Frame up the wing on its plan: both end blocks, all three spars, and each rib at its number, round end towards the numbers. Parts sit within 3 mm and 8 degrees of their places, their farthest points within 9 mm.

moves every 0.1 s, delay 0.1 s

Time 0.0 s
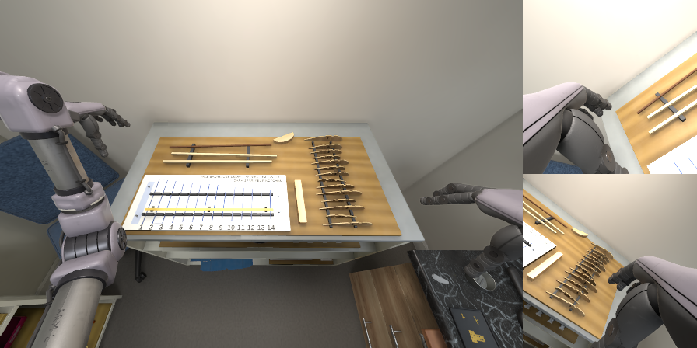C556 R580576272500600500500500600096t515488623i526605624m505606625r484606622l460602603e641568212 L393590342500600500500500400096t515512623i526395624m505394625r484394622l460398603e405606272

hold
R500499500 L500499500
R500496500e500496500 L500496500e500496500
R500491500e500490499 L500491500e500491500
R500487500e500486500 L500487500e500487499
R500483500e500483500 L500483500e500483499
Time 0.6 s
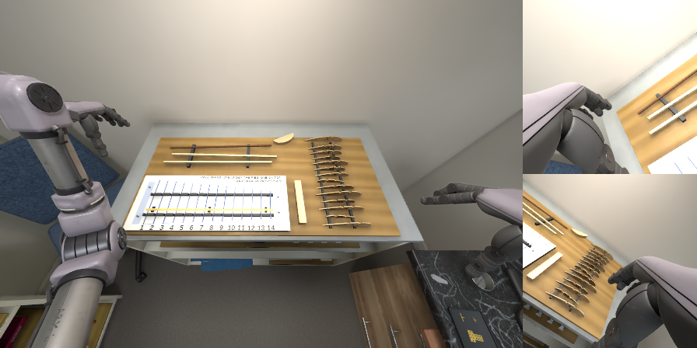C556 R580575272500600500500500600096t515488623i526605624m505606625r484606622l460602603e641567212 L393589342500600500500500400096t515512623i526395624m505394625r484394622l460398603e405605273

R500480500e500482501 L500480500e500480500
R500475500e500482504 L500476500e501476501
R499472501e499484508 L500473500e501474502
R499474501e500481505 L500474500e501475502
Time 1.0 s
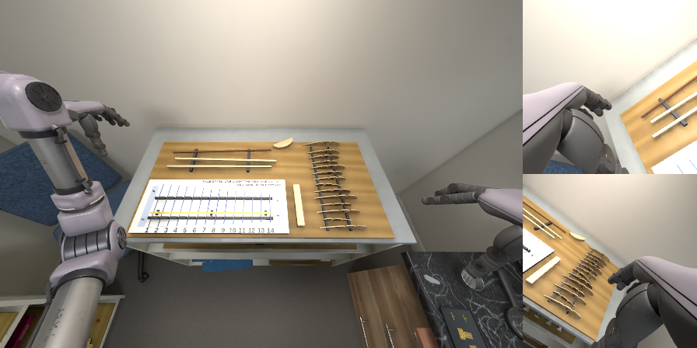C556 R582576271500600500501500600096t515488623i526605624m505606625r484606622l460602603e642569212 L395590343500600500499500400096t515512623i526395624m505394625r484394622l460398603e407607273

R499476500e500478501 L500475500e500476501
R499476500e500477500 L500476500e500476501
R499476501e500477500 L500477500e500477500
R499477501e500476498 L500478500e500478500
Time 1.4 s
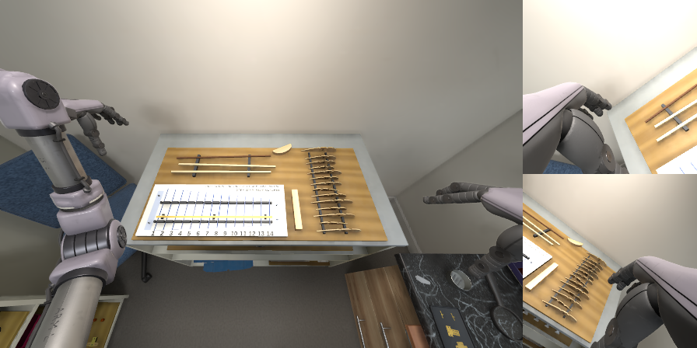C557 R580572270499600501500499600096t515488623i526605624m505606625r484606622l460602603e641567213 L393586340500600500500500400096t515512623i526395624m505394625r484394622l460398603e406603271

R499477500e500476498 L500478500e500478500
R499476500e500476499 L500477500e500477500
R499476501e500477499 L500477500e500477500
R500476501e500477499 L500476500e500477500
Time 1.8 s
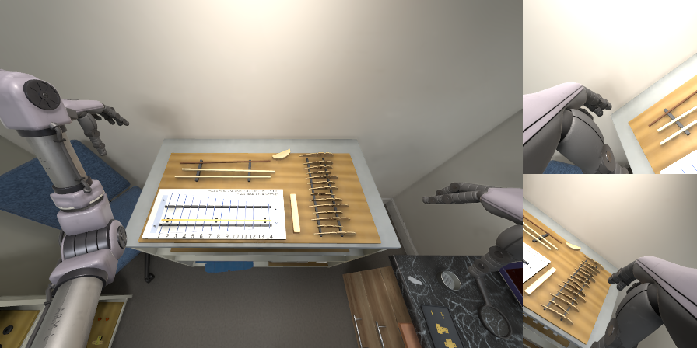C557 R580572270499600501500499600096t515488623i526605624m505606625r484606622l460602603e641567212 L393586339500600500500500400096t515512623i526395624m505394625r484394622l460398603e406603270

R500476501e500477500 L500476500e500476500
R499476500e500477500 L500476500e500476500
R499477500e500477499 L500477500e500477500
R499476500e500476499 L500477500e500477500
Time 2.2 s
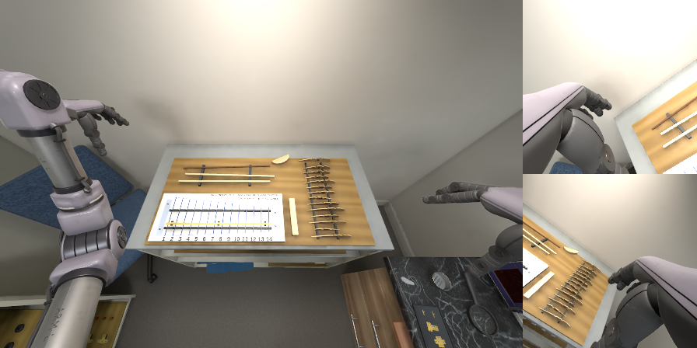C557 R580574270499600501501499600096t515488623i526605624m505606625r484606622l460602603e640569212 L393588341500600500499500400096t515512623i526395624m505394625r484394622l460398603e405605271

R499475501e500478501 L500476500e500476501
R499476501e500477500 L500477500e500477500
R499476501e500477499 L500476500e500477501
R500476500e500477499 L500477500e500477500
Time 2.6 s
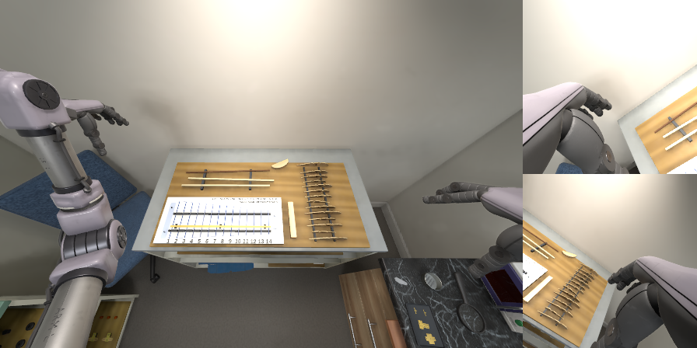C556 R581573272499600501501499600096t515488623i526605624m505606625r484606622l460602603e641568214 L394587343500600500499500400096t515512623i526395624m505394625r484394622l460398603e406604274

R499477500e500477499 L500477500e500477500
R499476500e500476499 L500477500e500477500
R499476501e500477500 L500477500e500477500
R500476501e500478500 L500476500e500477501
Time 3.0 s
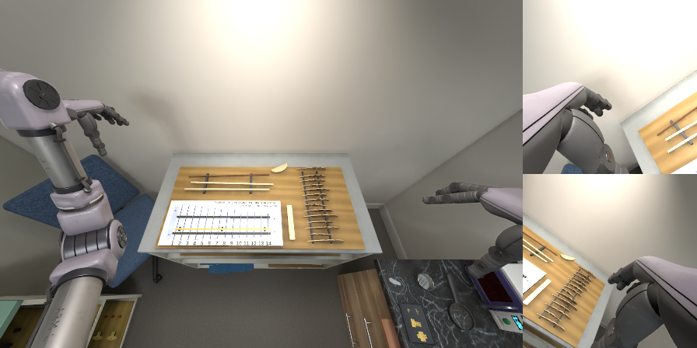C556 R581572270499600501500499600096t515488623i526605624m505606625r484606622l460602603e642567212 L394587339500600500500500400096t515512623i526395624m505394625r484394622l460398603e406603270

R499478501e500475497 L500478500e500478500
R499480500e501472493 L500481500e499480498
R499485500e501474493 L500486500e499484497
R500490500e500484496 L500490500e499489499
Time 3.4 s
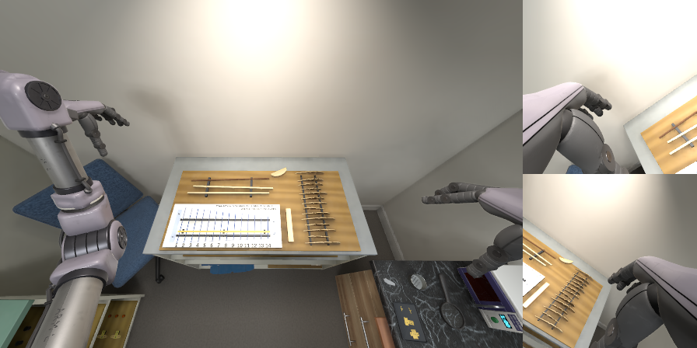C557 R582574270500600500500500600096t515488623i526605624m505606625r484606622l460602603e642567211 L395589340500600500500500400096t515512623i526395624m505394625r484394622l460398603e407605270

R500495500e500494499 L500495500e500495500
hold
hold
L500499500
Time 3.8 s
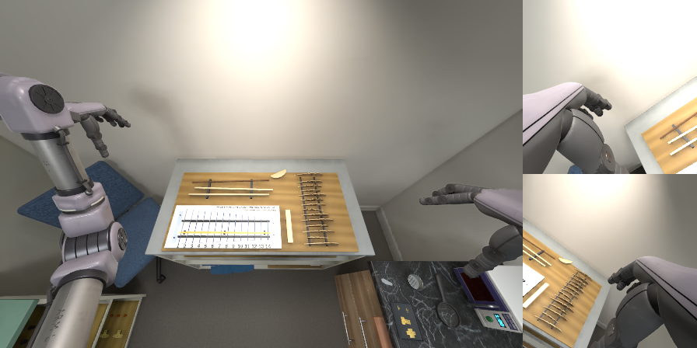C557 R581576273500600500501500600096t515488623i526605624m505606625r484606622l460602603e642568213 L394591343500600500500500400096t515512623i526395624m505394625r484394622l460398603e406607273

hold
hold
B500502502
B502510511
B504522524
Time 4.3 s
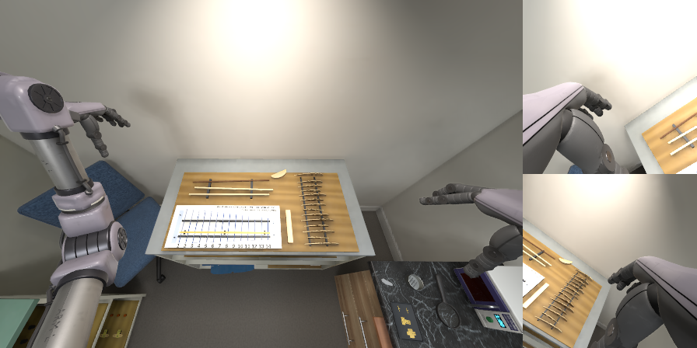C557 R580576273500600500500500600096t515488623i526605624m505606625r484606622l460602603e642568213 L393591343500600500500500400096t515512623i526395624m505394625r484394622l460398603e406607273

R499500500 B506535537
B507546549
B507554558
B508561566
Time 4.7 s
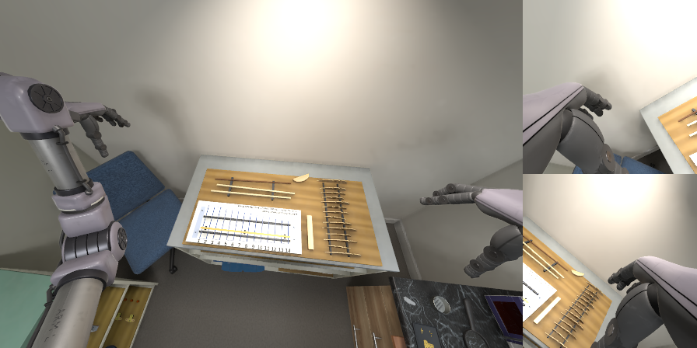C557 R576576272500600500499500600096t515488623i526605624m505606625r484606622l460602603e641567209 L388590338500600500502500400096t515512623i526395624m505394625r484394622l460398603e406606270

B508565570
B508566570
B508566570
B508562566
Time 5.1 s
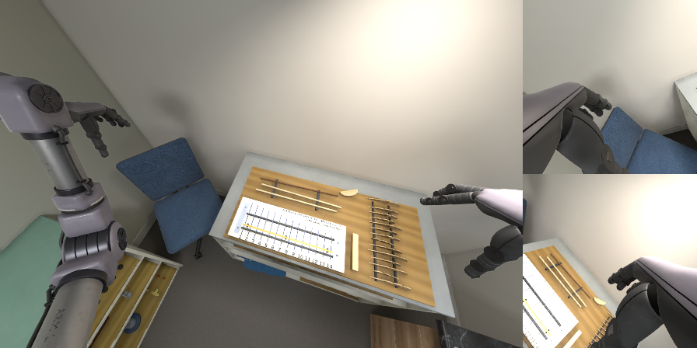C557 R574575274500600500498500600096t515488623i526605624m505606625r484606622l460602603e641567212 L385590339500600500503500400096t515512623i526395624m505394625r484394622l460398603e405606271

B507555559
B506546551
B505536540
B504525527
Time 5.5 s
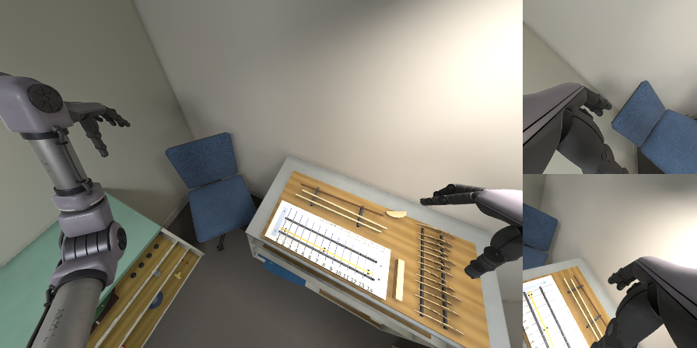C557 R578576270500600500500500600096t515488623i526605624m505606625r484606622l460602603e641567209 L390590339500600500501500400096t515512623i526395624m505394625r484394622l460398603e406606270

B502512513
hold
hold
hold
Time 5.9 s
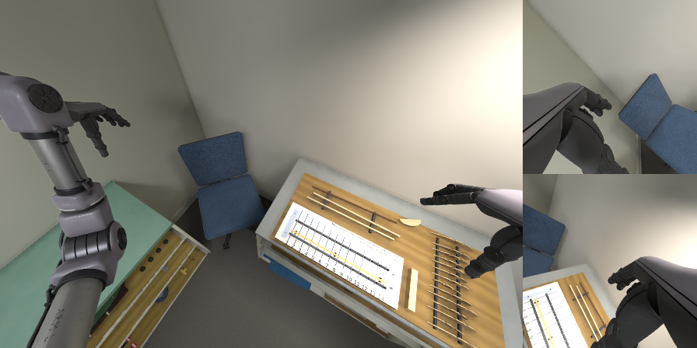C557 R581577273500600500500500600096t515488623i526605624m505606625r484606622l460602603e641569214 L393591343500600500500500400096t515512623i526395624m505394625r484394622l460398603e405608273

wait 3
Rm500490500r500497501
Rm500466493r502477499l503488505
Rm500446471r505443480l509458503
Ri500499500m500453457r504441455l512439479
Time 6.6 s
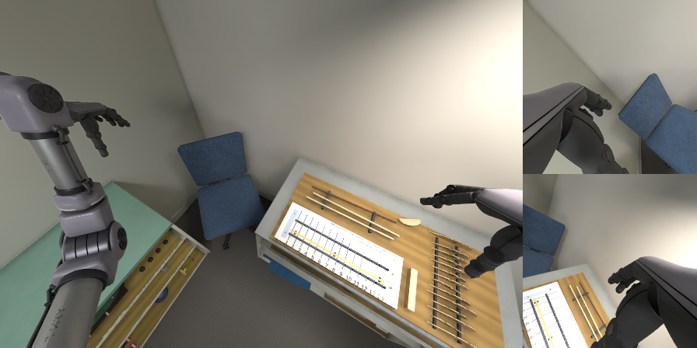C557 R580577274500600500500500600095t515488623i526605624m505591624r485598623l461599605e641569214 L393591342500600500500500400096t515512623i526395624m505394625r484394622l460398603e405608273

Rm500475463r502464451l509454455
Rr500490469l503481457
Ri500501500m500498493r500499489
Rm500500495r500500495l500500493
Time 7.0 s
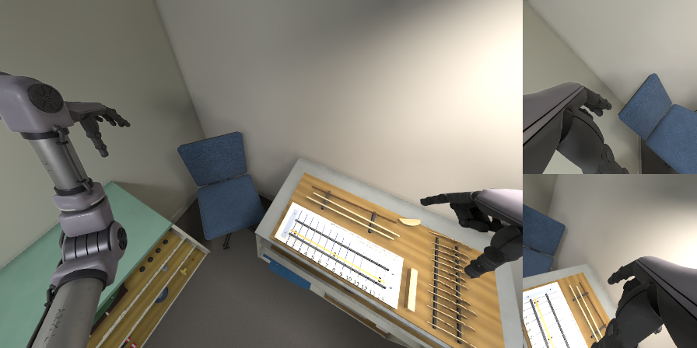C557 R580577274500600500500500600071t515488623i526604625m505544580r489539572l473537567e641569214 L393591342500600500500500400096t515512623i526395624m505394625r484394622l460398603e405608273

Rm500500496r500501496
R500500500500501501500l500500499
R500499501500502502500
R500499502500504503500
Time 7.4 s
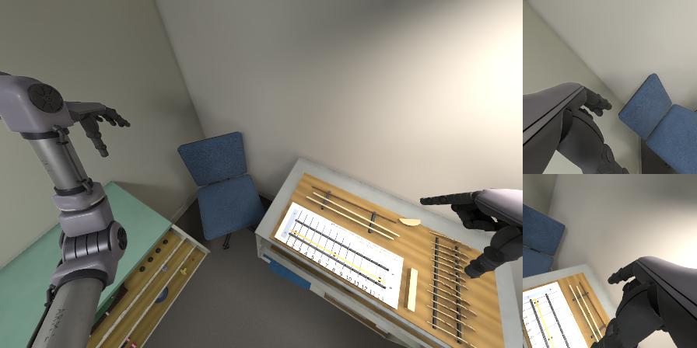C557 R580577274500600500500500600072t515488623i526605624m505544575r489540567l473537560e641569214 L393591342500600500500500400096t515512623i526395624m505394625r484394622l460398603e405608273

R500498503500507505500
R500498504500509507500
R501497505500511509500
R501496506499513510500
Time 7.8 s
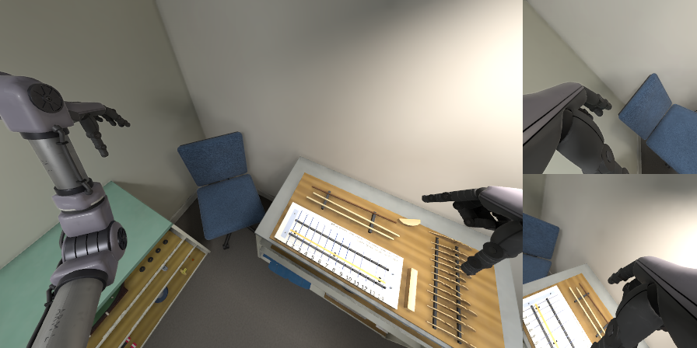C557 R580576275492600500509500600072t515488623i526605625m505543574r489540566l473537560e641569214 L393591342500600500500500400096t515512623i526395624m505394625r484394622l460398603e405608273

R500496506499514512500
R499496508500516514500
R499495509499518515500
R499495510499520517500
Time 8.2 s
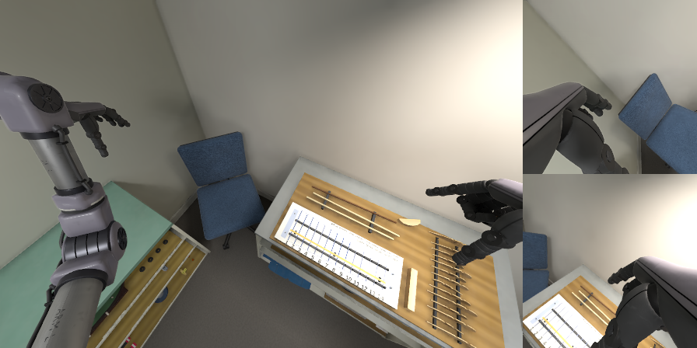C557 R579574278475597503529505596072t515488623i526605625m505543574r489540566l473537560e641568214 L393591342500600500500500400096t515512623i526395624m505394625r484394622l460398603e405608273

R497496511498520519500
R495497513497521522500
R491498513496520525500e500505505
R485499513494520528500e499508505
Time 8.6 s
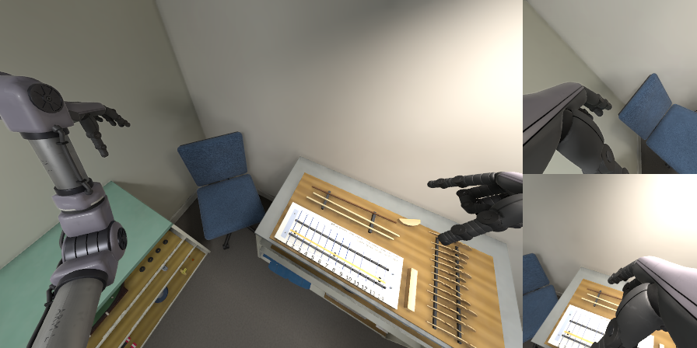C557 R577572283451587510552520583072t515488623i526605625m505543574r489540566l473537560e641570215 L393591342500600500500500400096t515512623i526395624m505394625r484394622l460398603e405608273

R478501513491519532500e498515509
R468503512488516537500e497523514
R458504509484513543500e495532518
R450502504478511550500e491541521
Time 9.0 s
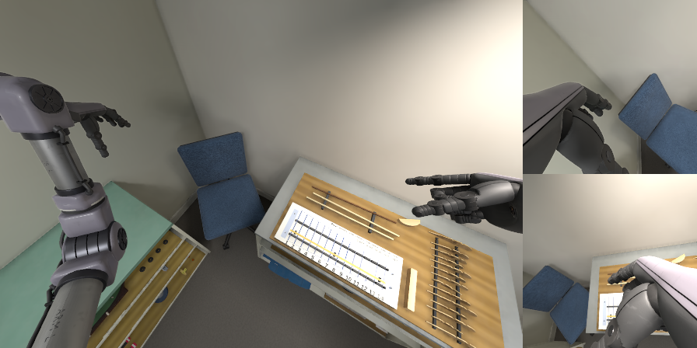C557 R567572288421559518555555563072t515488623i526605625m505543574r489540566l473537560e640576219 L393592342500600500500500400096t515512623i526395624m505394625r484394622l460398603e405608273

R445497498470508556500e486551521
R446491494462505560500e480562519
R455484494455503563500e473567513
R470480497449502562500
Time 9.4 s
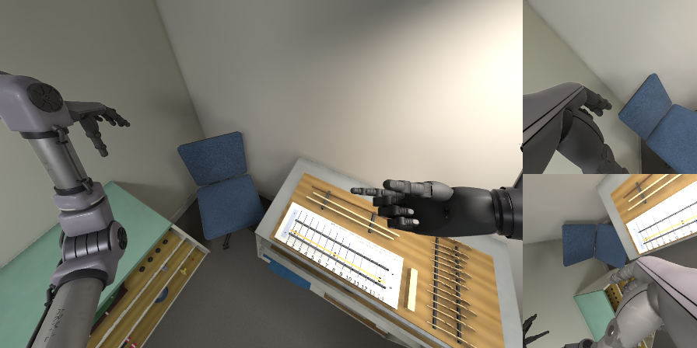C557 R544568288402494519498597524072t515488623i526605625m505543574r489540566l473537560e635597228 L393591342500600500500500400096t515512623i526395624m505394625r484394622l460398603e405607273

R484480501442499562500
R499484508437495562500
R512492514436491560500
R522503521433487561500
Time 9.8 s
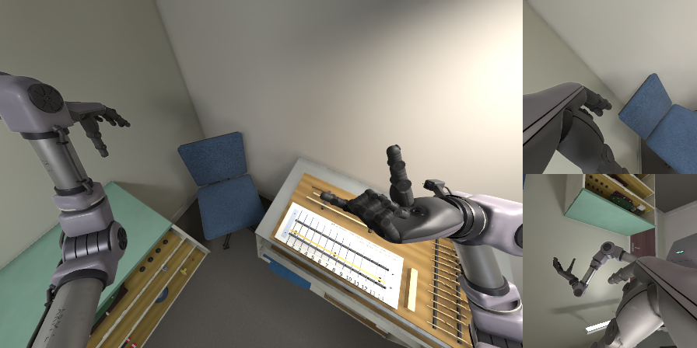C557 R538558290433444549426550456072t515488623i526605625m505543574r489540566l473537560e620624227 L393591342500600500500500400096t515512623i526395624m505394625r484394622l460398603e405608273

R529517527435484561500
R536533534436484564500
R539552540439489562500
R539567543445497554500
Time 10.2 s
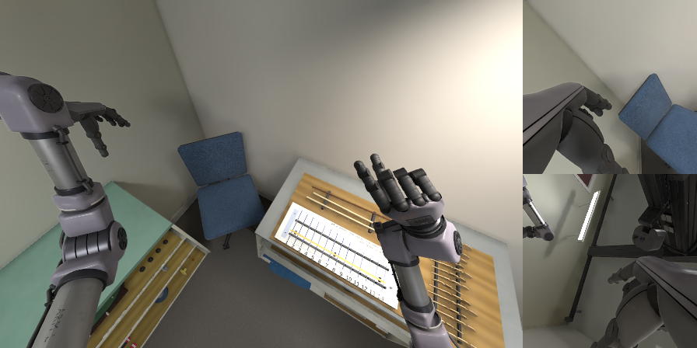C557 R550566302461468586448430451072t515488623i526605625m505543574r489540566l473537560e597646214 L393591342500600500500500400096t515512623i526395624m505394625r484394622l460398603e405608273

R535576541452505541500
R532581535457511529500
R531586528460515521500
R529586520462517514500
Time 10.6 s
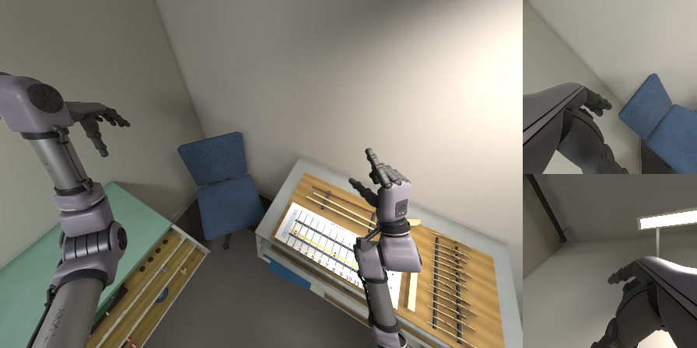C557 R564593318469509595502400509072t515488623i526605625m505543574r489540566l473537560e581654201 L393591342500600500500500400096t515512623i526395624m505394625r484394622l460398603e405608273

R528583510464516508500
R527581501465516505500
R525578493467516503500
R522571487469515502500
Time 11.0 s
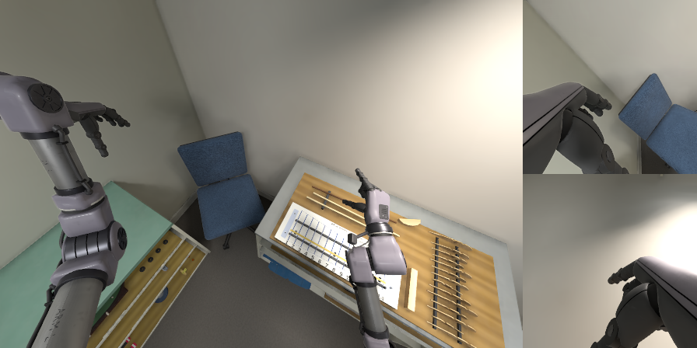C557 R578635324485558580529425559072t515488623i526605625m505543574r489540566l473537560e575655196 L393591342500600500500500400096t515512623i526395624m505394625r484394622l460398603e405608273

R520566480471513502500
R517560475472512501500
R514554472474511501500
R511545473477510501500
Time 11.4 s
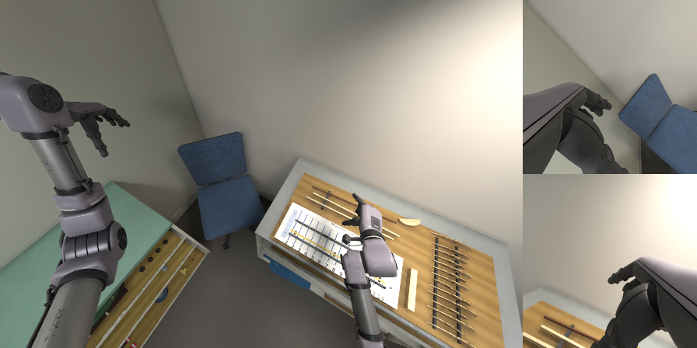C557 R586664315496586551545456578072t515488623i526605625m505543574r489540566l473537560e572655193 L393591342500600500500500400096t515512623i526395624m505394625r484394622l460398603e405608273

R510540472479510501500
R507535472481509501500
R506529473483507501500
R505523477485506500500
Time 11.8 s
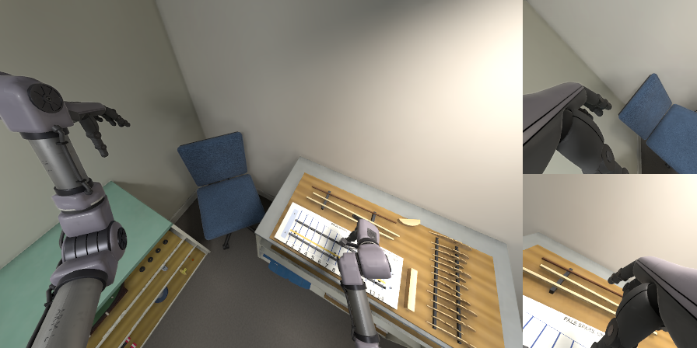C557 R591683302500597523557481580072t515488623i526605625m505543574r489540566l473537560e570655191 L393591342500600500500500400096t515512623i526395624m505394625r484394622l460398603e405608273

R504518480488505500500
R502513484491504500500
R502510487492503500500
R501507492495502500500
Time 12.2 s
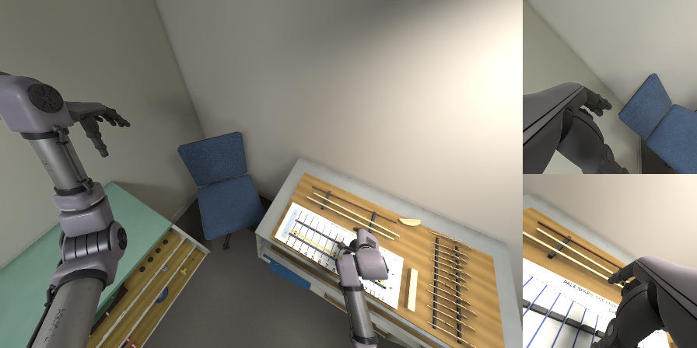C557 R593691293500600505563496578072t515488623i526605625m505543574r489540566l473537560e569655190 L393591342500600500500500400096t515512623i526395624m505394625r484394622l460398603e405608273

R500503496
R500501498499500500500
hold
hold
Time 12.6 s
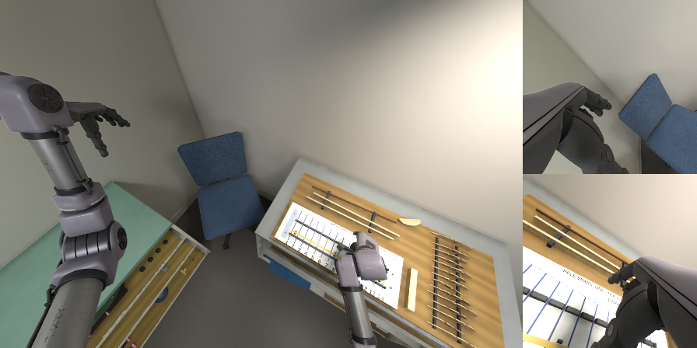C557 R593693290500600500564500577072t515488623i526605625m505543574r489540566l473537560e569655190 L393591342500600500500500400096t515512623i526395624m505394625r484394622l460398603e405608273

hold
R505502515t500501500i500499500
R511505531t500504501i500495501
R516506545t500508501i499492501
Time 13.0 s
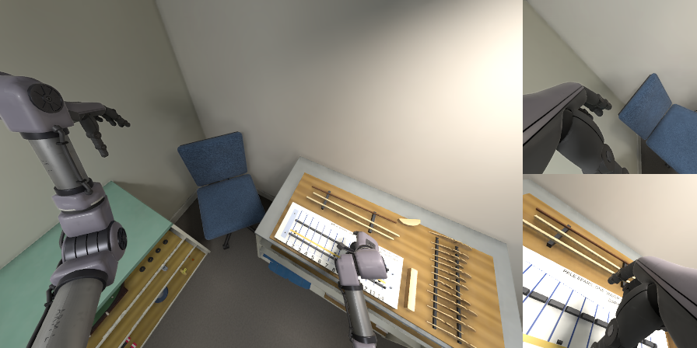C557 R593693292500600500564500577071t515488623i526604625m505543574r489540566l473537560e570655192 L393591342500600500500500400096t515512623i526395624m505394625r484394622l460398603e405608273

R518507549t500510501i499491501
R519507552500501500500t500510500i499490500
R519509553t500510497i499490496
R517515546t500510491i499490491
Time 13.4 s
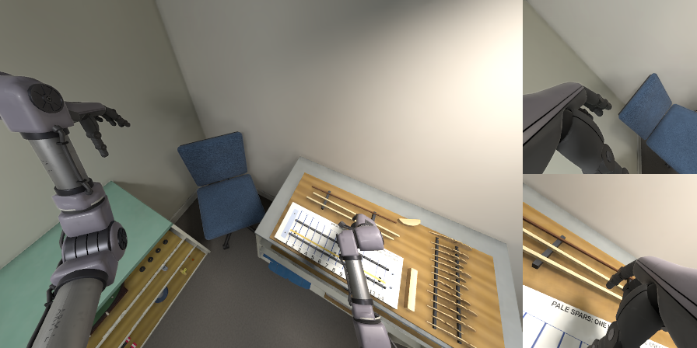C557 R601696312500600500564500577054t515499624i525593626m505543574r489540566l473537560e573655213 L393591342500600500500500400096t515512623i526395624m505394625r484394622l460398603e405608273

R514522538t500510487i499491487
R509527524501500500500t500510487i499491488
R503527511t500510492i499491493
R500519502t500510497i499491497
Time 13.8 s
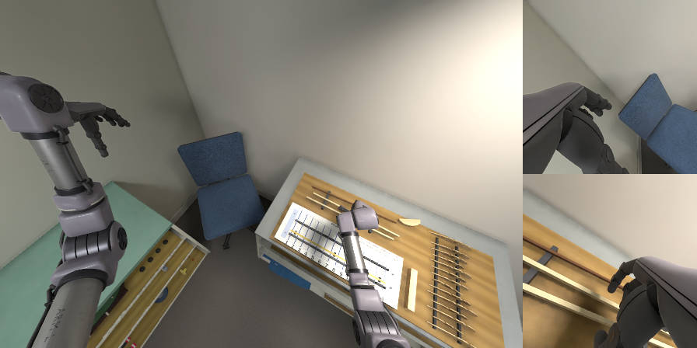C557 R607704329500600500564501577032t515513612i524578612m505543574r489540566l473537560e573652230 L393591343500600500500500400096t515512623i526395624m505394625r484394622l460398603e405608273

Rt500510499i499490499
Rt500511500i499490500
Ri500495500
Rt500505500i500495500
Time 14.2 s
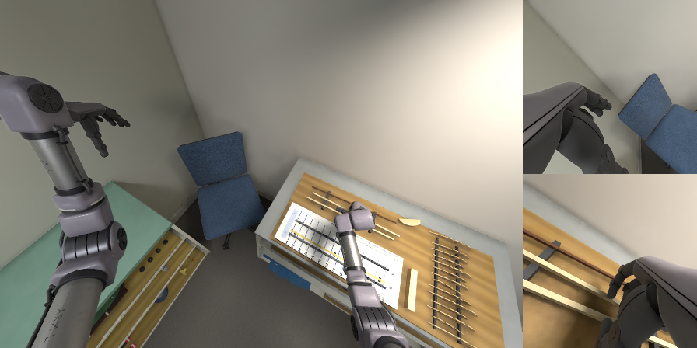C557 R607709329500600500564500576014t515526608i523566609m505543574r489540566l473537560e573652231 L393591342500600500500500400096t515512623i526395624m505394625r484394622l460398603e405608273

Rt500498500i500499500
Rt500498499i499493498m500500499r500500499l500500499
Rt500496500i500499500m500501500r500499500
Rt500501500i500499500m500500501r500500501
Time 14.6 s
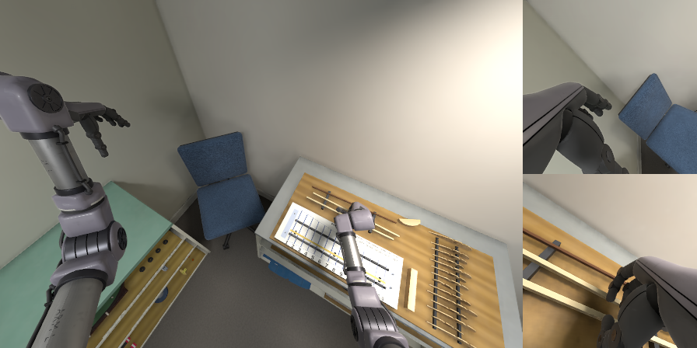C557 R607709329500600500564500576009t515529608i522562609m505543574r489540566l473537560e573652231 L393591342500600500500500400096t515512623i526395624m505394625r484394622l460398603e405608273

R500504500t500502500i500499500m500500501r500500501
R500510500t501508497i500493497m500500498r500501498l500501499
R500513499t500502500i500501501m500500499r500500499l500500501
R500512500t500501501l500500501
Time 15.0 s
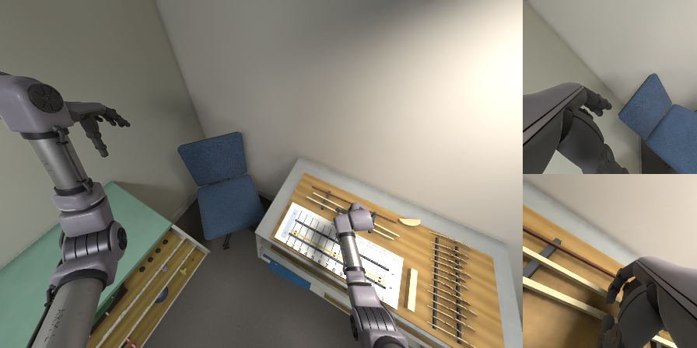C557 R607711329500600500564500576005t516531608i522557608m505544574r489540566l473538559e572652231 L393591342500600500500500400096t515512623i526395624m505394625r484394622l460398603e405608273

R500507500m500500501r500500501
hold
hold
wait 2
Rt500504500i500497500
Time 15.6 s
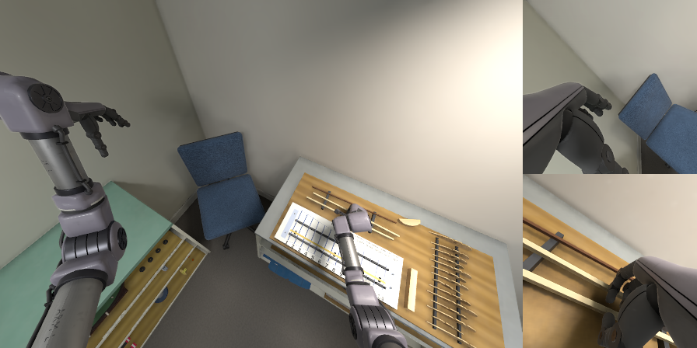C557 R607714329500600500564500576005t516532609i522561610m505544574r489540566l473538560e572652232 L393591342500600500500500400096t515512623i526395624m505394625r484394622l460398603e405608273

Rt500506500i500495500
Ri500495500
Rt500504500i500495500
Ri500495500
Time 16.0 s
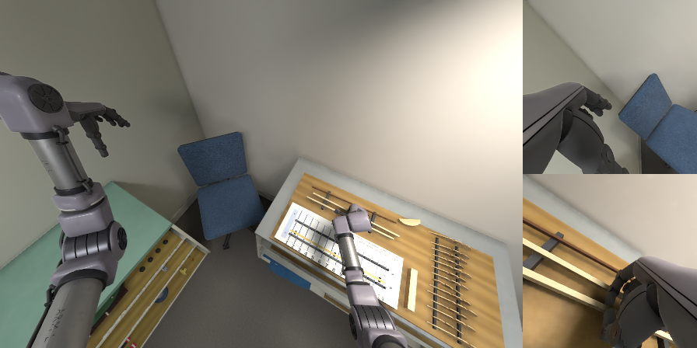C557 R607714329500600500564500576000t516537609i522556610m505544574r489540566l473538560e572652232 L393591342500600500500500400096t515512623i526395624m505394625r484394622l460398603e405608273

Rt500499499i500498499
Rt501502497i500496496m500500498r500500498l500500498
Ri500497497m500500497r500500497
Rt501505498i500496498m500500497r500500497l500500497
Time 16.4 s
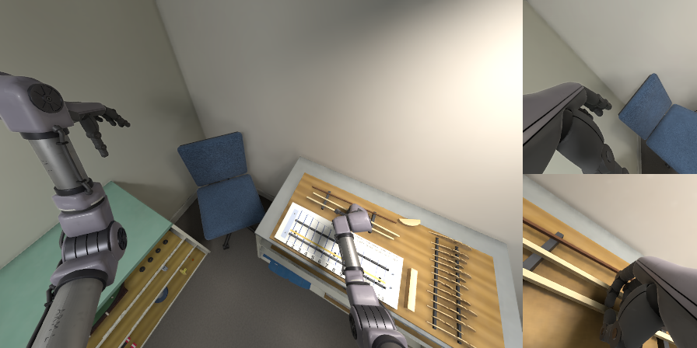C557 R607714329500600500564500576000t516536608i521554609m505544573r489540565l473538559e572652232 L393591342500600500500500400096t515512623i526395624m505394625r484394622l460398603e405608273

Rt501506498i500495498m500500497r500500497
Rt501507498m500500497r500500497l500500498
Ri500494497m500500497r500500497l500500498
R500498500
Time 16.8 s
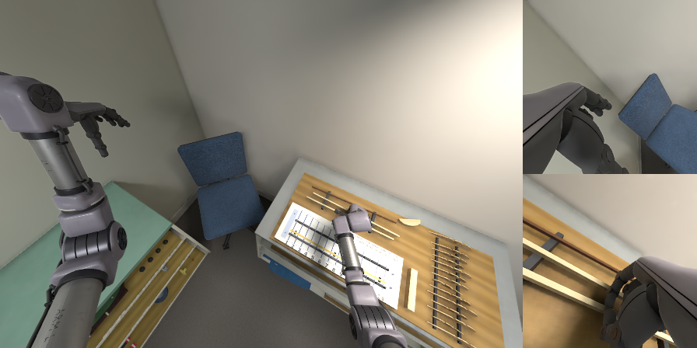C557 R607714329500600500564500576000t516537608i521554610m505544569r489540561l473538556e572652232 L393591342500600500500500400096t515512623i526395624m505394625r484394622l460398603e405608273

R500490500t501507497m500500497r500501497l500500498
R498482497
R493478487m500500497r500501498l500501498
R486481476499500500500
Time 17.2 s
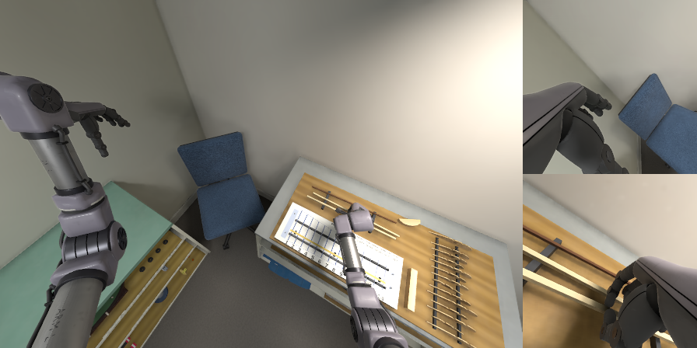C557 R606709328500600500564500576000t516537609i521554610m505544566r488541558l473538554e572652230 L393591343500600500500500400096t515512623i526395624m505394625r484394622l460398603e405608273

R480490466m500501498r500501499l500501498
R476497460
R474500456
R475500457m500500499r500501499l500501499
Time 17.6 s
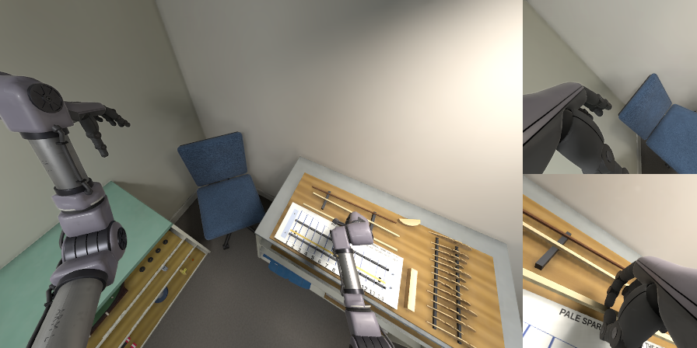C557 R597705313500600500564500576000t516537609i521554610m505545563r488542556l473539551e569656216 L393591342500600500500500400096t515512623i526395624m505394625r484394622l460398603e405607273

R474500456500501500500
R475501457
R475502458499500499500
R478505463
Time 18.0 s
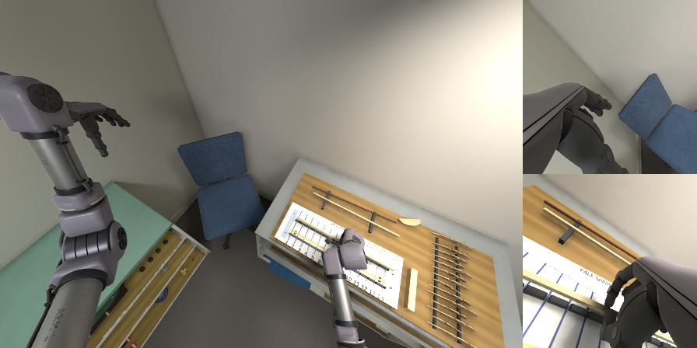C557 R587705295501600500565500576000t516537609i521554610m505545563r488543556l472540551e561657197 L393591342500600500500500400096t515512623i526395624m505394625r484394622l460398603e405607273

R485513475
R493516488
R498511496
hold
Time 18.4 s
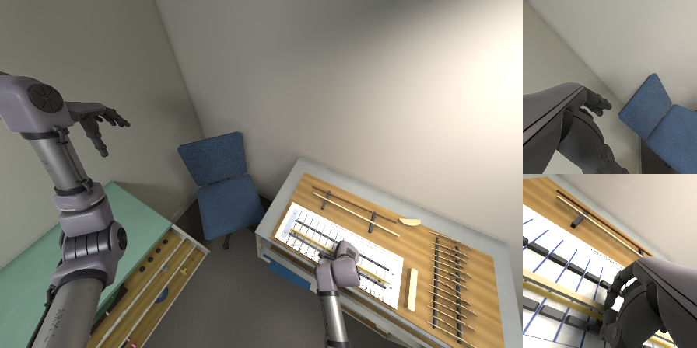C557 R582709285501600499565500576000t516537609i521554610m505545563r488543556l472540551e553655187 L393591342500600500500500400096t515512623i526395624m505394625r484394622l460398603e405607273

hold
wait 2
R499500500
R499501499
R499504499
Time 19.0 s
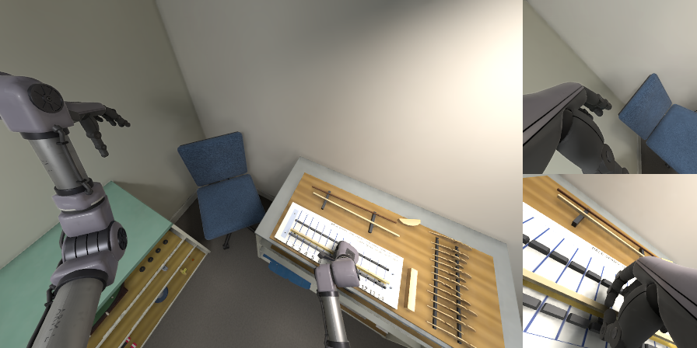C557 R581710285501600499565500576000t516537609i521554610m505545563r488543556l472540551e553655186 L393591342500600500500500400096t515512623i526395624m505394625r484394622l460398603e405608273

R500506499
hold
hold
R500500500
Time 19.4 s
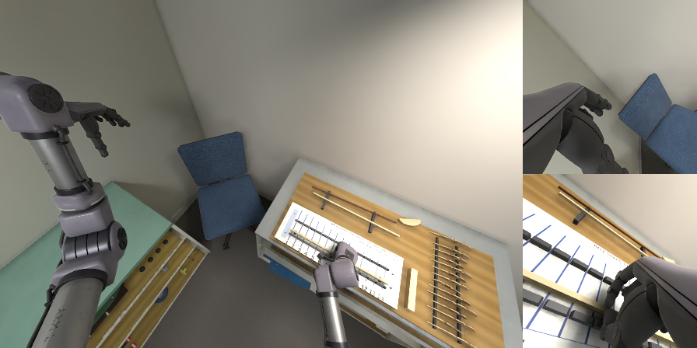C557 R581711285501600499565500576000t516537608i521554610m505545563r488543556l472540551e553655186 L393591342500600500500500400096t515512623i526395624m505394625r484394622l460398603e405608273

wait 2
R500502501
R500503501501500501500
R500503501
R501503500
hold
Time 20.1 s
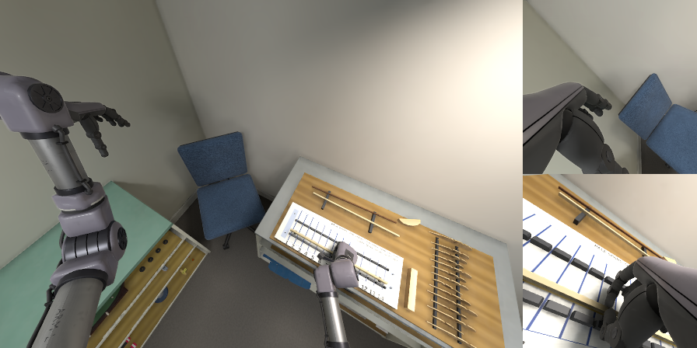C557 R581712285500600500565500576000t516537608i521554610m505545563r488543556l472540551e553655186 L393591342500600500500500400096t515512623i526395624m505394625r484394622l460398603e405608273

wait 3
Rt501505498i500495497
Rt500502499i500498499
Rt500499500i500501500
hold
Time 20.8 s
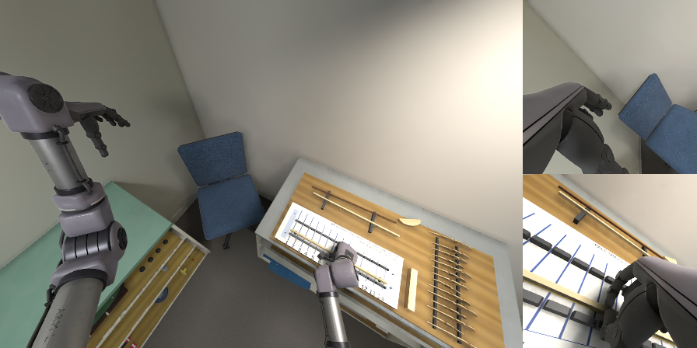C557 R581713285500600500565500576000t516537608i521554610m505545563r488543556l472540551e553655186 L393591342500600500500500400096t515512623i526395624m505394625r484394622l460398603e405608273

Rt500498500i500501500
Ri500502500
Rt500496500i500504500
Rt500494500
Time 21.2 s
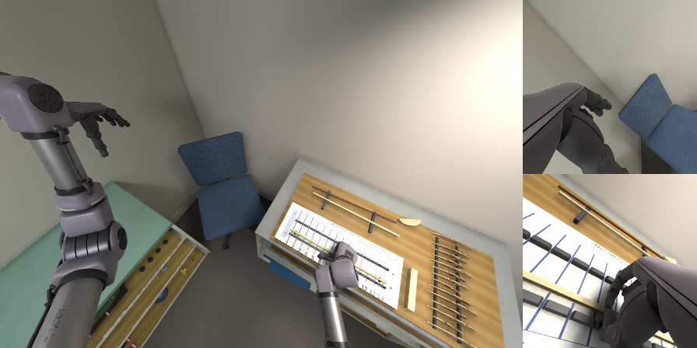C557 R581713285500600500565500576000t516536608i522556610m505545563r488543556l472540551e553655186 L393591342500600500500500400096t515512623i526395624m505394625r484394622l460398603e405608273

Rt500494501
hold
R499498499
R499488499t500497501
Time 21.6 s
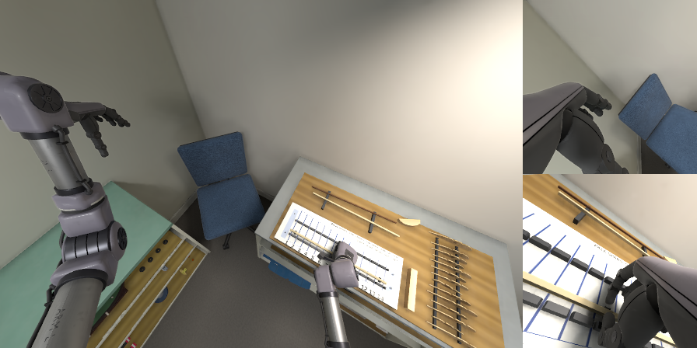C557 R581713286500600500565500576005t516532608i522559610m505545563r488543556l472540551e554655186 L393591342500600500500500400096t515512623i526395624m505394625r484394622l460398603e405608273

R500476500t500499501i500501500m500500502r500499502l500499501
R500467501t500502500m500499506r500499505l500499504
R500468500t500503500m500498507r500499505l500498506
R500480499m500499507r500499505l500499506
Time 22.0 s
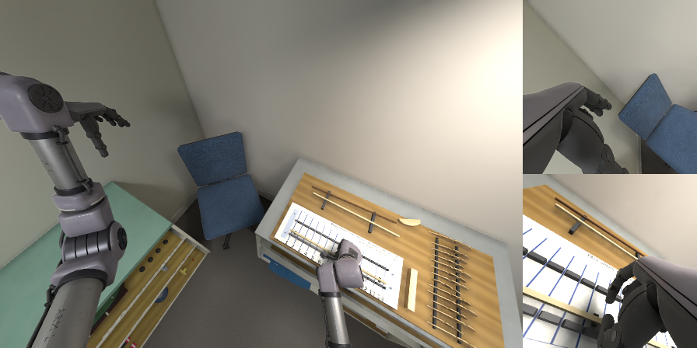C557 R581702285500600500565500576006t516531609i522560610m505544567r488542559l473539553e553655186 L393591342500600500500500400096t515512623i526395624m505394625r484394622l460398603e405608273

R500492500m500500505r500499505l500499504
Rm500501504r500499504l500500503
Rr500499503
Rm500500501 B500499500
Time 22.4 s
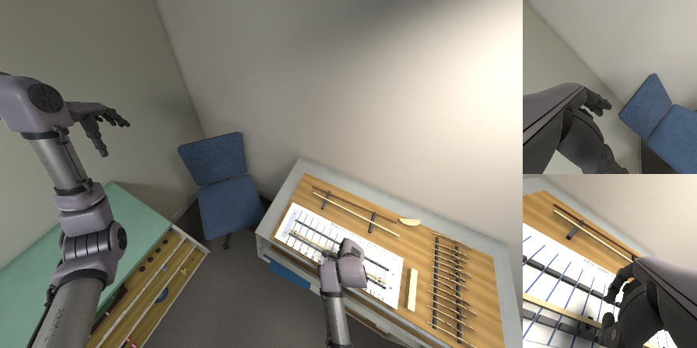C557 R581699285500600500565500576004t516532609i522560610m505544573r489541565l473538559e552655186 L393591342500600500500500400096t515512623i526395624m505394625r484394622l460398603e405608273

B500492502
B500478506
B501463510
B502450513
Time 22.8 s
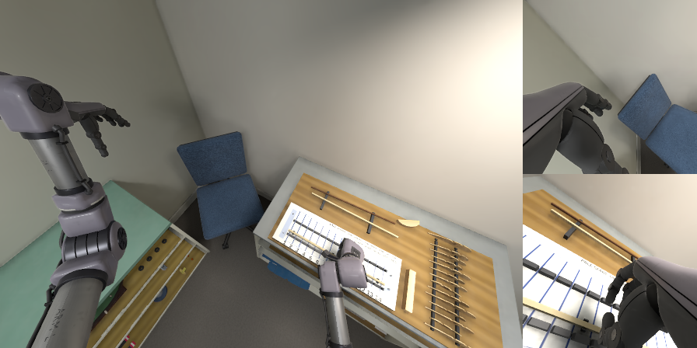C556 R582700282500600500565500576004t516533609i522560610m505544574r489540566l473538559e551656183 L395592341500600500500500400096t515512623i526395624m505394625r484394622l460398603e405608271

B502443515
B502440516
B502441516
B502447514
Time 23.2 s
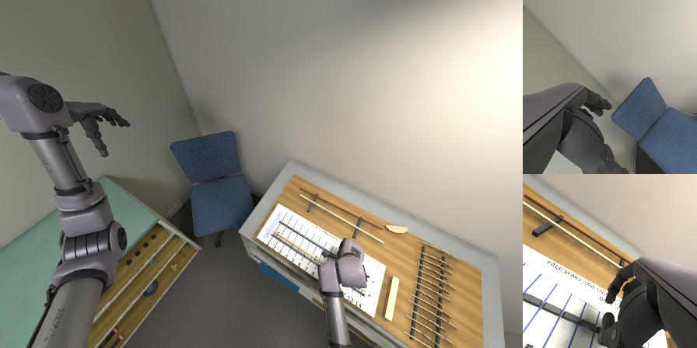C556 R583699284501600500565500576004t516533609i522560610m505544574r489540566l473538559e550655185 L395591343500600500500500400096t515512623i526395624m505394625r484394622l460398603e404607274

B501457512
B501470508
B500487504
hold
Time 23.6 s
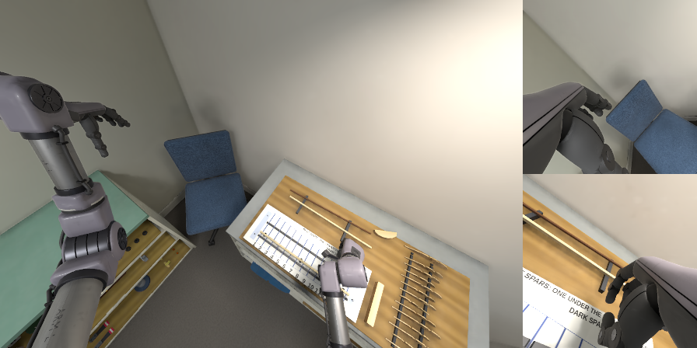C556 R587696282500600500565500576004t516533609i522560610m505544574r489540566l473538559e556653183 L399589341500600500500500400096t515512623i526395624m505394625r484394622l460398603e410605271

hold
hold
hold
hold
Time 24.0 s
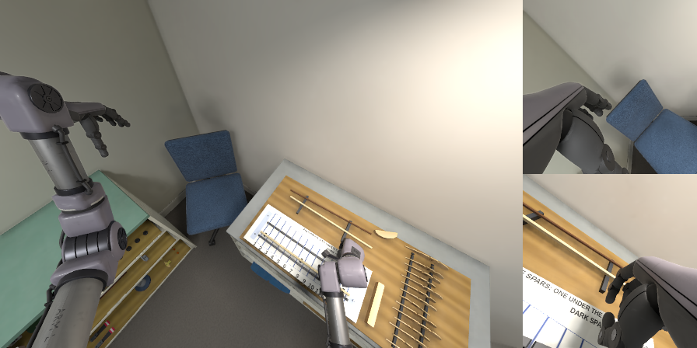C556 R586696282500600500566500576004t516533609i522560610m505544574r489540566l473538559e556653183 L398589341500600500499500400096t515512623i526395624m505394625r484394622l460398603e410605271

Ri500501501
Rt499495506i501508508m500500508
Rt499482514i502524516m500510530
Rt500468515i503534513m500537546
Rt500464507i503533504m500559539
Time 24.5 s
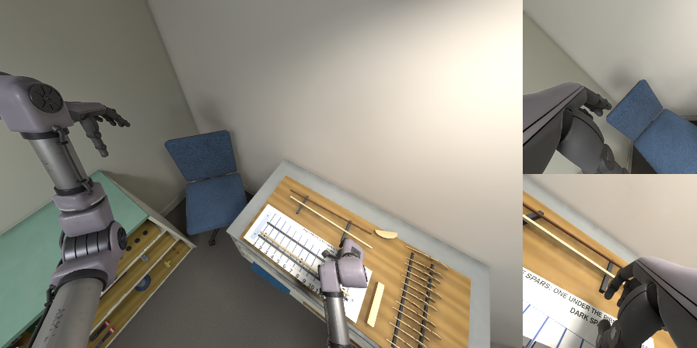C556 R586696282500600500566500576027t515521620i523578624m505547596r489540566l473538559e556653183 L398589341500600500499500400096t515512623i526395624m505394625r484394622l460398603e410605271

Rt501474500m500544519
Ri501509498m500525502
Rt500495499m500511499
Ri500502500
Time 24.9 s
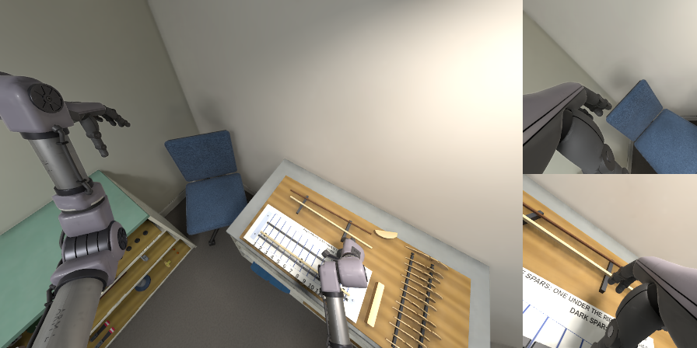C556 R586696282500600500566500576096t515489623i526604625m505601625r489540566l473538559e556653183 L398589341500600500499500400096t515512623i526395624m505394625r484394622l460398603e410605271

hold
Ri500499501m500499500
R510500500t500503501i499492501m500495500
R526500499500499500500t500507501i499489501m500492500
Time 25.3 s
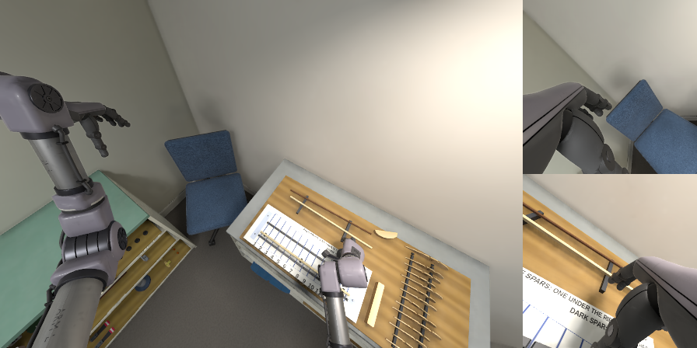C556 R586696282500600500566500576096t515488623i526605625m505605625r489540566l473538559e556653183 L398589341500600500499500400096t515512623i526395624m505394625r484394622l460398603e410605271

R542500498501497499500t500510501i499489500m500490500
R551499497501497499500t500510500i499491499m500490500
R556499497501497499500t500510500i499491500m500489500
R556500497501497499500t500510500i499491500m500489500
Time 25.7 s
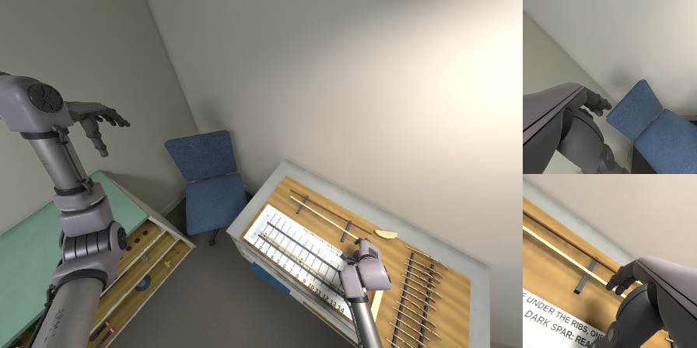C556 R605696281501600501563499578076t515500624i524589625m505593625r489540566l473538559e578650180 L398589341500600500499500400096t515512623i526395624m505394625r484394622l460398603e410605271

R555500497501497499500t500511500i499490500m500489500
R556500497501497499500t500511500i499489500m500490500
R555499498501497499500t500511500i499489500m500490500
R556500497501497499500t500510500i499489500m500489500
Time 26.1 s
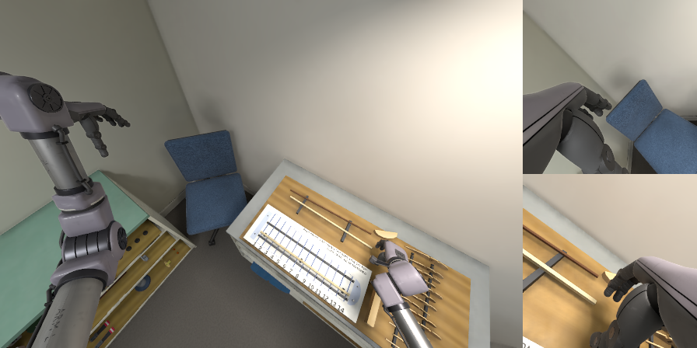C556 R628696280502600502559497581049t515513624i523576625m505579625r489540566l473538559e608636178 L398589341500600500499500400096t515512623i526395624m505394625r484394622l460398603e410605271

R557500497501497499500t500510500i499490500m500489500
R555500497501497499500t500510500i499490500m500489500
R555500498501497499500t500510500i500495500m500489500
R556500497500497499500t500510500i499495500m500495500
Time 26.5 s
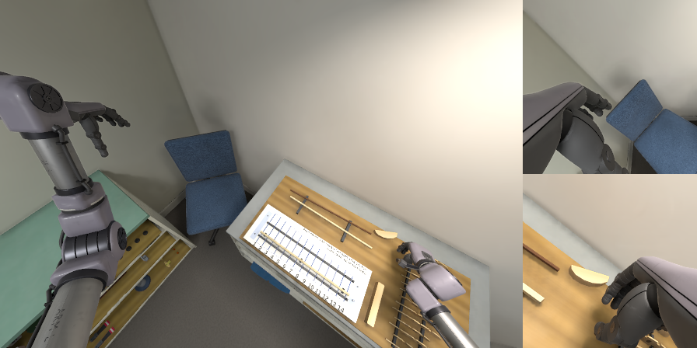C556 R652696279503600504555495583023t515526625i522563625m505565625r489540566l473538559e626620181 L398589341500600500499500400096t515512623i526395624m505394625r484394622l460398603e410605271

R556500497501497499500t500504500i500496500m500495500
R555500498501497499500t500504500
R550501498501497499500t500502499m500498499
R537501499t500507498i500496499m500497499r500500498l500500499
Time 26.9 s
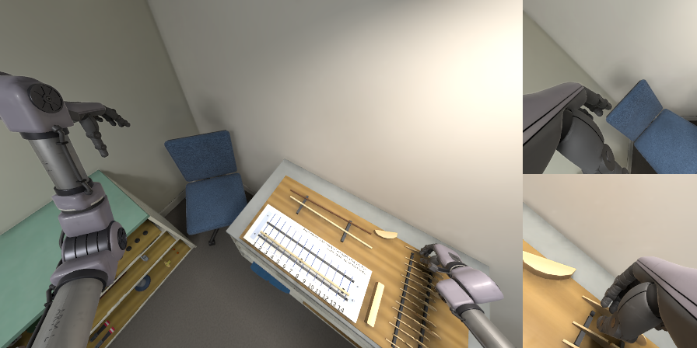C556 R675696278503600505551494586011t515533625i522559625m505558625r489540566l473538559e632613186 L398589341500600500499500400096t515512623i526395624m505394625r484394622l460398603e410605271

R528502498500499499500t499500500i500499500m500501500r500500501l500499500
R527503499500499499500t500503500i500498500m500499500r500499500l500500499
R524508499500499499500t501506499i500497499m500497499r500500498l500500498
R517517499t500500501i500501500m500500501r500500501l500500501
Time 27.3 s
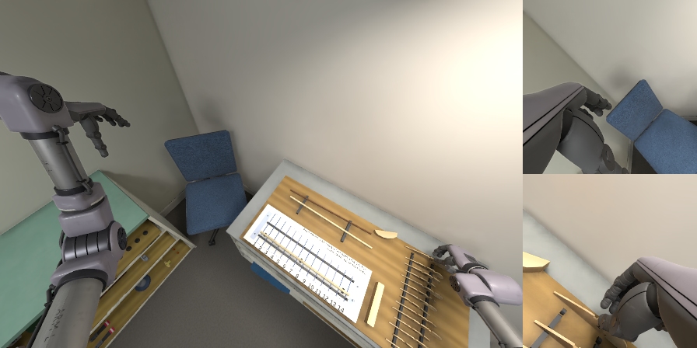C556 R688697277504600506550493587006t515537624i521557625m505557625r489540566l473537559e633614193 L398589341500600500500500400096t515512623i526395624m505394625r484394622l460398603e410605271

R509518499500499500500m500502501r500500501
R503509501
R501502500
Rt500499500
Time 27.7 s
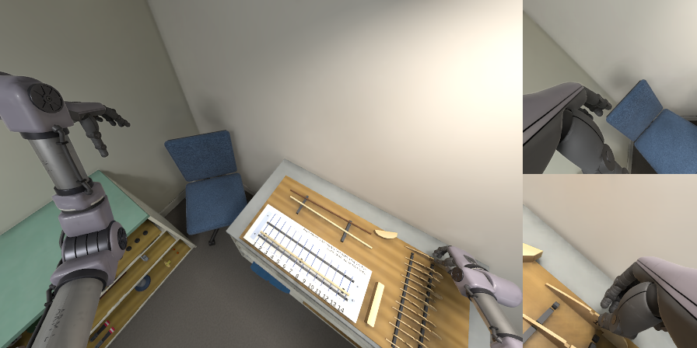C556 R691702277504600506549493587007t515536625i521558625m505558625r489540566l473537560e630619199 L398589341500600500499500400096t515512623i526395624m505394625r484394622l460398603e410605271

hold
hold
R500505500
R499510499
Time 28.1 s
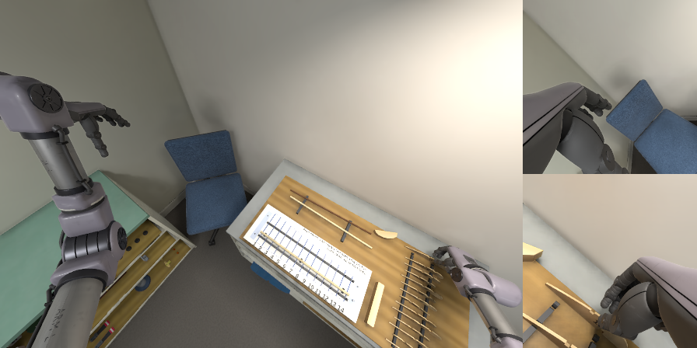C556 R691703277504600506549493587008t515535625i521558625m505559625r489540566l473537560e630619199 L398589341500600500499500400096t515512623i526395624m505394625r484394622l460398603e410605271

R499512499500501499500
R500511500
R500506500
hold
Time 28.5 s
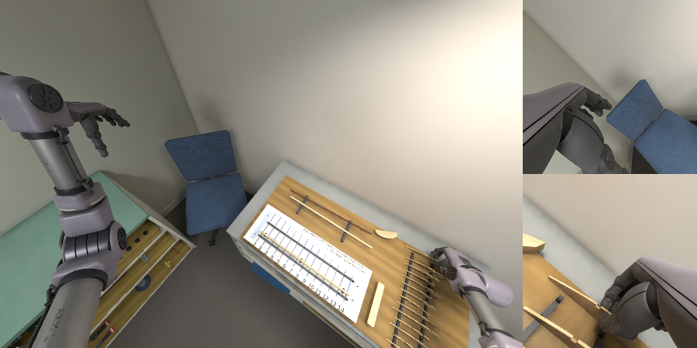C556 R691707277505600506549493587008t515535625i521558625m505559625r489540566l473537560e627622201 L398589341500600500500500400096t515512623i526395624m505394625r484394622l460398603e410605271

hold
hold
Rt500503500i500499500m500498500
Rt500506500i500495500m500495500
Rt500506500m500495500
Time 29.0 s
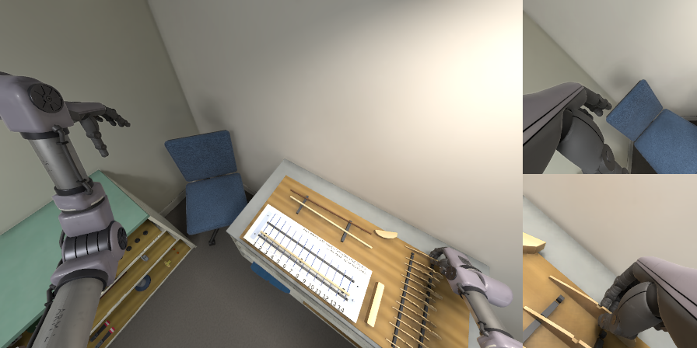C556 R691707277505600506549493587006t515537625i521558625m505557626r489540566l473537560e627623201 L398589341500600500499500400096t515512623i526395624m505394625r484394622l460398603e410605271

Rt500506500i500495500m500494500
Rt501507498i500498499m500498499l500500499
Rt502516493i499494497m500494496r500501498l500500498
R500501500t503525488i499489495m500490493r500500497l500500497
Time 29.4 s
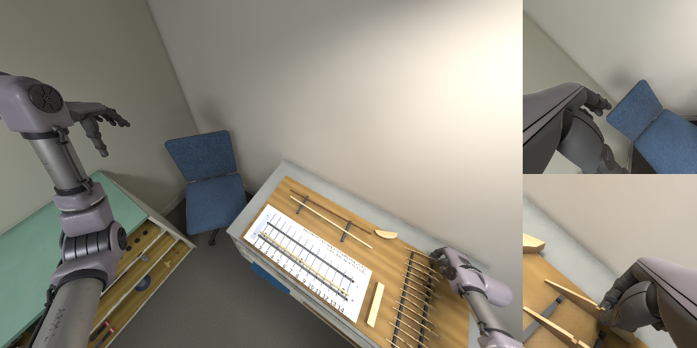C556 R691707277505600506549493587000t515539626i521554626m505554626r489540566l473537560e627623201 L398589341500600500499500400096t515512623i526395624m505394625r484394622l460398603e410605271

Rt503525488i499487494m500488493r500500497
R500499500i499486494r500500497l500500497
R500493500r500500497
R501485500r500500497l500500498
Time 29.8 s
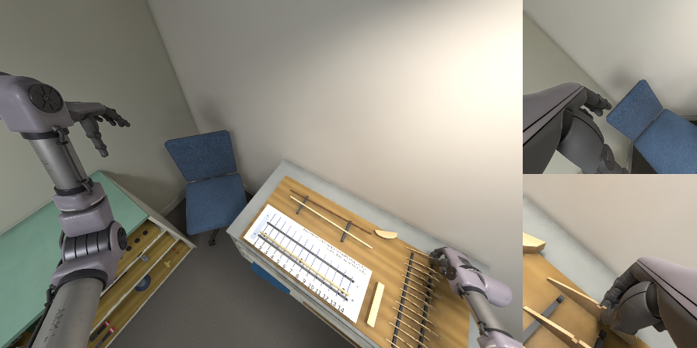C556 R691707277505600506549493587000t515542624i521555625m505554625r489540562l473537556e627623201 L398589341500600500499500400096t515512623i526395624m505394625r484394622l460398603e410605271

R501475500r500500497l500500498
R500469500
R500472500r500501497l500501498
R499479500
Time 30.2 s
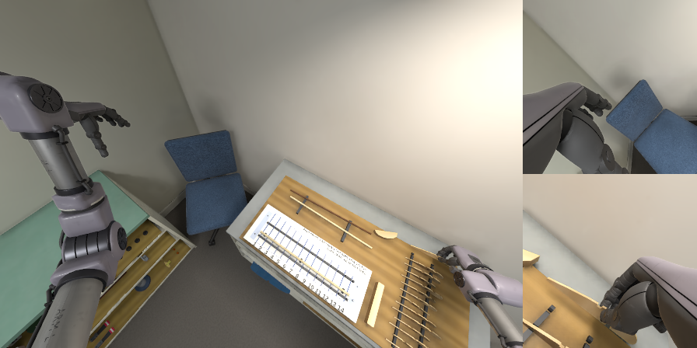C556 R691696277505600505549493587000t515542624i521555625m505554625r489540558l473537553e632615195 L398589341500600500499500400096t515512623i526395624m505394625r484394622l460398603e410605271

R499488500
Rr500502499l500501499
hold
hold
Rl500501499 B500501500
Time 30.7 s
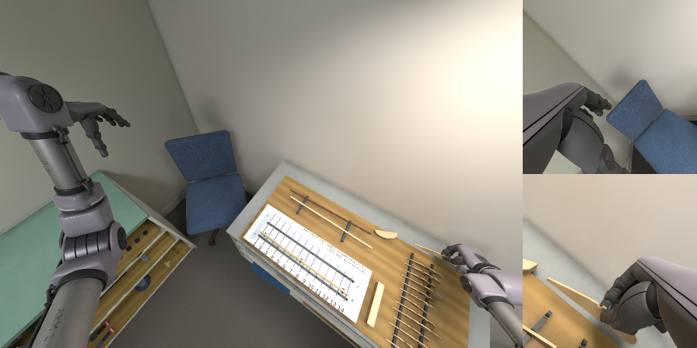C556 R691692277505600506549493587000t515542624i521555625m505554625r488543556l473539552e636609193 L398589341500600500500500400096t515512623i526395624m505394625r484394622l460398603e410605271

B500506500
B499516500
B498528500
B497539500
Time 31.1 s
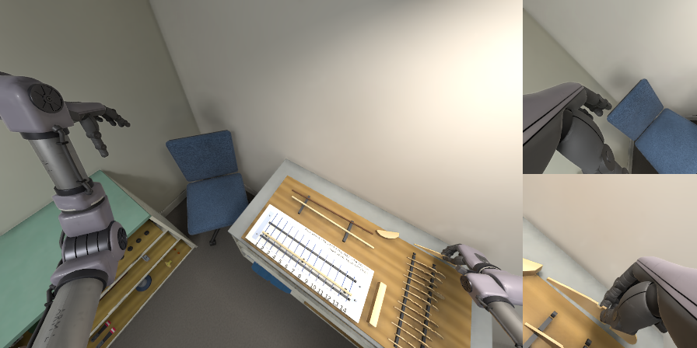C556 R685692278505600506549493587000t515542624i521555625m505554625r488543556l472540551e631609194 L392589342500600500500500400096t515512623i526395624m505394625r484394622l460398603e406605272

B497549500
B496557500
B496562500
B496566500
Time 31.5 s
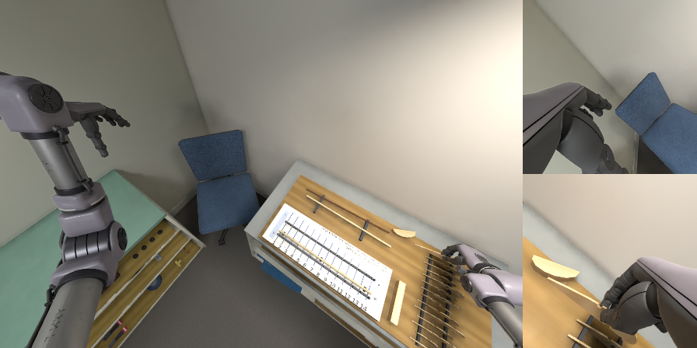C556 R684694277505600506548493587000t515542624i521555625m505554625r488543556l472540551e633610192 L390591337500600500501500400096t515512623i526395624m505394625r484394622l460398603e406607268

B496568500
B496568500
B496566500
B496561500
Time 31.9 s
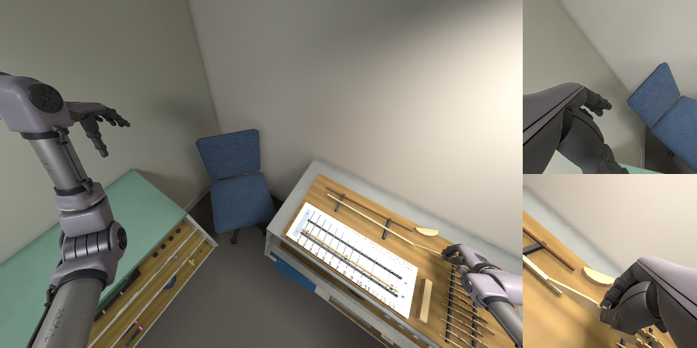C557 R685692279505600506549493587000t515542624i521555625m505554625r488543556l472540551e633608195 L392588343500600500499500400096t515512623i526395624m505394625r484394622l460398603e407605273

B497554500
B497545500
B498535500
B498524500
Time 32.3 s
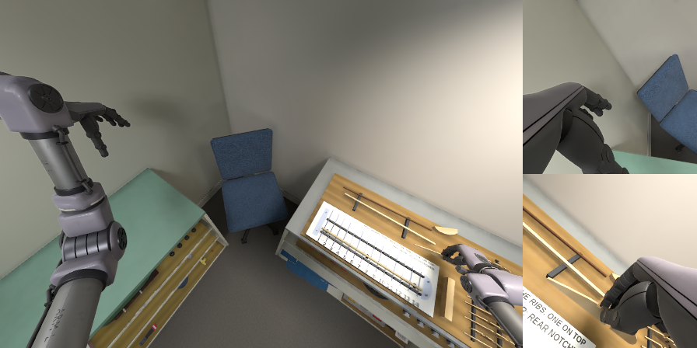C557 R688694278505600506549493587000t515542624i521555625m505554625r488543556l472540551e634611195 L395591342500600500499500400096t515512623i526395624m505394625r484394622l460398603e409607273

B499513500
hold
hold
hold
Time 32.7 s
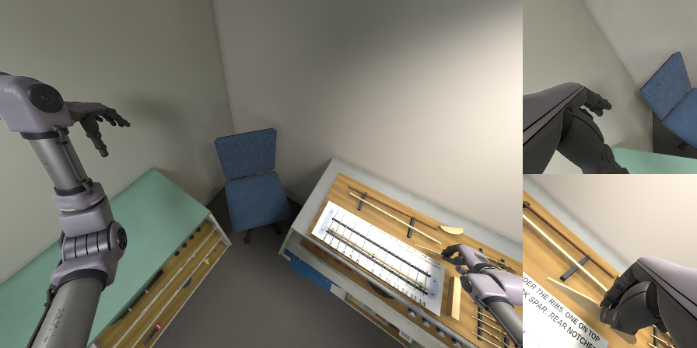C556 R687698274505600506550493586000t515542624i521555625m505554625r488543556l472540551e631615191 L394595340500600500499500400096t515512623i526395624m505394625r484394622l460398603e406611270

hold
hold
R499500500
R492500503500503500500
R485500506500506500500
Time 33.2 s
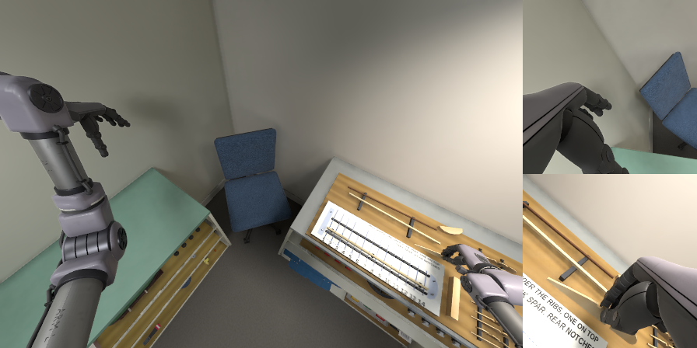C556 R687698274505600506550493586000t515542624i521555625m505554625r488543556l472540551e631615191 L394595340500600500499500400096t515512623i526395624m505394625r484394622l460398603e406611270

R481501507500508500500
R479501507500509500500
R469500511500513500500
R459500515500517500500
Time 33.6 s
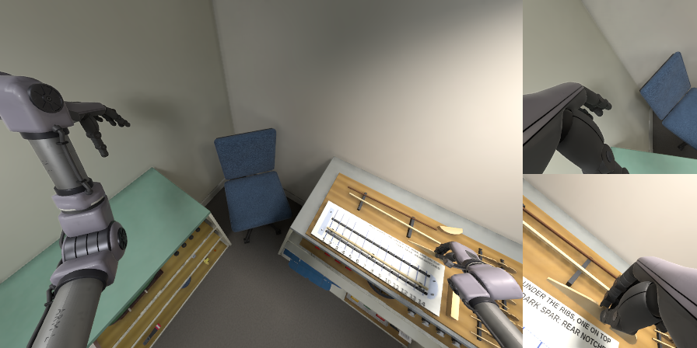C556 R680698277506600505559493581000t515542624i521555625m505554625r488543556l472540551e629618188 L394595340500600500499500400096t515512623i526395624m505394625r484394622l460398603e406611270

R455500518501519500500
R454500518501520500500
R455500517500520500500
R455500517499519500500
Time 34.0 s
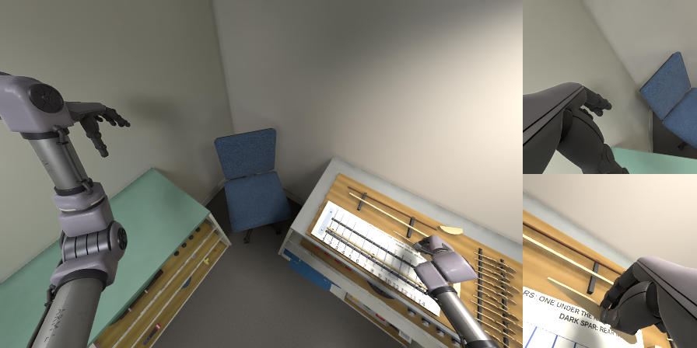C556 R662699284507600504578492562000t515542624i521555625m505554625r488543556l472540551e620631189 L394595340500600500499500400096t515512623i526395624m505394625r484394622l460398603e406611270

R453500518500520500500
R454500518500520500500
R454501518499520500500
R455501517499519500500t504523490i499486494
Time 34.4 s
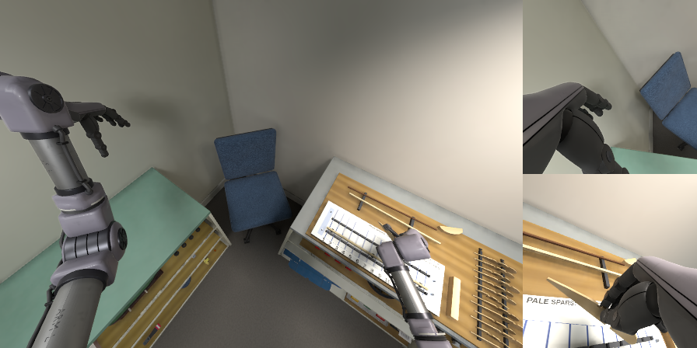C556 R642698291508600502593492537000t515542624i521555625m505554625r488543556l472540551e600649199 L394595340500600500499500400096t515512623i526395624m505394625r484394622l460398603e406611270

R453501517500519500500
R454501517500519500500
R454501518500520500500
R454500518499520500500
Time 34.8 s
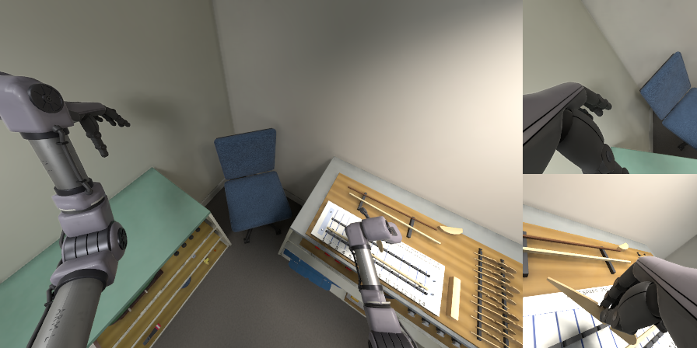C556 R623698298508600500599492510000t515542624i521554625m505553625r488543556l472540551e578657215 L394595340499600500499500400096t515512623i526395624m505394625r484394622l460398603e406611270

R454500518499520501500
R455500517500519501500
R455501517500519500500
R454502517500519500500
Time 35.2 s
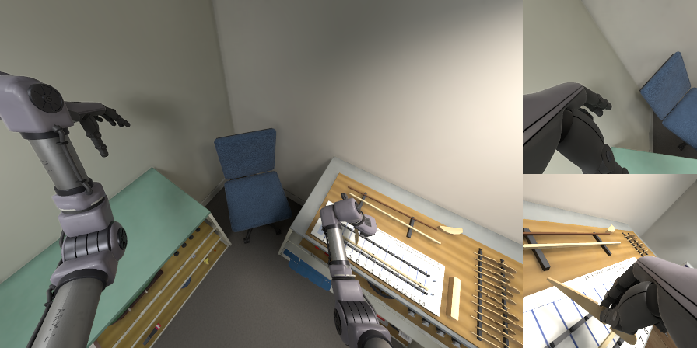C556 R604698305507600497598493481000t515542624i521554625m505553625r488543556l472540551e560655231 L394595340500600500499500400096t515512623i526395624m505394625r484394622l460398603e406611270

R459506516500518500500
R464511514500516500500
R480518508499509500500
R493522502
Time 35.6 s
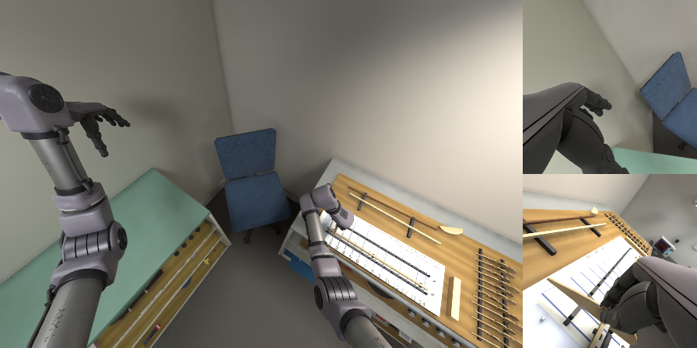C556 R586701312507600496589492456000t515542624i521554625m505553625r488543556l472540551e549648245 L394595340499600500499500400096t515512623i526395624m505394625r484394622l460398603e406611270

R500515499
R500505500501500501500
hold
hold
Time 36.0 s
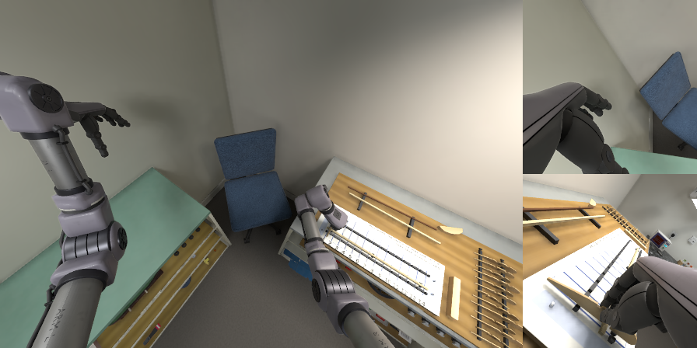C556 R584707313506600495588492454000t515542624i521554625m505553625r488543556l472540551e548647248 L394595340500600500499500400096t515512623i526395624m505394625r484394622l460398603e406611270

hold
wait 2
R501500501
hold
hold
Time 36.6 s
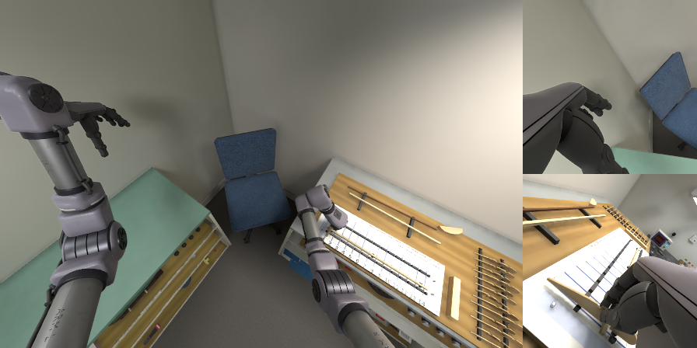C556 R585707313506600495588492454000t515542624i521554625m505553625r488543556l472540551e548647247 L394595340500600500499500400096t515512623i526395624m505394625r484394622l460398603e406611270

hold
R500501499500503499500
R500501498501506499500
R500501499501505499500
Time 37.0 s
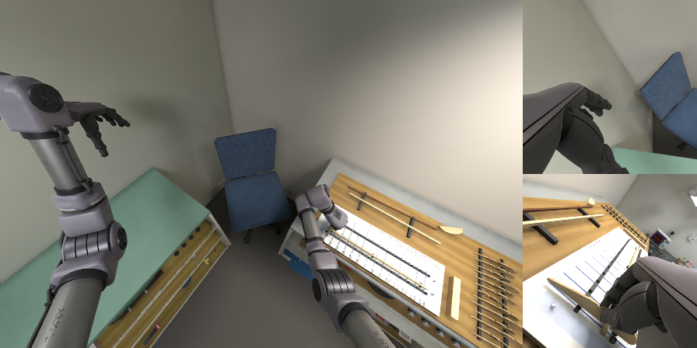C556 R585707313507600495587492451000t515542624i521554625m505553625r488543556l472540551e548646248 L394595340500600500499500400096t515512623i526395624m505394625r484394622l460398603e406611270

hold
R500502500
R500503500
R500503499
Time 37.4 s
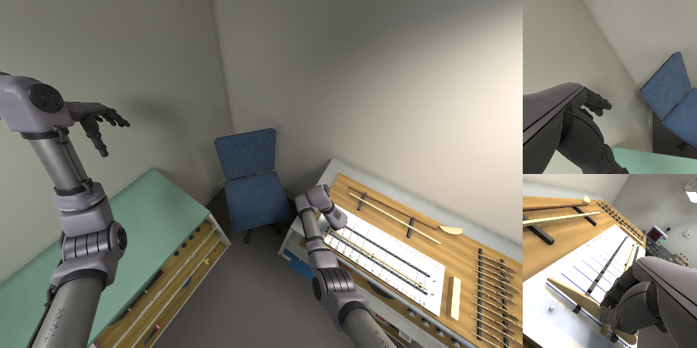C556 R585708313507600496585492448000t515542624i521554625m505553625r488543556l472540551e548646249 L394595340500600500499500400096t515512623i526395624m505394625r484394622l460398603e406611270

R499503499
R499505499
R500506499
R500507499t503523490i499485494m500490495
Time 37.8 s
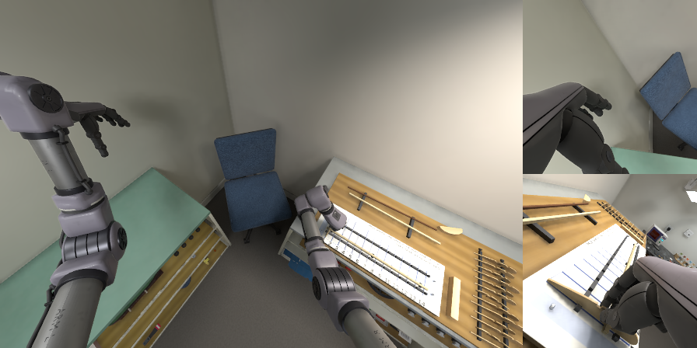C556 R585709313507600496585492448000t515542624i521554625m505553625r488543556l472540551e548646249 L394595340500600500499500400096t515512623i526395624m505394625r484394622l460398603e406611270

R500507500
R500503500
R500500499
hold
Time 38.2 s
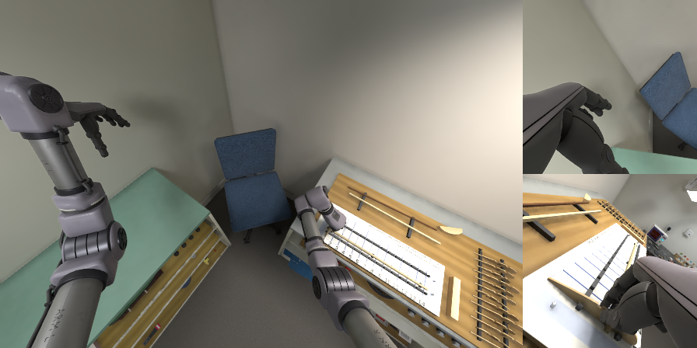C556 R585710313507600496585492448000t515542624i521554625m505553625r488543556l472540551e548646249 L394595340500600500499500400096t515512623i526395624m505394625r484394622l460398603e406611270

R500500500
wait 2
Rt502512496i499492497m500495498
Rt500501500i500499500m500499500
Rt500499500i500501500m500501500
hold
Rt500500499i500501499m500501499
Rt500500499i500501500m500501500
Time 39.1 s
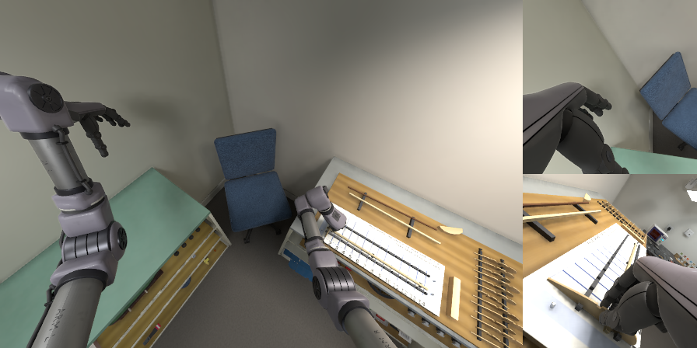C556 R585710313507600496585492448001t515539625i521556626m505555625r488543556l472540551e548646249 L394595340500600500499500400096t515512623i526395624m505394625r484394622l460398603e406611270

Rt500497500i500504500m500504500
Ri500503500m500503500
Rt500497500i500501500m500501500r500500501l500500501
Rr500498505l500499504
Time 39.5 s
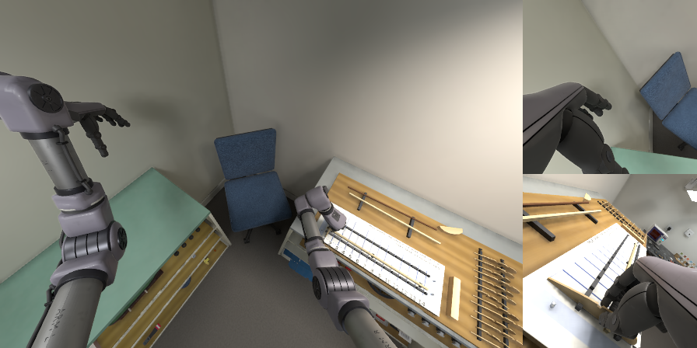C556 R585710312507600496585492448005t515538624i521558625m505558625r488543556l472540551e548646249 L394595340500600500499500400096t515512623i526395624m505394625r484394622l460398603e406611270

R500497500r500499505l500499504
R500491500r500499505l500499505
R500485500m500501500r500499505l500499504
R500482500r500499504l500499504
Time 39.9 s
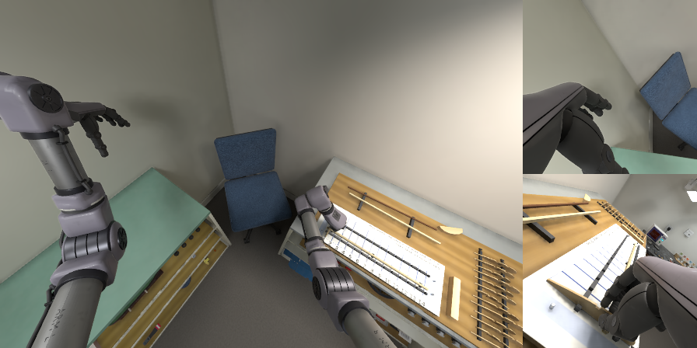C556 R585708312507600496585492448007t514536624i521559626m505558625r488542561l473539555e548646249 L394595340500600500499500400096t515512623i526395624m505394625r484394622l460398603e406611270

R500485500r500499503
R500492500
hold
hold
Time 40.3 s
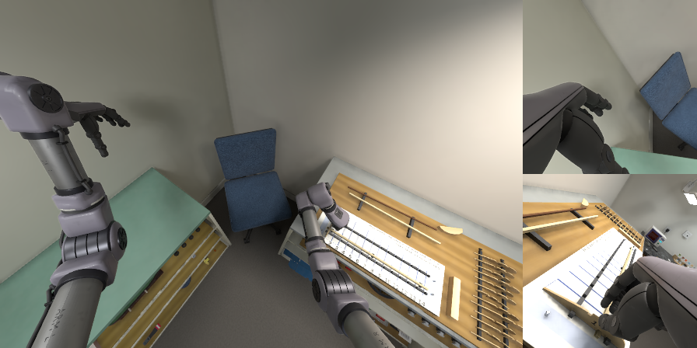C556 R585702313507600496585492448008t514536624i521559626m505559625r489540566l473538559e548647248 L394595340500600500499500400096t515512623i526395624m505394625r484394622l460398603e406611270

B500499500
B497495502
B493488505
B487480509
B482471513
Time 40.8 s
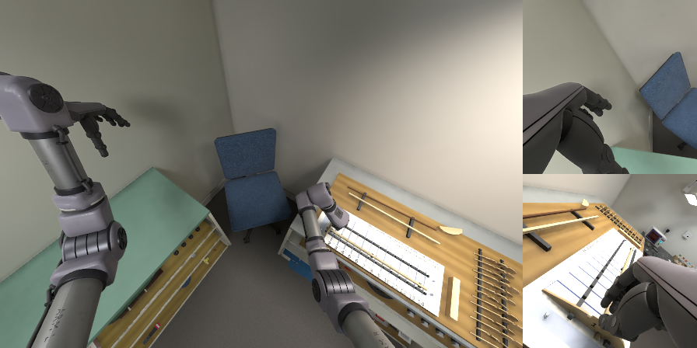C557 R585698314507600496586492449008t514536624i521559626m505559625r489540566l473538559e549642249 L394591340500600500500500400096t515512623i526395624m505394625r484394622l460398603e406607270

B478464516
B474456519
B471451521
B468446523
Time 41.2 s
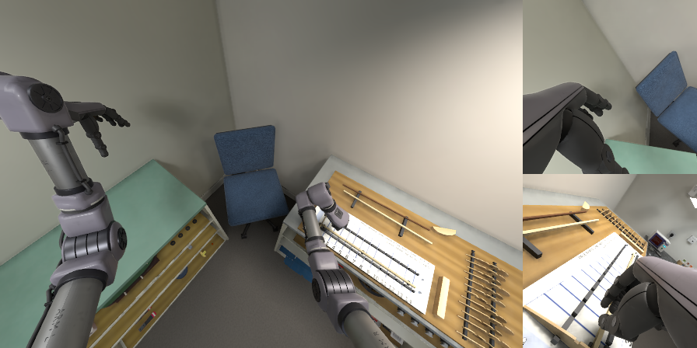C557 R586699313507600496586492450008t514536624i521559626m505559625r489540566l473538559e550643247 L395592337500600500501500400096t515512623i526395624m505394625r484394622l460398603e408608267

B466443525
B465440525
B464439526
B464440526
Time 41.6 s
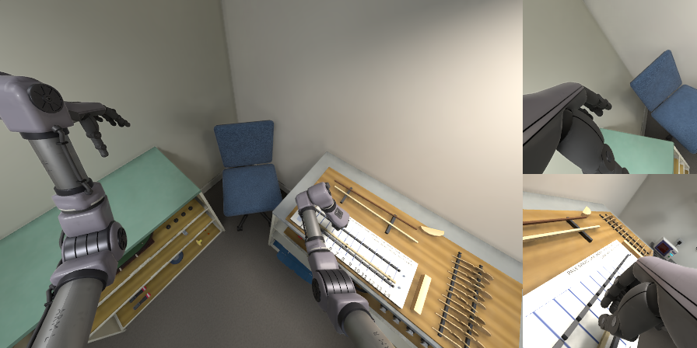C557 R584697314507600496586492450008t514536624i521559626m505559625r489540566l473538559e549641248 L393589337500600500501500400096t515512623i526395624m505394625r484394622l460398603e406606268

B465442526
B468446524
B470449522
B472453520
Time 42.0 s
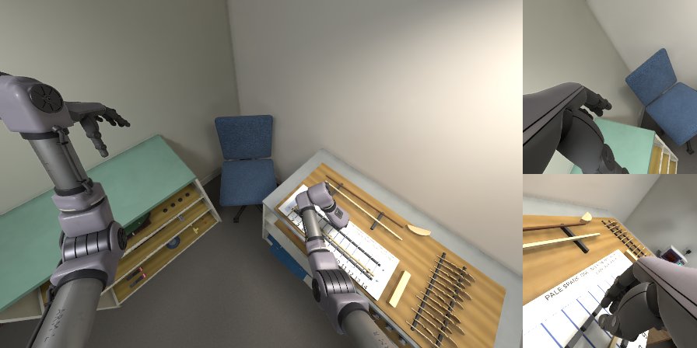C555 R586695317507600496586492449008t514536624i521559626m505559625r489540566l473538559e550639252 L395587342500600500500500400096t515512623i526395624m505394625r484394622l460398603e408604272

B476460517
B480467514
B485475511
B490484507
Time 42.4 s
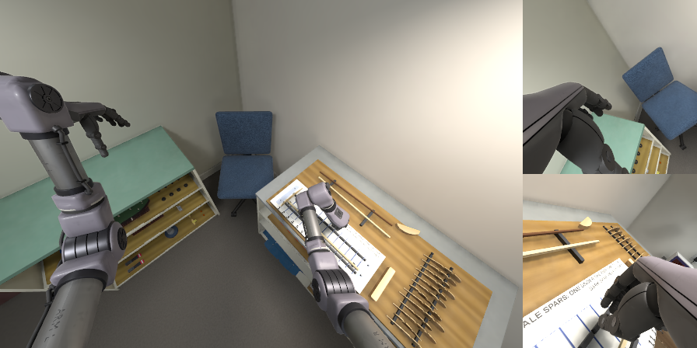C557 R586698315507600496586492449008t514536624i521559626m505559625r489540566l473538559e551642249 L395590340500600500500500400096t515512623i526395624m505394625r484394622l460398603e408607269

hold
hold
hold
hold
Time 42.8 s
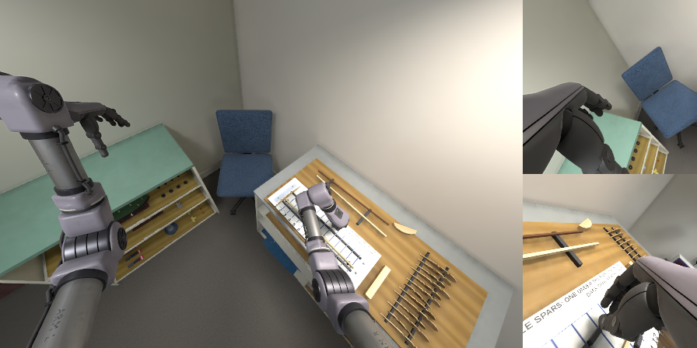C556 R581697315507600496586492449008t514536624i521559626m505559625r489540566l473538559e545641250 L391590341500600500500500400096t515512623i526395624m505394625r484394622l460398603e403606272

hold
hold
R503500496500492500500
R507500492500484500500
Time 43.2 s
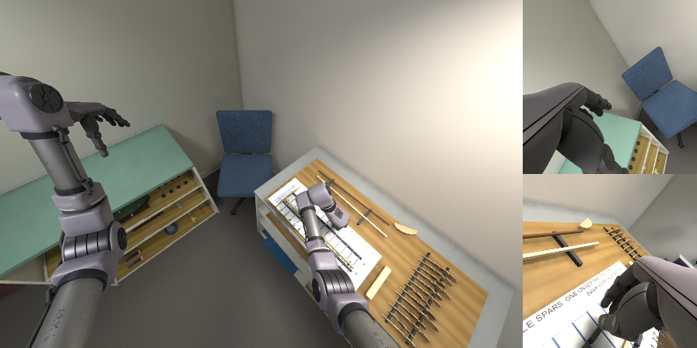C556 R582696312507600496585492448008t514536624i521559626m505559625r489540566l473538559e545640248 L392588340500600500499500400096t515512623i526395624m505394625r484394622l460398603e403605270

R508501489500480501500
R509500491501481501500
R509499491501481500500
R509500489500480500500
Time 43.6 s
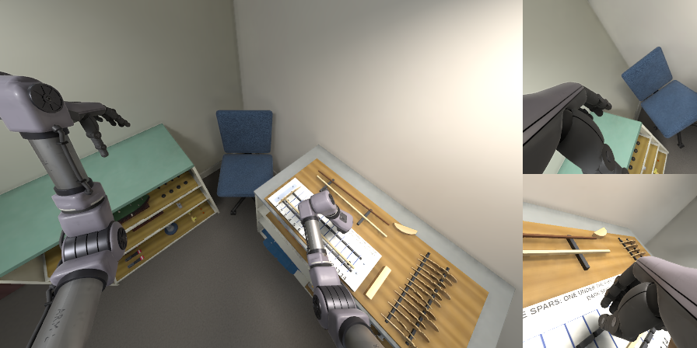C556 R585696309507600498595493471008t514536624i521559626m505559625r489540566l473538559e546646237 L392588340500600500499500400096t515512623i526395624m505394625r484394622l460398603e403604270

R508500490500480500500
R509500490500481501500
R508500490500481501500
R508500490500481500500
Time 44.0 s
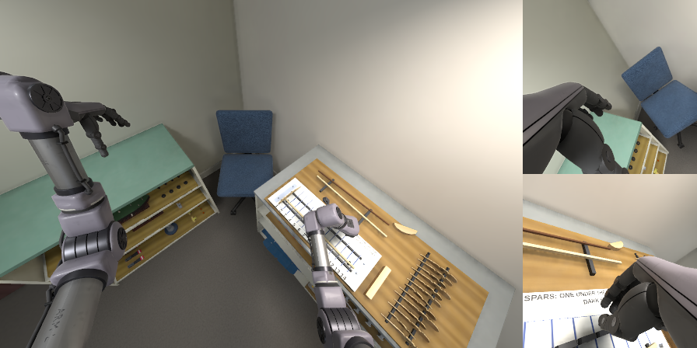C556 R589696305506600500600494500008t514536624i521559626m505559625r489540566l473538559e548651224 L392588340500600500499500400096t515512623i526395624m505394625r484394622l460398603e403604270

R508501490500481500500
R509500490500481501500
R509500490500481501500
R509500490500481500500
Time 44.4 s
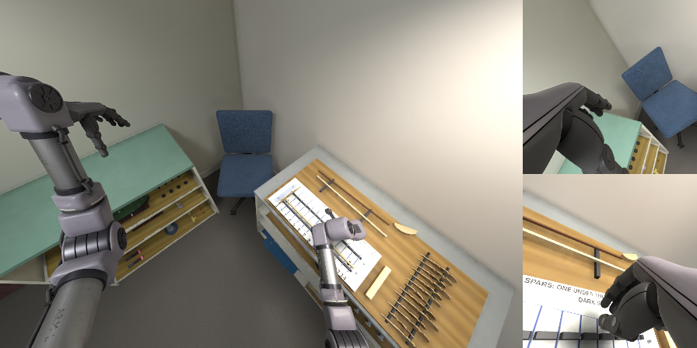C556 R592696301505600501596495528008t514536624i521559626m505559625r489540566l473538559e553654212 L392588340500600500499500400096t515512623i526395624m505394625r484394622l460398603e403604270

R509500489500480500500
R509500489500481501500
R509500489500481501500
R510500489500481500500
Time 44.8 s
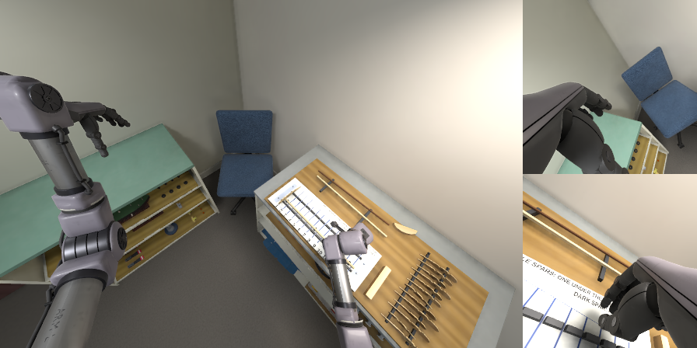C556 R596696296504600502584495554008t514536624i521559626m505559625r489540566l473538559e560654201 L392588340500600500499500400096t515512623i526395624m505394625r484394622l460398603e403604270

R510500489500481500500
R509500489500480501500
R510500489500480501500
R510500489500481500500
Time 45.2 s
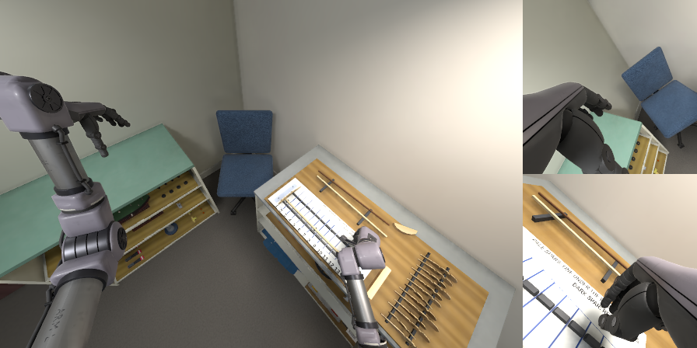C556 R600696292503600503566496575008t514536624i521559626m505559625r489540566l473538559e572652190 L392588340500600500499500400096t515512623i526395624m505394625r484394622l460398603e403604270

R509500489500481500500
R509500488500481501500
R510500488500481501500
R510500489500481500500
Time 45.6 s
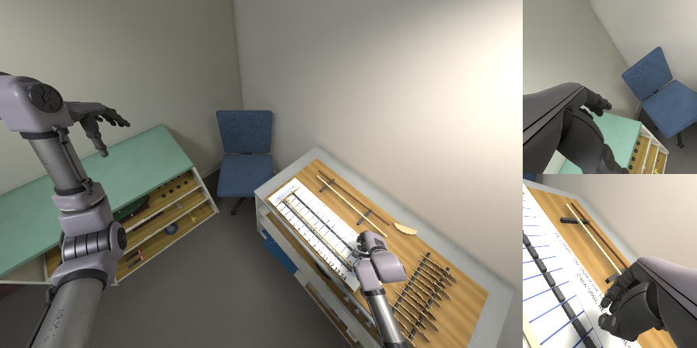C556 R604696287502600503542496591008t514536624i521559626m505559625r489540566l473538559e588645181 L392588340500600500499500400096t515512623i526395624m505394625r484394622l460398603e403604270

R510500489500481500500
R510500488500480500500
R510500488500480501500
R510500488500481501500
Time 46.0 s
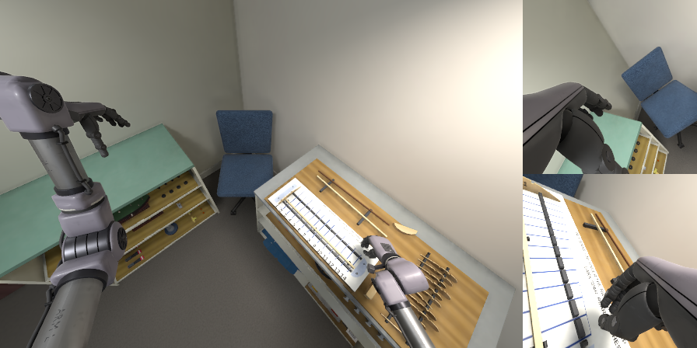C556 R608696282501600504515496599008t514536624i521559626m505559625r489540566l473538559e603634176 L392588340500600500499500400096t515512623i526395624m505394625r484394622l460398603e403604270

R511499488500481500500
R510500487500481500500
R511500487500481500500
R510500488499481500500
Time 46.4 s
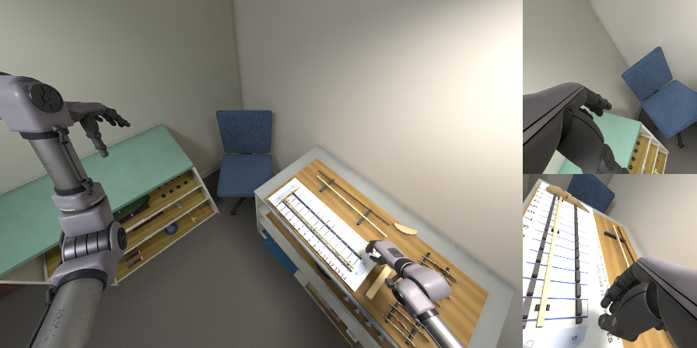C556 R611696278500600504489496599008t514536624i521559626m505559625r489540566l473538559e618619175 L392588340500600500499500400096t515512623i526395624m505394625r484394622l460398603e403604270

R511500488499481500500
R510500487500481500500
R509500489500484500500
R506500492499488501500
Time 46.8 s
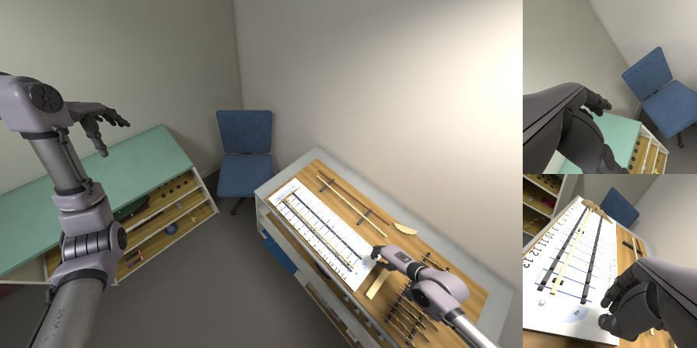C556 R616696271499600503459497591008t514536624i521559626m505559625r489540566l473538559e629603181 L392588340500600500499500400096t515512623i526395624m505394625r484394622l460398603e403604270

R504500493499490501500
R505500493500491500500
R506500493500490500500
R505500493499490500500
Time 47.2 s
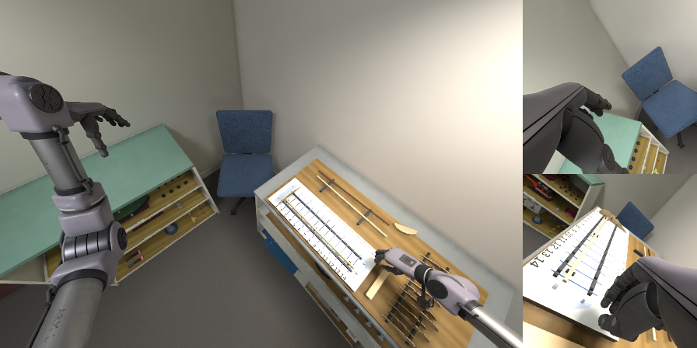C556 R619696268499600503445497583008t514536624i521559626m505559625r489540566l473538559e634595187 L392588340500600500499500400096t515512623i526395624m505394625r484394622l460398603e403604270

R505499494499490500500
R505500492500490500500
R508500490500486501500
R510500487500483501500
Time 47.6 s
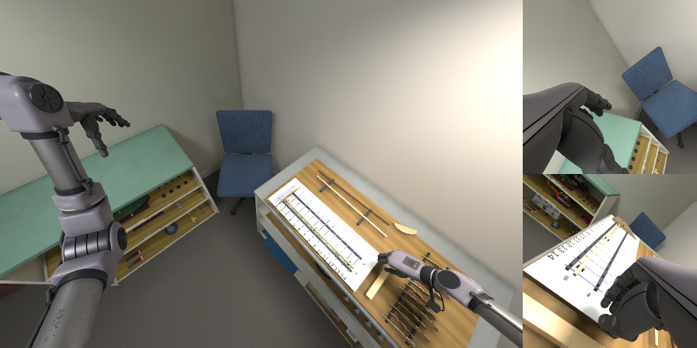C556 R621696265499600503433497574008t514536624i521559626m505559625r489540566l473538559e635591190 L392588340500600500499500400096t515512623i526395624m505394625r484394622l460398603e403605270

R511500486500481500500
R511500485500480500500
R511500486500480500500
R511500486500481500500
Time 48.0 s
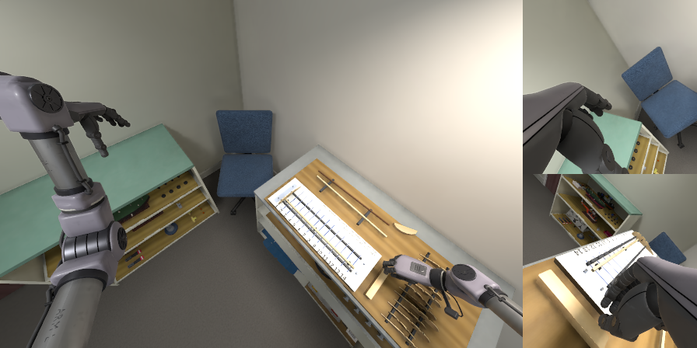C556 R625696260498600503418496557008t514536624i521559626m505559625r489540566l473538559e635592191 L392588340500600500499500400096t515512623i526395624m505394625r484394622l460398603e403605270

R512500485499481500500
R512500484499480500500
R512500485500480500500
R512500485500481500500
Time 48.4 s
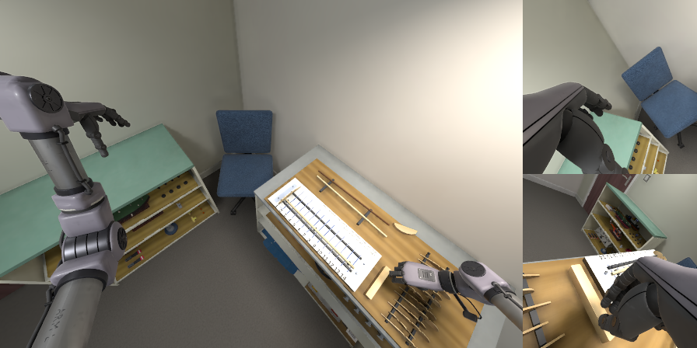C556 R630696253496600502404496528008t514536624i521559626m505559625r489540566l473538559e634597192 L392588340500600500499500400096t515512623i526395624m505394625r484394622l460398603e403605270

R512500484500481501500
R512500484499481500500
R512501484499480500500
R512501484500481500500
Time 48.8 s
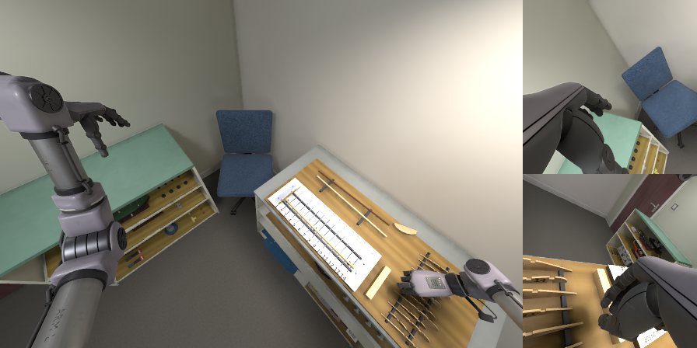C556 R635696246495600501400495500008t514536624i521559626m505559625r489540566l473538559e632601193 L392588340500600500499500400096t515512623i526395624m505394625r484394622l460398603e403605270

R513500484500481501500
R512500485499482500500
R507500490499488500500
hold
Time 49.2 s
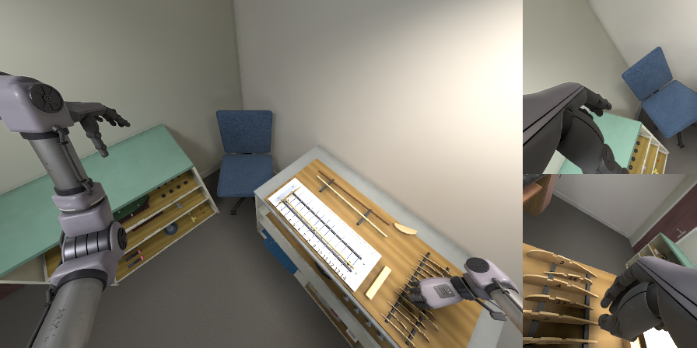C556 R640696240494600500404494472008t514536624i521559626m505559625r489540566l473538559e630605194 L392588340500600500499500400096t515512623i526395624m505394625r484394622l460398603e403605270

hold
hold
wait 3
R499500500
hold
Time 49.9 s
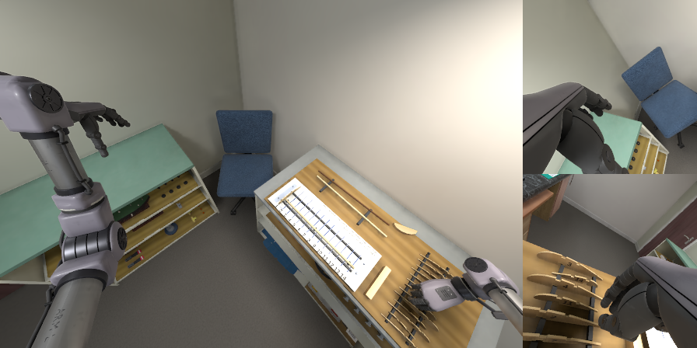C556 R641696239494600499405494469008t514536624i521559626m505559625r489540566l473538559e630605194 L392588340500600500499500400096t515512623i526395624m505394625r484394622l460398603e403605270

hold
hold
R505500493500492500500
R511500486500484500500
R513501484500481501500
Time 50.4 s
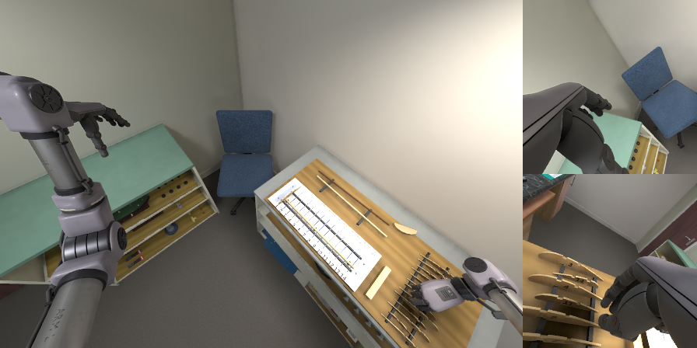C556 R641696238495600498407494465008t514536624i521559626m505559625r489540566l473538559e630606194 L392588340500600500499500400096t515512623i526395624m505394625r484394622l460398603e403605270

R513501484500480501500
R512503484500480500500
R512506484500481500500
R509514487499485500500
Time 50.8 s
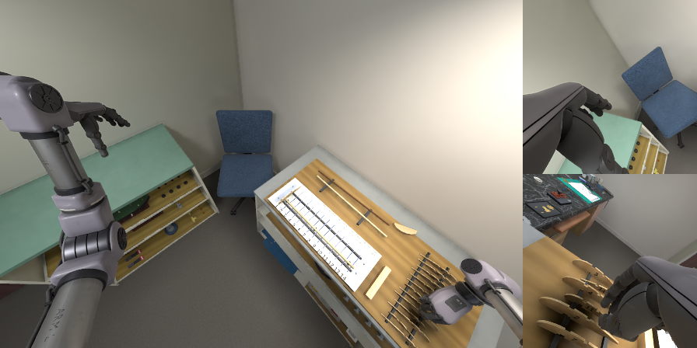C556 R647696231494600497420494440008t514536624i521559626m505559625r489540566l473538559e629608194 L392588340500600500499500400096t515512623i526395624m505394625r484394622l460398603e403604270

R506519492499490500500
R502515496500495500500
R501505499500498499500
hold
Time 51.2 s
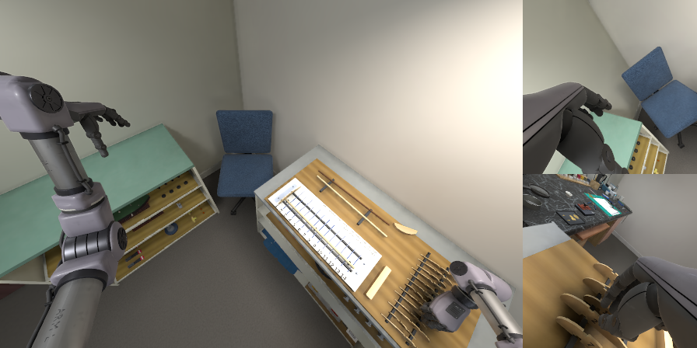C556 R649702227493600496431493428008t514536624i521559626m505559625r489540566l473538559e624616195 L392588340499600500499500400096t515512623i526395624m505394625r484394622l460398603e403605270

R500500500
R500501500
R501505500500501500500
R501510500
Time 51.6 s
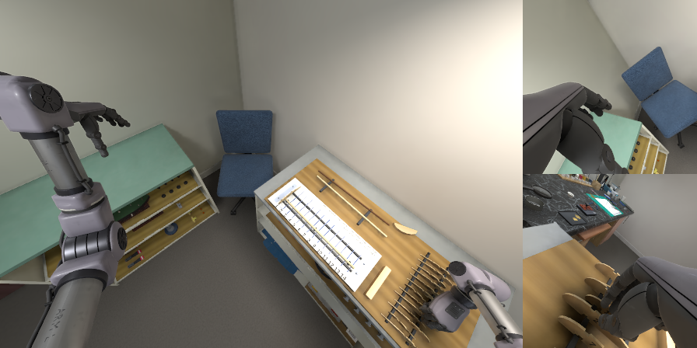C556 R650702226495600496431493428008t514536624i521559626m505559625r489540566l473538559e624616195 L392588340500600500499500400096t515512623i526395624m505394625r484394622l460398603e403605270

R500512500
R499510500
R500506500
hold
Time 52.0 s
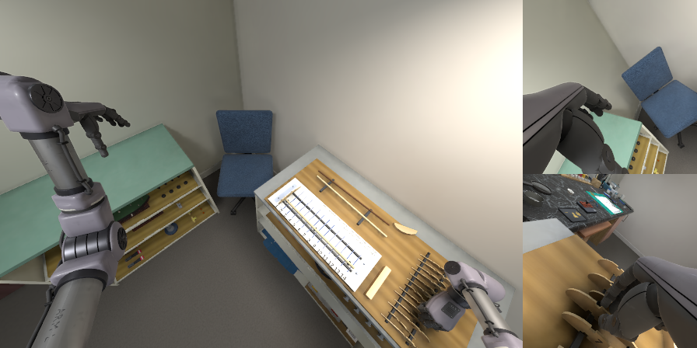C556 R650707227494600496431493428008t514536624i521559626m505559625r489540566l473538559e621620198 L392588340500600500499500400096t515512623i526395624m505394625r484394622l460398603e403605270

hold
hold
Rt501502500i500496500m500497500
Rt501504500i499494500m500495500
Ri499494499
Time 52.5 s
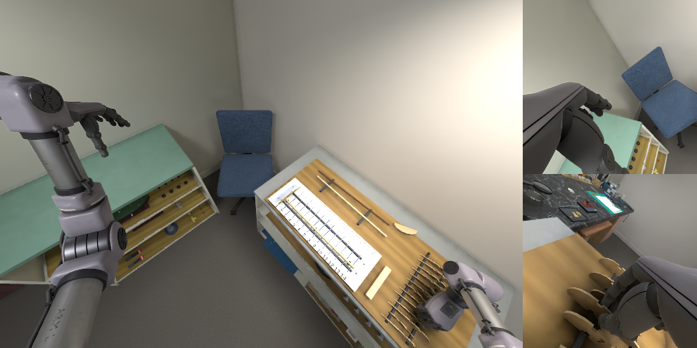C556 R650707226495600496431493428005t515537624i521557626m505557625r489540566l473538559e621621198 L392588340500600500499500400096t515512623i526395624m505394625r484394622l460398603e403605270

Rt500504500i500495499m500495500
R500494500t500503499m500499499
R500484500t501513495i499492497m500495497r500500498l500500498
R499473502500501500500t503522491i499488495m500492495r500500497
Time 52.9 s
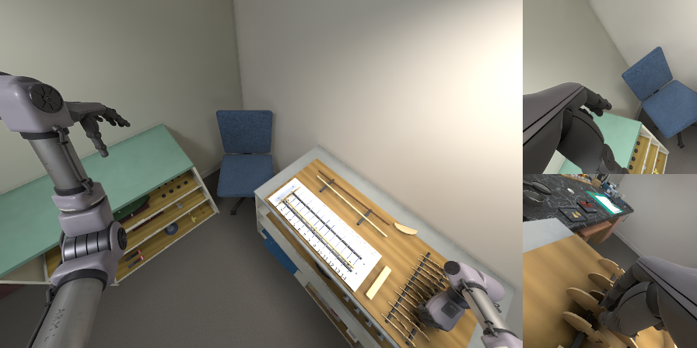C556 R650707226494600496431493428000t515538625i521554626m505553625r489540566l473538559e621620197 L392588340500600500499500400096t515512623i526395624m505394625r484394622l460398603e403605270

R494464507500503500500t503524489i499487494m500490494r500500497l500500497
R484467516500506500500i499486495m500490495r500500497
R472481528500511501500i499486494r500500497l500500498
R463494536500514501500r500500497l500500498
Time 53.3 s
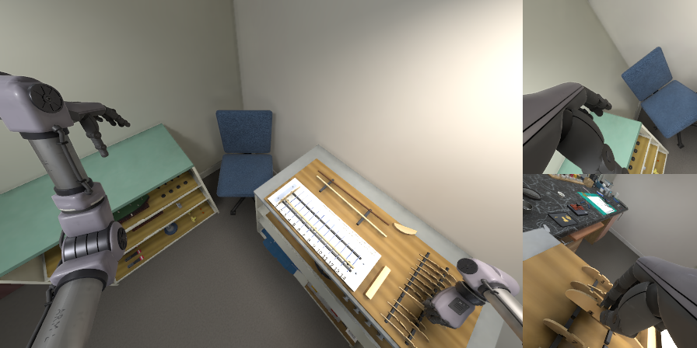C556 R646693231496600496427494432000t515541623i521553626m505553624r489540562l473538556e630606193 L392588340500600500499500400096t515512623i526395624m505394625r484394622l460398603e403604270

R460499541500515501500r500501497l500500498
R462500540500515501500
R462500540501516501500r500501498l500501498
R462501540501516500500
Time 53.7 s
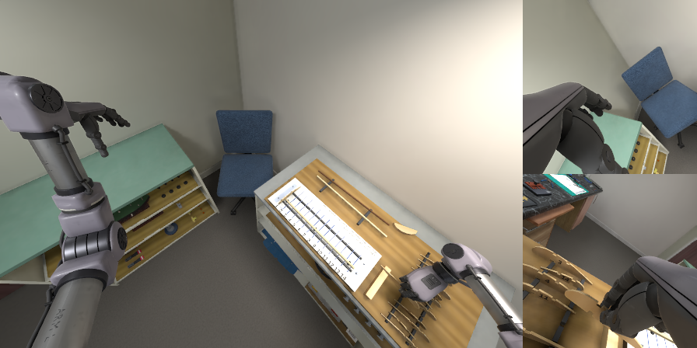C556 R630692248494600497414493450000t515540623i521553626m505552624r488541558l473538554e627612197 L392588340500600500499500400096t515512623i526395624m505394625r484394622l460398603e403605270

R461501540500516500500r500501498l500501498
R461500540500515501500
R461500540501515501500
R462500540501516500500r500501499l500501499
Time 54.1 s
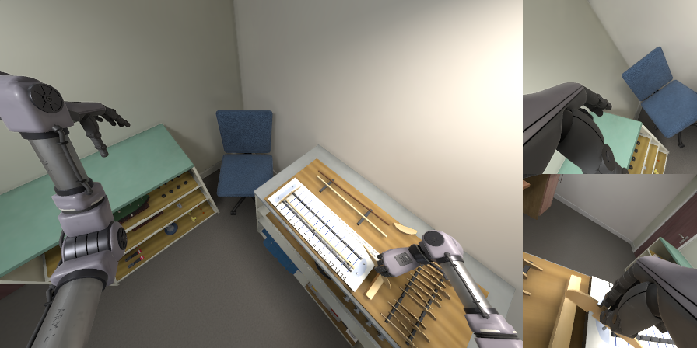C556 R613692265493600498405493471000t515540623i521553626m505552624r488542556l473539552e620621202 L392588340500600500499500400096t515512623i526395624m505394625r484394622l460398603e403605270

R462500539501515500500
R462500539501515500500
R462501539500515500500
R462500539500515500500
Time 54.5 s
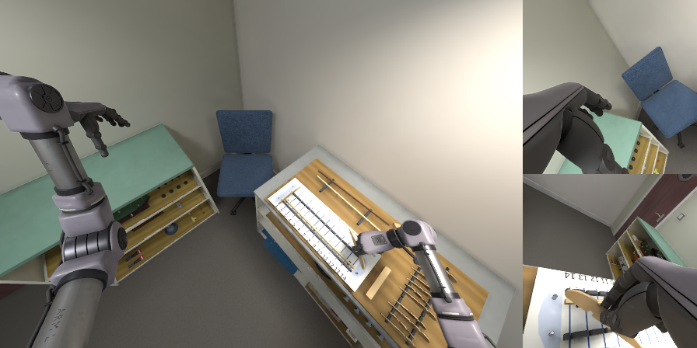C556 R599692280493600500401493490000t515540623i521553626m505552624r488543555l472540551e611631208 L392588340500600500499500400096t515512623i526395624m505394625r484394622l460398603e403605270

R461500540501516500500
R462500539501516500500
R461500539501515500500
R462500539501515500500
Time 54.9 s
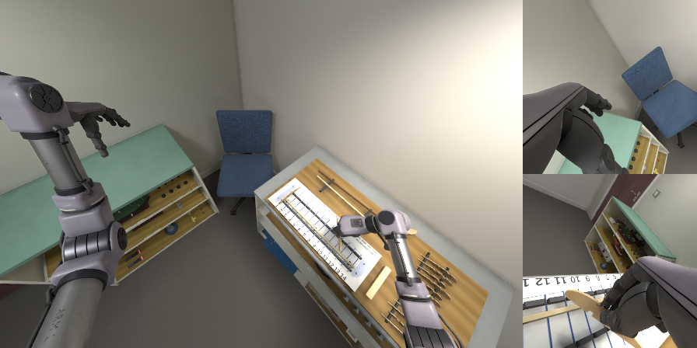C556 R581693299493600502401493516000t515540623i521553626m505552624r488543555l472540551e597640217 L392588340500600500499500400096t515512623i526395624m505394625r484394622l460398603e403605270

R461500540501515500500
R462500539500515500500
R461500540500515500500
R462500539501515500500
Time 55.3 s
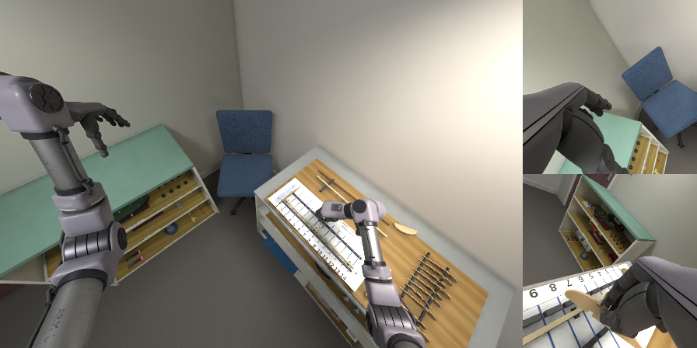C556 R565693316494600503407493537000t515540623i521553626m505552624r488543555l472540551e579645228 L392588340500600500499500400096t515512623i526395624m505394625r484394622l460398603e403605270

R462500539501515499500
R462500539501515499500
R461500540501516500500
R465503536501515500500
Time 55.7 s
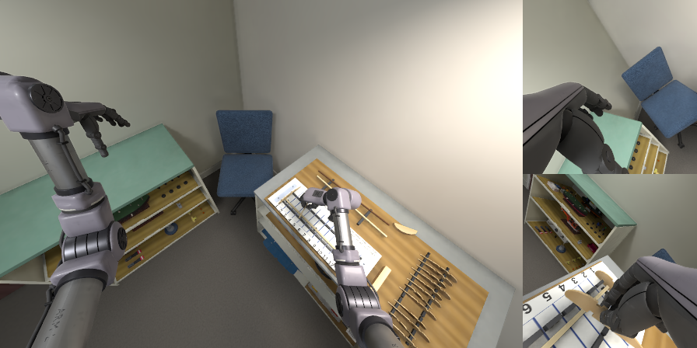C556 R549693333495600505418493556000t515540623i521553626m505552624r488543555l472540551e562645239 L392588340499600500499500400096t515512623i526395624m505394625r484394622l460398603e403605270

R469509532501512499500
R478516522500508499500
R489522511500505500500
R499520502501502500500
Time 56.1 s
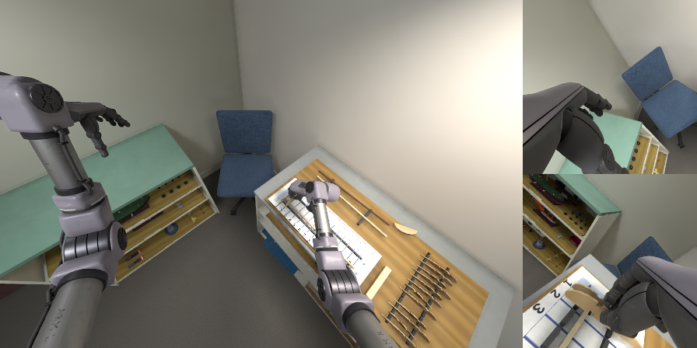C556 R537697344496600505427493568000t515540623i521553626m505552624r488543555l472540551e549640248 L392588340499600500499500400096t515512623i526395624m505394625r484394622l460398603e403605270

R502511499t504523490
hold
hold
hold
hold
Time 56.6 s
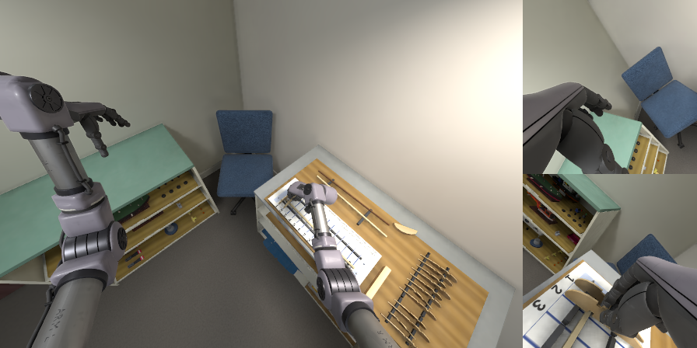C556 R537701344496600507428492569000t515540624i521553626m505552624r488543555l472540551e549640248 L392588340500600500499500400096t515512623i526395624m505394625r484394622l460398603e403605270

R500500499501504501500
R500500498502507503500
R500501498
R501501500501502501500
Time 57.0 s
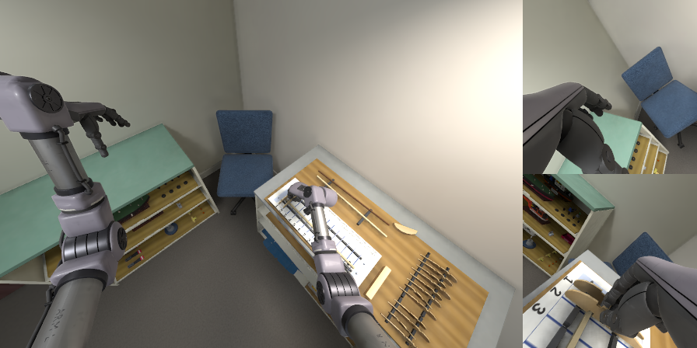C556 R537701344494599508432490573000t515540624i521553625m505552624r488543555l472540551e549641246 L392588340500600500499500400096t515512623i526395624m505394625r484394622l460398603e403604270

R500501501
R500503500
R499503500
R499503499
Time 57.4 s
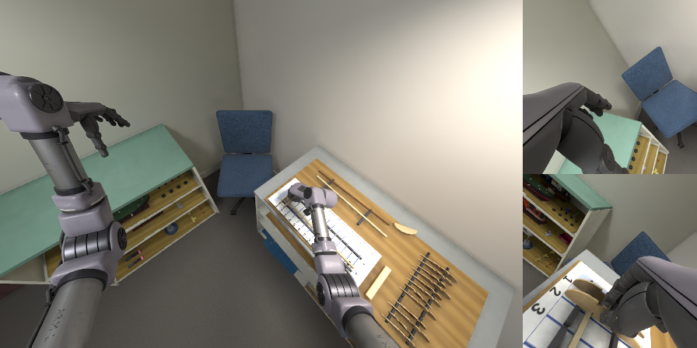C556 R537702344494599509433489573000t515540624i521553625m505552624r488543555l472540551e549642245 L392588340500600500499500400096t515512623i526395624m505394625r484394622l460398603e403604270

R499505499
R500507500
R500507500
R500507499
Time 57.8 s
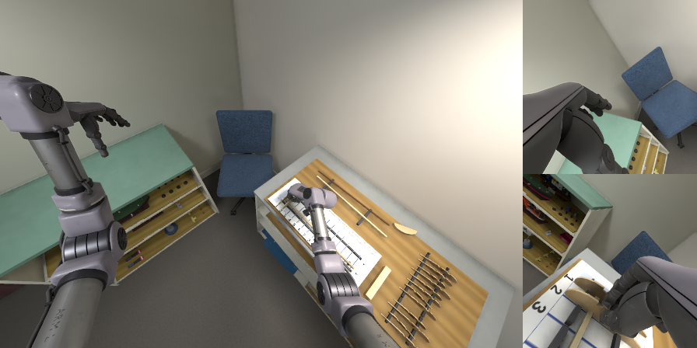C556 R537703344493599509433489573000t515540624i521553625m505552624r488543555l472540551e549641246 L392588340500600500499500400096t515512623i526395624m505394625r484394622l460398603e403605270

R500504499
R500501499t505523490i499486494m500492496
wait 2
Rt503518493i499489496m500493497
R500501499t501506498i500496499m500498499
Rt500499500i500501500m500501500
hold
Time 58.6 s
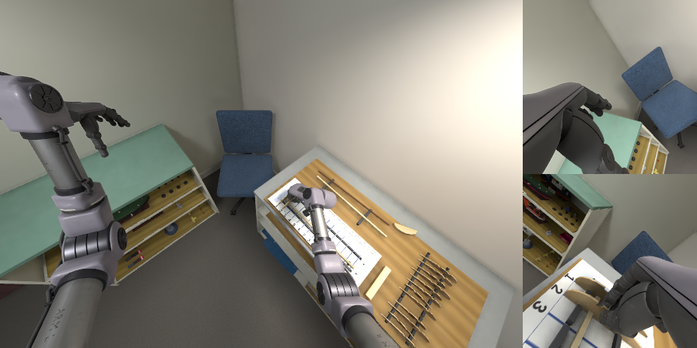C556 R537704344493599509433489573000t515539624i521553626m505553625r488543555l472540551e549641246 L392588340500600500499500400096t515512623i526395624m505394625r484394622l460398603e403605270

Rt500499500m500501500
Ri500501500
Rt500498500i500503500m500503500
Rt500497499i500503499m500503499
Rt500498500
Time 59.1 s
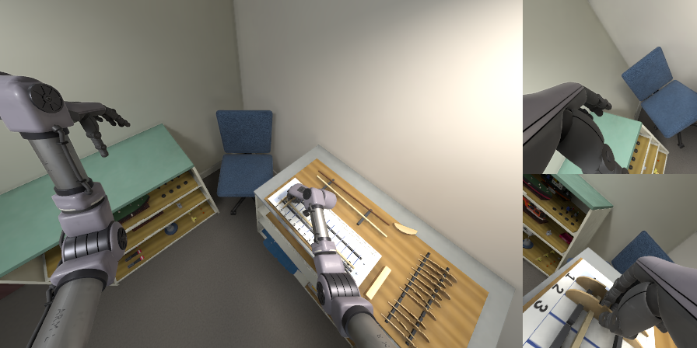C556 R537704344493599509433489573003t515538624i521556626m505555625r488543555l472540551e549641246 L392588340500600500499500400096t515512623i526395624m505394625r484394622l460398603e403604270

Rt501500500i500501500m500502500
R500499501t500501500
R500493501i500499500
R500486501
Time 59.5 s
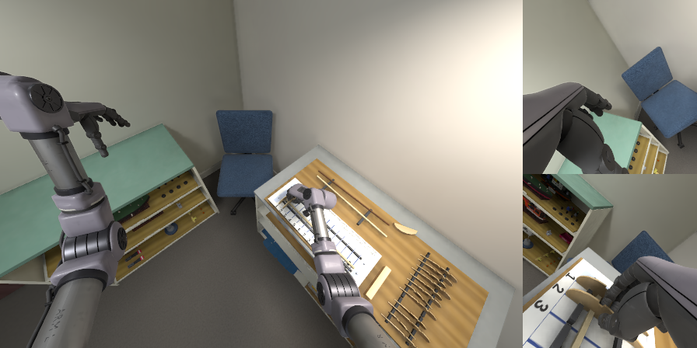C556 R537704344494599509433489573006t515536624i521558626m505557624r488543555l472540551e549641246 L392588340500600500499500400096t515512623i526395624m505394625r484394622l460398603e403604270

R500482500i500501500r500499503l500499503
R500481500t500499501m500500501r500499505l500499504
R500487500r500499506l500499504
Rr500499506l500499505
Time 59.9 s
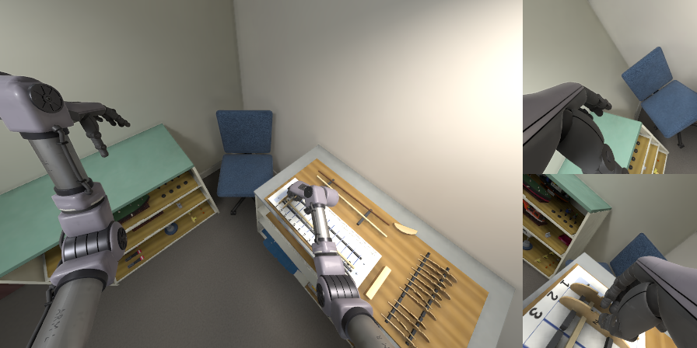C556 R537697344494599509433489573007t515536624i521558625m505558625r488542558l473539553e548642245 L392588340500600500499500400096t515512623i526395624m505394625r484394622l460398603e403604270

Rr500499505
Rr500499504l500499503
Rr500499502 B499501499
Rl500500501 B491503491
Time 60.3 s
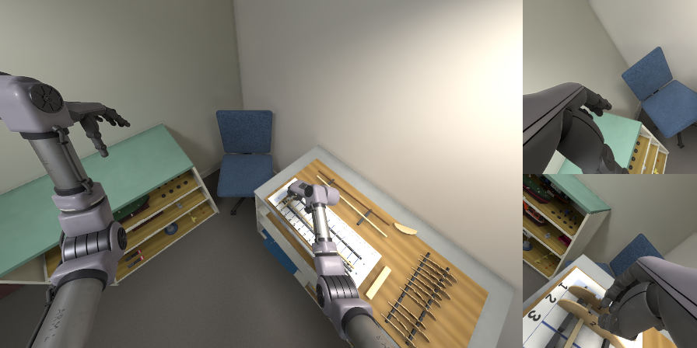C556 R537696344494599509433489573008t515535624i521559625m505558625r489541564l473538558e548642245 L392588340500600500499500400096t515512623i526395624m505394625r484394622l460398603e403604270

B478507479
R500501497 B468511469
B467511468
B478507479
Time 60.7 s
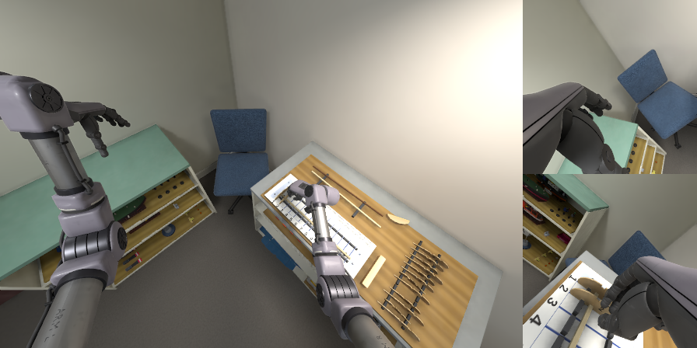C556 R541696344494599509434489574008t515535625i521559626m505558625r489540566l473538559e551642244 L395589341500600500498500400096t515512623i526395624m505394625r484394622l460398603e406605271

hold
hold
hold
hold
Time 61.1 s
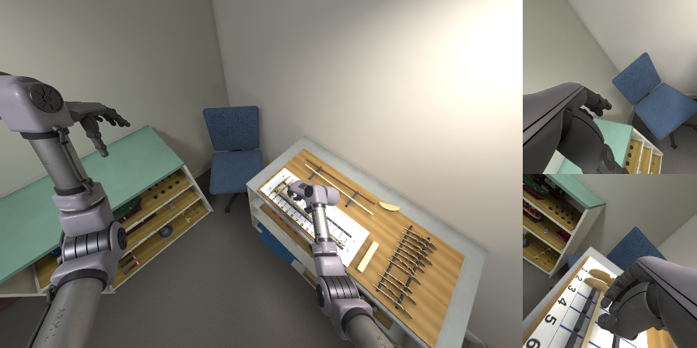C557 R540697347493599509433489573008t515535625i521559626m505558625r489540566l473538559e551644247 L394590342500600500499500400096t515512623i526395624m505394625r484394622l460398603e406606272

hold
hold
R512500487500494500500
R524500472500487500500
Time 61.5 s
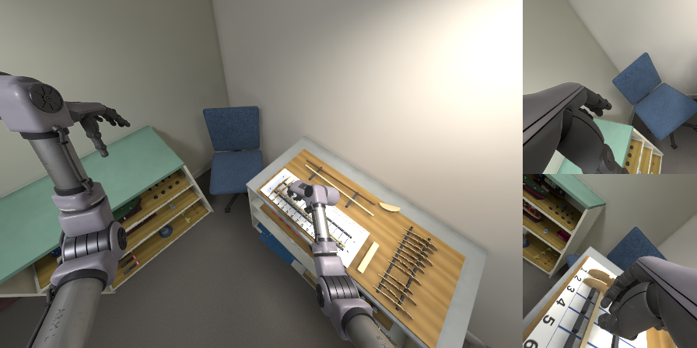C557 R540697346493599509432489573008t515535625i521559626m505558625r489540566l473538559e551644247 L394590342500600500499500400096t515512623i526395624m505394625r484394622l460398603e406606272

R534501461499483500500
R536500458499481500500
R538500456499480500500
R539500455499479500500
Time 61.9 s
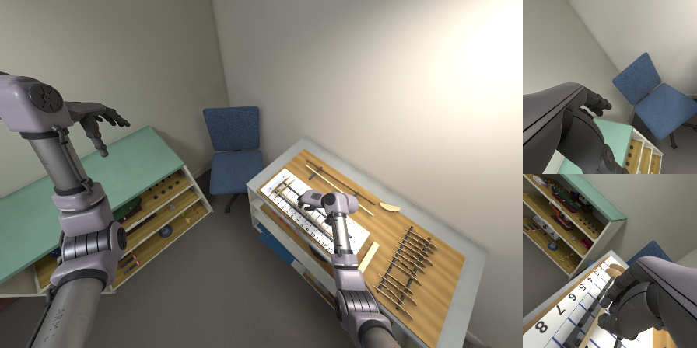C557 R554697330492599507416490554008t515535625i521559626m505558625r489540566l473538559e564648239 L394590342500600500499500400096t515512623i526395624m505394625r484394622l460398603e406606272

R537500457499480500500
R538500457500480500500
R539500455499479500500
R539500455499479500500
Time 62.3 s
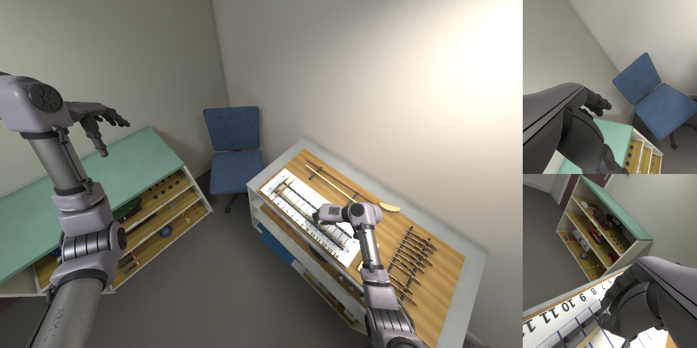C557 R569697312491600505404490528008t515535625i521559626m505558625r489540566l473538559e581648229 L394590342500600500499500400096t515512623i526395624m505394625r484394622l460398603e406606272

R537500457499480500500
R538500456499480500500
R538500455499480500500
R538500456499480499500
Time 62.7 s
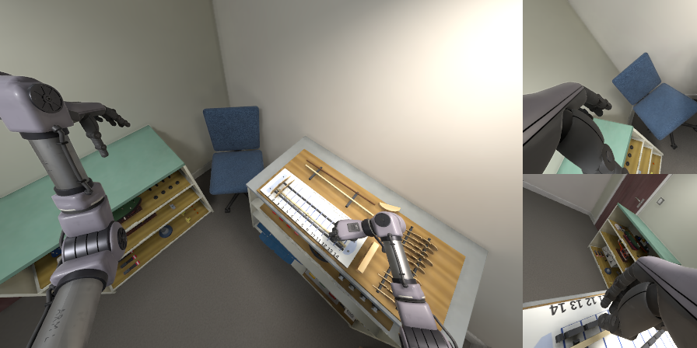C557 R585697293491600501400491499008t515535625i521559626m505558625r489540566l473538559e598643219 L394590342500600500499500400096t515512623i526395624m505394625r484394622l460398603e406606272

R538500456500480499500
R538500456500479500500
R537500456499480500500
R536500457499481499500
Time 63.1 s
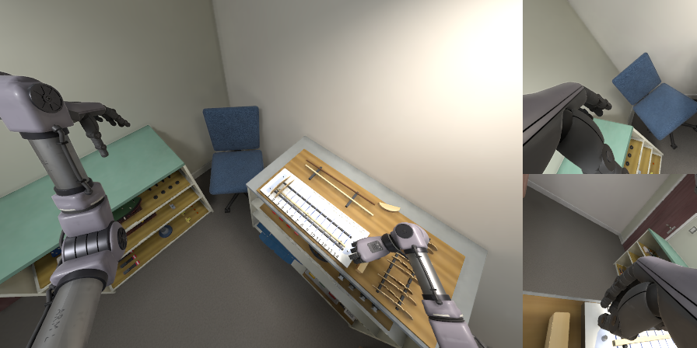C557 R601697275491600499405492470008t515535625i521559626m505558625r489540566l473538559e611636210 L394590342500600500499500400096t515512623i526395624m505394625r484394622l460398603e406606272

R538500457499480499500
R537500458500480500500
R537500457500480500500
R537500456500480499500
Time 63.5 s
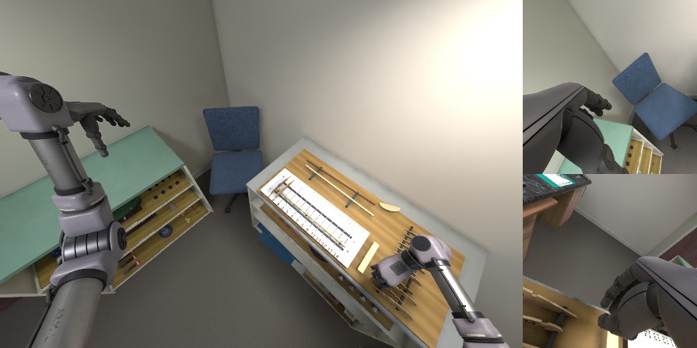C557 R617697256493600497418492444008t515535625i521559626m505558625r489540566l473538559e620627202 L394590342500600500499500400096t515512623i526395624m505394625r484394622l460398603e406606272

R535502458500481499500
R534506460500482499500
R524514472499487499500
R512521485499493500500
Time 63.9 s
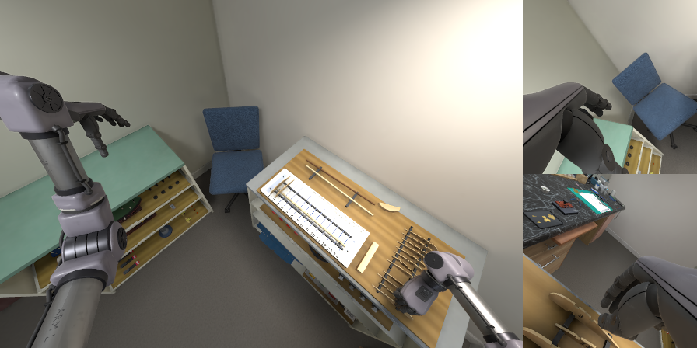C557 R631699239495600496435493424008t515535625i521559626m505558625r489540566l473538559e628617195 L394590342500600500499500400096t515512623i526395624m505394625r484394622l460398603e406606272

R503516495
hold
hold
R499500501
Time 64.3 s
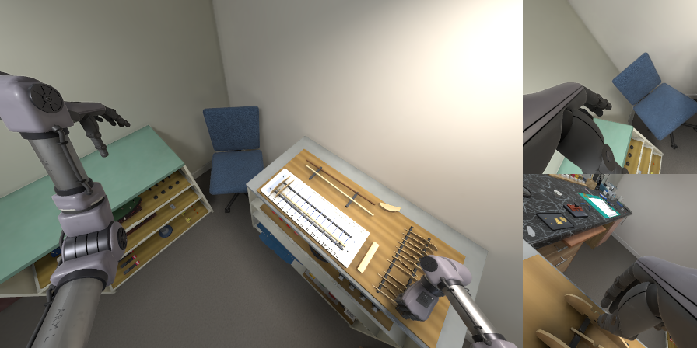C557 R633704237495600495438492422008t515535625i521559626m505558625r489540566l473538559e624621194 L394590342500600500499500400096t515512623i526395624m505394625r484394622l460398603e406606272

hold
hold
R500505500
R500510500501500499500
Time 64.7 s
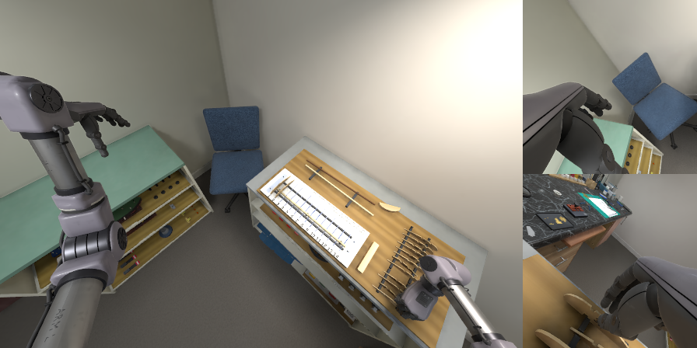C557 R633704237495600495438493422008t515535625i521559626m505558625r489540566l473538559e624622194 L394590342500600500499500400096t515512623i526395624m505394625r484394622l460398603e406606272

R499513500
R500510500
R500506500
hold
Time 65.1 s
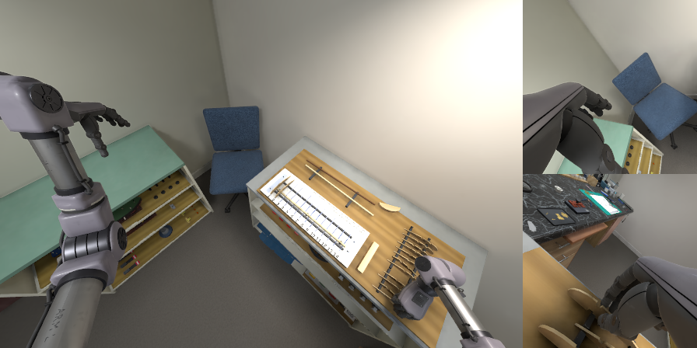C557 R633709237495600496438494422008t515535625i521559626m505558625r489540566l473538559e621626195 L394590342500600500499500400096t515512623i526395624m505394625r484394622l460398603e406606272

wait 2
Rt500504500i500496500m500497500
Rt500505500i499494500m500495500
Rt500505500i499494500m500495500
Rt500504500
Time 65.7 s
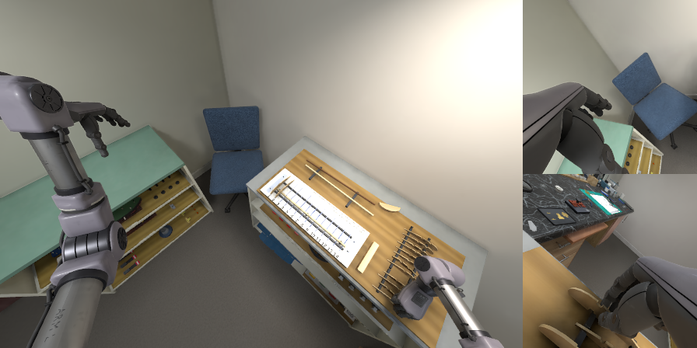C557 R633709237496600496438494422002t515538625i521556626m505555625r489540566l473538559e621626195 L394590342500600500499500400096t515512623i526395624m505394625r484394622l460398603e406606272

Rt501510496i500494497m500497497r500500499l500500499
Rt502519491i499490495m500493495r500500497l500500497
Rt503525488i499487494m500490494
Rr500500497l500500498
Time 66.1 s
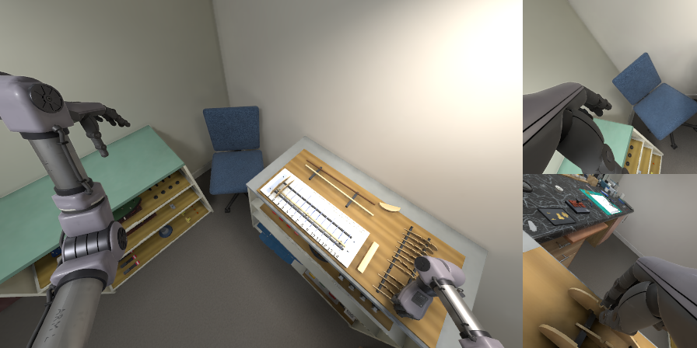C557 R633709237496600496438494422000t515540624i521554625m505553624r489540565l473538558e621626195 L394590342500600500499500400096t515512623i526395624m505394625r484394622l460398603e406606272

R500496500t503523490i499486494r500500497l500500498
R500490500l500500498
R501480500r500500497l500500498
R501472500
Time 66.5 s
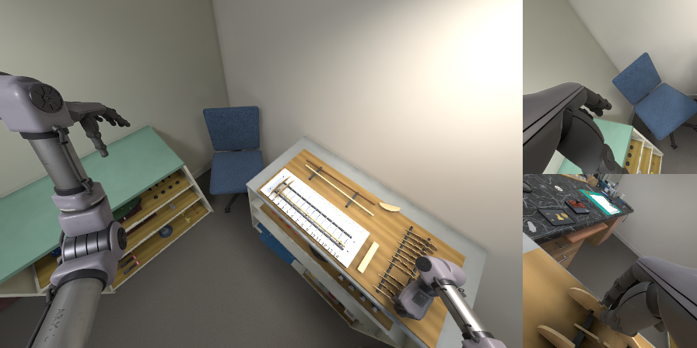C557 R633707237496600496438494422000t515541624i521554625m505553624r489540561l473538555e622624195 L394590342500600500499500400096t515512623i526395624m505394625r484394622l460398603e406606272

R501469500r500501497l500501498
R500474500
R499483500
R499493500r500501499l500501498
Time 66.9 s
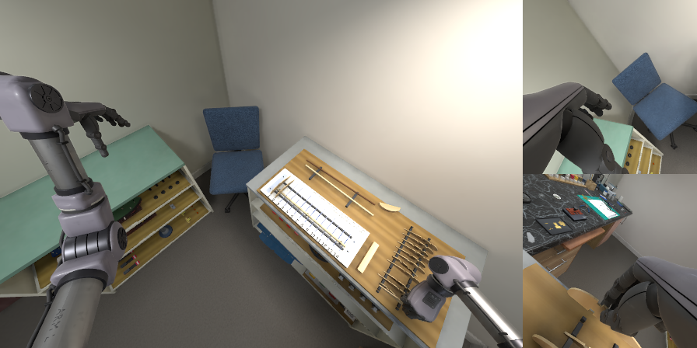C557 R633696237496600496438494422000t515541624i521554625m505553624r488541557l473539553e631610193 L394590342500600500499500400096t515512623i526395624m505394625r484394622l460398603e406606272

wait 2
Rr500501499l500501499
hold
B501500501
B504503510
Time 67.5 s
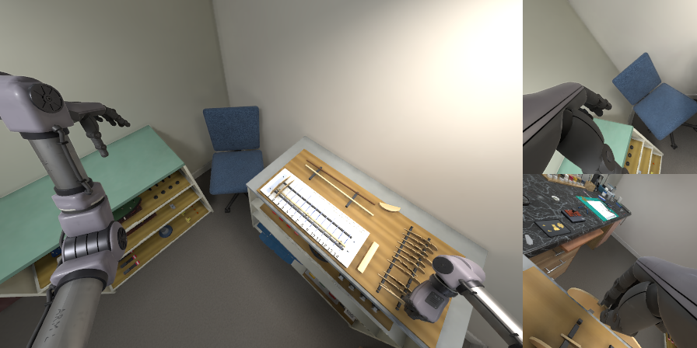C557 R633694237496600496438494422000t515541624i521554625m505553624r488543556l472540550e633607193 L394590342500600500499500400096t515512623i526395624m505394625r484394622l460398603e406606272

B508509525
R499500501 B511512534
B511511530
B506505516
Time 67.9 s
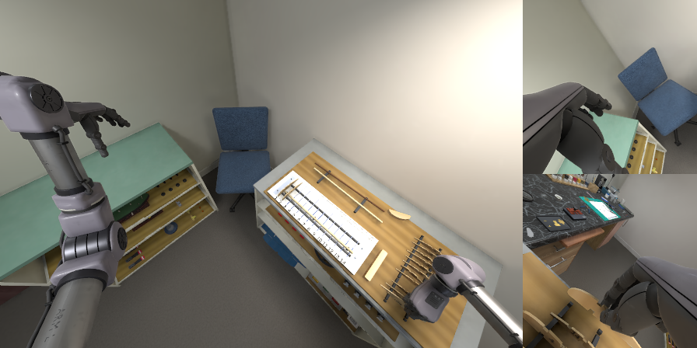C557 R635694242496600496440494420000t515541624i521554625m505553624r488543556l472540550e636608198 L394590340499600500502500400096t515512623i526395624m505394625r484394622l460398603e407607271

hold
hold
hold
hold
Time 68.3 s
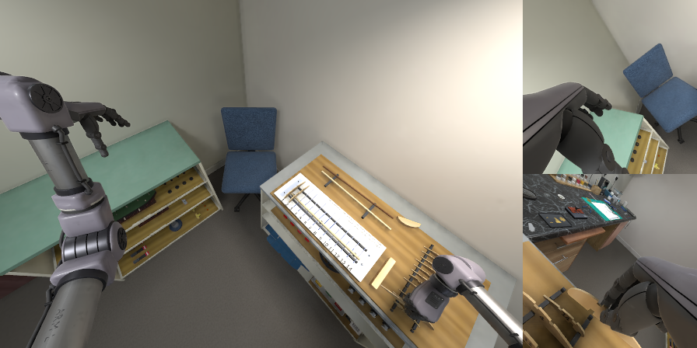C556 R634693236496600495438494422000t515541624i521554625m505553624r488543556l472540550e633606193 L394589340500600500500500400096t515512623i526395624m505394625r484394622l460398603e406605271

hold
R490500514500506500500
R479500529500512500500
R471500541500517500500
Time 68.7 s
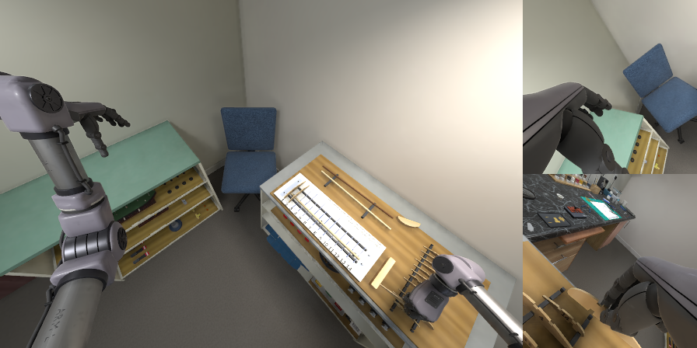C556 R632693238496600496436494423000t515541624i521554625m505553624r488543556l472540550e633608193 L394589340500600500500500400096t515512623i526395624m505394625r484394622l460398603e406605271

R469500544500519500500
R467500546500520500500
R467500546500519500500
R468500545500519501500
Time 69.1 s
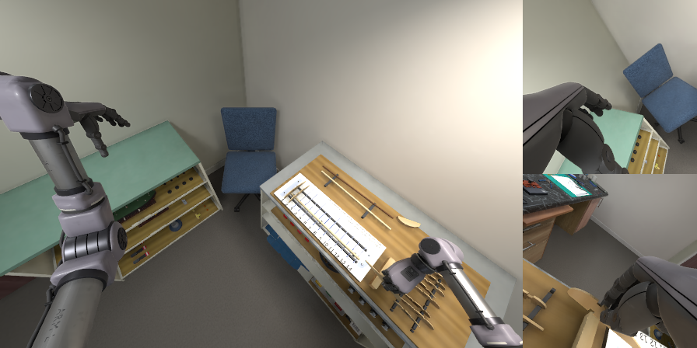C556 R619693256495600497418494443000t515541624i521554625m505553624r488543556l472540550e624622201 L394589340500600500500500400096t515512623i526395624m505394625r484394622l460398603e406605271

R468500546501520501500
R468500545501520500500
R468500544501519500500t504523490i499485494m500491496
R467500545501519500500
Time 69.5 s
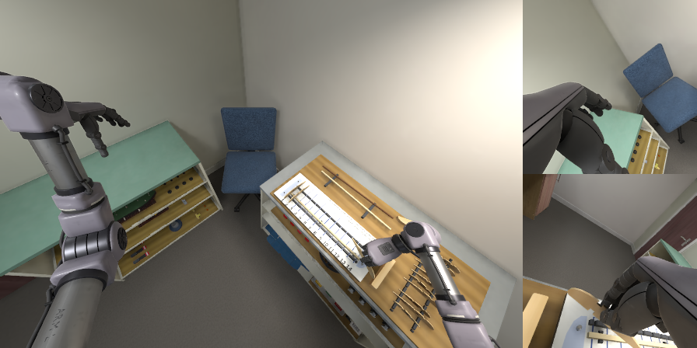C556 R605693276493600498405493469000t515541624i521554625m505553624r488543556l472540550e615632211 L394589340500600500500500400096t515512623i526395624m505394625r484394622l460398603e406605271

R467500547500520500500
R468500546500520500500
R468500545501519500500
R467500545501519500500
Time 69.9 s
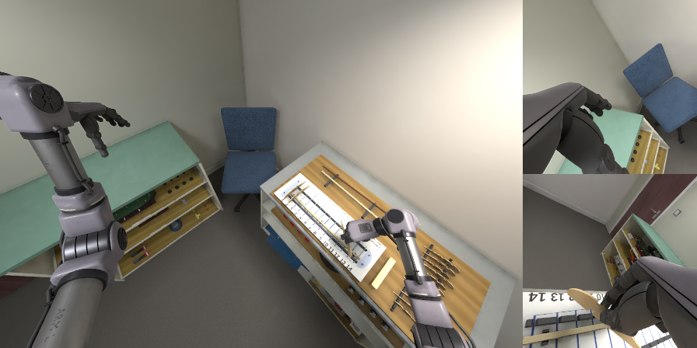C556 R593693293493600500400493493000t515541624i521554626m505553625r488543556l472540550e603639222 L394589340500600500500500400096t515512623i526395624m505394625r484394622l460398603e406605271

R467500546501520500500
R468500545501520500500
R468500545501520500500
R466500546501520500500
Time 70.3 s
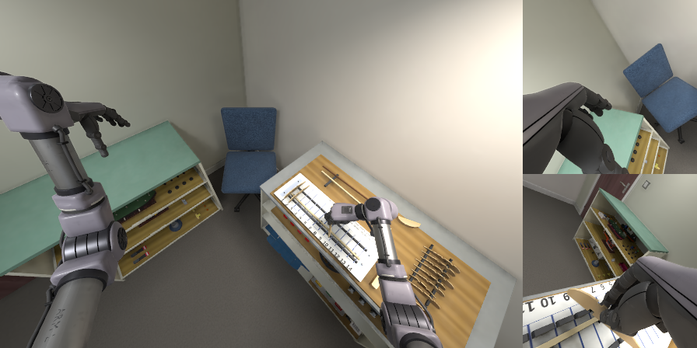C556 R579693312493600502403493522000t515541624i521554626m505553625r488543556l472540550e589643232 L394589340500600500500500400096t515512623i526395624m505394625r484394622l460398603e406605271

R467500546501520499500
R467500546501520499500
R468501545501519499500
R472506540501517499500
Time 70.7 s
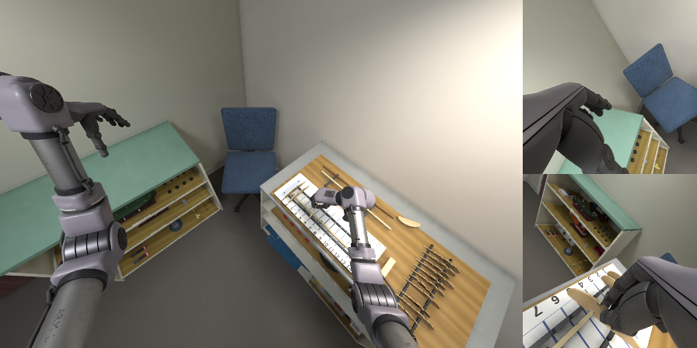C556 R564693334494600504415493552000t515541624i521554626m505553625r488543556l472540550e573643243 L394589340500600500500500400096t515512623i526395624m505394625r484394622l460398603e406605270

R476513534501515500500
R486520520501509500500
R495522507501504499500
R501516500
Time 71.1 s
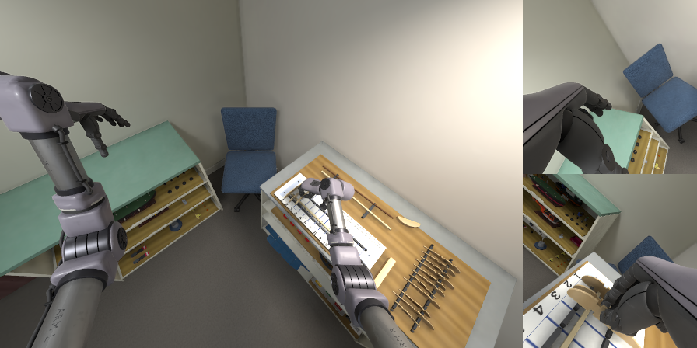C556 R553697348494600506427492568000t515541624i521554626m505553625r488543556l472540550e562639253 L394589340499600500500500400096t515512623i526395624m505394625r484394622l460398603e406605270

hold
R501501500
hold
hold
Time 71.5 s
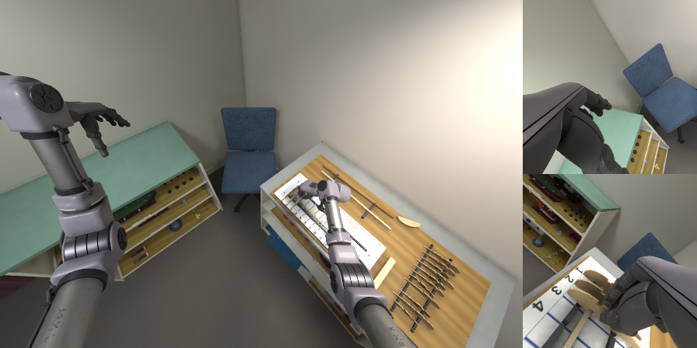C556 R553701348495600506428492569000t515541624i521554626m505553625r488543556l472540550e561638253 L394589340500600500500500400096t515512623i526395624m505394625r484394622l460398603e406605271

hold
hold
R501500500
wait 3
R500501499500501501500
R500502499501502501500
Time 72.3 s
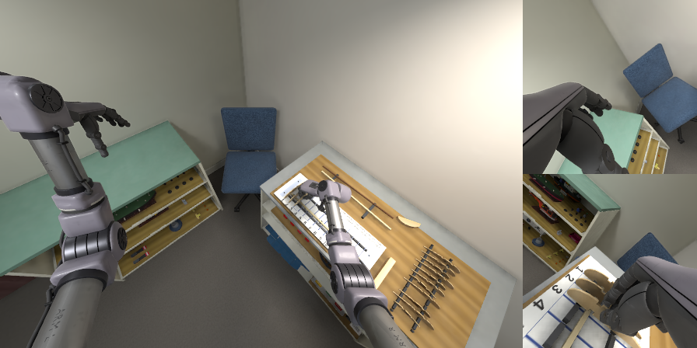C556 R554701348496600506428492569000t515541624i521554626m505553625r488543556l472540550e561638253 L394589340500600500500500400096t515512623i526395624m505394625r484394622l460398603e406605271

R500503499501502501500
R499504500
R499503500
R499503499
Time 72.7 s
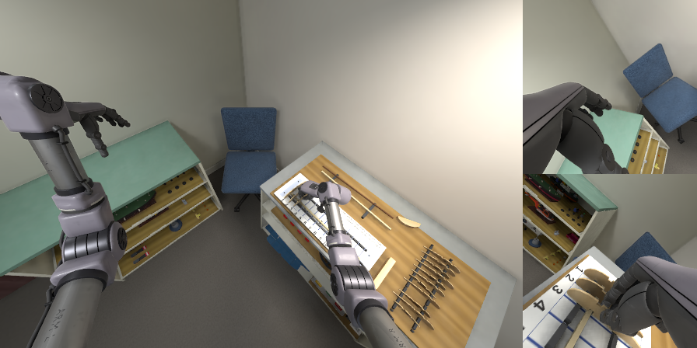C556 R554703348494600507430491570000t515541624i521554626m505553625r488543556l472540550e561639252 L394589340500600500500500400096t515512623i526395624m505394625r484394622l460398603e406605271

R499505499
R500507499
R500507499
R500507499
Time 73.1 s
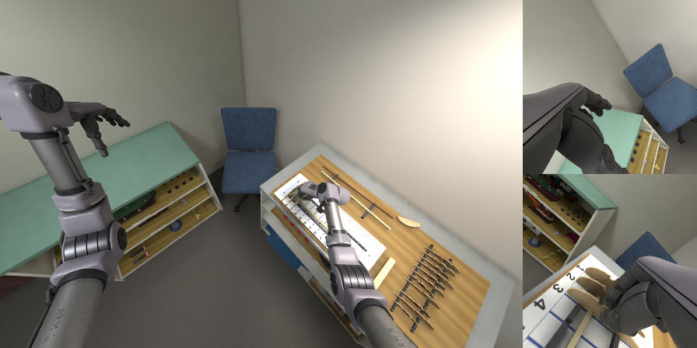C557 R550707353494600508430491570000t515541624i521554626m505553625r488543556l472540550e558642257 L391593345500600500500500400096t515512623i526395624m505394625r484394622l460398603e403609275

R500504499
R500500499
hold
hold
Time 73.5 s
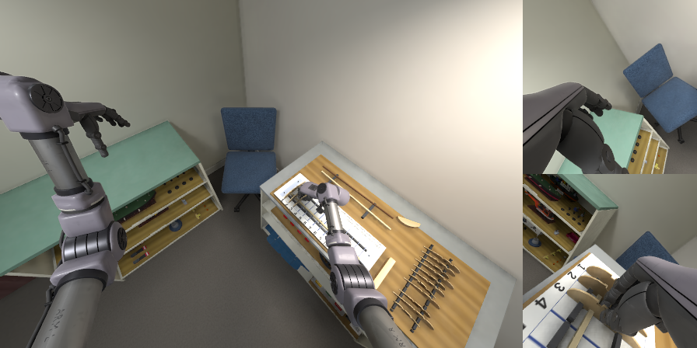C556 R553705348494600508430491570000t515541624i521554626m505553625r488543556l472540550e561639253 L394589340500600500500500400096t515512623i526395624m505394625r484394622l460398603e406605270

hold
Rt502512496i499492497m500496498
Rt500501500i500499500m500499500
Rt500499500i500501500m500501500
hold
Rt500500499i500501499m500501499
Rt500499500i500501500m500501500
Rt500497500i500503500m500503500
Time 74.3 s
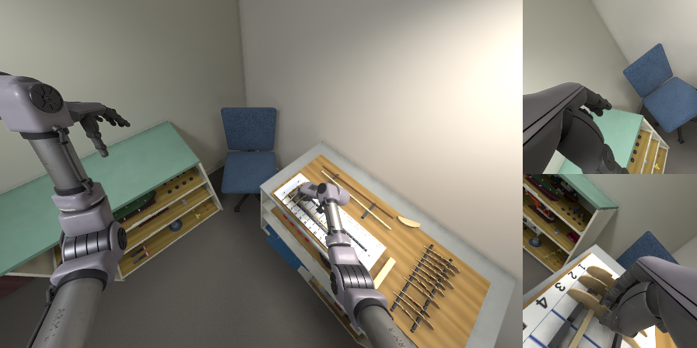C556 R553705348494600507430491570002t515539624i521556626m505555625r488543556l472540550e561639253 L394589340500600500500500400096t515512623i526395624m505394625r484394622l460398603e406605271

hold
Rt500499500i500502500r500499502l500499502
Rt500499500r500499505l500499504
R501492500r500499505l500499504
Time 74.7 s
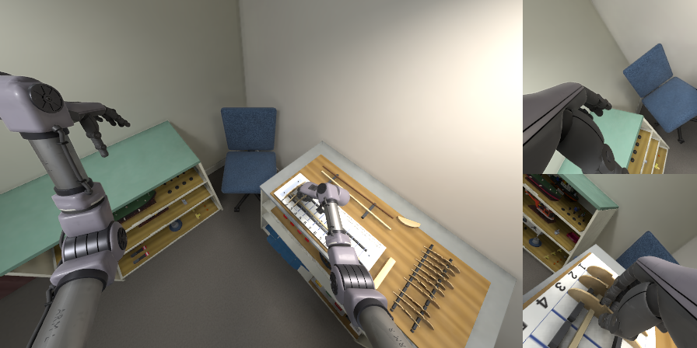C556 R553705348494600507430491570007t515536624i521559626m505557625r488542557l472540551e561639253 L394589340500600500500500400096t515512623i526395624m505394625r484394622l460398603e406605271

R502479498500499500500r500499503l500499503
R510476489500495500500r500499503l500499503
R522484474500490500500m500501500r500499504l500499503
R532494462499486500500l500499503
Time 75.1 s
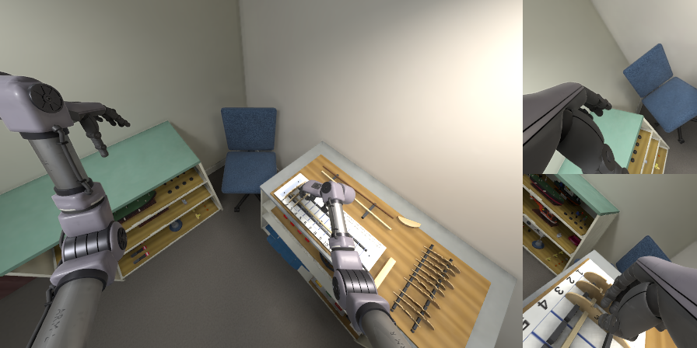C556 R556697345494600508426491567007t515536624i521559626m505558625r489541562l473538556e563641250 L394589340500600500500500400096t515512623i526395624m505394625r484394622l460398603e406605270

R534499458499484500500r500500503
R536500457499483500500l500500502
R536501457499483500500r500500501
R536500458499483500500l500500501
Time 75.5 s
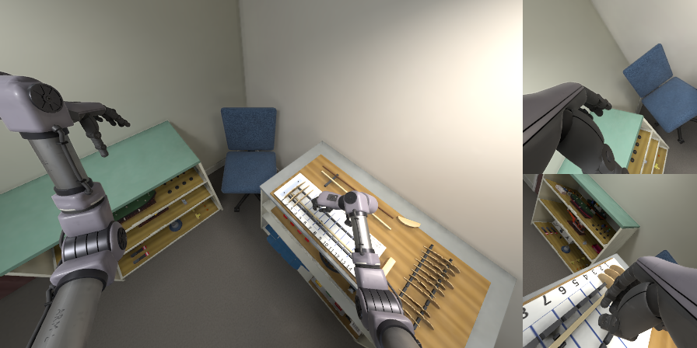C556 R571697327494600506413492549008t515536624i521559626m505558625r489540566l473538559e577644239 L394589340500600500500500400096t515512623i526395624m505394625r484394622l460398603e406605271

R536500457500482500500
R535501457500483501500
R536501457499483501500
R536500457499483500500
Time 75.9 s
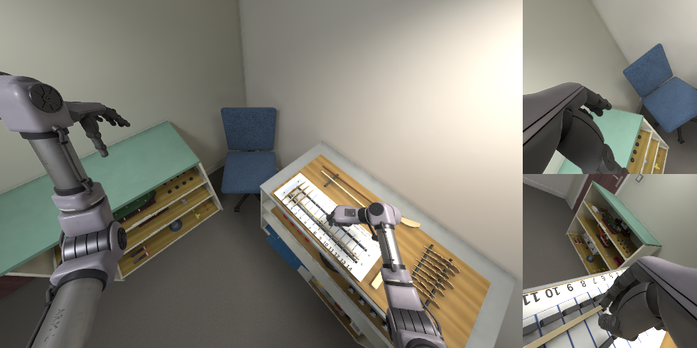C556 R585697309492600504404492526008t515536624i521559626m505558625r489540566l473538560e593643228 L394589340500600500500500400096t515512623i526395624m505394625r484394622l460398603e406605271

R536500458499483500500
R535501458499484500500
R536500457499483500500
R535500457499483500500
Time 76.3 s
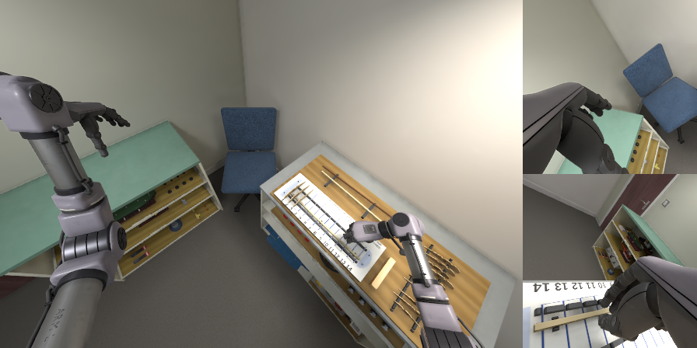C556 R600697291492600502400492502008t515536624i521559626m505558625r489540566l473538560e607637219 L394589340500600500500500400096t515512623i526395624m505394625r484394622l460398603e406605270

R536500457499483500500
R536500457500483500500
R535500458500483500500
R535500457499483500500
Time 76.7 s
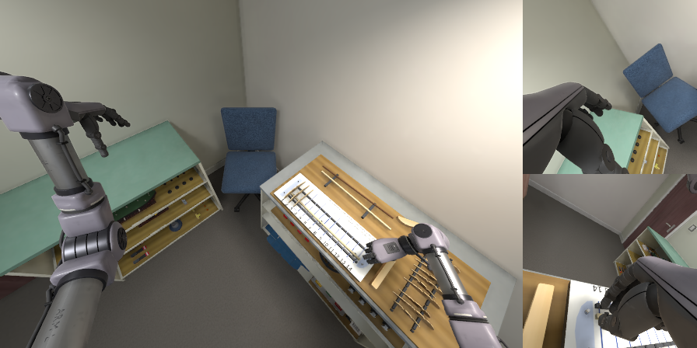C556 R615696273492600500403492477008t515536624i521559626m505558625r489540566l473538560e618629210 L394589340500600500500500400096t515512623i526395624m505394625r484394622l460398603e406605270

R535500458499484499500
R535500457500484499500
R535500457500483500500
R534500458499483500500
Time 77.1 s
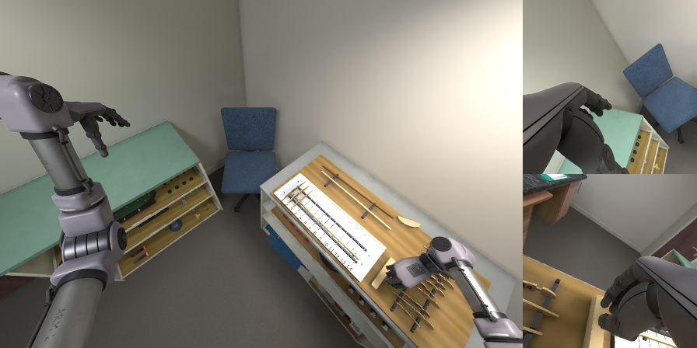C556 R630696255493600498411493454008t515536624i521559626m505558625r489540566l473538560e625620203 L394589340500600500500500400096t515512623i526395624m505394625r484394622l460398603e406605270

R534500459499484499500
R534502458500484499500
R533505460500484500500
R527511468500487500500
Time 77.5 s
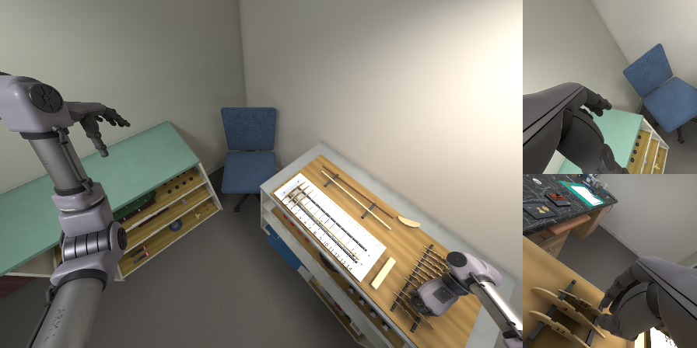C556 R643697239494600497423493437008t515536624i521559626m505558625r489540566l473538560e631612197 L394589340500600500500500400096t515512623i526395624m505394625r484394622l460398603e406605271

R517519480500492499500
R506519492
R500511498499499500500
hold
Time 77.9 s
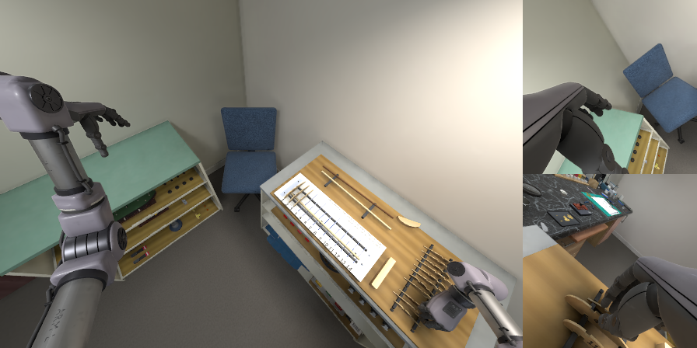C556 R651703230494600496432493427008t515536624i521559626m505558625r489540566l473538560e629616196 L394589340500600500500500400096t515512623i526395624m505394625r484394622l460398603e406605271

hold
R500500501500500499500
R499503501
R499508501
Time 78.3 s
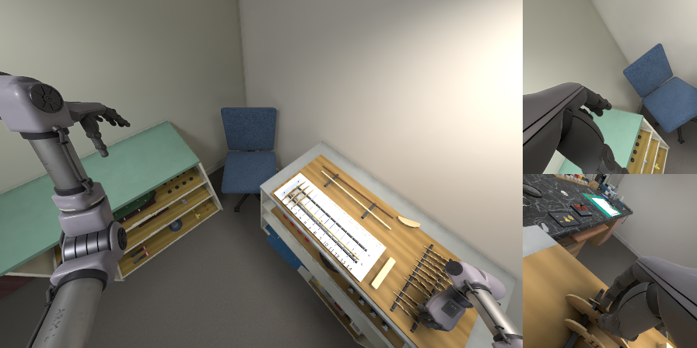C556 R651704230495600495432493427008t515536624i521559626m505558625r489540566l473538560e628617197 L394589340500600500500500400096t515512623i526395624m505394625r484394622l460398603e406605270

R499511501501501500500
R499512501
R500508500
R499505500
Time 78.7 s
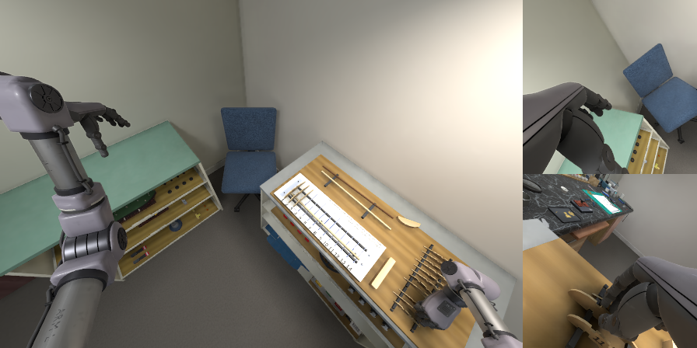C556 R651708230495600496431494428008t515536624i521559626m505558625r489540566l473538560e625621198 L394589340500600500500500400096t515512623i526395624m505394625r484394622l460398603e406605271

hold
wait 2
Rt500503500i500495499m500497500
Rt500504500i499494499m500496500
Rt500504500i499494499m500496500
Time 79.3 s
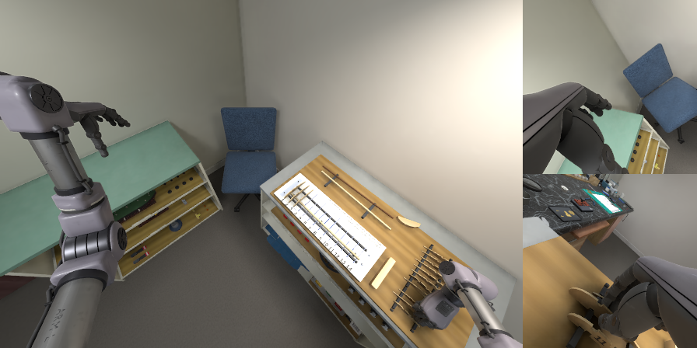C556 R650709230495600496431494428008t515536624i521559626m505558625r489540566l473538560e624622199 L394589340500600500500500400096t515512623i526395624m505394625r484394622l460398603e406605271

Ri500499500m500496500
Rt500499500i500501500m500496500
Rt501509497i500495498m500498498r500500499l500500499
Rt502518493i499490496m500494496r500500497l500500497
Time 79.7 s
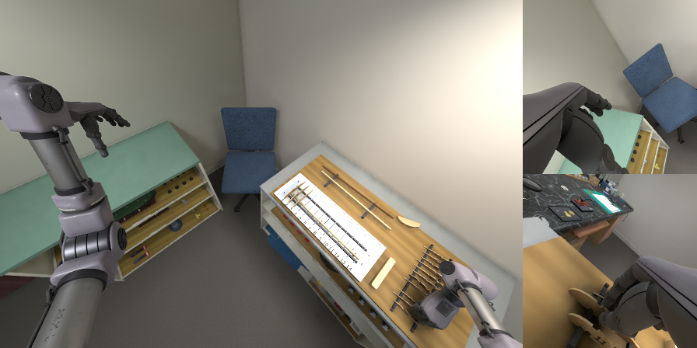C556 R650709230495600496431494428001t515538625i521555625m505553625r489540566l473538560e624622199 L394589340500600500500500400096t515512623i526395624m505394625r484394622l460398603e406605270

Rt503526489i499487495m500491494
R500494500t503523490r500500497l500500497
R501483500m500490495r500500497l500500498
R499471503500501500500i499487494l500500498
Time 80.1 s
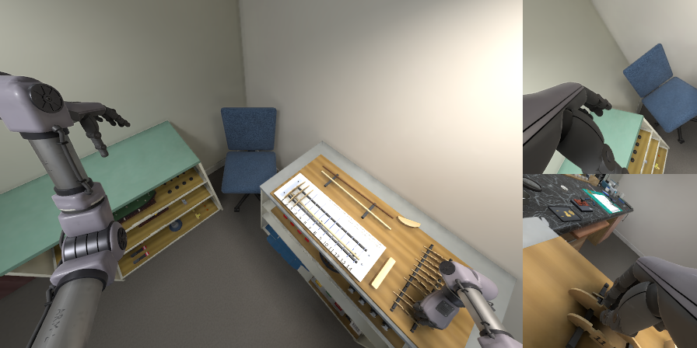C556 R650708230495600496431494428000t514541624i521554625m505553624r489540563l473538556e625621198 L394589340500600500500500400096t515512623i526395624m505394625r484394622l460398603e406605271

R493463509500503500500r500500497l500500498
R483468519500508500500
R473482532500513501500r500501497l500501498
R465495541500517502500
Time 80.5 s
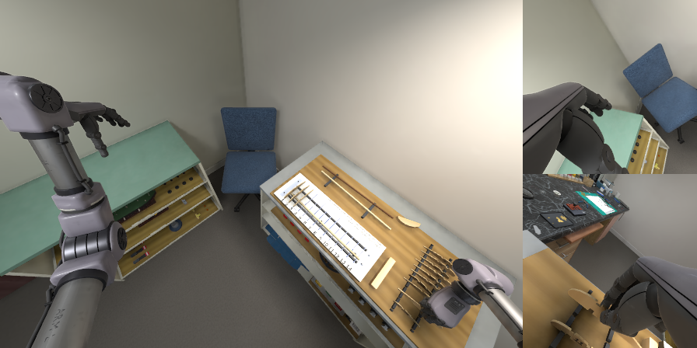C556 R648695234496600496428495431000t514541624i521554625m505553624r489540559l473538554e634606195 L394589340500600500500500400096t515512623i526395624m505394625r484394622l460398603e406605271

R463499545500518501500
R465500543500518500500r500501499l500501498
R463500545500518501500
R463501544501518501500
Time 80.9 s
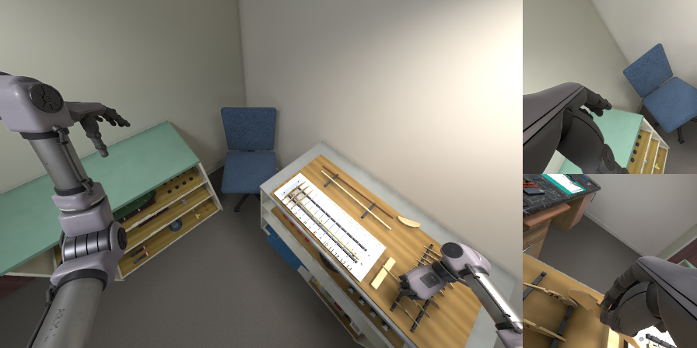C556 R633693252495600497413494451000t514541624i521554625m505553624r488542557l473539552e630614200 L394589340500600500500500400096t515512623i526395624m505394625r484394622l460398603e406605271

R465500543501518500500
R465500543500518500500
R464500545501518500500
R464501544501518501500
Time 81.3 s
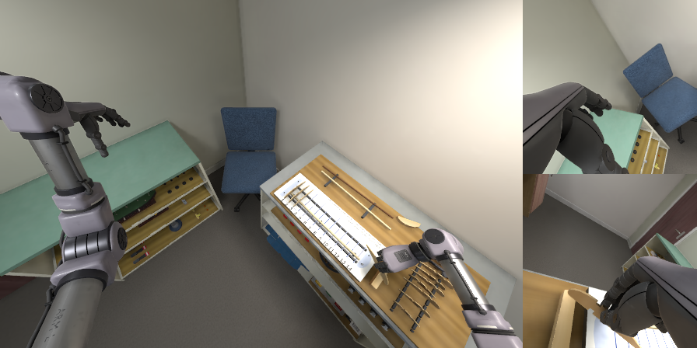C556 R617693270494600499403493476000t514541624i521554625m505553624r488542557l472539551e622624207 L394589340500600500500500400096t515512623i526395624m505394625r484394622l460398603e406605271

R465501543501518501500
R464500544500518500500
R464500544500518500500
R464500543501518500500
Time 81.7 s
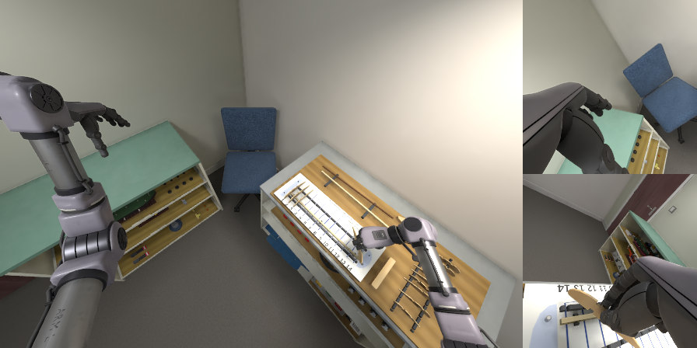C556 R602694289493600501400493502000t514541624i521554625m505553624r488542557l472539551e612634215 L394589340500600500500500400096t515512623i526395624m505394625r484394622l460398603e406605271

R464500543501518500500
R464500543501517500500
R463500545501518500500
R464500543501518500500
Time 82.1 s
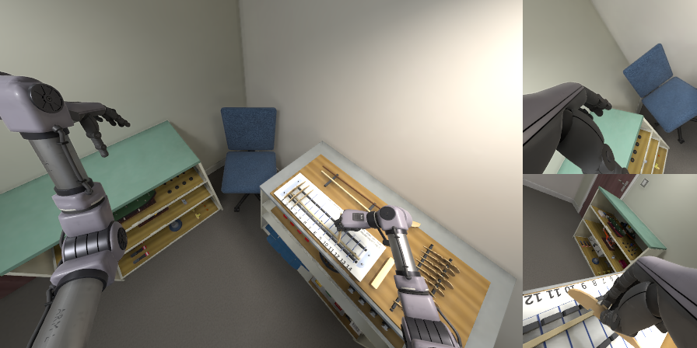C556 R587694308493600503404493527000t514541624i521554625m505553624r488542557l472539551e598641225 L394589340500600500500500400096t515512623i526395624m505394625r484394622l460398603e406605271

R465500543501518500500
R464500543501518499500
R464500543501517499500
R466504541501517500500
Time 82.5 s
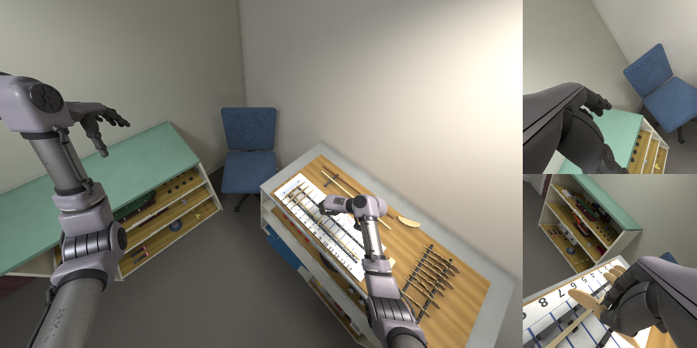C556 R572694326494600505415492551000t514541624i521554625m505553624r488542557l472539551e581645235 L394589340500600500500500400096t515512623i526395624m505394625r484394622l460398603e406605271

R470509537501515500500
R479516526500511499500
R489522513
R499520502
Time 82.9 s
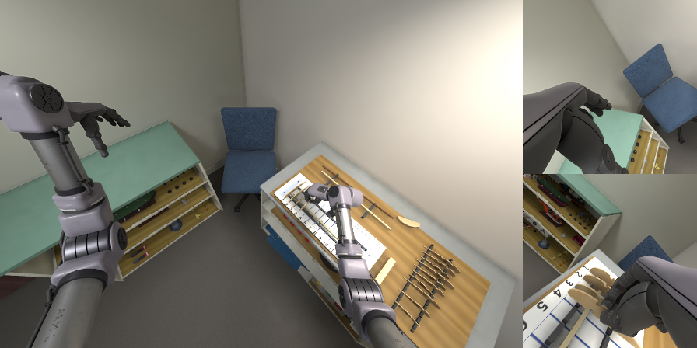C556 R559697342495600506427492568000t514541624i521554625m505553624r488542557l472539551e566643246 L394589340499600500500500400096t515512623i526395624m505394625r484394622l460398603e406605271

hold
R501503500501500500500
hold
hold
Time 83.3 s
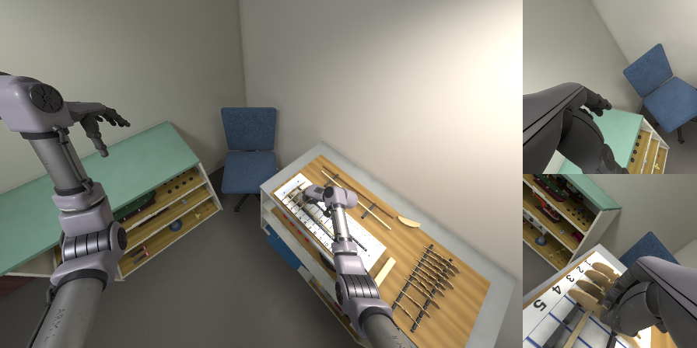C556 R559702342495600506428492569000t514541624i521554625m505553624r488542557l472539551e565642247 L394589340500600500500500400096t515512623i526395624m505394625r484394622l460398603e406605271

R500501500499502499500
R500502500497503499500
R500503500
R500502501
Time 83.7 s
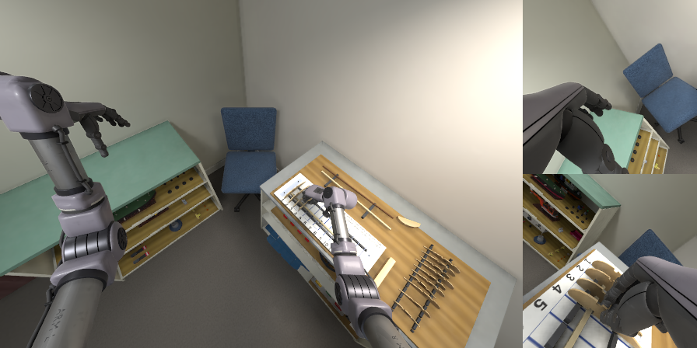C556 R559703342496600505429494571000t514541624i521554625m505553624r488542557l472539551e564642247 L394589340500600500500500400096t515512623i526395624m505394625r484394622l460398603e406605271

R499503500
R499504499
R499506498
R500507499
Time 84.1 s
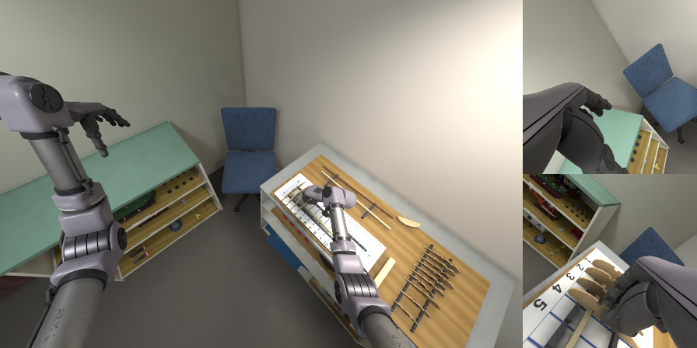C556 R559704342497600504430494571000t514541624i521554625m505553624r488542557l472539551e564642247 L394589340500600500500500400096t515512623i526395624m505394625r484394622l460398603e406605270

R500508499
R500507499
R500504499
R500502499
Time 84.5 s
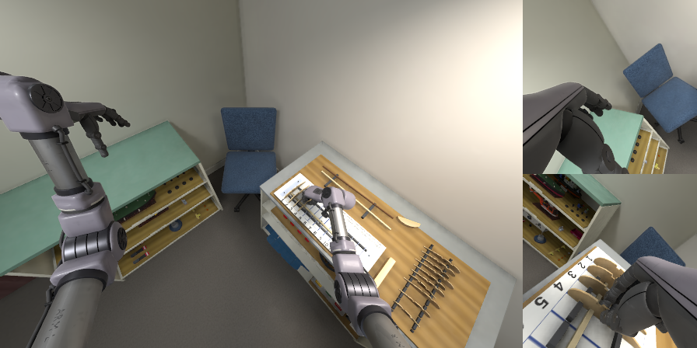C556 R559705342496600504430494571000t514541624i521554625m505553624r488542557l472539551e564642248 L394589340500600500500500400096t515512623i526395624m505394625r484394622l460398603e406605270

hold
R500502499
hold
hold
R500500500
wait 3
Rt502514495i499492497m500494497
Rt500502499i500499499m500499499
Rt500499500i500501500m500501500
hold
Rt500499500i500501500m500501500
Rm500501500
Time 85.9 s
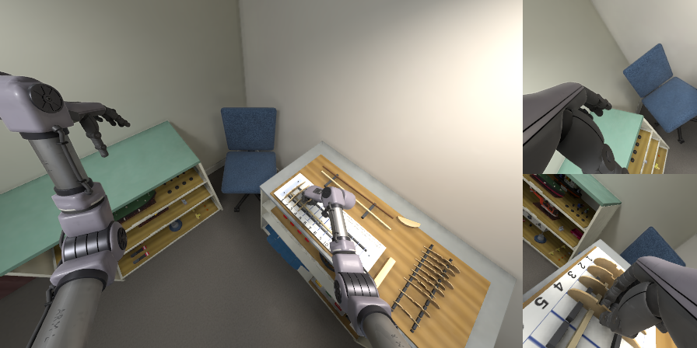C556 R559705342497600504430495571001t514539624i521555625m505554625r488542557l472539551e564642248 L394589340500600500500500400096t515512623i526395624m505394625r484394622l460398603e406605271

Rt500498500i500502500m500502500
Rm500502500
R500498500t500499500i500501500m500502500
R500492499m500502500
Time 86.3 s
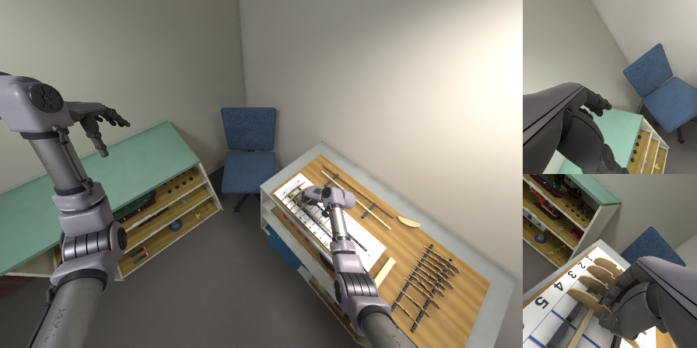C556 R559705342496600504430495571005t514537624i521557625m505555624r488542557l472539551e564642248 L394589340500600500500500400096t515512623i526395624m505394625r484394622l460398603e406605271

R500485499i500499500
R500481499i500501500r500499504l500499503
R500481500t501499500m500501501r500499505l500499504
R500490500r500499505l500499506
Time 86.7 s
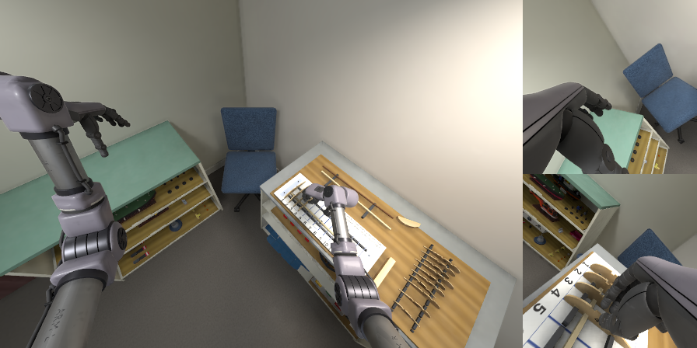C556 R559699342497600504430494571005t514537624i521558625m505557624r488541559l473539553e564643246 L394589340500600500500500400096t515512623i526395624m505394625r484394622l460398603e406605271

R500497500r500499505l500499505
Rt500499500r500499504l500499504
hold
Rr500500502
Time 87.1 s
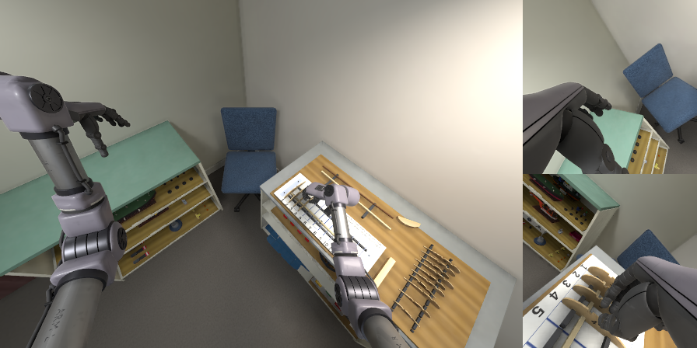C556 R559697342497600504430495571008t515535624i521558625m505558625r489540565l473537559e564643246 L394589340500600500500500400096t515512623i526395624m505394625r484394622l460398603e406605271

Rr500500501
B498495503
B495485509
B490472517
B486461525
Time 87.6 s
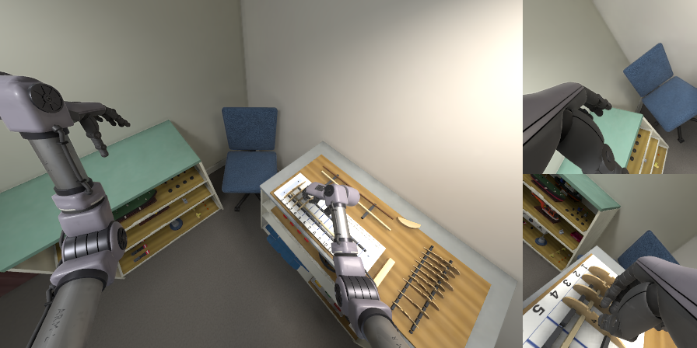C556 R557698343496600504431495572008t515535624i521558625m505558625r489540566l473537559e561644247 L393590345500600500498500400096t515512623i526395624m505394625r484394622l460398603e404606274

B483451531
B481444535
B480439537
B479439538
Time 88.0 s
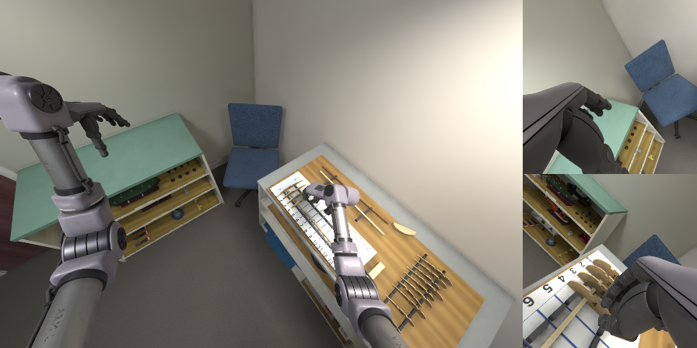C556 R564699346497600504429495570008t515535624i521558625m505558625r489540566l473537559e569645251 L400592342500600500501500400096t515512623i526395624m505394625r484394622l460398603e411608274

B480440538
B481444536
B484452530
B487462524
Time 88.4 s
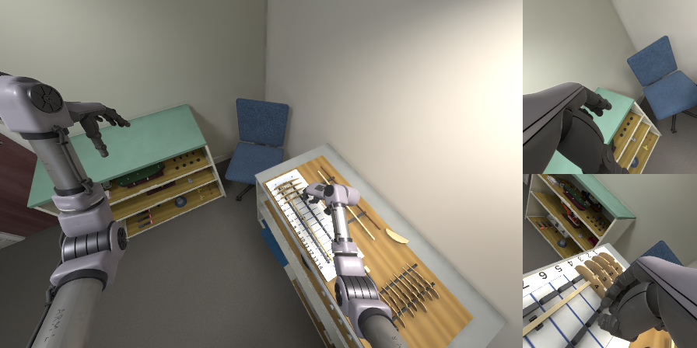C557 R558698340497600504429495570008t515535624i521558625m505558625r489540566l473537559e562644245 L393591336500600500501500400096t515512623i526395624m505394625r484394622l460398603e404607268

B490473517
B495486509
hold
hold
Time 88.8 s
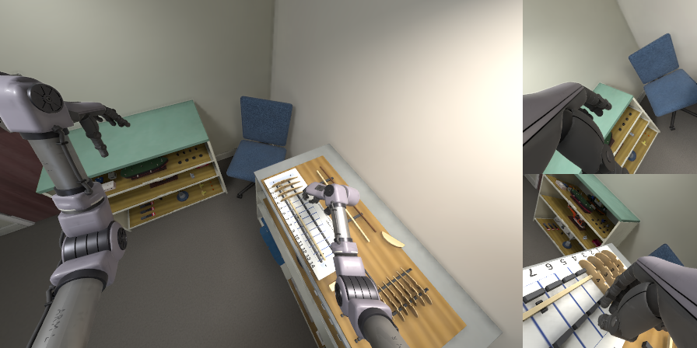C556 R557697342497600504430495572008t515535624i521558625m505558625r489540566l473537559e562642246 L393589342500600500499500400096t515512623i526395624m505394625r484394622l460398603e404605272

hold
hold
hold
R511500486500495500500
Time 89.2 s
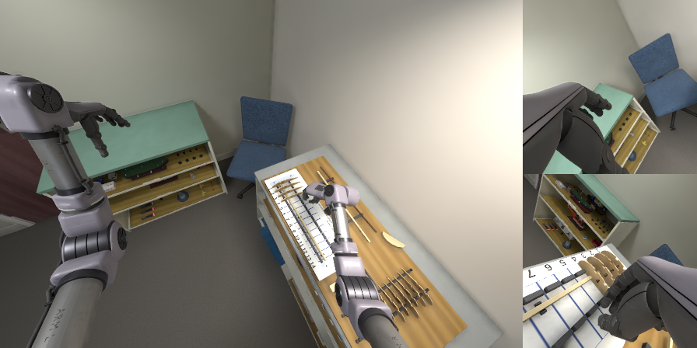C557 R559699341497600504431495572008t515535624i521558625m505558625r489540566l473537559e564645245 L395591342500600500498500400096t515512623i526395624m505394625r484394622l460398603e406608272

R523500472500489500500
R534501461500486500500
R536500459500484501500
R537500456500483501500
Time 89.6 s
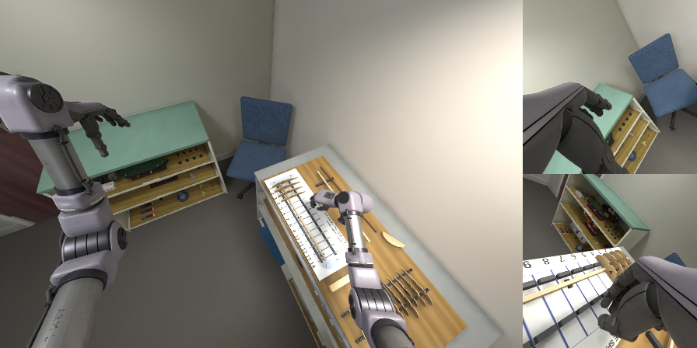C556 R567696330496600504420494560008t515535624i521558625m505558625r489540566l473537559e571645239 L393589342500600500499500400096t515512623i526395624m505394625r484394622l460398603e404605272

R538500455500483501500
R539500454500483501500
R538500456500483501500
R537500456500483501500
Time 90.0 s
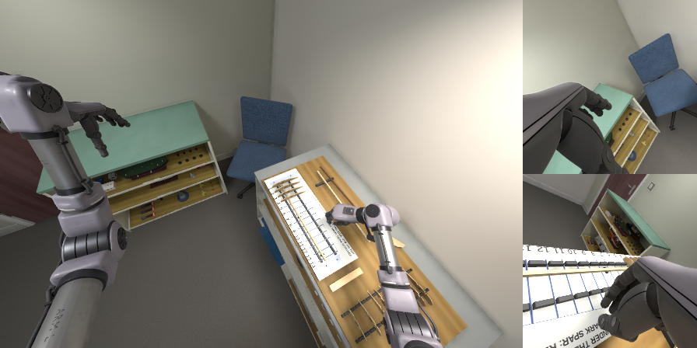C556 R583696311494600504408493539008t515535624i521558625m505558625r489540566l473537559e589643226 L393589342500600500499500400096t515512623i526395624m505394625r484394622l460398603e404605272

R538501455499483501500
R538501455499483501500
R537500457500483501500
R537500456500483501500
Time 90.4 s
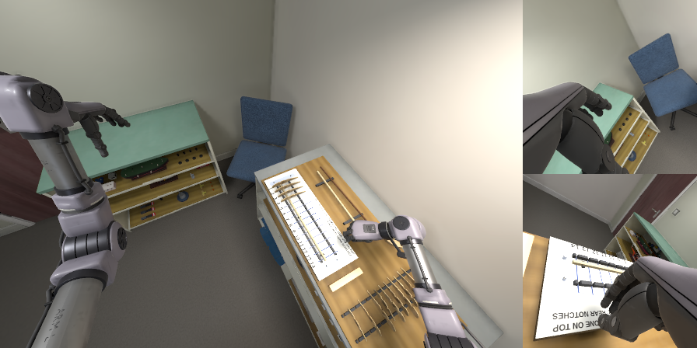C556 R598696292493600502401492515008t515535624i521558625m505558625r489540566l473537559e605636215 L393589342500600500499500400096t515512623i526395624m505394625r484394622l460398603e404605272

R538500456499483501500
R538500456499483500500
R538500456499483500500
R537500455499483501500
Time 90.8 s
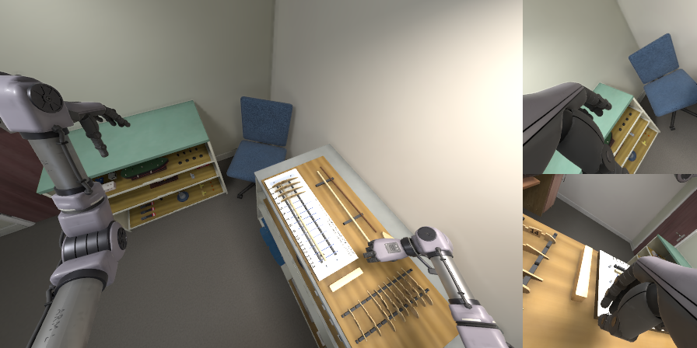C556 R614696273492600500401492490008t515535624i521558625m505558625r489540566l473537559e617627207 L393589342500600500499500400096t515512623i526395624m505394625r484394622l460398603e404605272

R537500456500483501500
R537500457500483500500
R536501457499483500500
R536503457499483500500
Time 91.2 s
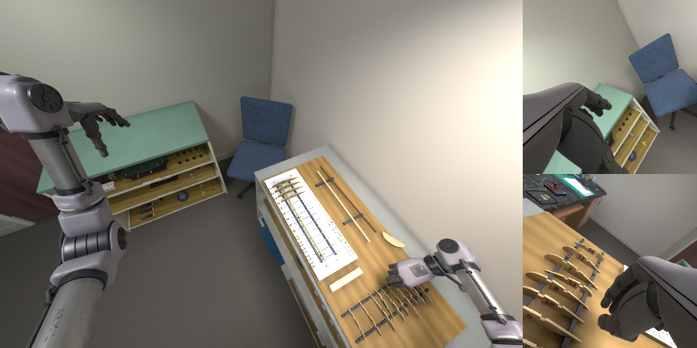C556 R629696254491600498406491466008t515535624i521558625m505558625r489540566l473537559e624618202 L393589342500600500499500400096t515512623i526395624m505394625r484394622l460398603e404605272

R534506459499485500500
R523515472500490500500
R512522485500494500500
R503517496
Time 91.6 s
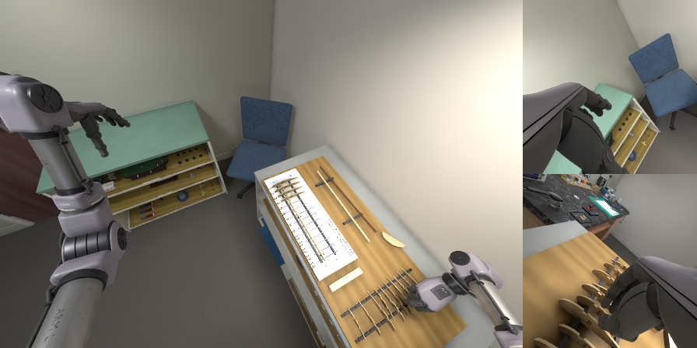C556 R641701239491600496414490449008t515535624i521558625m505558625r489540566l473537559e625616199 L393589342500600500499500400096t515512623i526395624m505394625r484394622l460398603e404605272

hold
hold
hold
hold
hold
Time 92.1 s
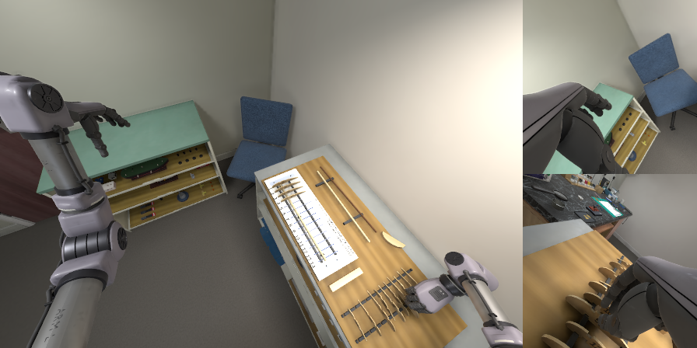C556 R642703239491600496415490448008t515535624i521558625m505558625r489540566l473537559e623620201 L393589342500600500499500400096t515512623i526395624m505394625r484394622l460398603e404605272

R499500500
hold
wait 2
R500505501
R500511501499500500500
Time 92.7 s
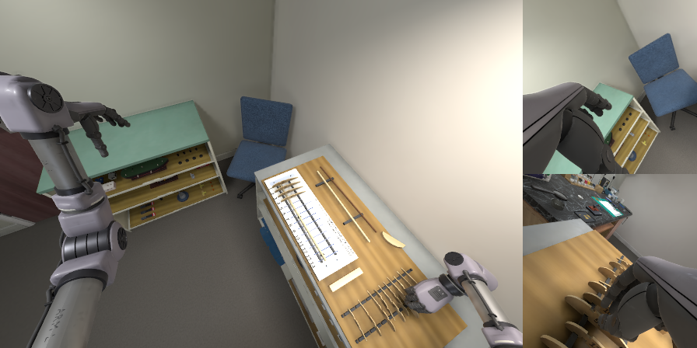C556 R641703239491600496415490448008t515535624i521558625m505558625r489540566l473537559e623620201 L393589342500600500499500400096t515512623i526395624m505394625r484394622l460398603e404605272

R499513501
R499510500
R500506500
hold
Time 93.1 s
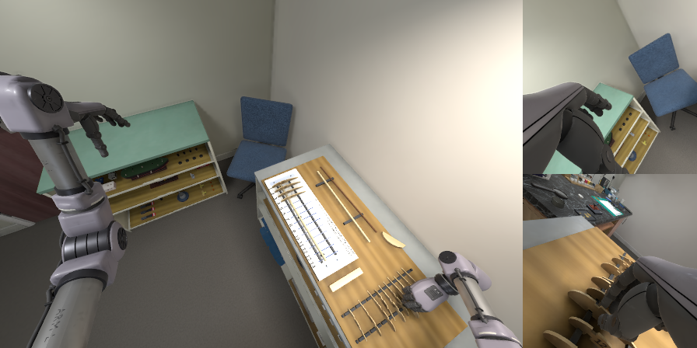C556 R641708239491599495415490449008t515535624i521558625m505558625r489540566l473537559e619624205 L393589342500600500499500400096t515512623i526395624m505394625r484394622l460398603e404605272

hold
hold
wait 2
Rt500502500i500498500m500497500
Rt500504500i500496500m500495500
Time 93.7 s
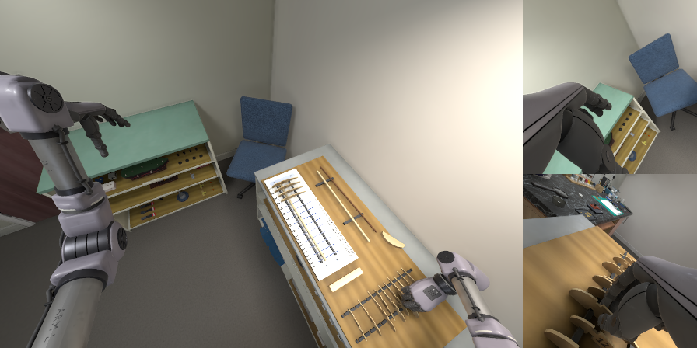C556 R641709239491599495415490448008t515535624i521558625m505558625r489540566l473537559e619624205 L393589342500600500499500400096t515512623i526395624m505394625r484394622l460398603e404605272

Rm500495500
Rt500504500i500496500m500495500
Rt500499500i500496500
Rt500504499i500498500m500498499
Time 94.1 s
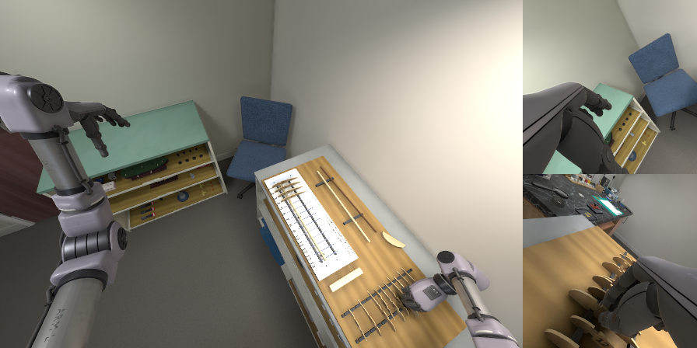C556 R641709239491599495415490448001t515538624i521555625m505553626r489540566l473537559e619624205 L393589342500600500499500400096t515512623i526395624m505394625r484394622l460398603e404605272

Rt502514495i500495497m500494496r500500498l500501499
R500500500t503524490i499491495m500491494r500500497l500500497
R500494500t503525489i499489495m500489494r500500497
R500483500t503523490m500489494r500500497l500500498
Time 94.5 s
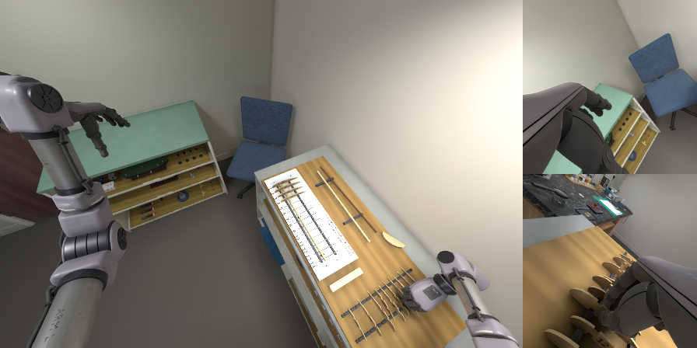C556 R641709239491599495415490448000t515540624i521554625m505552625r489540564l473538558e619624205 L393589342500600500499500400096t515512623i526395624m505394625r484394622l460398603e404605272

R498472503500501500500i499488495r500500497l500500498
R493463508500503500500r500500497l500500498
R483468518500508501500r500500497l500500498
R471482529500513501500
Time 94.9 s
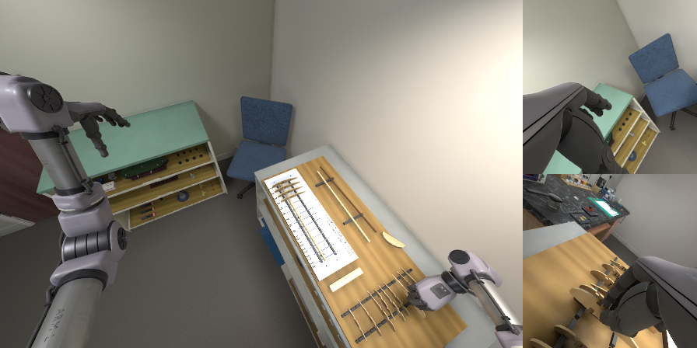C556 R639696242492600495413491451000t515541624i521554625m505552625r489540560l473538555e626615199 L393589342500600500499500400096t515512623i526395624m505394625r484394622l460398603e404605272

R462495537500517501500r500501497l500501498
R460499540501518501500
R461500541501518500500
R460500541500518500500r500502499l500501499
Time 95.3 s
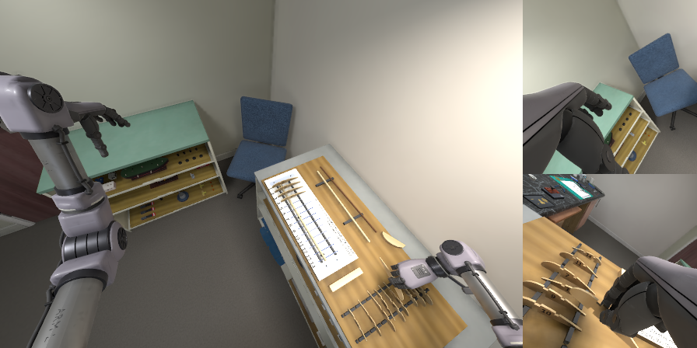C556 R624693257490600498404490473000t515541624i521554625m505552625r488541557l473538552e626615200 L393589342500600500499500400096t515512623i526395624m505394625r484394622l460398603e404605272

R460500542500518501500
R461500541501518500500
R461500541501518500500l500501499
R460500540501518500500
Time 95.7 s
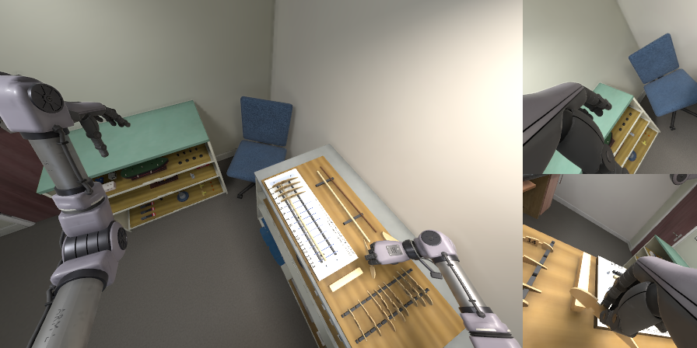C556 R608693275491600500400491499000t515541624i521554625m505552625r488543556l472539552e620623203 L393589342500600500499500400096t515512623i526395624m505394625r484394622l460398603e404605272

R461500540501518500500
R461500540501518500500
R460500542500518500500
R461500540500518500500
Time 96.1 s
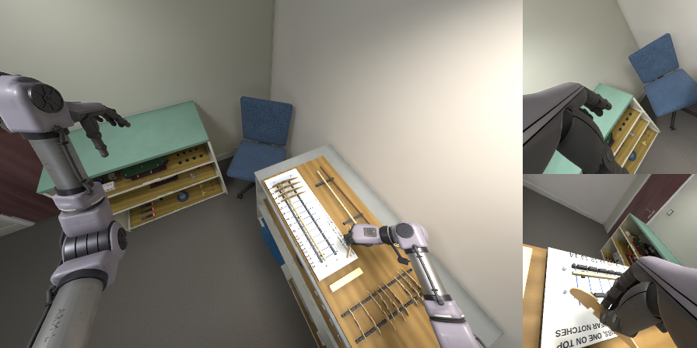C556 R591693292491600503404490525000t515541624i521554625m505552625r488543556l472540551e609634209 L393589342500600500499500400096t515512623i526395624m505394625r484394622l460398603e404605272

R460500541501518500500
R460500540501518499500
R460500540501518499500
R460500540500518500500
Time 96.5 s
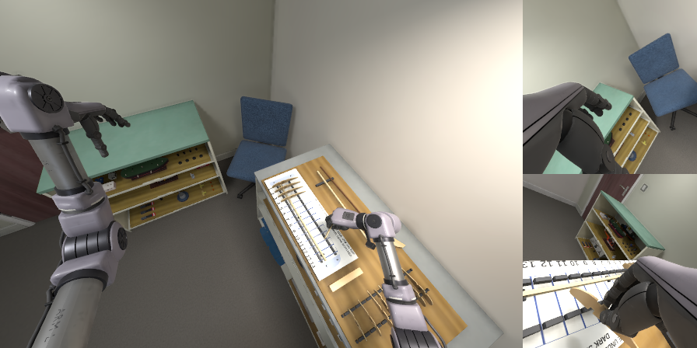C556 R575693310492600505413491549000t515541624i521554625m505552625r488543556l472540551e591645217 L393589342500600500499500400096t515512623i526395624m505394625r484394622l460398603e404605272

R461500540500518500500
R461500540500518499500
R461500540501518499500
R460500541501518499500
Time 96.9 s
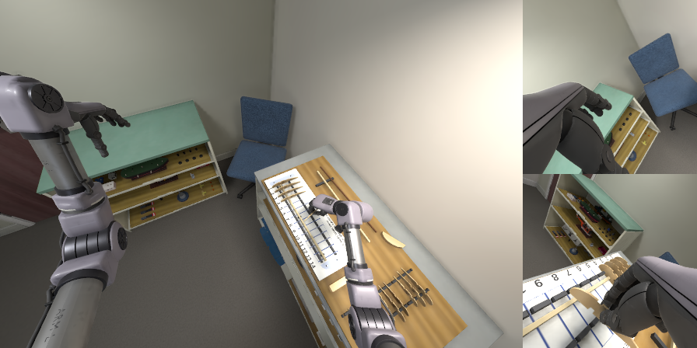C556 R558693327493600506429491570000t515541624i521554625m505552625r488543556l472540551e569649228 L393589342500600500499500400096t515512623i526395624m505394625r484394622l460398603e404605272

R464503537500516499500
R467509533500515499500
R476516524501511499500
R488523512
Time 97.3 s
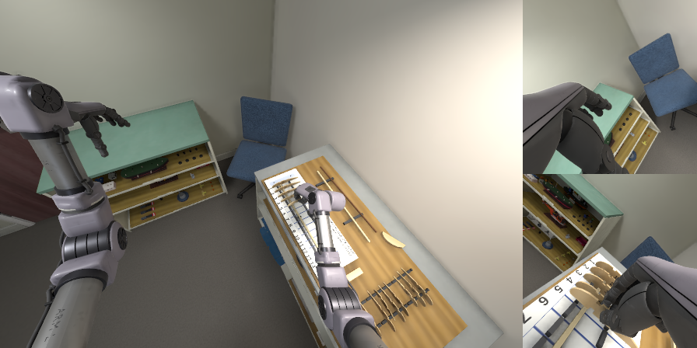C556 R543695343495600508447491585000t515541624i521554625m505552625r488543556l472540551e550646239 L393589342500600500499500400096t515512623i526395624m505394625r484394622l460398603e404605272

R498521502
hold
R501503499500500500500
hold
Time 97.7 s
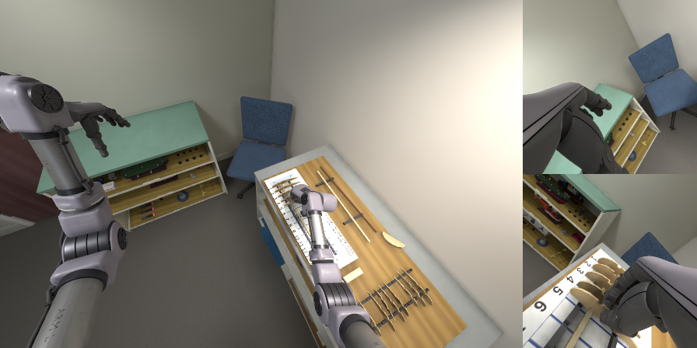C556 R541702344496600508449491586000t515541624i521554625m505552625r488543556l472540551e547645242 L393589342500600500499500400096t515512623i526395624m505394625r484394622l460398603e404605272

hold
hold
R501501501500498500500
R502502501500497500500
R502502501
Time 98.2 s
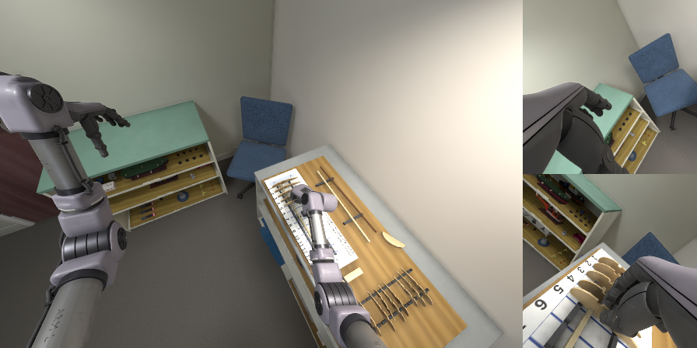C556 R542702344496600508448491585000t515541624i521554625m505552625r488543556l472540551e547645242 L393589342500600500499500400096t515512623i526395624m505394625r484394622l460398603e404605272

R500503500500499500500
R499503499
R499503499
R499504499
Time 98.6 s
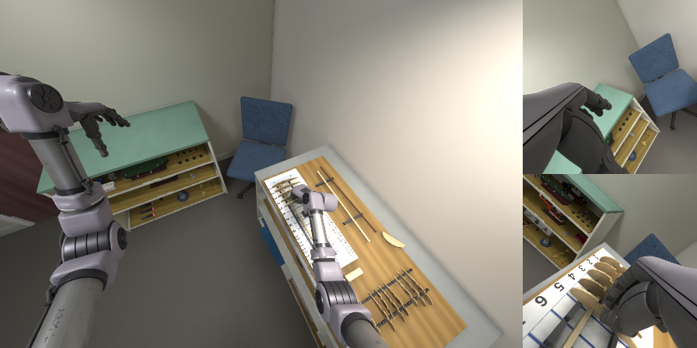C556 R542703344496600508447491584000t515541624i521554625m505552625r488543556l472540551e548645243 L393589342500600500499500400096t515512623i526395624m505394625r484394622l460398603e404605272

R499506500
R499508499
R500508499
R500504499
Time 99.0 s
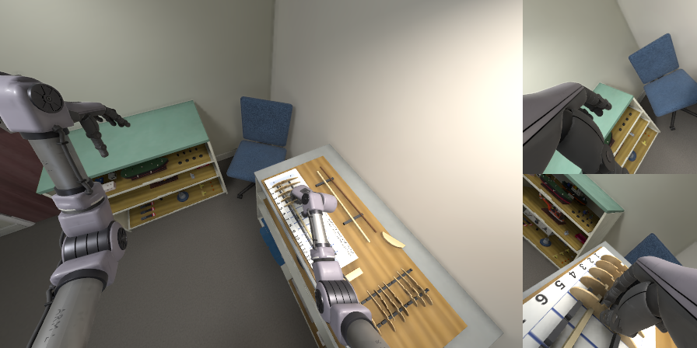C556 R542705345496600508447491584000t515541624i521554625m505552625r488543556l472540551e548644243 L393589342500600500499500400096t515512623i526395624m505394625r484394622l460398603e404605272

R500500499
hold
hold
hold
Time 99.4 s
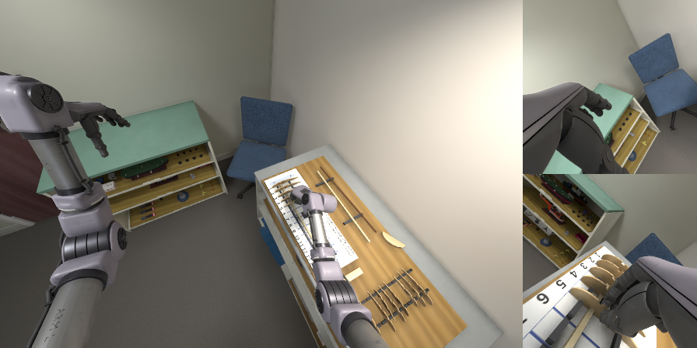C556 R542705344496600508447491584000t515540624i521554625m505552625r488543556l472540551e548644243 L393589342500600500499500400096t515512623i526395624m505394625r484394622l460398603e404605272

Rt501511496i499493498m500494498
Rt500501500i500499500m500499500
Rt500499500i500501500m500501500
hold
Rt500500499i500501499m500501499
R500500500t500499499m500501499
Rt500498500i500502500m500502500
Rt500498500i500502500m500502500
R500495500t500499500m500501500
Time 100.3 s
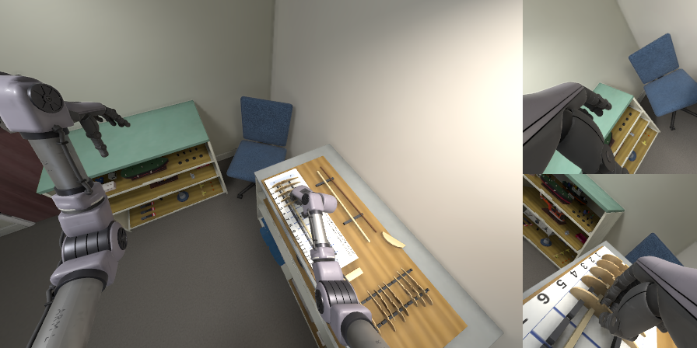C556 R542705344496600508447491584004t515537623i521557625m505555625r488543556l472540551e548644243 L393589342500600500499500400096t515512623i526395624m505394625r484394622l460398603e404605272

R500488500t500499500m500503500r500498504l500498504
R500482500r500499505l500499504
R500479500t500499501r500499505l500499505
R500483500r500499505l500499505
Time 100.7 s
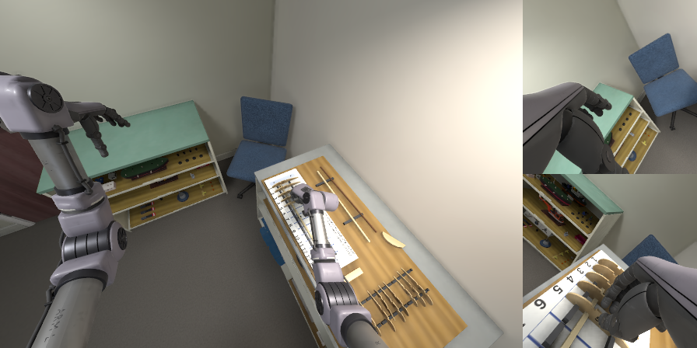C556 R542701344496600508447491584006t515537623i521558625m505558625r488541559l473539554e548645242 L393589342500600500499500400096t515512623i526395624m505394625r484394622l460398603e404605272

R500491500r500499505
Rr500499504
Rl500500501
hold
B501496500
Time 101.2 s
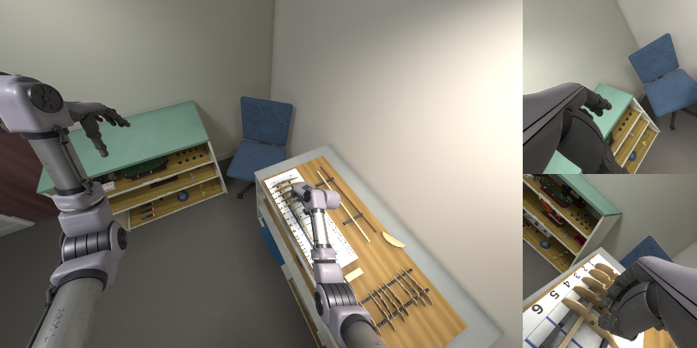C556 R542696344496600508447491584008t515536624i521558625m505558625r489540566l473538559e548645242 L393589342500600500499500400096t515512623i526395624m505394625r484394622l460398603e404605272

B502484500
B504468500
B505457501
B505457501
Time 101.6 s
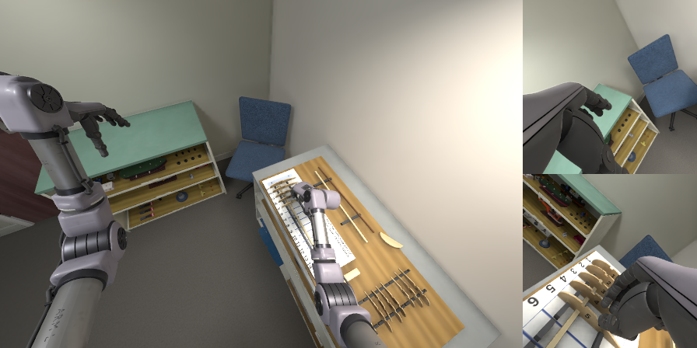C557 R543695346496600508445491583008t515536624i521558625m505558625r489540566l473538559e551644244 L393587341500600500500500400096t515512623i526395624m505394625r484394622l460398603e406604271

B504469500
hold
hold
hold
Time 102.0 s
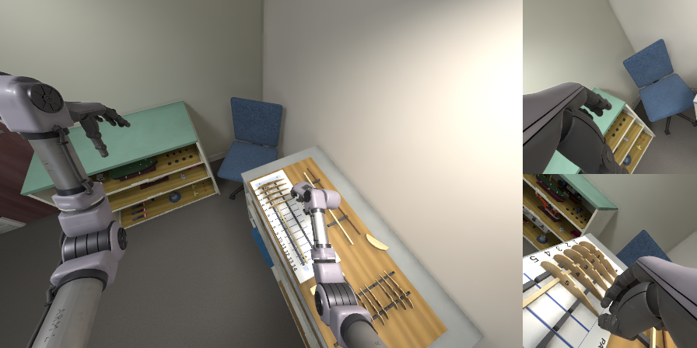C557 R548698346496600508445491583008t515536624i521558625m505558625r489540566l473538559e555647243 L399591341500600500500500400096t515512623i526395624m505394625r484394622l460398603e411607271

hold
hold
hold
R512500488500495500500
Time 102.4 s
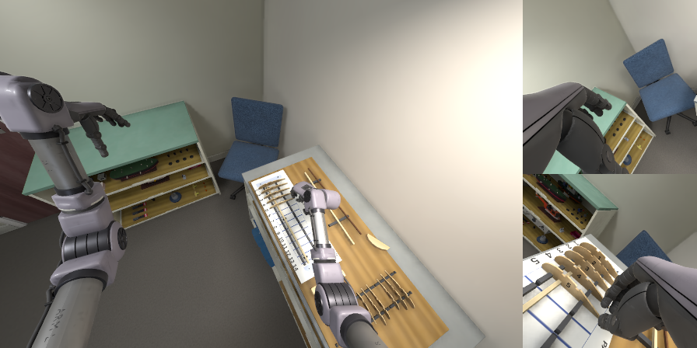C557 R547698346496600508445491583008t515536624i521558625m505558625r489540566l473538559e555647243 L398591341500600500500500400096t515512623i526395624m505394625r484394622l460398603e411607271

R525500476500489500500
R536501466500485500500
R539500463500483500500
R541500461500482500500
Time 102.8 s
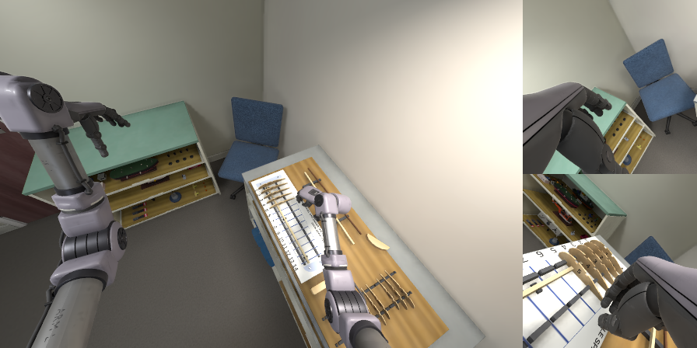C557 R556698337495600508435491575008t515536624i521558625m505558625r489540566l473538559e564650238 L398591341500600500500500400096t515512623i526395624m505394625r484394622l460398603e411607271

R542500460499481501500
R542501460499481501500
R541500461500482501500
R540500461500482500500
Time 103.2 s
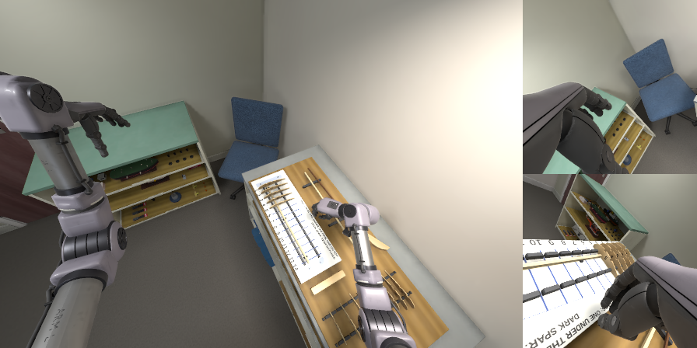C557 R573698321493600506417491556008t515536624i521558625m505558625r489540566l473538559e585650228 L398591341500600500500500400096t515512623i526395624m505394625r484394622l460398603e411607271

R542500461499482500500
R542501461499482501500
R542501461499482501500
R540500461500482500500
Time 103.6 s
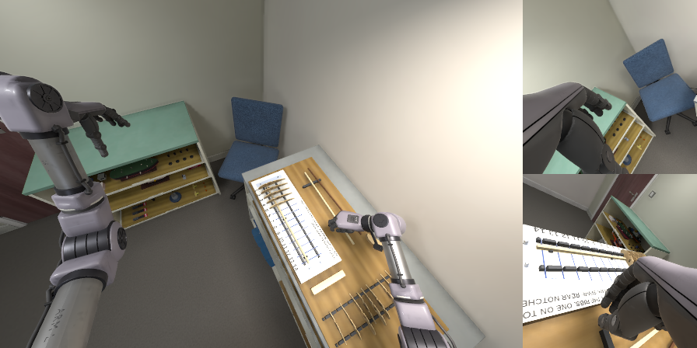C557 R590698305492600504406491532008t515536624i521558625m505558625r489540566l473538559e604644219 L398591341500600500500500400096t515512623i526395624m505394625r484394622l460398603e411607271

R540500461500482500500
R541500461499482500500
R541500462499482500500
R541500461499482500500
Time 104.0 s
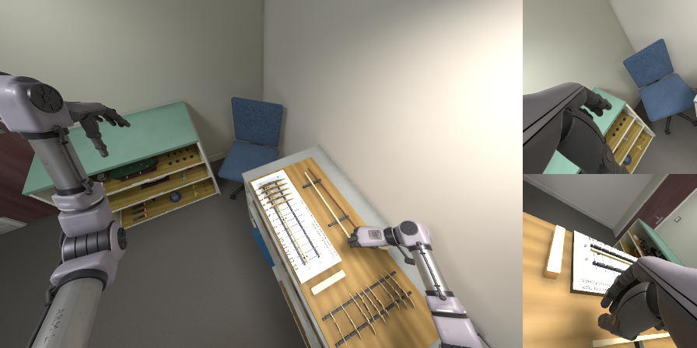C557 R607698288491600502401491507008t515536624i521558625m505558625r489540566l473538559e618634213 L398591341500600500500500400096t515512623i526395624m505394625r484394622l460398603e411607271

R540501461499482500500
R540501461499482500500
R539500463500482500500
R540500462500482500500
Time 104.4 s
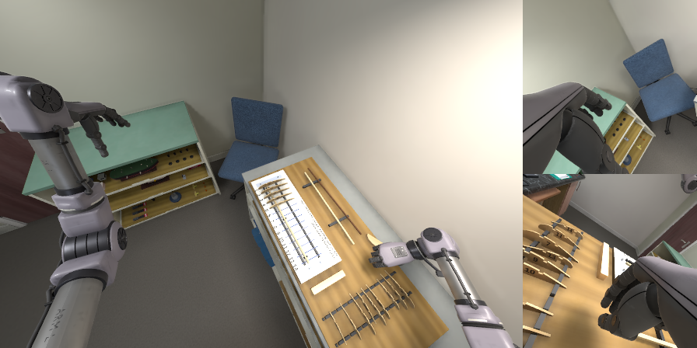C557 R624698272490600499402490481008t515536624i521558625m505558625r489540566l473538559e626627210 L398591341500600500500500400096t515512623i526395624m505394625r484394622l460398603e411607271

R540501462499482500500
R539504462499483500500
R536507465499484500500
R525516476500488499500
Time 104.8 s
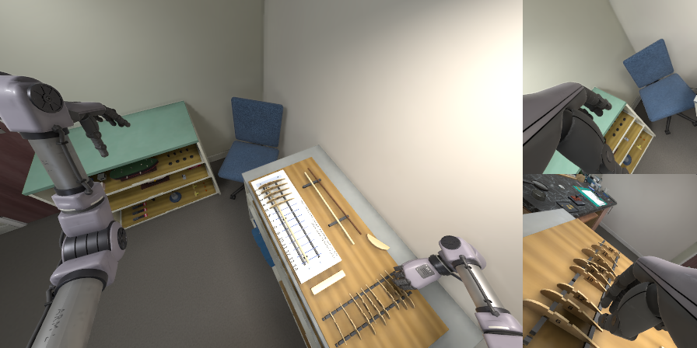C557 R641699256490599497410490457008t515536624i521558625m505558625r489540566l473538559e630622208 L398591341500600500500500400096t515512623i526395624m505394625r484394622l460398603e411607271

R512521488500494499500
R503517496
R501507500499499499500
hold
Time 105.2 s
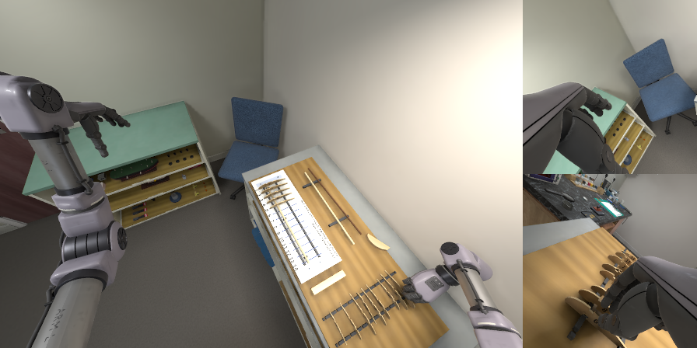C557 R648705249490599496416490447008t515536624i521558625m505558625r489540566l473538559e627625211 L398591341500600500500500400096t515512623i526395624m505394625r484394622l460398603e411607271

hold
R499506500
R498511500
R498512501
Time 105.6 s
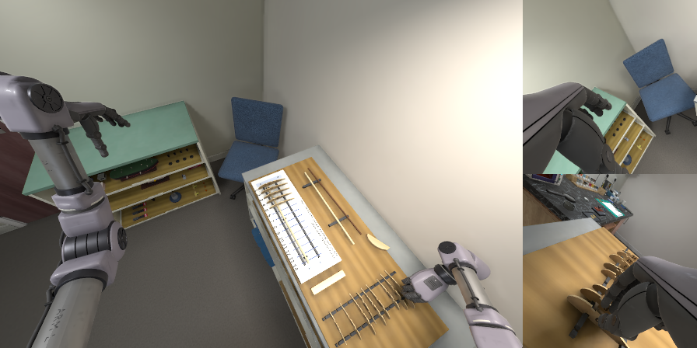C557 R649706249491599495416490447008t515536624i521558625m505558625r489540566l473538559e626626212 L398591341500600500500500400096t515512623i526395624m505394625r484394622l460398603e411607271

R500510501
R500506500
hold
hold
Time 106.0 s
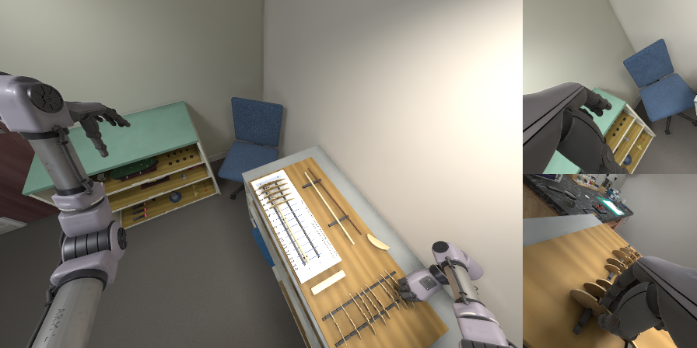C557 R648711249491599495416490447008t515536624i521558625m505558625r489540566l473538559e623629216 L398591341500600500500500400096t515512623i526395624m505394625r484394622l460398603e411607271

hold
Rt500502500m500499500
Rt500505500i500497500m500495500
Rt500505500
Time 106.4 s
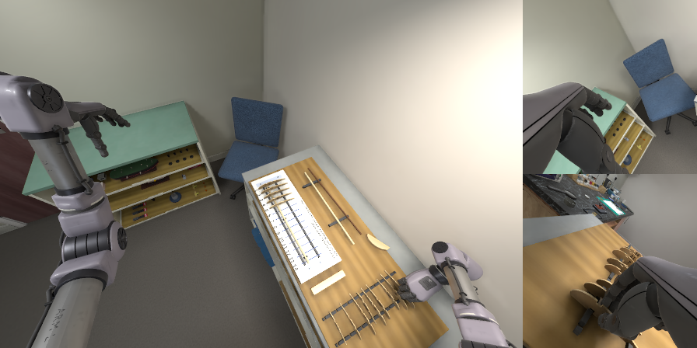C557 R648711249491600495416490447007t515536624i521558625m505558625r489540566l473538559e623629215 L398591341500600500500500400096t515512623i526395624m505394625r484394622l460398603e411607271

Rt500505500i500497500m500495500
R500499500t500500499i500496500m500496500
R500493500t501507498i500498500m500498499
R500486500t502517494i500495498m500494496r500500497l500500498
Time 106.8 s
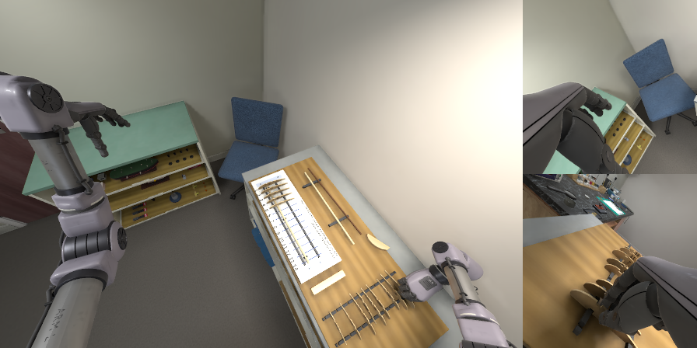C557 R648710249491600495416490447001t515538625i521555625m505553626r489540566l473538559e623629215 L398591341500600500500500400096t515512623i526395624m505394625r484394622l460398603e411607271

R501476500t503526489i499491495m500491494
R501470500t503525489i499488495m500489494r500500497l500500497
R500471500i499487495m500488494r500500497
R499478500r500500497l500500498
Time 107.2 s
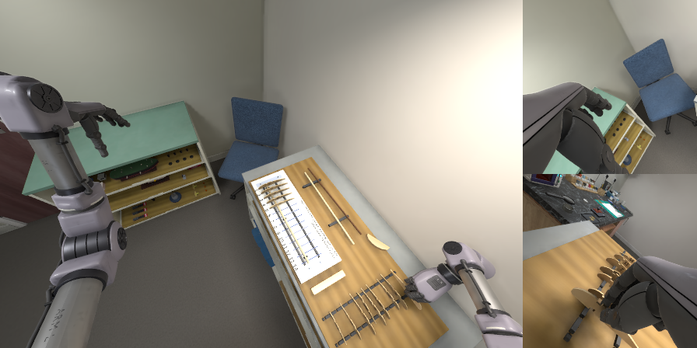C557 R648700249492600495416491447000t515542624i521556625m505553625r489540563l473538556e629623209 L398591341500600500500500400096t515512623i526395624m505394625r484394622l460398603e411607271

R499488500r500500497l500500498
Rr500501497l500500498
hold
Rr500501498l500501498
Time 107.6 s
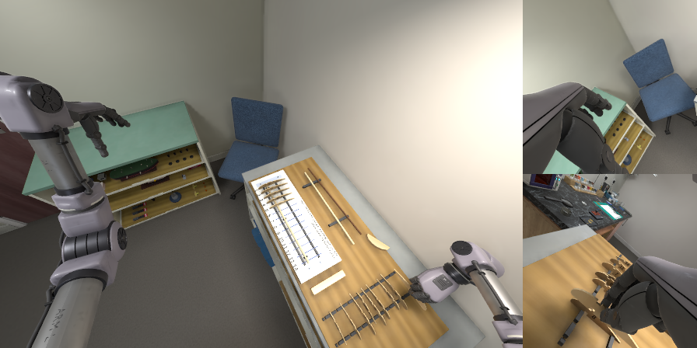C557 R648696249492600495416490447000t515542624i521556625m505553625r488541559l473538554e633617206 L398591341500600500500500400096t515512623i526395624m505394625r484394622l460398603e411607271

hold
Rr500501498l500501498
R501500500
hold
Rr500501499l500501499
hold
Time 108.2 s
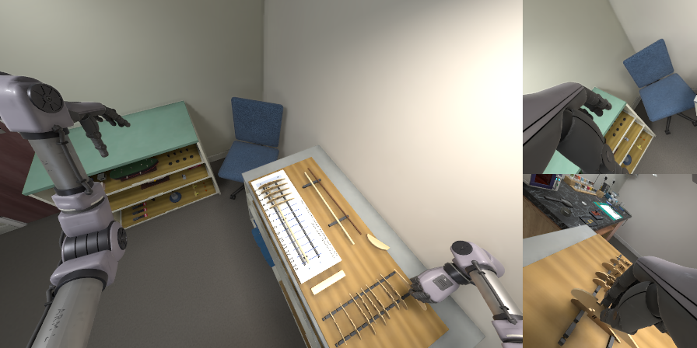C557 R648696249491600495416490447000t515542624i521556625m505553625r488543556l472540551e633618206 L398591341500600500500500400096t515512623i526395624m505394625r484394622l460398603e411607271

hold
B500504499
B498516494
B497532488
B496546483
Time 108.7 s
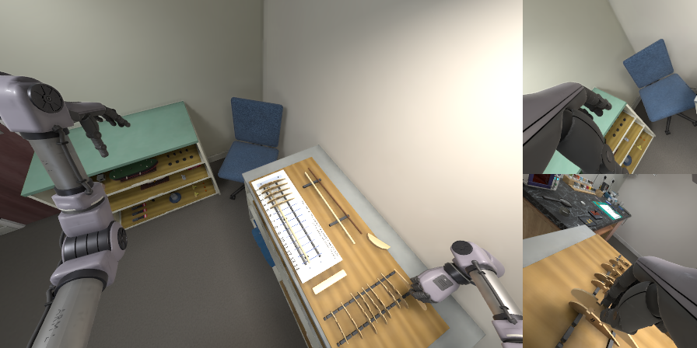C557 R643695247491600495416490447000t515542624i521556625m505553625r488543555l472540551e629617204 L394591340500600500500500400096t515512623i526395624m505394625r484394622l460398603e407607270

B495554481
B495554480
B496547482
R502499500 B497537486
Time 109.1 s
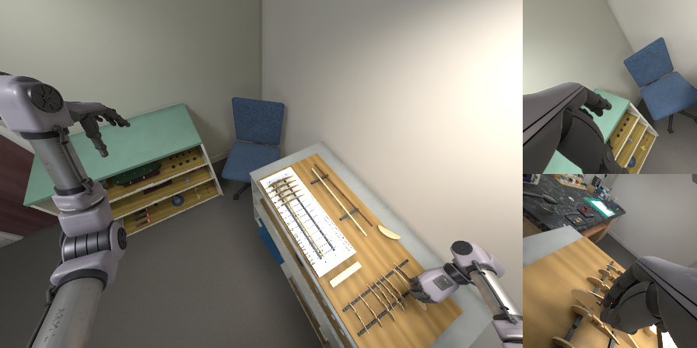C557 R641696246491600495415490448000t515542624i521556625m505553625r488543555l472540551e628618204 L392591341500600500499500400096t515512623i526395624m505394625r484394622l460398603e406607271

B498520493
hold
hold
hold
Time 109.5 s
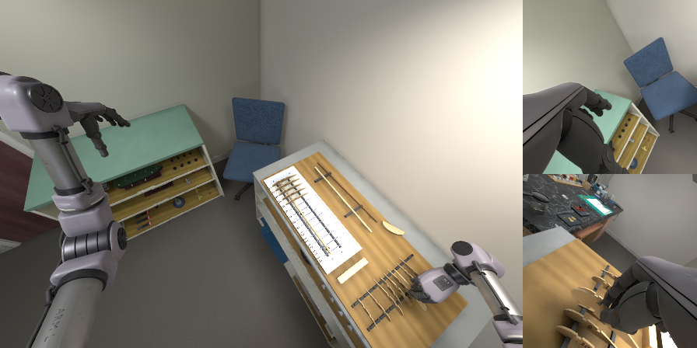C556 R650696247492600495416490447000t515542624i521556625m505553625r488543555l472540551e634618203 L400591339500600500500500400096t515512623i526395624m505394625r484394622l460398603e412607269

hold
hold
hold
R488500512500505500500
R475500524500511500500
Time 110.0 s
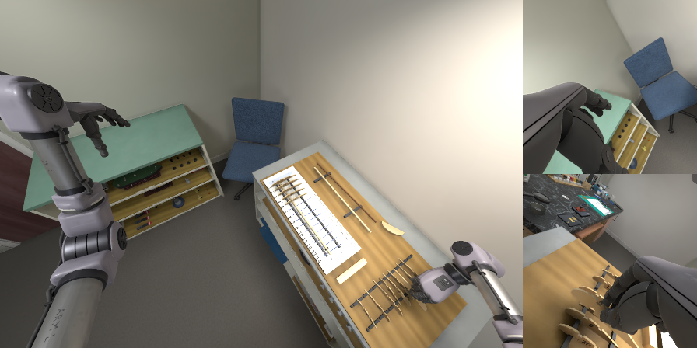C556 R649696247491600495416490447000t515542624i521556625m505553625r488543555l472540551e634618203 L399591339500600500500500400096t515512623i526395624m505394625r484394622l460398603e412607269

R466500533500515500500
R463500537500517500500
R460500539501518500500
R460500539501518500500
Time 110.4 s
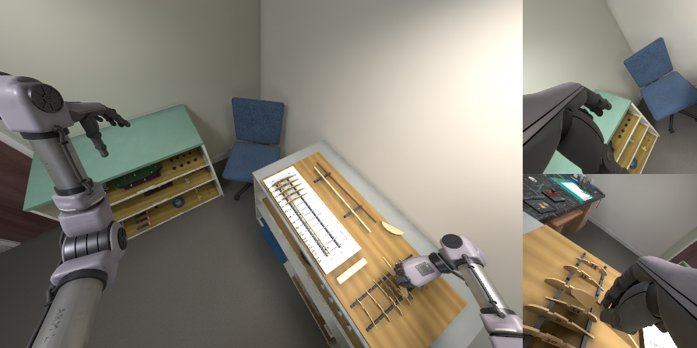C556 R637696259491600496407490464000t515542624i521556625m505553625r488543555l472540551e632621205 L399591339500600500500500400096t515512623i526395624m505394625r484394622l460398603e412607269

R461500538500518500500
R461500539500518501500
R461500538501518500500
R461499539501518500500
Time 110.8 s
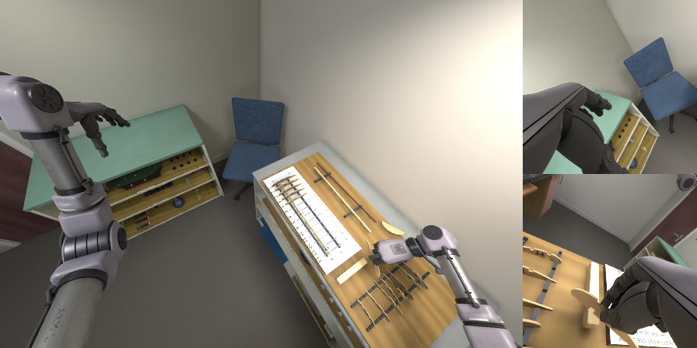C556 R620696275491600499401490490000t515542624i521556625m505553625r488543555l472540551e626628209 L399591339500600500500500400096t515512623i526395624m505394625r484394622l460398603e412607269

R460500539501518500500
R461500539501518500500
R460500539501518500500t503523490i499487494m500488493
R461499539501518500500
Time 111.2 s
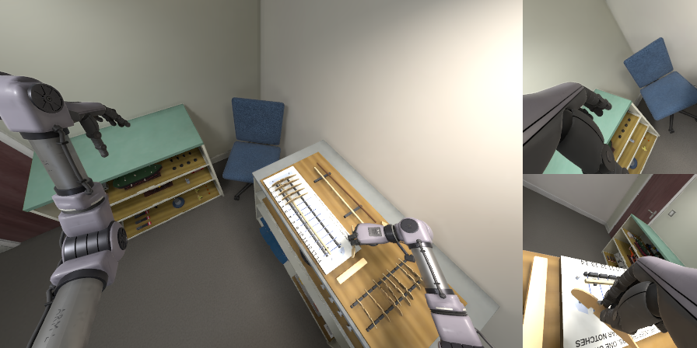C556 R603696292491600502402491516000t515542624i521556625m505553625r488543555l472540551e616637213 L399591339500600500500500400096t515512623i526395624m505394625r484394622l460398603e412607269

R461500538501518500500
R460500539500518500500
R459500539500518500500
R461500538501517499500
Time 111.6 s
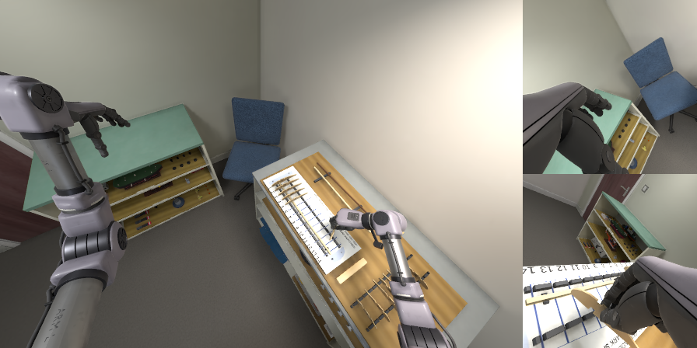C556 R586696308491600504409491541000t515542624i521555625m505553625r488543555l472540551e601646220 L399591339500600500500500400096t515512623i526395624m505394625r484394622l460398603e412607269

R460500538501518499500
R460500539500518499500
R461500538500518499500
R461501538501517499500
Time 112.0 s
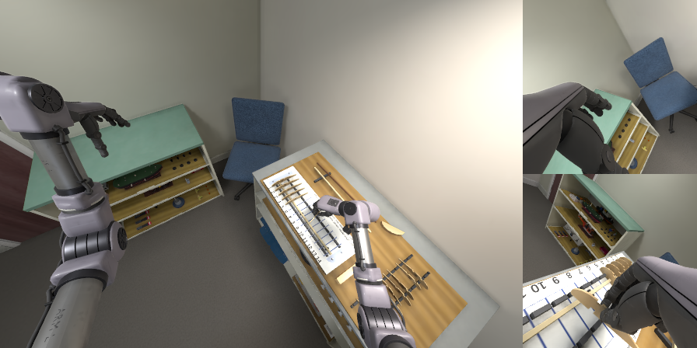C556 R570696324493600506423491563000t515542624i521555625m505553625r488543555l472540551e580650229 L399591339500600500500500400096t515512623i526395624m505394625r484394622l460398603e412607269

R464506534501516500500
R471513528500513500500
R483520516500508499500
R495522505
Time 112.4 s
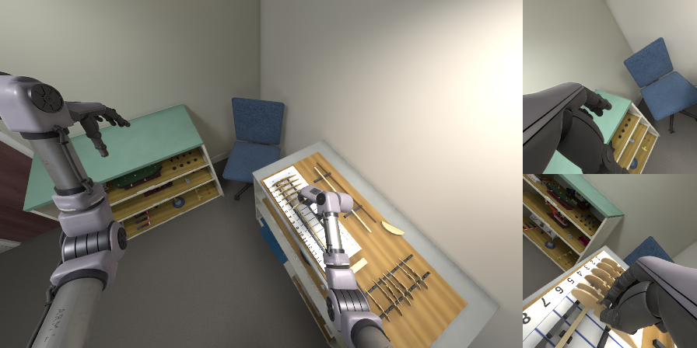C556 R555698339494600507439491579000t515542624i521555625m505553625r488543555l472540551e563649239 L399591339499600500500500400096t515512623i526395624m505394625r484394622l460398603e412607269

R501515500
R501506500
hold
hold
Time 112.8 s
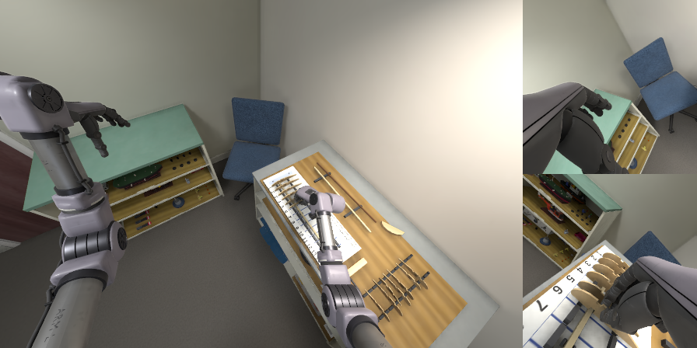C556 R553704340495600507441491580000t515542624i521555625m505553625r488543555l472540551e561648240 L399591339500600500500500400096t515512623i526395624m505394625r484394622l460398603e412607269

hold
hold
R502501499500498501500
R503502499500497502500
R502502500
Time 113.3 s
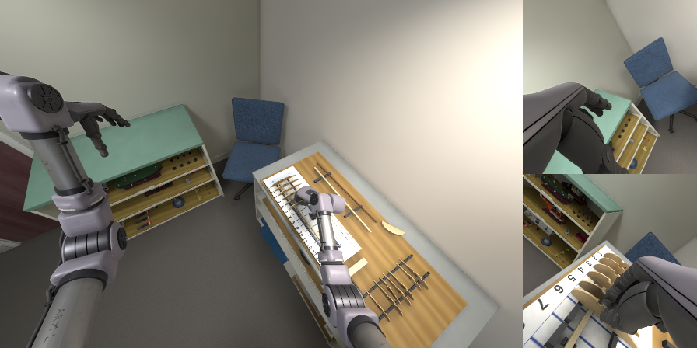C556 R554704340495600507439491579000t515542624i521555625m505553625r488543555l472540551e561648240 L399591339500600500500500400096t515512623i526395624m505394625r484394622l460398603e412607269

R500503500
R499503500
R499503499
R499505499
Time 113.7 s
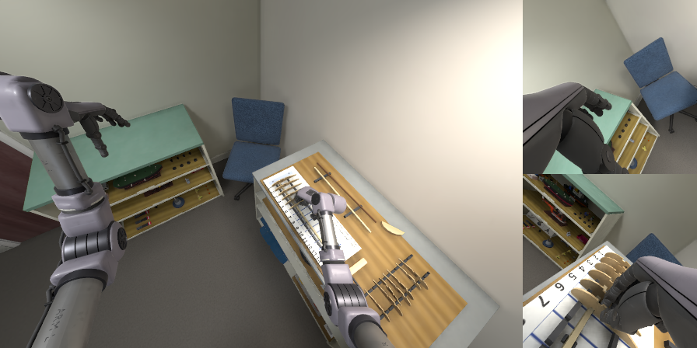C556 R554705340494600507439490578000t515542624i521555625m505553625r488543555l472540551e562648241 L399591339500600500500500400096t515512623i526395624m505394625r484394622l460398603e412607269

R499507499
R500508500
R500507500
R500503499
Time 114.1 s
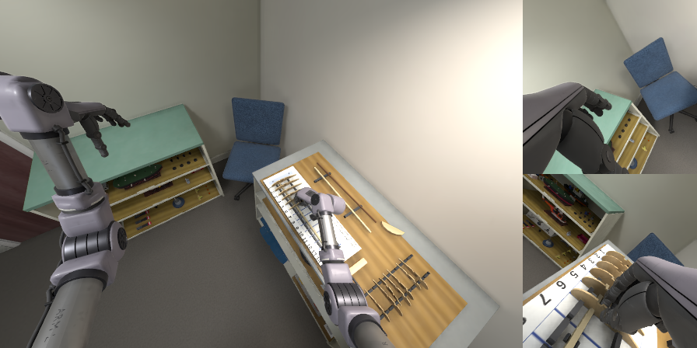C556 R554707340493600507439490578000t515542624i521555625m505553625r488543555l472540551e562648241 L399591339500600500500500400096t515512623i526395624m505394625r484394622l460398603e412607269

R500500499
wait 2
Rt502517493i499490496m500491496
Rt501506498i500497499m500497499
Rt500499500i500501500m500500499
Rm500501500
Ri500501500
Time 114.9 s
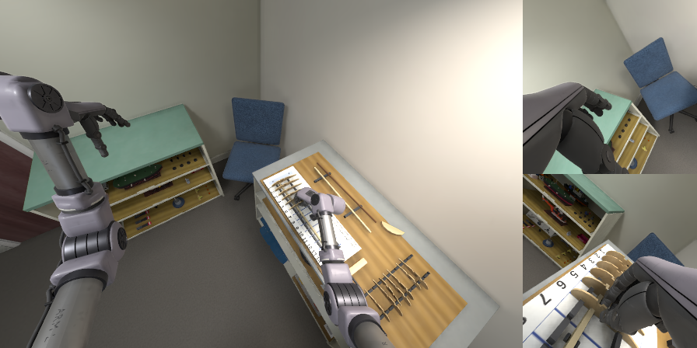C556 R554707340494600507439490578000t515541624i521556625m505554625r488543555l472540551e562648241 L399591339500600500500500400096t515512623i526395624m505394625r484394622l460398603e412607269

Rt500499500m500501500
Rt500498500i500502500m500502500
Rt500497499i500502499m500503499
Rt500498500i500502500m500502500
Rt500498500r500498504l500499503
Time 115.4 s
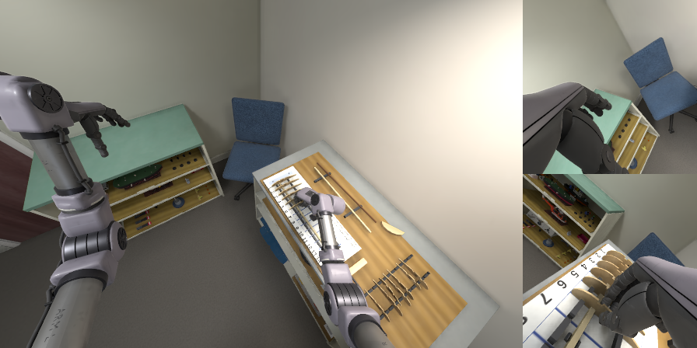C556 R554707340494600507439490578004t515538624i521559625m505557625r488543555l472540551e562648241 L399591339500600500500500400096t515512623i526395624m505394625r484394622l460398603e412607269

R500497500t500498500i500500501r500499505l500499504
R501486499500499500500i500498500r500499505l500499504
R504475495500498500500r500499504l500499504
R515478482500492500500i500499500r500499504l500499504
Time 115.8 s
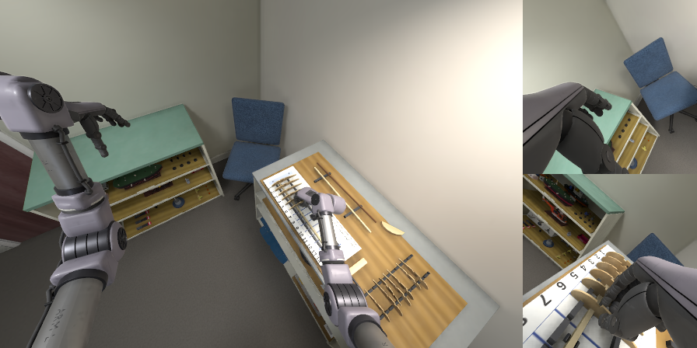C556 R554705340494600507438490578008t515536624i522559625m505558625r488542560l473539555e562648240 L399591339500600500500500400096t515512623i526395624m505394625r484394622l460398603e412607269

R526489468500486500500r500499504
R533496459500482500500l500500502
R534499457500481500500r500500502l500500501
R535500457499480500500m500501500
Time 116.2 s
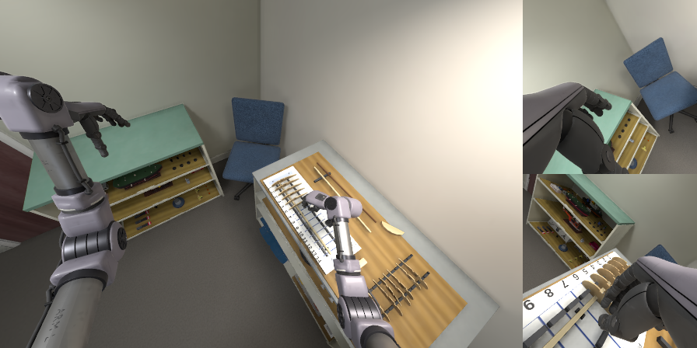C556 R563699329493600507426490567008t515535624i521558625m505558625r489540565l473538559e573651232 L399591339500600500500500400096t515512623i526395624m505394625r484394622l460398603e412607269

R536501456499480500500
R535501457499480500500
R535501456499480500500
R536500456500480500500
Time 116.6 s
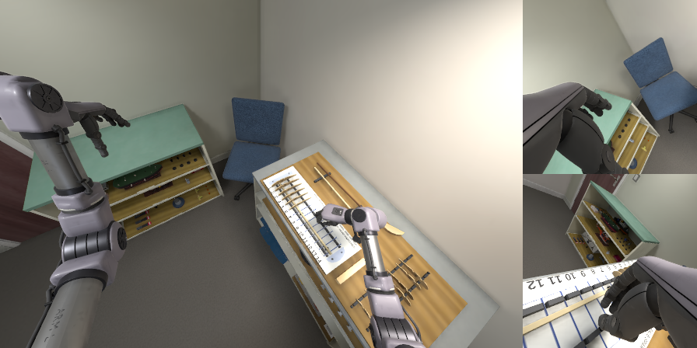C556 R577699311492600504410491543008t515535624i521558625m505559625r489540566l473538559e592649221 L399591339500600500500500400096t515512623i526395624m505394625r484394622l460398603e412607269

R535501457500481500500
R535501457499481500500
R535500457499481500500
R535500457499481500500
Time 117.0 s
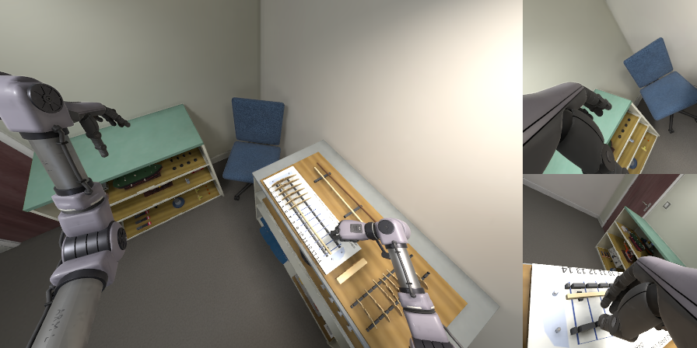C556 R592699292492600502402492516008t515535624i521558625m505559625r489540566l473538559e609642212 L399591339500600500500500400096t515512623i526395624m505394625r484394622l460398603e412607269

R534501458500481500500
R534501458500481500500
R535500457499481500500
R534500457499481500500
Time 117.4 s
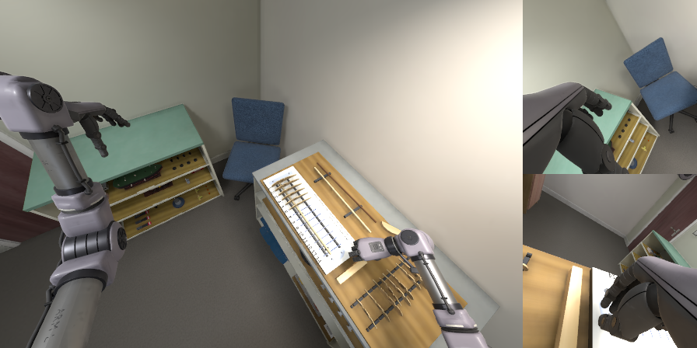C556 R607699274492600500401492488008t515535624i521558625m505559625r489540566l473538559e622633204 L399591339500600500500500400096t515512623i526395624m505394625r484394622l460398603e412607269

R535500456500480499500
R534500457500481499500
R533501458499481500500
R533504458499481500500
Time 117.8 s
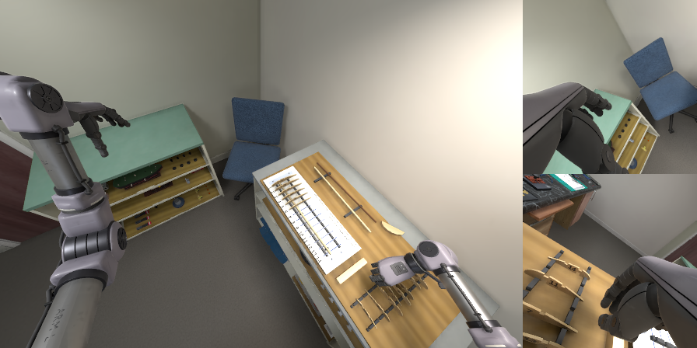C556 R622699256493600499408493461008t515535624i521558625m505559625r489540566l473538559e631622197 L399591339500600500500500400096t515512623i526395624m505394625r484394622l460398603e412607269

R530509462500483500500
R521516475500489499500
R510522487500494499500
R502516496
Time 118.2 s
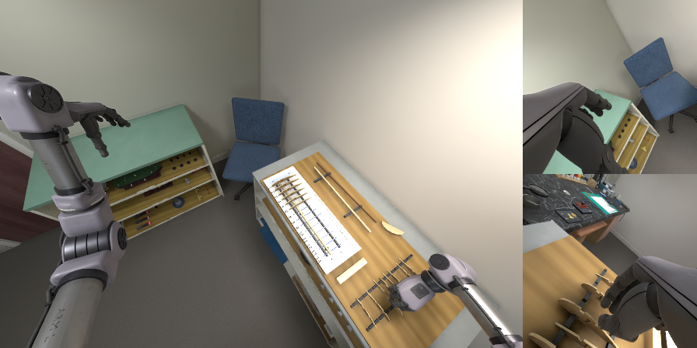C556 R634702241494600497419493441008t515535624i521558625m505559625r489540566l473538559e634617193 L399591339500600500500500400096t515512623i526395624m505394625r484394622l460398603e412607269

hold
R501500501
hold
R499502500
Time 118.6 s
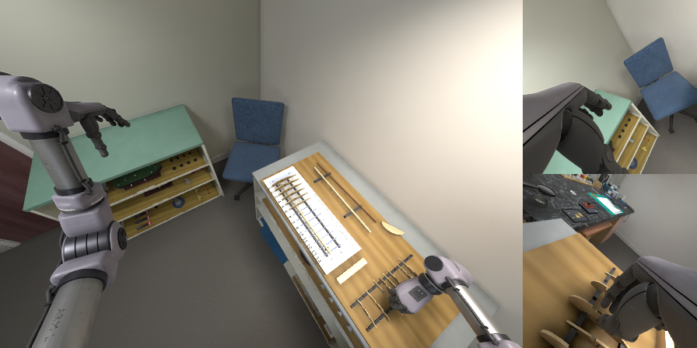C556 R635706240494600497421493440008t515535624i521558625m505559625r489540566l473538559e631621193 L399591339500600500500500400096t515512623i526395624m505394625r484394622l460398603e412607269

R499505501
R498510501
R498512501500501501500
R500510500
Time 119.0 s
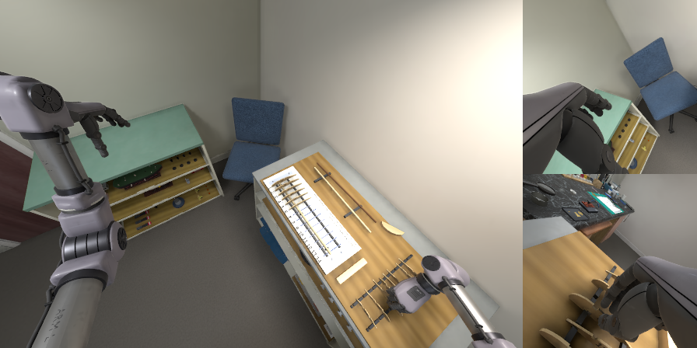C556 R634708240494600497421493440008t515535624i521558625m505559625r489540566l473538559e630624194 L399591339500600500500500400096t515512623i526395624m505394625r484394622l460398603e412607269

R500506500500500500500
R500502500
hold
hold
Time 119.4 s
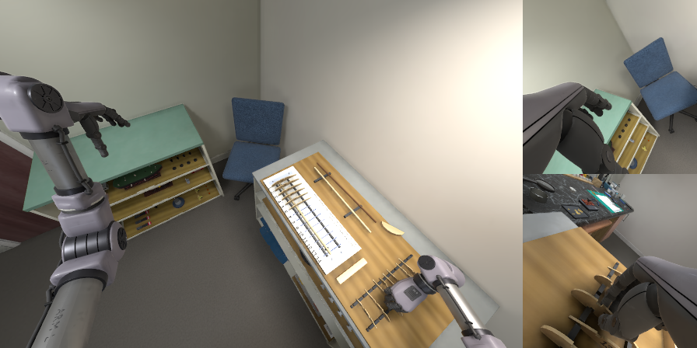C556 R634712240493600497420493440008t515535624i521558625m505559625r489540566l473538559e627627195 L399591339500600500500500400096t515512623i526395624m505394625r484394622l460398603e412607269

hold
Ri500498500m500499500
Rt500504500i500495500m500495500
hold
Ri499495500m500495500
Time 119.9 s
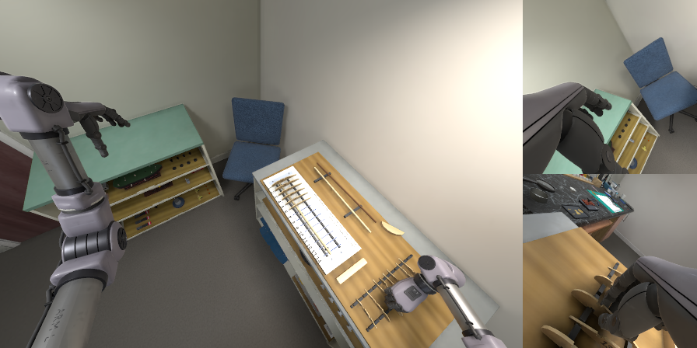C556 R634711240494600497420493440003t515537624i521555626m505556625r489540566l473538559e628627195 L399591339500600500500500400096t515512623i526395624m505394625r484394622l460398603e412607269

R500498500t501500500i500499500m500499500
R500489500t501509497i500494498m500497498r500500499l500500499
R500478501t502519492i499490495m500493495r500500497l500500497
R497468506500502500500t503524489i499487494m500490494
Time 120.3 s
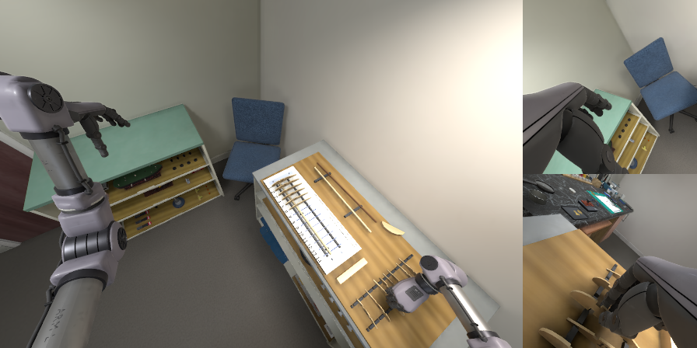C556 R634708240494600497420493440000t515539624i521553626m505553625r489540565l473538558e629625194 L399591339500600500500500400096t515512623i526395624m505394625r484394622l460398603e412607269

R490464512500506500500t503522490r500500497l500500498
R480474524500512501500m500490495r500500497l500500498
R472488534500517501500t503521491l500500498
R466498540500519501500r500500497l500500498
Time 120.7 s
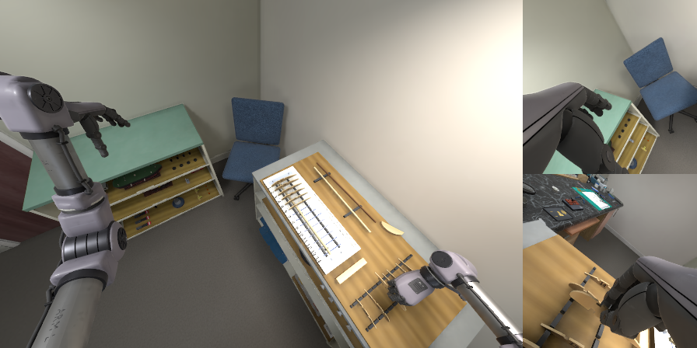C556 R628697247494600497414493450000t515541623i521553625m505553624r489540561l473538555e637613194 L399591339500600500500500400096t515512623i526395624m505394625r484394622l460398603e412607269

R467500540500519501500
R468500540500520501500r500501497l500501498
R467500541500520500500
R468500540501519500500
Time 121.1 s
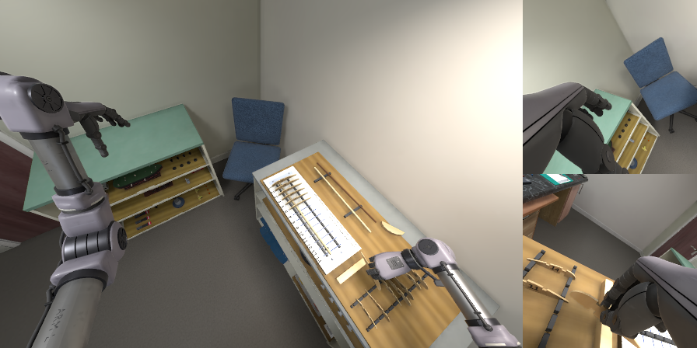C556 R614696264492600499403492477000t515541623i521553625m505552624r488541558l473539553e630623198 L399591339500600500500500400096t515512623i526395624m505394625r484394622l460398603e412607269

R467501540501519500500r500501499l500501499
R468501539501519500500
R468500540501520500500
R469500539501520500500
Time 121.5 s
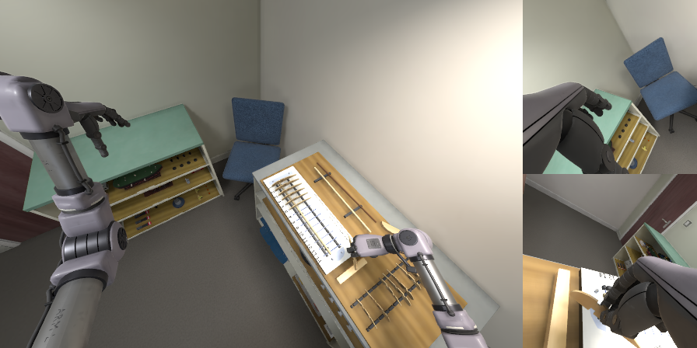C556 R600697281493600501400493504000t515541623i521553625m505552624r488542557l472540552e621634204 L399591339500600500500500400096t515512623i526395624m505394625r484394622l460398603e412607269

R468500540500519500500
R468500539500519500500
R467500540501520500500
R468500539501519500500
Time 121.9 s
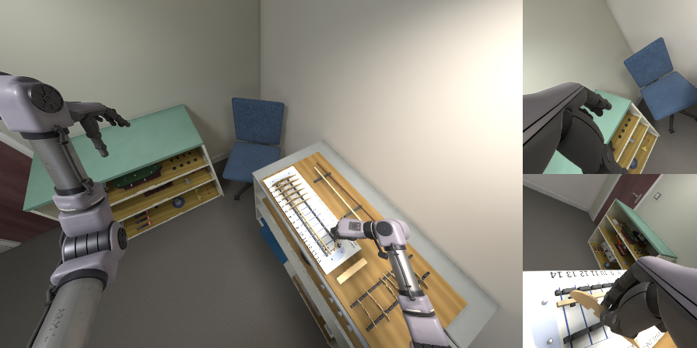C556 R587697298493600503406492533000t515541623i521553625m505552624r488542557l472540552e607644211 L399591339500600500500500400096t515512623i526395624m505394625r484394622l460398603e412607269

R468500539501519500500
R467500540501519500500
R467500539501519499500
R468500540501519499500
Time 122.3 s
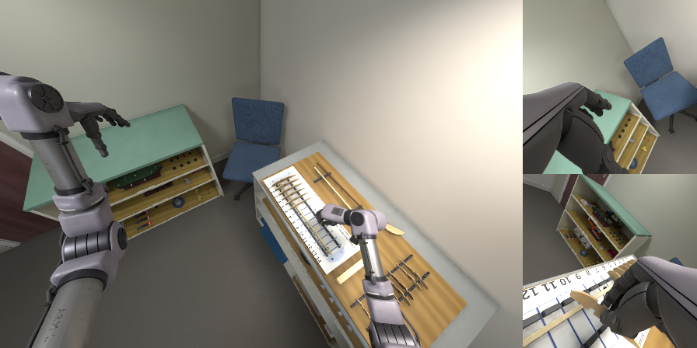C556 R573697315494600505419492558000t515541623i521553625m505552624r488542557l472540552e588651220 L399591339500600500500500400096t515512623i526395624m505394625r484394622l460398603e412607269

R469501539501519500500
R470507536500518500500
R475513530500515499500
R486519517501509499500
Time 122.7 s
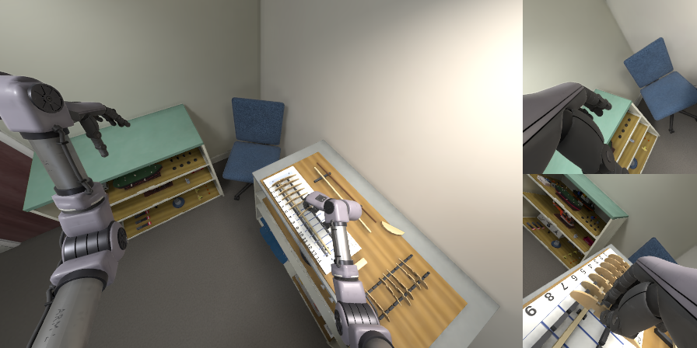C556 R560698331495600507437492577000t515541623i521553625m505552624r488542557l472540552e569652230 L399591339499600500500500400096t515512623i526395624m505394625r484394622l460398603e412607269

R496522506
R501516499
hold
hold
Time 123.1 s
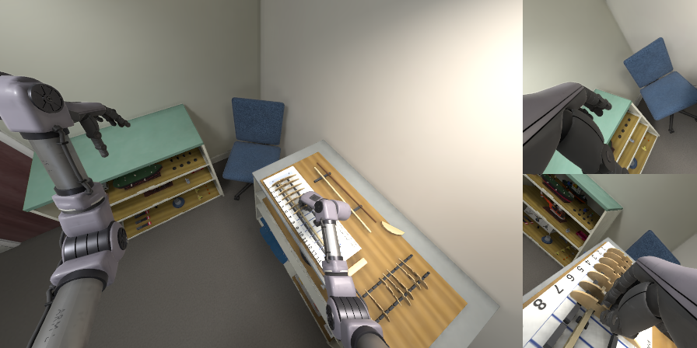C556 R557705334496600508441491580000t515541623i521553625m505552624r488542557l472540552e564651233 L399591339500600500500500400096t515512623i526395624m505394625r484394622l460398603e412607269

R500501499
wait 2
R501501500501503501500
R502501500502505502500
R501502499
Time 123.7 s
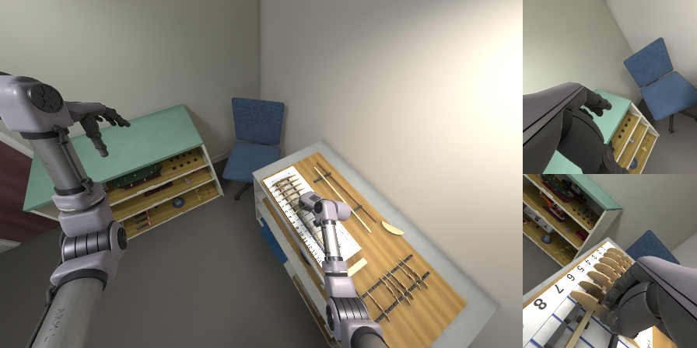C556 R558705334496600509442491581000t515541623i521553625m505552624r488542557l472540552e563651232 L399591339500600500500500400096t515512623i526395624m505394625r484394622l460398603e412607269

R500503500
R499503500
R499503500
R499505499
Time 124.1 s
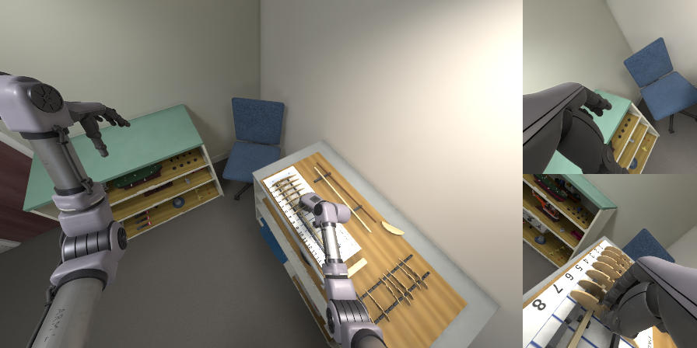C556 R558706334495599510445489582000t515541623i521553625m505553624r488542557l472540552e563652231 L399591339500600500500500400096t515512623i526395624m505394625r484394622l460398603e412607269

R499507499
R500508499
R500508500
R500504500i499486494r500501499l500501499
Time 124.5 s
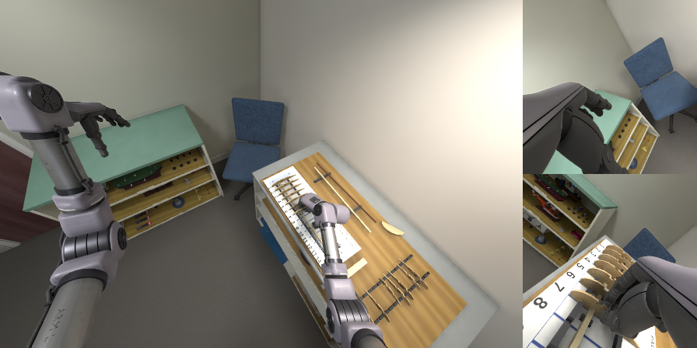C556 R558708334495599510445489582000t515541623i521553625m505552624r488542557l472540552e563652231 L399591339500600500500500400096t515512623i526395624m505394625r484394622l460398603e412607269

R500501499
R500501499
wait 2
Rt501511496i499493497m500495498
Rt500501500i500499500m500499500
Rt500499500i500501500m500501500
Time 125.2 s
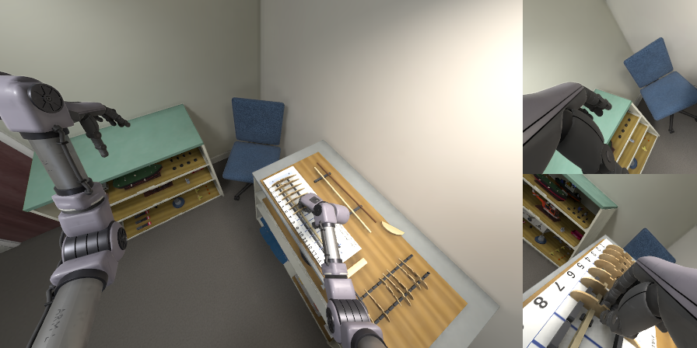C556 R558708334495599510445489582000t515540623i521553625m505553624r488543556l472541551e563652231 L399591339500600500500500400096t515512623i526395624m505394625r484394622l460398603e412607269

hold
Rt500500499i500501499m500501499
R500500500t500499500
Rt500498500i500502500m500502500
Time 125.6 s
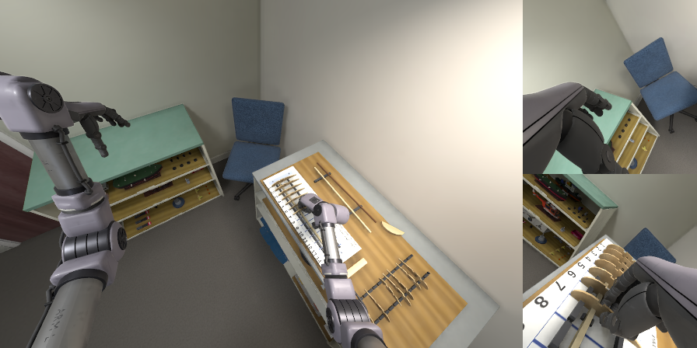C556 R558708334495599510445489582002t514538623i521555625m505555624r488543556l472541551e563652231 L399591339500600500500500400096t515512623i526395624m505394625r484394622l460398603e412607269

hold
R500495500t500499500i500501500
R500488500t500501500
R500481500t500501500i500501500m500501500r500499503l500499502
R500478500t501500500m500502500r500497506l501498505
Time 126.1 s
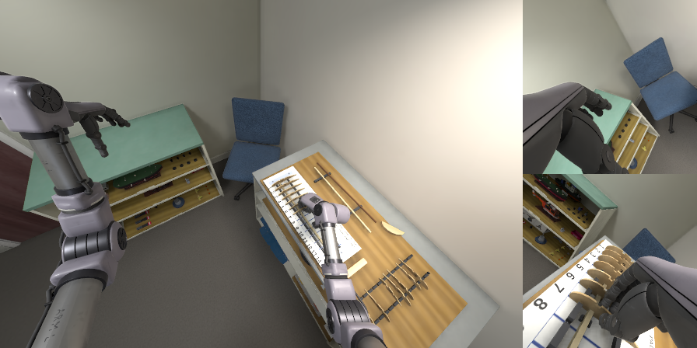C556 R558706334495599510445489582005t514537623i521557625m505556624r488543556l472541551e563652231 L399591339500600500500500400096t515512623i526395624m505394625r484394622l460398603e412607269

R500482500t501499501m500502501r500497507l501497505
R500490500t500498501i500501500r500499506l500498505
Rr500500504l500499504
Rt500499500r500500503l500500503
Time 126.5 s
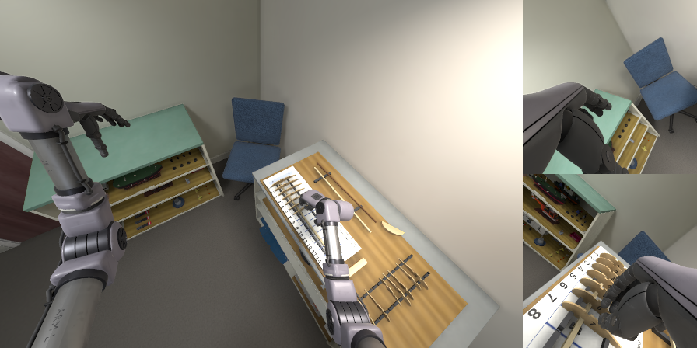C556 R558699333495599510445489582007t515536624i521558625m505558625r489540563l473537556e563652231 L399591339500600500500500400096t515512623i526395624m505394625r484394622l460398603e412607269

hold
B501495502
B504484508
B508468515
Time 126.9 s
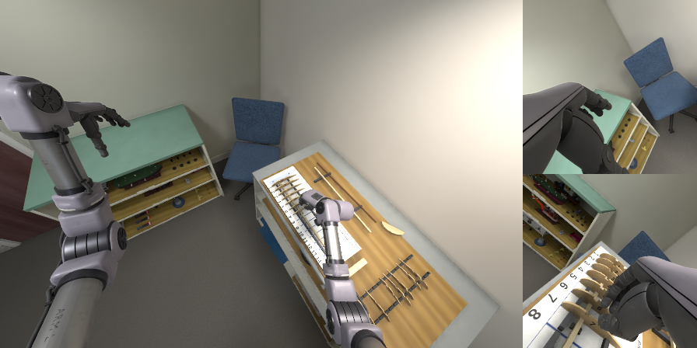C556 R557699334495599510444489582008t515535624i521558625m505558625r489540566l473537559e564652231 L399591339499600500500500400096t515512623i526395624m505394625r484394622l460398603e412607269

B511456521
B513452523
B512455522
B509466517
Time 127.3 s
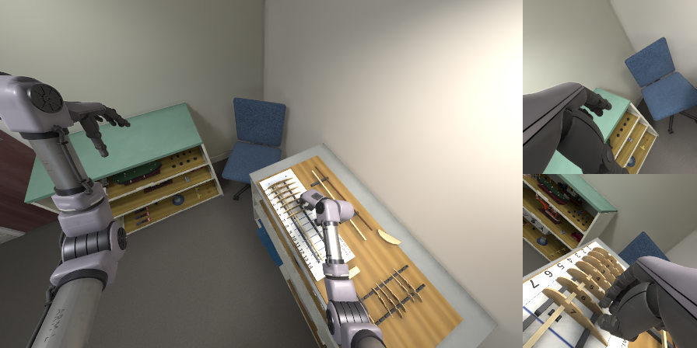C558 R554699339495599510444489582008t515535624i521558625m505558625r489540566l473537559e560653236 L396592344500600500500500400096t515512623i526395624m505394625r484394622l460398603e408608274

B504484508
hold
hold
hold
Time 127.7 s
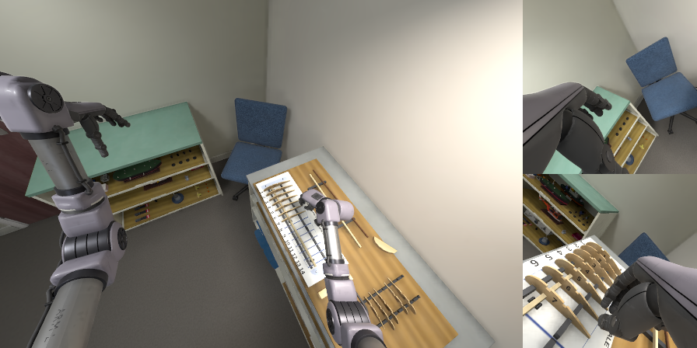C556 R549700339495599510445489583008t515535624i521558625m505558625r489540566l473537559e554653237 L391592346500600500499500400096t515512623i526395624m505394625r484394622l460398603e402608276

hold
hold
R512500488500494500500
R525500475500488500500
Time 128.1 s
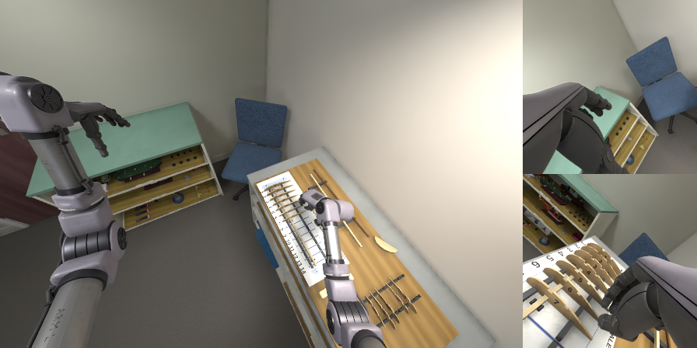C557 R552704332495599510446489583008t515535624i521558625m505558625r489540566l473537559e557657229 L394596339500600500499500400096t515512623i526395624m505394625r484394622l460398603e406612269

R537500464500483500500
R539500462500481501500
R541500460500480501500
R541500459500481501500
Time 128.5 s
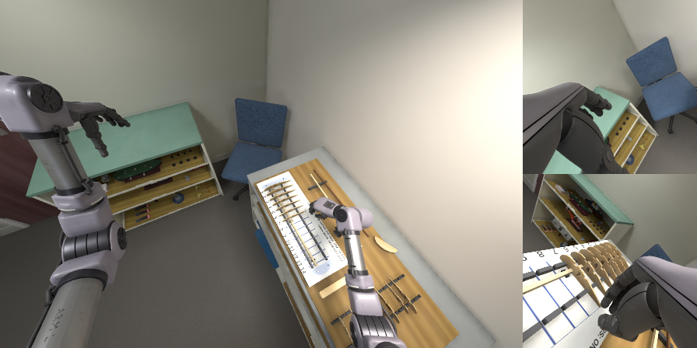C557 R563704321493599509431489572008t515535624i521559625m505558625r489540566l473537559e574657220 L394596339500600500499500400096t515512623i526395624m505394625r484394622l460398603e406612269

R541500459500480500500
R542500459499480500500
R542500459499480501500
R542500459499480501500
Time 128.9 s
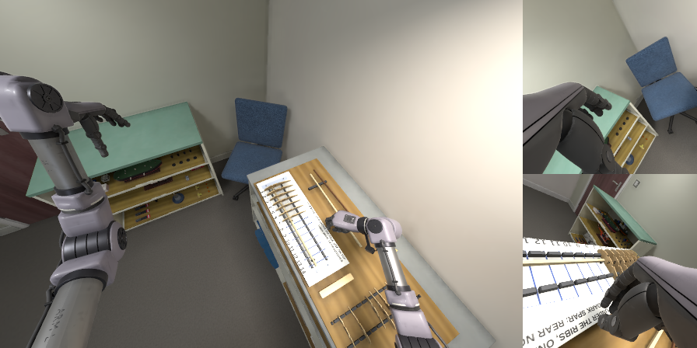C557 R582704302491599507412489547008t515535624i521559625m505558625r489540566l473537559e597651210 L394596339500600500499500400096t515512623i526395624m505394625r484394622l460398603e406612269

R542500459499480501500
R541500461500481501500
R541500460500481500500
R541500459499480500500
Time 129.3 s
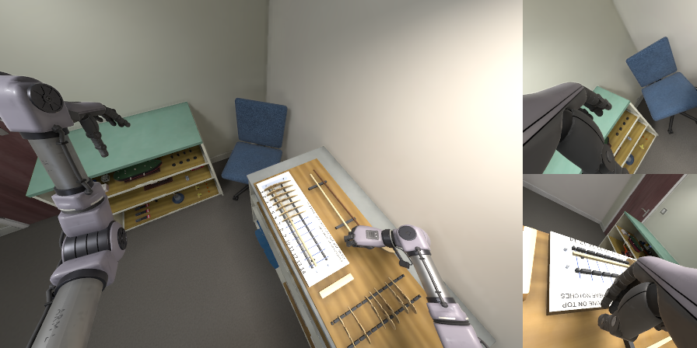C557 R597704286489599504404488524008t515535624i521559625m505558625r489540566l473537559e613639204 L394596339500600500499500400096t515512623i526395624m505394625r484394622l460398603e406612269

R540500460499480500500
R541500459499480500500
R541500460499481500500
R540501461499481500500
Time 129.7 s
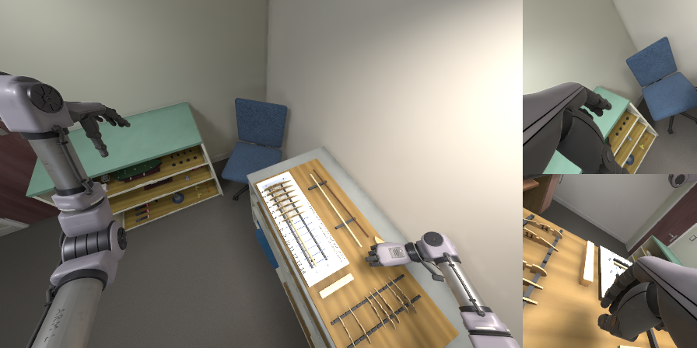C557 R614703269488599501401488495008t515535624i521559625m505558625r489540566l473537559e622630201 L394596339500600500499500400096t515512623i526395624m505394625r484394622l460398603e406612269

R540501460499480500500
R539501460499480500500
R539504461499481500500
R535509466499483500500
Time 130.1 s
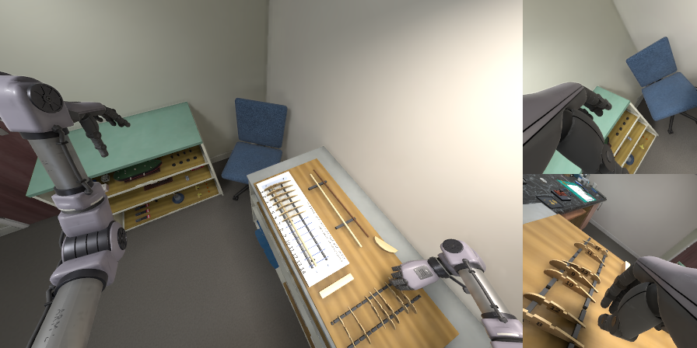C557 R633704250487599497408487464008t515535624i521559625m505558625r489540566l473537559e626625200 L394596339500600500499500400096t515512623i526395624m505394625r484394622l460398603e406612269

R524518476499488499500
R513523487500494499500
R503517496500498499500
hold
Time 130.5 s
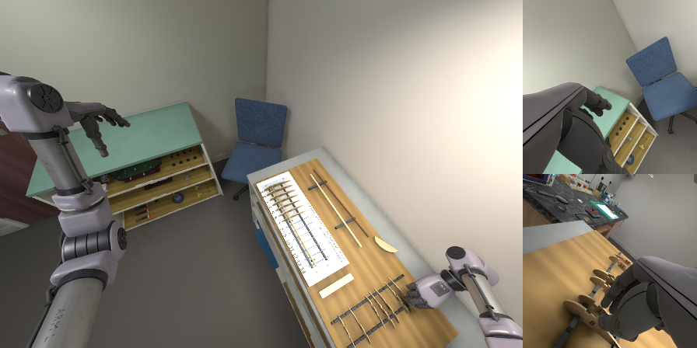C556 R641706247488599495415487448008t515535624i521559625m505558625r489540566l473537559e620625212 L391592346500600500499500400096t515512623i526395624m505394625r484394622l460398603e403608276

hold
hold
R499506501
R499511501499500499500
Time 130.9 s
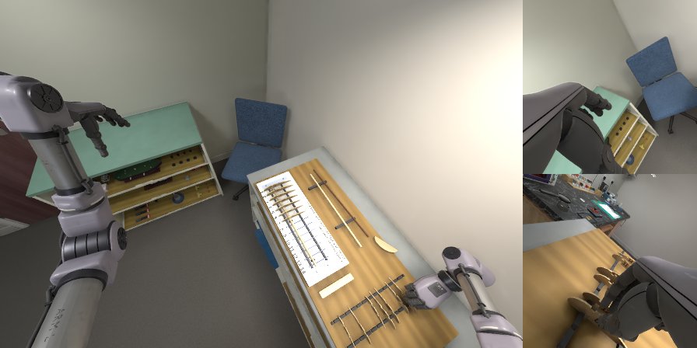C557 R644711239488599494415487448008t515535624i521559625m505558625r489540566l473537559e622630204 L394596339500600500499500400096t515512623i526395624m505394625r484394622l460398603e406612269

R499513501
R500511500
R500507500
R500502500500500500500
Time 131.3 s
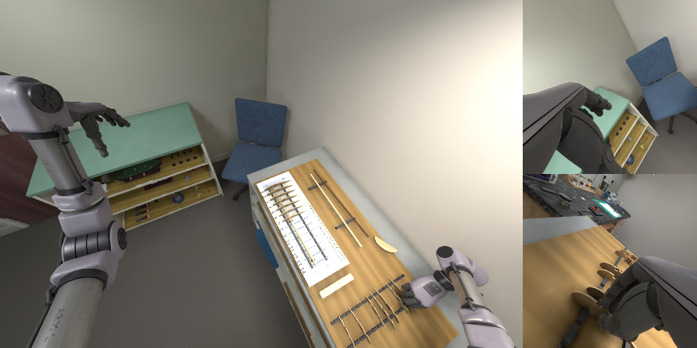C557 R644716239489599493415487448008t515535624i521559625m505558625r489540566l473537559e619633209 L394596339500600500499500400096t515512623i526395624m505394625r484394622l460398603e406612269

R500500500
hold
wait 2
Rt500503500i500497500m500496500
Rt500504500i500496500m500495500
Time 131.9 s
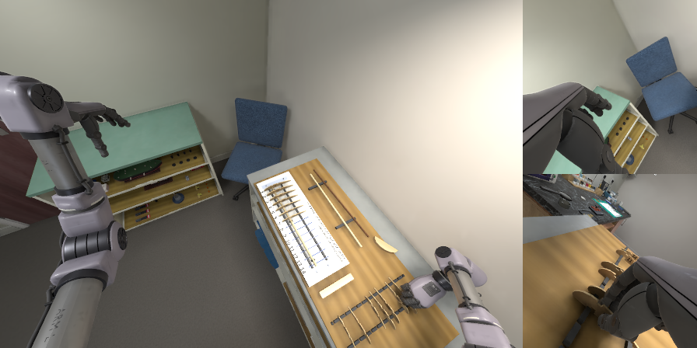C557 R644717239489599493415487448008t515535624i521559625m505558625r489540566l473537559e618634209 L394596339500600500499500400096t515512623i526395624m505394625r484394622l460398603e406612269

Rt500504500i500496500m500495500
Rt500504500i500495500m500495500
R500494500t500501500i500499500m500499500
R500483500t501510496i500496498m500496497r500500499l500500499
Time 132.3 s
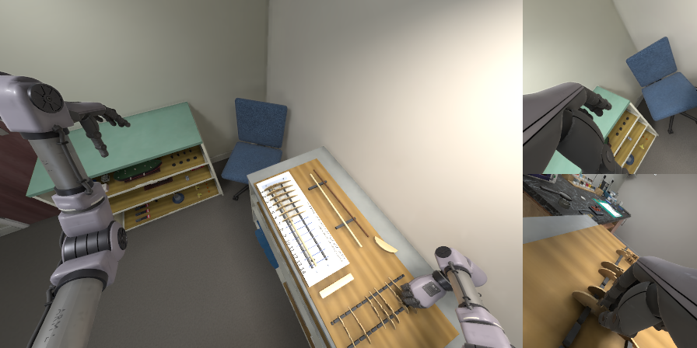C557 R644717239489599493415487448001t515538625i521555626m505553626r489540566l473537559e618634209 L394596339500600500499500400096t515512623i526395624m505394625r484394622l460398603e406612269

R498472502500501500500t502519492i499492496m500492495r500500497l500500497
R492464506500504500500t503524489i499488495m500489494
R480469514500509500500i499488495m500489494r500500497l500500498
R467482523500515501500i499487495r500500497l500500498
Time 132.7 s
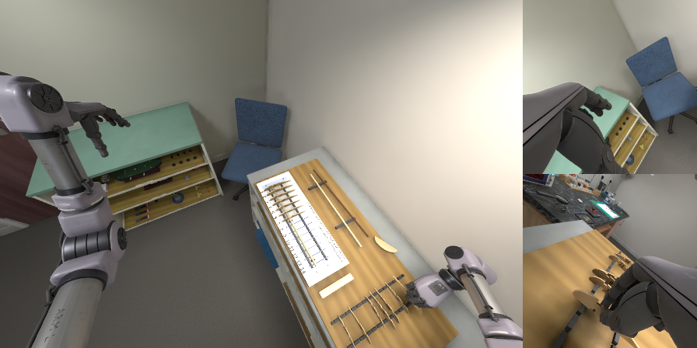C556 R639702248490599494414488450000t515541623i521554625m505552625r489540564l473538557e622622209 L391592346500600500499500400096t515512623i526395624m505394625r484394622l460398603e403608276

R458495529500518501500l500500498
R455499532501520501500r500500497l500500498
R456500532501520500500
R455500533501521500500m500489494r500501497l500501498
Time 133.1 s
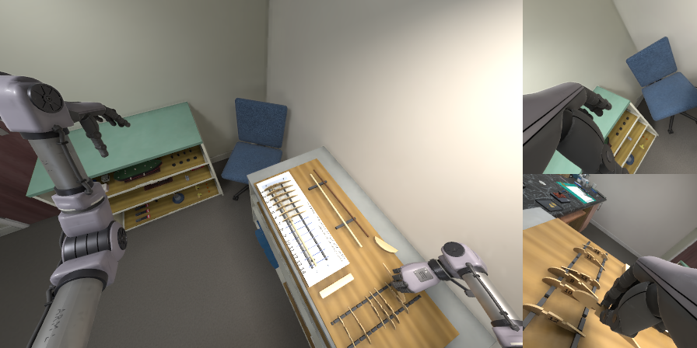C557 R627702251489599496405488471000t515541623i521554625m505552625r489540560l473538554e628622197 L394596339500600500499500400096t515512623i526395624m505394625r484394622l460398603e406612269

R455500533501520501500
R457500532501520501500
R456501532501520500500r500501499l500501499
R455501532500520500500
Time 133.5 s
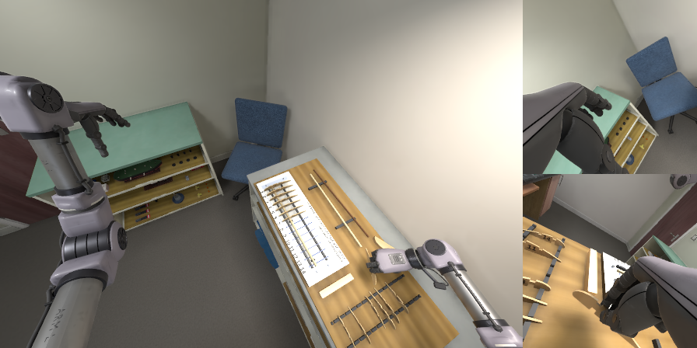C557 R609702265488599500401488500000t515541623i521554625m505552625r488541557l473538553e625627195 L394596339500600500499500400096t515512623i526395624m505394625r484394622l460398603e406612269

R456500533501520500500
R456500534501520500500r500501499l500501499
R457500532501520500500
R455500532501520500500
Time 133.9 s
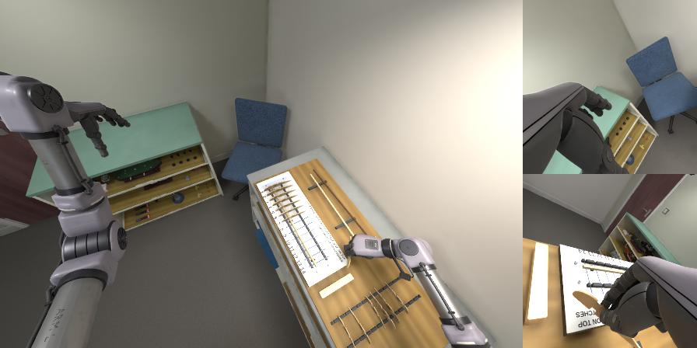C557 R590702279489599503405489528000t515541623i521554625m505552625r488542556l472539552e614638195 L394596339500600500499500400096t515512623i526395624m505394625r484394622l460398603e406612269

R455499532500520499500
R456500531500519499500
R456500532500519499500
R457500532501519499500
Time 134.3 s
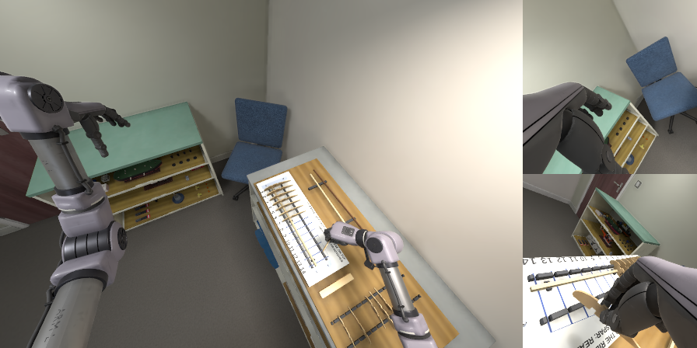C557 R571702293491599505417490554000t515541623i521554625m505552625r488543556l472540551e593654199 L394596339500600500499500400096t515512623i526395624m505394625r484394622l460398603e406612269

R456500532501520499500
R457500531500519499500
R459503530500518500500
R463509527500517499500
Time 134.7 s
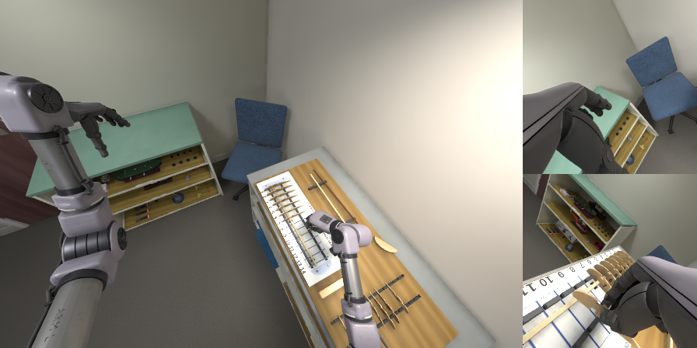C557 R553702306494600508435490575000t515541623i521554625m505552625r488543556l472540551e563662207 L394596339500600500499500400096t515512623i526395624m505394625r484394622l460398603e406612269

R472517519500512499500
R486522509
R498519502500501499500
R501510499
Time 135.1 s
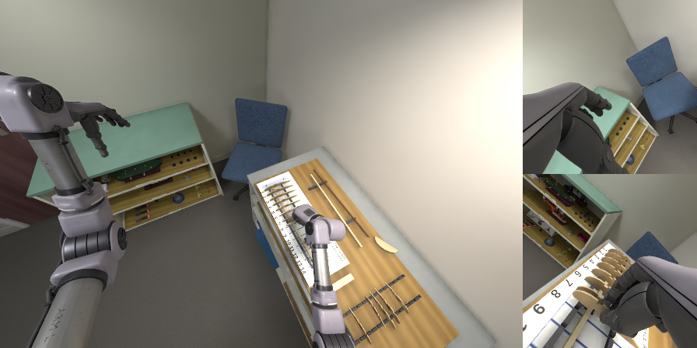C557 R542708315495600508449490585000t515541623i521554625m505552625r488543556l472540551e546661212 L394596339499600500499500400096t515512623i526395624m505394625r484394622l460398603e406612269

hold
hold
hold
R501501500501499503500
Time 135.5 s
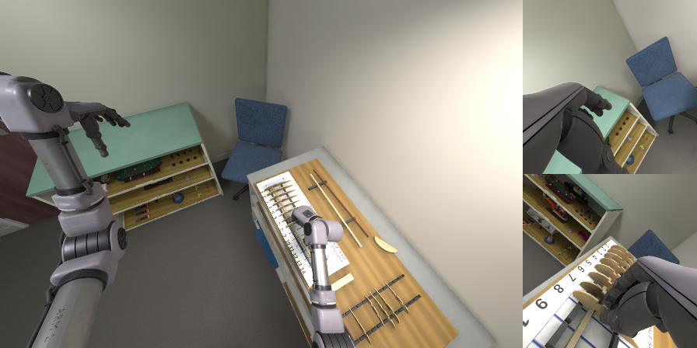C557 R542710314496600508449491586000t515541623i521554625m505552625r488543556l472540551e546661212 L394596339500600500499500400096t515512623i526395624m505394625r484394622l460398603e406612269

R502501500501498504500
R503502499501499503500
R500502500
R499503500
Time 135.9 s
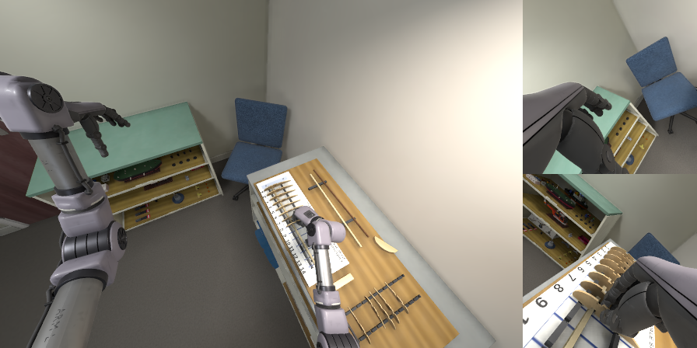C556 R539707322492599509448488584000t515541623i521554625m505552625r488543556l472540551e545657219 L391592346500600500499500400096t515512623i526395624m505394625r484394622l460398603e403608276

R499503500
R499504500
R500507499
R500508499
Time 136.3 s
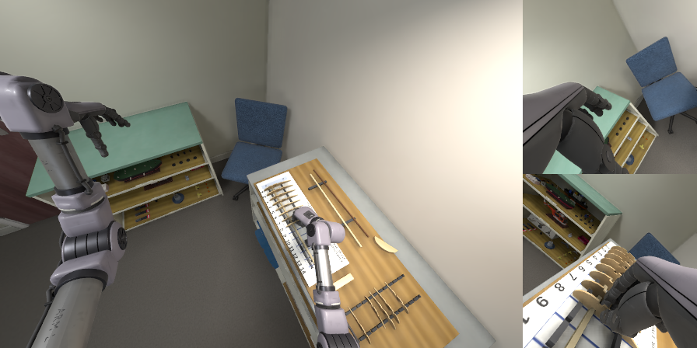C556 R539708322491599510448487584000t515541623i521554625m505552625r488543556l472540551e545657219 L391592346500600500499500400096t515512623i526395624m505394625r484394622l460398603e403608276

R500508499t503521491i499487494
R500503500
R500500499
R500500499
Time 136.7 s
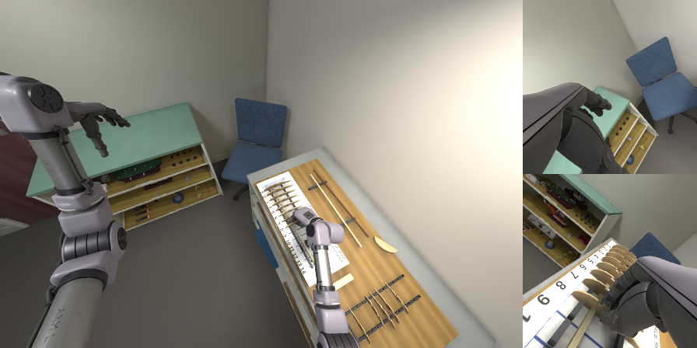C557 R542713315491599510448487585000t515541624i521554625m505552625r488543556l472540551e549661212 L394596339500600500499500400096t515512623i526395624m505394625r484394622l460398603e406612269

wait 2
Rt501511496i499493497m500495497
Rt500501500i500499500m500499500
Rt500499500i500501500m500501500
hold
Rt500500499i500501499m500501499
Rt500499500i500501500
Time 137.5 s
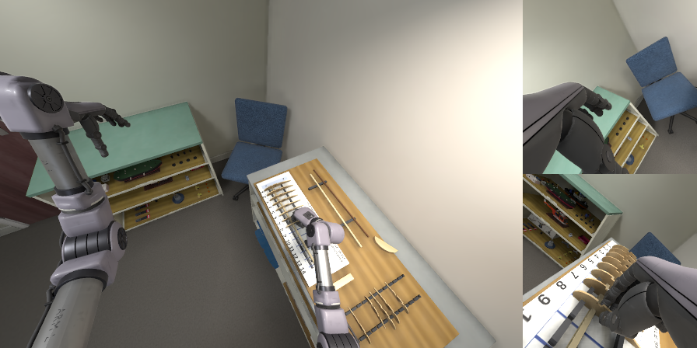C556 R539709322491599509448488584001t515539624i521556625m505554625r488543556l472540551e546657219 L391592346500600500499500400096t515512623i526395624m505394625r484394622l460398603e403608276

Rt500498500i500502500m500502500
Rt500498500m500502500
R500495500t500499500m500501500
R500487500t500499500m500502500r500498504l500499504
R500481501r500497506l501498505
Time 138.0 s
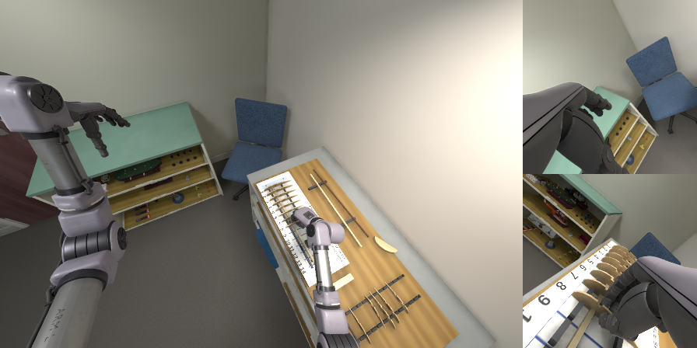C557 R542712314492599509448488585005t515537624i521558625m505556625r488543556l472540551e548661211 L394596339500600500499500400096t515512623i526395624m505394625r484394622l460398603e406612269

R500477501r500498507l501498506
R500481500t500499500r500499506l500499504
R500490500r500500504l500500503
hold
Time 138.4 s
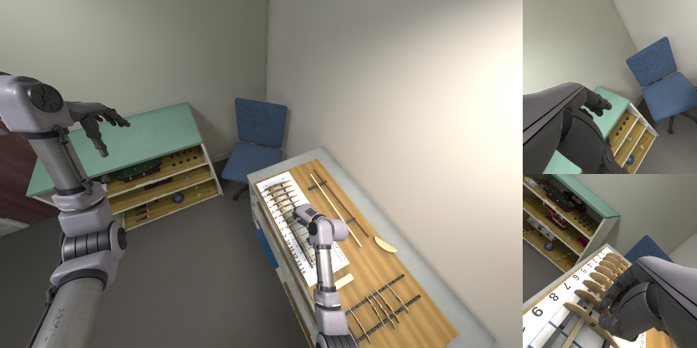C556 R539700322492599509448487584007t515536624i521558625m505558625r489540564l473538558e545657219 L391592346500600500499500400096t515512623i526395624m505394625r484394622l460398603e403608276

Rl500500501
hold
B498504496
B493515485
B487526472
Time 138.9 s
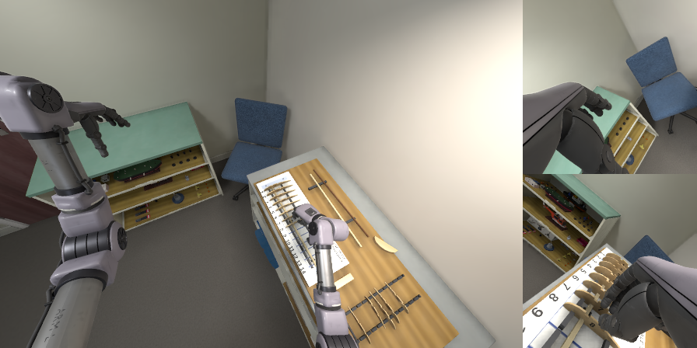C557 R542703314492599509448488585007t515536624i521558625m505558625r489540566l473538559e547661211 L394596339500600500499500400096t515512623i526395624m505394625r484394622l460398603e406612269

B485531467
B488524475
hold
hold
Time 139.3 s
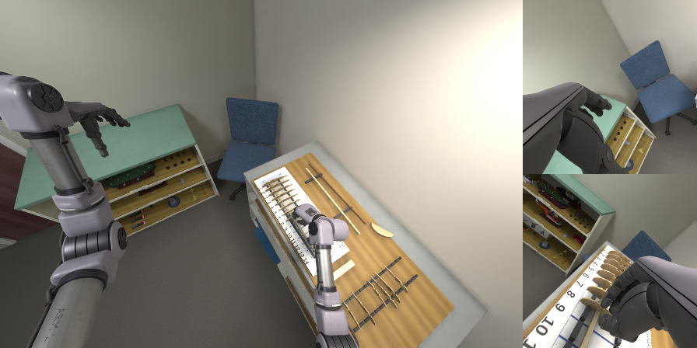C557 R539695318491599509448487584007t515536624i521558625m505558625r489540566l473538559e546653215 L391588341499600500500500400096t515512623i526395624m505394625r484394622l460398603e404604271

hold
hold
hold
hold
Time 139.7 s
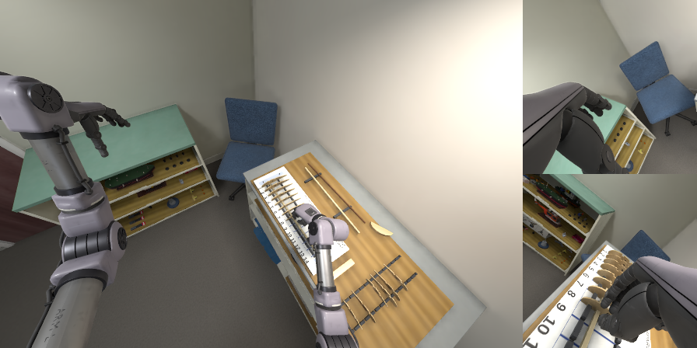C557 R541700315492599509449488585007t515536624i521558625m505558625r489540566l473538559e545657212 L393592340500600500498500400096t515512623i526395624m505394625r484394622l460398603e404608270

R511500490500494500500
R523500481500487500500
R532500474500483499500
R533500473499481499500
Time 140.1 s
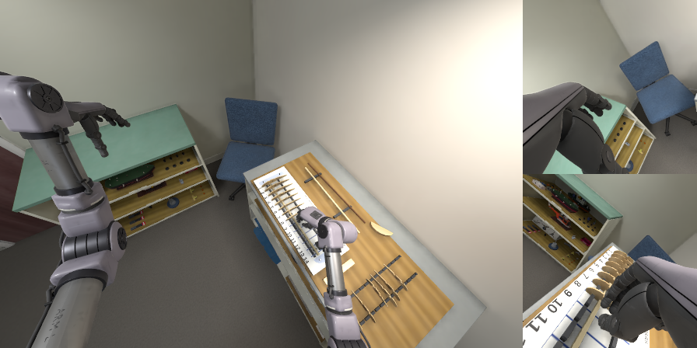C557 R547700309491599509439488578007t515536624i521558625m505558625r489540566l473538559e553658209 L393592340500600500498500400096t515512623i526395624m505394625r484394622l460398603e404608270

R534500472499481500500
R535500472499481500500
R534500472500481500500
R533500473500481500500
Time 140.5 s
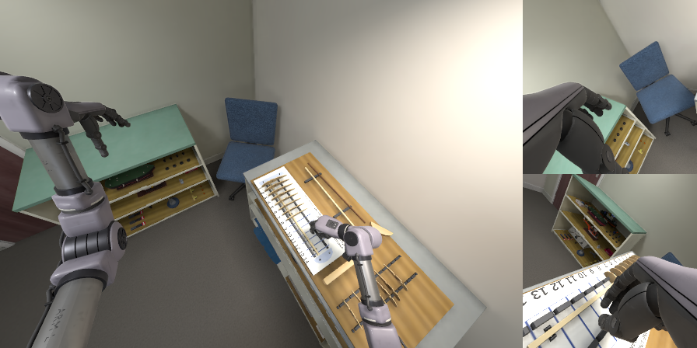C557 R561700297490599505420489559007t515536624i521558625m505558625r489540566l473538559e575655203 L393592340500600500498500400096t515512623i526395624m505394625r484394622l460398603e404608270

R534500472500481499500
R534501472499481499500
R533501472499481500500
R533500473500481500500
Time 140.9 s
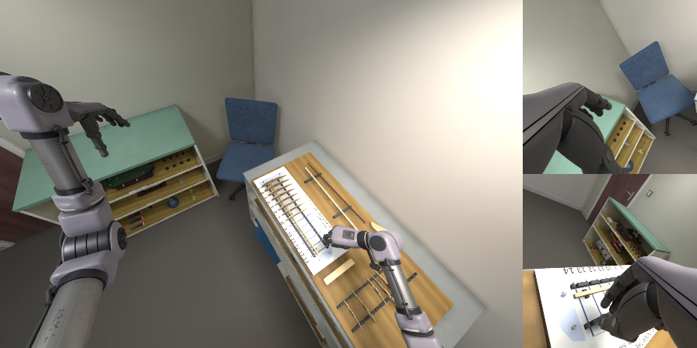C557 R575700285490600503407490534007t515536624i521558625m505558625r489540566l473538559e595647199 L393592340500600500498500400096t515512623i526395624m505394625r484394622l460398603e404608270

R533500473500482499500
R534500472500482499500
R534500472499481500500
R534500473500481500500
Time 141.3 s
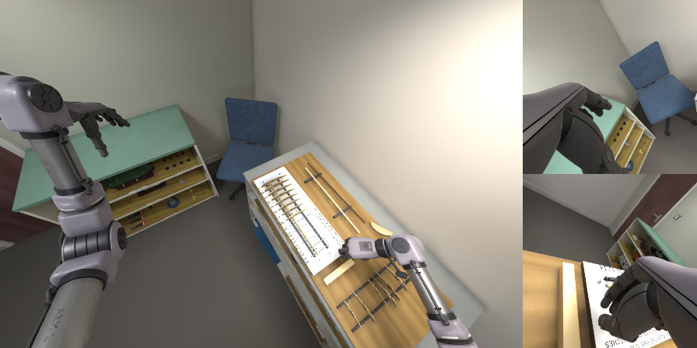C557 R589700273491600501401491508007t515536624i521558625m505558625r489540566l473538559e609637196 L393592340500600500498500400096t515512623i526395624m505394625r484394622l460398603e404608270

R533501473500481499500
R533501472500481499500
R533500472500481499500
R533500472500481499500
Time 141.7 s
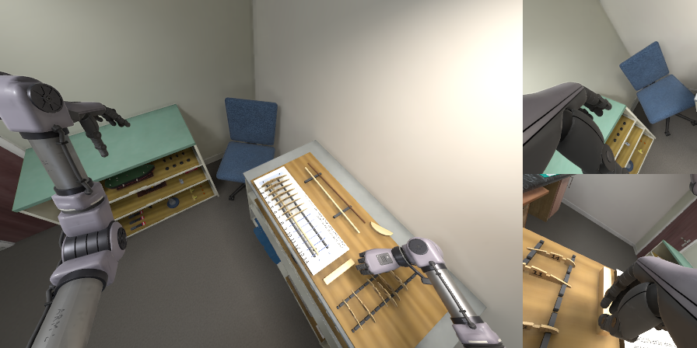C557 R603700261492600499402492480007t515536624i521558625m505558625r489540566l473538559e617629195 L393592340500600500498500400096t515512623i526395624m505394625r484394622l460398603e404608270

R533500472500482499500
R533501473500481499500
R532505473500482499500
R529511476500483500500
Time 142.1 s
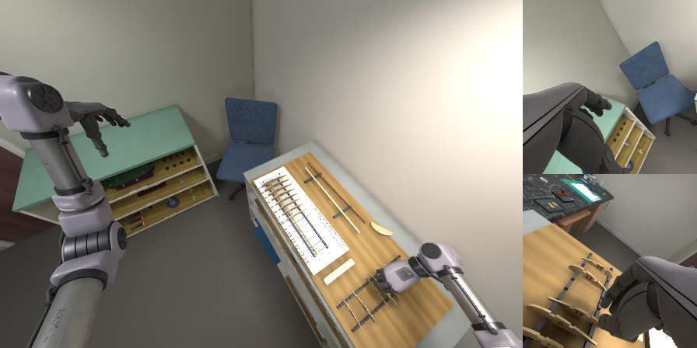C557 R617700249493600498411493454007t515536624i521558625m505558625r489540566l473538559e622623194 L393592340500600500498500400096t515512623i526395624m505394625r484394622l460398603e404608270

R521518483500488500500
R511522491500494499500
R502516497500498499500
hold
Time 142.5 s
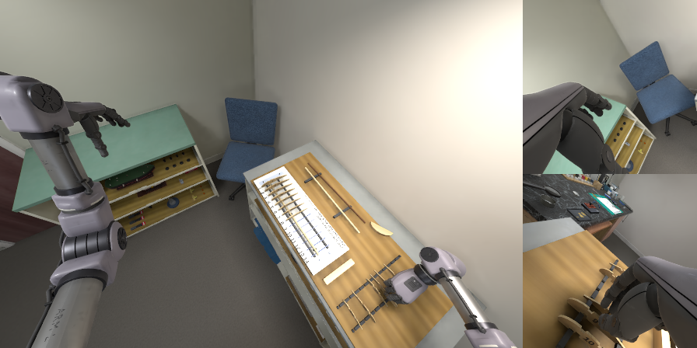C557 R624707243493600497419493442007t515536624i521558625m505558625r489540566l473538559e620626194 L393592340500600500498500400096t515512623i526395624m505394625r484394622l460398603e404608270

hold
hold
hold
hold
R500506500
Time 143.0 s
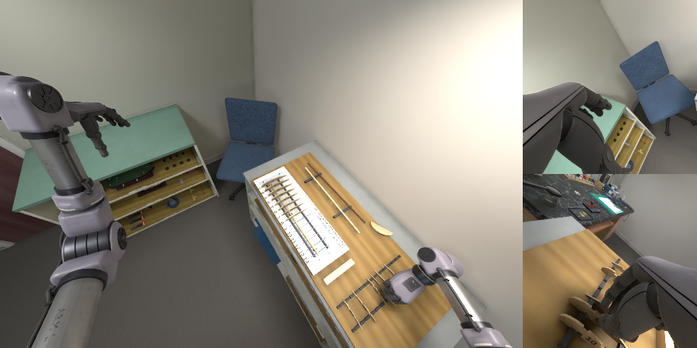C557 R624708243494600497419493442007t515536624i521558625m505558625r489540566l473538559e619628194 L393592340500600500498500400096t515512623i526395624m505394625r484394622l460398603e404608270

R500511501
R499513501
R499511500
hold
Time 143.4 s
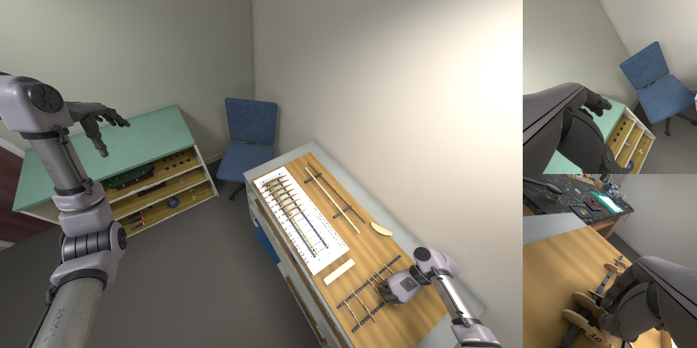C557 R624712243494600497419493442007t515536624i521558625m505558625r489540566l473538559e616631196 L393592340500600500498500400096t515512623i526395624m505394625r484394622l460398603e404608270

R500502500
hold
hold
Ri500499500m500499500
Rt500503500i500496500m500496500
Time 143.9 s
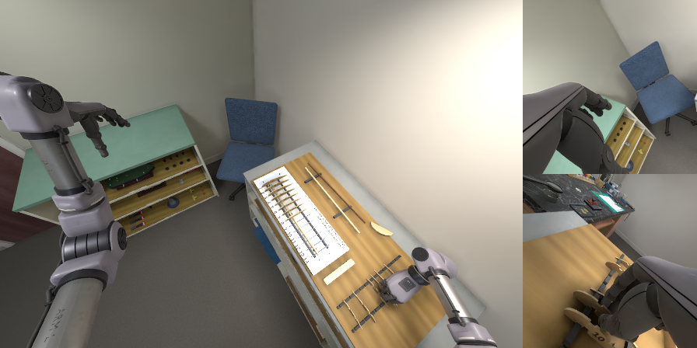C557 R624713243494600497419493442007t515536624i521558625m505558625r489540566l473538559e615632197 L393592340500600500498500400096t515512623i526395624m505394625r484394622l460398603e404608270

Ri500495500
Rt500503501i500495500m500496501
Rt500503501m500496501
Rt501507497i500496498m500497498
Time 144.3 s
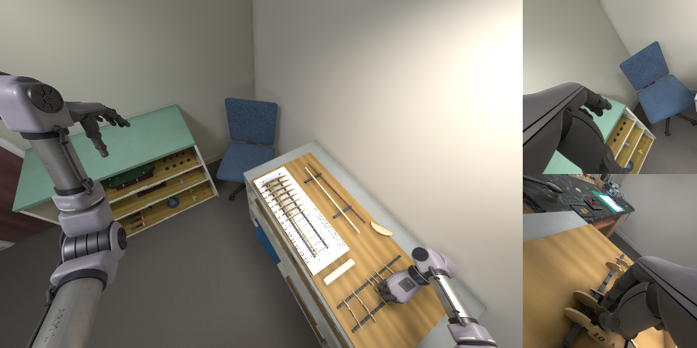C557 R624713243494600497419493442001t515538625i521554626m505553626r489540566l473538559e615632197 L393592340500600500498500400096t515512623i526395624m505394625r484394622l460398603e404608270

Rt502517493i499492496m500494495r500500497l500500497
Rt503524488i499488494m500491493
R500498500t503522490m500491495r500500497
R500489500i499486494m500490495r500500497l500500498
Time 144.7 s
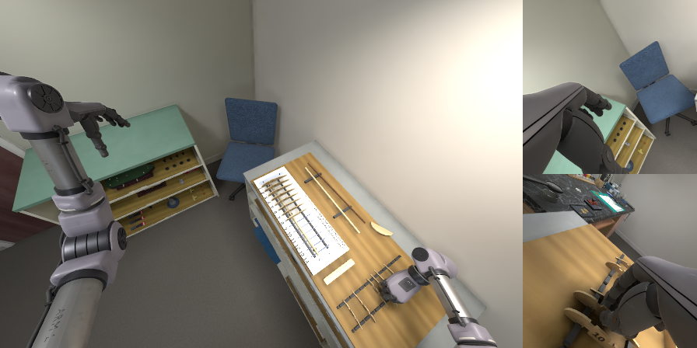C557 R624713243494600497419493442000t515540623i521554625m505552624r489540563l473538557e615632197 L393592340500600500498500400096t515512623i526395624m505394625r484394622l460398603e404608270

R500478501l500500498
R496467505500503500500r500500497l500500498
R489464510500507500500
R479475519500512501500r500501497l500501498
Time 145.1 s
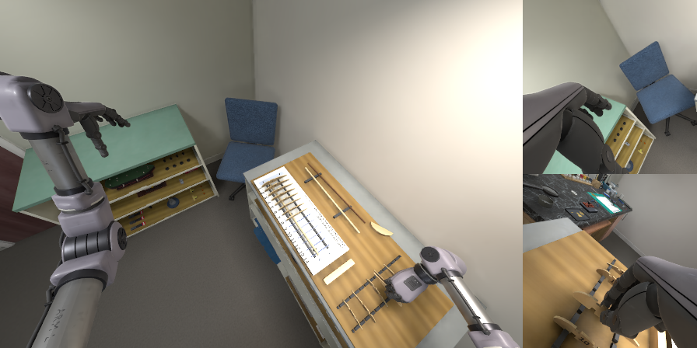C557 R623702244495600497417494444000t515541623i521553625m505552624r489540560l473538554e621625194 L393592340500600500498500400096t515512623i526395624m505394625r484394622l460398603e404608270

R470489527500516501500
R465498531500519501500
R466500530500519501500m500491495r500501499l500501498
R467500531500520501500
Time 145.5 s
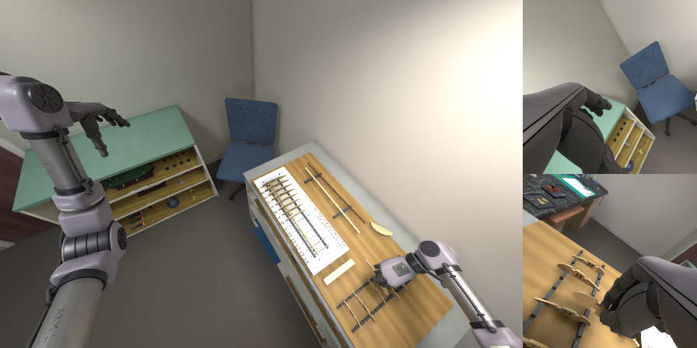C557 R611698255494600498407493465000t515541623i521553625m505552624r488541557l473539553e622623194 L393592340500600500498500400096t515512623i526395624m505394625r484394622l460398603e404608270

R466500531500520501500
R466500532500520500500r500501499l500501499
R466500531501519500500
R466500531501519500500
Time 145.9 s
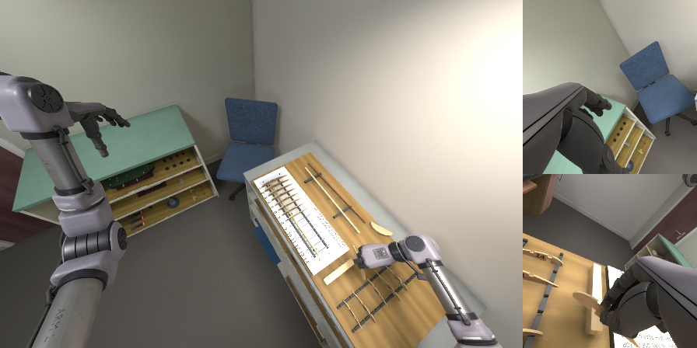C557 R597698269493600499401493493000t515541623i521553625m505552624r488542556l472540551e616631197 L393592340500600500498500400096t515512623i526395624m505394625r484394622l460398603e404608270

R466500530501519500500
R466500531501519501500
R466500531500519501500
R465500531500520500500
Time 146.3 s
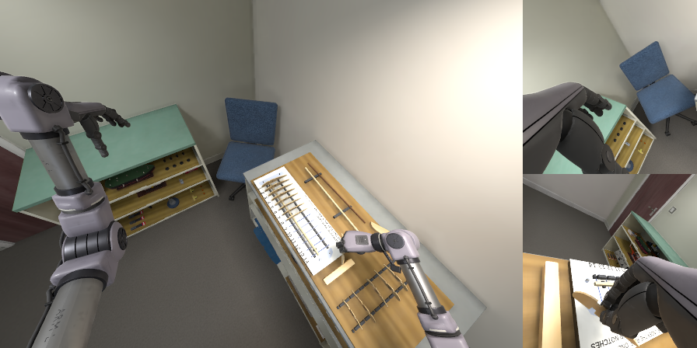C557 R583698282492600502402492520000t515541623i521553625m505552624r488543556l472540550e606640199 L393592340500600500498500400096t515512623i526395624m505394625r484394622l460398603e404608270

R465500531501520500500
R466500530501519500500
R467500531501519500500
R466500530500519500500
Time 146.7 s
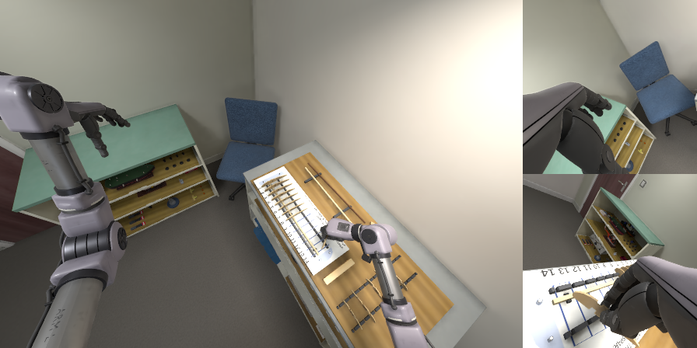C557 R570698294493600504411492544000t515541623i521553625m505552624r488543556l472540550e589650204 L393592340500600500498500400096t515512623i526395624m505394625r484394622l460398603e404608270

R466500530500519500500
R466500530501519499500
R466501531501519499500
R469507527500517500500
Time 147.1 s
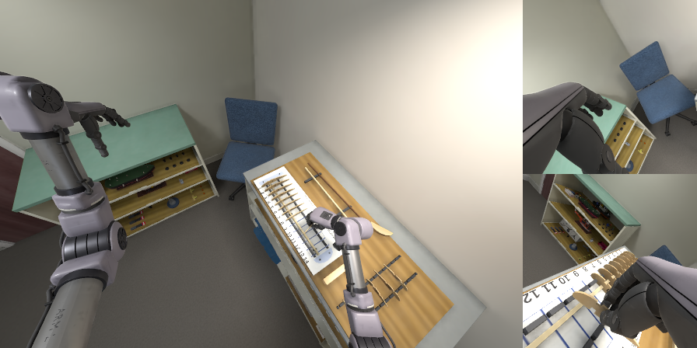C557 R554698309495600506429492570000t515541623i521553625m505552624r488543556l472540550e567656211 L393592340500600500498500400096t515512623i526395624m505394625r484394622l460398603e404608270

R474512524500515500500
R484519514501510499500m500492496
R494522505
R500516499
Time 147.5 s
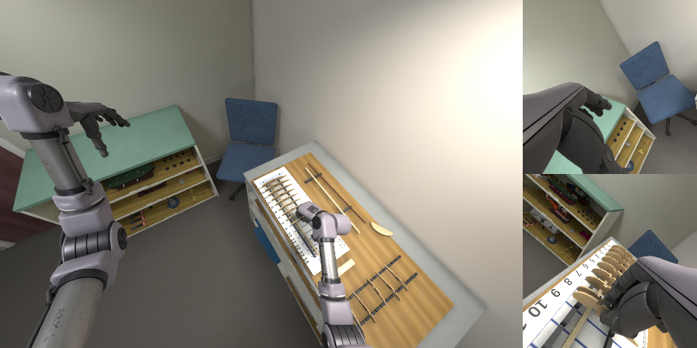C557 R545704317496600507443492582000t515541623i521553625m505552624r488543556l472540550e550657216 L393592340499600500498500400096t515512623i526395624m505394625r484394622l460398603e404608270

hold
hold
hold
R501501500500502502500
R501502500501503503500
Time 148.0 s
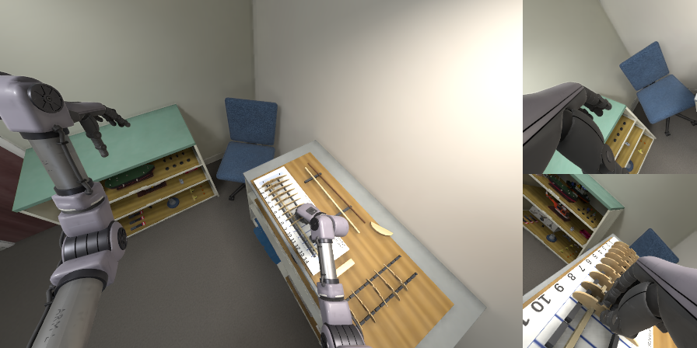C557 R545706317496600507443492581000t515541623i521553625m505553624r488543556l472540550e550657216 L393592340500600500498500400096t515512623i526395624m505394625r484394622l460398603e404608270

R501503500
R500503500
R500503500
R499503499
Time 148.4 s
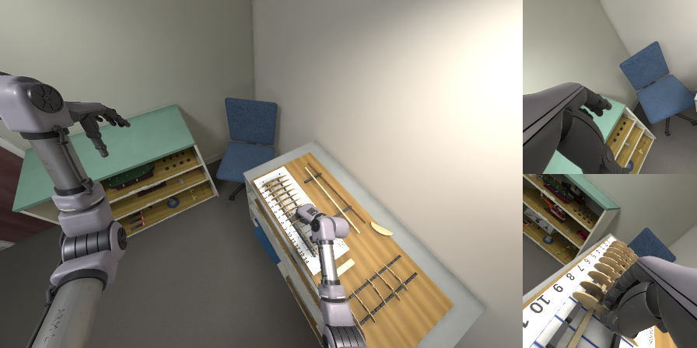C557 R545707317494599509445489583000t515541623i521553625m505553624r488543556l472540550e550657215 L393592340500600500498500400096t515512623i526395624m505394625r484394622l460398603e404608270

R499505499
R499507499
R500508499
R500507499
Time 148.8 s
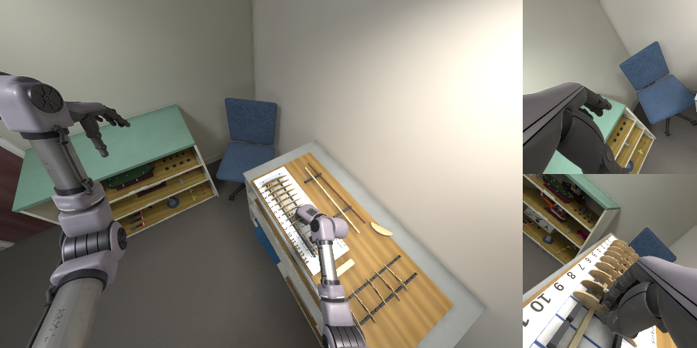C557 R545709317494599509445489583000t515541623i521553625m505553625r488543556l472540550e550657215 L393592340500600500498500400096t515512623i526395624m505394625r484394622l460398603e404608270

R500503500
R500500499
hold
hold
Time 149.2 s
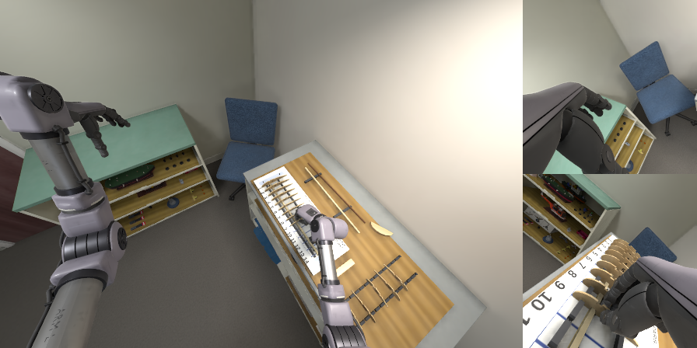C557 R545709317494599509445489583000t515541623i521553625m505553625r488543556l472540550e550657215 L393592340500600500498500400096t515512623i526395624m505394625r484394622l460398603e404608270

Rt501516493i499489495m500494497
Rt500506498i500496499m500498499
Rt500499500i500501500m500501500
hold
Rt500499500i500501500m500501500
hold
R500498500t500499500i500501500m500501500
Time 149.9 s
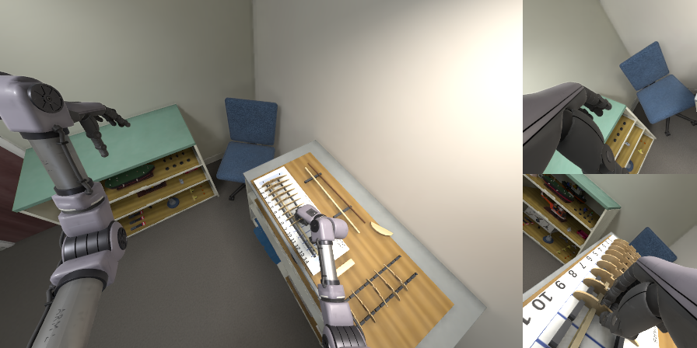C557 R545710317494599508445490583002t515539623i521556625m505555625r488543556l472540550e550657215 L393592340500600500498500400096t515512623i526395624m505394625r484394622l460398603e404608270

R501486500t500499500
R504474497500498500500
R516475488500492500500
R528484478500485500500t500499500i500501500m500502500r500498504l500498504
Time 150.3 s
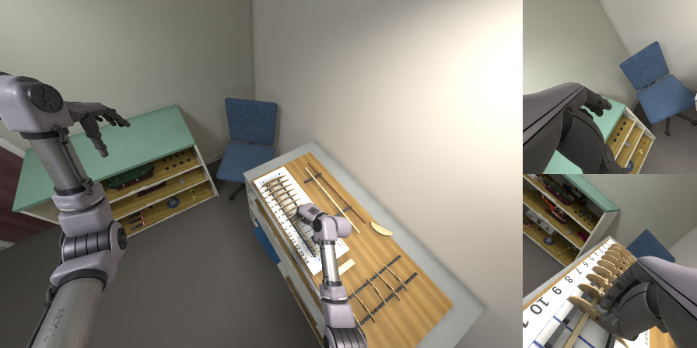C557 R546703316494599509443489582003t515538623i521557625m505555625r488543556l472540550e551657215 L393592340500600500498500400096t515512623i526395624m505394625r484394622l460398603e404608270

R535493473499482500500t500498501i500502500r500497506l501497505
R537498471499480500500m500502500r500498507l501498506
R538500471500479500500r500500506l500499505
R538500470500480500500r500500504
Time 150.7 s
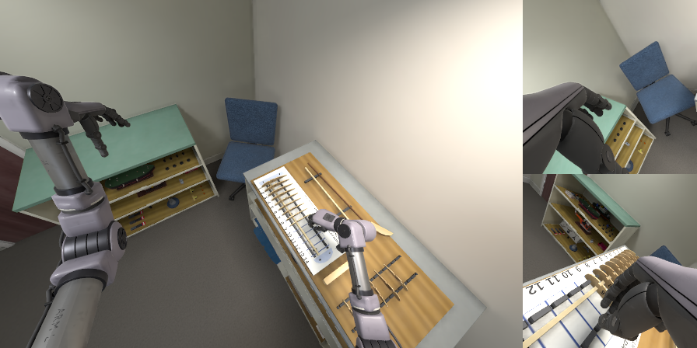C557 R560700304492600506424490564007t514536624i521558625m505558625r489540563l473537556e570656209 L393592340500600500498500400096t515512623i526395624m505394625r484394622l460398603e404608270

R537500471499480500500l500500502
R537500470499480500500r500500501
R537500472500480500500
R538501470500480500500
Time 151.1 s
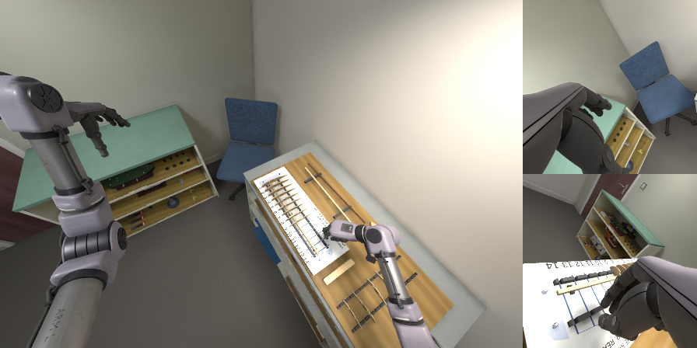C557 R575700292492600504409491539007t514536624i521559625m505558625r489540566l473537559e592649204 L393592340500600500498500400096t515512623i526395624m505394625r484394622l460398603e404608270

R537500471500480500500
R537500471499480500500
R537501471499480499500
R536500471500481499500
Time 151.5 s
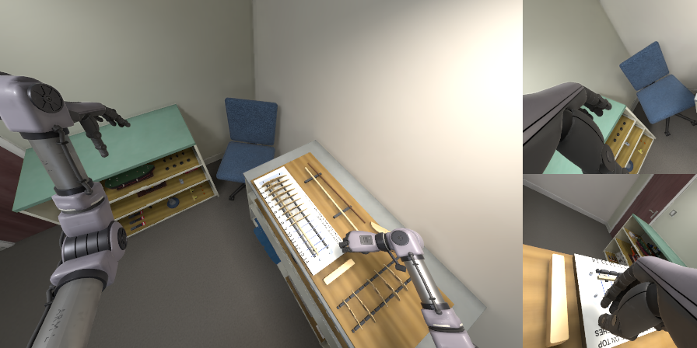C557 R591700279491600501401491511007t514536624i521559625m505558625r489540566l473537559e607639201 L393592340500600500498500400096t515512623i526395624m505394625r484394622l460398603e404608270

R535500471500481500500
R536500471499480500500
R536501472499480499500
R537500471500480499500
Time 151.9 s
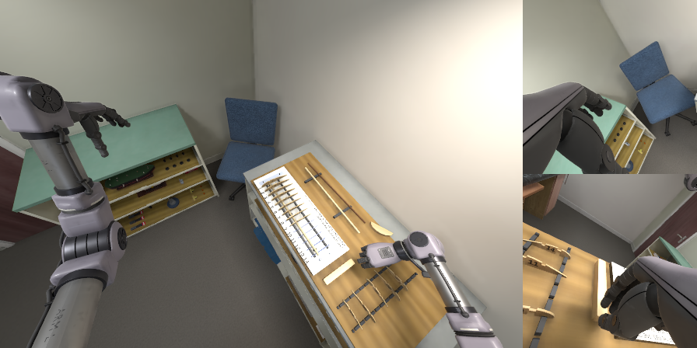C557 R606700267492600499402492483007t514536624i521559625m505558625r489540566l473537559e615631200 L393592340500600500498500400096t515512623i526395624m505394625r484394622l460398603e404608270

R537500470500480499500
R536501471500481499500
R535505472500481499500
R532511474500482500500
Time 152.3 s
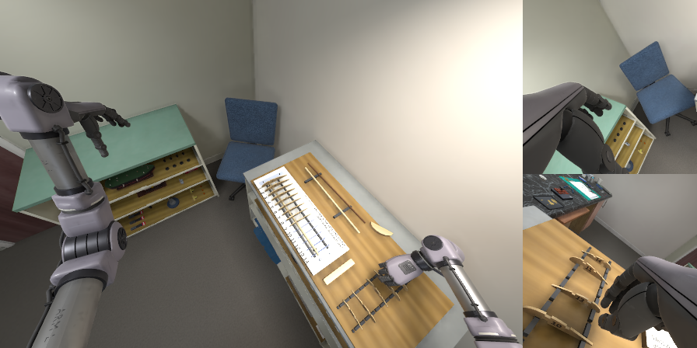C557 R621700254493600498411493456007t514536624i521559625m505558625r489540566l473537559e620626199 L393592340500600500498500400096t515512623i526395624m505394625r484394622l460398603e404608270

R523519481500487500500
R512524490499493499500
R503517497499497499500
hold
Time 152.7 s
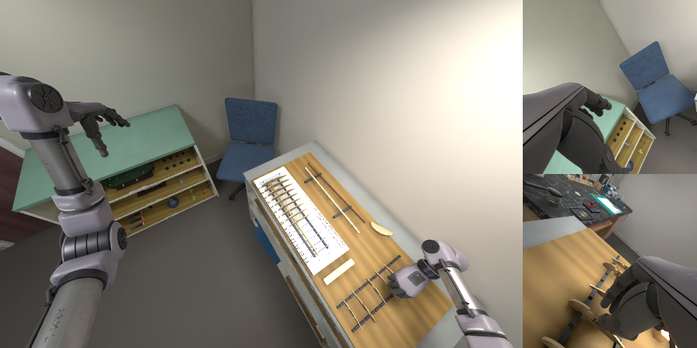C557 R630708247493600496419492442007t514536624i521559625m505558625r489540566l473537559e617629201 L393592340500600500498500400096t515512623i526395624m505394625r484394622l460398603e404608270

hold
hold
hold
hold
R500506501
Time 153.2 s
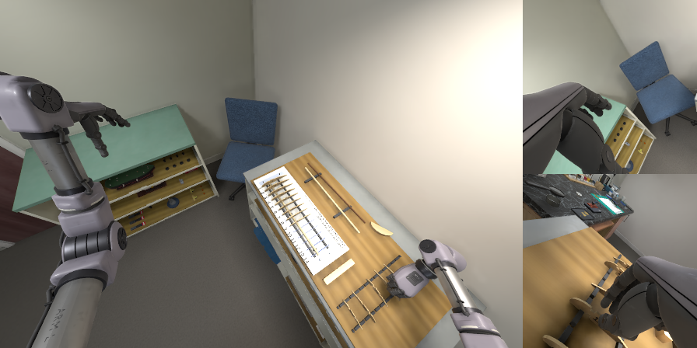C557 R630708247494600496419492442007t514536624i521559625m505558625r489540566l473537559e616631202 L393592340500600500498500400096t515512623i526395624m505394625r484394622l460398603e404608270

R500511501501501499500
R499512501
R500510500
hold
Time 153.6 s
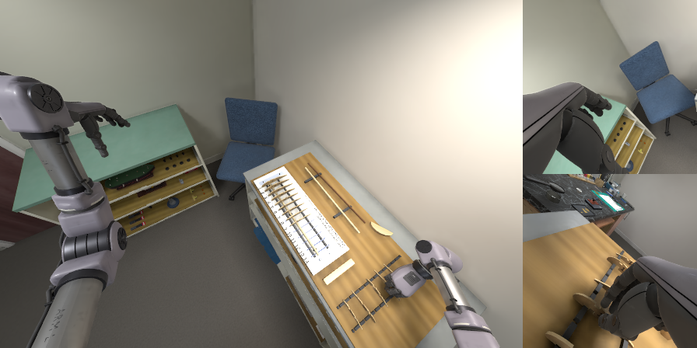C557 R630712247494600497419494442007t514536624i521559625m505558625r489540566l473537559e614633203 L393592340500600500498500400096t515512623i526395624m505394625r484394622l460398603e404608270

R499502500
hold
hold
Rt501502500i500498500m500499500
Rt501505500i499495500m500496500
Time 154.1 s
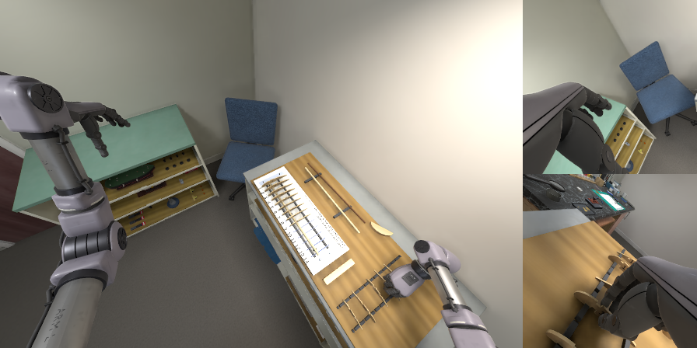C557 R629713247494600497419494442007t514536624i521558625m505558625r489540566l473537559e613634204 L393592340500600500498500400096t515512623i526395624m505394625r484394622l460398603e404608270

Ri499495500m500496500
Rt500505500i499494500m500495500
Rt500501499i500498499m500498500
Rt501510496i499494497m500497498r500500499
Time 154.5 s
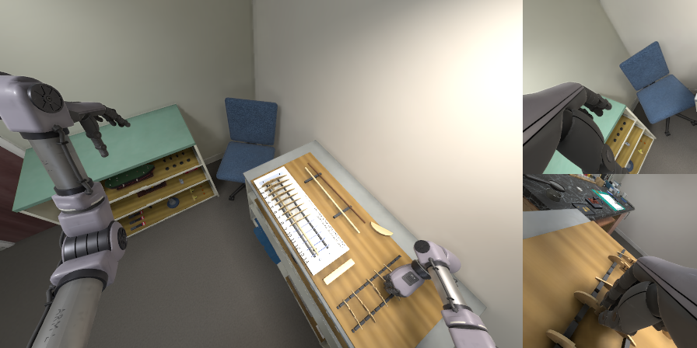C557 R629713247494600497419494442000t515539625i521555627m505553625r489540566l473537559e613633204 L393592340500600500498500400096t515512623i526395624m505394625r484394622l460398603e404608270

Rt502520492i499490495m500493496r500500497l500500498
Rt503526488i499486494m500490494
R500498500t503525489r500500497l500500497
R501489500t503524489r500500497
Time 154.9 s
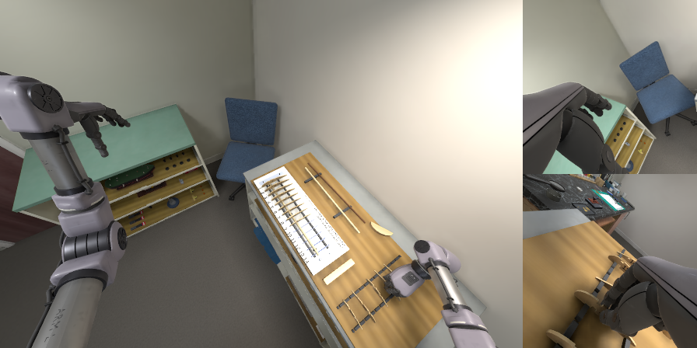C557 R629713247494600497419494442000t515541624i521554625m505553624r489540563l473537557e613633204 L393592340500600500498500400096t515512623i526395624m505394625r484394622l460398603e404608270

R500478501l500500498
R496468504500502500500r500500497l500500498
R489464509500506501500
R479475516500512501500r500501497l500501498
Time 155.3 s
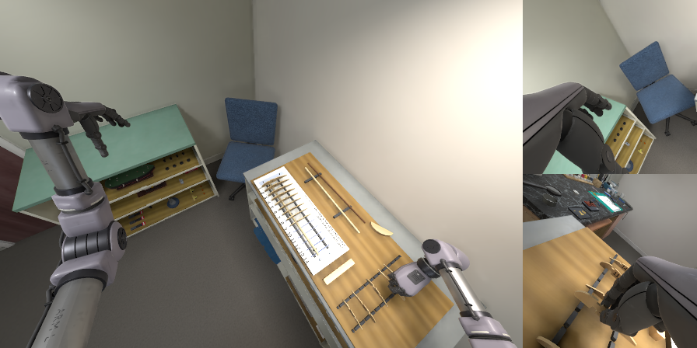C557 R628703248495600497417494444000t515541624i521554625m505553624r489540559l473537554e618628200 L393592340500600500498500400096t515512623i526395624m505394625r484394622l460398603e404608270

R469488522500517501500
R464498525500520501500
R465500527500520501500r500501499l500501498
R466500527500520501500
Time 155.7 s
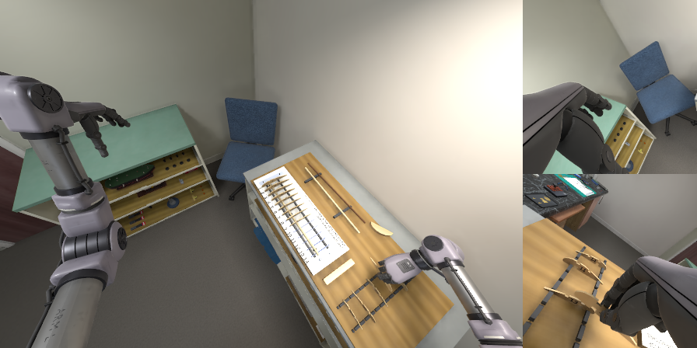C557 R616698258494600498406494466000t515541624i521554625m505553624r488541557l473538553e621624198 L393592340500600500498500400096t515512623i526395624m505394625r484394622l460398603e404608270

R465500526500519501500
R465499526500519501500
R465500527501520501500
R466500526501520500500
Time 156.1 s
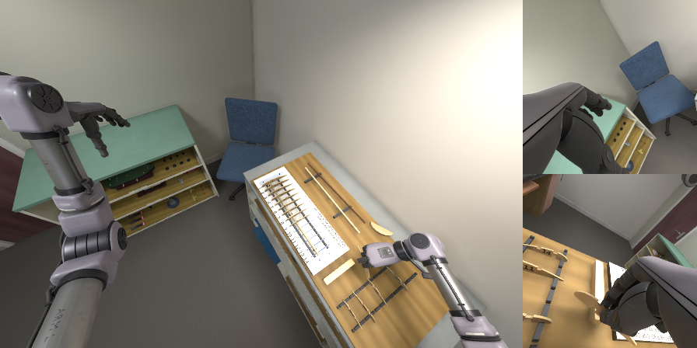C557 R603698268493600499401493489000t515541624i521554625m505553624r488542556l472539551e617630199 L393592340500600500498500400096t515512623i526395624m505394625r484394622l460398603e404608270

R466500525500519500500
R465500526500519500500
R465500526501520500500
R466500526501519501500
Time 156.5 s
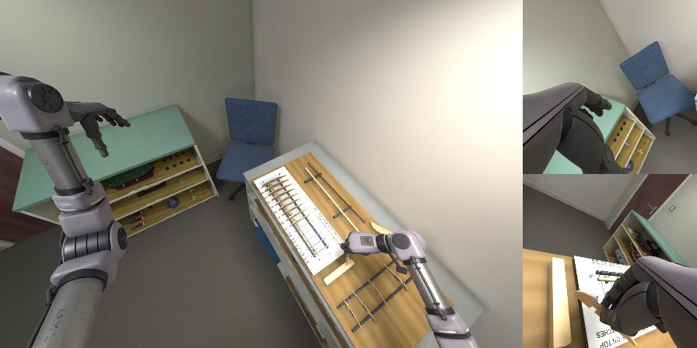C557 R587698281493600501403493521000t515541624i521554625m505553624r488542556l472539551e609637199 L393592340500600500498500400096t515512623i526395624m505394625r484394622l460398603e404608270

R466500525501519501500
R465499526501519500500
R465500525500519500500
R466500526500520500500
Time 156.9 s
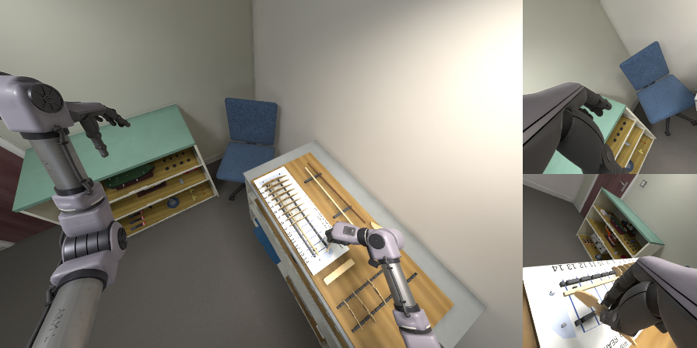C557 R573698292493600504412492547000t515541624i521554625m505553624r488542556l472539551e595647200 L393592340500600500498500400096t515512623i526395624m505394625r484394622l460398603e404608270

R466500526501520500500
R465500525501519500500
R465501526500518500500
R468506524500517499500
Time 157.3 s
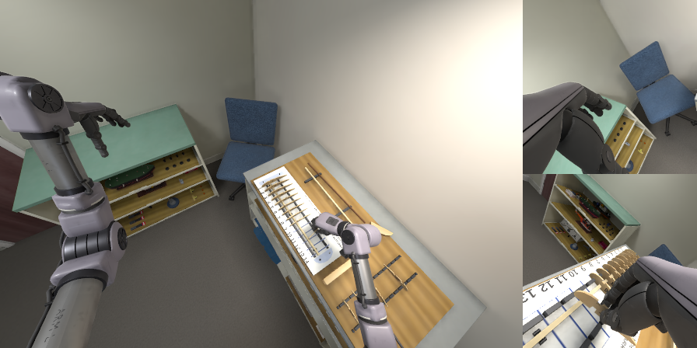C557 R560698302494600506427491568000t515541624i521554625m505553624r488542556l472539551e573656205 L393592340500600500498500400096t515512623i526395624m505394625r484394622l460398603e404608270

R473512520500515499500t504523490i499485494r500501499l500501500
R483519512501510499500
R494521504
R501515499
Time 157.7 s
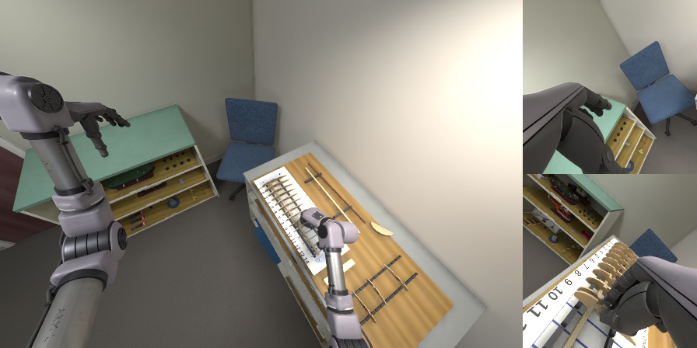C557 R549704310496600507443492582000t515541624i521554626m505553624r488543556l472540551e554658209 L393592340499600500498500400096t515512623i526395624m505394625r484394622l460398603e404608270

R500506499500500500500
hold
R500500500
hold
R501502501501500501500
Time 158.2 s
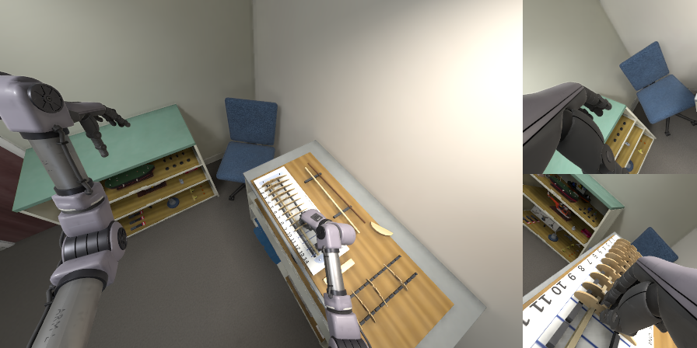C557 R549706310496600507443492582000t515541624i521554626m505553624r488543556l472540551e553658209 L393592340500600500498500400096t515512623i526395624m505394625r484394622l460398603e404608270

R501504501
R501504499
R499503499
R500504500
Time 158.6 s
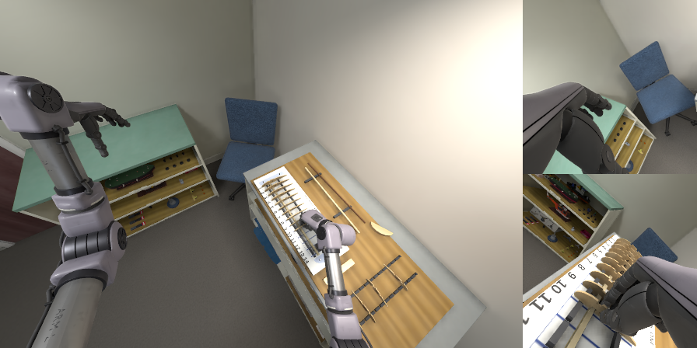C557 R549708310495600508443491582000t515541624i521554626m505553624r488543556l472540551e554658209 L393592340500600500498500400096t515512623i526395624m505394625r484394622l460398603e404608270

R500506500
R500508500
R500507499
R500503499
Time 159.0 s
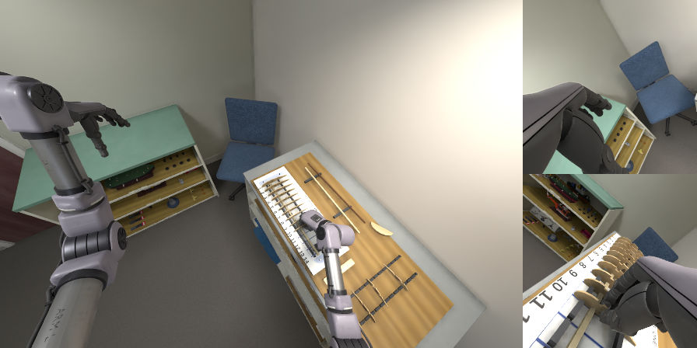C557 R549710310495600508443491582000t515541624i521554626m505553624r488543556l472540551e554658209 L393592340500600500498500400096t515512623i526395624m505394625r484394622l460398603e404608270

R500500499500500500500
R500499499
hold
R500500500
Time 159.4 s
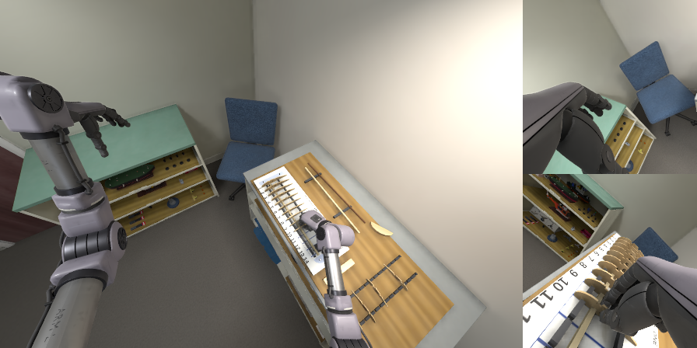C557 R549709310495600508443490582000t515541624i521554626m505553624r488543556l472540551e554658209 L393592340500600500498500400096t515512623i526395624m505394625r484394622l460398603e404608270

hold
Rt503518493i499489496m500493497
Rt501506498i500496499m500498499
Rt500499500i500501500m500500499
Rm500501500
hold
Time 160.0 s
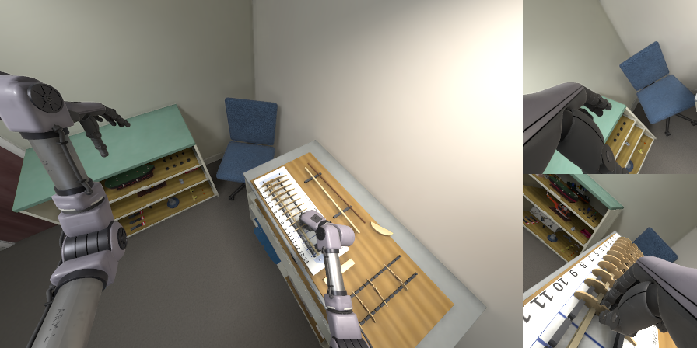C557 R549709310495600508443490582000t515539624i521555626m505554624r488543556l472540551e554658209 L393592340500600500498500400096t515512623i526395624m505394625r484394622l460398603e404608270

Rt500500499i500501500m500501500
Rt500498500i500503500m500503500
Rt500497500
Rt500498500m500501500
Ri500502500r500499502l500499502
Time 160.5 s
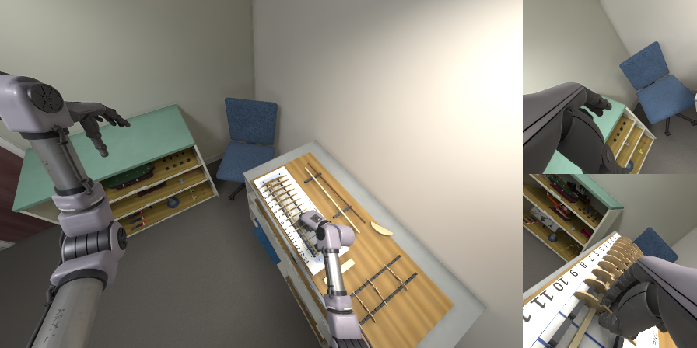C557 R549710310495600508443490582006t515537624i521558626m505557625r488543556l472540551e554658209 L393592340500600500498500400096t515512623i526395624m505394625r484394622l460398603e404608270

R500497500
R501486499
R503475496500498500500i500500499m500501500r500499504l500499503
R510476486500492500500i500499499r500499505l500499504
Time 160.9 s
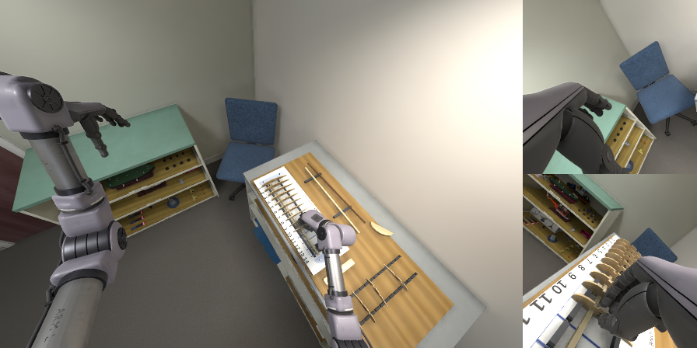C557 R549706310495600508443490582007t515536624i522560626m505557625r488542558l473539553e554658208 L393592340500600500498500400096t515512623i526395624m505394625r484394622l460398603e404608270

R517484475500485500500t500499501m500501501r500499506l500499504
R521493468500481500500r500499505l500499503
R522497466499480500500t500499500m500501500l500500502
R522500466499480500500l500500502
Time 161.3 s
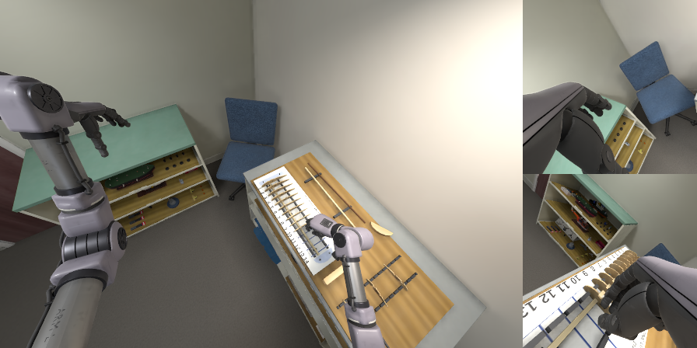C557 R556700299494600507427491568008t515535625i521559625m505558625r489540565l473538558e566657203 L393592340500600500498500400096t515512623i526395624m505394625r484394622l460398603e404608270

R522501467499481500500r500500501
R522501467500481500500
R522501467500480500500
R522500467499480500500
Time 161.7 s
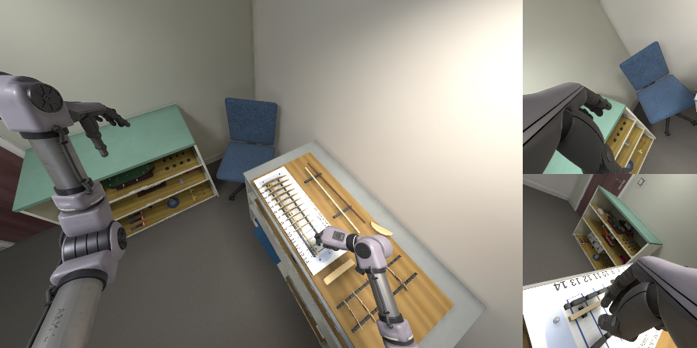C557 R565700285493600505411491545008t515535624i521559625m505558625r489540566l473538560e585652195 L393592340500600500498500400096t515512623i526395624m505394625r484394622l460398603e404608270

R522500467499480500500
R523501466499480500500
R522501467500481500500
R522500467500481500500
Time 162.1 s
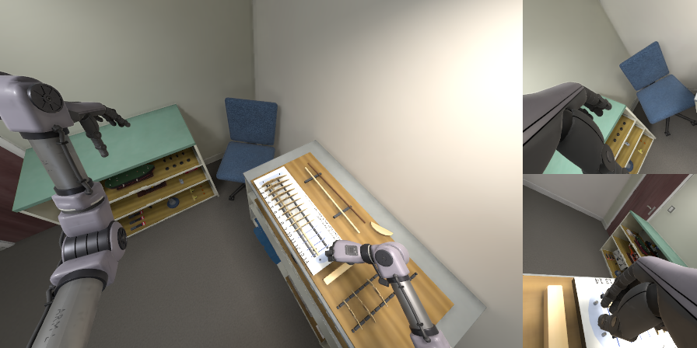C557 R574700270492600502402492517009t515535624i521559625m505558625r489540566l473538560e601643189 L393592340500600500498500400096t515512623i526395624m505394625r484394622l460398603e404608270

R522500467499481500500
R522500466499480500500
R522500467500481500500
R521500467500481500500
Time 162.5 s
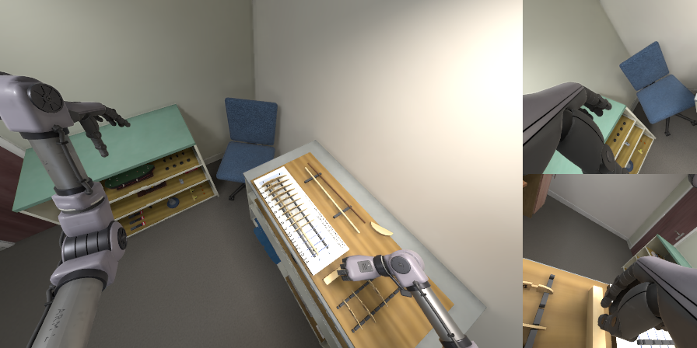C557 R583700256492600500401492489009t515535624i521559625m505558625r489540566l473538560e613632185 L393592340500600500498500400096t515512623i526395624m505394625r484394622l460398603e404608270

R522500467499481500500
R521501467499480500500
R522502467500480499500
R521506468500481499500
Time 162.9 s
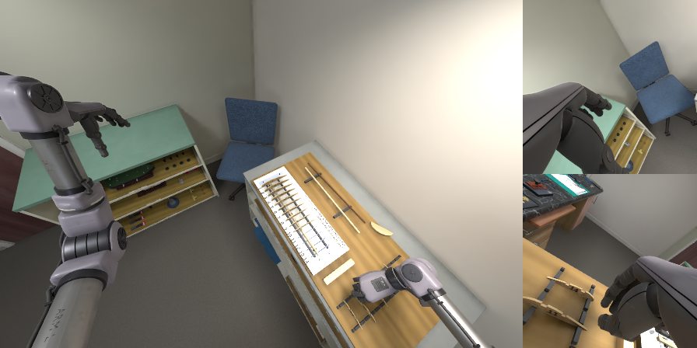C557 R592700242492600498408492461009t515535624i521559625m505558625r489540566l473538560e621622183 L393592340500600500498500400096t515512623i526395624m505394625r484394622l460398603e404608270

R520511470500483500500
R514519478500488500500
R507523489500493499500
R501516496
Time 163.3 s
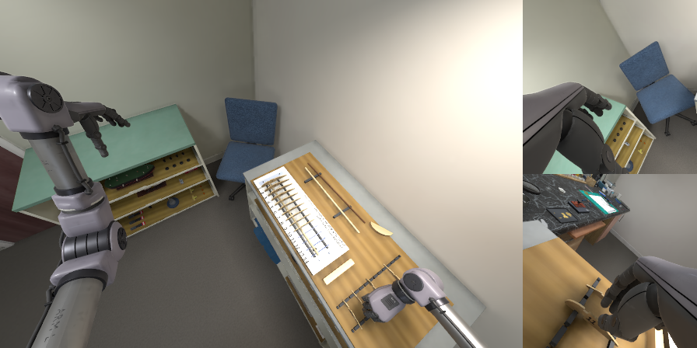C557 R599706231493600497419493442009t515535624i521559625m505558625r489540566l473538560e622620179 L393592340500600500498500400096t515512623i526395624m505394625r484394622l460398603e404608270

R500506500
hold
hold
R499500500
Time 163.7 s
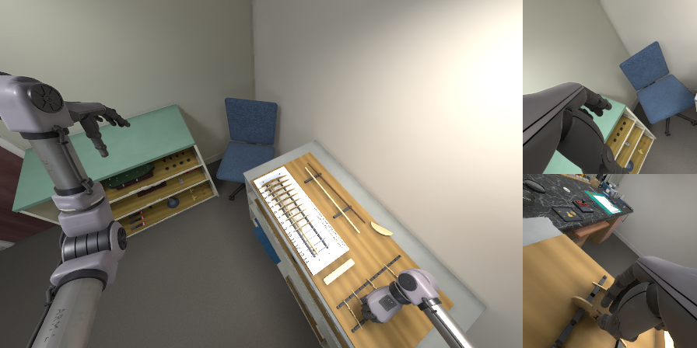C557 R599709230494600497419493441009t515535624i521559625m505558625r489540566l473538560e617625179 L393592340500600500498500400096t515512623i526395624m505394625r484394622l460398603e404608270

hold
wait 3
R499505500
R499510501499500501500
R499512501
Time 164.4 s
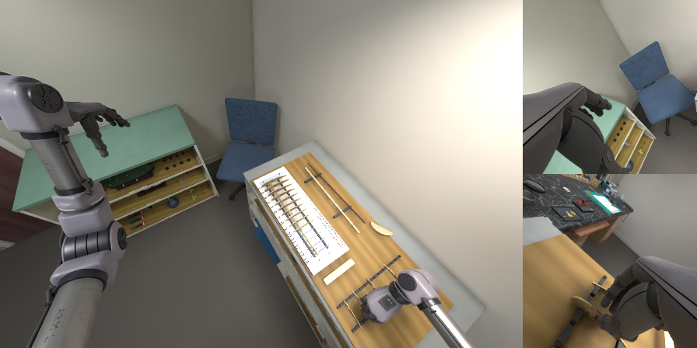C557 R599709230494600497419494441009t515535624i521559625m505558625r489540566l473538560e617626178 L393592340500600500498500400096t515512623i526395624m505394625r484394622l460398603e404608270

R500510500
R500506500
hold
R500500500
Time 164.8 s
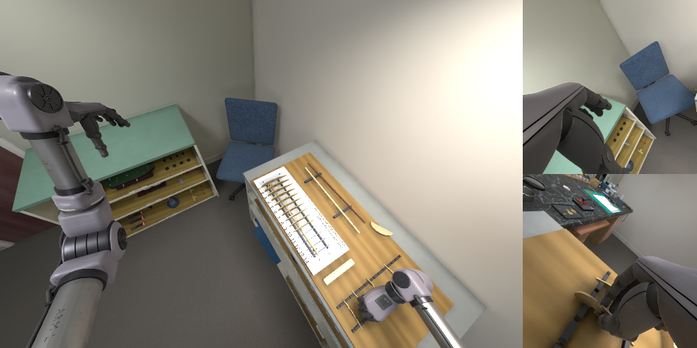C557 R599713231493600496419492442009t515535624i521559625m505558625r489540566l473538560e613631179 L393592340500600500498500400096t515512623i526395624m505394625r484394622l460398603e404608270

hold
hold
hold
R501500500
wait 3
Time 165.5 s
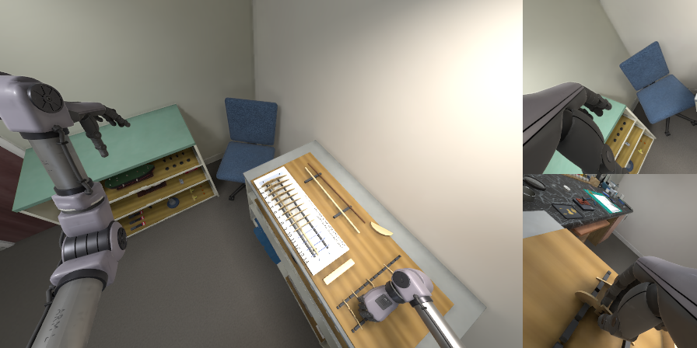C557 R599714231493600496419492441009t515535624i521559625m505558625r489540566l473538560e613631179 L393592340500600500498500400096t515512623i526395624m505394625r484394622l460398603e404608270

Rt500503500i500498500m500497500
Rt500504500i500496500m500496500
Rt500504500m500496500
Rt500504500i500496500m500496500
Rt500504500i500495500m500496500
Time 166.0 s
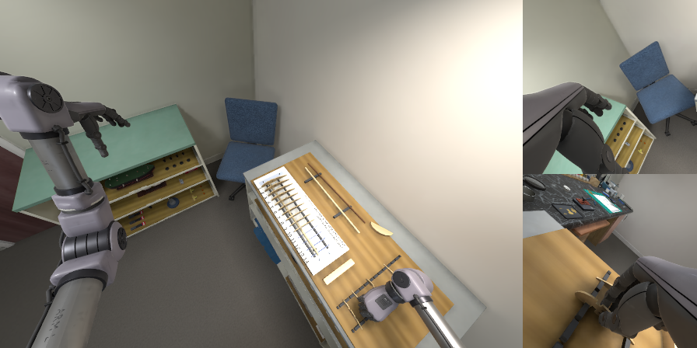C557 R599714231493600496419492441002t515538624i521556625m505554625r489540566l473538560e613631179 L393592340500600500498500400096t515512623i526395624m505394625r484394622l460398603e404608270

Rt501505498i500498499m500499499
R501500500t502514494i500494497m500495497r500500497l500500498
Rt503523489i499490494m500491494
R500494500t503523490i499488495m500490494r500500497l500500497
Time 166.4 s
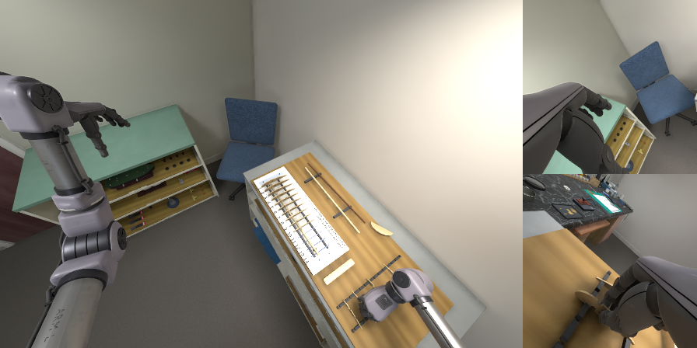C557 R599713231493600496419492441000t515541624i521555625m505553625r489540564l473538558e613631179 L393592340500600500498500400096t515512623i526395624m505394625r484394622l460398603e404608270

R500484500i499487495m500489494r500500497
R499473503500502499500l500500498
R496464508500505500500r500500497l500500498
R490468515500510501500r500500497l500500498
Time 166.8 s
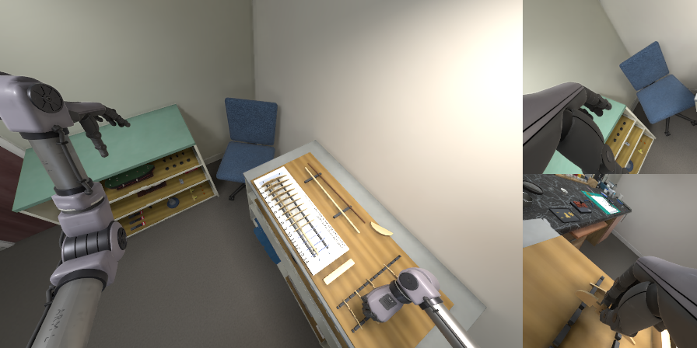C557 R599707231494600496419493442000t515542623i521555625m505553624r489540561l473538556e618624179 L393592340500600500498500400096t515512623i526395624m505394625r484394622l460398603e404608270

R485481523500515501500
R480494529500518501500m500490495r500501498l500501498
R479499531500519501500
R480500531500520501500
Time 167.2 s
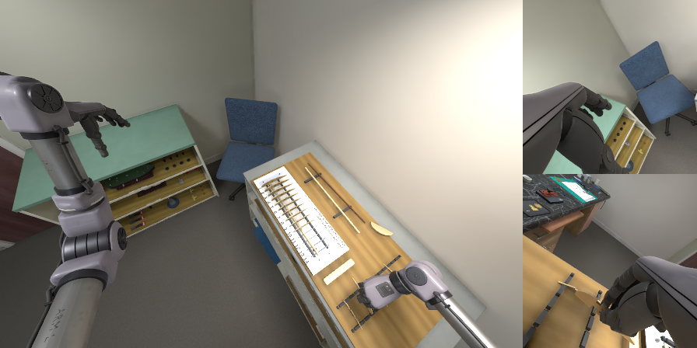C557 R592698242493600498408492462000t515542623i521555625m505553624r488541558l473538553e624618182 L393592340500600500498500400096t515512623i526395624m505394625r484394622l460398603e404608270

R481500530500520500500t502521490r500501498l500501498
R481500530500519500500
R480500530501519500500
R480500530501519500500
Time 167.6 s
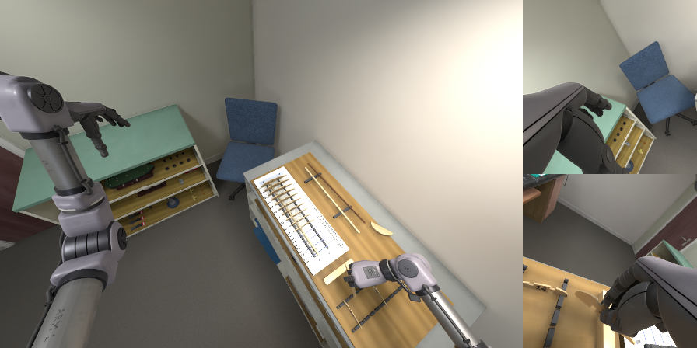C557 R584698255492600499401492490000t515542623i521555625m505553624r488542556l472539551e618627184 L393592340500600500498500400096t515512623i526395624m505394625r484394622l460398603e404608270

R480500530501519501500
R480500531501519501500
R481500529500519500500
R481500529500519500500
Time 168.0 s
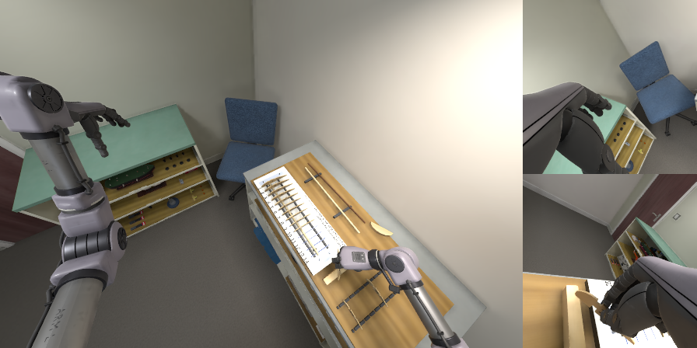C557 R576698268491600502402491518000t515542623i521555625m505553624r488542556l472539551e609636186 L393592340500600500498500400096t515512623i526395624m505394625r484394622l460398603e404608270

R481500530501519500500
R481500530501519500500
R480500529501519500500
R480500530500519500500
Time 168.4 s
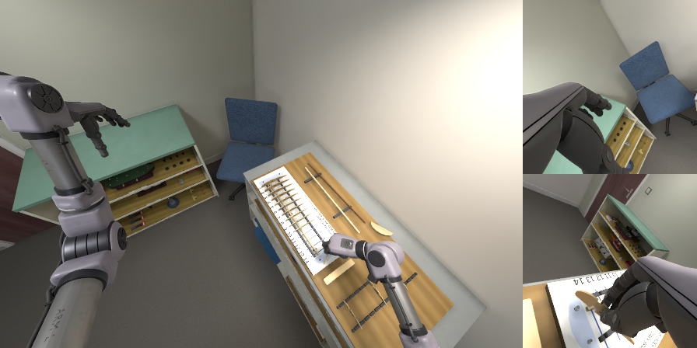C557 R568698281492600505411491544000t515542623i521555625m505553624r488542556l472539551e596646189 L393592340500600500498500400096t515512623i526395624m505394625r484394622l460398603e404608270

R480500529500519500500
R480500531501519500500
R479500530501519500500
R481503528501518499500
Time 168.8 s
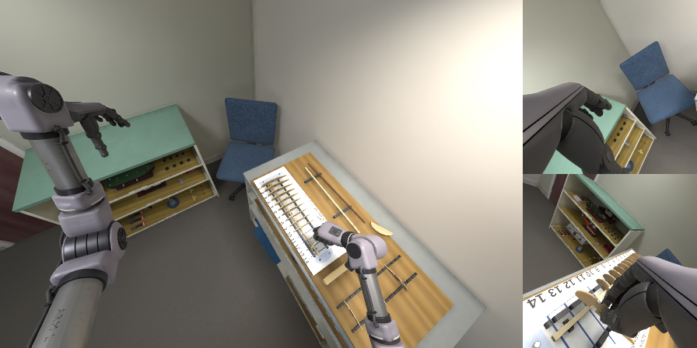C557 R561698292493600506424490565000t515542623i521555625m505553624r488542556l472539551e578654195 L393592340500600500498500400096t515512623i526395624m505394625r484394622l460398603e404608270

R482509526500517499500
R487515520500513500500
R494521510
R499519502501502499500
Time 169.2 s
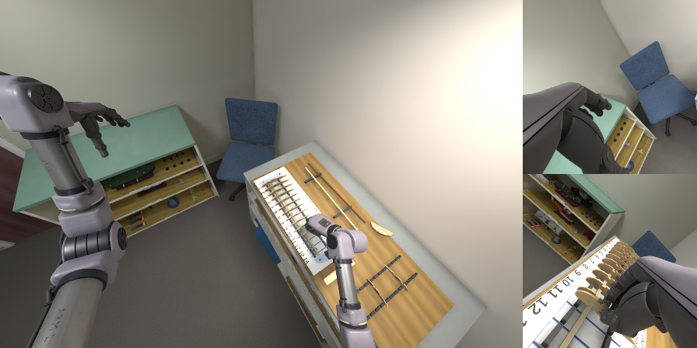C557 R553703303494600508443490581000t515542623i521555625m505553624r488542556l472539551e560658202 L393592340500600500498500400096t515512623i526395624m505394625r484394622l460398603e404608270

R500510499
hold
hold
hold
R500502500501500501500
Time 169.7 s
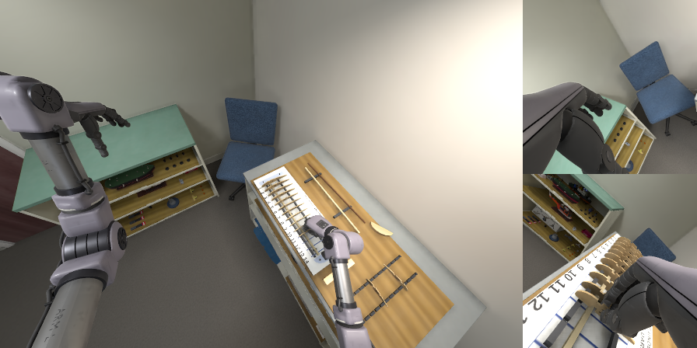C557 R553707303495600509443490582000t515542623i521555625m505553624r488542556l472539551e559658202 L393592340500600500498500400096t515512623i526395624m505394625r484394622l460398603e404608270

R501504500
R500505499t503520491i499487494r500501500l500501500
R499503499500499500500
R499504499
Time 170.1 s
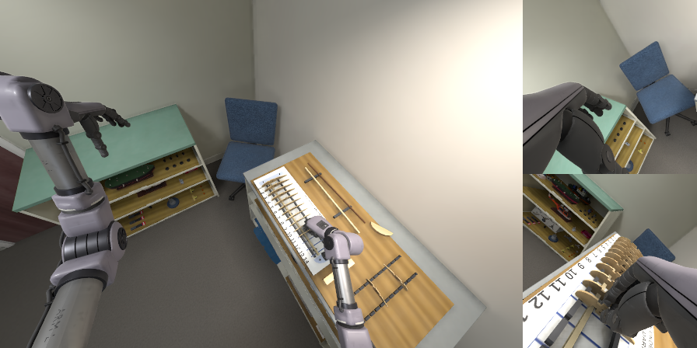C557 R553708303495599510443489581000t515542623i521554625m505553625r488542556l472540551e559658201 L393592340500600500498500400096t515512623i526395624m505394625r484394622l460398603e404608270

R500506500
R500508500
R500507499
R500503499
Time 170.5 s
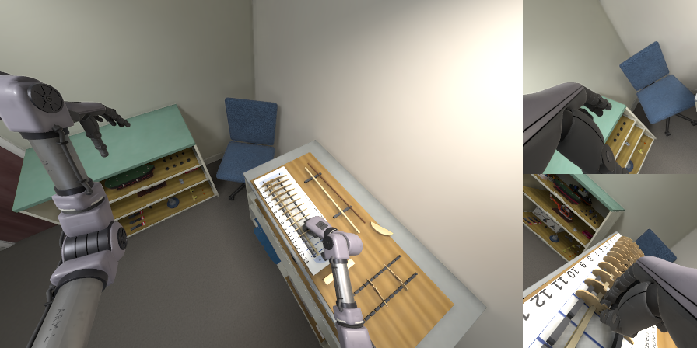C557 R553710303494599509442489581000t515541623i521554625m505553624r488543556l472540551e559658201 L393592340500600500498500400096t515512623i526395624m505394625r484394622l460398603e404608270

R500500499
hold
R501500500
hold
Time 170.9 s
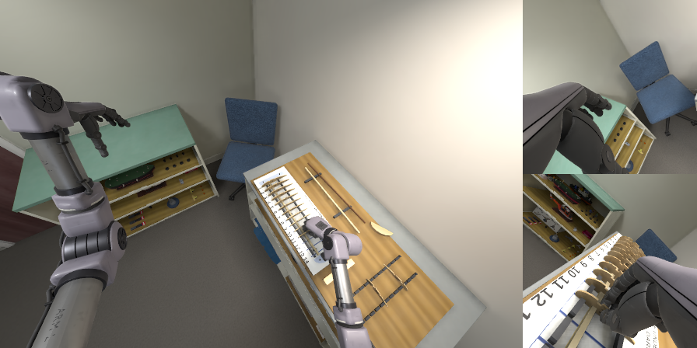C557 R553710303494599510442489581000t515541623i521554625m505553624r488543556l472540551e559658201 L393592340500600500498500400096t515512623i526395624m505394625r484394622l460398603e404608270

hold
Rt501511496i499493497m500495497
Rt499500500i500499500m500499500
Rt500499500i500501500m500501500
hold
Rt500500499i500501500m500501500
Rt500499500
Ri500501500m500501500
Rt500499500i500501499m500501499
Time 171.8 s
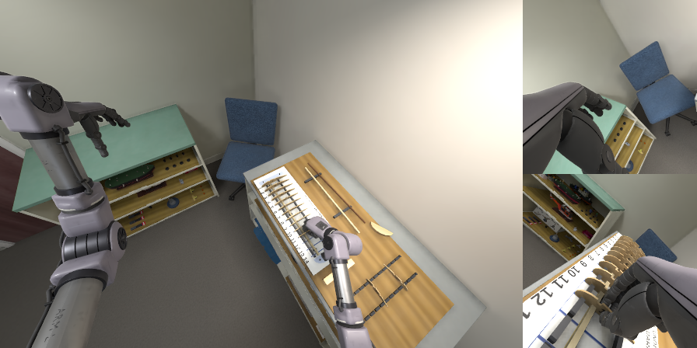C557 R553710303495599509442489581002t515539623i521557625m505555625r488543556l472540551e559658201 L393592340500600500498500400096t515512623i526395624m505394625r484394622l460398603e404608270

R500495500
R500486500
R500479500t500499500m500501500r500499502l500499502
R500476500t500498501i500500501m500502501r500499505l500499504
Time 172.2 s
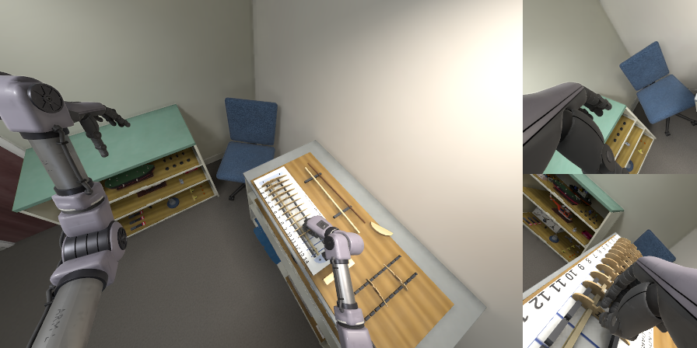C557 R553706303495599510442489581004t515538623i521558624m505556624r488543556l472540551e559658201 L393592340500600500498500400096t515512623i526395624m505394625r484394622l460398603e404608270

R500480500r500499505l500499504
R500489500t500498501r500499505l500499504
Rr500499505l500499504
Rr500499504l500499504
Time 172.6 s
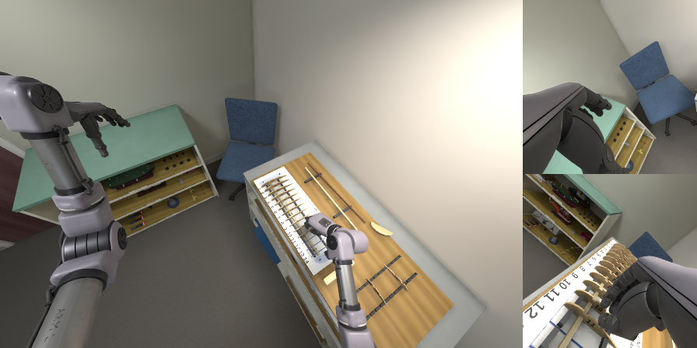C557 R553700303495599509442489581007t515536624i521558625m505558625r489541562l473539556e560658201 L393592340500600500498500400096t515512623i526395624m505394625r484394622l460398603e404608270

Ri500501500r500499503
hold
B500499501
B503495511
B507489525
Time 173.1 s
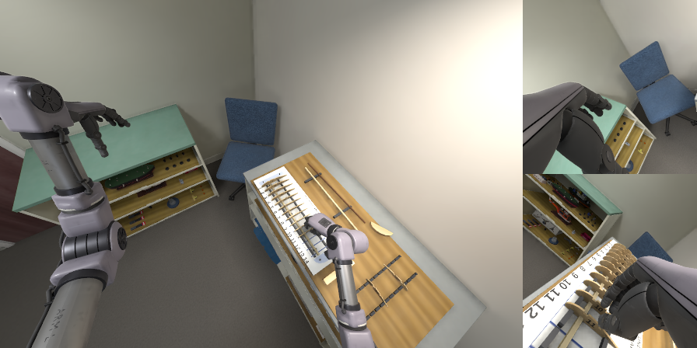C557 R553700303494599509442489581008t515535625i521559625m505558625r489540566l473538560e560658201 L393592340500600500498500400096t515512623i526395624m505394625r484394622l460398603e404608270

B509485534
B508486530
B504493515
hold
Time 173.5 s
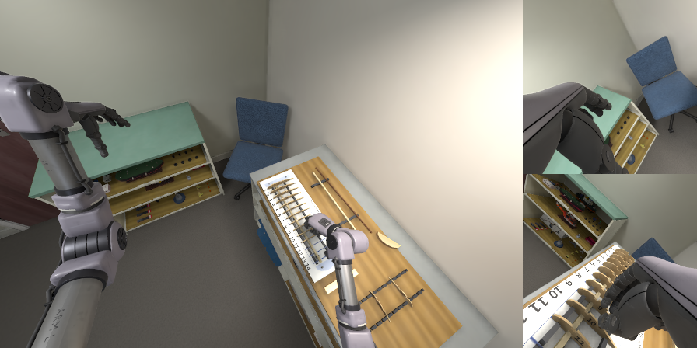C557 R557698306494599509440489580008t515535625i521559625m505558625r489540566l473538560e565656204 L395590339500600500501500400096t515512623i526395624m505394625r484394622l460398603e408606269

hold
hold
hold
hold
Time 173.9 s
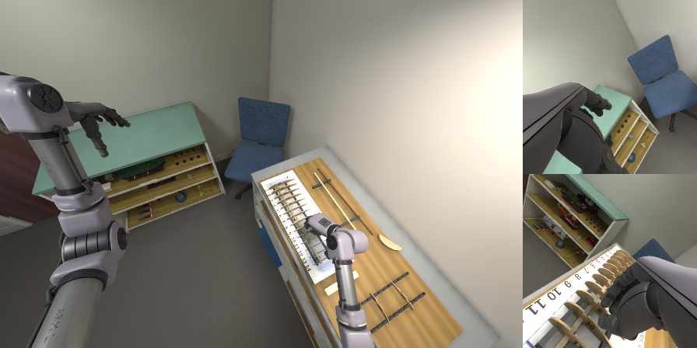C557 R557698305494599509441489580008t515535625i521559625m505558625r489540566l473538560e565656203 L396590339500600500500500400096t515512623i526395624m505394625r484394622l460398603e408606269

R513500491500494500500
R526500482500487500500
R536500475499483500500
R537500473499482500500
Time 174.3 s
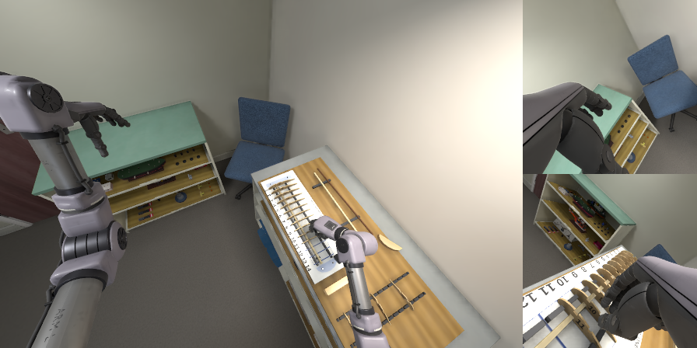C557 R564698300494599509432489572008t515535625i521559625m505558625r489540566l473538560e574655201 L396590339500600500500500400096t515512623i526395624m505394625r484394622l460398603e408606269

R538500473500482500500
R540500473500481500500
R540500473499481500500
R539500473499481500500
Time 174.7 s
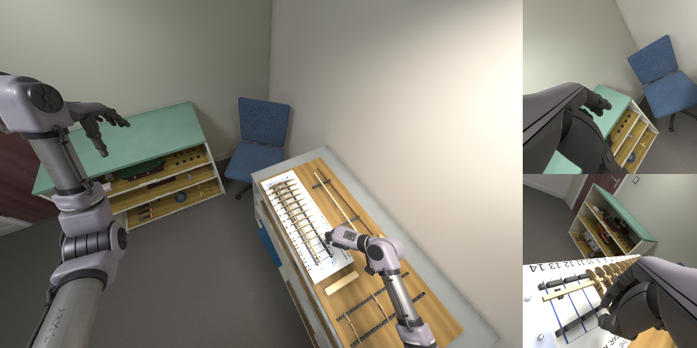C557 R580698289492600506415490551008t515535625i521559625m505558625r489540566l473538560e601645195 L396590339500600500500500400096t515512623i526395624m505394625r484394622l460398603e408606270

R538501473499481500500
R538500474500481500500
R538500473500482500500
R539500472499481500500
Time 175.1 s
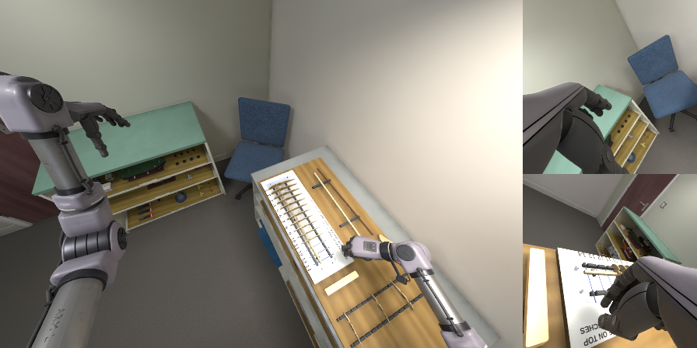C557 R596698277491600504404491526008t515535625i521559625m505558625r489540566l473538560e619631195 L396590339500600500500500400096t515512623i526395624m505394625r484394622l460398603e408606269

R538500473499481499500
R538500474500481499500
R538501473499482499500
R539500473499481500500
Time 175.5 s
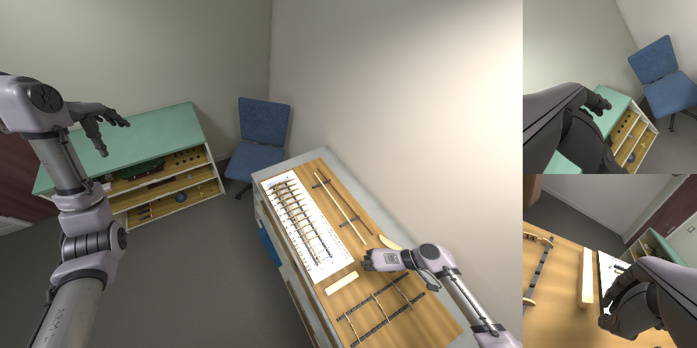C557 R613698265492600502400492499008t515535625i521559625m505558625r489540566l473538560e628621196 L396590339500600500500500400096t515512623i526395624m505394625r484394622l460398603e408606269

R538500473499481500500
R538500473500481499500
R538501473500481499500
R537502474500482499500
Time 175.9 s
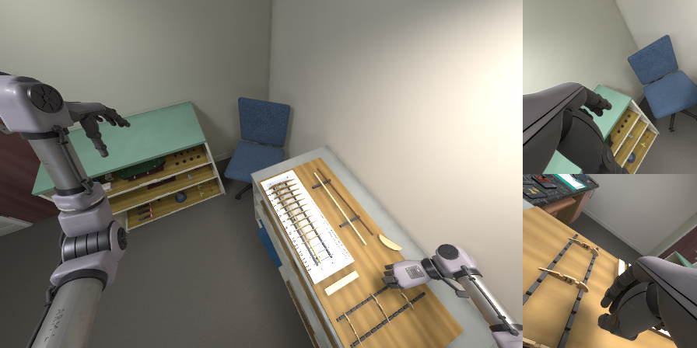C557 R629698254492600500404492472008t515535625i521559625m505558625r489540566l473538560e631616197 L396590339500600500500500400096t515512623i526395624m505394625r484394622l460398603e408606269

R536507474499482499500
R533513477499484499500
R521521485500489499500
R511524492500494499500
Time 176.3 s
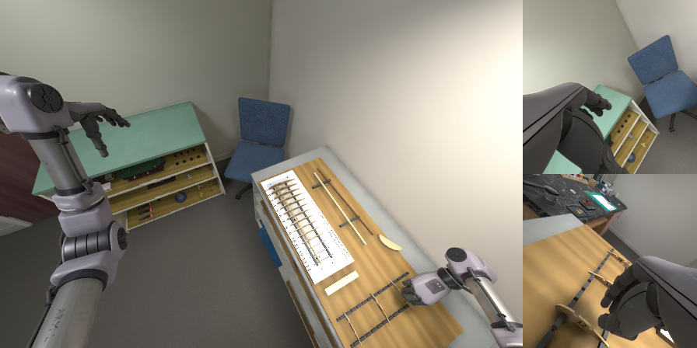C557 R644701244492600497414492450008t515535625i521559625m505558625r489540566l473538560e630617200 L396590339500600500500500400096t515512623i526395624m505394625r484394622l460398603e408606269

R503517498
hold
R500501501
R499501500
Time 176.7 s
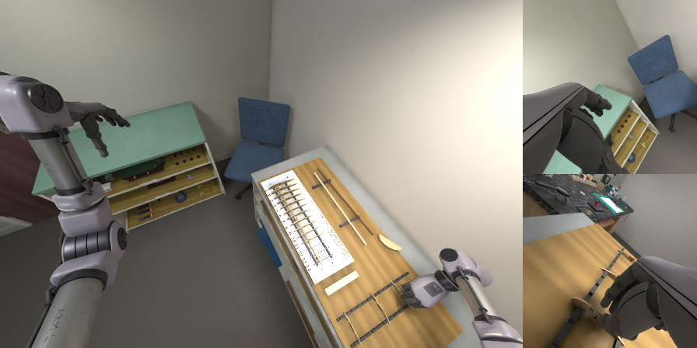C557 R645706243493600497415492448008t515535625i521559625m505558625r489540566l473538560e626623203 L396590339500600500500500400096t515512623i526395624m505394625r484394622l460398603e408606269

hold
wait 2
R499501500
hold
hold
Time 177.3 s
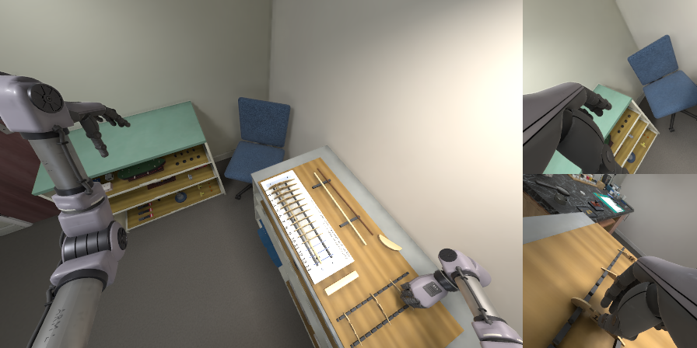C557 R645707242493600497415493448008t515535625i521559625m505558625r489540566l473538560e626624203 L396590339500600500500500400096t515512623i526395624m505394625r484394622l460398603e408606269

hold
R500505501
R500510501500500499500
R500512501
R500510500
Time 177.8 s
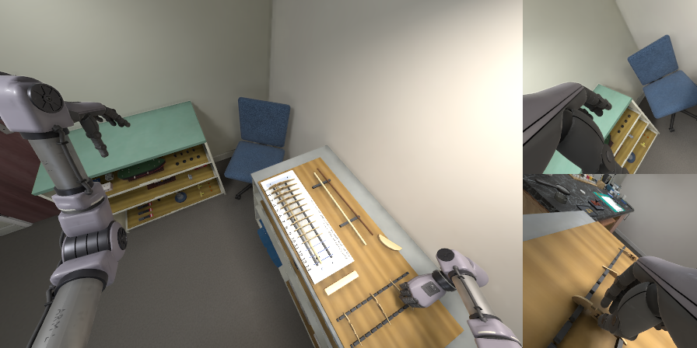C557 R645709243494600497415493448008t515535625i521559625m505558625r489540566l473538560e624625204 L396590339500600500500500400096t515512623i526395624m505394625r484394622l460398603e408606269

R500506501
hold
hold
hold
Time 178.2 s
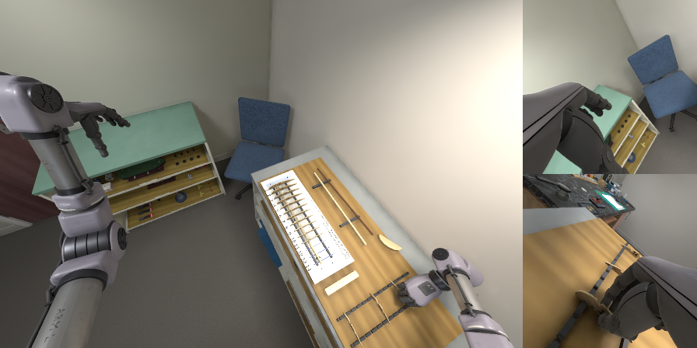C557 R645712243494600497415493448008t515535625i521559625m505558625r489540566l473538560e622627207 L396590339500600500500500400096t515512623i526395624m505394625r484394622l460398603e408606269

Rt500502500i500498500m500499500
Rt500506500i500495500m500496500
hold
Rt500506500i499494500m500495500
Rt500502499i500499499m500498500
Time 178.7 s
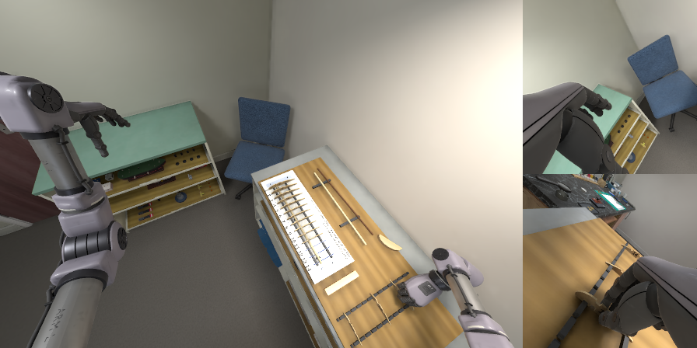C557 R645712243494600497415494448001t515539625i521556626m505555625r489540566l473538560e622627206 L396590339500600500500500400096t515512623i526395624m505394625r484394622l460398603e408606269

Rt501511496i500494497m500497498r500500499l500500499
Rt503521491i499490495m500493495r500500497l500500497
R500500500t504527488i499486495m500490494
R500498500r500500497l500500498
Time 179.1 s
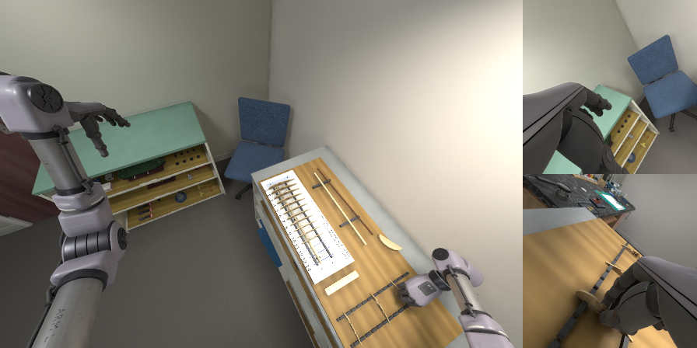C557 R645712243494600497415494448000t515540624i521555625m505554625r489540565l473538559e622627206 L396590339500600500500500400096t515512623i526395624m505394625r484394622l460398603e408606269

R500489500t503524489i499486494r500500497l500500498
R500478500l500500498
R496468503500503500500r500500497l500500498
R488464507500507501500
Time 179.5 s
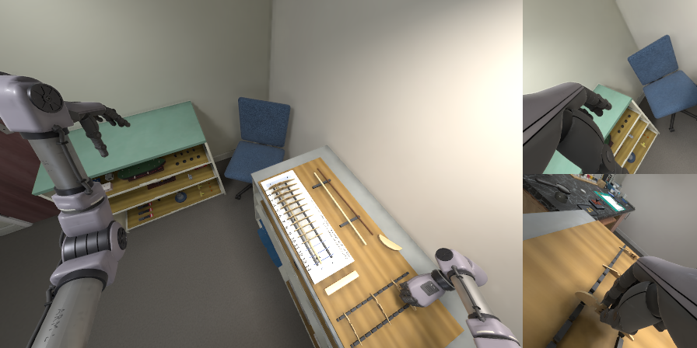C557 R645707243494600497415494448000t514542624i521554625m505553624r489540561l473538555e625624203 L396590339500600500500500400096t515512623i526395624m505394625r484394622l460398603e408606269

R478475512500512501500r500501497l500501498
R469488517500517501500
R464497519500520502500
R465499520500520501500t504524489r500501499l500501498
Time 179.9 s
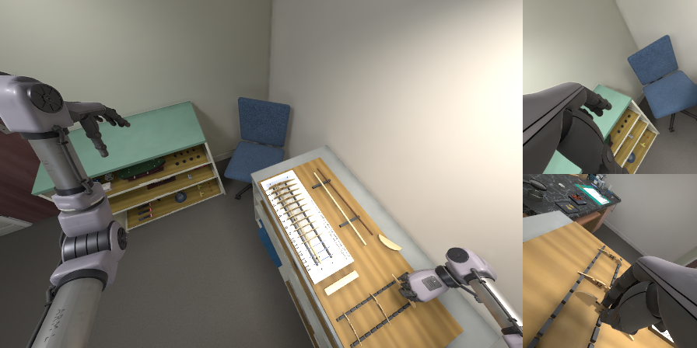C557 R637697248494600498408494462000t514542624i521554625m505553624r488541557l473539553e633613197 L396590339500600500500500400096t515512623i526395624m505394625r484394622l460398603e408606269

R466500520500520501500
R466500520501520501500
R466500520501520501500r500501499l500501499
R466500520501519501500
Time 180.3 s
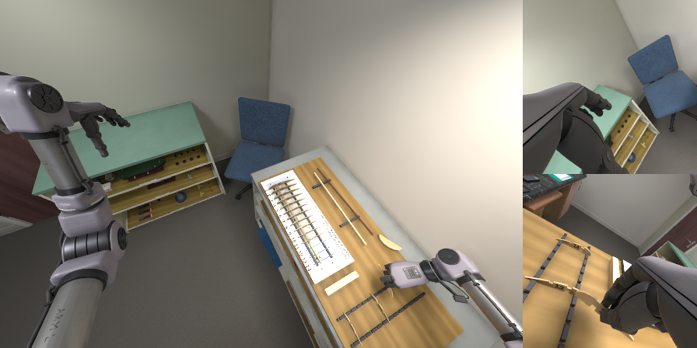C557 R622697256493600499401493489000t514542624i521554625m505553624r488542557l472540551e634611194 L396590339500600500500500400096t515512623i526395624m505394625r484394622l460398603e408606269

R465500521501519501500
R466500520500519501500
R467501519500519500500
R466501519501520500500
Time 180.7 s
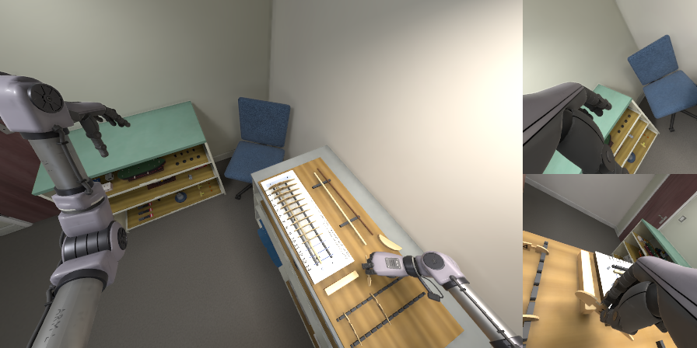C557 R608697264493600501402492517000t514542624i521554625m505553624r488543556l472541551e632614191 L396590339500600500500500400096t515512623i526395624m505394625r484394622l460398603e408606269

R466500519501520500500
R465500520501520501500
R465500520501519501500
R465500520501519500500
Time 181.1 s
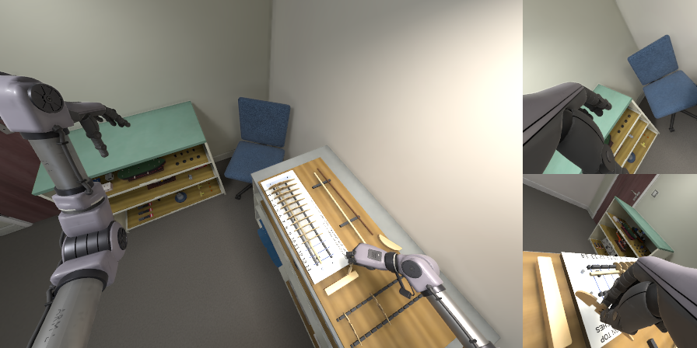C557 R593697273493600504411492544000t514542624i521554625m505553624r488543556l472541551e624623187 L396590339500600500500500400096t515512623i526395624m505394625r484394622l460398603e408606269

R466500520500519500500
R466500520500520500500
R466499520501519500500
R466500520501519500500
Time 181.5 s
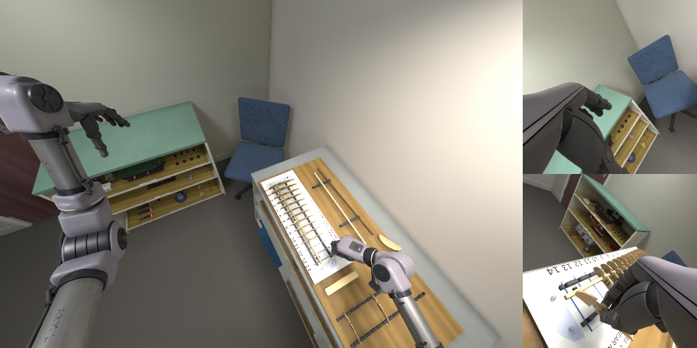C557 R579697281494600505426492567000t514542624i521554625m505553624r488543556l472541551e605641184 L396590339500600500500500400096t515512623i526395624m505394625r484394622l460398603e408606269

R469506518501518500500
R473513515500516499500
R484519509500509499500
R493521504
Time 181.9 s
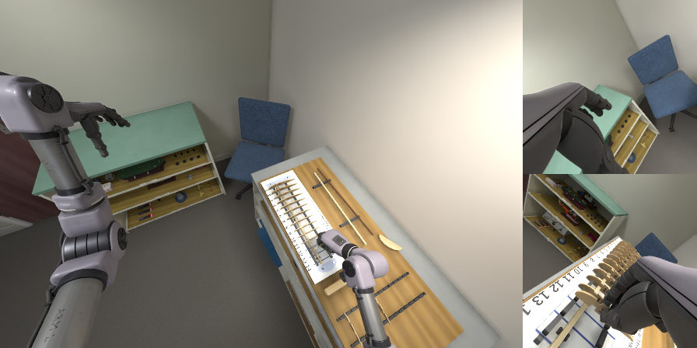C557 R566699289495600508446491584000t514542624i521554625m505553624r488543556l472541551e576653186 L396590339500600500500500400096t515512623i526395624m505394625r484394622l460398603e408606269

R501514500
hold
hold
hold
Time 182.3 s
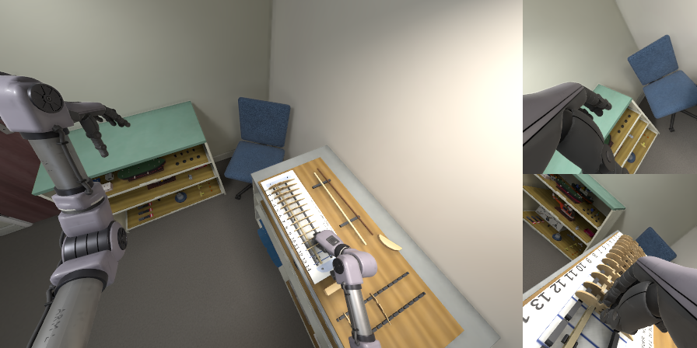C557 R564705290496600508448491585000t514542624i521554625m505553624r488543556l472541551e571654187 L396590339500600500500500400096t515512623i526395624m505394625r484394622l460398603e408606269

R500500500
hold
R500501500499502500500
R501501501
R500502501
R500503500500501499500
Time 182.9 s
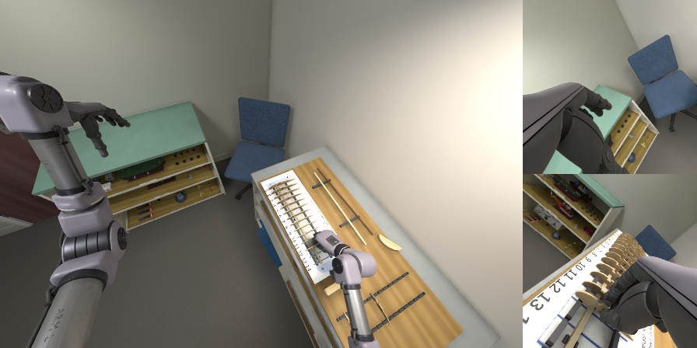C557 R564705290496600507450492586000t514542624i521554625m505553624r488543556l472541551e571654187 L396590339500600500500500400096t515512623i526395624m505394625r484394622l460398603e408606269

R499503499
R499503499500500500500
R500504500
R500506500
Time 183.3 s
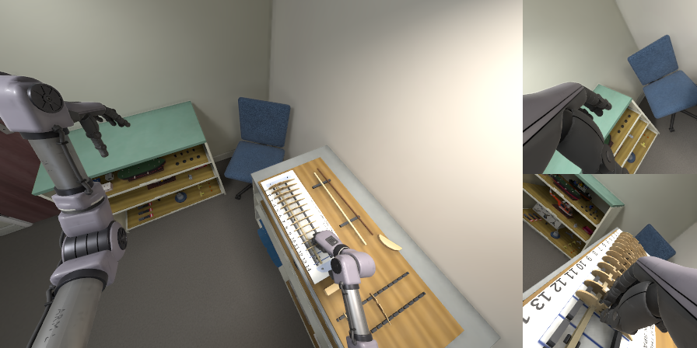C557 R564706290497600507450492586000t514542624i521554625m505553624r488543556l472541551e570654187 L396590339500600500500500400096t515512623i526395624m505394625r484394622l460398603e408606269

R500508500
R500509499
R500506499
R500500499
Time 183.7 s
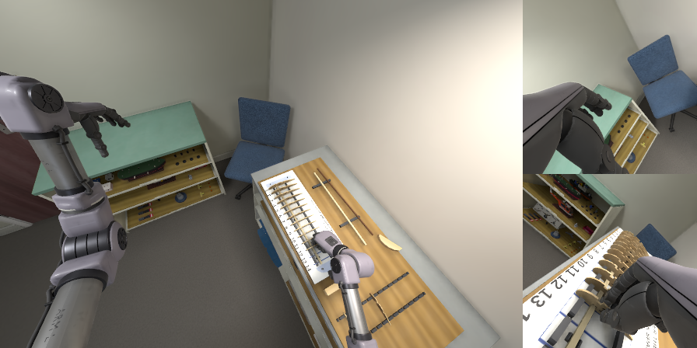C557 R564708290497600507450492586000t515542624i521554625m505553624r488543556l472541551e570654187 L396590339500600500500500400096t515512623i526395624m505394625r484394622l460398603e408606269

hold
hold
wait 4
R500499499
hold
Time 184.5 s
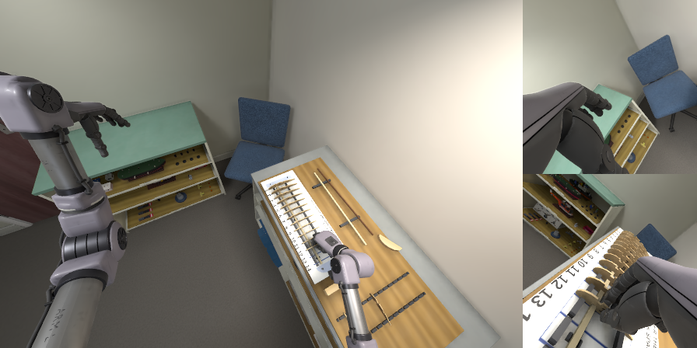C557 R564708290497600507450492586000t515542624i521555625m505553624r488543556l472541551e570654187 L396590339500600500500500400096t515512623i526395624m505394625r484394622l460398603e408606269

hold
hold
R500503499500500498500t505528486i499483492m500488494
R499505499501500497500t505529485i499482492m500487493
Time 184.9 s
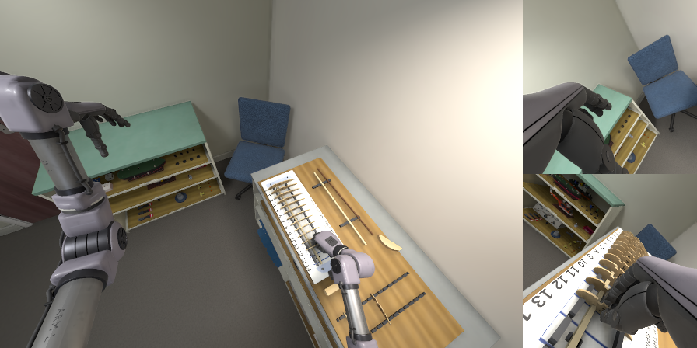C557 R564708290497600507450492586000t515542624i521555625m505553624r488543556l472541551e570654187 L396590339500600500500500400096t515512623i526395624m505394625r484394622l460398603e408606269

R499506499
R499507498500500499500t505529485
R500503498
R500499498
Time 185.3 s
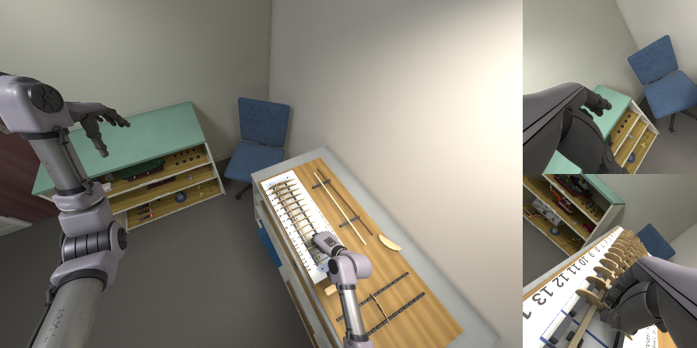C557 R564709290500600509450492586000t515542624i521555625m505553624r488543556l472541551e568655186 L396590339500600500500500400096t515512623i526395624m505394625r484394622l460398603e408606269

R500499499
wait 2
Rt502515494i499490496m500493497
Rt500501500i500499500m500499500
Rt500499500i500501500m500501500
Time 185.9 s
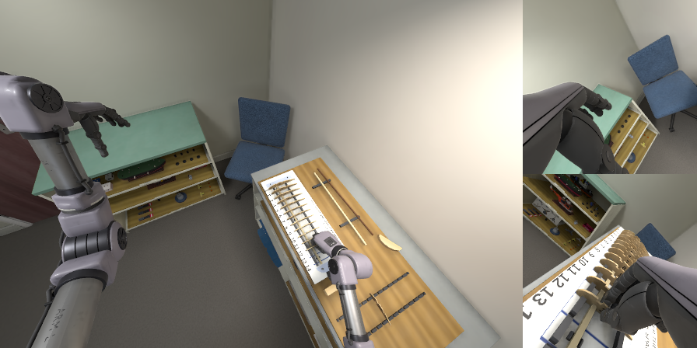C557 R564708290500600508450493586000t515542624i521555625m505554625r488543556l472541551e568655186 L396590339500600500500500400096t515512623i526395624m505394625r484394622l460398603e408606269

R500500499
Rt500500499i500501499m500501499
Rt500499500
Rt500497500i500502500m500502500
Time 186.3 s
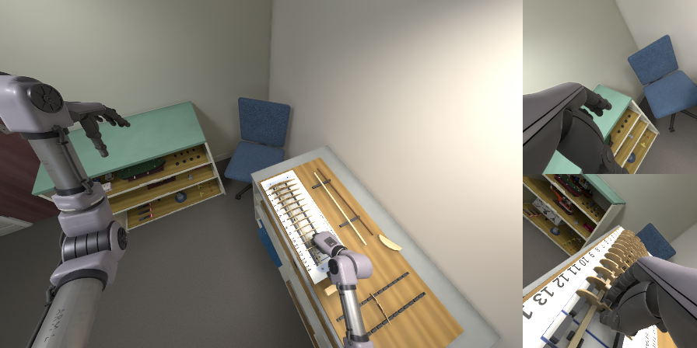C557 R564708289500600508450493586001t515540624i521557626m505556625r488543556l472541551e568654186 L396590339500600500500500400096t515512623i526395624m505394625r484394622l460398603e408606269

Rt500498500i500502500m500502500
R500495500
R500485500t500498500i500500499r500499504l500498503
R500477500i500499500r500498506l501497505
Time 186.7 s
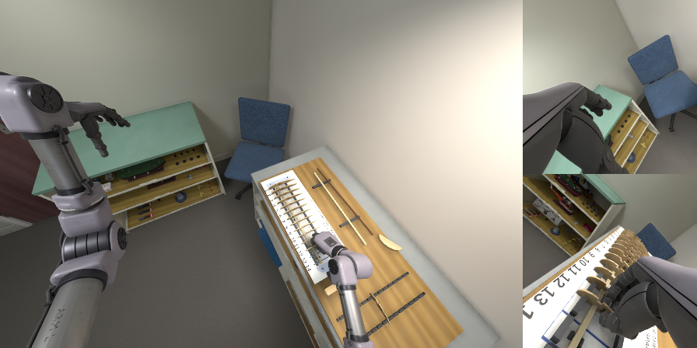C557 R564708289500600508450493586006t514538624i522559625m505558625r488543556l472541551e568654186 L396590339500600500500500400096t515512623i526395624m505394625r484394622l460398603e408606269

R500474500r500497507l501498506
R500480500t501499500r500499505l500499505
R500489500r500500504l500500504
Rm500500501
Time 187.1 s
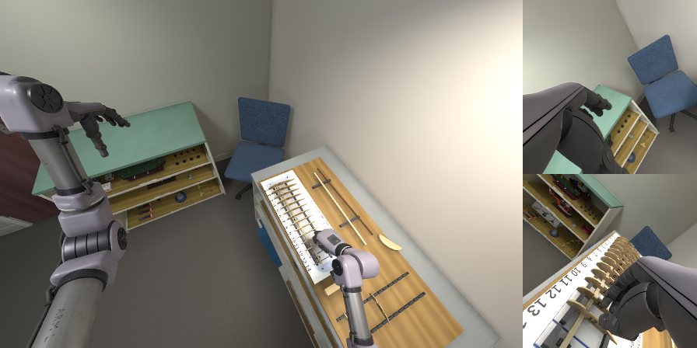C557 R564698289500600508450493586007t515536624i521558625m505558625r489540563l473538557e569654186 L396590339500600500500500400096t515512623i526395624m505394625r484394622l460398603e408606269

hold
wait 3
R500500501
hold
R500500501
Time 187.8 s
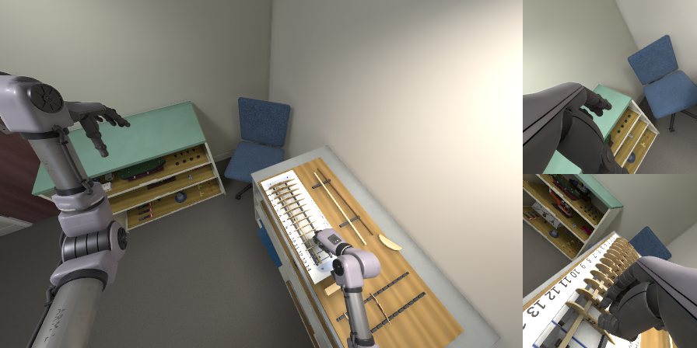C557 R564698289500600508450493586008t515536624i521558625m505558626r489540566l473538559e569654186 L396590339500600500500500400096t515512623i526395624m505394625r484394622l460398603e408606269

hold
hold
B498503495
B493513481
B486525462
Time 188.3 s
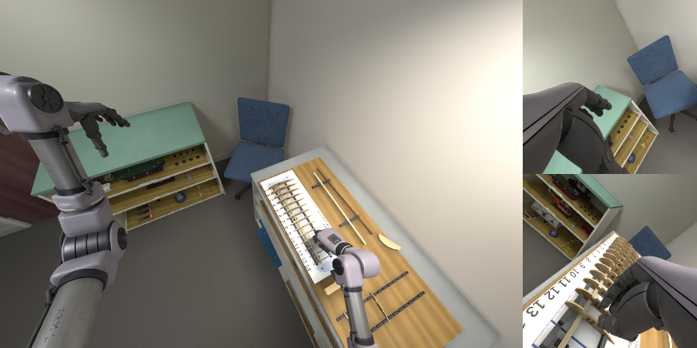C557 R564697289500600508451493587008t515536624i521558625m505558626r489540566l473538559e569654186 L397590340500600500499500400096t515512623i526395624m505394625r484394622l460398603e408606269

B482534449
B481535448
B484529457
B491517475
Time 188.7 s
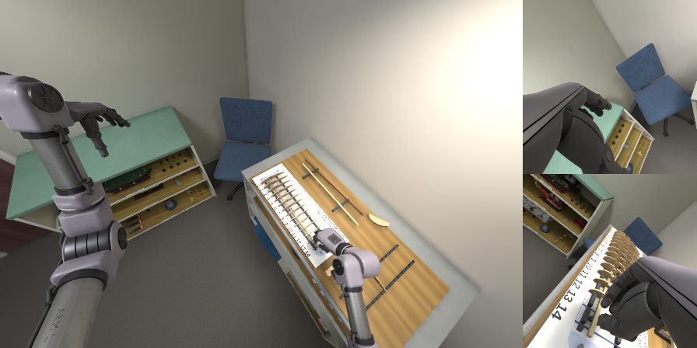C556 R563701289500600508452493587008t515536624i521558625m505558626r489540566l473538559e568658188 L396594342499600500498500400096t515512623i526395624m505394625r484394622l460398603e407610272

hold
hold
hold
hold
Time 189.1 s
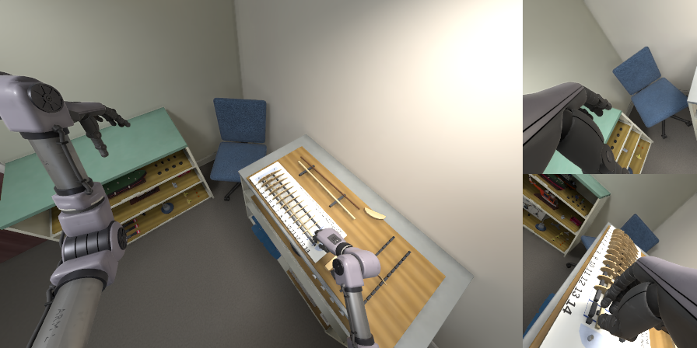C557 R562698290500600508450493586008t515536624i521558625m505558626r489540566l473538559e567654186 L394590340500600500500500400096t515512623i526395624m505394625r484394622l460398603e406606270

hold
R502500499500501500500
R511500495500507500500
R521500491500514500500
R526500488500517500500
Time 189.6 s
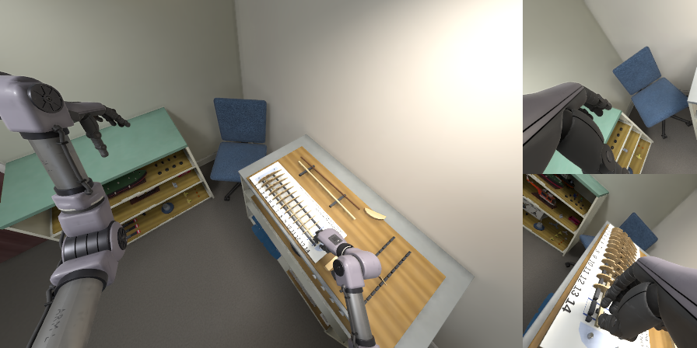C557 R563698289500600508454493588008t515536624i521558625m505558626r489540566l473538559e568654185 L394590340500600500500500400096t515512623i526395624m505394625r484394622l460398603e406607270

R527500488500518500500
R529500488500518500500
R529500488500518501500
R529500488500518500500
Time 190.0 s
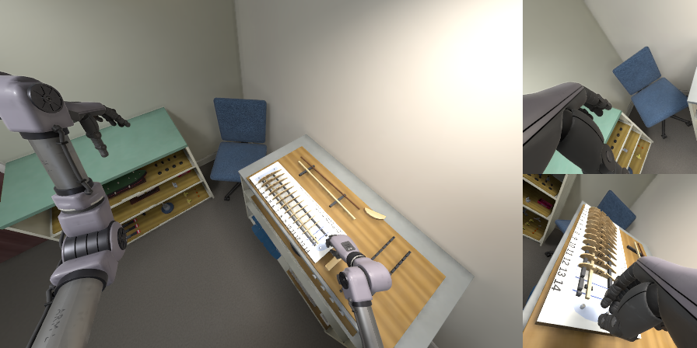C557 R573698285501600508475493596008t515536624i521558625m505558626r489540566l473538559e575651177 L394590340500600500500500400096t515512623i526395624m505394625r484394622l460398603e406606270

R528501488500518500500
R528501487500519500500
R528500487500519500500
R527500488500519500500
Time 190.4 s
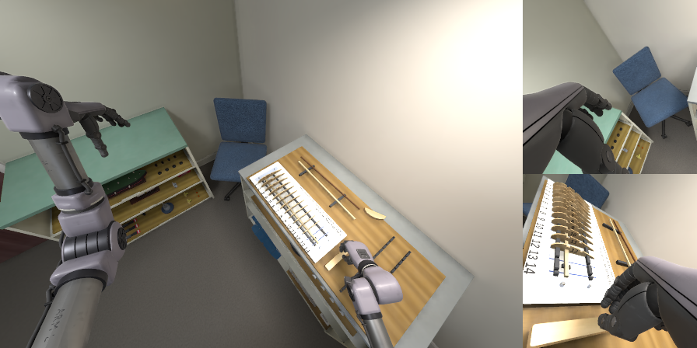C557 R587698279503600507504493600008t515536624i521558625m505558626r489540566l473538559e583646171 L394590340500600500500500400096t515512623i526395624m505394625r484394622l460398603e406606270

R529500488500519500500
R528500488500518500500
R529500488500518500500
R528501488500519500500
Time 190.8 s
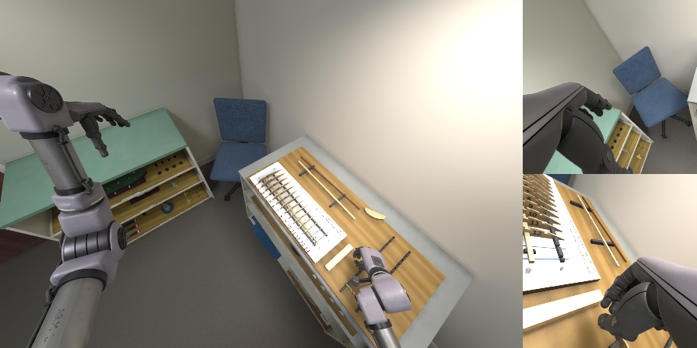C557 R599698274504600506531493595008t515536624i521558625m505558626r489540566l473538559e590641167 L394590340500600500500500400096t515512623i526395624m505394625r484394622l460398603e406606270

R528501488500519500500
R528500488500518500500
R529501488500518500500
R528508488500519500500
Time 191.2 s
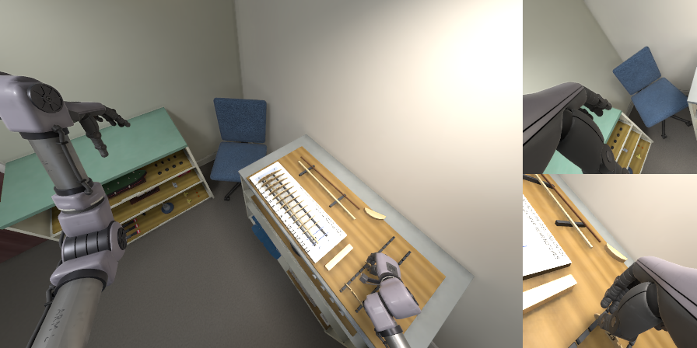C557 R611698269505600505555493583008t515536624i521558625m505558626r489540566l473538559e598636165 L394590340500600500500500400096t515512623i526395624m505394625r484394622l460398603e406606270

R525515489500518500500
R517521492500512500500
R510523496500506500500
R503516499
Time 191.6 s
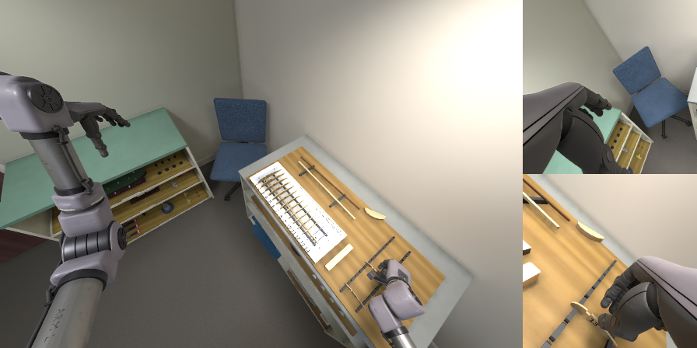C557 R622703264506600504573493568008t515536624i521558625m505558626r489540566l473538559e600635166 L394590340500600500500500400096t515512623i526395624m505394625r484394622l460398603e406606270

hold
hold
hold
R500505500
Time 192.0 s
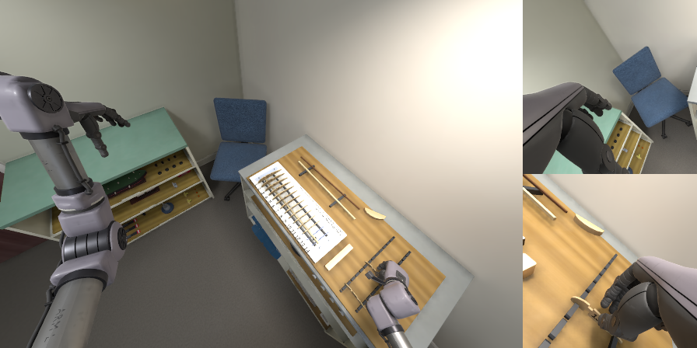C557 R622707264506600504574493567008t515536624i521558625m505558626r489540566l473538559e597637167 L394590340500600500500500400096t515512623i526395624m505394625r484394622l460398603e406607270

R500510500
R499513500
R499511500
R500506500
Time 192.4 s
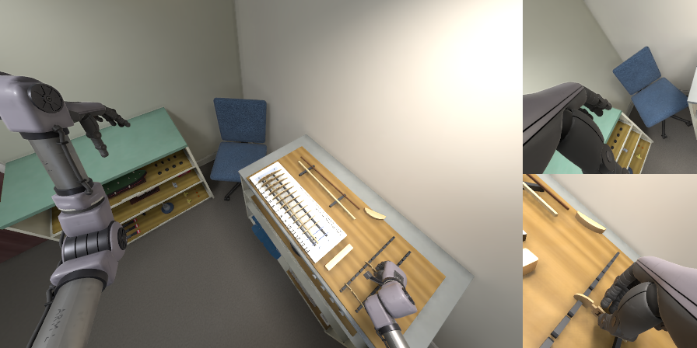C557 R622710264506600504574493567008t515536624i521558625m505558626r489540566l473538559e595639168 L394590340500600500500500400096t515512623i526395624m505394625r484394622l460398603e406606270

hold
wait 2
Ri500498500m500498500
Rt500504500i500495500m500494500
hold
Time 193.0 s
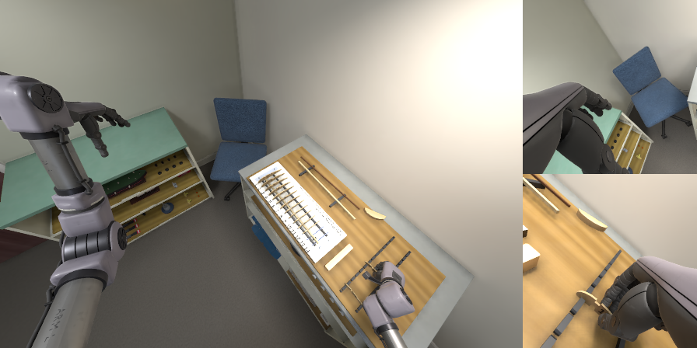C557 R622712264506600504574493567007t515536624i521558625m505558626r489540566l473538559e594640168 L394590340500600500500500400096t515512623i526395624m505394625r484394622l460398603e406606270

Ri499495500m500494500
R500499500t500500499i500499499m500499499
R500490500t501509497i500495498m500495497r500500499l500500499
R499479500t502519492i499491496m500492495r500500497l500500497
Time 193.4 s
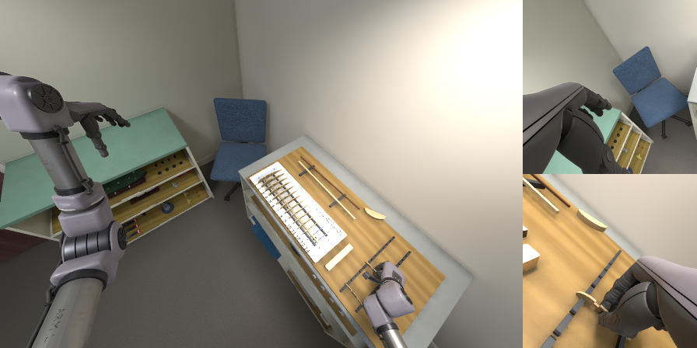C557 R622712264506600504574493567001t515537624i521554626m505552626r489540566l473538559e594640168 L394590340500600500500500400096t515512623i526395624m505394625r484394622l460398603e406607270

R496468503500497500500t503525490i499488495m500489494
R491465506500493500500t503523490i499488495r500500497l500500498
R484474511500488500500i499487494r500500497l500500498
R479487515500484500500l500500498
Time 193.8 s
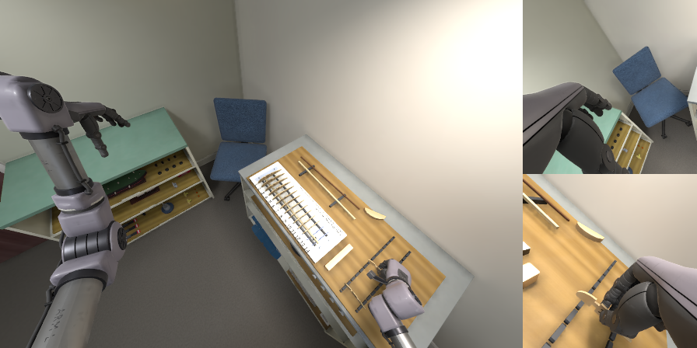C557 R621700265506600504571493570000t515541623i521554625m505552625r489540562l473538556e601634166 L394590340500600500500500400096t515512623i526395624m505394625r484394622l460398603e406606270

R475496517501482500500r500500497l500500498
R476499517501481500500
R475500516500481500500r500501497l500501498
R476500517500481500500
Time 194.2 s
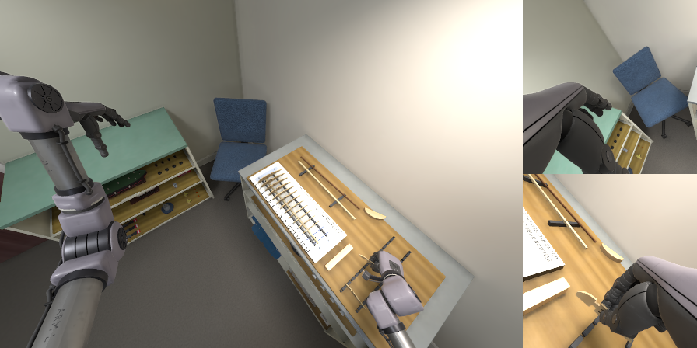C557 R611697272505600506551492586000t515541623i521554625m505552625r489540559l473538554e598637167 L394590340500600500500500400096t515512623i526395624m505394625r484394622l460398603e406606270

R476500517501481500500
R477500516501481500500r500501499l500501498
R476500516500482500500
R476500517500481500500
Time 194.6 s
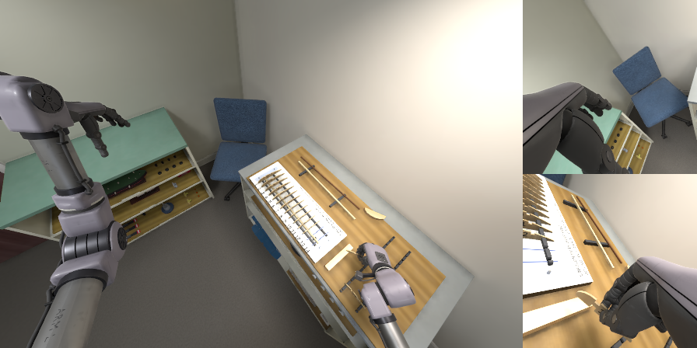C557 R601697279503600508526492596000t515541623i521554625m505552625r488542557l473539552e593642171 L394590340500600500500500400096t515512623i526395624m505394625r484394622l460398603e406607270

R476500517500481501500
R476500516500481501500
R476499517500482500500
R476499517500481500500
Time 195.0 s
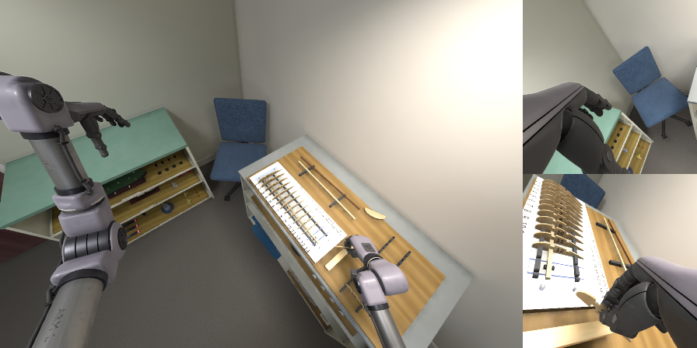C557 R590697286501600508499492600000t515541623i521554625m505552625r488542556l472539551e588646177 L394590340500600500500500400096t515512623i526395624m505394625r484394622l460398603e406607270

R476500517500481500500
R477500516500481500500
R476500517500481501500
R476499517500481501500
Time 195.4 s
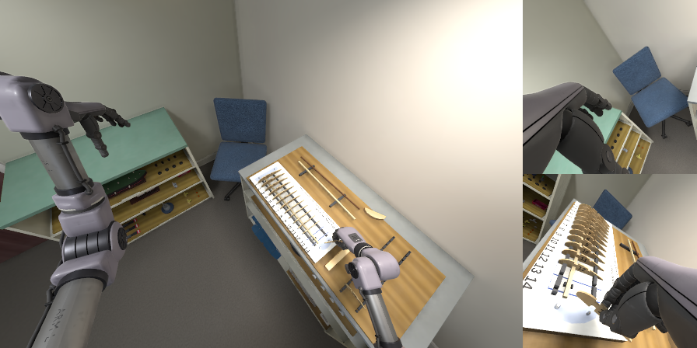C557 R580697293499600508471492596000t515541623i521554625m505552625r488542556l472539551e584650186 L394590340500600500500500400096t515512623i526395624m505394625r484394622l460398603e406607270

R476500517500481500500
R476501516500482500500
R478506516501483501500
R481513514500485501500
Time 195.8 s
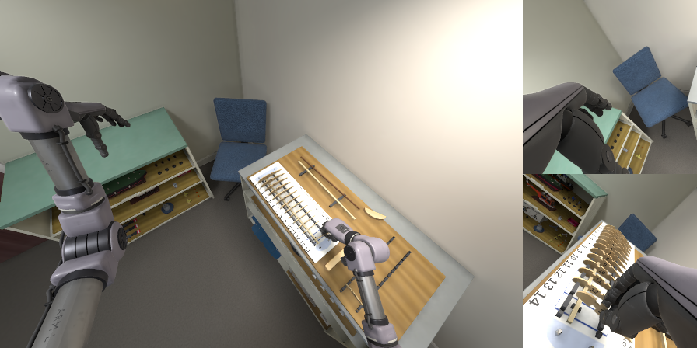C557 R571697299497600508449492586000t515541623i521554625m505552625r488542556l472539551e578653197 L394590340500600500500500400096t515512623i526395624m505394625r484394622l460398603e406607270

R489519508500490500500
R495520503
R500514499
R500505500
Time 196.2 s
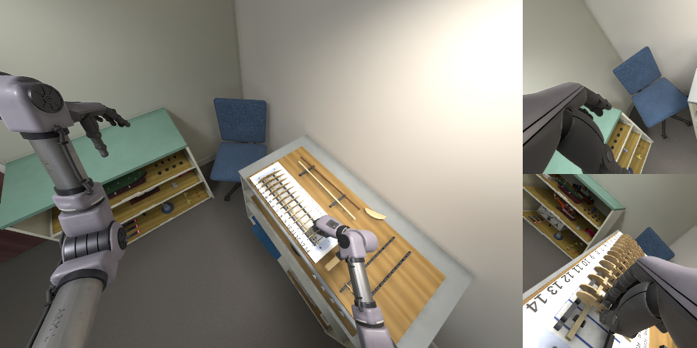C557 R564704304495600507434491575000t515541623i521554625m505552625r488542556l472539551e574654204 L394590340500600500500500400096t515512623i526395624m505394625r484394622l460398603e406607270

hold
hold
R500501500500499501500
R499502501499498501500
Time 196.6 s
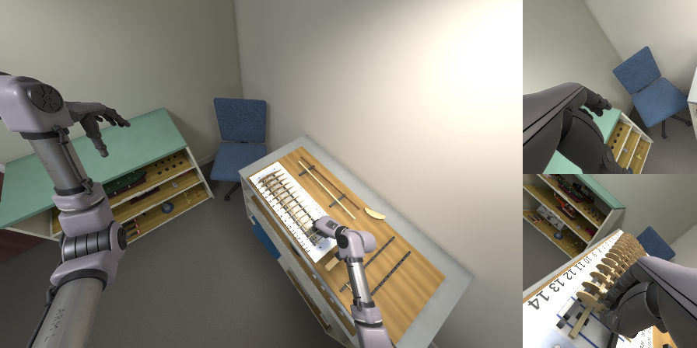C557 R564705304495600507435491575000t515541623i521554625m505552625r488542556l472539551e574654204 L394590340500600500500500400096t515512623i526395624m505394625r484394622l460398603e406606270

R500502501499498501500
R499502500
R500503499
R499503499
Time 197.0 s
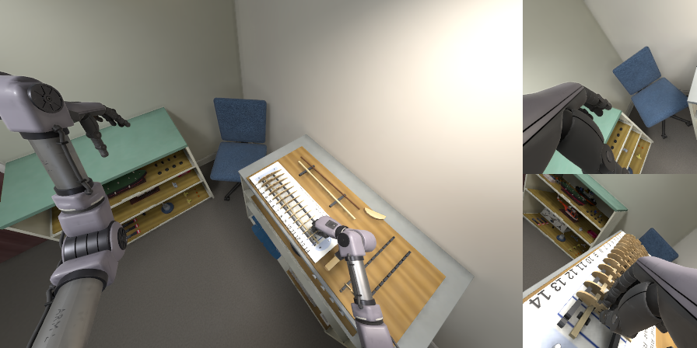C557 R564706304493600506433491574000t515541623i521554625m505552625r488542556l472539551e574654206 L394590340500600500500500400096t515512623i526395624m505394625r484394622l460398603e406606270

R499504500
R499507500
R500508500
R500508499
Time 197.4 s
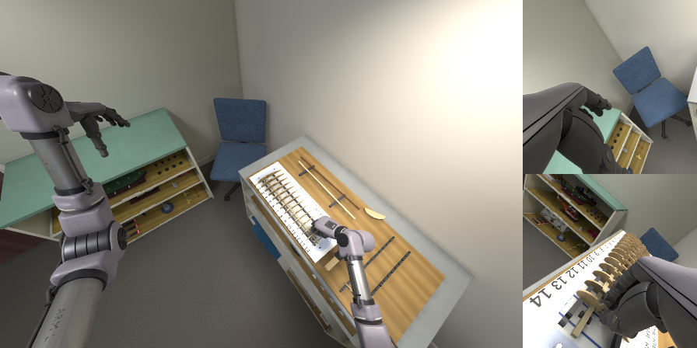C557 R564708304493600507433491574000t515541623i521553625m505552625r488542556l472539551e574654206 L394590340500600500500500400096t515512623i526395624m505394625r484394622l460398603e406607270

R500503500
R500500500
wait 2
Rt501516493i499490496m500492496r500501500l500501500
Rt500506498i500497499m500497499r500501500
Rt500499500i500501500m500501500r500499500l500499500
Rr500499500l500499500
Ri500501500
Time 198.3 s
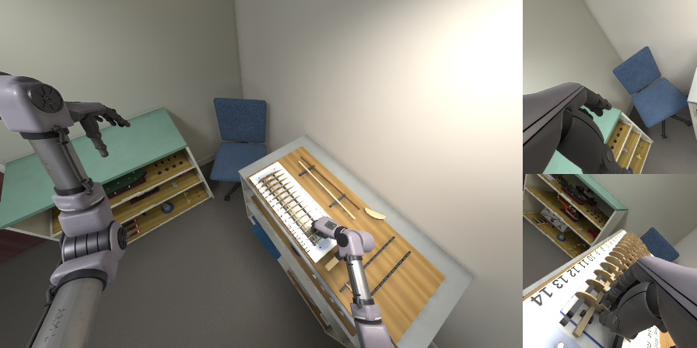C557 R564708304493600506433491574000t515539624i521555625m505552625r488543556l472540551e574654206 L394590340500600500500500400096t515512623i526395624m505394625r484394622l460398603e406606270

Rt500499500m500501500
Rt500498500i500502500m500502500
hold
R500498500
R500486499t500501500m500501500
R501474497500502500500t500501500m500502500r500500501l500500501
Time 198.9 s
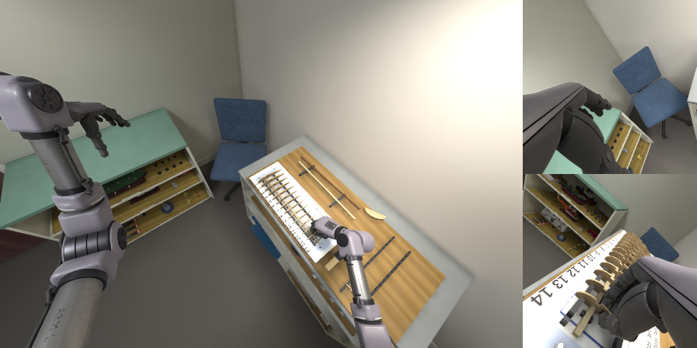C557 R564708304493600506433491574004t515537624i521557625m505555625r488542556l472539551e574654206 L394590340500600500500500400096t515512623i526395624m505394625r484394622l460398603e406606270

R506474489500508500500t500500501m500503500r500499505l500499504
R510481480500515500500t500499500i500501500r500499505l500499504
R512490474500518500500t500498500r500499506l500499505
R512496474500519500500r500499505l500499505
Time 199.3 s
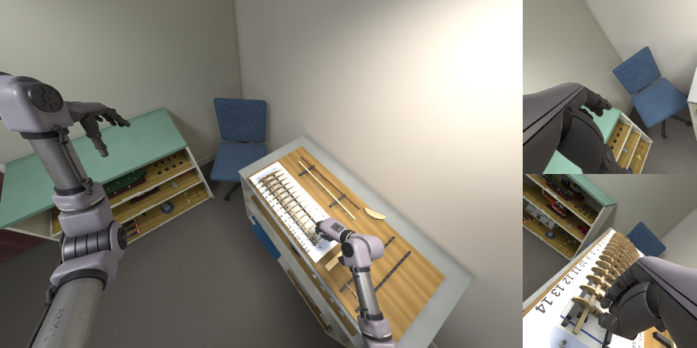C557 R566698299495600508444491583006t515537624i521558625m505558625r489541561l473538555e577654198 L394590340500600500500500400096t515512623i526395624m505394625r484394622l460398603e406606270

R513500474500519499500
R513501473500520499500r500500502
R512501474500519500500
R512501474500519500500
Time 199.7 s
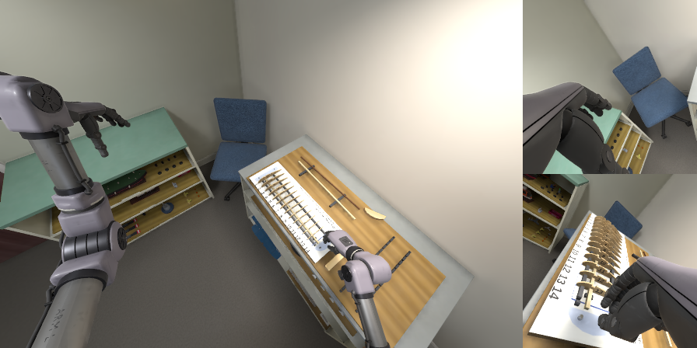C557 R572698288497600509470491595008t515535624i521558625m505558625r489540565l473537559e577652182 L394590340500600500500500400096t515512623i526395624m505394625r484394622l460398603e406606270

R513501475499519500500
R513501474499520500500
R513500475500519499500
R512500475500519499500
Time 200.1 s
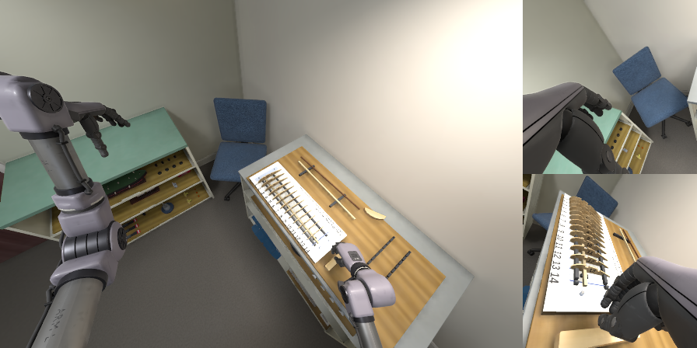C557 R578698277499600508497492600008t515535624i521558625m505558625r489540566l473537559e574648169 L394590340500600500500500400096t515512623i526395624m505394625r484394622l460398603e406606270

R512500475499519500500
R512501474499519500500
R512501475500519499500
R512501475500519499500
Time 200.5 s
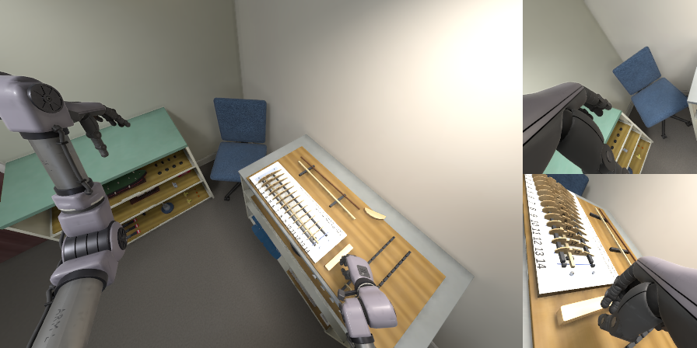C557 R582698267502600508522492597008t515535624i521558625m505558625r489540566l473537559e570644159 L394590340500600500500500400096t515512623i526395624m505394625r484394622l460398603e406606270

R513500475499519500500
R513500474499519500500
R513501474500519500500
R512503475500519500500
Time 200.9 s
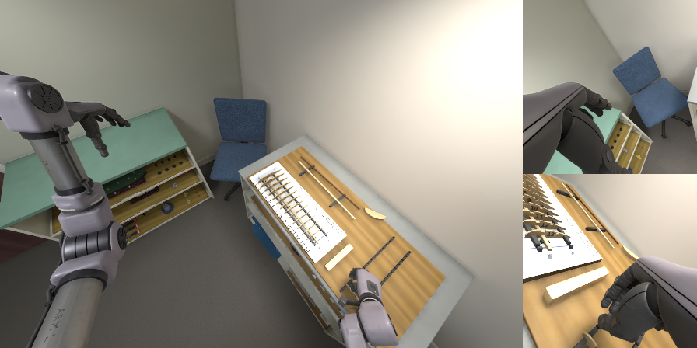C557 R588698255504600506551492586008t515535624i521558625m505558625r489540566l473537559e568639151 L394590340500600500500500400096t515512623i526395624m505394625r484394622l460398603e406606270

R513508476499519500500
R512515477499518500500
R509521483500513500500
R504523491500507500500
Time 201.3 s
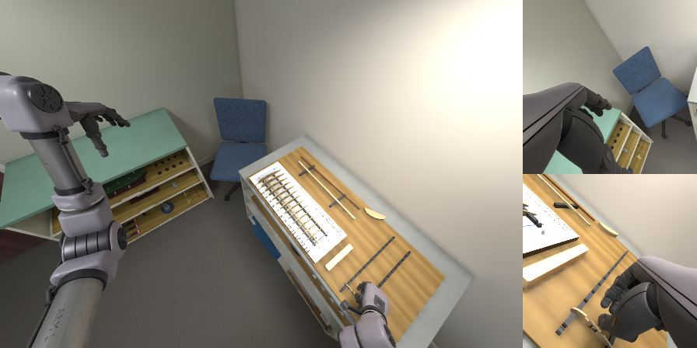C557 R594702245505600505571493570008t515535624i521558625m505558625r489540566l473537559e567636147 L394590340500600500500500400096t515512623i526395624m505394625r484394622l460398603e406606270

R502517496
R500506499
hold
hold
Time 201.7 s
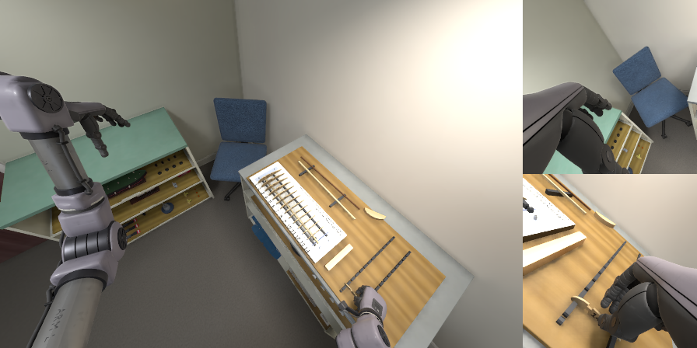C557 R594708243506600504574493567008t515535624i521558625m505558625r489540566l473537559e567636147 L394590340500600500500500400096t515512623i526395624m505394625r484394622l460398603e406606270

hold
hold
R500505501
R499510501500501500500
R499512501
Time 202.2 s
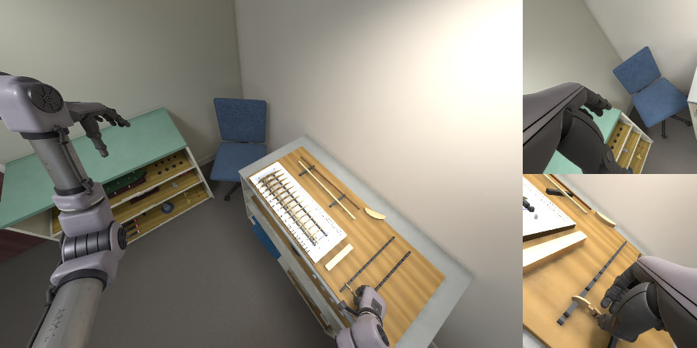C557 R594709244506600504574493567008t515535624i521558625m505558625r489540566l473537559e566637148 L394590340500600500500500400096t515512623i526395624m505394625r484394622l460398603e406606270

R499511500
hold
R500502500
hold
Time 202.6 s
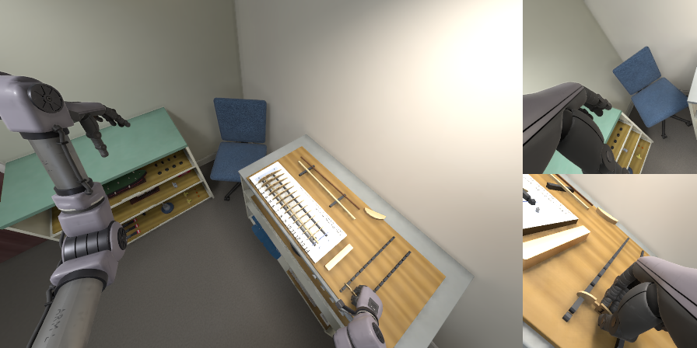C557 R594712244506600504575493566008t515535624i521558625m505558625r489540566l473537559e565638149 L394590340500600500500500400096t515512623i526395624m505394625r484394622l460398603e406606270

hold
Ri500498500m500498500
Rt500503500i500495500m500495500
hold
Rt500503501i500495500m500495500
Rt500503501i500499500m500496500
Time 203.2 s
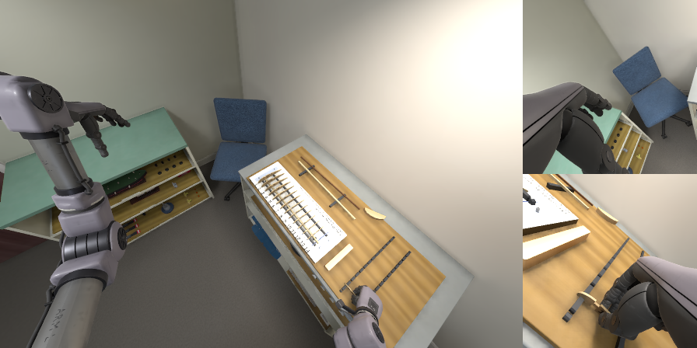C557 R594712244506600504575493566002t515537624i521555626m505554625r489540566l473537559e565638149 L394590340500600500500500400096t515512623i526395624m505394625r484394622l460398603e406606270

Rt501507497i500495498m500497498
Rt502517493i499491496m500494496r500500497l500500498
Rt503524488i499487494m500490493
R500498500r500500497l500500497
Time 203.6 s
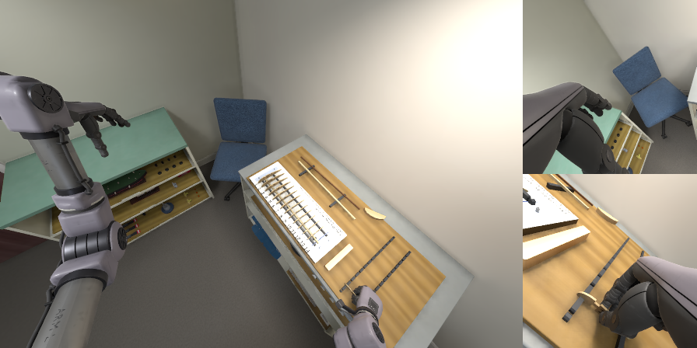C557 R594712244506600504575493566000t515540624i521553625m505552625r489540564l473537558e565638149 L394590340500600500500500400096t515512623i526395624m505394625r484394622l460398603e406606270

R500490500t502522490i499486494m500489494r500500497
R500479500l500500498
R498469504499497500500m500490495r500500497l500500498
R496465509500492500500
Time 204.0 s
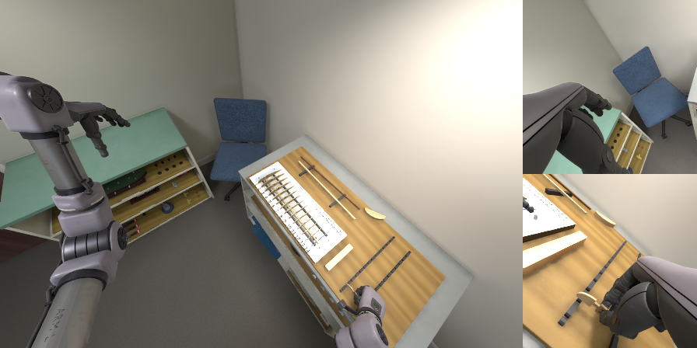C557 R594706244506600504574493567000t515540623i521553625m505551624r489540560l473537555e566637148 L394590340500600500500500400096t515512623i526395624m505394625r484394622l460398603e406606270

R493475515500487499500r500501497l500501498
R491487519500484499500
R489495523500482500500
R490499522500482500500r500501499l500501498
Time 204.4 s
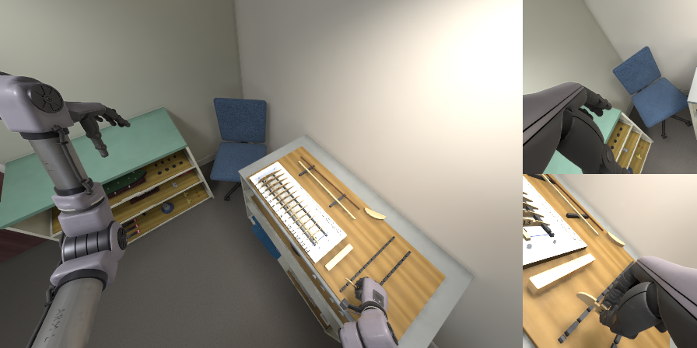C557 R591697251506600505560493580000t515540623i521553625m505551624r488541557l473538553e567637148 L394590340500600500500500400096t515512623i526395624m505394625r484394622l460398603e406606270

R490500522501481500500
R489500523501481501500
R490500522500482501500
R490500523500482500500
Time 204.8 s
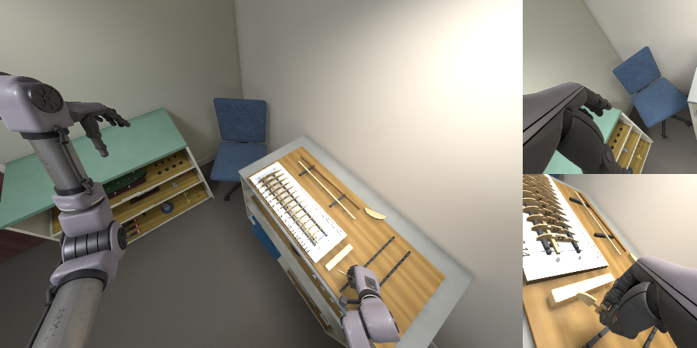C557 R586697260504600507536492593000t515540623i521553625m505551624r488542557l472539551e570640153 L394590340500600500500500400096t515512623i526395624m505394625r484394622l460398603e406606270

R490500523500481500500
R489500522500481500500
R489499522501481500500
R489500522501481501500
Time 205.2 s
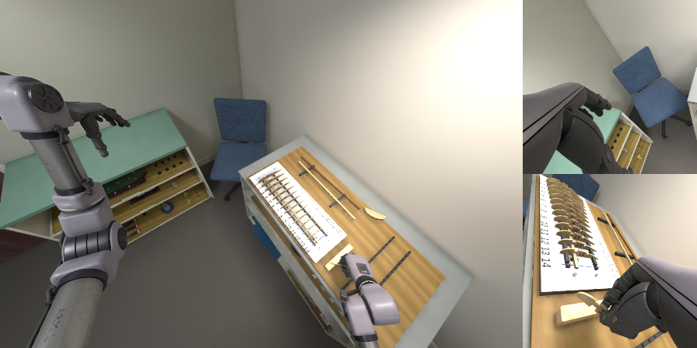C557 R582697270502600507509492599000t515540623i521553625m505551624r488542557l472539551e574644160 L394590340500600500500500400096t515512623i526395624m505394625r484394622l460398603e406606270

R490500522500481501500
R491500522500482500500
R490500523500482500500
R490500522500482501500
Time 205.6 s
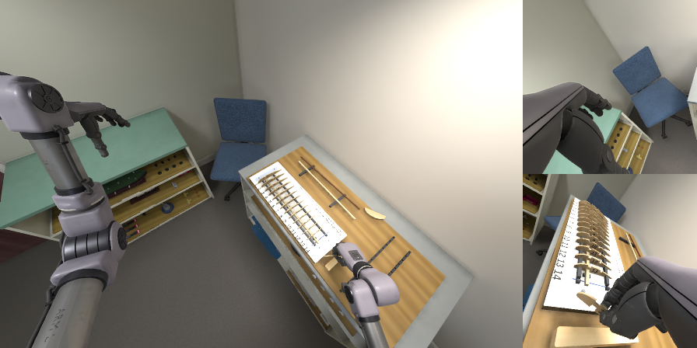C557 R577698279500600508482492598000t515540623i521553625m505551624r488542557l472539551e579647170 L394590340500600500500500400096t515512623i526395624m505394625r484394622l460398603e406606270

R490500522500481501500
R490500522500481500500
R489500524500481500500
R489501523500482501500
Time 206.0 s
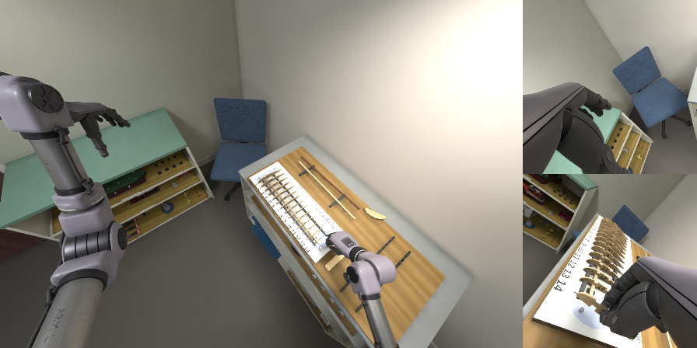C557 R573698289497600508456492589000t515540623i521553625m505551624r488542557l472539551e582650182 L394590340500600500500500400096t515512623i526395624m505394625r484394622l460398603e406607270

R491506521500483501500
R492512519500484500500
R494518512500490500500
R497520504
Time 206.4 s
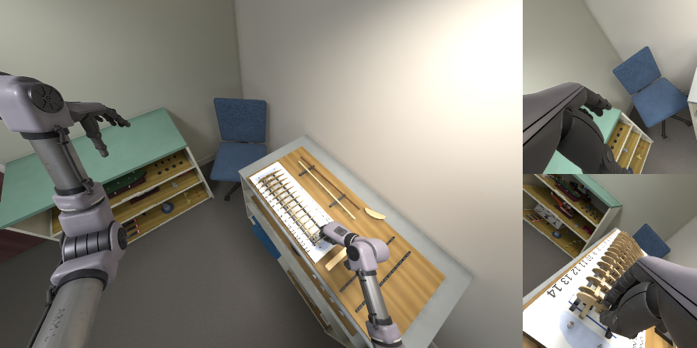C557 R569700297495600507438492578000t515540623i521553625m505551624r488542557l472539551e582652196 L394590340500600500500500400096t515512623i526395624m505394625r484394622l460398603e406607270

R500514499500499500500
hold
hold
hold
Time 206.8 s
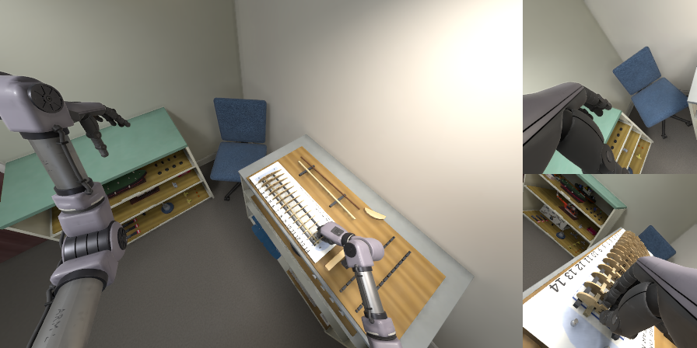C557 R568706298495600507435492575000t515540623i521553625m505551624r488542557l472539551e580653198 L394590340500600500500500400096t515512623i526395624m505394625r484394622l460398603e406607270

R500503500498501500500
R500504501497501500500
R499504501
R499503500499500500500
R499505499
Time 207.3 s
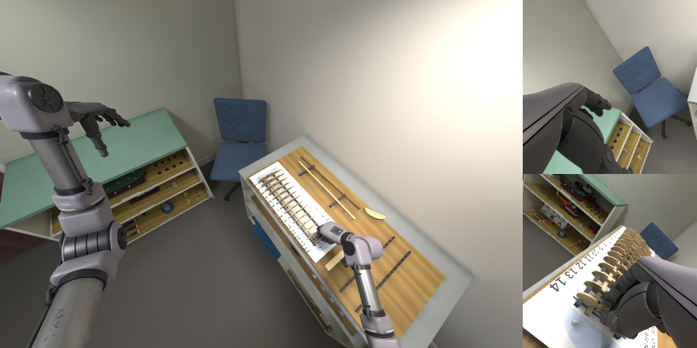C557 R568707298495600504435494576000t515540623i521553625m505552625r488542557l472539551e579653199 L394590340500600500500500400096t515512623i526395624m505394625r484394622l460398603e406607270

R500506500t504523490m500490495r500501499l500501499
R500508500
R500507500
R500503499
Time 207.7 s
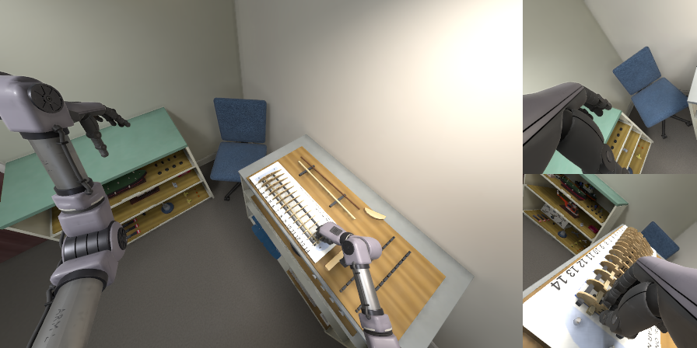C557 R568709298495600503435494576000t515540623i521553625m505551625r488543556l472540550e578653200 L394590340500600500500500400096t515512623i526395624m505394625r484394622l460398603e406607270

R500501499
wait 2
Rt501512496i499493498m500495498
Rt499500500i500499500m500499500
R500501499t500499500i500501500m500501500
hold
Rt500500499i500501499m500501499
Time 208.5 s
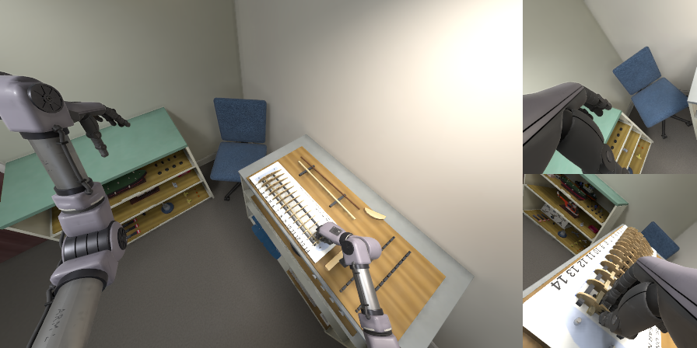C557 R568709298495600504435494576000t515538624i521554626m505552625r488543556l472540550e578653200 L394590340500600500500500400096t515512623i526395624m505394625r484394622l460398603e406607270

Rt500499499m500501499
R500500500t500498500i500502500m500502500
Ri500502500m500502500
R500494500t500499500i500502500
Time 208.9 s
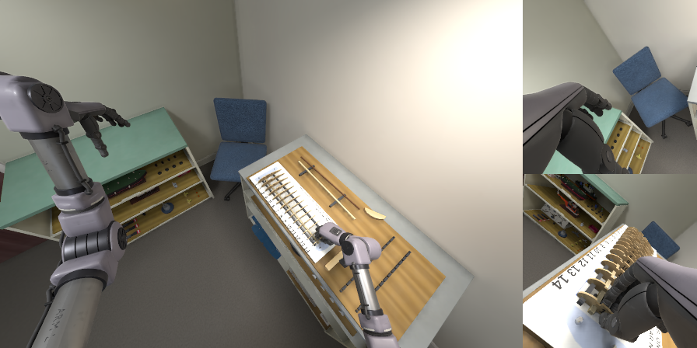C557 R568709298495600503435494576003t515537623i521555625m505554625r488543556l472540550e578653200 L394590340500600500500500400096t515512623i526395624m505394625r484394622l460398603e406606270

R500485500t500501500i500502500
R500477500i500502500m500502500r500499502l500499502
R500473500t500500501m500502500r500499505l501498505
R500479500t500499501m500502501r500499505l501497506
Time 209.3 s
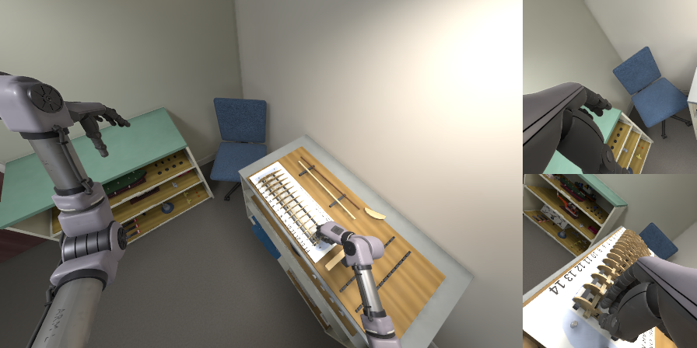C557 R568704298495600504435494576005t515537623i521558625m505556625r488543556l472540551e580653199 L394590340500600500500500400096t515512623i526395624m505394625r484394622l460398603e406606270

R500489500r500499505l500499505
R500498500t500499500r500499505l500500504
Rr500499504
Rr500499503
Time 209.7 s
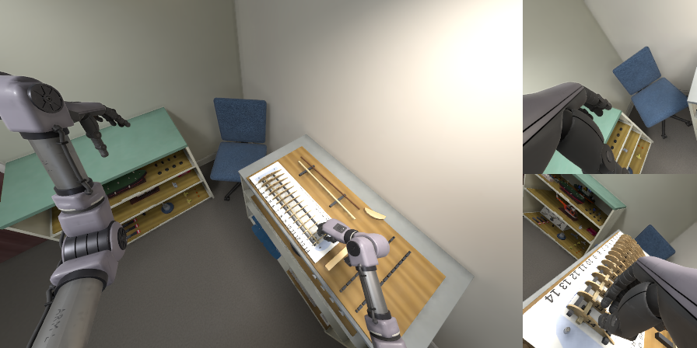C557 R568698298495600503435494576007t515536624i521558625m505558625r489541563l473538558e582652199 L394590340500600500500500400096t515512623i526395624m505394625r484394622l460398603e406606270

R508500497t500496500i500504500m500504500l500500501
R522500493499502499500t500493500i501507500m500507499
R538500488498504498500t500490500i501510500m500510499
R547500485499504498500t500489500i501510500m500511500
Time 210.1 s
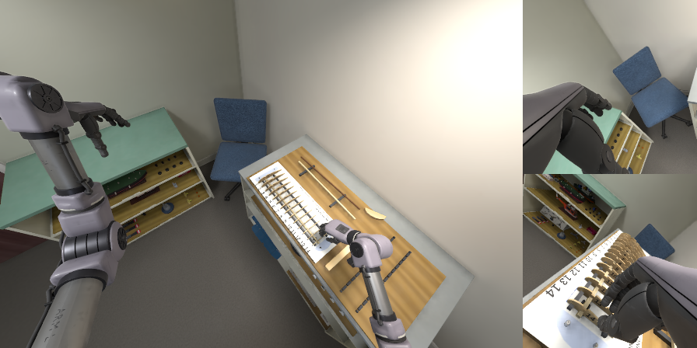C557 R572698296495600503436495577015t515532624i522562625m505562625r489540566l473538559e586651197 L394590340500600500500500400096t515512623i526395624m505394625r484394622l460398603e406606270

R550503483499504498500t500491500i501508500
R551507483498505498500t500495500
R538514487498504498500m500502500
R522521492
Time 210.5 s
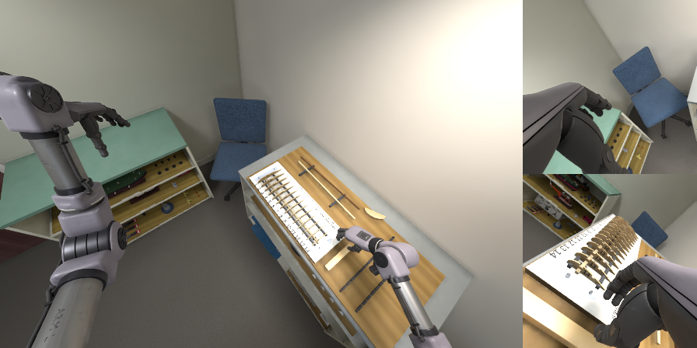C557 R593699290498600501441498581037t515521624i523573625m505572625r489540566l473538559e607639191 L394590340500600500500500400096t515512623i526395624m505394625r484394622l460398603e406606270

R508521496
hold
hold
R500500501
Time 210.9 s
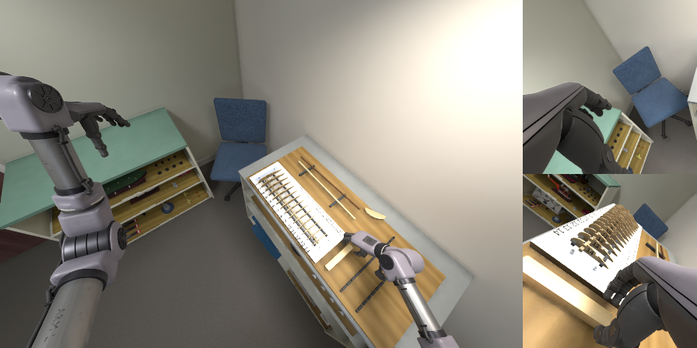C557 R599706287499600500442500582038t515520624i523573625m505573625r489540566l473538559e608638191 L394590340500600500500500400096t515512623i526395624m505394625r484394622l460398603e406606270

hold
hold
R500505500
R500510500
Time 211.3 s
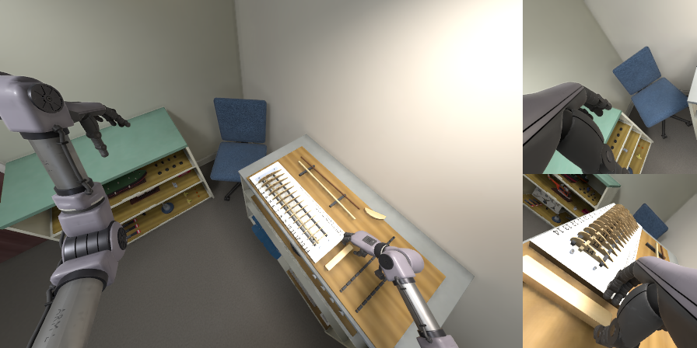C557 R599706288500600500442500582038t515520624i523573625m505573625r489540566l473538559e607638191 L394590340500600500500500400096t515512623i526395624m505394625r484394622l460398603e406606270

R500512500500501500500
R500510500
R500506500
hold
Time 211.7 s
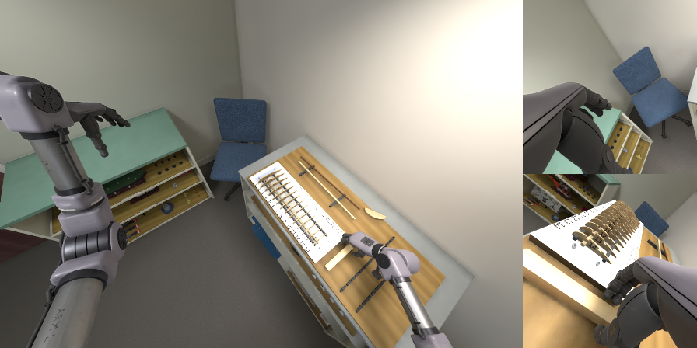C557 R599711288499600500443500582038t515520624i523573625m505573625r489540566l473538559e605641192 L394590340500600500500500400096t515512623i526395624m505394625r484394622l460398603e406606270

hold
hold
Rt500504500i500498500m500497500
Rt500505500i500496500m500495500
Rt500505500
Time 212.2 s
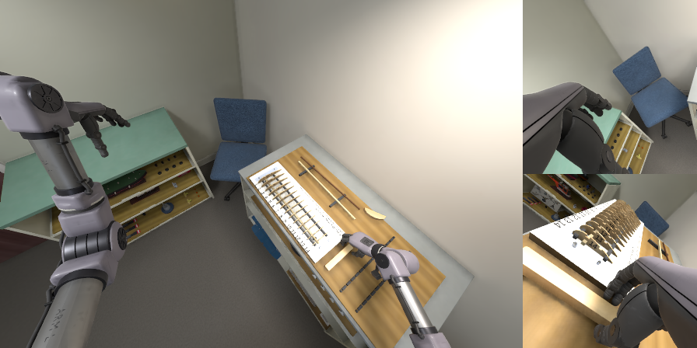C557 R599711288500600500443500582035t515522624i523572625m505572625r489540566l473538559e604641192 L394590340500600500500500400096t515512623i526395624m505394625r484394622l460398603e406606270

Rt500504500i500496500m500495500
Rt500504500i500497500m500495500
Ri500497500m500495500
Rt500504500i500497500m500495500
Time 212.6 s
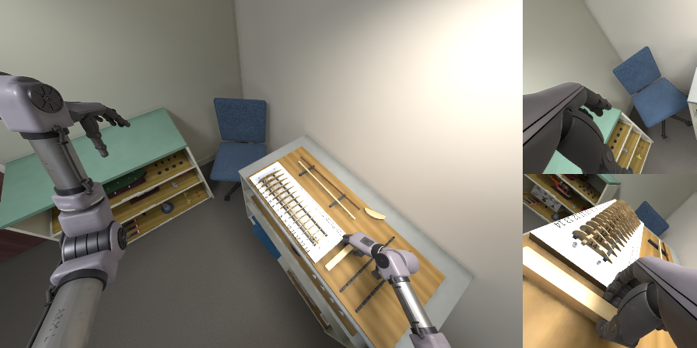C557 R599711288500600500443500582025t515527624i522568625m505566625r489540566l473538559e604641192 L394590340500600500500500400096t515512623i526395624m505394625r484394622l460398603e406606270

Rt500499500i500497500m500501500
Ri500497501m500501500
Ri500496501
Ri500495500
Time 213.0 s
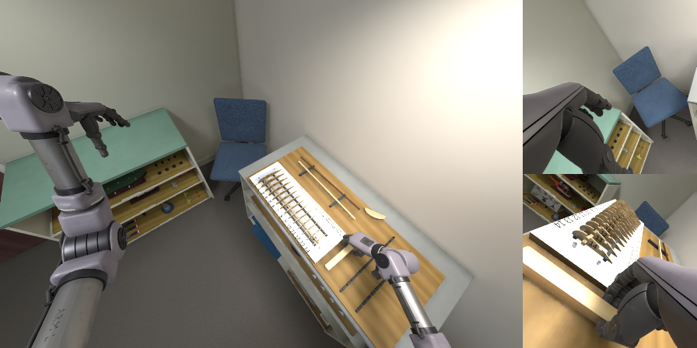C557 R599711288500600500443500582023t515527624i522564626m505565625r489540566l473538559e604641192 L394590340500600500500500400096t515512623i526395624m505394625r484394622l460398603e406606270

Rt501504499i500497499m500498499
Rt501514497i500495498m500494498r500500498l500500498
Rt502522493i499491496m500490496r500500497
R500496500t502523493i499488496m500490496r500500497l500500497
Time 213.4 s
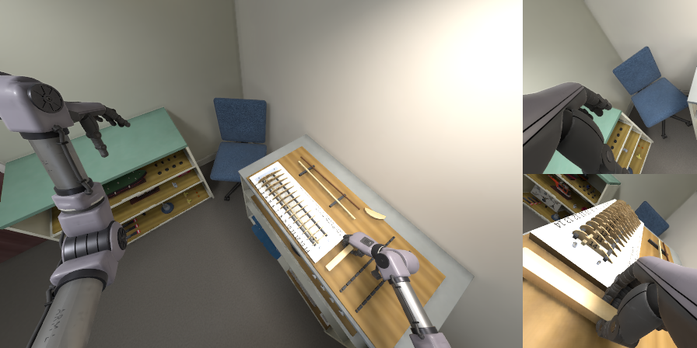C557 R599711288500600500443500582020t515528624i522563626m505563625r489540565l473538558e604641192 L394590340500600500500500400096t515512623i526395624m505394625r484394622l460398603e406606270

R500490500r500500497
R500480500t503521493r500500497l500500498
R500471500r500500497l500500498
R500469500r500501497l500500498
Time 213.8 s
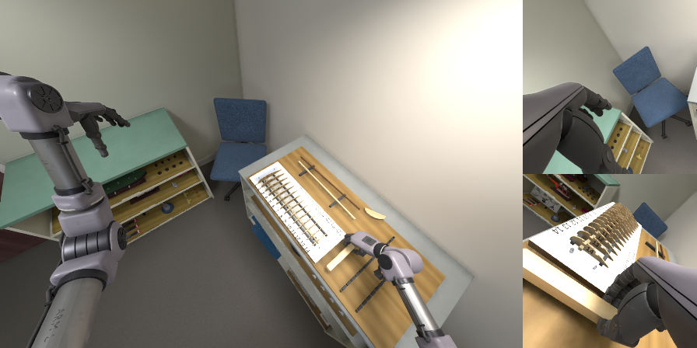C557 R599705288500600500443500582018t514529624i522563625m505563625r489540561l473538556e607639191 L394590340500600500500500400096t515512623i526395624m505394625r484394622l460398603e406606270

R500474500
R499483500i499487496r500501497l500501498
hold
hold
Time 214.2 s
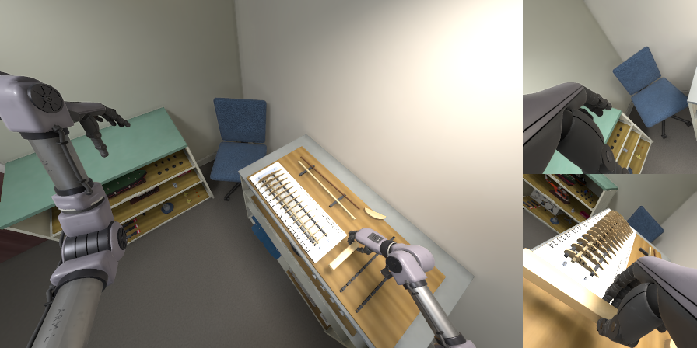C557 R599696288500600500443500582018t515530624i522563626m505563625r488541557l473538553e614632189 L394590340500600500500500400096t515512623i526395624m505394625r484394622l460398603e406606270

Rr500501499l500501498
hold
B503501502
B510505506
B521511513
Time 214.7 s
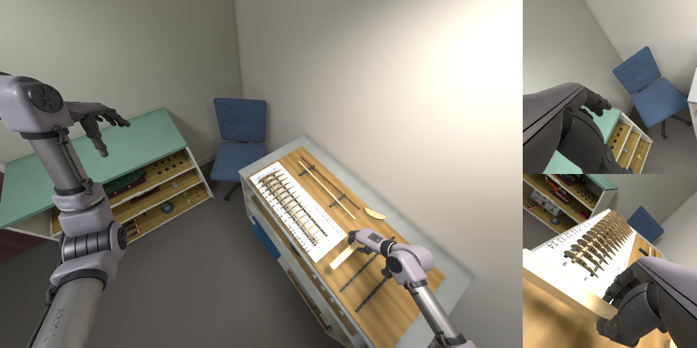C557 R599696288500600500443500582018t515529624i522563626m505563625r488542556l472539551e614632190 L393591340500600500500500400096t515512623i526395624m505394625r484394622l460398603e406606270

B532518520
B542523526
B549527530
B554529533
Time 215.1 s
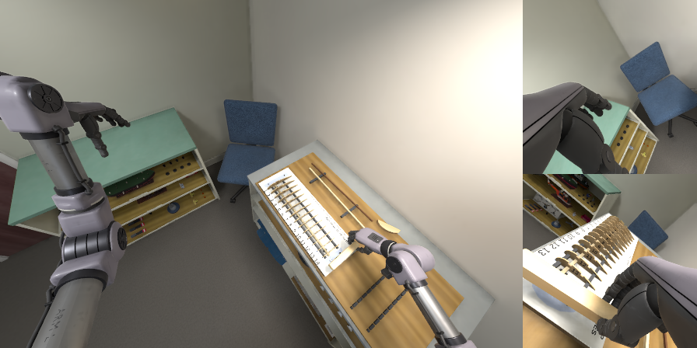C557 R600697291500600500442500581018t515529624i522563626m505563625r488542556l472539551e617633193 L395591340500600500501500400096t515512623i526395624m505394625r484394622l460398603e407608270

B558532535
B558532536
B557532535
B553529533
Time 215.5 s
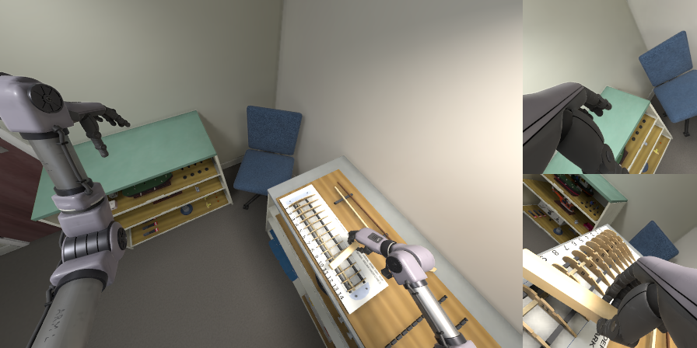C556 R598694289500600500444500583018t515529624i522563626m505563625r488542556l472539551e612630190 L393588343500600500499500400096t515512623i526395624m505394625r484394622l460398603e404604273

B547526529
B537520524
B528515518
B518510511
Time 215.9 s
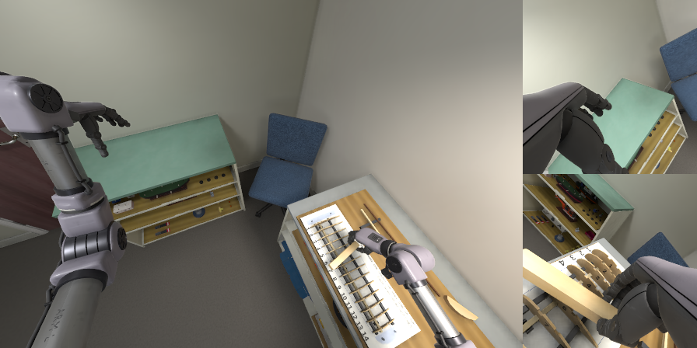C557 R599696292500600500442500582018t515529624i522563626m505563625r488542556l472539551e616633194 L394591342500600500501500400096t515512623i526395624m505394625r484394622l460398603e407607272

hold
R501500498
hold
hold
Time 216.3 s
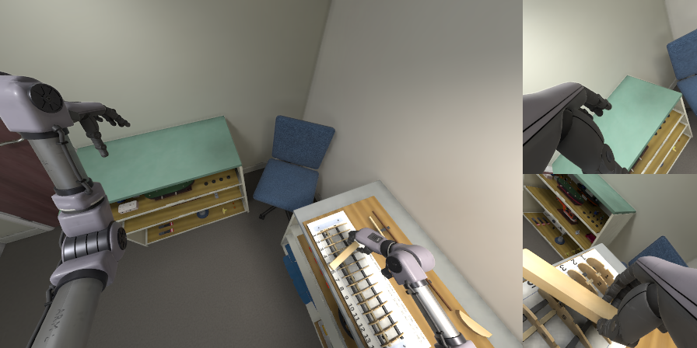C557 R601696290500600500443500582018t515529624i522563626m505563625r488542556l472539551e617632192 L396591342500600500500500400096t515512623i526395624m505394625r484394622l460398603e408607272

hold
hold
R499500513500503500500
R498500527499506501500
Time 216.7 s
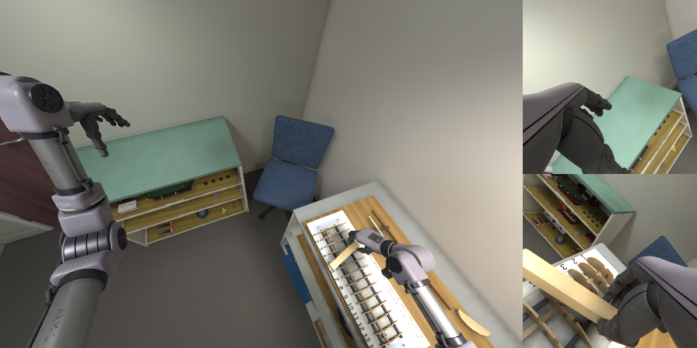C557 R601696290500600500443500582018t515529624i522563626m505563625r488542556l472539551e617632192 L396591342500600500500500400096t515512623i526395624m505394625r484394622l460398603e408607272

R497499540499509501500
R498499546499510501500
R496500550499511501500
R496501549499511501500
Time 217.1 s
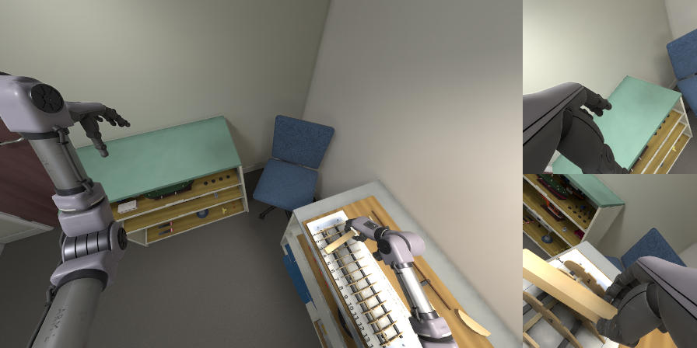C557 R600696305498600499453500588018t515529624i522563626m505563625r488542556l472539551e606642205 L396591342500600500500500400096t515512623i526395624m505394625r484394622l460398603e408607272

R497506542499509501500
R498512532500507501500
R499518518500504500500
R500519506
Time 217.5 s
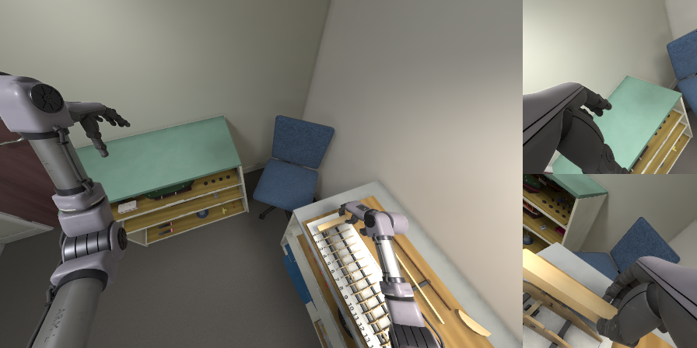C557 R598698323495600497465501593018t515529624i522563626m505563625r488542556l472539551e594646223 L396590342499600500500500400096t515512623i526395624m505394625r484394622l460398603e408607272

R500513500
hold
hold
hold
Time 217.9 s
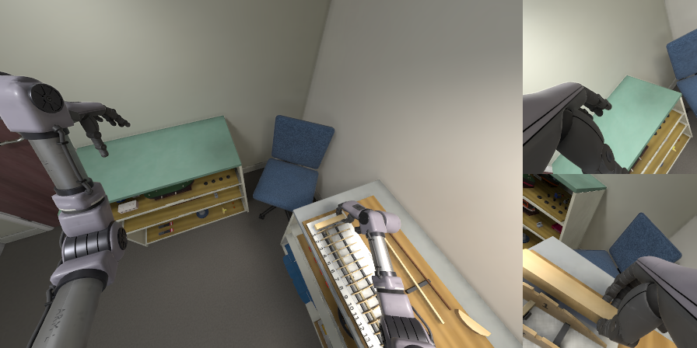C557 R598704324495600497466501594018t515529624i522563626m505563625r488542556l472539551e591647226 L396591342500600500500500400096t515512623i526395624m505394625r484394622l460398603e408607272

hold
hold
R501500499
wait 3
R500501500502501499500
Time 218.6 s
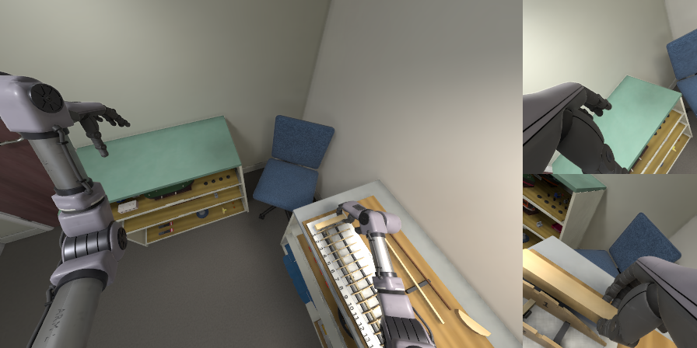C557 R598704324496600498466501594018t515529624i522563626m505563625r488542556l472539551e591647225 L396590342500600500500500400096t515512623i526395624m505394625r484394622l460398603e408607272

R499502500503501497500
R498503499
R499503500
R500504500500501499500
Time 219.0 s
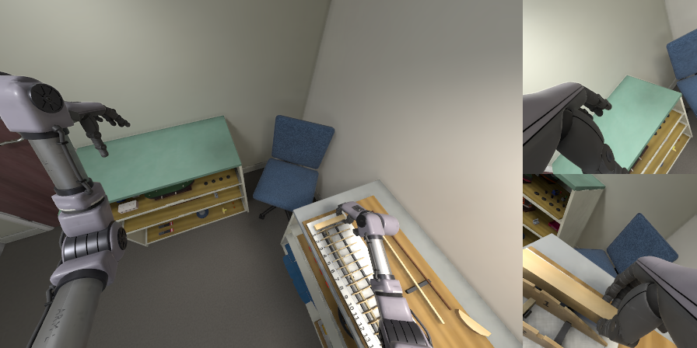C557 R598705324498600500467499594018t515529624i522563626m505563625r488542556l472539551e590648224 L396590342500600500500500400096t515512623i526395624m505394625r484394622l460398603e408607272

R500504500
R500505500500500500500
R501505500500500501500
R500504500
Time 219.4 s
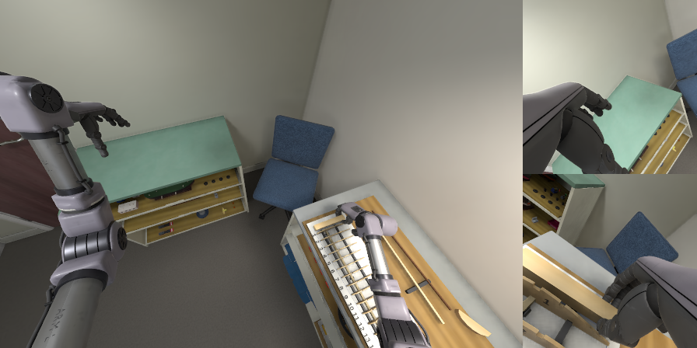C557 R598707324499600500467499594018t515529624i522563626m505563625r488542556l472539551e589648224 L396591342500600500500500400096t515512623i526395624m505394625r484394622l460398603e408607272

hold
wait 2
Rt502511497i499494498m500495498
Rt500499500i500499500m500499500
Ri500501500m500501500
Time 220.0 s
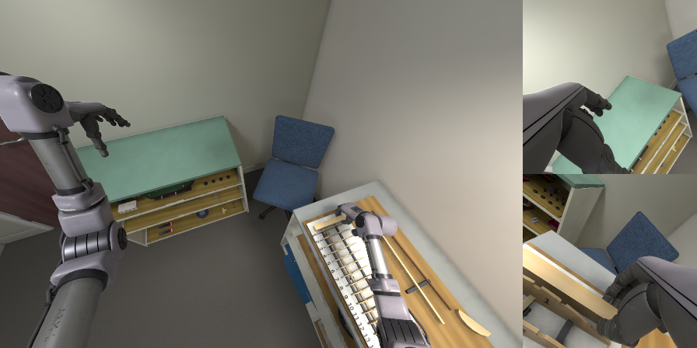C557 R598707324498600500467499594019t515529624i522563626m505564625r488542556l472539551e589648224 L396591342500600500500500400096t515512623i526395624m505394625r484394622l460398603e408607272

hold
Rt500499500i500501500m500501500
Ri500501500m500501500
Rt500497500i500502500m500502500
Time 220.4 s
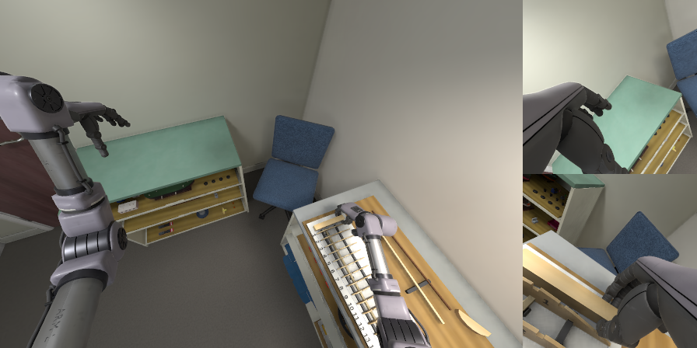C557 R598707324498600500467499595022t514528624i522565626m505565625r488542556l472539551e589648224 L396590342500600500500500400096t515512623i526395624m505394625r484394622l460398603e408607272

Rt500496500m500502499
hold
Rm500499500
R500496499t500496501
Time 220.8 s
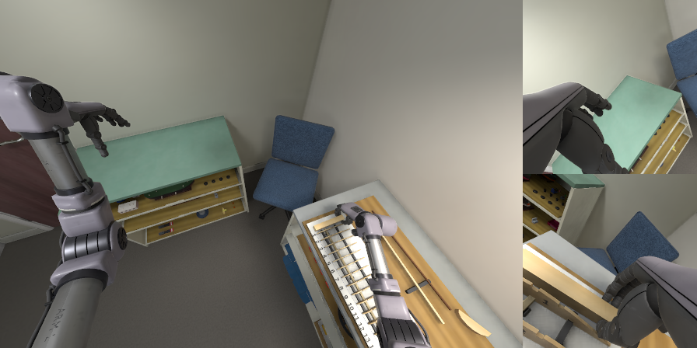C557 R598707324498600500467499595025t514527623i522567626m505567624r488542556l472539551e589648224 L396590342500600500500500400096t515512623i526395624m505394625r484394622l460398603e408607272

R500488499t500495501
R501481500
R501477501t500501500i500502500m500501500r500499503l500499502
R500481501r500499505l500499504
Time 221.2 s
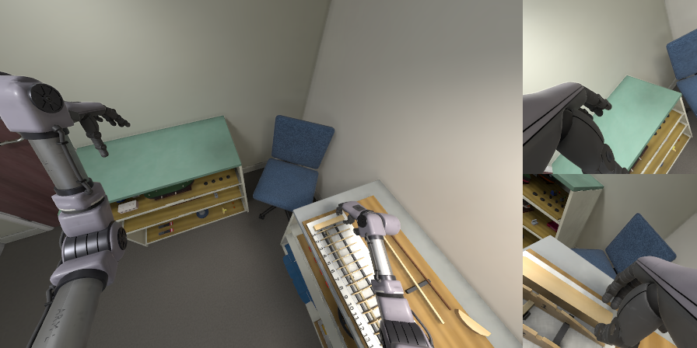C557 R598702324498600500467499595029t514523624i522567626m505566625r488542556l472539551e590648223 L396591342500600500500500400096t515512623i526395624m505394625r484394622l460398603e408607272

R500491500t500503500i500501499r500499505l500499505
Rr500499506l500499505
Rr500499505l500499504
Rm500501500
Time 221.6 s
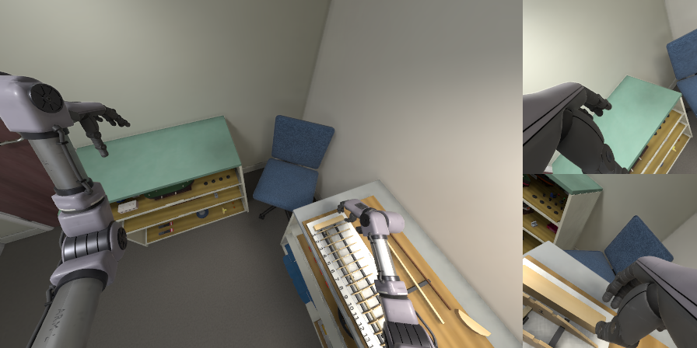C557 R598698324498600500467499595027t515526624i522568625m505567625r489541563l473538557e592647223 L396591342500600500500500400096t515512623i526395624m505394625r484394622l460398603e408607272

Rr500500502l500500502 B498498496
B493494483
B486488466
B480483449
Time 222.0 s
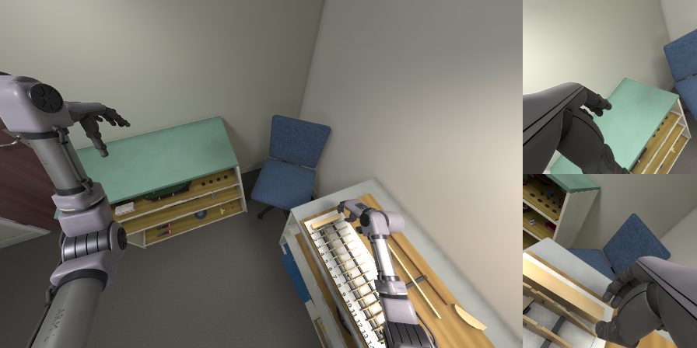C557 R600696320498600500469499595027t515526624i522568625m505568625r489540566l473538560e591645220 L398588342500600500498500400096t515512623i526395624m505394625r484394622l460398603e407605272

B475479438
B473477433
B472477433
B475479439
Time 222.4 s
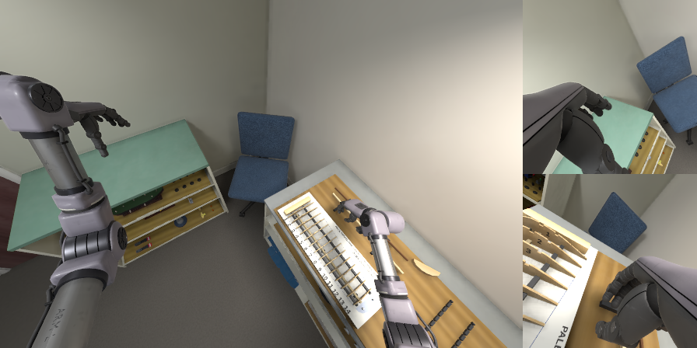C557 R599698322498600500470499595027t515526624i522568625m505568625r489540566l473538560e588648224 L397591345500600500497500400096t515512623i526395624m505394625r484394622l460398603e404607274

B480483449
B486488465
B493495483
hold
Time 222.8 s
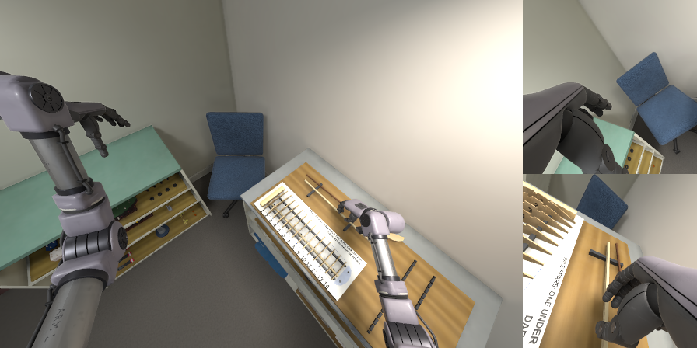C556 R599696320498600500469499595027t515526624i522568625m505568625r489540566l473538560e590646220 L396589342499600500498500400096t515512623i526395624m505394625r484394622l460398603e406605272

hold
hold
hold
hold
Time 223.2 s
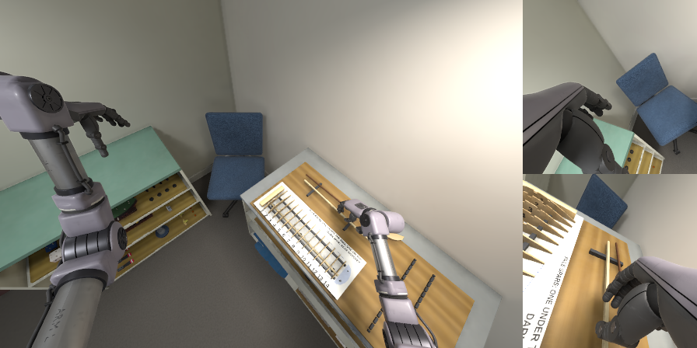C556 R597696321498600500469499595027t515526624i522568625m505568625r489540566l473538560e590646220 L395589342500600500499500400096t515512623i526395624m505394625r484394622l460398603e406605272

R513500496501503500500t500498500i500501500m500502500
R528500491501506500500t500494500i500505500m500505500
R541500485501508500500t500493500i501507500m500507500
R545500484502509500500
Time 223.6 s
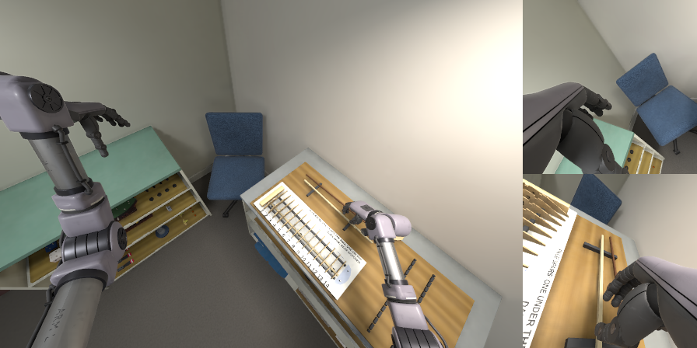C556 R603696319498600501473498596031t514524624i523570625m505570625r489540566l473538560e594644217 L395589342500600500499500400096t515512623i526395624m505394625r484394622l460398603e406605272

R548500483502510499500
R548500484502510499500
R548500484502510499500
R549501483501510499500
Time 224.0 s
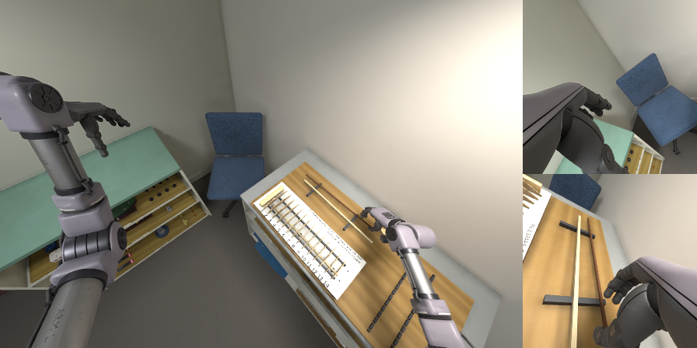C556 R625696312499600504488496599041t514519624i523575625m505575625r489540566l473538560e606638209 L395589342500600500499500400096t515512623i526395624m505394625r484394622l460398603e406605272

R548501484501510499500
R548500484502511499500
R549500484502511499500
R547502484502510499500
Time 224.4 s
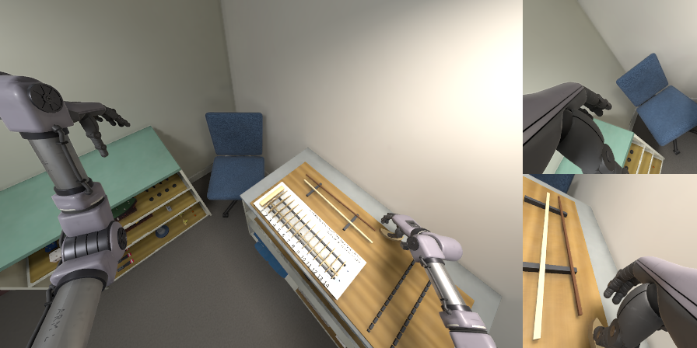C556 R646696305501600507503493600042t514519624i523576625m505575625r489540566l473538560e616630204 L395589342500600500499500400096t515512623i526395624m505394625r484394622l460398603e406605272

R541509486501509499500
R536517487501507499500
R522522493501504499500
R510522498500502499500
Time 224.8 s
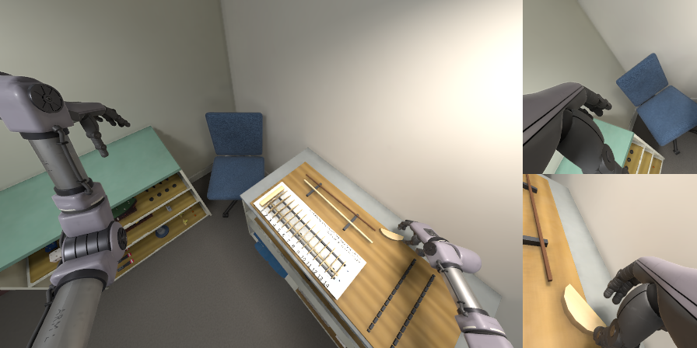C556 R662701299503600508515491599042t514519624i523576625m505575625r489540566l473538560e620626205 L395589342500600500499500400096t515512623i526395624m505394625r484394622l460398603e406605272

R502516499
hold
hold
hold
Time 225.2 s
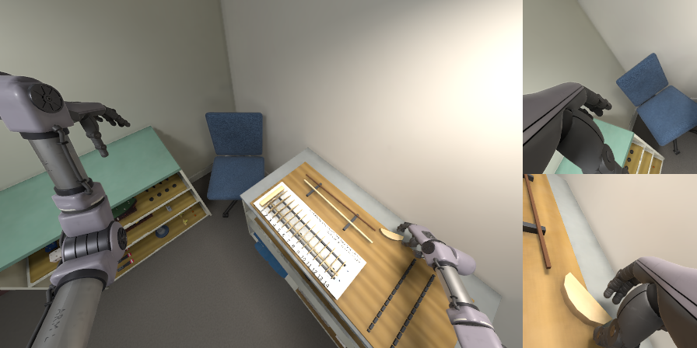C556 R663706298503600508516492598042t514519624i523576625m505575625r489540566l473538560e617628209 L395589342500600500499500400096t515512623i526395624m505394625r484394622l460398603e406605272

hold
hold
R499500501
hold
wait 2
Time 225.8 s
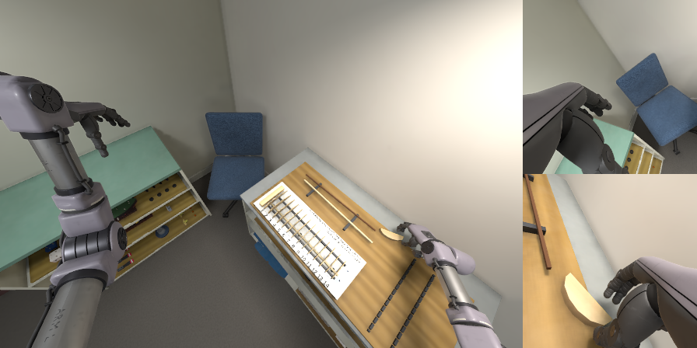C556 R663706299504600508516492598042t514519624i523576625m505575625r489540566l473538560e617629209 L395589342500600500499500400096t515512623i526395624m505394625r484394622l460398603e406605272

R500505500
R500511500501501500500
R499513500
R499511500
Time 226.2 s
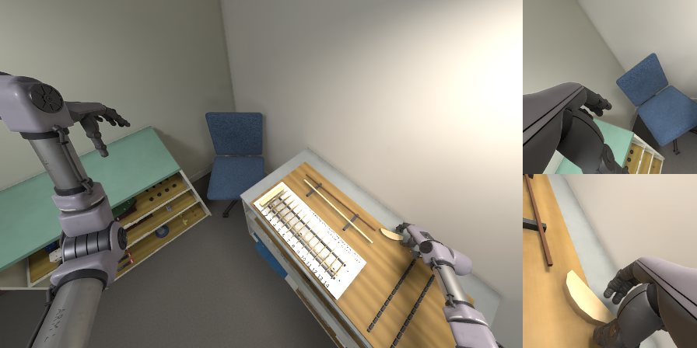C556 R663709299504600509517491598042t514519624i523576625m505575625r489540566l473538560e616630210 L395589342500600500499500400096t515512623i526395624m505394625r484394622l460398603e406605272

hold
R500502500
hold
hold
Rt501502500i500499500m500499500
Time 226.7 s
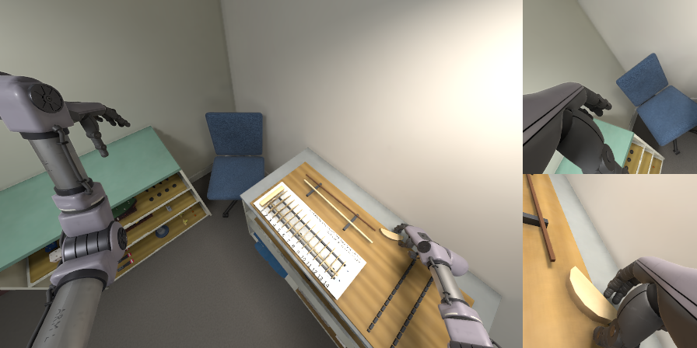C556 R663711299504600509517491598041t514519624i523576625m505575625r489540566l473538560e614631212 L395589342500600500499500400096t515512623i526395624m505394625r484394622l460398603e406605272

Rt501505500i500496500m500496500
hold
Rt500504500i500496500m500496500
Rt500504500i500496500m500496500
Ri500496500m500496500
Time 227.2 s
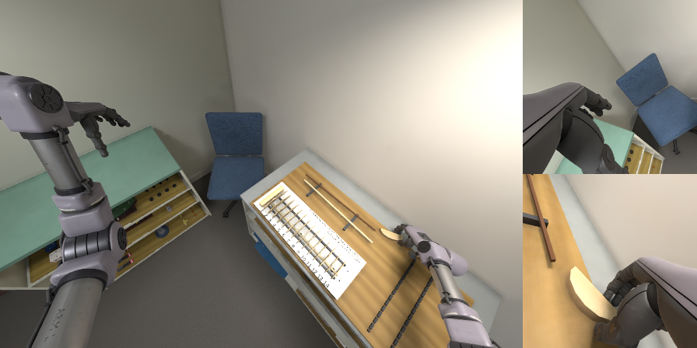C556 R663711299504600509517491598032t515524624i523571625m505571625r489540566l473538560e614631212 L395589342500600500499500400096t515512623i526395624m505394625r484394622l460398603e406605272

Rt500504500i500496500m500496500
Rt500504500i500496500m500496500
Rt500499500i500499500m500496500
Ri500501500m500496500
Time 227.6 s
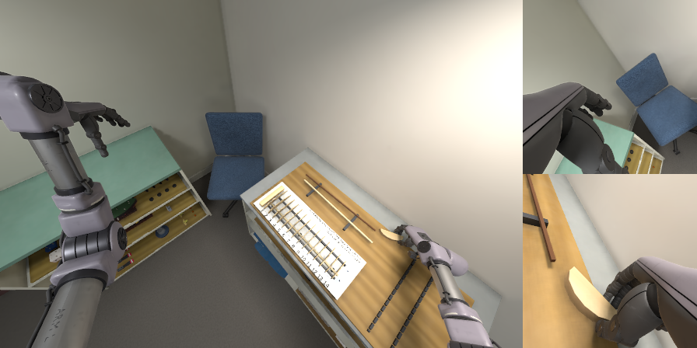C556 R663711299504600509517491598024t515528624i522567625m505566625r489540566l473538560e614631212 L395589342500600500499500400096t515512623i526395624m505394625r484394622l460398603e406605272

Rm500496500
Rm500496500
Rm500495500
Rm500495500
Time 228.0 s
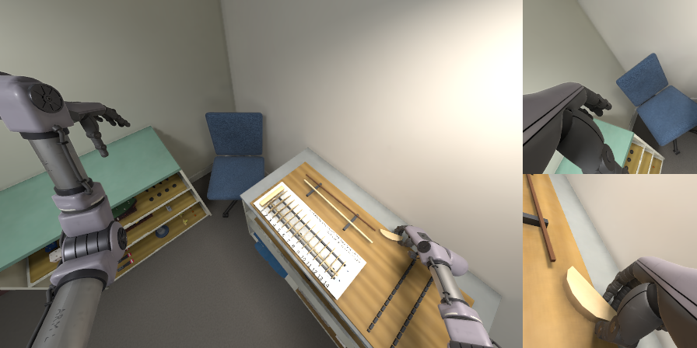C556 R663711299504600509517491598024t515525624i522568625m505561625r489540566l473538560e614631212 L395589342500600500499500400096t515512623i526395624m505394625r484394622l460398603e406605272

Rm500498500
Rt500507499i500497500m500499499r500500499l500500499
Rt500511497i500496499m500498498r500500497l500500497
Rt500510498
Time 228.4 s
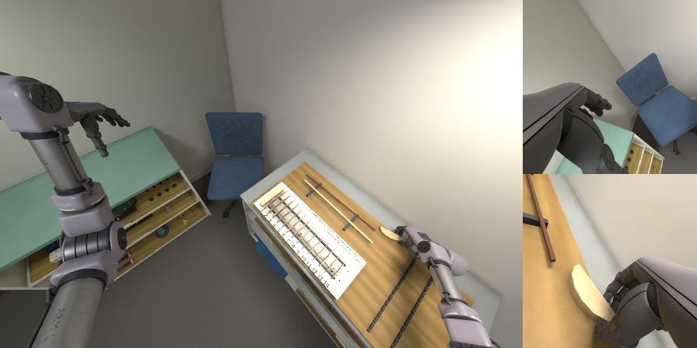C556 R663711299504600509517491598021t515527624i522567625m505559625r489540565l473538559e614631212 L395589342500600500499500400096t515512623i526395624m505394625r484394622l460398603e406605272

R500498500t501509498i500496499m500495498r500500497l500500497
R500490500t501509498i500496499m500495498r500500497l500500498
R500479500t501508498i500495499m500495499r500500497l500500498
R497468498500498500500t499493502i500503501m500503502r500500504l500500504
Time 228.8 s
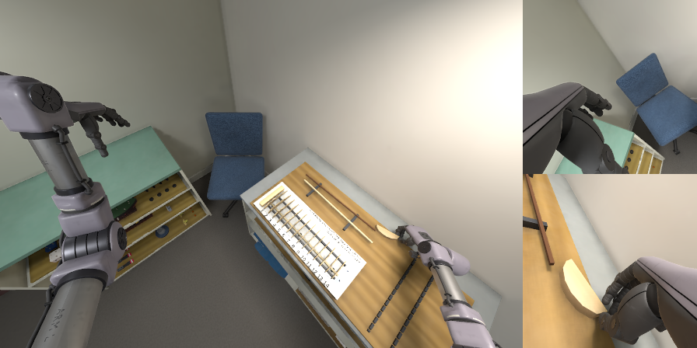C556 R663708299504600509517491598005t516539622i522562624m505554623r489540561l473538555e615630211 L395589342500600500499500400096t515512623i526395624m505394625r484394622l460398603e406605272

R490463495500495500500t499494503i500501502m500501503
R479474489500490500500t499497503i500500501m500499502
R480489490500491501500i500496500m500496500
Rt500505500i500495500m500496500
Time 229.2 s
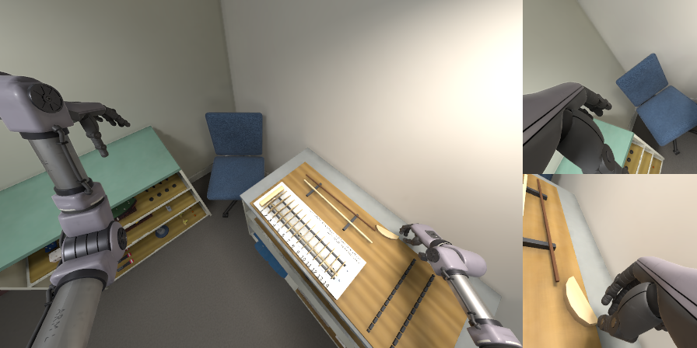C556 R657696296504600509507491599008t515535624i522562625m505554625r489540566l473538559e623622199 L395589342500600500499500400096t515512623i526395624m505394625r484394622l460398603e406605272

Rt500506500i500496500
Rt500505500i500495500
R500500500t500501500i500497500m500504500
R501501503500505500500t500494500i500502500m500509500
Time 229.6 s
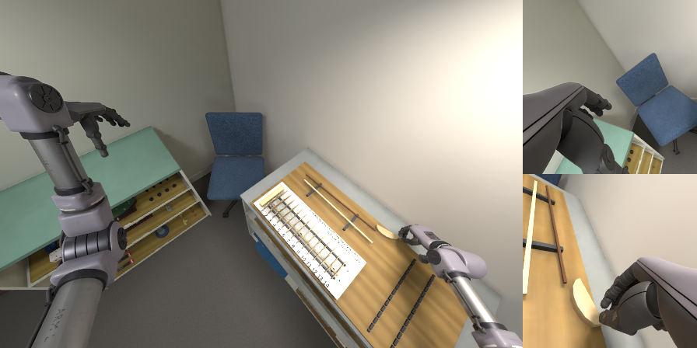C556 R656696295502600509506491599000t515540625i521557625m505551626r489540566l473538560e624621198 L395589342500600500499500400096t515512623i526395624m505394625r484394622l460398603e406605272

R502502506500512500500t500490500i501507500m500511500
R503508509500517500500t500488500i501510500m500511500
R503514510500518500500t500489500i501511500m500511500
R502520508500515500500t500489500i501511500m500511500
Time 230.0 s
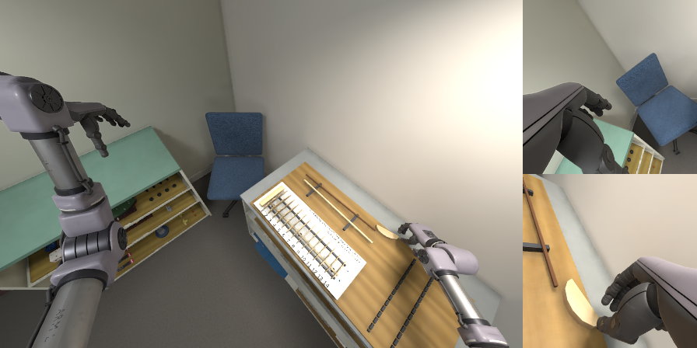C556 R657698298504600508523491597020t515530625i522565625m505564625r489540566l473538560e620625199 L395589342500600500499500400096t515512623i526395624m505394625r484394622l460398603e406605272

R501524504500509499500t500490500i501509500m500510500
R501518502500504499500m500506500
R500508501t500497500
hold
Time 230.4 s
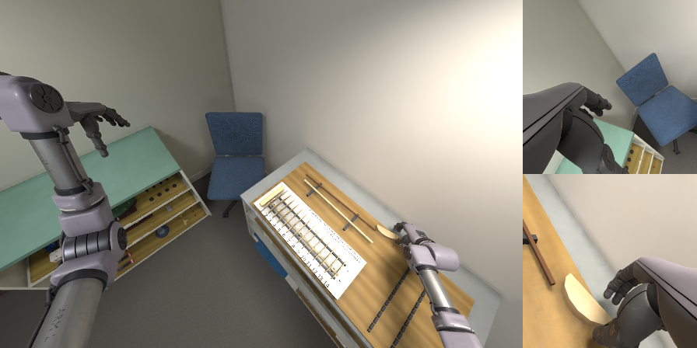C556 R658706300505600508534491593041t515519625i523575625m505575625r489540566l473538560e612633205 L395589342500600500499500400096t515512623i526395624m505394625r484394622l460398603e406605272

hold
R499506500
R499511500
R499512500
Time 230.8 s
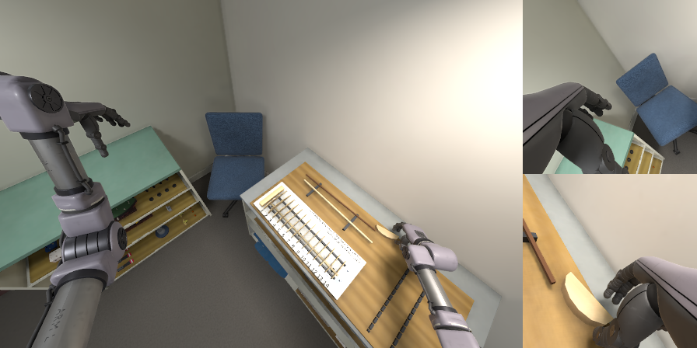C556 R658708300505600508534491593042t515518625i523575625m505575625r489540566l473538560e611634205 L395589342500600500499500400096t515512623i526395624m505394625r484394622l460398603e406605272

R500510500
hold
R500502500
R501500500
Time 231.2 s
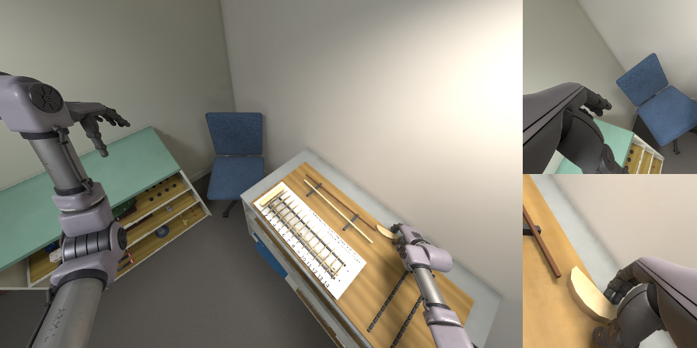C556 R657711300505600508534491593042t515518625i523575625m505575625r489540566l473538560e609636208 L395589342500600500499500400096t515512623i526395624m505394625r484394622l460398603e406605272

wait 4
R501500499
hold
hold
hold
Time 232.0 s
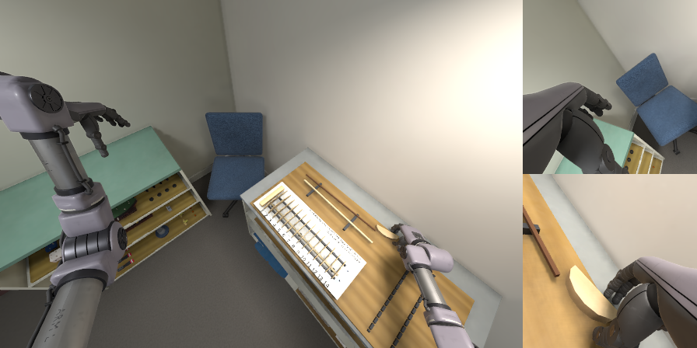C556 R658711300505600508534491593042t515518625i523575625m505575625r489540566l473538560e609636208 L395589342500600500499500400096t515512623i526395624m505394625r484394622l460398603e406605272

Rt500503500i500498500m500498500
Rt500506500i500495500m500495500
Rt500506500m500495500
Rt500505500i500495500m500495500
Rt500505500i500495500m500495500
Rt500505500i500495500m500495500
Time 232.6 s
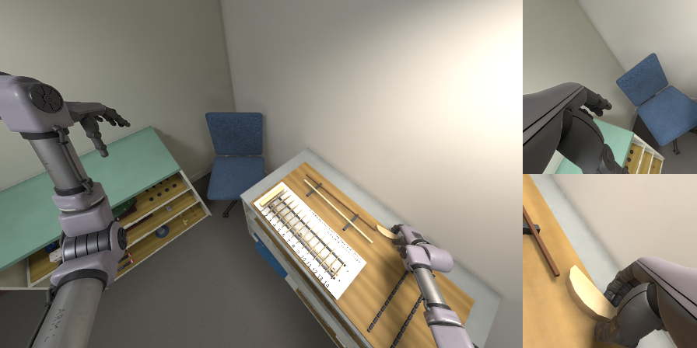C556 R658711300505600508534491593030t515525625i523570625m505570625r489540566l473538560e609636208 L395589342500600500499500400096t515512623i526395624m505394625r484394622l460398603e406605272

Rt500505500i500495500m500495500
Rt500500499i500499500m500495500
Rt500499500i500501500m500495500
Rt500502500i500499500m500499500
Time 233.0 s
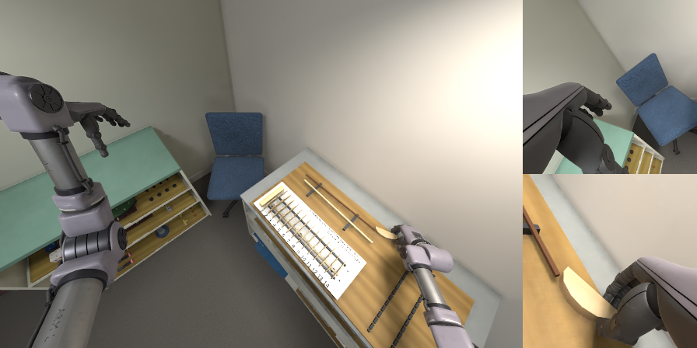C556 R658711300505600508534491593022t515528625i522566626m505564626r489540566l473538560e609636208 L395589342500600500499500400096t515512623i526395624m505394625r484394622l460398603e406605272

Rt501508498i500495499m500498498r500500499l500500499
Rt501511498i499494499m500497498r500500497l500500497
Rt501510497i500494498
Rt501511497i499493498m500496498r500500497l500500497
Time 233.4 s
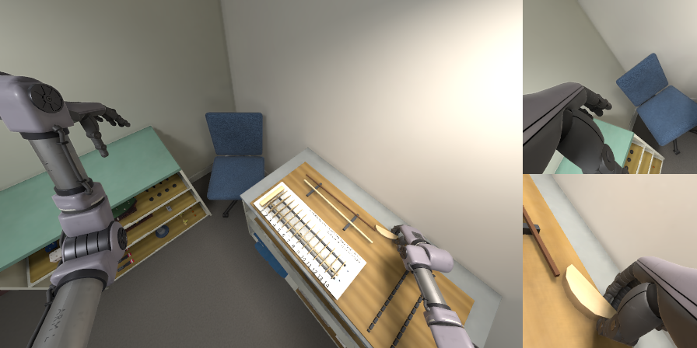C556 R658711300505600508534491593019t515530624i522565626m505562625r489541564l473538558e609636208 L395589342500600500499500400096t515512623i526395624m505394625r484394622l460398603e406605272

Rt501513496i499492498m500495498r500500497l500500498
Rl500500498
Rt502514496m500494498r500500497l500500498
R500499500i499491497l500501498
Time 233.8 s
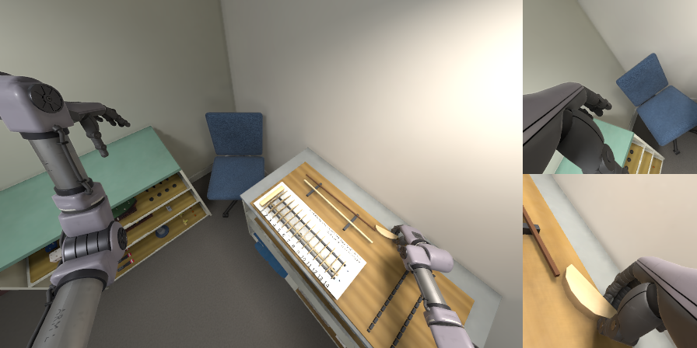C556 R658711300505600508534491593018t515531624i522565625m505561624r489541561l473538555e609636208 L395589342500600500499500400096t515512623i526395624m505394625r484394622l460398603e406605272

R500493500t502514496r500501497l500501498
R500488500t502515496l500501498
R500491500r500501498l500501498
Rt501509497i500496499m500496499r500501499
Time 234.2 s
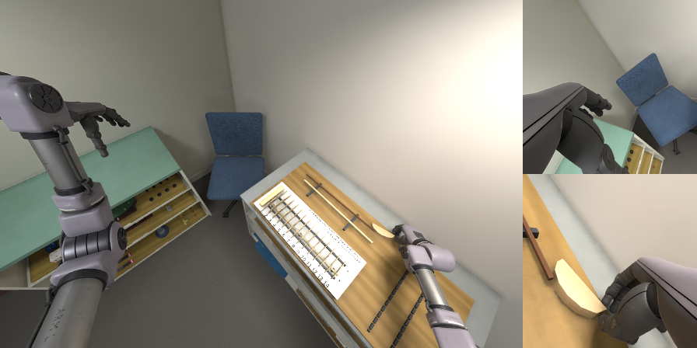C556 R658708300505600508534491593003t516540622i522559623m505557623r488541557l473539552e611635206 L395589342500600500499500400096t515512623i526395624m505394625r484394622l460398603e406605272

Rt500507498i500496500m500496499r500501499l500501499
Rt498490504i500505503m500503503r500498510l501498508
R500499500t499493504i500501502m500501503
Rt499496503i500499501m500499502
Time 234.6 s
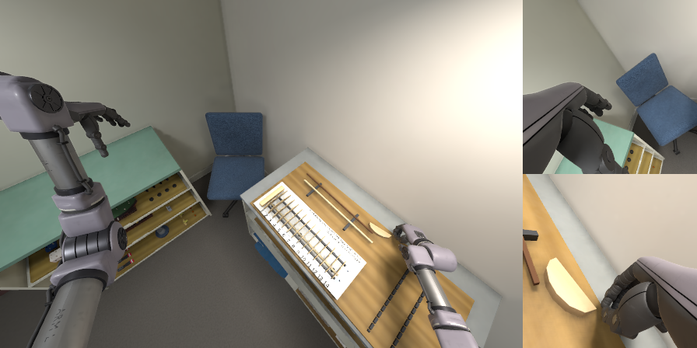C556 R658708300505600508534491593000t516544621i521557624m505554623r488541558l473539553e611634206 L395589342500600500499500400096t515512623i526395624m505394625r484394622l460398603e406605272

Rt500502501i500495500m500496500
R500500500t500500501i500499500m500501500
R499496500t500493500i500504500m500507500
R497492501500501500500t500489500i501509500m500511500
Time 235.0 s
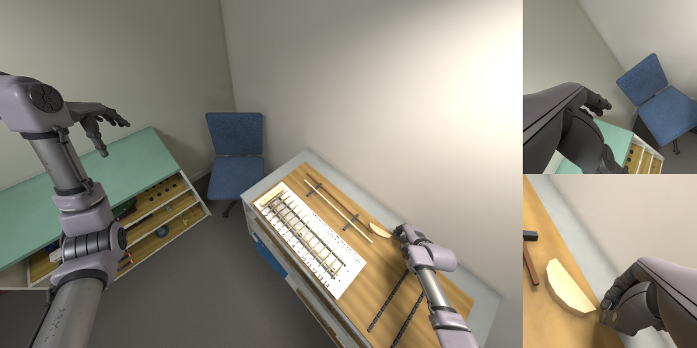C556 R658708300505600508534491593000t515540624i521556625m505553625r489540566l473537559e611634206 L395589342500600500499500400096t515512623i526395624m505394625r484394622l460398603e406605272

R494492502500504500500t500488500i501511500m500512500
R489496504500506501500t500488500i501511500m500511500
R486499505500507501500t500489500i501511500m500511500
R486500505500507500500t500491500i501509500m500509500
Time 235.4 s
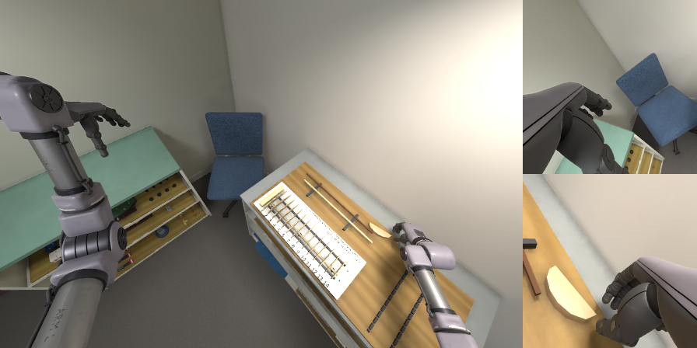C556 R655705300505600507539491592026t515527625i522568625m505568625r489540566l473537559e611635204 L395589342500600500499500400096t515512623i526395624m505394625r484394622l460398603e406605272

R486501505500508500500t500494500
R485502505500508501500i500502500
R486502505500507501500
R486502504500507500500
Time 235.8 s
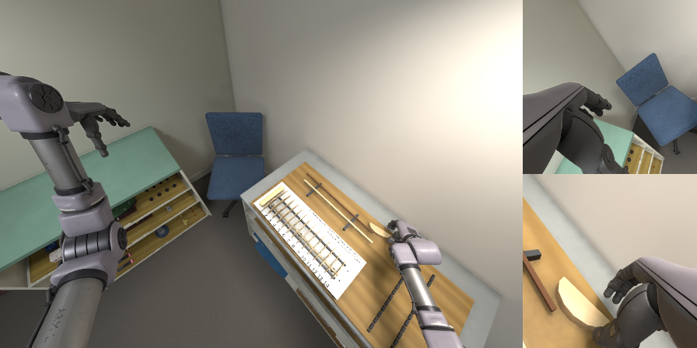C556 R649705303505600507549492587043t515518624i523576625m505576625r489540566l473537559e606639205 L395589342500600500499500400096t515512623i526395624m505394625r484394622l460398603e406605272

R490501503500505500500
hold
hold
hold
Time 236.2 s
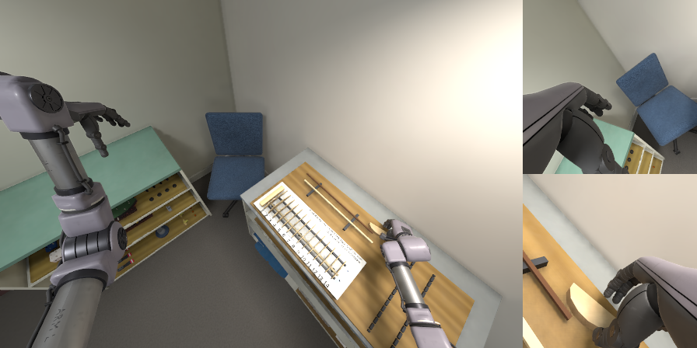C556 R645706304505600506555492583044t515517624i523576625m505577625r489540566l473537559e602641206 L395589342500600500499500400096t515512623i526395624m505394625r484394622l460398603e406605272

R500506500
R500511500
R499513500
R500511500
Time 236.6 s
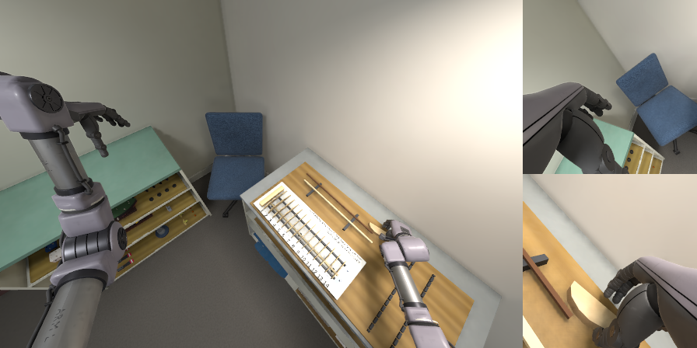C556 R645708304505600506555492583044t515517624i523576625m505577625r489540566l473537559e601642206 L395589342500600500499500400096t515512623i526395624m505394625r484394622l460398603e406605272

R500507500
R500502500500501500500
R500500500
hold
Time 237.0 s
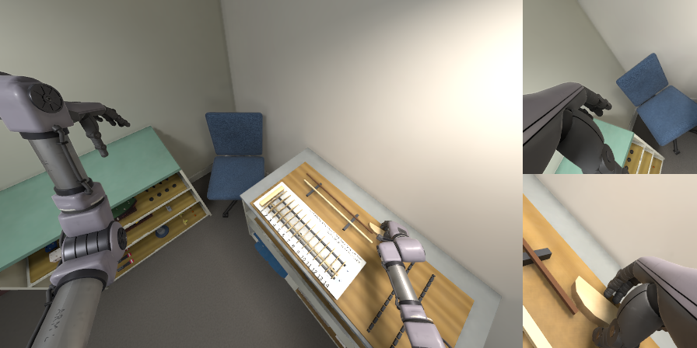C556 R645711304505600506555492583044t515517624i523576625m505577625r489540566l473537559e600642208 L395589342500600500499500400096t515512623i526395624m505394625r484394622l460398603e406605272

Rt500503500i500499500m500499500
Rt500506500i500495500m500495500
hold
Rt500505500i500495500m500495500
Rt500504500i500495500m500496500
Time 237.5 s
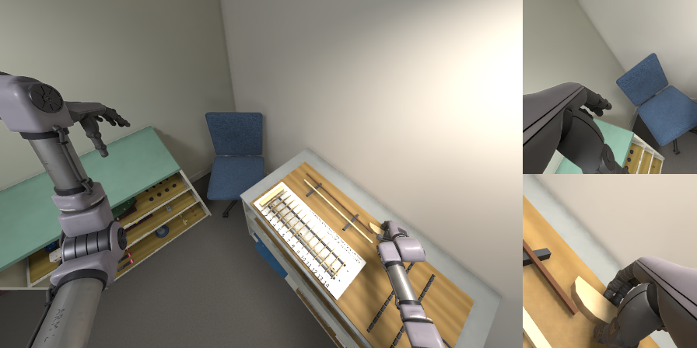C556 R645711304505600506556492583035t515522624i523572625m505573625r489540566l473537559e599642208 L395589342500600500499500400096t515512623i526395624m505394625r484394622l460398603e406605272

Rt500504500i500496500m500496500
Rt500499500i500501500m500496500
Rt500499500i500501500m500495500
Rt500504499i500498500m500499500
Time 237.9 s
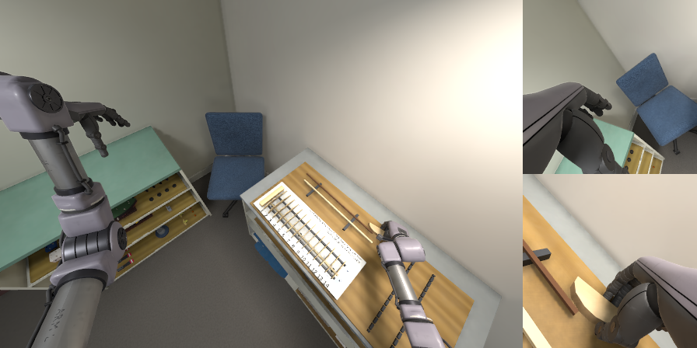C556 R645711304505600506556492583030t515524625i523570625m505568625r489540566l473537559e599643208 L395589342500600500499500400096t515512623i526395624m505394625r484394622l460398603e406605272

Rt501511498i500495499m500499499r500500498l500501499
Rt501515497i499493499m500498499r500500497l500500497
Rt501513497m500496498r500500497
Rm500494498r500500497l500500498
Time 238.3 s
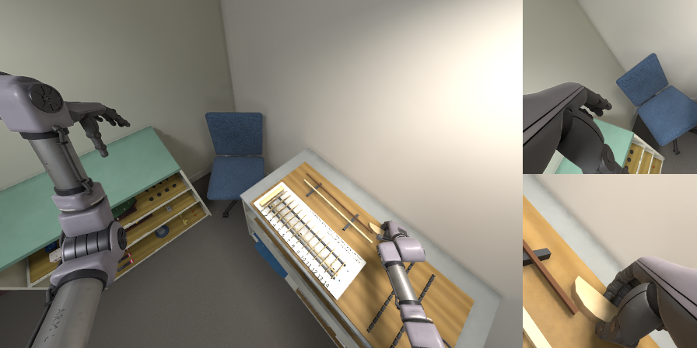C556 R645711304505600506556492583027t515526624i522569625m505568625r489540564l473538558e599642208 L395589342500600500499500400096t515512623i526395624m505394625r484394622l460398603e406605272

R500495500i499493498r500500497l500500498
R500491500r500500497l500500498
Rr500500497l500500498
R500498500
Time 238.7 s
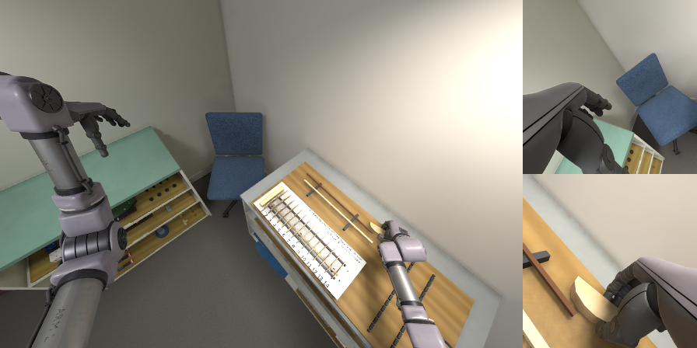C556 R645709304505600506556492583027t515526624i522569625m505568625r489540561l473537555e600642207 L395589342500600500499500400096t515512623i526395624m505394625r484394622l460398603e406605272

Rm500495498r500501497l500501498
hold
R500498500
R500486500r500501499l500501499
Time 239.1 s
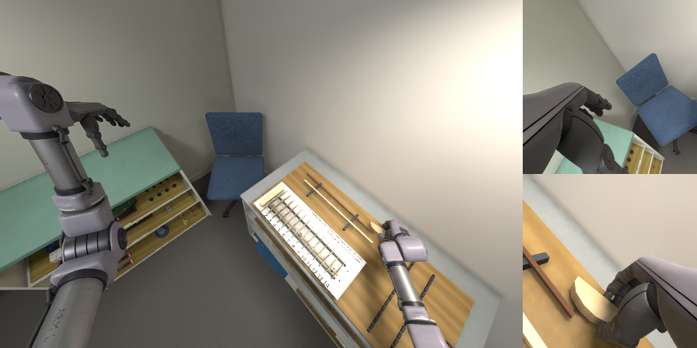C556 R645708304505600506556492583027t515526624i522569625m505568625r488541557l473538553e601642207 L395589342500600500499500400096t515512623i526395624m505394625r484394622l460398603e406605272

R499475499500498500500
R492472493500493500500
R483478486499487500500r500501499l500501499
R477489481499484501500
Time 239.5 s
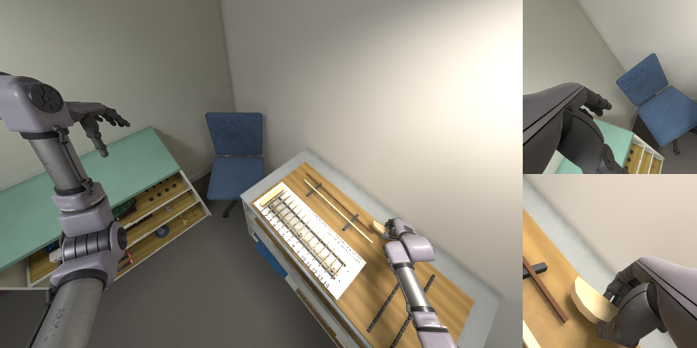C556 R644700303505600507552491585027t515526624i522569625m505568625r488542556l472539552e605639202 L395589342500600500499500400096t515512623i526395624m505394625r484394622l460398603e406605272

R475496481500482501500
R475500480500481501500
R475500480500481501500
R475500480500481501500
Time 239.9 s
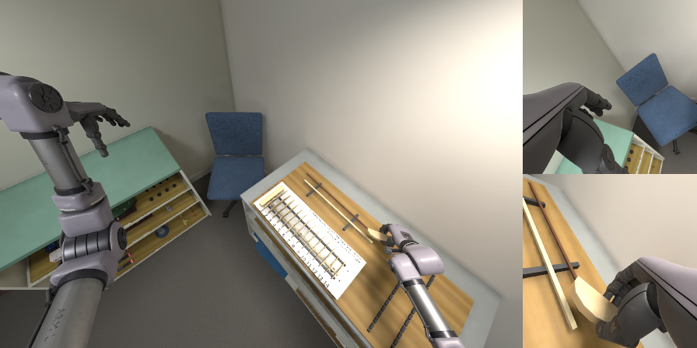C556 R634697295503600507529492595027t515526624i522569625m505568625r488543555l472540551e611633190 L395589342500600500499500400096t515512623i526395624m505394625r484394622l460398603e406605272

R475500480500482501500
R475500480500482500500
R475500480500481500500
R475500480500481501500
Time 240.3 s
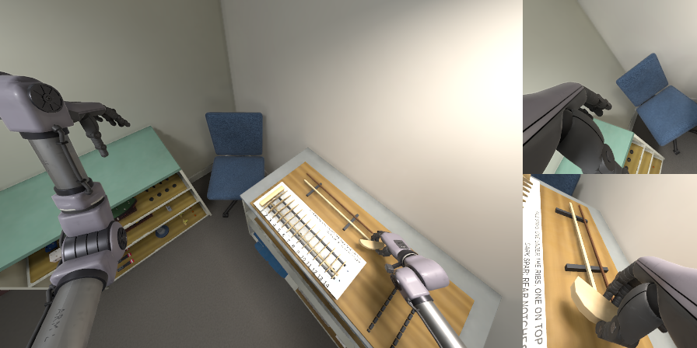C556 R623697287501600507503492600027t515526624i522569625m505568625r488543555l472540551e616627181 L395589342500600500499500400096t515512623i526395624m505394625r484394622l460398603e406605272

R476500480500481501500
R475500480500481501500
R475500481500482501500
R475500481500482500500
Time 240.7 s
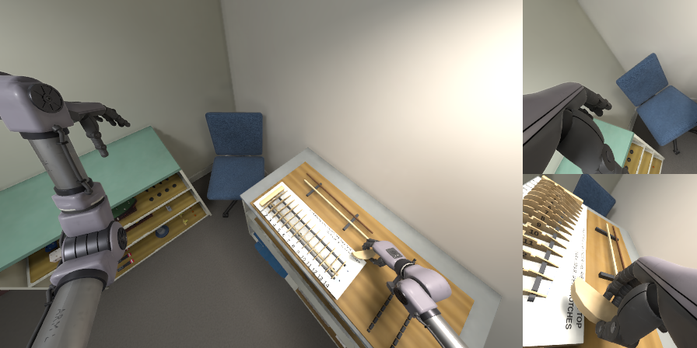C556 R612697278499600508476492597027t515526624i522569625m505568625r488543555l472540551e620619176 L395589342500600500499500400096t515512623i526395624m505394625r484394622l460398603e406605272

R475500480499481500500
R475500480499481501500
R476500480500481501500
R475502480500481500500
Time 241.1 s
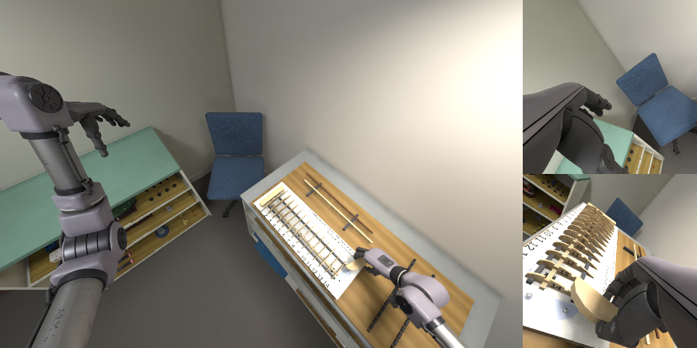C556 R601697270497600507451493587027t515526624i522569625m505568625r488543555l472540551e623614175 L395589342500600500499500400096t515512623i526395624m505394625r484394622l460398603e406605272

R477504482499483500500
R483512487499488501500
R491518493500493501500
R496514498
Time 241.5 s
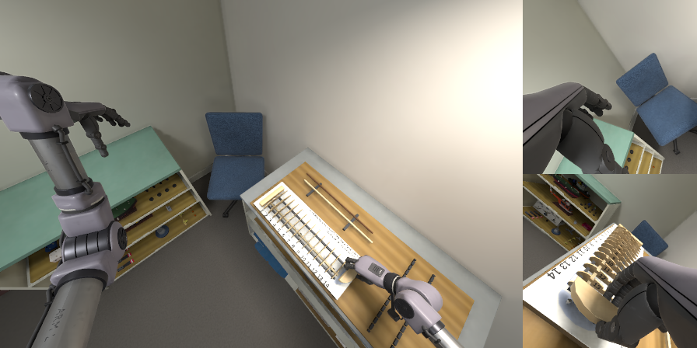C556 R592699263496600506432493573027t515526624i522569625m505568625r488543555l472540551e622615173 L395589342500600500499500400096t515512623i526395624m505394625r484394622l460398603e406605272

hold
R501500500
hold
R500500500
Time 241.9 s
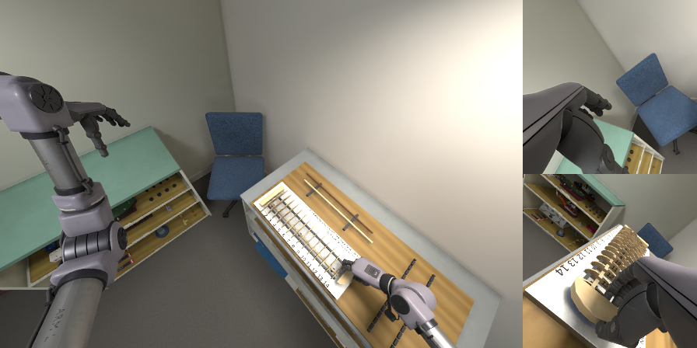C556 R591703262495600506430492571027t515526624i522569625m505568625r488543555l472540551e619619172 L395589342500600500499500400096t515512623i526395624m505394625r484394622l460398603e406605272

R499502500500500499500
R499503500500501498500
R499504500
R500504501
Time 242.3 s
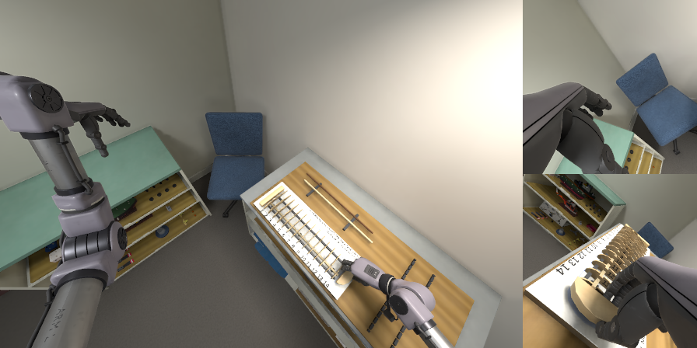C556 R591704262496600506430493572027t515526624i522569625m505568625r488543555l472540551e617620172 L395589342500600500499500400096t515512623i526395624m505394625r484394622l460398603e406605272

R500503501
R500502500
R500502499
R500502500t503512498
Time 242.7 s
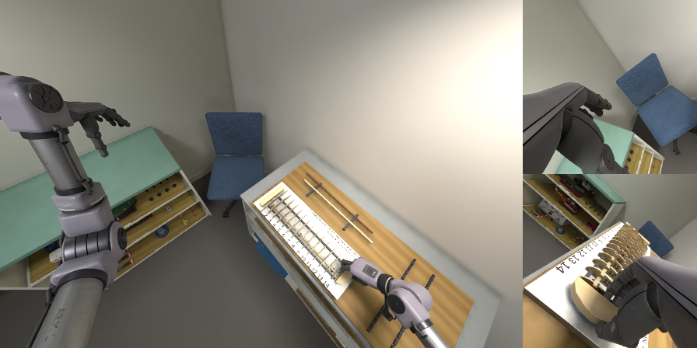C556 R591705262497600506431494572027t515526624i522569625m505568625r488543555l472540551e616622171 L395589342500600500499500400096t515512623i526395624m505394625r484394622l460398603e406605272

R500501500
hold
hold
hold
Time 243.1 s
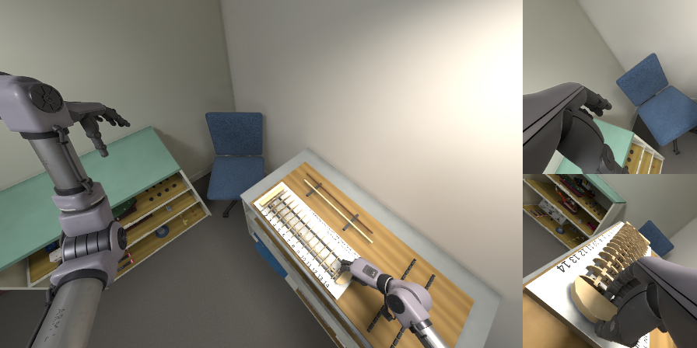C556 R591706262497600506431494572027t516526625i522569625m505567625r488543555l472540551e615623171 L395589342500600500499500400096t515512623i526395624m505394625r484394622l460398603e406605272

Rt501506498i500497499m500498499
Rt500500499i500499500m500499500
Rt500499500i500501500m500501500
hold
R500496500t500499500i500501500m500501500
R500488500i500501500m500501500
R501481500t500499500i500501500m500502500
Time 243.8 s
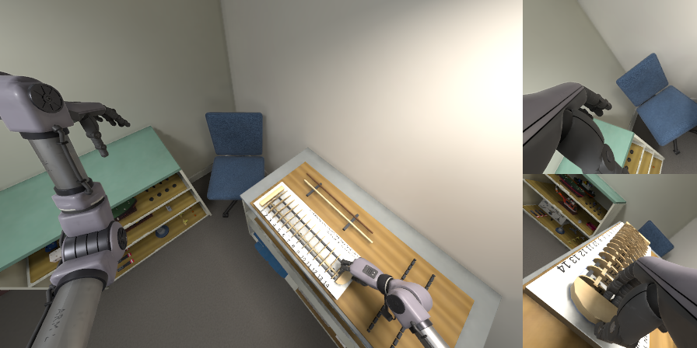C556 R590705262497600506431493572031t515524625i523571625m505569625r488543555l472540551e616622171 L395589342500600500499500400096t515512623i526395624m505394625r484394622l460398603e406605272

R501477500t500498500m500501500r500499502l500499502
R500482500t500499500r500499505l500499504
R499491500i500499500r500499506l501498505
Rr500499505l500499505
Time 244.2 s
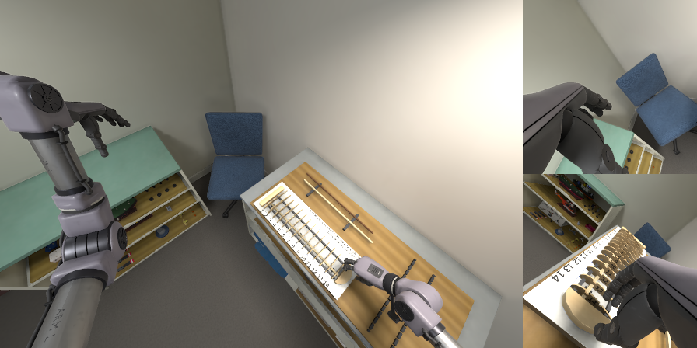C556 R591697262497600506431494572033t515522625i523571625m505570625r488542558l473539553e624612173 L395589342500600500499500400096t515512623i526395624m505394625r484394622l460398603e406605272

Rt500501500r500499505l500499504
Rr500499504
B502503500
Rl500500501 B506512500
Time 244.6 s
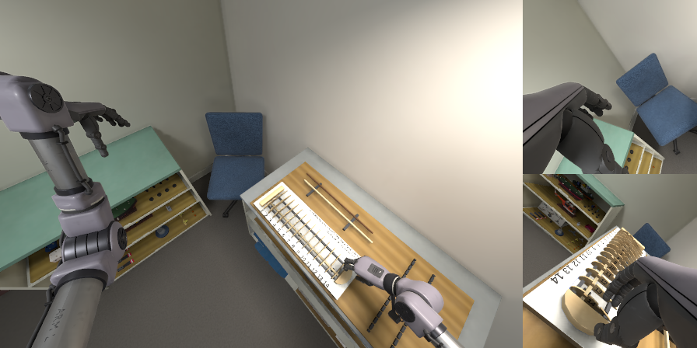C556 R591696262497600506431494572032t515523625i523570625m505570625r489540565l473538559e624612173 L395589342500600500499500400096t515512623i526395624m505394625r484394622l460398603e406605272

Rr500500501 B513526500
B520539500
B525548500
B527552500
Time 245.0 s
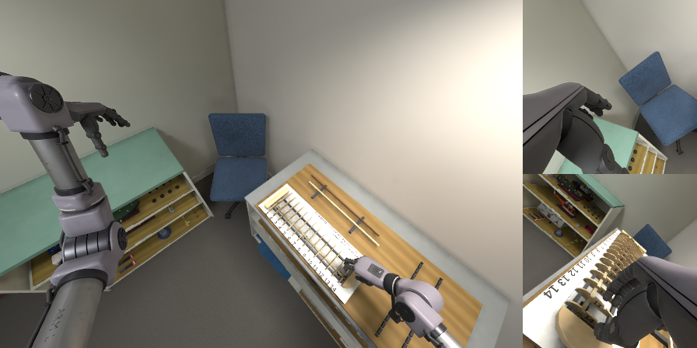C556 R588695265497600506430493571032t515523625i523570625m505570625r489540566l473538559e622610176 L392588343500600500499500400096t515512623i526395624m505394625r484394622l460398603e403604274

B528555499
B526552499
B523545500
B518535500
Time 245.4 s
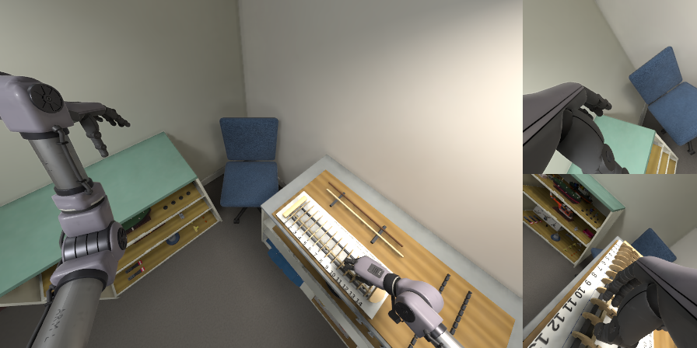C557 R585697265497600506430493571032t515523625i523570625m505570625r489540566l473538559e620612176 L388589342500600500500500400096t515512623i526395624m505394625r484394622l460398603e401605272

B512523500
B505510500
hold
hold
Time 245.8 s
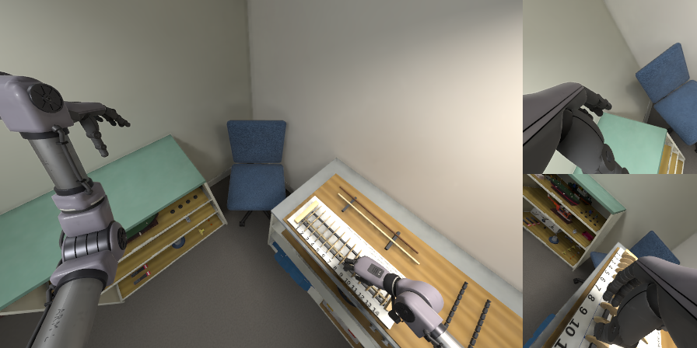C557 R589698266497600506430494571032t515523625i523570625m505570625r489540566l473538559e624613177 L392590342500600500500500400096t515512623i526395624m505394625r484394622l460398603e405607272

hold
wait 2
Rt500499500i500502501
Rt500491501i501510502m500492496
Rt499479502i502522502m500476477
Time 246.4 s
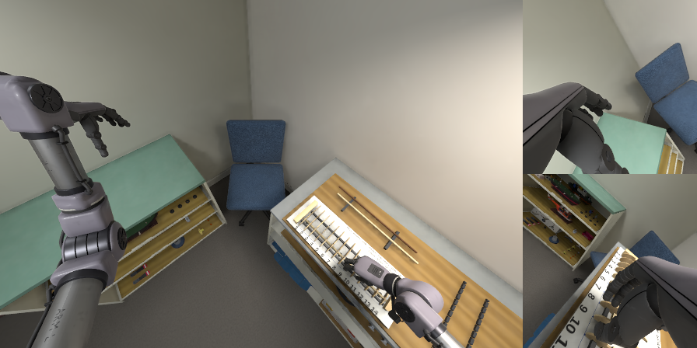C557 R589698265497600506430494571032t515523625i523571626m505570625r489540566l473538559e624613177 L392590342500600500500500400096t515512623i526395624m505394625r484394622l460398603e405607272

Rt500471499i503527499m500476462
Rt500474497i502522497m500486462
Ri501512497m500498477
Rm500499489
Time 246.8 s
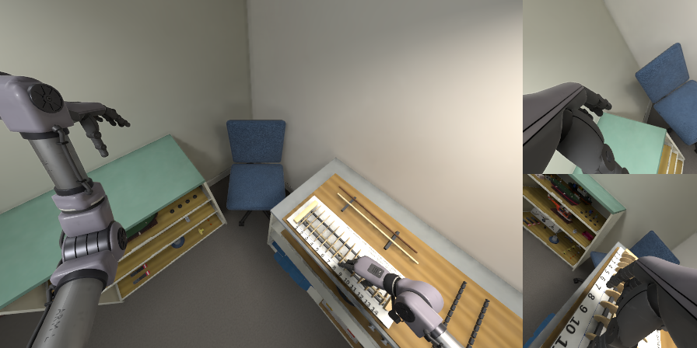C557 R589698265497600506430494571063t515495625i525600626m505544587r489540566l473538559e624613177 L392590342500600500500500400096t515512623i526395624m505394625r484394622l460398603e405607272

Rm500499494
hold
hold
hold
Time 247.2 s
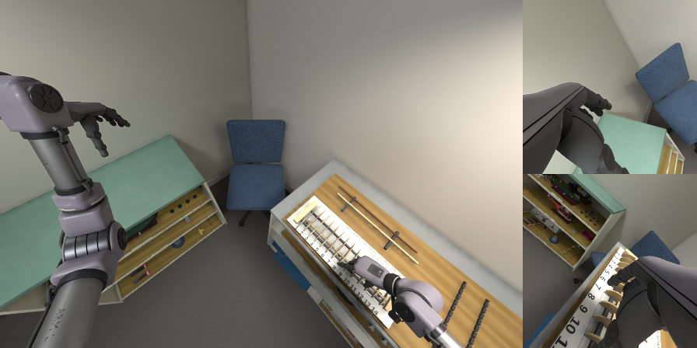C557 R589698265497600506430494571070t515488623i526602626m505543574r489540566l473538559e624613177 L392590342500600500500500400096t515512623i526395624m505394625r484394622l460398603e405607272

hold
R507500509500508500500t500507502i500499500
R515500518500515500500t500511502i499496500
R519500523499519500500t500513501i499493500
R519500524499520499500t500512498i499494499
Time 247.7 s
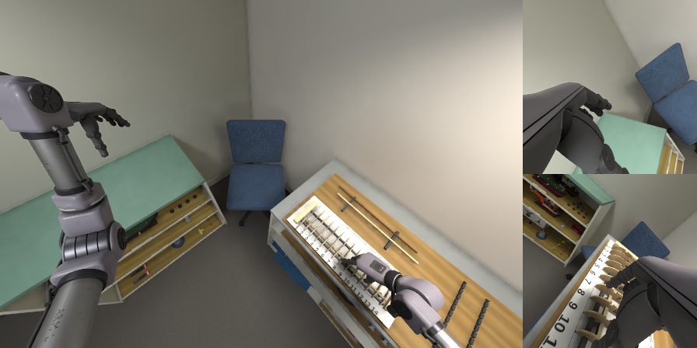C557 R593698270497600506440494580058t515496625i525596627m505543574r489540566l473538559e623615177 L392590342500600500500500400096t515512623i526395624m505394625r484394622l460398603e405607272

R518500523499520499500t500509493
R518500523500520500500t501509489i500496496
R519500523500519500500t500509487i499493492
R518500523500519499500t500509490i499491488
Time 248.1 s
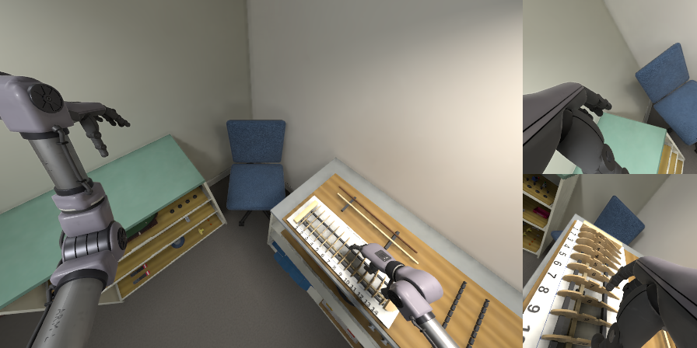C557 R601698280499600505465495594040t516510616i524588624m505543574r489540566l473538559e618623178 L392590342500600500500500400096t515512623i526395624m505394625r484394622l460398603e405607272

R518500523499519499500t500510495i500491487
R518500522499519500500t500510498i499491492
R519500523500519500500t500510499i499491496
R519500523500520499500t500511500i499490499
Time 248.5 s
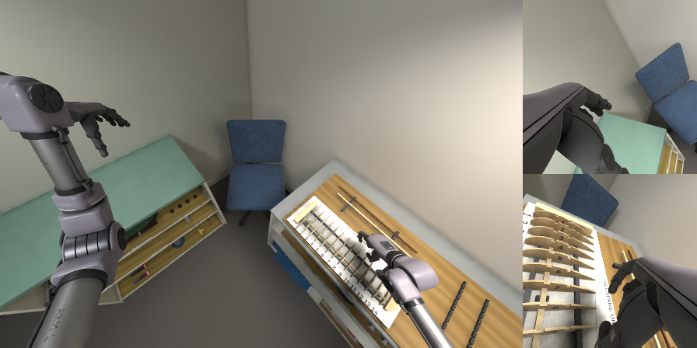C557 R609698290500600504493496600021t515523609i523575610m505543574r489540566l473538559e612631183 L392590342500600500500500400096t515512623i526395624m505394625r484394622l460398603e405607272

R518500523499520499500i499490500
R518500523499519499500t500504500
R518500523500519500500t500502500i500495500
R518500523500519500500t500492499i500498499
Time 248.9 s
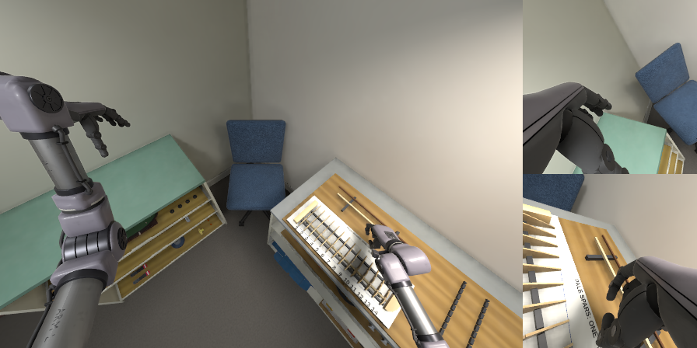C557 R617698300501600502521497598007t516532609i522564610m505543574r489540566l473538559e605639192 L392590342500600500500500400096t515512623i526395624m505394625r484394622l460398603e405607272

R518500523500519500500t500496499i499495498m500500498r500500498l500500499
R518500524499519499500t500499500i500498500m500500501r500499500l500500501
R519500523499519500500t500503501m500500501r500500501l500500501
R519500523499519500500t500502500i500501501m500500501r500500501
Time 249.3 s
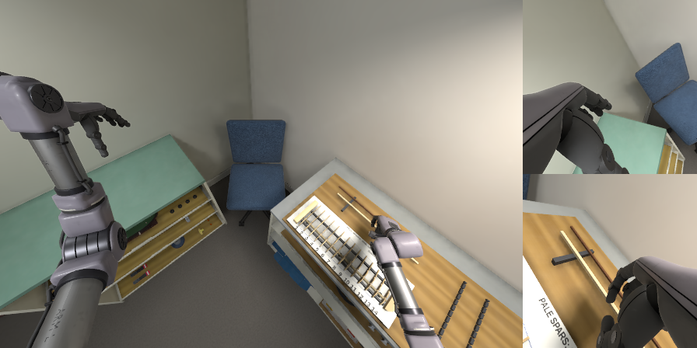C557 R624698309501600501547498588008t516529608i522560609m505543574r489540566l473538560e599644204 L392590342500600500500500400096t515512623i526395624m505394625r484394622l460398603e405607272

R519500523500519500500t500502499i500498499m500500499r500500499l500500499
R518500523500519500500t500501500i500500501m500500499r500500499l500500499
R518501523499519500500t500501500i500499500
R519503523499519499500t500502500i500501500r500500501
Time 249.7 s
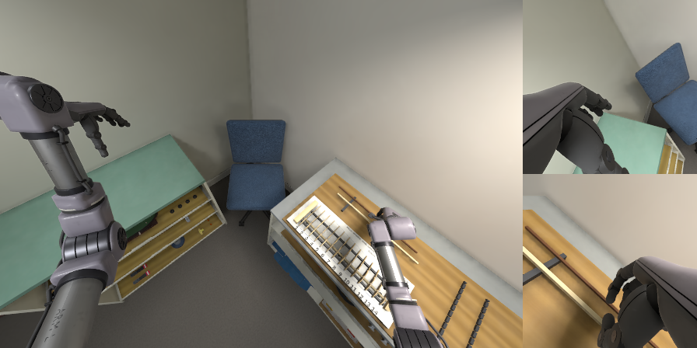C557 R633698319500600501570500571006t516531608i522560610m505543574r489540565l473538559e594646220 L392590342500600500500500400096t515512623i526395624m505394625r484394622l460398603e405607272

R519509523500519499500i500501500m500500501
R517517521500518500500t500501500
R512524515500513500500
R506525508500507500500
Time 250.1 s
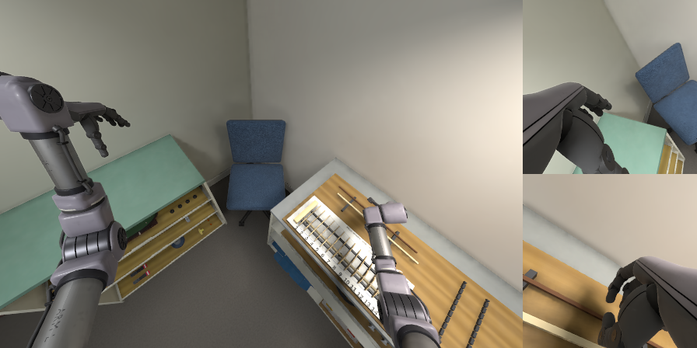C557 R640703328499600500586501550005t516532608i522561610m505543575r489540566l473538559e588642238 L392590342500600500500500400096t515512623i526395624m505394625r484394622l460398603e405607272

R502518501
hold
hold
hold
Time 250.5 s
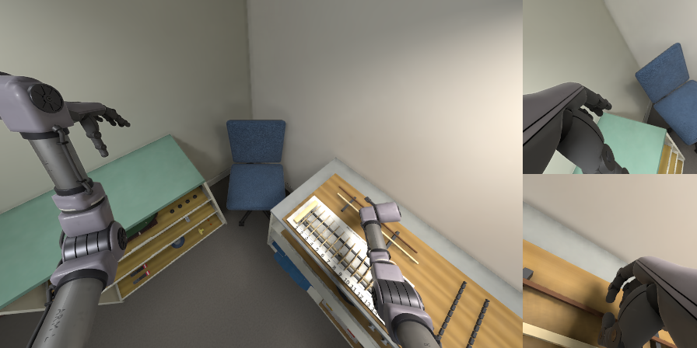C557 R641709329499600500588500547005t516532608i522561610m505543575r489540566l473538559e585640245 L392590342500600500500500400096t515512623i526395624m505394625r484394622l460398603e405607272

hold
R500506500
R500511500500500499500
R500513500
R500511499
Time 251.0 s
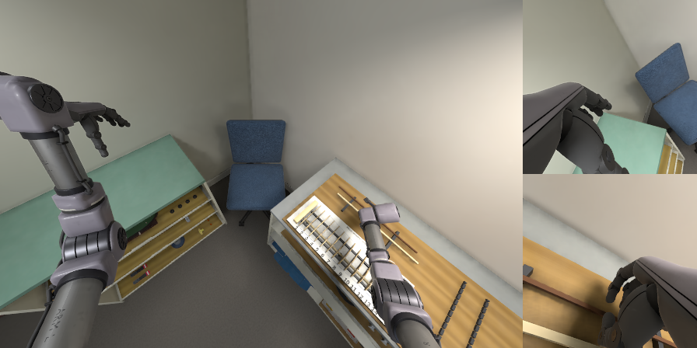C557 R641711329500600500588500547005t516532608i522561610m505543575r489540566l473538559e585639246 L392590342500600500500500400096t515512623i526395624m505394625r484394622l460398603e405607272

R500506500
R499503500
hold
hold
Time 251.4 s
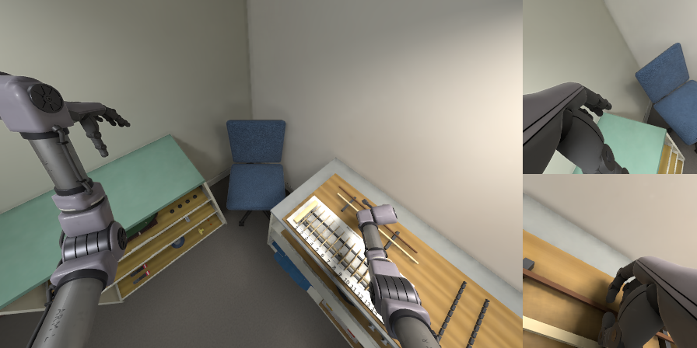C557 R641714329500600500588500547005t516532608i522561610m505543575r489540566l473538559e584639248 L392590342500600500500500400096t515512623i526395624m505394625r484394622l460398603e405607272

Rt500501500i500498500
Rt500504500i500495500
hold
Rt500504501i500495500
Ri500495500
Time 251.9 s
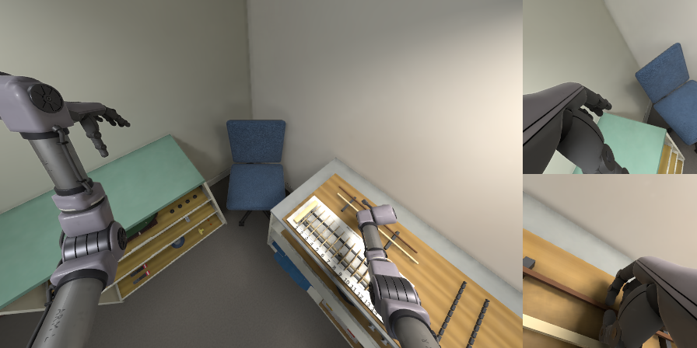C557 R641714329500600500588500547000t516536608i522556610m505543575r489540566l473538559e584639248 L392590342500600500500500400096t515512623i526395624m505394625r484394622l460398603e405607272

Rt500503500i500495500
Rt500500499i500499499m500500499
R500500500t501503497i500497497m500500498r500500498l500500499
Rt501505496i500495495m500500497r500500497l500500497
Rt501505497i500495497m500500497r500500497
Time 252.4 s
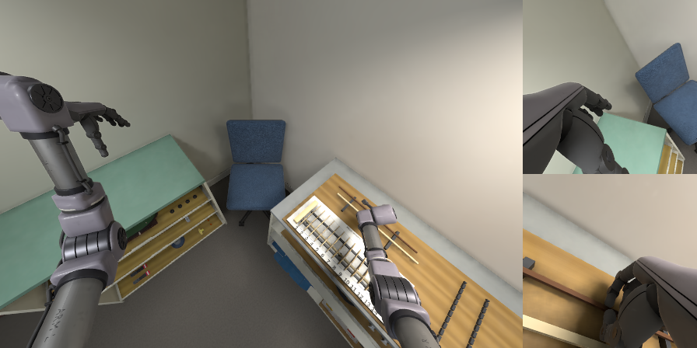C557 R641714329500600500588500547000t516537608i521553610m505544574r489540566l473538559e584639248 L392590342500600500500500400096t515512623i526395624m505394625r484394622l460398603e405607272

Rt501505498i500495497m500500497r500500497l500500498
Rm500500497r500500497l500500498
Rm500500497r500500497l500500498
Rm500500497r500500497l500500498
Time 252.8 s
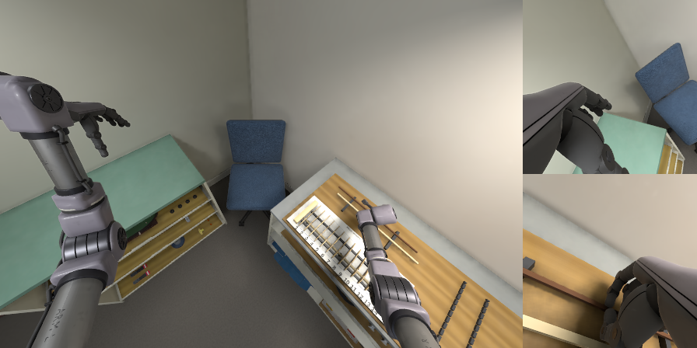C557 R641714329500600500588500547000t516538607i521553609m505544570r489540562l473538556e584639248 L392590342500600500500500400096t515512623i526395624m505394625r484394622l460398603e405607272

R500498500
R501490500m500500497r500501497l500501498
R500479499
R497467497m500500497l500501498
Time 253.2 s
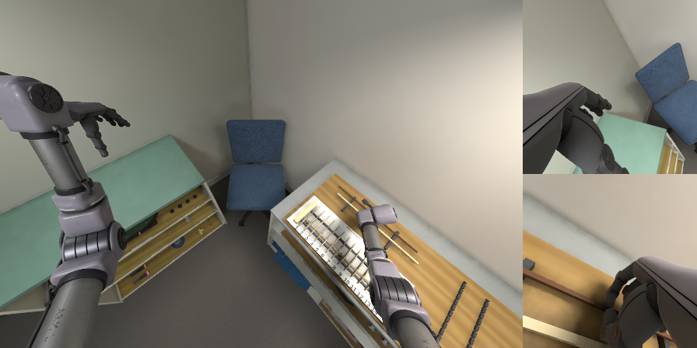C557 R641713329500600500588500547000t516538607i521553609m505544566r489540558l473538553e584639247 L392590342500600500500500400096t515512623i526395624m505394625r484394622l460398603e405607272

R490464492m500501498r500501499
R477473481
R465488471500499501500m500501499r500502499l500501499
R458498464
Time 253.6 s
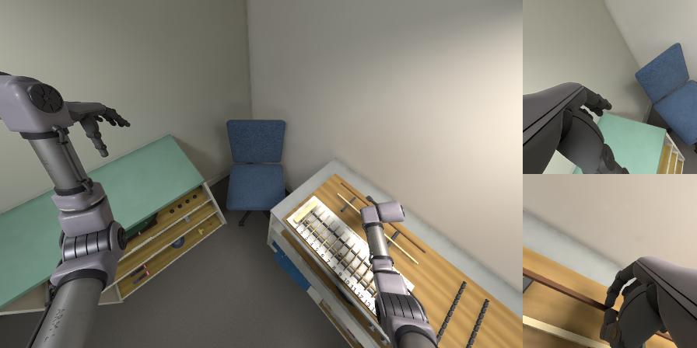C557 R636699325501600501588499547000t516538607i521553609m505544563r488542556l473539552e587644236 L393590342500600500500500400096t515512623i526395624m505394625r484394622l460398603e405606272

R458500464
R457501464501499500500
R457501464
R457501464
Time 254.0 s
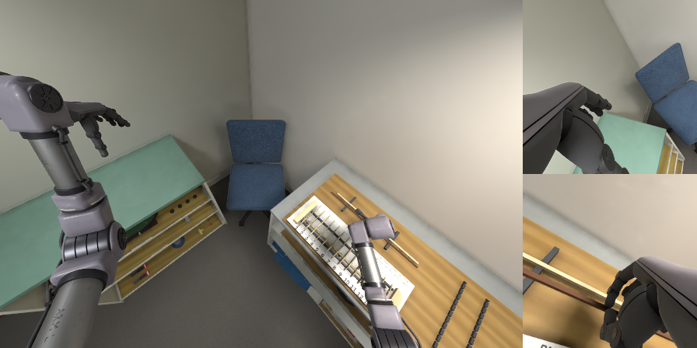C557 R619698311501600502587499549000t516538607i521553609m505545563r488543556l472540551e581651217 L392590342500600500500500400096t515512623i526395624m505394625r484394622l460398603e405606272

R458501466500500501500
R458503466500499501500
R462505468
R473512477
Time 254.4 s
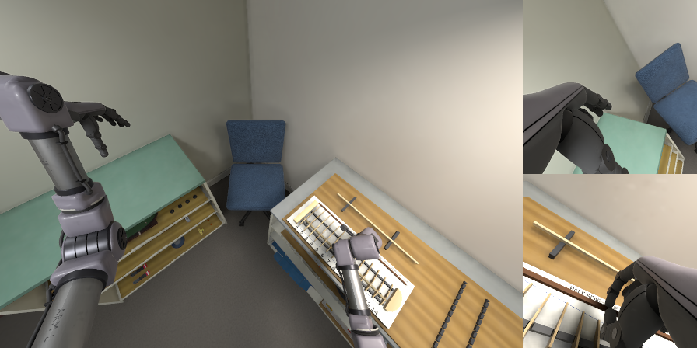C557 R601699296500600502587498549000t516538607i521553609m505545563r488543556l472540551e568655201 L392590342500600500500500400096t515512623i526395624m505394625r484394622l460398603e405606272

R486519489
R496515497
hold
hold
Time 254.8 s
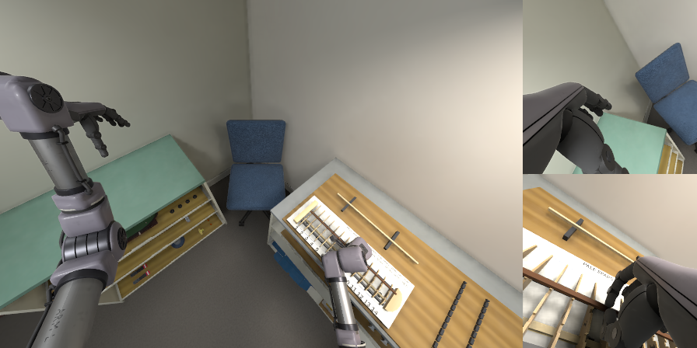C557 R594704289500600502587499550000t516538607i521553609m505545563r488543556l472540551e560656195 L392590342500600500500500400096t515512623i526395624m505394625r484394622l460398603e405607272

R500500500
R500501500501500500500
R500503500
R500506500
R499507500
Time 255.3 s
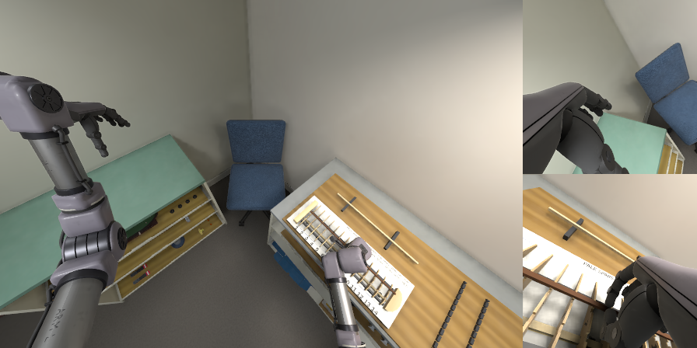C557 R594705289500600503587498550000t516538607i521553609m505545563r488543556l472540551e560656194 L392590342500600500500500400096t515512623i526395624m505394625r484394622l460398603e405607272

R499506500
R500504500
hold
hold
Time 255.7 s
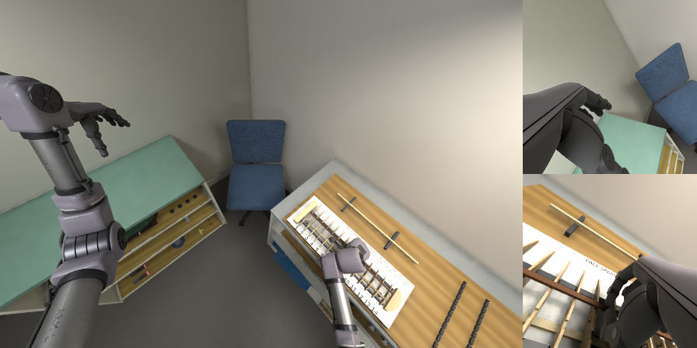C557 R594707289500600503587498550000t516538607i521553609m505545563r488543556l472540551e560656194 L392590342500600500500500400096t515512623i526395624m505394625r484394622l460398603e405607272

hold
R499500500499500500500
R499500500499500499500
hold
R500501500
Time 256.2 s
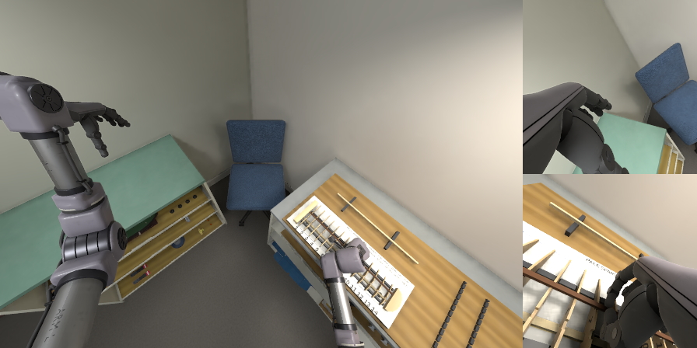C557 R593708289501600502587498550000t516538608i521553609m505545563r488543556l472540551e560656195 L392590342500600500500500400096t515512623i526395624m505394625r484394622l460398603e405607272

hold
R500501500
R500501500
R500502500
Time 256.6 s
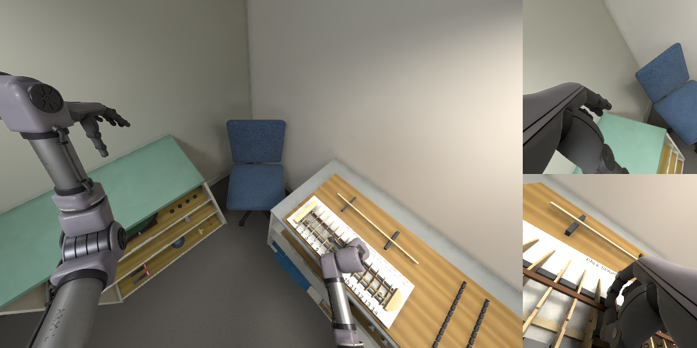C557 R593708289501600502587498550000t516538608i521553609m505545563r488543556l472540551e560656195 L392590342500600500500500400096t515512623i526395624m505394625r484394622l460398603e405607272

R500502500500501501500
hold
R500501500501500501500
R500502500
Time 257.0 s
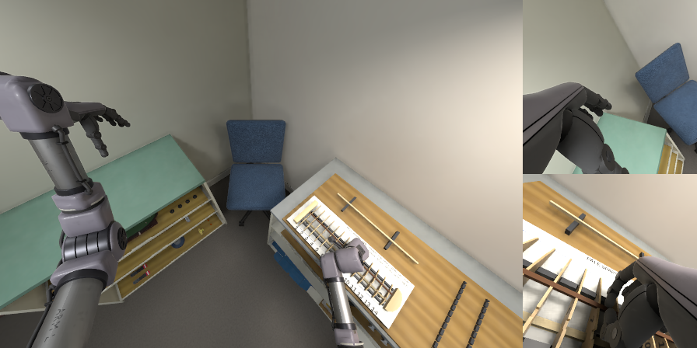C557 R593709289500600502587499549000t516538608i521553609m505545563r488543556l472540551e560656195 L392590342500600500500500400096t515512623i526395624m505394625r484394622l460398603e405607272

hold
hold
R500500500
hold
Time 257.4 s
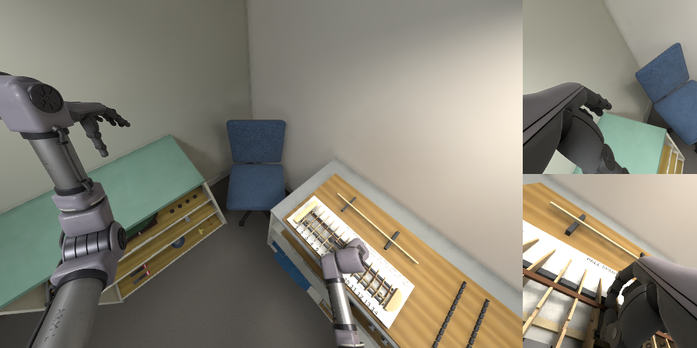C557 R593709289500600503587499549000t516537607i521553609m505545563r488543556l472540551e560656195 L392590342500600500500500400096t515512623i526395624m505394625r484394622l460398603e405607272

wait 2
Rt500503499i500497498
Rt500501500i500499500
Rt500499500i500501500
hold
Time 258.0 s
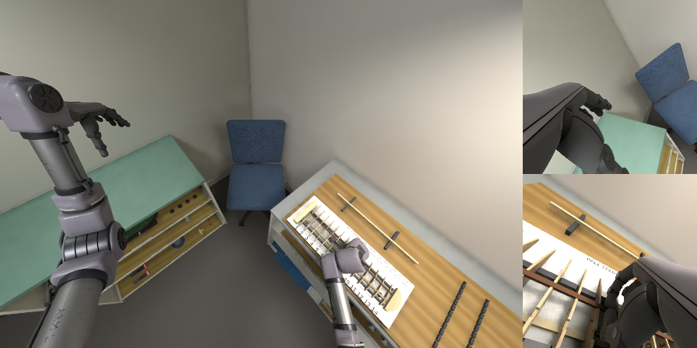C557 R593709289500600503587499549000t516537608i521553609m505545563r488543556l472540551e560656195 L392590342500600500500500400096t515512623i526395624m505394625r484394622l460398603e405607272

Rt500498500i500502500
Rt500498500i500502500
Rt500495500i501506500m500499504r500498504l500499503
Rt500497500m500499506r500499505l500499504
Rt500498501i500504501m500500506r500499505l500499505
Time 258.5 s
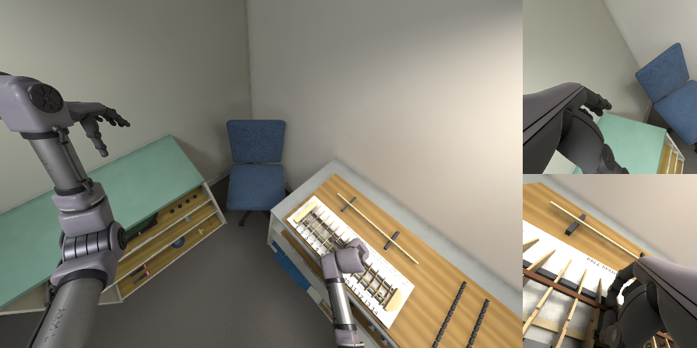C557 R593709289500600503587499549001t515534608i522557609m505545564r488542557l472539552e560656195 L392590342500600500500500400096t515512623i526395624m505394625r484394622l460398603e405606272

Rm500500506r500499505l500499505
R500495500m500500505r500499505l500499504
R501484500m500499504r500499504
R506475503
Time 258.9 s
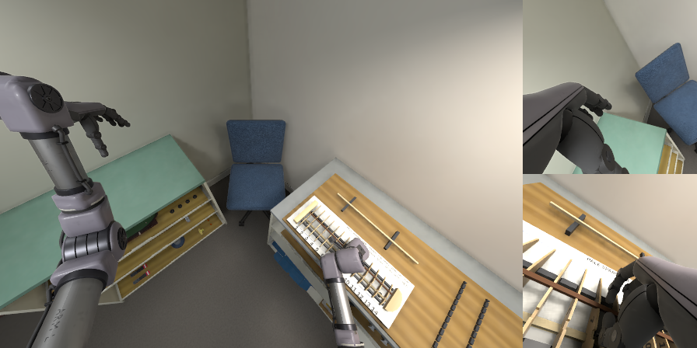C557 R593708289500600503587499549005t515532609i522560610m505544572r489541564l473538558e560656195 L392590342500600500500500400096t515512623i526395624m505394625r484394622l460398603e405607272

R518475511m500500501l500500501
R530480520
R539489526499501500500
R543497528498501500500
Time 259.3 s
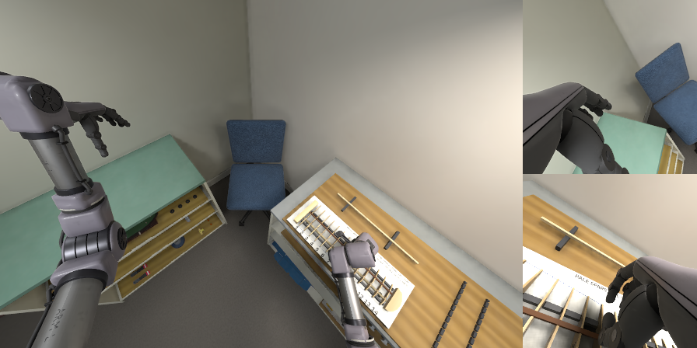C557 R600699294500600503587499549005t515532609i522560610m505543574r489540566l473538559e568655199 L392590342500600500500500400096t515512623i526395624m505394625r484394622l460398603e405607272

R545499530
R545500531
R544500530
R542503528499501499500
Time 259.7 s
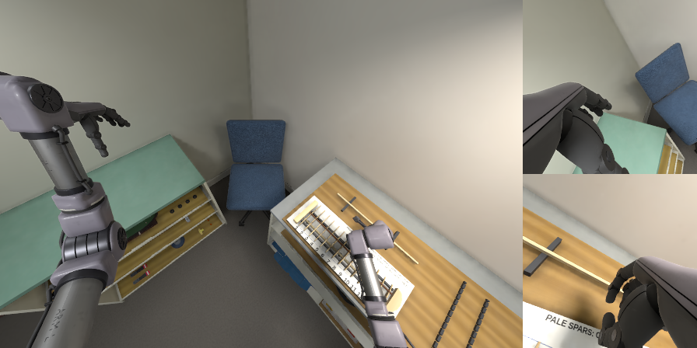C557 R619698306499600501587500549005t515532609i522560610m505544574r489540566l473538560e583651213 L392590342500600500500500400096t515512623i526395624m505394625r484394622l460398603e405607272

R538512525
R527520519
R515525510500500500500
R506523504
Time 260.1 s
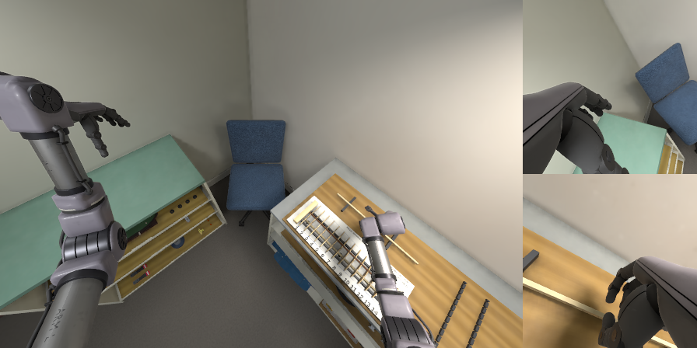C557 R634702317500600500588501548005t515532609i522560610m505544574r489540566l473538560e588647226 L392590342500600500500500400096t515512623i526395624m505394625r484394622l460398603e405607272

R500513501
hold
hold
R500501499
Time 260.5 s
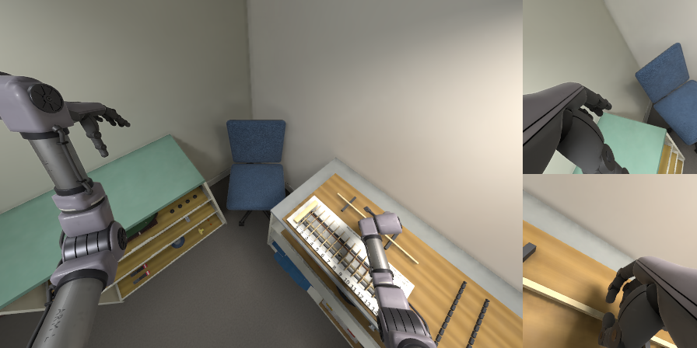C557 R636708318499600500588501548005t515532609i522560610m505544574r489540566l473538560e587646230 L392590342500600500500500400096t515512623i526395624m505394625r484394622l460398603e405607272

R500503499
R500508500
R499512500500500499500
R499512500
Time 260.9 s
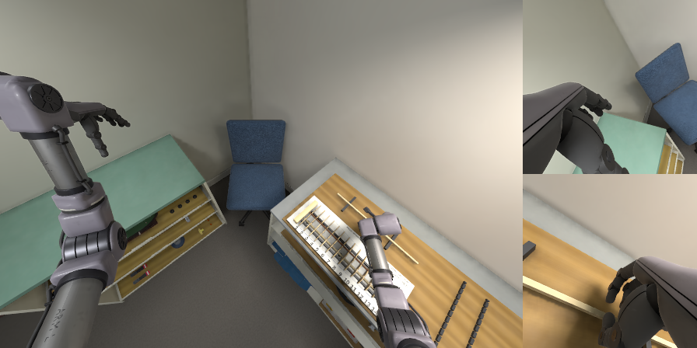C557 R636710318500600500588500548005t515532609i522560610m505544574r489540566l473538560e587646230 L392590342500600500500500400096t515512623i526395624m505394625r484394622l460398603e405607272

R499510500
R500505500
hold
hold
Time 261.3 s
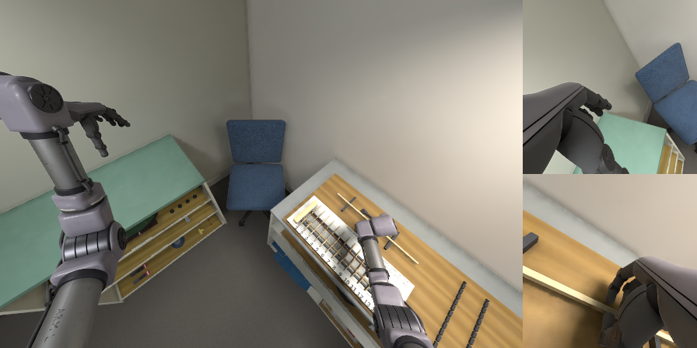C557 R636713318500600500588500548005t515532609i522560610m505544574r489540566l473538560e585646231 L392590342500600500500500400096t515512623i526395624m505394625r484394622l460398603e405607272

hold
Rt500503500i500497500
Rt500505500i499495500
Ri499495500
Rt500504500i499495500
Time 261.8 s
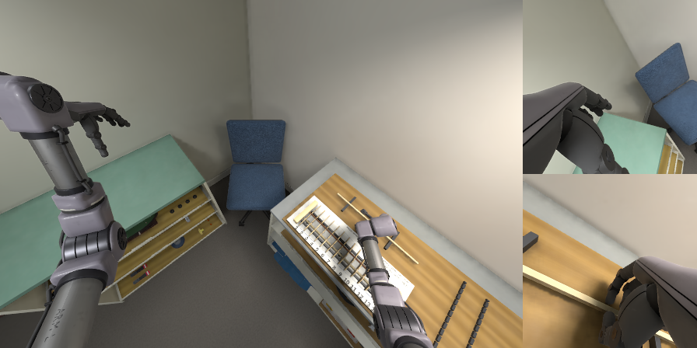C557 R636714318500600500588500548001t515535609i522558610m505544574r489540566l473538560e585646231 L392590342500600500500500400096t515512623i526395624m505394625r484394622l460398603e405607272

Rt500499499i500499499
Rt501501498i500497498m500500499r500500499l500500499
R500500500t501504497i500495496m500500497r500500497l500500497
Rt501506497
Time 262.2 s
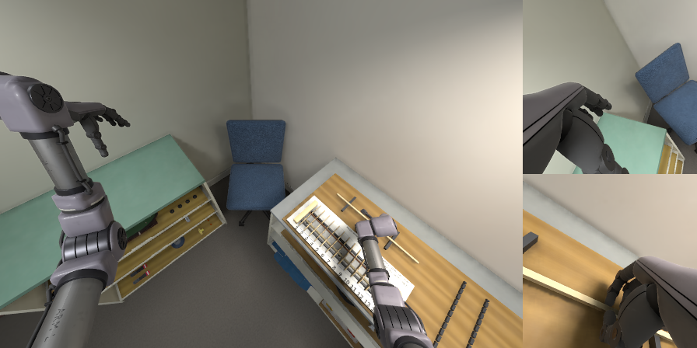C557 R636714318500600500588500548000t515536608i522555610m505544574r489540566l473538559e585646231 L392590342500600500500500400096t515512623i526395624m505394625r484394622l460398603e405607272

Rt501506498i500495497m500500497r500500497l500500498
Rm500500497r500500497l500500498
Rm500500497l500500498
Rm500500497r500500497l500500498
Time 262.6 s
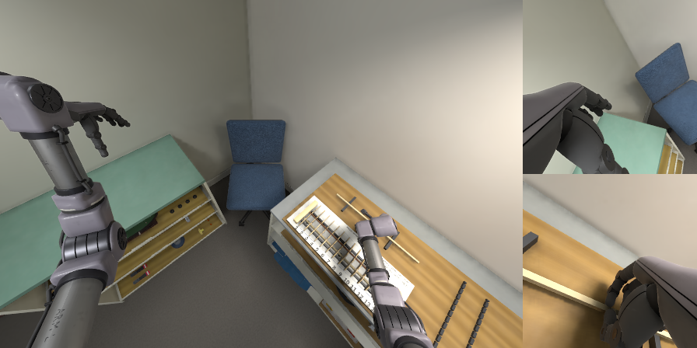C557 R636713318500600500588500548000t515537608i522554609m505544570r489540562l473538556e585646231 L392590342500600500500500400096t515512623i526395624m505394625r484394622l460398603e405607272

R500497500m500500497l500501498
R500488500m500500497r500501497l500501498
R499476499
R496466497m500500497r500501498l500501498
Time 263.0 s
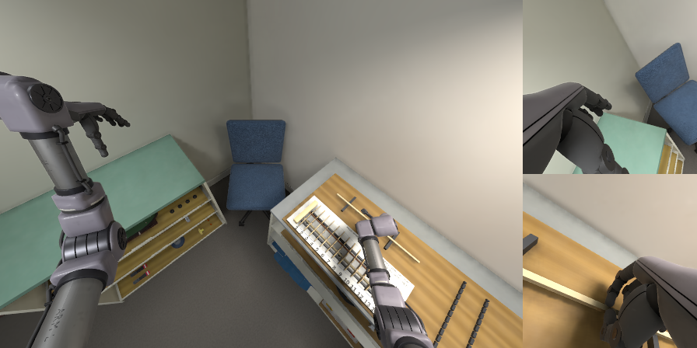C557 R636712318500600500588500548000t515537608i522554609m505544566r488540558l473539553e586646230 L392590342500600500500500400096t515512623i526395624m505394625r484394622l460398603e405607272

R487466491
R474478482
R463491474500500501500m500501499r500502499l500501499
R456498470
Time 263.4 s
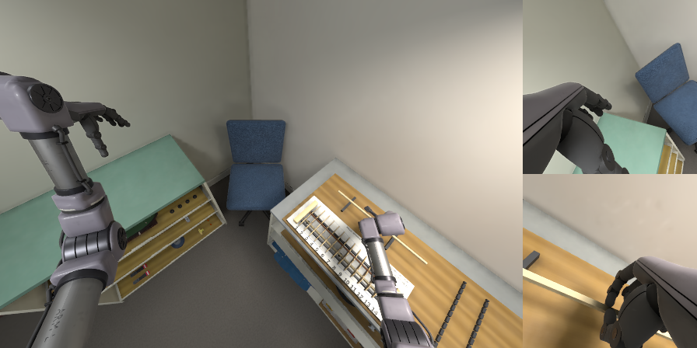C557 R631699314501600500588499548000t515537608i522554609m505544563r488541556l472539551e587648222 L393590342500600500500500400096t515512623i526395624m505394625r484394622l460398603e405607272

R456500470
R456501470500499501500
R456501469
R456501469
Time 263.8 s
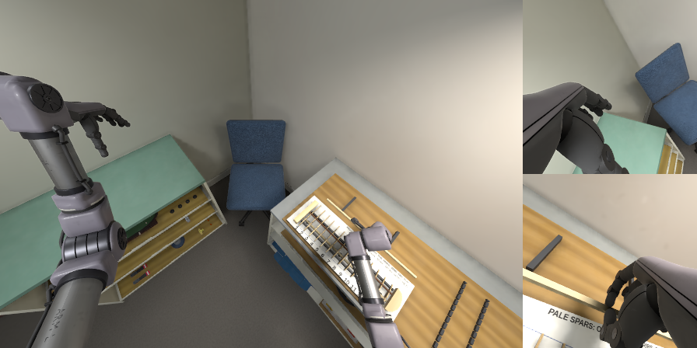C557 R612698301500600501588500548000t515537608i522554609m505545562r488543556l472540551e578653208 L392590342500600500500500400096t515512623i526395624m505394625r484394622l460398603e405607272

R456501470
R457502470
R462505474500500501500
R476513484
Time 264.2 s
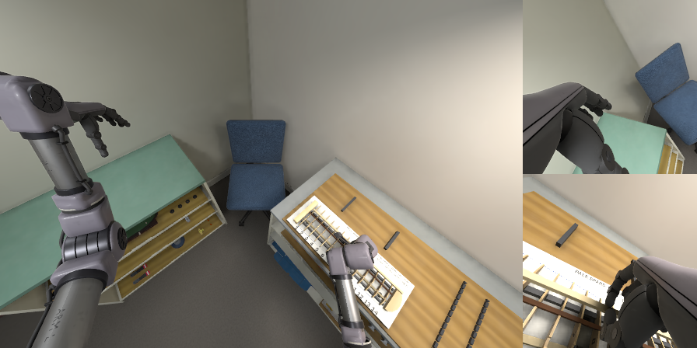C557 R594698288500600501587500549000t515537608i522554609m505545562r488543556l472540551e561656195 L392590342500600500500500400096t515512623i526395624m505394625r484394622l460398603e405607272

R488516492
R496511497500499500500
hold
hold
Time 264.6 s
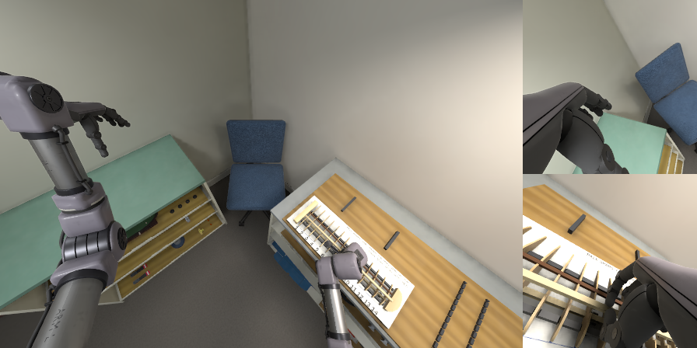C557 R587703284499600501587500549000t515537608i522554609m505545562r488543556l472540551e553655190 L392590342500600500500500400096t515512623i526395624m505394625r484394622l460398603e405607272

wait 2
R500501500500501500500
R500502500
R500502500500501501500
R500502500
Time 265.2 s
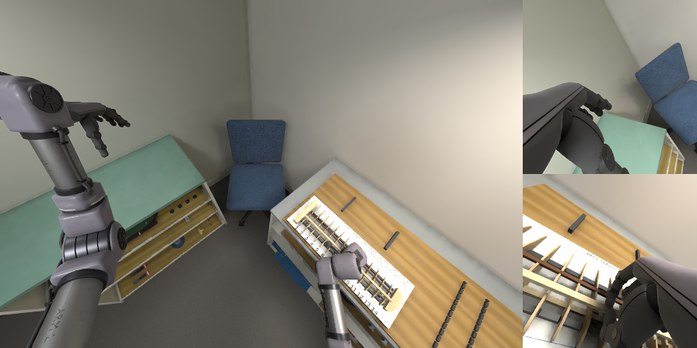C557 R587704284499600501587500549000t515537608i522554609m505545562r488543556l472540551e553655190 L392590342500600500500500400096t515512623i526395624m505394625r484394622l460398603e405607272

R500501500500501500500
hold
hold
hold
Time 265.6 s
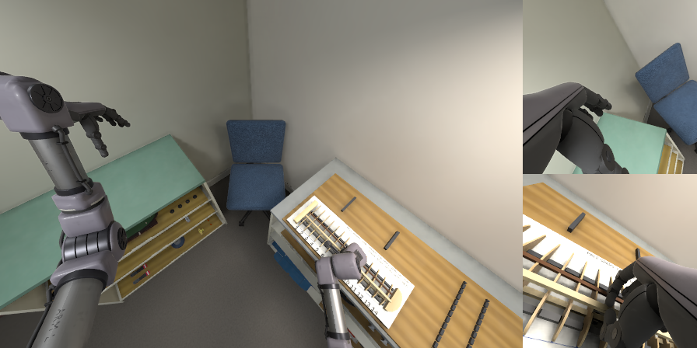C557 R587704284499600501588501547000t515537608i522554609m505545562r488543556l472540551e553655190 L392590342500600500500500400096t515512623i526395624m505394625r484394622l460398603e405607272

R500501500
R500502500
R500504500
R500505500
hold
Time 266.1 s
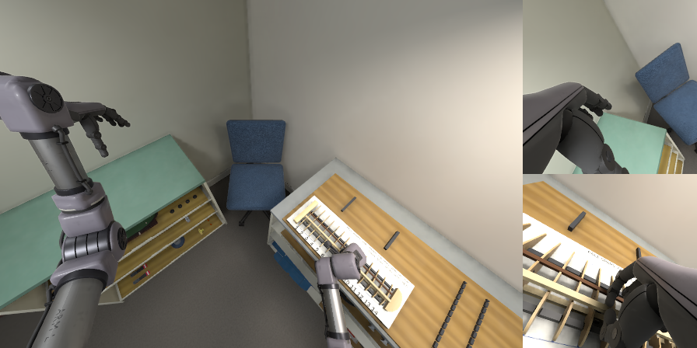C557 R587705284499600501588501548000t515537608i522554609m505545562r488543556l472540551e553655190 L392590342500600500500500400096t515512623i526395624m505394625r484394622l460398603e405607272

R500501500
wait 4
R500501501
hold
R500501500
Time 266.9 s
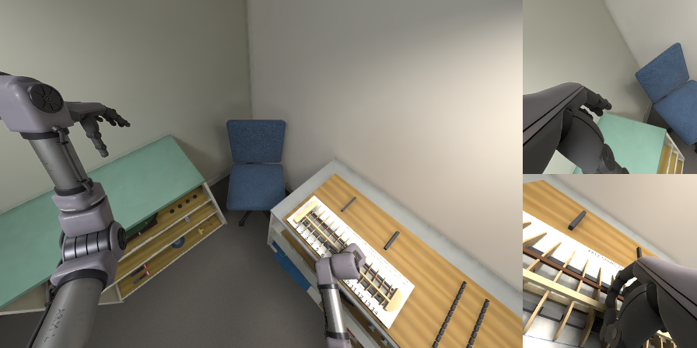C557 R587706284499600501588501547000t515537608i522554609m505545562r488543556l472540551e553655190 L392590342500600500500500400096t515512623i526395624m505394625r484394622l460398603e405607272

R500501499
R500502500501500500500
hold
R500501500
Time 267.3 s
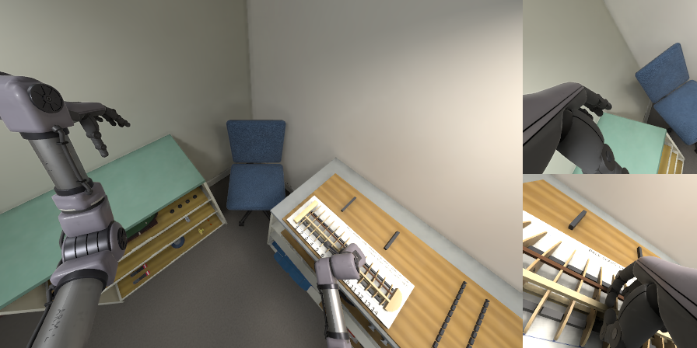C557 R587707284499600502588500547000t515537608i522554609m505545562r488543556l472540551e553655190 L392590342500600500500500400096t515512623i526395624m505394625r484394622l460398603e405607272

R500501500
R500502500500500501500
R500502500501500501500
hold
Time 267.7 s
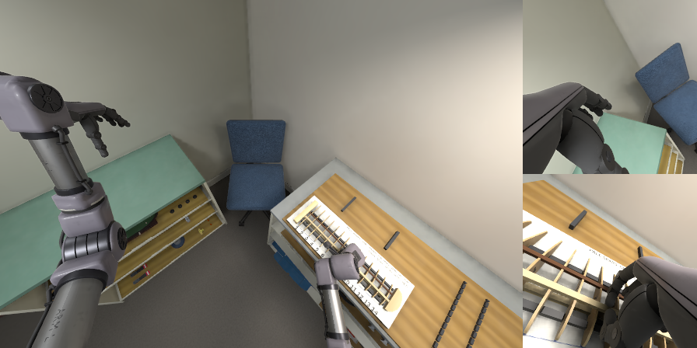C557 R587707284498600502588501548000t515537608i522554609m505545562r488543556l472540551e553655190 L392590342500600500500500400096t515512623i526395624m505394625r484394622l460398603e405607272

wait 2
Rt500503499i500497499
Rt500501500i500499500
Rt500499500i500501500
hold
Rt500498500i500502500
Rt500498500i500502500
Rt500497500i500503500
Rt500498500i500503500m500499504r500498503l500499503
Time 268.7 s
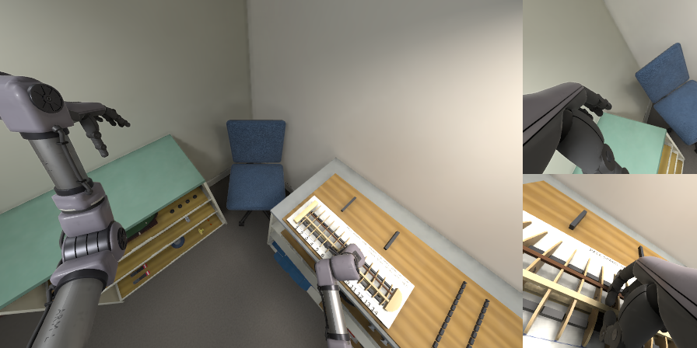C557 R587708284498600503588501548001t515535608i522557609m505545562r488543556l472540551e554655190 L392590342500600500500500400096t515512623i526395624m505394625r484394622l460398603e405607272

Rm500498507r500499505l501498505
Rm500498507r500499505l501498506
R500493500m500500506r500499506
R501480501500499500500m500501505l500499503
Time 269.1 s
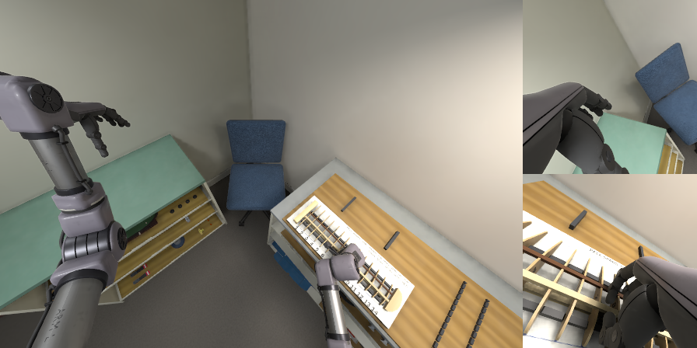C557 R587708284498600503588501548003t515533608i522559610m505543569r488542560l473538556e554655190 L392590342500600500500500400096t515512623i526395624m505394625r484394622l460398603e405607272

R504471504500495500500r500499504l500500502
R509470511499489500500l500500502
R512474516499484500500
R514480519500482499500
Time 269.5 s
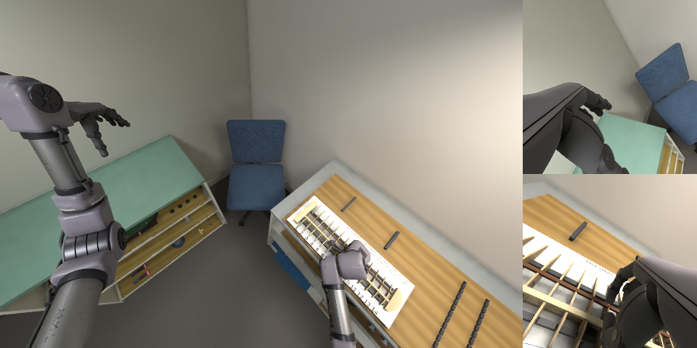C557 R589698286498600502584501554004t515533608i522559610m505544574r489540565l473538559e557655190 L392590342500600500500500400096t515512623i526395624m505394625r484394622l460398603e405606272

R515484518500482499500
R515484519500481500500
R515484519500481500500
R515485518500482499500
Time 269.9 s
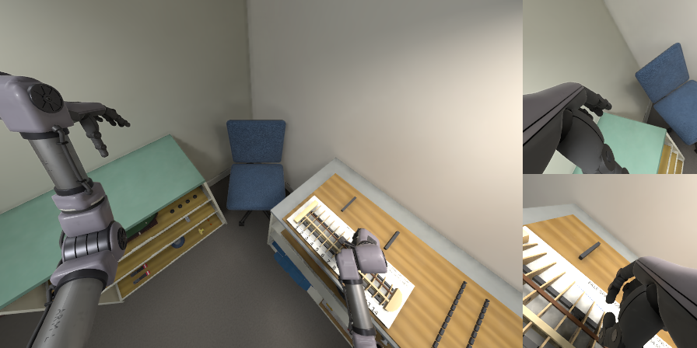C557 R595690294498600501567500575004t515533608i522559610m505544574r489540566l473538560e571654194 L392590342500600500500500400096t515512623i526395624m505394625r484394622l460398603e405606272

R515485518500482499500
R515485519500481500500
R515485519500481500500
R515485519500481500500
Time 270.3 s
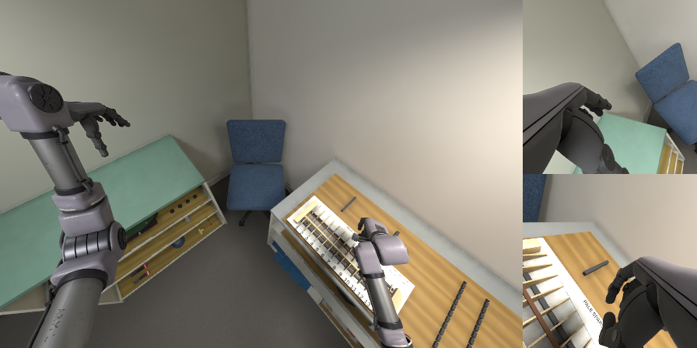C557 R601684302499600500544500590004t515533608i522559610m505544574r489540566l473538560e588650199 L392590342500600500500500400096t515512623i526395624m505394625r484394622l460398603e405607272

R515484519500481500500
R515485518500482500500
R514485518500482499500
R514486517500483499500
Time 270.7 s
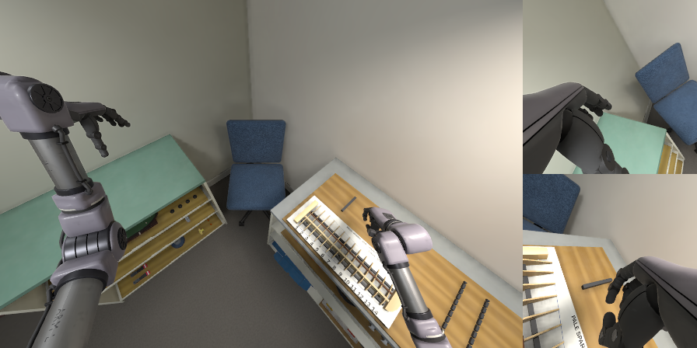C557 R607677310499600500518500598004t515533608i522559610m505544574r489540566l473538560e603642205 L392590342500600500500500400096t515512623i526395624m505394625r484394622l460398603e405606272

R510489513501487500500
hold
R500499501
R500500500500500500500
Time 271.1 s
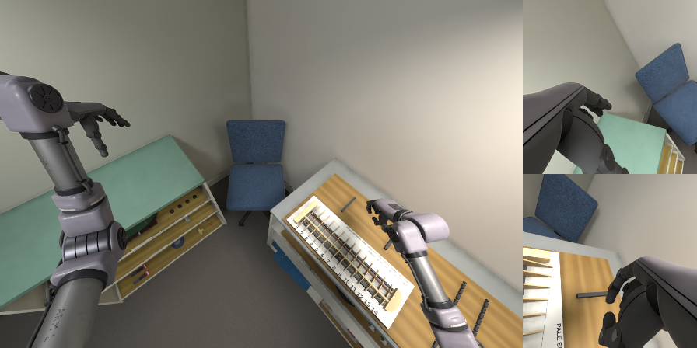C557 R611673315500600500500500600004t515533608i522559610m505544574r489540566l473538560e611636210 L393590342500600500500500400096t515512623i526395624m505394625r484394622l460398603e405607272

hold
R500500500
hold
hold
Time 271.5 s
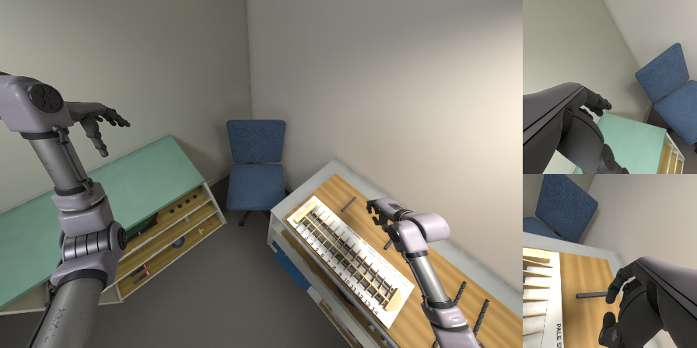C557 R611673315500600500499500600004t515533608i522559610m505544574r489540566l473538560e611636210 L392590342500600500500500400096t515512623i526395624m505394625r484394622l460398603e405607272

hold
hold
hold
hold
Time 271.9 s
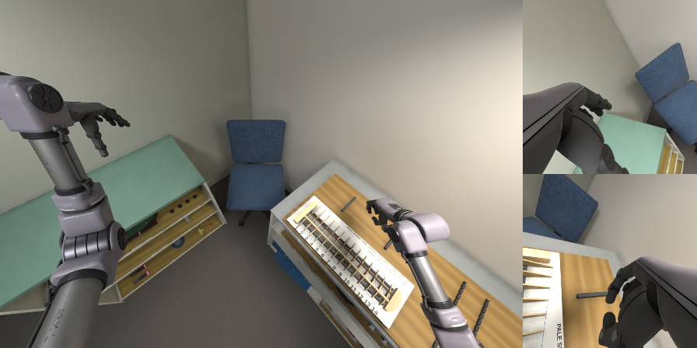C557 R611673315500600500500500600004t515533608i522559610m505544574r489540566l473538560e611636210 L392590342500600500500500400096t515512623i526395624m505394625r484394622l460398603e405607272

hold
hold
hold
hold
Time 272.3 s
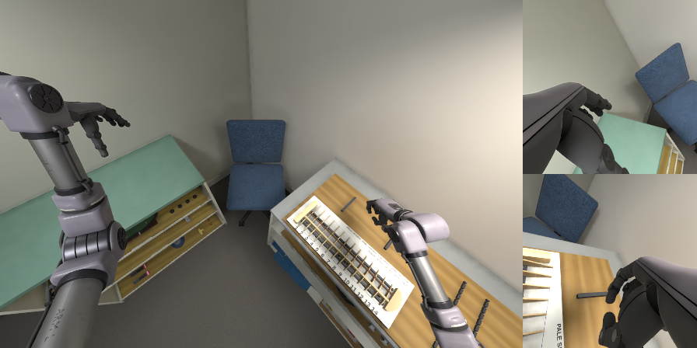C557 R611673315500600500500500600004t515533608i522559610m505544574r489540566l473538560e611636210 L392590342500600500500500400096t515512623i526395624m505394625r484394622l460398603e405607272

done
